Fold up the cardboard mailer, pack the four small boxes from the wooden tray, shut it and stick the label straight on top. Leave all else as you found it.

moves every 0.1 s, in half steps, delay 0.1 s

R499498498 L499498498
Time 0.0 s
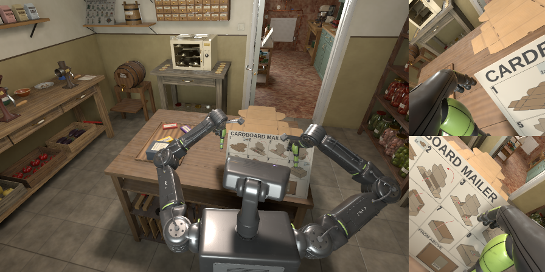C534 R599667448500600500507500600096t515488623i521606624m504606625r487607622l472604602e652654385 L519669487500600500492500400096t515512623i521394624m504394625r487393622l472396602e455656433

R497494499 L499494498
R496486498e500488500 L496486498e500490500
R496474498e500476500 L496476498e498478501
R498464497e500466500 L496466498e498466501
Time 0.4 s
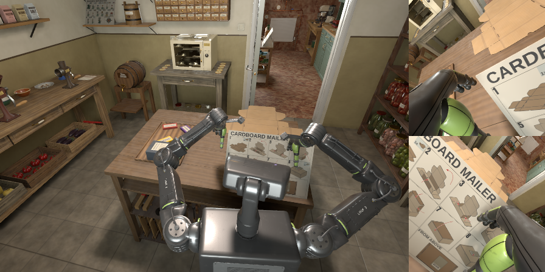C534 R599665448500600499507501600096t515488623i521606624m504606625r487607622l472604602e652653385 L519667487500600500492500400096t515512623i521394624m504394625r487393622l472396602e455655433

R499458498e500460500 L499458498e500458500
R499448498e498454501 L499448498e502454499
R497446499e498454504 L499446498e504454500
R496448498e498456504 L496448498e502454499
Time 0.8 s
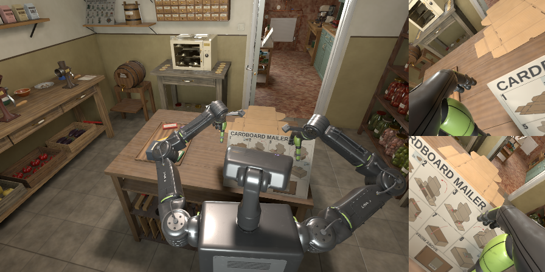C534 R599655448500600500507500600096t515488623i521606624m504606625r487607622l472604602e652645385 L519658487500600500492500400096t515512623i521394624m504394625r487393622l472396602e455646433

R498458497e500460500 L496458498e500460500
R499460498e500460500 L497460499e500462500
R497458499e500460500 L499458498e500460500
R497458499e498460501 L499458498e500460500
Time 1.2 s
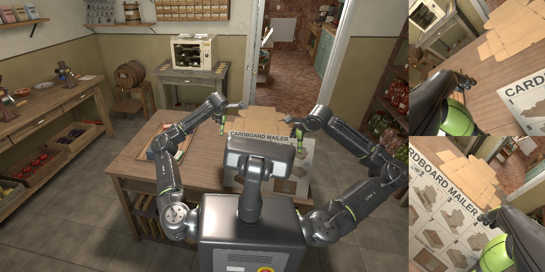C534 R599646448500600499507500600096t515488623i521606624m504606625r487607622l472604602e652635385 L519648487500600500492500400096t515512623i521394624m504394625r487393622l472396602e455636433

R498460497e500462500 L498462497e500464500
R498458497e500462500 L496458498e500462500
R498458497e501462502 L496458498e500462500
R497454499e499458503 L497456499e500458500
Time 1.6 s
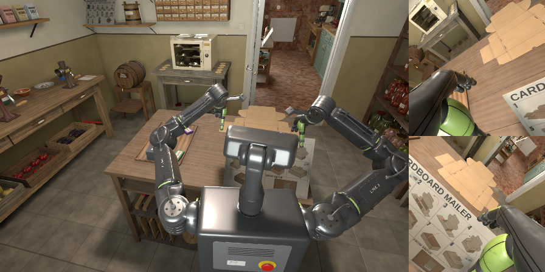C534 R599637448500600500507500600096t515488623i521606624m504606625r487607622l472604602e652627385 L519639487500600500492500400096t515512623i521394624m504394625r487393622l472396602e456628432

R497456499e498458501 L499456498e500458500
R496458498e500460500 L498458497e500462500
R498460497e500462500 L498460497e500464500
R498460497e500462500 L496460498e500464500
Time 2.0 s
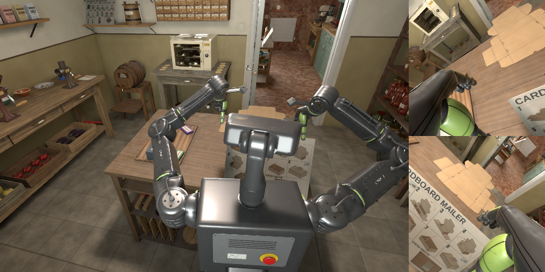C534 R599628448500600499507501600096t515488623i521606624m504606625r487607622l472604602e652618386 L519631487500600500492500400096t515512623i521394624m504394625r487393622l472396602e456619432

R498462497e501464502 L497462499e500464500
R496458498e501460502 L497460499e500462500
R497462499e500460500 L498462497e498462501
R497470499e502466499 L498472497e497468502
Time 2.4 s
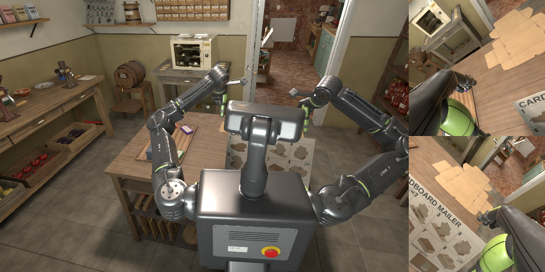C534 R599620448500600500507500600096t515488623i521606624m504606625r487607622l472604602e652609385 L519622487500600500492500400096t515512623i521394624m504394625r487393622l472396602e455610433

R498482497e502480499 L496482498e498480501
hold
hold
hold
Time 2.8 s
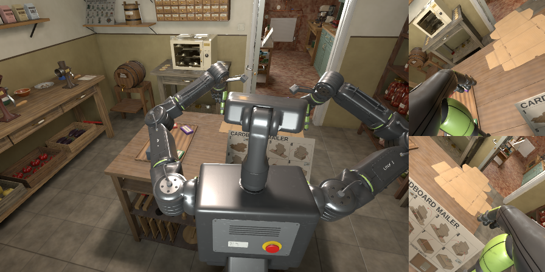C534 R599617448500600499507501600096t515488623i521606624m504606625r487607622l472604602e652605385 L519620487500600500492500400096t515512623i521394624m504394625r487393622l472396602e455606433

hold
hold
R497496499
B500496499
B499490497
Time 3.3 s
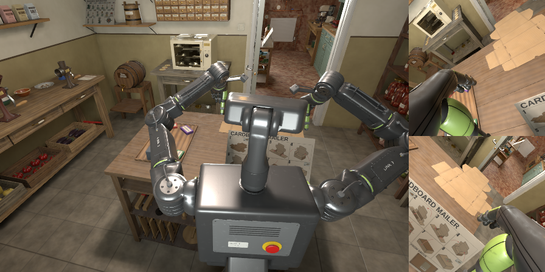C534 R599617448500600500507500600096t515488623i521606624m504606625r487607622l472604602e652604385 L519619487500600500492500400096t515512623i521394624m504394625r487393622l472396602e455606433

B499483495
B499476494
B498470492
B498465490
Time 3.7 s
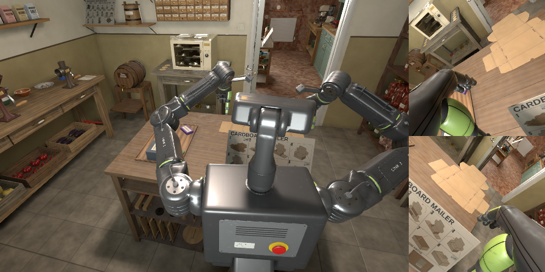C534 R608617446500600500509500600096t515488623i521606624m504606625r487607622l472604602e663604381 L529619486500600500491500400096t515512623i521394624m504394625r487393622l472396602e467606433

B498460489
B497456488
B496451487
B496447486
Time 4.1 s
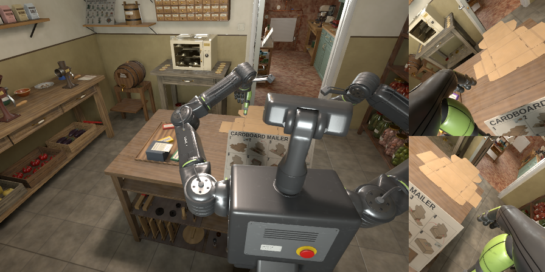C534 R630617440500600499512501599096t515488623i521606624m504606625r487607622l472604602e684604373 L552620484500600500487500401096t515512623i521394624m504394625r487393622l472396602e489606432

B496444485
B496441484
B496439483
B496438483
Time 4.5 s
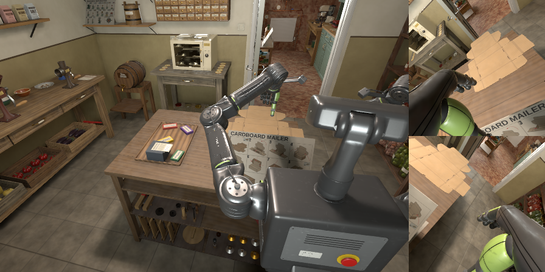C534 R660617431500600500517500599096t515488623i521606624m504606625r487607622l472604602e710604362 L584619478500600500483500402096t515512623i521394624m504394625r487393622l472396602e519606430

B496438483
B496437483
B496438483
B496439484
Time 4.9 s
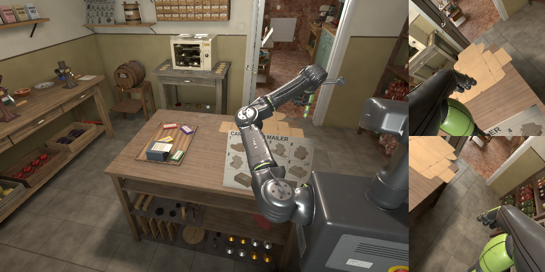C534 R688617422500600500521500598096t515488623i521606624m504606625r487607622l472604602e731604352 L614619472500600500478500402096t515512623i521394624m504394625r487393622l472396602e543606427

B496441484
B496444485
B496447485
B496450486
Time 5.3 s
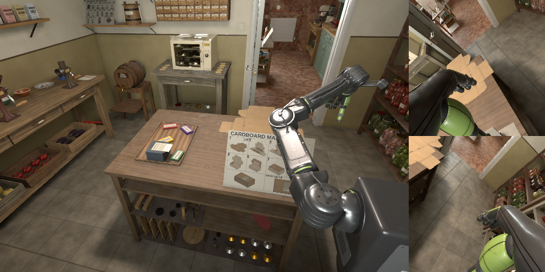C534 R717617410500600500526500597096t515488623i521606624m504606625r487607622l472604602e757604338 L646619464500600500473500404096t515512623i521394624m504394625r487393622l472396602e572606423

B497455488
B497460489
L496498500 B498465490
B498470492
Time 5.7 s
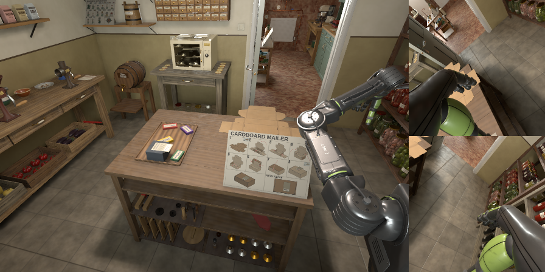C534 R742617399500600500530500595096t515488623i521606624m504606625r487607622l472604602e780604325 L673619455500600500469500405096t515512623i521394624m504394625r487393622l472396602e599606417

B499476494
B499483496
B499489497
R493496499
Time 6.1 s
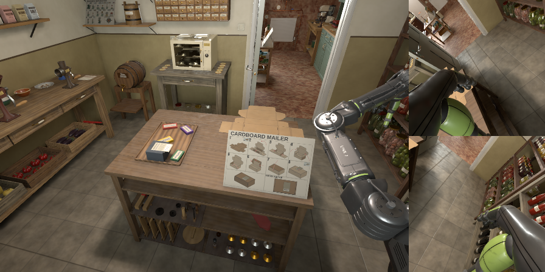C534 R752617394500600500532500595096t515488623i521606624m504606625r487607622l472604602e787604320 L684619452500600500468500405096t515512623i521394624m504394625r487393622l472396602e607606415

B502498501
B507498503
B512495505
B517493508
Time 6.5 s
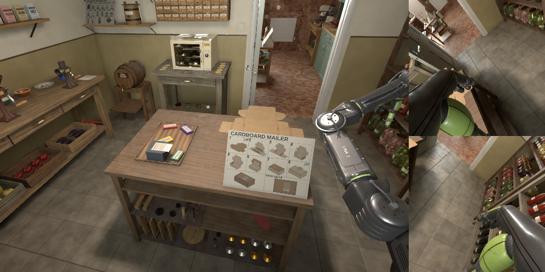C534 R752616394500600500531500595096t515488623i521606624m504606625r487607622l472604602e789604321 L684619452500600500468500405096t515512623i521394624m504394625r487393622l472396602e609606415

B522490511
B526488512
B530486514
B535485517
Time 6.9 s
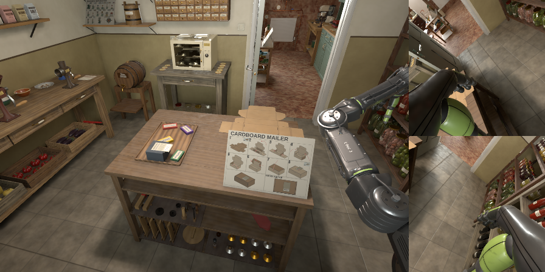C534 R757617405500600500529500596096t515488623i521606624m504606625r487607622l472604602e795604332 L687619461500600500471500404096t515512623i521394624m504394625r487393622l472396602e613606421

B540483519
B543481520
B546480522
B549479523
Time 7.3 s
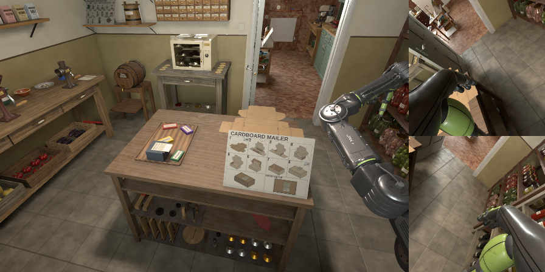C534 R764617424500600500523500597096t515488623i521606624m504606625r487607622l472604602e806604353 L691619476500600500476500403096t515512623i521394624m504394625r487393622l472396602e619606432

B552478525
B555477526
B557476527
B558475527
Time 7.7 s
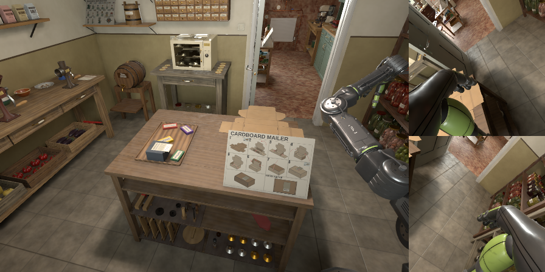C534 R771617450500600500516500599096t515488623i521606624m504606625r487607622l472604602e818604383 L695619496500600500484500401096t515512623i521394624m504394625r487393622l472396602e626606448

B560474528
B560474528
B560475528
B560475529
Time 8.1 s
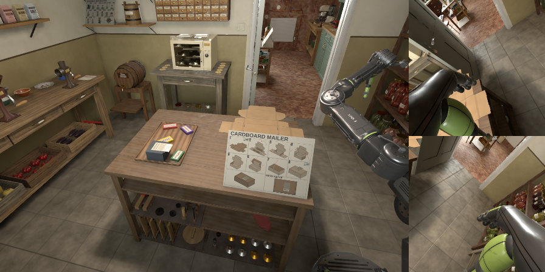C534 R778617481500600499508501600096t515488623i521606624m504606625r487607622l472604602e830604418 L698619520500600500492500400096t515512623i521394624m504394625r487393622l472396602e633606466

B560475529
B560475528
B557475526
B556476526
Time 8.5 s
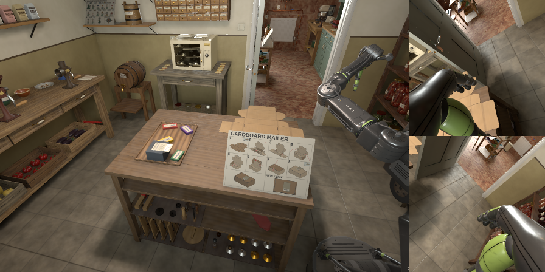C534 R781617516500600500498500600096t515488623i521606624m504606625r487607622l472604602e840604463 L697619548500600500502500400096t515512623i521394624m504394625r487393622l472396602e639606490

B554477526
B551478524
B548479523
B545481521
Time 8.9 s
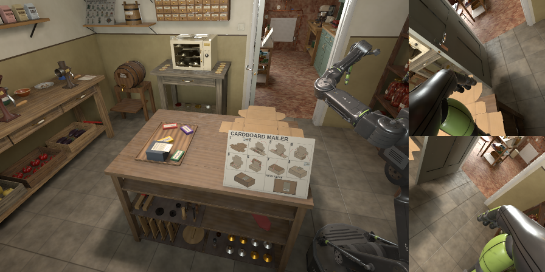C534 R782617544500600499490501600096t515488623i521606624m504606625r487607622l472604602e845604494 L696619569500600500509500400096t515512623i521394624m504394625r487393622l472396602e642606506

B541482519
B537484518
B533486516
B529487514
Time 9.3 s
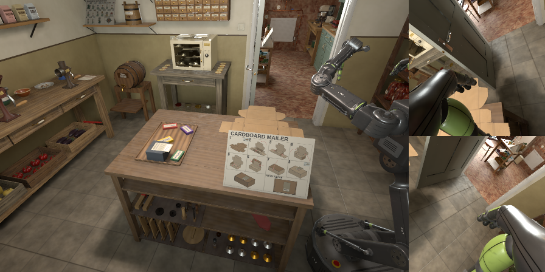C534 R781617563500600499485501599096t515488623i521606624m504606625r487607622l472604602e846604513 L694619584500600500514500401096t515512623i521394624m504394625r487393622l472396602e643606516

B524489511
B519491509
B514494507
B510496505
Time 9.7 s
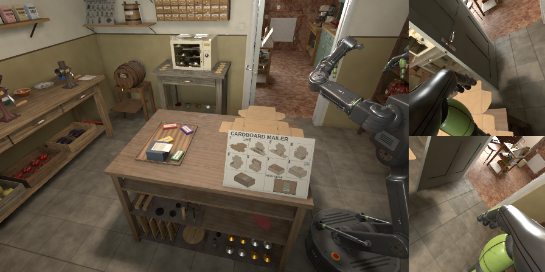C534 R779617576500600499482501598096t515488623i521606624m504606625r487607622l472604602e847604528 L692619594500600500518500402096t515512623i521394624m504394625r487393622l472396602e644606524

hold
hold
hold
hold
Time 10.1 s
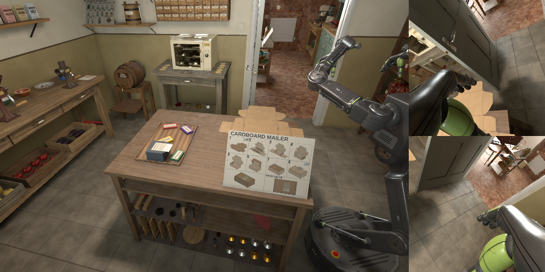C534 R779617579500600500481500598096t515488623i521606624m504606625r487607622l472604602e847604532 L691619595500600500519500402096t515512623i521394624m504394625r487393622l472396602e644606526

hold
hold
hold
hold
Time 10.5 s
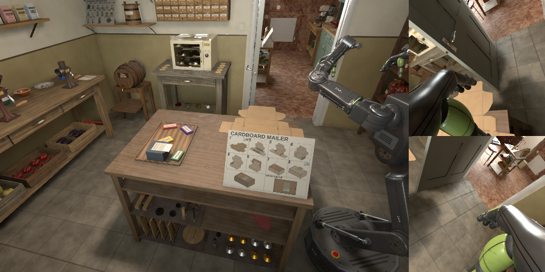C534 R779617579500600500481500598096t515488623i521606624m504606625r487607622l472604602e847604532 L691619596500600500519500402096t515512623i521394624m504394625r487393622l472396602e644606526

hold
B500499501
B502497506
B506493514
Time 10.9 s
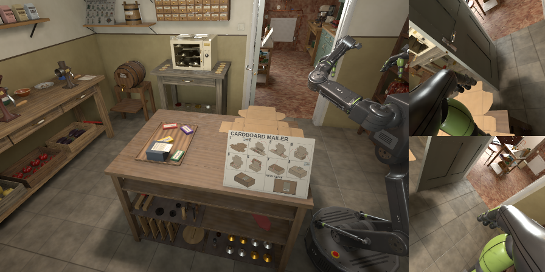C534 R779617579500600500481500598096t515488623i521606624m504606625r487607622l472604602e847604532 L691619595500600500519500402096t515512623i521394624m504394625r487393622l472396602e644606526

B510488523
B514482532
B517478540
B520475547
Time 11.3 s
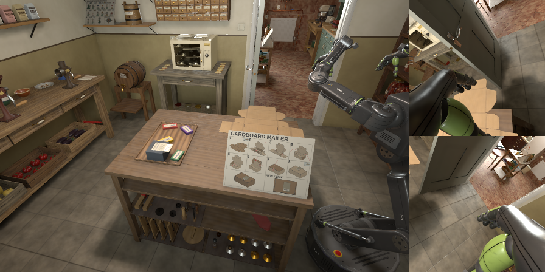C534 R774617586500600500474500597096t515488623i521606624m504606625r487607622l472604602e846604544 L686619597500600500525500403096t515512623i521394624m504394625r487393622l472396602e644606525

B524471555
B527468562
B529465567
B532463572
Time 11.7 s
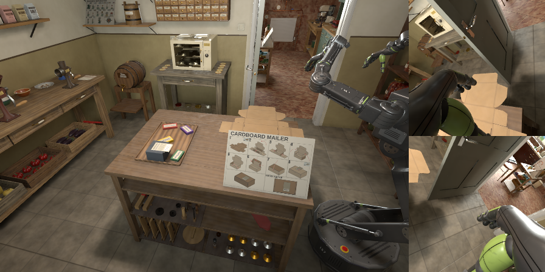C534 R764617603500600500459500591096t515488623i521606624m504606625r487607622l472604602e840604573 L675619599500600500541500409096t515512623i521394624m504394625r487393622l472396602e644606521

B534461576
B535459578
B536458580
B536458581
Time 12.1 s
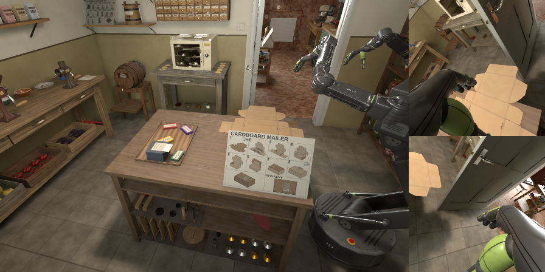C534 R744617623500600500439500579096t515488623i521606624m504606625r487607622l472604602e825604612 L658619600500600500560500420096t515512623i521394624m504394625r487393622l472396602e646606517

B536458582
B535459580
B535460578
B534461575
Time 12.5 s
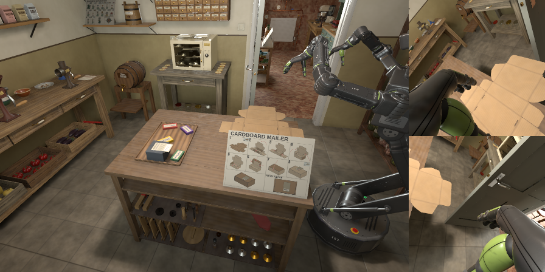C534 R717617640500600500422500562096t515488623i521606624m504606625r487607622l472604602e799604648 L640619595500600500578500438096t515512623i521394624m504394625r487393622l472396602e649606512

B531463571
B529466566
B527469560
B524471554
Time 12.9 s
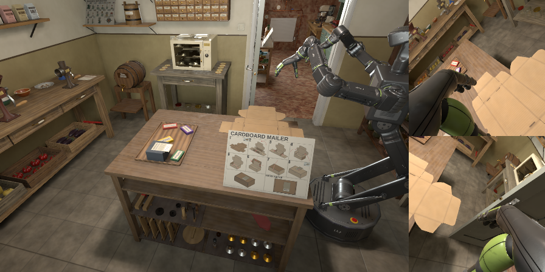C534 R691617648501600500410501544096t515488623i521606624m504606625r487607622l472604602e769604674 L625619588500600500590500456096t515512623i521394624m504394625r487393622l472396602e652606508

B520475548
B516479540
B513484531
B509488522
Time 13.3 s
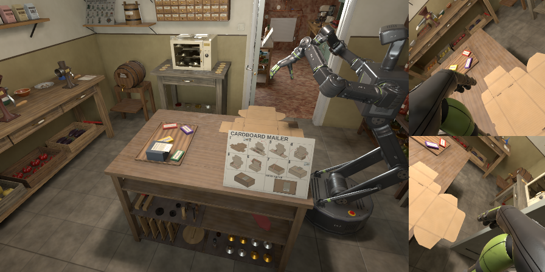C534 R673617651501600500405501530096t515488623i521606624m504606625r487607622l472604602e746604687 L616619582500600500595500470096t515512623i521394624m504394625r487393622l472396602e655606506

B505493513
L502498496
hold
hold
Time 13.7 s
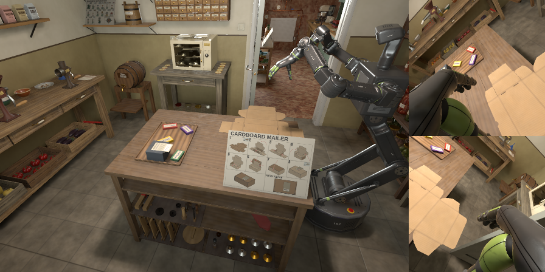C534 R667617651501600500403501525096t515488623i521606624m504606625r487607622l472604602e739604691 L614619579500600500597500474096t515512623i521394624m504394625r487393622l472396602e656606506

hold
hold
hold
L502502496
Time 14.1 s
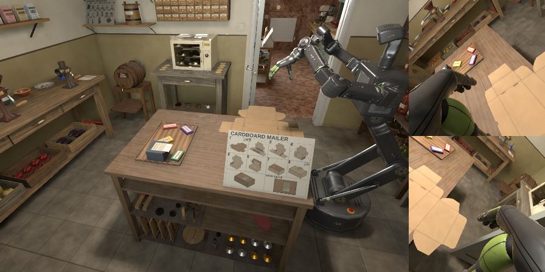C534 R667617650500600500403500526096t515488623i521606624m504606625r487607622l472604602e739604691 L614619579500600500597500474096t515512623i521394624m504394625r487393622l472396602e656606506

L504508495501504497500
L507518496500508496500
L510528497502512495500e494532497
L513538495503516494500e492546493
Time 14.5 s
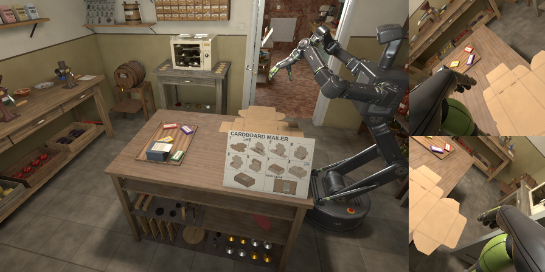C534 R667617650500600500403500526096t515488623i521606624m504606625r487607622l472604602e739604691 L615622579502600500595498470096t515512623i521394624m504394625r487393622l472396602e655609505

L515544494502518492500e493554488
L518550492502520492500e496560484
L521556488504524491500e497568483
L522562483506526490500e502576478
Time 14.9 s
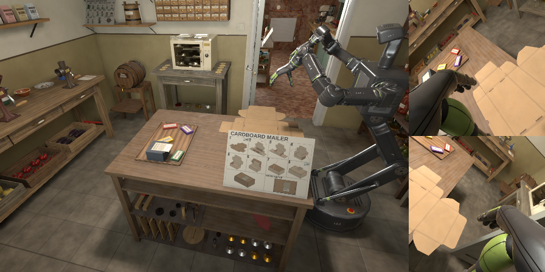C534 R667617650500600500403500526096t515488623i521606624m504606625r487607622l472604602e739604691 L618631579507600501591494459096t515512623i521394624m504394625r487393622l472396602e654618503

L525562479506524490500e507580475
R502496496 L526564474507524492500e513584474
L528566468508524493500e520588470
L529566463509524495500e529592465
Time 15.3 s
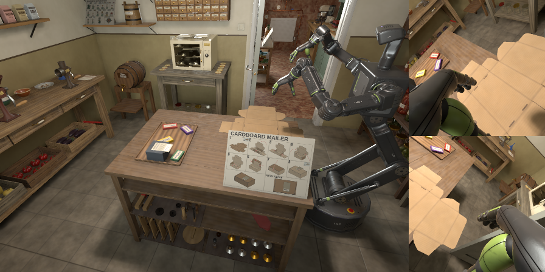C534 R667617650500600500403500526096t515488623i521606624m504606625r487607622l472604602e739604691 L623645575514599503581490442096t515512623i521394624m504394625r487393622l472396602e655636497

L530562455508522498500e535586464
L531562453507520501500e542582460
L531560450506518503500e546576460
L533556445505516504500e552570459
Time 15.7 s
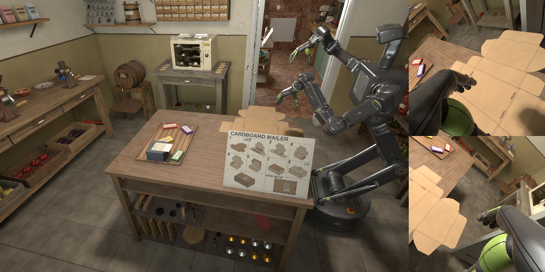C534 R667617650500600500403500526096t515488623i521606624m504606625r487607622l472604602e739604691 L630661565516598507569494427096t515512623i521394624m504394625r487393622l472396602e666659487

L534552442503514505500e556562457
L534550442501514506500e559554457
L533546445499512507500e558548460
L533540445499510507500e559540462
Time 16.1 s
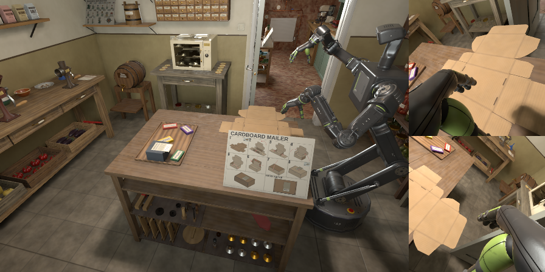C534 R668617650500600500403500526096t515488623i521606624m504606625r487607622l472604602e739604691 L636672554513599508561499421096t515512623i521394624m504394625r487393622l472396602e676669479

L534534446498510508500e555532464
L531530450495510507500e552524466
L530526455493508508500e546516472
L527520462493506508500e542512474
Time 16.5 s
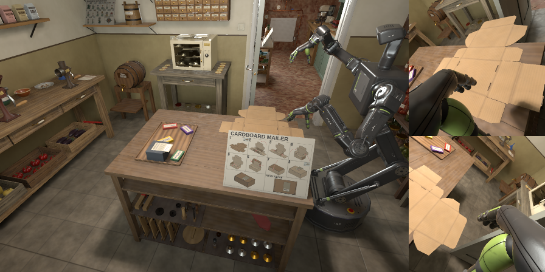C534 R668617650500600500403500526096t515488623i521606624m504606625r487607622l472604602e739604691 L643680543507600506555501417096t515512623i521394624m504394625r487393622l472396602e689677471

L522516467495506507500e536508478
L519512473496506505500e529506481
L516508479495504503500e520504486
L511504487497502502500e511502491
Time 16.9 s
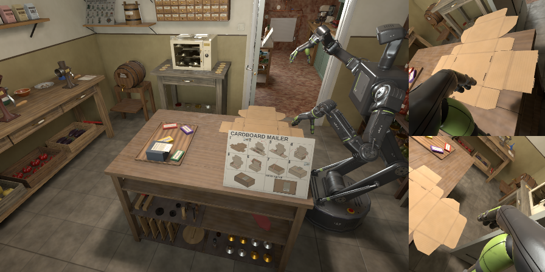C534 R667617650500600500403500526096t515488623i521606624m504606625r487607622l472604602e739604691 L648684535501600502551501414096t515512623i521394624m504394625r487393622l472396602e697679466

L508502493498502501500e507500496
hold
hold
hold
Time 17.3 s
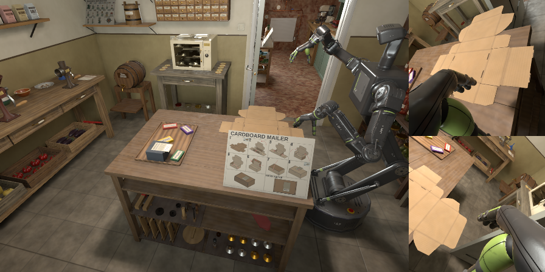C534 R667617650500600500403500526096t515488623i521606624m504606625r487607622l472604602e739604691 L649685533500600500550500414096t515512623i521394624m504394625r487393622l472396602e699679465

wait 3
L502496499
L503496498
hold
hold
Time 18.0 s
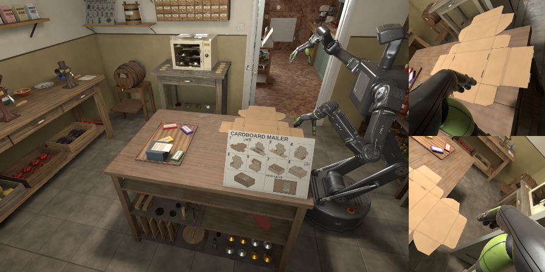C534 R667617650500600500403500526096t515488623i521606624m504606625r487607622l472604602e739604691 L650685533500600500550500414096t515512623i521394624m504394625r487393622l472396602e699679465

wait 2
R501502497500498500500
R499506494502494499500
R497512490503492498500e488512500
R496518489503490498500e484520500
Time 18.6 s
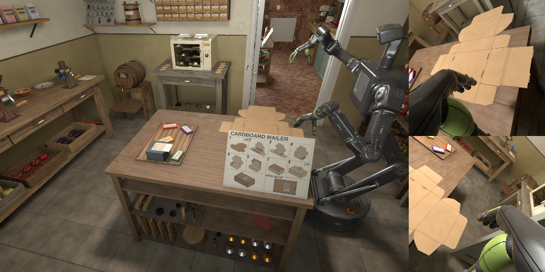C534 R667618650501600500403501524096t515488623i521606624m504606625r487607622l472604602e739605691 L650685533500600500550500414096t515512623i521394624m504394625r487393622l472396602e699679465

R495522487502486496500e484522500
R493526483502482496500e481526499
R494532481502482496500e479534500
R495536480502480496500e482538501
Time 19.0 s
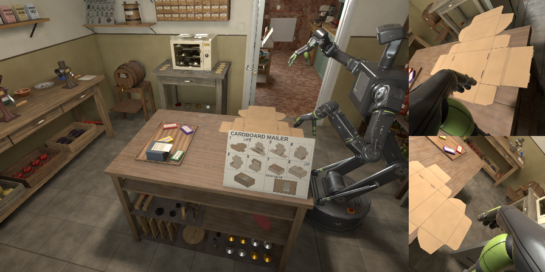C534 R665624646503600503401503512096t515488623i521606624m504606625r487607622l472604602e734611691 L650685533500600500550500414096t515512623i521394624m504394625r487393622l472396602e699679465

R494540478502476496500e481542499
R494544478501476497500e480552497 L502498499
R496548477501476497500e479556496
R498550476499474498500e485562495
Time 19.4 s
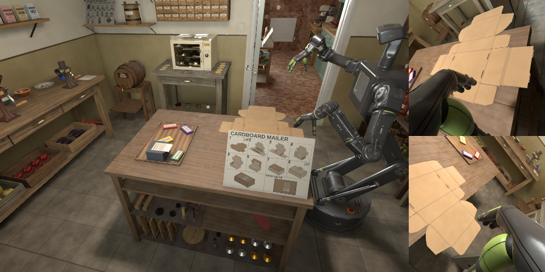C534 R664633642505600506400505495096t515488623i521606624m504606625r487607622l472604602e729622690 L650685533500600500550500414096t515512623i521394624m504394625r487393622l472396602e699679465

R499550478499474498500e491566496
R503554480497476499500e492568491
R505552481497476499500e496570489
R506554483497478502500e505572488
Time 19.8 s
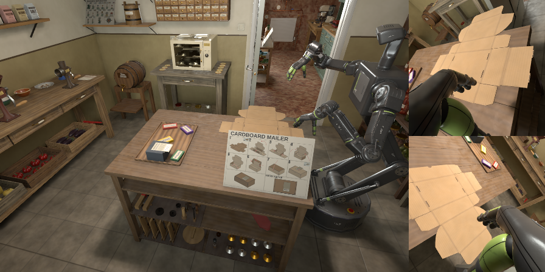C534 R663645637505600506403507476096t515488623i521606624m504606625r487607622l472604602e728637688 L650684533500600500550500414096t515512623i521394624m504394625r487393622l472396602e699679465

R508554486497480502500e507574484
R513554490497480502500e516574484
R514554492495482503500e522574483
R516552496495486503500e526570481
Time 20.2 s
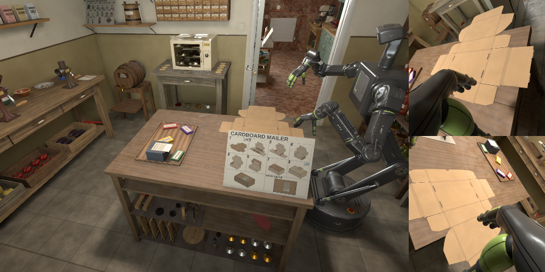C534 R665657635503600504408504460096t515488623i521606624m504606625r487607622l472604602e731653685 L650684533500600500550500414096t515512623i521394624m504394625r487393622l472396602e699679465

R516550500495490503500e529566479
R518548504497492502500e534560479
R522546506498492501500e537554479
R523544508498494501500e538550478
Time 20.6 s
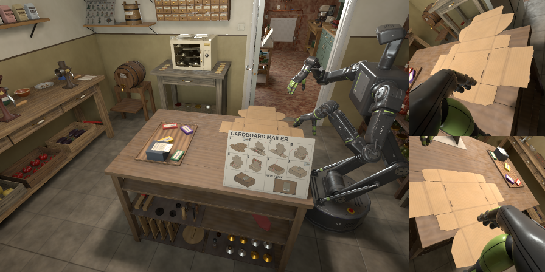C534 R668669635501600500412501453096t515488623i521606624m504606625r487607622l472604602e739666681 L650684533500600500550500414096t515512623i521394624m504394625r487393622l472396602e699679465

R523542508498496501500e539544480
R522538510e539538480
R522534510501498502500e538534481
R520530511e534528483
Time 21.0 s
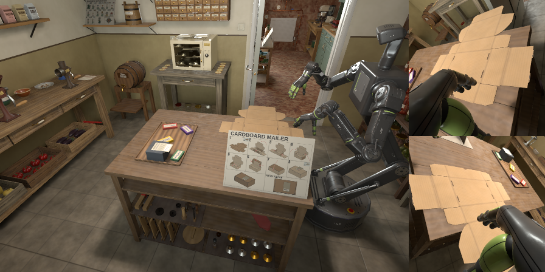C534 R672677637501600499413500450096t515488623i521606624m504606625r487607622l472604602e746673677 L650684533500600500550500414096t515512623i521394624m504394625r487393622l472396602e699679465

R519526510e529522486
R518520508e525516488
R515514505e520512491
R509510504e513508495
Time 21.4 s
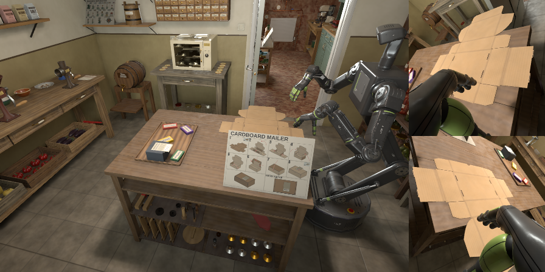C534 R676683639500600500414500450096t515488623i521606624m504606625r487607622l472604602e753678674 L650685533500600500550500414096t515512623i521394624m504394625r487393622l472396602e699679465

R506506503e508504498
hold
hold
hold
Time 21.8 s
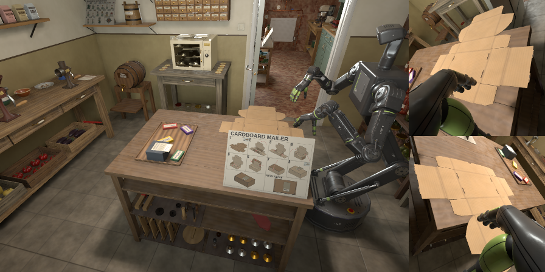C534 R677685640500600500414500450096t515488623i521606624m504606625r487607622l472604602e755680673 L650684533500600500550500414096t515512623i521394624m504394625r487393622l472396602e699679465

hold
hold
R503496498
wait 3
R493514516507502501500 L462512515504500502500
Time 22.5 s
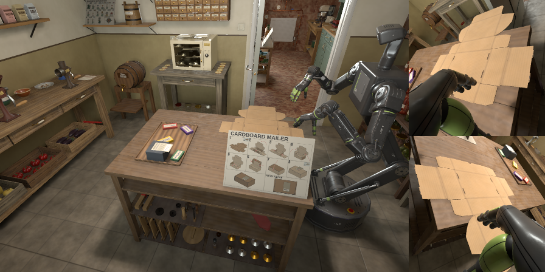C534 R678684639500600500414500450096t515488623i521606624m504606625r487607622l472604602e755679674 L650684533500600500550500414096t515512623i521394624m504394625r487393622l472396602e699679465

R484528532514504501500 L425528529506500503500
R479536540516504500500 L410536535507500505500
R478536538514502501500 L410536535507498505500
R480536537514502501500 L411534534507498505500
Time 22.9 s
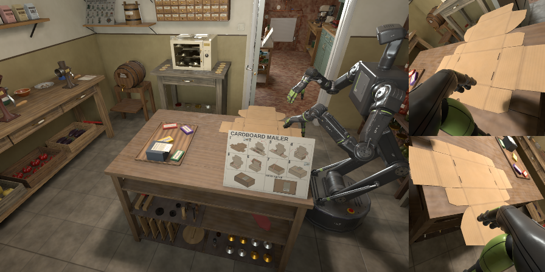C534 R674691647500600509412504452096t515488623i521606624m504606625r487607622l472604602e756679674 L634691539498600504550505414096t515512623i521394624m504394625r487393622l472396602e694680471

R481532536517504502500 L414532535508500507500
R481532536517504502500 L412532536508500507500
R481534536515504503500 L411534534508498507500
R480534537515504503500 L411534534507498508500
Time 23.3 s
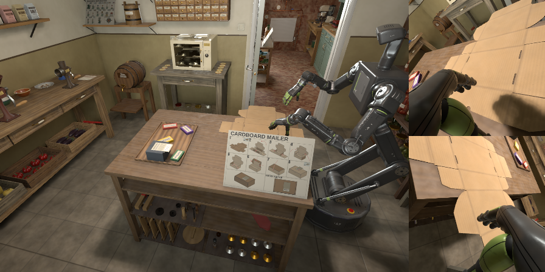C534 R669698655499598521411509455096t515488623i521606624m504606625r487607622l472604602e756679674 L614698547495599510551511414096t515512623i521394624m504394625r487393622l472396602e686681482

R481534536517504502500 L411534534507500508500
R481534536517504502500 L411532534508500507500
R481534536515504503500 L411532534508498507500
R480530534514502501500 L418530533507498508500
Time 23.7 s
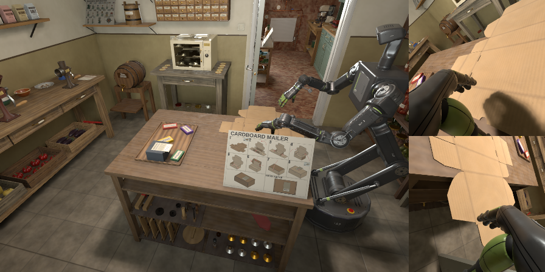C534 R664707665499594534410513460096t515488623i521606624m504606625r487607622l472604602e755680673 L591707555491598516551518416096t515512623i521394624m504394625r487393622l472396602e674675498

R483528530514502501500 L425528529506498506500
R489528520510502501500 L447526521505500504500
R498526508 L478526510502500503500
R502526499 L498528501
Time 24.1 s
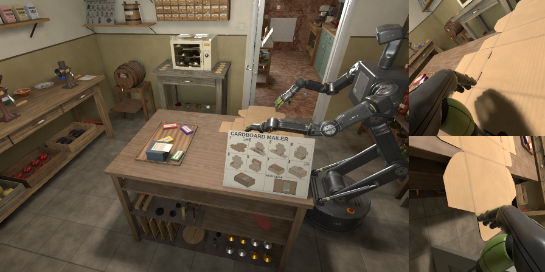C534 R661714670499592540409516462096t515488623i521606624m504606625r487607622l472604602e755681672 L579714560489598519550522416096t515512623i521394624m504394625r487393622l472396602e666668509

R502526496 L502526496
R501520497 L503520498
hold
hold
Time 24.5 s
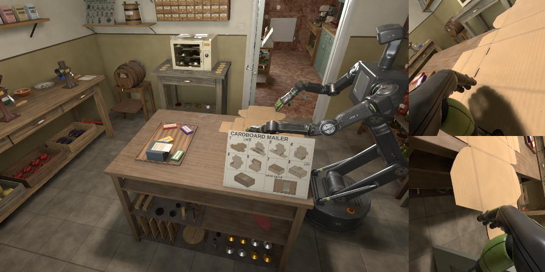C534 R661718670499592540409516462096t515488623i521606624m504606625r487607622l472604602e755682671 L579717560488597519550522417096t515513623i521394624m504394625r487393622l472396602e666668510

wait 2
R502498499 Lt500498501
R501498497 L504508500
R494498497 L507508508503502501500
R487496494500498500500 L509506516503504501500t500497501
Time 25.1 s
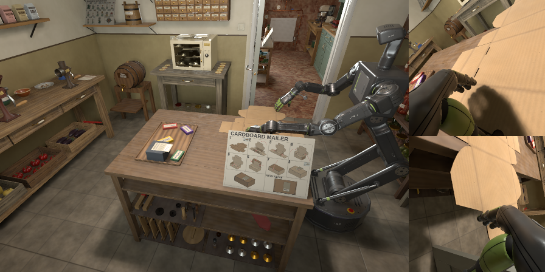C534 R660718670499592540409516462096t515488623i521606624m504606625r487607622l472604602e755682671 L579717560488598518550522416096t514515622i521394624m504394625r487393622l472396602e666667511

R485496495 L512506521503504501500t502495502
R481498499500498500500 L519506521503504501500t503493503
R468498516 L542506509502504499500t504492503
R453498531501502502500 L566506495t505492503
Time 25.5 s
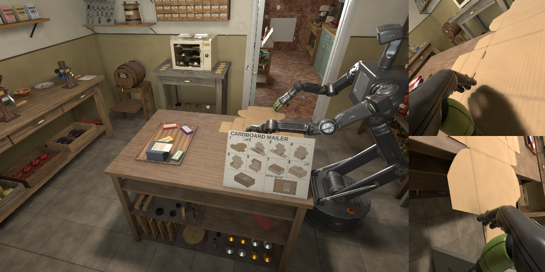C534 R657718669499592540410516460096t515488623i521606624m504606625r487607622l472604602e752682670 L581717563488598519548522415096t512516622i521394624m504394625r487393622l472396602e667668512

R445498536501504502500 L584508489503502501500t506495502
R439498535 L590508493504504500500t507498501
R434496530 L591510499503506498500
R431496525i501502499 L590510504502506496500t508501500
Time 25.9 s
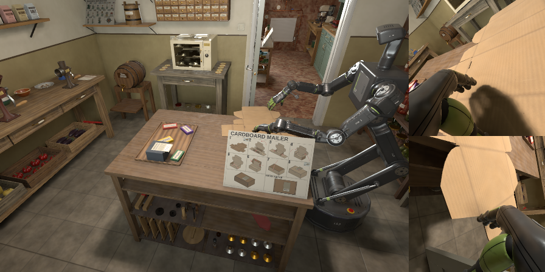C534 R645719677499592540409516462096t515488623i521604625m504606625r487607622l472604602e741680669 L596716563488597519546522414096t512508624i521394624m504394625r487393622l472396602e678681501

R431498521 L590510509502508496500t509501500
R431498516500498500500i501503499 L589510514503508498500
R431498512500496500500 L589510519503510498500t508499501
R430498506501494502500 L587510524503512498500t508498501e548526491
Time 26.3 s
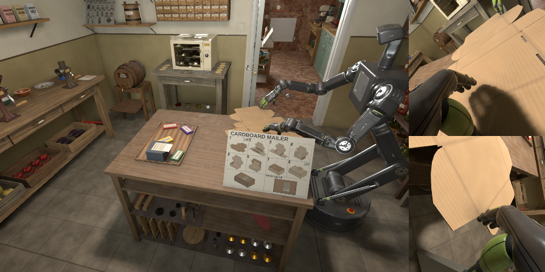C534 R630718682500592540409516462096t515488623i521606624m504606625r487607622l472604602e725676666 L614717565489598519541522411096t514512623i521394624m504394625r487393622l472396602e689688495

R429498501501494502500 L585508528503514498500e544524496
R433498499501494502500 L580508531503514498500t509496502
R457498497 L554508522t508495502
L526508509503502498500t507494502
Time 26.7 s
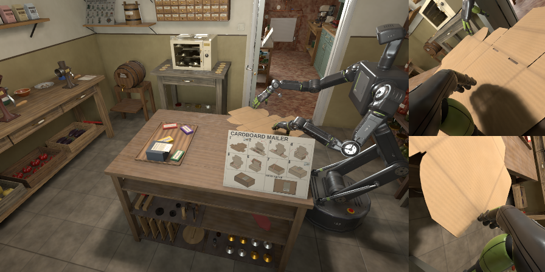C534 R613718683498592540410515459096t515488623i521607624m504606625r487607622l472604602e707665658 L631717571492598520531522408096t516515622i521394624m504394625r487393622l472396602e697693493

Ri501500500 L511506503t506493502
Lt507493503
R503496501 L507504501t507492503
R505476509 L514484488
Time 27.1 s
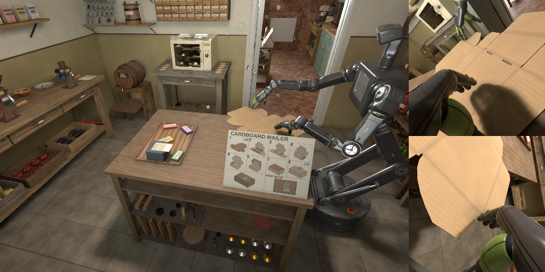C534 R613718683497592540410515458096t515488623i521607624m504606625r487607622l472604602e707665658 L633717572493598520531521407096t516515622i521394624m504394625r487393622l472396602e697693493

R511454515 L517462474t505492503
R524458489493502504500 L480464470503494501500t499498500
R533480449483504507500i500499500 L436484472501490502500t494503499
R535496432479506507500 L410496475500488500500t494504499
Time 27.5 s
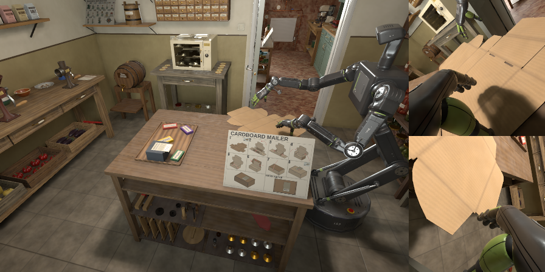C534 R615712684496592538410513459096t515488623i522607624m504606625r487607622l472604602e710666661 L633712568492597521533522408096t521508625i521394624m504394625r487393622l472396602e697691489

R535498427477506508500 L406498475502488499500t496504499
R535498427475504509500 L407498474500488500500
R535498427478504510500 L410496475500488500500
R535496427478506510500e541544479 L410496475499488503500
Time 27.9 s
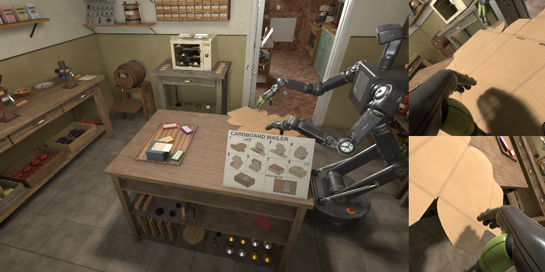C534 R623711666490597521408499461096t515488623i522605624m504606625r487607622l472604602e724679661 L610712561491598520541522412096t515512623i521394624m504394625r487393622l472396602e684684494

R535496427477506508500 L410496475499488503500
R535498427477504508500 L411496477501488502500
R533498428478504510500 L411496477501488502500
R532498431478504510500 L413498476498488501500
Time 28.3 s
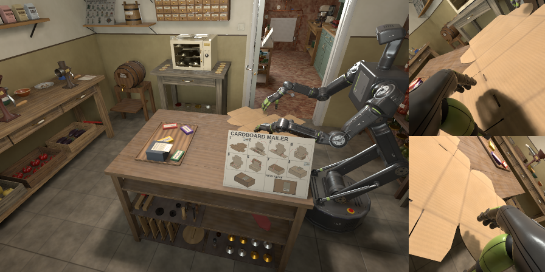C534 R629711651484599507407488465096t515488623i522605624m504606625r487607622l472604602e731686657 L592711556489597520548523415096t515513623i521394624m504394625r487393622l472396602e676678499

R532498436479504507500 L416496478499488503500
R523506455487504505500 L443504484499490503500
R510520481 L480518493
R504528495 L499526498
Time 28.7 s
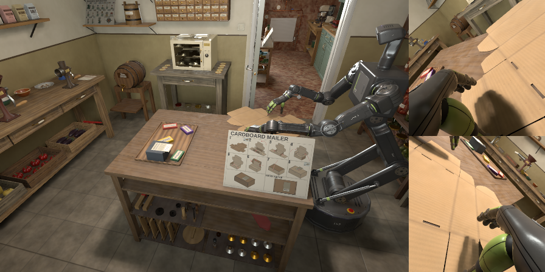C534 R635713638478597494407478471096t515488623i522605624m504606625r487607622l472604602e740692652 L575713552488597519555523420096t515513623i521394624m504394625r487393622l472396602e665665508

R502528499 L503526501
R502518499 L503518501
R502506499
L505506497
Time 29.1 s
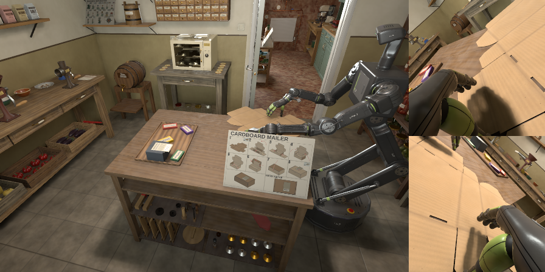C534 R635718637478597494407478470096t515488623i522605624m504606625r487607622l472604602e741693651 L575717552487597519555523420096t515514622i521394624m504394625r487393622l472396602e664664509

Lt500498501
hold
hold
R497498483498496501500 L509506511500504500500
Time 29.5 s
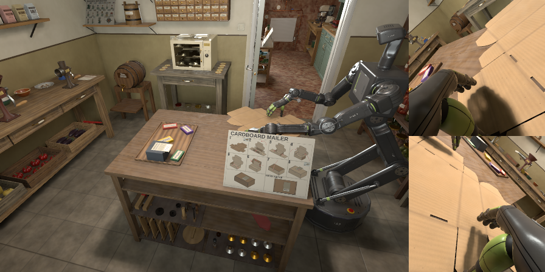C534 R635718637478597494407478470096t515488623i522605624m504606625r487607622l472604602e741693651 L575717552487598518555522420096t515513623i521394624m504394625r487393622l472396602e664664509

R495498471498492501500 L516506523501506502500t500497501
R499498482500496500500 L533506513
R504496502 L552506491503500501500t503495502
R506496510500502500500 L569506475502498499500t505496502
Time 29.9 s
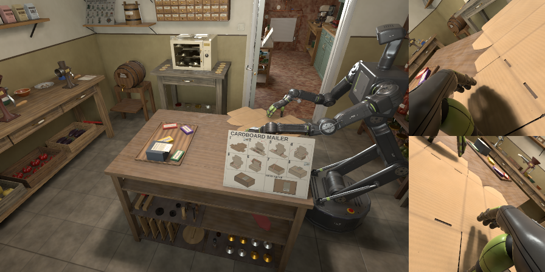C534 R635718634479597493408477468096t515487623i522605624m504606625r487607622l472604602e740693650 L578717554487598518553522418096t511512623i521394624m504394625r487393622l472396602e669671505

R506498510500504500500 L580508471t506499501
R504498511500504500500 L584508470503498498500t507501500
R502498512 L588508473503498498500t507502500
R501498511500502500500 L587508476t508503500
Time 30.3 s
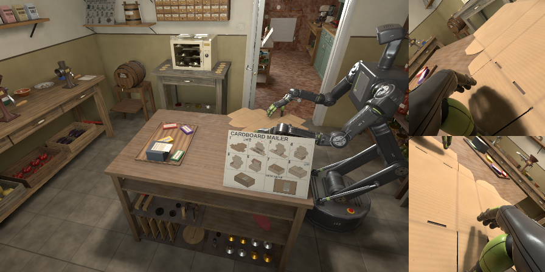C534 R636718637479597493407478470096t514487623i522605624m504606625r487607622l472604602e741693651 L594717549487597518554522419096t512509624i521394624m504394625r487393622l472396602e683683492

R499498507500504500500t502502501 L588508477
R498498505 L589508479t508503500
R498498505t503503501 L591508483
R498498504 L591508485t507501500
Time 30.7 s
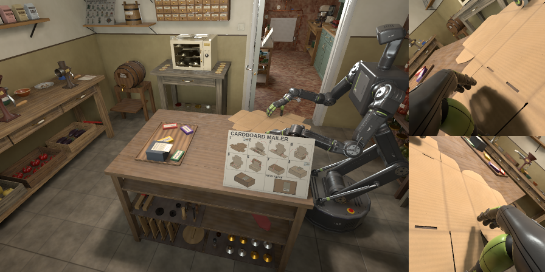C534 R635718638479597493407478471096t513487622i522605624m504606625r487607622l472604602e741693651 L610717544487597518554522419096t514512623i521394624m504394625r487393622l472396602e694688484

R497498502 L592506487e574518465
R496498500t504502501 L590506488e575514469
R495498498t504502501 L590508493502502499500t506498501
R495498496 L592508496502504499500
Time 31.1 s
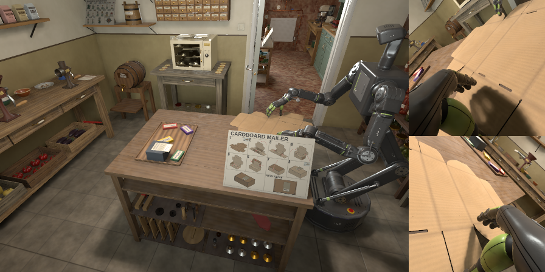C534 R634718639479597494407478471096t514488623i522605624m504606625r487607622l472604602e740692652 L628717542487597518554522419096t515514622i521394624m504394625r487393622l472396602e709691476

R494498494500500500500 L593508498503506498500
R493498492 L592506500503506498500t506497501
R492498491500498500500 L592506503502506499500t507496501
R493498492 L575502503503504501500e560496484
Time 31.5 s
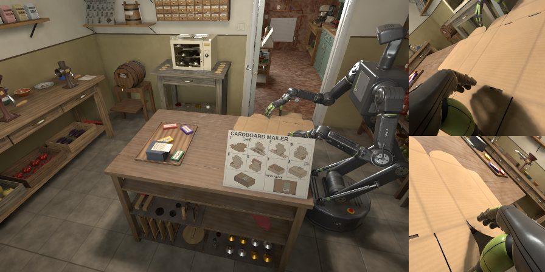C534 R633718638479598494407478470096t514489623i522605624m504606625r487607622l472604602e738692651 L647717541488598518551522417096t517515622i521394624m504394625r487393622l472396602e723690469

Rt502500500 L542498501502502499500e534498495
Le509500500
Lt499500500
Rt500499500
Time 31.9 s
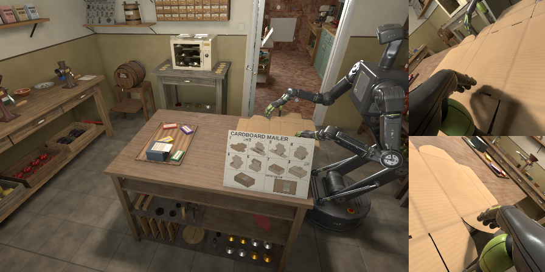C534 R632718637479597493407478470096t517489623i522605624m504606625r487607622l472604602e737692651 L657718542488597519549522416096t521511623i521394624m504394625r487393622l472396602e731690467

Lt498501500
Rt499499499 Lt497501500
Rt498499500 Lt496501500
Lt495500500
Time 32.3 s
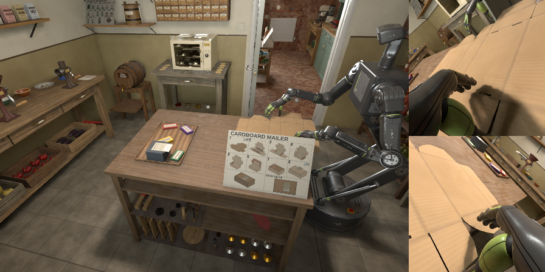C534 R632718637479598493407478470096t517489623i522605624m504606625r487607622l472604602e737692651 L657718542489597519549522416096t519512623i521394624m504394625r487393622l472396602e731690467

hold
Lt497500499
hold
hold
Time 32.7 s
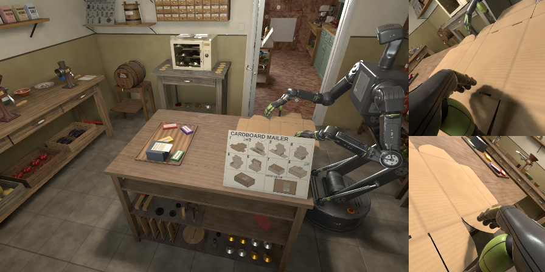C534 R632718637479598493407478470096t515488623i522605624m504606625r487607622l472604602e737692651 L657718542489597519549522416096t514512623i521394624m504394625r487393622l472396602e731690467

hold
R495472512 L509474488t501500501
R495452519 L507454480
R531462503500494500500 L470464492
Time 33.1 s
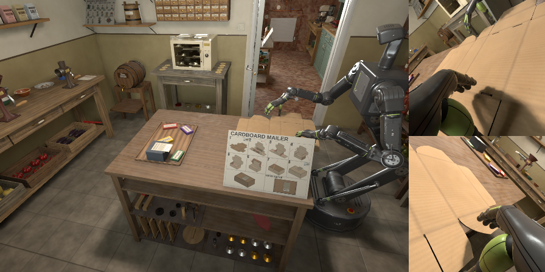C534 R631714639479597493407478470096t515488623i522605624m504606625r487607622l472604602e736691651 L658714540489597519549522416096t514513623i521394624m504394625r487393622l472396602e731689466

R573486479500488500500 L427486509
R593500470500484500500e578516508 L410496519500498500500e420514541
R594500467500484500500 L408498520
R594500467498486501500 L408498520500498500500
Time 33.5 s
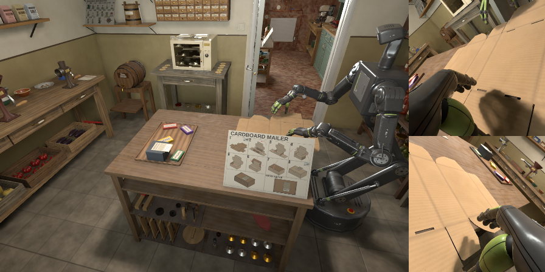C534 R646711635479597492410478462096t515488623i522606624m504606625r487607622l472604602e746692655 L642711542489597519550522416096t515512623i521394624m504394625r487393622l472396602e719689469

R595500465500484500500 L408496520501496502500
R595500465499484498500 L410498519
R594498467499484498500 L410498519
R594498467500484500500e583486504 L407498518499496503500
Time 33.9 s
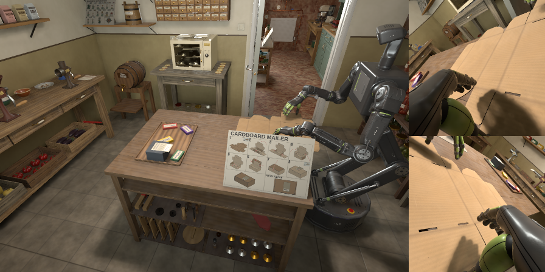C534 R666711628480597489415477452096t515488623i522606624m504606625r487607622l472604602e764692658 L621712546489597519551522417096t515512623i521394624m504394625r487393622l472396602e702689478

R588502468500486500500e578486499 L413500517
R555512480499492498500 L449510511
R518522492 L486522503
R503528498 L502528499
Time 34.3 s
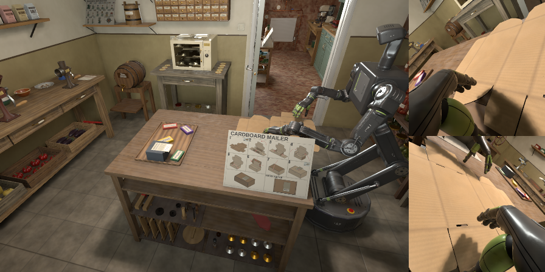C534 R681713623481597488419477445096t515488623i522606624m504606625r487607622l472604602e779689658 L607713549488597519552522418096t515512623i521394624m504394625r487393622l472396602e689685487

R502526499 L503526498
R502516499 L503514498500500500500
hold
L502510496t501500500
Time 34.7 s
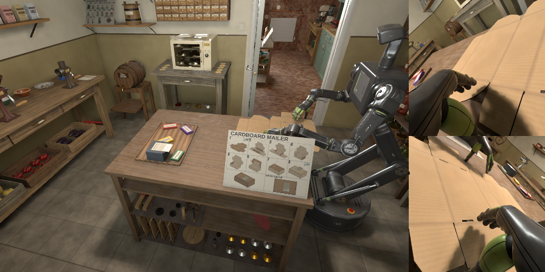C534 R681718623481597487419478445096t515488623i522606624m504606625r487607622l472604602e780689657 L607717549488597519552522418096t514512623i521394624m504394625r487393622l472396602e690686487

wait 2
Lt501499500
R497498499
hold
Lt502499501
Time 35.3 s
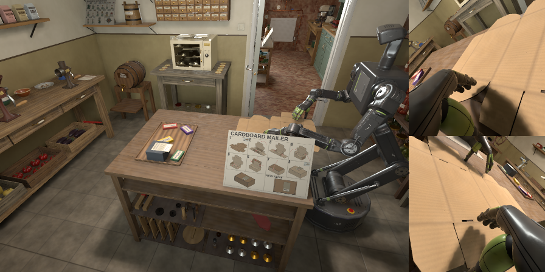C534 R681718623481597488419478445096t515488623i522606624m504606625r487607622l472604602e780690657 L606717549488598518552522418096t515513622i521394624m504394625r487393622l472396602e689686487

hold
hold
hold
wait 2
R487498489500496500500 L517510506503502501500
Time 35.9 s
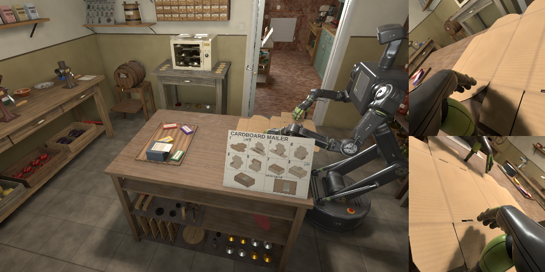C534 R681718623482597487419478445096t515488623i522606624m504606625r487607622l472604602e780690657 L606717549488598518552522418096t515512623i521394624m504394625r487393622l472396602e689686487

R478498485500494500500 L532510512503504501500
R484498500500498500500 L537510513502504499500t504499500
R495498519500506500500 L535510510502504499500t506499500
R501498518 L526508506t507498501
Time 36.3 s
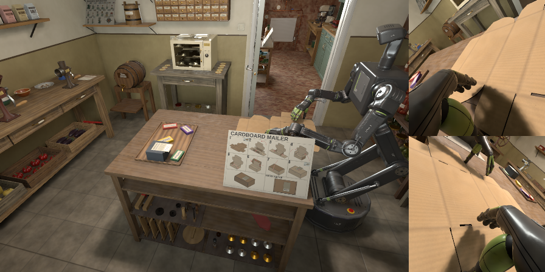C534 R677718622482598487420478444096t515488623i522606624m504606625r487607622l472604602e776690658 L611717551488598518550521416096t511513622i521394624m504394625r487393622l472396602e692687486

Lt509498501
Lt509498501
Lt510498501
Lt510497501
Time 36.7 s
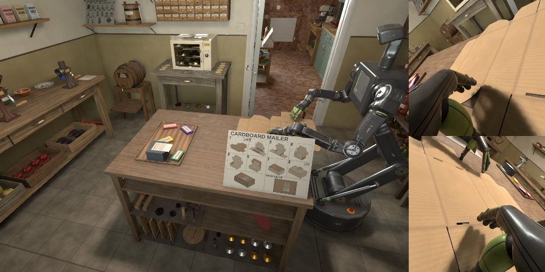C534 R677718624482597487419478446096t515488623i522606624m504606625r487607622l472604602e777690658 L613717551488598518549521416096t512513622i521394624m504394625r487393622l472396602e693688486

Lt510496501
hold
Lt509497501
hold
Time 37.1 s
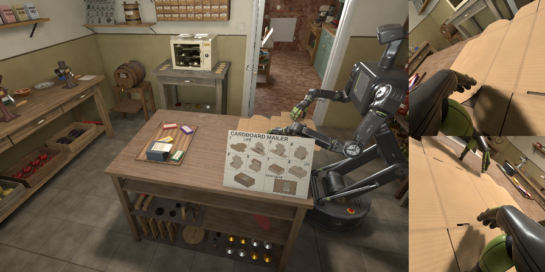C534 R677718624481597488419478446096t515488623i522606624m504606625r487607622l472604602e777690658 L613717551488598518549521416096t516511623i521394624m504394625r487393622l472396602e693688486

Lt508498500
hold
Lt508498500
hold
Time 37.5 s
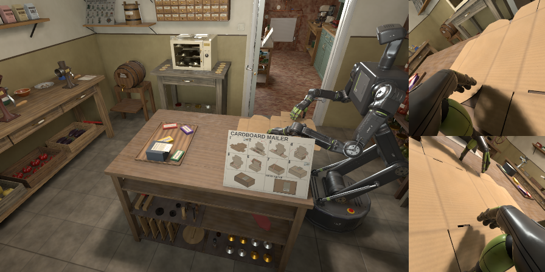C534 R677718624482597487419478446096t515488623i522606624m504606625r487607622l472604602e777690658 L613717551488598518549521416096t518511623i521394624m504394625r487393622l472396602e693688486

hold
R507476505 L494470497t502491503i500504501m500505500r500505500l500503502
R515454510 L489438497504500500500t499492502i500507501m500501500r500506500l500504502
R523454512500502500500 L515448526500510500500t495484502i500505501m500503500r500506500l500504502e485492511
R529464515 L551486561495524498500t497474501i500509503m500506501
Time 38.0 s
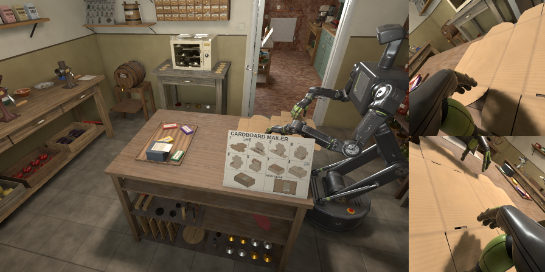C534 R679713625481597488419478446096t515488623i522606624m504606625r487607622l472604602e777689660 L612710551489598519549522416091t519504625i521399625m504397625r488398622l472398604e690686485

R540482526501506502500e546482504 L568504579493530499500t498500499i500505500m500505500r500505500l500504502
R549500534499508503500e564478496 L571506581491530500500i500502499m500504500r500505500
R552506535498510501500 L571504581491528500500m500504499l500500501
R552506535500510500500 L570504578492528498500i500499499l500501501
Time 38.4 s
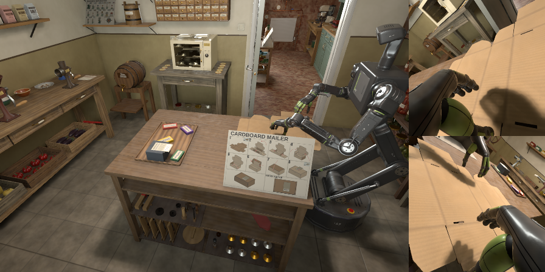C534 R687709630480597488417476449096t515488623i522606624m504606625r487607622l472604602e787684661 L624710566493599515531517407076t515495625i521406626m504402626r488404622l472403606e689687492

R552508535501510502500 L568506579492530498500t500502500i500501500m500503500
R552508535501510502500 L569506581493530499500
R551508533500510500500 L570506580493530499500
R551508533500510500500 L568506579492530498500
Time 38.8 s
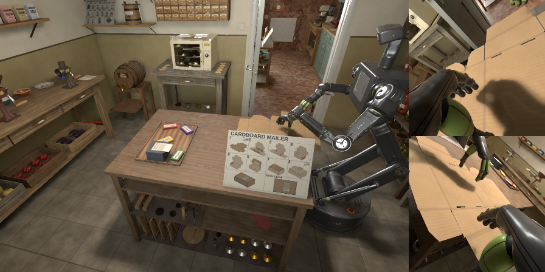C534 R697711639478597489414475456096t515488623i522606624m504606625r487607622l472604602e803677659 L639711584496599510510510401080t515501624i521406625m504406625r488405622l472404607e687688501

R551508533500510500500e554468469 L568506579492528498500e480486553
R551508533500508500500e550470467 L568506579492528498500e481484555
R551506533501508502500 L569508576493530499500
R551506533501510502500 L565508574493528499500
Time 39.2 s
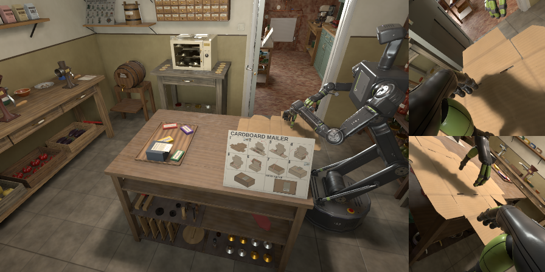C534 R708713646476597490411474462096t515488623i522606624m504606625r487607622l472604602e815669654 L654713602499600503488503401080t515501624i521406625m504406625r488405622l472404607e683686514

R551508533500510500500e534492446 L539514545496516500500
R551508533500510500500e523514427 L512520514
R550506531498510501500e513524421 L500526496502500499500
R548506528500508500500e504524431 L499524494
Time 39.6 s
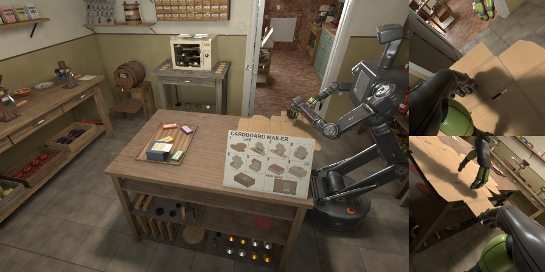C534 R719714655474596492409473469096t515488623i522606624m504606625r487607622l472604602e822667642 L663717613499600499475499403080t515501624i521406625m504406625r488405622l472404607e683685523

R529504518500504500500e500516459 L498516497
hold
R498500501 L498514497m500499501
Lt500499500
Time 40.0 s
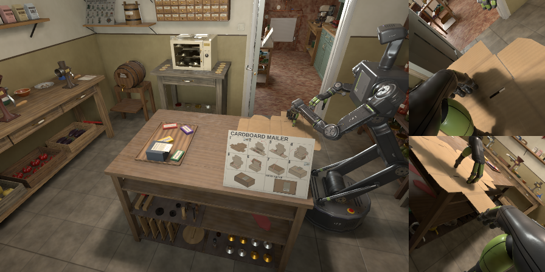C534 R726715659473596492408472472096t515488623i522606624m504606625r487607622l472604602e823670632 L663718613499600501475501403080t515502624i521406625m504407624r488405622l472404607e684685523

hold
hold
Rt514509503i500506498m500503500
Rt543534499i501515493m500514497r499507498l499501499 Lt500498501m499497502
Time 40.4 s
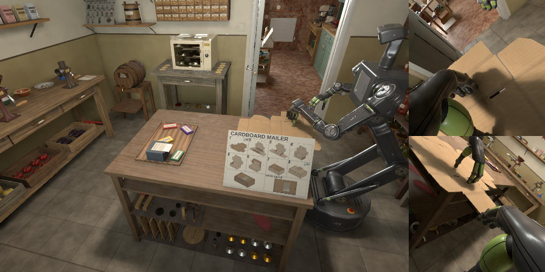C534 R726715659473596492408472472096t516488623i522606624m504606625r487607622l472604602e823670632 L663718613499600501475501403080t515502624i521406626m504407625r488405622l472404607e684685523

Rt558564483i504528482m500523494r498516493l497504498 Lt500497501i500499500
Rt541584462i504526481m500534485r496530483l493511492
Rt497583454i504521481m500527484l490519483
Rm500520485r497519485l492512488 Lm499496501
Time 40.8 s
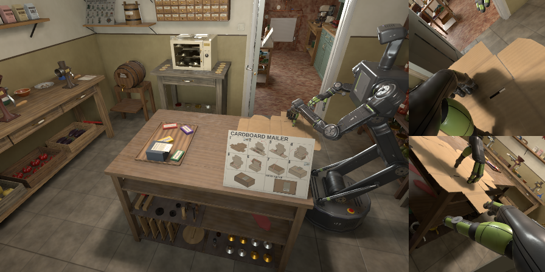C534 R726715659473596492408472472057t581565597i525636605m504639615r484632610l467611597e823670632 L663718613499600502475501403080t515501625i521405626m504407625r488405622l472404607e684685523

Rm501510490r499508492l496506493 Lt499497500
Rt490507497r499505494l498503496 Li500501500
R496504498
R493542495 Lm500496501
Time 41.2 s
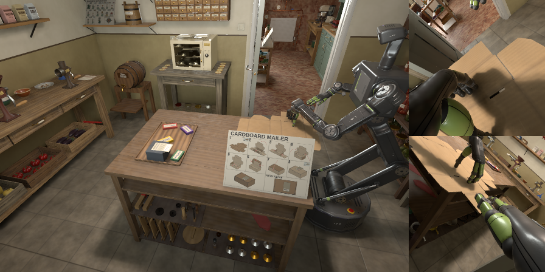C534 R726715659473596492408472472030t557603575i527643597m505653602r482644598l461619590e823670632 L663718613499600502475501403080t515501624i521406626m504407625r488405622l472404607e684685523

R488588491499498503500t501500500 Lt500497500
R487608489498496505500l499503496 Lm500495501
R486606487498494505500 Lt500496500
R475568489499498503500 Lm499495501
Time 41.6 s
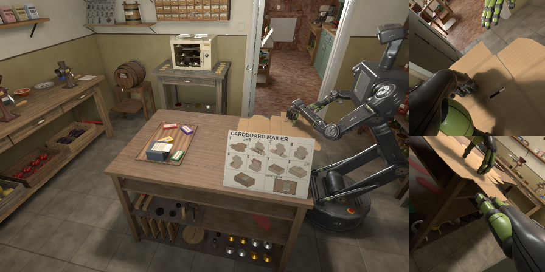C534 R724737656470595490410469470030t557603574i527643597m505653602r482645597l461620589e817679629 L662718612499600502475501403080t515501624i521406626m504406625r488405622l472404607e684685523

R460524490t498501500
R454502492502502499500
R451498491502504499500
R451500491500504500500t501500500
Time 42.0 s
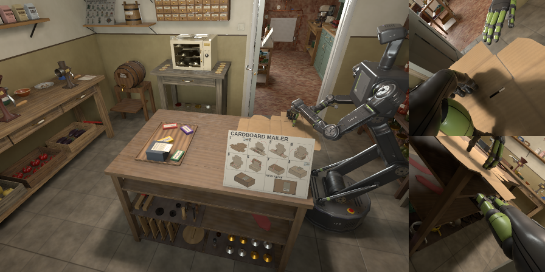C534 R716740655470595491409469471029t556604574i527643597m505653602r482645597l461620589e812683630 L662718612499600502475501403080t515501624i521406626m504406625r488405622l472404607e684685523

R454498492
R469474497t499500500 Lt499496501
R485446502500494500500t497501500
R489440509500484500500t496501500m499501500
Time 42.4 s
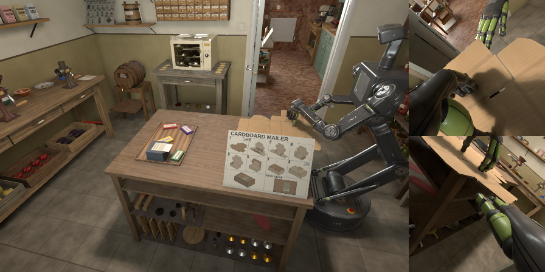C534 R708735653471595491410469470029t556604574i527643597m505652602r482645597l461620589e808685634 L662718612499600502475502403079t515500624i521406626m504406625r488405622l472404607e684685523

R481448515500476500500t499501500e484496557
R474456519500470500500 Lt500498501
R470458520498468501500i499503497 Lm499495501
R464456514501468497500 Lt500499500
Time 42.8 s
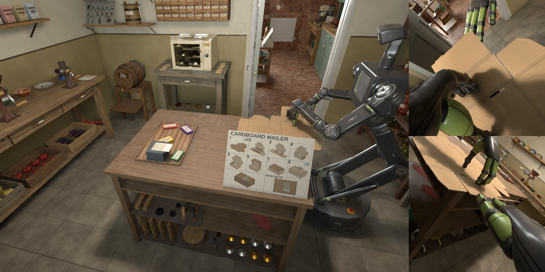C534 R705726657473595486416470454027t555604574i528639601m504654602r482645597l461620588e805684644 L662718613499600502475502403078t515499625i521406626m503406625r488405622l472404607e684685523

R460456502503468494500i499505495 Lt500502500m500497501
R458458494505466493500i500505495 Lt500497500i500503500m501501500
R456460491505466493500 Lt500491500i500506500m501503500
R453466483507468492500i501504495 Lt500488500i500506500m500503500
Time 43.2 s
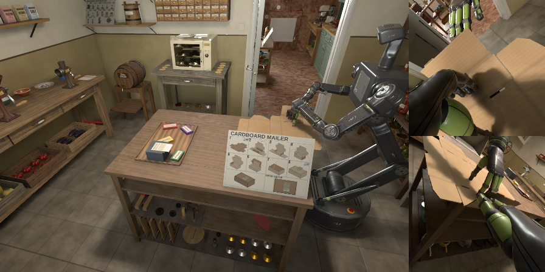C534 R697718657482597484429475434029t555604574i525642599m504654602r482645597l461620588e794682660 L662718613499600502475502403077t515499625i521408625m504406625r488405622l472404607e684685523

R456472479508472491500i502504494 Lt500491501i500503501
R476480507506484494500i502503496 Lt500493501i500500501m500502501
R498484540501496502500i502503495m501500500 Lt500496500i500499500
R512488558496504505500i500500499m501500499 Lt500498500
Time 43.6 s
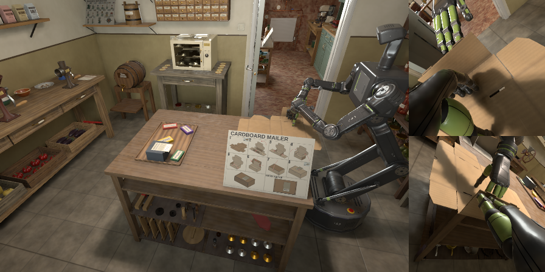C534 R690712659488598486439482423030t555604574i527645595m504653602r482645597l461621588e780678672 L662718613500600501475501403074t515497625i521409626m504406625r488405622l472404607e684685523

R511488563i500500499 L502512495t499500500i500498500m501500500
R483494567497506502500i500502497 L505486488i500498500
R450498574497510502500i500502497 L510458478497498499500t500501500i500498500
R435502572498510504500 L521460456500496500500t500503499i500498499m500499500
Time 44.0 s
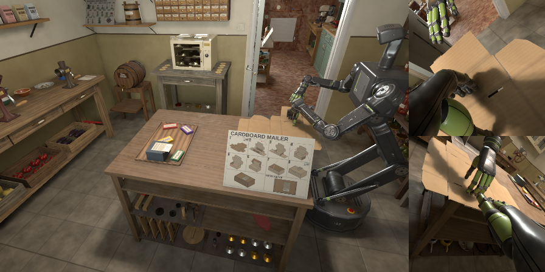C534 R686711674486597483436477427029t555604574i527643598m505653602r482645597l461621588e775676675 L664714611500600500476500403076t515498625i521407626m505406625r488405622l472404607e683685521

R432504566498508504500 L537486428500494500500
R422514537498506504500i500502498 L550504414499492498500i500499500
R412522511498504505500i501502497 L551506411499492498500
R404530497498504505500 L549506412500492500500
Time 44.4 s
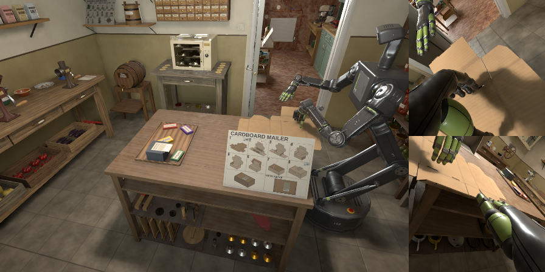C534 R671713683483597481433474430029t555604574i526643598m505653602r482645597l461621588e761676677 L672713597500600500480500402079t515500624i521406625m504406625r488405622l472404607e687689510

R403532495498504504500 L548508415500492500500
R403534495498504504500i500499500 L548508415499494498500
R404534493498502505500i500499501 L546508419499494498500
R413534471498500505500 L531518446
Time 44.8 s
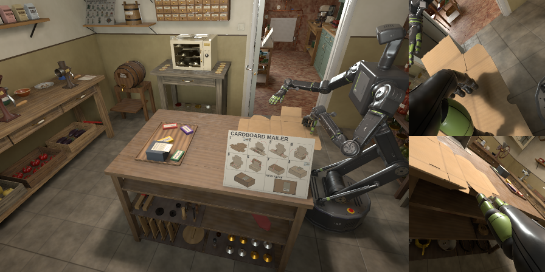C534 R650721683479595478432470433029t555604574i527643597m505653602r482645597l461621588e739676673 L682715578500600500486500401080t515500624i521406626m504406625r488405622l472404607e697692490

R422532448497498506500 L511532480
R432532442497496506500 L502536496
R438530443498496505500 L502534499
R443522436499498503500 L502526499
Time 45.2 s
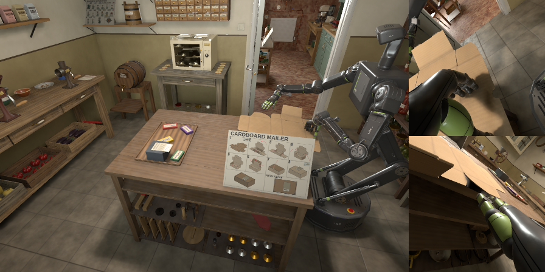C534 R634728673476594474435465433029t555604574i527643597m505653602r482645597l461621588e719672665 L685721574500600500487500401079t515500624i521406626m504406625r488405622l472404607e703691482

R447510419499500503500
R449502407499500503500
R452502403499500503500
R462498425
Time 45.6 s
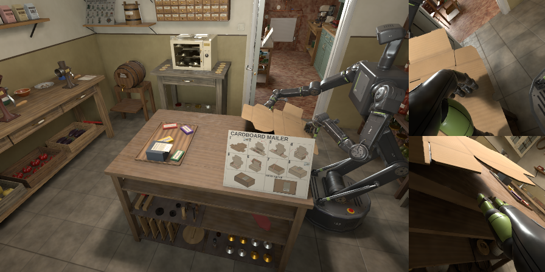C534 R621731652475593473436463432029t555604574i527643597m505653602r482645597l461621588e709672653 L685724574500600500487500401080t515500624i521406626m504405625r488405621l472404607e704692482

R485500465
hold
R503498501
hold
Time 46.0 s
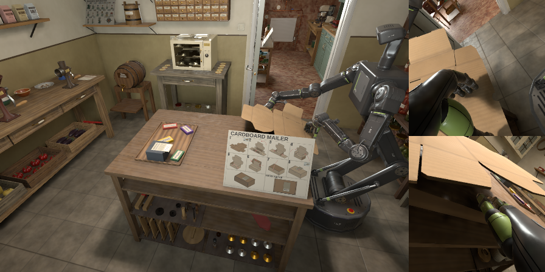C534 R618732648474593473436463433029t555604574i527643597m505653602r482645597l461621588e708673651 L685724574500600500487500401080t515500624i521406626m504405625r488405621l472404607e704692482

hold
R502496499
hold
R504496500 Lr500501501
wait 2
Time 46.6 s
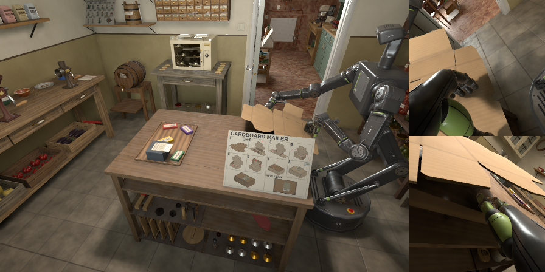C534 R619731648474593473436463433029t555604574i527643597m505653602r482645597l461621588e709673651 L685724574500600500487500401080t515500624i521406626m504405625r488405622l472404607e704692482

hold
L493460499r499501500e485498511
L480422502500502500500e462490522
L450430510501506502500r500500499e445484529
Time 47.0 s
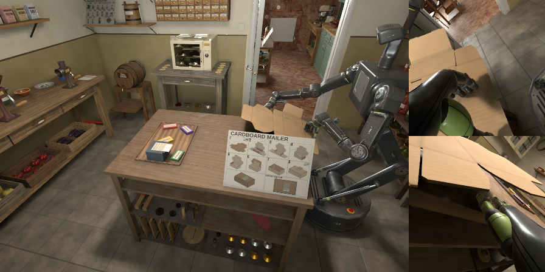C534 R619731648474593473436463433029t555604574i527643597m505653602r482645597l461621588e709673651 L684721574500600500487500401080t515500624i521406626m504405625r487405622l472404607e703692482

Rm500499501 L418462514500510504500
Rm499499501 L401484517501510506500
Rm499500500 L397494517502508508500
L399498516503506510500
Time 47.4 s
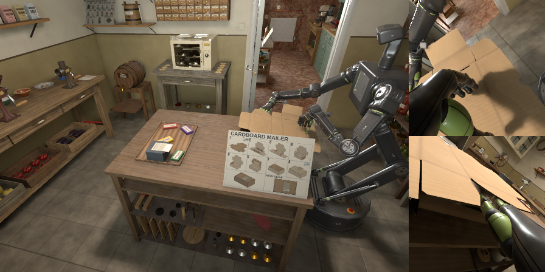C534 R619731648474593473436463433028t555604574i527643597m505652602r482645597l461621588e709673651 L668711576497600501481500402080t515500624i521406626m504405625r487406621l472404607e691687489

Ri499501499 L407500514503506510500
L445514508
L483530503
L502540499
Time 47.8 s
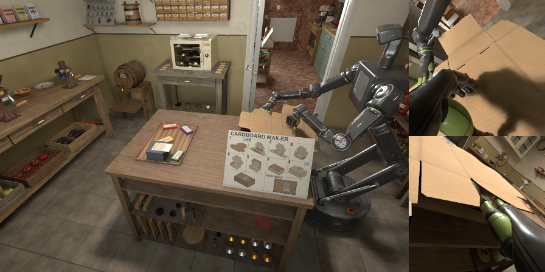C534 R618731648474593473436463433029t555604574i526644596m504653602r482645597l461621588e709674651 L649712579492600502477500403080t515500624i521406626m504405625r487406621l472404607e683683494

L503538498
L503526498
R499496498498500501500i501500500
L502512496
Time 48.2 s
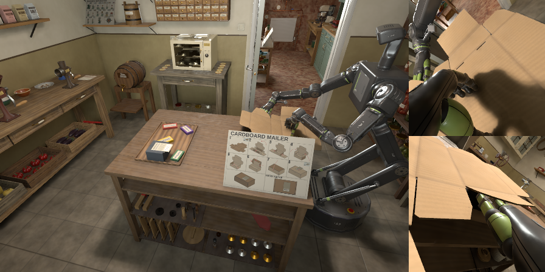C534 R619732648474593474436463432029t555604574i526643597m504653602r482645597l461621588e709674651 L649718580491600504477502403080t514501624i521406625m504405625r487406621l472404607e685685494

Lt501500501
R502490499i500501499 Li501499500
R510466497495498496500
R516440496492496491500
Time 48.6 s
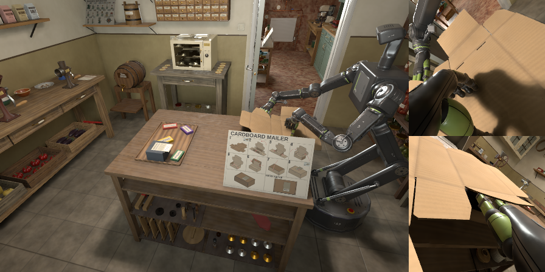C534 R619731648474593473436463433029t555604575i527643597m504653602r482645597l461621588e709673651 L649718580491600503477501403080t515501625i521407626m504405625r487406621l472404607e685685494

R520426495490494487500t501500499
R525426495489492485500t501501498 Li500498500
R528430496488488484500
R530432497490486483500t503501497
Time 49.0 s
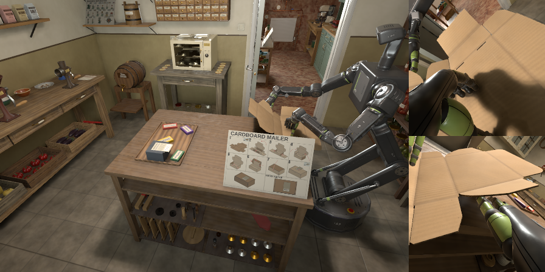C534 R623718647483593467436464432030t553604576i527644597m504653602r482645597l461621588e713674655 L649718580491600503477501403080t515501625i521407626m504405625r487406621l472404607e684685494

R535434496493486483500
R543440494493488483500e509488525 Lt501500499i500497499
R544444493493488483500t504500498
R549448493493486483500
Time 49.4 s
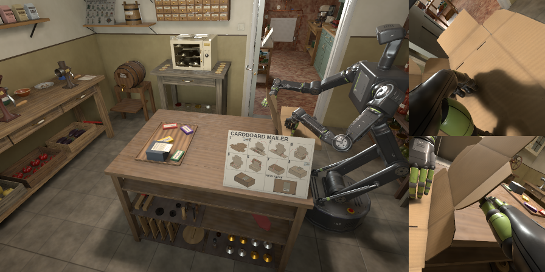C534 R631704646499592461438469428028t553605574i527644597m504653602r482645597l461621588e714671660 L649718580491600503477501403080t515501625i521406625m504405625r487406621l472404607e684685494

R551452492494486485500t504499499l500499500
R555456492497488486500t504499499
R559462490498488485500t504498500
R562466488498488485500t505498500l499504495 Li501498500
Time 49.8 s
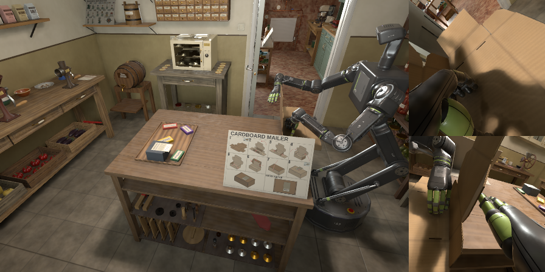C534 R642694645513590458441473423028t554605573i527644597m504653602r482645597l461619590e717671664 L649718580491600503477501403080t515501624i521406625m504405625r487406621l472404607e685685494

R564476487497490490500 Lt501500501
R557488491498492497500t504498500e542510522 Li501498501
R505506504499498507500t502498501e514492517
R446522519502508515500 Li500498500
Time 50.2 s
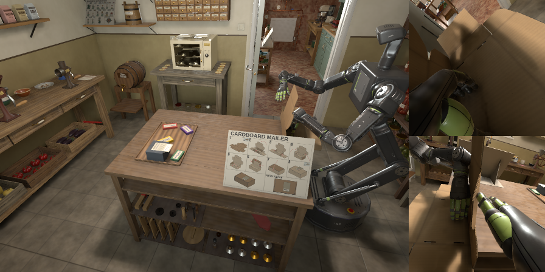C534 R656689643523588459445477420029t555605573i527644597m504653602r482645597l461620589e725673668 L649718580491600503477501403080t515500624i522406625m504405625r487406621l472404607e684685494

R420538525501514518500
R423550526504516519500t500500501
R434558530505520518500 Lt501500500i499498500
R452560537505524518500t499500501
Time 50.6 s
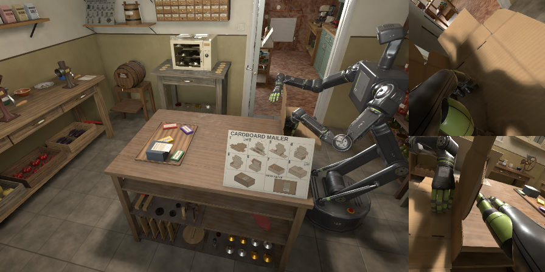C534 R641697648509590458442471424030t557603574i527644597m504653602r482645597l461620588e718670666 L649718580492600503477501403080t515501625i522406626m504405625r487406621l472404607e684684495

R486558552506524510500t501499500
R518556564505520502500t502499500 Li499498499
R542550570509516495500t501500500
R552540563510510494500t499501500
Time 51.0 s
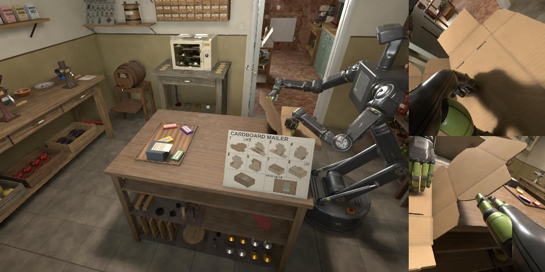C534 R637709659496592460432469434030t557603575i527644597m504653602r482645597l461621588e720671665 L649718580492600503476501403080t515500625i521406626m504405625r487406621l472404607e684684494

R535520538
R513506511 Lt501500500
R502500499502500499500t501500500
hold
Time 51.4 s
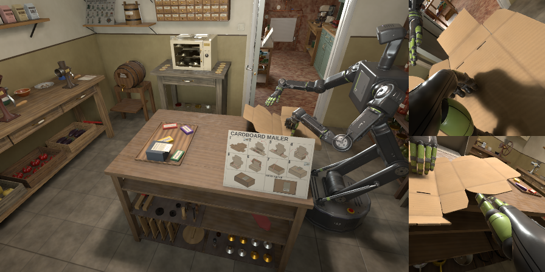C534 R644715668497593464428473436030t556604575i527644597m504653602r482645597l461621588e726673669 L649718580491600503476501403080t515501624i521406625m504405625r487406621l472404607e684684494

R499502498502498499500
R500522500508490498500t499501500
R500542500517480497500
R500550500520474495500t500500499 Li499498500
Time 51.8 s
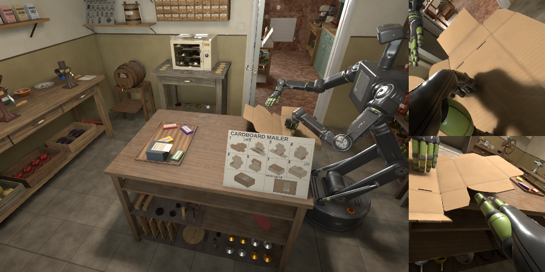C534 R644717668499594467430476433030t557603575i527644597m504653602r482645597l461621588e724672668 L649718580491600503476501403080t515501624i521406625m504405625r487406621l472404607e684684495

R502548495519476496500t499500500
R496528472512484498500
R491504448504492500500
R505480444501494502500 Li500499500
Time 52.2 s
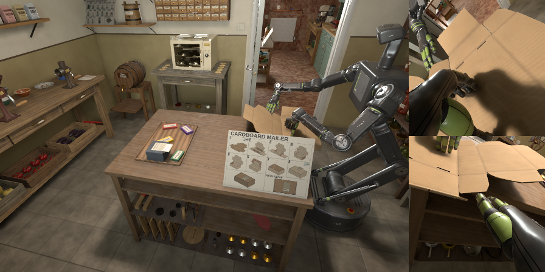C534 R644727667506598479442486420030t556604574i527644597m504653602r482645597l461621588e716669665 L649718580492600503476501403081t515501624i521405625m504405625r487406621l472404607e684684495

R521464456498492504500
R531454462498490504500 Li500500501
R530452460500488504500
R533454453502486503500i501500500
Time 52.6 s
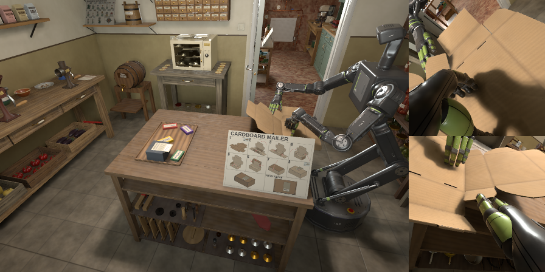C534 R647721657505598480447485417030t556604574i526644597m504653602r482645597l461621588e724675665 L649718580491600503476501403081t515501624i521405625m504405625r487406621l472404607e684684495

R534460451503488501500i502500500 Lt501499500
R531470446503492501500 Li500500499
R526480441505494504500i503501499
R520492434507494505500i500500499m502500500
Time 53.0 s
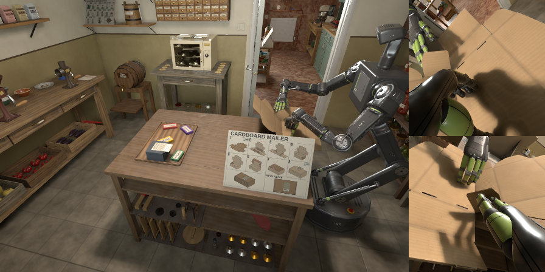C534 R655713645504598483454487412029t556604574i527643597m502652603r482645597l460621588e734680667 L649718580492600504476501403081t515501624i521405626m504405625r487406621l472404607e684684494

R511502430510494506500m502500500
R497520435511496503500i499500500m502500500l500499500
R497528446508500498500
R529496474497510502500l500499500 Li501501500
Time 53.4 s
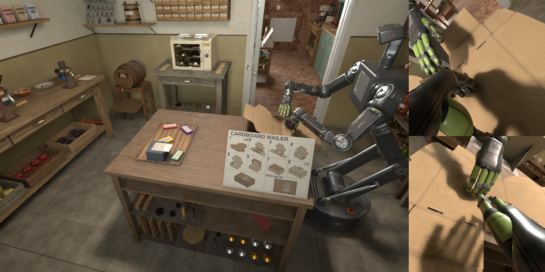C534 R656714633502599490457492410029t556604574i527643596m504652603r482645597l461620588e735683664 L649718580491600503477501403081t515501624i521405625m504405625r487406621l472404607e684684495

R566460506484518509500m500501500l499504495
R581458537480524514500m500501500 L504512495
R579476559479528516500m499501499 Li500502501
R571500577485528518500 Lt501498500
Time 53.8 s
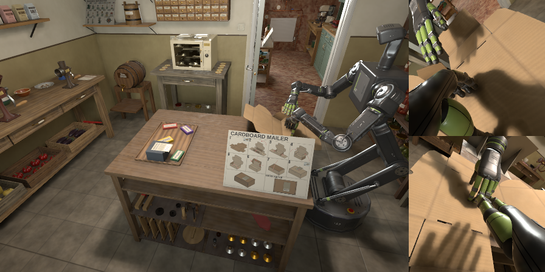C534 R667710632495598482448482417030t556604574i527643597m505653602r482645597l461620589e751685667 L649718580491600503477501403081t515501624i521405625m504405625r487406621l472404607e684684495

R566516580490528519500e619498487 Li500502501
R572524549493526516500 Li500503501
R583528508496522509500
R590528476498518504500 Lt501498501
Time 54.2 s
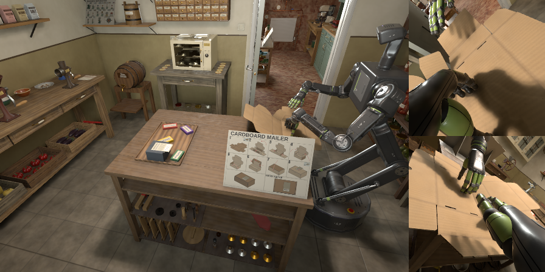C534 R681712646478594475436467431030t556604574i527643597m504654602r482645597l461620588e778685665 L649718580491600504477502403081t515501624i521405626m504405625r487406621l472404607e685684494

R594526458499516503500
R592526452499514503500
R592528452498512501500 Li501503500
R589538459498506501500e582474417 Lt502497501
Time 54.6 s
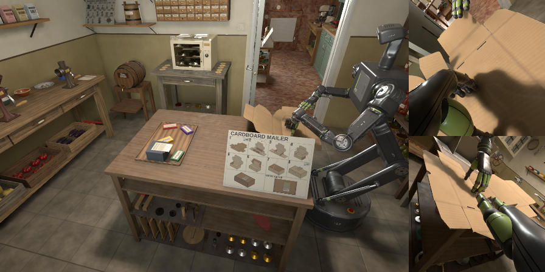C534 R701718639471593477429463440030t556604574i527643597m504654602r482645597l461620588e803682651 L649718580491600504477501403081t514501624i520405626m504405625r487406621l472404607e685684495

R587548467498500501500e563472425
R584558473497492502500
R576564475497486502500
R542568465498484501500
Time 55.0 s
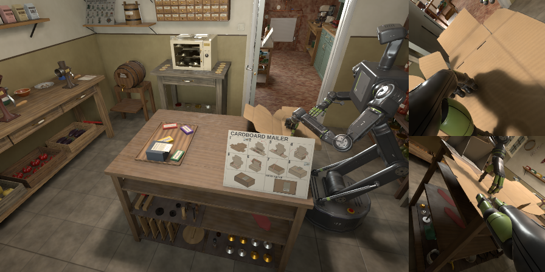C534 R723730631469592474430460441030t556604574i527643597m504654602r482645597l460621588e819675633 L649718580491600503477501403081t514501625i521405625m504405625r487406621l472404607e684684495

R504568447500482500500 Lt503497500
R475566436500480500500
R463562436500480500500
R474536458500488500500 Lt503497500i502504500
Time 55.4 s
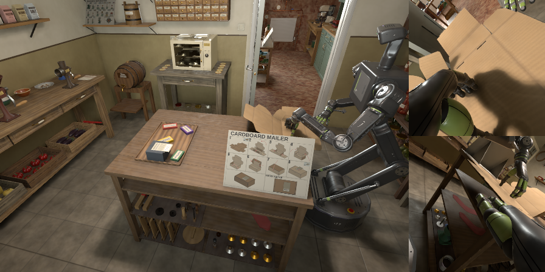C534 R725743621472591470438459433030t556604574i527643597m504654602r482645597l460621588e815680631 L649718580491600503477501403081t515501624i521405625m504405625r487406621l472404607e684684495

R489510485
Li501505501
Li501505501
hold
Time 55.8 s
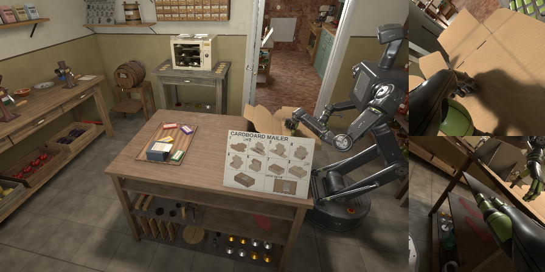C534 R722748616473591469442459430030t556604574i527643597m504654602r482645597l460621588e811684631 L649718580491600503477501403081t515501624i521405625m504405625r487406621l472404607e684684495

Li501505501
R498500501
R498502501
hold
Li501506501
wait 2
R477498460501496497500 Lt502496501
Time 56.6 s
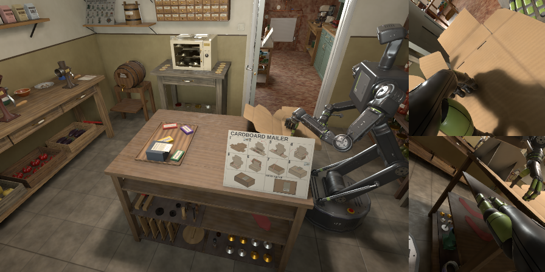C534 R722748616473591469442459430030t556604574i527643597m504654602r482645597l460621588e811684631 L649718580491600504477501403081t515501624i521405625m504405625r487406621l472404607e685684495

R455496420501494497500l500499500
R445490403502492499500e469530465
R446488402503494498500l500499500e465532458
R446488404503494498500l499504495e462528473
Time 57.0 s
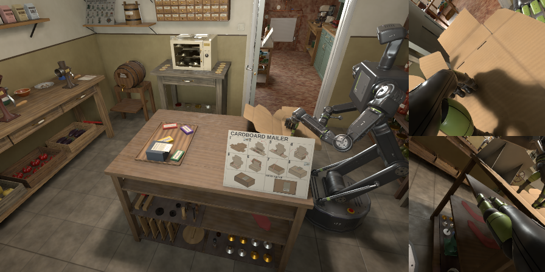C534 R715748603476592469444461427030t556604574i527643597m504654602r482645597l461619590e806688627 L649718580491600503477501403081t515501624i521405625m504405625r487406621l472404607e685684495

R451484410501494497500e461526488 Li500506501
R475462440494498490500e478514494
R501440474489502481500e495504496
R510428490487502477500e499498510
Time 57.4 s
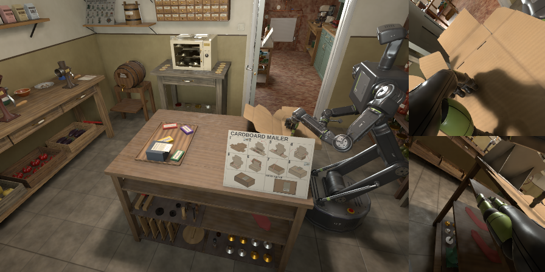C534 R706744585481593469445463425030t556604574i527643597m504654602r482645597l460620589e799693623 L649718580491600504477501403080t515501624i521406626m504405625r487406621l472404607e684685495

R508428491486504476500e492500530
R502428492482504473500e482506529
R493428492481504471500 Lt503496501
R477430499485504474500
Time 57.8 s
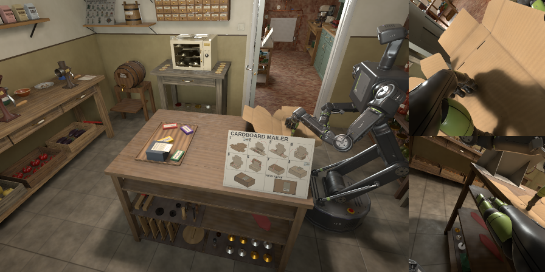C534 R709727581501590457435468432030t556604574i527643597m504654602r482645597l461620588e795695627 L649717580491600504477502403080t515501624i521406626m504405625r487406621l472404607e684684495

R461436504490504478500
R446446510494504478500
R434458514496504481500r500502497
R429482517505500493500r500503497l498506492e413520508 Li501505500
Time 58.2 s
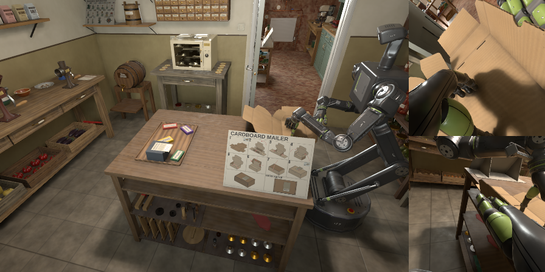C534 R702715582516586452427477435030t556604574i527643597m504654602r483643599l462617592e779700629 L649718580491600504477502403080t514501625i520406626m504405625r487406621l472404607e684684495

R433504520514498504500l497506491
R445524520519494517500r499500500l496507491 Lt502497500
R455538518520492528500r500499501l496506491
R468546516521492529500r500499501l495505492 Li502503501
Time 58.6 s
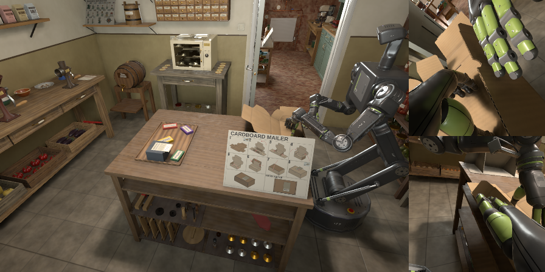C534 R691716585514590459430480432030t556604574i527643597m504654602r482646596l463620589e769702631 L649718580491600503477501403079t516500625i521407625m504405625r487406621l472404607e684685495

R482538513519494526500l495504493 Lt501498500
R506504506506500506500l495503493 Li502502501
R530468499488506484500l495499498
R551456501483508478500l494501495e528496496
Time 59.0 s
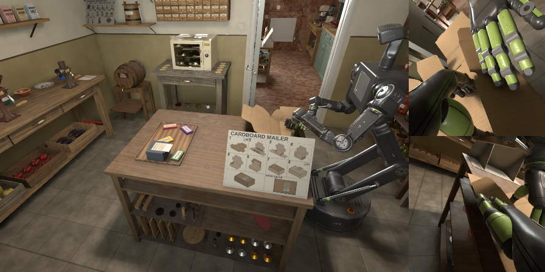C534 R687722588501595468436476427030t556604574i527643597m504654602r482645597l462624584e771701633 L649718580491600504477502403079t516500624i521407626m504405625r487406621l472404607e684685495

R566462506485506481500l495501495e548492496 Li501501500
R581478516489504488500l496504492 Lt500499500
R587496531496504498500l498501496
R581512550506504506500l500500499 Li501501500
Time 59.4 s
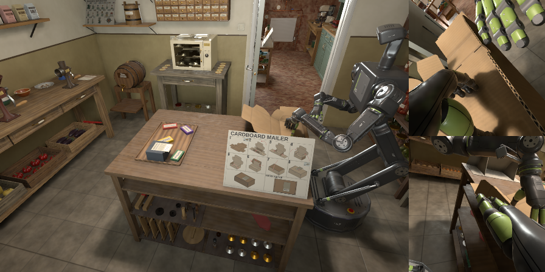C534 R701713589511590458430477432030t556604574i527643597m504654602r482645597l457626579e781699633 L649718580491600504477501403079t516500624i521407626m504405625r487406621l472404607e684685495

R572520565516504512500l502499504e604446517 Lt500499500
R557524576520504514500l503498506e589446514 Li501500500
R544526581520504511500l503498505e569448516 Lt499499500
R532526588519502510500e547456522
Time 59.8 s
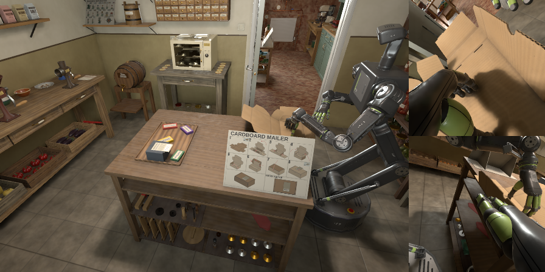C534 R716717603501594466430477433030t556604574i527643597m504654602r482645597l458625580e804688637 L649718580491600504477502403079t516500624i521407625m504405625r487406621l472404607e684685494

R522524591518502508500l501498503e532464523 Lt500499501
R515524595519502505500e522472522 Lt500500501i502499500
R508522595519502505500
R487520590519504505500
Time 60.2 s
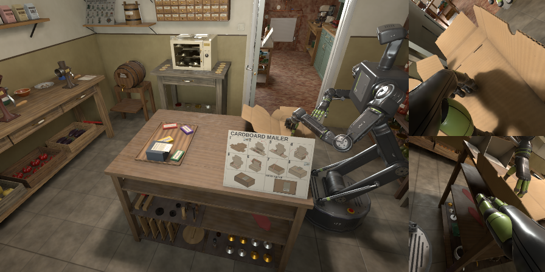C534 R721722623494598479430481431030t556604574i527643597m504654602r482645597l460623585e812679642 L649718580491600503477501403079t515500625i521407625m504405625r487406621l472404607e684685495

R469518580516506505500
R475508549511504503500 Li502498501
hold
R497500499
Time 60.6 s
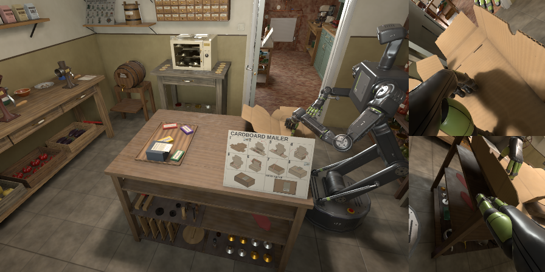C534 R716726641490599490429486431030t556604574i527643597m504654602r482645597l460622585e809679648 L649718580491600503477501403079t516500625i521407626m504405625r487406621l472404607e685684494

Lt499501499i501497499
R494498497
R471486489504500495500 Li501497499
R446476482510500490500
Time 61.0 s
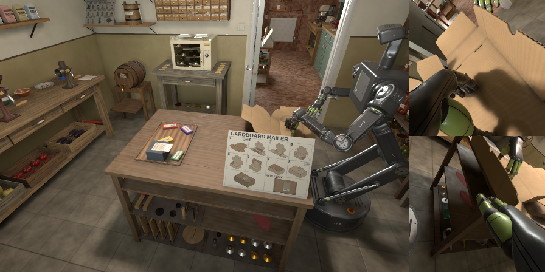C534 R716726640490599491429486431030t556604574i527643597m504654602r482645597l460622585e809679648 L649718580491600503477501403079t515500624i521407626m504405625r487406621l472404607e685684494

R435468491509498488500l500501500 Lt499501500i502497500
R434466505508496491500e415524548 Li502497500
R433468515506490494500e410518549 Lt499502500
R432472518504484495500e407508551 Li502496500
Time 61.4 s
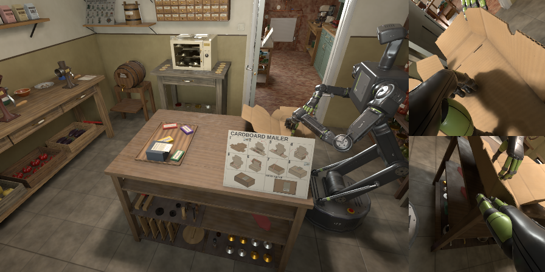C534 R702719639498600499430497429030t556604574i527643597m505653602r483644598l460623585e788685659 L649718580491600504477501403079t515500624i521407626m504405625r487406621l472404607e685685494

R436478509500476496500e403502544
R437484494496472493500e400502531
R439490482495468491500e398504519
R439496473495466491500m499502498e396506506 Li501497499
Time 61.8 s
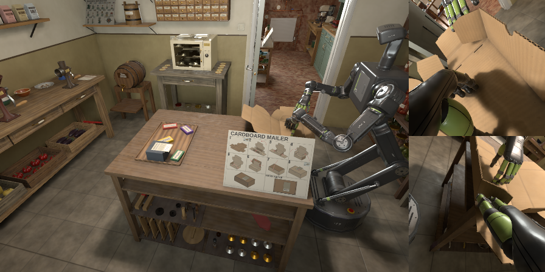C534 R690716641503600499442500419029t556604574i527643597m505652603r482645598l460623585e772685666 L649718580491600504477502403081t514501624i522406626m504405625r487406621l472404607e685685494

R438504468495468491500m499502497e397506492
R440510463494470490500 Lt501500500
R463510452497470486500m501500500
R487504450498474485500m500500501 Li500497499
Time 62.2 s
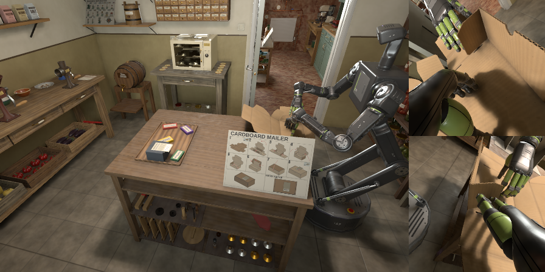C534 R677717634511599496463501407030t556604574i526643598m504654601r482645598l460623585e749686664 L649718580491600504477501403081t515502624i522406625m504405625r487406621l472404607e685684494

R492484493501490497500i501501499m500499501 Lt500499500
R487464546500508512500m500499501
R495458576498518517500 Li500497500
R509464580498522517500
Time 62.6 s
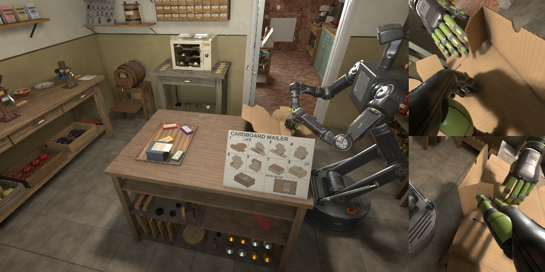C534 R674714633514599497471501404030t556604574i527644597m504653602r482645598l460623585e742685664 L649718580491600503477501403081t515501624i522405625m504405625r487406621l472404607e684684495

R527474568497526515500 Lt500499501
R541482552494528513500
R551490540494528513500e591504501 Li499498500
R555494533494528513500
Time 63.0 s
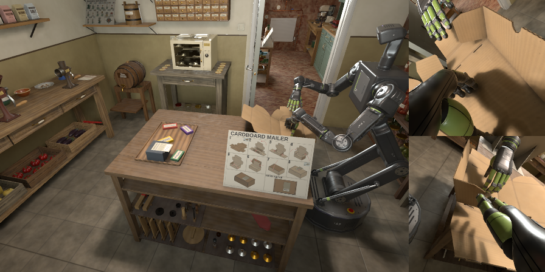C534 R678708648501600492454493411030t556604574i527644597m504653602r482645598l460623585e756682670 L649718580491600503477501403082t515502625i521404625m504405625r487406621l472404607e684684495

R558496529493528511500 Lt501498500
R559498526493526511500 Li500500501
R571516508493524508500
R589536491494522506500e611512423 Lt502498500
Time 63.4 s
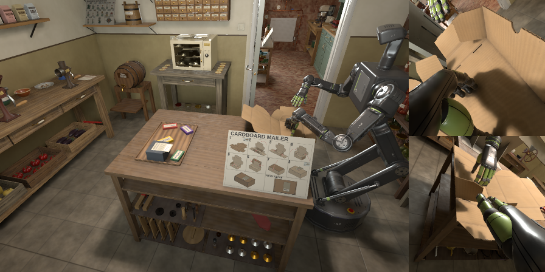C534 R690707655489599487438483423030t556604574i527644597m504653602r482645598l460623585e778683667 L649718580491600503477501403082t514502624i521404625m504405625r487406621l472404607e684685494

R600544485494522506500 Li500501500
R599546483494522506500 Lt502497500
R591550483494520506500 Li500502500
R577556482496516505500 Li500502500
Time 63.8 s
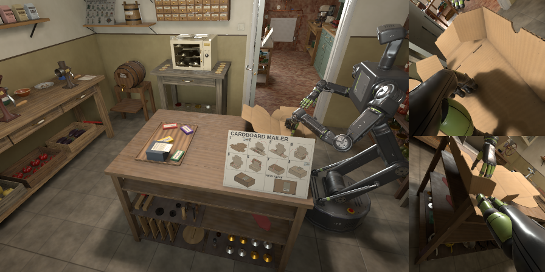C534 R710716653481597484427475436030t556604574i527644597m504653602r482645598l460623585e802684648 L649718580491600504477501403082t514502624i521404626m504405625r487406621l472404607e685685494

R542576481496510505500
R505594476496504505500 Li500503500
R466588473 Lt503496501
R443568473 Li501504500
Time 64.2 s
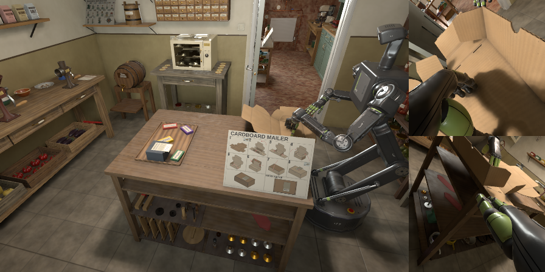C534 R720732649475595482423469444030t556604574i527644597m504653602r482645598l460623585e810684632 L649718580491600503477501403082t514502624i521404625m504405625r487406621l472404607e685685494

R441534476500498500500 Lt504496501
R447508480e461524497 Li501505501
R452498481 Lt504495501m499500501
R457498481 Li500505501
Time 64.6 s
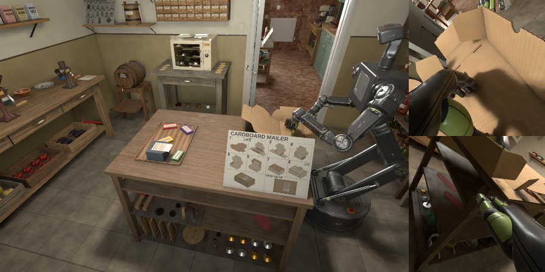C534 R709741643475595482424469443030t556604574i527644597m504653602r482645598l460623585e800691631 L649718580491600503477501403082t514502624i521404625m505406625r487406621l472404607e684684495

R472498488
Lt504495501i500506501
Lt504494501
hold
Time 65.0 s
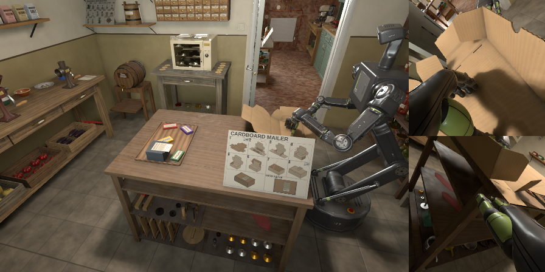C534 R703741641475595482424469443030t556604574i527644597m504653602r482645598l460623585e796693631 L649718580491600504476501403081t515502624i521405625m504406625r487406621l472404607e685684495

R500494500
R499472498 Li500506501
R496450498
R487444498500498500500 Lt504494501m499499500
R477444499500494500500
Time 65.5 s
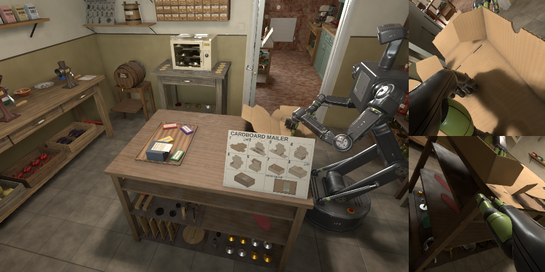C534 R703734640475595482424469443029t556604574i527644597m505652604r482645598l460623585e797692633 L649718580491600504476501403081t515501624i521405625m504406626r487406621l472404607e684684495

R468446495500492500500m499503497 Lt503494501
R463450491501490497500m498504495
R463456480501488497500m498504495 Lm501500500
R468464472501486497500 Li502505501
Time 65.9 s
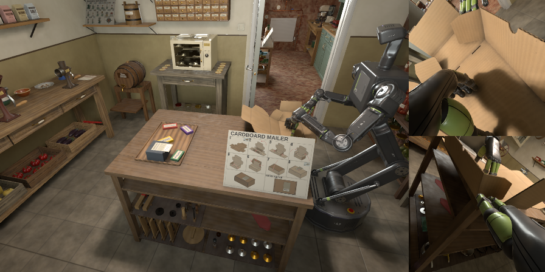C534 R697725640477596482427471438028t556604574i527644597m504650606r482645598l460623585e792693639 L649718580491600503477501403080t516500625i520406626m503405625r487406621l472404607e684684495

R487486485500494500500i499501499m501505494
R503506505499502503500i497501499m502507493
R513518515498506504500i496500499m503507492e515500482 Li502504500
R516520516497506502500i496499500e517500481 Lt501495501
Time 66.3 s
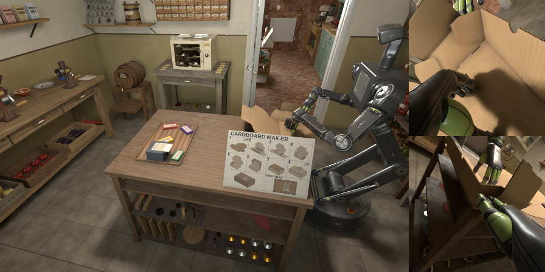C534 R694722637479596481430472435030t556604574i529644596m502652603r482645598l460623585e789693642 L649718580491600503477501403079t516500625i520406626m504405625r487406621l472404607e684684495

R518520515498506501500i496500500m503501498
R518520515499506503500i497499501m504504495
R515516514i499499501 Lt501495500
R511512512i502499501m502504494
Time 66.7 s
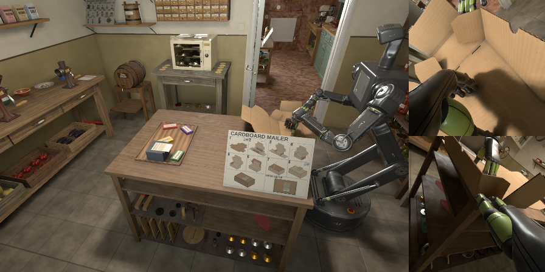C534 R698726641476595480427469439030t556604574i525644596m504653603r482645598l460623585e793693639 L649718580491600503477501403079t516500625i521407625m504405625r487406621l472404607e684684495

R509510511m501501498 Li501503501
R512510514 Lt501496500
R528506521500504500500m499500500
R545502530499508498500m498500500
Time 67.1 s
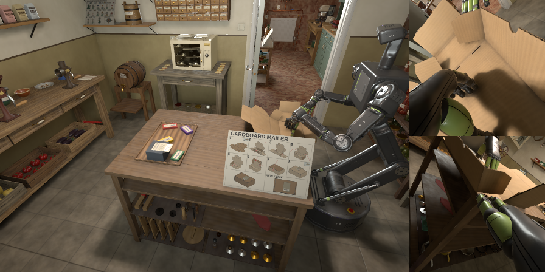C534 R701729645475595480427469439030t556604574i527643597m506654602r482645598l460623585e796691639 L649718580491600503477501403079t516500624i521406626m504405625r487406621l472404607e685684494

R553500532499510498500 Lt500496501
R555494536502510499500m499500499
R549472546503512498500m500500499
R541448552502512496500m500500499
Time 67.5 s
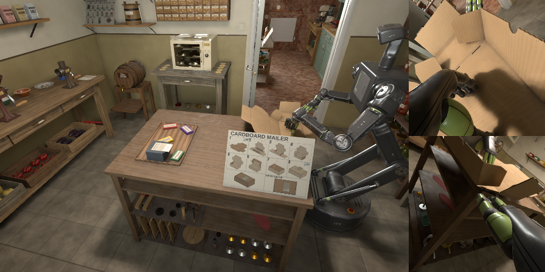C534 R711729651475595482423469444029t556604574i527643597m504652604r482645598l460623585e803688637 L649718580491600503477501403079t515500625i521406626m504405625r487406621l472404607e685684494

R531438551503512494500m500500499e520480519 Lt500497500i502502500
R515436547505510493500m500500499
R477436529506500490500m500504495
R441434513506492490500
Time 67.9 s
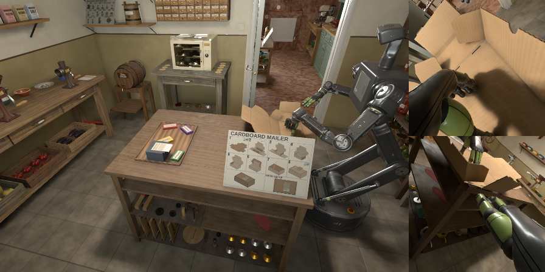C534 R717716663476596487417473451027t556604574i527643597m504648608r482645598l460623585e807683641 L649718580491600503477501403079t515500624i521406625m504405625r487406621l472404607e685685494

R423434507507490489500
R424434504509488488500
R424432504507488489500 Li502502501
R424434504507488489500 Li502501501
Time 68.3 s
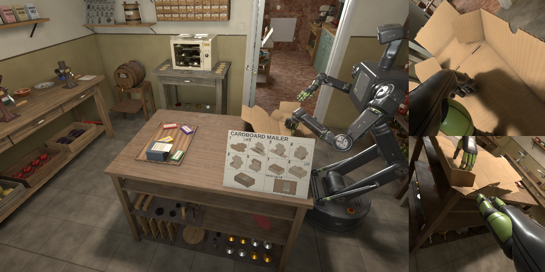C534 R704702665486599491419483443028t556604574i527643597m504650607r482645598l460623585e795680661 L649718580491600503477501403080t515500624i521406625m504405625r487406621l472404607e685685494

R424434504507488489500
R424432504508488491500
R426434503507488492500e400450559 Li502501500
R430440503507490492500e401460540
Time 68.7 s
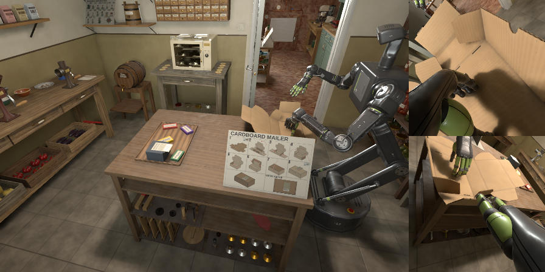C534 R688688666496600497424495436028t556604574i527643597m504650606r482645598l460623585e775670680 L649718580491600504477502403079t516500624i521407626m504405625r487406621l472404607e685685494

R454458501504494495500 Lt499497501
R484480500502498499500
Li501500500
Lt498498500
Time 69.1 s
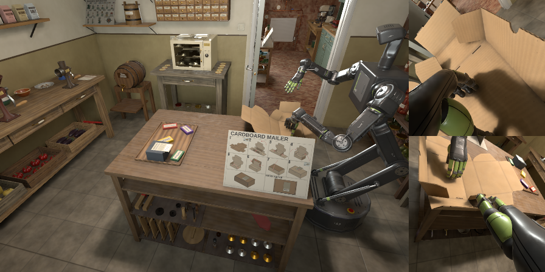C534 R678680667501600500427501432028t556604574i527643597m504650606r482645598l460623585e760664686 L649718580491600503477501403079t516500625i522407626m504405625r487406621l472404607e684685494

hold
hold
R500498496
R499498494 Li501499500
hold
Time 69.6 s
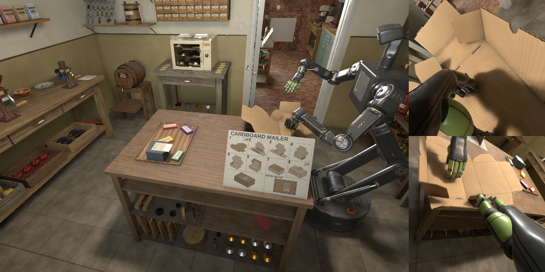C534 R678680667500600500427500432028t556604574i527643597m504650606r482645598l460623585e761664686 L649718580491600503477501403079t515500625i521407625m504405625r487406621l472404607e685685494

hold
hold
Rt502499501i500499502l500501498
Rt517484510i498492509m500498501r500498502
Rt522456528i497481518m500484511r502490509l501499502
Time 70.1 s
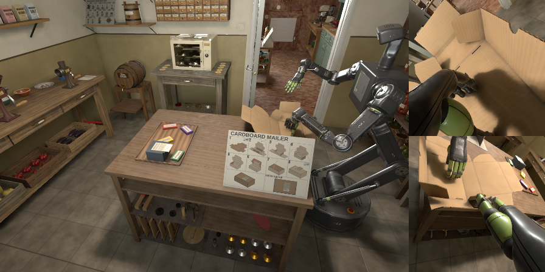C534 R678680667500600500427500432029t558603575i527643598m504650607r482645598l460623585e760664686 L649718580491600503477501403079t515500625i521406625m504405625r487406621l472404607e684685494

Rt502427543i496472521m500470516r503481516l505493508 Lt498499500i501498500
Rt460412540i496473517m500467513r504475517l508490511
Rt441427521i498482509m500475506r503474514l509488511
Ri499491504
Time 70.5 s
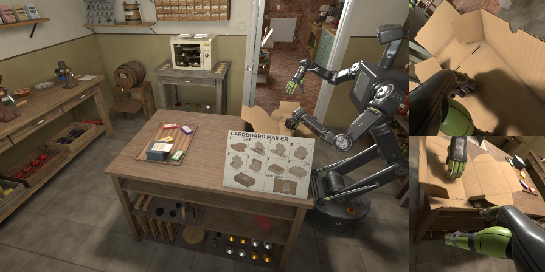C534 R678680667500600500427500432089t538506626i521609623m504612625r487616618l468612597e761664686 L649718580491600503477501403079t515500625i521406625m504405625r487406621l472404607e684685494

Rt479481497r501490503 Li502498500
Rt492494498m500498500l502495503
Rl501496503
R490490490500498500500t498511501i500489501m500489500r500489500l502490506
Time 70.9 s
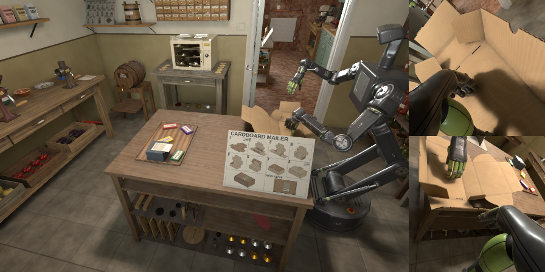C534 R678680667500600500427500432096t516488623i521606624m504607625r487607621l471606601e761664686 L649718580491600503477501403079t515500625i521406625m504405625r487406621l472404607e685685494

R467472475500494500500t500509502i500496501m500498500r500494500l501495503 Li502497500
R449458462500490500500t500504500i500498500m500497500r500497500l500499501 Lt498500500
R442454459500488500500t500503500i500496500m500495500r500496500l500496502
R442454459501488502500m500495500
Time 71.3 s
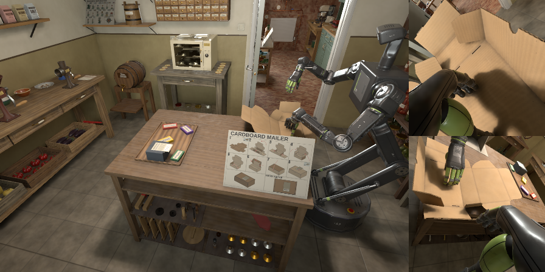C534 R671673661500600500430500428089t515497625i521600625m504601625r488600621l472600605e751663685 L649718580491600503477501403080t515500625i521406626m504405625r487406621l472404607e685685494

R445454460501490502500m500495500l500497502
R449458446500488500500t500513501i500495501m500497500l500499501 L504492495
R456470419500484500500t500501500i500499500 L502448496
R463478399501482502500t500497499 L495408491499498498500t500501500i499500500
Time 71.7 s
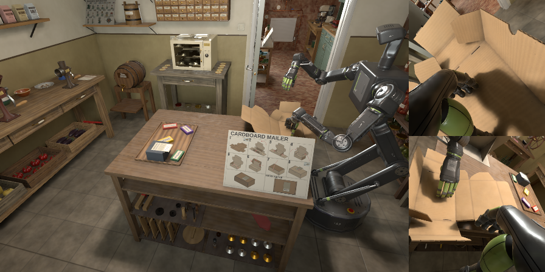C534 R659665651501600500437500422074t515505625i521592626m504595625r488595621l472595607e733660682 L649717579492600502477500403081t514500625i523404626m504405625r487406621l472404607e684684494

R466480391501482502500t500494499i500502499 L488400470498490497500t501500500i498502500
R467480390500482500500 L478406453499482494500e477472483
R468484392498482501500 L469414442499478489500t501500500
R472490390499482503500 L466426432501474490500
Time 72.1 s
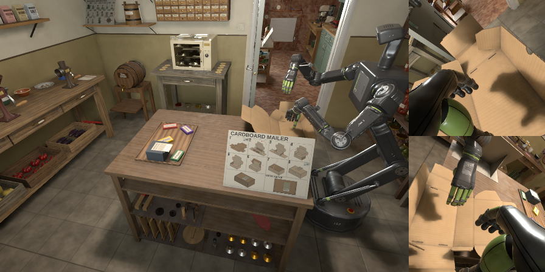C534 R651661628501600501449501414079t515500624i521594625m504594625r488595621l472596607e716659672 L645696572495600501486500401080t514500625i521405625m504405625r487405621l472404607e679679492

R476500389499482503500 L472448419503472494500
R483508390498484501500 L481472405505470497500
R484512387500484500500 L485488396509468500500
R485510389500484500500 L487496392510466501500
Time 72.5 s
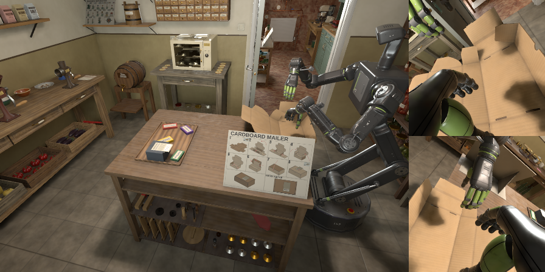C534 R646662603500600500460500408079t515500624i521594625m504594625r488595621l472596607e704659660 L640686554499600504508504400080t515500625i521406625m504405625r487405621l472404607e680674480

R485510389498484501500 L488498390510466501500e571494414
R490522393499486503500e467484454 L494502393510466501500e577492422
R498542403499488503500e480486472 L503506400510468501500e584490429
R506558414498490501500e490508466 L521512408508472502500e595506448
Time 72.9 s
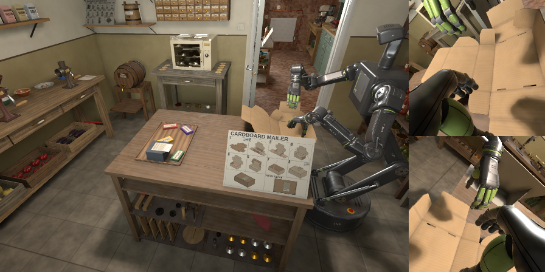C534 R643669577500600501472501404080t515500624i521594625m504594625r488595621l472596607e694656645 L638687527495599513536514408080t515500625i521406625m504405625r487405621l472404607e701672457

R512568415498492501500 L548524418506476503500e615528472
R513574421498492501500 L566534426505478504500e632534485
R514578435498494501500 L572536425505478504500e639526497
R513586454498496501500 L572536425504478502500e639520511
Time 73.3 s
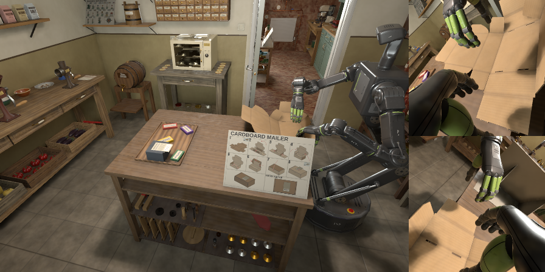C534 R645683561500600501478501403080t515500624i521594625m504594625r488595621l472596607e694661637 L648692512490598516549519415080t515500625i521406625m504405625r487405621l472404607e721677453

R510600473 L573538426504478502500
R508608491 L571538427505478504500
R509610495 L573538426505480504500
R507594496 L573538426504480502500
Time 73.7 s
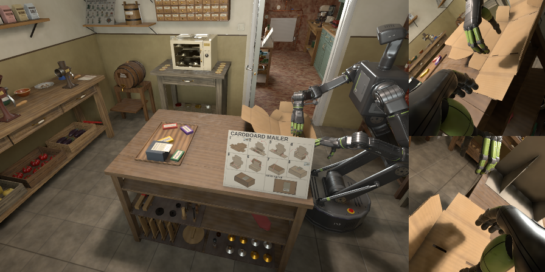C534 R647705556500600500479500402080t515500624i521594625m504594625r488595621l472596607e699671633 L664700495483597518562524426080t515500625i521406625m504405625r487405621l472404607e752680458

R505562497 L573540431505480502500
R503534501 L572546457505484502500
R501524502 L574554504503494501500
R502520503 L559548531500502500500e556488546
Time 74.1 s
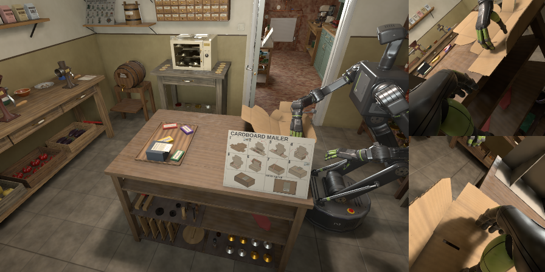C534 R648718555500600500479500402080t515500624i521594625m504594625r488595621l472596607e703676631 L679710484479596519571528435080t515500625i521406625m504405625r487406621l472404607e774678471

L530524524e528488516
L508506507499502498500e506494499
hold
hold
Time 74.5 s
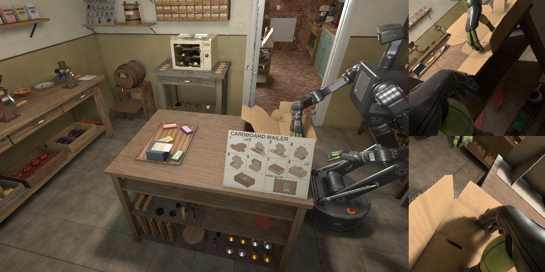C534 R648719555500600500479500402079t515500624i521594625m504594625r488595621l472596607e704677631 L685715488480596519570528434080t515500625i521406625m504405625r487405621l472404607e782676477

Rm499501500 L499498503
hold
L498498505
R499504503
Rm500501501
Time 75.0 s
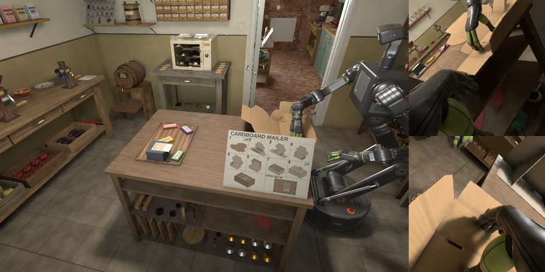C534 R648719555500600500479500402080t515499624i521594625m504594625r488595621l472596607e704677631 L685715488480596519570528434080t515500625i521406625m504405625r487405621l472404607e782676477

hold
Rm500502501
hold
R500508504
R500510504
L499500503
Rm499503500
hold
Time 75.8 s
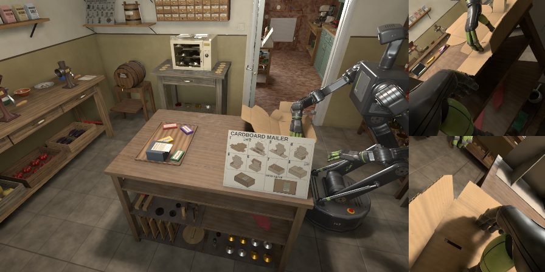C534 R648719555499600500479499402080t515499624i521594625m504593625r488595621l472596607e704677631 L685715488480596519570528434080t515500625i521406625m504405625r487405621l472404607e782676477

hold
Rt501501501m499503501 Lt504499500i500498499
R500510504 Lt529482500i501490498m500492500r500497500
Lt553455489i503470488m500479499r499484498l498495498
Rm499504500 L498498501t551431470i505462480m500457488r497472493l494488493
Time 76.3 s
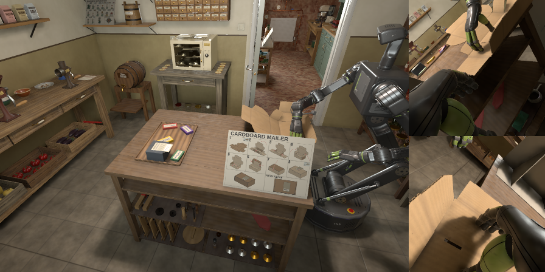C534 R648719555499600500479500402080t515499625i521594625m504594625r488595621l472596607e703677631 L685715488480596519570528434079t525496625i521402625m504403626r487405621l472404607e782676477

Lt519422455i505466476m500453478r496464485l490478484
Lt489440462i503481483m500472484r497472484l491480483
Lt481467478i501491491m500489491r498486490
Rt500501499 Lt488488492m500495494r499491491l498496495
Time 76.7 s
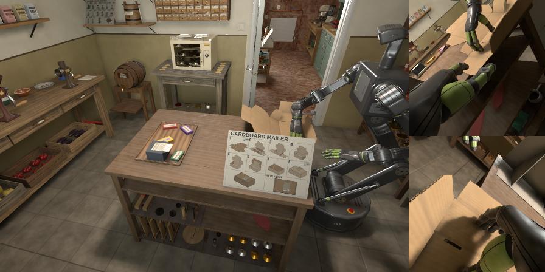C534 R648719555499600500479500402081t515499625i521594625m503595625r488595621l472596607e703677630 L685715488480596519570528434039t571410583i527360600m504352608r484365608l462383592e781676477

Lt493495498r499493493l499498497
Rt500502500i500498500m500499500 L498514505t496497499
Rt500509501i500496501m500497500 L498544513501502502500t497499500
L498566517t499499500l500499499
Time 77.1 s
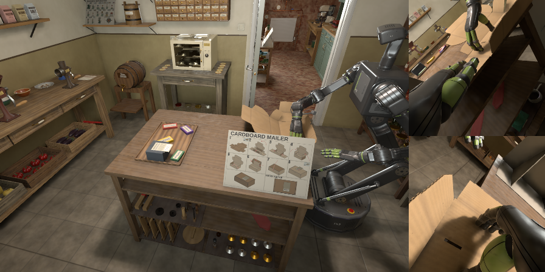C534 R648719555499600500479500402081t515499624i521594625m503595625r488595621l472596607e703677631 L685716488480596519570528434030t557397575i527356597m504347602r482355598l460378586e781676477

Rt500506501i500499501 L498572517501504502500
Rt500505501 L496574518501504502500e489510501
Rt500503501i500501500m501499501 L498574517501502502500e489500485
Rt500502500 L492558518501502502500e486506492
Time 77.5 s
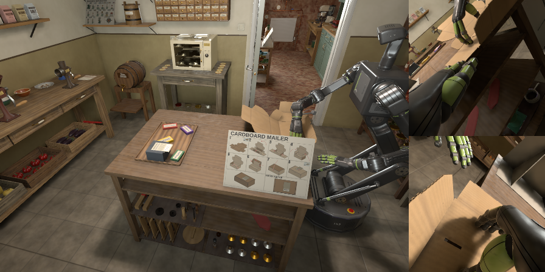C534 R648719555499600500479500402078t515500625i521592626m504593625r488595621l472596607e703677630 L684734492479595521567530432030t556396575i527356597m504347602r482355597l460377585e779680479

L479528524501500502500
Rt500506500i500499499 L467506530500498500500
Rt500505501i500499500 L464500534500496500500
Rt499504501i500501500 L463498532
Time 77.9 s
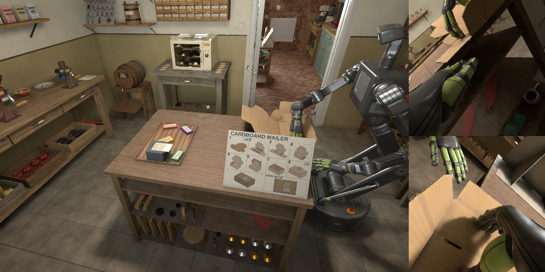C534 R648719555499600500479500402079t516499624i521592626m504593625r488595621l472596607e703677631 L680740497478595522567531433030t556396575i527356597m504347602r482355598l460377585e775683479

Rt499503500 L465500531500496500500
Rt499502500 L470484524500498500500
Rm500501500 L482454513500504500500
Rt499502500 L486434503500512500500m500501502
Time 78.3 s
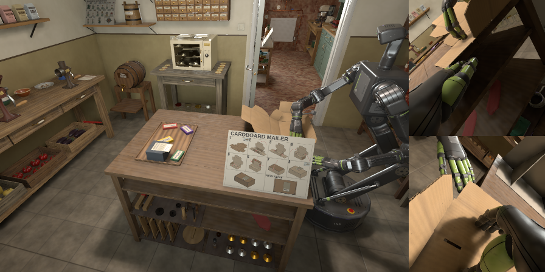C534 R648719555499600500479500402079t516499624i521593626m504593625r488595621l472596607e703677631 L673739503478595522569531434030t556396575i527356597m504347602r482355598l460377585e770687480

L477432499500524500500
Ri500501500 L467436503500532500500m500499499
L462442510497536499500i500497496
Rt500501501 L462448517494538497500i501496495
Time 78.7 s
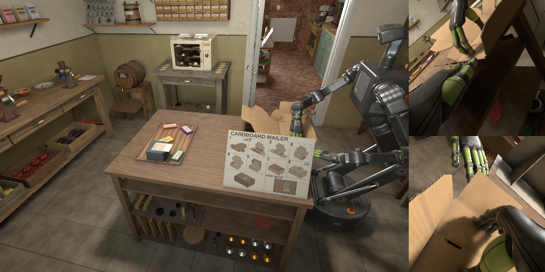C534 R648719555499600499479499402079t515499624i521593626m504593625r488595621l472596607e704677631 L668725503482595524557530424028t556396575i526360601m504348603r482355598l460377585e762685470

L462452522493536495500m500499499
L461456529490536494500
Rt499503500 L464466541485534495500i502496495
Rt500507500i500498500m500500501 L468472529489526497500i502496495
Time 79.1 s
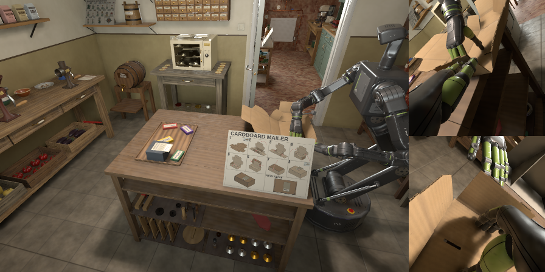C534 R648719555499600500479500402080t516498625i521593626m504592625r488595621l472596607e703677631 L660716507492597522535523409029t556396575i526358599m504347602r482355598l460377585e741682458

Rt500511500i500495500m500499500 L476480486
Rt499508501i500497500m500499500 L484486452503500501500
Rt499506501i499500500 L488488438505494502500
R504502511t499504501i500501500m500500501 L479488459502490503500i500499499
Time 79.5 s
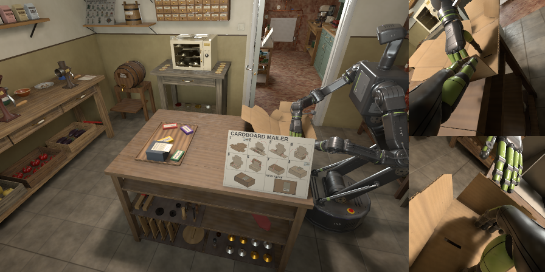C534 R648719555500600500479500402077t516500624i521591626m504593625r488595621l472596607e703677631 L655711505495598518525519405030t556396575i527355595m504347602r482355598l460377585e731679454

R505484536501498502500i500502500 L460492502496484505500i499501502
R505474566500498504500t499500500 L447496537491480505500i499502503e465514515
R506480591498498505500t500496500i500503500m500501500 L445500549487478505500e462518522
R508494603500498504500t500496499 L446508547487478505500i500501501
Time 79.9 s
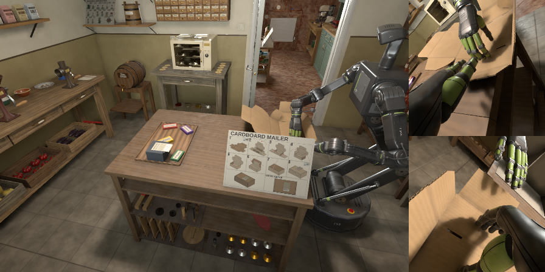C534 R648717562498600501480500402075t515503625i521592626m504594626r488595621l472596607e705677637 L646710503491598516534518408030t556396575i527355595m504347602r482355598l460377585e727679455

R510498602501498506500 L448516541489480501500
R509500601501498506500 L446524535490486499500
R508500603501498506500 L441528529492496493500
R506504584502498503500 L438528524491504489500
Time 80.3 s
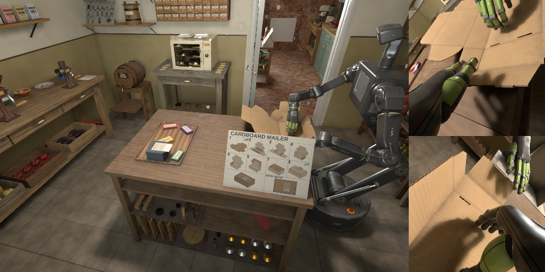C534 R649716584493600501481500402080t515500624i521594626m504594626r488595621l472596607e713676653 L634714511489599506547510412030t556396575i527356597m504347602r482355598l460377585e716683460

R503512542501498502500 L432526518494510485500
R501520511 L429526513495514482500
R502522499 L428524511496516481500
R503516498 L443516509497512486500
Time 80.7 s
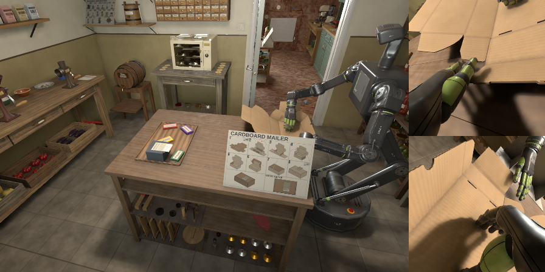C534 R649719596491600501482500402080t515499624i521594626m504594626r488595621l472596607e717676659 L619720515501600501542500409030t556396575i527356597m504347602r482355598l460377585e696681470

R505516502 L473506506499506494500
L497500502
Rt500502501
Rt500503501i501501499 L500498500
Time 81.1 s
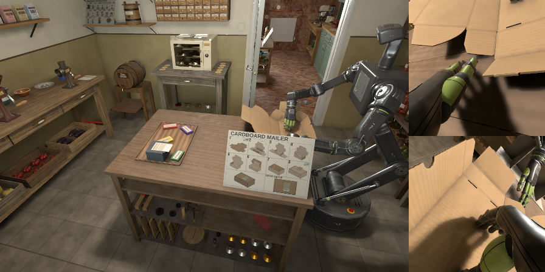C534 R649719595491600501482499402082t515498624i521594626m504594626r488595621l472596607e717676658 L612723516509600500536497407030t556396575i527356597m504347602r482355598l460377585e686677477

L499502510503504498500
L495510528513514495500
Rt501504501 L498510540520520495500
L505502541520522495500
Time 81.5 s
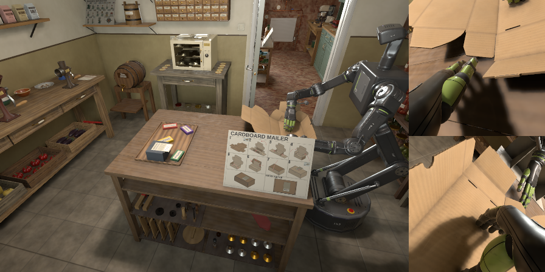C534 R649719595491600502482500402082t515498624i521594625m504594625r488595621l472596607e717676658 L611724518510599504532501405030t556396575i527356597m504347602r482355598l460377585e684677479

Rm499500500 L517488534519520496500
Rt500505500 L533468525514518501500
L545456523509516504500
L549454525503516505500i502500500
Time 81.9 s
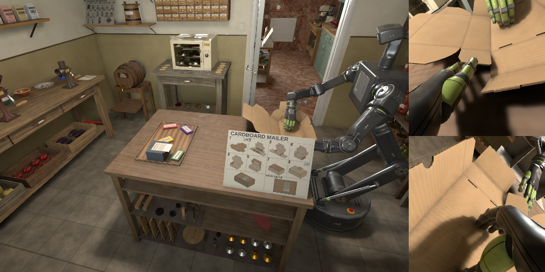C534 R649719595491600502482500402082t515498624i521594625m504594625r488595621l472596607e717676658 L614722526513598516517514402030t556396575i525356597m504347602r482355598l460377585e682678483

Rt500506501i500501501 L549458530498514504500i502500500
L552462530497510502500
Rm500499500 L550474536497508502500
Ri501500500 L546490548497506506500
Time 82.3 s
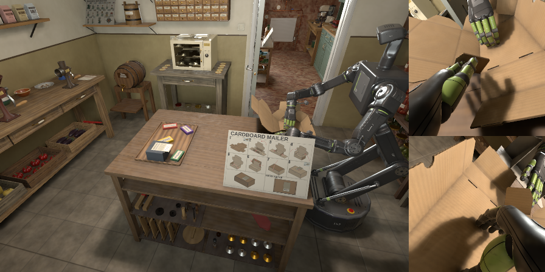C534 R649719595491600501482500402081t515498624i521595626m504595625r488595621l472596607e717676658 L625713532511598515508514401029t556396575i526357597m503347602r482355598l460377585e687680479

R504516502t501506501 L538504559495506507500m502499499
L532514560492504507500i499500500
L521524557490502506500m501499499
L508538551490502503500
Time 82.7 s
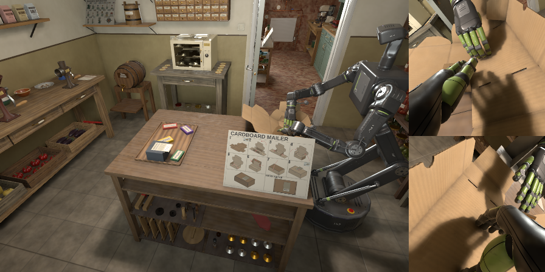C534 R649719595491600502482500402081t515499624i521595625m504594625r488595621l472596607e717676658 L633714545507599509503509400030t556396575i527356597m504347602r482355598l460377585e691685482

Ri500499500 L510522529498498501500
L534476487510490501500r500500499
Rt500506500 L555444451520482503500e570514437
L560448427524478502500m500501501r501500500
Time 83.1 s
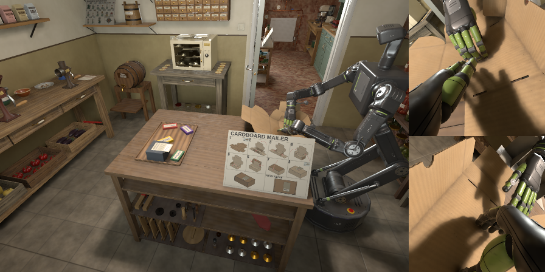C534 R649719595491600502482500402081t516499625i522595625m504594625r488595621l472596607e717676658 L637716548505599509506509401030t556396575i527356597m505346601r482355598l460377585e694686482

Ri500498500 L548472411524474505500r500500501
Rt500506501 L532498399522472510500r500500501
L530516395519472512500e625500457
Rt500507501i500497501 L544520404512474509500e628498474
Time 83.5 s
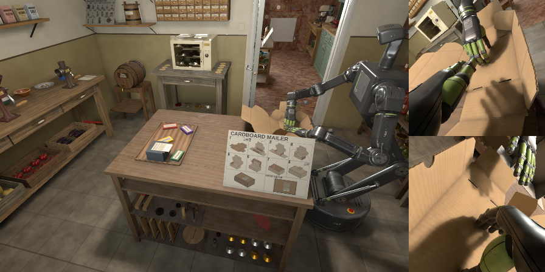C534 R649719595491600502482500402081t515499624i521595625m504594625r488595621l472596607e717676658 L647709531496596527523527407030t556396575i527356597m505347602r482355597l460377585e717688466

Rm500501500 L564518418507476505500r500499499e627492485
L582514433502480503500e630484493
L593514445497484499500r500499498e627476501
L598516454496488498500e621470510
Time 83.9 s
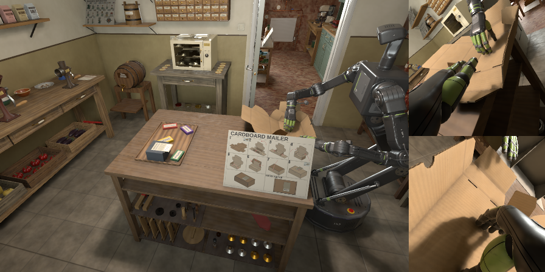C534 R649719595491600502482500402081t515499624i521595625m504594625r488595621l472596607e717676658 L660713513486594532538535414030t556396575i527356597m505347602r482354597l460377585e745686463

L602522465493494495500e610464516
Rt501508501 L604530480487502494500r500499498
L581538509481508490500
Ri501497500 L536548546475512489500
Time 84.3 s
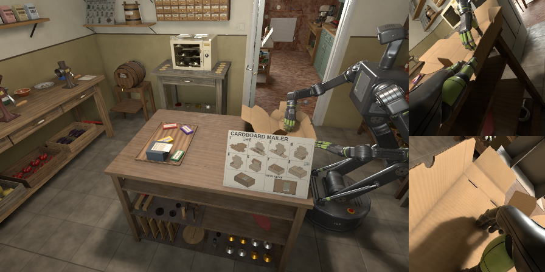C534 R649719595491600502482500402081t514499624i521595625m504594625r488595621l472596607e717676658 L682718505486596526543529414030t556396575i527356597m505347602r483357600l460377585e770679467

L500542557478510490500r500498497
Ri501496500 L491520533488506495500
Ri501496501
hold
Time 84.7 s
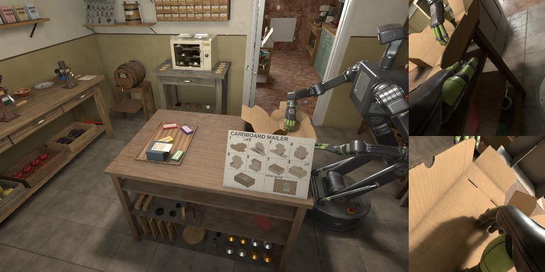C534 R649719595491600502482500402081t515499624i521595625m504594625r488595621l472596607e717676658 L686726513494599513538514409030t556396575i527356597m505347602r483358601l460377585e768680467

hold
Ri500496501
Ri500495501
L498500501
Rt502508501 L498502501
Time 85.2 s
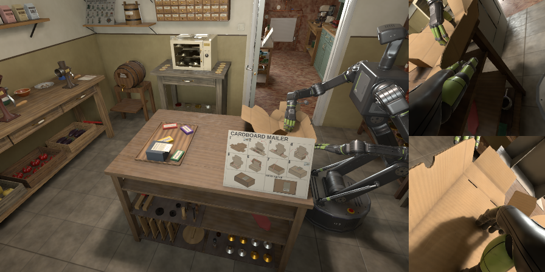C534 R649719595491600502482500402081t515499624i521595626m504594625r488595621l472596607e717676658 L686726513494599513538514409030t556396575i527356597m505347602r483358601l460377585e768680467

hold
hold
Rt502509501
Ri501495500 L498496504499500498500
L492486523494498497500
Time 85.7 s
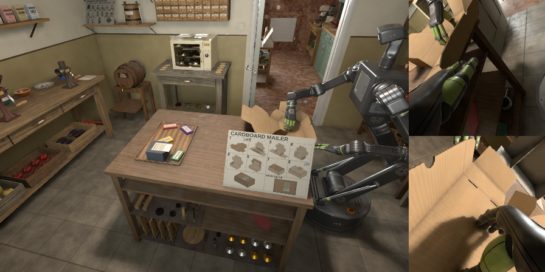C534 R649719595491600502482500402081t515499624i521595626m504594625r488595621l472596607e717676658 L686726513494599513538514409030t556396575i527356597m505347602r483358601l460377585e767680467

L481476543487496494500e462528510
L463466540485498495500e431536505
Rt502509502 L445462524488504495500r499497497e408532492
L435466511491510496500
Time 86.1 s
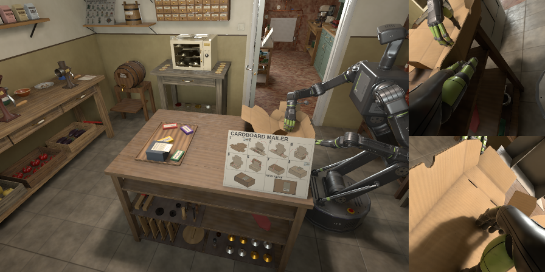C534 R649719595490600502482500402081t515499624i521594625m504594625r488595621l472596607e717676658 L681721520498600505540505408030t556396575i527356597m505347602r484359602l460377585e759685468

L432470509494516497500r498497495
L439476518497522495500m498498498r499496495
Ri500496501 L448482530501528493500r500499498
Rt502509500 L454490540501530490500m498497497
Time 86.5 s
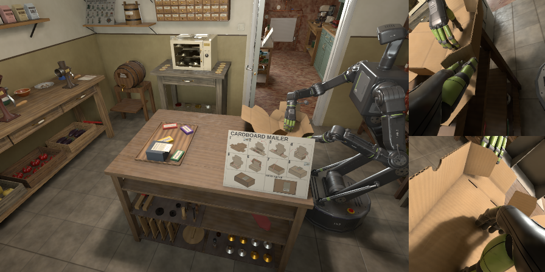C534 R649719595491600502482500402080t515499625i522594625m504594625r488595621l472596607e717676658 L668715522502600500526500403029t556396575i527356597m505348604r482353596l460377585e735688464

L456498548501532490500m498497497r500502502
L454504553501532490500m499498497e408508548
L459510558500530488500
L485512559498528485500m501499498
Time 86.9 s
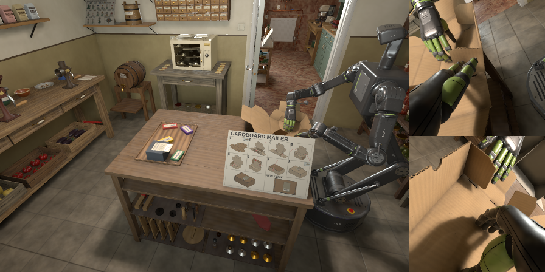C534 R649719595491600502483500402080t515499624i522594625m504594625r488595621l472596607e717676658 L658715533510599500502499400030t556396575i526357598m503346602r482355598l460377585e713689470

Rt502510501i499496501 L509508552496526484500m501498498
L495488515498512497500i501499499m501499498
L465468467503494510500m500498498
L458460434508482514500i501499498m500500499
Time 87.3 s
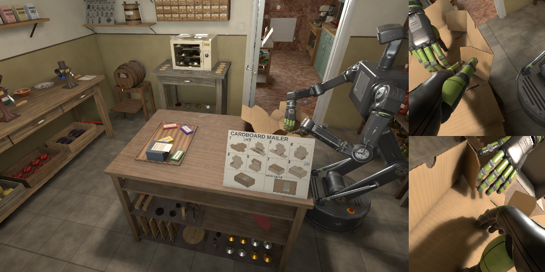C534 R649719596491600501483500402080t515500624i521594626m504594625r488595621l472596607e717676658 L655715539516599496489498401030t556396575i527356597m504347602r482356598l460377585e701689479

Ri499496500 L471462425511478515500i500500499m500501500
L493472428510476513500i500501500m500501501
L515482437510474510500e572500457
L528490445510472510500i500500501e586506469
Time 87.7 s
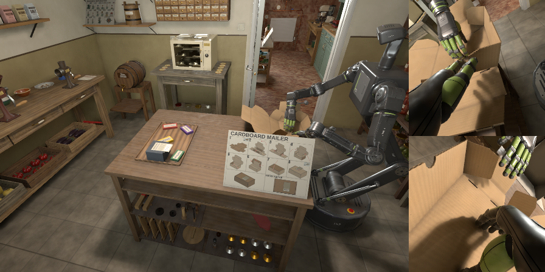C534 R649719595491600502483500401080t515499624i521594625m504594625r488595621l472596607e717676658 L651708523506600505506505400030t556396575i527357596m504347602r482356598l460377585e707685468

L536494450512472509500e595508476
L537496451511474507500e597506484
L540498452511474507500e598506495
L553516456510478506500e611506508
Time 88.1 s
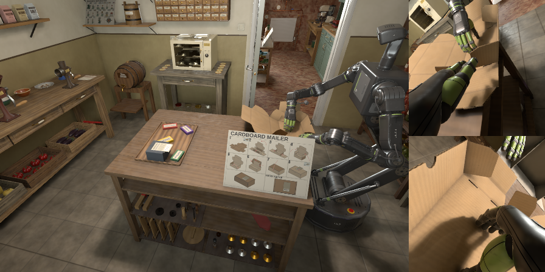C534 R649719595491600502483500401080t515499624i521594625m504594625r488595621l472596607e717676658 L658706512496599515526515405030t556396575i527356597m504347602r482356598l460377585e727687463

L572538461509482504500
L580546463508486502500
L580548463508486502500
Ri500497501 L569554472508488502500
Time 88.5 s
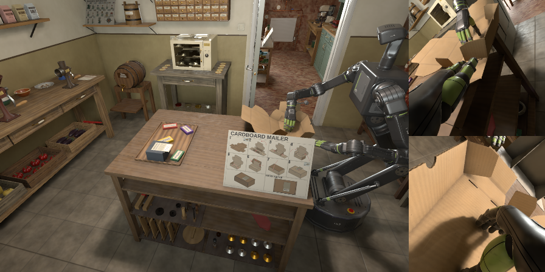C534 R649719595491600502483500401080t515499624i521594625m504594625r488595621l472596607e717676658 L674714504490597522538524410030t556396575i527356597m504347602r482356598l460377585e754687467

L556564482508490502500
L533578497506494503500e541506548
Ri500497500 L511588515505498502500e509518543
L486580536e480528534
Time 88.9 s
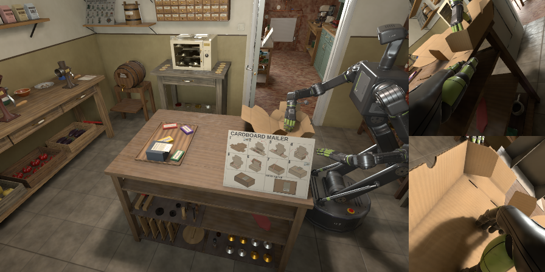C534 R649719595490600501483500402080t515500624i521594626m504594625r488595621l472596607e717676658 L684730501486595527543530415030t556396575i527356597m504347602r482356598l460377585e770685478

L466560549e466526517
Rt503509501 L460534551e465514495
L465510543e470510492
L469500538
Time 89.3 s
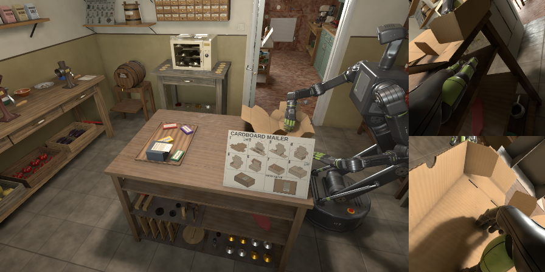C534 R649719595491600502483500402080t515500624i521594625m504594625r488595621l472596607e717676658 L678741511487595527543530415030t556396575i527356597m504347602r482356598l460377585e764690481

L468494537501500502500
L478476526
L494454513
L499442510
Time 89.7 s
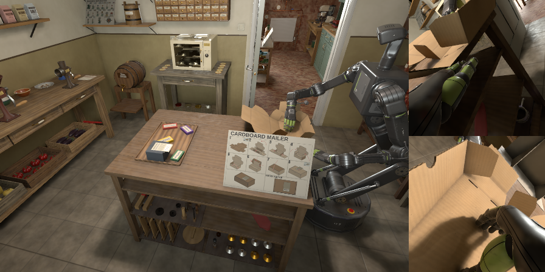C534 R649719595491600502483500402080t515499624i521594625m504594625r488595621l472596607e717676658 L672738517486595528542531415029t556396575i527356597m504347603r482356598l460377585e760693482

L498442517500498500500m500499498
L496446525
L494448533497500499500i500499499m500497497
L488454539496506498500i499499498
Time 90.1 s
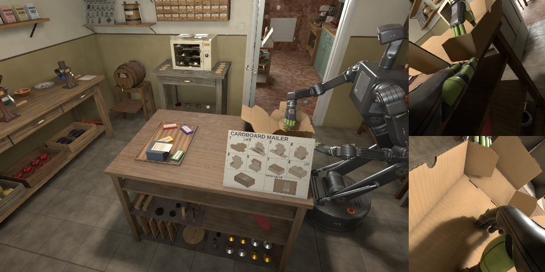C534 R649719595491600502483500402080t515499624i520594625m504594625r488595621l472596607e717676658 L672726521486595527543530415028t556396575i527359600m504348603r482356598l460377585e760692480

Ri501497501 L484462541496510498500i499495494e460514502
L491484521500506500500i499495494m501498498
Rt503508501 L501506497503498501500i498496495m501500500
L504512491i500497496m500501500
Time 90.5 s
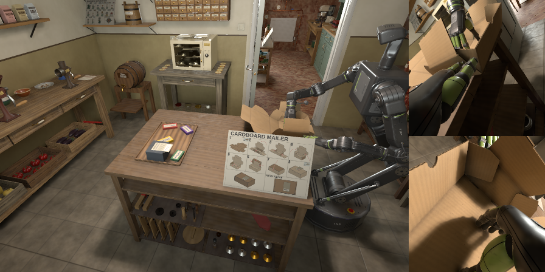C534 R649719595491600502482500402080t515500624i520594626m504595625r488595621l472596607e717676658 L670720526488596525540528413030t556396575i526357598m505345600r482356598l460377585e754693480

Ri501497500 Li501498497m499500500
L500500500m500501500
Ri502497500 Lm500501501
Li502499499
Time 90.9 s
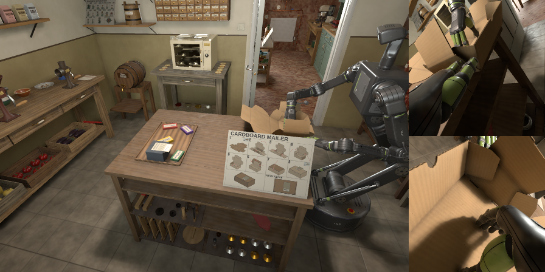C534 R649719595490600502482500402080t515500624i521594625m504595625r488595621l472596607e717676658 L671722525488596526541529413030t556396575i525356596m504347602r482356598l460377585e756693480

hold
Rt502507501 L503506494501498502500i503499499
Ri501497501 L505516484503496501500i503499499
L508520477503494501500
L509520479501494502500
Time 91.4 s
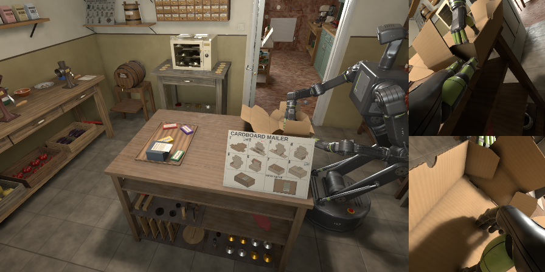C534 R649719595490600502482500402079t515500625i521594625m504595625r488595621l472596607e717676658 L671723523487595527542530415030t556396575i526356596m504347602r482356598l460377585e758692480

L505516481501496502500
L505514484i501500500
Rt502506500 L504510486i499501501
L505510484
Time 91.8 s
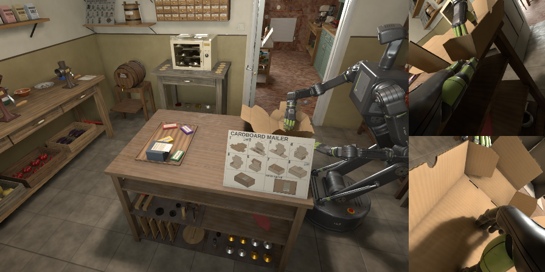C534 R649719595490600502482500402079t515500625i521594626m504595625r488595621l472596607e717676658 L673727519485595528545531416030t556396575i528356595m504347602r482356598l460377585e761691481

Ri501498500 L515506471500496500500
Rt502506501 L528502456500492500500
L533500449500492500500
Rt502506501 L535498452499492498500
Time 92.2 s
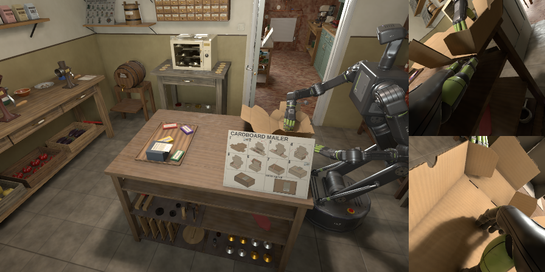C534 R649719595490600502482500402080t515500624i521594625m504594625r488595621l472596607e717676658 L676729512484595527547532418030t556396575i527357597m504347602r482356598l460377585e766688479

L551486492502500487500
L568474539507510475500e531480498
L573470567508514473500
L565472578507512475500
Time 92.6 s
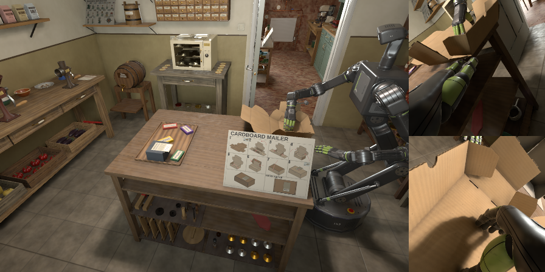C534 R649719595490600502482500402080t515500624i521594625m504594625r488595621l472596607e717676658 L688726511493595530549529418030t556396575i527357597m504347602r482356598l460377585e774683479

L549478590507508480500e508494502
L530484602505506485500e496504500
Rt502505501 L520488608505504488500e487518514
L518490609505504488500e478522515
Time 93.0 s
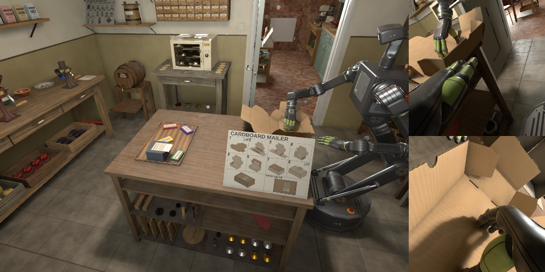C534 R649719595490600502482500402080t515500624i521594625m504595625r488595621l472596607e717676658 L699721530509594534548526416030t556396575i527357597m504347602r482356598l460377585e777682479

Ri501499501 L518490612506504490500e471524510
L516488606504504491500e467528514
L495482572503502494500e461532520
L466476533e453532518
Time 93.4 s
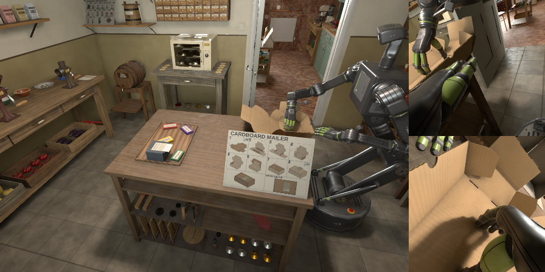C534 R649719595490600502482500402079t515500625i521594626m504594625r488595621l472596607e717676658 L704719554518592536548524415030t556396575i527357597m504347602r482356598l460377585e771688483

R504516500 L450476513e446530514
L453482506e450526510
Rt503504501 L494498490e501498493
L539514464499498503500e558462469
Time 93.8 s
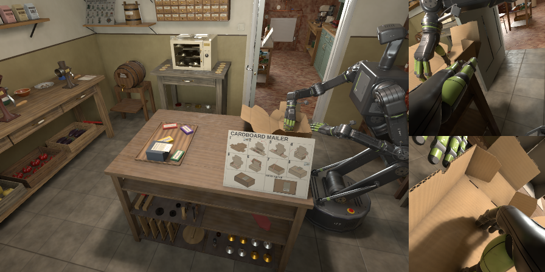C534 R649719595490600502482500402079t515500625i521594626m504595625r488595621l472596607e717676658 L695715559519591537547525416030t556396575i527357597m504347602r482356598l461378586e760694486

Ri501499499 L537514431498498505500e564446447
Rt502504500 L505506403498498508500e537448435
Rt503503500 L483502390496496509500e524454445
Ri501500500 L480502387496496509500e522458458
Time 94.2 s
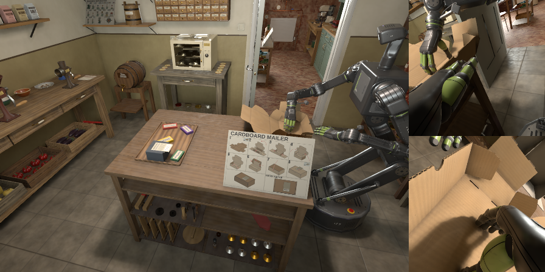C534 R649719595490600502482500402079t514500625i521594625m504594625r488595621l472596607e717676658 L700717545515592536548526416030t556396575i527357597m504347602r482356598l460377585e770685476

L481502389496498509500e518460462
L480498392495498507500e511464466
L475480404493498508500e502470467
Ri500500501 L470458423492498509500
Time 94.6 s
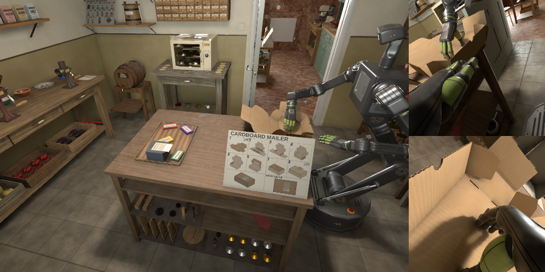C534 R649719595490600502482500402080t515500624i522594625m504595625r488595621l472596607e717676658 L697717520507594534548527416030t556396575i527357597m504347602r482356598l460377585e774676468

L465432442490498510500
L457414457490498510500
Ri500501500 L440420475488500507500
Rt504503501 L418434489483502503500
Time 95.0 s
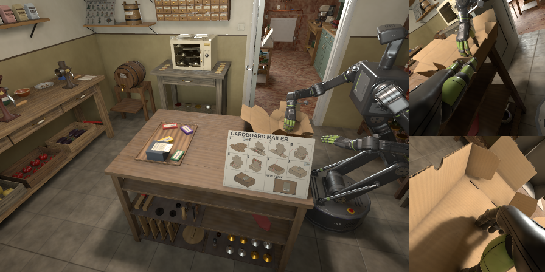C534 R649719595490600501483500402079t515500624i521593626m504595625r488595621l472596607e717676658 L688701505498596527547525415030t556396575i527357597m504347602r482356598l460377585e766670456

L402444498482502501500
L396450504481502499500
L396450506481504499500
Ri500502499 L396450506482504501500
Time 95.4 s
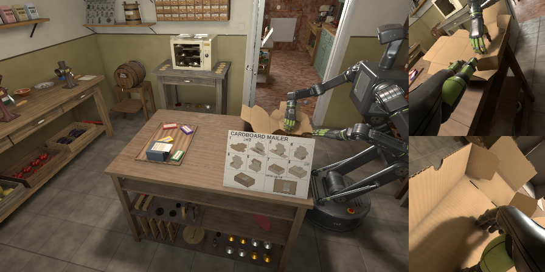C534 R649719595490600501483500401079t515499625i521593626m504594625r488595621l472596607e717676658 L670691504499599516545514412030t556396575i527357597m504347602r482356598l460377585e744667445

L400452506482504501500e370400466
Ri499503499 L404454506484504500500e382372475
Rt504503500i499503500 L435468503489502501500e429396485
L472486500e476460498
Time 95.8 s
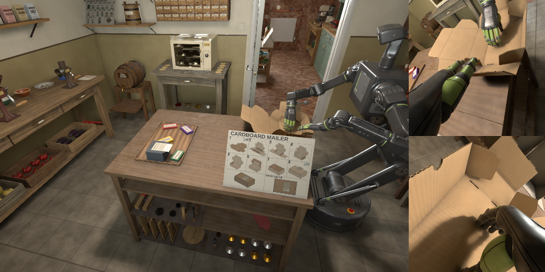C534 R649719595491600502483500401080t515499625i521593625m504594625r488595621l472596607e717676658 L648681504501600502542501409030t556396575i527357597m504347602r482356598l460377585e715645437

Le498502501
hold
Rt503503501
Rt503503501i500499500
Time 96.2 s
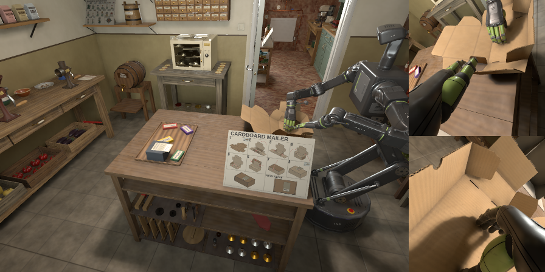C534 R649719595491600502483500402081t515499624i520596625m504595625r488595621l472596607e717676658 L644679503500600500542500409030t556396575i527357597m504347602r482356598l460377585e712639436

hold
L504498502
Ri501499501
L502498503
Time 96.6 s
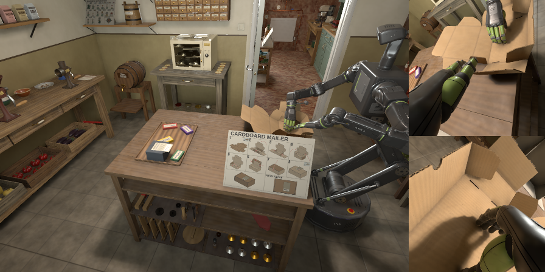C534 R649719595491600502483500402081t515499624i520595625m504595625r488595621l472596607e717676658 L645679503500600500542501409030t556396575i527357597m504347602r482356598l460377585e712639436

hold
Ri501498500
Rt502504501
Lt501501500i500501501
Lt516514508i498507508m500504504r501501501
Lt522541526i497517517m500517514r502508508l501502503
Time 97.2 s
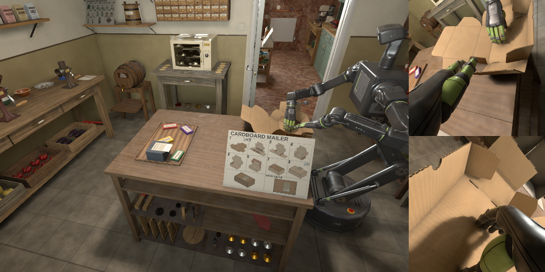C534 R649719595491600502482500402081t515499625i521595625m504595625r488595621l472596607e717676658 L645679504500600501542501409030t556396575i527357597m504347602r482356598l460377585e712639436

Lt505570542i495525521m500530519r503517514l504505506
Rt502504500 Lt465587541i496525517m500531515r504523517l508511511
Ri501497500 Lt445574523i498517510m500529509r503526515l510516514
Li499512505r502519509
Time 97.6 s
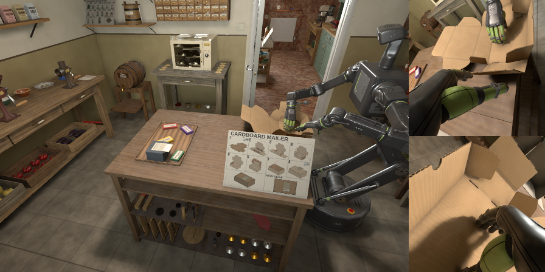C534 R649719595491600502482500402081t515499624i521595625m504595625r488595621l472596607e717676658 L645679504500600500542501409082t553480623i522385620m504381623r486377615l467385594e712639436

Lt479522497r501512504
Ri501497501
Lt493504499
hold
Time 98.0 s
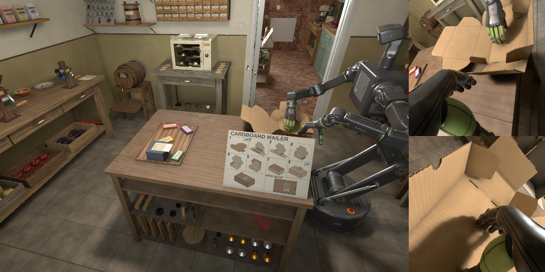C534 R649719595491600502482500402081t515499624i521595625m504595625r488595621l472596607e717676658 L645679504500600501542501409096t521512623i521394624m504394625r487393621l472398604e712639436

Ri501496501
hold
Rt501505501
hold
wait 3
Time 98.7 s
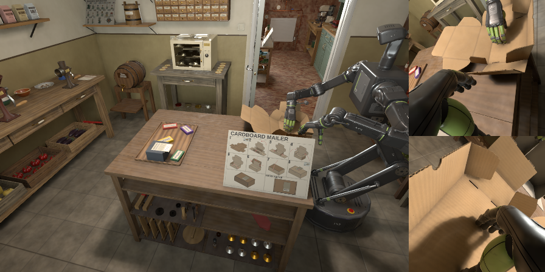C534 R649719595491600502482500402081t515499624i521595626m504595625r488595621l472596607e717676658 L645679504500600500542501409096t516513623i521394624m504394625r487393621l473399604e712639436

L501498506t499497501i500501501m500501500r500502500l499500500
Rt501506501i501496500 L496496521505506502500t499483502i500517502m500512500r500513500l500511505
L489494538510514501500r500513500l500511505e474476503
L486494545513516502500m499512500r500512500l500512503e468512513
L483494556516520505500t500493499i500509499m499512500r500513500l500512501e466566529
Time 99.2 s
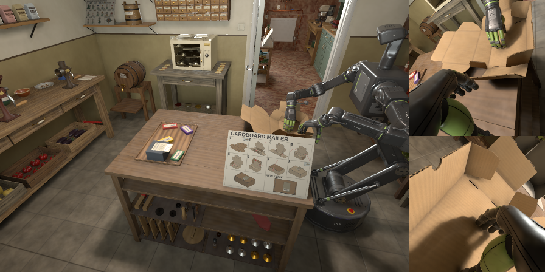C534 R649719595491600502482500402081t515499624i521594625m504595625r488595621l472596607e717676658 L644679508499600504537504407077t515499625i521409626m505403625r487404621l472408608e709636436

L483496572519526505500t500491499i500510499m500512500r500513500l500511500
L480494578521528504500t500489500i500511500m500512500r500512500l500503500
Ri500496501 L478492579521528504500t500489500i500505500m500512500l500504500
L476494576517526502500t500496500i500505500m500505500r500505500
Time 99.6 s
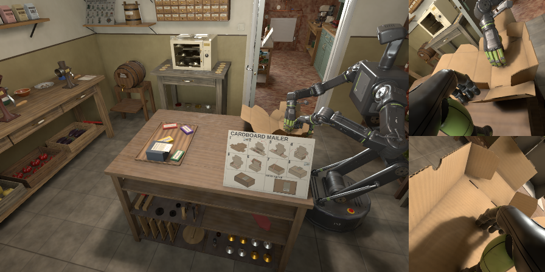C534 R649719595491600502482500402081t515499624i521594625m504595625r488595621l472596607e717676658 L639678522498598518520518404053t515488624i521421625m504418625r488420621l472421609e699652445

L473500570510526497500t500497500i500504500m500505500r500504500
L467506567499524489500t500501500i500501500m500501500
Rt502506501 L462510563487520485500t501489498i500504499m500504499
L458512560480520481500t500498500i500501500m500501500
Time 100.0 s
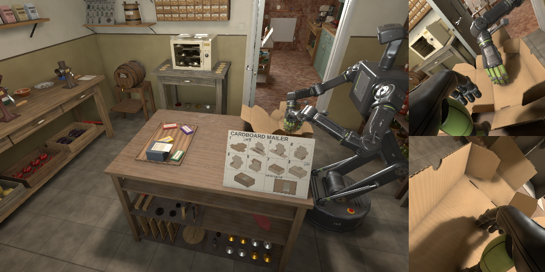C534 R649719595491600502482500402081t515499624i521594625m504595625r488595621l472596607e717676658 L633678537506597525501525403042t515483625i521426625m504426625r488425621l472424609e684662461

L459514558479520480500t501488498i500507499m500504499e422474597
L460522555480518477500t500503501i500499501m500499501e430466600
L458532551482516476500m500499500
L463534544485512478500
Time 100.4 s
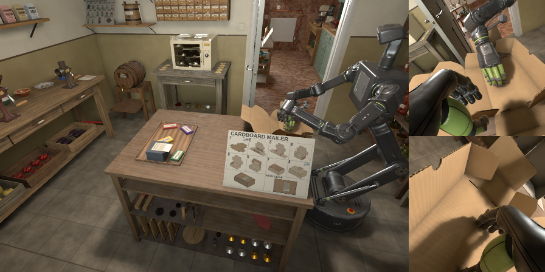C534 R649719595491600502482500402081t515499625i521594625m504595625r488595621l472596607e717676658 L624682549524597508489511401030t516474624i521430625m504428625r488426621l472424609e667657483

L472530532488508484500i500499500
L476528523490506487500
L480528521493506488500
L488516516495504491500
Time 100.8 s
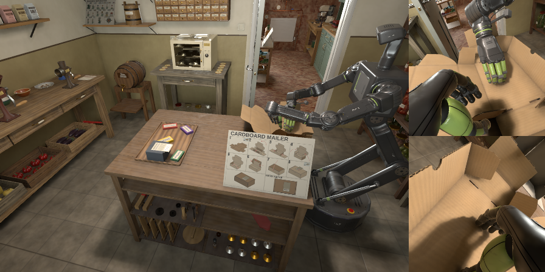C534 R649719595491600502482500402081t515499625i521594625m504595625r488595621l472596607e717676658 L617690557540592497482505402038t515480625i521427626m504427625r488426621l472424609e657648509

L498506505496502498500
Rt501505500
L501500497
hold
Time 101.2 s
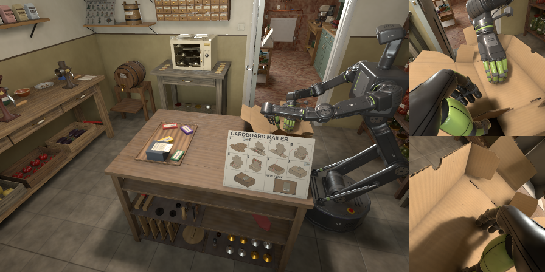C534 R649719595491600502482500402081t515499624i521594625m504595625r488595621l472596607e717676658 L616692558542590494480503402038t515480625i521427626m504427625r488426621l472424609e657646513

hold
hold
hold
L503498498
hold
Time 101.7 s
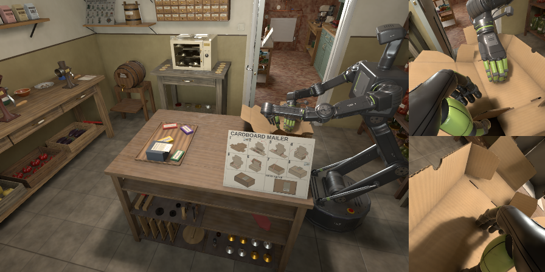C534 R649719595491600501482500402081t515499624i521594625m504595625r488595621l472596607e717676658 L616692558542590495481503402038t515480625i521427626m504427625r488426621l472424609e657646513

L503498498
Rt502506501
hold
hold
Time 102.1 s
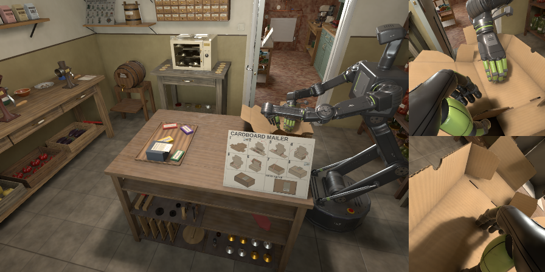C534 R649719595491600501482500402081t515499624i521594625m504595625r488595621l472596607e717676658 L616692558542590495481503402038t515480625i521427626m504427625r488426621l472424609e657647512

L510514501t500494500i500506500m500504500r500505500l500504500
Ri500495500 L517530502
L521536500t500494500i500506500m500504501r500505500l500504500
L521534500t500495500i500506500m500504501r500505500l500505500
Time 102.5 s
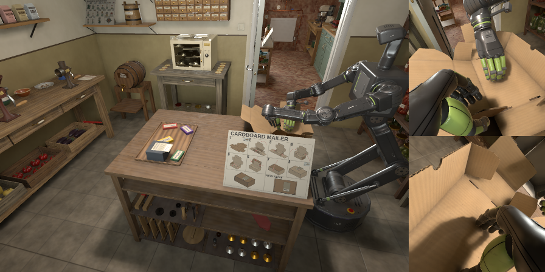C534 R649719595491600502482500402081t515499624i521594625m504595625r488595621l472596607e717676658 L619697558542590494480503402027t515474625i521433626m504431625r488431621l472428609e658651509

L521536500t500495500i500506500m500505500r500505500l500505500
L519534501t500495500i500506500m500506500r500505500l500505500
L512520500t500495500i500506500m500506500r500505500l500506500
Rt502507502 Lt500495500i500506500m500506500r500505500l500506500
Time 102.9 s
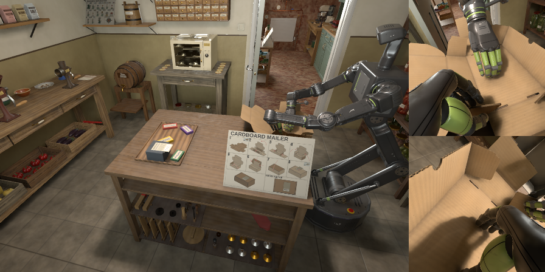C534 R649719595491600502482500402081t515499624i521594625m504595625r488595621l472596607e717676658 L622704558542590495481503402016t515469625i521439626m504437626r488436621l472434609e660656507

L503498501t500495500i500506500m500506500r500505500l500506500
Ri500496501 Lt499495500i500507500m500506500r500505500l500506500
Ri500497501 Lt499495500m500506500r500505500l500506500
Li500504499m500506499r500501500l501506500
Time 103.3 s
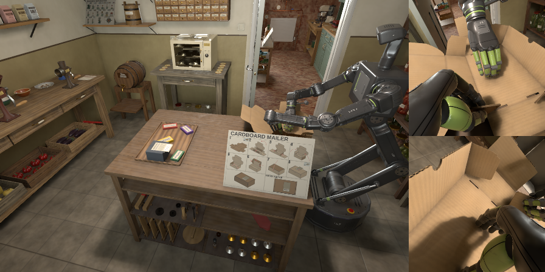C534 R649719595491600502482500402080t515499625i521593625m504595625r488595621l472596607e717676658 L622704558542590495481503402003t515463625i521447626m504444626r487442622l472441610e661657507

Rt502506500 Lt501486495i499508497m500504498r500502499l501502499
Lt503472487i499514493m501506496r500504498l501503499
Rt502505500 Lt505463480i498518491m501508495r501505498l501504499
Ri500497500 L502498499499500503500t505465481m501509495l501503499
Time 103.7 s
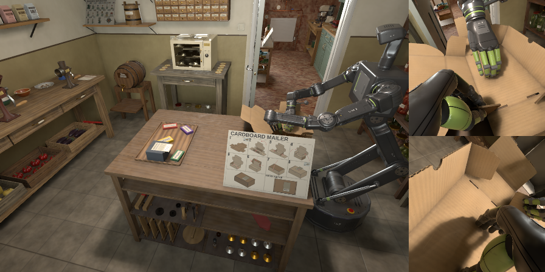C534 R649719595491600502483500402080t515500625i521594626m504595625r488595621l472596607e717676658 L622704558542590495480503402000t515461624i523450625m504446625r487444621l472443610e661657507

L511498496502500512500t505465481i496519491m500510495l501504499
L521496493505498525500
Rt502504501i500498501 L527498491507498533500t505466482i497521490
L531500489511502535500
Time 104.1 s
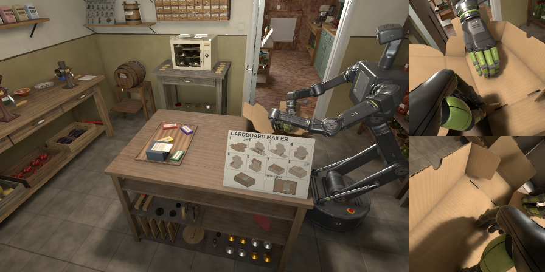C534 R649719595491600502483500402080t515500625i521594625m504595625r488595621l472596607e717676658 L625704558527596497479503402000t514460624i521450626m503446625r488444621l471444610e665662495

L531504489514504536500e539524423
Rt502504500 L530504492514504536500
L530506492514504536500
Ri500499500 L530508492514504536500
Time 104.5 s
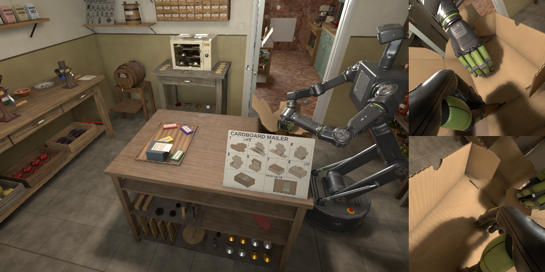C534 R649719595491600501483500402080t515500624i521593626m504595625r488595621l472596607e717676658 L630704557503600505475506403000t515460624i521450626m503447625r488445621l471445610e672666484

L528510493514506536500
L527512494511506535500r500503499l503503499
Rt502504501 L527514494511506535500
R505514502 L525516495509506536500
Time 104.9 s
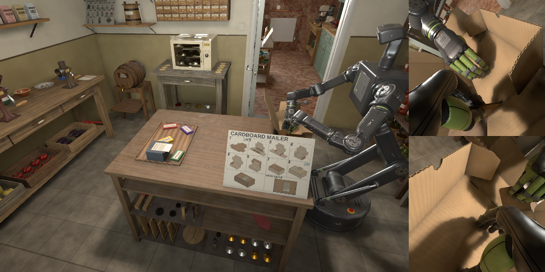C534 R649719595491600501483500402080t515499624i521593626m504595625r488595621l472596607e717676658 L635706556477596514469506405000t515460624i521449626m503447625r488445621l472446609e681670472

R505486502i501500500 L519512496506504527500
R505446502 Li498522489m501508496l500501499
R505414513493502499500t500499500 L503500501502500503500
R513408532482502496500t499497499i500501499
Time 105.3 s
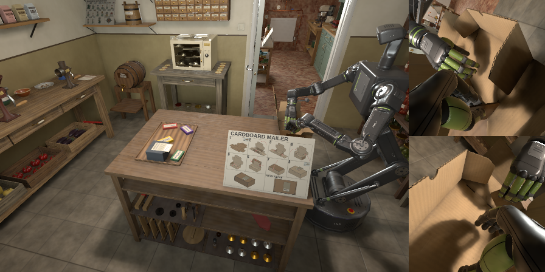C534 R650712596491600501483499402076t517503625i522593626m504595625r488595621l472596607e716674659 L637708555463591518466504406000t515460624i521449626m503447625r488446621l472446609e688671466

R521416545474502494500
R522418552472504495500i499501500
R515430563477510497500t499499500
R503444574486518499500
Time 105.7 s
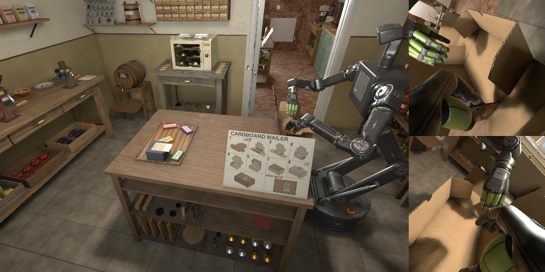C534 R653693605494598483479482404080t516500624i521594625m504595625r488595621l472596607e721670668 L637708555463591518466505406000t515460624i520449626m503447625r488446621l472446609e688671466

R495456584493522499500
R491460586496524500500
R491462586497526499500 Ll499500500
R491462586497526499500e529470534
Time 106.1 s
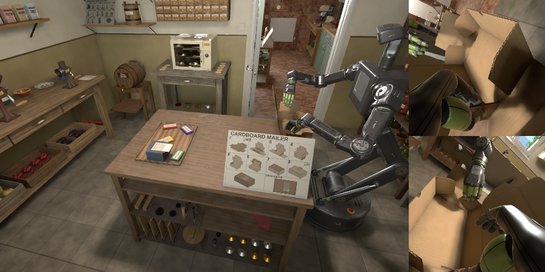C534 R652684623491597479463477410080t515499624i521594625m504595625r488595621l472596607e729666676 L637708555463591518466505406000t515460624i520449626m503447625r488446621l472446609e688671466

R493472561498518501500
R499486526 Ll502501500
hold
hold
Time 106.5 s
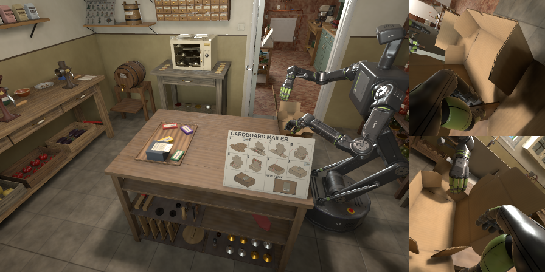C534 R650679633488597478454475415080t515499624i521594626m504595625r488595621l472596607e733661681 L637708556463591518466505406000t515460624i520449626m503447625r488446621l472446609e688671466

hold
hold
R504500500 Lt506466482l499501500
hold
hold
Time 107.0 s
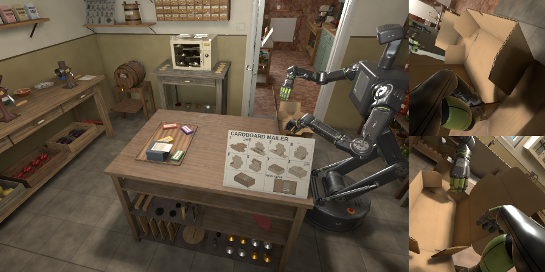C534 R650679633488597479454476415080t515499624i521594626m504595625r488595621l472596607e733661681 L637708556463591518466505406000t515460624i520449626m503447625r488446621l472446609e688671466

hold
L497500499 B499500501
L494500501 B497499502
L489500504 B495498503
L485500506500502500500i498523488r500501500l501502500 B493497505
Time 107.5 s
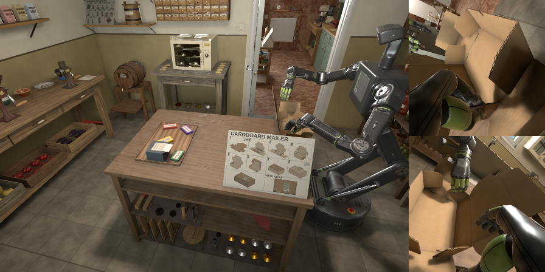C534 R651679633488597479454476414080t515499624i521594626m504595625r488595621l472596607e733661681 L637708555463591518466505406000t515460624i520449626m503447625r488446621l472446609e689671466

L479500507500504500500 B490496507
R503498501 L475502509 B488495508
L475502512500502500500r500502499l500503499 B488494508
L472502511500504500500 B487494509
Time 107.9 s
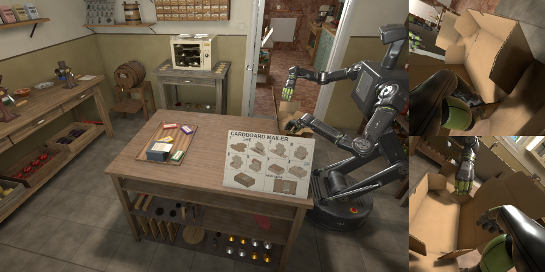C534 R655679631489597478456476413080t515499624i521594626m504595625r488595621l472596607e736661682 L637708556463591518466505406000t515461624i521449626m503447625r488446621l472447609e693672470

L470500512500504500500 B486494510
L472502511500504500500 B486494510
L474502510 B487494509
L475500509500502500500 B488495508
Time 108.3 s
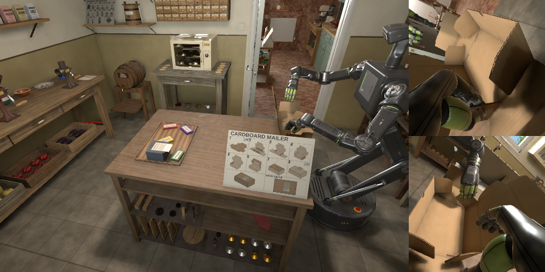C534 R659679630489597478459476412080t515499624i521594626m504595625r488595621l472596607e739661682 L637708556463591518466505406000t515461624i521449626m503448625r487446621l471448609e696672473

L479500507500502500500 B490496507
L482500505501502502500 B492496506
R501498497 L486500503501502502500 B494497504
L492500502t505466482r500501500l501503499 B496498503
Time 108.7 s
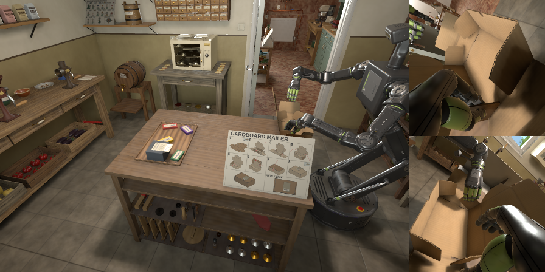C534 R662679628490597478461476411080t515499624i521594626m504595625r488595621l472596607e741661682 L637708556463591518466505406000t515461624i521449626m503448625r487446621l471448609e700671478

hold
hold
hold
R521506532493514495500 L501498497
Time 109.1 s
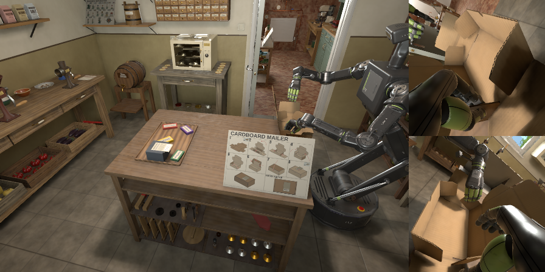C534 R662679628490597478461476411080t515499624i521594626m504595625r488595621l472596607e741661682 L637708556463591518466505406000t515461624i521449626m503448625r487447621l471448609e700671478

R539512565484526488500
R549516578480530486500
R549516578482530485500
R546516577482532485500
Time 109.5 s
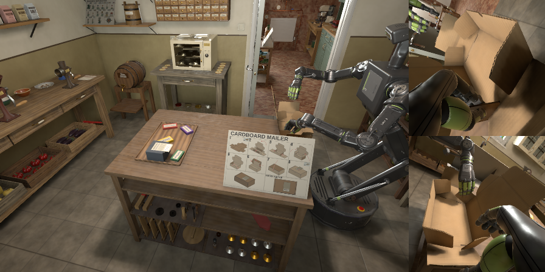C534 R670682641493595469443470423080t515499624i521594626m504595625r488595621l472596607e754661688 L637708556463591518466505406000t515461624i521449626m503448625r487447621l471449609e700671478

R545516576482532485500
R547518575482530485500
R544520569483528487500e566464515
R530528536480524486500
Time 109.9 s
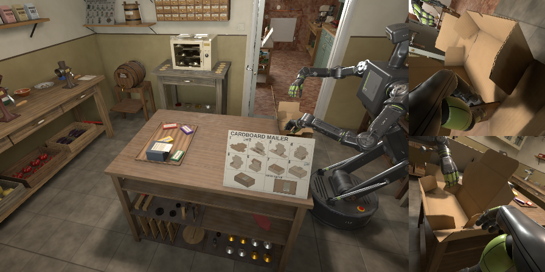C534 R680686658495590458424469443080t515499624i521594626m504595625r488595621l472596607e771655693 L637708556463591518466505406000t515461624i521449626m503448625r487447621l471449609e700671478

R516538500478518485500 Lt504466482m502506497l502503499
R509544479475514484500
R506544478475514484500
R507546480475514484500
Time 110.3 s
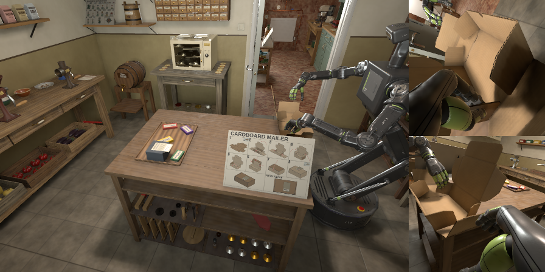C534 R683694658498582443414470460080t515499624i521594626m504595625r488595621l472596607e778656693 L637708556463591518466505406000t515461624i521449626m505448625r487447621l472449609e700671478

R510544481476514486500 Lm499505497
R510544481478514485500
R508542477478514485500
R504536466487518489500
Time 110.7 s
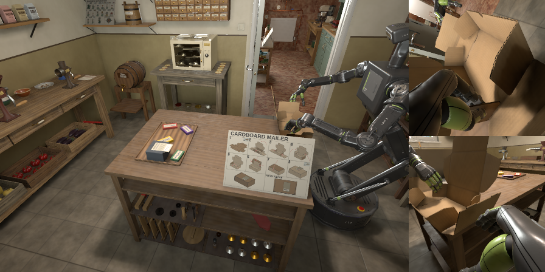C534 R685704654500571429407474474080t515499624i521594626m504595625r488595621l472596607e779663689 L637707556463591518466505406000t515461624i521449626m504448625r487447621l472449609e700671478

R501526453496522493500e521502497
R498520448500522496500 Li497524487r501503499l503503499
R498514448501522497500
R496494452504518502500
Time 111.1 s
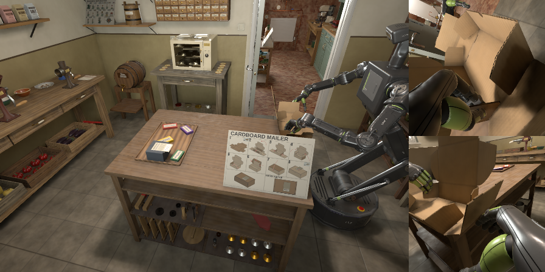C534 R684710644492568427403479490080t515499624i521594626m504595625r488595621l472596607e783665688 L637708556463591518466505406000t515461624i521449626m504448625r488447621l472449609e700671478

R496474456506512510500
R495466459510510513500
R496472461511510512500
R496480468510508510500i501500500
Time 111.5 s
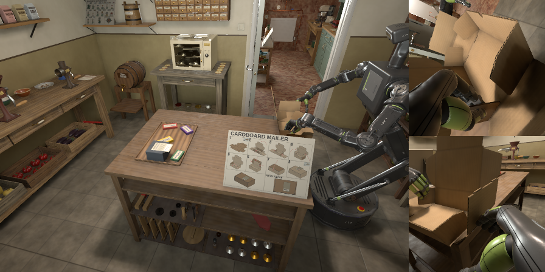C534 R683706635481571432404473499080t515499624i520594626m504595625r488595621l472596607e785662689 L637707556463591518466505406000t515461624i521449626m504448625r488448621l472449609e700671478

R496488477508506507500
R499488482506504506500
R499482470502498508500e469466518 L502500499
R499480466500498509500e460458518
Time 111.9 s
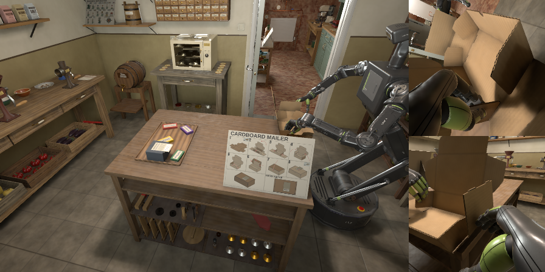C534 R682704631474573437406467501080t515499624i521594626m504595625r488595621l472596607e780653694 L637707556463591518466505406000t515461624i521449626m504448625r488448621l472450609e700671478

R500490484506504506500e460450518
R501500493514512504500e462454515
R499498482516514505500i501501499 L503502498500500504500
R499496466513512506500 L505502497501500506500m501504498l501502499
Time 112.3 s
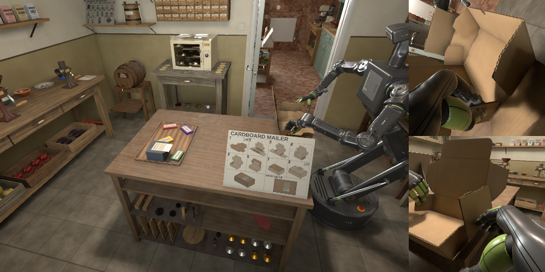C534 R681702628467575442408462504080t515499624i521594626m504595625r488595621l472596607e772644697 L637708556462591518466504406000t515461624i521449626m504448625r488448621l472450609e700671478

R498494460513510506500 L505504497501500506500
R495494459513510506500 L505506497503500510500
R495494459512510505500 L510508497502500512500
R495498459510512506500i500501501 L511510496503500517500
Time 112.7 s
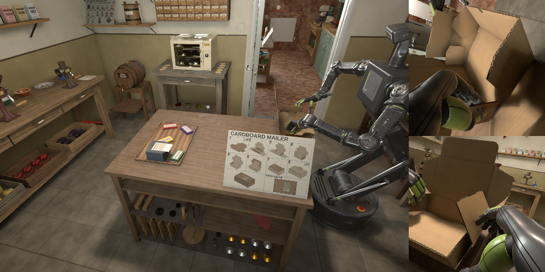C534 R680701620458578453410457508080t515499624i521595625m504595625r488595621l472596607e766646696 L638708556457588519466503406000t515461624i521449626m504448625r488448621l472450609e702672476

R495500459510512506500 L513514495506500522500
R498508464511512503500i500500501 L513514495506502522500t504467483m500503499r500502499l503503499
R499516473512510500500 L511512496504502519500
R498516485509506500500i500498500 L508508498502500512500
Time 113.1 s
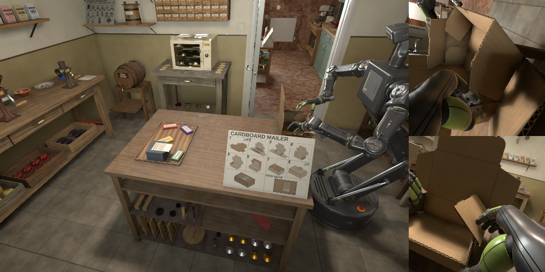C534 R679702613452579463413453513082t515499624i521597625m504595625r488595621l472596607e758653693 L640710555444580521465501406000t515461624i521449626m504448625r488448621l472450609e708674472

Ri500496500
Rm500498501
Ri499496501
R502506499i499495501m500497501
R503500505495498496500 L499498498500500496500
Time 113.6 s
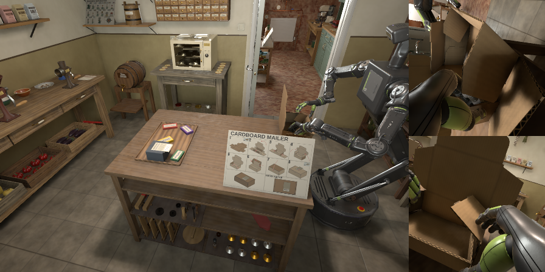C534 R679703612450580466413452513082t515499624i522596625m504596625r488595621l472596607e755656691 L640711555441578522465500406000t515461624i521449626m504448625r488448621l472450609e710675471

R504492516491492496500 L494492501499500487500
R505488529488488495500i499495500m499496500 L489488501497500479500
R506490538486486496500 L488486502495500475500
R507496544485484495500m500501500 L489488501494500478500
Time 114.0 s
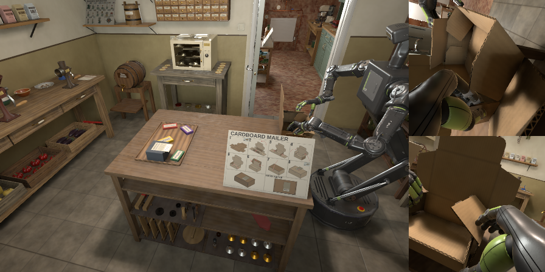C534 R679702615454579460412454512079t515499624i521594625m504593626r488595621l472596607e759651694 L639710555448583521465502406000t515461624i521449626m504448625r488448621l472450609e707674473

R508502546486484492500 L491490500496498481500
R509506548485484490500i500499501 L493494499498498488500
R510508545483484491500i500500501 L495496498500500491500
R508506535485486490500 L497498499501500493500
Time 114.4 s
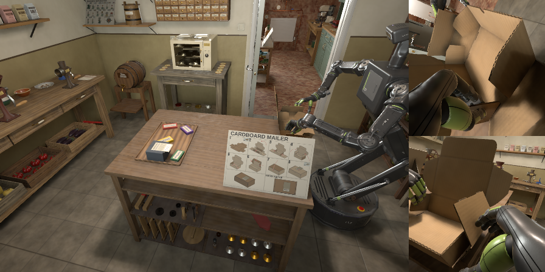C534 R681702625463576446409460506079t515499624i521592625m504594626r488595621l472596607e769644697 L637708556460590518466504406000t515461624i521449626m504448625r488448621l472450609e701671477

R506506522491490492500i500501500 L499498498
R502508515493494492500e528534489
R502510512494496494500e536550482
R503508517493496495500i501501500e542558476
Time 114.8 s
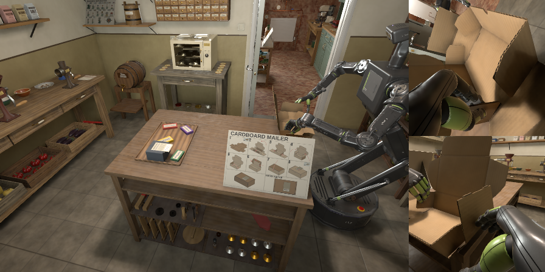C534 R682704630473573438406467501079t515499624i521593626m504594626r488595621l472596607e776647696 L637707556463591518466505406000t515461624i521449626m504448625r488448621l472450609e700671478

R505506525489492493500i501501499e539560471
R504508528489492493500
R503504517493496495500
hold
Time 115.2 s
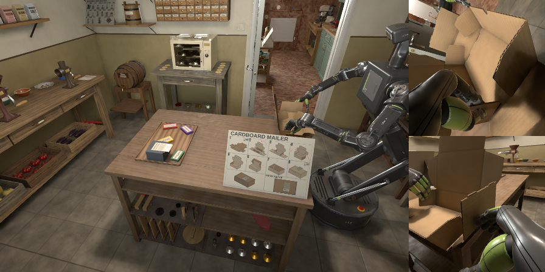C534 R683706635481570431404472498080t515499624i521594625m504594626r488595621l472596607e783659691 L637707556463591518466505406000t515461624i521449626m504448625r488448621l472450609e700671478

hold
hold
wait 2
R501496497i499501501
hold
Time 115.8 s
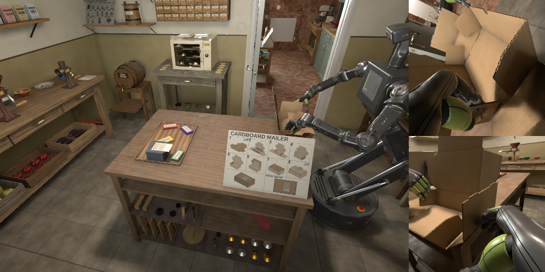C534 R683706635482569430404473498080t515499624i521594625m504594626r488595621l472596607e784659691 L637707556463591518466505406000t515461624i521449626m504448625r488448621l472450609e700671478

hold
hold
Lm500502499l502504498
Ri501500499e508522486
Re517540474
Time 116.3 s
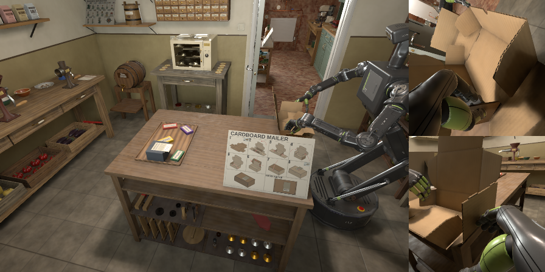C534 R683706635482569430404473498080t515499624i520595626m504594626r488595621l472596607e783659691 L637707556463591518466505406000t515461624i521449626m504448625r488448621l472450609e700671478

R502498499e519548469
Re517550465
Re515554457
Re514556451
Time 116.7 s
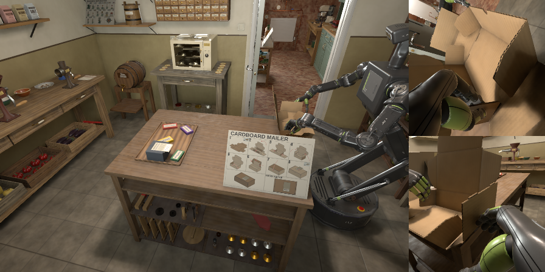C534 R683706635482569430404473498080t515499624i521595625m504594626r488595621l472596607e788672682 L637707556463591518466505406000t515461624i521449626m504448625r488448621l472450609e700671478

Re510558444
R502500499e506542458
Re501518481
hold
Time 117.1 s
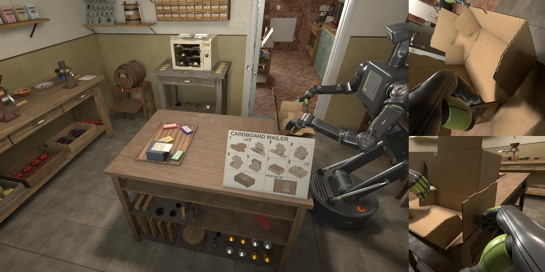C534 R683706635482569430404473498080t515499624i521595625m504594626r488595621l472596607e790680674 L637707556463591518466505406000t515461624i521449626m504448625r488448621l472450609e700671478

hold
R501492486507506505500 Lt504468484l504504498
R499484470513510511500
R498482464516512512500
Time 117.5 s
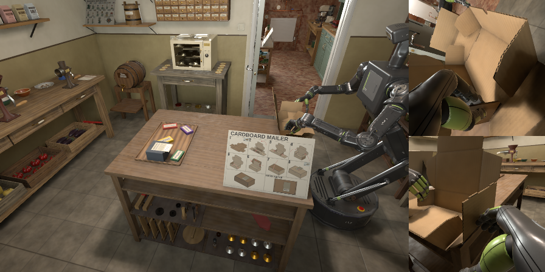C534 R683705634478571433404470500080t515499624i521595625m504594626r488595621l472596607e790680674 L637707556463591518466505406000t515461624i521449626m504448625r488448621l472450609e700671478

R498482464516512512500i500499501
R497484463514512513500 L503502498501500502500
R496488461513512511500 L503502498500500504500
R496490461512512509500i500499500 L505504497501500506500
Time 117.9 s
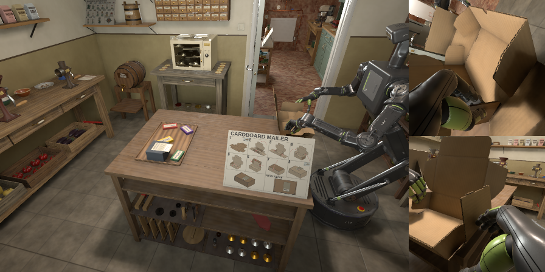C534 R681703626466575444408462505080t515499624i521595626m504594626r488595621l472596607e793683670 L637708556462591518466504406000t515461624i521449626m504448625r488448621l472451609e700671478

R494490462511512507500 L505504497502500508500
R494492462513510506500 L508506498503500510500
R495496464512510505500 L510508497503500514500
R495500464511512503500 L511512496505500520500
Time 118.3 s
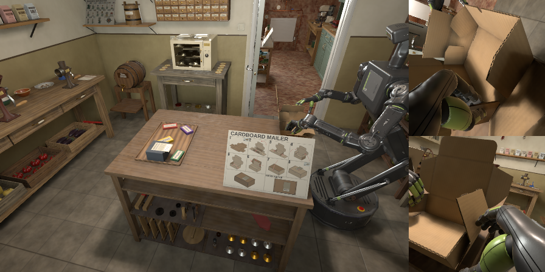C534 R680701619457578454411456509080t515499624i521594626m504594626r488595621l472596607e794692655 L638708555456588519465503406000t515461624i521449626m504448625r488448621l472451608e703672476

R495502464511512503500 L514514497506500522500
R497510470511512503500 L512514498505500520500
R497518479512510500500i501500500 L510510497503500517500
R498514488 L506506499503500510500
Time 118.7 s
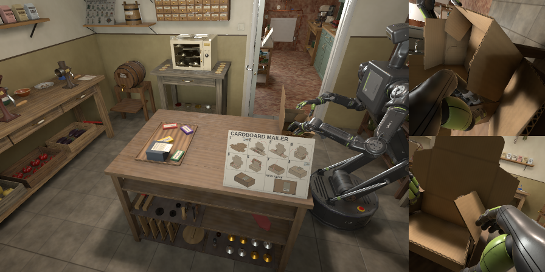C534 R679703612451580464413453513080t515499624i521594625m504594626r488595621l472596607e795698638 L640711555444580522465501406000t515461624i521449626m504448625r488448621l472451608e709675472

Ri501499500 L503502501502500503500
R500504500
L500502500
Ri500498500
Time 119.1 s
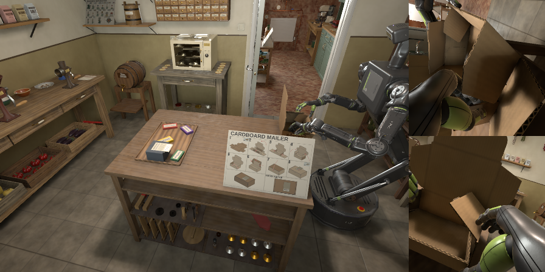C534 R679704611451580467413452514081t515499624i521596625m504594626r488595621l472596607e795699634 L640711555441578522465500406000t516461624i521449626m504448625r488449621l472451608e711675471

Rt500506500i500492500m500495500r500493500l500490503
R500504500t500512500i500486500m500488500r500487500l500481503
R499506498502500499500t500512500i500485501r500487500
R497508499503500498500t500499500i500485501m500488500r500488500l501495500 Lt503468484i497525486m500501500l502503498
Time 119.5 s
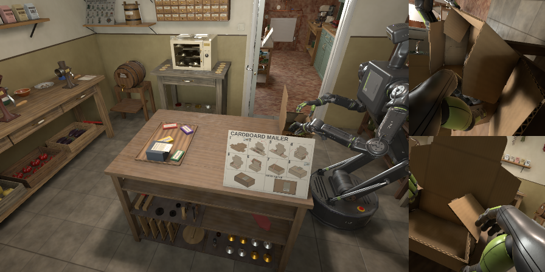C534 R678703612450580467413452514069t515506624i521590625m504590626r488585621l472581610e795699634 L640711555441578522465500406000t516461624i521449626m504448625r488449621l472451608e711675471

R496506498504502495500i500487500m500488499r500495500l500498499e490502503
R496506498505502493500m500488499r500495500e488504507
R495508496506502494500t500501500i500497500m500495500r500502500l500504500e489504504
R495508496506502494500t500510500m500499500r500502500l500505500e489502504
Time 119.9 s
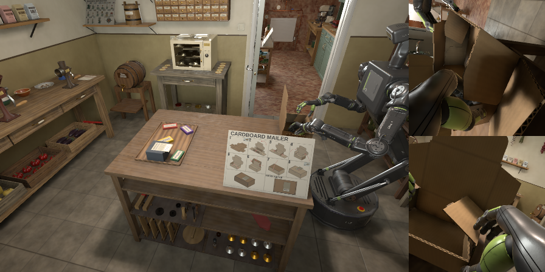C534 R677703612450581471414451514065t515503624i521583625m504583626r488577621l472577609e794700633 L640711555441578522465500406000t515461624i521449626m504448626r488449621l472451608e711676471

R495508496505502493500t501517500i499495500m500498500e489502504
R494508497506502494500t501520499i499492499m501497499e485502506
R492506498506502494500e484504504
R492506498506502494500t501515498i500488499m500492500r500494500l500493500
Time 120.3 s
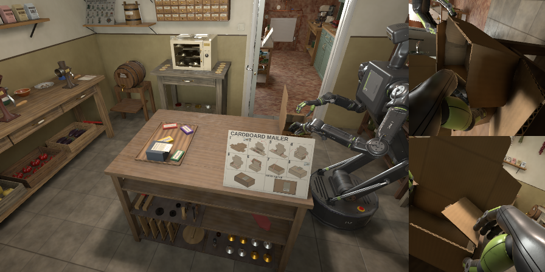C534 R676703611450583476413452514049t515518624i521581625m504582625r488579621l472582609e792700634 L640711555441578522465500406000t515461624i521449626m504448626r488449621l472451608e711676471

R492504498504502495500t501513497i500488499m500491500r500493500l500492500
R492504498504502495500t501513497i500489499m500491500r500493500l500493500e486502499
R492506498506502494500t501510498r500495500l500495500e483502507
R492506498506502494500t501503500i500496500m500495500r500496500
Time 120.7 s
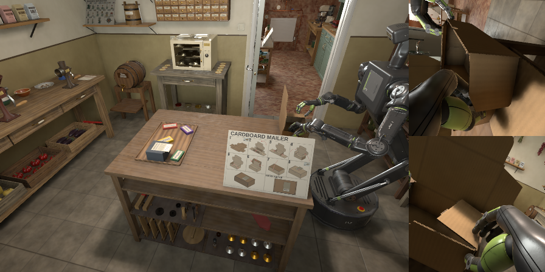C534 R675702611450585481413452514036t515523623i521573625m504576624r488572621l472573609e790701632 L640711555441578522465500406000t515461624i521449626m504448626r488449621l472451608e711676471

R494506497506502494500t501501500e484502509
R494508497504502495500
R494508497506502494500t501504500i500497500m500496501r500498500l501498500e484502512 Li497526486m500502499r500502499l504502499
R494508494514504488500e469504511
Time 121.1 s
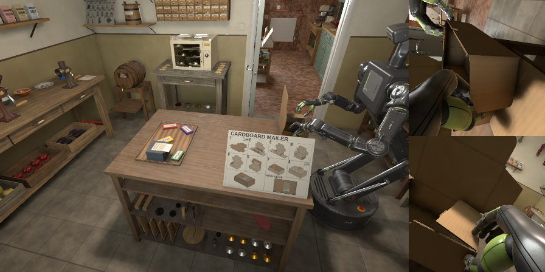C534 R674702611451586486413453514036t515521624i521570625m504574624r488568621l472571609e787701633 L640711555441578522465500406000t515461624i521449626m504448626r488449620l472452608e711676471

R495510491522506483500t501504500m500497500r500498500l500498500e455504505
R494510490526508481500t501503500i500499500e446504503
R494512490527508478500t501502500i500501500e440502504
R494512490527508478500t501501499m501498500e437500506 Ll502501499
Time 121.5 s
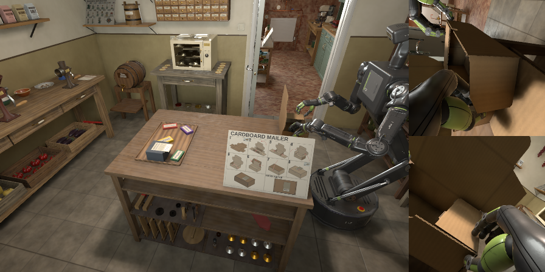C534 R674702610459591504410459512035t514521624i521569625m503573625r488566621l472569609e779702634 L640711555441578522465500406000t515461624i521449626m504448626r488449620l473451608e711676471

R494512490525508479500e440498504
R497512495515504487500t501500500e463498503
Re486500503
R500512500500500496500
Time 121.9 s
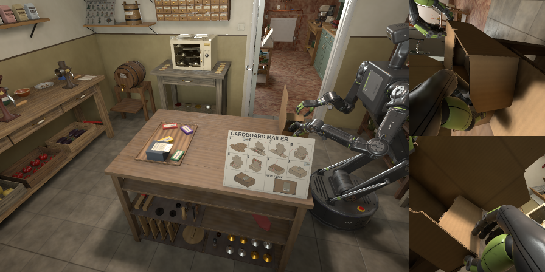C534 R673702610468593520407465511037t515520624i521570625m504573624r488566621l472569609e768702634 L640711555441578522465501406000t515460624i521449626m504448626r488449620l473451608e711676471

Ri500501500m500499501
hold
hold
R503512501500498496500t500499500i500503501m501501501r500504501l500504501
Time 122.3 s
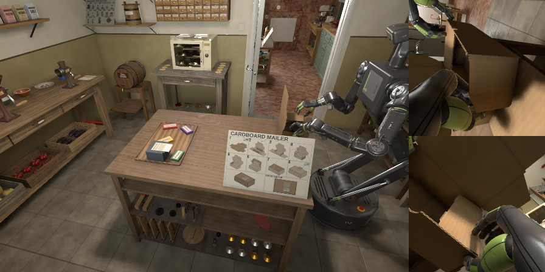C534 R673702609468593520407465511038t515519624i521571625m503573624r488566621l472569609e767702634 L640711555441578522465501406000t515460624i521449626m504448626r488449620l473451608e711676471

R505514502t500495500i500508501m501506501r500511501l500511501
R507514501499496494500t500492500i500511500m501509501r500515500l501511500
R507514501i500509500m500508501l501511499 Lm501502499l501501500
R507512501i500506500m500507501r500506499
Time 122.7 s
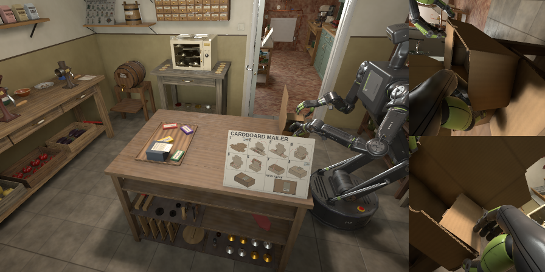C534 R675702609469593520406466510053t515513624i521581625m504580624r488581622l473581610e769702635 L640711555441578522465501406000t515460624i521449626m504448626r488449620l472451608e711676471

R508512502502498495500i500504500m501505501
R506512503502496495500m501504502r500501500
R506512503502494495500i501500500
R504512507501482493500 Lt503469485m500501500l502502499
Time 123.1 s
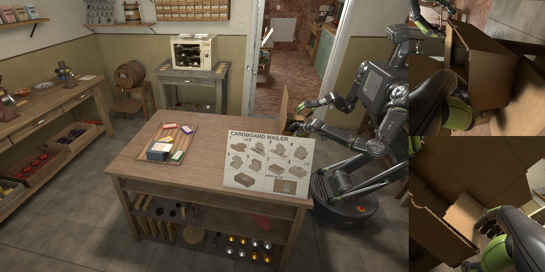C534 R676703609469593520406467508059t515511624i521586625m504584625r488583621l473585609e769702635 L640711555441578522465501406000t515460624i521449626m505448625r488449620l472451608e711676471

R501512513501470490500i500498500
R500512516501464490500i500497500m501500501
R498514517501462490500i500496500m501500501
R495514516501462490500m501500502
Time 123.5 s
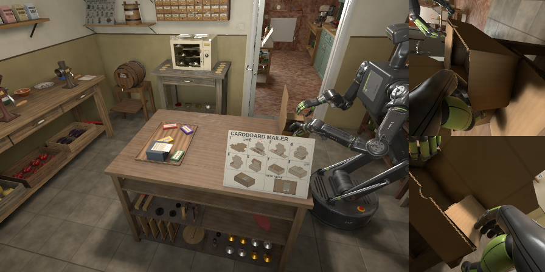C534 R676702611468593515406470487058t515511624i521585625m504584625r488583622l473585609e770700645 L640711555441578522465501406000t515461624i521449626m505448626r488449620l472451608e711676471

R495514516501462490500i500496500m501500502
R495514516501460490500
R495516516501462490500
R495516515502462487500m501504503
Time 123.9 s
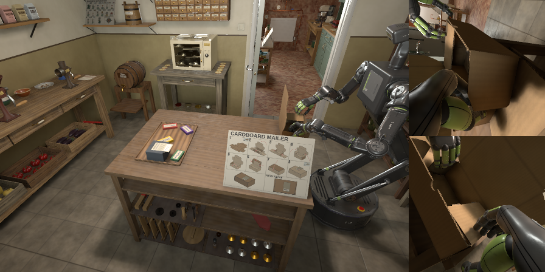C534 R675702614467594508412472460055t515511624i521582625m504580624r488583622l473585609e768692660 L640711555441578522465501406000t515461624i521449626m505448626r488449620l472451608e711676471

R494518513502462487500
R492518514502462487500m501506503
R492520514502462487500
R491520512503462489500i500501500m501509503
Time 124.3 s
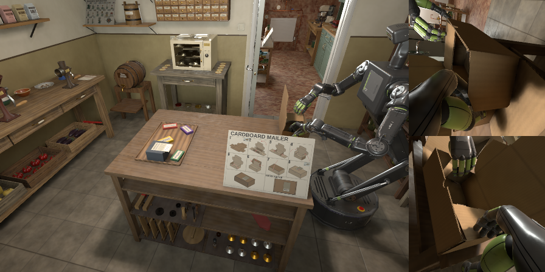C534 R673702616470595499428477435053t515511624i521581625m504577624r488583622l473585609e763680676 L640711555441578522465500406000t515461624i521449626m505448626r488449620l472451608e711676471

R490520510503462489500m501510504
R489520509503462489500i500501500m500512504
R488520507505466488500m500514505
R491520505504478491500m500516505
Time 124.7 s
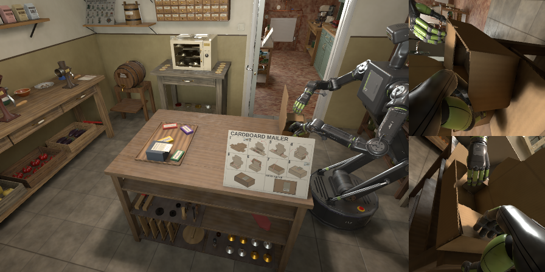C534 R672701618473596493445479419053t515511624i521582625m505576623r488583622l473585609e758675680 L640711555441578522465500406000t515461624i521449626m505448626r488449620l472451608e711676471

Rm499518505
hold
Rm499495498 Lt502469485i497527485m500502499r500501500
Rm500490497
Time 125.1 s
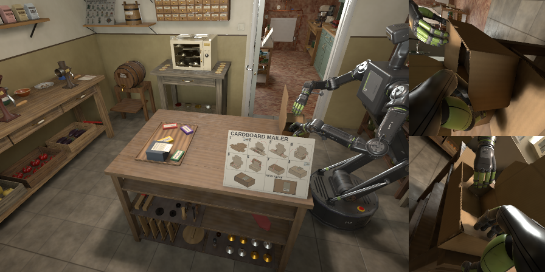C534 R671703617476597492451481415062t515511624i521583625m504593628r488583622l473585609e755673680 L640711555441578522465501406000t515461624i521449626m505448626r488449620l472451608e711676471

hold
Rt500505500m500501499r500495500l500495500
R502508499502498496500i500500501
R502508495503498494500r500495500l500495500
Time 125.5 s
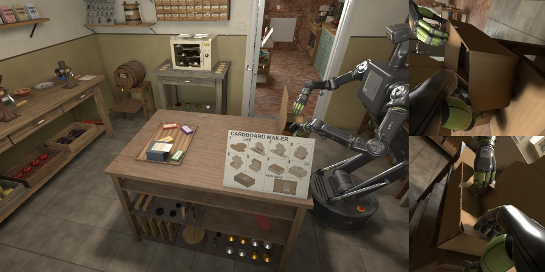C534 R671703617476597492451481415057t515513624i521583625m504588625r487581622l473582609e755673680 L640711555441578522465501406000t515461624i521449626m505448626r488449621l472451608e711676471

R500510491503496494500t500504500r500501500l500496500
R500510491503496494500t500504500i500501500
R501508490502496492500i500499500m500498500l500505500
R500506488502496495500t501504499i500497499
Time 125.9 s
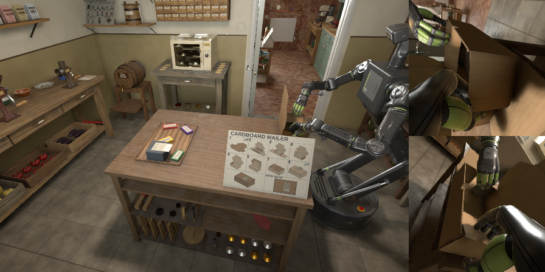C534 R670704615479598492452483414053t515518624i520584626m504589625r487581622l473577609e753674679 L640711555441578522465501406000t515461624i521449626m505448626r488449621l472451608e711676471

R499506489502496495500r500499500
R500504488502496495500i501498500
R500502488500496496500
R499504489502496495500t500503500i501496500m500497500r500499500l500498500 L500500500r500502499l501501500
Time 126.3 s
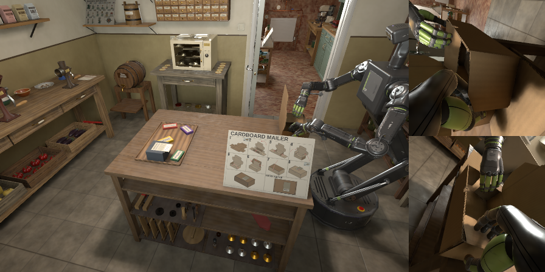C534 R670705612483598492455485412048t516522623i521582625m504587625r487580622l473583609e749675676 L640711555441578522465501406000t515461624i521449626m505448626r488449621l472451608e711676471

R496508489504492491500i500496500l500497500
R493512488507488489500t500503500m500497500
R491516489507488489500t500504500i500497501m500497500r500499500l500498500
R494518490507490489500t500506499i500499500
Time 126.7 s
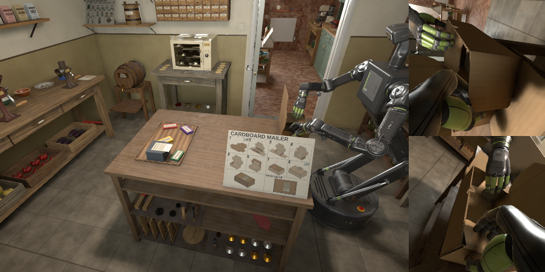C534 R669706610489599495460491409045t515521624i521578625m504584625r487580622l473580609e744675674 L640711555441578522465500406000t515461624i521449626m505448626r487449620l472451608e711676471

R496512493505492493500t501508499l500499500
Rt501510499r500499500
R501502497500500500500t501511498i500499500
Rt501512498r500499500
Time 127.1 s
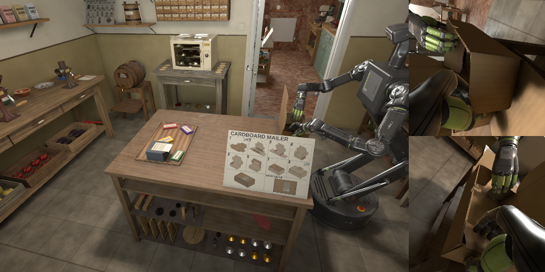C534 R668708609493600497464495407045t515520624i521577625m504582625r487579622l473579609e740674672 L640711555441578522465501406000t515461624i521449626m505448626r487450620l472452608e711676471

R502504499t501509498
R498510501501494497500t500502500i500499500
R498516504502488495500t500498500i500501500m500501500r500501500l500501500
R497520506502484495500i500501500m500499500
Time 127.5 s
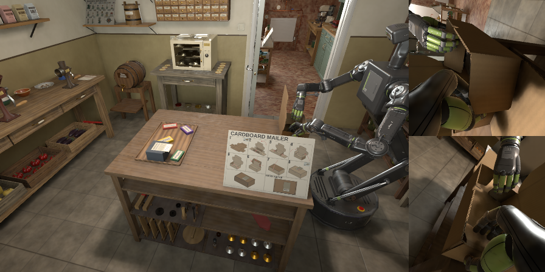C534 R668709609494600498466496406044t515521624i521577625m504582625r487578622l473579609e739674672 L640711555441578522466501406000t515461624i521449626m505448626r487450620l472452608e711676471

R498520508503484494500m500496500
R499518510503486494500
R499516510503486494500
R499510507r500499500
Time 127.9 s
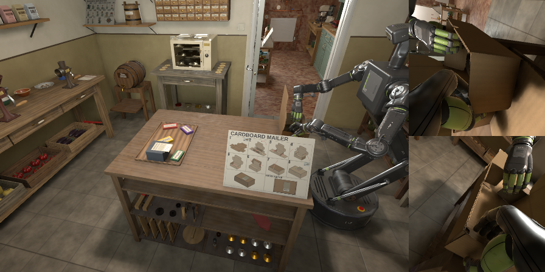C534 R667713611499600499477499403045t515519624i521579625m504579625r487579622l473580609e736674669 L640711555441578522465501406000t515461624i521449626m505448626r487450620l472452608e711676471

hold
Ri500499500m500499500
hold
Rt501506501i500500501m499500500r500493500l500493500
Rt501515501m499500500r498493502l499488501
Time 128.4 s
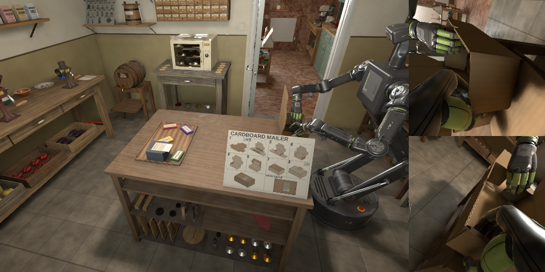C534 R667714611500600500480500402045t515519624i521579625m504579625r487579622l473580609e735674669 L640711555441578522465501406000t515461624i521449626m505448626r487450620l472452608e711676471

Rt503527494m501500500r499490498l499486500
Rt505532489i501490500m501490500r501490499l500487499
Rt504533486i502491500m500492501r501486496l502487498
Rt503532483i501485497m500486495r501486496l501487497 Li497528484r501502499l500499501
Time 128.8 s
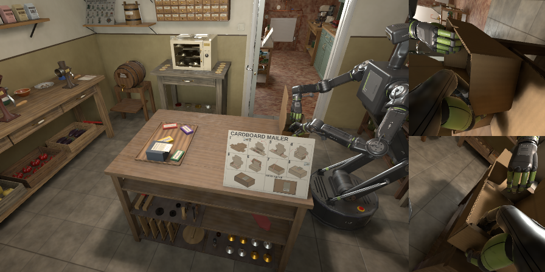C534 R667715612500600500480500402027t518535623i521576626m504577625r486571622l472566610e735674669 L640711555441578522465501406000t515461624i521449626m505448626r487450620l472452608e711676471

Rt501532483i501485497m500486495r500487496l501487497
Ri501485496m500486494r500489497l501487497
Rt501532483i501485496m500487494r500492498l502489497
Ri499486495m500487493
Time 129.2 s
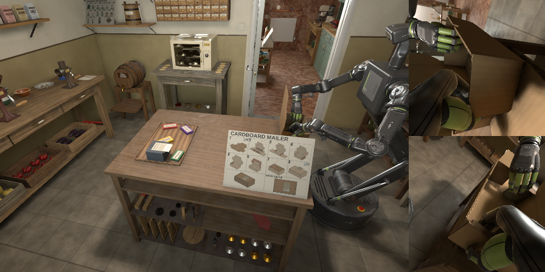C534 R667715612500600500481500402013t519537622i523565625m504565623r486563620l472559609e735674669 L640711555441578522466501406000t515461624i521449626m505448626r488451620l472451609e711676471

Rt501525485i497487494m501488493r501494497
Rm501488493r501493496l501493497
hold
Rt501520489i499492496m500492495r501496498l501496498 Lt501476490i498522489
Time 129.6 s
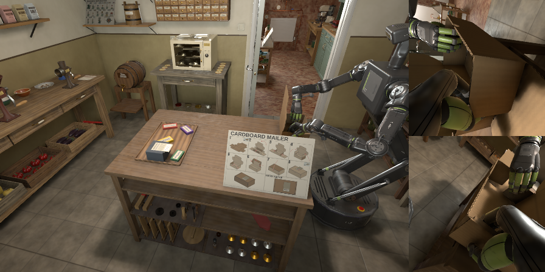C534 R667715612500600500481500402004t518540621i523559622m504559619r486558618l472557608e735673669 L640711555441578522466501406000t515461624i521448626m505449625r488451620l472451609e711676471

Rt500508497i500498499m500498499r500499500l500499500 Lt500492497i499508497m500500499
Rt500499500i501502500m500502500r500502501l500502501 Lt500501500i500499500m500499500r500499500l500499500
Rt500498501i501504501m500504501r500504501l500504501 Lt500503500i500496500m500496500r500496500l500496500
Rt500497500i501505501m500505501r500505500l501503500 Lt500504500i500492501m500494501r500494500l499495500
Rt498482502i499514503m500515504r500512502l499520500 Lt501515499i500484499m500485500r500486501l499481501
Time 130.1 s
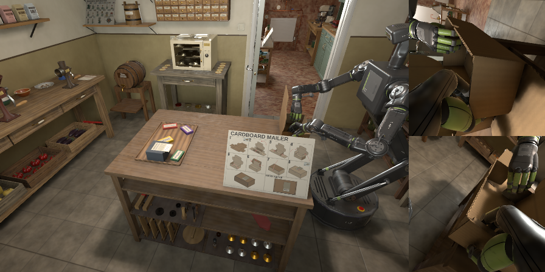C534 R667714611500600500480500402009t519537621i524561622m504561620r486560619l473559609e734673669 L640711555441578522465501406002t515464625i521446626m505447625r488450619l472449609e711676471

Rt497478502i498511502m500512504r500513502l498518501 Lt501523499i500482499m500482500r500482502l500477500
Rt497484502i498508501m500508503r501511502l500514500 Lt500521499i500486499m500485500l501482500
Rt499495501m500503502 Lt499506500i500493500r499489501l501491499
Ri499502500 Lt500497500m499497500
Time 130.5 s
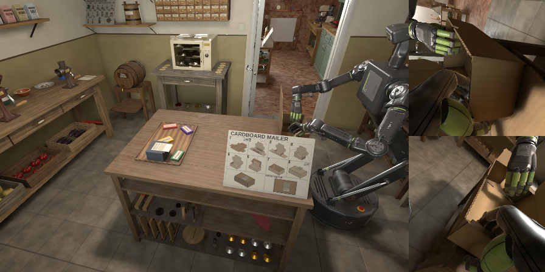C534 R667714611500600500480500402042t516517624i522574625m504574624r486574621l472578609e735674669 L640711555441578522465500406042t516485624i521428625m505429625r488432621l472427609e711676471

R500492500t500501500 L505490497t500494501
R484458500500506500500 L528460489r500498500
R470424501500514500500m500501500r500501500 L548432480501498497500t500498500r500499500
R476424502498522501500 L537434479498496485500
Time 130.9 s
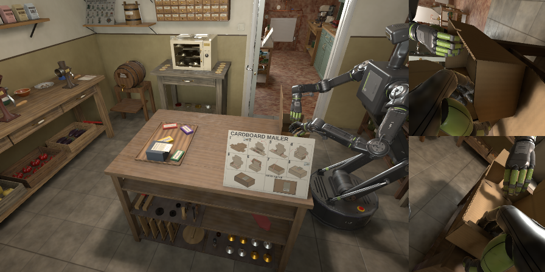C534 R665711611500600500478500403043t516518624i521576625m504576625r487576621l473579609e733672669 L642708554441578522465500406041t515482625i521426625m504426625r487426622l472424609e712675468

R489446504496526500500 L509454483498494471500
R498470508493530499500 L492462486498492464500
R505488509490532499500 L490466487499490462500
R511494507488532500500 L491466489497490463500
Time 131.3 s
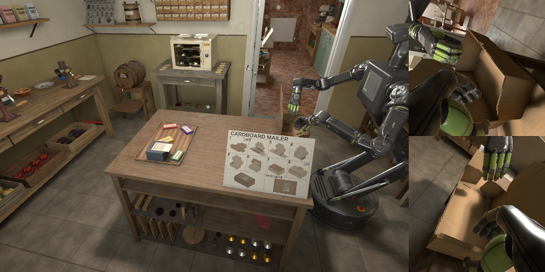C534 R662698612500600496457496410044t516518624i521576625m503576625r487577621l473579609e734670672 L646696549458589519471507405040t515481624i521425625m504426625r487425622l472424609e707668466

R514492508489534501500 L493464488497492463500
R516492507489534501500 L492466486497492463500
R514494508490534499500 L491468484497490463500
R511494507490534499500 L493468483498490464500
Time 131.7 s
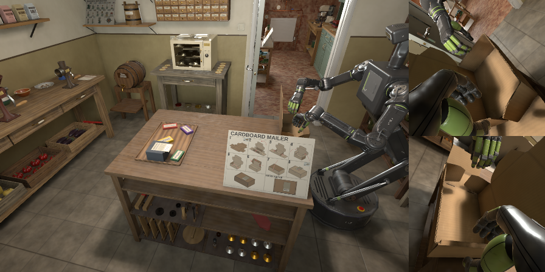C534 R664697613498599489438490422044t516518624i521576625m503576625r487577621l473579609e741672675 L645691547481597516479512403040t515481624i521425625m504426625r487425622l472424609e701665469

R510496506491530500500 L494468473498488469500
R509510504494518501500 L506472441501478481500
R504522500497506499500 L519476409503470494500
R503528498 L526480391504466500500
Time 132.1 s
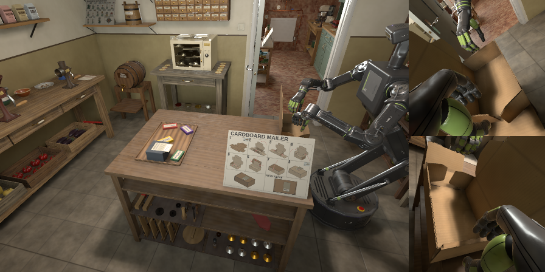C534 R665698615495598483423486438044t516518624i521576625m503576625r487577621l473579609e747674676 L645684539501599515493515401040t515481624i521425625m504426625r487425622l472424609e699661468

R503532498502500499500 L526484391503464501500
R504532500m501501502 L521502396503466501500e586458417
L514524400504468500500e586452428
L510540405504468500500
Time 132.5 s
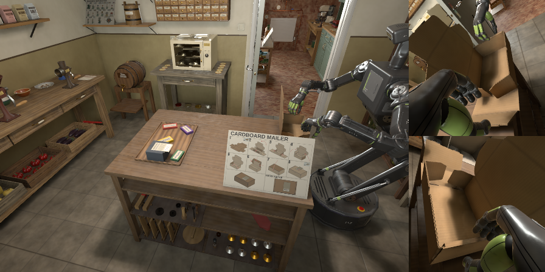C534 R665700614492598483423483439043t516518624i521576625m504575622r487577621l473579609e749675676 L651682516496598517519518403040t515481624i521425625m504426625r487425622l472424609e718654449

Rm500502504 L507544411503470501500
Rm500502505 L503530445501482502500
Rm500503505 L502510483
Rm500503505
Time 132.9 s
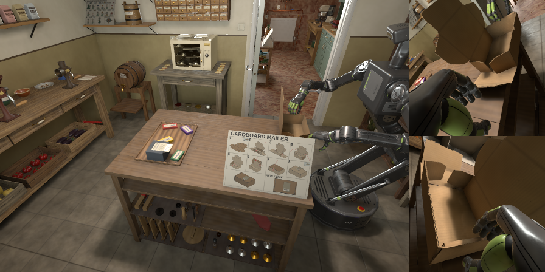C534 R665700614492598482423482439043t516518624i521576625m504575623r487577621l473579609e749675676 L653690498492598519537521410040t515481624i521425625m504426625r487425622l472424609e732644439

Rm500504505
hold
Rm499505505
L498500504
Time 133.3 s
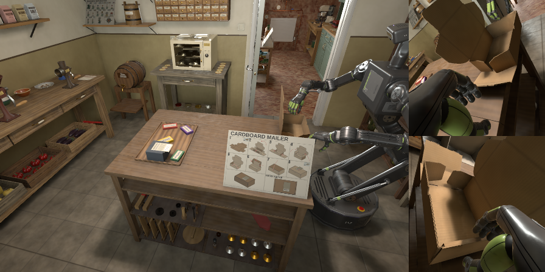C534 R665700614491598482423482439043t516518624i521576625m504575624r487577621l473579609e749675676 L653690498492598519537521410040t515481624i521425625m504426625r487425622l472424609e732644439

Rm499506504
L498502504
Rm500507504
hold
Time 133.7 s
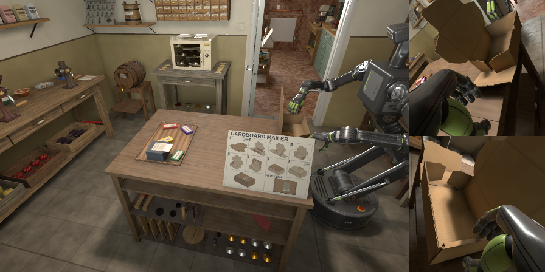C534 R665700614491598482423482439043t516518624i521576625m504575625r487577621l473579609e749675676 L653691498492598519537521410040t515481624i521425625m504426625r487425622l472424609e732644439

Rm500508504
Lt504498501i500496500m500499500
Lt529484498i501481499m500488502r500495501l500499500
Rm499508504 Lt548463485i503459492m500465502r499484501l497490499
Rm499509504 Lt546445468i505444478m500443491r497451492l494479496
Lt518438457i505455475m501443479r496446484l491466486
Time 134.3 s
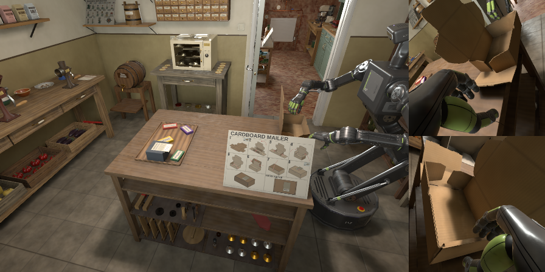C534 R665700614491598482423482439043t516518624i521576625m504575625r487577621l473579609e749675676 L653690498492598519537521410043t546465622i522404624m504410628r487418623l471420609e732644439

Lt490449462i502479485m501465482r497455477l492469482
Lt488474480i501493493m501486489
Rm500509504 Lt492491493i501495495m500491491r499490490l498492492
Lt494497500l499494494
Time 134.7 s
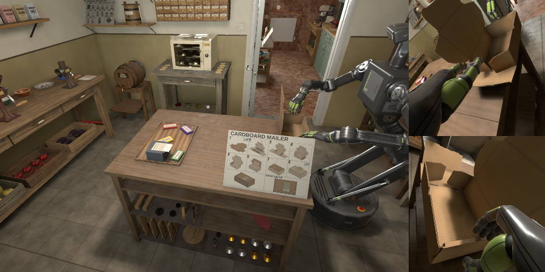C534 R665700614491598482423482439043t516518624i521576625m504575625r487577621l473579609e749675676 L653690498492598519537521410027t561399575i526361601m505354609r483359602l462383592e732644439

Rm500510504 L511514499502498499500
L533542493503498501500t496499500e527462482
L549562488503496501500
Rm499511505 L550562490503496501500
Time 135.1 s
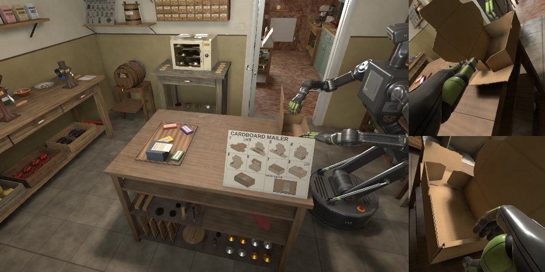C534 R665700614491598482423482439043t516518624i521576625m504576625r487577621l473579609e749675676 L657695497491598520538522410030t555396575i527356597m504347602r482355598l460377585e735641437

L546558492503498501500e525478491
L550564490503498501500e538514494
L557572486503496501500e556542498
L563576485503496501500e564552503
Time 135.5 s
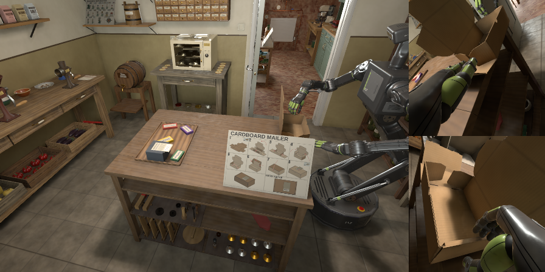C534 R665700614491598482423482439043t516518624i521576625m504576625r487577621l473579609e749675676 L668708495490597523540525412030t555396574i527356597m504347602r482355598l460377586e741637435

Rm500511504 L562576488503496501500e564552507
L547580498505496502500e550560515
L528586516505498502500
Rm500511504 L497578536505500502500
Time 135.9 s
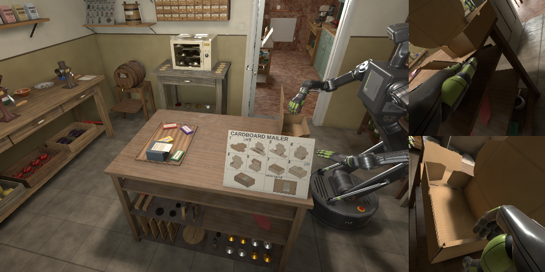C534 R665700615491598482423482439044t516518624i521576625m504576625r487577621l473579609e749675676 L682727494487596526543529414030t555396574i527356597m504347602r482355598l460377586e755653439

L471564551
L452538553
L444512548
L456484532
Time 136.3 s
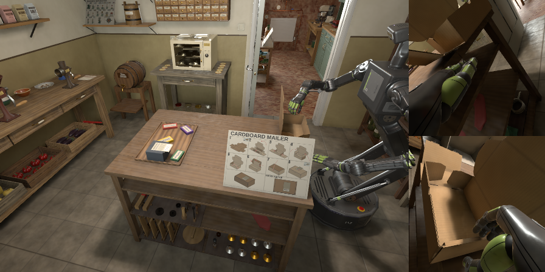C534 R665700615491598482423482439043t516518624i521576625m504576625r487577621l473579609e749675676 L676739502486595528542531415030t555396574i527356597m504347602r482355598l460377586e750664445

L478458517
L483456514
L474474526500498500500
Rm499511504 L471476535500500500500e470494501
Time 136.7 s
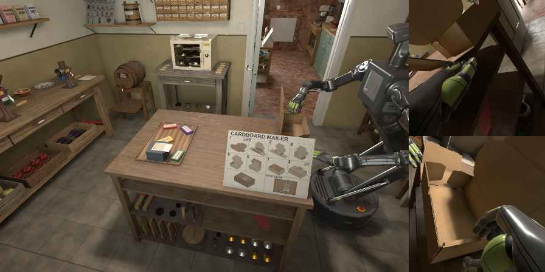C534 R665700615491598482423482439043t516518624i521576625m504576625r487577621l473579609e749675676 L670732507486595528542531415030t555396574i527356597m504347602r482355598l460377586e745663444

L483462535500506500500
L494450533497508499500i499503502
Rm500515504 L499448535496508498500i499500499m502497497
Rm501507501 L498456540496510498500
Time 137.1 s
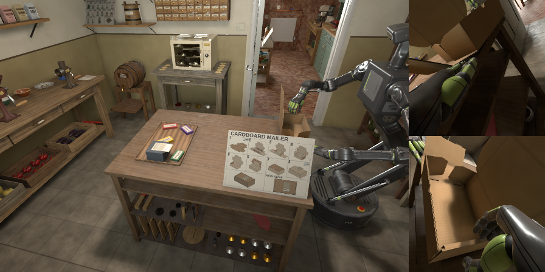C534 R665701615492598483423483439044t516518624i521576625m503578627r487577621l473579609e749675676 L666725514488596527540530413028t555396574i527357598m503348604r482355598l460377586e739660443

Rm501493497r501502503 L495470549497510499500i500498498m501498498
Rm501490497 L496486530i501499499
Rm500493498r501506504 L500502491i501499499m500501501
Rr501507504 L502510467501496502500i501499499
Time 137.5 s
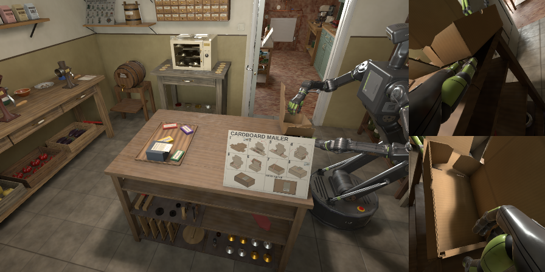C534 R665701615492598484422483439045t516518624i521576625m504579626r487572619l473579609e749675676 L666719522490596525536527411030t555396574i526357597m505345601r482355598l460377586e734659444

Rr501508504 L502512460
L502512446500496500500
Rr501508503 L501510428500494500500
L501500421501494497500i500499499
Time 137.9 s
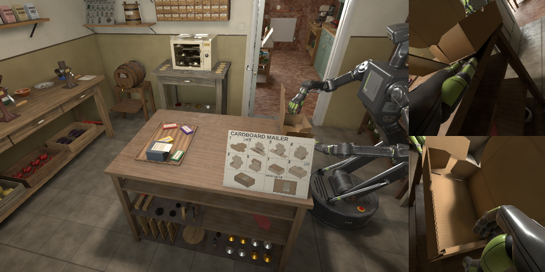C534 R665701615491598484423483439044t516518624i521576625m504577626r488575621l473579609e749675676 L666721513489596525538528412030t555396574i527357597m505347602r482355598l460377586e738657442

L499488425500496496500
L492466438499498494500e502452483
Rr499500502 L486440455500500491500e486438483
Rr499499502 L480424465500500488500i500501501
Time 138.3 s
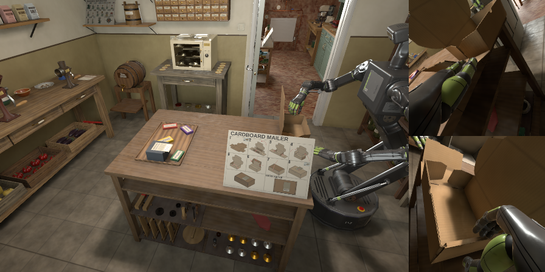C534 R666701614491598483423483438044t516518624i521576625m504578626r490582622l473579609e749675676 L667718497490596526541527413030t555396574i527356596m505347602r482355598l460377586e742649438

Rm500498499r497498502 L481420467501502486500
Rr497496502 L486440476500502488500
Rr496495501 L492474491
Rr497495501
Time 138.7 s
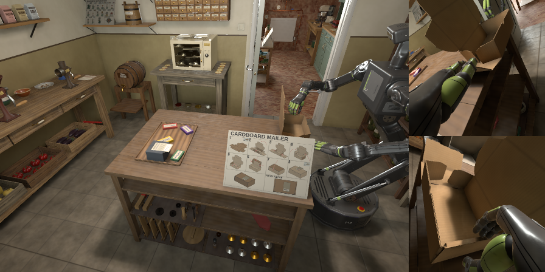C534 R666700614491598482424482438044t516518624i521576625m504577625r489581623l473579609e749675676 L664703489499596526543524413029t555396574i527357597m505347602r482355598l460377586e738636436

Rr497494501
Rr497494501
Rm500501500r497494500
Rr498494500
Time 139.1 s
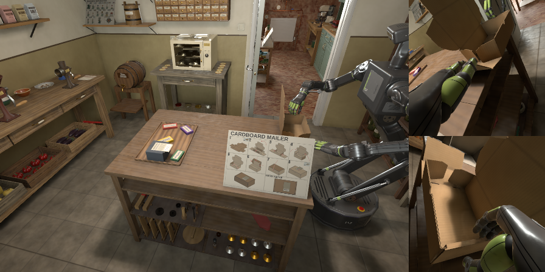C534 R665700614491598482424482438043t516518624i521576625m504576625r488579622l473579609e749675676 L664703489499596526543524413029t555396574i527357597m505347602r482355598l460377586e738636436

L498500504
hold
hold
hold
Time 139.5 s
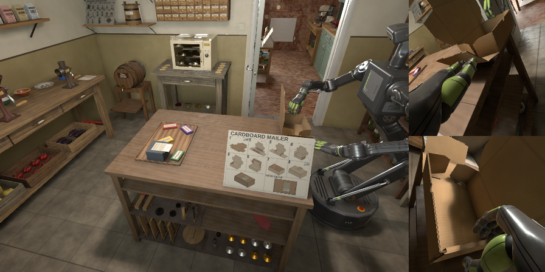C534 R665701614491598483423482438044t516518624i521576625m504577625r486575621l473579609e749675676 L663703489499596526543524413029t555396574i527357597m505347602r482355598l460377586e738636436

Rr500499502
hold
Lt512509506i499505506m500503503r500501501
Rr500500502 Lt523535523i497514514m499512511r501507507l501502502
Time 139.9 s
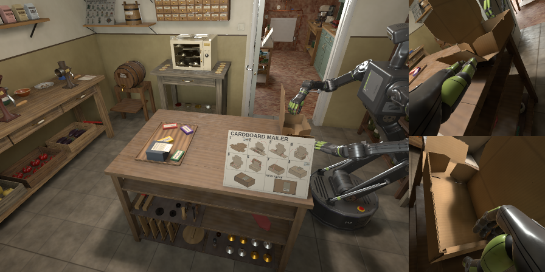C534 R665700614491598483423482438044t516518624i521576625m504577625r487575621l473579609e749675676 L663703489499596526543524413029t555396574i527357597m505347602r482355598l460377586e738637436

Lt511565540i495529523m499525518r503515513l504506507
Rr500500502 Lt474586544i495529520m500537518r504530520l507512512
Lt445580527m500529511r503523514l509513512
Lt452547510i499511505m500516505r502516508l506509507
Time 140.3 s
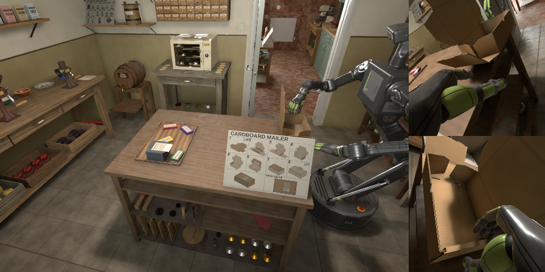C534 R665700614491598483423482438044t516518624i521576625m504577625r487577622l473579609e749675676 L663703489499596526543524413075t558474622i521387621m504381623r486379616l466386595e738637436

Lt474526498i500504502m500508501r501510504l504505504
Lt488511497m500505500l502504503
Lt493506498
hold
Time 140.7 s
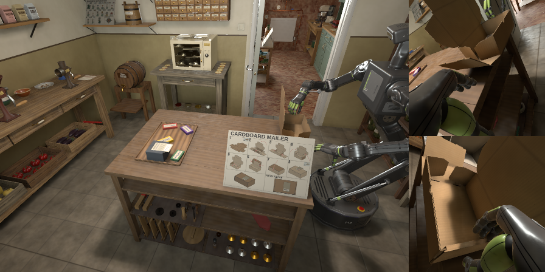C534 R665700614491598483423482438044t516518624i521576625m504577625r488578622l473579609e749675676 L663703489499596526543524413096t520511624i521395625m504393625r487392621l471394601e738637436

R505520504
R505502504r499497501
R501480502501498490500
R490458487503492494500
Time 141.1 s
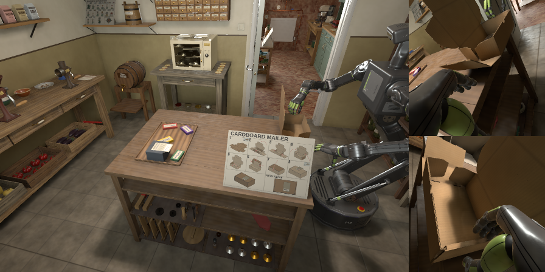C534 R666700614493598483423484438044t516518624i521576625m504577625r487580623l473579609e749675676 L663703489499596526543524413096t515512623i521396625m504394625r487393622l472396602e738637436

R482450469505484497500r500499499
R480468461508474498500r501501499 L502498499
R481488458511468499500
R482498460512466500500
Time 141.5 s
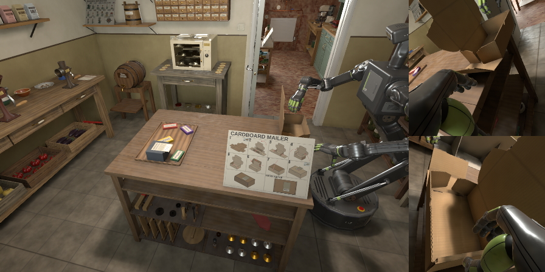C534 R662693609497599487431489429044t516518624i521576625m504577625r487575622l473579609e738672673 L663703489499597526543524413096t515512623i521396625m504394625r487393622l472396602e738637436

R483500462512466500500
R483500462512466500500
R483502462511468503500
R483514462509468504500
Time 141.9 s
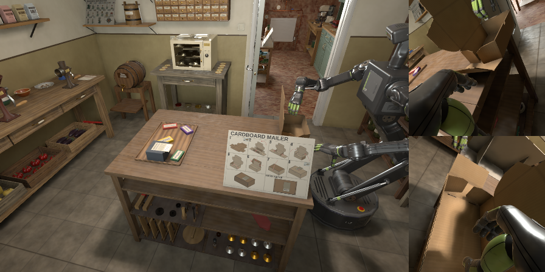C534 R658693600500600495451496413044t516518624i521576625m504577625r488576622l473579609e726669665 L663703489499596526543524413096t515512623i521396625m504394625r487393622l472396602e738637436

R485530462507468505500
R488548467504470507500
R492564477502476508500
R498582488
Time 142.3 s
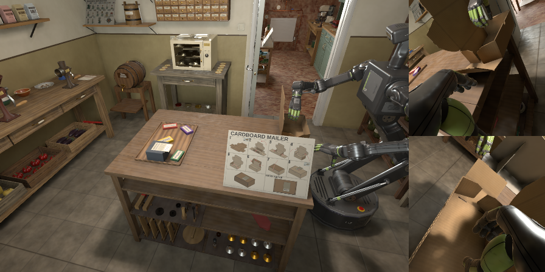C534 R654699592497600501473500404044t516518624i521576625m504577625r488576622l473579609e719668657 L663703489499596526543524413096t515512623i521396625m504394625r487393622l472396602e738636436

R501588497
R503566501
R503536501
R503524501
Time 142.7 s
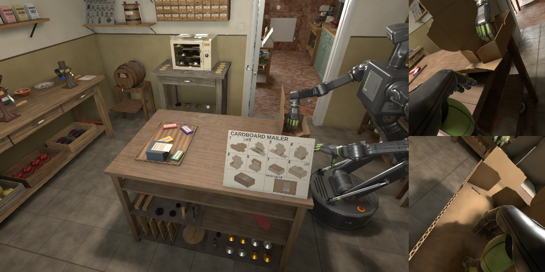C534 R653716590495600501479500402044t516518624i521576625m504577625r488576622l473579609e721674653 L663703489499596526543524413096t515512623i521396625m504394625r487393622l472396602e738636436

R501520502
R502514503
Rt499501501
Rt499504500i500498500
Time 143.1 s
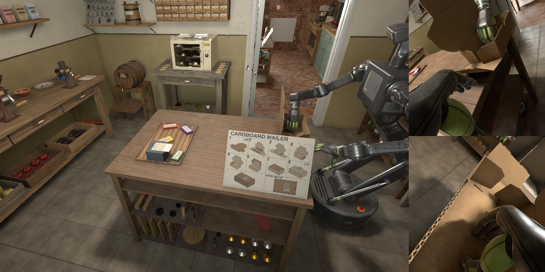C534 R653719590495600501478500402045t516517624i521576625m504577625r488576622l473579609e721675652 L663703489499596526543524413096t515512623i521396625m504394625r487393622l472396602e738637436

Rt500510499i500496500m500498500
Rt500515498i500493500m500497500 L495492507499502503500t500493502i500507501m500507500r500508500l500505503
Rt500514498 L481472523498510505500t500488502i500512501m500512500r500512500l500509505e489532509
Rt500507499i500495500 L465452536496520509500t500489501m500512500r500511500l500509504e477562520
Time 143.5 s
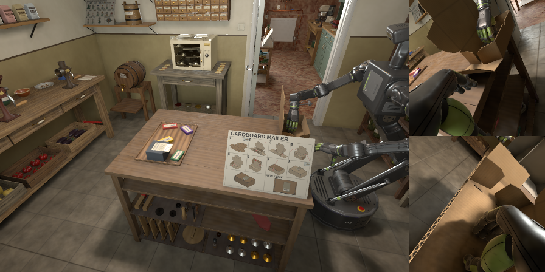C534 R653719589495600501478500402034t516526623i521574625m504575625r488576622l473579609e721675652 L662702490498597526541524412094t515509624i521401626m504398625r487398622l472399604e738637436

R504514507t499489502i500503501m500502501 L457444550495524512500t500489499i500506498m500512500r500511500l500510504e459570530
Ri500505501 L458446568496526509500t500491499i500507499m500512500r500511500l500508503
Rt499488501m500502500 L468458569497522506500t500489500i500510500m500512500r500511500l500510502
Rt499487502i500506501 L482476540498510504500t500488500i500512500m500510500r500511500l501506500
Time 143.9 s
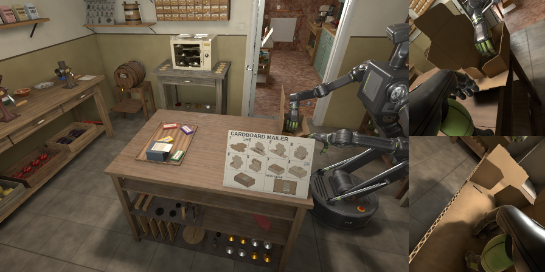C534 R653719589494600500479499402033t515527623i521573625m504576626r488576622l473579609e722675652 L653691502496597524523524406065t515494624i521413625m504414625r487413622l472411609e729650442

Rt499486502i500506501 Lt500489500i500504500m500501500r500505500l500505500
Rt499486501i500507500 Lt500497500i500504500m500503500r500504500l500503500
R501498502500500500500t499486501 L501498502500500500500t500496500i500504500m500503500l500503500
R501498502t500486501 Lt501483497i500512498m500508499
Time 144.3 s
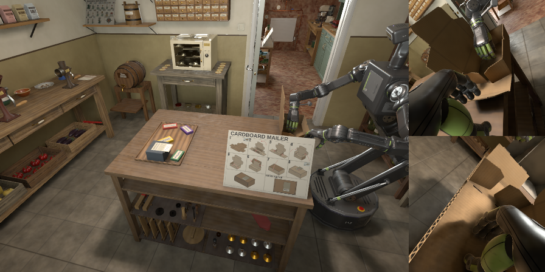C534 R653719589495600500479499402041t515521624i521577625m504576625r488576622l473579609e721675652 L652689504496597523520523405048t515484624i521421626m504421625r487421622l472419610e725653445

Rt500490501i499500500 Lt502468491i500518496m500510497
Rt500500501i500497500 Lt503468489i500516496m500509497
Rt500503500 L504496500t502482493i500509498m500505499
Rt500504500i500498500 Lt498525507i500487503m500495502r500504500l500505500
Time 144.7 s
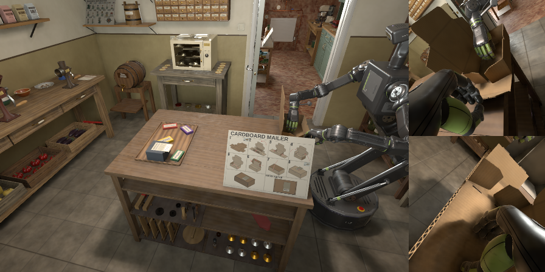C534 R653719589495600500479499402051t515511625i521578625m504576625r488576622l473579609e721675652 L651689505496597522520523405001t518452616i521440622m504432622r487422622l473420609e725653445

Rt501505499 Lt497531509i500483504m500490503r500500499l500501500
R504504502t501506499i500499500 L498494522498504501500t498527506l500499500
R507514508500500500500t501506499 L493486561497510502500r500498500
R508518509502500499500t501506500 L488480592496514500500i500498500
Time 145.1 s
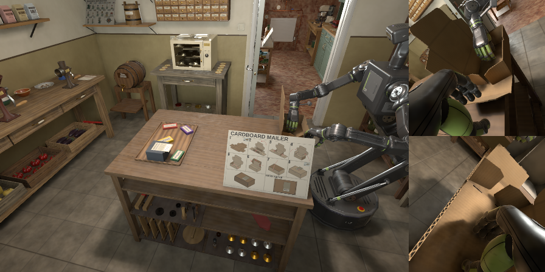C534 R653719590494600500479499402048t514514624i521577625m504576625r488576622l473579609e721675652 L651689508496598522518522404042t515481624i521424626m504423625r487423621l472421609e724654445

R507518508t502506500 L482480607495516498500
L482488609493520499500
Rt502505500i500498500 L488500604494522501500
Rt502505500 L500518597494526501500
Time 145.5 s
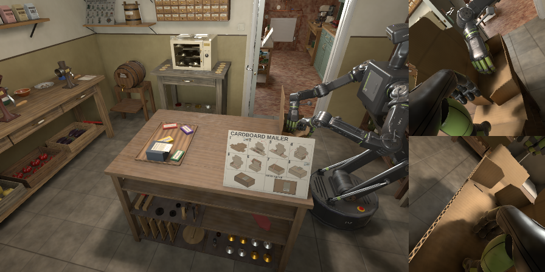C534 R653719590494600501479500402046t514516624i521578625m504576625r488576622l473579609e722675652 L647686530499598518505518402045t515483624i521423626m504422625r487422622l472420609e709660458

Rt502506500i500497500 L517544587494532501500
L525572569496528500500
Ri500496500 L516594539498514501500
L509584520
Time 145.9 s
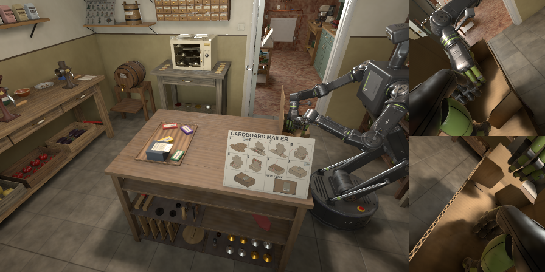C534 R653719590494600501479500402046t514516624i521578625m504576625r488576622l473579609e722675652 L650698547502599514485514402045t515483624i521423626m504422625r487422622l472420609e700666472

Rt503506500i500495500 L506544519
Ri500495500 L507512524
Rt503507500i500495500 L506500527
L506500527
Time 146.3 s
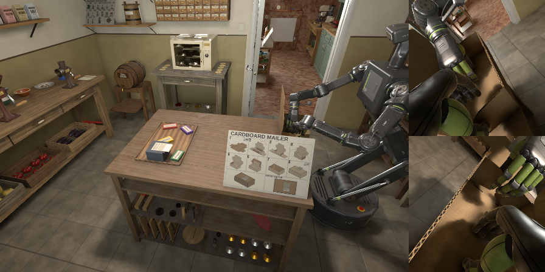C534 R653719590494600501479500402046t514516624i521578626m504576625r488576622l473579609e722675652 L651707551502599514485514402046t515483624i521423626m504422625r487422622l472420609e701671476

Rt503508500i500494499 L506500527
L507500521
Ri500494499 L504500511
Ri500498500 L502500503500502500500
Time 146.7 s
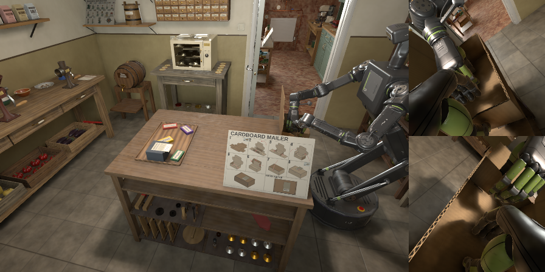C534 R653719591494600502479501402042t515518624i521573625m504576625r488576622l473579609e721675652 L652708556502599514485514402046t515483624i521423626m504422625r487422622l472420609e700672479

R507518501t503506500i499500500 Lt500500501
Ri500501500 L502498499500500500500
L498494492
R506518499t504505500i500502501 L494484478
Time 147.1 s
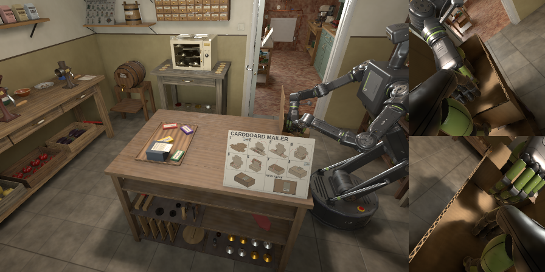C534 R653719591494600502479501402041t515518624i521573625m504576625r488576622l473579609e721675652 L652708556502599514484514402046t515484625i521423626m504422625r487422622l472420609e700672479

Ri500503501 L493460472e494476478
L494424478
Ri500505501 L494408473500496500500
Rt504505500i500506501 L487418452502486499500
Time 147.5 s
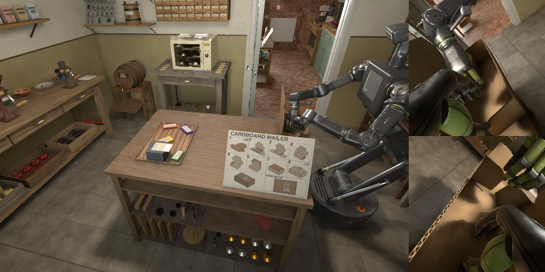C534 R653719591494600502479501402041t515518625i521572625m504576625r488576622l473579609e721675652 L650696551502599514484514402046t515484625i521423626m504422625r487422622l472420609e699667475

Rt504504500i500506501 L478438429504476500500
Ri500507500 L473452412506468499500
L483472401504466500500
Ri500507500 L505496396504468500500
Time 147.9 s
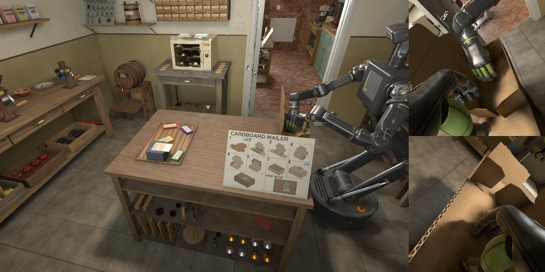C534 R653719591494600502479501402044t515518625i521577625m504576625r488576622l473579609e721675652 L646683531498598517507517402046t515484625i521423626m504422625r487422622l472420609e706660461

Rt504504499 L523514395503470501500
Ri500503501 L529518394503470501500
L529518394503470501500e592440423
L529518396503470501500e586406428
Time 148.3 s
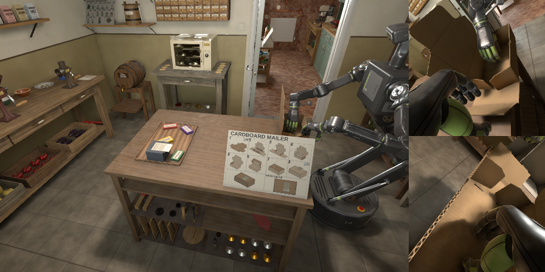C534 R653719590494600502479500402045t515517624i521577625m504576625r488576622l473579609e721675652 L651686511494598519526520406046t515483625i521423626m504422625r487422622l472420609e720655448

L523514418502476499500e563400448
L511506459500488500500e527440478
Rt503504500 Le504480495
Ri501503501
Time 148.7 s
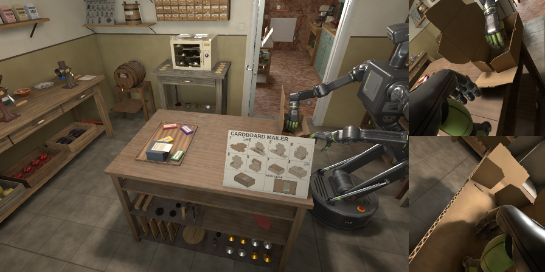C534 R653719590494600501479500402044t515518624i520577625m504576625r488576622l473579609e722675652 L655689497491598519539521411046t515483625i521423626m504422625r487422622l472420609e734638437

Rt503504501
Lt503499500i500497500
R507518501 Lt527485498i501481499m500490502r500496500
Rt502503500i501503500 Lt548463487i503458490m500472502r499484502l497492498
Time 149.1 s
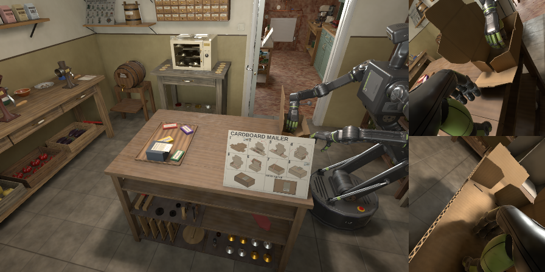C534 R653719590494600501479500402043t516518625i521577626m504576625r488576622l473579609e722675652 L655689497491598519539521410047t518483625i521420626m504422626r487422622l472420609e734637437

Lt548444470i505449479m500441488r497456493l494481495
Lt521436457i504461478m500440477r496444479l490467484
Rt502502500 Lt493448461i502481486m500463481r496456476l492472483
Lt484469477i501491492m500484487l495482487
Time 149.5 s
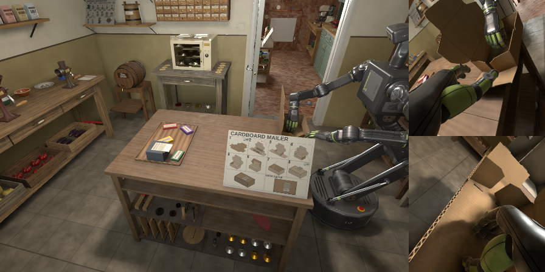C534 R653719590494600501479500402044t516518625i521577626m504576625r488576622l473579609e721675652 L655689497491598519539521410041t572417589i526365605m504357612r484369610l464393599e734637437

Ri501502500 Lt489487490i501493493m500494493r499492493l498492493
Lt494496498l498494494
Lt497499501r500499499l499496495
Rt501502500 Lr500499498e502520503
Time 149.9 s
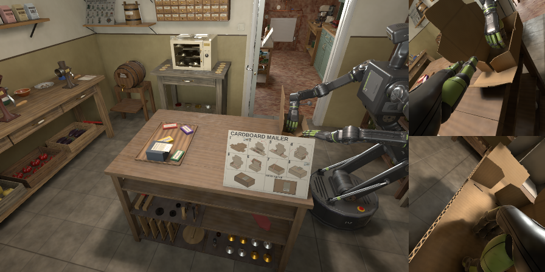C534 R653719590494600502479500402044t516518624i521577625m504576625r488576622l473579609e721675652 L655689497491598519539521410029t557396573i527357597m504347602r482355598l460379587e734637437

Le506536506
Lt499500500r501500500e505542509
L501498502t501500500r500501501e501542511
L516518500t499500500r500501501e520544507
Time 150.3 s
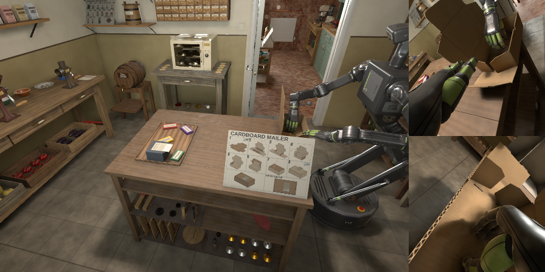C534 R653719590494600502479500402044t515517624i521577625m504576625r488576622l473579609e721675652 L654689497491598519539521410029t555396574i527356597m504347602r483354597l460377585e735643438

L541548495503498501500t499500500e547538501
Ri500501501 L559570490t499500500e564532498
L562576488503498501500
L560578489504496502500t501500500
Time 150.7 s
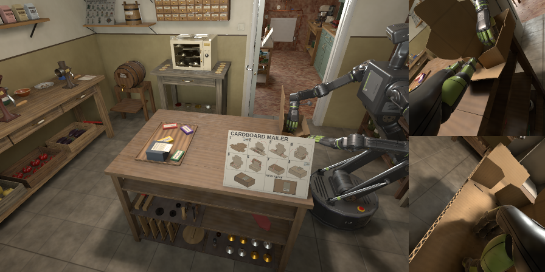C534 R653719590494600501479500402044t515517624i521576626m504576625r488576622l473579609e722675652 L665702495490597521540523412029t555396574i527356597m504347602r482355597l460377585e747654439

L560578489504496502500
L563578489503498501500
L561576490503498501500
L550580499504498502500
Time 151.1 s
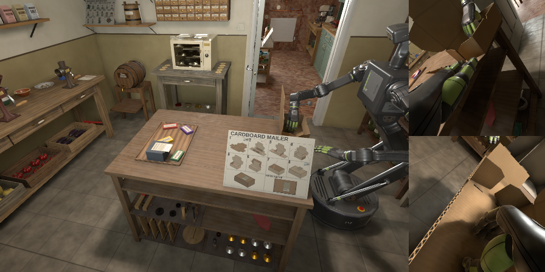C534 R653719590494600501479500402044t515517624i521576626m504576625r488576622l473579609e722675652 L677717493488596524542526413029t556396574i527356597m504347602r482355597l460377585e759661443

L531586514505500502500e524544530
Ri501502500 L504578535505500502500
L475564549
L456540552
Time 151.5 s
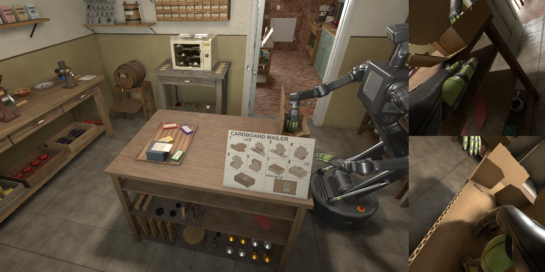C534 R653719590494600501479500402044t515517624i521576626m504576625r488576622l473579609e722675652 L681735498486595527542531415029t556396574i527356597m504347602r482355597l460377585e765671450

L448514546500500500500
L457488534
L477464520
L487460514
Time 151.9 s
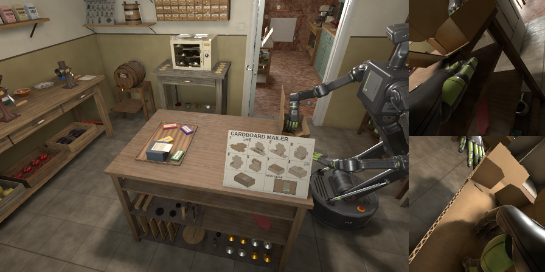C534 R653719590494600501478500402044t515517624i521577625m504576625r488576622l473579609e721675652 L671737506486595527542531415029t556396574i527356597m504347602r482355597l460377585e755678454

L481472523501496502500
L478476531
L488466528500504500500m500501501
Ri500501500 L496466518m501501501
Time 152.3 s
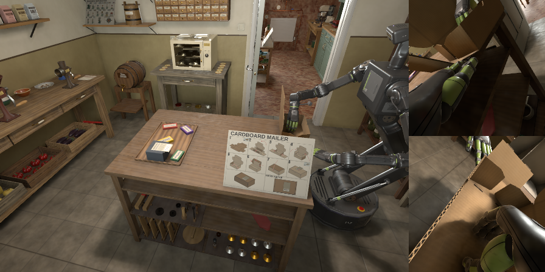C534 R653719590494600501479500402044t515517624i521577625m504576625r488576622l473579609e721675652 L668730511486595528543531415029t556396574i527356597m504347602r482355597l460377585e752677453

L499482510500504500500m500499500
hold
hold
Ri501501500
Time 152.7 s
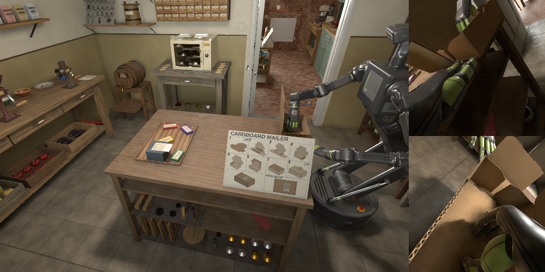C534 R653719590494600502479500402044t515517624i521577625m504576625r488576622l473579609e721675652 L667727512487595528541531414029t556396574i527357598m504346602r482355597l460377585e750676452

Li500499498
L501496502
Li500498498
Li500499499
Li500499498
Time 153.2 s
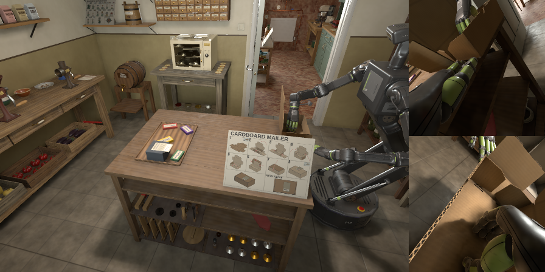C534 R653719590494600502479500402044t515517624i521577625m504576625r488576622l473579609e721675652 L668727512486595528541531414029t556396574i527357597m504346602r482355597l460377585e750675452

Ri500500501 Li500498498
Li500499499
L499490507i500499499
L499474519497502499500i500499498
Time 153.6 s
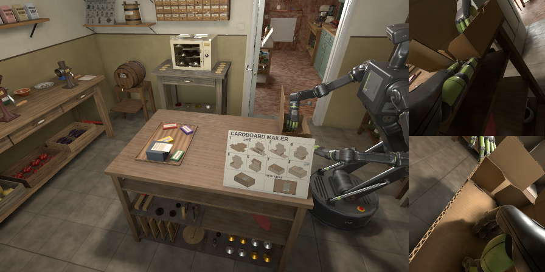C534 R653719590494600501479500402044t515517624i521576626m504576625r488576622l473579609e721675652 L668726512487595528541531414029t556396574i527357597m504346602r482355597l460377585e750675452

L500464528495506498500
L498464533496506498500
L497470536497506499500i501497497
L497478539499506498500i501497497
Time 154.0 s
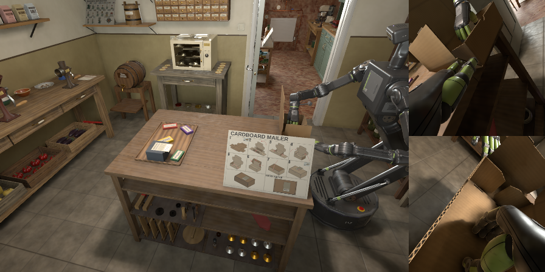C534 R653719590494600501479500402044t515517624i521576626m504576625r488576622l473579609e722675652 L667721517488596526539528412029t556396574i526358598m504346602r482355597l460377585e746673451

L498490524500504500500
L499502494
L501510469500498500500
L502514460500496500500
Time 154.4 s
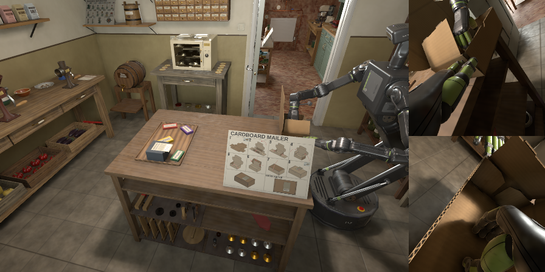C534 R653719590494600501479500402044t515517624i521576626m504576625r488576622l473579609e721675652 L667718521489596525536527411030t556396574i526356596m504346602r482355597l460377585e744674451

L503512445500494500500
Rt502503500i500500499 L505508416500494500500i502500500
L501492405501494497500
L493464414501496493500i500501501
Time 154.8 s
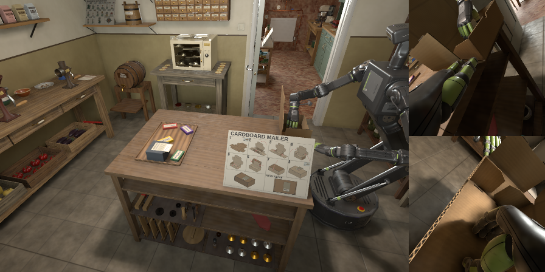C534 R653719590494600501479500402044t515517624i521576625m504576625r488576622l473579609e721675652 L668721507488596525540528413030t556396574i527355595m504346602r482355597l460377585e749671448

L486436430500500488500
L479414443500502484500i499501501e469438469
Rt503503501i500500501 L481424462499502487500
L491462484
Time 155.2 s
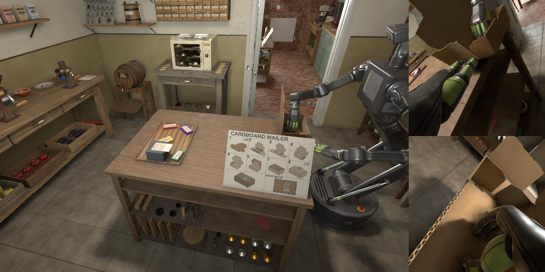C534 R653719590494600502479501402044t514517624i521577625m504576625r488576622l473579609e721675652 L665706490496596526543525413030t556396574i527357597m504347602r482355597l460377585e746658442

hold
L499500503499500498500
Rt503503500
hold
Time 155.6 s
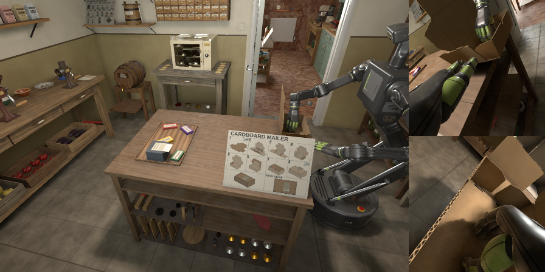C534 R653719590494600502479501402044t515517625i521576625m504576625r488576622l473579609e721675652 L665704489498597526543524413029t556396574i527357597m504347602r482355597l460377585e745658441

Lt503502501i500501502
L501498502t518519511i498509510m500506505r500502502
Lt521548530i496522520m500521516r502511511l502503504
Rt503503499 Lt499575543i495531523m500534519r504524519l505507509
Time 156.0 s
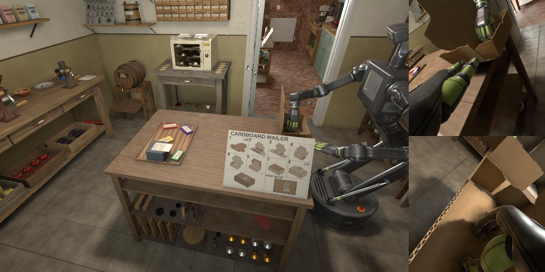C534 R653719590494600502479500402044t515517625i521576625m504576625r488576622l473579609e721675652 L665704489499597526543524413032t562401578i526359600m504348604r482356598l460377585e745657441

Lt456588538i497523514m500533514r504528518l509513513
Lt442568520i498516508m500522507r503525512l509514512
Lt460540503m500513503r502515506l506508507
Rt504504500i501501500 Lt483518497l502504503
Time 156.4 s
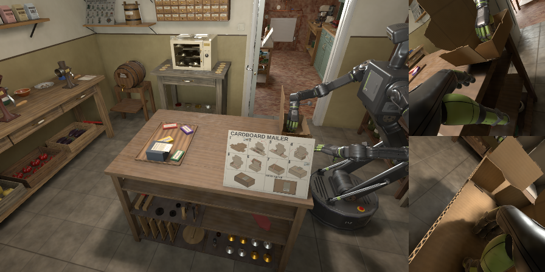C534 R653719590494600501479500402044t515517624i521576625m504576625r488576622l473579609e722675652 L665704489499597526543524413092t536495626i522390622m504387624r487386619l469390598e745657441

Lt492507498r500502501l501503502
L496498505503500501500t494489501i500512502m500513500r500512500l501510505
L487498514507502505500t496488501r500512500l501509505
L481498520511504507500t499488500i500513500m500511499r500511500l501511505
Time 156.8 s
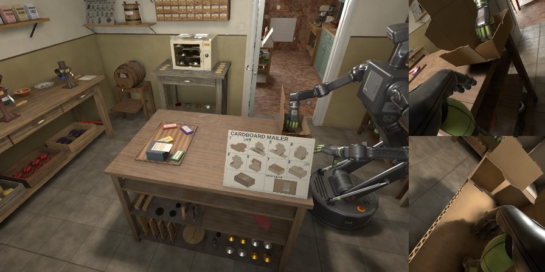C534 R653719590494600501479500402044t515517624i522576625m504576625r488576622l473579609e722675652 L664704489498596527543525413096t516509624i521398625m504397626r488396622l472399604e745658441

Ri500501500 L480498521513506506500t500496500i500503500m499500500l500502501
Rt503504501i499501501 L480498521512506505500t500491501i500504500m500504500r500507500l500504501
L478498522511506507500t500496500i500504500m500505500r500504500
L480498521511506507500i500503499r500504500
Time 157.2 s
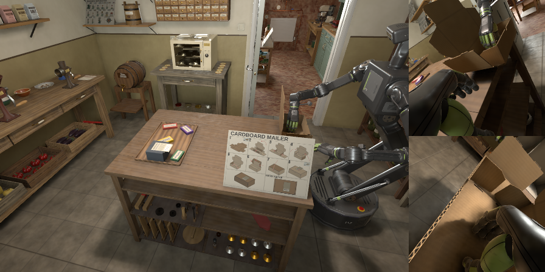C534 R653719590494600501479500402044t515517624i521576625m504576625r488576622l473579609e722675652 L660704493495593535538534414074t515496625i521408626m504406625r488409622l472408608e741663445

L480498521513504506500t500500499i500501500m500501500
Ri500501500 L480498521513504506500t501483499i500508500m500505500r500501500
L478498522511506507500t500499500i500501500m500501500
L478498522510506506500t500504500m500501500l500501501
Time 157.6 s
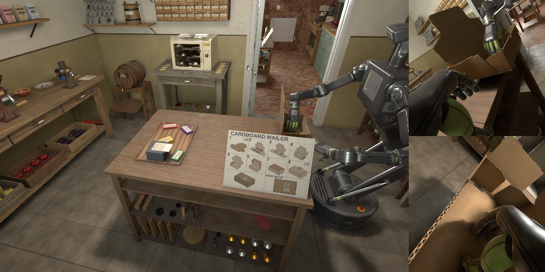C534 R653719590494600501479500402044t515518625i521576626m504576625r488576622l473579609e721675652 L655704498492589544533544416062t515489624i521414626m504412625r488412622l472410609e737669449

Rt504503500 L480498521510506506500
L480498521511504507500l501500500
L481498523513504506500t500502500
L480496521513506506500l500499500
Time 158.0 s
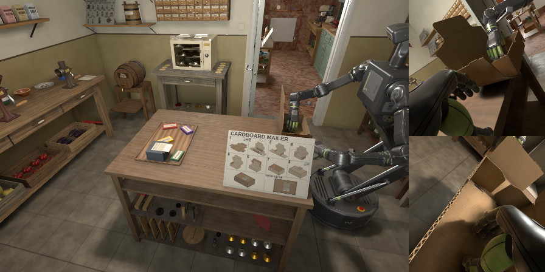C534 R653719590494600502479500402044t515518625i521576626m504576625r488576622l473579609e721675652 L650704502489585552527552419065t515493624i521413625m504413625r488412622l472411609e732673455

Rt504503499 L480498521511506507500
L480498521511504507500
L480498521512504505500
L480498521512506505500
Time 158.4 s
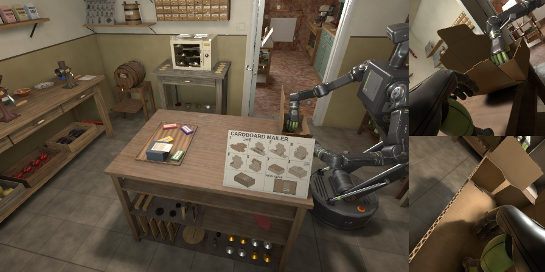C534 R653719590494600501479500402044t515517624i521576625m504576625r488576622l473579609e722675652 L645703507487579560520561423066t515494624i521413625m504413625r488412622l473410609e726677460

L480498521511506507500
L486494531508508507500
L499484551504514502500
L508474562498516501500e481498511
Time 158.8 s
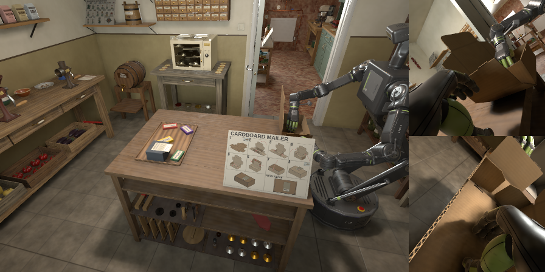C534 R653719590494600501479500402044t515517624i521576625m504576625r488576622l473579609e722675652 L641703512487573567514568428066t515494624i521413625m504413625r488412622l472410609e720679466

Rt504504501i499502500 L510468561495516498500e480492505
L509466557493518499500
L508468558491522500500
L507474561491526500500
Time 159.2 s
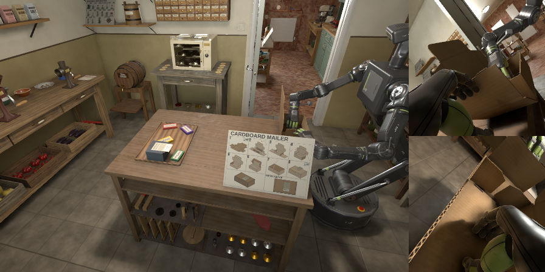C534 R653719590494600501479500402044t515518624i521577625m504576625r488576622l473579609e721675652 L643697525496575566504566425066t515494624i521413625m504413625r488412622l472410609e715677469

L504480564493530499500
Ri500501500 L507490565491526500500
Rt503503500 L510498566485518502500i500499500
Rt503503500 L513506564481512504500
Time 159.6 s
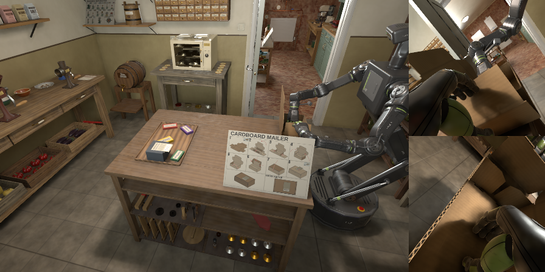C534 R653719590494600502479501402044t515518625i521577625m504576625r488576622l473579609e721675652 L644693538508580560489561421066t515494624i521413625m504413625r488412622l472410609e705675476

L512510562482508505500
Ri501500500 L513520559484506504500
L512530553486502503500
L510530538490500503500
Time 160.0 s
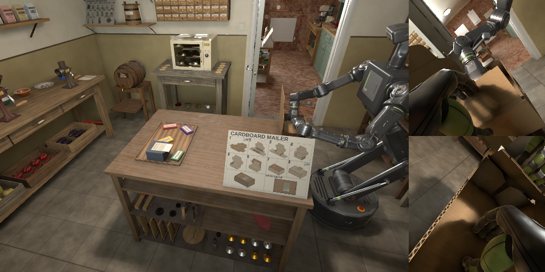C534 R653719590494600502479501402044t515518625i521577625m504576625r488576622l473579609e721675652 L646696551510587548481549415066t515494624i521413625m504413625r488412622l472410609e701675482

Rt502502500i500499501 L505516518
hold
hold
hold
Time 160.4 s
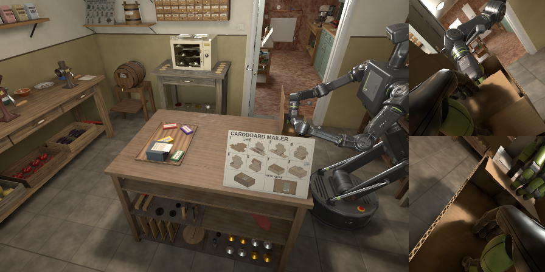C534 R653719590494600501479500402044t516517625i521576626m504576625r488576622l473579609e721675652 L647700556509589545480545413066t515494624i521412625m504413625r488412622l472410609e701676484

Lm500500501
hold
Rt502503500 L502500499
Ri501500500
L503500501
hold
Ri500499499
Rt501503499 L503500501497500499500t500494500i500506500m500506500r500506500l500505500
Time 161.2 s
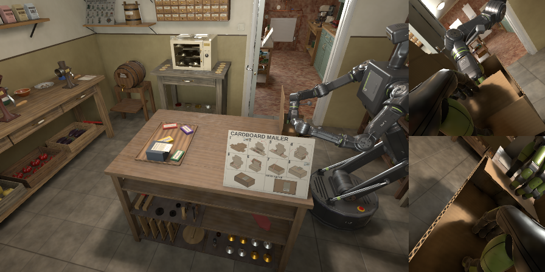C534 R653719590494600501479500402044t516517624i521577625m504576625r488576622l473579609e721675652 L647700556509589545481546413066t515494624i521412625m504412626r488412622l472410609e702676484

Rt501503500 L503506501491500500500t500497500i500502500m500501499l500506500
Rt501502500 L500510500488500502500t500489500i500505500m500503499
L501512502486500503500t500494500i500501500m500501499
L501514502482500505500t500494500i500504500m500504500r500503500l500503500
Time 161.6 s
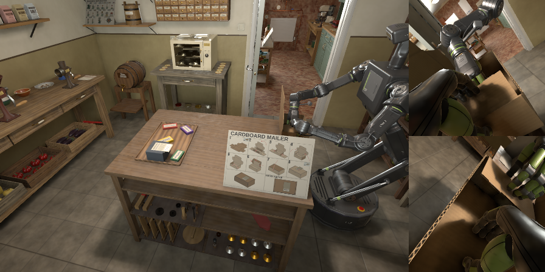C534 R653719590494600502479500402044t515517624i521576625m504576625r488576622l473579609e721675652 L647702555508592539480540410058t515488625i521416625m504414625r488418622l472416609e701676484

Ri500499501 L502514503476500507500t500495500i500504500m500505500r500504500l500504500
L502516503469500506500t500495500i500505500r500504500
L501514502472500507500t500495499i500505500m500504500r500503500l500503500
Ri501500501 L501510502476502507500t500495499i500505500m500504500r500503500l500503500
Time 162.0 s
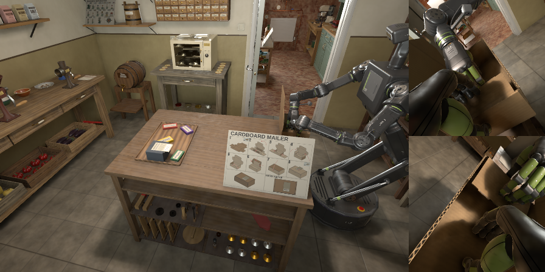C534 R653719590494600501479500402044t515517624i521576625m504576625r488576622l473579609e722675652 L647706555504598519479519404050t515484624i521420625m504418625r488422622l472421609e698673484

L501510502478500506500t500495500i500505500m500504500r500503500l500503500e485484502
Rt501503501 L501510502481500504500t500496500i500505500m500504500r500503500
Rt501503501i500501500 L502506499488500502500t500495500i500505500m500504500r500503500l500503500
Lt500495499m500504500r500503500l500503500
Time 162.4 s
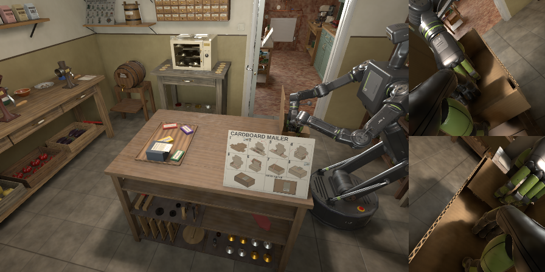C534 R653719590494600501479499402044t515517624i521575626m504576625r488576622l473579609e722675652 L647707555501600506478506403044t515481624i521423626m504421625r488426622l472423609e696671484

Lt501494499i500504499r500503500l500503500
Li500505499r500503500l500502500
Lm500503500r500502499l500502500
hold
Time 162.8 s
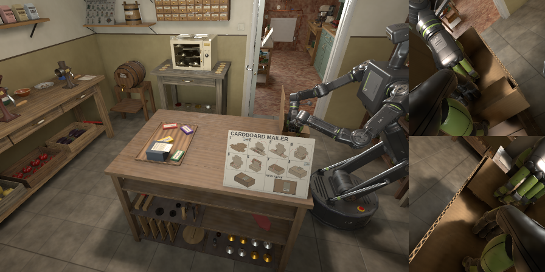C534 R653719590494600502479500402043t515518625i521576626m504576625r488576622l473579609e721675652 L647708554501600505478505403041t515480624i521425625m504423625r488427622l472427609e696671484

Li500503500
Rt501502500i501501500 L501508497498500501500t500498500i500501500m500501500r500500501
L499518494494500501500t500501500i500499500m500499500r500498501l500498500
L499524489494500501500t500503500i500497500m500497500r500496501l500496500
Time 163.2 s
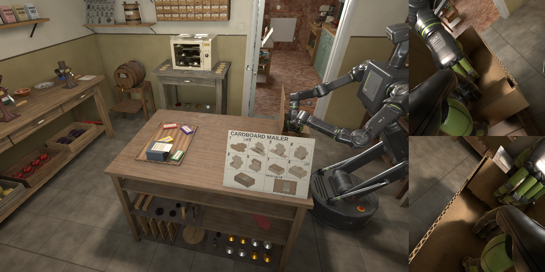C534 R653719590494600502479500402043t515518625i521576625m504576625r488576622l473579609e721675652 L647709554500600504478504402039t515479624i521426625m504424626r488428622l472428609e696671484

L499522489494500501500r500497500
Rt501501500 L498514492m500498500
hold
L500502500498500501500
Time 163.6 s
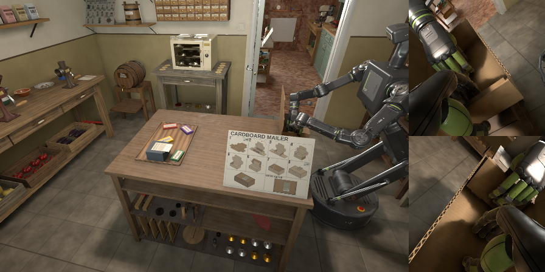C534 R653719590494600502479500402044t515518625i521576625m504576625r488576622l473579609e721675652 L647712552500600501478501402045t515482624i521422625m504421626r488424622l472424609e697671484

Rt501501500
Lt501497501i500499500m500505500r500499500l500506500
Lt502485501m500507502l499512500
Rt501501500i500501500 Lt503476497m500501500l500513499
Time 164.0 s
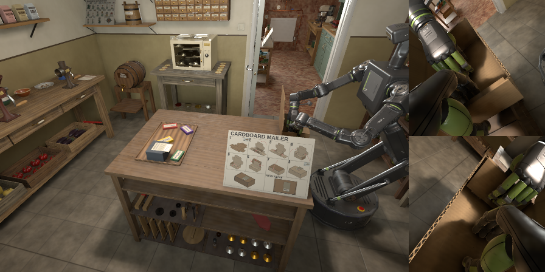C534 R653719590494600501479500402044t515518624i521576625m504576625r488576622l473579609e721675652 L647713552500600500478500402043t515480624i521421625m504422626r488423622l472428609e696671484

Lt504469491i500509501m500507499r500510500l501513498
Lt505468487i502508501m499508501r498513498l502512497
Rt501501500i500501500 Lt504468485i502515497m500514495r499514496l502512497
Lt504468484i501515497m501514495r500514495l502512497
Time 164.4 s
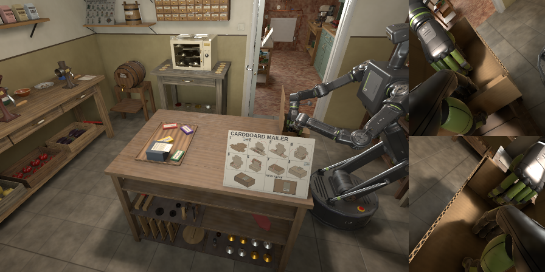C534 R653719590494600502479500402044t515517624i521576625m504576625r488576622l473579609e721675652 L646713551500600499478499403022t517465623i522428626m503429627r486431622l471437609e697671484

Lt504468483i500515496m501512496r501514495l503511497
Li499514495m501508498r501513495
Ri500502501 Lt503468483i498514495m500503500r502513494
L503492510i498513494m500505498r502512493
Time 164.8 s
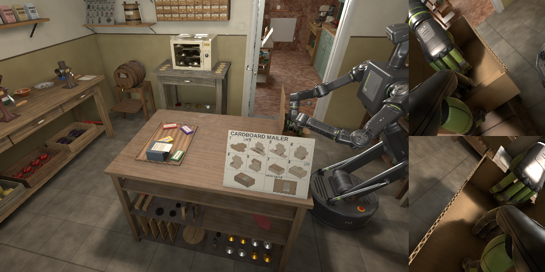C534 R653719590495600502479501402045t515515624i521574625m504576625r488576622l473579609e721675652 L646713551500600499477499403005t518460622i523441622m504440623r486442618l472444607e696671484

Rt501504500 Li498513494r502512493l502506497
Ri499504501
Rt501505501i499505501 Lt502476488i499509496r502507496l501504498
Lt501490496i500503499m500501500r501503498l501501500
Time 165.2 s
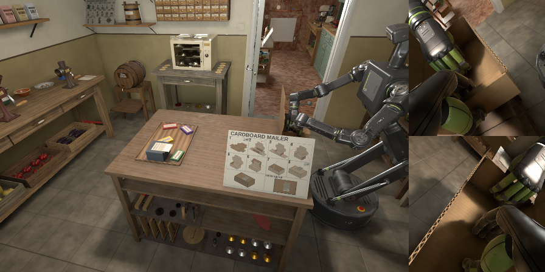C534 R653719590495600501479500402045t514515624i521574625m504576625r488576622l473579609e722675652 L647713551500600499477499403004t518462622i523443622m504442622r486444617l472445607e696671484

Rt502505501i500505501 Lt500501500i500499500m500498500r500499500l500498501
Rt502505500i500505501 Lt500502500i500496501m500496501r499496501l499497501
Lt500503500i500494501m500494501r499495501l499495500
Lt499515500i500484502m500486501r499485503l499484502
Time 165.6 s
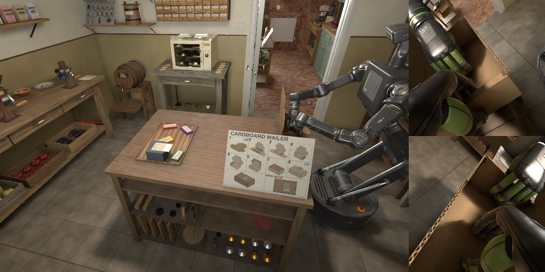C534 R654719590494600501479500402044t515517625i521576626m504576625r488576622l473579609e721675652 L647713552500600499478499403012t518467623i523440622m504439623r486441617l472442608e696671484

Ri500505500 Lt498518500i499487502m500487501r501486503l500483501
Lt498515501i499491502m500490502r501488503l500487501
Lt498505501i499496501r501494502l501492500
hold
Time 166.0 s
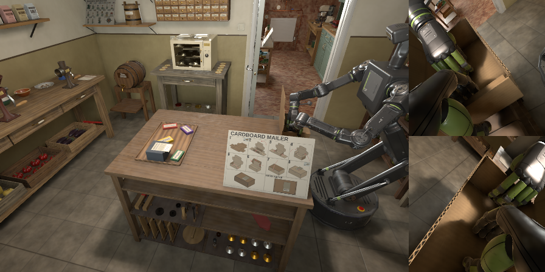C534 R654719591495600501479500402044t515518625i521577626m504576625r488576622l473579609e722675652 L647713552500600500478500402044t516484624i522426625m504425625r487426621l471424609e696671484

L500494500l501498500
Rt502504499 L503462494500494500500t500499500i499499500
L506424487500486500500r501499500
Ri500503500 L508424486502480499500
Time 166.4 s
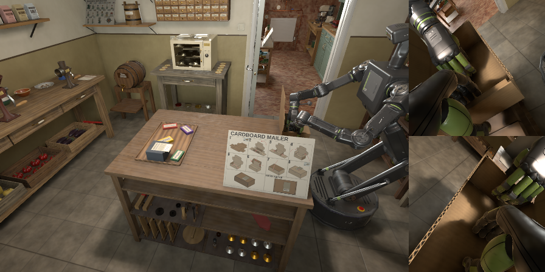C534 R653719590495600501479500402044t515517624i521577625m504576625r488576622l473579609e721675652 L647707551500600500481500402044t515483624i521424625m504424625r487424622l472421609e696670483

Rt502504500 L509448488505474497500
L507472489507470496500
L506486490509468495500
Ri501503501 L506494490509468495500
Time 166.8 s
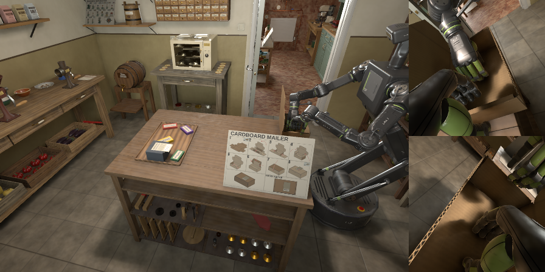C534 R653719590494600501479500402045t515517624i521577625m504576625r488576622l473579609e722675652 L649697549501600504502504400044t515483624i521424625m504424625r488423622l472421609e699668476

L507494492509468495500
L508494491509466495500
Rt502505500 L508494491509466495500
L507494489509468495500
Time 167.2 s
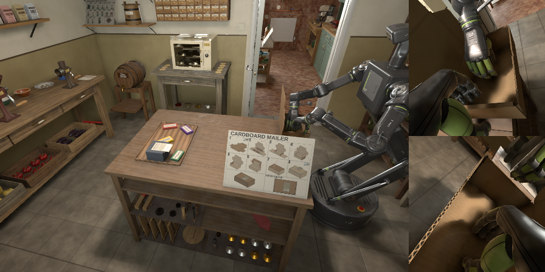C534 R653719590494600501479500402045t515517624i521576625m504576625r488576622l473579609e722675652 L650696547503599512530511405044t515483624i521424625m504424625r488423622l472421609e707671469

L507496492509470495500
Ri500503500 L504510495505480497500
L503524498502492499500
L500530500
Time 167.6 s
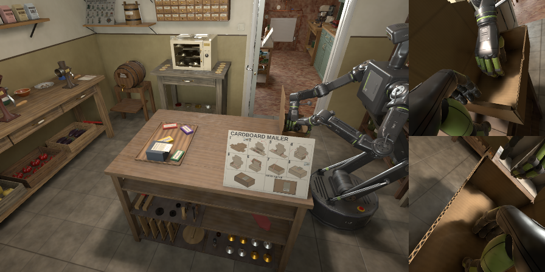C534 R653719590494600501479500402045t515517624i521576625m504576625r488576622l473579609e722675652 L651697546503599517544514411044t515483624i521424625m504424625r488423622l472421609e711672466

L501530502
Rt502505500 L502526499m500498501
hold
Rt502505500i500502501 Lm499496503
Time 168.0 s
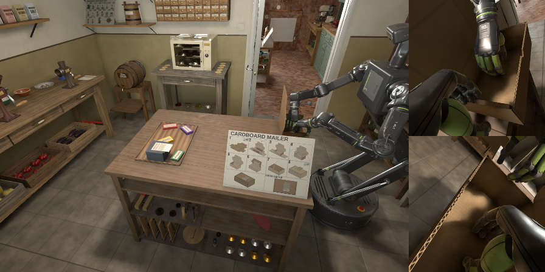C534 R654719591494600502479500402044t515518624i521577625m504576625r488576622l473579609e721675652 L651699546501598519544516412043t515483624i521424625m505426623r488423622l472421609e712673466

Lm499496504
hold
Lm499495504
R504514500t502507500i500497500m500496500r500497500l500496500 L502518496t500496500i500504500m499499504r500504500l500504500
R505490502t501513498i500493499m500497500 L503496498495504498500t500493500i500503500m500498503
R507460505500498500500t503527493i500485497m500494498 L504470500492508502500t501480497i500509499m500502501
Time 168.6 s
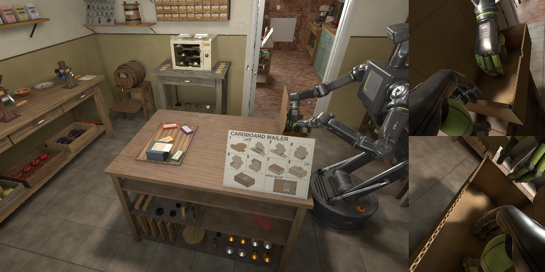C534 R654719590494600501479500402043t514518625i520577626m504575625r488576622l473578609e722675652 L651699546501598519544517412042t515482624i521425625m504426623r488424622l472422609e713673466

R506432510501498506500t503532489i500481496m500491498 L506468503492514509500t503469491i500516497m500508498
R513426515500500509500t499490502i500504501m500500501 L510482506492522518500t500505501i500499501m500502500
R518430520502500512500 L516496507491526521500m500499501
R520438523503500514500 L513498506491526521500
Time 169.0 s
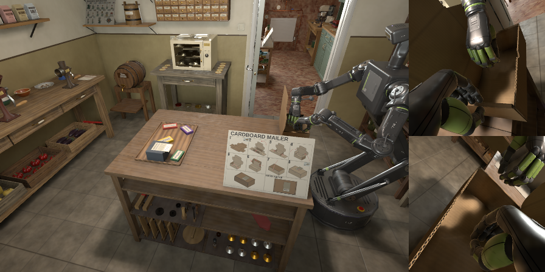C534 R655708592491600502480500402006t517544618i521561623m504568624r488573622l473575609e722672657 L651695546495599514533514407012t517460620i521437624m504430624r488427621l472425609e711671465

R513464515 L507498505495516515500i500497500
hold
R500498500500500500500
hold
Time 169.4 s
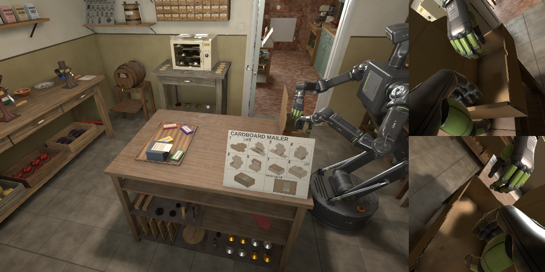C534 R657700595485599503479500402035t515522624i521572625m504572625r488573622l473575609e724670661 L653695547487599510521513403036t515479625i521428626m504428625r488427621l472425609e711671465

R503498501
R503496501
R510486510501500506500 L505498504497508506500
R521468525502500515500 L504502507495518515500
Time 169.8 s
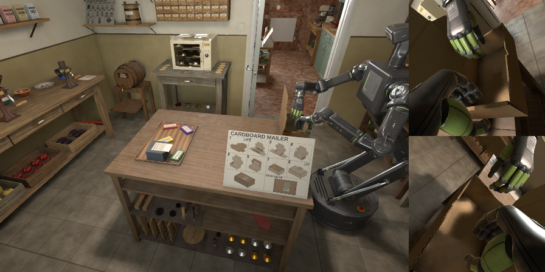C534 R657699595484599503479500402035t515522624i521572625m504572625r488573622l473575609e724670661 L653695547486599510520513403036t515479625i521428626m504428625r488427621l472425609e711671465

R532470540505500520500 L508502509493524520500
R537482545507500524500 L511500507492526523500
R535504545504500523500 L512500505492526523500
R531522542502500520500 L512502505492526523500
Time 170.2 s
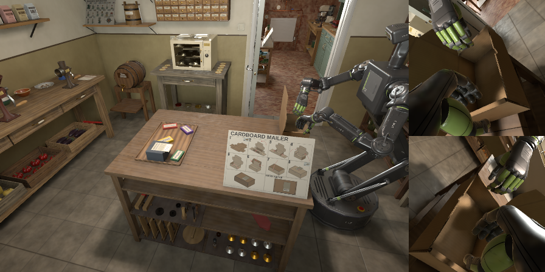C534 R663694604468595507480500402035t515522624i521572625m504572625r488573622l473575609e732670670 L654696548473596508500509400036t515479625i521428626m504428625r488427621l472425609e710670465

R521534532503500514500 L509502504491526521500
R508536523504500511500 L509504504491524521500
R498534513 L499518503495516515500
R492532507 L488536502497508506500
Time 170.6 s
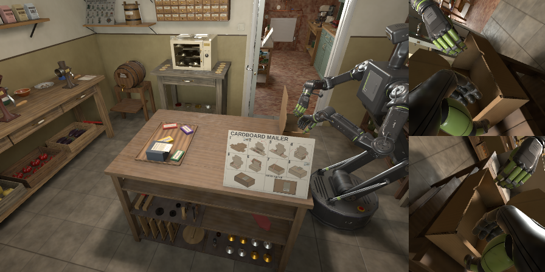C534 R666701611459591509480500402035t515522624i521572625m504572625r488573622l473575609e743671677 L655697549459591508481501402036t515479625i521428626m504428625r488427621l472425609e710670464

R488532502 L480548505
R488530502 L478550506
R492520502 L487534505
hold
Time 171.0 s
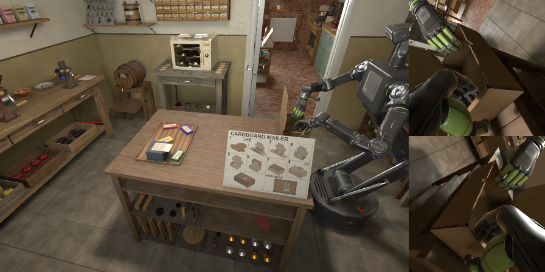C534 R663708611459591509480500402035t515522624i521572625m504572625r488573622l473575609e744673675 L650707550459591508479500402036t515479625i521428626m504428625r488427621l472425609e710673467

hold
L502498499
hold
hold
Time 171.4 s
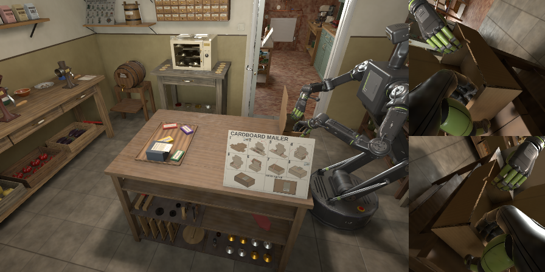C534 R663709611459591509480500402035t515522624i521572625m504572625r488573622l473575609e744674675 L650708550459591508479500402036t515479625i521428626m504428625r488427621l472425609e711673468

hold
R501498502
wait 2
Rt500503500i500497500m500497500r500497500l500497500 Lt500496500i500503500m500502500r500502500l500503500
Rt500506500i500495500m500495500r500494500l500495500 Lt500494500i500506500m500505500r500505500l500505500
Ri500495500m500495500l500495500 Lt500494500m500505500l500505500
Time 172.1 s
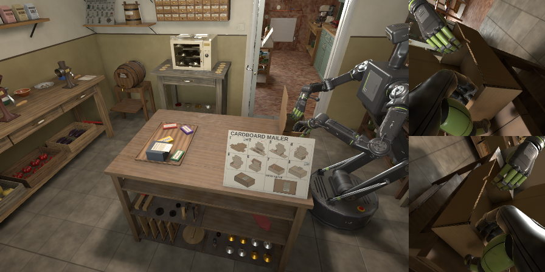C534 R662709612459591509480500402034t515522624i521572625m504572625r488573622l473574609e744674675 L650708550459591508479500402035t515478625i521428626m504428625r488428621l473426609e711673468

Rt500504500i500495500m500495500r500494500l500495500 Lt500495500i500506500m500505500r500505500l500505500
Rt500503500i500495500m500495500r500494500l500495500 Lt500495500i500506500m500505500r500505500l500505500
Rt500503500i500495500m500495500r500494500l500495500 Lt500495500i500506500m500505500r500505500l500505500
Rt500503500i500495500m500494500r500494500l500495500 Lt500495500i500506500m500505500r500505500l500505500
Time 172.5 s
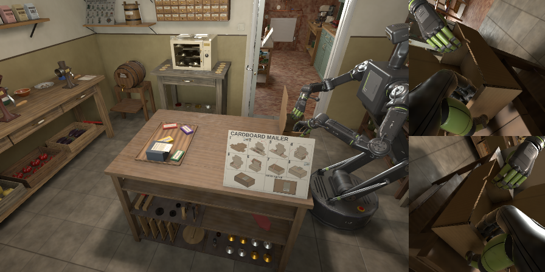C534 R662709612459591509480500402021t515528624i521565626m504565626r488565622l473568609e744674675 L650708550459591508479500402020t515471625i521436626m504435625r488434622l473433609e711673468

Rt500503500i500494500m500494500r500494500l500496500 Lt500495500i500506500m500505500r500505500l500505500
Rt500504500i500494500m500494500r500494500l500496500 Lt500495500i500506500m500505500r500505500l500505500
Rt500504500i500494500m500494500r500494500l500496500 Lt500495500i500507500m500505500r500505500l500505500
Rt500504500i500494500m500494500r500494500l500496500 Lt500500499i500501499m500505500r500505500l500505500
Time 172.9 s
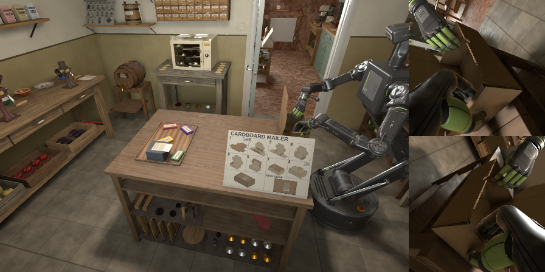C534 R662709612459591509480500402011t515532624i521558626m504557626r488557622l473562609e744674675 L650708550459591508479500402008t515465625i521442626m504441625r488441622l473439609e711673468

Rt500501499i500494499m500498499r500498499l500495500 Lt500496498i500505498m500501499r500507500l500507500
Rt501516495i500492497m500496497r500496498l500492500 Lt501481493i499512495m500504497r500502499l500506500
Rt503529487i499487493m501493495r501495498 Lt503469487i499518493m500507496r500504498
Rt505535483i499483491m501490495r501494498 Lt505462481i498521491m500509496r500506497
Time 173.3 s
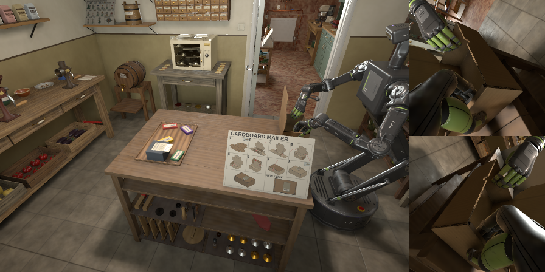C534 R662709612459591508480500402006t515533624i521554626m504555626r487554622l473555609e744674675 L650708551459591509479500402006t515465624i521445626m504444625r488445622l472446610e711673468

Rr501494497 Lr501505498l501503499
Ri500482491l501497499 L502498499r501505498
R501490502m500490495 L502490499
R503478501t504533484 L502478499i496521490l501503499
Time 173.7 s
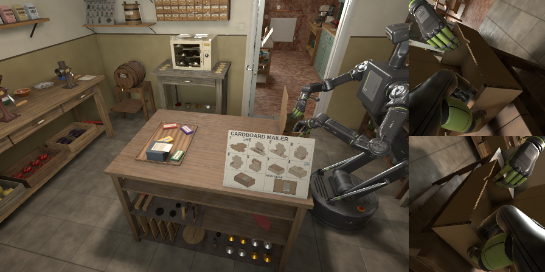C534 R663709612459591509480500402004t515535624i519554625m504554625r487554622l472553610e744673675 L650708550458591508479500402004t516464624i524445626m503445625r488445622l472447610e710673468

R509454500 L508454498
R520432498 L520432495
R533424493 L533424493
R543428491 L542426490
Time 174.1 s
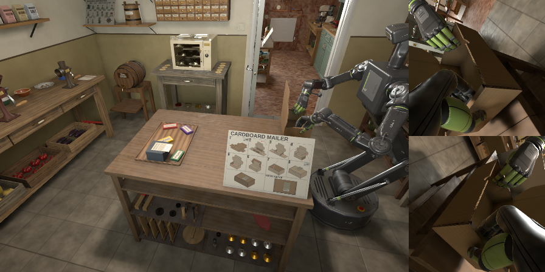C534 R665698611458591509480500402004t515535624i519554625m504554625r487554622l472553609e743671677 L653697550459591508479499402004t515463624i520445626m503444625r487445622l471447610e709670466

R552436491 L552434486
R558440488 L557440486502498499500
R543460491 L542460490t505464482l503504499
R520484498 L518482495
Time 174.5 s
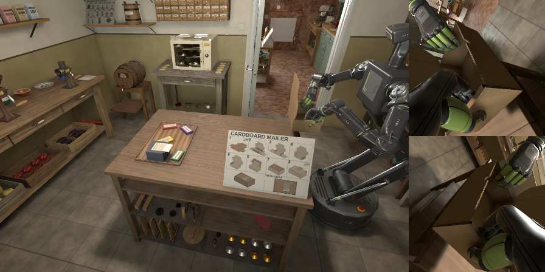C534 R676684609458590509480500402004t515535624i519554625m503554625r487554622l472553609e744666681 L664683548458590509479500402004t515463624i520445626m503444625r487444622l471446610e710665460

R503498501
hold
hold
L502498499 B500503504
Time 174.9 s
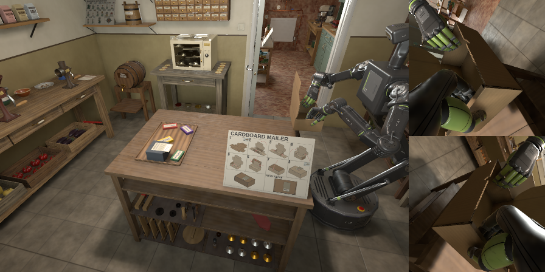C534 R677684609459591509480500402004t515535624i519554625m503554625r487554622l472553609e744665681 L664683547459591509479500402004t515463624i520445626m503444625r487444622l472446610e710664459

B498511513
Ri501482492l503497499 B496522526
B495533538
B493541548
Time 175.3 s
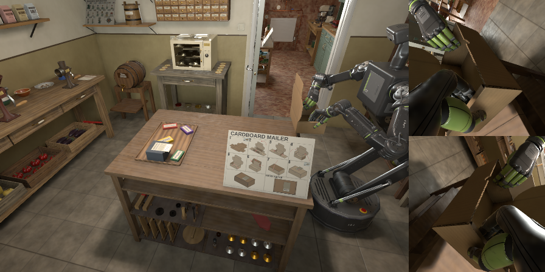C534 R674684594458591505487500401004t514535624i516554625m503554625r487554622l472553610e735666670 L666682532458591505486499401004t515463624i520445626m503444625r487444622l472446610e718664446

R501496493 B491548556
B490554563
B489558568
B488561572
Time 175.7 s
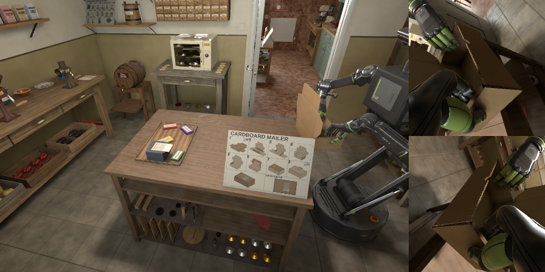C534 R671684551458591498506500400004t514535624i516554625m503554625r487554622l472553610e718665638 L675683488458591498504500400004t515463624i520445626m503444625r487444622l472446610e742664415

B488562573
L503498498 B488561572
Ri503481491l501497499 B489557567
Lt504465482i500521490m501507496r501506497l503505498 B490553563
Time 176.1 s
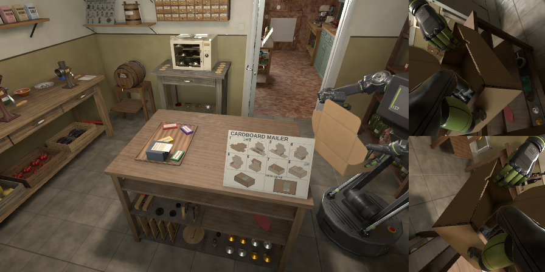C534 R677684507459591490525501403004t514535624i517554625m503554625r487554622l472553610e707665607 L693683446459591490523500403004t515463624i520445626m503444625r487444622l472446610e768664391

B491546555
Rt503533484i499483492m501491496l501497499 B492539546
B495530535
Ri497485493 B497520524
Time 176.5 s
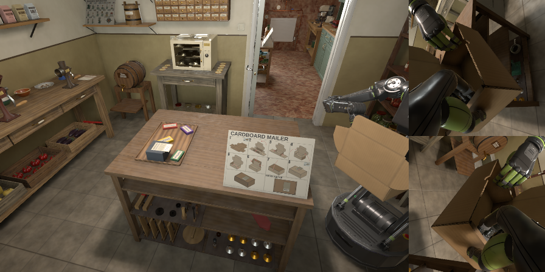C534 R688684473461591484540501408004t516535624i525553625m504554625r488554622l472552609e702665575 L713683416461591484538500408004t514463624i519445626m503444625r488444622l471447610e798664372

Ri494487494l501497499 B499509511
Ri495485494 B501503501
Ri498483492l503497499 B504504495
B507509492
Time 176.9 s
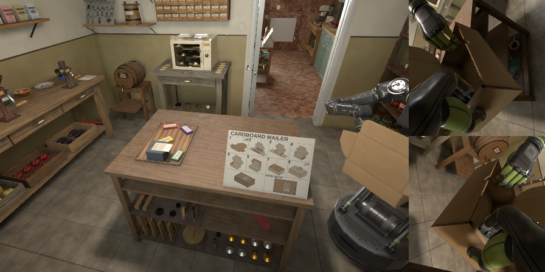C534 R690684468462591482542500409004t515535624i521554625m504554626r487554622l471552609e701665566 L717683411462591482541499409004t514463624i519445626m503444625r488444622l471447610e806664367

B511514489
Ri502482492 B515518486
B518522483
B521525480
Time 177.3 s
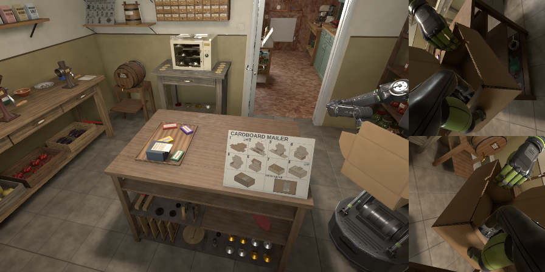C534 R688684463461591484539500408004t515535624i521554625m504554626r487554622l472552610e702665562 L712683405461591484538500407004t514463624i518445626m503444625r488444622l471447610e801664360

Ri498484493r501495498 B525529476
B528532473
B531536470
B533539468
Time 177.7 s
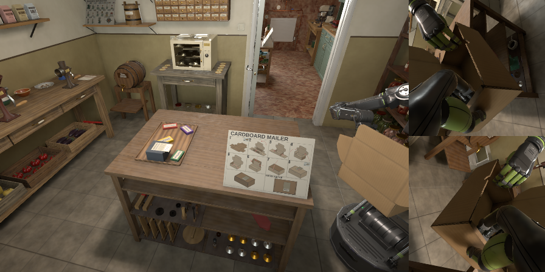C534 R681684455460591487532500405004t516535624i524554625m504554626r488554622l473552609e703665552 L701683395460591487530499405004t514463624i518445626m503444625r488444622l471447610e787664344

Lt505465483i501520491m501506497 B536542465
B539544463
B541546461
B542548460
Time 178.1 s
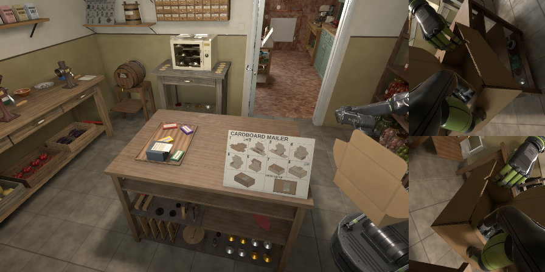C534 R672684443459591491521500402004t516535624i524554625m504554626r488554622l473552609e703665539 L685683382459591491520500402004t515463624i520445626m504444625r488444622l472447610e765664323

B544551458
B546553456
B547554455
B548554454
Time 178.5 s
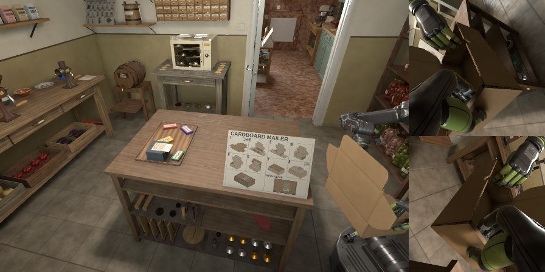C534 R658684431458591497508500400004t516535624i524554625m504554626r488554622l473552609e702665522 L664683369458591497507500400004t515463624i521445626m504444625r488444622l472447610e736664300

B549555454
Rt501533484i496483492m501490495l503497498 B549556453
B549555453
B549555454
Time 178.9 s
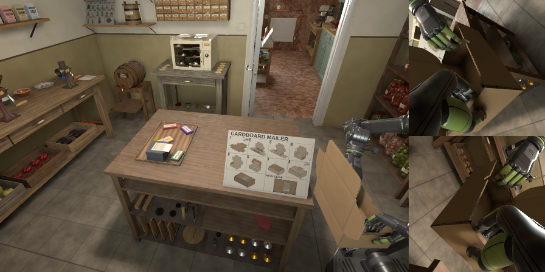C534 R642684420458591503494500400004t517535624i527553625m504554625r488554622l474551609e698665504 L638683357458591503493500400004t515463624i521445626m504444625r488444622l472447610e701664279

Rm500491495l501499499 Lm500506498l504505498 B548554455
B547554455
Ri492483492r500495498l500500499 B546553456
B545551458
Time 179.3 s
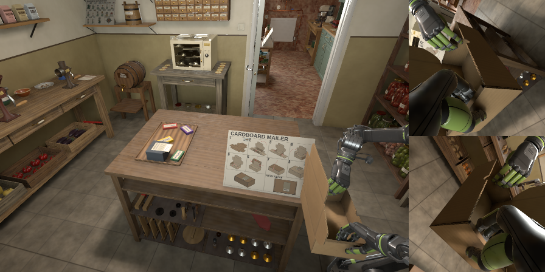C534 R624684411459591508480500402003t517535624i527553625m504554625r488554622l475552608e692666486 L612683350459591508479500402004t515463624i521445626m504444625r488444622l472447610e663664264

B543548459
Ri500483492r501493497l502499500 B541547460
B539545463
B537542465
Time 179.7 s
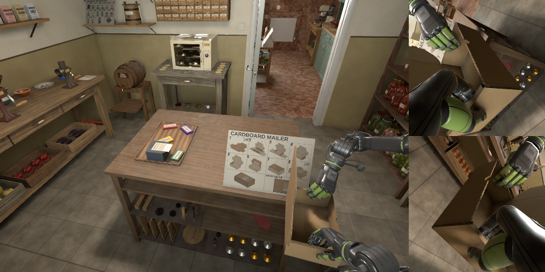C534 R606684405460591514467500406004t514535624i517554625m503554626r487554622l474553609e682665469 L585683346460591514466500406004t515463624i521445626m504444625r488444622l472447610e619664253

B534539467
Rt504532485l500499499 B531537470
B528534473
B525530476
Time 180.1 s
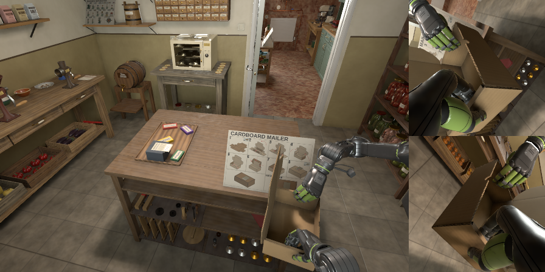C534 R595684403462591517460500409004t514535624i517554625m503554626r487554622l473553608e677665461 L569683346462591517458500409004t515463624i521445626m504444625r488444622l472447610e598664250

B522525479
B519522481
Rl500499500 B515518485
B511514489
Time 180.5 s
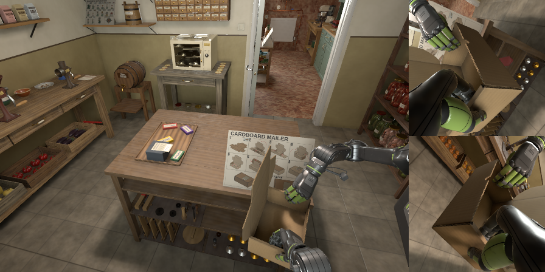C534 R586684402463591520454500411004t514535624i517554625m503554626r487554622l473553608e671665454 L557683346463591520453500412004t515463624i521445626m504444625r488444622l472447610e579664249

B508510492
Li499519491l502505498 B505506495
B502503497
B502505495
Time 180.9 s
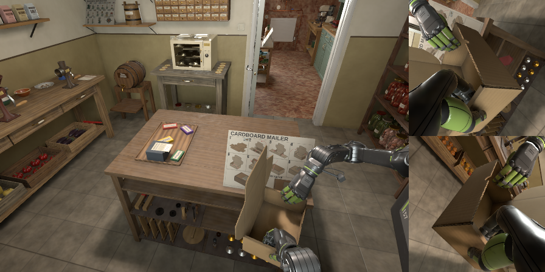C534 R583684401463591521452500412004t514535624i517554625m503554626r487554622l472553608e669665451 L553683346463591521451500413004t515463624i521445626m504444625r488444622l472448609e571664249

B505511489
Ri503482492l499499500 B509519481
B512527474
B515534467
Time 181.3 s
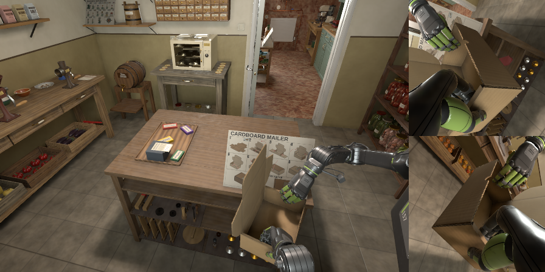C534 R582684401464591522448500414004t514535624i516554625m503554625r487554622l471553608e669665448 L549682348464591522447499415004t515463624i520445626m504444625r488444622l471448609e564664249

Lm501507497l504505498 B518539462
B521544456
B524549451
B526552447
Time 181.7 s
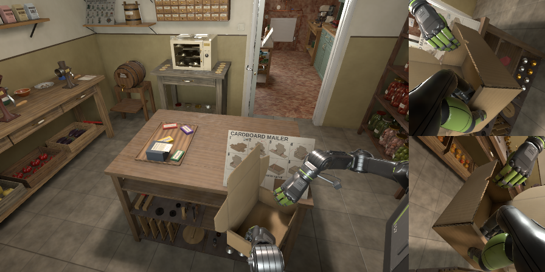C534 R575684398467591526438500421004t514535624i517554625m503554626r487554622l471553609e667665435 L536683349467591526437500422004t515463624i520445626m504444625r488444622l472448609e541664250

B528556443
B529560440
B530562438
B531563437
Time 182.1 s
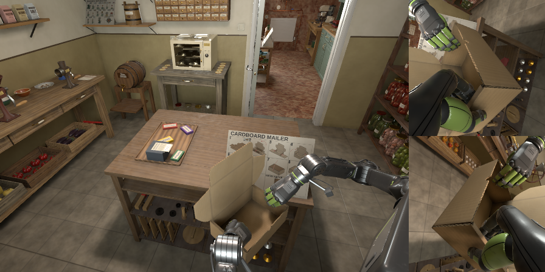C534 R564684397472591532425500433004t514535624i517554625m503554626r487554622l471553609e662665418 L518683356472591532424500434004t515463624i520445626m504444625r488444622l472448609e506664257

B532563436
B532563436
B531562438
B530561439
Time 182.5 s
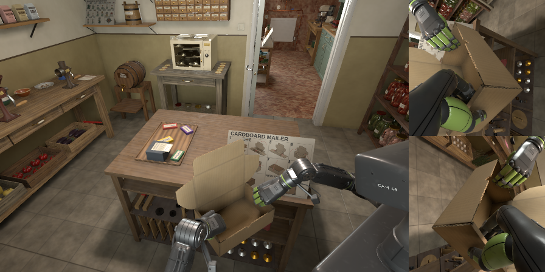C534 R553684398479591536414500449004t514535624i517554625m503554626r487554622l471553609e654665399 L499683366479591536413500450004t515463624i520445626m504444625r488444622l472448609e469664271

B529558442
B527555445
Rt503532485i503482491l500498500 B524550450
B522545454
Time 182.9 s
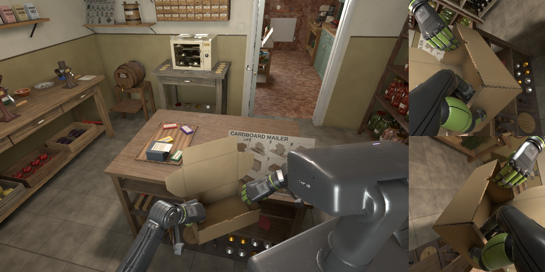C534 R543684400486591540406500465004t514535624i517554625m503554626r487554622l471553609e642665384 L484683378486591539406500466004t515463624i520445626m504444625r488444622l472448609e438664290

Lt504466484i499519492r500507497l504505498 B519540460
Ri502482492l501497499 B516535465
B513529472
B510523478
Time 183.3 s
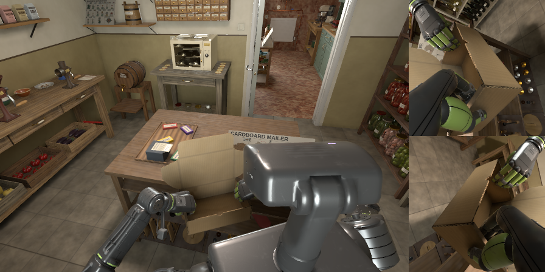C534 R537684403490591541403500476004t514535624i516554625m503554626r487554622l470552609e633665374 L476683388490591541403500477004t516463625i523445626m504444626r487445622l473448609e418664307

Ri503481491l502497500 B507516485
B504508492
Ri502482492
Rt502532485i499485493l502498499
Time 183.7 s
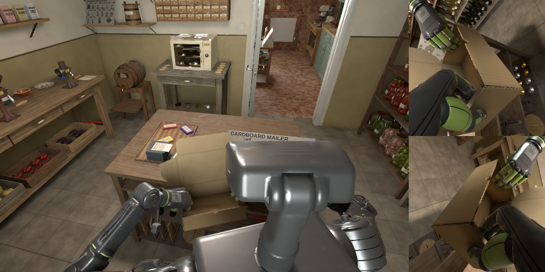C534 R535684404492591541402501480004t515535624i520554625m503554626r487554622l471551610e629665371 L474683391492591541402500481004t516463625i523445626m504444626r487445622l473448609e411664315

hold
Ri501483493
Rt502532485i502482492
Ri499485493l502497499 Lm500507496r502508496
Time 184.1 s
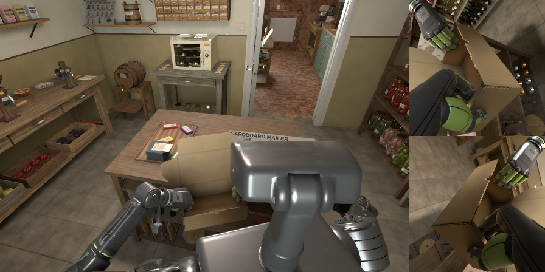C534 R535684404492591541402500480004t515535624i524554625m504554625r487554622l471551609e629665371 L474683391492591541402500481004t516463625i523445626m504444626r487445622l473448609e411664315

Ri496487494
Ri499484493r501492496l503497499
Ri498485494
Ri500484493l504497499
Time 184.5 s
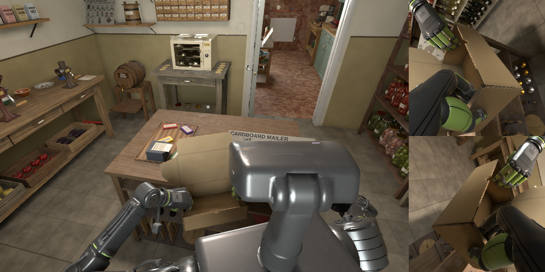C534 R535684404492591541402500480004t514535624i519554625m503554626r487554622l471551609e629665371 L474683391492591541402500481004t516463625i523445626m504444625r488445621l473448609e411664315

R501498497500500500500i501483492 L501498497500500500500 B501501500
B502505500
R500498500 B505511499
Ri502482492r502493497 B507517498
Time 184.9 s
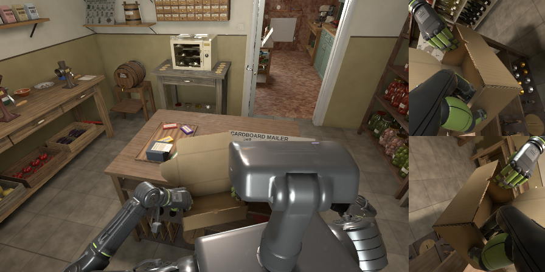C534 R534684404492591541402501479004t514535624i517553625m503554625r486554622l471551610e628665371 L473683391491591541402499482004t516463625i523445626m504444625r488445621l473449609e410664315

B510522497
Ri500484493 B512528497
Ri496488495 L497498499 B515533497
B517538497
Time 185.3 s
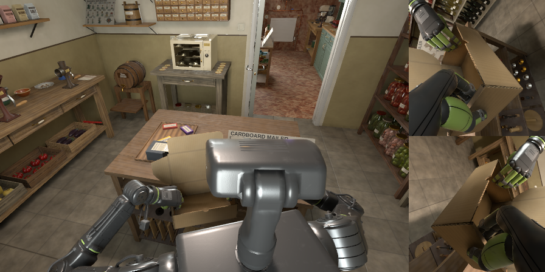C534 R524684406492591541402501480004t515535624i520554625m504554625r487554622l472551610e618665372 L462683394492591541402499482004t516463625i523445626m504444625r488445621l473449609e400664318

Ri500484493l503497498 B519542496
B520547495
B522551495
B524554495
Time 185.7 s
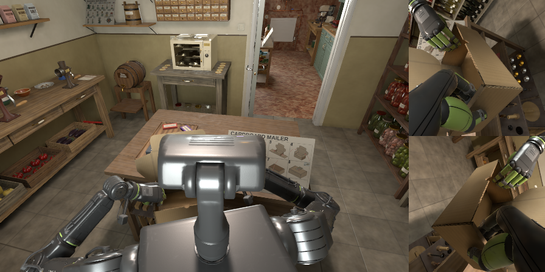C534 R504684410492591541402501481004t515535624i520554625m504554625r487554622l472551609e599665375 L443683399492591541401499484004t516464625i523445626m504444625r488445621l473449609e381664324

B526557494
B527561494
B528563494
B529564494
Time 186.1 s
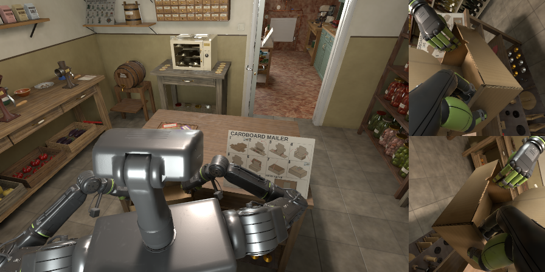C534 R475684417493591542401501483004t515535624i520554625m504554625r487554622l472551609e567665381 L414683407493591541401499486004t516464625i523445626m504444625r488445621l473449609e348664334

B530566493
B529566493
B529567493
B530566493
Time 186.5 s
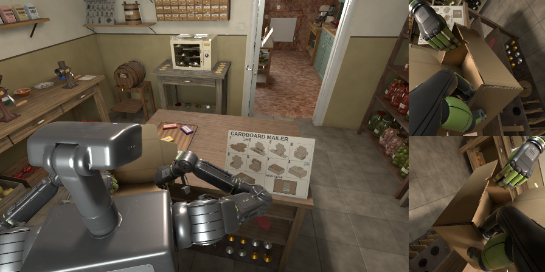C534 R450684424494591542401501485004t515535624i520554625m504554625r487554622l472551609e545665385 L388683415494591541401499487004t516464625i523445626m504444625r488445621l473449609e325664341

B530566494
Li497520491r501507497 B529564494
B528563494
B527560494
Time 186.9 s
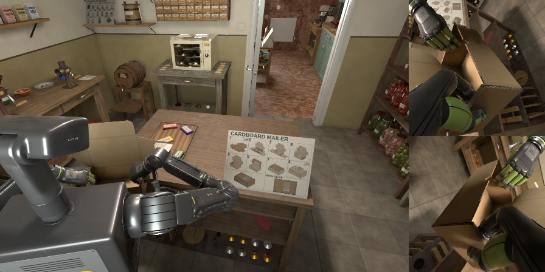C534 R422684432495591542401501487004t515535624i520554625m504554625r487554622l472551609e516665391 L360683424495591541401499489004t515464625i519445626m504444625r488445621l473448609e295664352

Li501518492 B526558494
B524555494
B522552495
B521547495
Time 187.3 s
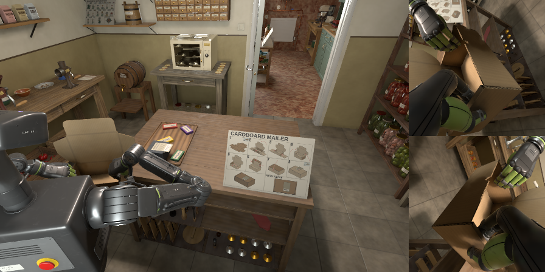C534 R397684439496591542401501489004t515535624i520554625m504554625r487554622l472551609e490665397 L335683433496591542400499492004t515464625i516445626m504445625r488445621l472449609e268664362

B520543496
B517539496
B515534497
B513529497
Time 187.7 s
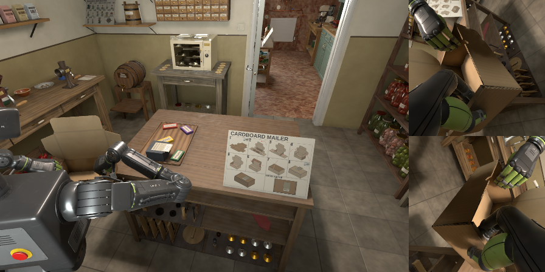C534 R379684445496591542401501490004t515535624i520554625m504554625r487554622l472551609e471665401 L317683439496591542400499493004t515464625i517445626m504445625r488445621l472449609e249664369

B510523498
B507518498
Li503519492m501506497l502504498 B505512499
B503506499
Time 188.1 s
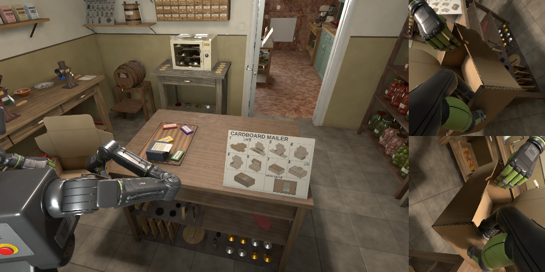C534 R370684448497591542400501490004t515535624i520554625m504554625r487554622l472551609e460665404 L308683442497591542400499493004t515464625i517445626m504445625r488445621l472449609e238664374

B502503499
B502504496
B504508492
B507514488
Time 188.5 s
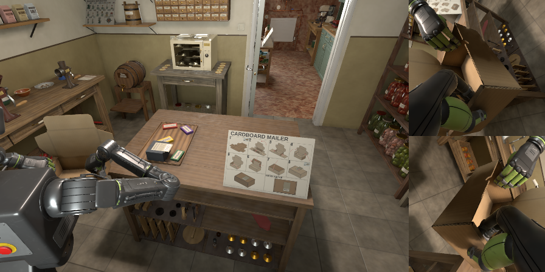C534 R370684448497591542400501491004t515535624i520554625m504554625r487554622l472551609e458665404 L308683443497591542400499494004t515464625i518445626m505444625r488445621l471449609e236664375

B509519483
B512524479
B514528475
B516532472
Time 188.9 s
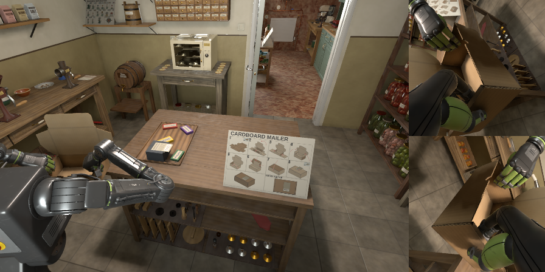C534 R366684451499591542400501497004t515535624i520554625m504554625r487554622l472551609e453665403 L303683449499591542400499499004t515464625i518445626m505444625r488445621l471449609e229664384

B518536468
Lt503466483m500506497l504504498 B521540465
B523544461
B525547458
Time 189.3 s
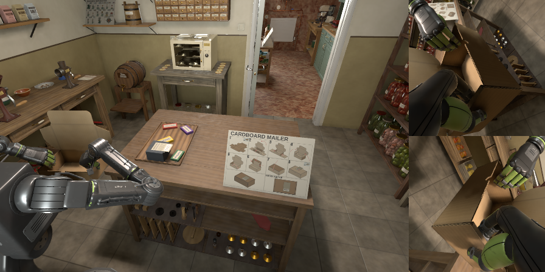C534 R360684456503591542400501507004t515535624i520554625m504554625r487554622l472551609e442665399 L298683461503591542400499510004t515464625i518445626m504444625r488445621l471449608e218664402

B527550455
B528553452
B529556450
B531558448
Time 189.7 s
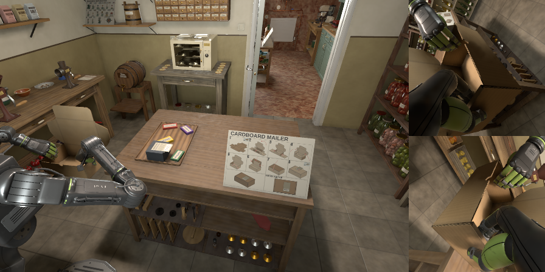C534 R352684464509591541402501521004t515535624i520554625m504554625r487554622l472551609e426665397 L291683478509591541403499524004t515464625i518445626m504444625r488445621l471450608e204664430

B532559447
B533562444
B534563443
B535564442
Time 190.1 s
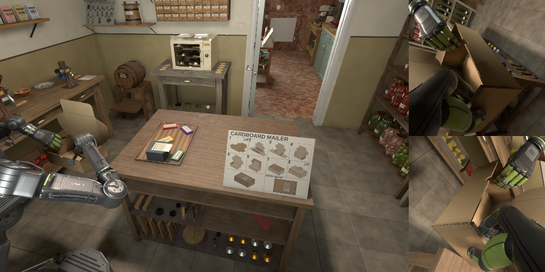C534 R345684475516591539407501537004t515535624i520554625m504554625r487554622l472551609e407665396 L287683499516591539408499539004t515464625i518445626m504444625r488445621l471450608e193664465

B535565441
B535565441
Rt503532485m501492496l504498499 B535565442
B535565442
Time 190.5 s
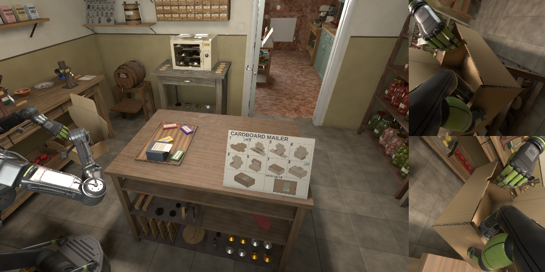C534 R339684489523591535415501553004t515535624i520554625m504554625r487554622l472551609e386665400 L286683522522591535417499555004t515464625i518445626m504444625r488445621l471450608e188664506

B535564442
B535563443
B533561445
Rl502498499 B532560446
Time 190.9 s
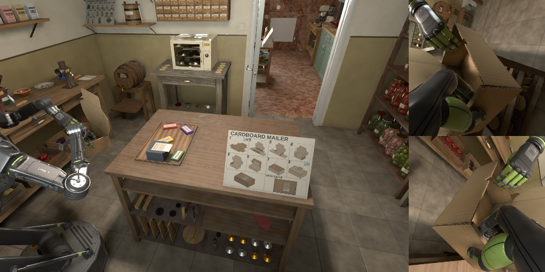C534 R336684503529591531426501567004t515535624i521554625m504554625r487554622l473551609e366665407 L290683545528591531427499569004t515464625i518445626m504444625r488445621l471450608e191664546

B531558447
Lt502466483i502520491l504503499 B530555450
B528553453
B526550456
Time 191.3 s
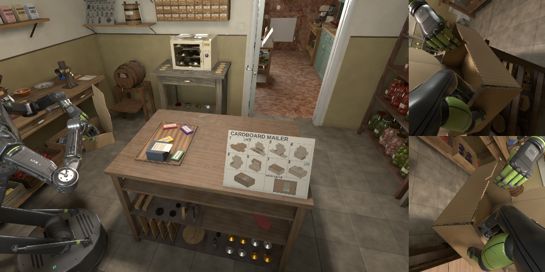C534 R335684515533591526437501578004t515535624i521554625m504554625r487554622l473551609e350665416 L296683564533591526439499579004t515464625i519445626m504444625r488445621l472449609e199664581

Li501519491 B525547458
B523544460
B521540464
Li503521490 B519537468
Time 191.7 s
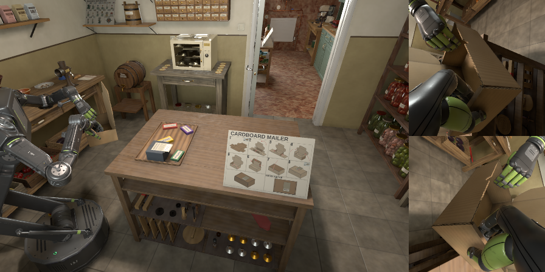C534 R336684526536591521448501586004t515535624i521554625m504554625r487554622l473551609e336665427 L304683580536591521451499587004t514464625i516445625m504444625r488445621l471449609e212664614

B516533471
Li502520491 B514528475
Lt501466483i499517493 B512523479
B510519483
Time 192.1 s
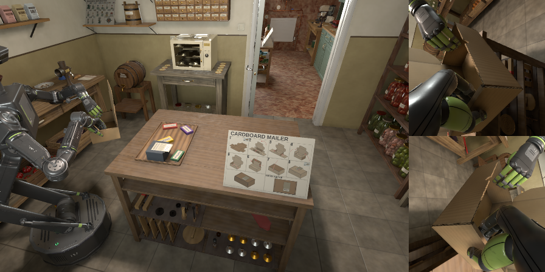C534 R337684532538591518455501589004t515535624i521554625m504554625r487554622l473551609e330665432 L309683588538591519457499590004t515464625i521445626m504444625r488445621l472449609e219664627

B507514487
B504510492
B502505496
B501503498
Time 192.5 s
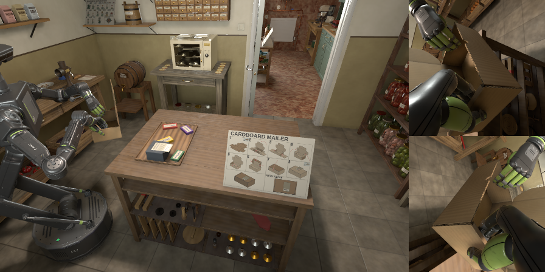C534 R338684534538591517458501591004t515535624i521554625m504554625r487554622l473551609e327665436 L312683591538591517460499592004t515463625i520445626m504444625r488445621l472449609e223664635

B502505497
Rr501492496l501499499 B505511494
B508517490
B511522487
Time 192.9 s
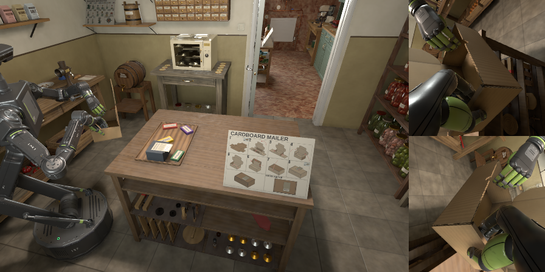C534 R338684535539591517459500591004t515535624i521554625m504554625r487554622l472552608e326665438 L313683593538591517461499592004t515463625i520445626m504444625r488445621l472449609e225664638

B513528484
B515533482
B518537479
R498498501502502499500 B520541476
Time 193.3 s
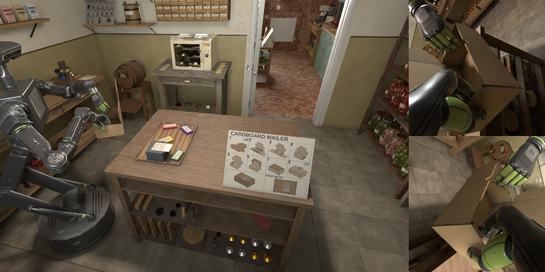C534 R339684545539591515464501593004t515535624i521554625m504554625r487554622l472552608e322665447 L317683603539591515466499594004t515463625i520445626m504444625r488445621l472449609e230664651

B522546473
B524550471
B526553469
L499498503497498499500 B527555468
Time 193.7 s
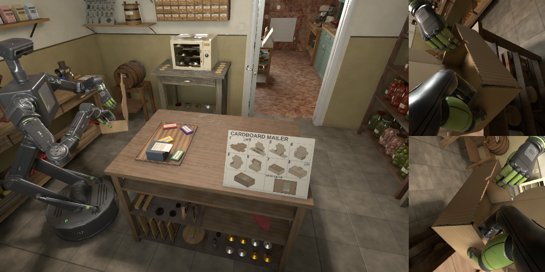C534 R342684559541591512472500596004t515535624i521554625m504554625r487554622l472552608e317665461 L325683619540591512474499597004t515463625i520445626m504444625r488445621l472449609e242664673

B529559466
B530561465
B531563464
R498498501 B532564463
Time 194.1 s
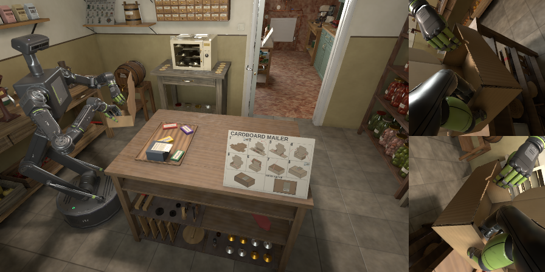C534 R347684576542591507482500598004t515535624i521554625m504554625r487554622l472552608e312665481 L336683638541591507484500599004t515463625i520445626m504444625r488445621l472449609e259664700

B532565462
B532565462
B532565462
B532565462
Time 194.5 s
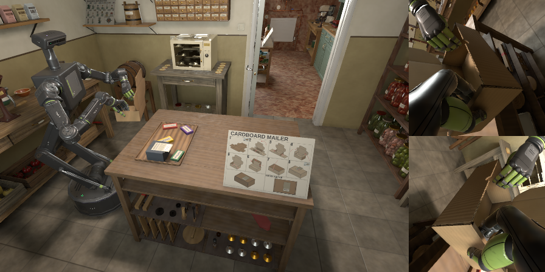C534 R355684595542591502493500600004t515535624i521554625m504554625r487554622l472552608e309665504 L351683657542591502496500600004t515463625i520445626m504444625r488445621l472449609e281664727

B532564463
B531563464
B530561465
B529559466
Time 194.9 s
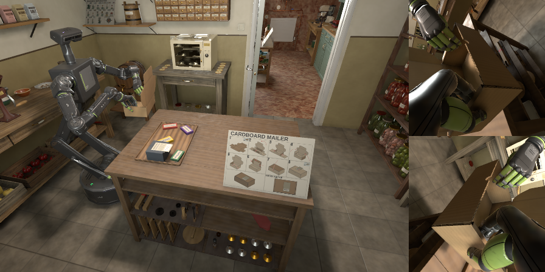C534 R365684612542591498505500600004t515535624i521554625m504554625r487554622l472552608e309665527 L368683674542591497507500600004t515463625i520445626m504444625r488445621l472449609e306664752

B527555468
B525552470
B524549472
Ri499484492r502491496l502499500 B522546474
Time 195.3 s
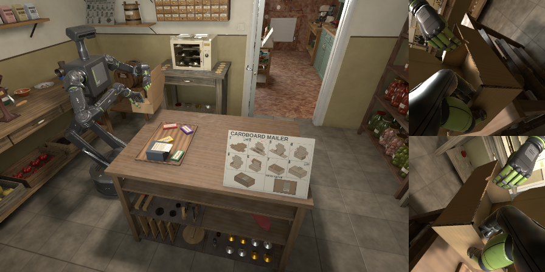C534 R374684626542591494514500599004t515535624i521554625m504554625r487554622l472552608e310665547 L383683687541591493516500599004t515463625i520445626m504444625r488445621l472449609e330664771

B520541476
B517536479
B515532482
Rt504532485i502483492l502498499 B513527485
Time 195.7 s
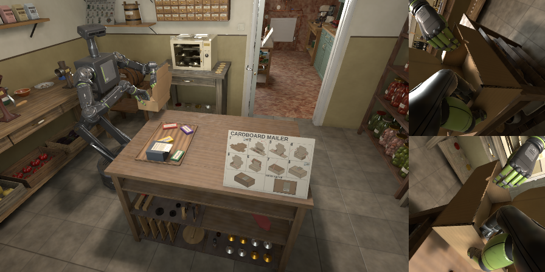C534 R382684635541591491521501598004t514535624i517553625m504554625r487554622l472552609e313665562 L396683696541591490523500597004t515463625i520445626m504444625r488445621l472449609e350664783

B510521487
B507516490
Ri499484493 B505511494
hold
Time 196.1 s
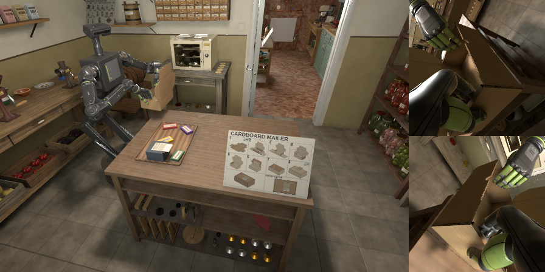C534 R386684639541591489525500597004t515535624i521553625m504554625r487554622l472551608e315665569 L402683700540591489527500596004t515463625i520445626m504444625r488445621l472449609e360664789

hold
hold
hold
hold
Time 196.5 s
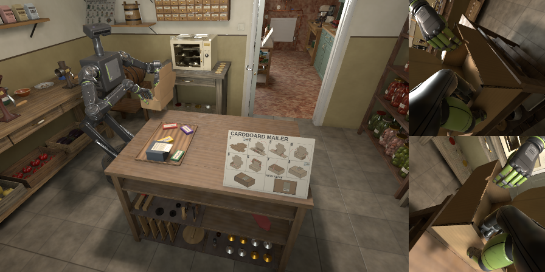C534 R386684639541591489525500597004t515535624i522553625m504554625r487554622l473551608e315665570 L402683699541591489527500596004t515463625i520445626m504444625r488445621l472449609e361664790

hold
R498504501e500506500 L498504501e502506499
R497518499e500520500 L497518499e500520500
R497534499e500536500 L497534499e500536500
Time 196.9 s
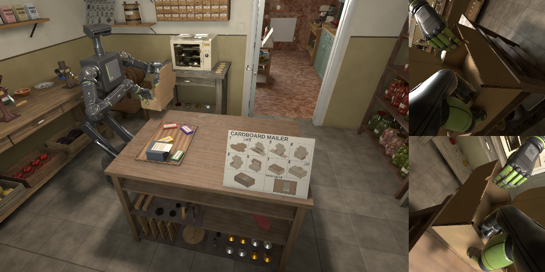C534 R386685639541591489525500597004t515535624i522553625m504554625r487554622l473551608e315666570 L402684700540591489527500596004t515463625i520445626m504444625r488445621l472449609e361664790

R497546499e498546501 L497546499e497546499
R498552501e497548502 L498552501e496548500
R498548501e497546502 L498546501e497546499
R498540501e498544501 L498540501e500542500
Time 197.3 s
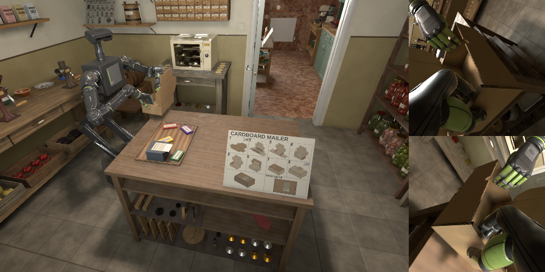C534 R386696639541591489525500597004t515535624i522553625m504554625r487554622l473551608e315675570 L402695700540591489527500596004t515463625i520445626m504444625r488445621l472449609e361673790

R497532499e503540501 L497532499e502540499
R497520499e506530499 L497520499e505532497
Re504514500
hold
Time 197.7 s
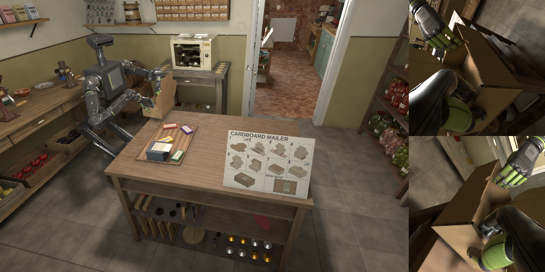C534 R386702639541591489525500597004t515535624i522553625m504554625r487554622l473551608e315683570 L402701700540591489527500596004t515463625i520445626m504444625r488445621l472449609e361682790

hold
R498500501
Rr502490495l501499500 Li499518492m500506497r500508496l504503498
R511498496 L511498496
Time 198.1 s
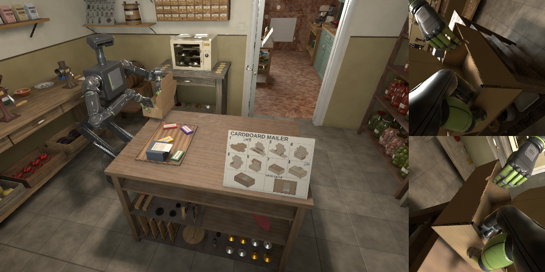C534 R386702639541591489525500597004t515535624i522553625m504554625r487553622l473551608e315684570 L402701700540591489527500596004t515464625i520445626m504444625r488445621l472449609e362682790

R539498484 L538500485497496499500i500520491
R562500476 L561500477497494499500t502466484i502522490l504502499
R572500473 L569500475i501520491
R571498471502500499500 L569498475500496500500t501466484i498516494l503501499
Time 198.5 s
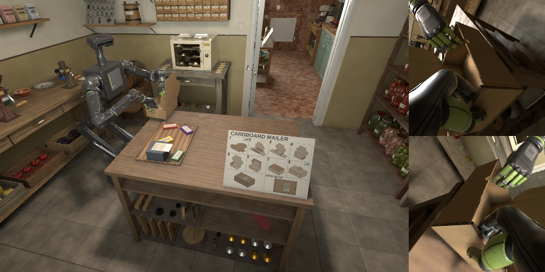C534 R396702636541591489525500597004t515535624i522553625m504554625r488553622l473552609e319683572 L412701696541591489525501597004t515464625i522446626m504444625r487445621l473449608e365683785

R568498473 L567498476
R568500473 L564498475i499518492
R569500475499500498500 L564500475
R569504475r501491495l502498499 L565504477499496498500i500519491l502501499
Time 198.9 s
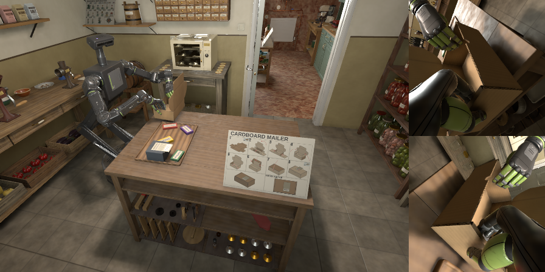C534 R412703630541591490524500597004t515535624i522553625m504554625r488553622l473552609e327682575 L427702691540591490524500597004t514464625i517446626m504444625r487445621l473448608e373683775

R567512476 L565512477t503466483i503522489l502501499
R553516479 L551516480i501520491
R524516489501500497500 L523516492i498516493l501500500
R503514498 L502516499
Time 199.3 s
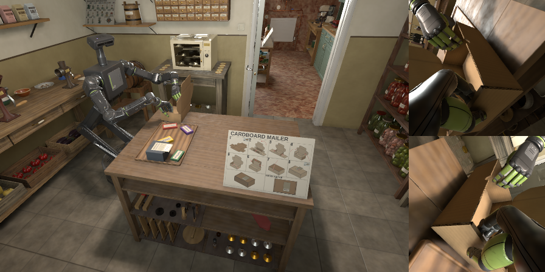C534 R425706626541591490523500597004t515535624i522553625m504554625r487553621l473551609e336680581 L440705686541591490523500597004t515464625i522446626m504444625r487445621l473448608e379682765

R497514502 L497514502
R497512502 L497512502t502466484i500520491
R498508501500502500500
Li499518492
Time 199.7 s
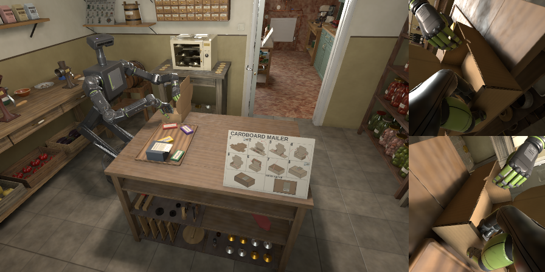C534 R425709626542590490523500597004t515535624i522553625m504554625r487553621l473551608e335682581 L439708686542590490523500597004t514464625i522446626m504444625r487445621l473447608e378683765

Lt502466483i496513494
hold
R499502498501500502500t501519493i498491496m500496498r501496498l501500500 L500502500501500502500t501480493i499508497m500503499r501504498l500501500
Rt500502500i500499500m500499500r500499500l501500500 Lt501498500i502502500m500501500r500501500l501500500
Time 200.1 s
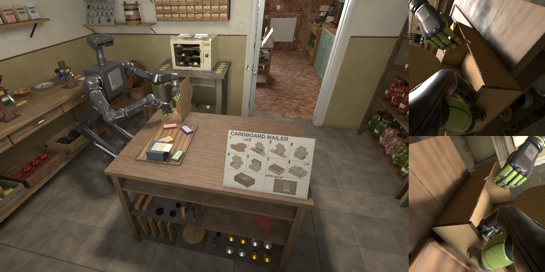C534 R425709626542590490523500597004t515535624i522553625m504554625r487553621l473551608e335682581 L439708687542590490523500597004t514464625i521445626m504444625r487445621l473447608e378684765

Rt500498500i500502500m500502500r500502500l500502500 Lt501502500i502499500m500498500r500498500l500498500
Rt500496500i501504500m500504500r500504500l500502500 Lt500504500i501497500m500496500r500496500l501497500
Rt500492499i500510499m500511499r500509500l499512501 Lt500508499i501490499m500491499r500492500l499490501
Rt500481500i500521500m500522500r500520500l500529500 L498500501500500500500t500519499i502474499m500480500r500481500l500476501
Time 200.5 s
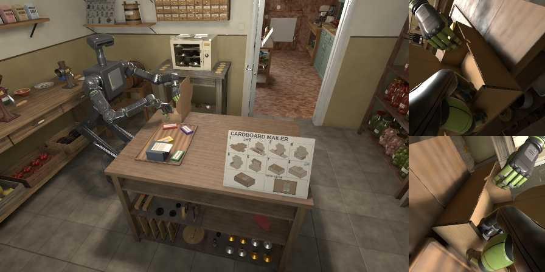C534 R425709626541591490523500597014t515530624i522559625m504559625r487558621l473556609e335682581 L440708686541591490523500597014t515469625i523441626m504440625r487440621l473443608e378683765

R498498501t500473500i499525500m500525500r500531500l501532500 Lt500515499i499481499m500486500
Rt500478500i499526500m500525500r500526500l500524499 Lt500509500i498491500m500491501r501489500l500488500
Rl500511499 Lt500501500i497500500l500496500
Rr500506500l500504499 Li499501500
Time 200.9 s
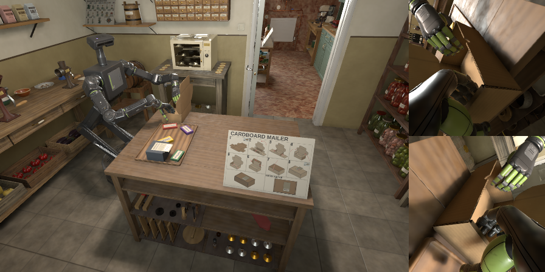C534 R425709626541591490523500597068t515504624i521587625m504587625r487588622l472589609e335682581 L440708687541591490523500597045t515484624i522422626m504425625r487424621l472422609e378683765

Ri500502500l500503499 Li499501500m500499500
hold
hold
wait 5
R497494502 L497492502
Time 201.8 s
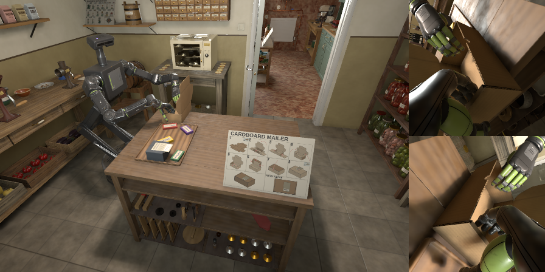C534 R425709626541591490523500597075t515502624i521592625m504592625r487592622l472593608e335682581 L440708686541591490523500597044t515483624i521424626m504424626r487423621l472421609e378683765

R492488502500502500500 L492480502
R486474503 L484458504500502500500
R478456506 L470430508
R470442501500504500500 L462424519498496504500
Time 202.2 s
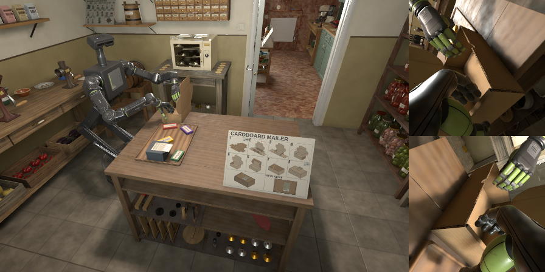C534 R423705626541591490524500597075t515502624i521592625m504592625r487592622l472593608e335681580 L437702687541591490524500597044t515483624i521424626m504424626r487423621l472421609e378682766

R463436491504510502500 L466444538494484510500
R458444478507516505500 L472468553491474517500
R457458465508524507500 L475476558489472520500
R457470453511528507500 L475476558489472520500
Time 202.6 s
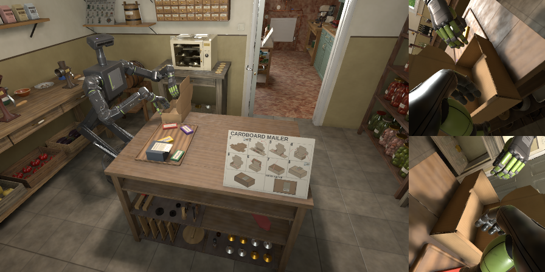C534 R415693623538592489533497594075t515502624i521592625m504592625r487592622l472593608e331678575 L430691696535593490511507599044t515483624i521424626m504424626r487423621l472421609e376679774

R459474448511530507500 L474476556489472518500
R457474449512530509500 L474478556489472518500
R457472449512532509500 L473478557490472519500
R457472449511532507500 L475476558490472519500
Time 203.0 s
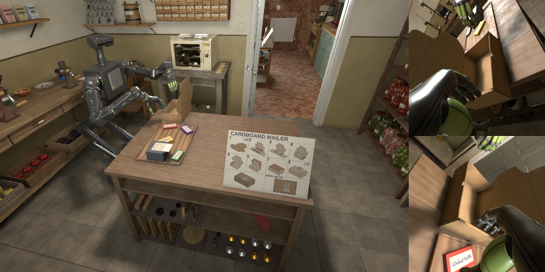C534 R406688612530595490554492584075t515502624i521592625m504592625r487592622l472593608e321675568 L424687708524596488488515598044t515483624i521424626m504424626r487423621l472421609e369678786

R457474449511530507500 L475476558489472520500
R457474449510530510500 L475478558489472520500
R457472449510530510500 L475478558489472518500
R465478458508524507500 L478480547492478514500
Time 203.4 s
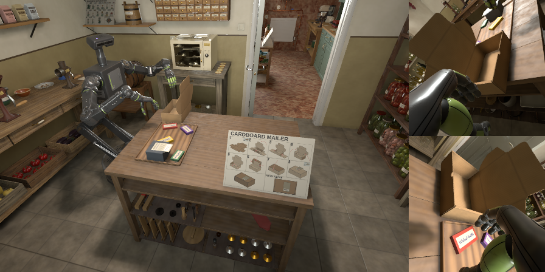C534 R397682600522597491572490568075t515502624i521592625m504592625r487592622l472593608e310671562 L418682720513598483465520591044t515483624i521424626m504424626r487423621l472421609e360674797

R482488480504512502500 L488488523
R495496496501504502500 L497496506499498503500
L502500499
R500500500
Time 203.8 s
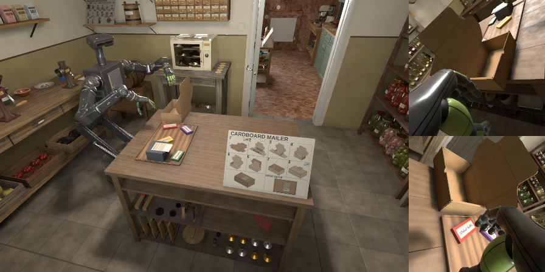C534 R393680596519598493578490561075t515502624i521592625m504592625r487592622l472593608e304668559 L416680725509598481457521588044t515483624i521424626m504424626r487423621l472421609e354671802

hold
hold
L497498502
R497498499 L497498502
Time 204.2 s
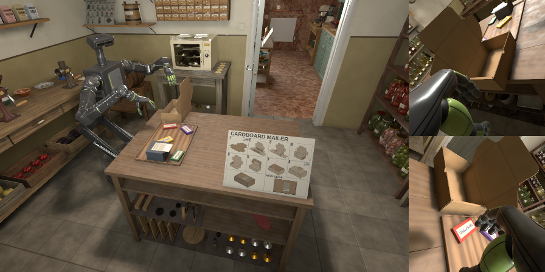C534 R393680596519598493578490561075t515502624i521592625m504592625r487592622l472593608e304668559 L416681725509598481457521588044t515483624i521424626m504424626r487423621l472421609e354671802

hold
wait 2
B500498502
B498493508
B495486518
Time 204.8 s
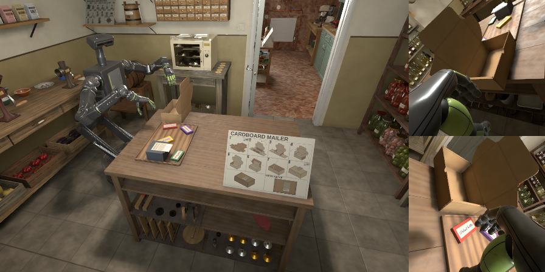C534 R393680596519598492578490562075t515502624i521592625m504592625r487592622l472593608e304668559 L416681725509598481457521588044t515483624i521424626m504424626r487423621l472421609e354671802

B493478529
B491470538
R495500496 B489462547
B487456555
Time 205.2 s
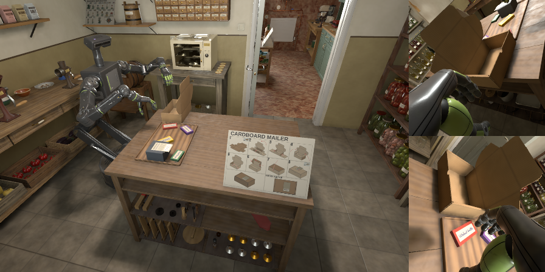C534 R396680597519598494572490569075t515502624i521592625m504592625r487592622l472593608e312668549 L406681727511598482449521583044t515483624i521424626m504424626r487423621l472421609e333671796

B486451562
B486447568
B485442573
B484439576
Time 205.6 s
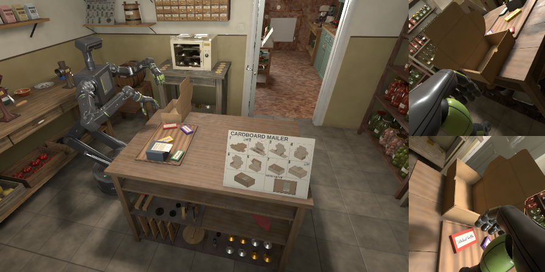C534 R400680598520598498559490580075t515502624i521592625m504592625r487592622l472593608e325668538 L388680728514598484436521574044t515483624i521424626m504424626r487423621l472421609e309671786

B484437579
B484436581
B484437579
B484438578
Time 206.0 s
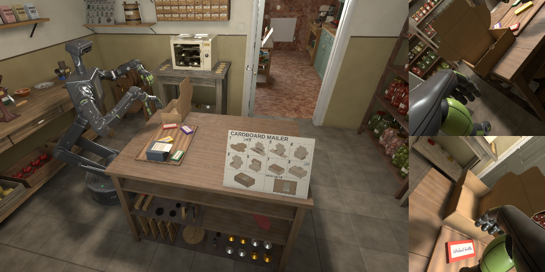C534 R407680600520598503539490592075t515502624i521592625m504592625r487592622l472593608e347668525 L364680724517598488420521556044t515483624i521424626m504424626r487423621l472421609e273671762

B484441574
B485445570
B486449564
B488454558
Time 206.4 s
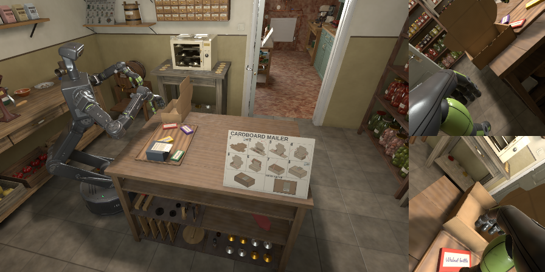C534 R412680604519598507517490598075t515502624i521592625m504592625r487592622l472593608e372668517 L343680715520598493409521537044t515483624i521424626m504424626r487423621l472421609e245671731

B489460550
B490468541
B492475532
B495482523
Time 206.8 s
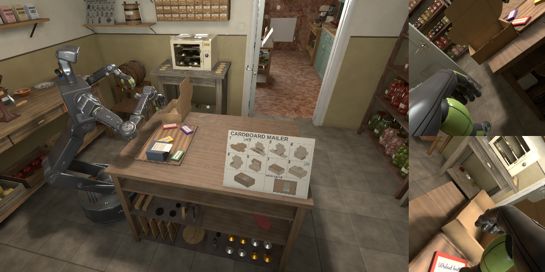C534 R416681608517598510500490599075t515502624i521592625m504592625r487592622l472593608e391668515 L329680705520598496404521521044t515483624i521424626m504424626r487423621l472421609e229671703

B497490513
hold
hold
hold
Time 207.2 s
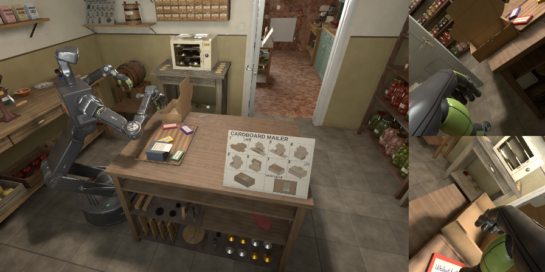C534 R417680609517598511497490599075t515502624i521592625m504592625r487592622l472593608e394668515 L326680703521598497404521517044t515483624i521424626m504424626r487423621l472421609e227671699

hold
hold
R511530491498494492500
R521562488496490484500
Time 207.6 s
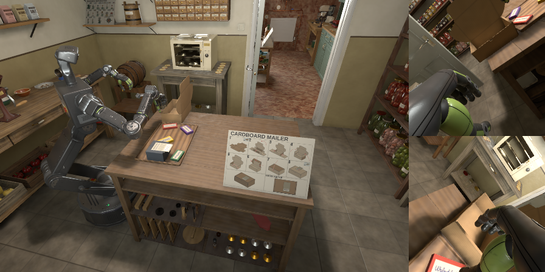C534 R416680609517598511497490599075t515502624i521592625m504592625r487592622l472593608e394668515 L326681704521598496404521518044t515483624i521424626m504424626r487423621l472421609e227671700

R525574488494488481500
R525572488493486479500
R525574488494486481500
R524568489495488482500
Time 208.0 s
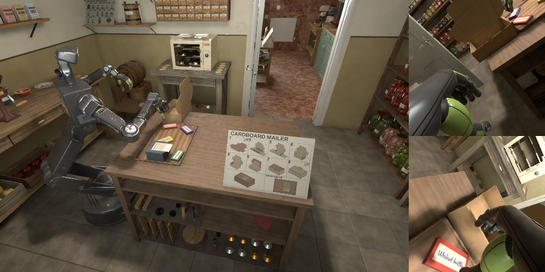C534 R422695607529595508486495599075t515502624i521592625m504592625r487592622l472593608e391671512 L326680703521598496404521518044t515483624i521424626m504424626r487423621l472421609e227671700

R514542492496494489500
hold
R499498498
hold
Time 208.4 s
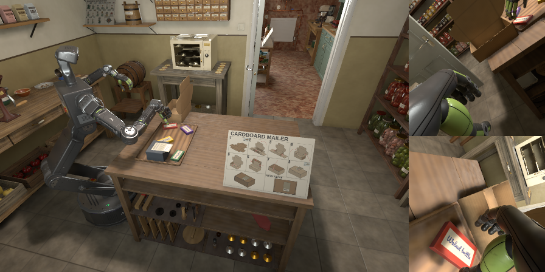C534 R426705605537593507481500598075t515502624i521592625m504592625r487592622l472593608e389673510 L326680703521598496404521518044t515483624i521424626m504424626r487423621l472421609e227671700

hold
hold
R500496500
R498496501
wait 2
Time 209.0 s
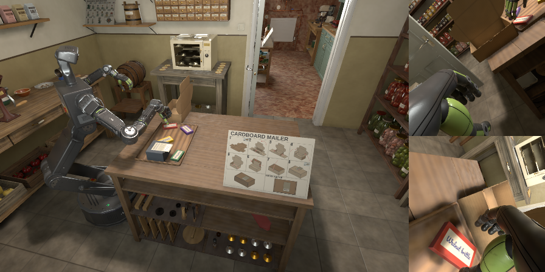C534 R426705606537593507481500598075t515502624i521592625m504592625r487592622l472593608e389673511 L326680703521598496404521518044t515483624i521424626m504424626r487423621l472421609e227671700

hold
R499514498
R496530498
R496536498
R496534498
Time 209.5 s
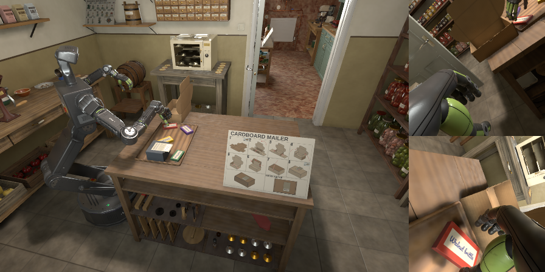C534 R426709605536593507481500598075t515502624i521592625m504592625r487592622l472593608e388674510 L326681703521598496404521518044t515483624i521424626m504424626r487423621l472421609e227671700

R496536498
R495532498
R496520498
hold
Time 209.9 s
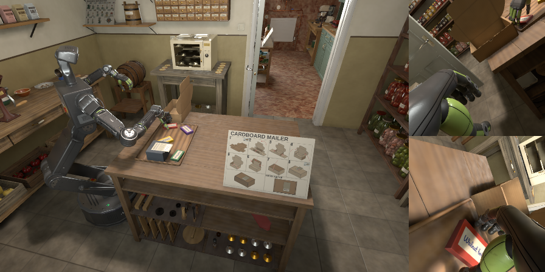C534 R425716605536593507481500598075t515502624i521592625m504592625r487592622l472593608e387676510 L326680703521598496404521518044t515483624i521424626m504424626r487423621l472421609e227671700

hold
hold
Rt500507500i500495500m500495500r500495500l500495501
hold
Rt500507500i500495500m500495500r500495500l500493501
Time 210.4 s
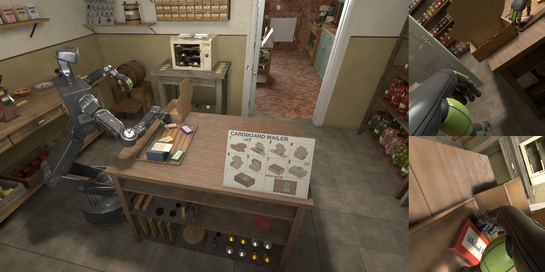C534 R425717605537593507481500598069t515505624i521589625m504589625r487589622l472590609e387676510 L326680703521598496404521518044t515483624i521424626m504424626r487423621l472421609e227671700

Rt500506500i500495500m500495500r500495500l500494500
Rt500505500i500495500m500495500r500495500l500494500
Rt499504500i500495500m500495500r500495500l500495500
Rt499500500i500495500m500495500r500495500l500494500
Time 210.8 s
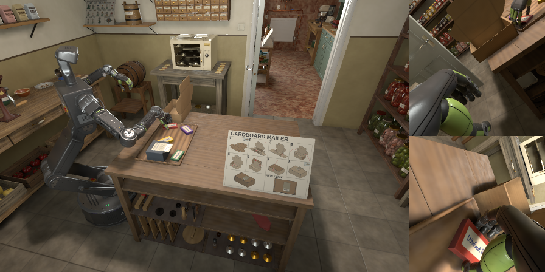C534 R425717605537593507481500598056t515512624i521583625m504583625r487583622l472582609e387676510 L326680703521598496404521518044t515483624i521424626m504424626r487423621l472421609e227671700

Rt500505500i500498500m500499500r500496500l500499500
Rt501515499i500495500m500498500
Rt502525496i499491499m500497499
Rt502524496i499489499m500494499
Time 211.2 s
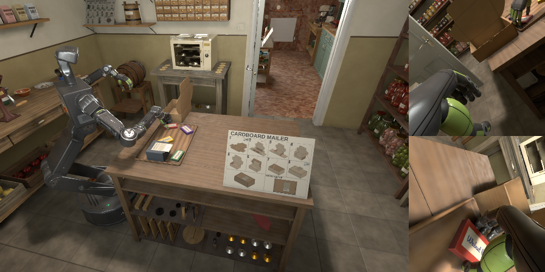C534 R425717605537593507481500598054t515513624i521582626m504583625r487578622l472580609e387676510 L326680703521598496404521518044t515483624i521424626m504424626r487423621l472421609e227671700

Rt501523496i500486498m500491498r500498500l500498500
R498492501i500484498
R498478501r500498500
R500450500
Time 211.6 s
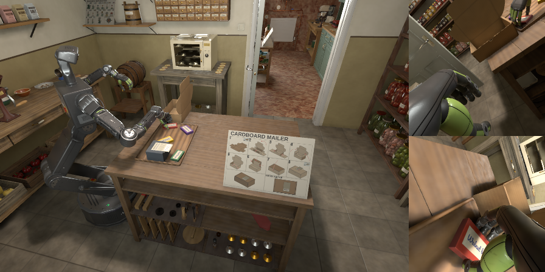C534 R425716605536593507481500598053t516515624i521582625m504583625r487577622l472578609e387676510 L326681703521598496404521518044t515483624i521424626m504424626r487423621l472421609e227671700

R499414498
R499396503
R502398508
R507422533500506500500
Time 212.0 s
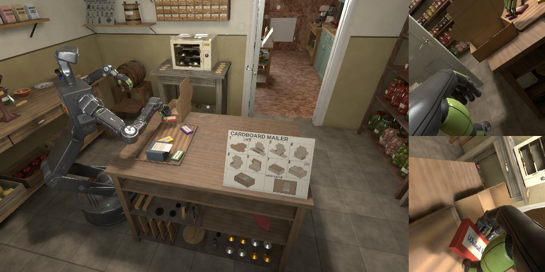C534 R426698606537593507481500598053t515515624i521582625m504583625r487576622l472578609e390672511 L326680703521598496404521518044t515483624i521424626m504424626r487423621l472421609e227671700

R517460571500518500500
R524486599500524500500
R527492609500524500500
R526492607499524498500
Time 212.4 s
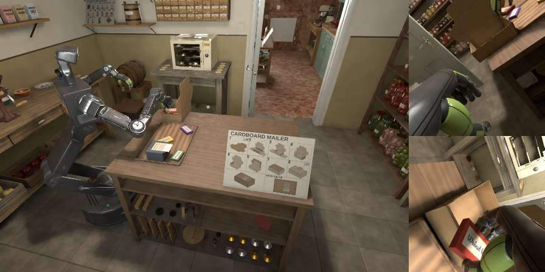C534 R430691625537593501496500600053t515515624i521582625m504583625r487576622l472578609e397674534 L326681704520598497404521518044t515483624i521424626m504424626r487423621l472421609e227671700

R525492608501524497500
R525492605501524497500
R525494605501524497500
R526500603502522499500
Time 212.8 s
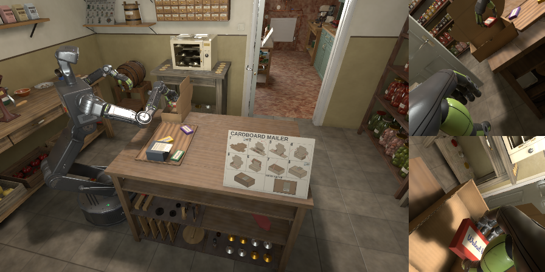C534 R436689648537593494515501599053t515515624i521582625m504583625r487576622l472578609e398672560 L326681704521598496404521518044t515483624i521424626m504424626r487423621l472421609e227671700

R524512599502520499500
R519536581501514497500
R511568551
R507592524
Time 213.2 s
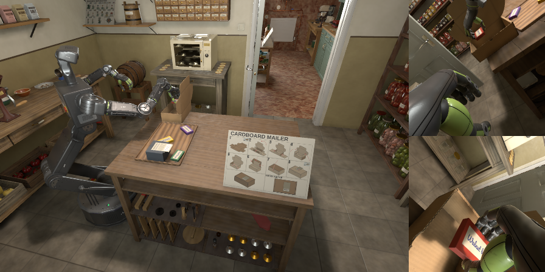C534 R440697666536593490525501597053t515515624i521582625m504583625r487576622l472578609e393670578 L326681704521598496404521518044t515483624i521424626m504424626r487423621l472421609e227671700

R503606505
R499594498
R498562497
R499530498
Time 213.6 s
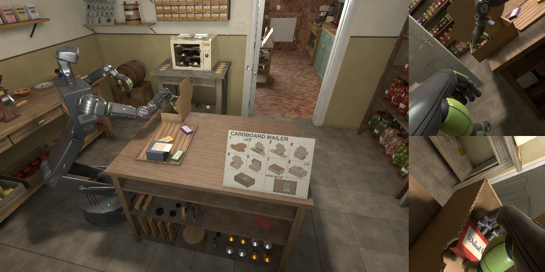C534 R440716667536593490525500597053t515515624i521582625m504583625r487576622l472578609e389678578 L326681704521598496404521518044t515483624i521424626m504424626r487423621l472421609e227671700

hold
hold
R500498496
hold
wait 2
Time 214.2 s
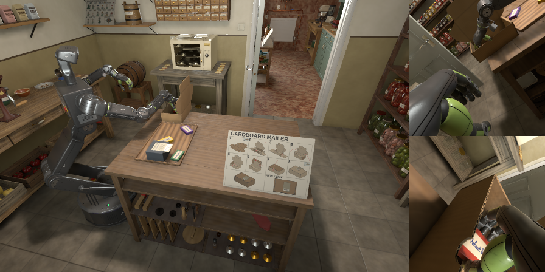C534 R440717667537593491525500597053t515515624i521582625m504583625r487576622l472578609e389679578 L326681704521598496404521518044t515483624i521424626m504424626r487423621l472421609e227671700

R500498496
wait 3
Rt500511499i500493500m500496500
Rt501500500i500499500m500499500
Rt500498500i500502500m500502500r500502500l500502500
Rt500496500i500504500m500504500r500505500l500505500
Rt500489500i500510500m500511500r500515500l500512500
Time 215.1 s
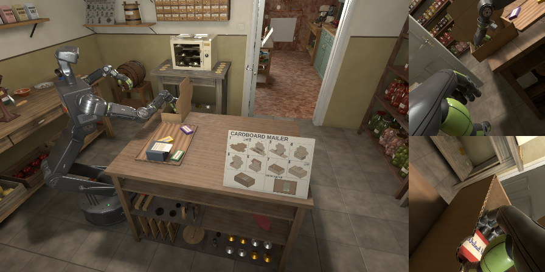C534 R440718666537593491525500597057t516512624i521584625m504584625r487577622l472579609e389679578 L326681704521598496404521518044t515483624i521424626m504424626r487423621l472421609e227671700

R501498497t499489500m500508500r500514500l500513499
Rt500493500i500504500m500503500
Rt500498500
R499472498i500499500
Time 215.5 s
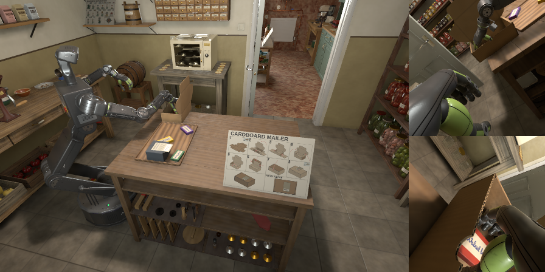C534 R440718666537593491525500597076t515501624i521592626m504592625r487592622l472592608e389679578 L326681704521598496404521518044t515483624i521424626m504424626r487423621l472421609e227671700

R498428497t500501500
R500394496
R500386496
R490412471501498502500e523468480
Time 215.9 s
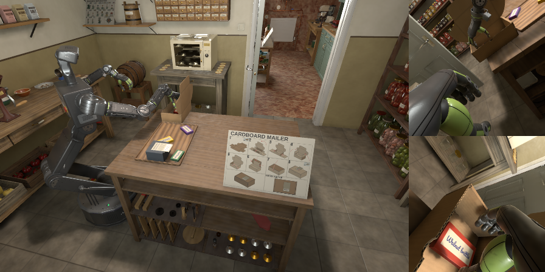C534 R440701666537593491525500597074t515502624i521592626m504592626r487592622l472592608e391674578 L326681704521598496404521518044t515483624i521424626m504424626r487423621l472421609e227671700

R478452429501494502500e526500432
R471482397499492503500
R467490390499492503500
R466492391499492503500
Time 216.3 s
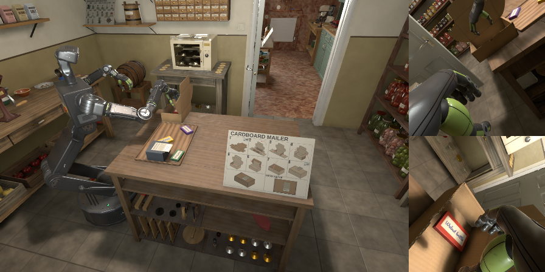C534 R435692651537593493520500598074t515502624i521592626m504592626r487592622l472592608e396673566 L326681704521598496404521518044t515483624i521424626m504424626r487423621l472421609e227671700

R466492391500490504500
R466492391500490504500
R466490391499492503500
R466492391499492503500
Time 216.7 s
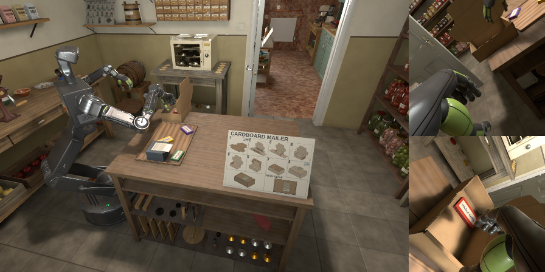C534 R428690628536593496513499599074t515502624i521592626m504592626r487592622l472592608e397676542 L326681704521598496404521518044t515483624i521424626m504424626r487423621l472421609e227671700

R468494392500488504500
R473498391500482504500
R479506390499472503500
R484510392498464501500
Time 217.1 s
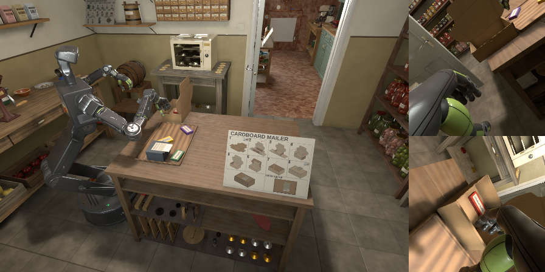C534 R422689605535594500502499600074t515502624i521592626m504592626r487592622l472592608e393671516 L326680703521598496404521518044t515483624i521424626m504424626r487423621l472421609e227671700

R487510397498464501500
R490512402499464503500
R497516405499464503500e451332438
R508518406500466500500e460368470
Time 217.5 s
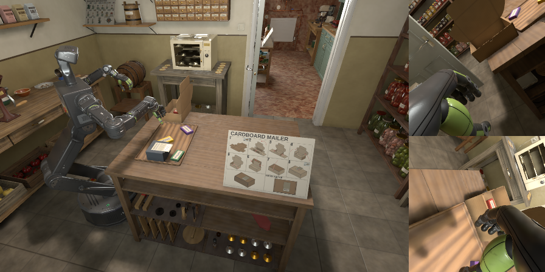C534 R420692583533594509473500596074t515502624i521592626m504592626r487592622l472592608e382648491 L326680703521598496404521518044t515483624i521424626m504424626r487423621l472421609e227671700

R523524399502466499500e465434479
R528534399500466500500
R523550418500470500500
R515558441500478500500
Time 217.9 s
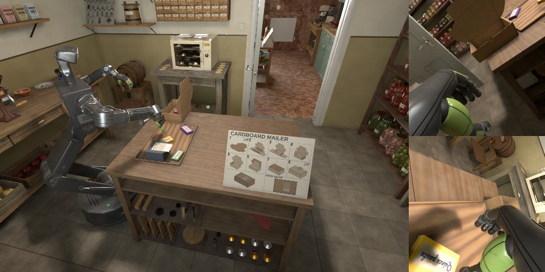C534 R424698563530594517450500587074t515502624i521592626m504592626r487592622l472592608e375630486 L326680703521598496404521518044t515483624i521424626m504424626r487423621l472421609e227671700

R508538470
R502512492
hold
hold
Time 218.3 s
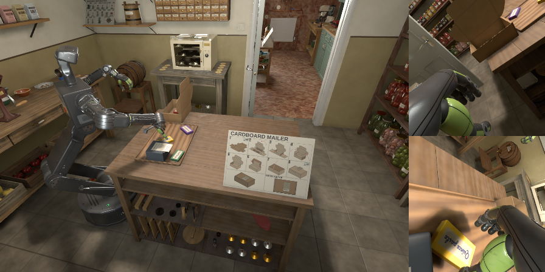C534 R426705557528594520444499583074t515502624i521592626m504592626r487592622l472592608e376633486 L326680703521598497404521518044t515483624i521424626m504424626r487423621l472421609e227671700

hold
R499498498500498500500
R498498501
hold
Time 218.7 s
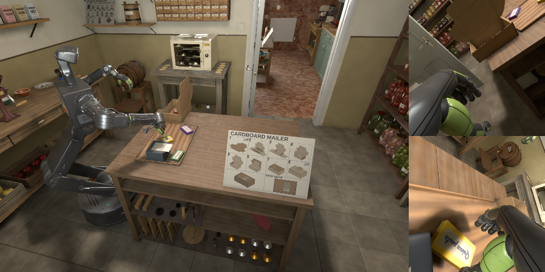C534 R426705557528594520444499583074t515502624i521592626m504592626r487592622l472592608e376633486 L326680703521598497404521518044t515483624i521424626m504424626r487423621l472421609e227671700

R499498503
hold
hold
R498502501
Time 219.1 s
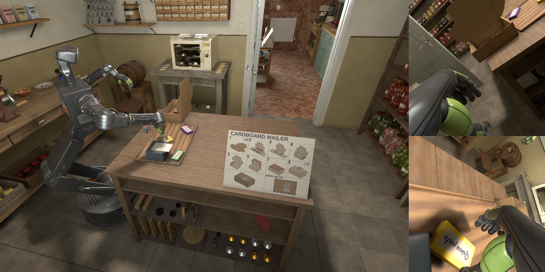C534 R426705558528594520444499583074t515502624i521592626m504592626r487592622l472592608e376633486 L326680703521598497404521518044t515483624i521424626m504424626r487423621l472421609e227671700

R498514501
R500528500
R500536500
R501536502
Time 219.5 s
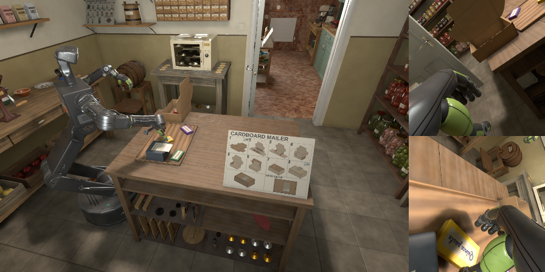C534 R426709558528594520444499583074t515502624i521592626m504592626r487592622l472592608e377635487 L326680703521598497404521518044t515483624i521424626m504424626r487423621l472421609e227671700

R501536502
R500534500
R498520501
hold
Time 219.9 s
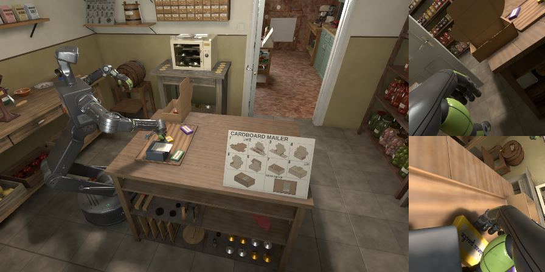C534 R426717558528594520444499583074t515502624i521592625m504592626r487592622l472592608e378639488 L326680703521598497404521518044t515483624i521424626m504424626r487423621l472421609e227671700

hold
Rt500505500i500495500m500495500r500496500l500495501
Rl500495501
Rt500505500m500495500r500496500l500496500
Rt500504500i500495500m500495500r500495500l500500499
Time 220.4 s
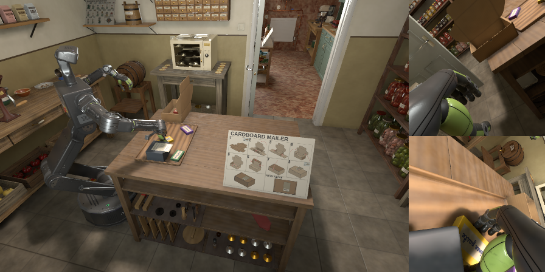C534 R426717558528594520444499583068t515506624i521589625m504588626r487589622l473585610e378639488 L326680703521598497404521518044t515483624i521424626m504424626r487423621l472421609e227671700

Rt500499500i500495500m500495500r500495500l499502498
Ri500495500m500495500r500495500l499503498
Ri500494500m500495500r500495500
Rm500495500r500495500l500497500
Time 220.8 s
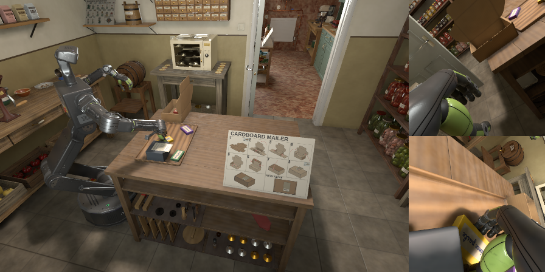C534 R426717558528594520444499583063t515506624i521586625m504582626r487583622l473584610e378639488 L326680703521598497404521518044t515483624i521424626m504424626r487423621l472421609e227671700

Ri500495500m500494500r500495500l500495500
Ri500495500m500499500r500495500l500495500
Ri500495500r500495500l500496500
Ri501495500r500494500l500495500
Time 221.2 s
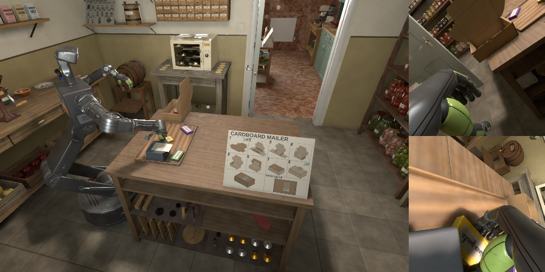C534 R426717558528594520444499583059t515505624i520581625m504577626r487576622l473580609e378639488 L326680703521598497404521518044t515483624i521424626m504424626r487423621l472421609e227671700

Ri501495500r500494500l500495500
Rr500500499l500496500
Ri500495500l500495500
Ri500495500r500501500l500495500
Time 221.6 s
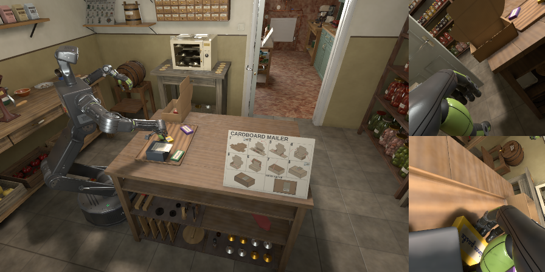C534 R426717558528594520444499583059t515505624i521578625m504578626r487572622l473574609e378639488 L326680703521598497404521518044t515483624i521424626m504424626r487423621l472421609e227671700

Rl500495500
Ri500495500l500495500
Rt500505500i500498500m500498500l500504500
Rt500515500i500494499m500496499r500498499
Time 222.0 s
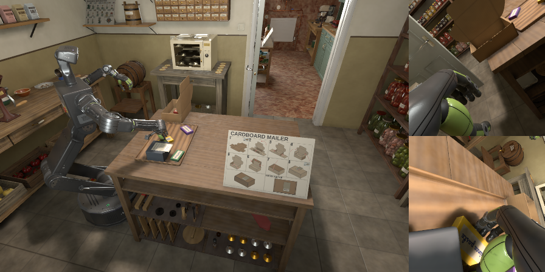C534 R426717558528594520444499583058t516505624i521576626m504578626r487574622l472568609e378639488 L326680703521598497404521518044t515483624i521424626m504424626r487423621l472421609e227671700

Rt501523498i500489498m501494498r501497499
Rt501524497i500487497m501494498
Rt501525497i500484497m500491498l500499500
Rl500498500
R499494498
R499480498r500498500
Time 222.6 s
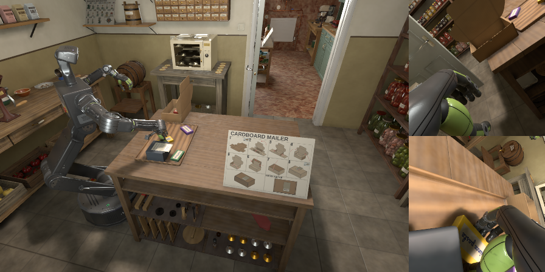C534 R426717558528594520444499583053t516508624i521576625m504576625r488573621l472572609e378639488 L326680703521598497404521518044t515483624i521424626m504424626r487423621l472421609e227671700

R500452500
R501416502
R494408517500506500500
R484422548500516500500
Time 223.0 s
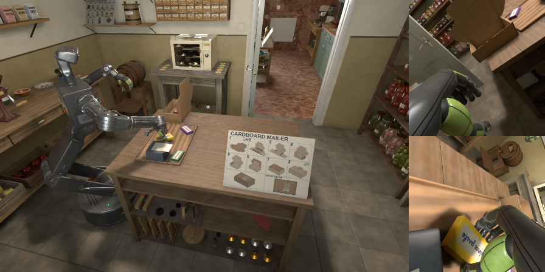C534 R427704558529594520444499583053t516508625i521576625m504576625r488572621l472571609e376633486 L326680703521598497404521518044t515483624i521424626m504424626r487423621l472421609e227671700

R475446574498526501500
R472458589500534500500
R476468596500536500500
R485474596500536500500
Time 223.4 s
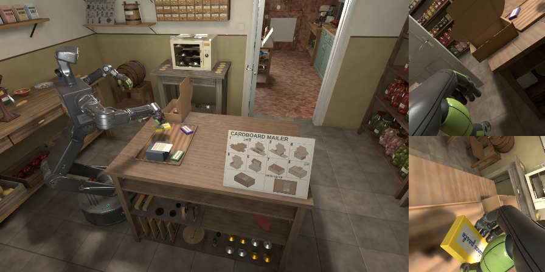C534 R422694572531594513460500591053t516508625i521576625m504576625r488572621l472571609e376633487 L326680703521598497404521518044t515483624i521424626m504424626r487423621l472421609e227671700

R497480596503536501500
R510484598502538499500e554652582
R514484602500540500500e557630613
R514484605500540500500
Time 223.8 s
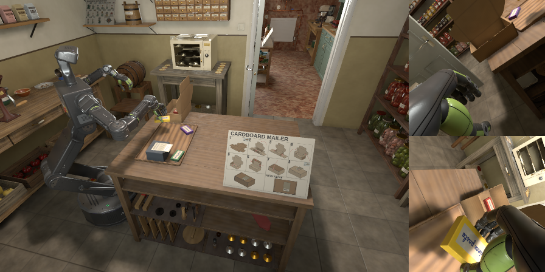C534 R421691592533594505485500599053t516508625i521576625m504576625r488572621l472571609e386659498 L326680703521598497404521518044t515483624i521424626m504424626r487423621l472421609e227671700

R515488604501534497500
R523494602501526497500
R531498600499520498500
R538500600499518498500
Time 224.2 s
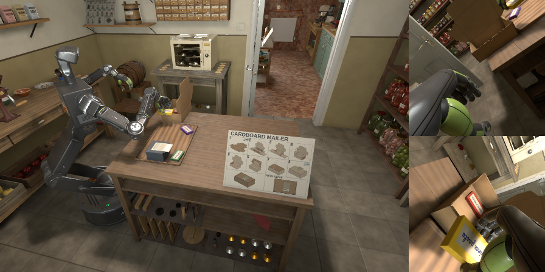C534 R425689615534594497511500599053t516508625i521576625m504576625r488572621l472571609e395673525 L326681704520598497404521518044t515483624i521424626m504424626r487423621l472421609e227671700

R539506597500516500500
R540516590500512500500
R535538574499508498500
R526568545
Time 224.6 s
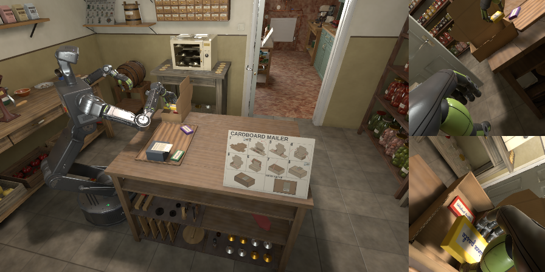C534 R433690637532594492523500597053t516508625i521576625m504576625r488572621l472571609e398675550 L326681704521598496404521518044t515483624i521424626m504424626r487423621l472421609e227671700

R515592522
R506604503502500499500
R502594495
R501566493
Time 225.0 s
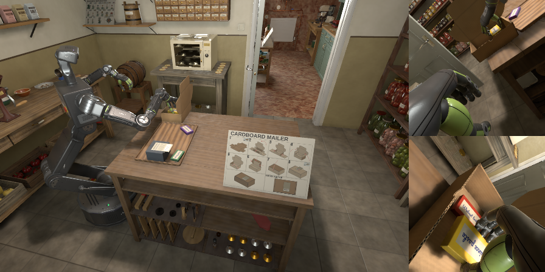C534 R437708644533594492525500597053t516508625i521576625m504576625r488572621l472571609e394681555 L326681704521598496404521518044t515483624i521424626m504424626r487423621l472421609e227671700

R500534496
R499512498
hold
hold
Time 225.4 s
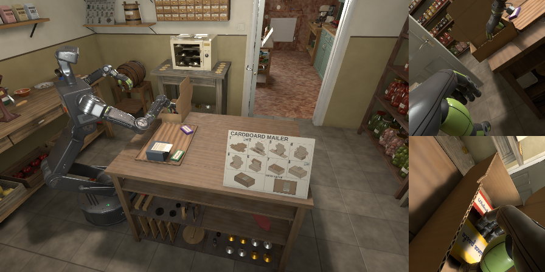C534 R437718644533594492525500597053t516508625i521576625m504576625r488572621l472571609e392685554 L326681704521598496404521518044t515483624i521424626m504424626r487423621l472421609e227671700

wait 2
R500498496
R499496494
R500496496
Rt499525497m501492498
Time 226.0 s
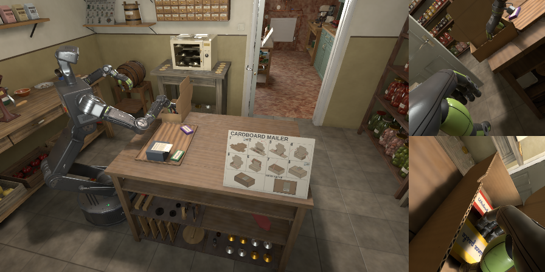C534 R437717643533594492524500597053t516508625i521576625m504576625r488572621l472571609e392685554 L326681704521598496404521518044t515483624i521424626m504424626r487423621l472421609e227671700

hold
hold
R499498498t500514499i500491499m500495499r500499500
Rt501501500i500499500m500499500r500499500
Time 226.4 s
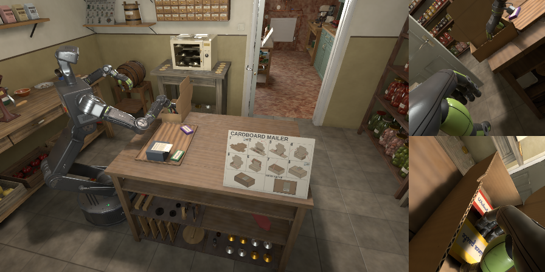C534 R437717643533594492525500597053t515508625i521575625m504576625r488572621l472571609e392685554 L326681704521598496404521518044t515483624i521424626m504424626r487423621l472421609e227671700

Rt501498500i500502500m500502500r500502500l500502500
Rt500497500i500504500m500504500r500505500l500505500
Rt500493500i500512500m500512500r500513500l500514500
Rt499492500i500513500m500513500r500515500l501516500
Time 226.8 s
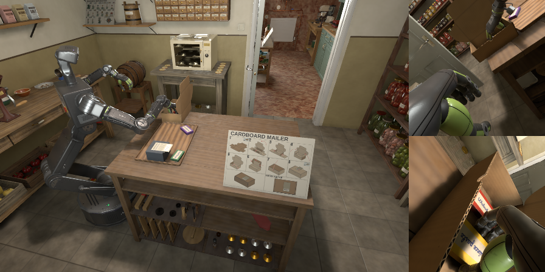C534 R437718643533594492525500597060t516505625i521579626m504580626r488576621l472575609e392685554 L326681704521598496404521518044t515483624i521424626m504424626r487423621l472421609e227671700

Rt499498500m500509500r500513500l501512499
Rt499503500i500503500
R499476498t500504500l500503499
R499432498
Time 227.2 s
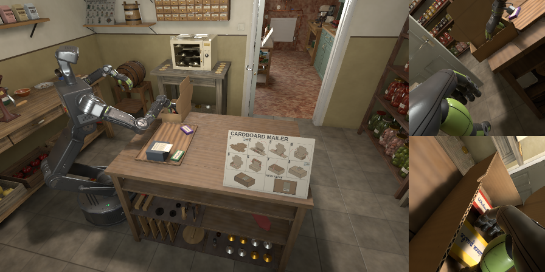C534 R437716643533594492524500597074t515502625i521591626m504591626r488591621l473591609e393684554 L326681704521598496404521518044t515483624i521424626m504424626r487423621l472421609e227671700

R500396496
R499390494
R490408474499504503500
R472444435500508504500
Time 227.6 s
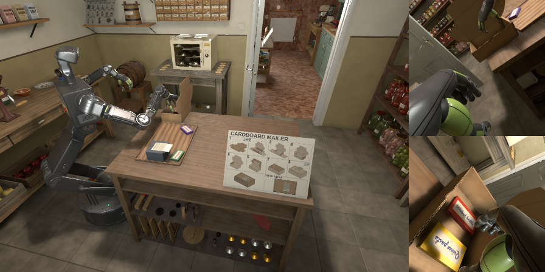C534 R437696643533594492525499597073t515503625i521590626m504591626r488591621l473592608e396678555 L326681704521598496404521518044t515483624i521424626m504424626r487423621l472421609e227671700

R462474404501512506500
R458484393502512508500
R457486396502514508500e490494402
R458488397502514508500
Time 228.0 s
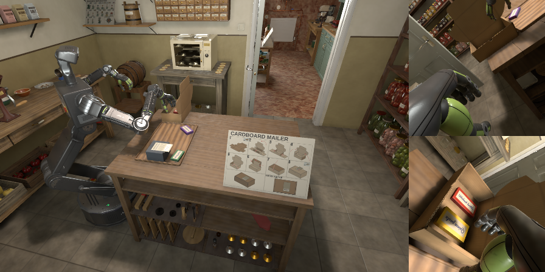C534 R428690623528595491533499594073t515503625i521590626m504591626r488591621l473592608e397677540 L326680703521598496404521518044t515483624i521424626m504424626r487423621l472421609e227671700

R463492399502518508500
R478502404501530506500
R489510407499538503500
R494514409499538503500
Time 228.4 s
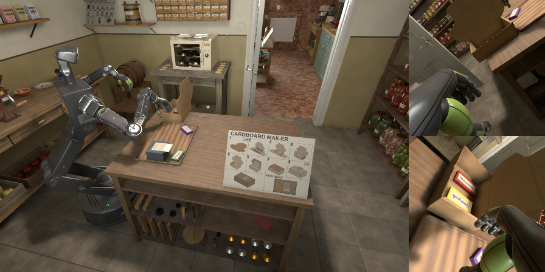C534 R422690599523597487553499585073t515503625i521590626m504591626r488591621l473592608e392672515 L326680703521598496404521518044t515483624i521424626m504424626r487423621l472421609e227671700

R513516417498538501500
R548522434498536501500
R579528448498534501500
R595530457498532501500
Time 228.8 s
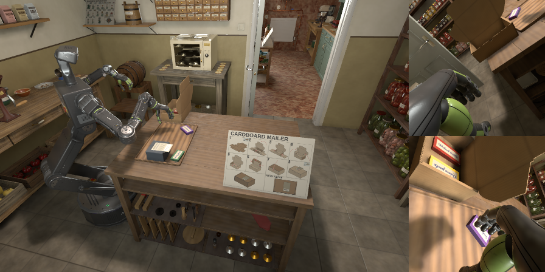C534 R429694585518597482571500570073t515503625i521590626m504591626r488591621l473592608e388669506 L326680703521598496404521518044t515483624i521424626m504424626r487423621l472421609e227671700

R596532475500526500500
R591534506500516500500
R586538534499508498500
R584538556
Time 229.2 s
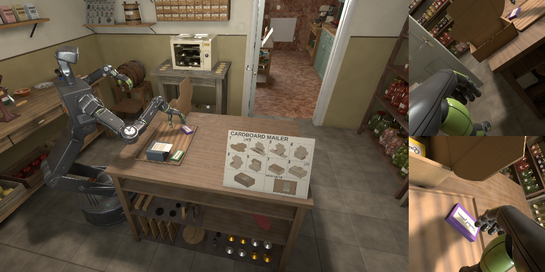C534 R449701583514597479582501557073t515503625i521590626m504591626r488591621l473592608e390672511 L326680703521598497404521518044t515483624i521424626m504424626r487423621l472421609e227671700

R566530552
R531514531
hold
R497496499501500497500
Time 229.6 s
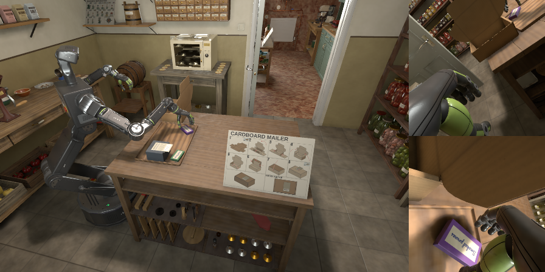C534 R461707591514597478583501556073t515503625i521590626m504591626r488591621l473592608e393678526 L326681704521598496404521518044t515483624i521424626m504424626r487423621l472421609e227671700

hold
hold
hold
hold
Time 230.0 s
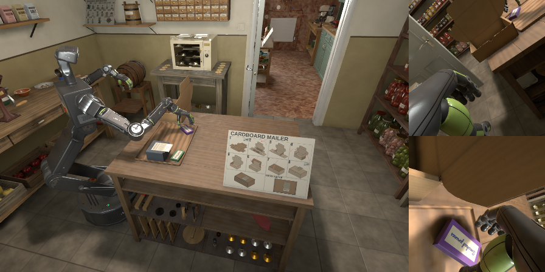C534 R461707591515597479583500556073t515503625i521590626m504591626r488591621l473592608e393678525 L326680703521598496404521518044t515483624i521424626m504424626r487423621l472421609e227671700

R498498501
R499498503
hold
hold
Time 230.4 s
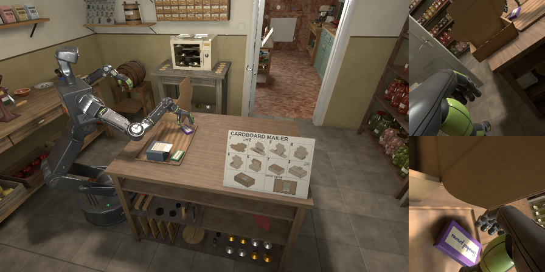C534 R461707591515597479583500556073t515503625i521590626m504591626r488591621l473592608e393678526 L326680703521598496404521518044t515483624i521424626m504424626r487423621l472421609e227671700

hold
R498512505
R502526512500498500500
R501532511
R499528503
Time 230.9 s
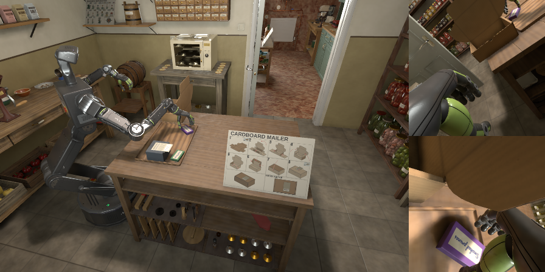C534 R461711593515597479582500557073t515503625i521590626m504591626r488591621l473592608e393680528 L326680703521598496404521518044t515483624i521424626m504424626r487423621l472421609e227671700

R498528497
R499526498
R497514499
R497504499
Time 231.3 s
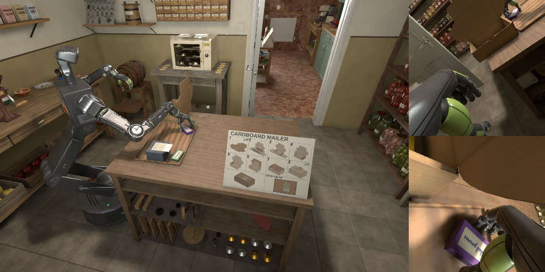C534 R461716593515597479582500557073t515503625i521590626m504591626r488591621l473592608e392681527 L326680703521598496404521518044t515483624i521424626m504424626r487423621l472421609e227671700

hold
hold
Rt500504500i500497500m500495500r500495500l500492501
hold
Rt500504500i500496500m500495500r500495500l500494500
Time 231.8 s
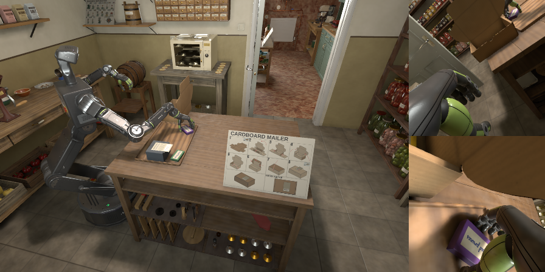C534 R461717593515597479582500557069t515505625i521590626m504588626r488588621l473587609e392682527 L326681704521598496404521518044t515483624i521424626m504424626r487423621l472421609e227671700

Rt500504500i500496500m500495500r500495500l500495500
Rt500504500i500496500m500495500r500495500l500495500
Rt500504500i500496500m500494500r500495500l500494500
Rt500504500i500496500m500494500r500495500l500495500
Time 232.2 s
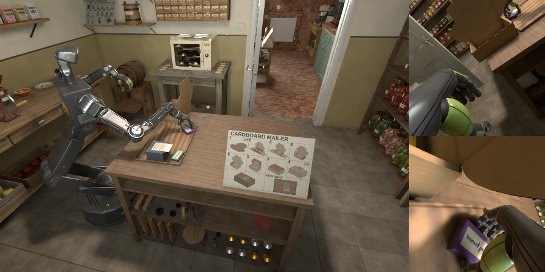C534 R461717593515597479582500557060t515509625i521586626m504582626r488582621l473580609e392682527 L326680704521598496404521518044t515483624i521424626m504424626r487423621l472421609e227671700

Rt500504500i500496500m500494500r500495500l500495500
Rt500499500i500495500m500499499r500495500l500495500
Rr500501500l500495500
Ri500495500l500495500
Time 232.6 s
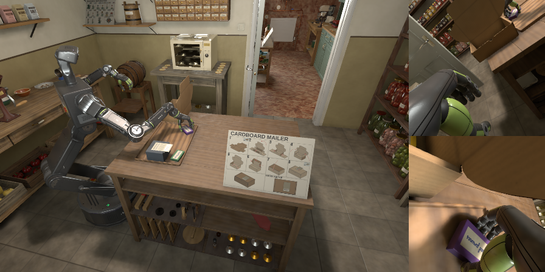C534 R461717593515597479582500557056t516510625i521583626m504578626r488578622l473574609e392682527 L326680704521598496404521518044t515483624i521424626m504424626r487423621l472421609e227671700

Ri500495500l500495500
Ri500495500l500495500
Ri500495500l500495500
Ri500495500l500495500
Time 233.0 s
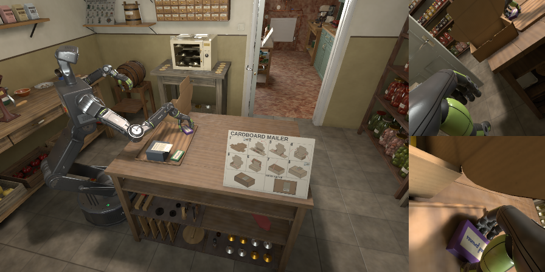C534 R461717593515597479582500557055t516509625i521579626m504579625r488579622l473567609e392682527 L326680703521598496404521518044t515483624i521424626m504424626r487423621l472421609e227671700

Rt499502500i500499500l500501500
Rt500511499i500496499m500498500r500499500l500511500
Rt501520498i500491499m500496500r500498500
Rt501525496i500487498m500494499r500497500
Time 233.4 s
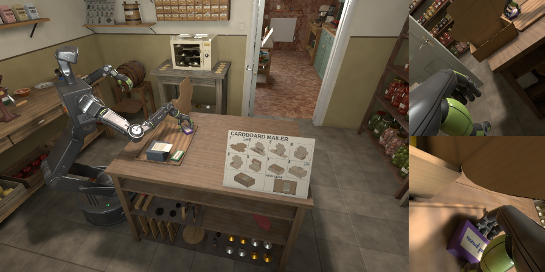C534 R461717593515597479582500557053t515510624i521578626m504579625r488579622l472568609e392682527 L326680704521598496404521518044t515483624i521424626m504424626r487423621l472421609e227671700

Rt501523497i500486498m500493499r500497500
Rt501524496i500484497m500491498l500498500
Rr500496499l500498500
R500492500m500491498
R499478498
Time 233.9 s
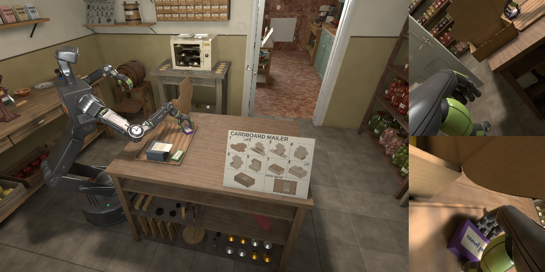C534 R461717593515597479582500557051t516512624i521578625m504578625r487578621l472573609e392681527 L326681704521598496404521518044t515483624i521424626m504424626r487423621l472421609e227671700

R492454493
R477432481
R458428462
R435442443e485464421
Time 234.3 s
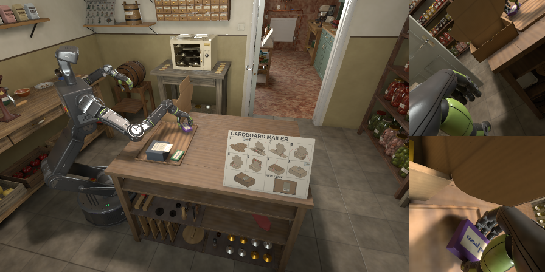C534 R459709591515597479582500557051t516512624i521578625m504578625r487577621l472573609e392679525 L326681704521598496404521518044t515483624i521424626m504424626r487423621l472421609e227671700

R418456445500496500500e478460413
R411462468501490502500e478462429
R407464498501482502500
R403466523498474501500
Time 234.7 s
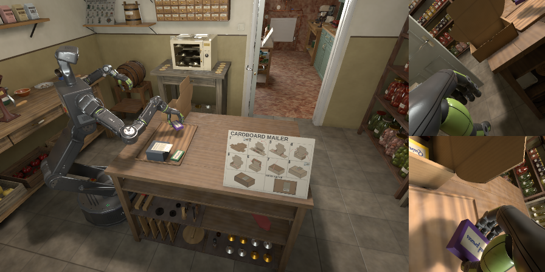C534 R441697581517597480579499561050t516512624i521578625m504578625r487577621l472573609e388669506 L326680703521598497404521518044t515483624i521424626m504424626r487423621l472421609e227671700

R408468541498468501500
R426470556501466502500
R453476568501464502500
R484482581500464500500
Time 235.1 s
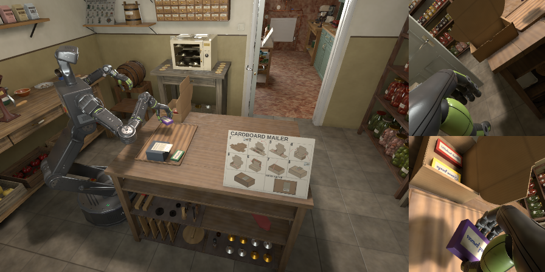C534 R424692589520596483565499576050t516512624i521578625m504578625r487577621l472573609e389669507 L326680703521598496404521518044t515483624i521424626m504424626r487423621l472421609e227671700

R502484589500464500500
R508486592501466502500
R516490597500472500500
R525494601502482499500
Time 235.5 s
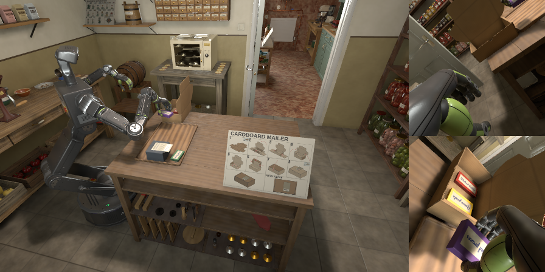C534 R424689611523597489540500592050t516512624i521578625m504578625r487577621l472573609e396675530 L326681704521598497404521518044t515483624i521424626m504424626r487423621l472421609e227671700

R533496603502490499500t499524496
R535498602502492499500
R534498605502492499500
R536498604501492497500
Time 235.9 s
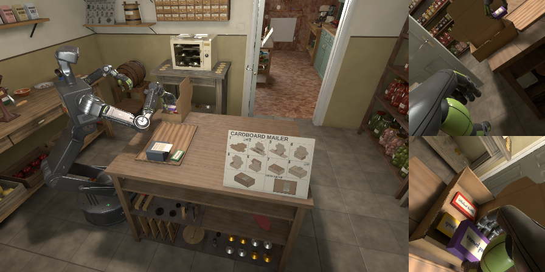C534 R430689631524597491532501595051t516512624i521578625m504578625r487577621l472573609e398675547 L326681704521598497404521518044t515483624i521424626m504424626r487423621l472421609e227671700

R536498604501492497500
R535500602502492499500
R532518592502494499500
R525548573
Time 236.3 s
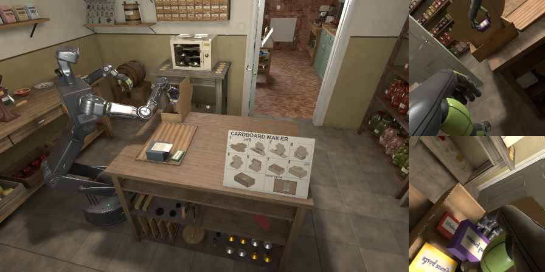C534 R437689655524597492526501597051t515512624i521578625m504578625r487578621l472573609e397669570 L326681704521598496404521518044t515483624i521424626m504424626r487423621l472421609e227671700

R518580545503500498500
R510600517
R503592498
R501562493
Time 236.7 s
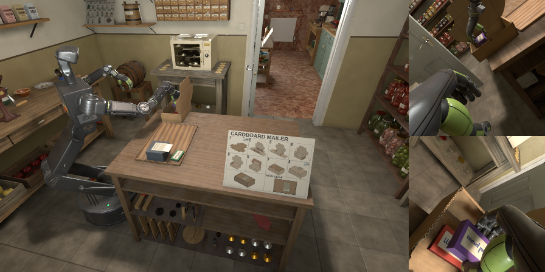C534 R441704667525597493524501597051t515512624i521578625m504578625r487578621l472573609e392671580 L326681704521598496404521518044t515483624i521424626m504424626r487423621l472421609e227671700

R500530496
R499512498
hold
hold
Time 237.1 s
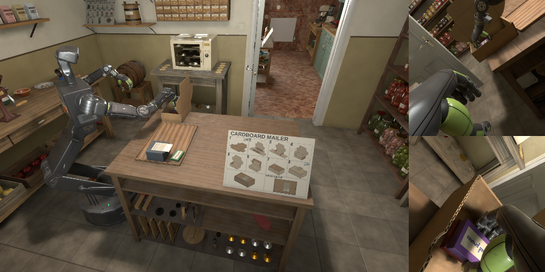C534 R441714666525597494525500597051t515512624i521577625m504578625r487578621l472573609e390675579 L326681704521598496404521518044t515483624i521424626m504424626r487423621l472421609e227671700

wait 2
R500496496
R499496494
R499496494
hold
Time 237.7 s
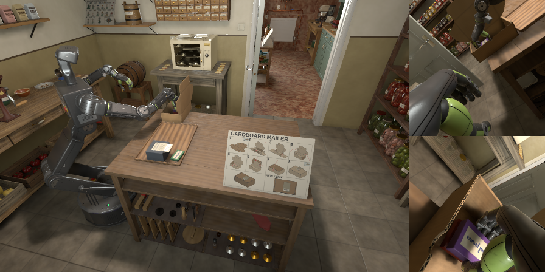C534 R441714666525597494525500597051t515512624i521577625m504578625r487578621l472573609e390675579 L326681704521598496404521518044t515483624i521424626m504424626r487423621l472421609e227671700

hold
R501498497t500519498i499489499m500493499r500498500
Rt500506500i500496500m500498500r500499500
Rt500499500i500501500m500501500r500501500l500501500
Rt500497500i500503500m500503500r500503500l500504500
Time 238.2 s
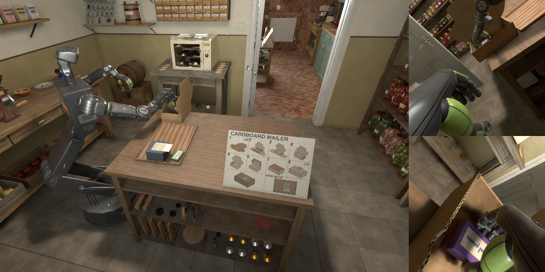C534 R441714666525597494525500597052t515511625i521578626m504578626r487578621l472573609e390675579 L326681704521598496404521518044t515483624i521424626m504424626r487423621l472421609e227671700

Rt500496500i500505500m500505500r500506500l500506500
Rt500485499i500517499m500517499r500517500l500519498
Rt500479498i500525499m500524500r500523500l499525495
Rm500521500l500520494
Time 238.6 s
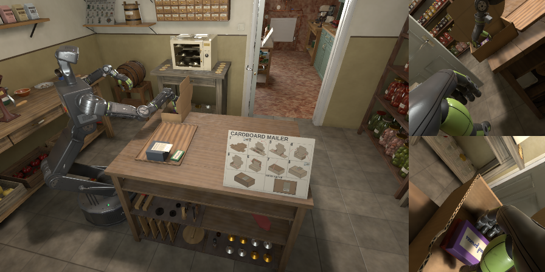C534 R441713666525597494525500597076t515500624i521591626m504591625r487591622l472588609e390675579 L326681704521598496404521518044t515483624i521424626m504424626r487423621l472421609e227671700

hold
Rr500505500l500504498
hold
hold
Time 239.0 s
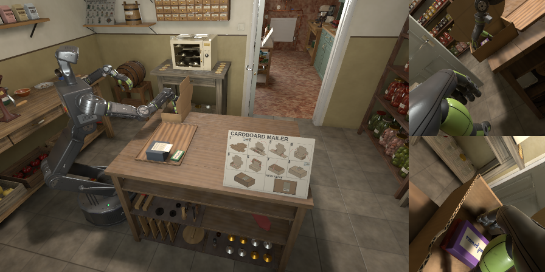C534 R441714666525597494525500597096t515487623i521604625m504606626r487606622l472602603e390675579 L326681704521598496404521518044t515483624i521424626m504424626r487423621l472421609e227671700

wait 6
R499496498
R499482498
R498462497
R500428496
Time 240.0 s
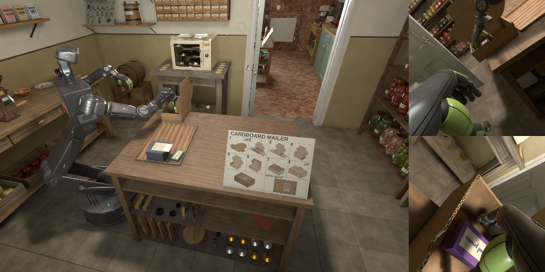C534 R441712666525597494525500597096t515487623i521604625m504606626r487607622l472604602e391675579 L326681704521598496404521518044t515483624i521424626m504424626r487423621l472421609e227671700

R498406492
R488416467501500502500
R478444437500500504500
R472470410501500506500e522516416
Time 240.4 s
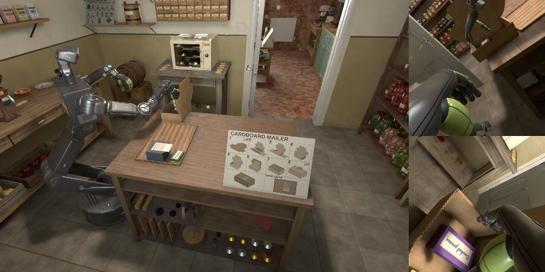C534 R440696663525597494525499597096t515487623i521604625m504607625r487607622l472604602e394670577 L326681704521598496404521518044t515483624i521424626m504424626r487423621l472421609e227671700

R468484399501500506500
R464490392499500507500
R461490391500500509500
R461490391500500509500
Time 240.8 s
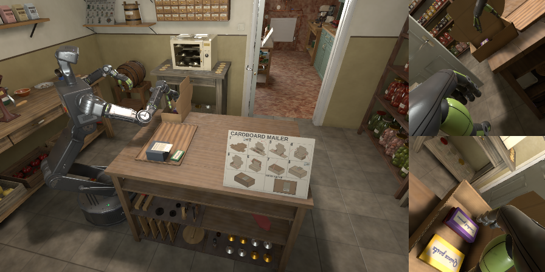C534 R434691643522598495525499597096t515487623i521604625m504607625r487607622l472604602e398674557 L326680703521598496404521518044t515483624i521424626m504424626r487423621l472421609e227671700

R464490392500500509500
R467492392500500509500
R468494392500500509500
R476498389500500509500
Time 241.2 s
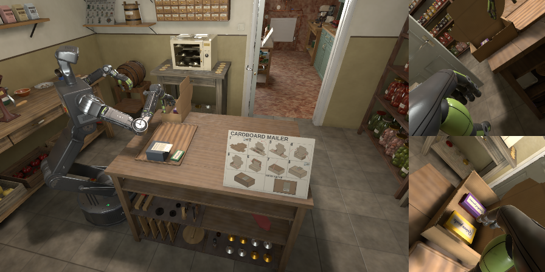C534 R426689620517599496525499597096t515487623i521604625m504607625r487607622l472604602e396676534 L326681704521598496404521518044t515483624i521424626m504424626r487423621l472421609e227671700

R484504387501500511500
R488506385501500511500
R490506389503500510500
R497504410502500508500e454422402
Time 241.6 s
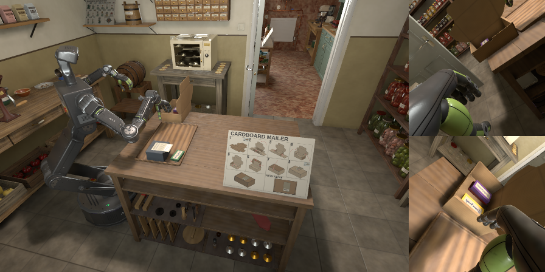C534 R422689593510600498525500597096t515487623i521604625m504607625r487607622l472604602e386666501 L326680703521598496404521518044t515483624i521424626m504424626r487423621l472421609e227671700

R506502434499500507500e467406429
R512502447498498505500e477368447
R520504447500498504500
R547504432501502506500
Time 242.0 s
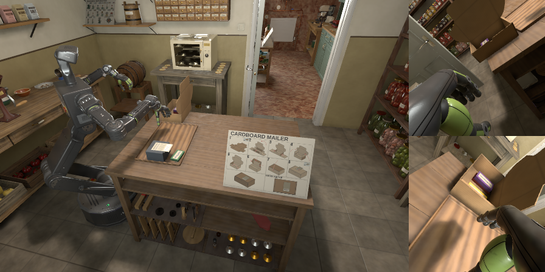C534 R423690580506600498524500597096t515487623i521604625m504607625r487607622l472604602e381648491 L326680703521598497404521518044t515483624i521424626m504424626r487423621l472421609e227671700

R567506420502502508500
R576508415504500507500
R577508417502500508500
R575508418500500509500
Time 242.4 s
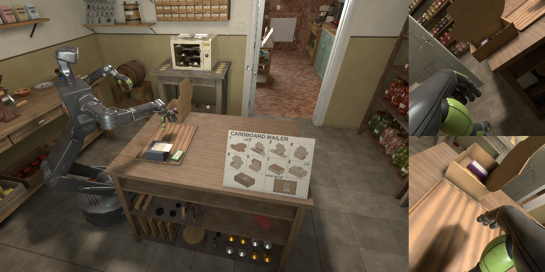C534 R436691564501600500524499597096t515487623i521604625m504607625r487607622l472604602e379635489 L326680703521598496404521518044t515483624i521424626m504424626r487423621l472421609e227671700

R571510418499500507500
R566512414499500507500
R551516411499498507500
R522524405498498505500
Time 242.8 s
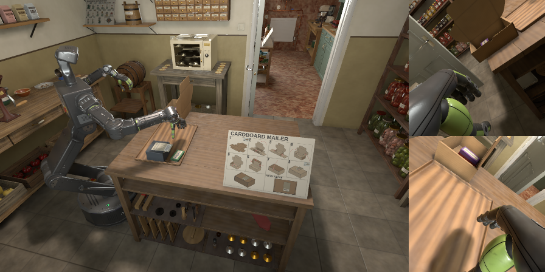C534 R452694546495600502525499597096t515487623i521604625m504607625r487607622l472604602e383652493 L326680703521598497404521518044t515483624i521424626m504424626r487423621l472421609e227671700

R501530396498500505500
R493530391
R493524407499500503500
R494512448
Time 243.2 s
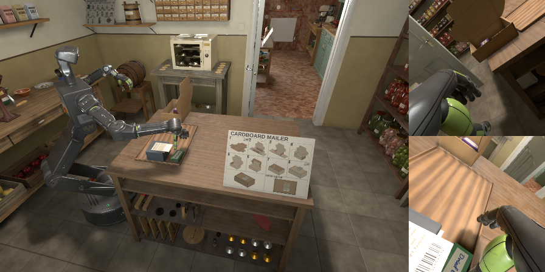C534 R455700524491600503524499597096t515487623i521604625m504607625r487607622l472604602e383654494 L326680703521598497404521518044t515483624i521424626m504424626r487423621l472421609e227671700

R498504488
R498498501
hold
hold
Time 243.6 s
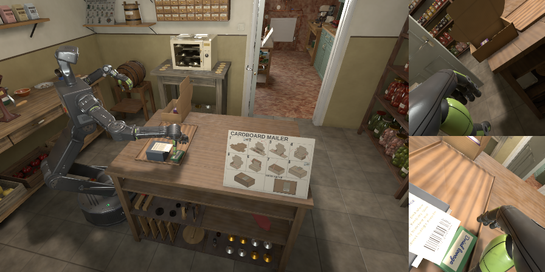C534 R455702517490599503524500597096t515487623i521604625m504607625r487607622l472604602e384655494 L326680703521598497404521518044t515483624i521424626m504424626r487423621l472421609e227671700

hold
hold
R498498505
hold
hold
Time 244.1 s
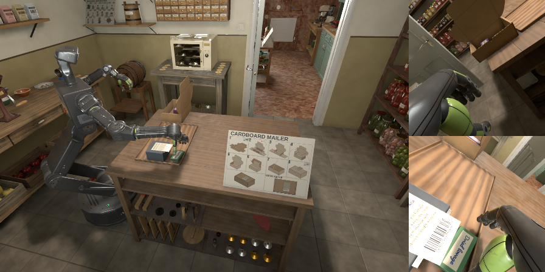C534 R455702517490599502524500597096t515487623i521604625m504607625r487607622l472604602e384654494 L326680703521598497404521518044t515483624i521424626m504424626r487423621l472421609e227671700

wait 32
Ri501505498m500508498r500507498l499503498
Rt499496499r499509497
Rm500506499
Ri500504498
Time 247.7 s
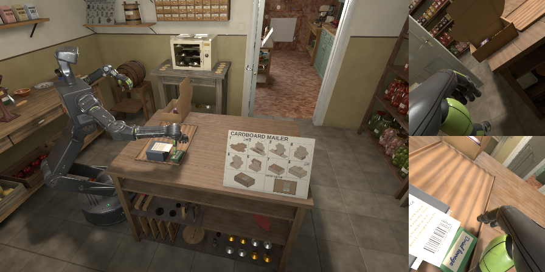C534 R455702518490599502524500597096t515486622i521606624m504613624r487613620l471605602e384655494 L326680703521598497404521518044t515483624i521424626m504424626r487423621l472421609e227671700

hold
Ri500504498
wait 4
Re500516504
Re500530509
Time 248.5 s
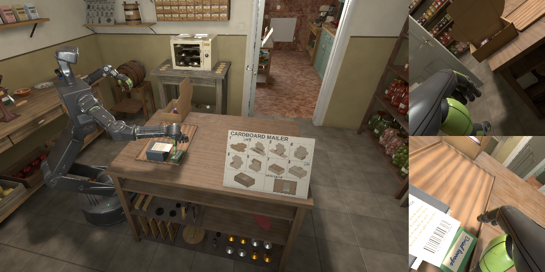C534 R455702517490599502524500597096t514483621i521606624m504615624r486616619l471605602e384655494 L326680703521598497404521518044t515483624i521424626m504424626r487423621l472421609e227671700

Re502534512
Re503530514
R498496501e505530518
Re506530519
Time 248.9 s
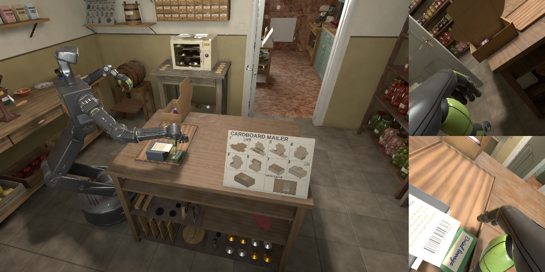C534 R455702518490599503524500597096t514483621i521606624m504615624r486616619l471606602e384661497 L326680703521598497404521518044t515483624i521424626m504424626r487423621l472421609e227671700

Re507530521
hold
Re503510510
hold
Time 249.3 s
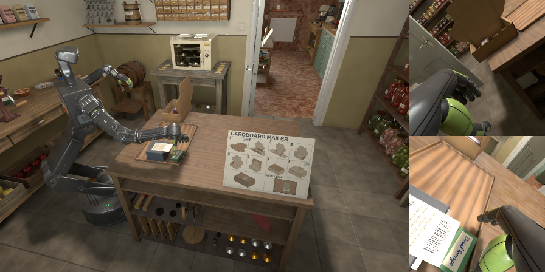C534 R455702518490599503524500597096t514483621i521606624m504615624r486616619l471606601e385667501 L326680703521598497404521518044t515483624i521424626m504424626r487423621l472421609e227671700

hold
hold
R492526507498500492500
R485552511497500486500
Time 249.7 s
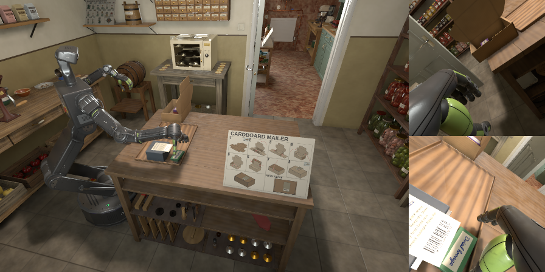C534 R455702518491600502524500597096t514483621i521606624m504615624r486616619l471606601e385667501 L326680703521598497404521518044t515483624i521424626m504424626r487423621l472421609e227671700

R483550507
R487534505500502496500
R489528504
R489524504
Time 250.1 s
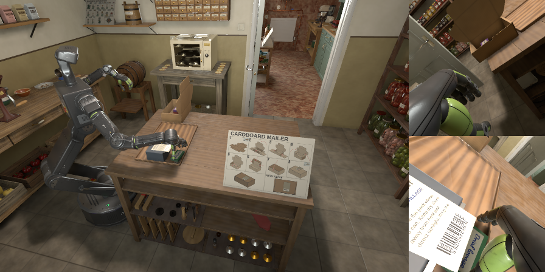C534 R452713519497600501524500597096t514483621i521606624m504615624r486616619l471606601e379675498 L326680703521598497404521518044t515483624i521424626m504424626r487423621l472421609e227671700

R492514502
hold
hold
hold
Rt501514503i500494501m500487501r501486503l501495503
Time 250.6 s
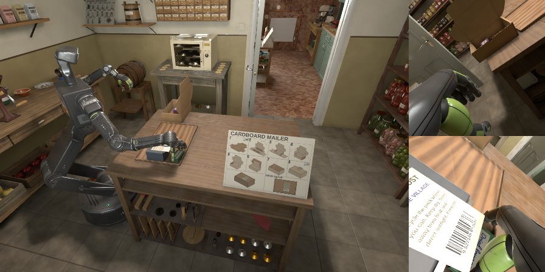C534 R451716520497600501524500597096t514483621i521606624m504615624r486616619l471606601e377678498 L326680703521598497404521518044t515483624i521424626m504424626r487423621l472421609e227671700

hold
Rt500511502i500496501
Rt500503501i500503499m500494500r501494500l501496502
Rm500494500r500495500
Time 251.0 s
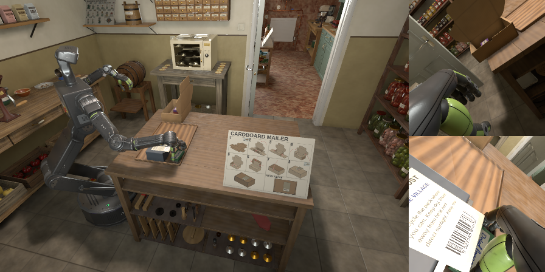C534 R451716520497600501524500597095t515492623i521600626m504602625r487602622l472601604e377678498 L326680703521598497404521518044t515483624i521424626m504424626r487423621l472421609e227671700

Rm500494500r500495500l500496502
Rm500499500r500495500l500496502
Rt500512502i500498500m500498500r500498500l500499501
Rt500522503i500493502m500496501r500498500
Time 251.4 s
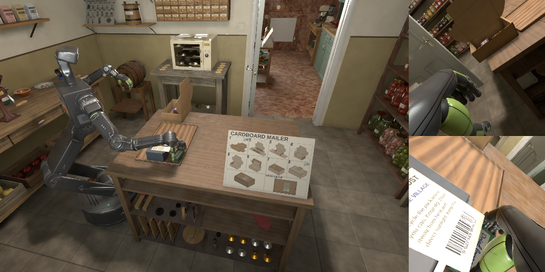C534 R451716520497600501524500597093t515492624i521601626m504598625r487596621l472595607e377678498 L326680703521598497404521518044t515483624i521424626m504424626r487423621l472421609e227671700

Rt500529502i500490502m500493500r500497500
Rr500496501
Ri499489502m500492500r500495501
Rt500525502
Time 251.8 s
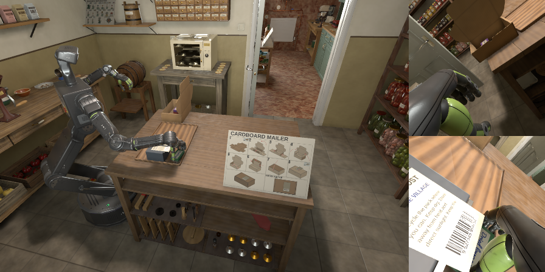C534 R451716520497600501524500597089t515495624i521601626m504599625r487597621l473595607e377678498 L326680703521598497404521518044t515483624i521424626m504424626r487423621l472421609e227671700

hold
R498490501
R498476501
R513454511
R535434529
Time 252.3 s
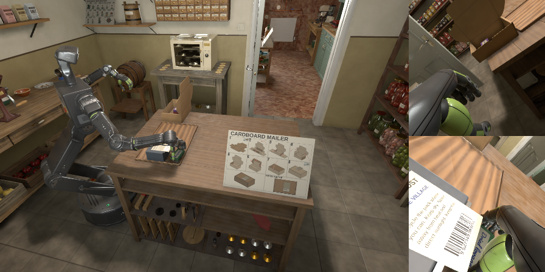C534 R451714520497600501524500597089t516495625i520601626m503598625r487596622l473595607e377677498 L326680703521598497404521518044t515483624i521424626m504424626r487423621l472421609e227671700

R541430552t499524501i501489502r501496500
R533438578
R514450593
R494458595
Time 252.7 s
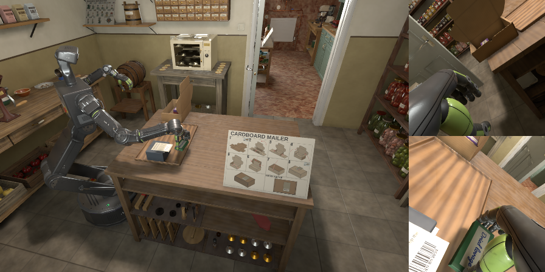C534 R459699533496600501525500597089t515495624i521600626m504598625r488597621l473595607e387671505 L326680703520598497404521518044t515483624i521424626m504424626r487423621l472421609e227671700

R468466589502506499500
R440476580502510499500
R420484573500512500500
R415486573500512500500
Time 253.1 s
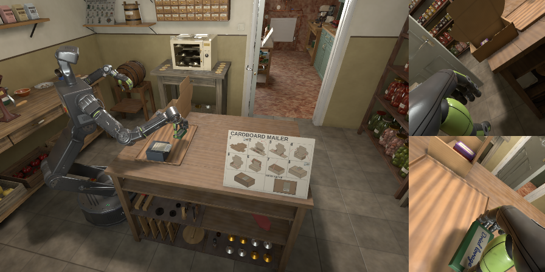C534 R452694550497600501528500596089t515495624i521600626m504598625r488597621l473595607e385675505 L326681703520598497404521518044t515483624i521424626m504424626r487423621l472421609e227671700

R416486575503512501500t498524502m501491501r500495501
R418486574503512501500
R418486574501512502500
R419486576501510502500
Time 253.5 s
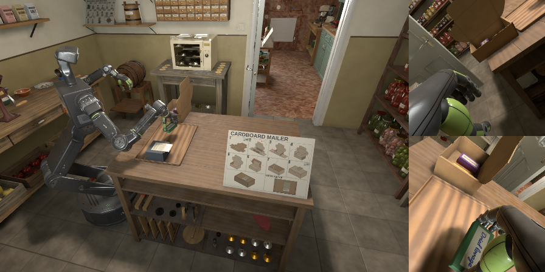C534 R434691566497600501537500593089t514495624i521600626m504598625r488597622l473595607e379682503 L326680703521598497404521518044t515483624i521424626m504424626r487423621l472421609e227671700

R437486584501512502500
R470488597502514499500e536504551
R495492609502514499500e547504575
R504494613501512502500e548506592
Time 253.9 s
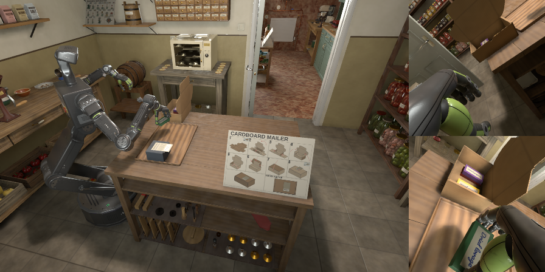C534 R421689584498600501546500589089t514495624i522600626m504598625r488597622l473595607e382684509 L326680703521598497404521518044t515483624i521424626m504424626r487423621l472421609e227671700

R506492612501514502500e542508603
R508492611502514499500
R516496608502510499500t500524501m500492500r500496500
R527500604502508499500
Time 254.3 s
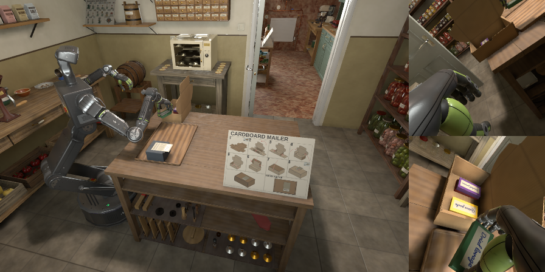C534 R422688609497600502555500584089t514495624i522600626m504598625r488597622l473595607e391685531 L326681704520598497404521518044t515483624i521424626m504424626r487423621l472421609e227671700

R538502603
R541502601500504500500
R538520591500504500500
R533548571t501524502i499490502r500495501
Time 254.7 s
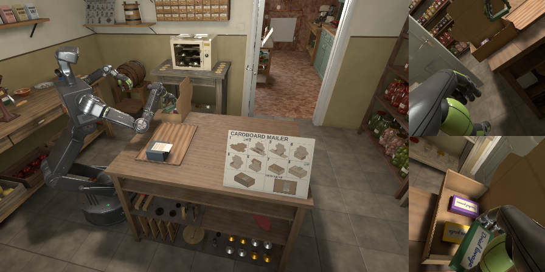C534 R429689632497600502558501581089t514495624i522600626m504598625r488597621l473595607e394682553 L326681704521598497404521518044t515483624i521424626m504424626r487423621l472421609e227671700

R524578542
R512600514
R503594498
R500564496
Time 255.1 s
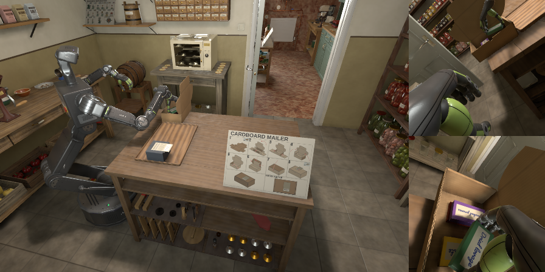C534 R434706643497600501559501581089t515495624i521600626m504598625r487596622l473595607e390687559 L326681704521598496404521518044t515483624i521424626m504424626r487423621l472421609e227671700

R501532497
R501512497
hold
hold
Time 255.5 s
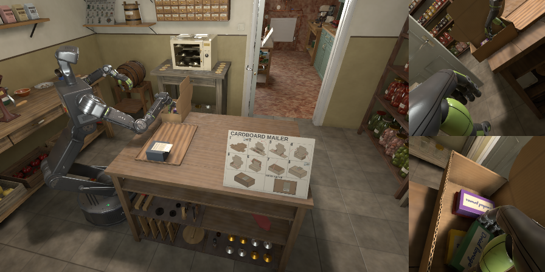C534 R434713643497600502559500581089t516495624i521600626m504598625r487596622l473595607e389689559 L326681704521598496404521518044t515483624i521424626m504424626r487423621l472421609e227671700

Rt499512501i500495501m500496500r500498500l500501500
Rt500499500i500499500m500499500r500499500l500501500
Rt500498500i500502500m500502500r500502500l500502499
Rt500497500i500504499m500504500r500504500l500503499
Rt500498500m500505500l500504498
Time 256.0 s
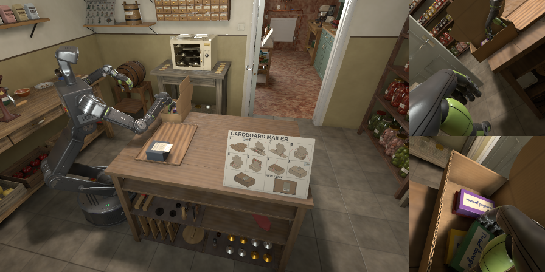C534 R434713643497600502559500581095t516491624i521602625m504600625r487598622l473596607e389689559 L326681704521598496404521518044t515483624i521424626m504424626r487423621l472421609e227671700

Rr500504500
Rt500499500m500503500r500505500l500506497
hold
hold
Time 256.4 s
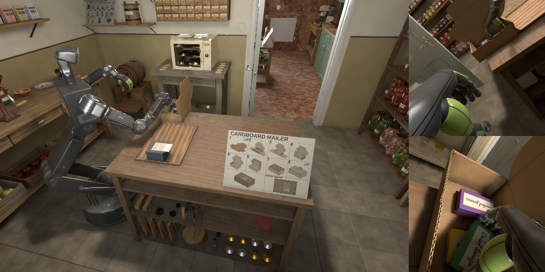C534 R434713643497600502559500581096t515489623i521604625m504604625r487604622l473602604e389689558 L326681704521598496404521518044t515483624i521424626m504424626r487423621l472421609e227671700

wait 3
R499490498
R499474498
R499450498
R499424498
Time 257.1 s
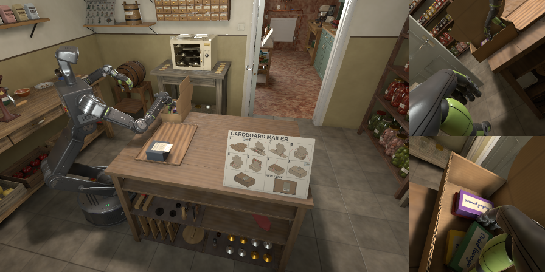C534 R434711643497600502559500581096t515489623i521604625m504605625r487605622l472604603e389688559 L326681704521598496404521518044t515483624i521424626m504424626r487423621l472421609e227671700

R496412493501498497500
R489418481500492496500
R481436467502482495500
R473454453502474492500
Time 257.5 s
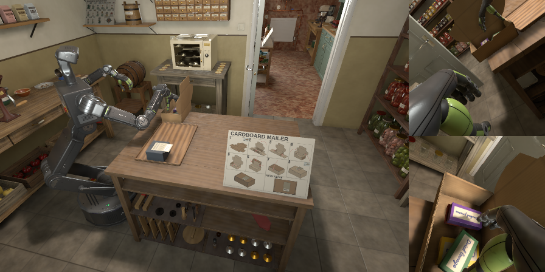C534 R433692641500600502556498583096t515489623i521605625m504605625r487605622l472604603e394682558 L326681704521598496404521518044t515483624i521424626m504424626r487423621l472421609e227671700

R468464444501470490500l499500500
R467468443501468490500
R469468442501468490500
R467468443501468490500
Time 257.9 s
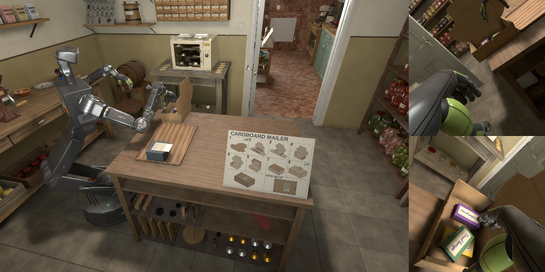C534 R427685631506600504538494592096t516489624i521605625m504605625r487605622l472603603e395682549 L326680704521598496404521518044t515483624i521424626m504424626r487423621l472421609e227671700

R467468443501468490500
R467468443501468490500
R467468443501468490500
R466468441501468490500
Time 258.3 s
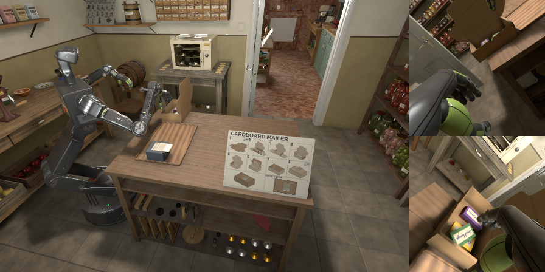C534 R421678619513599507514491599096t516489623i521605625m504605625r487605622l472603603e395680537 L326681704521598496404521518044t515483624i521424626m504424626r487423621l472421609e227671700

R474476455502476492500
R488488479
R497496495500498500500
hold
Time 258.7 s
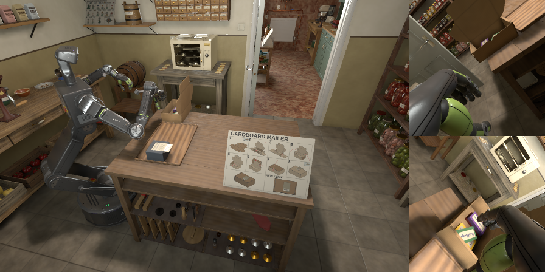C534 R416674610518598512497489599096t516489623i521605625m504605625r487605622l472603603e394679529 L326680703521598496404521518044t515483624i521424626m504424626r487423621l472421609e227671700

hold
hold
hold
R500498496
hold
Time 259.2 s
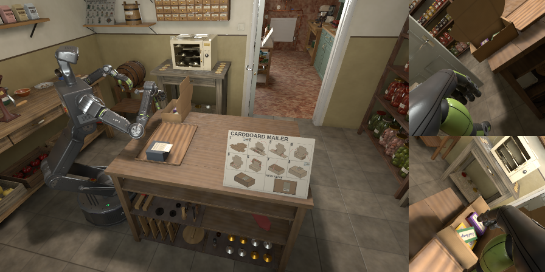C534 R416674610517598511497489599096t516489623i521605625m504605625r487605622l472603603e394679529 L326680703521598496404521518044t515483624i521424626m504424626r487423621l472421609e227671700

hold
hold
Rt504503501i500502499
Rt533523501i501513494m500508499r500504499
Rt556553489i504527485m500522495r499513496l498504497
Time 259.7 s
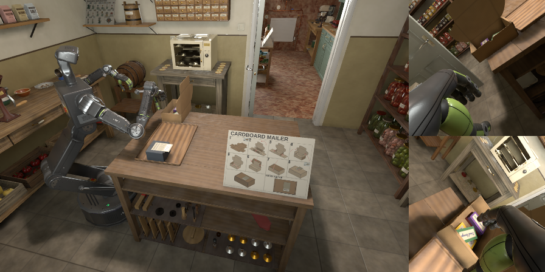C534 R416674610517598511497489599096t519491624i521606624m504605625r487605622l472603603e394679528 L326681704521598496404521518044t515483624i521424626m504424626r487423621l472421609e227671700

Rt551578468i505532477m500536487r497522491l494510493
Rt513585454i504521483m501532484r496532479l491516487
Rt485562463i502510490m501520487l491516486
Rt480533478m500511490r498513488l494510490
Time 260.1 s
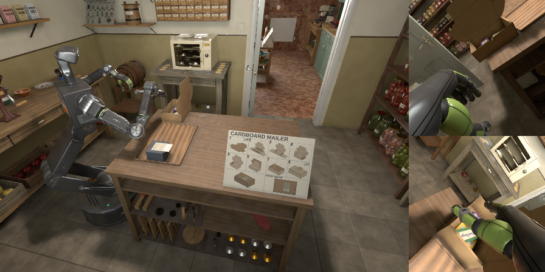C534 R416674610517598511497489599044t575582588i526637605m504644611r484636606l465614596e394679528 L326681704521598496404521518044t515483624i521424626m504424626r487423621l472421609e227671700

Rt487512493i501504495m500507493r499506495l497505494
Rt494505497i500504496r499503497
R499504498t496502499i500501498l499503497 L499502498
R499516498t498501501e500518500 L499516498e500518500
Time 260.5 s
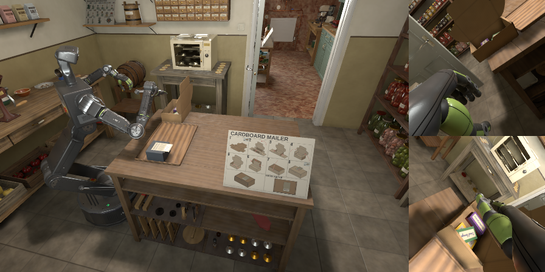C534 R416674610517598511497489599028t556604574i526640601m504653602r482643600l461622587e393679528 L326681704521598496404521518044t515483624i521424626m504424626r487423621l472421609e227671700

R499530498t499500501i500501498r500499500e501534502 L499530498e500534500
R496536498i500504496r500503496l500501499e502538503 L497536499e501540502
R499524498i501506493l500499500e501528502 L497524499e500530500
R499510498l500499500 L499510498
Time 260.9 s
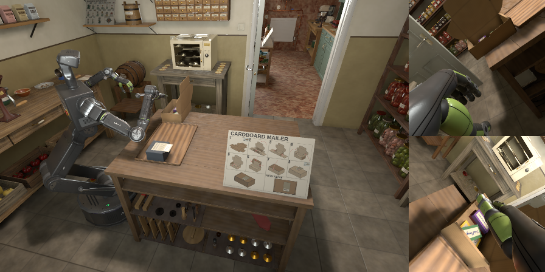C534 R416681610517598511497489599028t556604575i526640601m504653602r483641602l460623585e394685528 L326687704520598496404521518044t515483624i521424626m504424626r487423621l472421609e227677700

hold
Ri500500499r500499500
Rr500503496
Ri500500499
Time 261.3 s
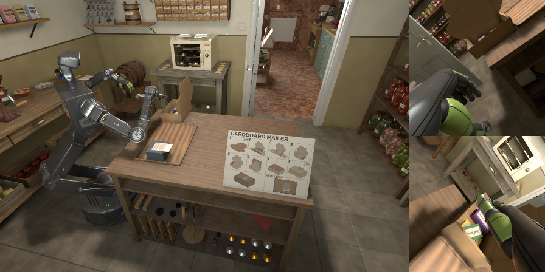C534 R416681610517598511497489599028t556604575i526640601m504653602r483640603l460622585e393686528 L326688704521598496404521518044t515483624i521424626m504424626r487423621l472421609e227679700

Ri500504495
B501504495
B504511486
B507520475
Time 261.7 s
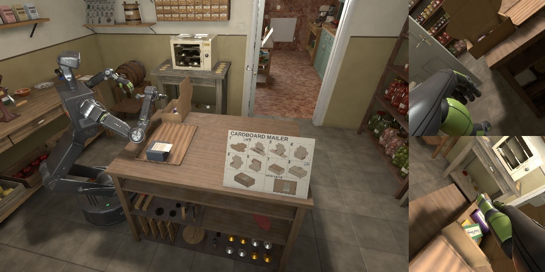C534 R416681609517598511498489599028t556604575i526640601m504653602r483642601l460622585e393686528 L327688704520598497404521519044t515483624i521424626m504424626r487423621l472421609e228679700

Rr500499500 B510528466
Rr499503496 B513535457
B516541449
B518546442
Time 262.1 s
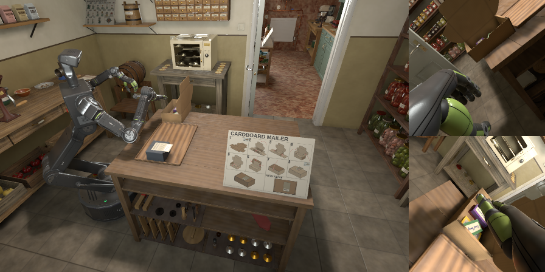C534 R413681607519598509509489599028t556604575i526640601m504653602r483641603l460622585e383686529 L336688711520598494407521529044t515483624i521424626m504424626r487423621l472421609e236679716

B520551435
Rr500503496 B523556429
B524559425
B525561422
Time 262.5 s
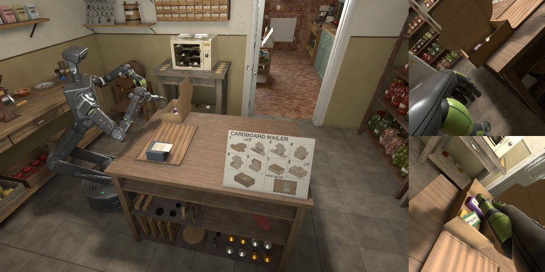C534 R409681604520598505529489595028t556604575i526640601m504653602r483642601l460622585e364686533 L354688721519598490415521548044t515483624i521424626m504424626r487423621l472421609e256679746

B526562421
B526563420
B526562421
B525561423
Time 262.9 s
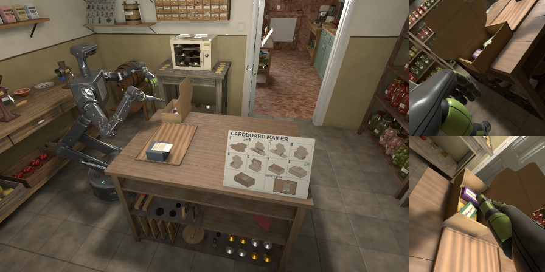C534 R402681602521598500551489585028t556604575i526640601m504653602r483642601l460622585e342686544 L378688729515598486429521567044t515483624i521424626m504424626r487423621l472421609e288679776

B523558427
B522555430
B520550437
B518544444
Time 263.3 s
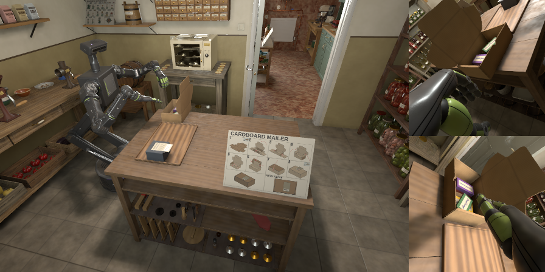C534 R397681601520598495568489572028t556604575i526640601m504653602r483642601l460622585e325686558 L400688731512598483445521581044t515483624i521424626m504424626r487423621l472421609e324679796

B515539451
B512532459
B509525469
B506517479
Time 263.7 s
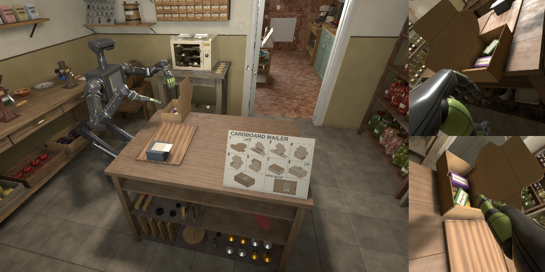C534 R393681601519598493578489562028t556604575i526640601m504653602r483642601l460622585e315686569 L415688729509598481457521588044t515483624i521424626m504424626r487423621l472421609e351679805

B503509489
hold
L496496498
hold
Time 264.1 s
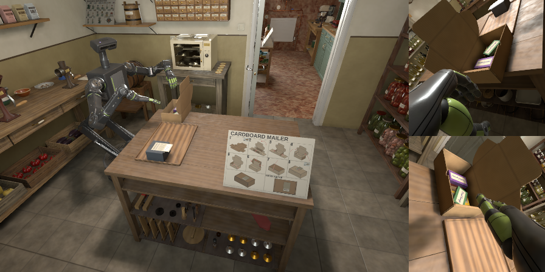C534 R392681601519598492579489560028t556604575i526640601m504653602r483642601l460622585e312686573 L418688728509598481459521589044t515483624i521424626m504424626r487423621l472421609e358679807

hold
hold
R511482528506512494500 Lt501497500i500502500m500501500r500502500l500502500
R521468553511524487500 Lt501490499i500506499m500503499
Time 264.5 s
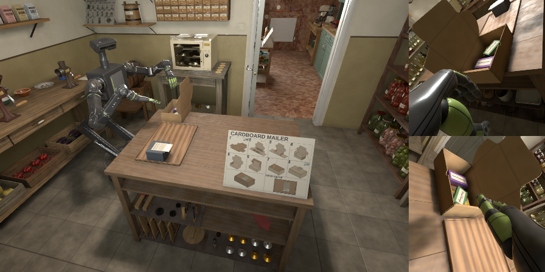C534 R393680603520598493581487557028t555604575i526640601m504653602r483642601l460622585e314687573 L418688728509598481459521589043t515482624i521424626m504424626r487424621l472422609e358679807

R525462564513528483500 Lt500496500i500503500m500502500
R526462566513528483500 Lt500502500i500499500m500501500
R528464565514528485500 Li500498500
R527464563514526485500
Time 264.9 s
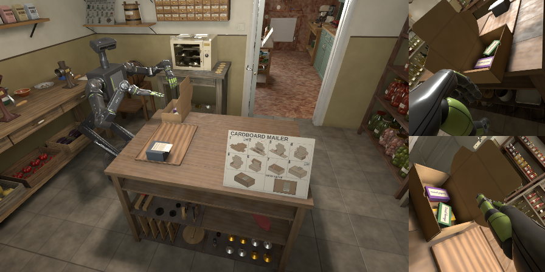C534 R400672617530595498589472536028t555604575i526640601m504653602r483642601l460622585e323688579 L418688728509598481459521589039t515480624i521426625m504426625r487425621l472423609e358679807

R525464564513526483500
R525464564513528483500
R527464563514528485500
R528462562514526485500
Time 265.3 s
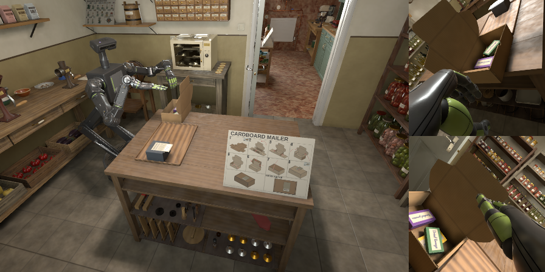C534 R405666630540592500590461516028t555604575i526640601m504653602r483642601l460622585e332689585 L418688728509598481459521589040t515481624i521426625m504426625r487425621l472423609e358679807

R539458556511520487500
R553454548505512493500
R565452541
R574454534
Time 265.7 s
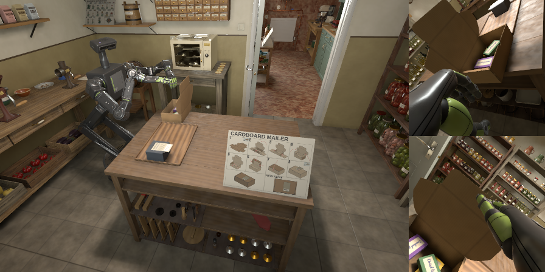C534 R418655643546589500589454502028t555604575i526640601m504653602r483642601l460622585e350682599 L418688729509598481459521589040t515481624i521426625m504426625r487425621l472423609e358678807

R585474516501500497500
R593496502501500497500
R598508495
R589510495e517478518
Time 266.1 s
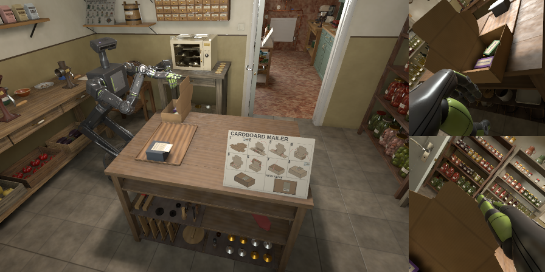C534 R436653646546589500589454502028t555604575i526640601m504654602r483642601l460622585e356677605 L418688729509598481459521589040t515481624i521426625m504426625r487425621l472423609e358678807

R545526498
R496540500
R461540504
R445532508
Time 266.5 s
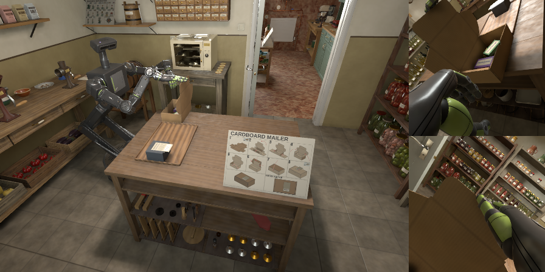C534 R443659646547588501588453502029t555604575i526642599m504654602r483642601l460622585e357677607 L418688729509598481459521589040t515481624i521426625m504426625r487425621l472423609e358678807

R442538512i500501498r499502497
R446546510i500497503r500498502l500499501
R450556510i500497503r499500499l500499501
R456568507i500499500r499500499l500499501
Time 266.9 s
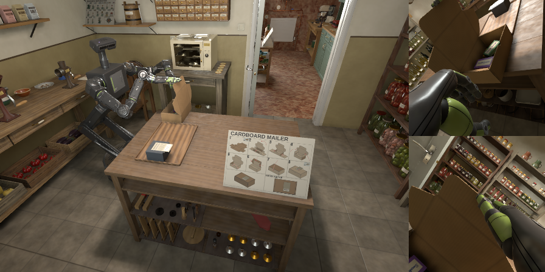C534 R430662650552585500585448502030t555604575i527644596m504654602r483645597l460623584e351685604 L417688729509598481459521589040t515481624i521426625m504426625r487425621l472423609e358678807

R464580505i500496503
R471578502i500499500r499497502
R484544500i500496502r499500498l500500502
R492518498i500501496l500500501
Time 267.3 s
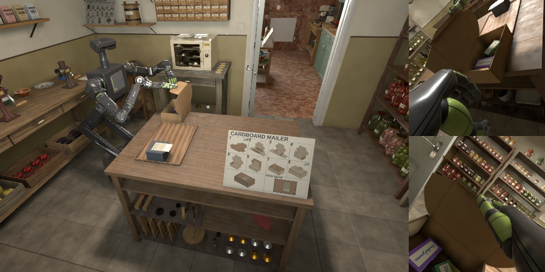C534 R422675652550587500587450502029t555604575i527642598m504654602r483643600l460623585e344694603 L418688728509598481459521589040t515481624i521426625m504426625r487425621l472423609e358678807

Ri500501496r499501495
Ri499500498r500501499l500499500
Ri499500499r500498503l500499501
Rr501498504l500498502
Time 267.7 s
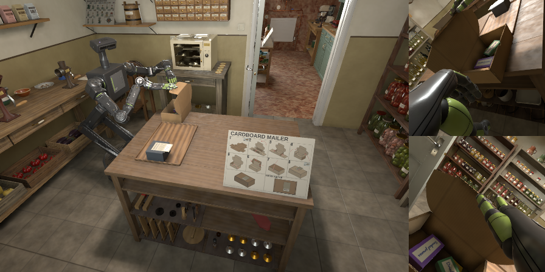C534 R422676651548588500588452502030t555604575i527644594m504654602r482645596l460624583e344694603 L418688729509598481459521589040t515481624i521426625m504426625r487425621l472423609e358678807

Ri499500501r500499501l500499502 L498498497
Ri500499503r500499501l500498502
Rl500498503 L498498497
Ri500499502r500501500l500497503
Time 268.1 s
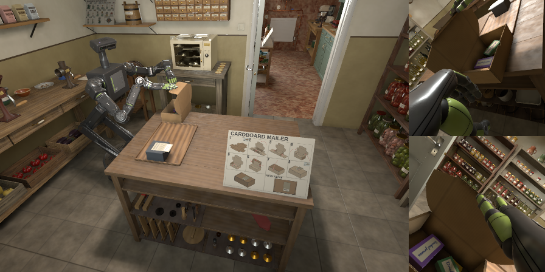C534 R422676651548588500588452502030t555604575i527644594m504654602r482645597l460624584e344694603 L418688728509598481459521589040t515481624i521426625m504426625r487425621l472423609e358679807

Ri500499502
Ri500499502r500500501
R488512500i500499503r500499501l499498503
R471530505l499497503e480518493
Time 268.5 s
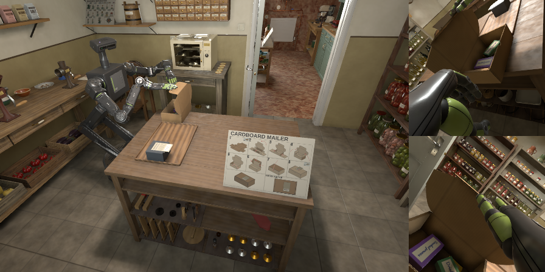C534 R422676651548588500588452502030t555604575i527644596m504654602r482646597l460623584e344694603 L418688728509598481459521589040t515481624i521426625m504426625r487425621l472423609e358679807

R457544509r500500499e469528490
R450548510502500503500e464532493
R450550510r500499501l500498502
R455554510m500498502l500500501
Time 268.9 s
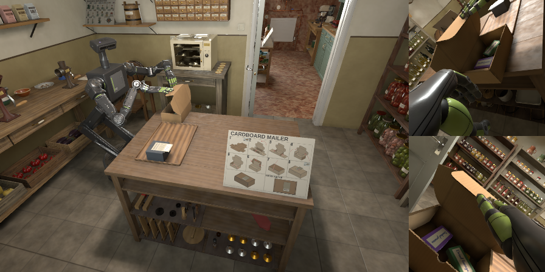C534 R413684654549587500587451502031t555604575i527644597m505656599r482647595l460621587e338700601 L418688728509598481459521589040t515481624i521426625m504426625r487425621l472423609e358679807

R459538500m499496504l500501500 L509494495493496504500
R461504483500502509500i500502498l500502498 L526486492484486512500
R466478469i500502497r500497504 L538480490478480517500
R468470463505502509500r499497504 L541480488474480519500
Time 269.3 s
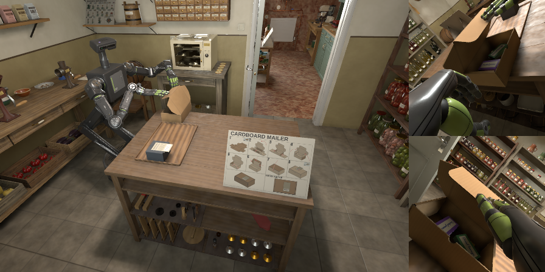C534 R404687653547588500588453501031t555604575i527644597m506655600r483646596l460622586e331704599 L421686727505596473452526584040t515481624i521426625m504426625r487425621l472423609e359680805

R472472463509502508500m498497504r499497504 L540482486474480519500
R480476461511502507500i500501498m498496504 L540480489474478519500
R486482460516502507500i500501498r499498502 L540480489474478519500
R489484460517502506500i500502497m499498502r499498502 L540482489473478518500
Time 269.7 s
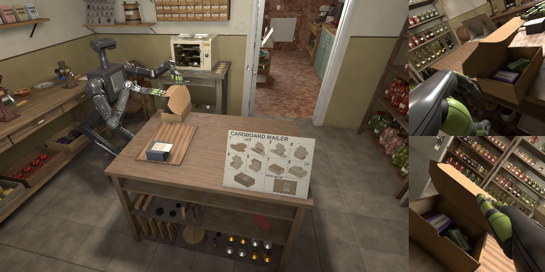C534 R399682645543590506590457498028t555604575i526642599m504652603r483644598l460623585e330701594 L430682724496589455435533569040t515481624i521426625m504426625r487425621l472423609e363683801

R491486459519502505500i500502497m499497503r499499501 L539482487473478518500
R494488457521502504500m499498503 L538482490474478519500
R494488457522502506500m499499502r499500500 L537482488474478519500
R494488457520502507500m499500501r500501498 L537482488475478517500
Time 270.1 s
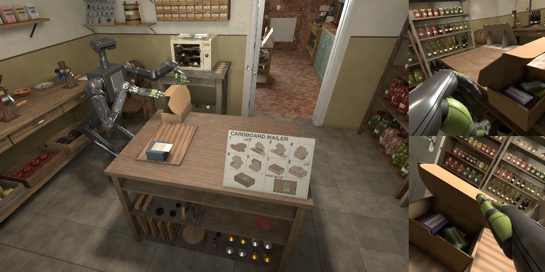C534 R398679637540590518592461491028t555604575i526641600m505651604r482643599l460623585e324701589 L439678722493577436421535550040t515481624i521426625m504426625r487425621l472423609e366686796

R494488457519502505500m499500500 L537482488475478517500
R495488459521502504500m500502498 L537482488474478519500
R495488459521502504500m501502497r500501499 L537482488474480519500
R493488460521502504500 L536482486473480518500
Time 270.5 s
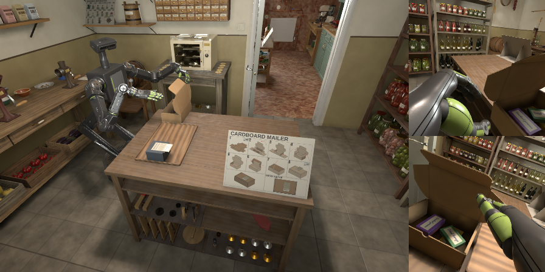C534 R397677629536588532593467484028t555604575i526641600m504653603r482644598l460623585e319701586 L448674719495562422410530530040t515481624i521426625m504426625r487425621l472423609e368688792

R492486458521502504500 L537482488474478519500
R495486459521502504500 L537484488474478519500
R495488459519500505500 L536484486474478519500
R495490459519500505500 L536484486474478519500
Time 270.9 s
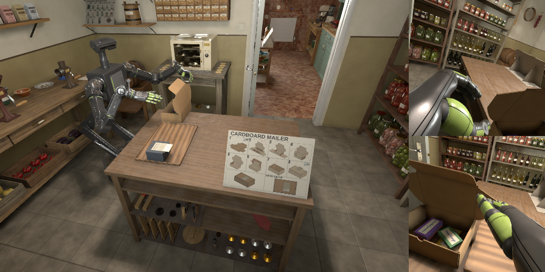C534 R396674619533582546594475478028t555604575i526641600m505653602r482645597l460623585e313700583 L458670715501542409402519507040t515481624i521426625m504426625r487425621l472423609e371691786

R494490469515502503500 L527484491480482514500
R497494486
L500496500
hold
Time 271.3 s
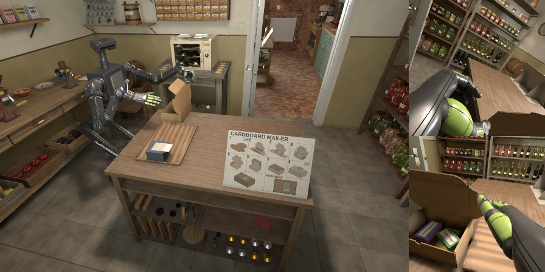C534 R396672615532579552594478476028t555604575i526641600m505653602r482645597l460623585e312700582 L462668714506534406401513498040t515481624i521426625m504426625r487425621l472423609e372691784

hold
hold
hold
Rt511492504i500498502m500498502r501500501
Rt523467520i498487512m500487511r501494506l501499501
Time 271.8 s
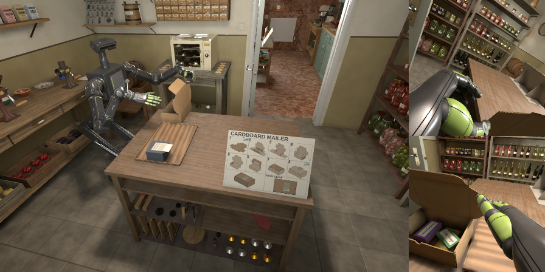C534 R396672615532580551594478476028t556603575i526641600m505653602r482645597l460623585e312700582 L462668714506534406401513498040t515481624i521426625m504426625r487425621l472423609e372691784

Rt514438538i496477518m499474519r503487512l504496505
Rt479416544i496472518m499467517r504472519l507490511
Rt441416529i497480511m500473511r504470517l509487512
Rt450446511m500482505l508487511
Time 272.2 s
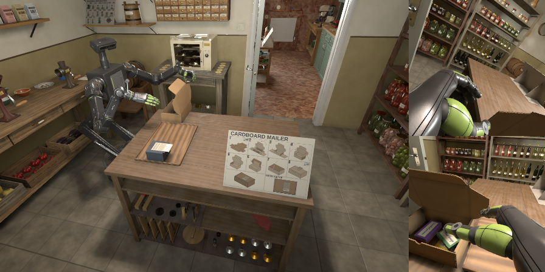C534 R396672615532580551594477476073t561529620i522612621m504621622r486623615l466616593e312700582 L462668714506534406401513498040t515481624i521426625m504426625r487425621l472423609e372691784

Rt468473498m500489502r501489504
Rt488491497i500499500l502496503
R502498496502500499500t494506500i500495501m500491500r500492501l501494504
R525496479514502497500t498516501i500488501m500487500r500487500l501491505
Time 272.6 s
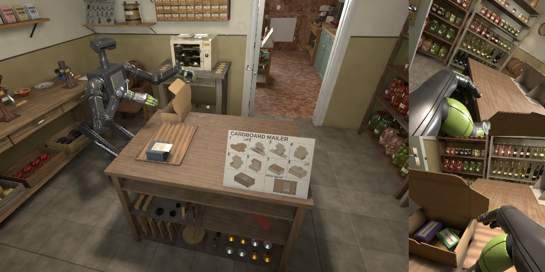C534 R396672615532579551594477476096t516489623i521603625m504606625r487607621l471605602e312700582 L462668714506534406401513498040t515481624i521426625m504426625r487425621l472423609e372691784

R549494461525506495500t499515501m500488500r500488500l501492504
R561494454530508492500t500512500i500493498m500488500r500488500l501492504
R561494454532508491500t500511500i500493499m500488500r500488500l500493503
R561494454530508492500t500512500i500490500m500488500r500488500l500489502
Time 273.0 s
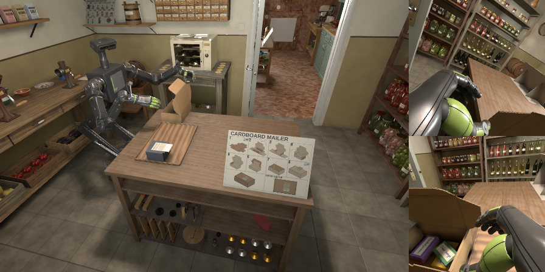C534 R407671608537567564593479468068t515508625i521590625m504590625r487590622l472594607e315702585 L462668714506534406401513498040t515481624i521426625m504426625r487425621l472423609e372691784

R561494454530510492500t500510500i500488500m500488500r500488500l500485501
R561494454529510490500t500502500i500489500m500495500r500495500l500488500
R561494454529510490500t500502500i500495500m500495500r500495500l500496500
R562494456530508492500m500499500l500498500
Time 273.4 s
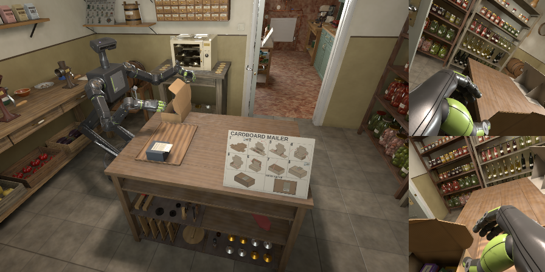C534 R421670598545549575589482458045t515517625i521576625m504578625r487578622l472578609e322702589 L462668714506534406401513498040t515481624i521426625m504426625r487425621l472423609e372691784

R557494458528508493500t501514497i500494499m500495499
R534496474518506495500t500505499i500496499m500498500
R509496492t501514497i500491498m500494499
Rt499494501i500503500m500500501
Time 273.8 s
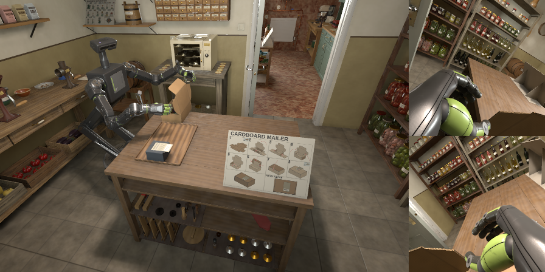C534 R432668592549534580587487452030t516527623i521570624m504573625r487575622l472577609e330700593 L462668714506534406401513498040t515481624i521426625m504426625r487425621l472423609e372691784

Ri500504501
R500502504t499494501i500503501m500500501r500495500l500495500 L498500497t500495500i500504500m500505500r500504500l501504500
R510510522500502496500t501508499i500495500m500497499 L502510471498500497500
R521518541499502494500t500503500i500496500m500496499r500496500 L503518448496502493500t500499500i500499500m500501500r500504500l500504500
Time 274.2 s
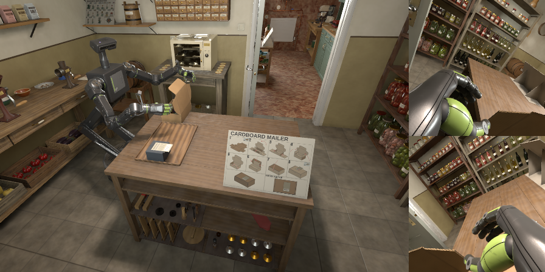C534 R432669592550534580586486452036t515522624i521573625m504573626r487572622l472574609e330700593 L462668713507534406401514498035t515478624i521428625m504428625r487427621l473425609e372691784

R523518540t501508499i500496499m500496499 L501518449t500491498i500504499m500502499
R518510531499500498500t501519495i500490498m500493499 L500512463501500497500t500499500i500502500m500501500
R515508526t500503500i500498500m500499500 L499508470t501491498i500505499m500503499
R512508525t499491502i500504501m500502501 L499508470t502482495i500510498m500506498
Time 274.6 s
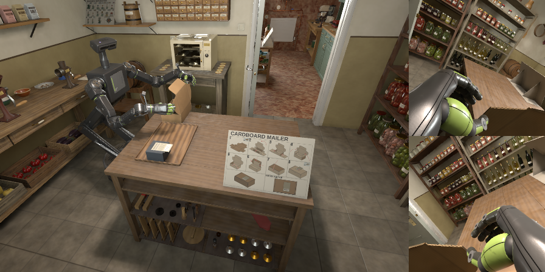C534 R437672600551533579586483451012t516538621i521563624m504566624r488570622l472572609e332703598 L463672703507533406401517499027t515473623i521431625m504431625r487430621l472428609e374694778

R514508524 L499508470t500503501i500499500m500499500
R515508526 L499508470i500496501m500498501
R514508524 L499508470i500494502
R513506523 L499506473
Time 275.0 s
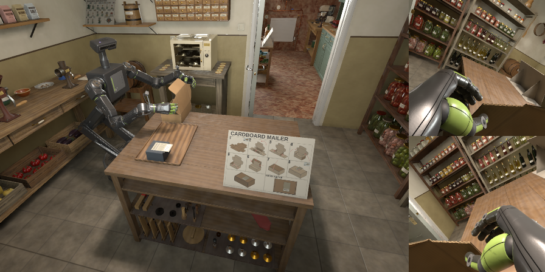C534 R440675606551533579586483451029t515525624i521569625m504569625r488570622l472572609e333704601 L464674697507533406401517499026t516473624i521432625m504431625r487430621l472428609e375696774

R508504514 L497502483
hold
hold
L498496501
hold
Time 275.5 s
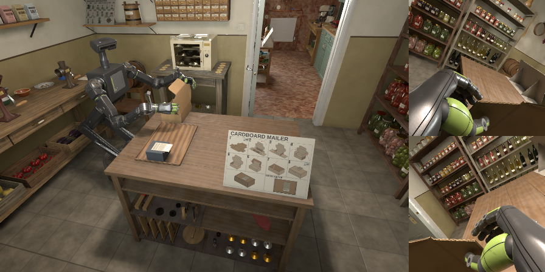C534 R442676608551533579586483451029t515525624i521569625m504569625r488570622l472572609e334704603 L464675694507533406401517499029t515475624i521431626m504431625r487430621l472428609e375697772

hold
L498498501
R498496501 L499498503
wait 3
Rt500505500i500496500m500495500r500495500l500495500 Lt500495500i500506500m500504500r500504500l500505500
hold
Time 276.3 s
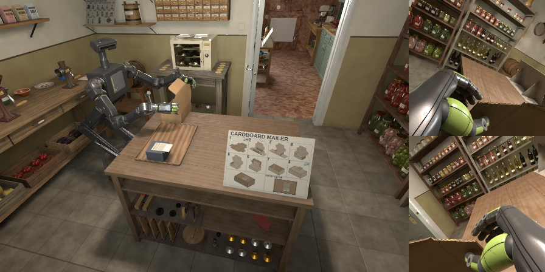C534 R442676608551533579586483451029t515525624i521569625m504569625r488570622l472572609e334704603 L464675694507533406401517499029t515475624i521431626m504431625r487430621l472428609e376696772

Rt500505500i500496500m500495500r500495500l500495500 Lt500495500i500506500m500505500r500504500l500505500
Rt500504500i500496500m500495500r500495500l500495500 Lt500496500i500506499m500505500r500504500l500506500
Ri500496500m500495500r500495500l500495500 Lt500497500i500506500m500504500r500504500l500506500
Rt500504500i500496500m500495500r500495500l501495500 Lt500496500i500506500m500505500r500504500l501506500
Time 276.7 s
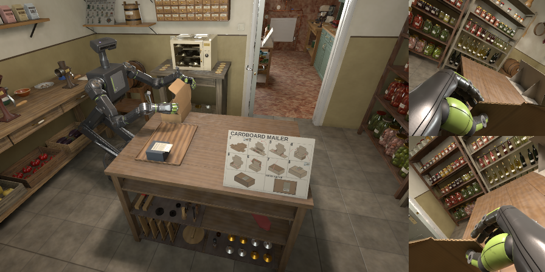C534 R442676608551533579586483451018t515530624i521564625m504563625r487564622l472565609e334704603 L464675694507533406401517499017t515469624i521438626m504437625r487435621l472435609e376696772

Rt500499500i500496500m500495500r500495500l501495500 Lt499496500i500505500m500505500r500504500l501506500
Ri500496500m500495500r500495500l500495500 Lt499496500i500506500m500505500r500504500l500506500
Ri500496500m500494500r500495500l500495500 Lt500498500i500506500m500505500r500504500l500506500
Ri500496500m500494500r500495500l500495500 Lt500501500m500505500r500504500
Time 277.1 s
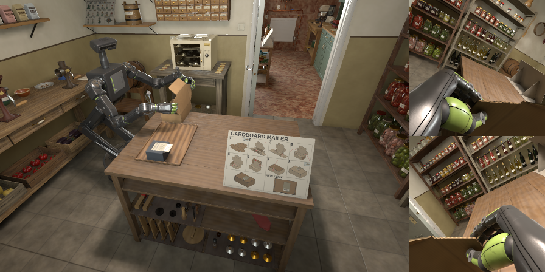C534 R442676608551533579586483451012t515531624i521559625m504556626r487557622l472559609e334704603 L464675694507533406401517499006t515466625i521445626m504443625r487441621l472443610e376696772

Ri500495500r500495500l500496500 Lm500505500r500504500
Ri500495500r500497500 Lt500494498i500504498m500500499r500510500l500505500
Ri500495500 Lt501487496i499506497m500500498
Rt500506499i500499499m500499499 Lt502481494i499508496m500501498r501504499
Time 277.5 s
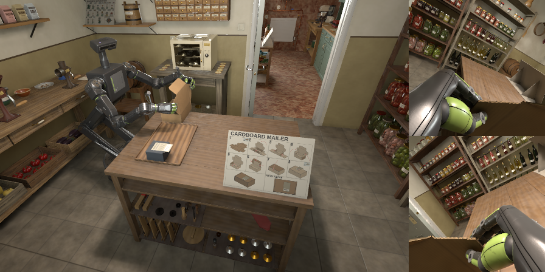C534 R442676608551533579586483451007t515530624i521554625m504551626r487551622l472553609e334704603 L464675694507533406401517499002t515466624i521450625m504448625r487447622l472448610e376696772

Rt501513497i500496498m500497498 Li499508497r501504498
Rt502518495i500494497m500496498
Rm501493497r500495499l500496500 Li499510496
Ri499494497r501496498
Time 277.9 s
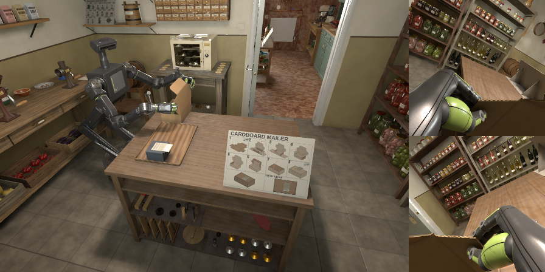C534 R442676608551533579586483451000t515537623i521550624m504550625r487551622l472553609e334704603 L464675694507533406402517499000t515463624i520450625m504448624r487448622l472451610e376696772

Rt501513495i499493497m501492496r501496498
Rt501514495m500493497r501496498
Ri500494498r500498499
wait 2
R488500507500510504500 L484500500502490503500t501485494
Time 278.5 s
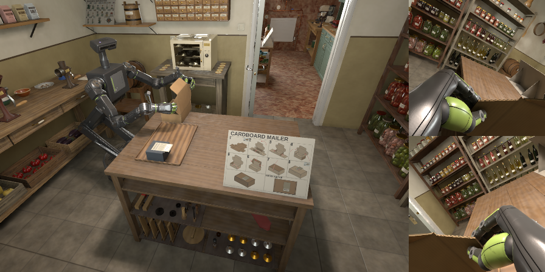C534 R442676608551533579586483451000t515536624i521550624m504549626r487550622l472549609e334704603 L464675694507533406402517499000t515463624i520450625m504448624r487449622l472451610e376696772

R477502516499522507500 L471500498504478507500
R471502519500526509500 L465502495505474509500
R473502522501524511500 L466502492505476509500
R476502523500524512500 L467502491505476509500t501485495i500509496m500502499r501506497
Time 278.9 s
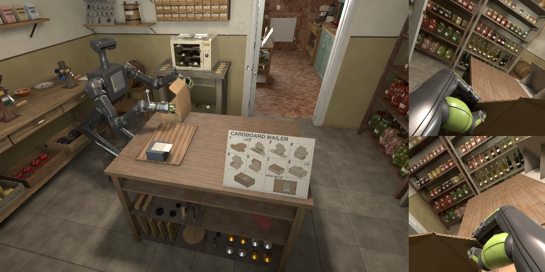C534 R439676610560536572579486441000t515536624i521549624m504549626r487551622l472549609e330709605 L460676694518536408402514486000t515463624i520450625m504448624r487448623l472451610e372700773

R477502524500526512500 L466502489505474509500
R477502532500528512500e496514525 L464502481508472509500
R479502540499530514500e500506512 L462502473510470513500
R485500543500532516500e512498509 L463500468508468514500
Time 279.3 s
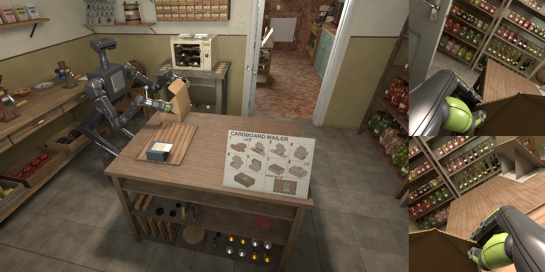C534 R434677614570542558567492426000t515536624i521549624m504550626r487550621l472549609e328713611 L454676693533541415406509467000t515463624i520450625m504448623r487449622l472451610e369705767

R491500544500532516500e527490515 L468500463510466513500i500508497r501503499
R497500548500532516500e536484519 L472500458511466515500
R501500550499532519500e544476521 L474500455511468515500e521486424
R505500553499530519500m501492495e551470521 L478500453510470513500e529474433
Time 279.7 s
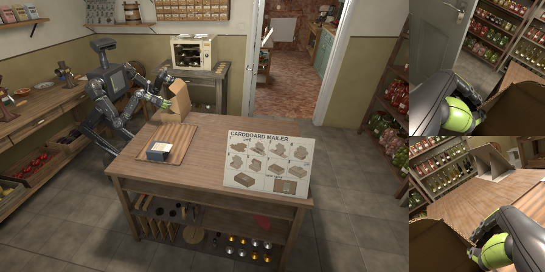C534 R432677621578550538546497411000t516536624i522552625m504550626r488548621l472549609e332712614 L449677688549550429417502444000t516463624i520448626m504449623r488453620l472451610e371707752

R506502552499526514500e547470517 L481502454509472511500t499486495e529468446
R494516542500514509500e519484501 L473516469507484508500e518482478
R478530531t498514495e488500479 L467530487e496506509
R473540525e474510471 L466540496e480522518
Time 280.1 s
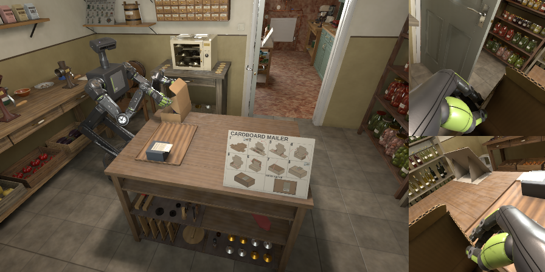C534 R431678627580556520525499403003t517535624i522556626m504551626r488548621l472549609e340707616 L445677683560557444431501427002t517463624i521443627m504449623r488453620l472451610e377702743

R474544524e470516480 L469546497t499487495i499516494m501500500e474526519
R477546520e468520493 L473548497e472526520
R480544518e469520497 L477548497t499489496e473524518
R490530515i498483493m500492497 L486536496e484516512
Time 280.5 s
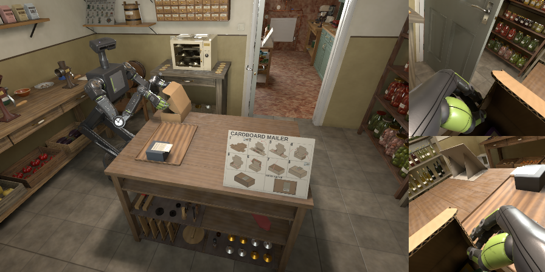C534 R425686629580557520525499403003t515536624i522557627m504550625r488548621l472549609e333710612 L438685684560557444431501427002t515463624i522442627m505449623r488453620l472451610e372707747

R499514510502496503500t501513496i498485494m500493497
hold
Rt502515495m501496497
Rt502512496i498489496m501497498
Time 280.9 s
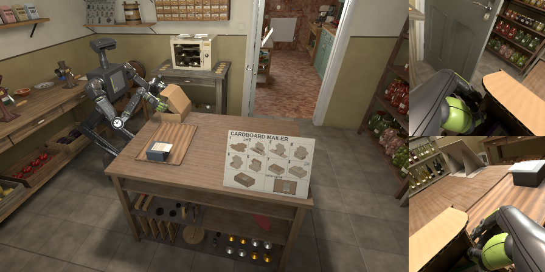C534 R423689630580557520525499403003t514534624i522557626m504548625r488548621l472549609e331712612 L437688684560557444431501427003t515463624i522442627m505449623r488453620l472451610e370709749

Rt500504499i499496499m500499500
Rt499499500i501501500m499500500r500501500l500501500
Rt499497500i501503500m499503500r500504500l500504500 Lt501488496i498517494
Rt499496500i501505500m500505500r500506500l500505500
Rt500484500i500514500m500518501r500519501l499522500
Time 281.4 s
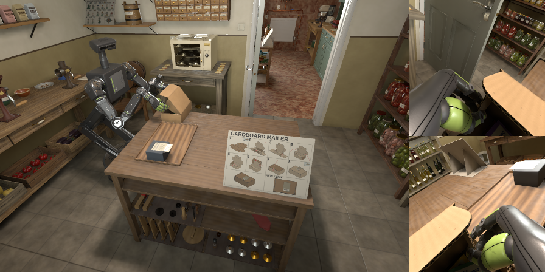C534 R423690631579557521526500403008t515532624i523560627m503549625r488549621l472551609e331712612 L437689684560557444431501428002t514463624i521443627m505449623r488453620l472451610e370709749

Rt500474500i500528498m500528501r500530501l500531501
Rt501481500i498525496m501523500r500524501 Lt502487496i500518493m500501500
Rt500492499i498521494m501514499l502513499 Li499520492
Ri498506498m501510499r500507500l501506499 Li499517493m500502499
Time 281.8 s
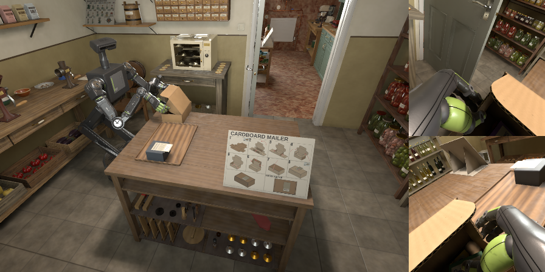C534 R423690631579558522527500404056t515509625i522585625m503576626r487578622l472581611e331712612 L437689684559557444431501428002t514463624i521444627m505448623r488453620l472451610e370709748

Rt500501500i500496502m500508499 Lt501488496i500519492
Ri500492503m500506499 Li502516494
Lt497488496i497515494m500500501
Ri500495501m500499500
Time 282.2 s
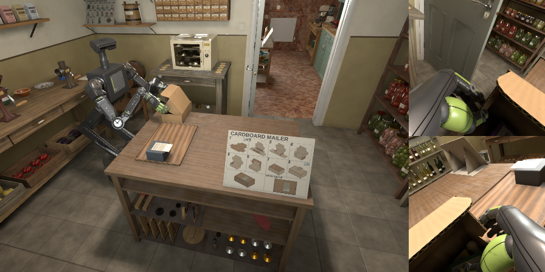C534 R424690631579558522527500404064t515509624i521589624m504587625r487584622l472587610e331712612 L437689684559558444431500428001t519464624i525446626m505450623r488453620l472451610e370709748

R496496500i500495501m500497501
R482486496
R467474494i501495500
R457470492
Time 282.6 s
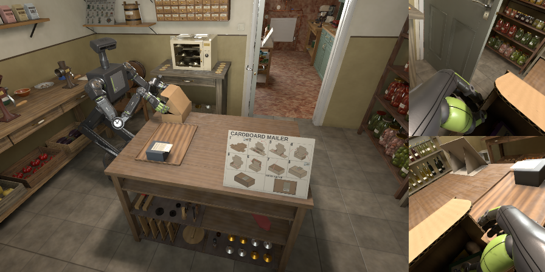C534 R422689631579558522527500404061t515509624i521585626m504585625r487585622l472587610e331712611 L437689684559558444431500428001t516464624i522446626m505449624r488453620l472451610e370709748

R457470485
R456476451i500501500e477494463
R455482417i500502500e455494441
R461484414495496498500i499502500e444492438 Lt500488496
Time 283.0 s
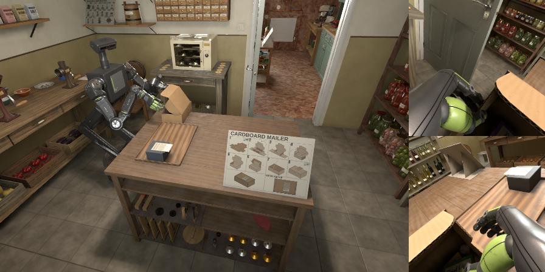C534 R413683626579558522527500404059t515509624i522582625m504585625r487585622l472587610e328711607 L437689684559558444431500428001t516463624i522446626m505449624r488453620l472451610e370709748

R470486432489490497500e443492445
R484486463483484494500i500501500e450490452
R492486491477478492500
R498488501473474492500
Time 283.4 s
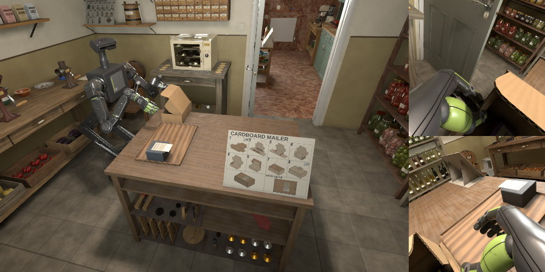C534 R407680611578558523534492406060t515509624i521584625m504585625r487585622l472587610e316709594 L437689684559558444431500428001t516464624i522446626m505449624r488453620l472451610e370709748

R499488503472472491500
R497488502472474491500
R497486502473474490500
R499486503474472491500
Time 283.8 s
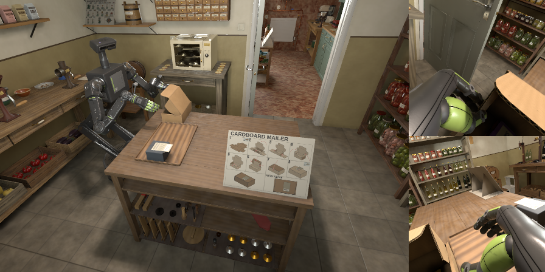C534 R407678612577558527550471418060t515509624i521584625m504585625r487585622l472587610e308706586 L437689684559558444431500428001t516464624i522446626m505449624r488453620l472451610e370709748

R499486503473472492500
R499488503472474491500
R499488503473474490500
R499488503474474491500
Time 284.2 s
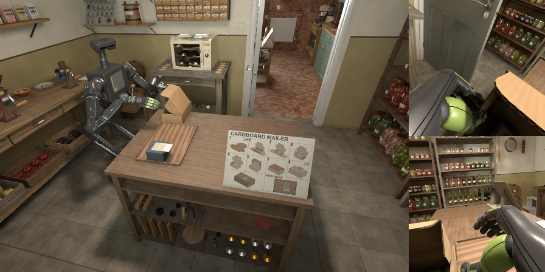C534 R407675612574559531564451441060t515509624i521584625m504585625r487585622l472587610e299698577 L437689684559558444431500428001t516464624i522446626m505449624r488453620l472451610e370709748

R497486502474474491500
R498486504473472492500
R499488503474474491500
R498492501485484495500 Li498516494
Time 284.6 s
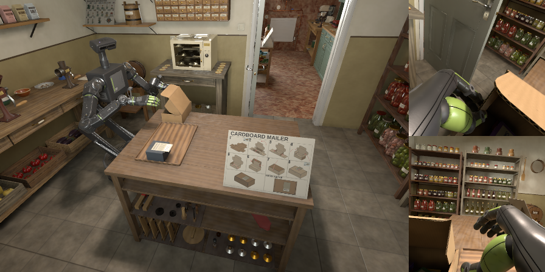C534 R407673613572561533570438463060t515509624i521584625m504585625r487585622l472587610e295690571 L437689684559558444431500428001t516464624i522446626m505449624r488453620l472451610e370709748

hold
hold
hold
hold
hold
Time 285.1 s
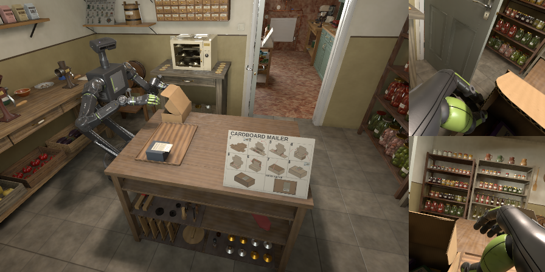C534 R407672613571561535570435472060t515509624i521584625m504585625r487585622l472587610e293686568 L437689684559558444431500428001t517464624i523446627m505449624r488453620l472451610e370709748

R500498504
hold
hold
hold
R498492501488488495500
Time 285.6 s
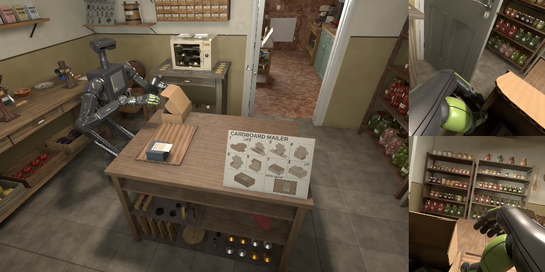C534 R407672613571561535570435472060t515509624i521584625m504585625r487585622l472587610e294686569 L437689684559558444431500428001t517464624i523446627m505449624r488453620l472451610e370709748

R499488503475478493500
R499488503473474492500
R498488505473472492500
R498486505472472491500
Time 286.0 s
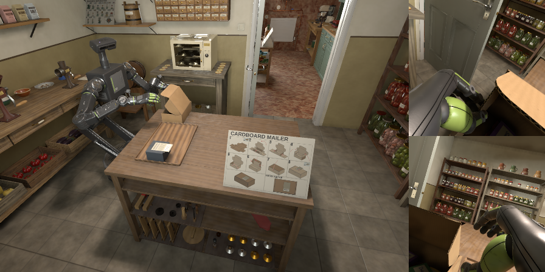C534 R407671614569563535570429491060t515509624i521584625m504585625r487585622l472587610e292678565 L437689684559558444431500428001t517464624i523446627m505449624r488453620l472451610e370709748

R503484505473474492500
R521478516478484506500
R537472532479494519500
R548470549479498528500
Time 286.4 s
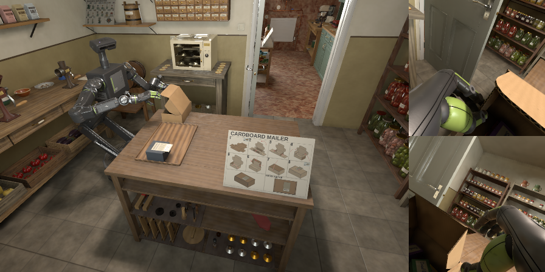C534 R409668615564569534568428516060t515509624i521584625m504585625r487585622l472587610e296663561 L437689684559558444431501428001t517464624i523446627m505449624r488453620l472451610e370709748

R554468550479502532500
R554466550480504534500
R555464552479506532500
R555466552479506532500
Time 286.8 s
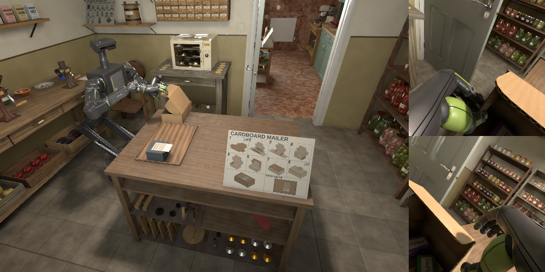C534 R420662625546586522582449526060t515509624i521584625m504585625r487585622l472587610e320659566 L437689684559558444431500428001t517464624i523446627m505449624r488453620l472451610e370709748

R556472551479504532500
R566494559485504527500
R576522569491504521500t505509501
R584538574494504517500t507511501
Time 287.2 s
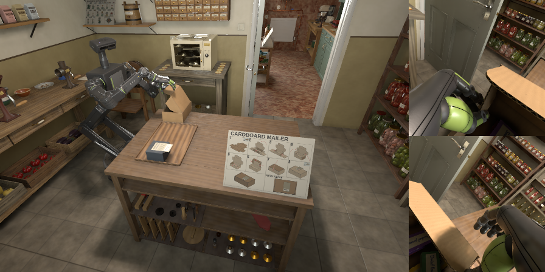C534 R432658635525597508592474529068t509502624i521584625m504585625r487585622l472587610e344649581 L437689684560558444431501427003t520465625i523444627m505449624r488453620l472451610e370709748

R586542575495504515500t509511501 Lt492485495
R584544572495504515500t509510501 L493500488t495481493i497515494m500501499r500498500l500499500
R577542562495506515500 Lt500486495l500496500
R539534545498504508500
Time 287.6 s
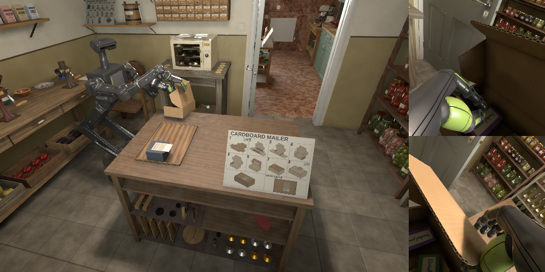C534 R449666650510599503595489528057t517512624i521584625m504585625r487585622l472587610e360646604 L437690683558558443430500428000t516459623i522451625m505450624r488453620l472451610e370709748

R497530523t500501500
R474524503t498498500 Li499510496
R469522502t497497500
R479516503t497496500e491508480 Lt501491496i499509496
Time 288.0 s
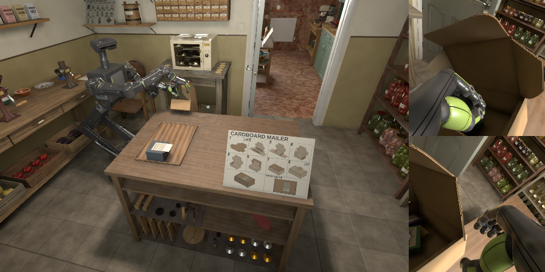C534 R451673657507600502596493526056t518514625i521584625m504585625r487585622l472587610e363648609 L437689683558558443430500429000t516457622i521449626m505450623r488451620l472447610e370709748

Rt498496500 Lt500500499i500504499m499498501r500498501
Lt499503500i500502499
Rt499499500 Lm500498501
hold
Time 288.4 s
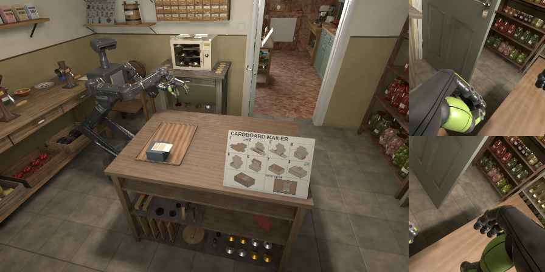C534 R449675657507600502596493526060t516510625i521584625m504585625r487585622l472587610e362648608 L437689683558558443430500429000t515460623i521449626m504448624r488450621l472447610e370709748

Lt501494499i499504499m500501500
R497498499 Lt500502502i499500500m500501501
R496496498 Lt500500502m500502501
Lt500498501
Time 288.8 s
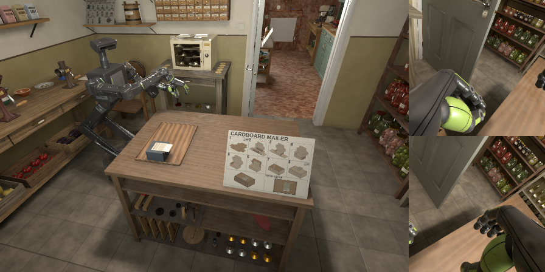C534 R449675657507600502596493526060t515510625i521584625m504585625r487585622l472587610e362648608 L437689683558558443430500429000t515460623i521449625m504448625r488449621l472447610e370709748

Lt500495500
Lt501493498i500504499m500502499
Lt501490497i500507498m500503499
Lt501496499i500504499m500501500
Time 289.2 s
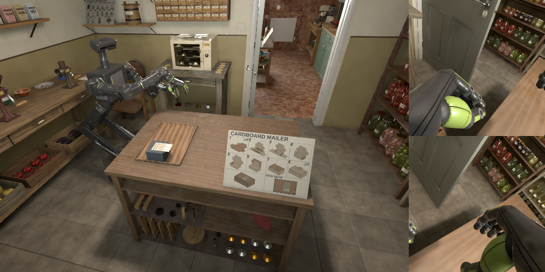C534 R449675657507600502596493526060t515510625i521584625m504585625r487585622l472587610e362648608 L437689683558558443430500429000t515459625i521448626m504449625r488449621l472447610e370709748

Lt501497499m500501500
Lt501497499i500503499
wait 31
R478498482500498500500 L507496524509512504500t500498499i499502499m500499500r499499501l500499500
R460500465500496500500 L513494548517526506500t500508500i500491501m500489501r499490502l498491502
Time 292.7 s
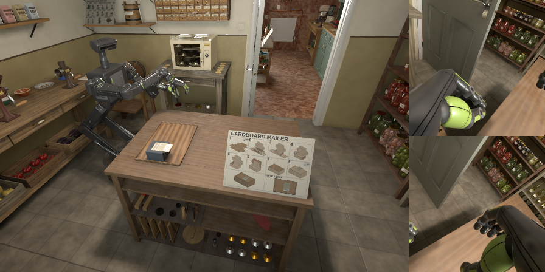C534 R449675657507600502596493527060t515510625i521584625m504585625r487585622l472587610e362648608 L437690683557559443429500430000t515459624i521449626m504450625r488449621l472447610e370709748

R451502459502494499500 L516490557522532506500t500523501i501480502m500476502r499479501l498480502
R452500460502494499500 L514490557523532508500t500530500i500471501m500469500r500470499l500472500
R454502459500494500500 L515490556523530508500i499481499l501478498e515462572
R454502459500494500500 L514490554523530508500t500512499i499486498m500488498r501487499l502488498
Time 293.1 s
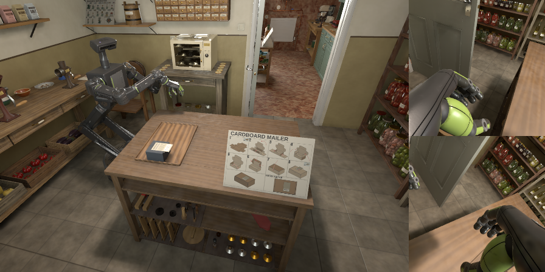C534 R439676648508600503595492530060t515510625i521584625m504585625r487585622l472587610e356651596 L440689695540571442415506448045t515483625i521425627m504422627r487423622l471422611e372704763

R454502459500494500500 L515490556523530508500l502494498
R453502458500494500500 L517490555521530509500l501497499
R453502458500494500500 L516492553520530507500
R454502459500494500500e456504458 L514492554522532506500
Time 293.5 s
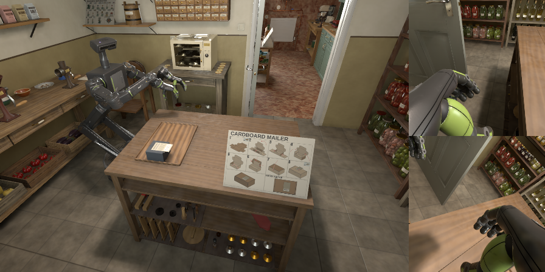C534 R429676639508600503593491535060t515510625i521584625m504585625r487585622l472587610e348654585 L443688708522582448405507470060t515491624i521416626m504415625r488415622l473413609e374696776

R455500461500494500500e455502461 L514492552523530508500
R454500459500494500500e454506464 L516492553521530509500
R453502458500494500500e452506465 L516494553521530509500
R454502459500494500500 L515492551522530506500
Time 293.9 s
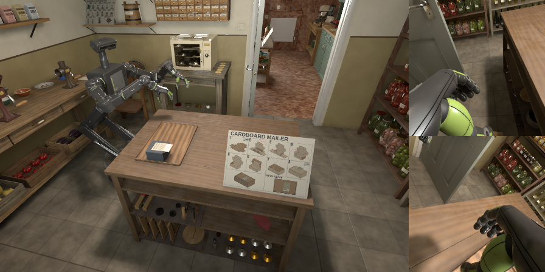C534 R420677630509600503592491539060t515510625i521584625m504585625r487585622l472587610e338655576 L446687719506591459400504494060t515491624i521416626m504415625r488415622l472413609e374687785

R452502460500494500500 L514492552522530506500
R452502460501494502500 L514492552523532508500
R454502459501494502500 L514494549523532508500
R455502457500494500500 L514492549523530508500
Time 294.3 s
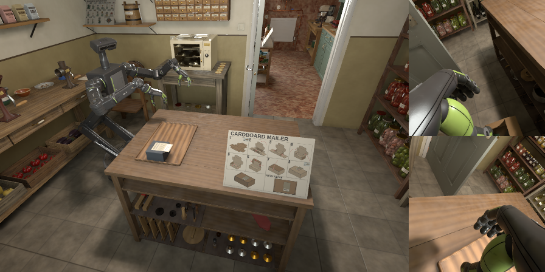C534 R410678621508600504590491543060t515510625i521584625m504585625r487585622l472587610e327656569 L448686731492596475402497518060t515491624i521416626m504415625r488415622l472413609e377680788

R453502458502494499500 L514492552523530508500
R454502459502494499500 L514494552522530506500
R454502459500494500500 L513494550522530506500
R454502459500494500500 L513494550522532506500
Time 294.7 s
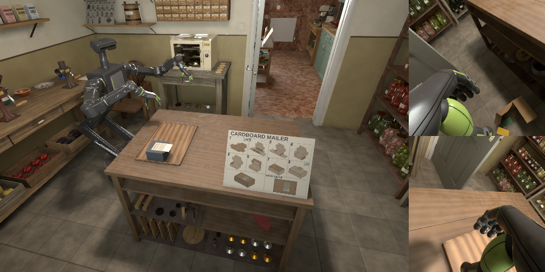C534 R400679612509599505588490547060t515510625i521584625m504585625r487585622l472587610e314657564 L451685743483598494409487539060t515491624i521416626m504415625r488415622l472413609e380673788

R453502462500494500500 L513494550524532505500
R456500463500496500500 L511496547522528506500
R473500476 L507496528514516504500
L500496509505506502500
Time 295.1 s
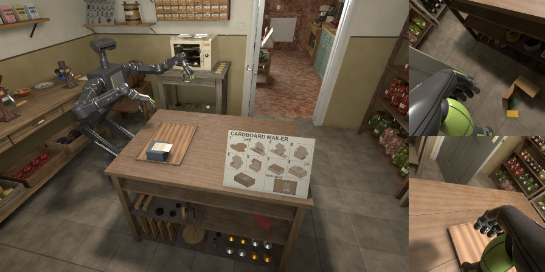C534 R391679603509599505586489550060t515510625i521584625m504585625r487585622l472587610e300656561 L454685755478597514420474555060t515491624i521416626m504415625r488415622l472413609e384665785

hold
hold
hold
L498498501
B500502499
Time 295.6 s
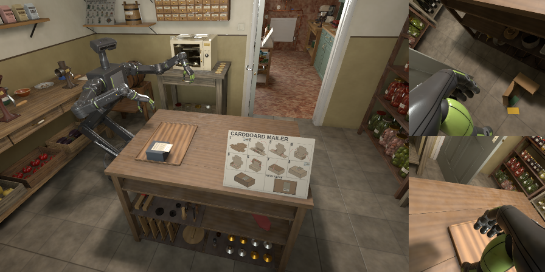C534 R391680603509599505586490550060t515510625i521584625m504585625r487585622l472587610e301656561 L454685755478596515421474555060t515491624i521416626m504415625r488415622l472413609e384665785

B502510498
B504521496
B505532493
B507541491
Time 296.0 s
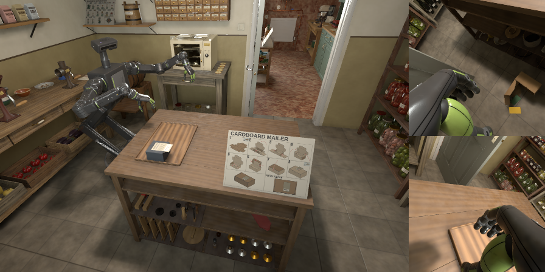C534 R393680607509599506587489549060t515510625i521584625m504585625r487585622l472587610e302656565 L457684758479596515421474556060t515491624i521416626m504415625r488415622l472413609e387665788

B509549489
B510555488
B510560487
B511563486
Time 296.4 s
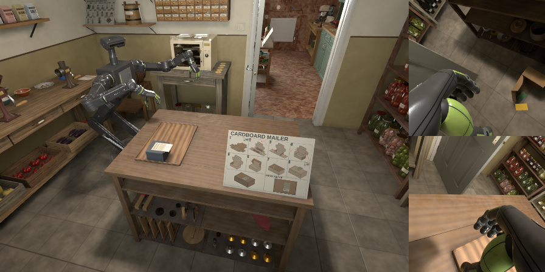C534 R400680627509599505588490546060t515510625i521584625m504585625r487585622l472587610e308656589 L470685776479596516423474559060t515491624i521416626m504415625r488415622l472413609e402665809

B511564486
B511562486
B511559487
B510554488
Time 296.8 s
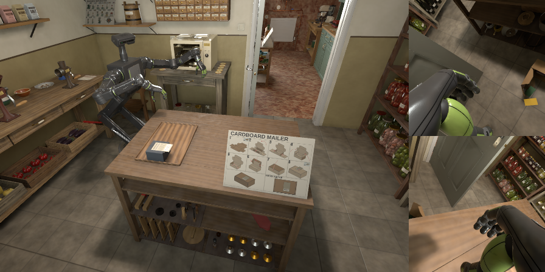C534 R408679646509599504590490542060t515510625i521584625m504585625r487585622l472587610e313656608 L484685792480597516426474562060t515491624i521416626m504415625r488415622l472413609e415665825

B508547490
B507539491
B505529493
B503519496
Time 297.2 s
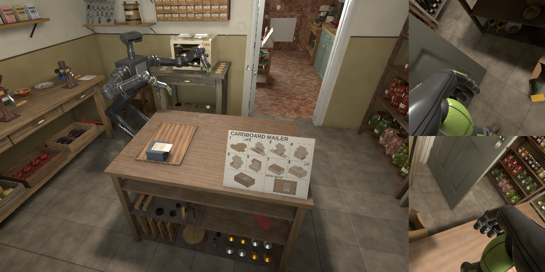C534 R415679661509599504591490540060t515510625i521584625m504585625r487585622l472587610e320656627 L495685804480597517428474564060t515491624i521416626m504415625r488415622l472413609e428665840

hold
hold
hold
hold
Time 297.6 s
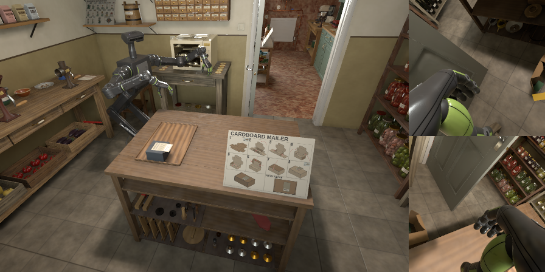C534 R416680662510599504591490539060t515510625i521584625m504585625r487585622l472587610e321656631 L497684805480596517428474564060t515491624i521416626m504415625r488415622l472413609e431665844

hold
hold
hold
hold
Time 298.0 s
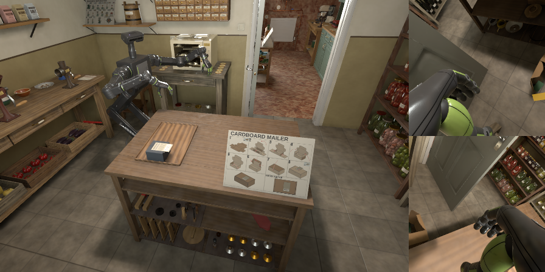C534 R416680663509599504591490539060t515510625i521584625m504585625r487585622l472587610e321656631 L497685805480597517428474564060t515491624i521416626m504415625r488415622l472413609e431665844

hold
L499498498
L499506489499504498500
L498518471496512498500e503524480
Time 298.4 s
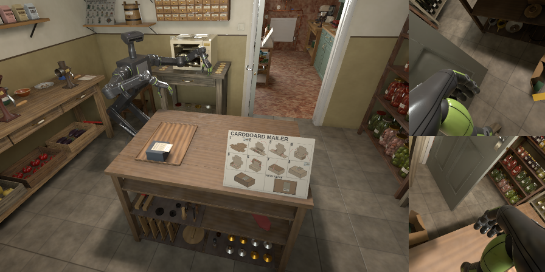C534 R416680663510599504591490539060t515510625i521584625m504585625r487585622l472587610e321656631 L497685805480597517428474564060t515491624i521416626m504415625r488415622l472413609e431665844

L495532450494518497500e504542463
L491548432491524496500e500558452
L488562422486526496500e492572442
L482576420482526496500e484584435
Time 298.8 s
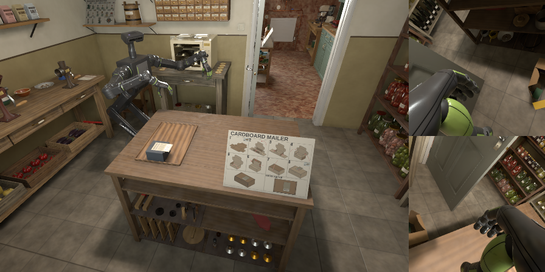C534 R416680662510599504591490539060t515510625i521584625m504585625r487585622l472587610e321656631 L496693793485598514438480576060t515491624i521416626m504415625r488415622l472413609e431673837

L475586427480524497500e471592433
L468594440481518499500e459592436
L463598452482512501500e451586443
L461594464483508503500e448578449
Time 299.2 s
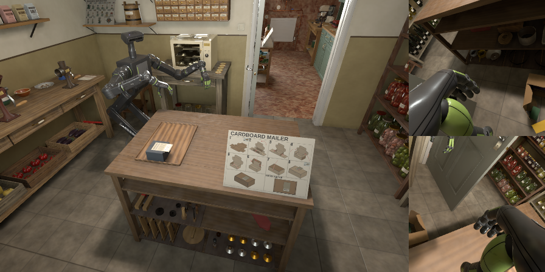C534 R416680662510599504591490539060t515510625i521584625m504585625r487585622l472587610e321656631 L490716776488599500451494587060t515491624i521416626m504415625r488415622l472413609e423697820

L465584479486504503500e450564457
L471566489489502504500e458546466
L476546495493500504500e471528477
L487522498
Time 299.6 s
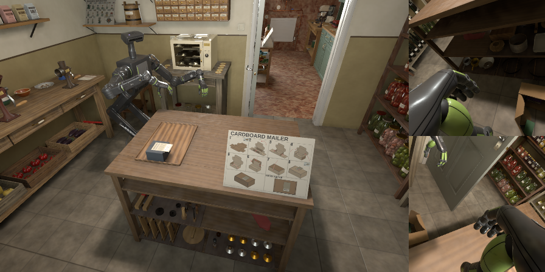C534 R416680662510599504591490539060t515510625i521584625m504585625r487585622l472587610e321656631 L484730773485599492453500588060t515491624i521416626m504415625r488415622l472413609e415707813

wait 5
L499498503
hold
hold
hold
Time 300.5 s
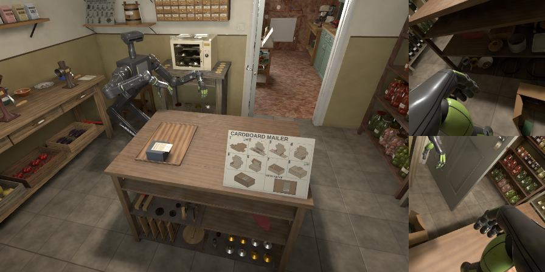C534 R416680662510599504591490539060t515510625i521584625m504585625r487585622l472587610e321656631 L484732772485598492452500588060t515491624i521416626m504415625r488415622l472413609e413709812

B501503499
B502511495
B504523490
B507535485
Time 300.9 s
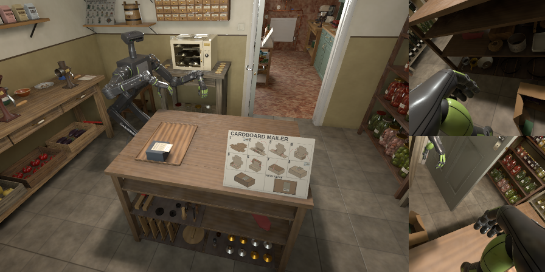C534 R416680663510599505592489538060t515510625i521584625m504585625r487585622l472587610e322656633 L485732773485599492453500588060t515491624i521416626m504415625r488415622l472413609e415709813

B510544480
B511553476
B512558474
B513561473
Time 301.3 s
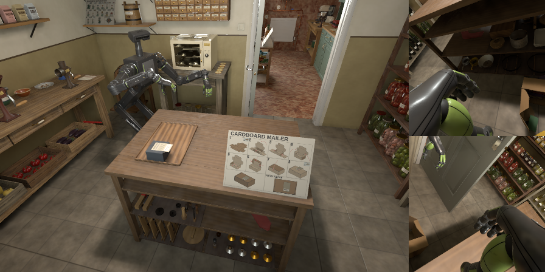C534 R423680678510599503594490531060t515510625i521584625m504585625r487585622l472587610e326656655 L499732782484598493460500592060t515491624i521416626m504415625r488415622l472413609e433709828

B514562472
B513562473
B512558475
B511552477
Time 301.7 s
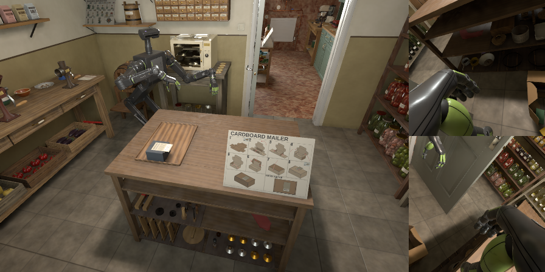C534 R431680694510599502597490524060t515510625i521584625m504585625r487585622l472587610e332656678 L516732791484598494467500595060t515491624i521416626m504415625r488415622l472413609e453709842

B509543480
B507533485
B505522490
B502510495
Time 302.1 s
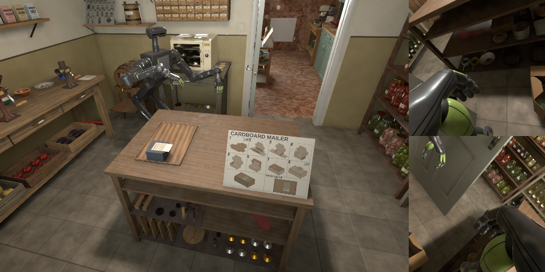C534 R436679702510599502598490519060t515510625i521584625m504585625r487585622l472587610e336656689 L525732795483598495472500596060t515491624i521416626m504415625r488415622l472413609e464709848

hold
hold
hold
hold
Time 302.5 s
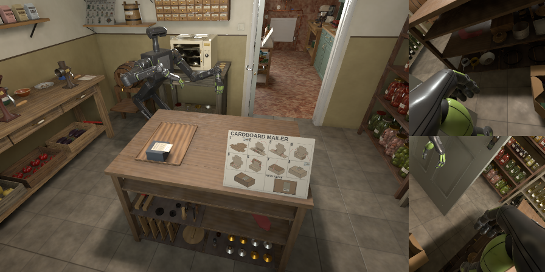C534 R436680701510599502598489518060t515510625i521584625m504585625r487585622l472587610e337656691 L525732794483599495472500596060t515491624i521416626m504415625r488415622l472413609e465709849

hold
hold
hold
R509526511500516500500t500496500i500504500m500504500r500504500l500503500
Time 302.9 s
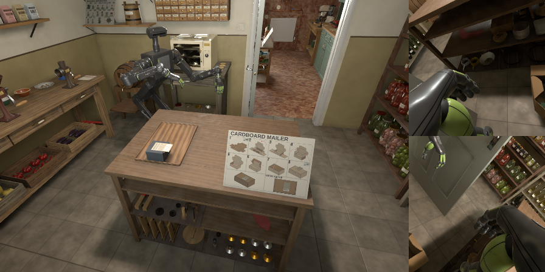C534 R436680702510599502598490519060t515510625i521584625m504585625r487585622l472587610e337656691 L526732795483598495472500596060t515491624i521416626m504415625r488415622l472413609e466709849

R517556522499532498500t500484500i500516500m500515500r500516500l500511496
R522566527499536498500t500479499i500520499m500520500r500521500l501512495
R522564527499536498500m500516500l500512494
R522564527499536498500r500507499
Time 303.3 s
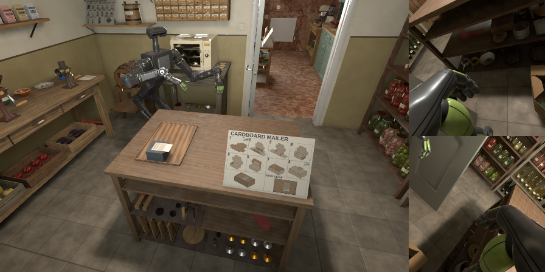C534 R440691705511599499599489497095t515492624i521603625m504602626r487603622l473598605e337659691 L526732795483598495472500596060t515491624i521416626m504415625r488415622l472413609e466709849

R522566527501536497500l499503499
R522564527501536497500t500499500
R521564525499536498500l500501500
R521564525499536498500l500501499
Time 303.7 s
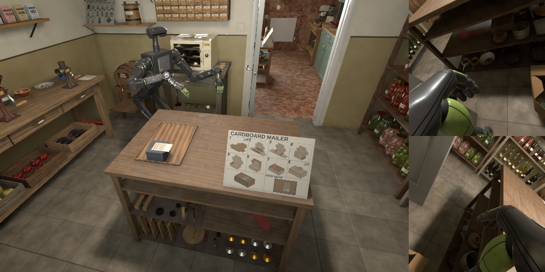C534 R445706711511599497595488470096t515488623i521605624m504606626r487607622l472603603e344666692 L526732795483598495472500596060t515491624i521416626m504415625r488415622l472413609e466709849

R521564525499538498500
R524564526499538498500e560552517
R523564524499536498500e560550521
R520562523499536498500
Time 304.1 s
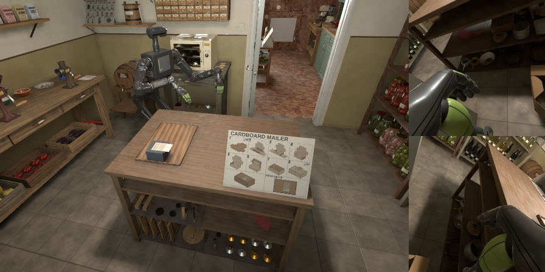C534 R450721716511599493583487445096t515488623i521605624m504607626r487607622l473601604e355677695 L526732795483599495472500596060t515491624i521416626m504415625r488415622l472413609e466709849

R516562521500536500500
R510554510500536500500
R505548502503536501500
R501544497505536502500
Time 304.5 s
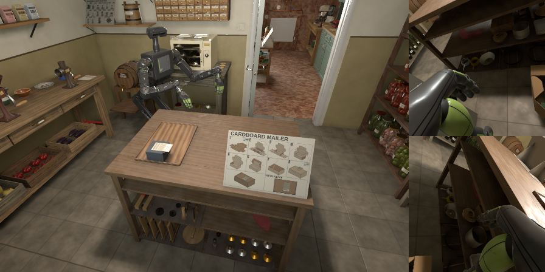C534 R453734719509599491565487425096t515488623i521605624m504607626r487607622l473601604e366689701 L526732795483598495472500596060t515491624i521416626m504415625r488415622l472413609e466709849

R501544497505536502500
R501544497503536501500e529526527
R501544497503536501500
R501544497505536502500
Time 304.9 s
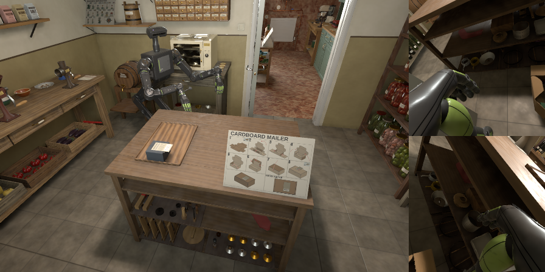C534 R453744718506600492542490410096t515488623i521605624m504607626r487607622l473601604e372696707 L526732795483598495472500596060t515491624i521416626m504415625r488415622l472413609e466709849

R500544496505536502500
R502544495505536502500
R501544497505536502500
R501544497503536501500
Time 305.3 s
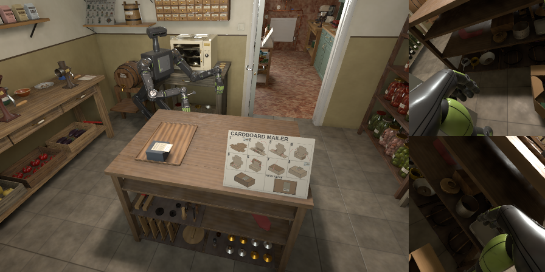C534 R454754717503600495515495401096t515488623i521605624m504607626r487607622l473601604e377701714 L526732795483598495472500596060t515491624i521416626m504415625r488415622l472413609e465709849

R500544496503536501500
R500544496505536502500e529512532
R501544497505534502500e531510531
R502544496503536501500e531510535
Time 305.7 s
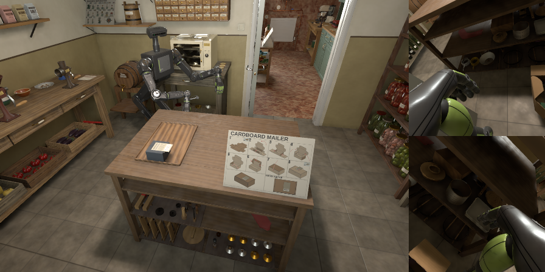C534 R454765716501600498488498401096t515488623i521605624m504607626r487607622l473601604e383706722 L526732795483598495472500596060t515491624i521416626m504415625r488415622l472413609e465709849

R498542497503534501500
R499524498503520501500
hold
hold
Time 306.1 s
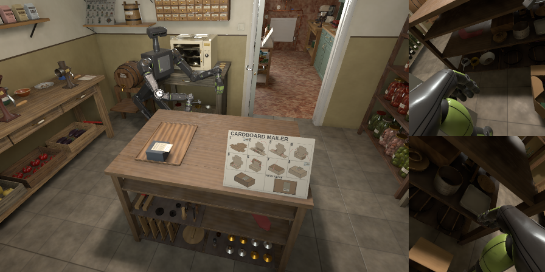C534 R454772716500600500469500405096t515488623i521605624m504607626r487607622l473601604e388708728 L526732795483598495472500596060t515491624i521416626m504415625r488415622l472413609e465709849

hold
hold
R497502499 L498502501
R498510501e500514500 L498510501e502512499
R498520501e502524499 L498520501e502524499
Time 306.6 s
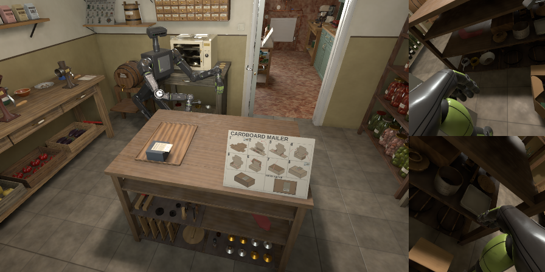C534 R454772716500600500469500405096t515488623i521605624m504607626r487607622l473601604e388708728 L526733795483598495472500596060t515491624i521416626m504415625r488415622l472413609e465709849

R498528501e502534499 L497528499e502532499
R499534498e500538500 L499534498e502536499
R498544501e501542502 L498544501e500542500
R498552501e503544505 L498550501e498544501
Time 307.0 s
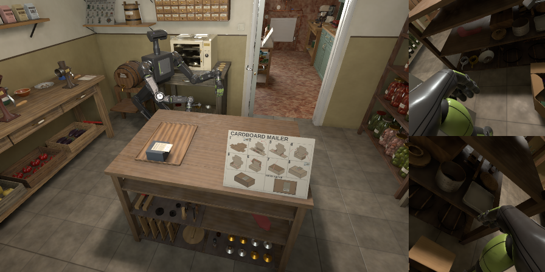C534 R454781716500600500469500405096t515488623i521605624m504607626r487607622l473601604e388717729 L526742795483598495472500596060t515491624i521416626m504415625r488415622l472413609e465718849

R498548501e502544503 L498548501e497542499
R498540501e501540502 L497540499e499540498
R500534500e502538499 L497534499e502538499
R499536498e502540499 L498534501e502538499
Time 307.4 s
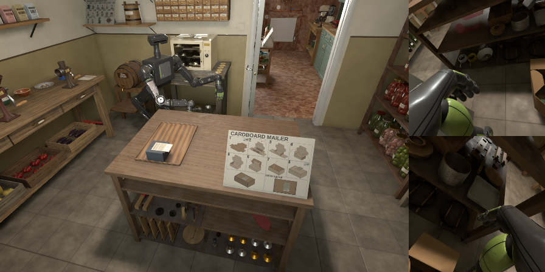C534 R454791716500600500469500405096t515488623i521605624m504607626r487607622l473601604e388726729 L526752795483598495472500596060t515491624i521416626m504415625r488415622l472413609e465727849

R499538498e500540500 L498538501e502540499
R498538501e500540500 L499536498e502540499
R498540501e500542500 L497538499e502540499
R500538500e500542500 L498538501e502540499
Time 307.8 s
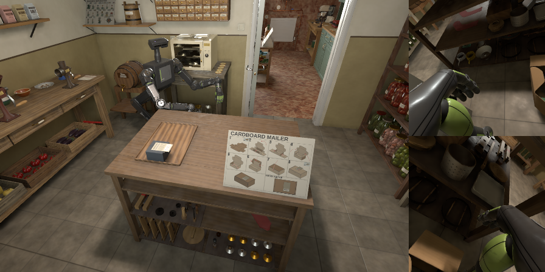C534 R454799716500600500469500405096t515488623i521605624m504607626r487607622l473601604e388733729 L526759795483598495472500596060t515491624i521416626m504415625r488415622l472413609e465734849

R500540500e501542502 L498540501e500540500
R500538500e500540500 L500538500e502540499
R498540501e500540500 L498540501e500540500
R498536501e500540500 L498536501e500540500
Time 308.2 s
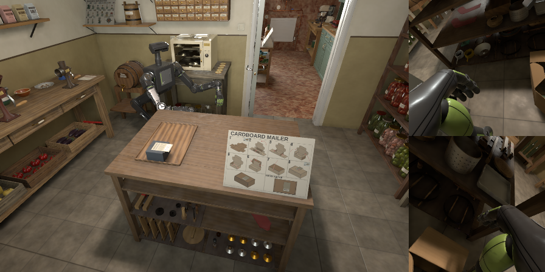C534 R454808716500600500469500405096t515488623i521605624m504607626r487607622l473601604e388742729 L526769795483598495472500596060t515491624i521416626m504415625r488415622l472413609e465743849

R498538501e500540500 L498538501e500540500
R500538500e500540500 L500536500e502540499
R499538498e500540500 L499538498e502540499
R500538500e500540500 L497536499e500540500
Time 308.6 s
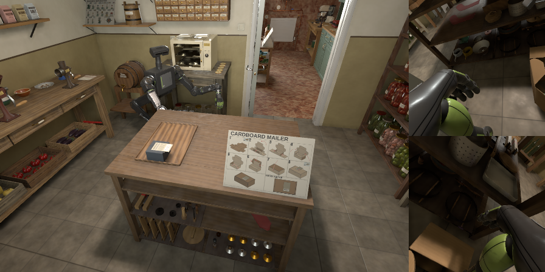C534 R454817716500600500469500405096t515488623i521605624m504607626r487607622l473601604e388751729 L526777795483598495472500596060t515491624i521416626m504415625r488415622l472413609e465752849

R498540501e500540500 L498540501e500542500
R498538501e500542500 L498538501e500540500
R499536498e499540498 L500536500e502540499
R499540498e500540500 L500538500e500540500
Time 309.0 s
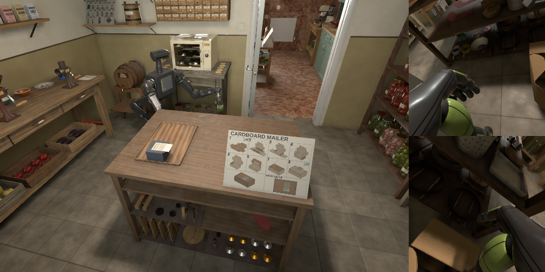C534 R454826716500600500469500405096t515488623i521605624m504607626r487607622l473601604e388760729 L526786795483598495472500596060t515491624i521416626m504415625r488415622l472413609e465761849

R500538500e500540500 L498538501e500540500
R499536503e500540500 L497536499e500540500
R498530501e498538497 L497530499e502538499
R499524498e499536494 L500522500e503534498
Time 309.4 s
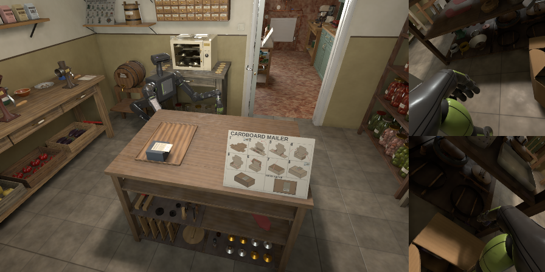C534 R454835716500600500469500405096t515488623i521605624m504607626r487607622l473601604e388768729 L526795795483598495472500596060t515491624i521416626m504415625r488415622l472413609e465769849

R499514498e501522497 L500514500e502522499
hold
hold
hold
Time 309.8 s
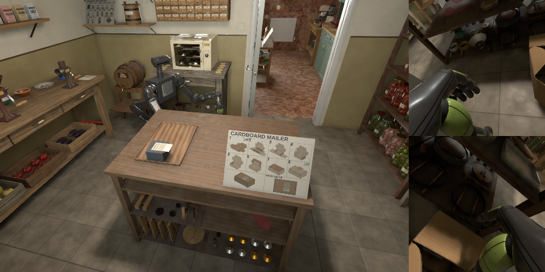C534 R454837716500600500469500405096t515488623i521605624m504607626r487607622l473601604e388773728 L526797795483598495472500596060t515491624i521416626m504415625r488415622l472413609e466774849

hold
hold
R494536485
R489568469
R489562476
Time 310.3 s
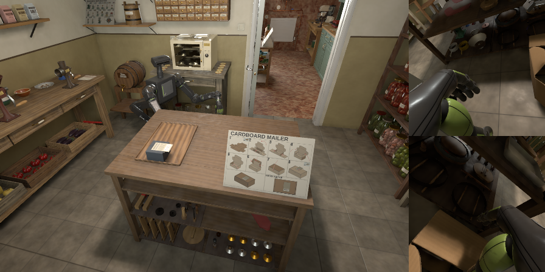C534 R453843713499600500469500405096t515488623i521605624m504607626r487607622l473601604e388774729 L526798795483598495472500596060t515491624i521416626m504415625r488415622l472413609e466774849

R496538493
R500528500499500498500
R500528500
R498528501
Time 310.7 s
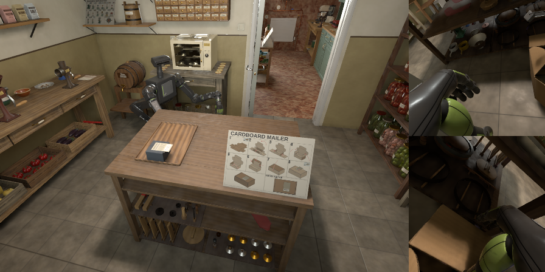C534 R453852711500600500469500405096t515488623i521605624m504607626r487607622l473601604e389775732 L526798795483598495472500596060t515491624i521416626m504415625r488415622l472413609e466774849

R498526501
hold
R500502500
hold
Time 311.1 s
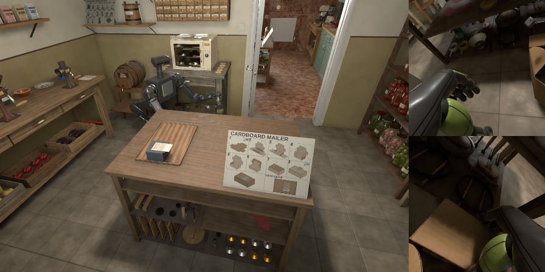C534 R452856711500600500469500405096t515488623i521605624m504607626r487607622l473601604e391776735 L526798795483598495472500596060t515491624i521416626m504415625r488415622l472413609e466774849

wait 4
R502500499
hold
hold
R498498501
hold
Rt500504501i500495501m500495499r500495500l500495503
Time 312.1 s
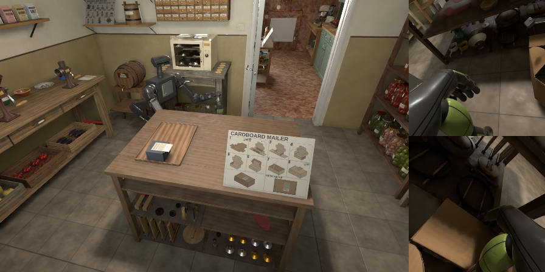C534 R453856711500600500469500405096t515488623i521605624m504607626r487607622l473601604e391776736 L526798795483598495472500596060t515491624i521416626m504415625r488415622l472413609e466774849

hold
Rt500508501i500494501m500495500r500495500
Rt500507501i500495500m500494501r500495500l500498501
Rt500506500i500496500m500494500r500495500l500498501
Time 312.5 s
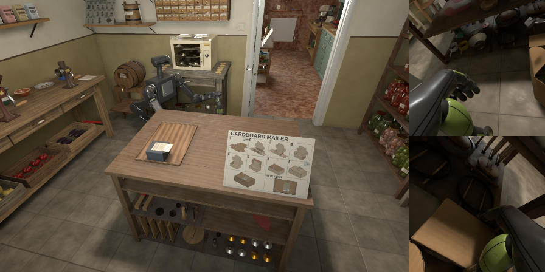C534 R453856711500600500469500405090t515494624i521599626m504601625r487601622l473596607e391776736 L526798795483598495472500596060t515491624i521416626m504415625r488415622l472413609e466774849

Rt500505500i500496500m500495500r500495500l500498501
Rt500499500i500496500m500495500r500495500l500496502
Ri500496500m500495500r500495500l500501500
Ri500502500m500495500r500495500
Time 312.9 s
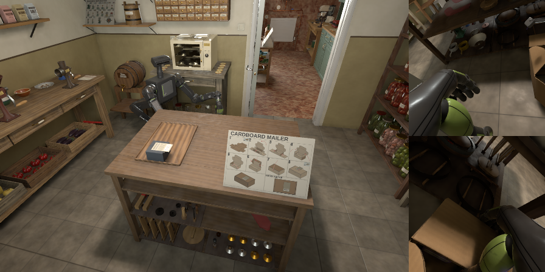C534 R453856711500600500469500405082t516496624i521593626m504594625r488594622l472594608e391776736 L526798795483598495472500596060t515491624i521416626m504415625r488415622l472413609e466774849

Rt499503501i500501500m500501500r500495500l500501500
Rt500518502i500493501m500498500r500498500l500499501
Rt501533500i499484500m500493499r500497500
Rt502541497i499479500m500488499r500493500l500498501
Rl500497501
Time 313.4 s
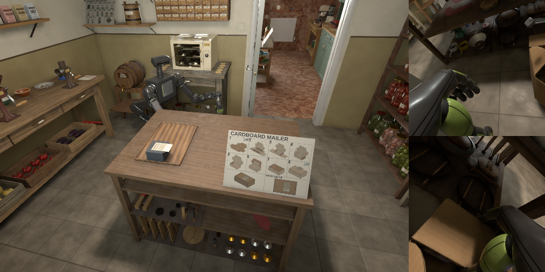C534 R453856711500600500469500405078t516500625i521593626m504593625r487593621l473594608e391776736 L526798795483598495472500596060t515491624i521416626m504415625r488415622l472413609e466774849

Rt500535497i500478500m500487499r501491500
Rt499534497l500498501
Rt498534497l500495502
hold
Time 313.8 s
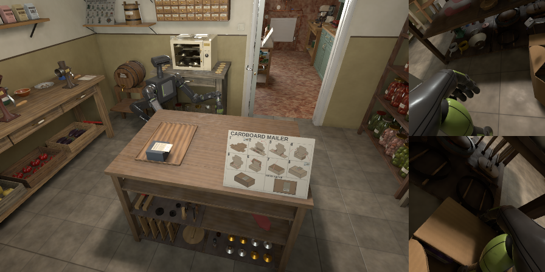C534 R453856711500600499469499405075t517503625i521593626m504593625r487592621l472593608e391776736 L526798795483598495472500596060t515491624i521416626m504415625r488415622l472413609e466774849

Rm501487499l501497501
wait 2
R505494497t497534497l500497501
R509492495
R510490494
R510488494
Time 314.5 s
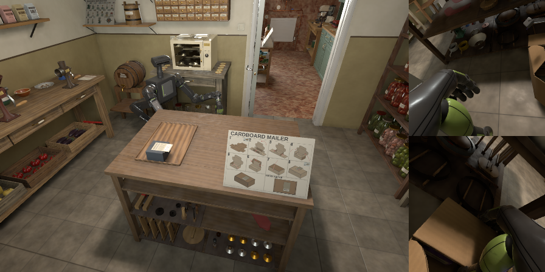C534 R454856711500600500469500405075t517502625i521592626m504592625r487592621l473592608e392775736 L526798795483598495472500596060t515491624i521416626m504415625r488415622l472413609e466774849

R514488492t496535497l500497501
R518488487502500499500
R521486488
R520488491501500497500
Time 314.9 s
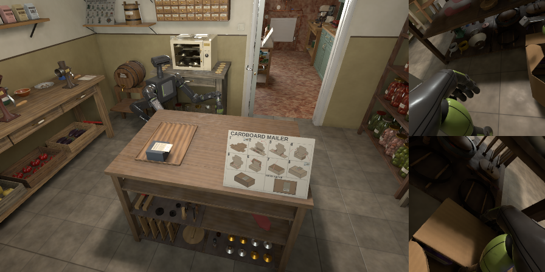C534 R457854709500600500469500405075t516501625i521591626m504592625r487591621l473592608e395773737 L526798795483598495472500596060t515491624i521416626m504415625r488415622l472413609e466774849

R519488489501500497500
R519486489503500498500
R513472499511500496500
R504456507518500492500
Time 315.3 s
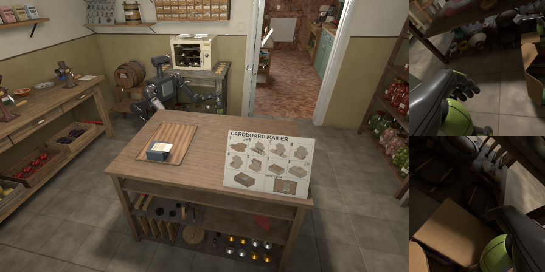C534 R461852707501600502469502405075t516501625i521591626m504592625r487591621l473592608e400771738 L526798795483598495472500596060t515491624i521416626m504415625r488415622l472413609e466774849

R493452511525500491500e456502447
R490456515529500490500
R486462515531500489500
R483468519533500488500
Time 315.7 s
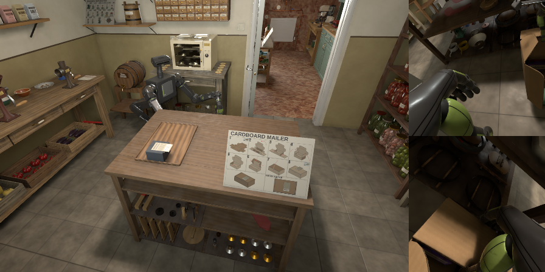C534 R461844710507598519470520407075t516501625i521591626m504592625r487591621l473592608e392771728 L526798795483598495472500596060t515491624i521416626m504415625r488415622l472413609e466774849

R483470519534500487500
R484472516533498488500
R490480510519498494500
R496490505508500498500
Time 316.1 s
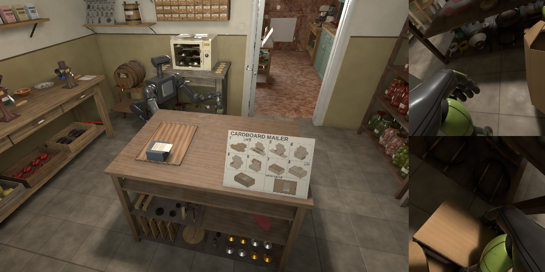C534 R458837715514590542473544414075t516501625i521592626m504592625r487592621l473592608e382772722 L526798795483598495472500596060t515491624i521416626m504415625r488415622l472413609e466774849

hold
hold
R496494505508510491500
R490492510517520481500t496536497m501489499
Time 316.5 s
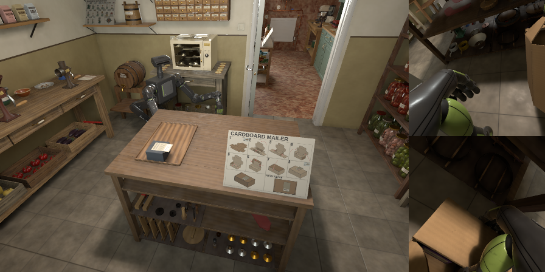C534 R458836715514588544473547416075t516501625i521592626m504592625r487592621l473592608e381772722 L526798795483598495472500596060t515491624i521416626m504415625r488415622l472413609e466774849

R486492512519524477500
R485492511519524477500
R488490511519524477500
R488490511519524477500e450514501
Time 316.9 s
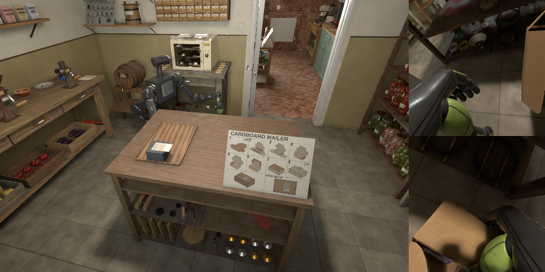C534 R456835718534579551468561427075t515501624i521592626m504592625r487592621l473592608e372776722 L526798795483598495472500596060t515491624i521416626m504415625r488415622l472413609e466774849

R487492514519524477500
R487492514519524477500
R487492514519524477500
R487492514519524477500
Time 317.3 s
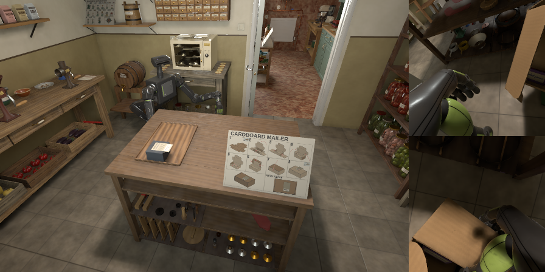C534 R454833721555565552466575443075t515501624i521592626m504592625r487592621l473592608e361780723 L526798795483598495472500596060t515491624i521416626m504415625r488415622l472413609e466774849

R488494511518524476500l499498501
R489494509518524476500
R487494505519524477500
R488494502518524476500l500499500
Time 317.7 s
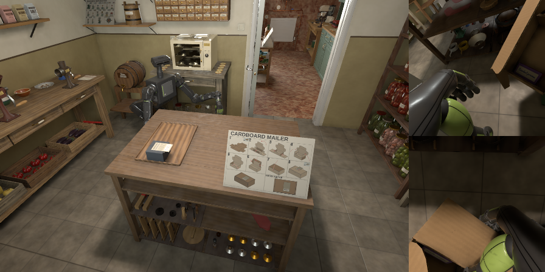C534 R453832724573548548470586459075t515502624i521592626m504592625r487592621l472593608e351783728 L526798795483598495472500596060t515491624i521416626m504415625r488415622l472413609e466774849

R488496502517524477500
R489496504517524477500
R489496504518524476500m500488499l499497501e461508529
R488496502518524476500
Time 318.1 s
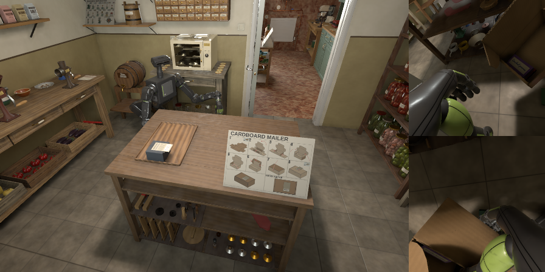C534 R451831724587531539478594476075t515502624i521592626m504592625r487592621l473593608e342786734 L526798795483598495472500596060t515491624i521416626m504415625r488415622l472413609e466774849

R488496502518524476500
R489496504518524476500
R491496505518524476500
R490496503517522477500
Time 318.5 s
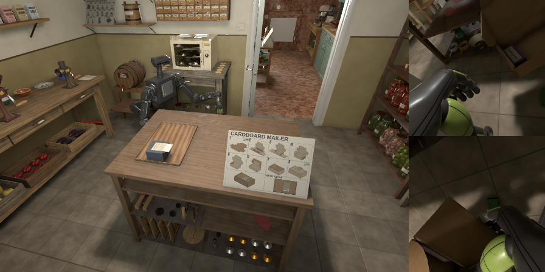C534 R448830724597509523492599494075t515502624i521592626m504592625r487592621l472592608e333788743 L526798795483598495472500596060t515491624i521416626m504415625r488415622l472413609e466774849

R492496502510514485500
hold
R501496502500500496500
R501498502500500496500
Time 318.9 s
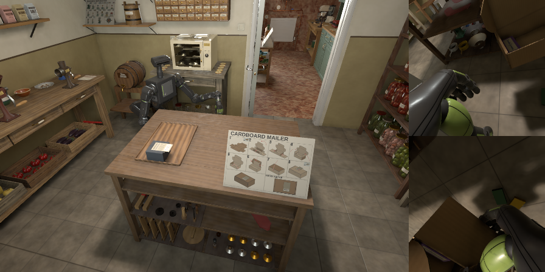C534 R447829724599501515499600501075t515502624i521592626m504592625r487592621l472592608e332789746 L526798795483598495472500596060t515491624i521416626m504415625r488415622l472413609e466774849

Rt498536497l500499500
R501496502501500493500
R501490502504500482500
R501486502506500469500
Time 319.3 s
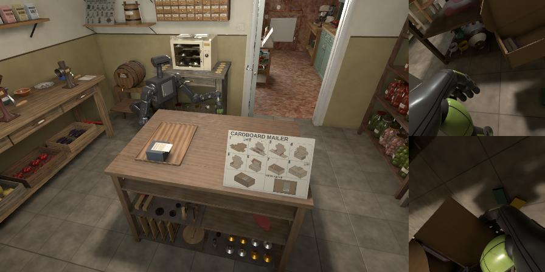C534 R448829724599498515502600501076t515502625i521592626m504592625r487592621l472592608e331789746 L526798795483598495472500596060t515491624i521416626m504415625r488415622l472413609e466774849

R500484500505500465500
R500484500506500467500
R500484500508500466500
R501484502507500464500
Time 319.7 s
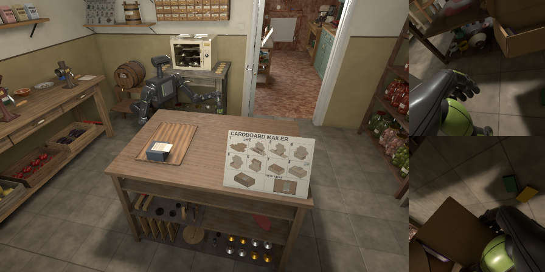C534 R448826724597478514521598506075t515502625i521592626m504592625r487592621l472592608e330789748 L526798795483598495472500596060t515491624i521416626m504415625r488415622l472413609e466774849

R501482502507500464500
R501484502507500468500
R501494502501500493500
R500506500493500520500
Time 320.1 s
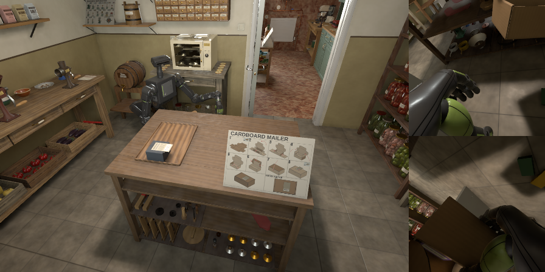C534 R447822724589456512543589512075t515502625i521592626m504592625r487592621l472592608e336793757 L526798795483598495472500596060t515491624i521416626m504415625r488415622l472413609e466774849

R498512501491498533500
R498510501491500533500
R500502500493500520500
hold
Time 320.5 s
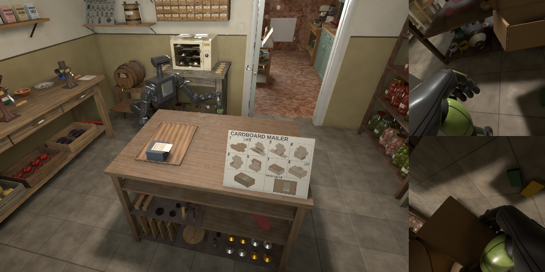C534 R447826724596476514524597507075t515502625i521592626m504592625r487592621l472592608e330789747 L526798795483598495472500596060t515491624i521416626m504415625r488415622l472413609e466774849

hold
hold
R500502500496500509500l501500500
R500506500491498521500
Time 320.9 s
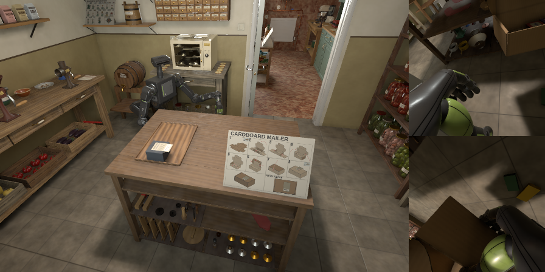C534 R448826724597479514521598505075t515502625i521592626m504592625r487592621l472592608e330788745 L526798795483598495472500596060t515491624i521416626m504415625r488415622l472413609e466774849

R499506498489498525500
R499506498490498522500e504496486
R501502497493500511500
Rt498535497l500501500
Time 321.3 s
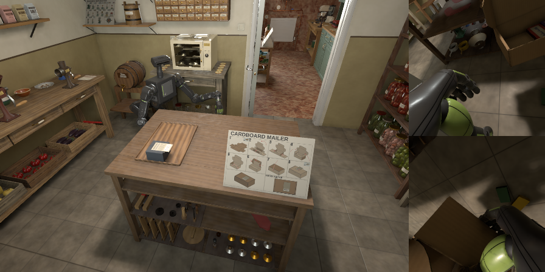C534 R447829723599498516502600497075t515502625i521592626m504592625r487592621l473593608e330786740 L526798795483598495472500596060t515491624i521416626m504415625r488415622l472413609e466774849

hold
hold
R500498500500500500500l500501499
R500496500498500505500
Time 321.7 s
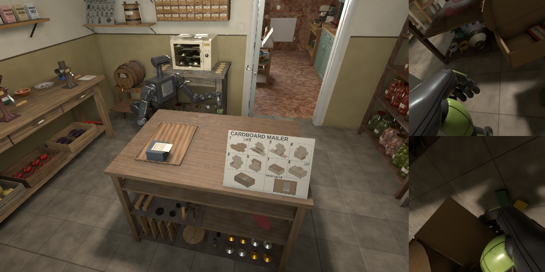C534 R447829723599499516502600497075t515502625i521592626m504592625r487592621l473594608e330786740 L526798795483598495472500596060t515491624i521416626m504415625r488415622l472413609e466774849

R501492502498500517500l500496502
R501492502496500530500
R502490499495500535500
R502490499495500535500
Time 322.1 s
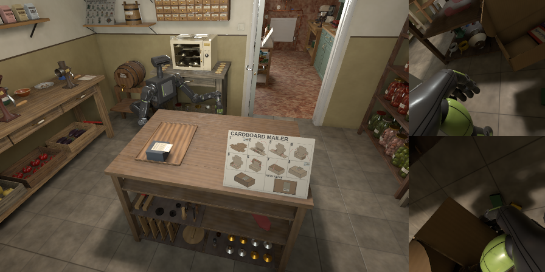C534 R447829724598513516488599495075t515503624i521592626m504592625r487592621l472593608e332787741 L526798795483598495472500596060t515491624i521416626m504415625r488415622l472413609e466774849

R503492501495500535500e546510497
R503492501494500531500e550516515
R501496502498500505500e521516534
R498502501502500476500e481510536
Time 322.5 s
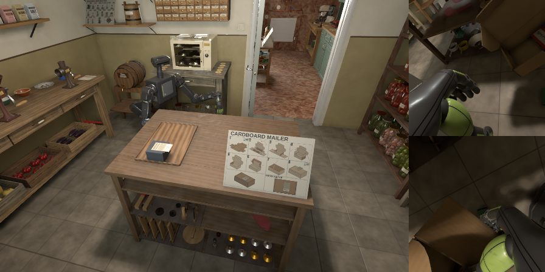C534 R447829723591539515462592491075t515503624i521592626m504592625r487592621l472593608e341789741 L526798795483598495472500596060t515491624i521416626m504415625r488415622l472413609e466774849

R496506500504500463500
R497502499505500460500
R497502499504500459500
R497502499503500461500
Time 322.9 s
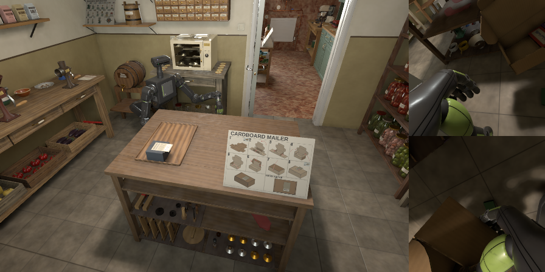C534 R448829724597518516483598495075t515503624i521592626m504592625r487592621l472593608e336790747 L526798795483598495472500596060t515491624i521416626m504415625r488415622l472413609e466774849

R497500499501502474500
R499498498500502488500
hold
hold
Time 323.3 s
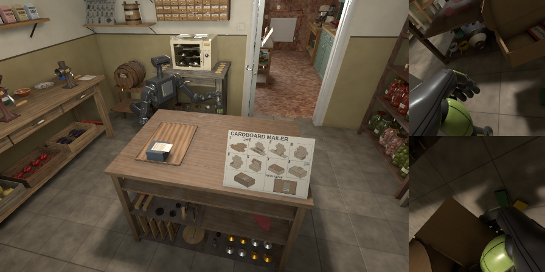C534 R447829723599499516501600497075t515503624i521592626m504592625r487592621l472593608e332790748 L526798795483598495472500596060t515491624i521416626m504415625r488415622l472413609e466774849

hold
R501496502498498508500
R501494502497498520500
R501492502497500527500
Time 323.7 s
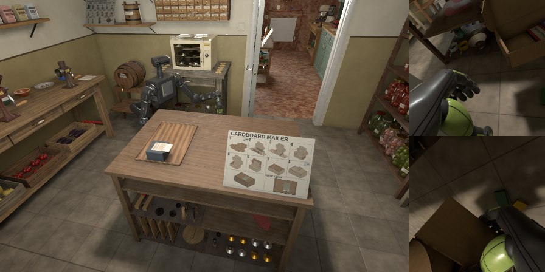C534 R447829723599502516498600496075t515503624i521592626m504592625r487592621l472593608e332790748 L526798795483598495472500596060t515491624i521416626m504415625r488415622l472413609e466774849

R500492500495500532500
R503490501495500535500
R503490501494500538500
R503492501494500538500
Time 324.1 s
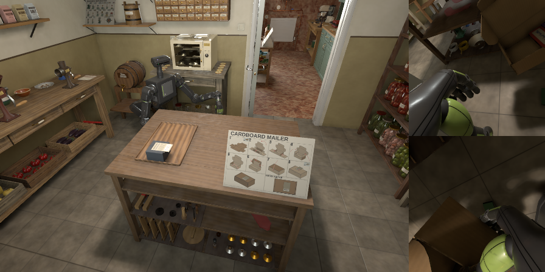C534 R447829724595527516474596493075t515503624i521592626m504592625r487592621l472593608e338790746 L526798795483598495472500596060t515491624i521416626m504415625r488415622l472413609e466774849

R504492500494500531500e550502490
R503496501500500504500e518508520
R498502501504500475500
R494506501503500461500
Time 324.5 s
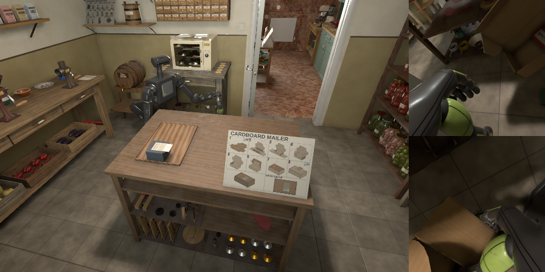C534 R448829723588545515456589490075t515503624i521592626m504592625r487592621l472593608e346791745 L526798795483598495472500596060t515491624i521416626m504415625r488415622l472413609e466774849

R495502498504500459500
R497502499504500459500
R499502498503500461500
R497502499504502466500t499535497r500491501l500498501
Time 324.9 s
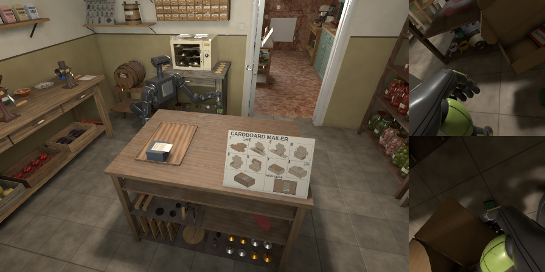C534 R448829724598515516486599495075t515503624i521592626m504592625r487592621l472593608e335791751 L526798795483598495472500596060t515491624i521416626m504415625r488415622l472413609e466774849

R497500499503502473500
R497500499501500486500r500492501l500501499
hold
Rr501493500l499500500
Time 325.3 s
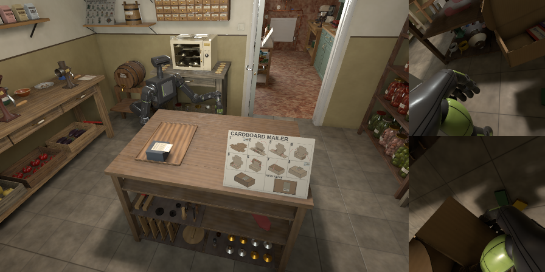C534 R447829723599499516501600497075t515503625i521592626m504592625r487592622l472593608e333791751 L526798795483598495472500596060t515491624i521416626m504415625r488415622l472413609e466774849

hold
R501496502500500500500
R501494502498500513500
R503492501495500528500
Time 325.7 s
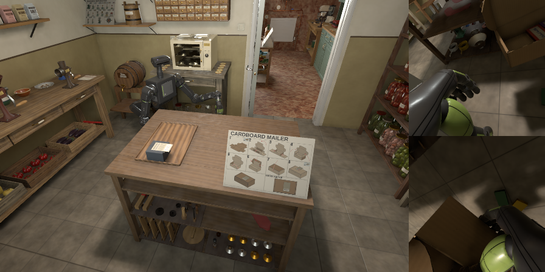C534 R447829724599500516501600497075t515503625i521592626m504592625r487592622l472592608e333791751 L526798795483598495472500596060t515491624i521416626m504415625r488415622l472413609e466774849

R503490501495500535500
R503490501496500537500
R503490501494500538500
R503490501494500538500r500493500l501500500
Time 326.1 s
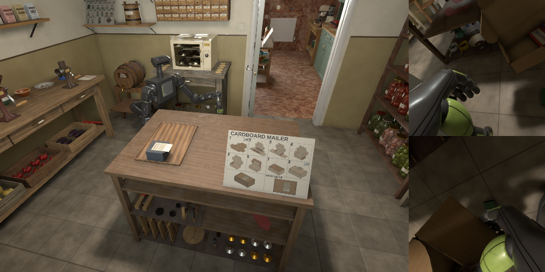C534 R447829724596525516476597494075t515503625i521592626m504592625r487592622l472593608e339792749 L526798795483598495472500596060t515491624i521416626m504415625r488415622l472413609e466774849

R503492501496500537500
R503492501496500530500
R500498500498500504500l500501500
R498502501502500476500
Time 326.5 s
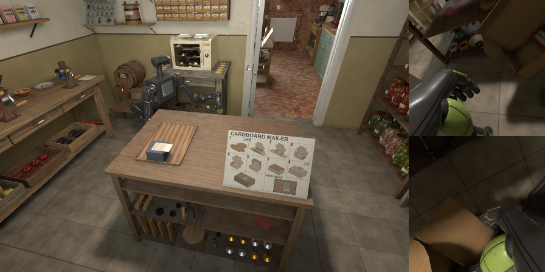C534 R447829723585551514450586490075t515503625i521592626m504593625r487592622l473593608e349791745 L526798795483598495472500596060t515491624i521416626m504415625r488415622l472413609e466774849

R496502500504500463500e449500515
R497502499505500460500
R497502499504500459500
R497502499504500459500
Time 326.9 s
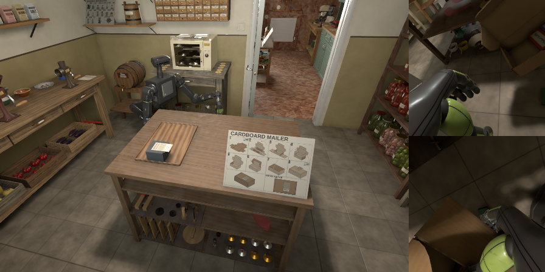C534 R448829724594531515470595493075t515503625i521593626m504593625r487592622l473594608e341792748 L526798795483598495472500596060t515491624i521416626m504415625r488415622l472413609e466774849

R497502499504500459500
R496504498503500461500
R496502498502500476500
hold
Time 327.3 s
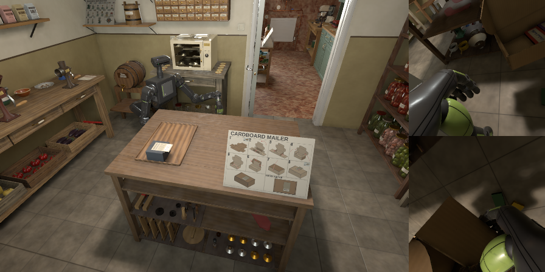C534 R447829723599500516500600497075t515503625i521593626m504593625r487592622l473593608e333791751 L526798795483598495472500596060t515491624i521416626m504415625r488415622l472413609e466774849

hold
hold
R500494500 L500496500
R500490500e501494502 L500492500e500494500
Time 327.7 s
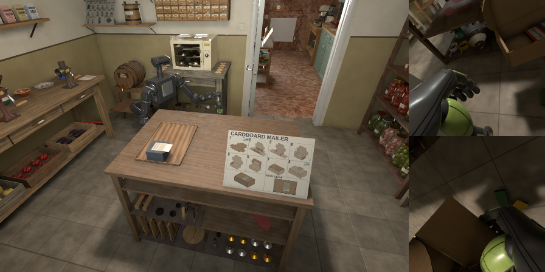C534 R447829723599499516501600497075t515503625i521593626m504593625r487592622l473593608e333791751 L526798795483598495472500596060t515491624i521416626m504415625r488415622l472413609e466774849

R500484500e501486502 L498486501e500486500
R501478502e501480502 L498480501e498480501
R501472502e501474502 L500474500e500474500
R500466500e500468500 L500466500e500468500
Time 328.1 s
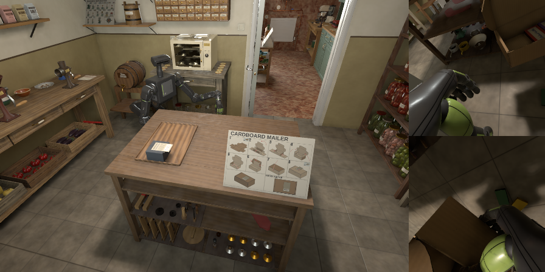C534 R447827723599499516501600497075t515503625i521593626m504593625r487592622l473593608e333788751 L526795795483598495472500596060t515491624i521416626m504415625r488415622l472413609e466772849

R500460500t500535497r501493500l499501500e500462500 L500460500e500462500
R500454500e500458500 L500454500e500458500
R500448500e498456501 L500450500e502456499
R500446500i501479500m501488499r500494500l500499501e497458499 L498448501e503456501
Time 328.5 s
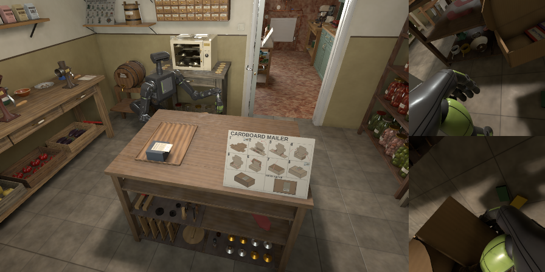C534 R447818723599499516501600497075t515503625i521593626m504593625r487593622l472594607e333780751 L526787795483598495472500596060t515491624i521416626m504415625r488415622l472413609e466764848

R500450500e497458499 L498450501e503458501
R499456503e498460501 L500456500e500458500
R499458503e498460501 L500460500e499458498
R500456500e500458500 L500458500e500460500
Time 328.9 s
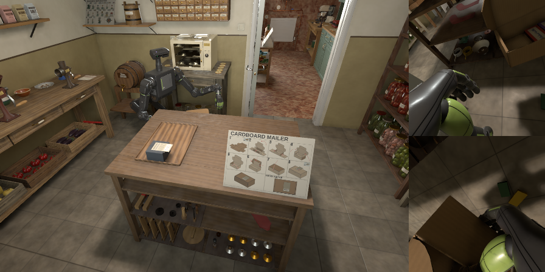C534 R447808723599499516501600497075t515503625i522593626m504593625r487593622l472593608e333771751 L526776795483599495472500596060t515491624i521416626m504415625r488415622l472413609e466754849

R500456500e500460500 L498458501e500460500
R500454500e500460500 L498456501e500460500
R500458500e500460500 L498458501e500460500
R500460500e500460500 L500460500e500460500
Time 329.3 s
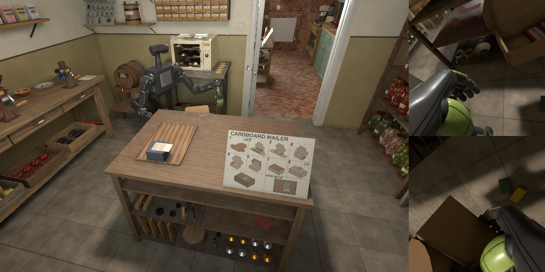C534 R447798723599499516501600497075t515503625i522593626m504593625r487593622l472593608e333760751 L526766795483598495472500596060t515491624i521416626m504415625r488415622l472413609e466743848

R498458501e498460501 L500458500e500460500
R500456500e498460501 L500458500e500460500
R500458500e500460500 L498458501e500460500
R501458502e500460500 L498460501e500460500
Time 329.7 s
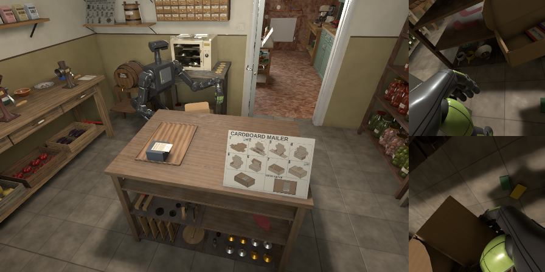C534 R447790723599499516501600497075t515503625i522593626m504593625r487593622l472593608e333753751 L526759795483598495472500596060t515491624i521416626m504415625r488415622l472413609e466737848

R499458503e498460501 L498460501e500460500
R498458501e498460501 L498460501e500460500
R500454500e498460501 L500456500e500458500
R500454500e500460500 L500454500e502458499
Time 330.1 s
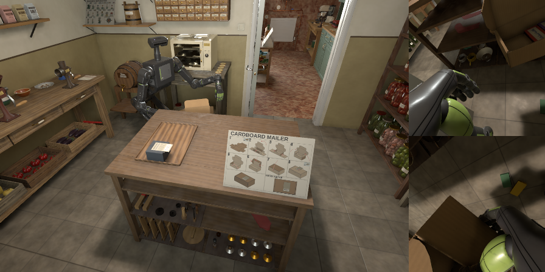C534 R447782724599499516501600497075t515503625i522593626m504593625r487593622l472593608e332745751 L526750795483598495472500596060t515491624i521416626m504415625r488415622l472413609e466728849

R500456500i500478499r501493500e500460500 L498458501e500460500
R498458501e500460500 L498458501e500460500
R498458501e500460500 L498460501e500460500
R498456501e498460501 L498456501e500458500
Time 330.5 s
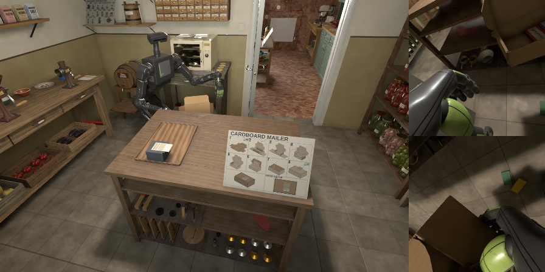C534 R448773723599499516501600497075t515503625i522593625m504593625r488593622l472593608e333736751 L526741795483598495472500596060t515491624i521416626m504415625r488415622l472413609e466719849

R500456500e500458500 L498456501e500458500
R500454500e500458500 L498454501e500458500
R499456503e500458500 L498458501e500458500
R498456501e498458501 L498458501e500458500
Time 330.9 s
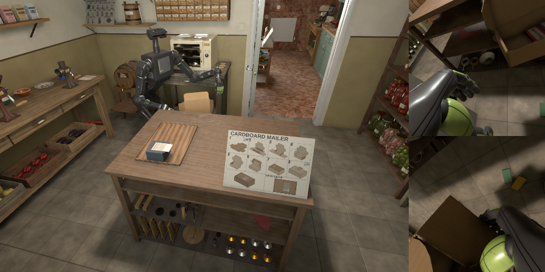C534 R448764723599499516501600497075t515503625i522593625m504593625r488593622l472593608e333727751 L526732795483598495472500596060t515491624i521416626m504415625r488415622l472413609e466710849

R498454501e498458501 L498456501e500458500
R500454500e500458500 L498456501e500458500
R498456501e500458500 L498456501e500458500
R498454501e498458501 L498454501e502458499
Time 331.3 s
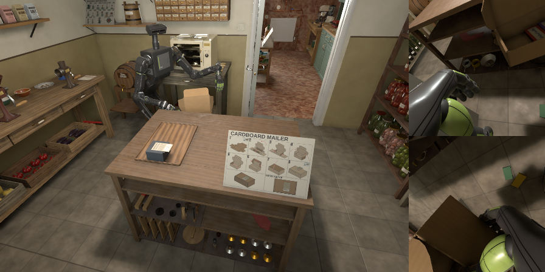C534 R448755723599499516501600497075t515503625i522593625m504593625r488593622l472593608e333717751 L526723795483598495472500596060t515491624i521416626m504415625r488415622l472413609e466701849

R498456501e500460500 L498456501e502458499
R501456502e500460500 L498458501e500458500
R499454503e500458500 L498456501e500458500
R498452501e500458500 L498454501e502456499
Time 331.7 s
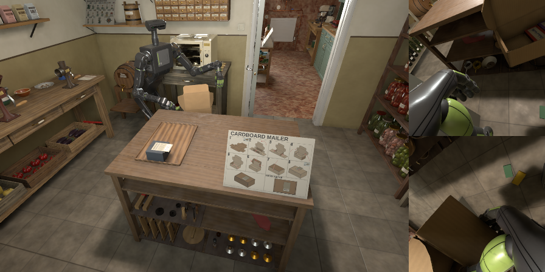C534 R448744723599499516501600497075t515503625i522593625m504593625r488593622l472593608e332706751 L526713795483598495472500596060t515491624i521416626m504415625r488415622l472413609e466689849

R498456501e500458500 L499456503e502458499
R498458501e500460500 L498458501e500458500
R498458501e501460502 L498460501e500460500
R500462500e503460501 L498464501e499460498
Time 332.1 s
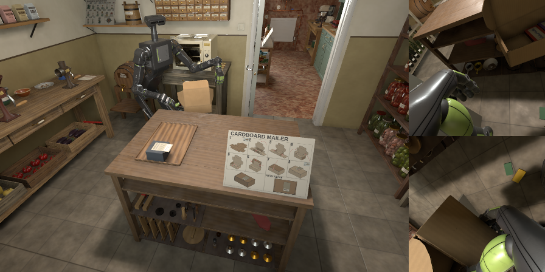C534 R447735723599499516501600497075t515503625i522593625m504593625r488593622l472593608e332697751 L526704795483598495472500596060t515491624i521416626m504415625r488415622l472413609e466681849

R500468500e503462501 L498470501e497462499
R498476501e502472499 L498478501e498472501
R499482503e500484500 L498484501e500484500
hold
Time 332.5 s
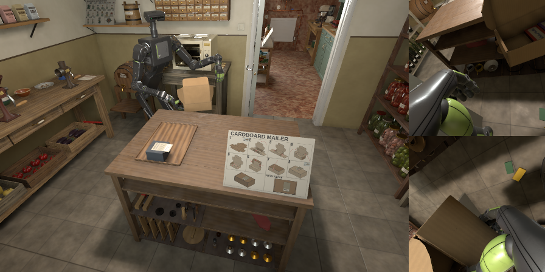C534 R448730723599499516501600497075t515503625i522593625m504593625r488593622l472593608e333691751 L526699795483598495472500596060t515491624i521416626m504415625r488415622l472413609e465675849

hold
L498494501
L498494501
hold
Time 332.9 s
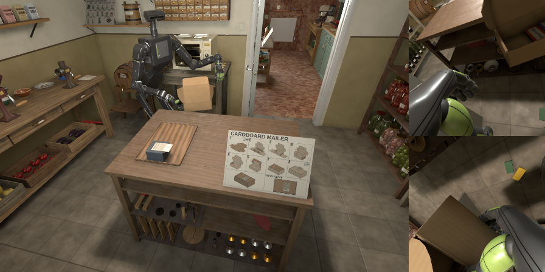C534 R448730723599499516501600497075t515503625i522593625m504593625r488593622l472593608e333691751 L526698795483598495472500596060t515491624i521416626m504415625r488415622l472413609e465674849

hold
R474460499499498498500t501535497i499477500l499500500
R451426498499496498500
R442414496499496498500
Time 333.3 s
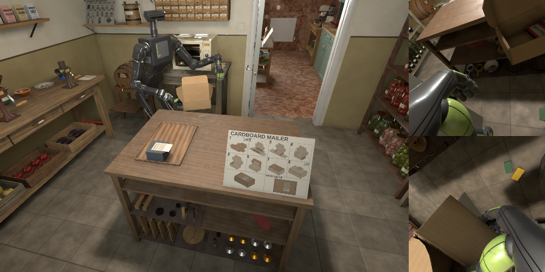C534 R444724723599499517501600497075t516503625i521593625m504593625r488593622l472593608e330690751 L526698795483598495472500596060t515491624i521416626m504415625r488415622l472413609e465674849

R441418494499496498500
R437430478499494498500t498534497
R432444461
R427452449498496497500
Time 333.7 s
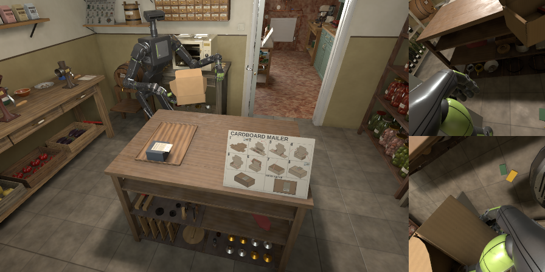C534 R431709720598501520500600497075t517504625i521593625m504593625r488593622l472593608e317683746 L526698795483598495472500596060t515491624i521416626m504415625r488415622l472413609e466674849

R427456449498494497500
R430462445
R433472439501496497500t497534497i500476500l501501500
R435484431499496498500
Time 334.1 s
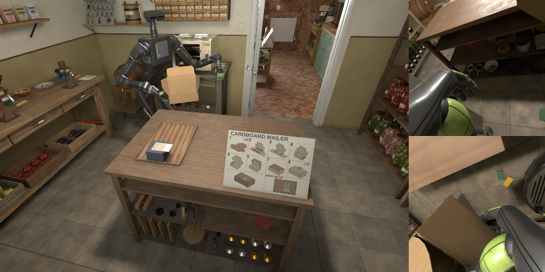C534 R416701707597500523501600497075t517504625i521593625m504593625r488593622l472593608e305673740 L526698794483598495472500596060t515491624i521416626m504415625r488415622l472413609e466674849

R437492425499496498500
R437494425t497534497l500502499
R438492427499496498500l500498501
R439494429i500477500r501494500l500495502
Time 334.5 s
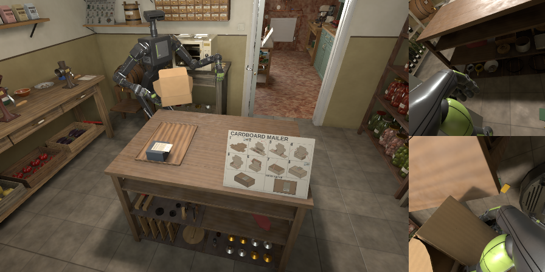C534 R402699691597500526501600497075t515504625i521593625m504593625r488593622l472595607e302667735 L526698794483598495472500596060t515491624i521416626m504415625r488415622l472413609e466674849

R440494426499496498500
R447496422t499534497r501493500l500501500
R455498417l500501500
R459500415
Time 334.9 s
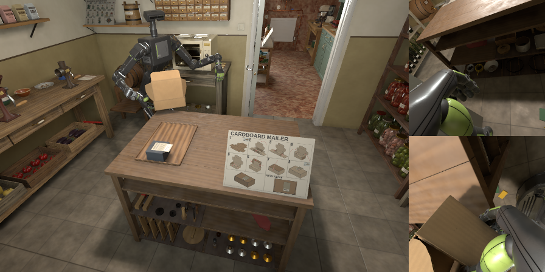C534 R390699673596500528501600497075t515504625i522593625m504593625r488593622l472594608e304664728 L526698794483599495472500596060t515491624i521416626m504415625r488415622l472413609e466674849

R459502415
R459502415r500493500l500501499
R463500422
R476498454t500534497l500497501
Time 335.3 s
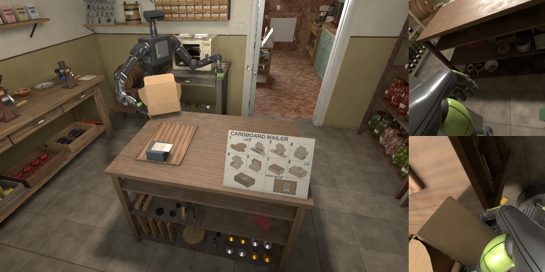C534 R381699654596500528501600497075t515504625i522593625m505593625r488593622l472595607e313661716 L526698794483599495472500596060t515491624i521416626m504415625r488415622l472413609e466674849

Rl500495502
hold
Rl500499501
hold
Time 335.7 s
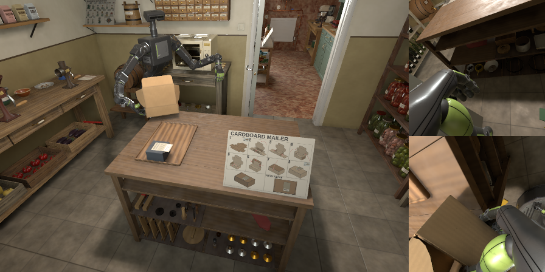C534 R379700650596500528501600497075t516504625i522593625m505593625r488593621l472593608e317659712 L526698794483599495472500596060t515491624i521416626m504415625r488415622l472413609e466674849

hold
Rl500501499
R498494505
Ri499476500l501498501
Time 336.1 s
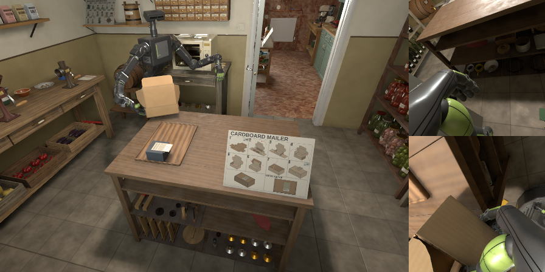C534 R379700650596500528501600497075t516504625i522593625m505593625r488593621l472594607e317659712 L526698794483598495472500596060t515491624i521416626m504415625r488415622l472413609e466674849

Ri499477500l500496502
hold
Ri500476500l500501500
R499506503
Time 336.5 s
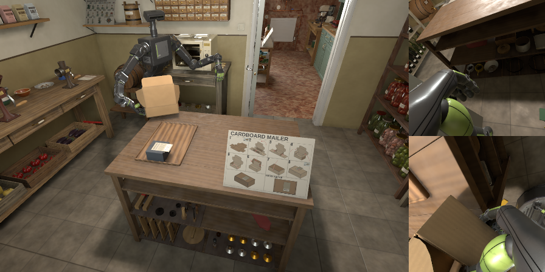C534 R379700650596500528501600497075t516504625i521593625m504593625r488593621l472593608e317659712 L526698794483599495472500596060t515491624i521416626m504415625r488415622l472413609e466674849

R494522506
R490534506500498500500
R490538506
R493530504
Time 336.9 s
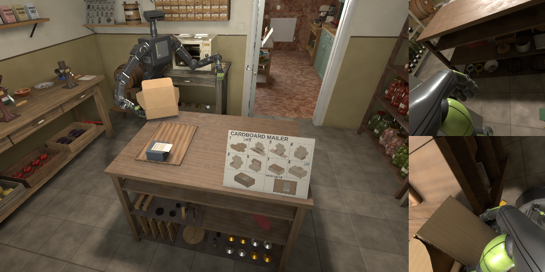C534 R377706650596501529500600497075t516504625i521593625m504593625r488593621l473594608e319660712 L526698794483599495472500596060t515491624i521416626m504415625r488415622l472413609e466674849

R498522504
R499514503
R500512504
R500508504
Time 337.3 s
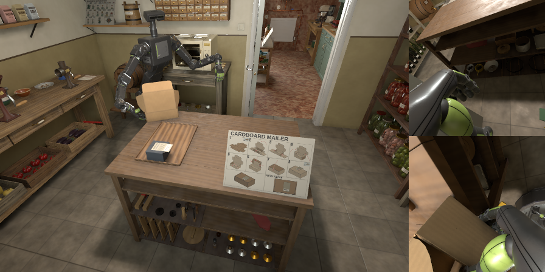C534 R377712650596501529500600497075t515504625i522593625m505593625r488593621l473594607e323661711 L526698794483599495472500596060t515491624i521416626m504415625r488415622l472413609e466674849

hold
hold
hold
R499500503501500502500t501526499i499483500m500491499r500495500
Rt500509501i500494501m500497500r500498500
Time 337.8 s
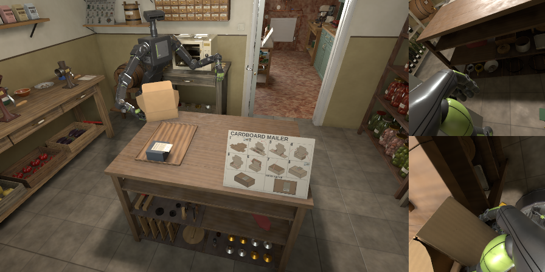C534 R377712650596501528500600496075t514503625i522593626m505593625r488593621l473594607e324662711 L526698794483598495472500596060t515491624i521416626m504415625r488415622l472413609e466674849

Rt500499500i500501500m500501500r500501500
Rt500498500i500504500m500504500r500504500l500503499
Rt500497500i500505500m500506500r500505500l500505498
Rt500491500i500508500m500510500r500508500l500508496
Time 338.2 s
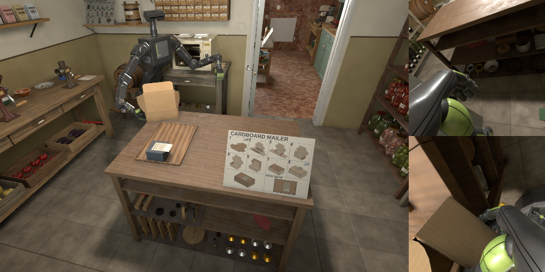C534 R377712650596501528500600497081t515499624i522595626m505595625r488595622l473594607e324661711 L526698794483598495472500596060t515491624i521416626m504415625r488415622l472413609e466674849

Rt500490499i500505500r500507500l499507496
R500498504t500492498i500504499r500506500
Rt501496498
Rt501499499
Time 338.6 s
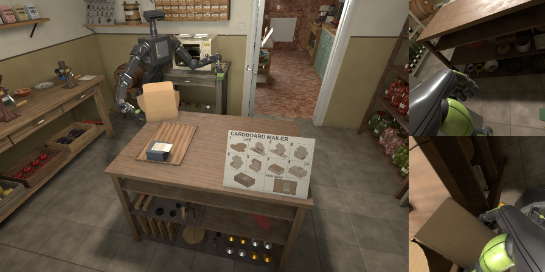C534 R377712650596501528500600497096t515488623i522602625m504604625r488604622l473600605e324662711 L526698794483599495472500596060t515491624i521416626m504415625r488415622l472413609e466674849

Rt500502501
hold
R497496502t500503501
R485496506
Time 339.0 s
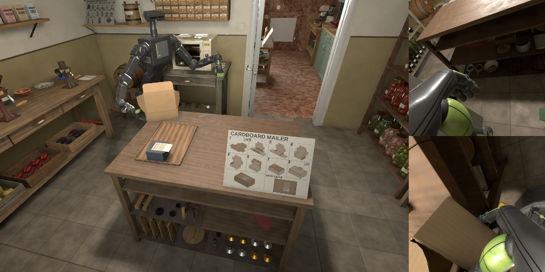C534 R377712650596501529500600497096t515488623i522601626m504604625r488605622l473600605e324662711 L526698794483598495472500596060t515491624i521416626m504415625r488415622l472413609e466674849

R472494511
R467494514
R466494517
R468494516
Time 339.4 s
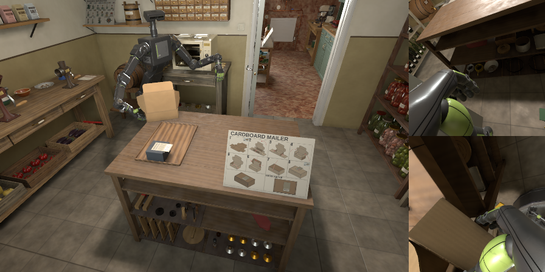C534 R371712652596501528500600497096t515490623i522601626m504604625r488605622l473600605e319661713 L526698794483599495472500596060t515491624i521416626m504415625r488415622l472413609e466674849

R468492513500502500500
R476476511502510499500
R484458509503518498500
R493448508503522498500e442486540
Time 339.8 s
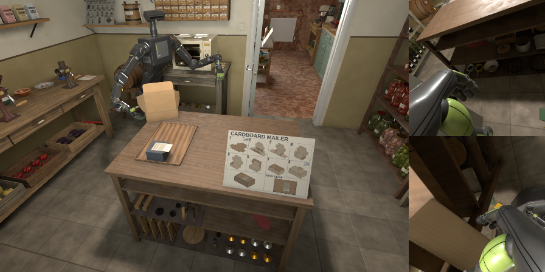C534 R366710654597501525500600497096t515490623i522601626m504604625r488605622l473600604e313661716 L526698794483598495472500596060t515491624i521416626m504415625r488415622l472413609e466674849

R503450505502522499500
R514468501502512499500
R521486497
R524496493
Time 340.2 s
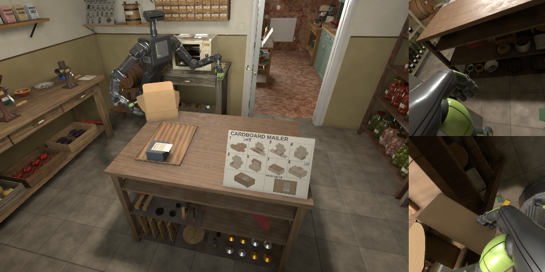C534 R367701654599500512500600500096t515490623i522601626m504604625r488605622l473600604e303658723 L525697795483598495472500596060t515491624i521416626m504415625r488415622l472413609e466674849

R522498494
R521496497
R521496497m499500500
R523496496
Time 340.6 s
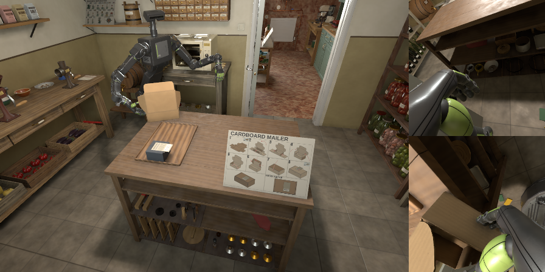C534 R372701653599500512500600500096t515490623i522601626m504605625r488605622l473600604e306659721 L526698794483599495472500596060t515491624i521416626m504415625r488415622l472413609e466674849

R523498496m500499500
R522498494
R522498494
R523496496
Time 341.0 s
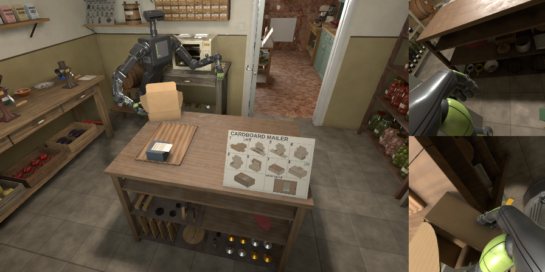C534 R377701651599500512500600500096t515490623i522601626m504604625r488605622l473601604e309659719 L526698794483599495472500596060t515491624i521416626m504415625r488415622l472413609e466674849

R515494498
R480484509
R448476518
R456482516
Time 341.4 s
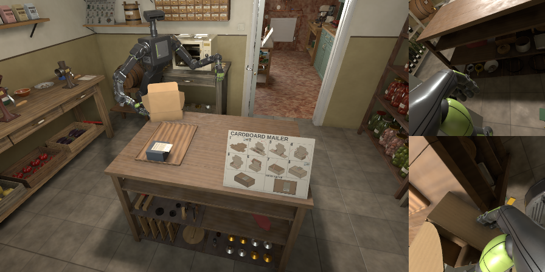C534 R378700651599500512500600500096t515490623i522602626m504604625r488605622l473601604e309659719 L526698794483598495472500596060t515491624i521416626m504415625r488415622l472413609e466674849

hold
hold
hold
hold
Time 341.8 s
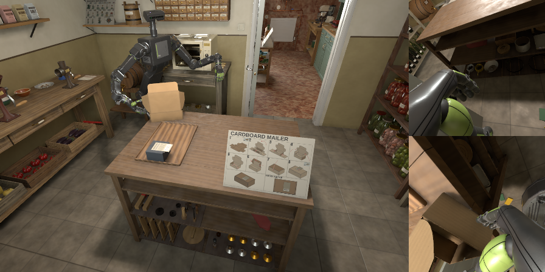C534 R372698652599500512500600500096t515490623i522602626m504604625r488605622l473601604e305658721 L525698795483598495472500596060t515491624i521416626m504415625r488415622l472413609e466674849

hold
B501498497
B503494487
B505487473
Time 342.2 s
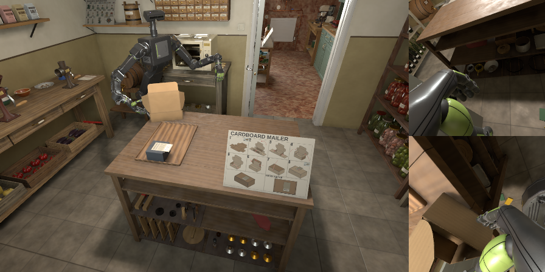C534 R371697652599500512500600500096t515490623i522602626m504604625r488605622l473601604e304658721 L525698793483598495473500596060t515491624i521416626m504415625r488415622l472413609e466674846

B507480459
B509474447
B511469437
B512466431
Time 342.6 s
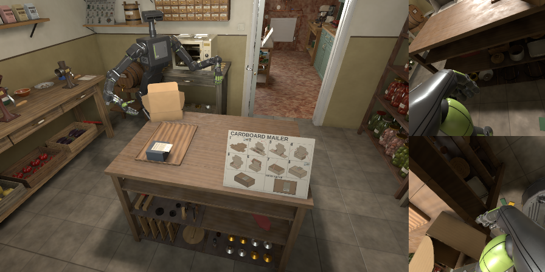C534 R351697646600500500500600500096t515490623i522602625m504604625r488605622l473601604e292658721 L520698769483598497484500599060t515491624i521416626m504415625r488415622l472413609e466674829

B513464428
B512464428
B512466430
B511468435
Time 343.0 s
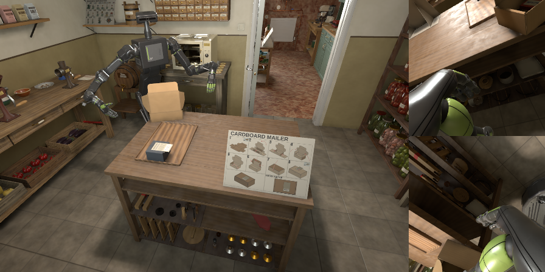C534 R303698638597500476500600500096t515490623i522602625m504604625r488605622l472602604e262658728 L497698717483598502508500600060t515491624i521416626m504415625r488415622l472413609e459674785

B510472444
Ri499502499 B508477454
B506484466
B503491481
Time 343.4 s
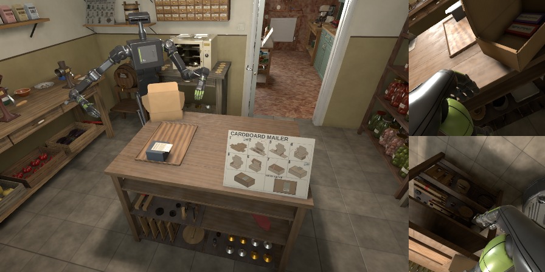C534 R274698640593500462500600500096t515490623i521602625m504604625r488605622l472602604e249658733 L477698689483599504523500597060t515491624i521416626m504415625r488415622l472413609e451674766

hold
hold
hold
hold
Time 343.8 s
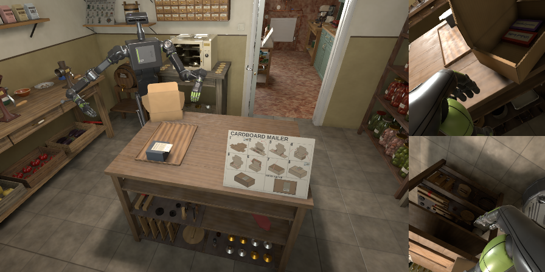C534 R268697642591500459500600500096t515490623i520600626m504604625r488605622l472602604e246658735 L473698685483598505526500597060t515491624i521416626m504415625r488415622l472413609e449674762

hold
hold
hold
hold
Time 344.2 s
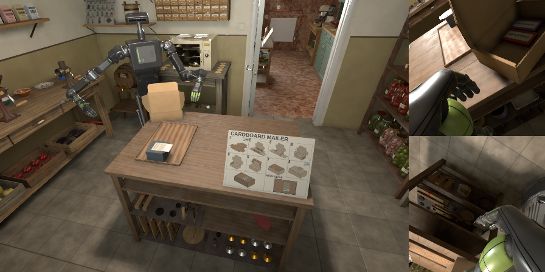C534 R268698641591500459500600500096t515490623i520600626m504604625r488605622l472602604e246658735 L472698684483599505526500597060t515491624i521416626m504415625r488415622l472413609e449674762

hold
hold
L500532532502486499500t500506500i500494500m500494500r500494500l500495499
L500564560501472497500
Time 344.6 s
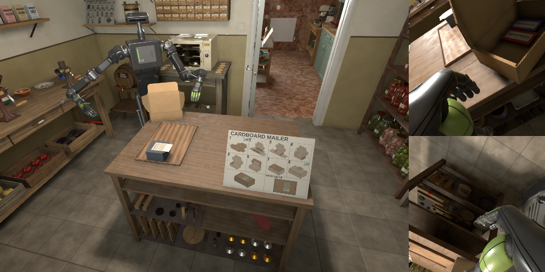C534 R268698641591500459500600500096t515490623i520600626m504604625r488605622l472602604e246658735 L472698685484599504525500597061t515491624i521415626m504415625r488415622l472413609e448677764

L499578574501466497500m500496500
L500576576502466499500l500499500
L500578573503466498500l500499500e458542584
L501578571502466496500e463532588
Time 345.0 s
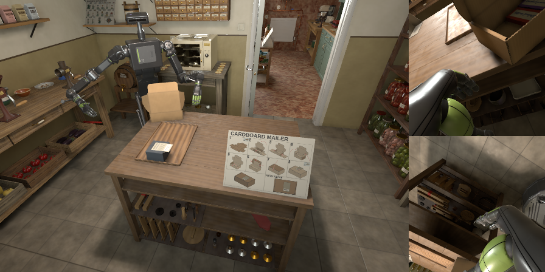C534 R268698642591500459500600500096t515490623i520600626m504604625r488605622l472602604e246658735 L472713698484599502503498600072t515497624i521410626m504410625r488410622l472408608e440686778

L499578572501468497500e458526584
L500578573502468499500e463518585
L499578572503466498500e463512581
L499578572502466496500e467506579
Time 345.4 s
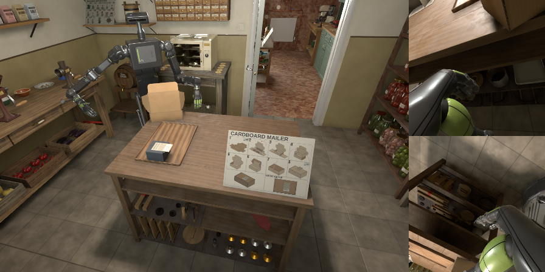C534 R268698642591500459500600500096t515490623i520600626m504604625r488605622l472602604e246658735 L472732716486599500474497597072t515497624i521410626m504410625r488410622l472407608e429693801

L500576564502466496500e472500569
L502576561503466498500e474498556
L504576555502464499500e476496546
L503576554502464496500e475496537
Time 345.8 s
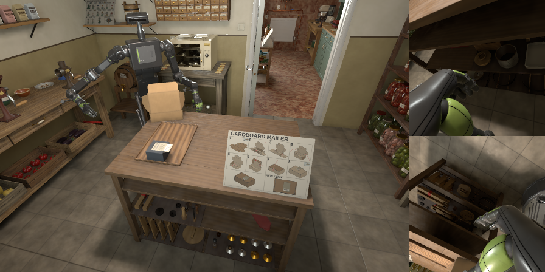C534 R268698642591500459500600500096t515490623i520600626m504604625r488605622l472602604e246658735 L472749729488599498450495586072t515497624i521410626m504410625r488410622l472407608e423692814

L502576556502464496500e479496532
L502576556502464496500e483496526
L504576555502464496500e485498518
L505574553502464496500e483502507
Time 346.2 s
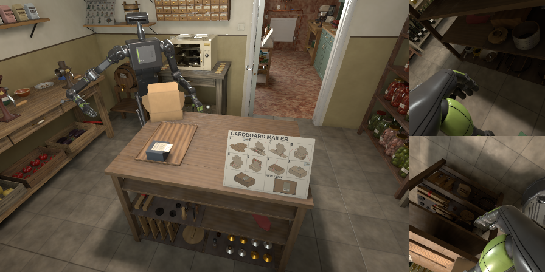C534 R268698642591500459500600500096t515490623i520600626m504604625r488605622l472602604e246658735 L472764740490599497430496572072t515497624i521410626m504410625r488410622l472407608e420692819

L503574554501464497500e482504496
L504574555501464497500e470506480
L506574554503464498500e457512460
L502570547503466498500e454514448
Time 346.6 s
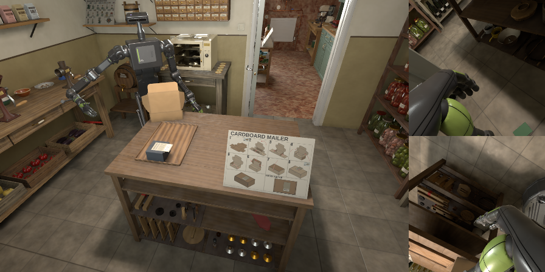C534 R268698642591500459500600500096t515490623i520600626m504604625r488605622l472602604e246658735 L472780752493600496414497550072t515497624i521410626m504410625r488410622l472407608e416692818

L498544529502480499500e469508462
Le487502485
L503500501502498499500
hold
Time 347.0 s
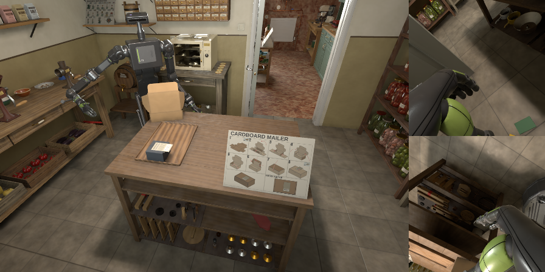C534 R268698642591500459500600500096t515490623i520600626m504604625r488605622l472602604e246658735 L472790758495600496407496536072t515497624i521410626m504410625r488410622l472407608e410694810

hold
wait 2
L502500499
hold
L502502499
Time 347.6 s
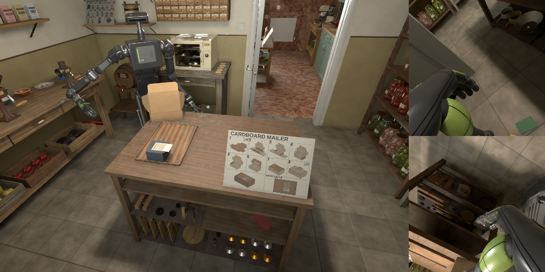C534 R268698642591500459500600500096t515490623i520601626m504604625r488605622l472602604e246658735 L472790758495600497407497535072t515497624i521410626m504410625r488410622l472407608e410694810

hold
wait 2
R503500501
R503506501e500508500 L500508500e502508503
R500516500e500518500 L500518500e502518503
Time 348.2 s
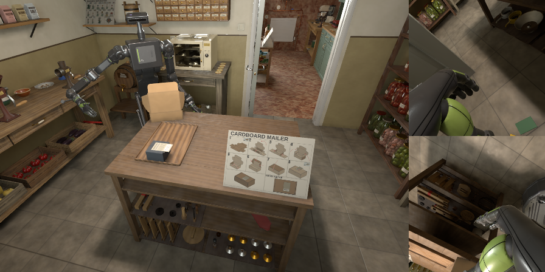C534 R268698642591500459500600500096t515490623i520601626m504604625r488605622l472602604e246658735 L473790758495600497407497535072t515497624i521410626m504410625r488410622l472407608e410694810

R500526500e499528498 L501528502e499530503
R503532501e500536500 L503534501e498538501
R503540501e502544499 L502544499e499542498
R500548500e503546498 L502550499e502544492
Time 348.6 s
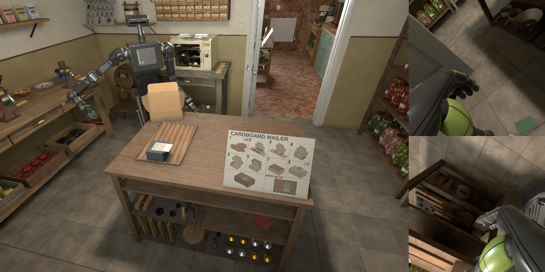C534 R268705642591500459500600500096t515490623i520601626m504604625r488605622l472602604e246666735 L473798758495600497407497535072t515497624i521410626m504410625r488410622l472407608e410702810

R502550499e504546495 L500552500e502542492
R503544501e502542499 L500546500e501540497
R503540501e500540500 L502542499e500540500
R503538501e500540500 L503540501e498542501
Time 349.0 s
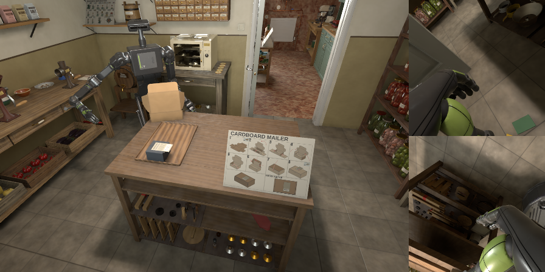C534 R268714642591500459500600500096t515490623i520601626m504604625r488605622l472602604e246674734 L472807758495600497407497535072t515497624i521410626m504410625r488410622l472407608e411709808

R502536499e500542500 L502538499e497542502
R500538500e500542500 L500540500e497542502
R502542499e502542499 L500542500e498542501
R502540499e500540500 L501542502e498542501
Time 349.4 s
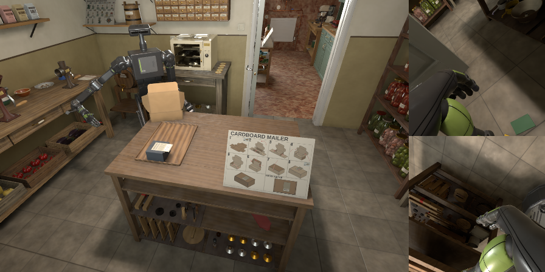C534 R268723642591500459500600499096t515490623i520601626m504604625r488605622l472602604e246683734 L473816758495600497407497536072t515497624i521410626m504410625r488410622l472407608e411719809

R502538499e500540500 L502542499e498542501
R503540501e500542500 L500544500e500542500
R503540501e500542500 L500540500e498540501
R502540499e502542499 L502540499e498540501
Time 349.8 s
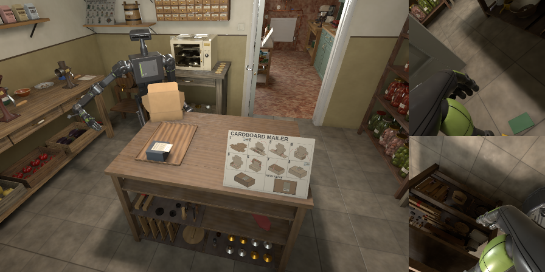C534 R268733642591500459500600499096t515490623i520601626m504604625r488605622l472602604e246692734 L472826758495600497407497535072t515497624i521410626m504410625r488410622l472407608e411728809

R502540499e502542499 L502542499e500542500
R502540499e500542500 L502542499e500542500
R502538499e500540500 L502540499e498542501
R502540499e500540500 L500540500e498540501
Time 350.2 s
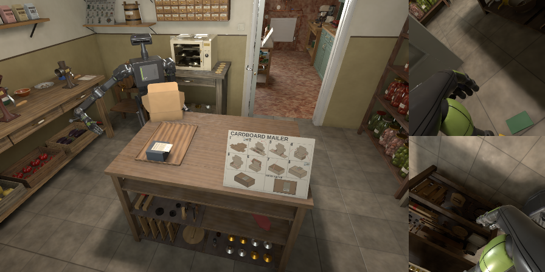C534 R268742642591500459500600499096t515490623i520601626m504604625r488605622l472602604e246701734 L473835758495600497407497536072t515497624i521410626m504410625r488410622l472407608e411737808

R502538499e500540500 L500540500e498540501
R502538499e500540500 L500540500e498540501
R503538501e500540500 L500540500e498540501
R503538501e500540500 L500542500e500540500
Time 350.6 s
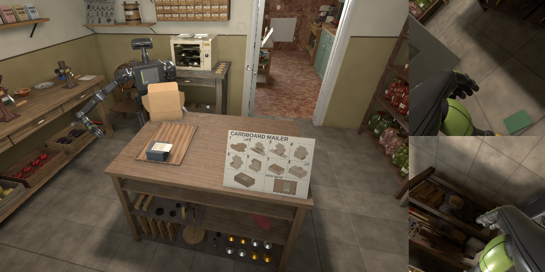C534 R268751642591500459500600499096t515490623i521601626m504604625r488605622l472602604e246710734 L473843758495600497407497536072t515497624i521410626m504410625r488410622l472407608e411746809

R502536499e500540500 L502538499e499540503
R502530499e497538502 L503530501e496540509
R502518499e497528502 L501520502e494530510
R500508500e498514501 L500510500e498516505
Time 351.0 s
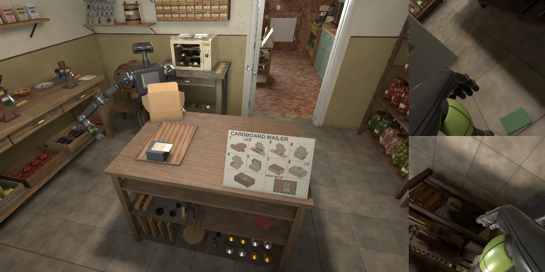C534 R268759642591500459500600500096t515490623i521602626m504604625r488605622l472602604e246719735 L473851758495600497407497535072t515497624i521410626m504410625r488410622l472407608e410755809

Le500504500
hold
L502502499
hold
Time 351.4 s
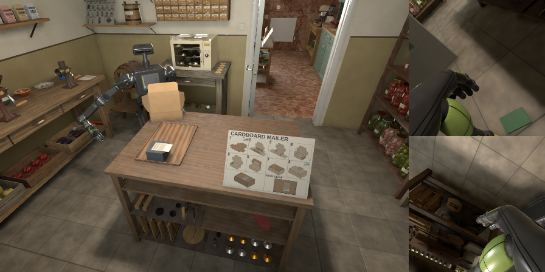C534 R268760642591500459500600500096t515490623i521602626m504604625r488605622l472602604e246721735 L472852758495600497407497536072t515497624i521410626m504410625r488410622l472407608e410757810

hold
R502502499 L502504499
R502510499e500510500 L502512499e500510500
R502522499e500524500 L500524500e498524501
R502532499e500536500 L498534501e498536504
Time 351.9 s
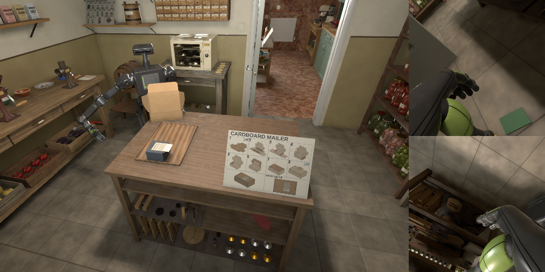C534 R268761642591500459500600499096t515490623i521602625m504604625r488605622l472602604e246721735 L473854758495600497407497536072t515497624i521410626m504410625r488410622l472407608e410757810

R502540499e500542500 L500542500e500542500
R502550499e503546498 L502552499e502544492
R502550499e503546498 L502552499e502542492
R502546499e502544499 L500548500e500542496
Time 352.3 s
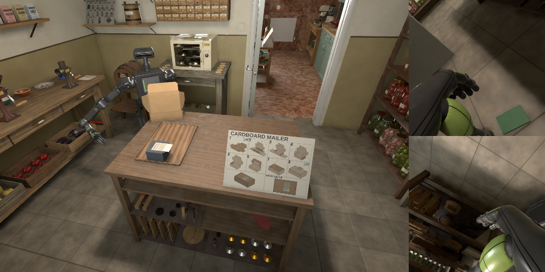C534 R268770642591500459500600499096t515490623i521602625m504604625r488605622l472602604e246730734 L473863758495600497407497535072t515497624i521410626m504410625r488410622l472407608e410766809

R503542501e500542500 L500544500e497542499
R503542501e500542500 L500542500e498542501
R500538500e500540500 L500538500e498540504
R500538500e500540500 L500540500e498540501
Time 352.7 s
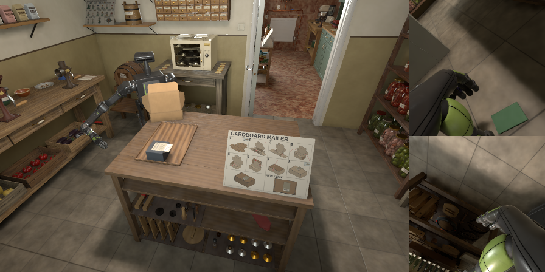C534 R268780642591500459500600499096t515490623i521602625m504604625r488605622l472602604e246740734 L473873758495600497407497536072t515497624i521410626m504410625r488410622l472407608e411775808

R502538499e500540500 L500542500e500540500
R502538499e500540500 L502540499e498540501
R502540499e500542500 L502540499e498540501
R502538499e500540500 L500540500e498542501
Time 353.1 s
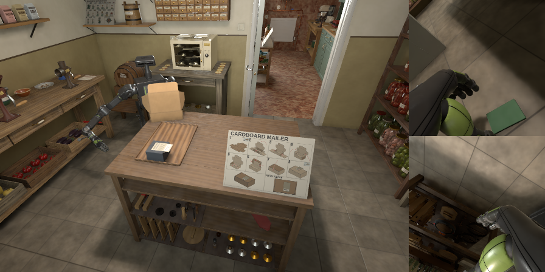C534 R268789642591500459500600500096t515490623i521602625m504604625r488605622l472602604e246749734 L473882758495600497407497536072t515497624i521410626m504410625r488410622l472407608e411784808

R502538499e500540500 L500542500e498540501
R500538500e500540500 L500540500e499540503
R500540500e500540500 L500540500e498540501
R502538499e500540500 L500540500e498540501
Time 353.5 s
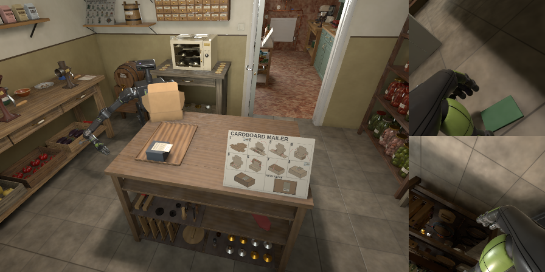C534 R268798642591500459500600499096t515490623i521602625m504604625r488605622l472602604e246758734 L473891758495600497407497535072t515497624i521410626m504410625r488410622l472407608e411793809

R502530499e497538502 L500534500e497540506
R502520499e496530505 L500522500e495534512
L500510500
R502500499
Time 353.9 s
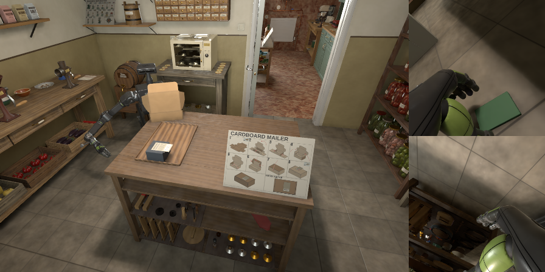C534 R268805642591500459500600500096t515490623i521602625m504604625r488605622l472602604e246765735 L472898758495600497407497536072t515497624i521410626m504410625r488410622l472407608e410802810

hold
hold
hold
L504538495
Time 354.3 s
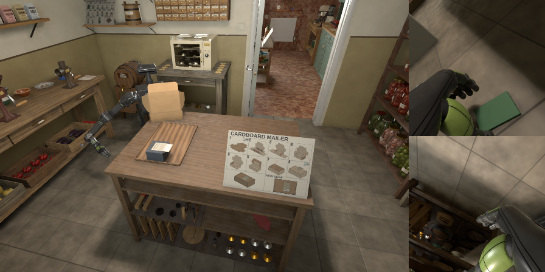C534 R268805642591500459500600500096t515490623i521602625m504604625r488605622l472602604e246766735 L473898758495600497407497536072t515497624i521410626m504410625r488410622l472407608e410802810

L507570492500502500500
L501564490498502501500
L498542497
L498530501
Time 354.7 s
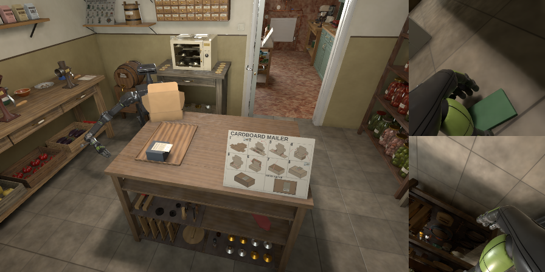C534 R268805642591500459500600500096t515490623i521603625m504604625r488605622l472602604e246766735 L474909757495600496407497536072t515497624i521410626m504410625r488410622l472407608e415803798

L501526502
L498520497
L494510494
Lm501498501
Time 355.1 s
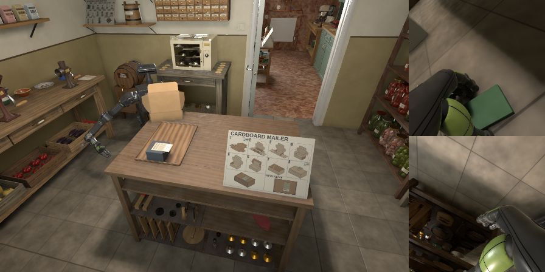C534 R268805642591500459500600500096t515490623i521603625m504604625r488605622l472602604e246766735 L474914757496600496407497536071t515497624i521410626m503411624r488410622l472407608e420801787

hold
hold
L496504500t500495500i500504500m502505501r500505500l500505501
hold
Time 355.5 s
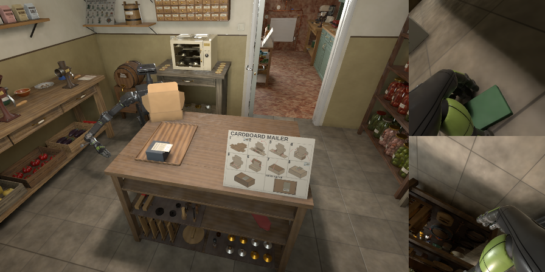C534 R268805642591500459500600500096t515490623i521603625m504604625r488605622l472602604e246766735 L474914757496600496407498536072t515497624i521410626m503410624r488410622l472407608e420801786

Lt500495500i500504500m501505501r500505500l500506501
L497506502t500495500i500504500m501505500r500505500l500506500
Li500504500r500505500
Lt500496500i500504500m501505500r500505500l500504500
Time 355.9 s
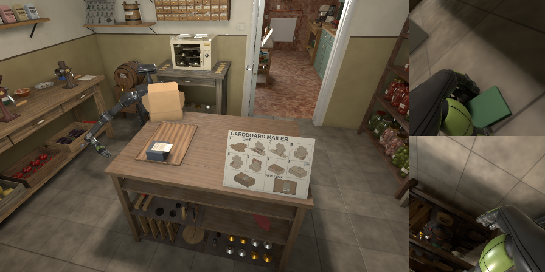C534 R268805642591500459500600500096t515490623i521603625m504604625r488605622l472602604e246766735 L474914756496600496407498536063t515491624i521415626m503412625r488416622l472416609e420801786

Lt500496500i500505500r500505500l500505500
Lt500496500i500505500r500505500l500505500
Lt500501500i500505500m500505501r500501500l500504500
Lt500501500i500501500m500500501l500501500
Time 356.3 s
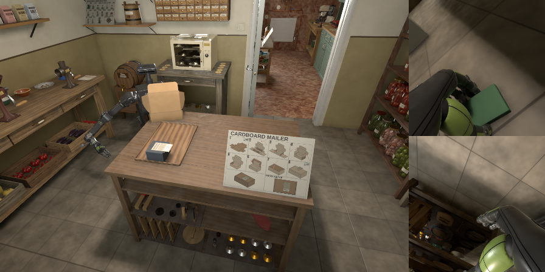C534 R268805642591500459500600500096t515490623i521603625m504604625r488605622l472602604e246766735 L474914756496600496407498536056t515488624i521420626m504413625r488422622l472422609e420801785

Lt500492499i500503499m501502500r500501500l500497500
Lt501482498i500506499m501503500r500502500
Lt501478497i500509499m501506500r500503499
Lt501481497i500511499m501507500r500504499
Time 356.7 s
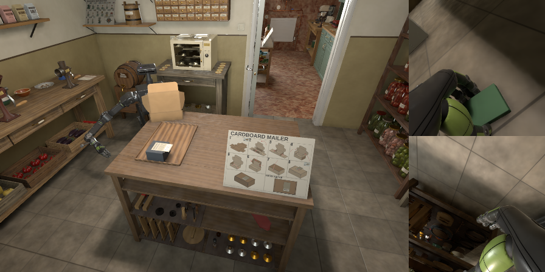C534 R268805642591500459500600500096t515490623i521603625m504604625r488605622l472602604e246766735 L474914756496600496407498536053t515485624i521421625m504413625r488421622l472421609e420801785

Lt501481497i500514498m501508500l500502500
hold
L500500509t500482497
L500490509
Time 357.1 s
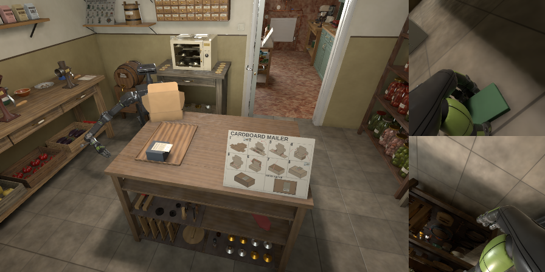C534 R268805642591500459500600500096t515490623i521603625m504604625r488605622l472602604e246766735 L474914756496600496407498536050t516484624i521421625m504416625r488421622l472422609e420801785

L502478508t500481497m499500500
L498470505500506500500
L494468513500514500500
L488478523498524501500t501482497m500502500
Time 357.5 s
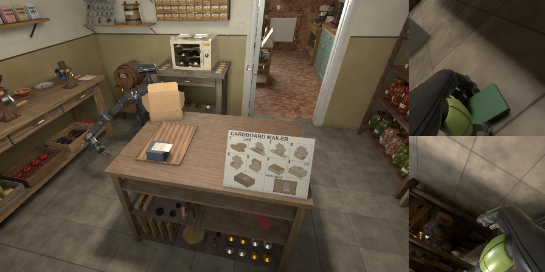C534 R268805642591500459500600500096t515490623i521603625m504604625r488605622l472602604e246766735 L474910758496600497407497538049t515484624i521421625m504419625r488421622l472422609e417802798

L488490535499530503500
L490496540501534502500
L490496540500536500500
L490498540498536501500
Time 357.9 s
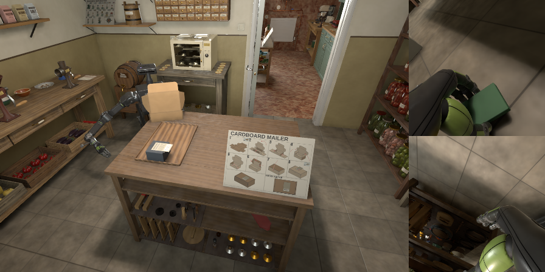C534 R268805642591500459500600499096t515490623i521603625m504604625r488605622l472602604e246766735 L471906764494600498417497556049t515484624i521421625m504419625r488421622l472422609e422800816

L490500540498534501500
L491502542500534500500
L490502540501534502500
L490500540501534502500
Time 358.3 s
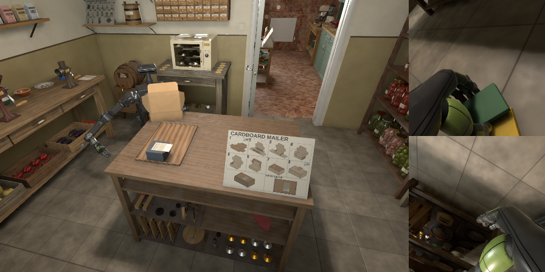C534 R268805642591500459500600500096t515490623i521603625m504604625r488605622l472602604e246766735 L468906773494600499438497578049t515484624i521421625m504419625r488421622l472422609e434794826

L491502537500532500500
L495506524500520500500
L498510505
L499512498
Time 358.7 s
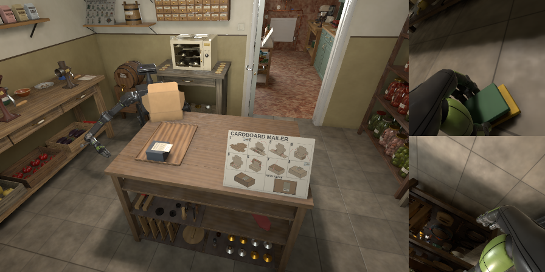C534 R268805642591500459500600500096t515490623i521603625m504604625r488605622l472602604e246766735 L466907780494600500453497588049t515484624i521421625m504419625r488421622l472422609e437792827

L500512500
hold
L500502500
hold
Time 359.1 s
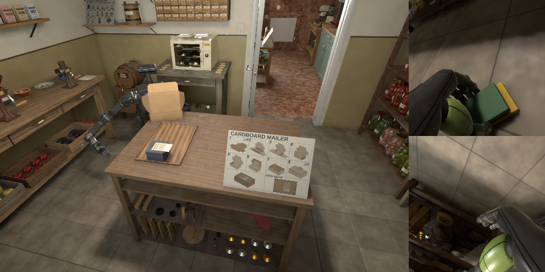C534 R268805642591500459500600500096t515490623i521603625m504604625r488605622l472602604e246766735 L466909780494600500453497588049t515484624i521421625m504419625r488421622l472422609e437793824

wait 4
Lt500482496
hold
hold
Lt500491499i500507499m500501500r500502500
Lt500500501i500500501m500501500r500501500
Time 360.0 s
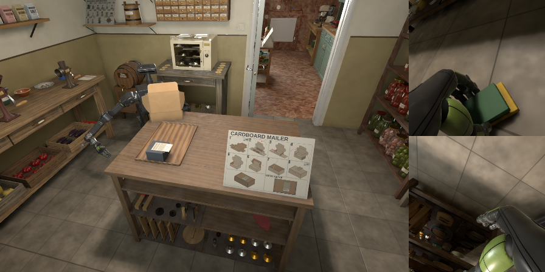C534 R268805642591500459500600500096t515490623i521603625m504604625r488605622l472602604e246766735 L466909780494600500453497588049t515484624i521421625m504419625r488421622l472422609e437793824

Lt500502500i500498500m500498500r500498500l500498500
Lt500503500i500496500m500495500r500495500l500495500
Lt500510499i500490499m500489500r500490500l500488500
Lt500512500i500489500m500491500r500489500l501490499
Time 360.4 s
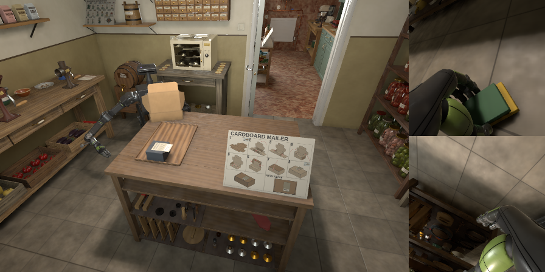C534 R268805642591500459500600500096t515490623i521603625m504604625r488605622l472602604e246766735 L466909780494600500453497588056t515488624i521417626m504416625r487417622l472418609e437793824

Lt500509500i500493500r500493500
Lt500503500i500498500l500496499
hold
hold
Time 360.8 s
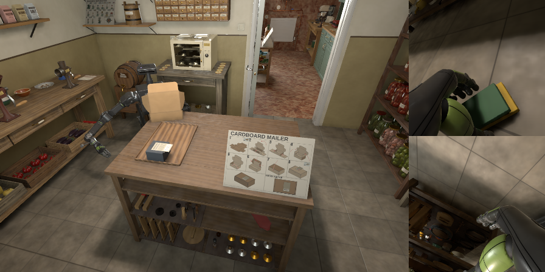C534 R268805642591500459500600500096t515490623i521603625m504604625r488605622l472602604e246766735 L466909780494600500453497588074t515498624i521408625m504409625r487408622l473411609e437793824

L500504500
L500512500
L502516499
L501514497
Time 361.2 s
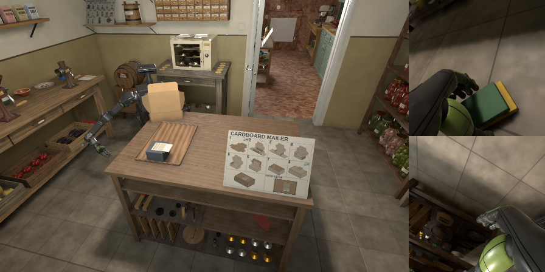C534 R268805642591500459500600500096t515490623i521603625m504604625r488605622l472602604e246766735 L466911780494600500453497588074t515498624i521409625m504409625r487408622l473408608e436794823

L502514499
L502516499
L499512498
hold
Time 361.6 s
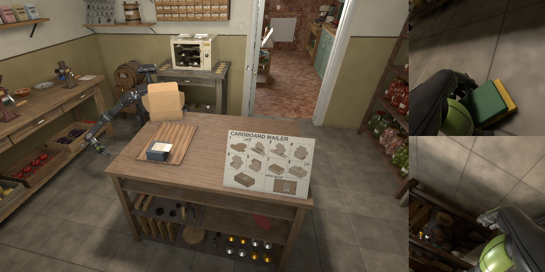C534 R268805642591500459500600500096t515490623i521603625m504604625r488605622l472602604e246766735 L466914779494600500453497588074t515498624i521408625m504410625r487408622l473408608e436796816

L498504501501500502500
hold
hold
Lt500494500i500505500m500505501r500505500l500506501
Ll500506501
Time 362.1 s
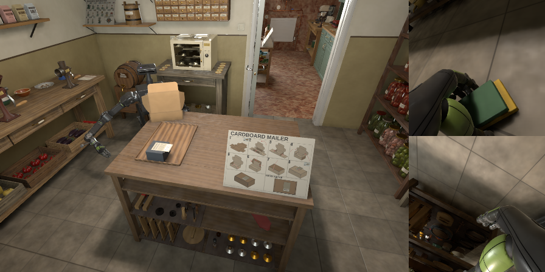C534 R268805642591500459500600500096t515490623i521603625m504604625r488605622l472602604e246766735 L466914779494600500453498588073t515498624i521408625m504410624r487408622l473408608e436797814

Lt500494500i500505500m500505501r500505500l500504500
Lt500495500i500505500m500505500r500505500l499499499
Lt500495500i500505500r500505500l499497498
Lt500501500i500505500r500505500l499493498
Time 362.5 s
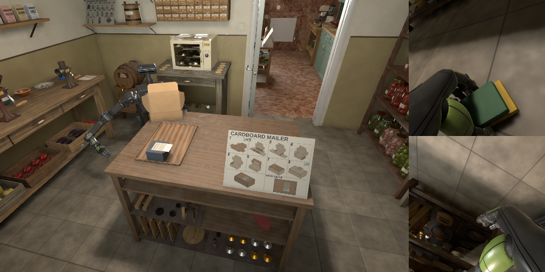C534 R268805642591500459500600500096t515490623i521603625m504604625r488605622l472602604e246766735 L466914779494600499453498588063t515491624i521415625m504412625r487415622l473418611e436797814

Lt500502500i500505500r500505500l499492498
Li500505500r500505500
Li500499500m501505500r500505500
Lt500490500i500503500m501502501r500501500
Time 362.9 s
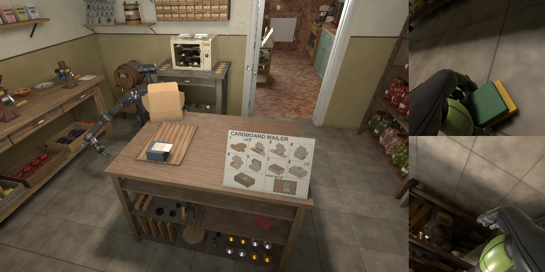C534 R268805642591500459500600500096t515490623i521603625m504604625r488605622l472602604e246766735 L466914779494600499453498588061t515492624i521421625m503412625r487421622l473411609e436797814

Lt501481499i500507499m501504500r500501500
Lt501474497i500512499m500506500
Li500512498m500507499r500505499
Li499515498m500509500
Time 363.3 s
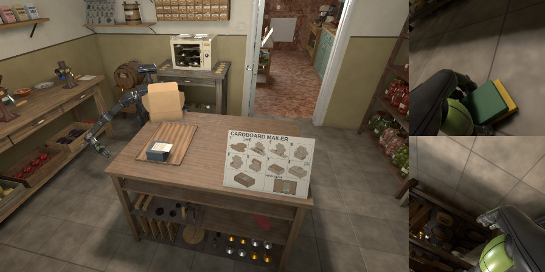C534 R268805642591500459500600500096t515490623i521603625m504604625r488605622l472602604e246766735 L467914779494600500453498588056t516488625i521420626m504413625r487420622l472410609e436797814

L498496504m500504500
L498484504m500502500
L499472503
L502464499
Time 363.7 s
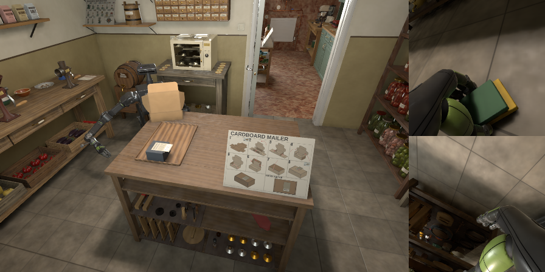C534 R268805642591500459500600500096t515490623i521603625m504604625r488605622l472602604e246766735 L466913779494600500453497588053t515487625i520420625m504419625r487420622l472410609e436796818

L500462500
L500464500
L500472500
hold
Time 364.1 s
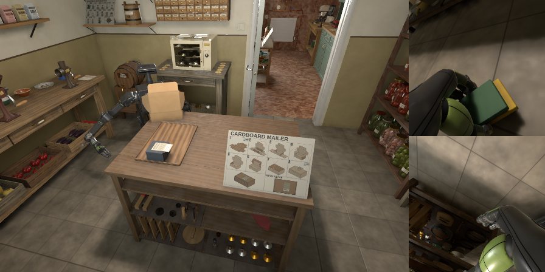C534 R268805642591500459500600499096t515490623i521603625m504604625r488605622l472602604e246766735 L466905780494600501453497588053t516487625i520420625m504419625r487420622l472410609e439790830

hold
hold
L500498500
hold
hold
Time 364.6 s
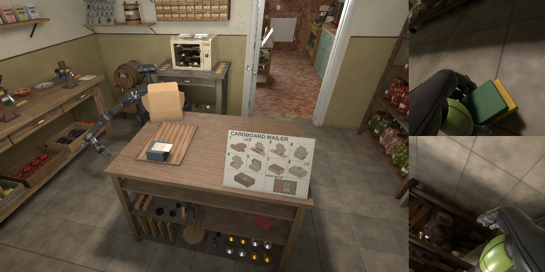C534 R268805642591500459500600500096t515490623i521603625m504604625r488605622l472602604e246766735 L466903779494600500453497588053t516487625i520420625m504419625r487420622l472410609e439789831

hold
R500498500 L500498500
R500492500e501494502 L500492500t500478496i500515498r501505499e501492502
R502482499e500484500 L502484499e502484499
R502474499e500474500 L500476500e500474500
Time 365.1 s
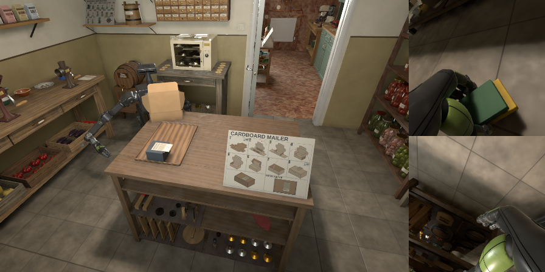C534 R268803642591500459500600499096t515490623i521603625m504604625r488605622l472602604e246764735 L466901779494600500453497588053t515487624i521420625m504419625r487420622l472410609e439787832

R502468499e500468500 L500468500e500468500
R500460500e501462502 L500460500e501460502
R502452499e499456503 L500452500e501454506
R502446499e498454504 L500446500e502450512
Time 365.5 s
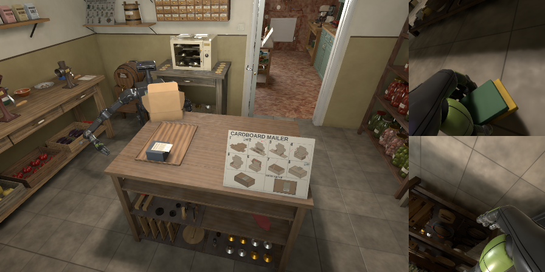C534 R268796642591500459500600499096t515490623i521603625m504604625r488605622l472602604e246758735 L466894779494600500453497588053t515487624i521420625m504419625r487420621l472410609e440782832

R502448499e497454502 L500448500e503452510
R500456500e498458501 L502456499e501458502
R500460500e501460502 L500460500e500460500
R500460500e501460502 L502460499e500460500
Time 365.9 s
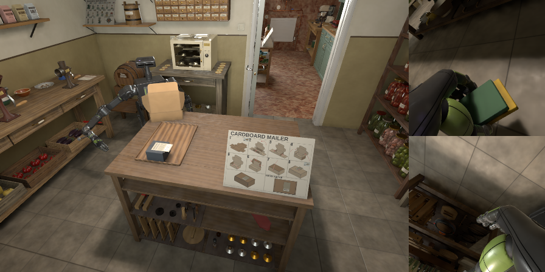C534 R268786642591500459500600500096t515490623i521603625m504604625r488605622l472602604e245749735 L466884780494600500453497588053t515487624i521420625m504419625r487420621l472410609e440771834

R502460499e500460500 L502460499e499460498
R502458499e500460500 L500458500e500458500
R502456499e501458502 L500456500e501456502
R502458499e500458500 L500458500e500458500
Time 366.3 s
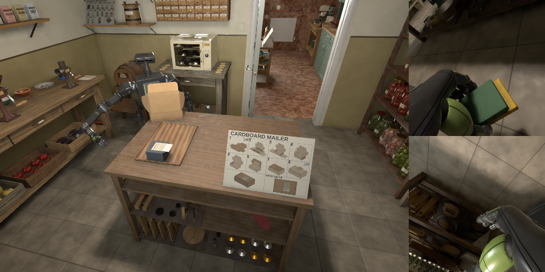C534 R268776642591500459500600500096t515490623i521603625m504604625r488605622l472602604e245737735 L466873779494600500453497588053t515487624i521420625m504419625r487420621l472410609e440760833

R500456500e498458501 L502458499e500458500
R500458500e498458501 L500458500e500458500
R502456499e500458500 L500456500e501458502
R502458499e500458500 L500458500e500458500
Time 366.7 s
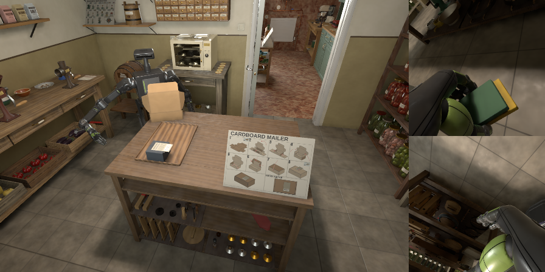C534 R268768642591500459500600500096t515490623i521603625m504604625r488605622l472602604e245730735 L466865779494600500453497588053t515487624i521420625m504419625r487420621l472410609e440753833

R502456499e500458500 L502458499t499478496e500458500
R502458499e500460500 L502460499e499460498
R502458499e500460500 L500458500e500458500
R502458499e500458500 L500458500e501458502
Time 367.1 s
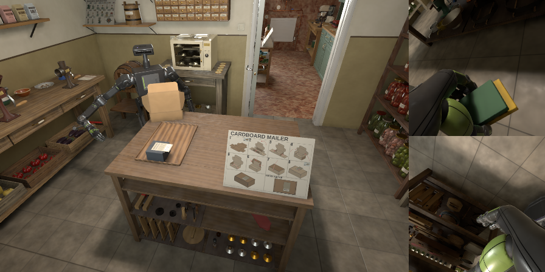C534 R268758642591500459500600500096t515490623i521603625m504604625r488605622l472602604e245721735 L466856779494600500453497588053t515487624i521420625m504419625r487420621l472410609e440744833

R500456500e498458501 L500456500e501458502
R500458500e501458502 L502458499e500458500
R502460499e500460500 L502460499e499460498
R502460499e500460500 L502460499e500460500
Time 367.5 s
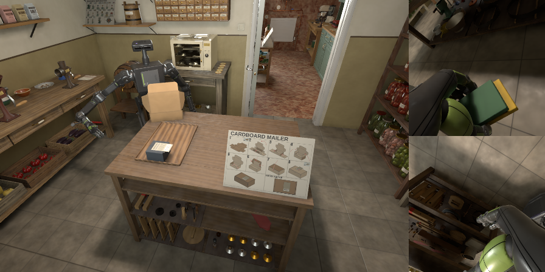C534 R268749642591500459500600500096t515490623i521603625m504604625r488605622l472602604e245712735 L466847779494600500453497588053t515487624i521420625m504418625r487420621l472410609e440735833

R502458499e500460500 L500458500e501460502
R502458499e501460502 L500458500e501458502
R502458499e500460500 L500460500e500460500
R502460499e500460500 L502460499e500460500
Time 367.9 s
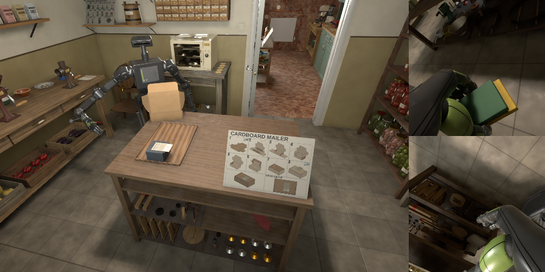C534 R268740642591500459500600500096t515490623i521603625m504604625r488605622l472602604e245701735 L466837779494600500453497588053t515487624i521420625m504418625r487420621l472410609e440724833

R502462499e500460500 L502462499e498462497
R502468499e503462498 L502468499e497466490
R502476499e503472498 L500478500e497474490
R502486499e502486499 L499488498e497486495
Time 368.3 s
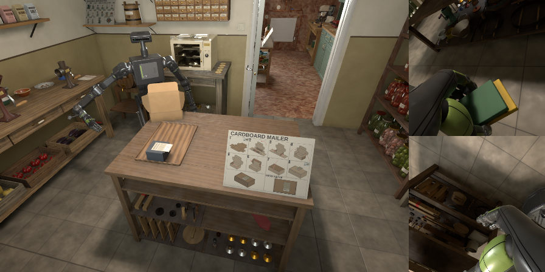C534 R268733642591500459500600500096t515490623i521603625m504604625r488605622l472602604e245695735 L466831779494600500453497588053t515487624i521420625m504418625r487420621l472410609e440718832

L500494500
hold
hold
Lt501478496m500503499r500505500
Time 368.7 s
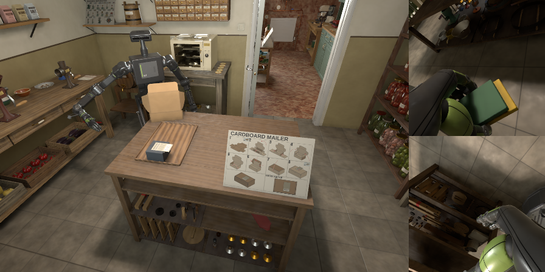C534 R268732642591500459500600500096t515490623i521603625m504604625r488605622l472602604e246693735 L466830779494600500453497588053t515487624i521420625m504418625r487420621l472410609e439716831

hold
hold
B500501499
B500502498
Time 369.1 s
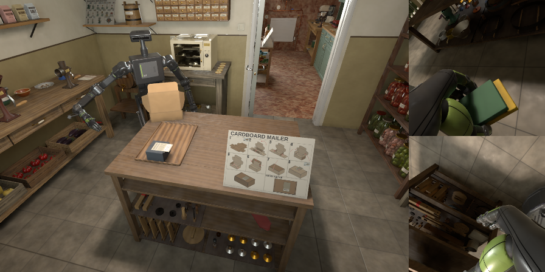C534 R268732642591500459500600500096t515490623i521603625m504604625r488605622l472602604e246693735 L466830779494600500453497588053t515487624i521420625m504419624r487420622l472410609e439716832

B499504496
B499506495
B499507493
B499508492
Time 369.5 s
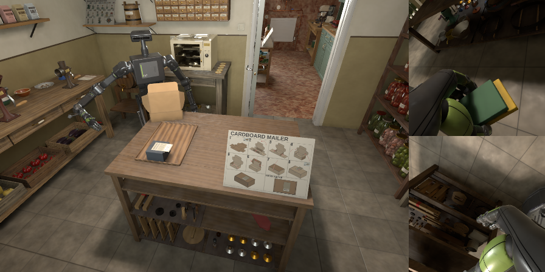C534 R267732644591500458500600499096t515490623i521603625m504604625r488605622l472602604e247693737 L468830779494600500454497589053t515487624i521420625m504419624r487420622l472410609e441716832

B499509492
B499509491
B499510490
B499510490
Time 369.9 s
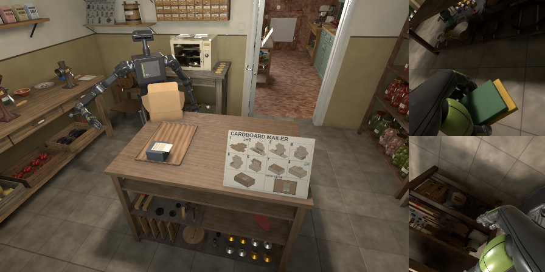C534 R267732649589500455500600500096t515490623i521603625m504604625r488605622l472602604e249693743 L471830778494600501457497590053t515487624i521420625m504419624r487420622l472410609e447716831

B499510491
B499510491
B498509491
B498508492
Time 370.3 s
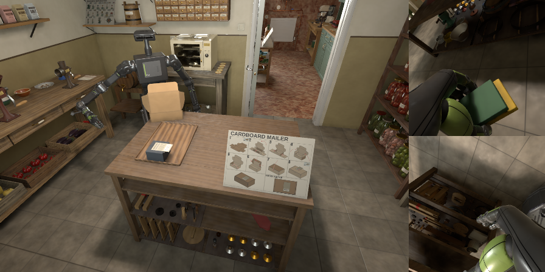C534 R267732653588500453500600500096t515490623i521603625m504604625r488605622l472602604e251693747 L474830777494600501459497591053t515487624i521420625m504419624r487420622l472410609e451716831

B499507493
B500506494
B500505496
B500503497
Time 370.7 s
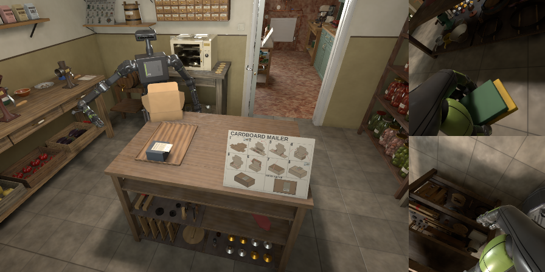C534 R267732657587500451500600499096t515490623i521603625m504604625r488605622l472602604e253693751 L477830776494600501461497592053t515487624i521420625m504419624r487420622l472410609e454716831

B500502498
hold
B499501499
B499503497
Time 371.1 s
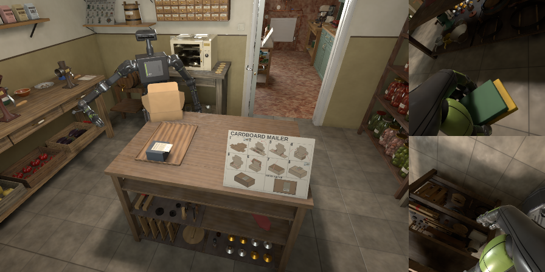C534 R267732658587500451500600500096t515490623i521603625m504604625r488605622l472602604e254693752 L477830776494600501462497592053t515487624i521420625m504419624r487420622l472410609e456716831

B499505496
Lt502478497 B499506495
B499507493
B499508492
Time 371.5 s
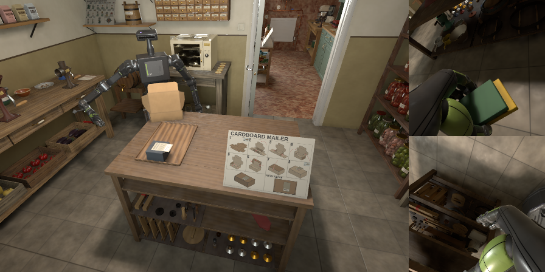C534 R267732660586500450500600499096t515490623i521603625m504604625r488605622l472602604e255693754 L479830776494600501463497593053t515487624i521420625m504419624r487420622l472410609e457716831

B499509491
B499510491
B499510490
B499510490
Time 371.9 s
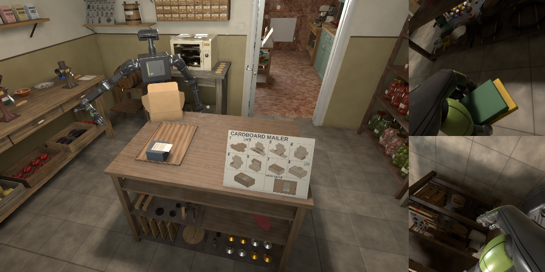C534 R267732665585500447500600499096t515490623i521603625m504604625r488605622l472602604e257693759 L482830774494600501466497594053t516487624i521420625m504419624r487420622l472410609e462716830

B499510490
B499510491
B499509492
B499508492
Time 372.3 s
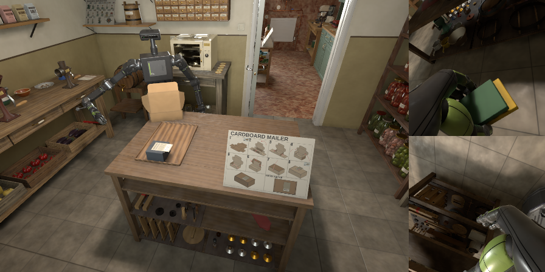C534 R267732670583500445500600499096t515490623i521603625m504604625r488605622l472602604e261693764 L485830773494600501468497595053t516487624i521420625m504419624r487420622l472410609e467716829

B499507493
B499506494
Lt500478497m500502500 B499505496
B499503497
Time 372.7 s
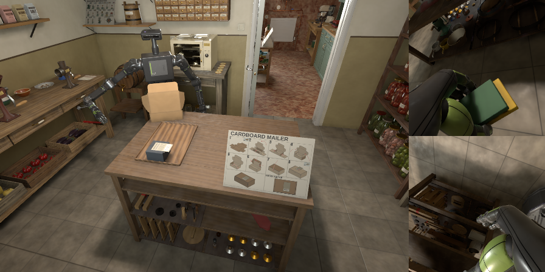C534 R268732673582500443500600499096t515490623i521603625m504604625r488605622l472602604e263693768 L488830772494600502470497595053t516487624i521420625m504419624r487420622l472410609e471716828

hold
B500501499
B500502498
B500504496
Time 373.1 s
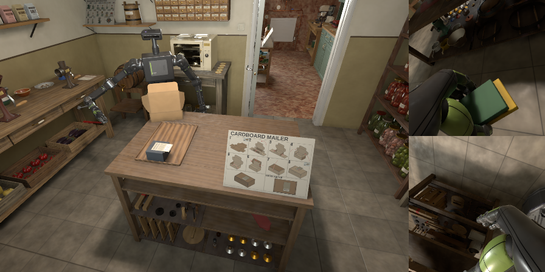C534 R268732674582500443500600500096t515490623i521603625m504604625r488605622l472602604e264693769 L488830772494600502471497596053t516487625i521420625m504419625r487420622l472410609e472716828

B499506494
B499508493
R503498501 B499509492
Lt499478496i500515498 B499510491
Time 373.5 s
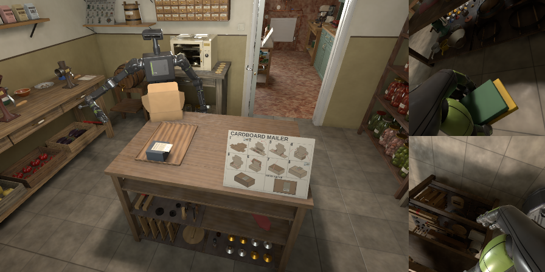C534 R268732677581500441500600499096t515490623i521603625m504604625r488605622l472602604e265693772 L490830771494600502472497596053t516487625i521420625m504419625r487420622l472410609e475716828

B499510491
B499509491
B499508492
B499507493
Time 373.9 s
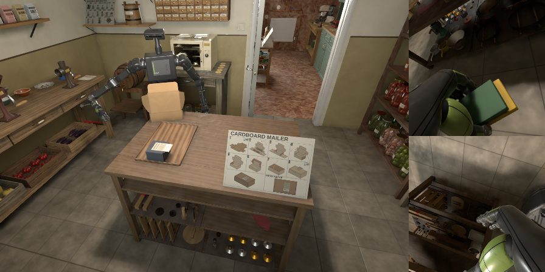C534 R269732682579500439500600499096t515490623i521603625m504604625r488605622l472602604e269693777 L494830769494600502475497597053t515487624i521420626m504419625r487420622l472410609e479716826

B499505495
hold
hold
hold
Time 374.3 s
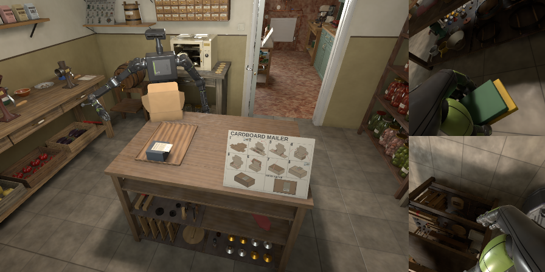C534 R269732684579500438500600499096t515490623i521603625m504604625r488605622l472602604e270693779 L495830769494600502476497597053t515487624i521420626m504419625r487420622l472410609e482716826

R517482493492496507500t500512501i500493500m500492500r500492500l500493504 L498462480497500499500
R534464487484494516500t500516501i500490500m500488500r500488500l500490505 L496426461
R542458485480492518500t499514501i501489500m500488500r500488500l500489504 L494412453497500499500
R541458483480492518500t499512500i501490500m500488500r500488500l500489502 L492414454496500500500
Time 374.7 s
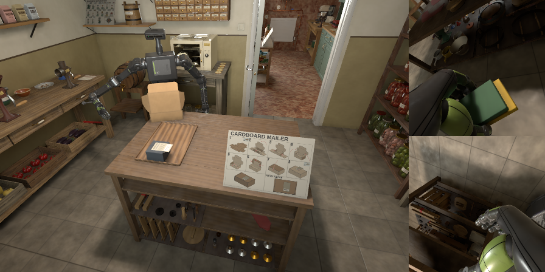C534 R274728682581501441493599492076t516503625i521593626m504594625r488595622l472593608e270693782 L494820763495600500476498597053t515487624i521420626m504419625r487420622l472410609e486712830

R540458482480492518500t500513500i500489500m500488500r500488500l500486501 L494412453496498500500
R539458484480492518500t500512500i500489500m500488500r500488500l500489500 L494410453496498500500
R541458483480492518500t500503500i500489500m500489500r500489500l500495500 L494412453496500500500
R541458483482492517500t500502500i500495500m500495500r500495500l500498500 L494412453496500500500
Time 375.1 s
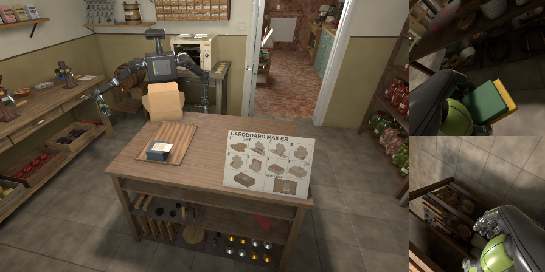C534 R284718679584503446479594474046t515517625i521578626m504578625r488578622l473577609e271693786 L493798752495600497475502597053t515487624i521420626m504419625r487420622l472410609e496701834

R541460483482492517500t500499500i500499500m500500499r500497500 L495412450495500498500
R539460484480492518500t501510498i500496499m500498499 L494414453
R539458484480492518500t500503500i500498500m500498501 L494412453496500500500e538464483
R541458483480492518500t501510498i500493499m500497500 L494412453496500500500t501478496e537464479
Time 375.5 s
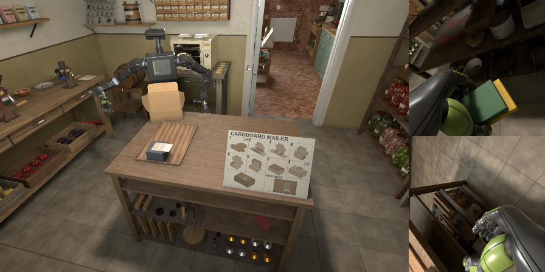C534 R292710676586507450471587461039t515521624i521574625m504575625r488576622l473577609e271693786 L492781743496600494475505597053t515487624i521420626m504419625r487420622l472410609e502696833

R541458483480492518500t500497500i500501500m500500501 L490412455496504500500e537460477
R541458483481492515500 L487410457495508498500e537458472
R541458483481492515500t499495501 L483410459495510498500e536454470
R538458483480492518500 L483410459496510500500
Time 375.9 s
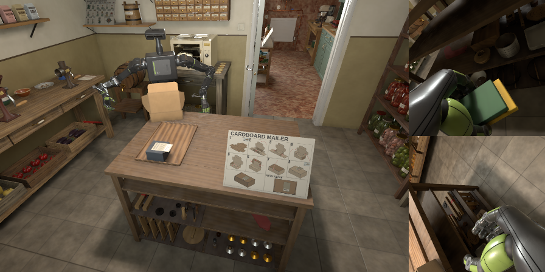C534 R301701673588511454463576446039t515520624i521574625m504575626r488575622l473577609e270693785 L489762734497599490479509597053t515487624i521420626m504419625r487420622l472410609e510687829

R538460483480492518500m500500499 L485410458496510500500
R541462483482492517500 L483410459496510500500
R541462483480492518500 L483410459494510501500
R540464482480492518500 L483408459494510501500
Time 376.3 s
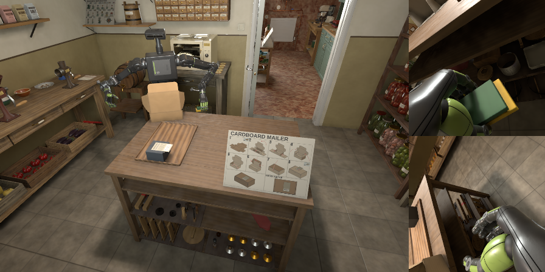C534 R311692670589517458457559432040t515519624i521575625m504575625r488575622l473577609e269690781 L485740724496599486487513598053t515487624i521420626m504419625r487420622l472410609e518675820

R540464482480492518500e489482476 L483408459496510500500
R540466482482492517500e488478475 L483410459495510498500
R540466482482492517500e490480474 L482410460495510498500
R541464483479492516500e491480473 L482410460494510501500
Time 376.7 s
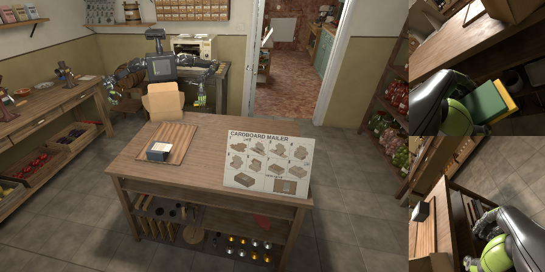C534 R319686667589522461455545423040t515519624i521575625m504575625r488575622l473577609e267687777 L482723716496598483494517598053t515487624i521420626m504419625r487420622l472410609e521669814

R541464483480492518500e492480470 L483410459494512501500
R541464483480492518500e493478467 L480412461496510500500
R542464481479492516500 L459426461496508500500
R542464481482492517500 L437444462498506501500
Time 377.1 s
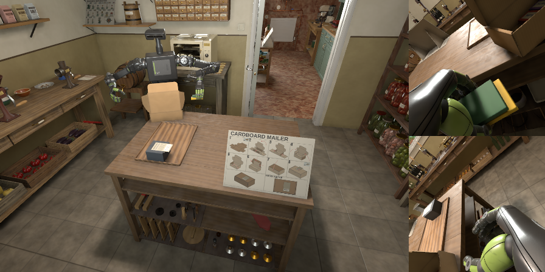C534 R328679663588528462455527415040t515519624i521575625m504575625r488575622l473577609e266683770 L478704707495598480502520598053t515487624i521420626m504419625r487420622l472410609e522671806

R541464483482492517500 L422456464498504501500
R541464483480492518500 L415458463498504501500
R539464484480492518500 L413460464500504500500
R541462483479492516500 L415460463500504500500
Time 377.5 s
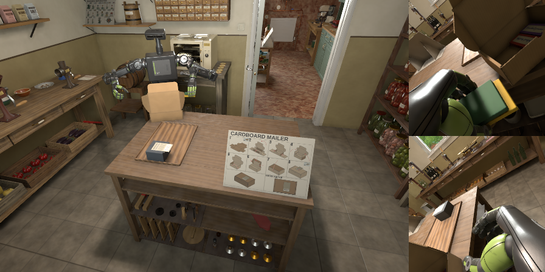C534 R337671659586534463458508409040t515519624i521575625m504575625r488575622l473577609e265677762 L461695699493598480505521598053t515487624i521420626m504419625r487420622l472410609e515685785

R542464485481492515500 L416462465500504500500
R540466486482492517500 L420464469500504500500
R524478493488496511500 L451476482
Lt502478497m500503499
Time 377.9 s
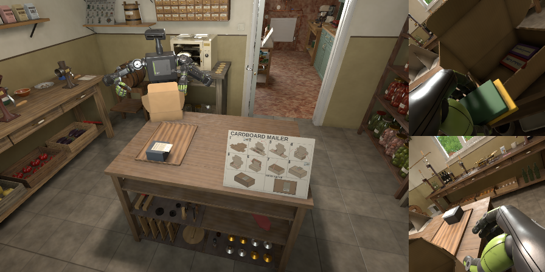C534 R345665656584540463464490407040t515519624i521575625m504575625r488575622l473577609e268678752 L443687691493598480508520598053t515487624i521420626m504419625r487420622l472410609e502688761

R503496505 L500496504498500501500
L503496505
hold
hold
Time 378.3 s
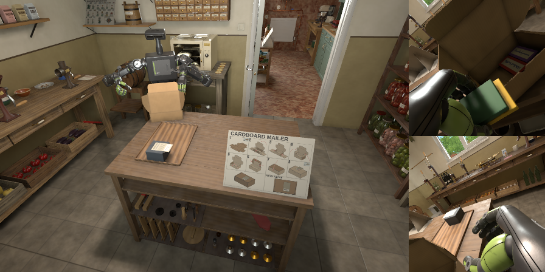C534 R345664656584540463464490407040t515519624i521575625m504575625r488575622l473577609e269678751 L442687691493598480508521598053t516488624i521420626m504419624r487420622l472410609e501688759

hold
R501498502 L504496502
hold
hold
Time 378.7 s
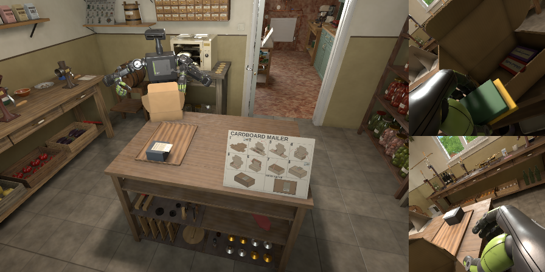C534 R345665656584540463464490407040t515519624i521575625m504575625r488575622l473577609e269679751 L443687691493598480508521598053t516488624i521420626m504419624r487420622l472410609e501688759

hold
L474500487502498499500
L448504470503496501500
L435506463504496500500t500477496
L438504464503496498500
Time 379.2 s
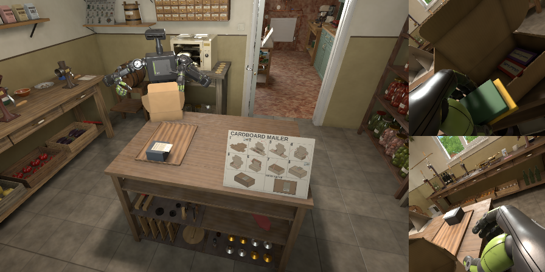C534 R345665656584540462463490407040t515519624i521575625m504575625r488575622l473577609e269679751 L438688687493598481506519598053t516488624i521420626m504419624r487420622l472410609e496689753

L445502460502492499500
L449502455501488502500
L453502451500488500500
L454502448502486499500
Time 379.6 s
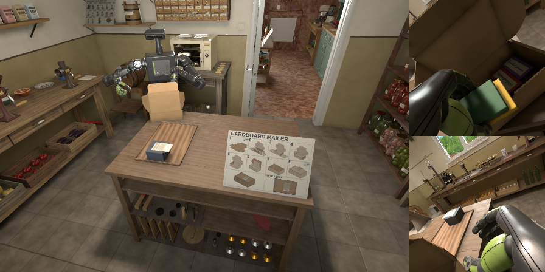C534 R345665656584540463464490407040t515519624i521575625m504575625r488575622l473577609e269679751 L425689678495599484501516599053t516488624i521420626m504419624r487420622l472410609e483688742

L458504446503486501500
L459506445503488501500e456470467
L467514445505490502500e466460469
L472522447508492502500e463472475
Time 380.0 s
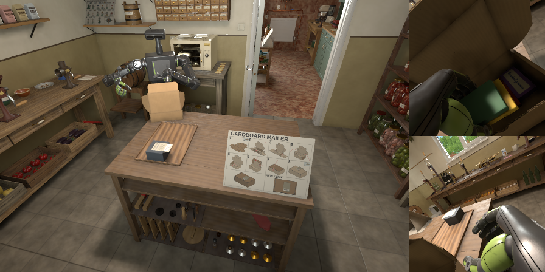C534 R345665656584540463463490407040t515519624i521575625m504575625r488575622l473577609e269679751 L415691665496599486491514599053t515488624i521420626m504419624r487420622l472410609e471684734

L482538455512494505500e462492485
L489552465516498507500
L495562475517500509500
L501564486515500510500
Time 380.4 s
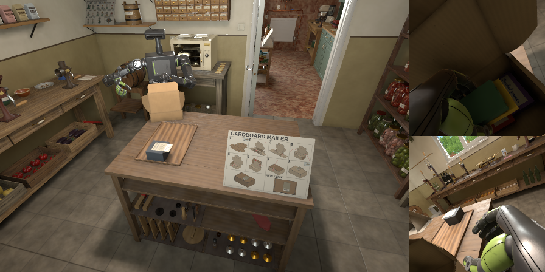C534 R345665656584540463463490407040t515519624i521575625m504575625r488575622l473577609e269678751 L410699655494600496487503599053t515487624i521420626m504419624r487420622l472410609e464680730

L502548495
L502526499
L502518503
L504516502
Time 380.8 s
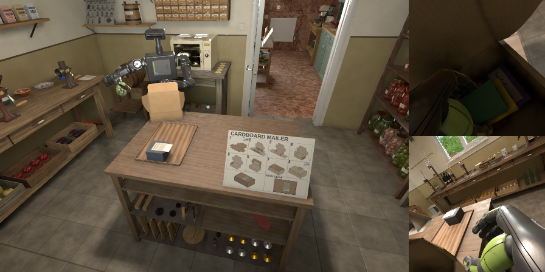C534 R345665656584540463464490407040t515519624i521575625m504575625r488575622l473577609e269678751 L410710653490599503487496599053t516487624i521420626m504419624r487420622l472410609e462684731

R501498502 L501508502
L501500502
Lt499478497
hold
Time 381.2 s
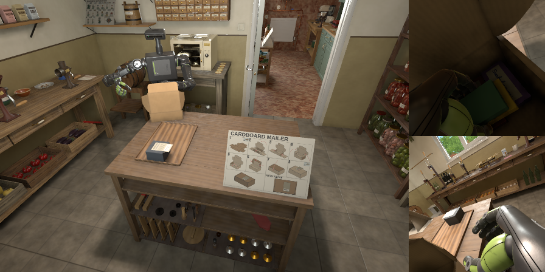C534 R345665656584540463464490407040t515519624i521575625m504575625r488575622l473577609e269678751 L410713653490599502487496599053t515487624i521420626m504419624r487420622l472410609e462685731

hold
hold
L502496503
L500496504
hold
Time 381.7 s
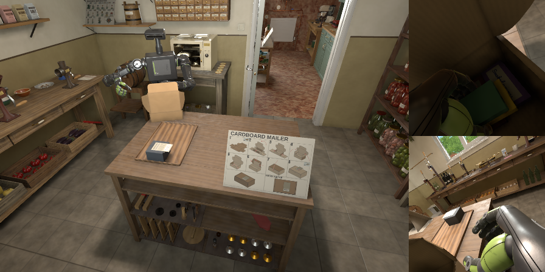C534 R345665656584540463464490407040t515519624i521575625m504575625r488575622l473577609e269678751 L410713653490599502487496599053t515488625i521420626m504419624r487420622l472410609e462685732

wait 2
Lt500488499i500507499m500501500r500503500
Lt501500500i500501500m500501500r500501500
Lt500502500i500498500m500498500r500498500l500498499
Lt500504500i500496500m500495500r500495500l500496498
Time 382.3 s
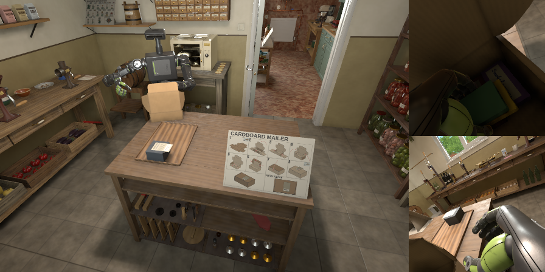C534 R345665656584540463464490407040t515519624i521575625m504575625r488575622l473577609e269678751 L410713653490599502487496599055t515490625i521420626m504419624r487420622l472410609e462685732

Lt500508500i500490500m500490500r500490500l500492497
Lm500493501r500491500l499494498
Lt500504500l500498499
Li500499500l500503501
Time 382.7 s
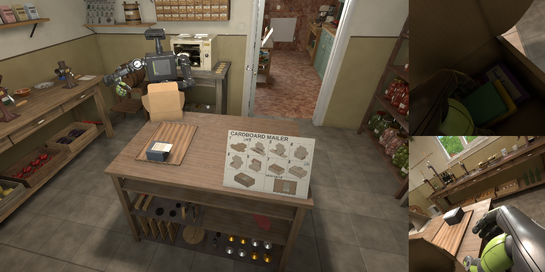C534 R345665656584540463464490407040t515519624i521575625m504575625r488575622l473577609e269678751 L410713653490599502487496599072t515497625i521410626m504410625r487410622l472405607e462685731

L501492502
L501478502t500499500
L504454507495504498500
L505430513488508495500
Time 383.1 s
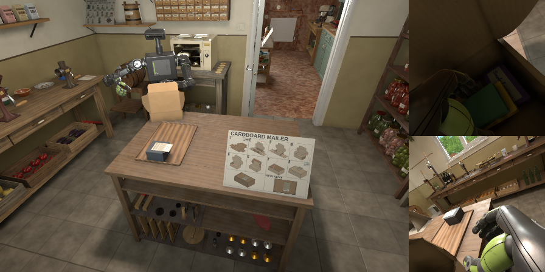C534 R345665656584540463464490407040t515519624i521575625m504575625r488575622l473577609e269678751 L410710653490599502487497599072t515497625i521410626m504410625r487409622l472408608e462684731

L508418526480508493500e530478497
L513416539474508491500
R504498502 L529430555471508493500
R508498498 L553452569469506497500
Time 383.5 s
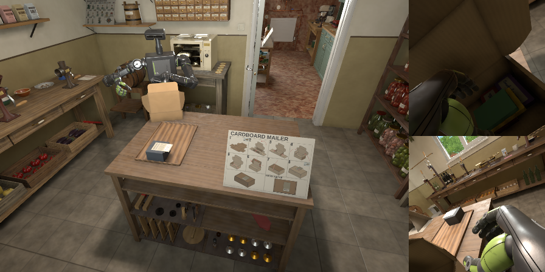C534 R345665656584540463464490407040t515519624i521575625m504575625r488575622l473577609e269679751 L412693659495599486494514599072t515497625i521410626m504410625r487409622l472408608e468681731

R513498495 L570470578468506500500
R513498495 L575474579468506500500
R511500496503502501500 L573474576469506502500
R511500496 L571474572470504503500
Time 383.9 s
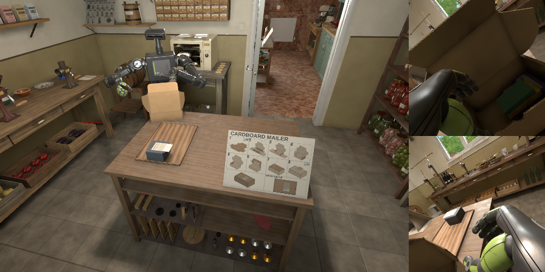C534 R347665655584540463463490407040t515519624i521575625m504575625r488575622l473577609e271680749 L426685675495592462498538592072t515497625i521410626m504410625r487409622l472408608e487686743

R511500496 L561478551478498510500e569506576
R511500496 L547482517489490520500e539504549
R510500494 L536486495496484530500e517508530
R510502494500502500500 L534488490498482533500
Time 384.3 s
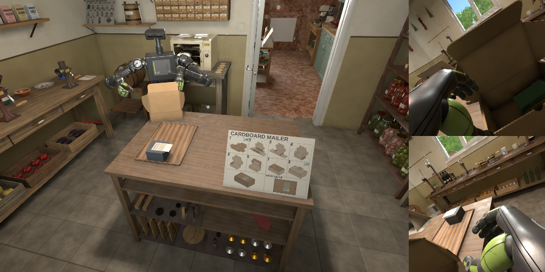C534 R349666653584540462463491408040t515519624i521575625m504575625r488575622l473577609e273682747 L437681682488585448489551586072t515497625i521410626m504410625r487409622l472408608e501688759

R511500496 L532486491498482533500
R512500498 L532486491497482531500
R510498497501502502500 L532486491497482531500
R509500495 L532486491497482531500
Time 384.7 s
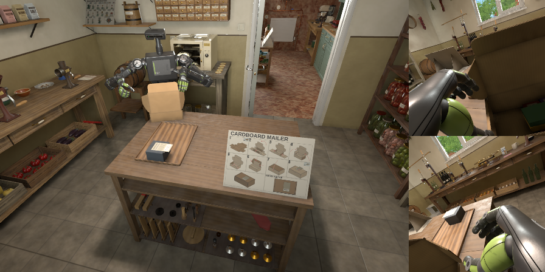C534 R351666652583540462462491408040t515519624i521575625m504575625r488575622l473577609e275684744 L444678680474579444466547582072t515497625i521410626m504410625r487409622l472408608e502691764

R510500494 L532486491497482531500
R511500496502500499500 L532486491497482531500
R511498496 L530486492497482531500
R511500496 L530486492498482533500
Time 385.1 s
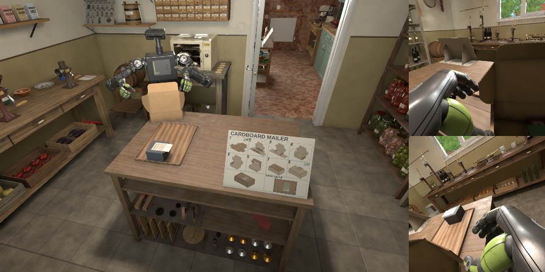C534 R354667650583541462461492408040t515519624i521575625m504575625r488575622l473577609e278686742 L450675677464570439445537575072t515497625i521410626m504410625r487409622l472408608e501695767

R511500496501502502500 L530486492498482533500e497510506
R511500496 L531486494497482531500e497510506
R510498497 L531486494497484531500
R510500497 L528486493497484531500
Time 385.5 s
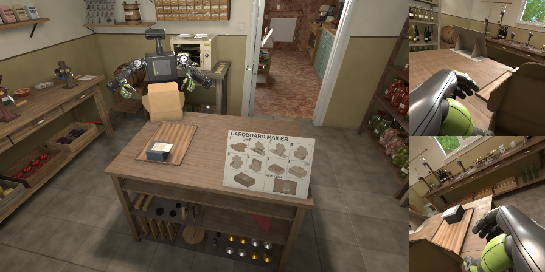C534 R356668649582542461461493408040t515519624i521575625m504575625r488575622l473577609e280687739 L456672675456559432428523566072t515497625i521410626m504410625r487409622l472408608e500697768

R511500496 L527486491497482531500
R511500496502502499500 L529488490497482531500
R507498496 L524490493498486524500
R504498500
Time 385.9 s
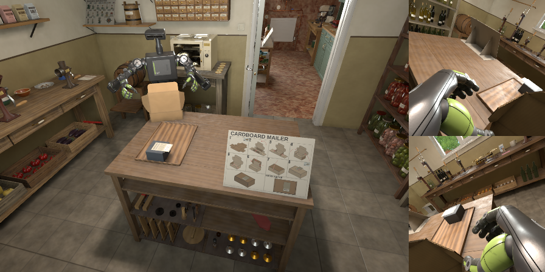C534 R358668647582542461460493409040t515519624i521575625m504575625r488575622l473577609e283689737 L462669672453546425417506556072t515497625i521410626m504410625r487409622l472408608e497701768

L502498503501498502500
L499498503
hold
hold
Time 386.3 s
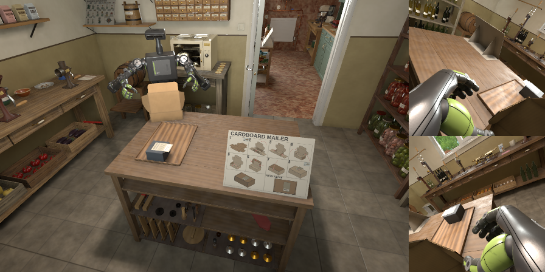C534 R358668647582542461460494409040t515519624i521575625m504575625r488575622l473577609e283689737 L463668672453546424416504554072t515497625i521410626m504410625r487409622l472408608e496702768

hold
hold
L498498501
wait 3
R512504498t500505500i500496500m500496500r500495500l500495500 L495502487t500489500i500511500m500512500r500511499l500516501
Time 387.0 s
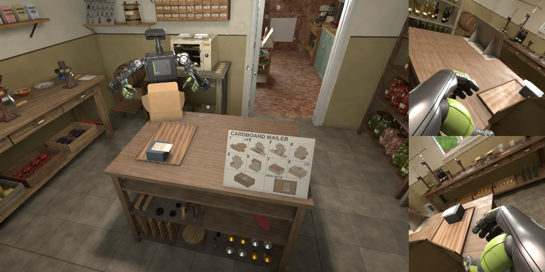C534 R358668647582542461460494409040t515519624i521575625m504575625r488575622l473577609e283689737 L463669672453546424416504554072t515497625i521410626m504410625r487409622l472408608e496702767

R525510491498502501500 L490508471498502501500
R532514487i500496500m500496500r500496500 L487510466t500490500i500510500m500512500r500512500l500513500
R530512488500502500500t501508499i500496500m500499500 L488510467500502500500t500491500i500512500m500512500r500512500
R526512490t500500499i499500500m500501500 L487510473t500491500i500507500m500505500r500507500l500504500
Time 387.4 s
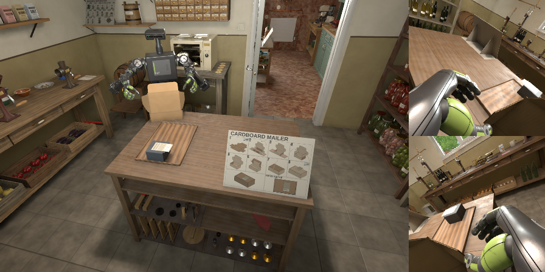C534 R363670645582542460459493409032t515524624i521571625m504571625r488571622l473572609e287692734 L461670667452545425417504555050t515486625i521421626m504422626r487420621l472424609e493702765

R526512490500502500500t501510498i500495499m500497500 L485510478t500492500i500506500m500505500r500505500
R526510490t499497500i500501500m500499500 L484512479t500497499i500504499m500503499r500503500
R526510490t499496501i500501500 L485512478t501486497i500511498m500507499
R526510490 L484512479t501494498i500504499m500502499e490500490
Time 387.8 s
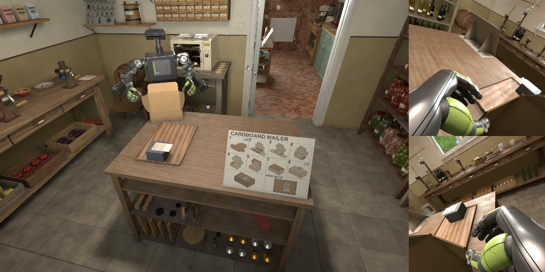C534 R368673642581542459458493409023t516530623i521567625m504569625r488570622l473572609e293695731 L458673661452545425417504556032t515477625i521430626m504430625r487429622l472428609e489703761

R524510489 L484512479t501487497i500506499m500503499
R524510489 L485512478t499506502i500495501m500497501
R525510491e518504487 L486510480
R516506496 L492504491
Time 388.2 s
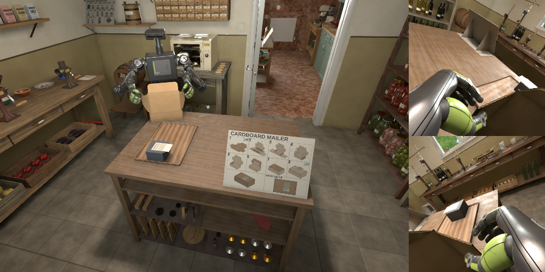C534 R374676640581542459458493409030t515524624i521569625m504570625r488570622l473572609e299697729 L455676655452545425417504556017t516467622i521436624m504433625r487430621l472428609e486703758

hold
L499498503
hold
hold
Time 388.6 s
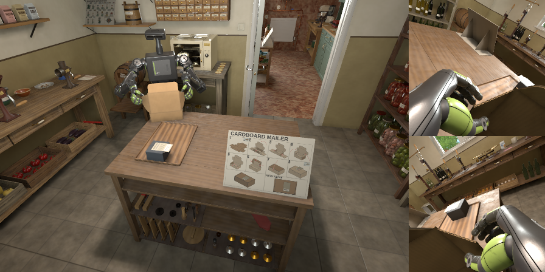C534 R376677639581542459458493410030t515524624i521569625m504570625r488570622l473572609e300697728 L454677654452545425417504556029t515475625i521431625m504431626r487430621l472428609e485703757

hold
Rt500505500i500496500m500496500r500495500l500495500 Lt500493500i500505500m500506500r500505500l500505500
hold
Rt500505500i500496500m500496500r500495500l500495500 Lt500494500i500505500m500506500r500505500l500505500
Rt500504500i500496500m500496500r500495500l500495500 Lt500495500i500505500m500506500r500505500l500505500
Rt500504500i500496500m500496500r500495500l500495500 Lt500495500i500505500m500506500r500505500l500505500
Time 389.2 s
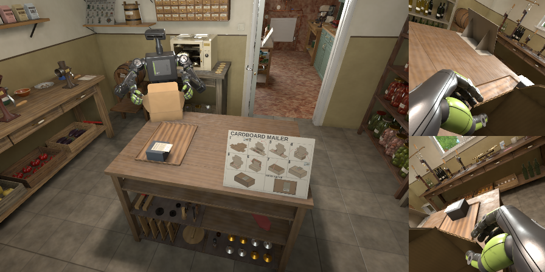C534 R376677639581542459458493410022t515529624i521566625m504566625r488565622l473567609e300697728 L454677654452545425417504556017t515469625i521436625m504436626r487435622l472433609e485704757

Rt500504500i500496500m500496500r500495500l500495500 Lt500495500i500505500m500506500r500505500l501505500
Rt500504500i500496500m500496500r500495500l500495500 Lt500494500i500505500m500506500r500505500l501505500
Rt500504500i500496500m500496500r500495500l500495500 Lt500495500i500505500m500506500r500505500l500505500
Rt500504500i500496500m500496500r500495500l500495500 Lt500494500i500506500m500506500r500505500l500505500
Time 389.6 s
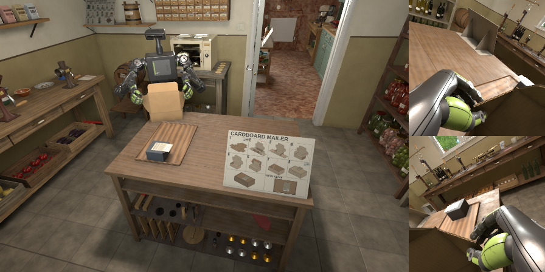C534 R376677639581542459458493410011t515534624i521560625m504560625r488558622l473560609e300697728 L454677654452545425417504556003t515462625i521443626m504445626r487442622l473440609e485704757

Rt500504500i500496500m500496500r500494500l500495500 Lt500498499i500506500m500501499r500505500l500505500
Rt500505500i500496500m500495500l500496500 Lt501493498i500502499m500503498r500507500l500507500
Rt500501500i500495500m500495500 Lt501487495i499503497m501504497
Rt500500499i500495500m500495500r500499499 Lt502483494i499504497r501503499
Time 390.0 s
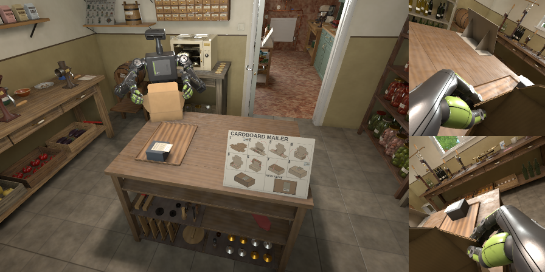C534 R376677639581542459458493410003t515537625i521556625m504555625r488553622l473554609e300697728 L454677654452545425417504556000t515462625i521447626m504446626r487448622l472446609e485703757

Rt500505499i500499500m500500499r500498499l500498500 Lr501504499
Rt501511497i500498498m500500499 Lt501485494r501504498
Rt501516495i500497498m500499499
Ri500495498r500497499 Li500505498
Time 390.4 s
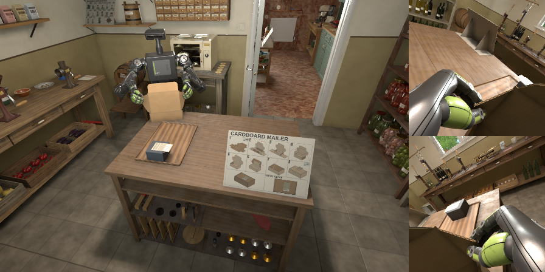C534 R376677639581542459458493410000t515538625i521553625m504553625r487552622l473552609e300697728 L453677654452545425417504556000t515461625i521446625m504447625r487449623l472449609e485703757

Rm500497499 Lt501485495
R507498508504508502500r501496498 L494498506502496499500
R519498521508520507500 L484498512506488499500
R528496530513530506500 L476496514511484499500
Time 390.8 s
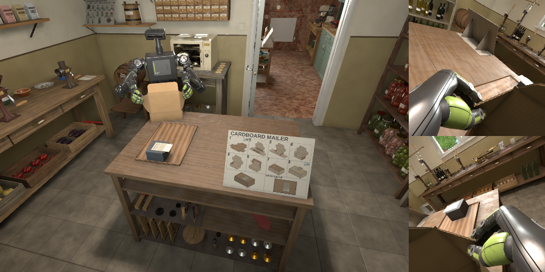C534 R377677640579544456454494411000t515539624i521553625m504553625r487552622l473552609e303698727 L452677654454547424416504554000t515460625i521446625m504447625r487449622l472449609e483704756

R535496529513534506500 L471496510512484498500
R538496522513534506500 L466496505512484498500
R542496517513532506500m500497498r500499500 L464496502512484498500
R542500517511530507500 L464500502511486499500
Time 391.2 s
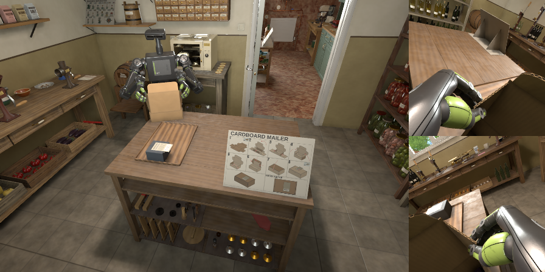C534 R382677644563552443433499425000t516539624i521555626m504553625r488549620l473552609e319700721 L448677656465554423409501542000t516459624i521443626m504445626r487451622l472449609e475702748

R539506519510524506500 L465508506509492500500
R527516524506514503500t499512496e536498491 L469518515504496500500t499487495m500507497r500501500
R515526531 L475528525
R507536533504498500500 L480538530t498489496e508522526
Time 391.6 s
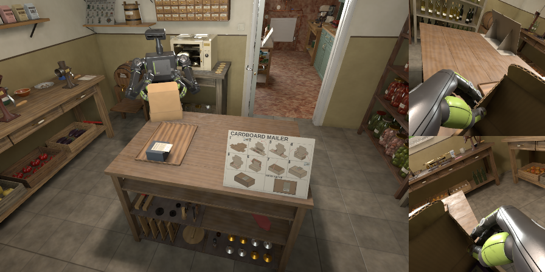C534 R387678647551557435422499438002t516539624i522558626m504554625r488549621l473552609e327699718 L444678657473557422406501533002t516459624i521440626m504444627r487452621l472449609e471702746

R505544529504496500500 L483544526
R504546528i499488496m501498499 L486548524
R502546524 L485550522
R503538517 L487540517505506502500
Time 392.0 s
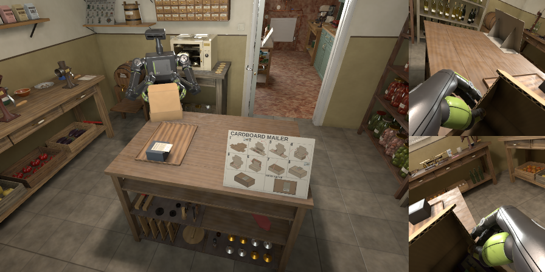C534 R386687655551557435422499438002t514539624i522559627m504553624r488549621l473552609e324705725 L443686664474556422406502533003t514460624i522439627m504444627r487452621l472449609e472708754

L490524506
Rt503512496m500499500
hold
hold
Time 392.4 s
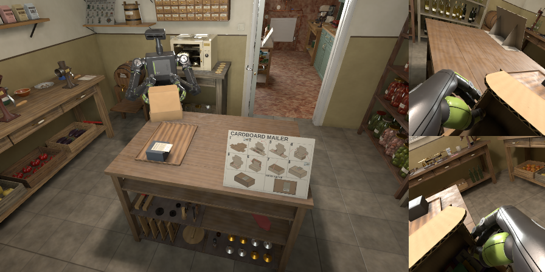C534 R386690657551557435422499438003t514539624i522560627m505553625r488549621l473552609e324707726 L442690666474557422406502533004t514460624i522438627m504443627r487452621l472449609e472709755

Rt501506498i499493498 Lt501488496i499514496r500501500
Rt499500500i500500501m500501500
Rt499498500i500502500m500503500r500502500l500502500
R503504498t499496500i500503499m500505500r500505500l500505500
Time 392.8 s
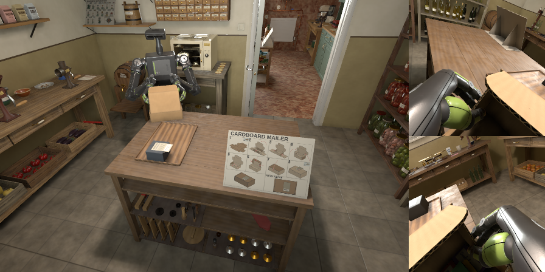C534 R386690656551557436422499438005t514538625i522562628m505554625r488550621l473552609e324707726 L442690666474557422406502533003t515459624i522439627m504444627r487453621l472449609e472709755

Rt500490499i500508498m500510500r500512500l500515500
Rt500478499i500517498m500518500r500523501l499522500
Rt501475500i500525497m500523501r500526501l499523501
Rt501483500i498523496m500518500l499519500 Lt502489497
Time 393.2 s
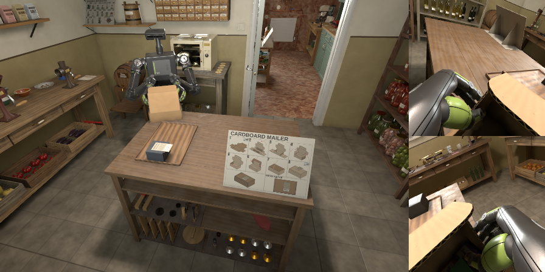C534 R387691656552558437422500437036t514521624i522576626m504569625r488568622l472571610e324707726 L442690665473557423406501533003t514459624i522439627m504444627r487453621l472449609e472709755

Ri498512497m500512500r500512500l501511499 Li498514496
Ri499498501m500506500l501506499
Ri500493502m500502500
Ri500493502m500499500l500501500
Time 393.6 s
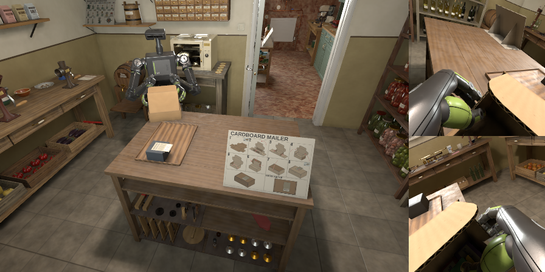C534 R387691656552558437423500437063t515510624i521589624m504586625r488584622l473587609e324707726 L442690665473557423406501534003t515460625i522440627m504444626r487453621l472449609e472709755

R493492508
R484482521
R477474529
R477472532e481492499
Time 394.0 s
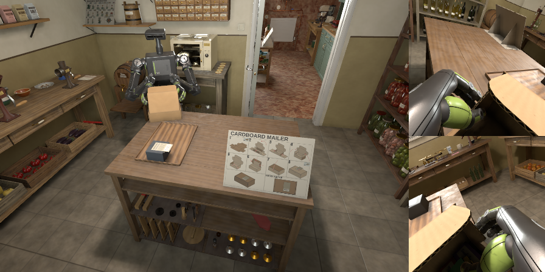C534 R385689659552558437423500437060t515509624i521584625m504584625r488585622l473587609e323707726 L442690665473557423406501534003t515460625i522440627m504444626r487453621l472449609e472709755

R458476519e463490503
R423480498e435488516
R409486485499496503500e422486524
R423486477497492506500e424480520
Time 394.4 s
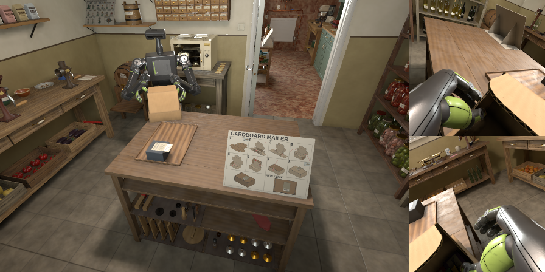C534 R372684661552558437423500436060t515509624i521584625m504584625r488585622l473587609e314705727 L441690665473557423406501534003t515460625i522440627m504444626r487453621l472449609e472709755

R448486474498484513500
R477484472497476520500
R491484468494472522500
R496484468494472522500
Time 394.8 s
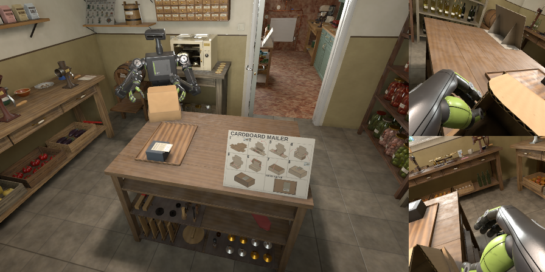C534 R363681654554563443433490426060t515509624i521584625m504584625r488585622l473587609e300699730 L441690665473557423406501534002t515460625i522440627m504444626r487453621l472449609e472710755

R496484468497472523500
R497484470495470524500
R497484470495470524500 Lt502489497i498514495
R496484468495472524500
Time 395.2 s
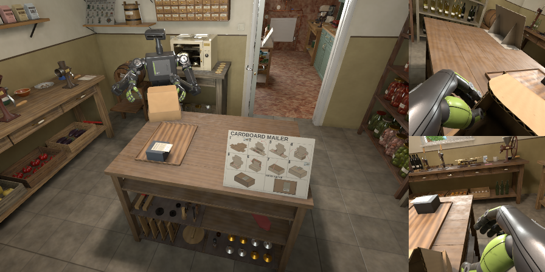C534 R362679647554570453454478414060t515509624i521584625m504584625r488585622l473587609e294692728 L441690665473557423406501534002t515460625i522440627m504444626r487453621l472449609e472710755

R496482468495472524500
R497484470494470522500
R502480476494470522500
R511474487497472523500
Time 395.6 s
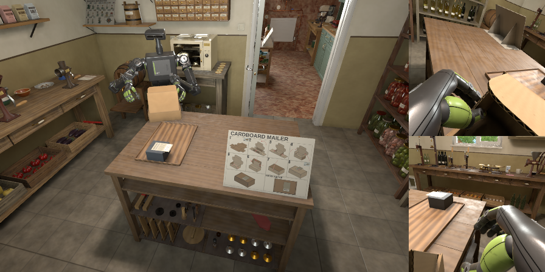C534 R361676641550578462479469408060t515509624i521584625m504584625r488585622l473587609e291685726 L441690665473557423406501534002t515460625i521441627m504444626r487453621l472449609e472710755

R518470495497472523500
R519468496495470524500
R519470496495470524500
R519470496495470524500
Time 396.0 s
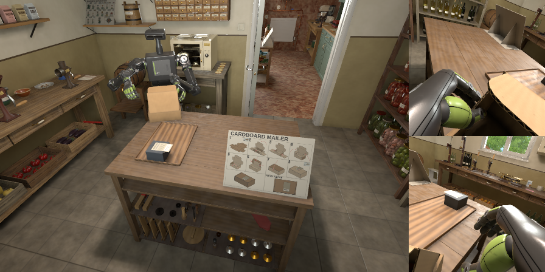C534 R364670639544585470505464407060t515509624i521584625m504584625r488585622l473587609e292678721 L441690665473557423406501534002t515460625i521441627m504444626r487453621l472449609e472710755

R515476498495478516500
R507486501498490508500
hold
Lt501489496m500507497
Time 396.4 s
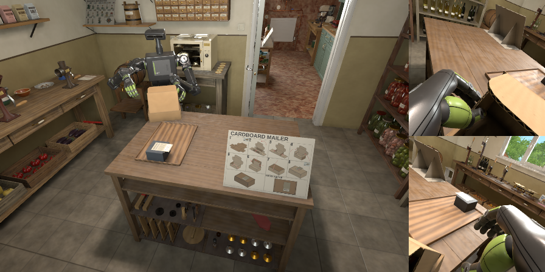C534 R367667639538589474521464409060t515509624i521584625m504584625r488585622l473587609e295673717 L441690665473558423406501534002t515460625i521441627m504444626r487453621l472449609e472710755

hold
R506490503498494505500
R515476503496482514500
R521466504496474521500
R523464503496472525500
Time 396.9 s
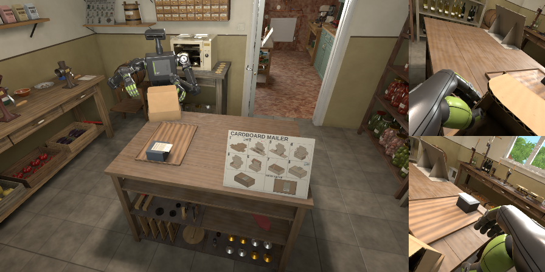C534 R368665639536590475528464411060t515509624i521584625m504584625r488585622l473587609e296671716 L441690665473558423406501534002t515459624i520441627m503445626r487453621l472449609e472710755

R523464503496472525500
R523464503495472524500
R531466506498476522500
R547468506502482520500 Lt500490497m501506498
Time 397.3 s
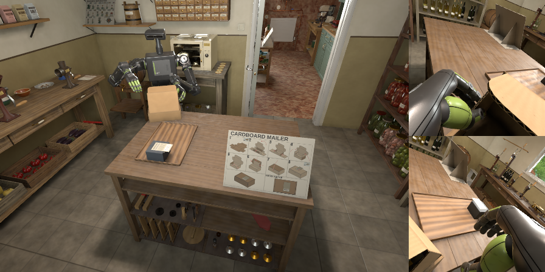C534 R373657639522595479555470422060t515509624i521584625m504584625r488585622l473587609e304661709 L441690665473558423406501534002t515460624i520441627m503445626r487453621l472449609e472710755

R569474504505488518500
R593480505510496513500
R603490503511502512500 Li500515494
R601504500510502510500
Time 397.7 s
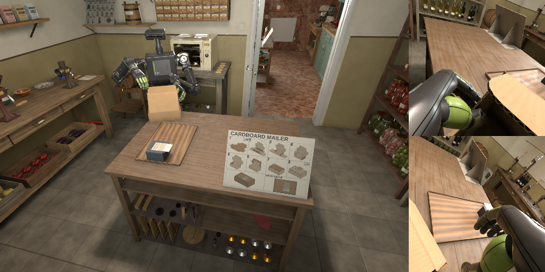C534 R386652640513598485564480425060t515509624i521584625m504584625r488585622l473587609e317654704 L441690665473558423406501534002t515460624i520441627m504445627r487453621l472449609e472710755

R593526493508502507500e581480489 Li499513495e499500503
R581552484506502506500 L497502502
R575568478505502504500 Lt499489497i499514495
R575574478505502504500
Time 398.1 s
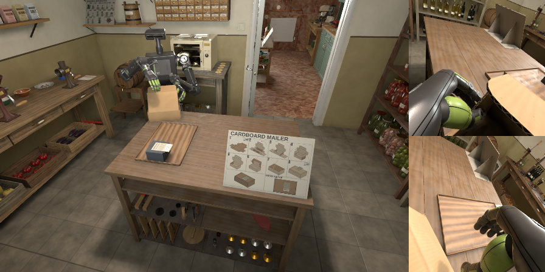C534 R406658639506599492563490423060t515509624i521584625m504584625r488585622l473587609e335649701 L441690665473558423406501534001t515460625i521442626m504446626r487453621l472449609e472710755

R556560489504502502500
R523538512 Lt500488496i499513495
R499524526
R490520531
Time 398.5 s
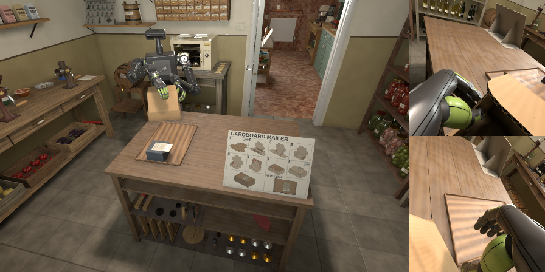C534 R418671637504600495563494423060t515509624i521584625m504584625r488585622l473587609e345653701 L441690665472558423406501534002t515460625i522442626m504446626r487453621l472449609e472710755

R493518532
R494518531
R498514524
hold
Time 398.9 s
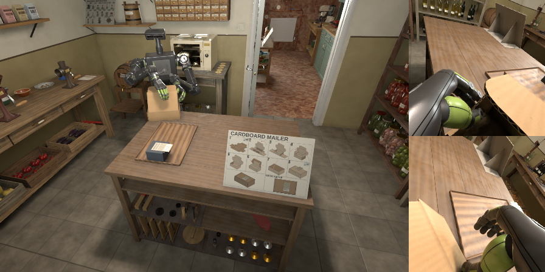C534 R416675643504600494563493422058t513512624i521584625m504584625r488585622l473587609e339659701 L441691665472558423406501534001t515460625i522442626m504446626r487453621l472449609e472710755

Rt502497500
Rt503496500
Rt503496501
R496488500500506500500t504495501
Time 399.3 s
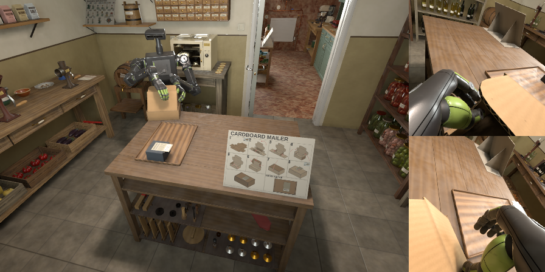C534 R416676644504600494563493422058t513512624i521584625m504584625r488585622l473587609e339659701 L441691665472558424406500535000t514460625i522443626m504446626r487453621l472449609e472710755

R487462498500514500500
R487440505500514500500t503496500
R494434522500506500500t499500500
R498446538t498502500e493474499
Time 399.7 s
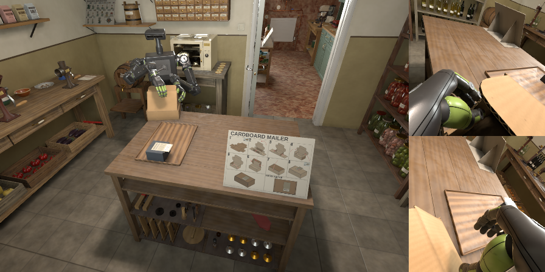C534 R414666646504600494557493418062t517507625i521584625m504584625r488585622l473587609e339654701 L441691665472558424406500535000t515460625i522444626m504447626r487453621l472449609e472710755

R498468549e484486500
R498492545
R499510531
R500520521
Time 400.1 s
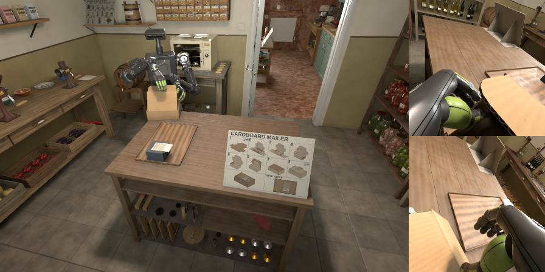C534 R414663654504600494557493418061t515509625i521584625m504584625r488585622l473587609e336652701 L441691665472558424406500535000t515460625i522444626m504446626r487453621l472449609e472710755

R500524516
R500518512
Lt502488496i498512495
R499506503
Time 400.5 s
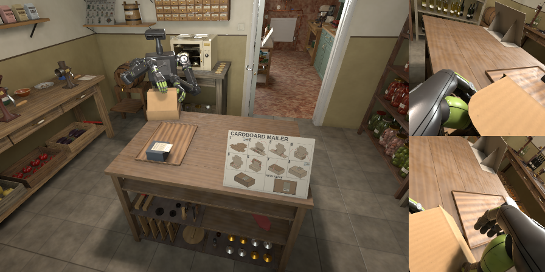C534 R414667657504600494557493418059t514510625i521584625m504584625r488585622l473587609e335656701 L441691665472558424406500535000t514460625i522444626m504446626r487453621l472449609e472710756

hold
Rt502499499
Rt502498499 Lt502494498i500506498m500502499
Lt501500500i501500500m500501500
Lt500502500i500498500m500498500r500498500l500498500
Rt503498501 Lt500504500i500496500m500495500r500495500l500495500
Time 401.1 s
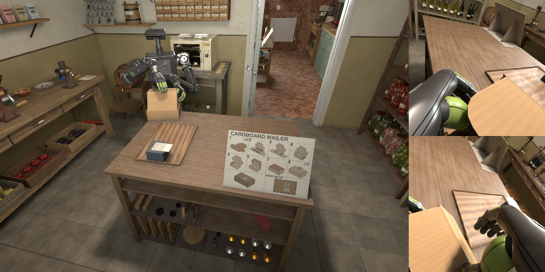C534 R414667657503600495557494418059t514510623i521584625m504584625r488585622l473587609e335656701 L441691665472558424406500535003t514462625i522443626m504446626r487453621l472449609e472710756

Lt500510499i500490499m500493498r499483501l500487500
Lt501521500i500479500m500479500r499474501l500476500
Lt501529500i500471500m500470500r500472501l500475502
Lt501522500i500481500r501481500l498477500
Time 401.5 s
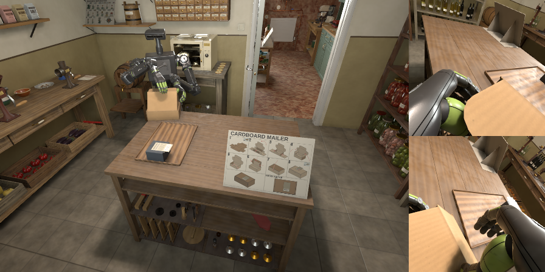C534 R414667657503600495557494418061t516508624i521584625m504584625r488585622l473587609e335656701 L441691665471558424406500535034t514477625i521427626m504430626r486431622l472430610e472710755

Lm500488499r501488499l501488499
Rt501501500 Lr500492499l501493498
Lt500501500
Rt500501500
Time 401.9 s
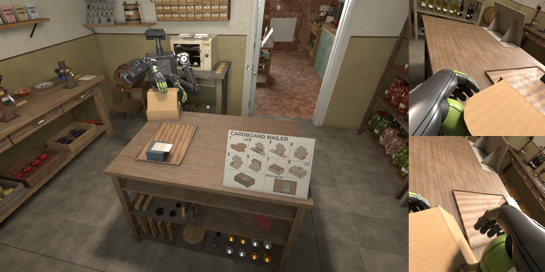C534 R414667657503600495557494418061t516508624i521584625m504584625r488585622l473587609e335656701 L441691665471558424406500535067t515494625i521413625m504412625r487414622l472412609e472710755

L504492511
Rt500502500 L510478526e516496505
L515470538e519494505
L514468540e516496505
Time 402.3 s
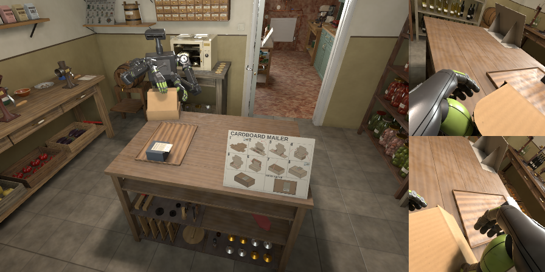C534 R414667657503600495557494418061t516508624i521584625m504584625r488585622l473587609e335656701 L442688669471558424406500535067t515494625i521413625m504412625r487412621l472410609e474709756

L531472535e525496511
L562478524e544494525
Rt499502500 L582486515e557492536
Rt499503501 L589488514e560492542
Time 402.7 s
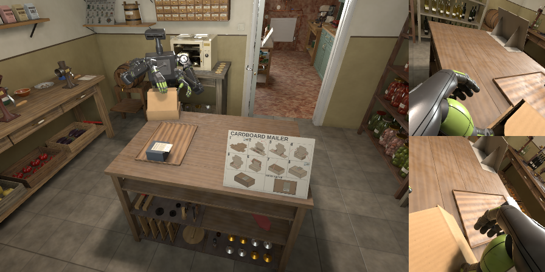C534 R414667657503600495557494418061t516508624i521584625m504584625r488585622l473587609e335656701 L452683676471558424406500535067t515494625i521413625m504412625r487412621l472410609e480708759

R500504500 L568490507501508497500e554488538
R499510498 L535498492500520488500
R498518497 L511502482499528482500
R498522497499502498500t499506500 L503502480501532481500
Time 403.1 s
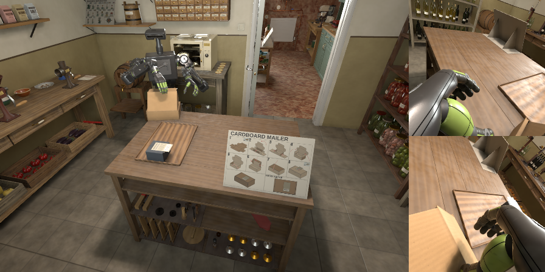C534 R414668657503600495557494418063t515506625i521584625m504584625r488585622l473587609e335656701 L464682676467560427411505545067t515494625i521413625m504412625r487412621l472410609e491706767

R496522498499504498500 L502502478500534479500
R496522498t499507499 L502502478500532479500
R496520498t499506499 L503502480501532481500
R497516499497502499500t500501499 L503500480501532481500
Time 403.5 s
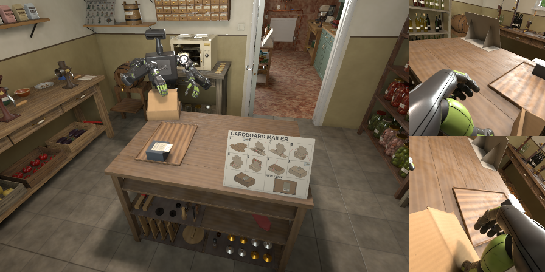C534 R414673656504600495555494417056t514513624i521584625m504584625r488585622l473587609e334659701 L464684671460566437426517565067t515494625i521413625m504412625r487412621l472410609e498701771

R498516501 L501500481500532479500
R499518503500502500500t501496500 L501500481500532479500
R498514501t501496500 L503500480501532481500
Rt501495501 L503500480501532481500
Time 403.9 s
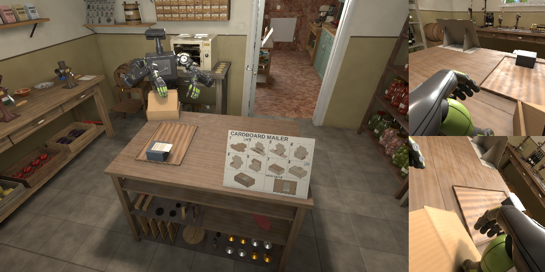C534 R414677656503600494554493416056t514513624i521584625m504584625r488585622l473587609e334661702 L465685666456574450451527583067t515494625i521413625m504412625r487412621l472410609e505693771

Rt501495501 L501500481500532479500
L501500481500532479500
Rt501495500 L500500479501534481500
L500500479501532481500
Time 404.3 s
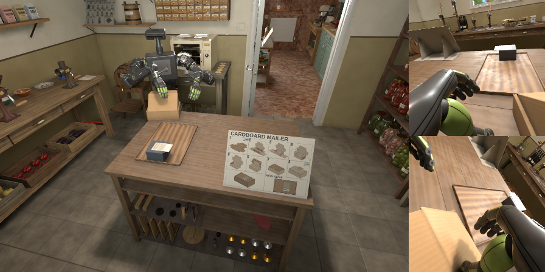C534 R414677655503600494554493416058t515512624i521584625m504584625r488585622l473587609e334662702 L466686662456580460474531591067t515494625i521413625m504412625r487412621l472410609e507688769

Rt500495500 L501500481500532479500
Rt500494500 L498502480500532479500
L498502480500532479500
L498500480500532479500
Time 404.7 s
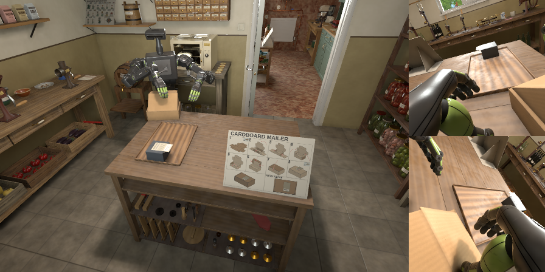C534 R414677655503600494554493416059t515510624i521584625m504584625r488585622l473587609e334662702 L466687658460587471501532595067t515494625i521413625m504412625r487412621l472410609e507683763

L499500482500532479500
Rt500495500 L498500480501534481500
L498502480501534481500
L496502481500532479500
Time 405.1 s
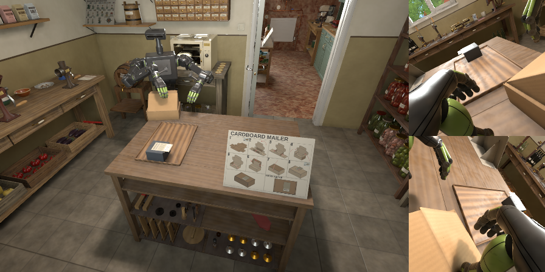C534 R414677655503600494554493416060t515509625i521584625m504584625r488585622l473587609e334662702 L467688654467592481529529591067t515494625i521413625m504412625r487412621l472410609e503678755

Rt500495500 L497500483500532479500
L499500482500532479500
L498502480500532479500
L496502481500532479500
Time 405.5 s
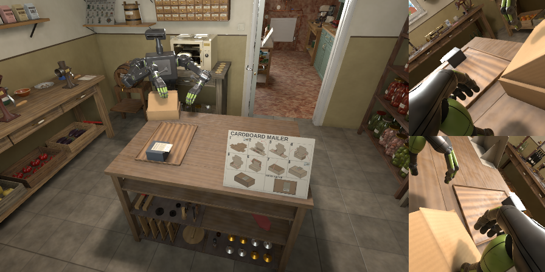C534 R414677655503600494554493416061t515509625i521584625m504584625r488585622l473587609e334662702 L467689649478597488555522581067t515494625i521413625m504412625r487412621l472410609e497673745

L497500483502532478500
Rt501497499 L499500482502532478500
L498500488500524484500
L495498496498512492500
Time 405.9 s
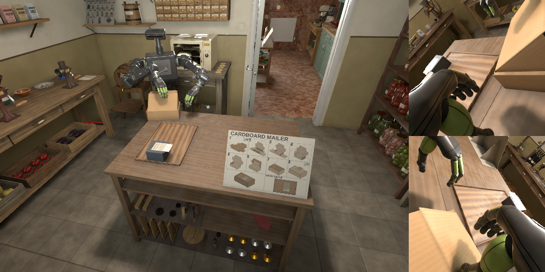C534 R414677655503600494554493416061t515508624i521584625m504584625r488585622l473587609e334662702 L468690645490599494575512565067t515494625i521413625m504412625r487412621l472410609e488663735

hold
hold
Rt500498500
Rt500499501 L499498503
hold
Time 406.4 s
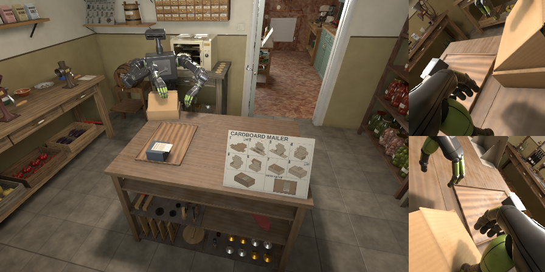C534 R414677655504600494554493416061t515508624i521584625m504584625r488585622l473587609e333662702 L468690645492599493577511563067t515494625i521413625m504412625r487412621l472410609e485661733

L498498504
Rt500499500
Rt500499500
Rt501500500
Rt500501500
R498502501
R499522503
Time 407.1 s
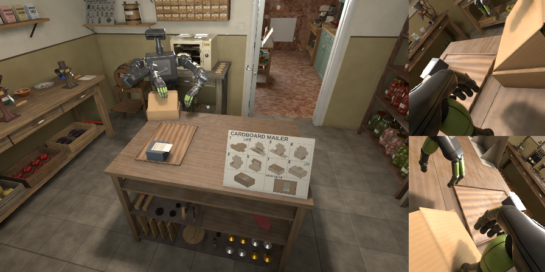C534 R414677655503600494554493416060t515509625i521584625m504584625r488585622l473587609e333662702 L467690645492599493577511563067t515494625i521413625m504412625r487412621l472410609e485661733

R500542504
R500552504
R500554504500498500500
R500554504
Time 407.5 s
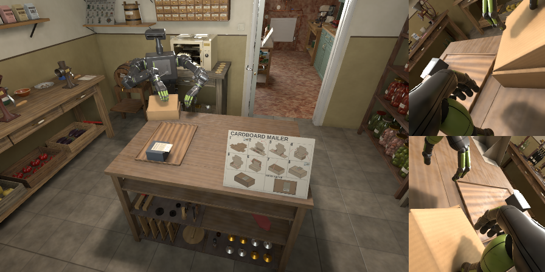C534 R415687656503600495555494416060t515509625i521584625m504584625r488585622l473587609e332668703 L467690645492599493577511563067t515494625i521413625m504412625r487412621l472410609e485661733

R499548503499498498500
R498512501
R498474501e502482495
R501454502
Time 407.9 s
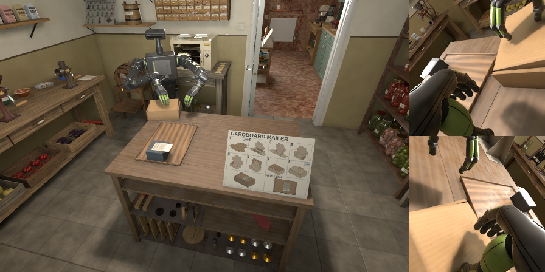C534 R415692656504600495555493417061t515509625i521584625m504584625r488585622l473587609e331671704 L467690645492599493577511563067t515494625i521413625m504412625r487412621l472410609e485661733

R499452503
R499448503
R498448501
R498446501
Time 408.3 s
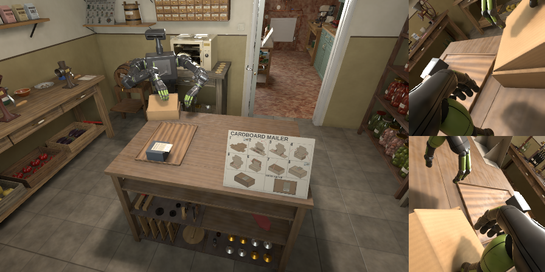C534 R415680656504600494555493417060t515509625i521584625m504584625r488585622l473587609e333663702 L467690645492599493577511563067t515494625i521413625m504412625r487412621l472410609e485661733

R498444504
R498432513497502499500
R496426525495504498500
R492444551489512497500
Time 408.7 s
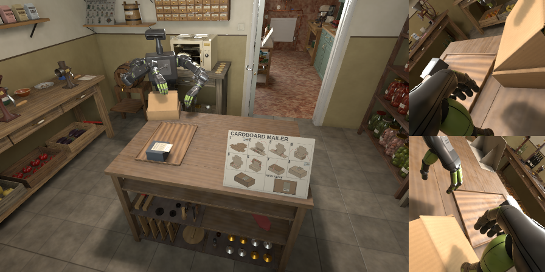C534 R415668658504600493554492416060t515509625i521584625m504584625r488585622l473587609e334658701 L467690645492599493577511563067t515494625i521413625m504412625r487412621l472410609e485661733

R489466573481518495500e482494501
R488478585477522492500e482494501
R490482579480522493500e496492500
R494490550488512495500e507498501
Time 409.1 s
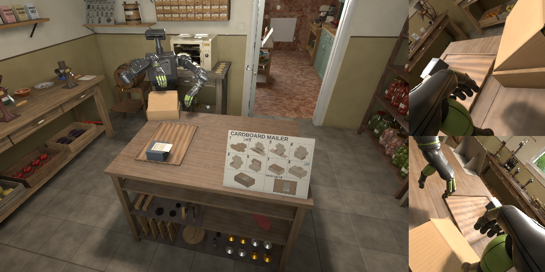C534 R413661672507597478542477412060t515509625i521584625m504584625r488585622l473587609e332655701 L467690645492599493577511563067t515494625i521413625m504412625r487412621l472410609e486661733

R497496520e500500500
Re500502500
R497498499
R498498501t500494500i500506500m500506500r500506500l500503500 L494500501t500503500i500497500m500498500r500497500l500497499
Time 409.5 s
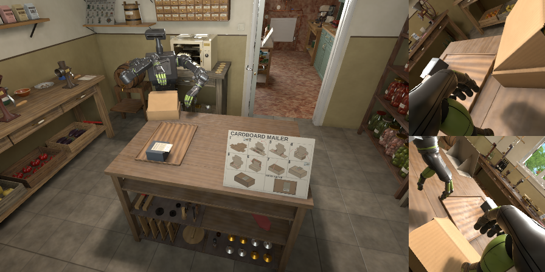C534 R412660676508596475539474412060t515509625i521584625m504584625r488585622l473587609e332655701 L467690645492599493577511563067t515494625i521413625m504412625r487412621l472410609e485661733

R500504504497502499500t500482500i500517500m500518500r500517500l500512496 L477514492
R499510507494502501500t500481499i500519499m500520500r500519500l500512495 L458534483t500502500
R497514506494500501500r500513499l500510495 L447542480l501500500
R497512506493500499500l499507496 L443542481
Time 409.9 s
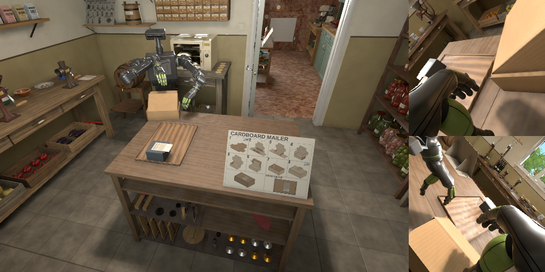C534 R412662677507596472538471412096t515490624i521604625m504604625r488604622l473598606e331656701 L460697641492599493577511563071t515497625i522410625m504410625r487410621l472408608e480663730

R498512505493500499500l499506497 L444538486
R499512507493500499500 L443534489
R499512507491502500500 L437530494l499500500
R498514505491502500500 L436526502
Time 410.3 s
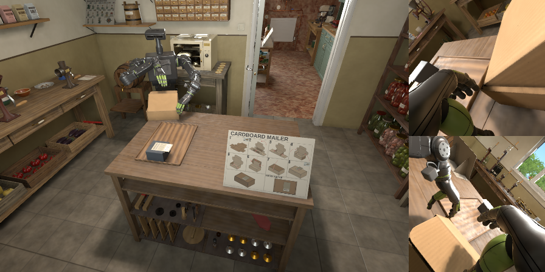C534 R412665677507594467538467414096t515489623i521604624m504605625r488606621l472603603e331658702 L449704638492599493577511563072t515497625i522410625m504410625r487410621l473408608e474665728

R498514505493500499500 L451516507
R499512507493500499500 L469508511500498500500e504510502
R499512507493502499500 L482504513l501500500
R499512507493502499500 L487500514500500500500l500499500
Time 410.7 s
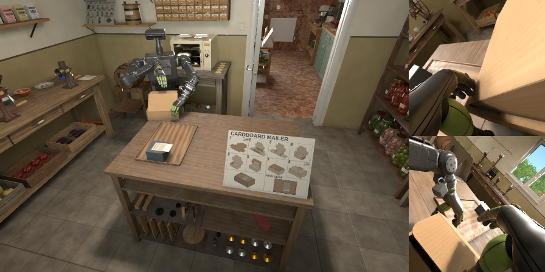C534 R412668678507592461537461416096t515489623i521604624m504605625r488606621l472603603e330660702 L440708639492599494577510563072t515497625i522410625m504410625r487410621l472408608e472670729

R499514507493500499500 L487500514l501500500
R498514505493500499500 L489502513l500500501
R499522503 L493500508
R499530503
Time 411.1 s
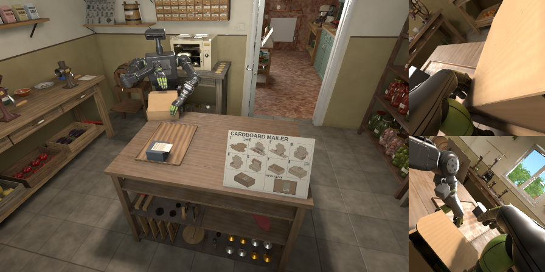C534 R412671679507590456536457417096t515489623i521604624m504605625r488606621l472603603e330662702 L437709641492599494577510563072t515497625i522410625m504410625r487410621l472408608e474672730

R499532503
R499532503
R499532503
R500530500e493512504
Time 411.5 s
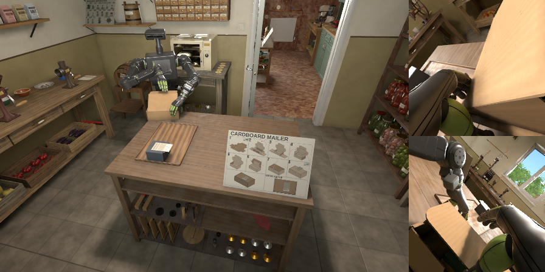C534 R412680679507590456536457417096t515489623i521604624m504605625r488606621l472603603e328668703 L437708641492599494577510563072t515497625i522410625m504410625r487410621l473409609e475672730

R505518488504500500500
R507506475507500501500
R507508475493500499500
R503514480475502500500
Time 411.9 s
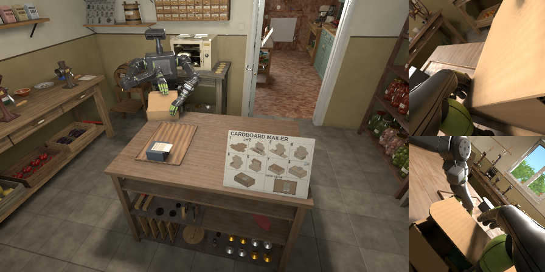C534 R413683675507591458537459416096t515488623i521604624m504605625r488606621l472603603e328668704 L437708641492599494577510563072t515497625i522410625m504410625r487410621l473409609e475672730

R500520479472502500500
R499520473478502498500
R499522466493500499500
R500522463504500500500
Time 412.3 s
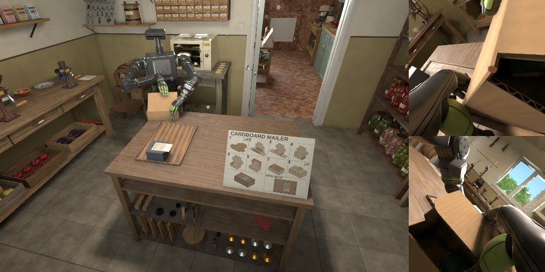C534 R414687669507582444535445424096t515487623i521606624m504605625r488606621l472603603e327672705 L438708641492599494577510563072t515497625i521409625m504410625r487410621l473409609e474672730

R500524463513500499500t500503501i501498501e493496499 Li500501500
R499530462519498501500t500505502i501496502
R499538462518498504500t500509503i501493503 Li502503501
R499544466516500505500t499512504i501490504 Li503505501
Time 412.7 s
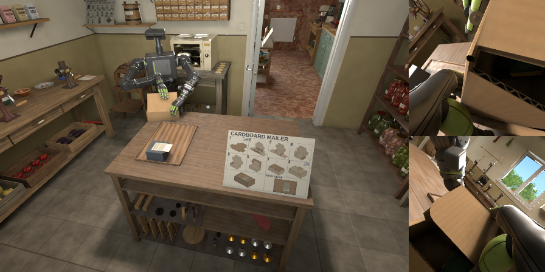C534 R414690663509586450536450421096t517480620i521611622m504605625r488606621l472603603e325672705 L438708641492599494576510564073t515497625i518407624m504410625r487410621l473409609e474672730

R500542484t498513504i501492502
R498536501501500502500t497512504i501494502 Li503504501
R498534501i501494502 Li504504501
R498526497t498509502i501492502 Li504505501
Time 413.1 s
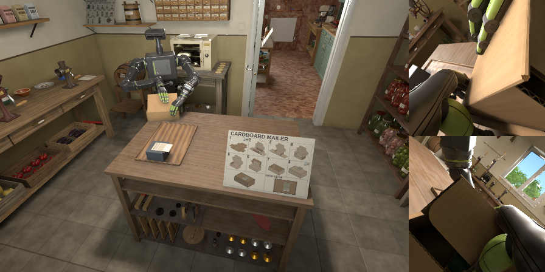C534 R414697661509587451536451420096t516488623i521608623m504606625r488606621l472603603e325675706 L438708641492599494576510565073t515497625i518407625m504410625r487410621l473409609e474672730

Ri501490503 Li504506501
Ri502490503m500499500 Li505507501
Rt499504501i502489503 Li505507501
Rt499503501i502487504m500498500 Li505507501
Ri502485504 Li505507501
Rt498504501i502484505 Li506508501
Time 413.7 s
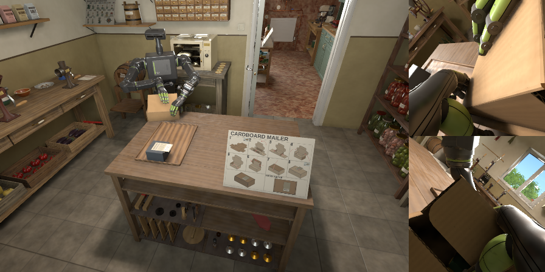C534 R414697661509586450535450421096t515490624i521607623m504606625r488606621l472603603e325676706 L438708641492599494575510565072t515497625i519408625m504410625r487410621l473409609e474672730

Ri501483505m499499501
R497518495i501483504
R496516493512500505500
R494506497512498505500t499505501i501487503
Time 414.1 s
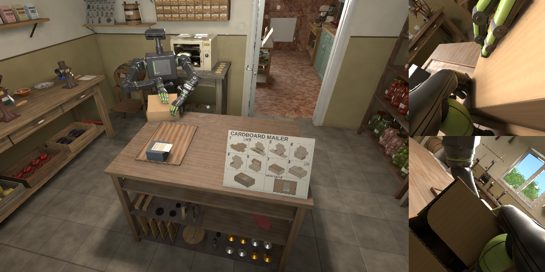C534 R414698660509586450535451420096t514489623i521604625m503605626r488606621l472603603e325676706 L438708641492599494576510565071t515497625i523412626m504410625r487410621l473409609e474672730

R492500498512496505500m501501500
R492498498514496504500
R492502498515498503500 Li501503500
R495510498521498504500i499488502m500500499
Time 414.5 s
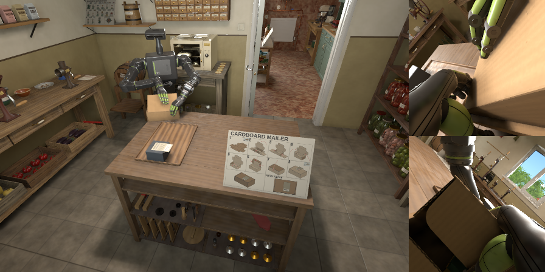C534 R414697660509588454538454419096t516491624i522602625m504605626r488606621l472603603e324674706 L438708641492599494576511564070t515497625i524413626m504410625r487410621l473409609e474672730

R495514498519500505500 Li500501500
hold
Rt498503500i499488503 Li499500500
R496510500506500503500i499487503
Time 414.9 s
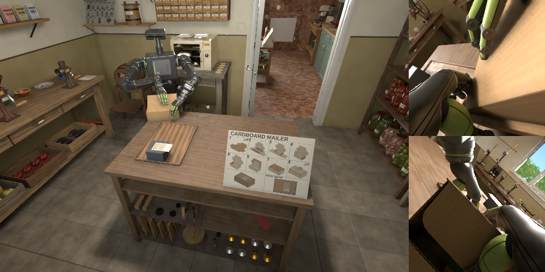C534 R413697660509592461538461416096t515490624i522603625m504605625r488606621l472603603e324673706 L438708641492599493576511564070t515497625i523412626m504410625r487410621l473409609e474672730

Ri498488503 Li499499500
Rt498503500 Li499499500
hold
Li500499500
Li500499500
hold
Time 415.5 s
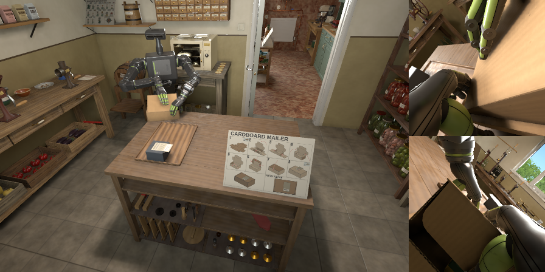C534 R413697660509592461539461417096t516492623i521603625m504605625r488606621l472603603e323673706 L437708641492599494577510563071t515497625i521411626m504410625r487410621l473409609e474672730

Rt498503501
Rt498503501
Li500499500
hold
Rt497503500
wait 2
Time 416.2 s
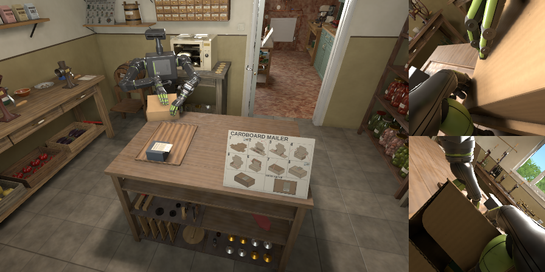C534 R413697660509592461539461416096t515491623i521603625m504605625r488606621l472603603e323673706 L437708641492599494577510563072t515497625i521409626m504410625r487410621l473409609e474672730

hold
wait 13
R496516500
R494522501
R492526502
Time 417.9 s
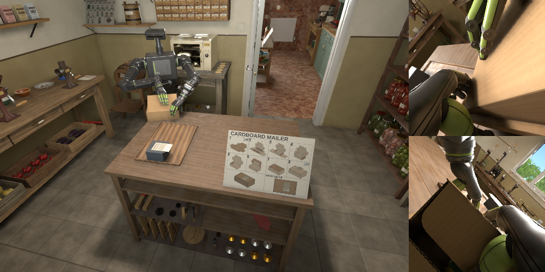C534 R413698660509592461539460417096t515490623i521604625m504605625r488606621l472603603e323674706 L437708641492599493577510563072t515497625i521409626m504410625r487410621l473409609e474672730

R492526502509500504500
R493524499 Li500501500
hold
hold
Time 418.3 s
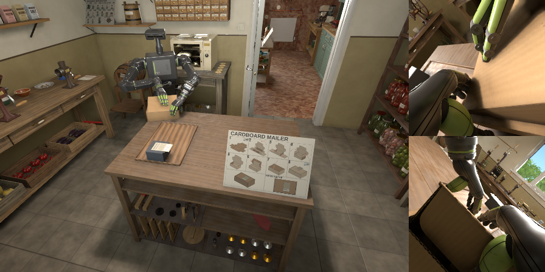C534 R413700660510592461539460417096t515490623i521605624m504605625r488606621l472603603e323675706 L437708641492599494577510563072t515497625i521410626m504410625r487410621l473409609e474672730

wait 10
Rt499503500
Ri500486503 Li501500499
Rt499503501
hold
hold
hold
Li500500501
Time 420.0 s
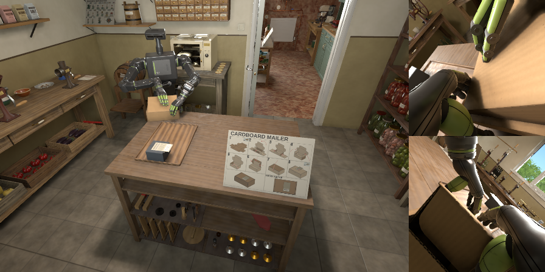C534 R413700660510592461539460417096t515489623i521605624m504605625r488606621l472603603e323675706 L437708641492599494577510563072t515497625i521410625m504410625r487410621l473409609e474672730

hold
hold
Rt498504500
hold
hold
Ri499486503 Li500501500
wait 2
Li500501500
hold
R495510498516500505500e502484495
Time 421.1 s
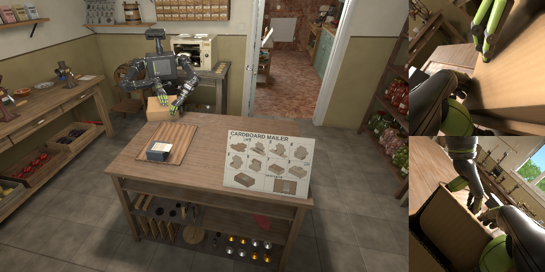C534 R413700660510592461539460417096t515491622i521605624m504605625r488606621l472603603e323675706 L437708641492599494577510563072t515497625i521410625m504410625r487410621l473409609e474672730

R492506498526496506500
R491504496529494507500
R492506498529492507500
R493508499524496505500m500499501
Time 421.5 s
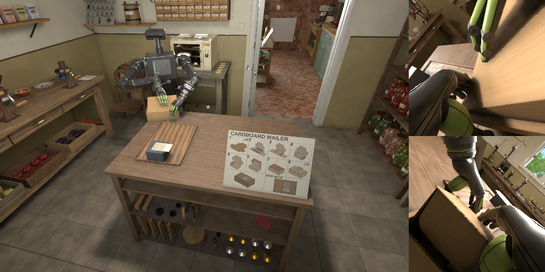C534 R413699660510595471542469415096t515491622i521606624m504606625r488606621l472603603e322671705 L437708641492599494577510563072t515497625i521409625m504410625r487410621l473409609e474672730

Li501502501
hold
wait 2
Rm500498501
Ri501485504
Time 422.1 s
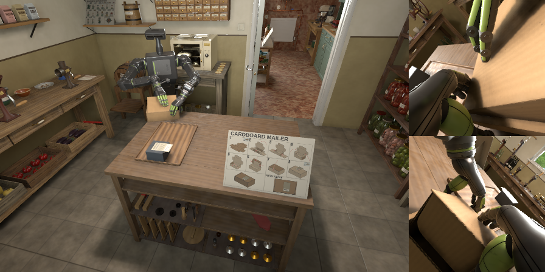C534 R412698660511597477543474414096t516491622i521606624m504607626r488606621l472603603e322670705 L437708641492599494577510564072t515497625i521409626m504410625r487410621l473409609e474672730

Rm500497501 Li501503500
hold
Rm500497500 Li502503500
Li502502500
R497516502510498506500
Rt497503501
Rm501496501
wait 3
Li501501500
Rm500496500
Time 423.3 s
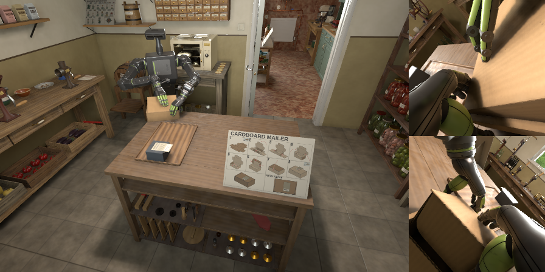C534 R412698660510597477543475414096t516490623i521606624m504606625r488606621l472603603e322670705 L437708641492599494576510564072t515497625i521410625m504410625r487410621l473409609e474672730

Li500501500
hold
hold
Rm500496501
hold
Rt496504500
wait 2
Rt497502500m500495501 Li501501501
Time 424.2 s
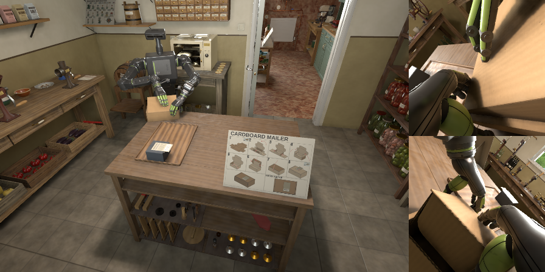C534 R412698660510597477543474414096t515491622i521606624m504606625r488606621l472603603e322670705 L437708641492599494577510564072t515497625i521409626m504410625r487410621l473409609e474672730

hold
Li501502501
R495518503
R496522505 Li501503500
R494526506
R494528506i501484504
R494528506
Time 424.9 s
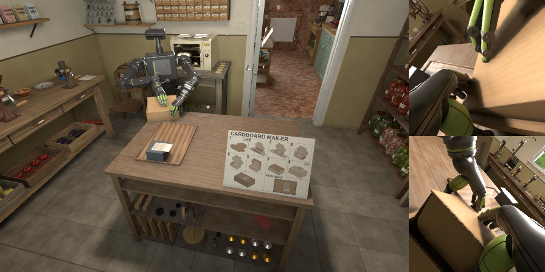C534 R412698660511596476543474414096t515491622i521607624m504606625r488606621l472603603e322670705 L437708641492599494577510564072t515497625i521410626m504410625r487410621l473409609e474672730

hold
hold
hold
Rm500493502
hold
hold
hold
Rm500492501
hold
hold
hold
Rm500491501
hold
Rm500491502
hold
Li501501500
Rm500490502
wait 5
Rm500489501
hold
hold
hold
hold
Rt498488497i500499500m500500501
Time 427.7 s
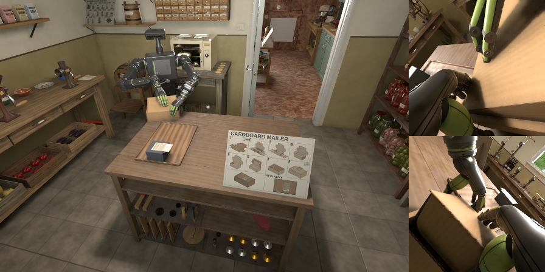C534 R412699660511596475543473414096t515491622i521607624m504606625r488606621l472603603e321671705 L437708641492599494577510564072t515497625i521410625m504410625r487410621l473409609e474672730

Rt498484495i500499500m500500501
Rt497484493i500499500m500499500
Rt496483491
Rt495484492i500496502m500495501
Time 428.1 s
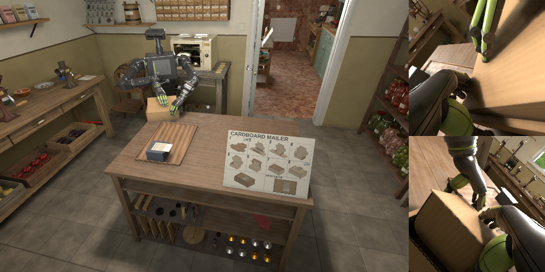C534 R412699660511596476543473414096t515485622i521610622m504610624r488606621l472603603e321671705 L438708641492599494576510564072t515497625i521409625m504410625r487410621l473409609e474672730

Rt495487493
Rt496490494 Li502503500
Rt498493495
hold
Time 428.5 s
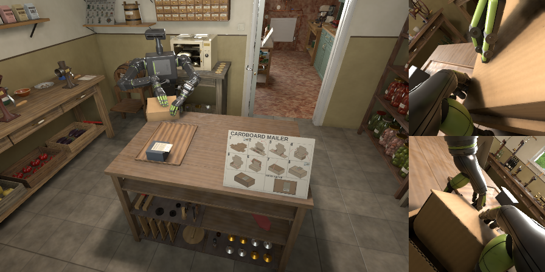C534 R412699660510597476544474414096t511482620i521611622m504610624r488606621l472603603e321671705 L438708641492599494576510564072t515497625i521409625m504410625r487410621l473409609e474672730

Li502503501
Rt513487495
Rt512486495
Rt512485494
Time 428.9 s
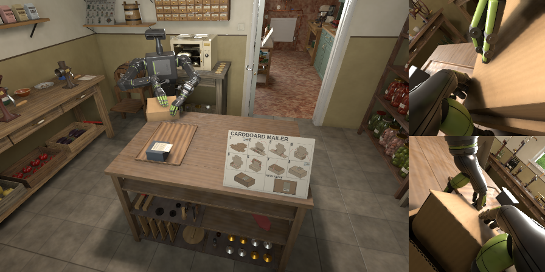C534 R412699660510597476544474414096t512482620i521611622m504610624r488606621l472603603e321671705 L437708641492599494576510564072t515497625i521409625m504410625r487410621l473409609e474672730

R499516510516502505500t516485493
R500514512521502504500t519485492
R501512513523500503500t519485491
R501510513524500505500t511491494
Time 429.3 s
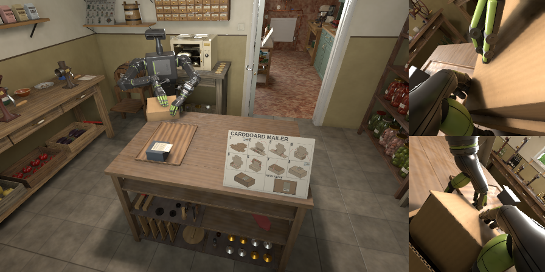C534 R412699661509597480544478413096t524475618i521612622m504611624r488606621l472603603e322670705 L437708641492599494576510564071t515497625i522411626m504410625r487410621l473409609e474672730

R501508511524502505500t502499499
R502504508518500504500t496503502i500497501 Li499499500
R501504506513500502500t497501501i500499500 Li499498500
R499506507t499499500i500501500
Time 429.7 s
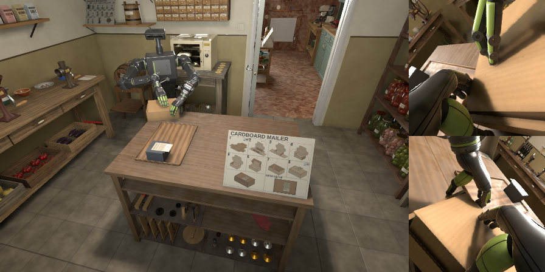C534 R412699662508599489544487411096t530471615i521608623m503609624r488606621l472603603e323669704 L437708641492599494577510563071t515497625i522412626m504410625r487410621l473409609e474672730

hold
Rt501498499i500498501
R501508506
R501514506
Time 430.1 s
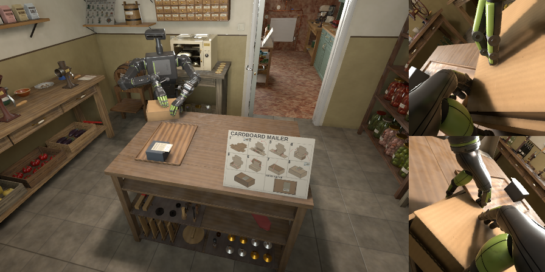C534 R412699663508599490544488411096t531473617i521608623m503610624r488606621l472603603e323669704 L437708641492599494577510563071t515497625i522411626m504410625r487410621l473409609e474672730

R501522506504498502500
R500524504501500502500
R500524504
R498524505503500501500
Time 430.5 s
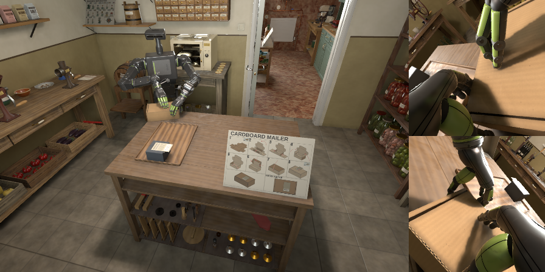C534 R412701662508599488544486411096t531473616i521607624m503608624r488606621l472603603e323670705 L437708641492599494577510563071t515497625i522411626m504410625r487410621l473409609e474672730

R498528505503498501500
hold
R500524504
hold
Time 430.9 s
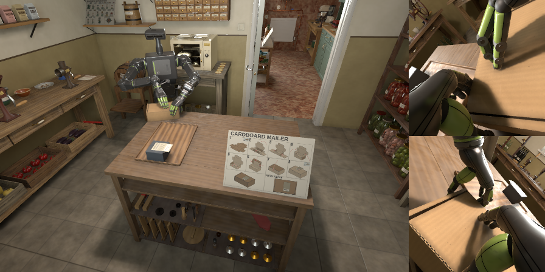C534 R412702663509598485544482412096t531472616i521607624m503609623r488606621l472603603e322672705 L437708641492599494577510563071t515497625i522411626m504410625r487410621l473409609e474672730

hold
R500480504 L525474495
R496442505511498503500e503460489 L546448492
R479430503501488497500e471462498 L555432503
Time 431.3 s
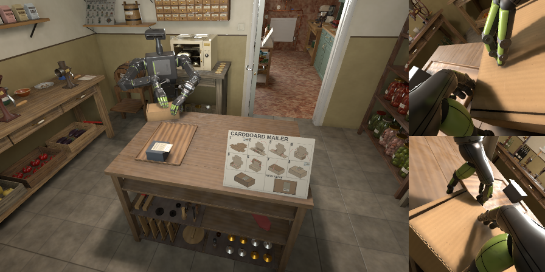C534 R412697662508599488545485412096t531472616i521607624m504605625r488606621l472603603e323668704 L442703640492599494577510563071t515497625i522410626m504410625r487410621l473409609e475669730

R455448505492478491500e431486516 L547432522498498501500
R443462505488472486500t501498499e413500529 L543442540497496502500
R442466503487472485500 L541454555498494504500
R445468501487472485500 L543466568498492504500
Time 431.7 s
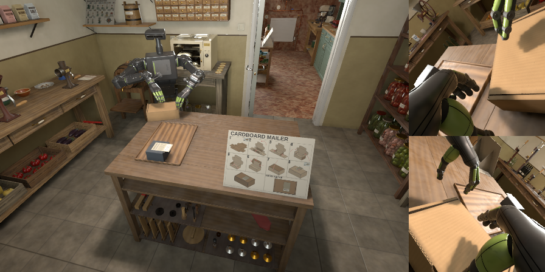C534 R401688663520596482558474423096t532475617i521607624m504605625r488606621l472603603e306666709 L452691647491599491575513565071t515497625i522410626m504410625r487409621l473409609e487668736

R445470501487472485500t500496498 L544472574496492505500
R445470501487472485500 L544474578497492506500
R445468501487472485500 L543472577498492505500
R442470499487472485500 L543472577498492504500
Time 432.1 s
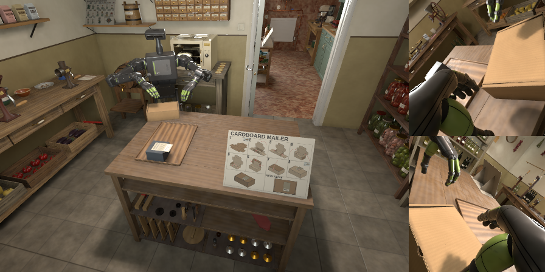C534 R391682662533592479568461438096t533475618i521607624m504605625r488606621l472603603e293666716 L460686662489599488571517569071t515497625i522410626m504410625r487409621l473409609e499672747

R443470498487472485500 L542474575496492505500
R444470499487472485500 L542472575497492506500
R443470498485472486500 L543472577497492506500
R443470498485472486500 L545472576498492505500
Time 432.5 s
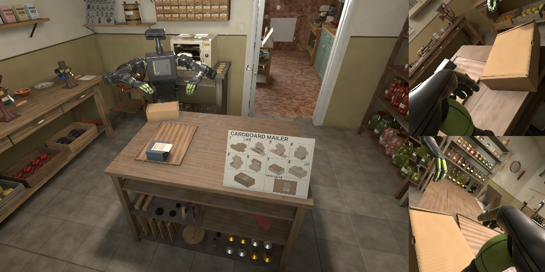C534 R378675661550584478574446461096t533474617i521607624m504605625r488606621l472603603e280665727 L471679680486598483565522573071t515497625i522410626m504410625r487409621l473409609e514673768

R451472498488474486500 L541474569498492505500
R470482501492482491500 L525484543
R490492503
hold
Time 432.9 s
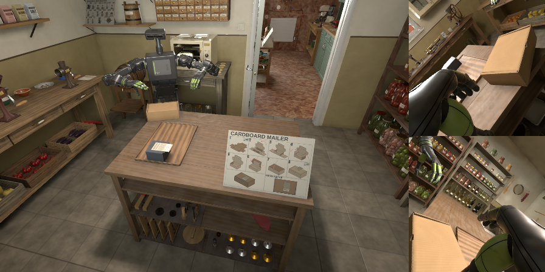C534 R371670661558579479574438474096t533473616i521607624m504605625r488606621l472603603e279669729 L476676690485597481562524575071t515497625i522410626m504410625r487409621l473409609e519671778

L500498500500500500500
R501498502
hold
R499498503 B501497503
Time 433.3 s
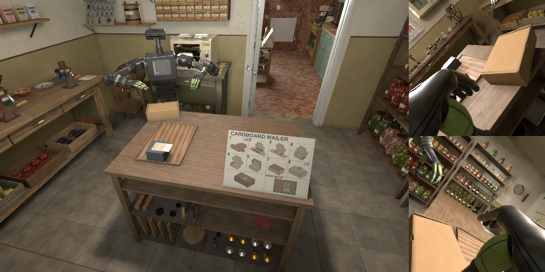C534 R372670661558579480574438474096t533473616i521607624m504605625r488606621l472603603e279669729 L476676690485597481562524575071t515497625i522410626m504410625r487409621l473409609e519671778

B503490508
B505482514
B506475519
B508468524
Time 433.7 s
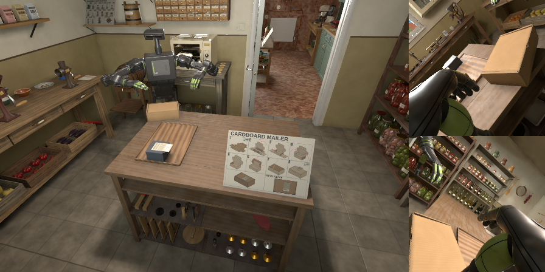C534 R371670658558579482575439476096t533473616i521607624m504605625r488606621l472603603e277669725 L475676690485597481559524577071t515497625i522410626m504410625r487409621l473409609e515671779

B511461530
B513455535
B514450539
B515445542
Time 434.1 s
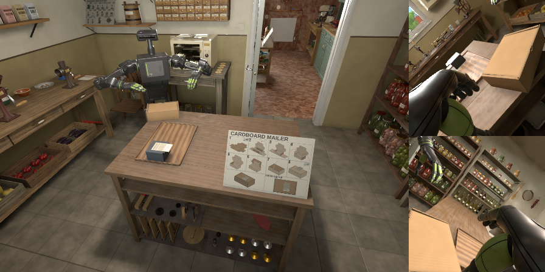C534 R368670648560579487577439483096t533472616i521607624m504605625r488606621l472603603e269669708 L468676690487597479552524582071t515497625i522410626m504410625r487409621l473409609e502671783

B517442545
B518438548
B519435551
B520433552
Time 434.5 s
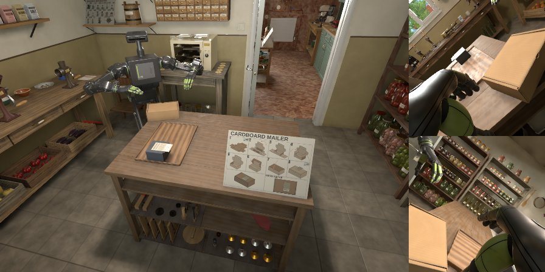C534 R366670634561579496579439494096t533472616i521607624m504605625r488606621l472603603e260669680 L459676690490597478540524589071t515497625i522410626m504410625r487409621l473409609e480671786

B521432553
B521432554
B520433553
B520433552
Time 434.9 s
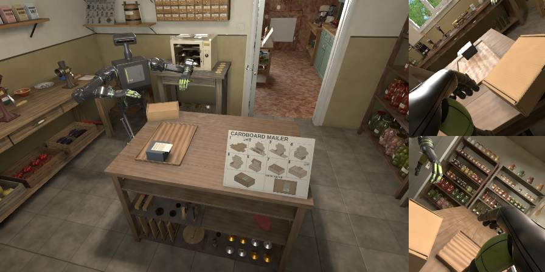C534 R366671617561579506579438507096t533472616i521607624m504605625r488606621l472603603e254669645 L449676687494597477525524594071t515497625i522410626m504410625r487409621l473409609e454671786

B519435550
B518438548
B517442546
B516446542
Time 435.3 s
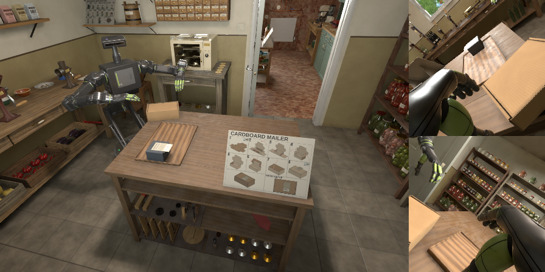C534 R368671601560579515577438519096t533472616i521607624m504605625r488606621l472603603e254669612 L440676683498597476510524597071t515497625i522410626m504410625r487409621l473409609e430671781

B514451538
B512457534
B510462529
B509469524
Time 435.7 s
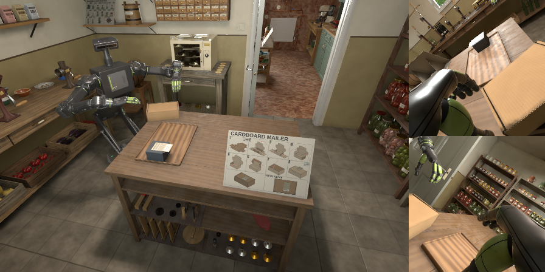C534 R372671590558579522574438527096t533472616i521607624m504605625r488606621l472603603e257669587 L434676679500597476499524597071t515497625i522410626m504410625r487409621l473409609e411671776

B507476519
B504483514
B502490507
B501496503
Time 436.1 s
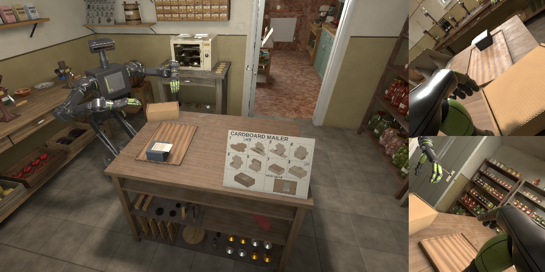C534 R374671585556579525572438531096t533472616i521607624m504605625r488606621l472603603e260669574 L431676677502597476494524597071t515497625i522410626m504410625r487409621l473409609e402671772

B500495503
B500490506
B501483509
B501477513
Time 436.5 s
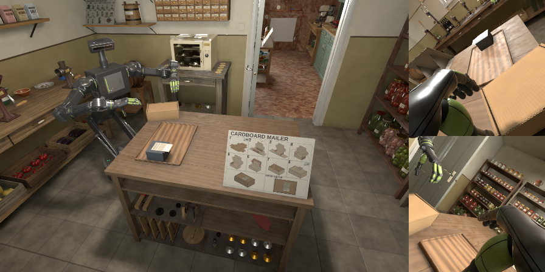C534 R374670585556579525572439533096t533472616i521607624m504605625r488606621l472603603e260669571 L430676678502597476493524597071t515497625i522410626m504410625r487409621l473409609e400671771

B502470516
B502464520
B502459523
B503455526
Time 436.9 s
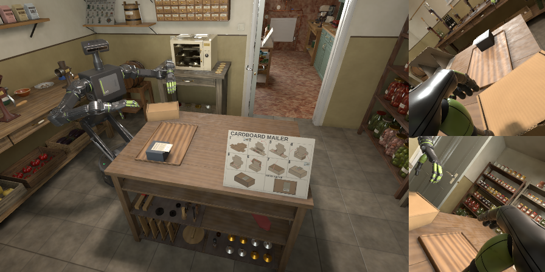C534 R372671577554579528570439536096t533472616i521607624m504605625r488606621l472603603e259669559 L423676673503597476488524596071t515497625i522410626m504410625r487409621l473409609e390671765

B504450528
B504445531
B504442533
B504438535
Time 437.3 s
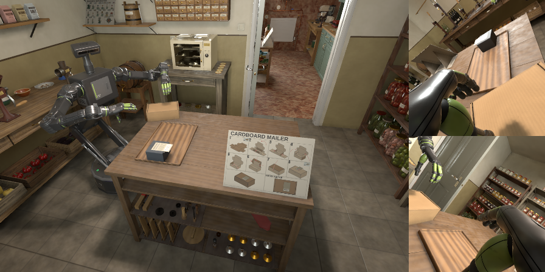C534 R371671565552579533567439542096t533472616i521607624m504605625r488606621l472603603e260669538 L414676665505597476479524595071t515497625i522410626m504410625r487409621l473409609e373671755

B505435536
B505433537
B505431538
B505431539
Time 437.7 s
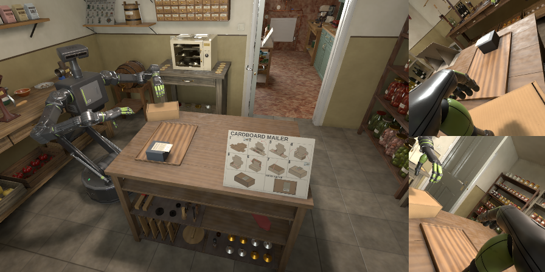C534 R371671550548579539562439549096t533472616i521607624m504605625r488606621l472603603e264669512 L402676654508597477469524592071t515497625i522410626m504410625r487409621l473409609e351671739

B506430540
B506430540
B505430539
B505432538
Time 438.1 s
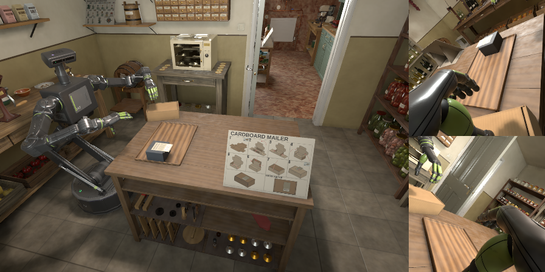C534 R373671534543579544555439556096t533472616i521607624m504605625r488606621l472603603e271669483 L391676641511597478458524587071t515497625i522410626m504410625r487409621l473409609e331671720

B505434537
B505436536
B504438535
B504442533
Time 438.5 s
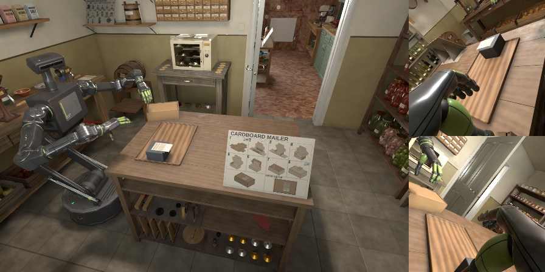C534 R376671519537579549548439562096t533472615i521607624m504605625r488606621l472603603e281669457 L382676628513597480448524582071t515497625i522410626m504410625r487409621l473409609e313671699

B504446530
B503450528
B503455525
B502460522
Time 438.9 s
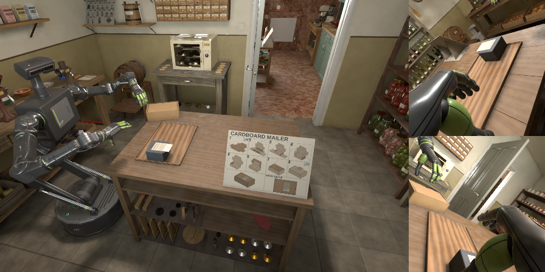C534 R380671506532579552542438567096t533472615i521607624m504605625r488606621l472603603e293669432 L375676615515597481440524577071t515497625i522410626m504410625r487409621l473409609e298671676

B502466519
B502471517
B501477513
B501483509
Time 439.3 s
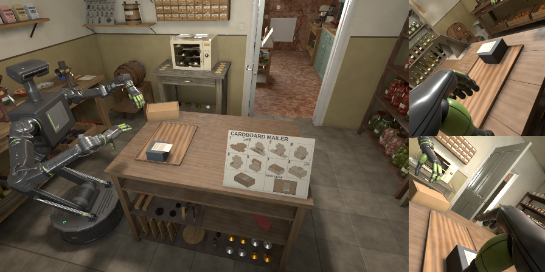C534 R383671500530579554538438569096t533472615i521607624m504605625r488606621l472603603e300669421 L373676608516597482437524573071t515497625i522410626m504410625r487409621l473409609e292671665

B501490506
B500496503
B499496504
B498490509
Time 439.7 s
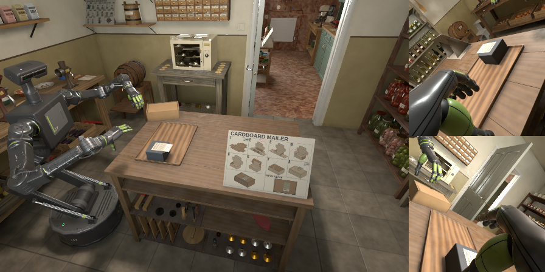C534 R384671499529579554538439569096t533472615i521607624m504605625r488606621l472603603e302669419 L372676607516597482436524573071t515497625i522410626m504410625r487409621l473409609e291671663

B496482517
B495475525
B494467532
B492461538
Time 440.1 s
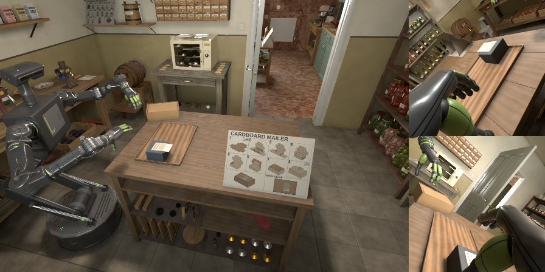C534 R384670499526579556533439572096t533472615i521607624m504605625r488606621l472603603e306669415 L366676606517597483431524569071t515497625i522410626m504410625r487409621l473409609e284671658

B491455543
B491450548
B491445553
B490440558
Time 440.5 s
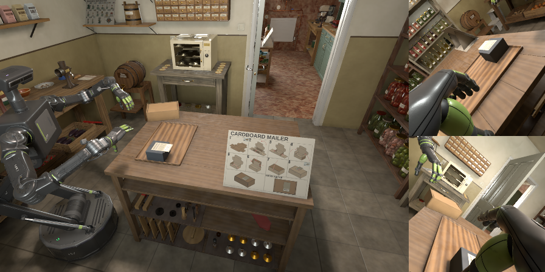C534 R386670497518579559523439575096t533471615i521607624m504605625r488606621l472603603e319669404 L353676601519597485423524559071t515497625i522410626m504410625r487409621l473409609e266671642

B490436562
B489433565
B489432566
B489431567
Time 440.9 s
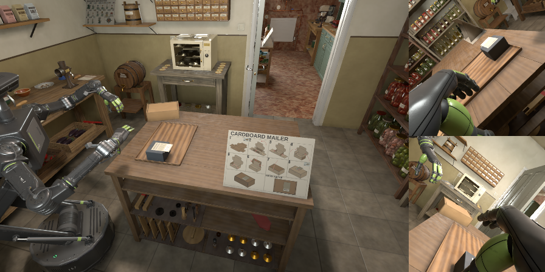C534 R389671495506579561509439578096t533471615i521607624m504605625r488606621l472603603e340669392 L337676591522597489413524543071t515497625i522410626m504410625r487409621l473409609e244671616

B489430567
B489431566
B490431566
B490433565
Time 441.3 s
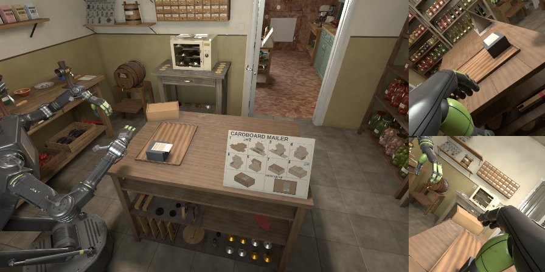C534 R392670494494579561492439579096t533471615i521607624m504605625r488606621l472603603e365669383 L322676577524597494406524524071t515497625i522410626m504410625r487409621l473409609e226671583

B490437561
B490440558
B490446553
B491450549
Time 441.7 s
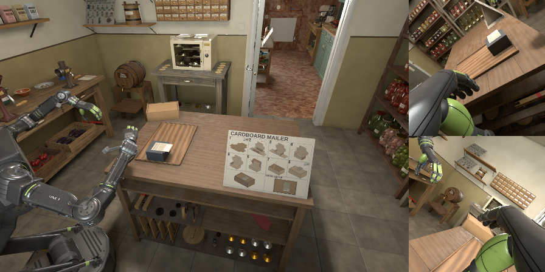C534 R396671493483579559478438576096t533471615i521607624m504605625r488606621l472603603e390669379 L312676562524597499403524507071t515497625i522410626m504410625r487409621l473409609e215671550

B492455543
B493461537
B494468531
B495475525
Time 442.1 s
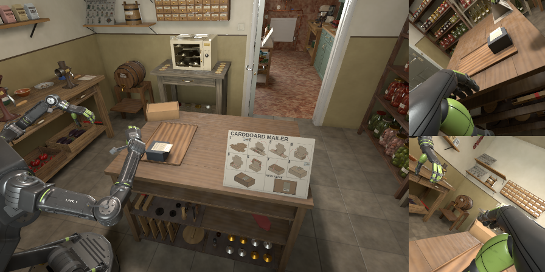C534 R398671493475579557469438572096t533471615i521607624m504605625r488606621l472603603e408669379 L306676551524597502403524495071t515497625i522410626m504410625r487409621l473409609e212671525

B496483517
B498490510
B500495505
B501493505
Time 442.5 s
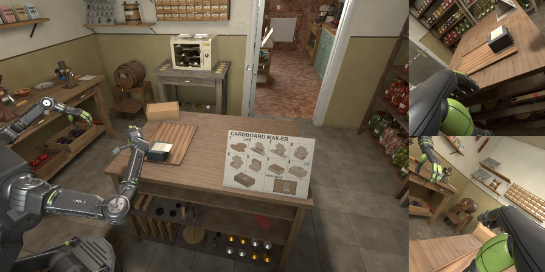C534 R398670494473579555465438571096t533471615i521607624m504605625r488606621l472603603e416669381 L304676547524597503404524490071t515497625i522410626m504410625r487409621l473409609e211671514

B503484511
B506473519
B508464525
B510455531
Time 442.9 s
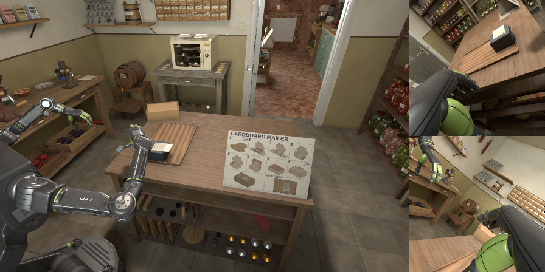C534 R402670496471579554462439569096t533471615i521607624m504605625r488606621l472603603e422669382 L305676545524597504404525486071t515497625i522410626m504410625r487409621l473409609e214671509

B511448536
B513443541
B514439544
B515437545
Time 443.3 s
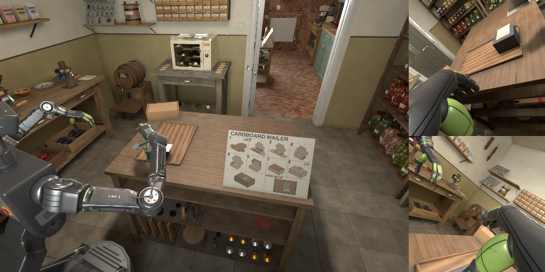C534 R414670499465579550455439565096t533471615i521607624m504605625r488606621l472603603e445669389 L312676537523597506406524475071t515497625i522410626m504410625r487409621l473409609e225671493

B515436545
B515437545
B514439544
B513444540
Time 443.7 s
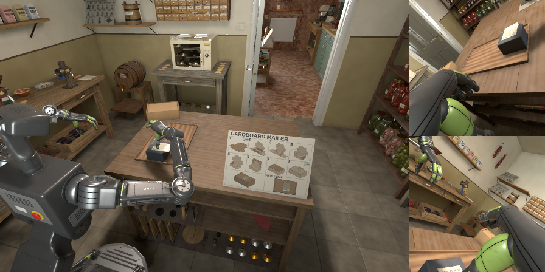C534 R427671507458579545446438558096t533471615i521607624m504605625r488606621l472603603e473669402 L321676530522597510411524462071t515497625i522410626m504410625r487409621l473409609e240671474

B512449536
B510456531
B508464526
B506473519
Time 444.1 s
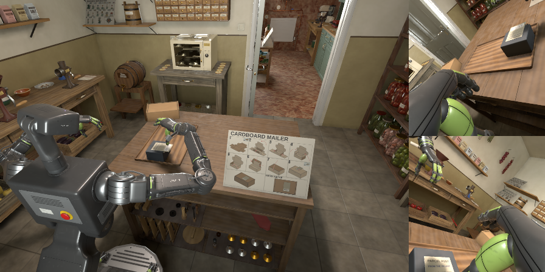C534 R437671514453579540441438552096t533471615i521607624m504605625r488606621l472603603e495669414 L329676526521597512415524453071t515497625i522410626m504410625r487409621l473409609e255671460

B503484512
B501494505
hold
hold
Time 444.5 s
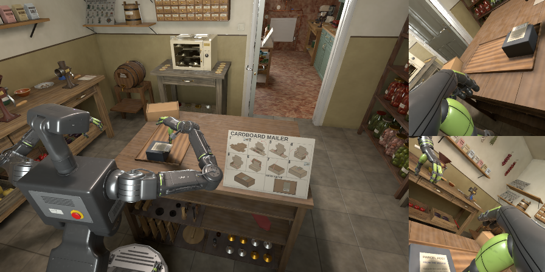C534 R439671516452579539439438550096t533471615i521607624m504605625r488606621l472603603e502669420 L331676524521597512416524451071t515497625i522410626m504410625r487409621l473409609e260671455

hold
hold
hold
hold
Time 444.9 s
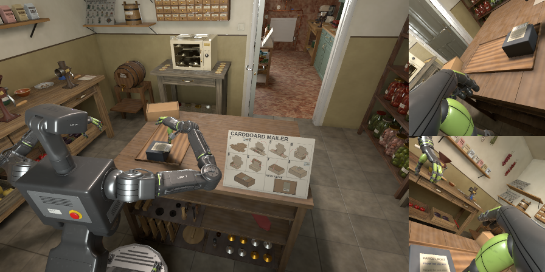C534 R439671516452579539439439550096t533471615i521607624m504605625r488606621l472603603e501669420 L330676525521597512416524451071t515497625i522410626m504410625r487409621l473409609e260671456

hold
R511510499504490507500t485517508i500494502m500494500r500493500l500496502
R524522498508480514500t482528509i500488501m500488500r500487500l500491505
R531528498508476518500i500489501m500488500r500487500
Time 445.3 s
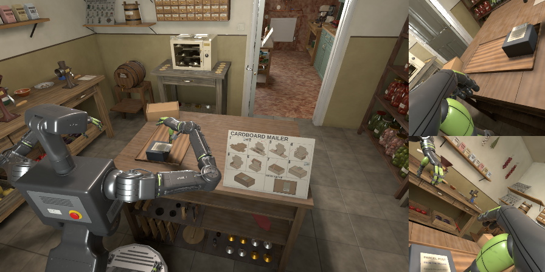C534 R440672516448577538439436546096t524480620i521603625m504601625r488601621l472601604e501670420 L330676524521597512416524451071t515497625i522410626m504410625r487409621l473409609e260671456

R531526498509476520500t495516502i500490500m500488500r500488500l500494503
R528526500511474519500t499513500i500489500m500488500r500487500l500493503
R528526500510474517500t500511500i500489500m500488500r500488500l500491502
R528526500510476517500t500510500i500490500m500488500r500488500l500489501
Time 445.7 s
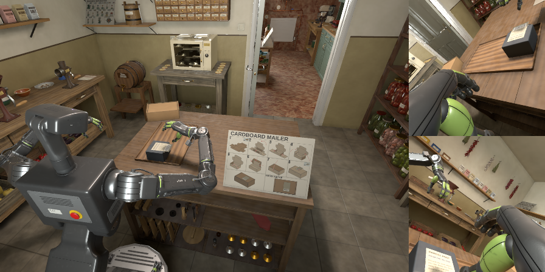C534 R446678516431565531442424529065t515506625i521586626m504584625r488584621l472591609e496680423 L331676524521597512416524451071t515497625i522410626m504410625r487409621l473409609e260671456

R527526499508476518500t500510500i500489500m500488500r500489500l500489500e461526545
R527526499508476518500t500510500i500488500m500495500r500495500l500489500e454522556
R523528501509476516500t500510500i500494500m500496500r500496500l500496500e451510560
R510532501505486509500t500502500i500497500m500498500l500496500e465506543
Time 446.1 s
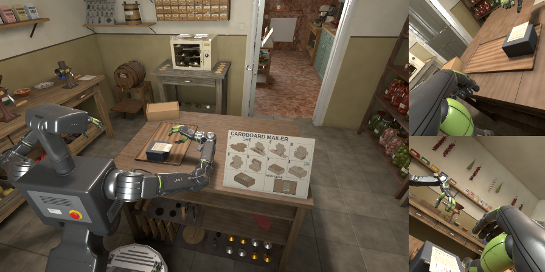C534 R452683515417552522450415514040t515518625i521572626m504573625r488572621l473576609e488686432 L330676524521597512416524451071t515497625i522410626m504410625r487409621l473409609e260671456

R497538499t501512498i500492498m500494499r500499500
R494542497499498498500t500504499i500496499m500499499
R495542498t501515497i500492498m500496499
R494542501t500497501i500504501m500502501
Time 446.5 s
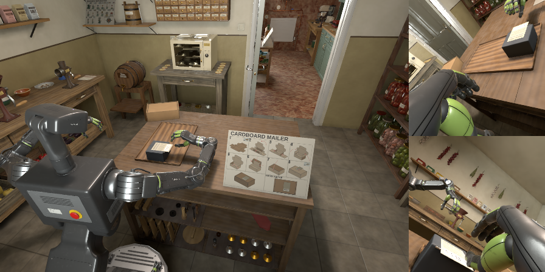C534 R452692515415549519452413510026t515527623i521566624m504569624r488571621l473573609e482688438 L330676524521597512416524451071t515497625i522410626m504410625r487409621l473409609e260670456

R493538499
R495524498
hold
hold
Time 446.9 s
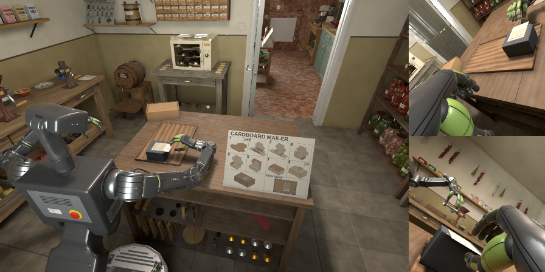C534 R451699516415550519451413510031t515524624i521570625m504570626r488571621l473573609e479690439 L330676525521597512416524451071t515497625i522410626m504410625r487409621l473409609e260670456

hold
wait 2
R501496497
hold
hold
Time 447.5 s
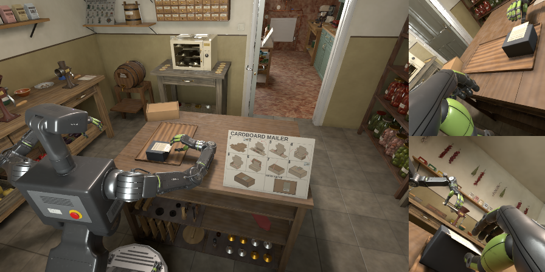C534 R451699516415550518451413510031t515524624i521570625m504570626r488571621l473573609e479690439 L330676525521597512416524451071t515497625i522410626m504410625r487409621l473409609e260670456

hold
R490508499
R478518498
R475512500
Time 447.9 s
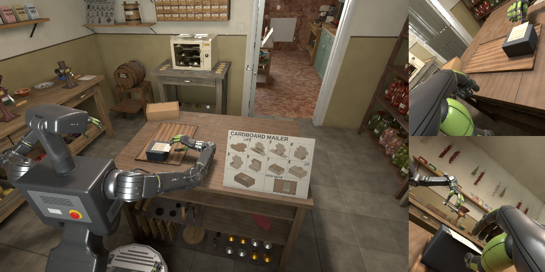C534 R449700516415550518451413510031t515524624i521570625m504570626r488571621l473573609e479690439 L330676524521597512416524451071t515497625i522410626m504410625r487409621l473409609e260670456

R476502502
R476498502
R479498503
R487496501
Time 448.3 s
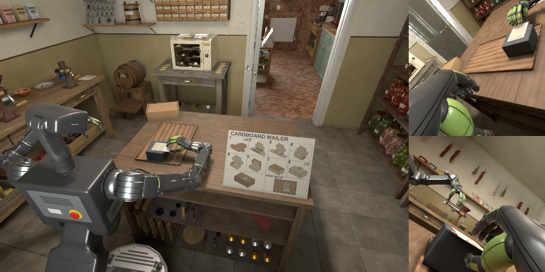C534 R444702516415550518451413510032t515524624i521570625m504570626r488571621l473573609e478693438 L330676524521597512416524451071t515497625i522410626m504410625r487409621l473409609e260670456

hold
hold
hold
Rt500505500i500495500m500494500r500495500l500495500
hold
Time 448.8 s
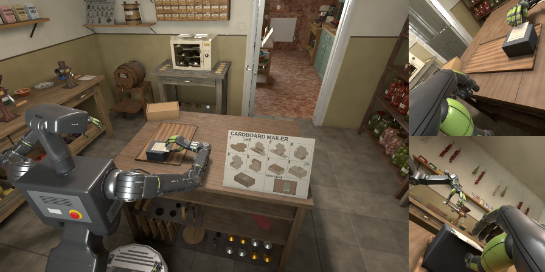C534 R443701517415550518451413510029t515525624i521569626m504569626r488570621l473572609e477693438 L330676524521597512416524451071t515497625i522410626m504410625r487409621l473409609e260670456

Rt500505500i500495500m500494500r500495500l500495500
Rt500504500i500495500m500494500r500495500l500495500
Rt500504500i500495500m500494500r500495500l500495500
Rt500504500i500494500m500494500r500495500l500494500
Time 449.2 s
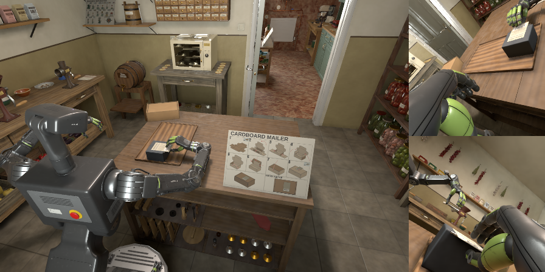C534 R443701517415550518451413510017t515530624i521563626m504562626r488564622l473566609e477693438 L330676525521597512416524451071t515497625i522410626m504410625r487409621l473409609e260670456

Rt499504500i500494500m500494500r500495500l500494500
Rt499504500i500494500m500494500r500495500l500494500
Rt500505500i500494500m500494500r500495500l500494500
Rt500505500i500494500r500495500l500494500
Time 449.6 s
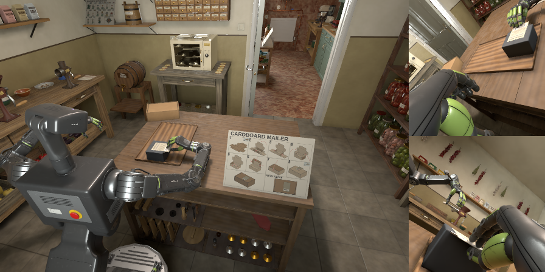C534 R443701517415550518451413510005t515535624i521556626m504554626r488557622l473558610e477693438 L330676524521597512416524451071t515497625i522410626m504410625r487409621l473409609e260670456

Rt500505500m500499499r500495500
Rt501507498i500495498m501495498r500492500l500494500
R497498499t502520492i499488495m501491496
R496492500t504532484i499482491m501488494r501496498
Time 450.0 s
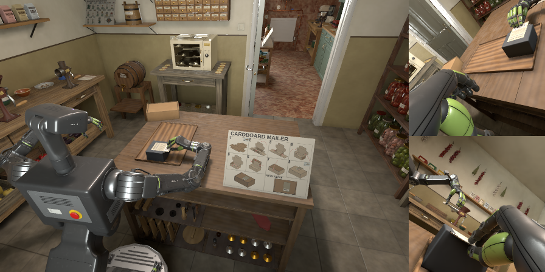C534 R443701517415550519451413510001t515537625i521553626m504553626r487551622l472551610e477693438 L330676524521597512416524451071t515497625i522410626m504410625r487409621l473409609e260670456

R496486500t505535481i498480490m501487493r501493497
R499484498498502501500t505532482i500480490r501493497
R505482497499502503500t505531484r501494497
R511480496t504531484r501493497
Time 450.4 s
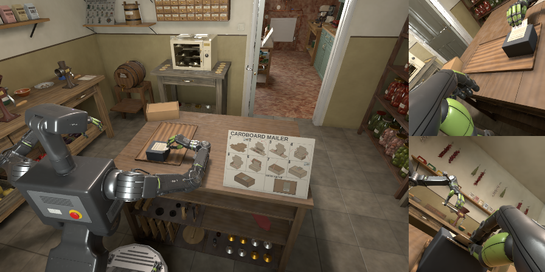C534 R442698517415549519452413510000t516541623i521551625m507551626r487549622l473550610e478693438 L330676525521597512416524451071t515497625i522410626m504410625r487409621l473409609e260671456

R515476494r501495498e516486500
R519466494501500502500
R527454491500500504500
R531446489
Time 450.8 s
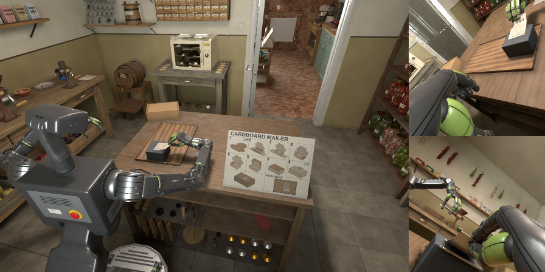C534 R447691516414547519454412510000t516543623i521552625m507551626r488544620l473550610e481690437 L330676524521597512416524451071t515497625i522410626m504410625r487409621l473409609e260671456

R532446491502500503500t503529485m498487493
R528446493502500503500
R526446492
R521444493
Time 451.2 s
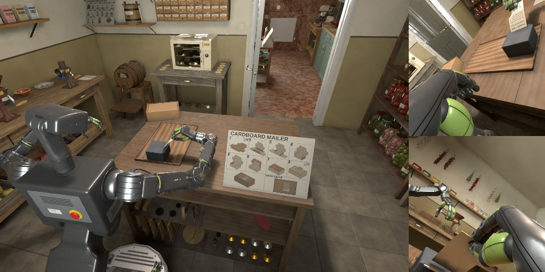C534 R453681515413546519455411510000t515543623i521552625m505551626r488544620l473550610e483687437 L330676524521597512416524451071t515497625i522410626m504410625r487409621l473409609e260671456

R515444494
R507464496e498494508
hold
hold
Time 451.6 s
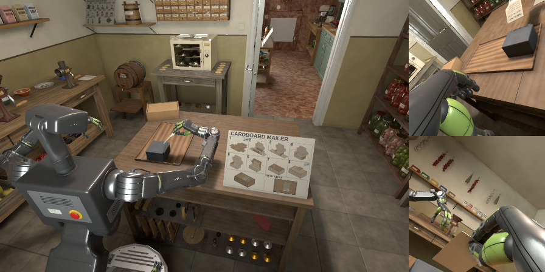C534 R455672514413546520455411510000t515542623i521552625m505551626r488544620l473550610e485684437 L330676524521597512416524451071t515497625i522410626m504410625r487409621l473409609e260671456

hold
hold
hold
R498498497
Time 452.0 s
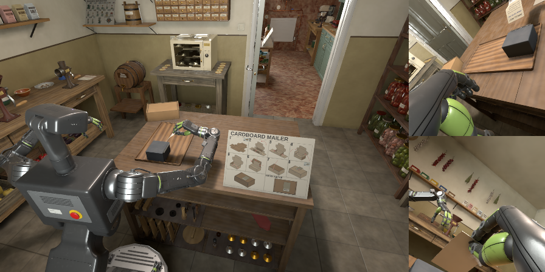C534 R455672514413546519455411510000t515542623i521552625m505551626r488544620l473550610e485684438 L330676524521597512416524451071t515497625i522410626m504410625r487409621l473409609e260671456

hold
hold
hold
B500502498
B499509494
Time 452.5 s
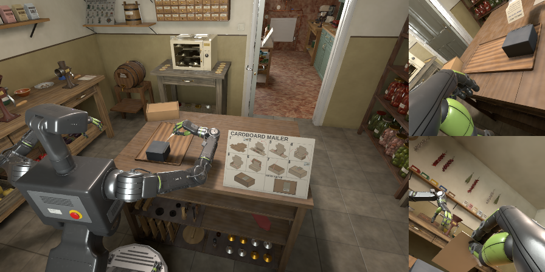C534 R455672514413546520456411510000t515542623i521552625m505551626r488544620l473550610e484684437 L331676525521597512416524451071t515497625i522410626m504410625r487409621l473409609e260671456

B497519487
Rt503528485i498479489m500488493 B495529480
B494538474
B494546469
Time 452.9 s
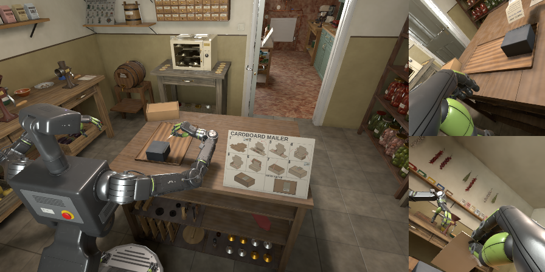C534 R452672510414545524456411512000t515542623i521551625m501551626r488544620l473550610e479685433 L328676526521597511414524455071t515497625i522410626m504410625r487409621l473409609e255671460

Rm504490494 B494552464
B493558460
B492562457
Rt502527486m499487493 B492564455
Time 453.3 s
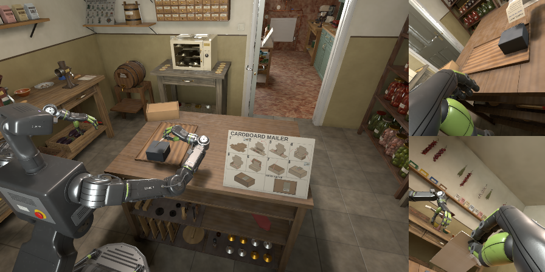C534 R441672502417546533458411517000t517543623i522551625m506552626r488544620l473550610e460684423 L319676532522597509410524465071t515497625i522410626m504410625r487409621l473409609e241671474

B492565455
Rm498486492 B492565456
B492563457
B493559459
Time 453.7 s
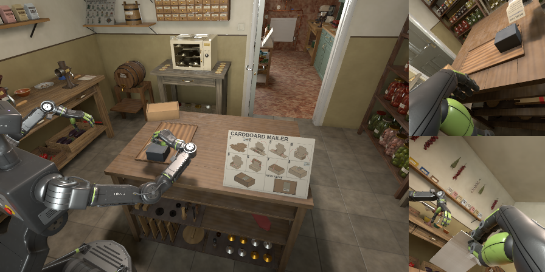C534 R426672494423546544460411522000t517542623i522551625m505551626r488544620l473550610e435684413 L310676540523597506406524477071t515497625i522410626m504410625r487409621l473409609e225671493

Rm500488493 B493554462
B494548466
B495540473
B496531479
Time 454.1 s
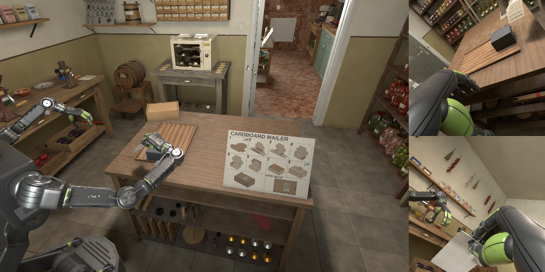C534 R414672489428546552463411527000t516542623i522551625m501551626r488544620l473550610e413684407 L304676548524597503404524488071t515497625i522410626m504410625r487409621l473409609e214671511

B497522485
B498512491
B499505496
B501505494
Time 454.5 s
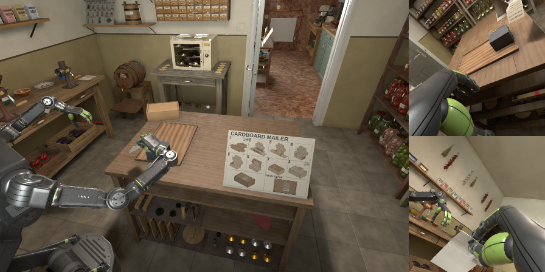C534 R410672488430546555464411528000t516542623i522551625m501551626r488544620l473550610e404684406 L302676551524597502403524492071t515497625i522410626m504410625r487409621l473409609e209671520

B503512488
B505520480
Rt501527486i497478489 B507527473
B508534467
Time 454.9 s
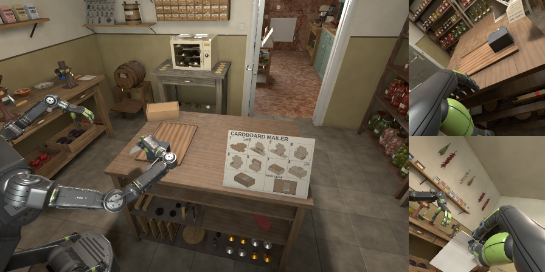C534 R410672486433545558465411529000t516542623i522551625m501551626r488544620l473550610e400684405 L305676554524597501403524496071t515497625i522410626m504410625r487409621l473409609e210671525

B510540461
B512545455
B514550449
B515554445
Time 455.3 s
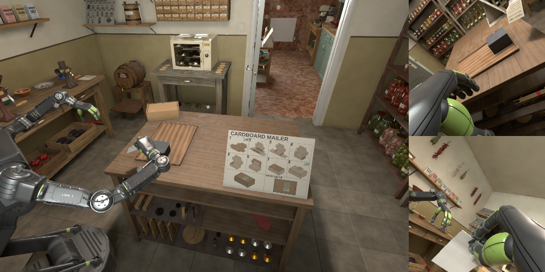C534 R406672484442545568470411534000t515543623i521552626m501551626r488544620l473550610e383684405 L312676567524597498404524510071t515497625i522410626m504410625r487409621l473409609e214671554

B516558442
B517562437
Rt501526487i498477488m504488493 B518564435
B519566433
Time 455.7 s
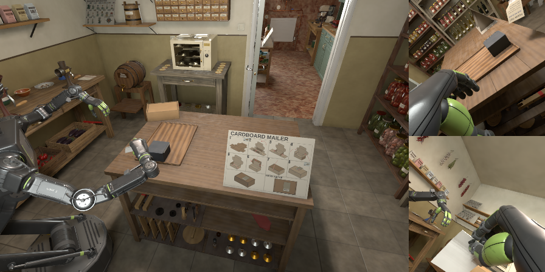C534 R401672482454546576476411539000t515543623i521552626m501550626r488544620l473550610e369684408 L322676579523597494406524526071t515497625i522410626m504410625r487409621l473409609e222671578

B519567432
B519567432
B519567432
B519566433
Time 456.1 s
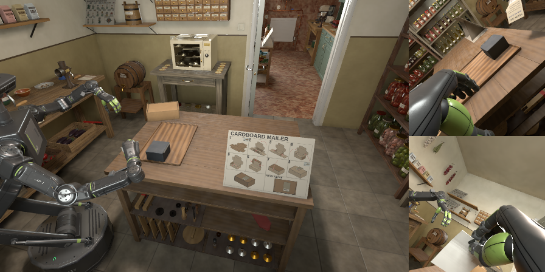C534 R394672481473546585486411543000t515542623i521552626m501550626r488544620l473550610e343684417 L339676594521597488415524547071t515497625i522410626m504410625r487409621l473409609e244671619

B519565434
B517562438
Rt500526487m504487492 B516559440
B515556444
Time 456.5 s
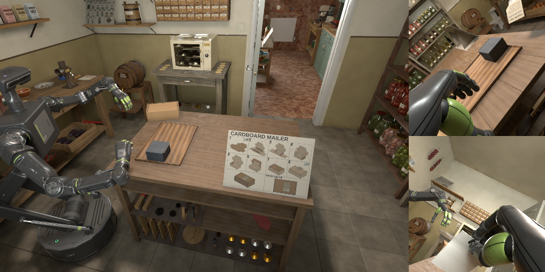C534 R389672482487546588493411545000t515542623i521552626m501550626r488544620l473550610e330684425 L354676602519597485424524561071t515497625i522410626m504410625r487409621l473409609e262671640

B514551449
B512546454
B511540459
B509534465
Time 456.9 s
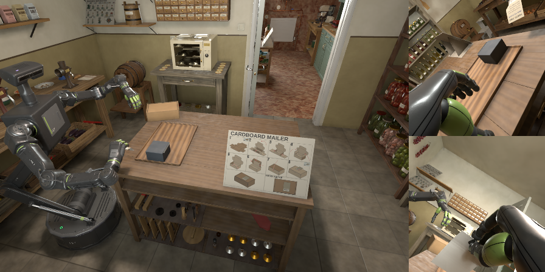C534 R384672483501546589500411546000t515542623i521552626m502550625r488544620l473550610e317684436 L368676607516597482434524571071t515497625i522410626m504410625r487409621l473409609e284671659

B507528472
B505521479
R496498498t499526487i498476487 B503514486
B501507493
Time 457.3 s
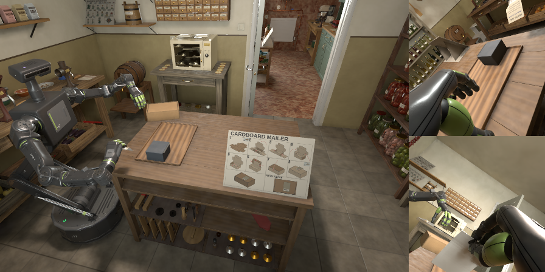C534 R382672483508546589504411546000t515542623i521551626m502550625r488544620l473550610e310684443 L376676608515597481440524576071t515497625i522410626m504410625r487409621l473409609e298671668

B500504496
B500508494
B499516488
B499525482
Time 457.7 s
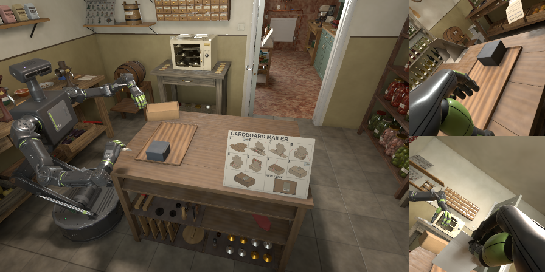C534 R381672483510545589505411545000t515542623i521551625m502550625r488544620l473550610e307685446 L378676608515597481442524578071t515497625i522410626m504410625r487409621l473409609e302671672

B499533476
B498540470
B498546465
B498552462
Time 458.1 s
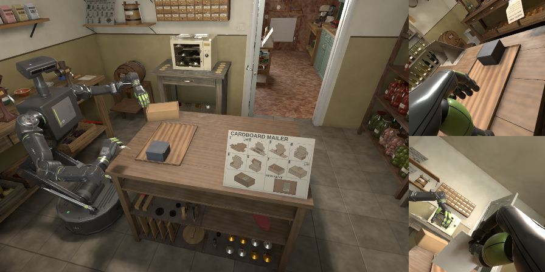C534 R376672489517546587508411545000t515542623i521551625m502550625r488544620l473550610e301685455 L382676614513597480448524582071t515497625i522410626m504410625r487409621l473409609e309671680

Rt498526487m504486491 B499557458
B499561454
B499563452
B499566451
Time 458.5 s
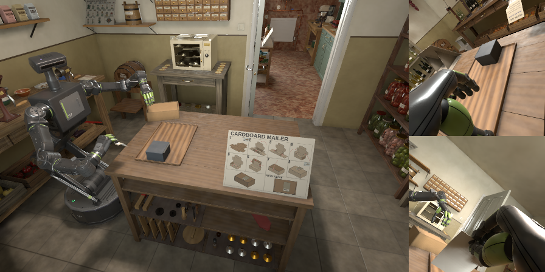C534 R368672498528546584514411543000t515542623i521551625m502550625r488544620l473550610e290684473 L390676621510597478459524588071t515497625i522410626m504410625r487409621l473409609e327671696

B499567450
B499567449
B499566450
B499564452
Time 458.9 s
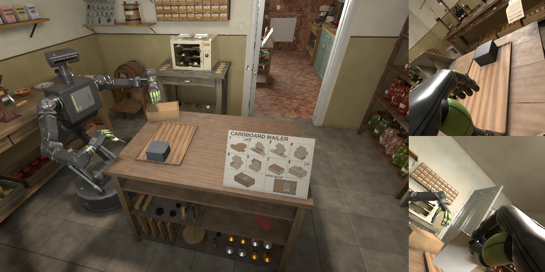C534 R359672511542546578521411540000t515542623i521551625m502550625r488544620l473550610e278684503 L403676628506597477475524594071t515497625i522410626m504410625r487409621l473409609e356671714

B498561454
B498557457
B499551462
B499546466
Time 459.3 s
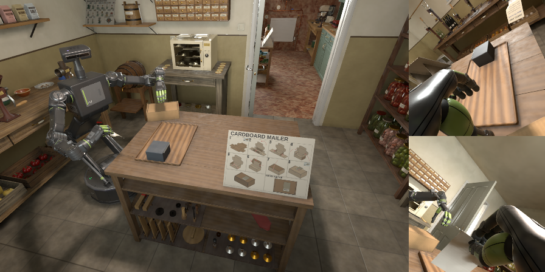C534 R355672521551546573526411538000t515542623i521551625m502550625r488544620l473550610e273684520 L412676633503597476486524596071t515497625i522410626m504410625r487409621l473409609e373671722

B498539471
B498532476
B499525481
B500517487
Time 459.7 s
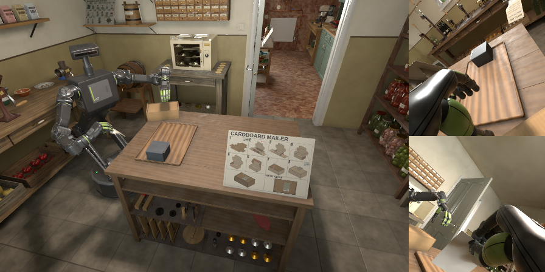C534 R353672529557546568529411535000t515542623i521551625m502550625r488544620l473550610e271684536 L419676635501597476494524597071t515497625i522410626m504410625r487409621l473409609e388671728

B500508494
B499503497
B496505495
B492512490
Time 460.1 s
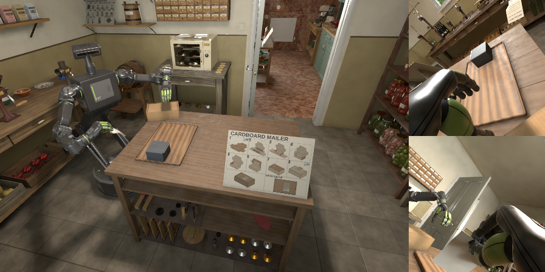C534 R352672530558546567530411535000t515542623i521551625m502550625r488544620l473550610e271684540 L420676634501597476496524597071t515497625i522410626m504410625r487409621l473409609e393671729

Rt497525488i498476487m503486492 B487519485
B483525480
B480530475
B478536470
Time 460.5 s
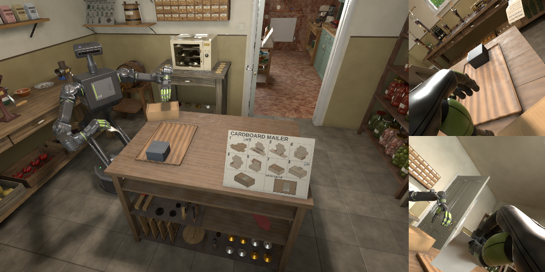C534 R346672537562546564531411533000t515542623i521551625m503550626r488544620l473550610e266685550 L419676638500597476501524597071t515497625i522410626m504410625r487409621l473409609e396670734

B475540466
B472544463
B469549459
B467553456
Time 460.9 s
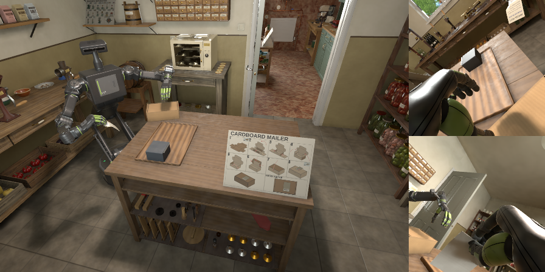C534 R335672552568545557535411529000t515541623i521551625m503550626r488544620l473550610e257685572 L419676645497597476512524596071t515497625i522410626m504410625r487409621l473409609e405671742

B465556454
B464558452
B464559450
B463560449
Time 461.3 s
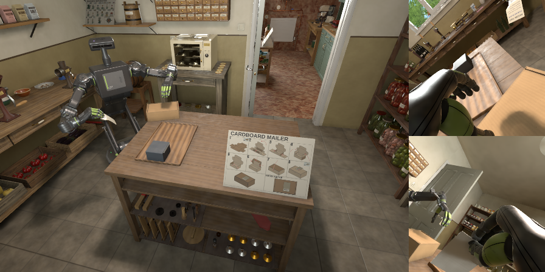C534 R322672575576546547539411524000t515541623i521551625m503550626r488544620l473550610e249685604 L419676655494597477525524594071t515497625i522410626m504410625r487409621l473409609e419671752

B463561450
B463561450
B463560450
B464558452
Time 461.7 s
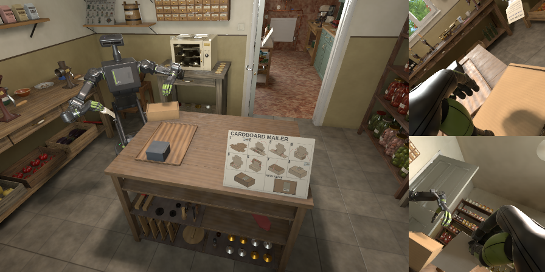C534 R313672600582546535542411518000t515541623i521551625m503550626r488544620l473550610e245684641 L421676664490597478539524589071t515497625i522410626m504410625r487409621l473409609e436671760

B465556454
B467553456
B469549459
B472545462
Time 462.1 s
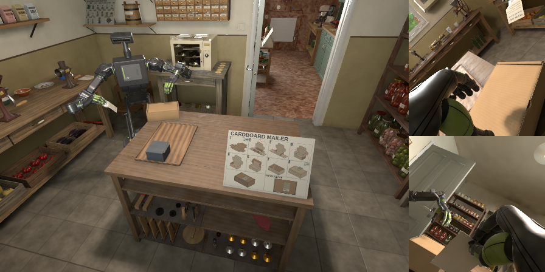C534 R308672625586546523544411512000t515541623i521551625m503550626r488544620l473550610e246684675 L424676673487597479551524582071t515497625i522410626m504410625r487409621l473409609e453671766

B474541466
Ri498476486m502487492 B477537469
B480531474
B483525479
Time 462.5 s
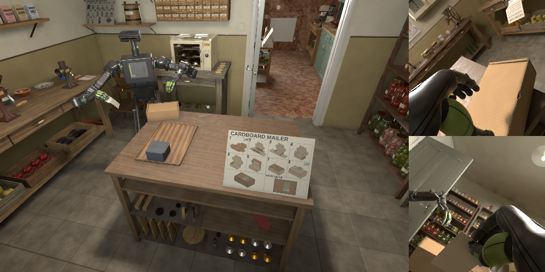C534 R307672644588546513545411507000t514541623i521550625m503550626r488544620l473550610e252684705 L427676680485597481560524576071t515497625i522410626m504410625r487409621l473409609e468671769

B487519483
B491514488
B495508494
hold
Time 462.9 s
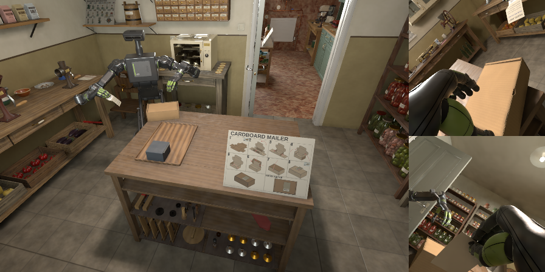C534 R307672651588546510545411505000t514541623i521550625m503550626r488544620l473550610e254684714 L429676682484597481563524574071t515497625i522410626m504410625r487409621l473409609e472671770

hold
hold
hold
hold
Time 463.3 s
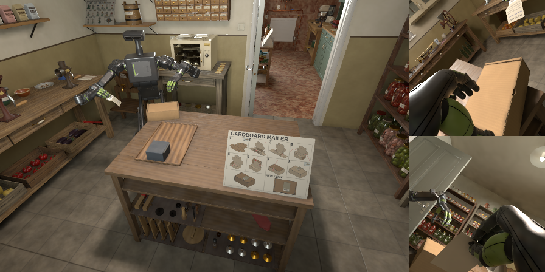C534 R307672651588546510545411505000t514541623i521550625m503550626r488544620l473550610e254684713 L428676681484597482563524574071t515497625i522410626m504410625r487409621l473409609e472671770

hold
hold
hold
R527494503503512510500 L521506476504514495500t500491500i499509500m500511500r500511500l500511501
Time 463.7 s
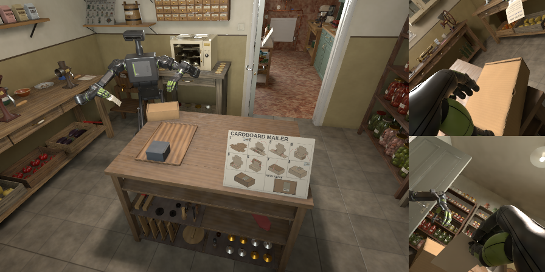C534 R307672651588546510545411505000t514541623i521550625m503550626r488544620l473550610e254685714 L428676682484597481563524574071t515497625i522410626m504410625r487409621l473409609e472671770

R555490508504524519500 L543514450507526489500t500489500i499510500m500512500r500512500l500512501
R565490509506530522500 L549518440509532488500t500490500i500510500m500512500r500512500l500510500
R565488509505530520500 L549518440509532488500t500490500i500510500m500505500r500505500l500502499
R563488510505530520500 L546516444509532488500t500492500i500506500m500505500r500505500l500502499
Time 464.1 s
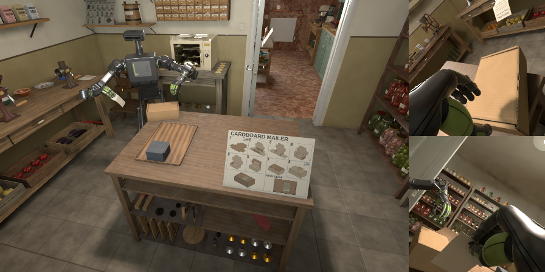C534 R318671651582557497557418494000t514541623i521550625m503550626r488544620l473550610e249687718 L438680672488599490577516562048t515486625i521422626m504423625r487423622l473422610e467670758

R561488509505528520500e472480511 L543514450507530489500t500497500i500504500m500504500r500504500l500503500
R562488508505528520500 L528508468504520491500i500503500m500501500
R565488509505530520500 Lt501491498i500506498m500503499
R568488510503530521500 L503498501t500498500i500500499m500501500
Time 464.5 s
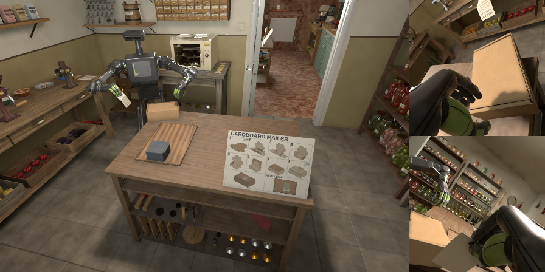C534 R331670652570570484567429478000t514541623i521550625m503550626r488544620l473550610e244683720 L445683663493600497588508547038t515481625i521428626m504427625r487427622l473425609e458662741

R569488512503530521500 Li500498500
R569490509504530519500
R571490508503532517500 Lt500501500
R571492508500534509500
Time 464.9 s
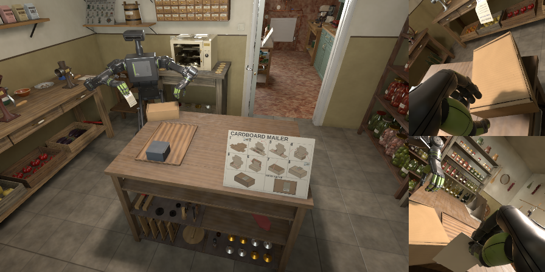C534 R346669653553580472570440461000t514541623i521550625m503550626r488544620l473550610e244673715 L446683663494600496588507547036t515478625i521428625m504428625r487427622l473425609e458662741

R574494509498536501500
R574496509496538498500t499526488
R576496508495538496500
R576496508495538496500
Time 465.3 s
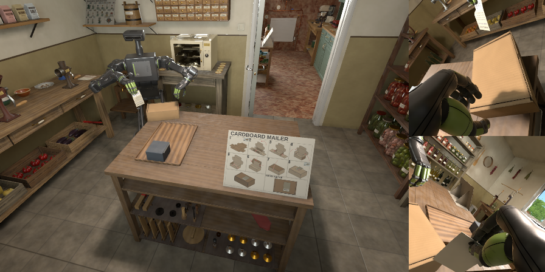C534 R361669654542581458558441444000t514541624i521550625m503550626r488544620l473550610e257675707 L446683663494600496588507548036t515479625i521428625m504428625r487427622l473425609e458662741

R576500508496538498500
R576500508496538498500
R575498506496538498500
R573500507494538497500e618498493
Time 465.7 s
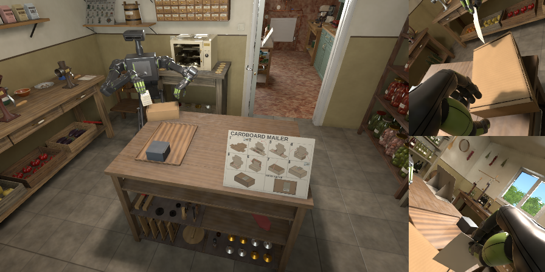C534 R378669655531578446539438432000t514541624i521550625m503550626r488544620l473549610e282681702 L446683663494600496588507548036t515479625i521428625m504428625r487427622l473425609e458662741

R573502507489534497500
R566506506482528496500
R560510505474522494500e574498513
R558514504468518493500e560484508
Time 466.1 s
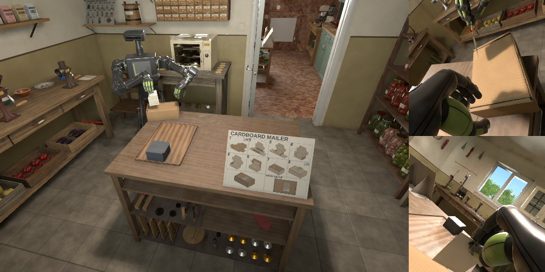C534 R395670656518569430519428434000t514541624i521550625m503550626r488544620l473549610e309681704 L446683663494600496588507548036t515479625i521428625m504428625r487427622l473425609e458662741

R558512504467518494500e560468505
R558514504468518493500e569464509
R557512502468516493500e575472519
R536508503479510496500e554486518
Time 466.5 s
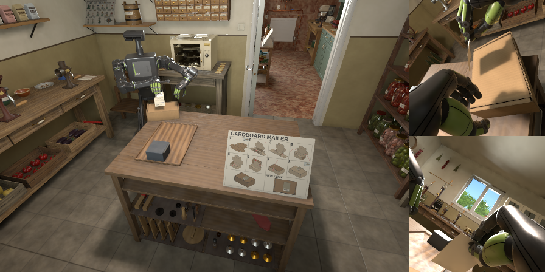C534 R406672655512551415508414449000t514541624i521550625m503550626r488544620l473549610e319676705 L446683663494600496588507548036t515479625i521428625m504428625r487427622l473425609e458662741

R511500503492504498500e522500510
R497498502e504502502
hold
hold
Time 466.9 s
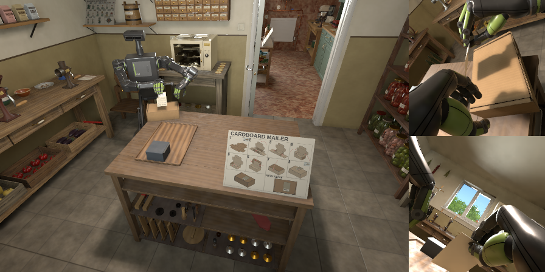C534 R409673655510545411505411455000t514541624i520550625m503550626r488544620l473549610e326674707 L446683663494600496588507548036t515479625i521428625m504428625r487427622l473425609e458662741

hold
L499498503
hold
R496496500
hold
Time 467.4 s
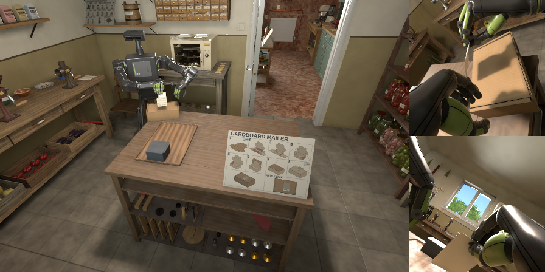C534 R409673655510545411505411455000t514541624i520550625m503550626r488544620l473549610e326674707 L446683663494600496588507548036t515479625i521428625m504428625r487427622l473425609e458662741

hold
hold
R498516504
R498532504
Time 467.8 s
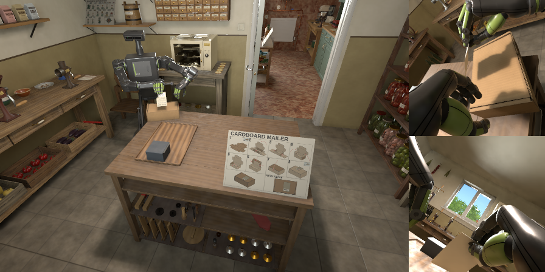C534 R409673655510545411505411455000t514541624i520550625m503550626r488544620l473549610e326674707 L446683663494600496588507548036t515479625i521428625m504428625r487427622l473425609e458662741

R498538504
R498536505
R497530515
R494524526
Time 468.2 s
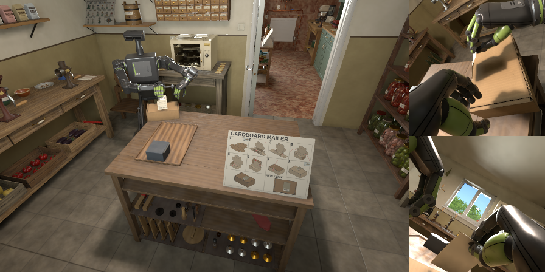C534 R409681656510545411505411455000t514541624i520550625m503550626r488544620l473549610e326678709 L446683663494600496588507548036t515479625i521428625m504428625r487427622l473425609e458662741

R494522531
R494526531
R495528528
R495530524
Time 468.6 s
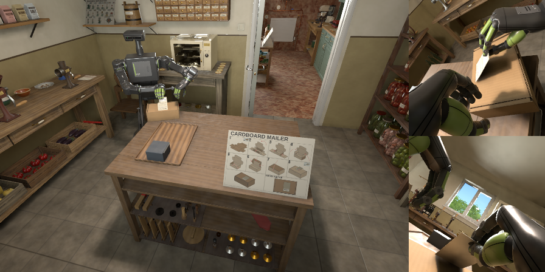C534 R408687662510545411505411455000t514541624i520550625m503550626r488544620l473549610e325683711 L446683663494600496588507548036t515479625i521428625m504428625r487427622l473425609e458662741

R497530523e501530518
R497530520
R497518511
R496504505
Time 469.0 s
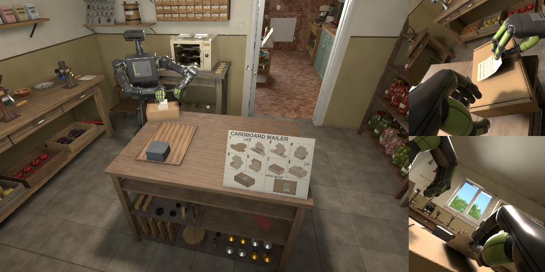C534 R408694666510545411505411455000t514541624i520550625m503550626r488544620l473549610e325688714 L446683663494600496588507548036t515479625i521428625m504428625r487427622l473425609e458662741

hold
hold
L462506489503506498500
L424514476508512498500
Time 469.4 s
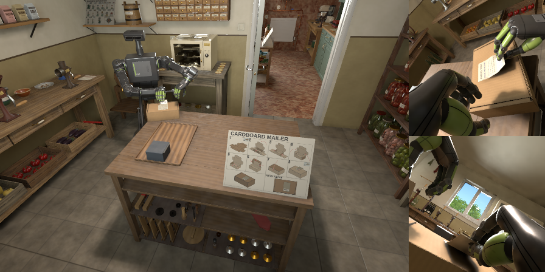C534 R408694667510545411505411455000t514541624i520550625m503551626r488544620l473549610e325689714 L446683663494600496588507548036t515479625i521428625m504428625r487427622l473425609e458662741

Rt500526487i498477487m502486491 L405518471510516497500
L408518472510516497500
L412516474510514497500
L413518476508512498500
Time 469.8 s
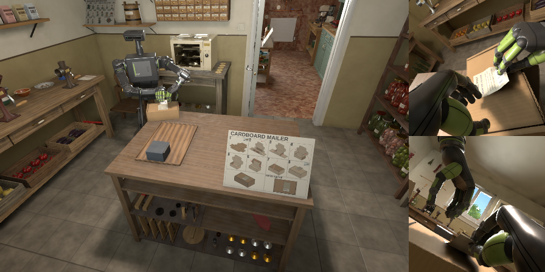C534 R407694667510545411505411455000t514541623i521550625m504551626r488544620l473549610e325689714 L428687657495600504592503538036t515479625i521428625m504428625r487427622l473425609e447662731

L417532483503508498500
L427542493502504499500
L454538501
L483526503e500514504
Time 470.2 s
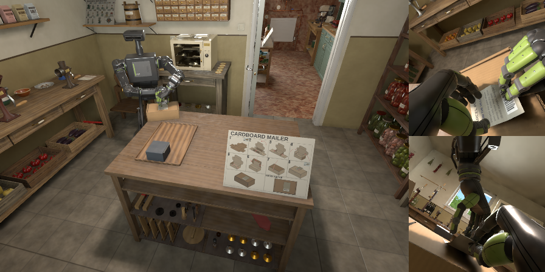C534 R407694667510545411505411455000t514541623i521550625m504551626r488544620l473549610e325689714 L411694653497600509595500532036t515479625i521428625m504428625r487427622l473425609e437664725

L498520504e506508506
L499518503
hold
L499514503
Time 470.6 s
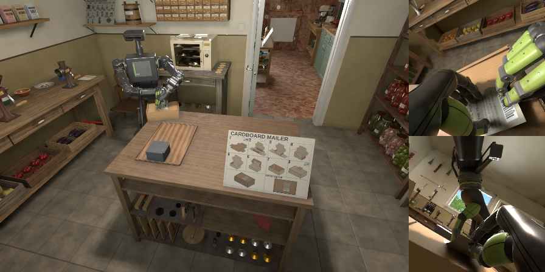C534 R408695667510545411505411455000t514541623i521549625m504551626r488544620l473549610e325689714 L409698653497600508595500532036t515479624i521428625m504428625r487427622l473425609e438666725

Lm500499500
L499514503500500500500
hold
Lt499500500
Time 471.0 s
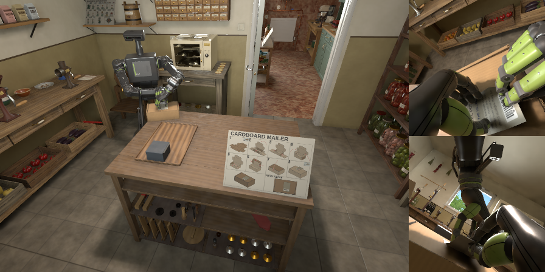C534 R408695667510545411505411455000t514541623i521549625m504551626r488544620l473549610e325689714 L409698653498600508595500532036t515479624i521428625m504428625r487427622l473425609e437666725

Rt500520491i498483491m501489494r500499499 Lm501499501
Rt500507497i499494497m500496498r500499500
Rt500499500i500501500m500501500r500501500l500501500
Rt500497500i500503500m500503500r500504500l500504500
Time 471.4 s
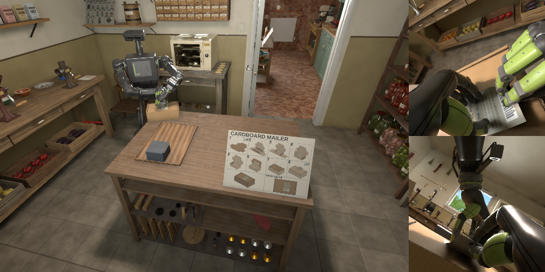C534 R407695667510545411505411455000t515540623i521550625m504551626r488544620l473549610e325689714 L409698653498600508595500532036t516479624i521428625m504428625r487427622l473425609e437666725

Rt500495500i500505500m500505500r500504500l500505500 Lm500498501
Rt499483500i500516500m500515499r500526501l500517500
Rt500481500i500517501m500512499r500522502l499516500 Lt498499501
R499496503t500484500m500511500r500514501l500510500 Lm499497502
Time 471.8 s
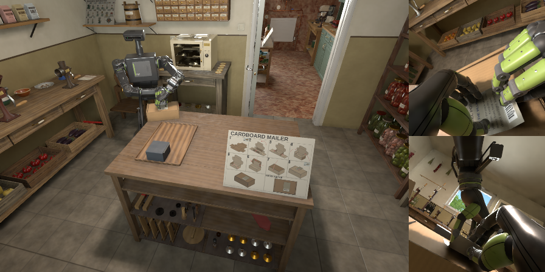C534 R407695666510545411505411455011t515532624i521557625m504559626r488554621l472557610e325689714 L409698653497600507595500532036t515479624i521428625m505429624r487427622l473425609e438666726

Rt501490499r500504500l500507499
Rt501495500i500501500 Lm499496502
hold
Rt501497501l500501500 Lt499499499m500496502
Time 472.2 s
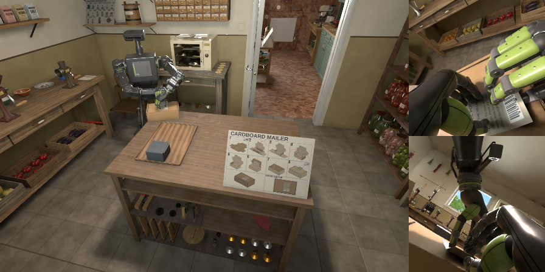C534 R407694666510545411505411455036t515518623i521569626m504569625r488569621l472571609e325689714 L409698653497600507595501532036t515479625i521428625m504429625r487427622l473425609e438666726

Rt501498501
Rt501499501 Lm500495503
R499500503t501500501
R498500508 Lt501501500
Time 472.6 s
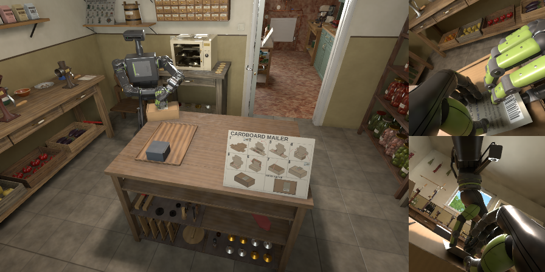C534 R407694667510545411505411455035t514519624i521569625m504569626r488569621l472572609e325689714 L409698653497600507595501532035t514478624i521428625m504429624r487427622l473425609e438666726

R498498513t501500500 Lm499494503
R498498517t501500500
R498496522e499516510 Lm499493503
R498496524e498520513
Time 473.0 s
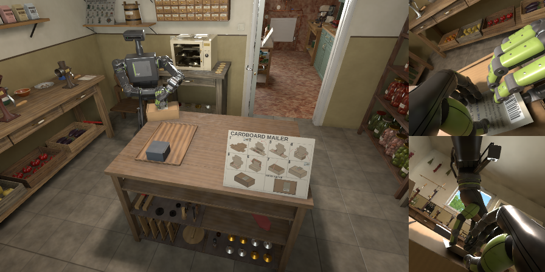C534 R407695668509545411505411455033t515521625i521569625m504569626r488569621l472572609e325689714 L409698653496600507595501532035t515479624i521428625m504430625r487427622l473425609e438666726

R491496521502498499500t501500500e493518508 Lm499492503
R477484536507492501500t500503500
R458474551515484503500
R436470537521482504500t499503500
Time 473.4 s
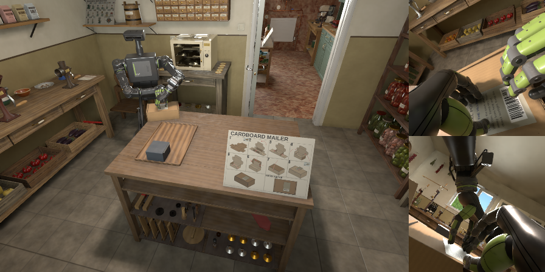C534 R405693675512547413507412453033t516521625i521569625m504569626r488569621l472572609e322693715 L409698653496600507595502532036t515479624i521428625m504428625r487427622l473425609e438666726

R421470510526484506500e414492466 Lm499492503
R416468497527484508500e410484466
R416466495527484508500e412484474
R417466487527484508500e413478480
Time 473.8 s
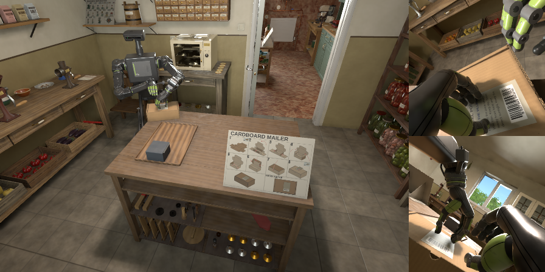C534 R390688679521563425518423439030t515524625i521569625m504569626r488570621l472572609e304692709 L409698653496600507595501532036t515479624i521428625m504429625r487427622l473425609e438666726

R418464477527484510500e410470482 Lm499491503
R420464472525484511500e409462485
R419464470525484511500e409458490
R418462469527484510500e410454496
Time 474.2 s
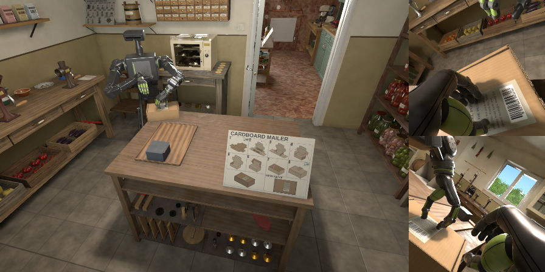C534 R373681675523578442531438428030t515524625i521569625m504569626r488570621l472572609e284686704 L409698653496600507595501532036t515479624i521428625m504429625r487427622l473425609e438666726

R424464472525484511500 Lm499490504
R454478485516490507500
hold
R500500500 Lm500489503
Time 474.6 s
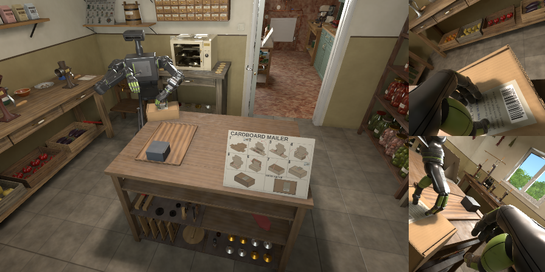C534 R358674670523588458543453423030t515524625i521569625m504569626r488570621l472572609e268678704 L409698653496600507595501532035t515479624i521428625m504429625r487427622l473425609e438666726

hold
Lm500489503
hold
Lm499489503
R501500502
Lm499488503
hold
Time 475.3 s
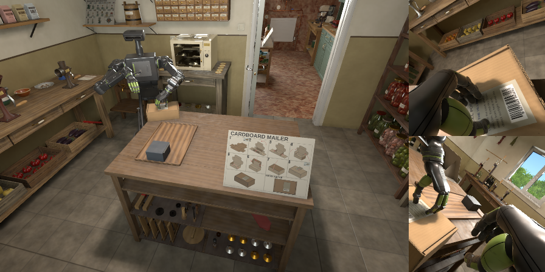C534 R358675670522588459543453423030t515524625i521569625m504569626r488570621l472572609e268678704 L409698653496600507595501532036t515479624i521428625m504428625r487427622l473425609e438666726

Lm499488504
hold
L498502501
L498486501
L495478516
L492482546m500499500
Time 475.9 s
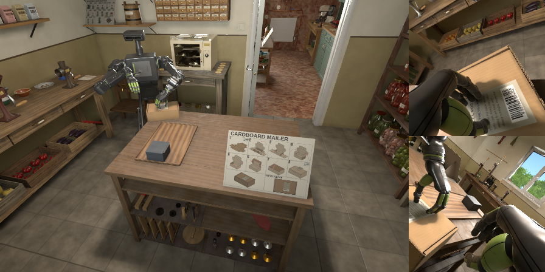C534 R358675670522588459543453423030t515524625i521569625m504569626r488570621l472572609e268678704 L409697653497600507595501532040t515479624i521428625m503420628r487427622l473425609e438666726

L494496554m501508497
L498510533m501510497
L500518509
L497522499m500503499
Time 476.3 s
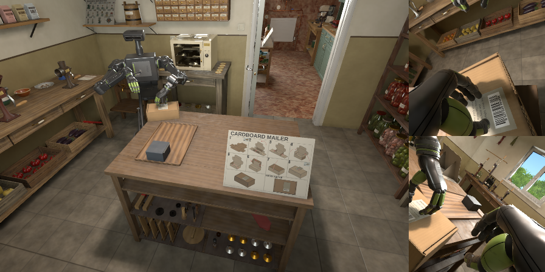C534 R358675670522588459543453423030t515524625i521569625m504569626r488570621l472572609e268678704 L408696661497600508595500532038t515479624i521428625m504424626r487427622l473425609e444671731

L497518499
hold
L502498503
L502478508
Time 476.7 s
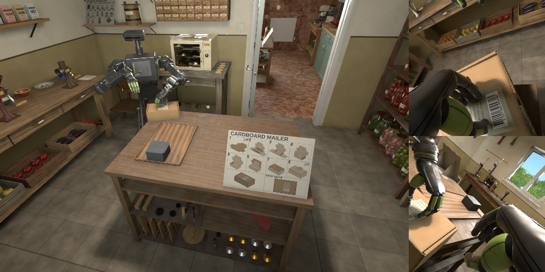C534 R358675670522588459543453423030t515524625i521569625m504569626r488570621l472572609e268678704 L407699660497600507595501532036t515479624i521428625m504429624r487427622l473425609e444672732

L498470522
L494478542
L493500545
L496514525
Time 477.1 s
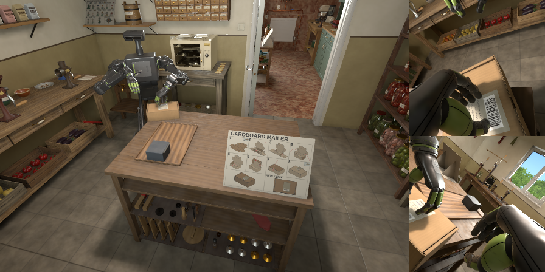C534 R358675670522588459543453423030t515524625i521569625m504569626r488570621l472572609e269678704 L407695665497600508595500532036t515479624i521428625m504427625r487427622l473425609e447672734

L498520505
L498522501e502504503
L498518501
hold
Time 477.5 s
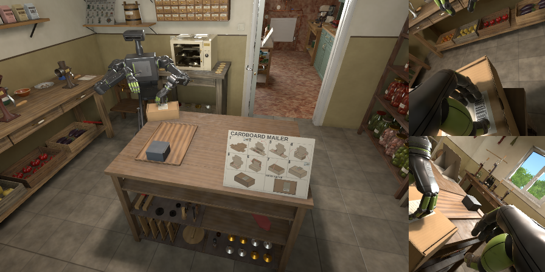C534 R358675670522588459543453423030t515524625i521569625m504569626r488570621l472572609e269678704 L407699668497600508595500532036t515479624i521428625m504428624r487427622l473425609e449675737

hold
hold
Rt500494500i500506500m500505500r500506500l500506500 L504470502t500507500i500493500m500491502r500493500l500494500
Rt500485500i500515500m500515500r500513501l500515500 L512436505502496499500t500514500i500488500m500484502r500488500l500489500
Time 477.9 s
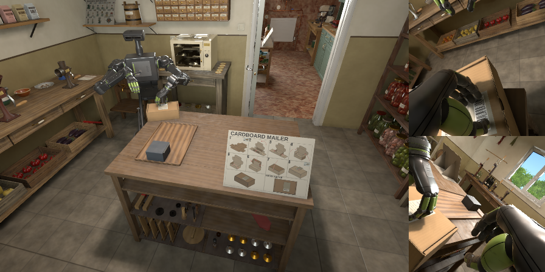C534 R358675670522588459543453423030t515524625i521569625m504569626r488570621l472572609e268678704 L407699668497600507595501532036t515479624i521428625m504429624r487427622l473425609e449675737

Rr500513500 L541436516495488503500t500512500m500488500
Rr500509500 L574464529492478507500t500506500m500495499
L593478534491472508500t500501500m500501499l500498500
L593482534491472508500
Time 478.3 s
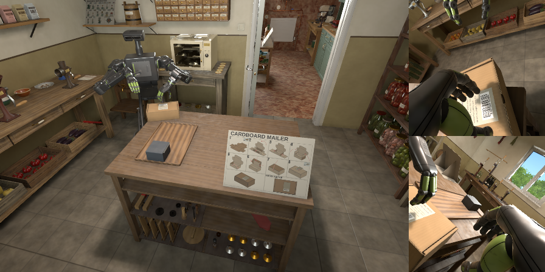C534 R358675670522588459543453423058t515510625i521583625m504584626r488583622l472586609e268678704 L416689671494600504591503541061t515491624i521416625m504414625r487415622l473414609e456672742

L592482533491472508500
L589482532491474505500
L589480532491474505500e543486572
L589480532491472508500
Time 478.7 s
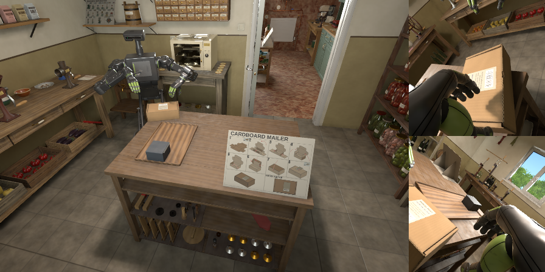C534 R359675670522588459543453423060t515509625i521584625m504584626r488585622l472587609e268678704 L436685678489599495580512558060t515491624i521416625m504416625r487415622l472413610e467673758

L590480534491472508500
L582484531491476505500
L552488519495484503500
hold
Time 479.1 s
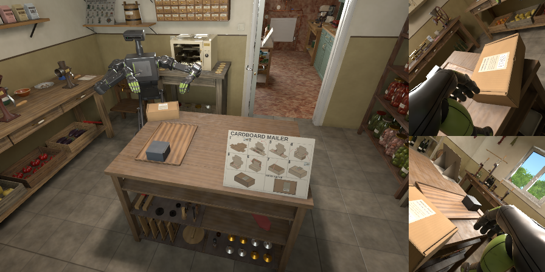C534 R359675670522588459543453423060t515509625i521584625m504584626r488585622l472587609e268678704 L457681685486598485565521573060t515491624i521416625m504416625r487415622l472413610e474669776

hold
hold
hold
hold
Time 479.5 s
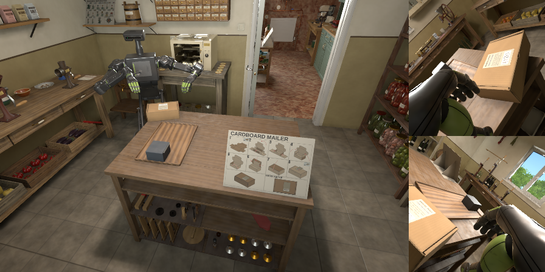C534 R358675670522588459543453423060t515509625i521584625m504584626r488585622l472587609e268678704 L457681685486598484564521574060t515491624i521416625m504416625r487415622l472413610e474669776

hold
R498496504
hold
hold
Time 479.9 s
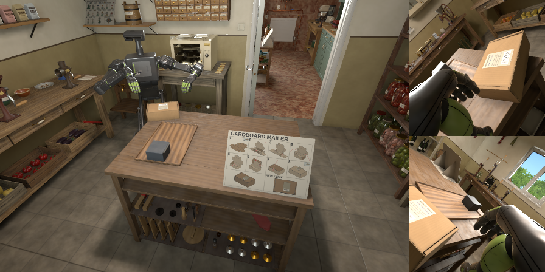C534 R358675670522588459543453423060t515509625i521584625m504584626r488585622l472587609e268678704 L457681685486598485564521574060t515491624i521416625m504416625r487415622l472413610e474669776

hold
hold
hold
hold
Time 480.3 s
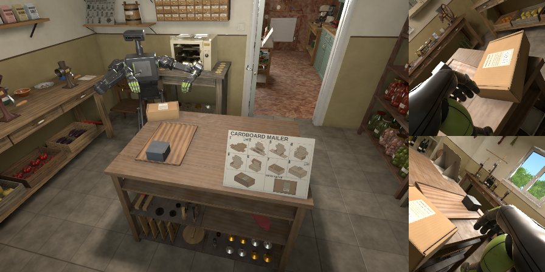C534 R358675670522588459543453423060t515509625i521584625m504584626r488585622l472587609e268678704 L457681685486598485564521574060t515491624i521416625m504416625r487415622l472413610e474669776

hold
hold
hold
hold
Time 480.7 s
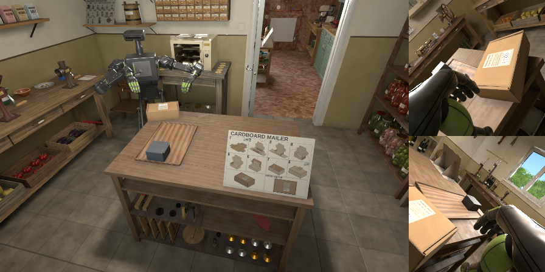C534 R358675670522588459543453423060t515509625i521584625m504584626r488585622l472587609e268678704 L457681685486598485564521574060t515491624i521416625m504416625r487415622l472413610e474669776

done
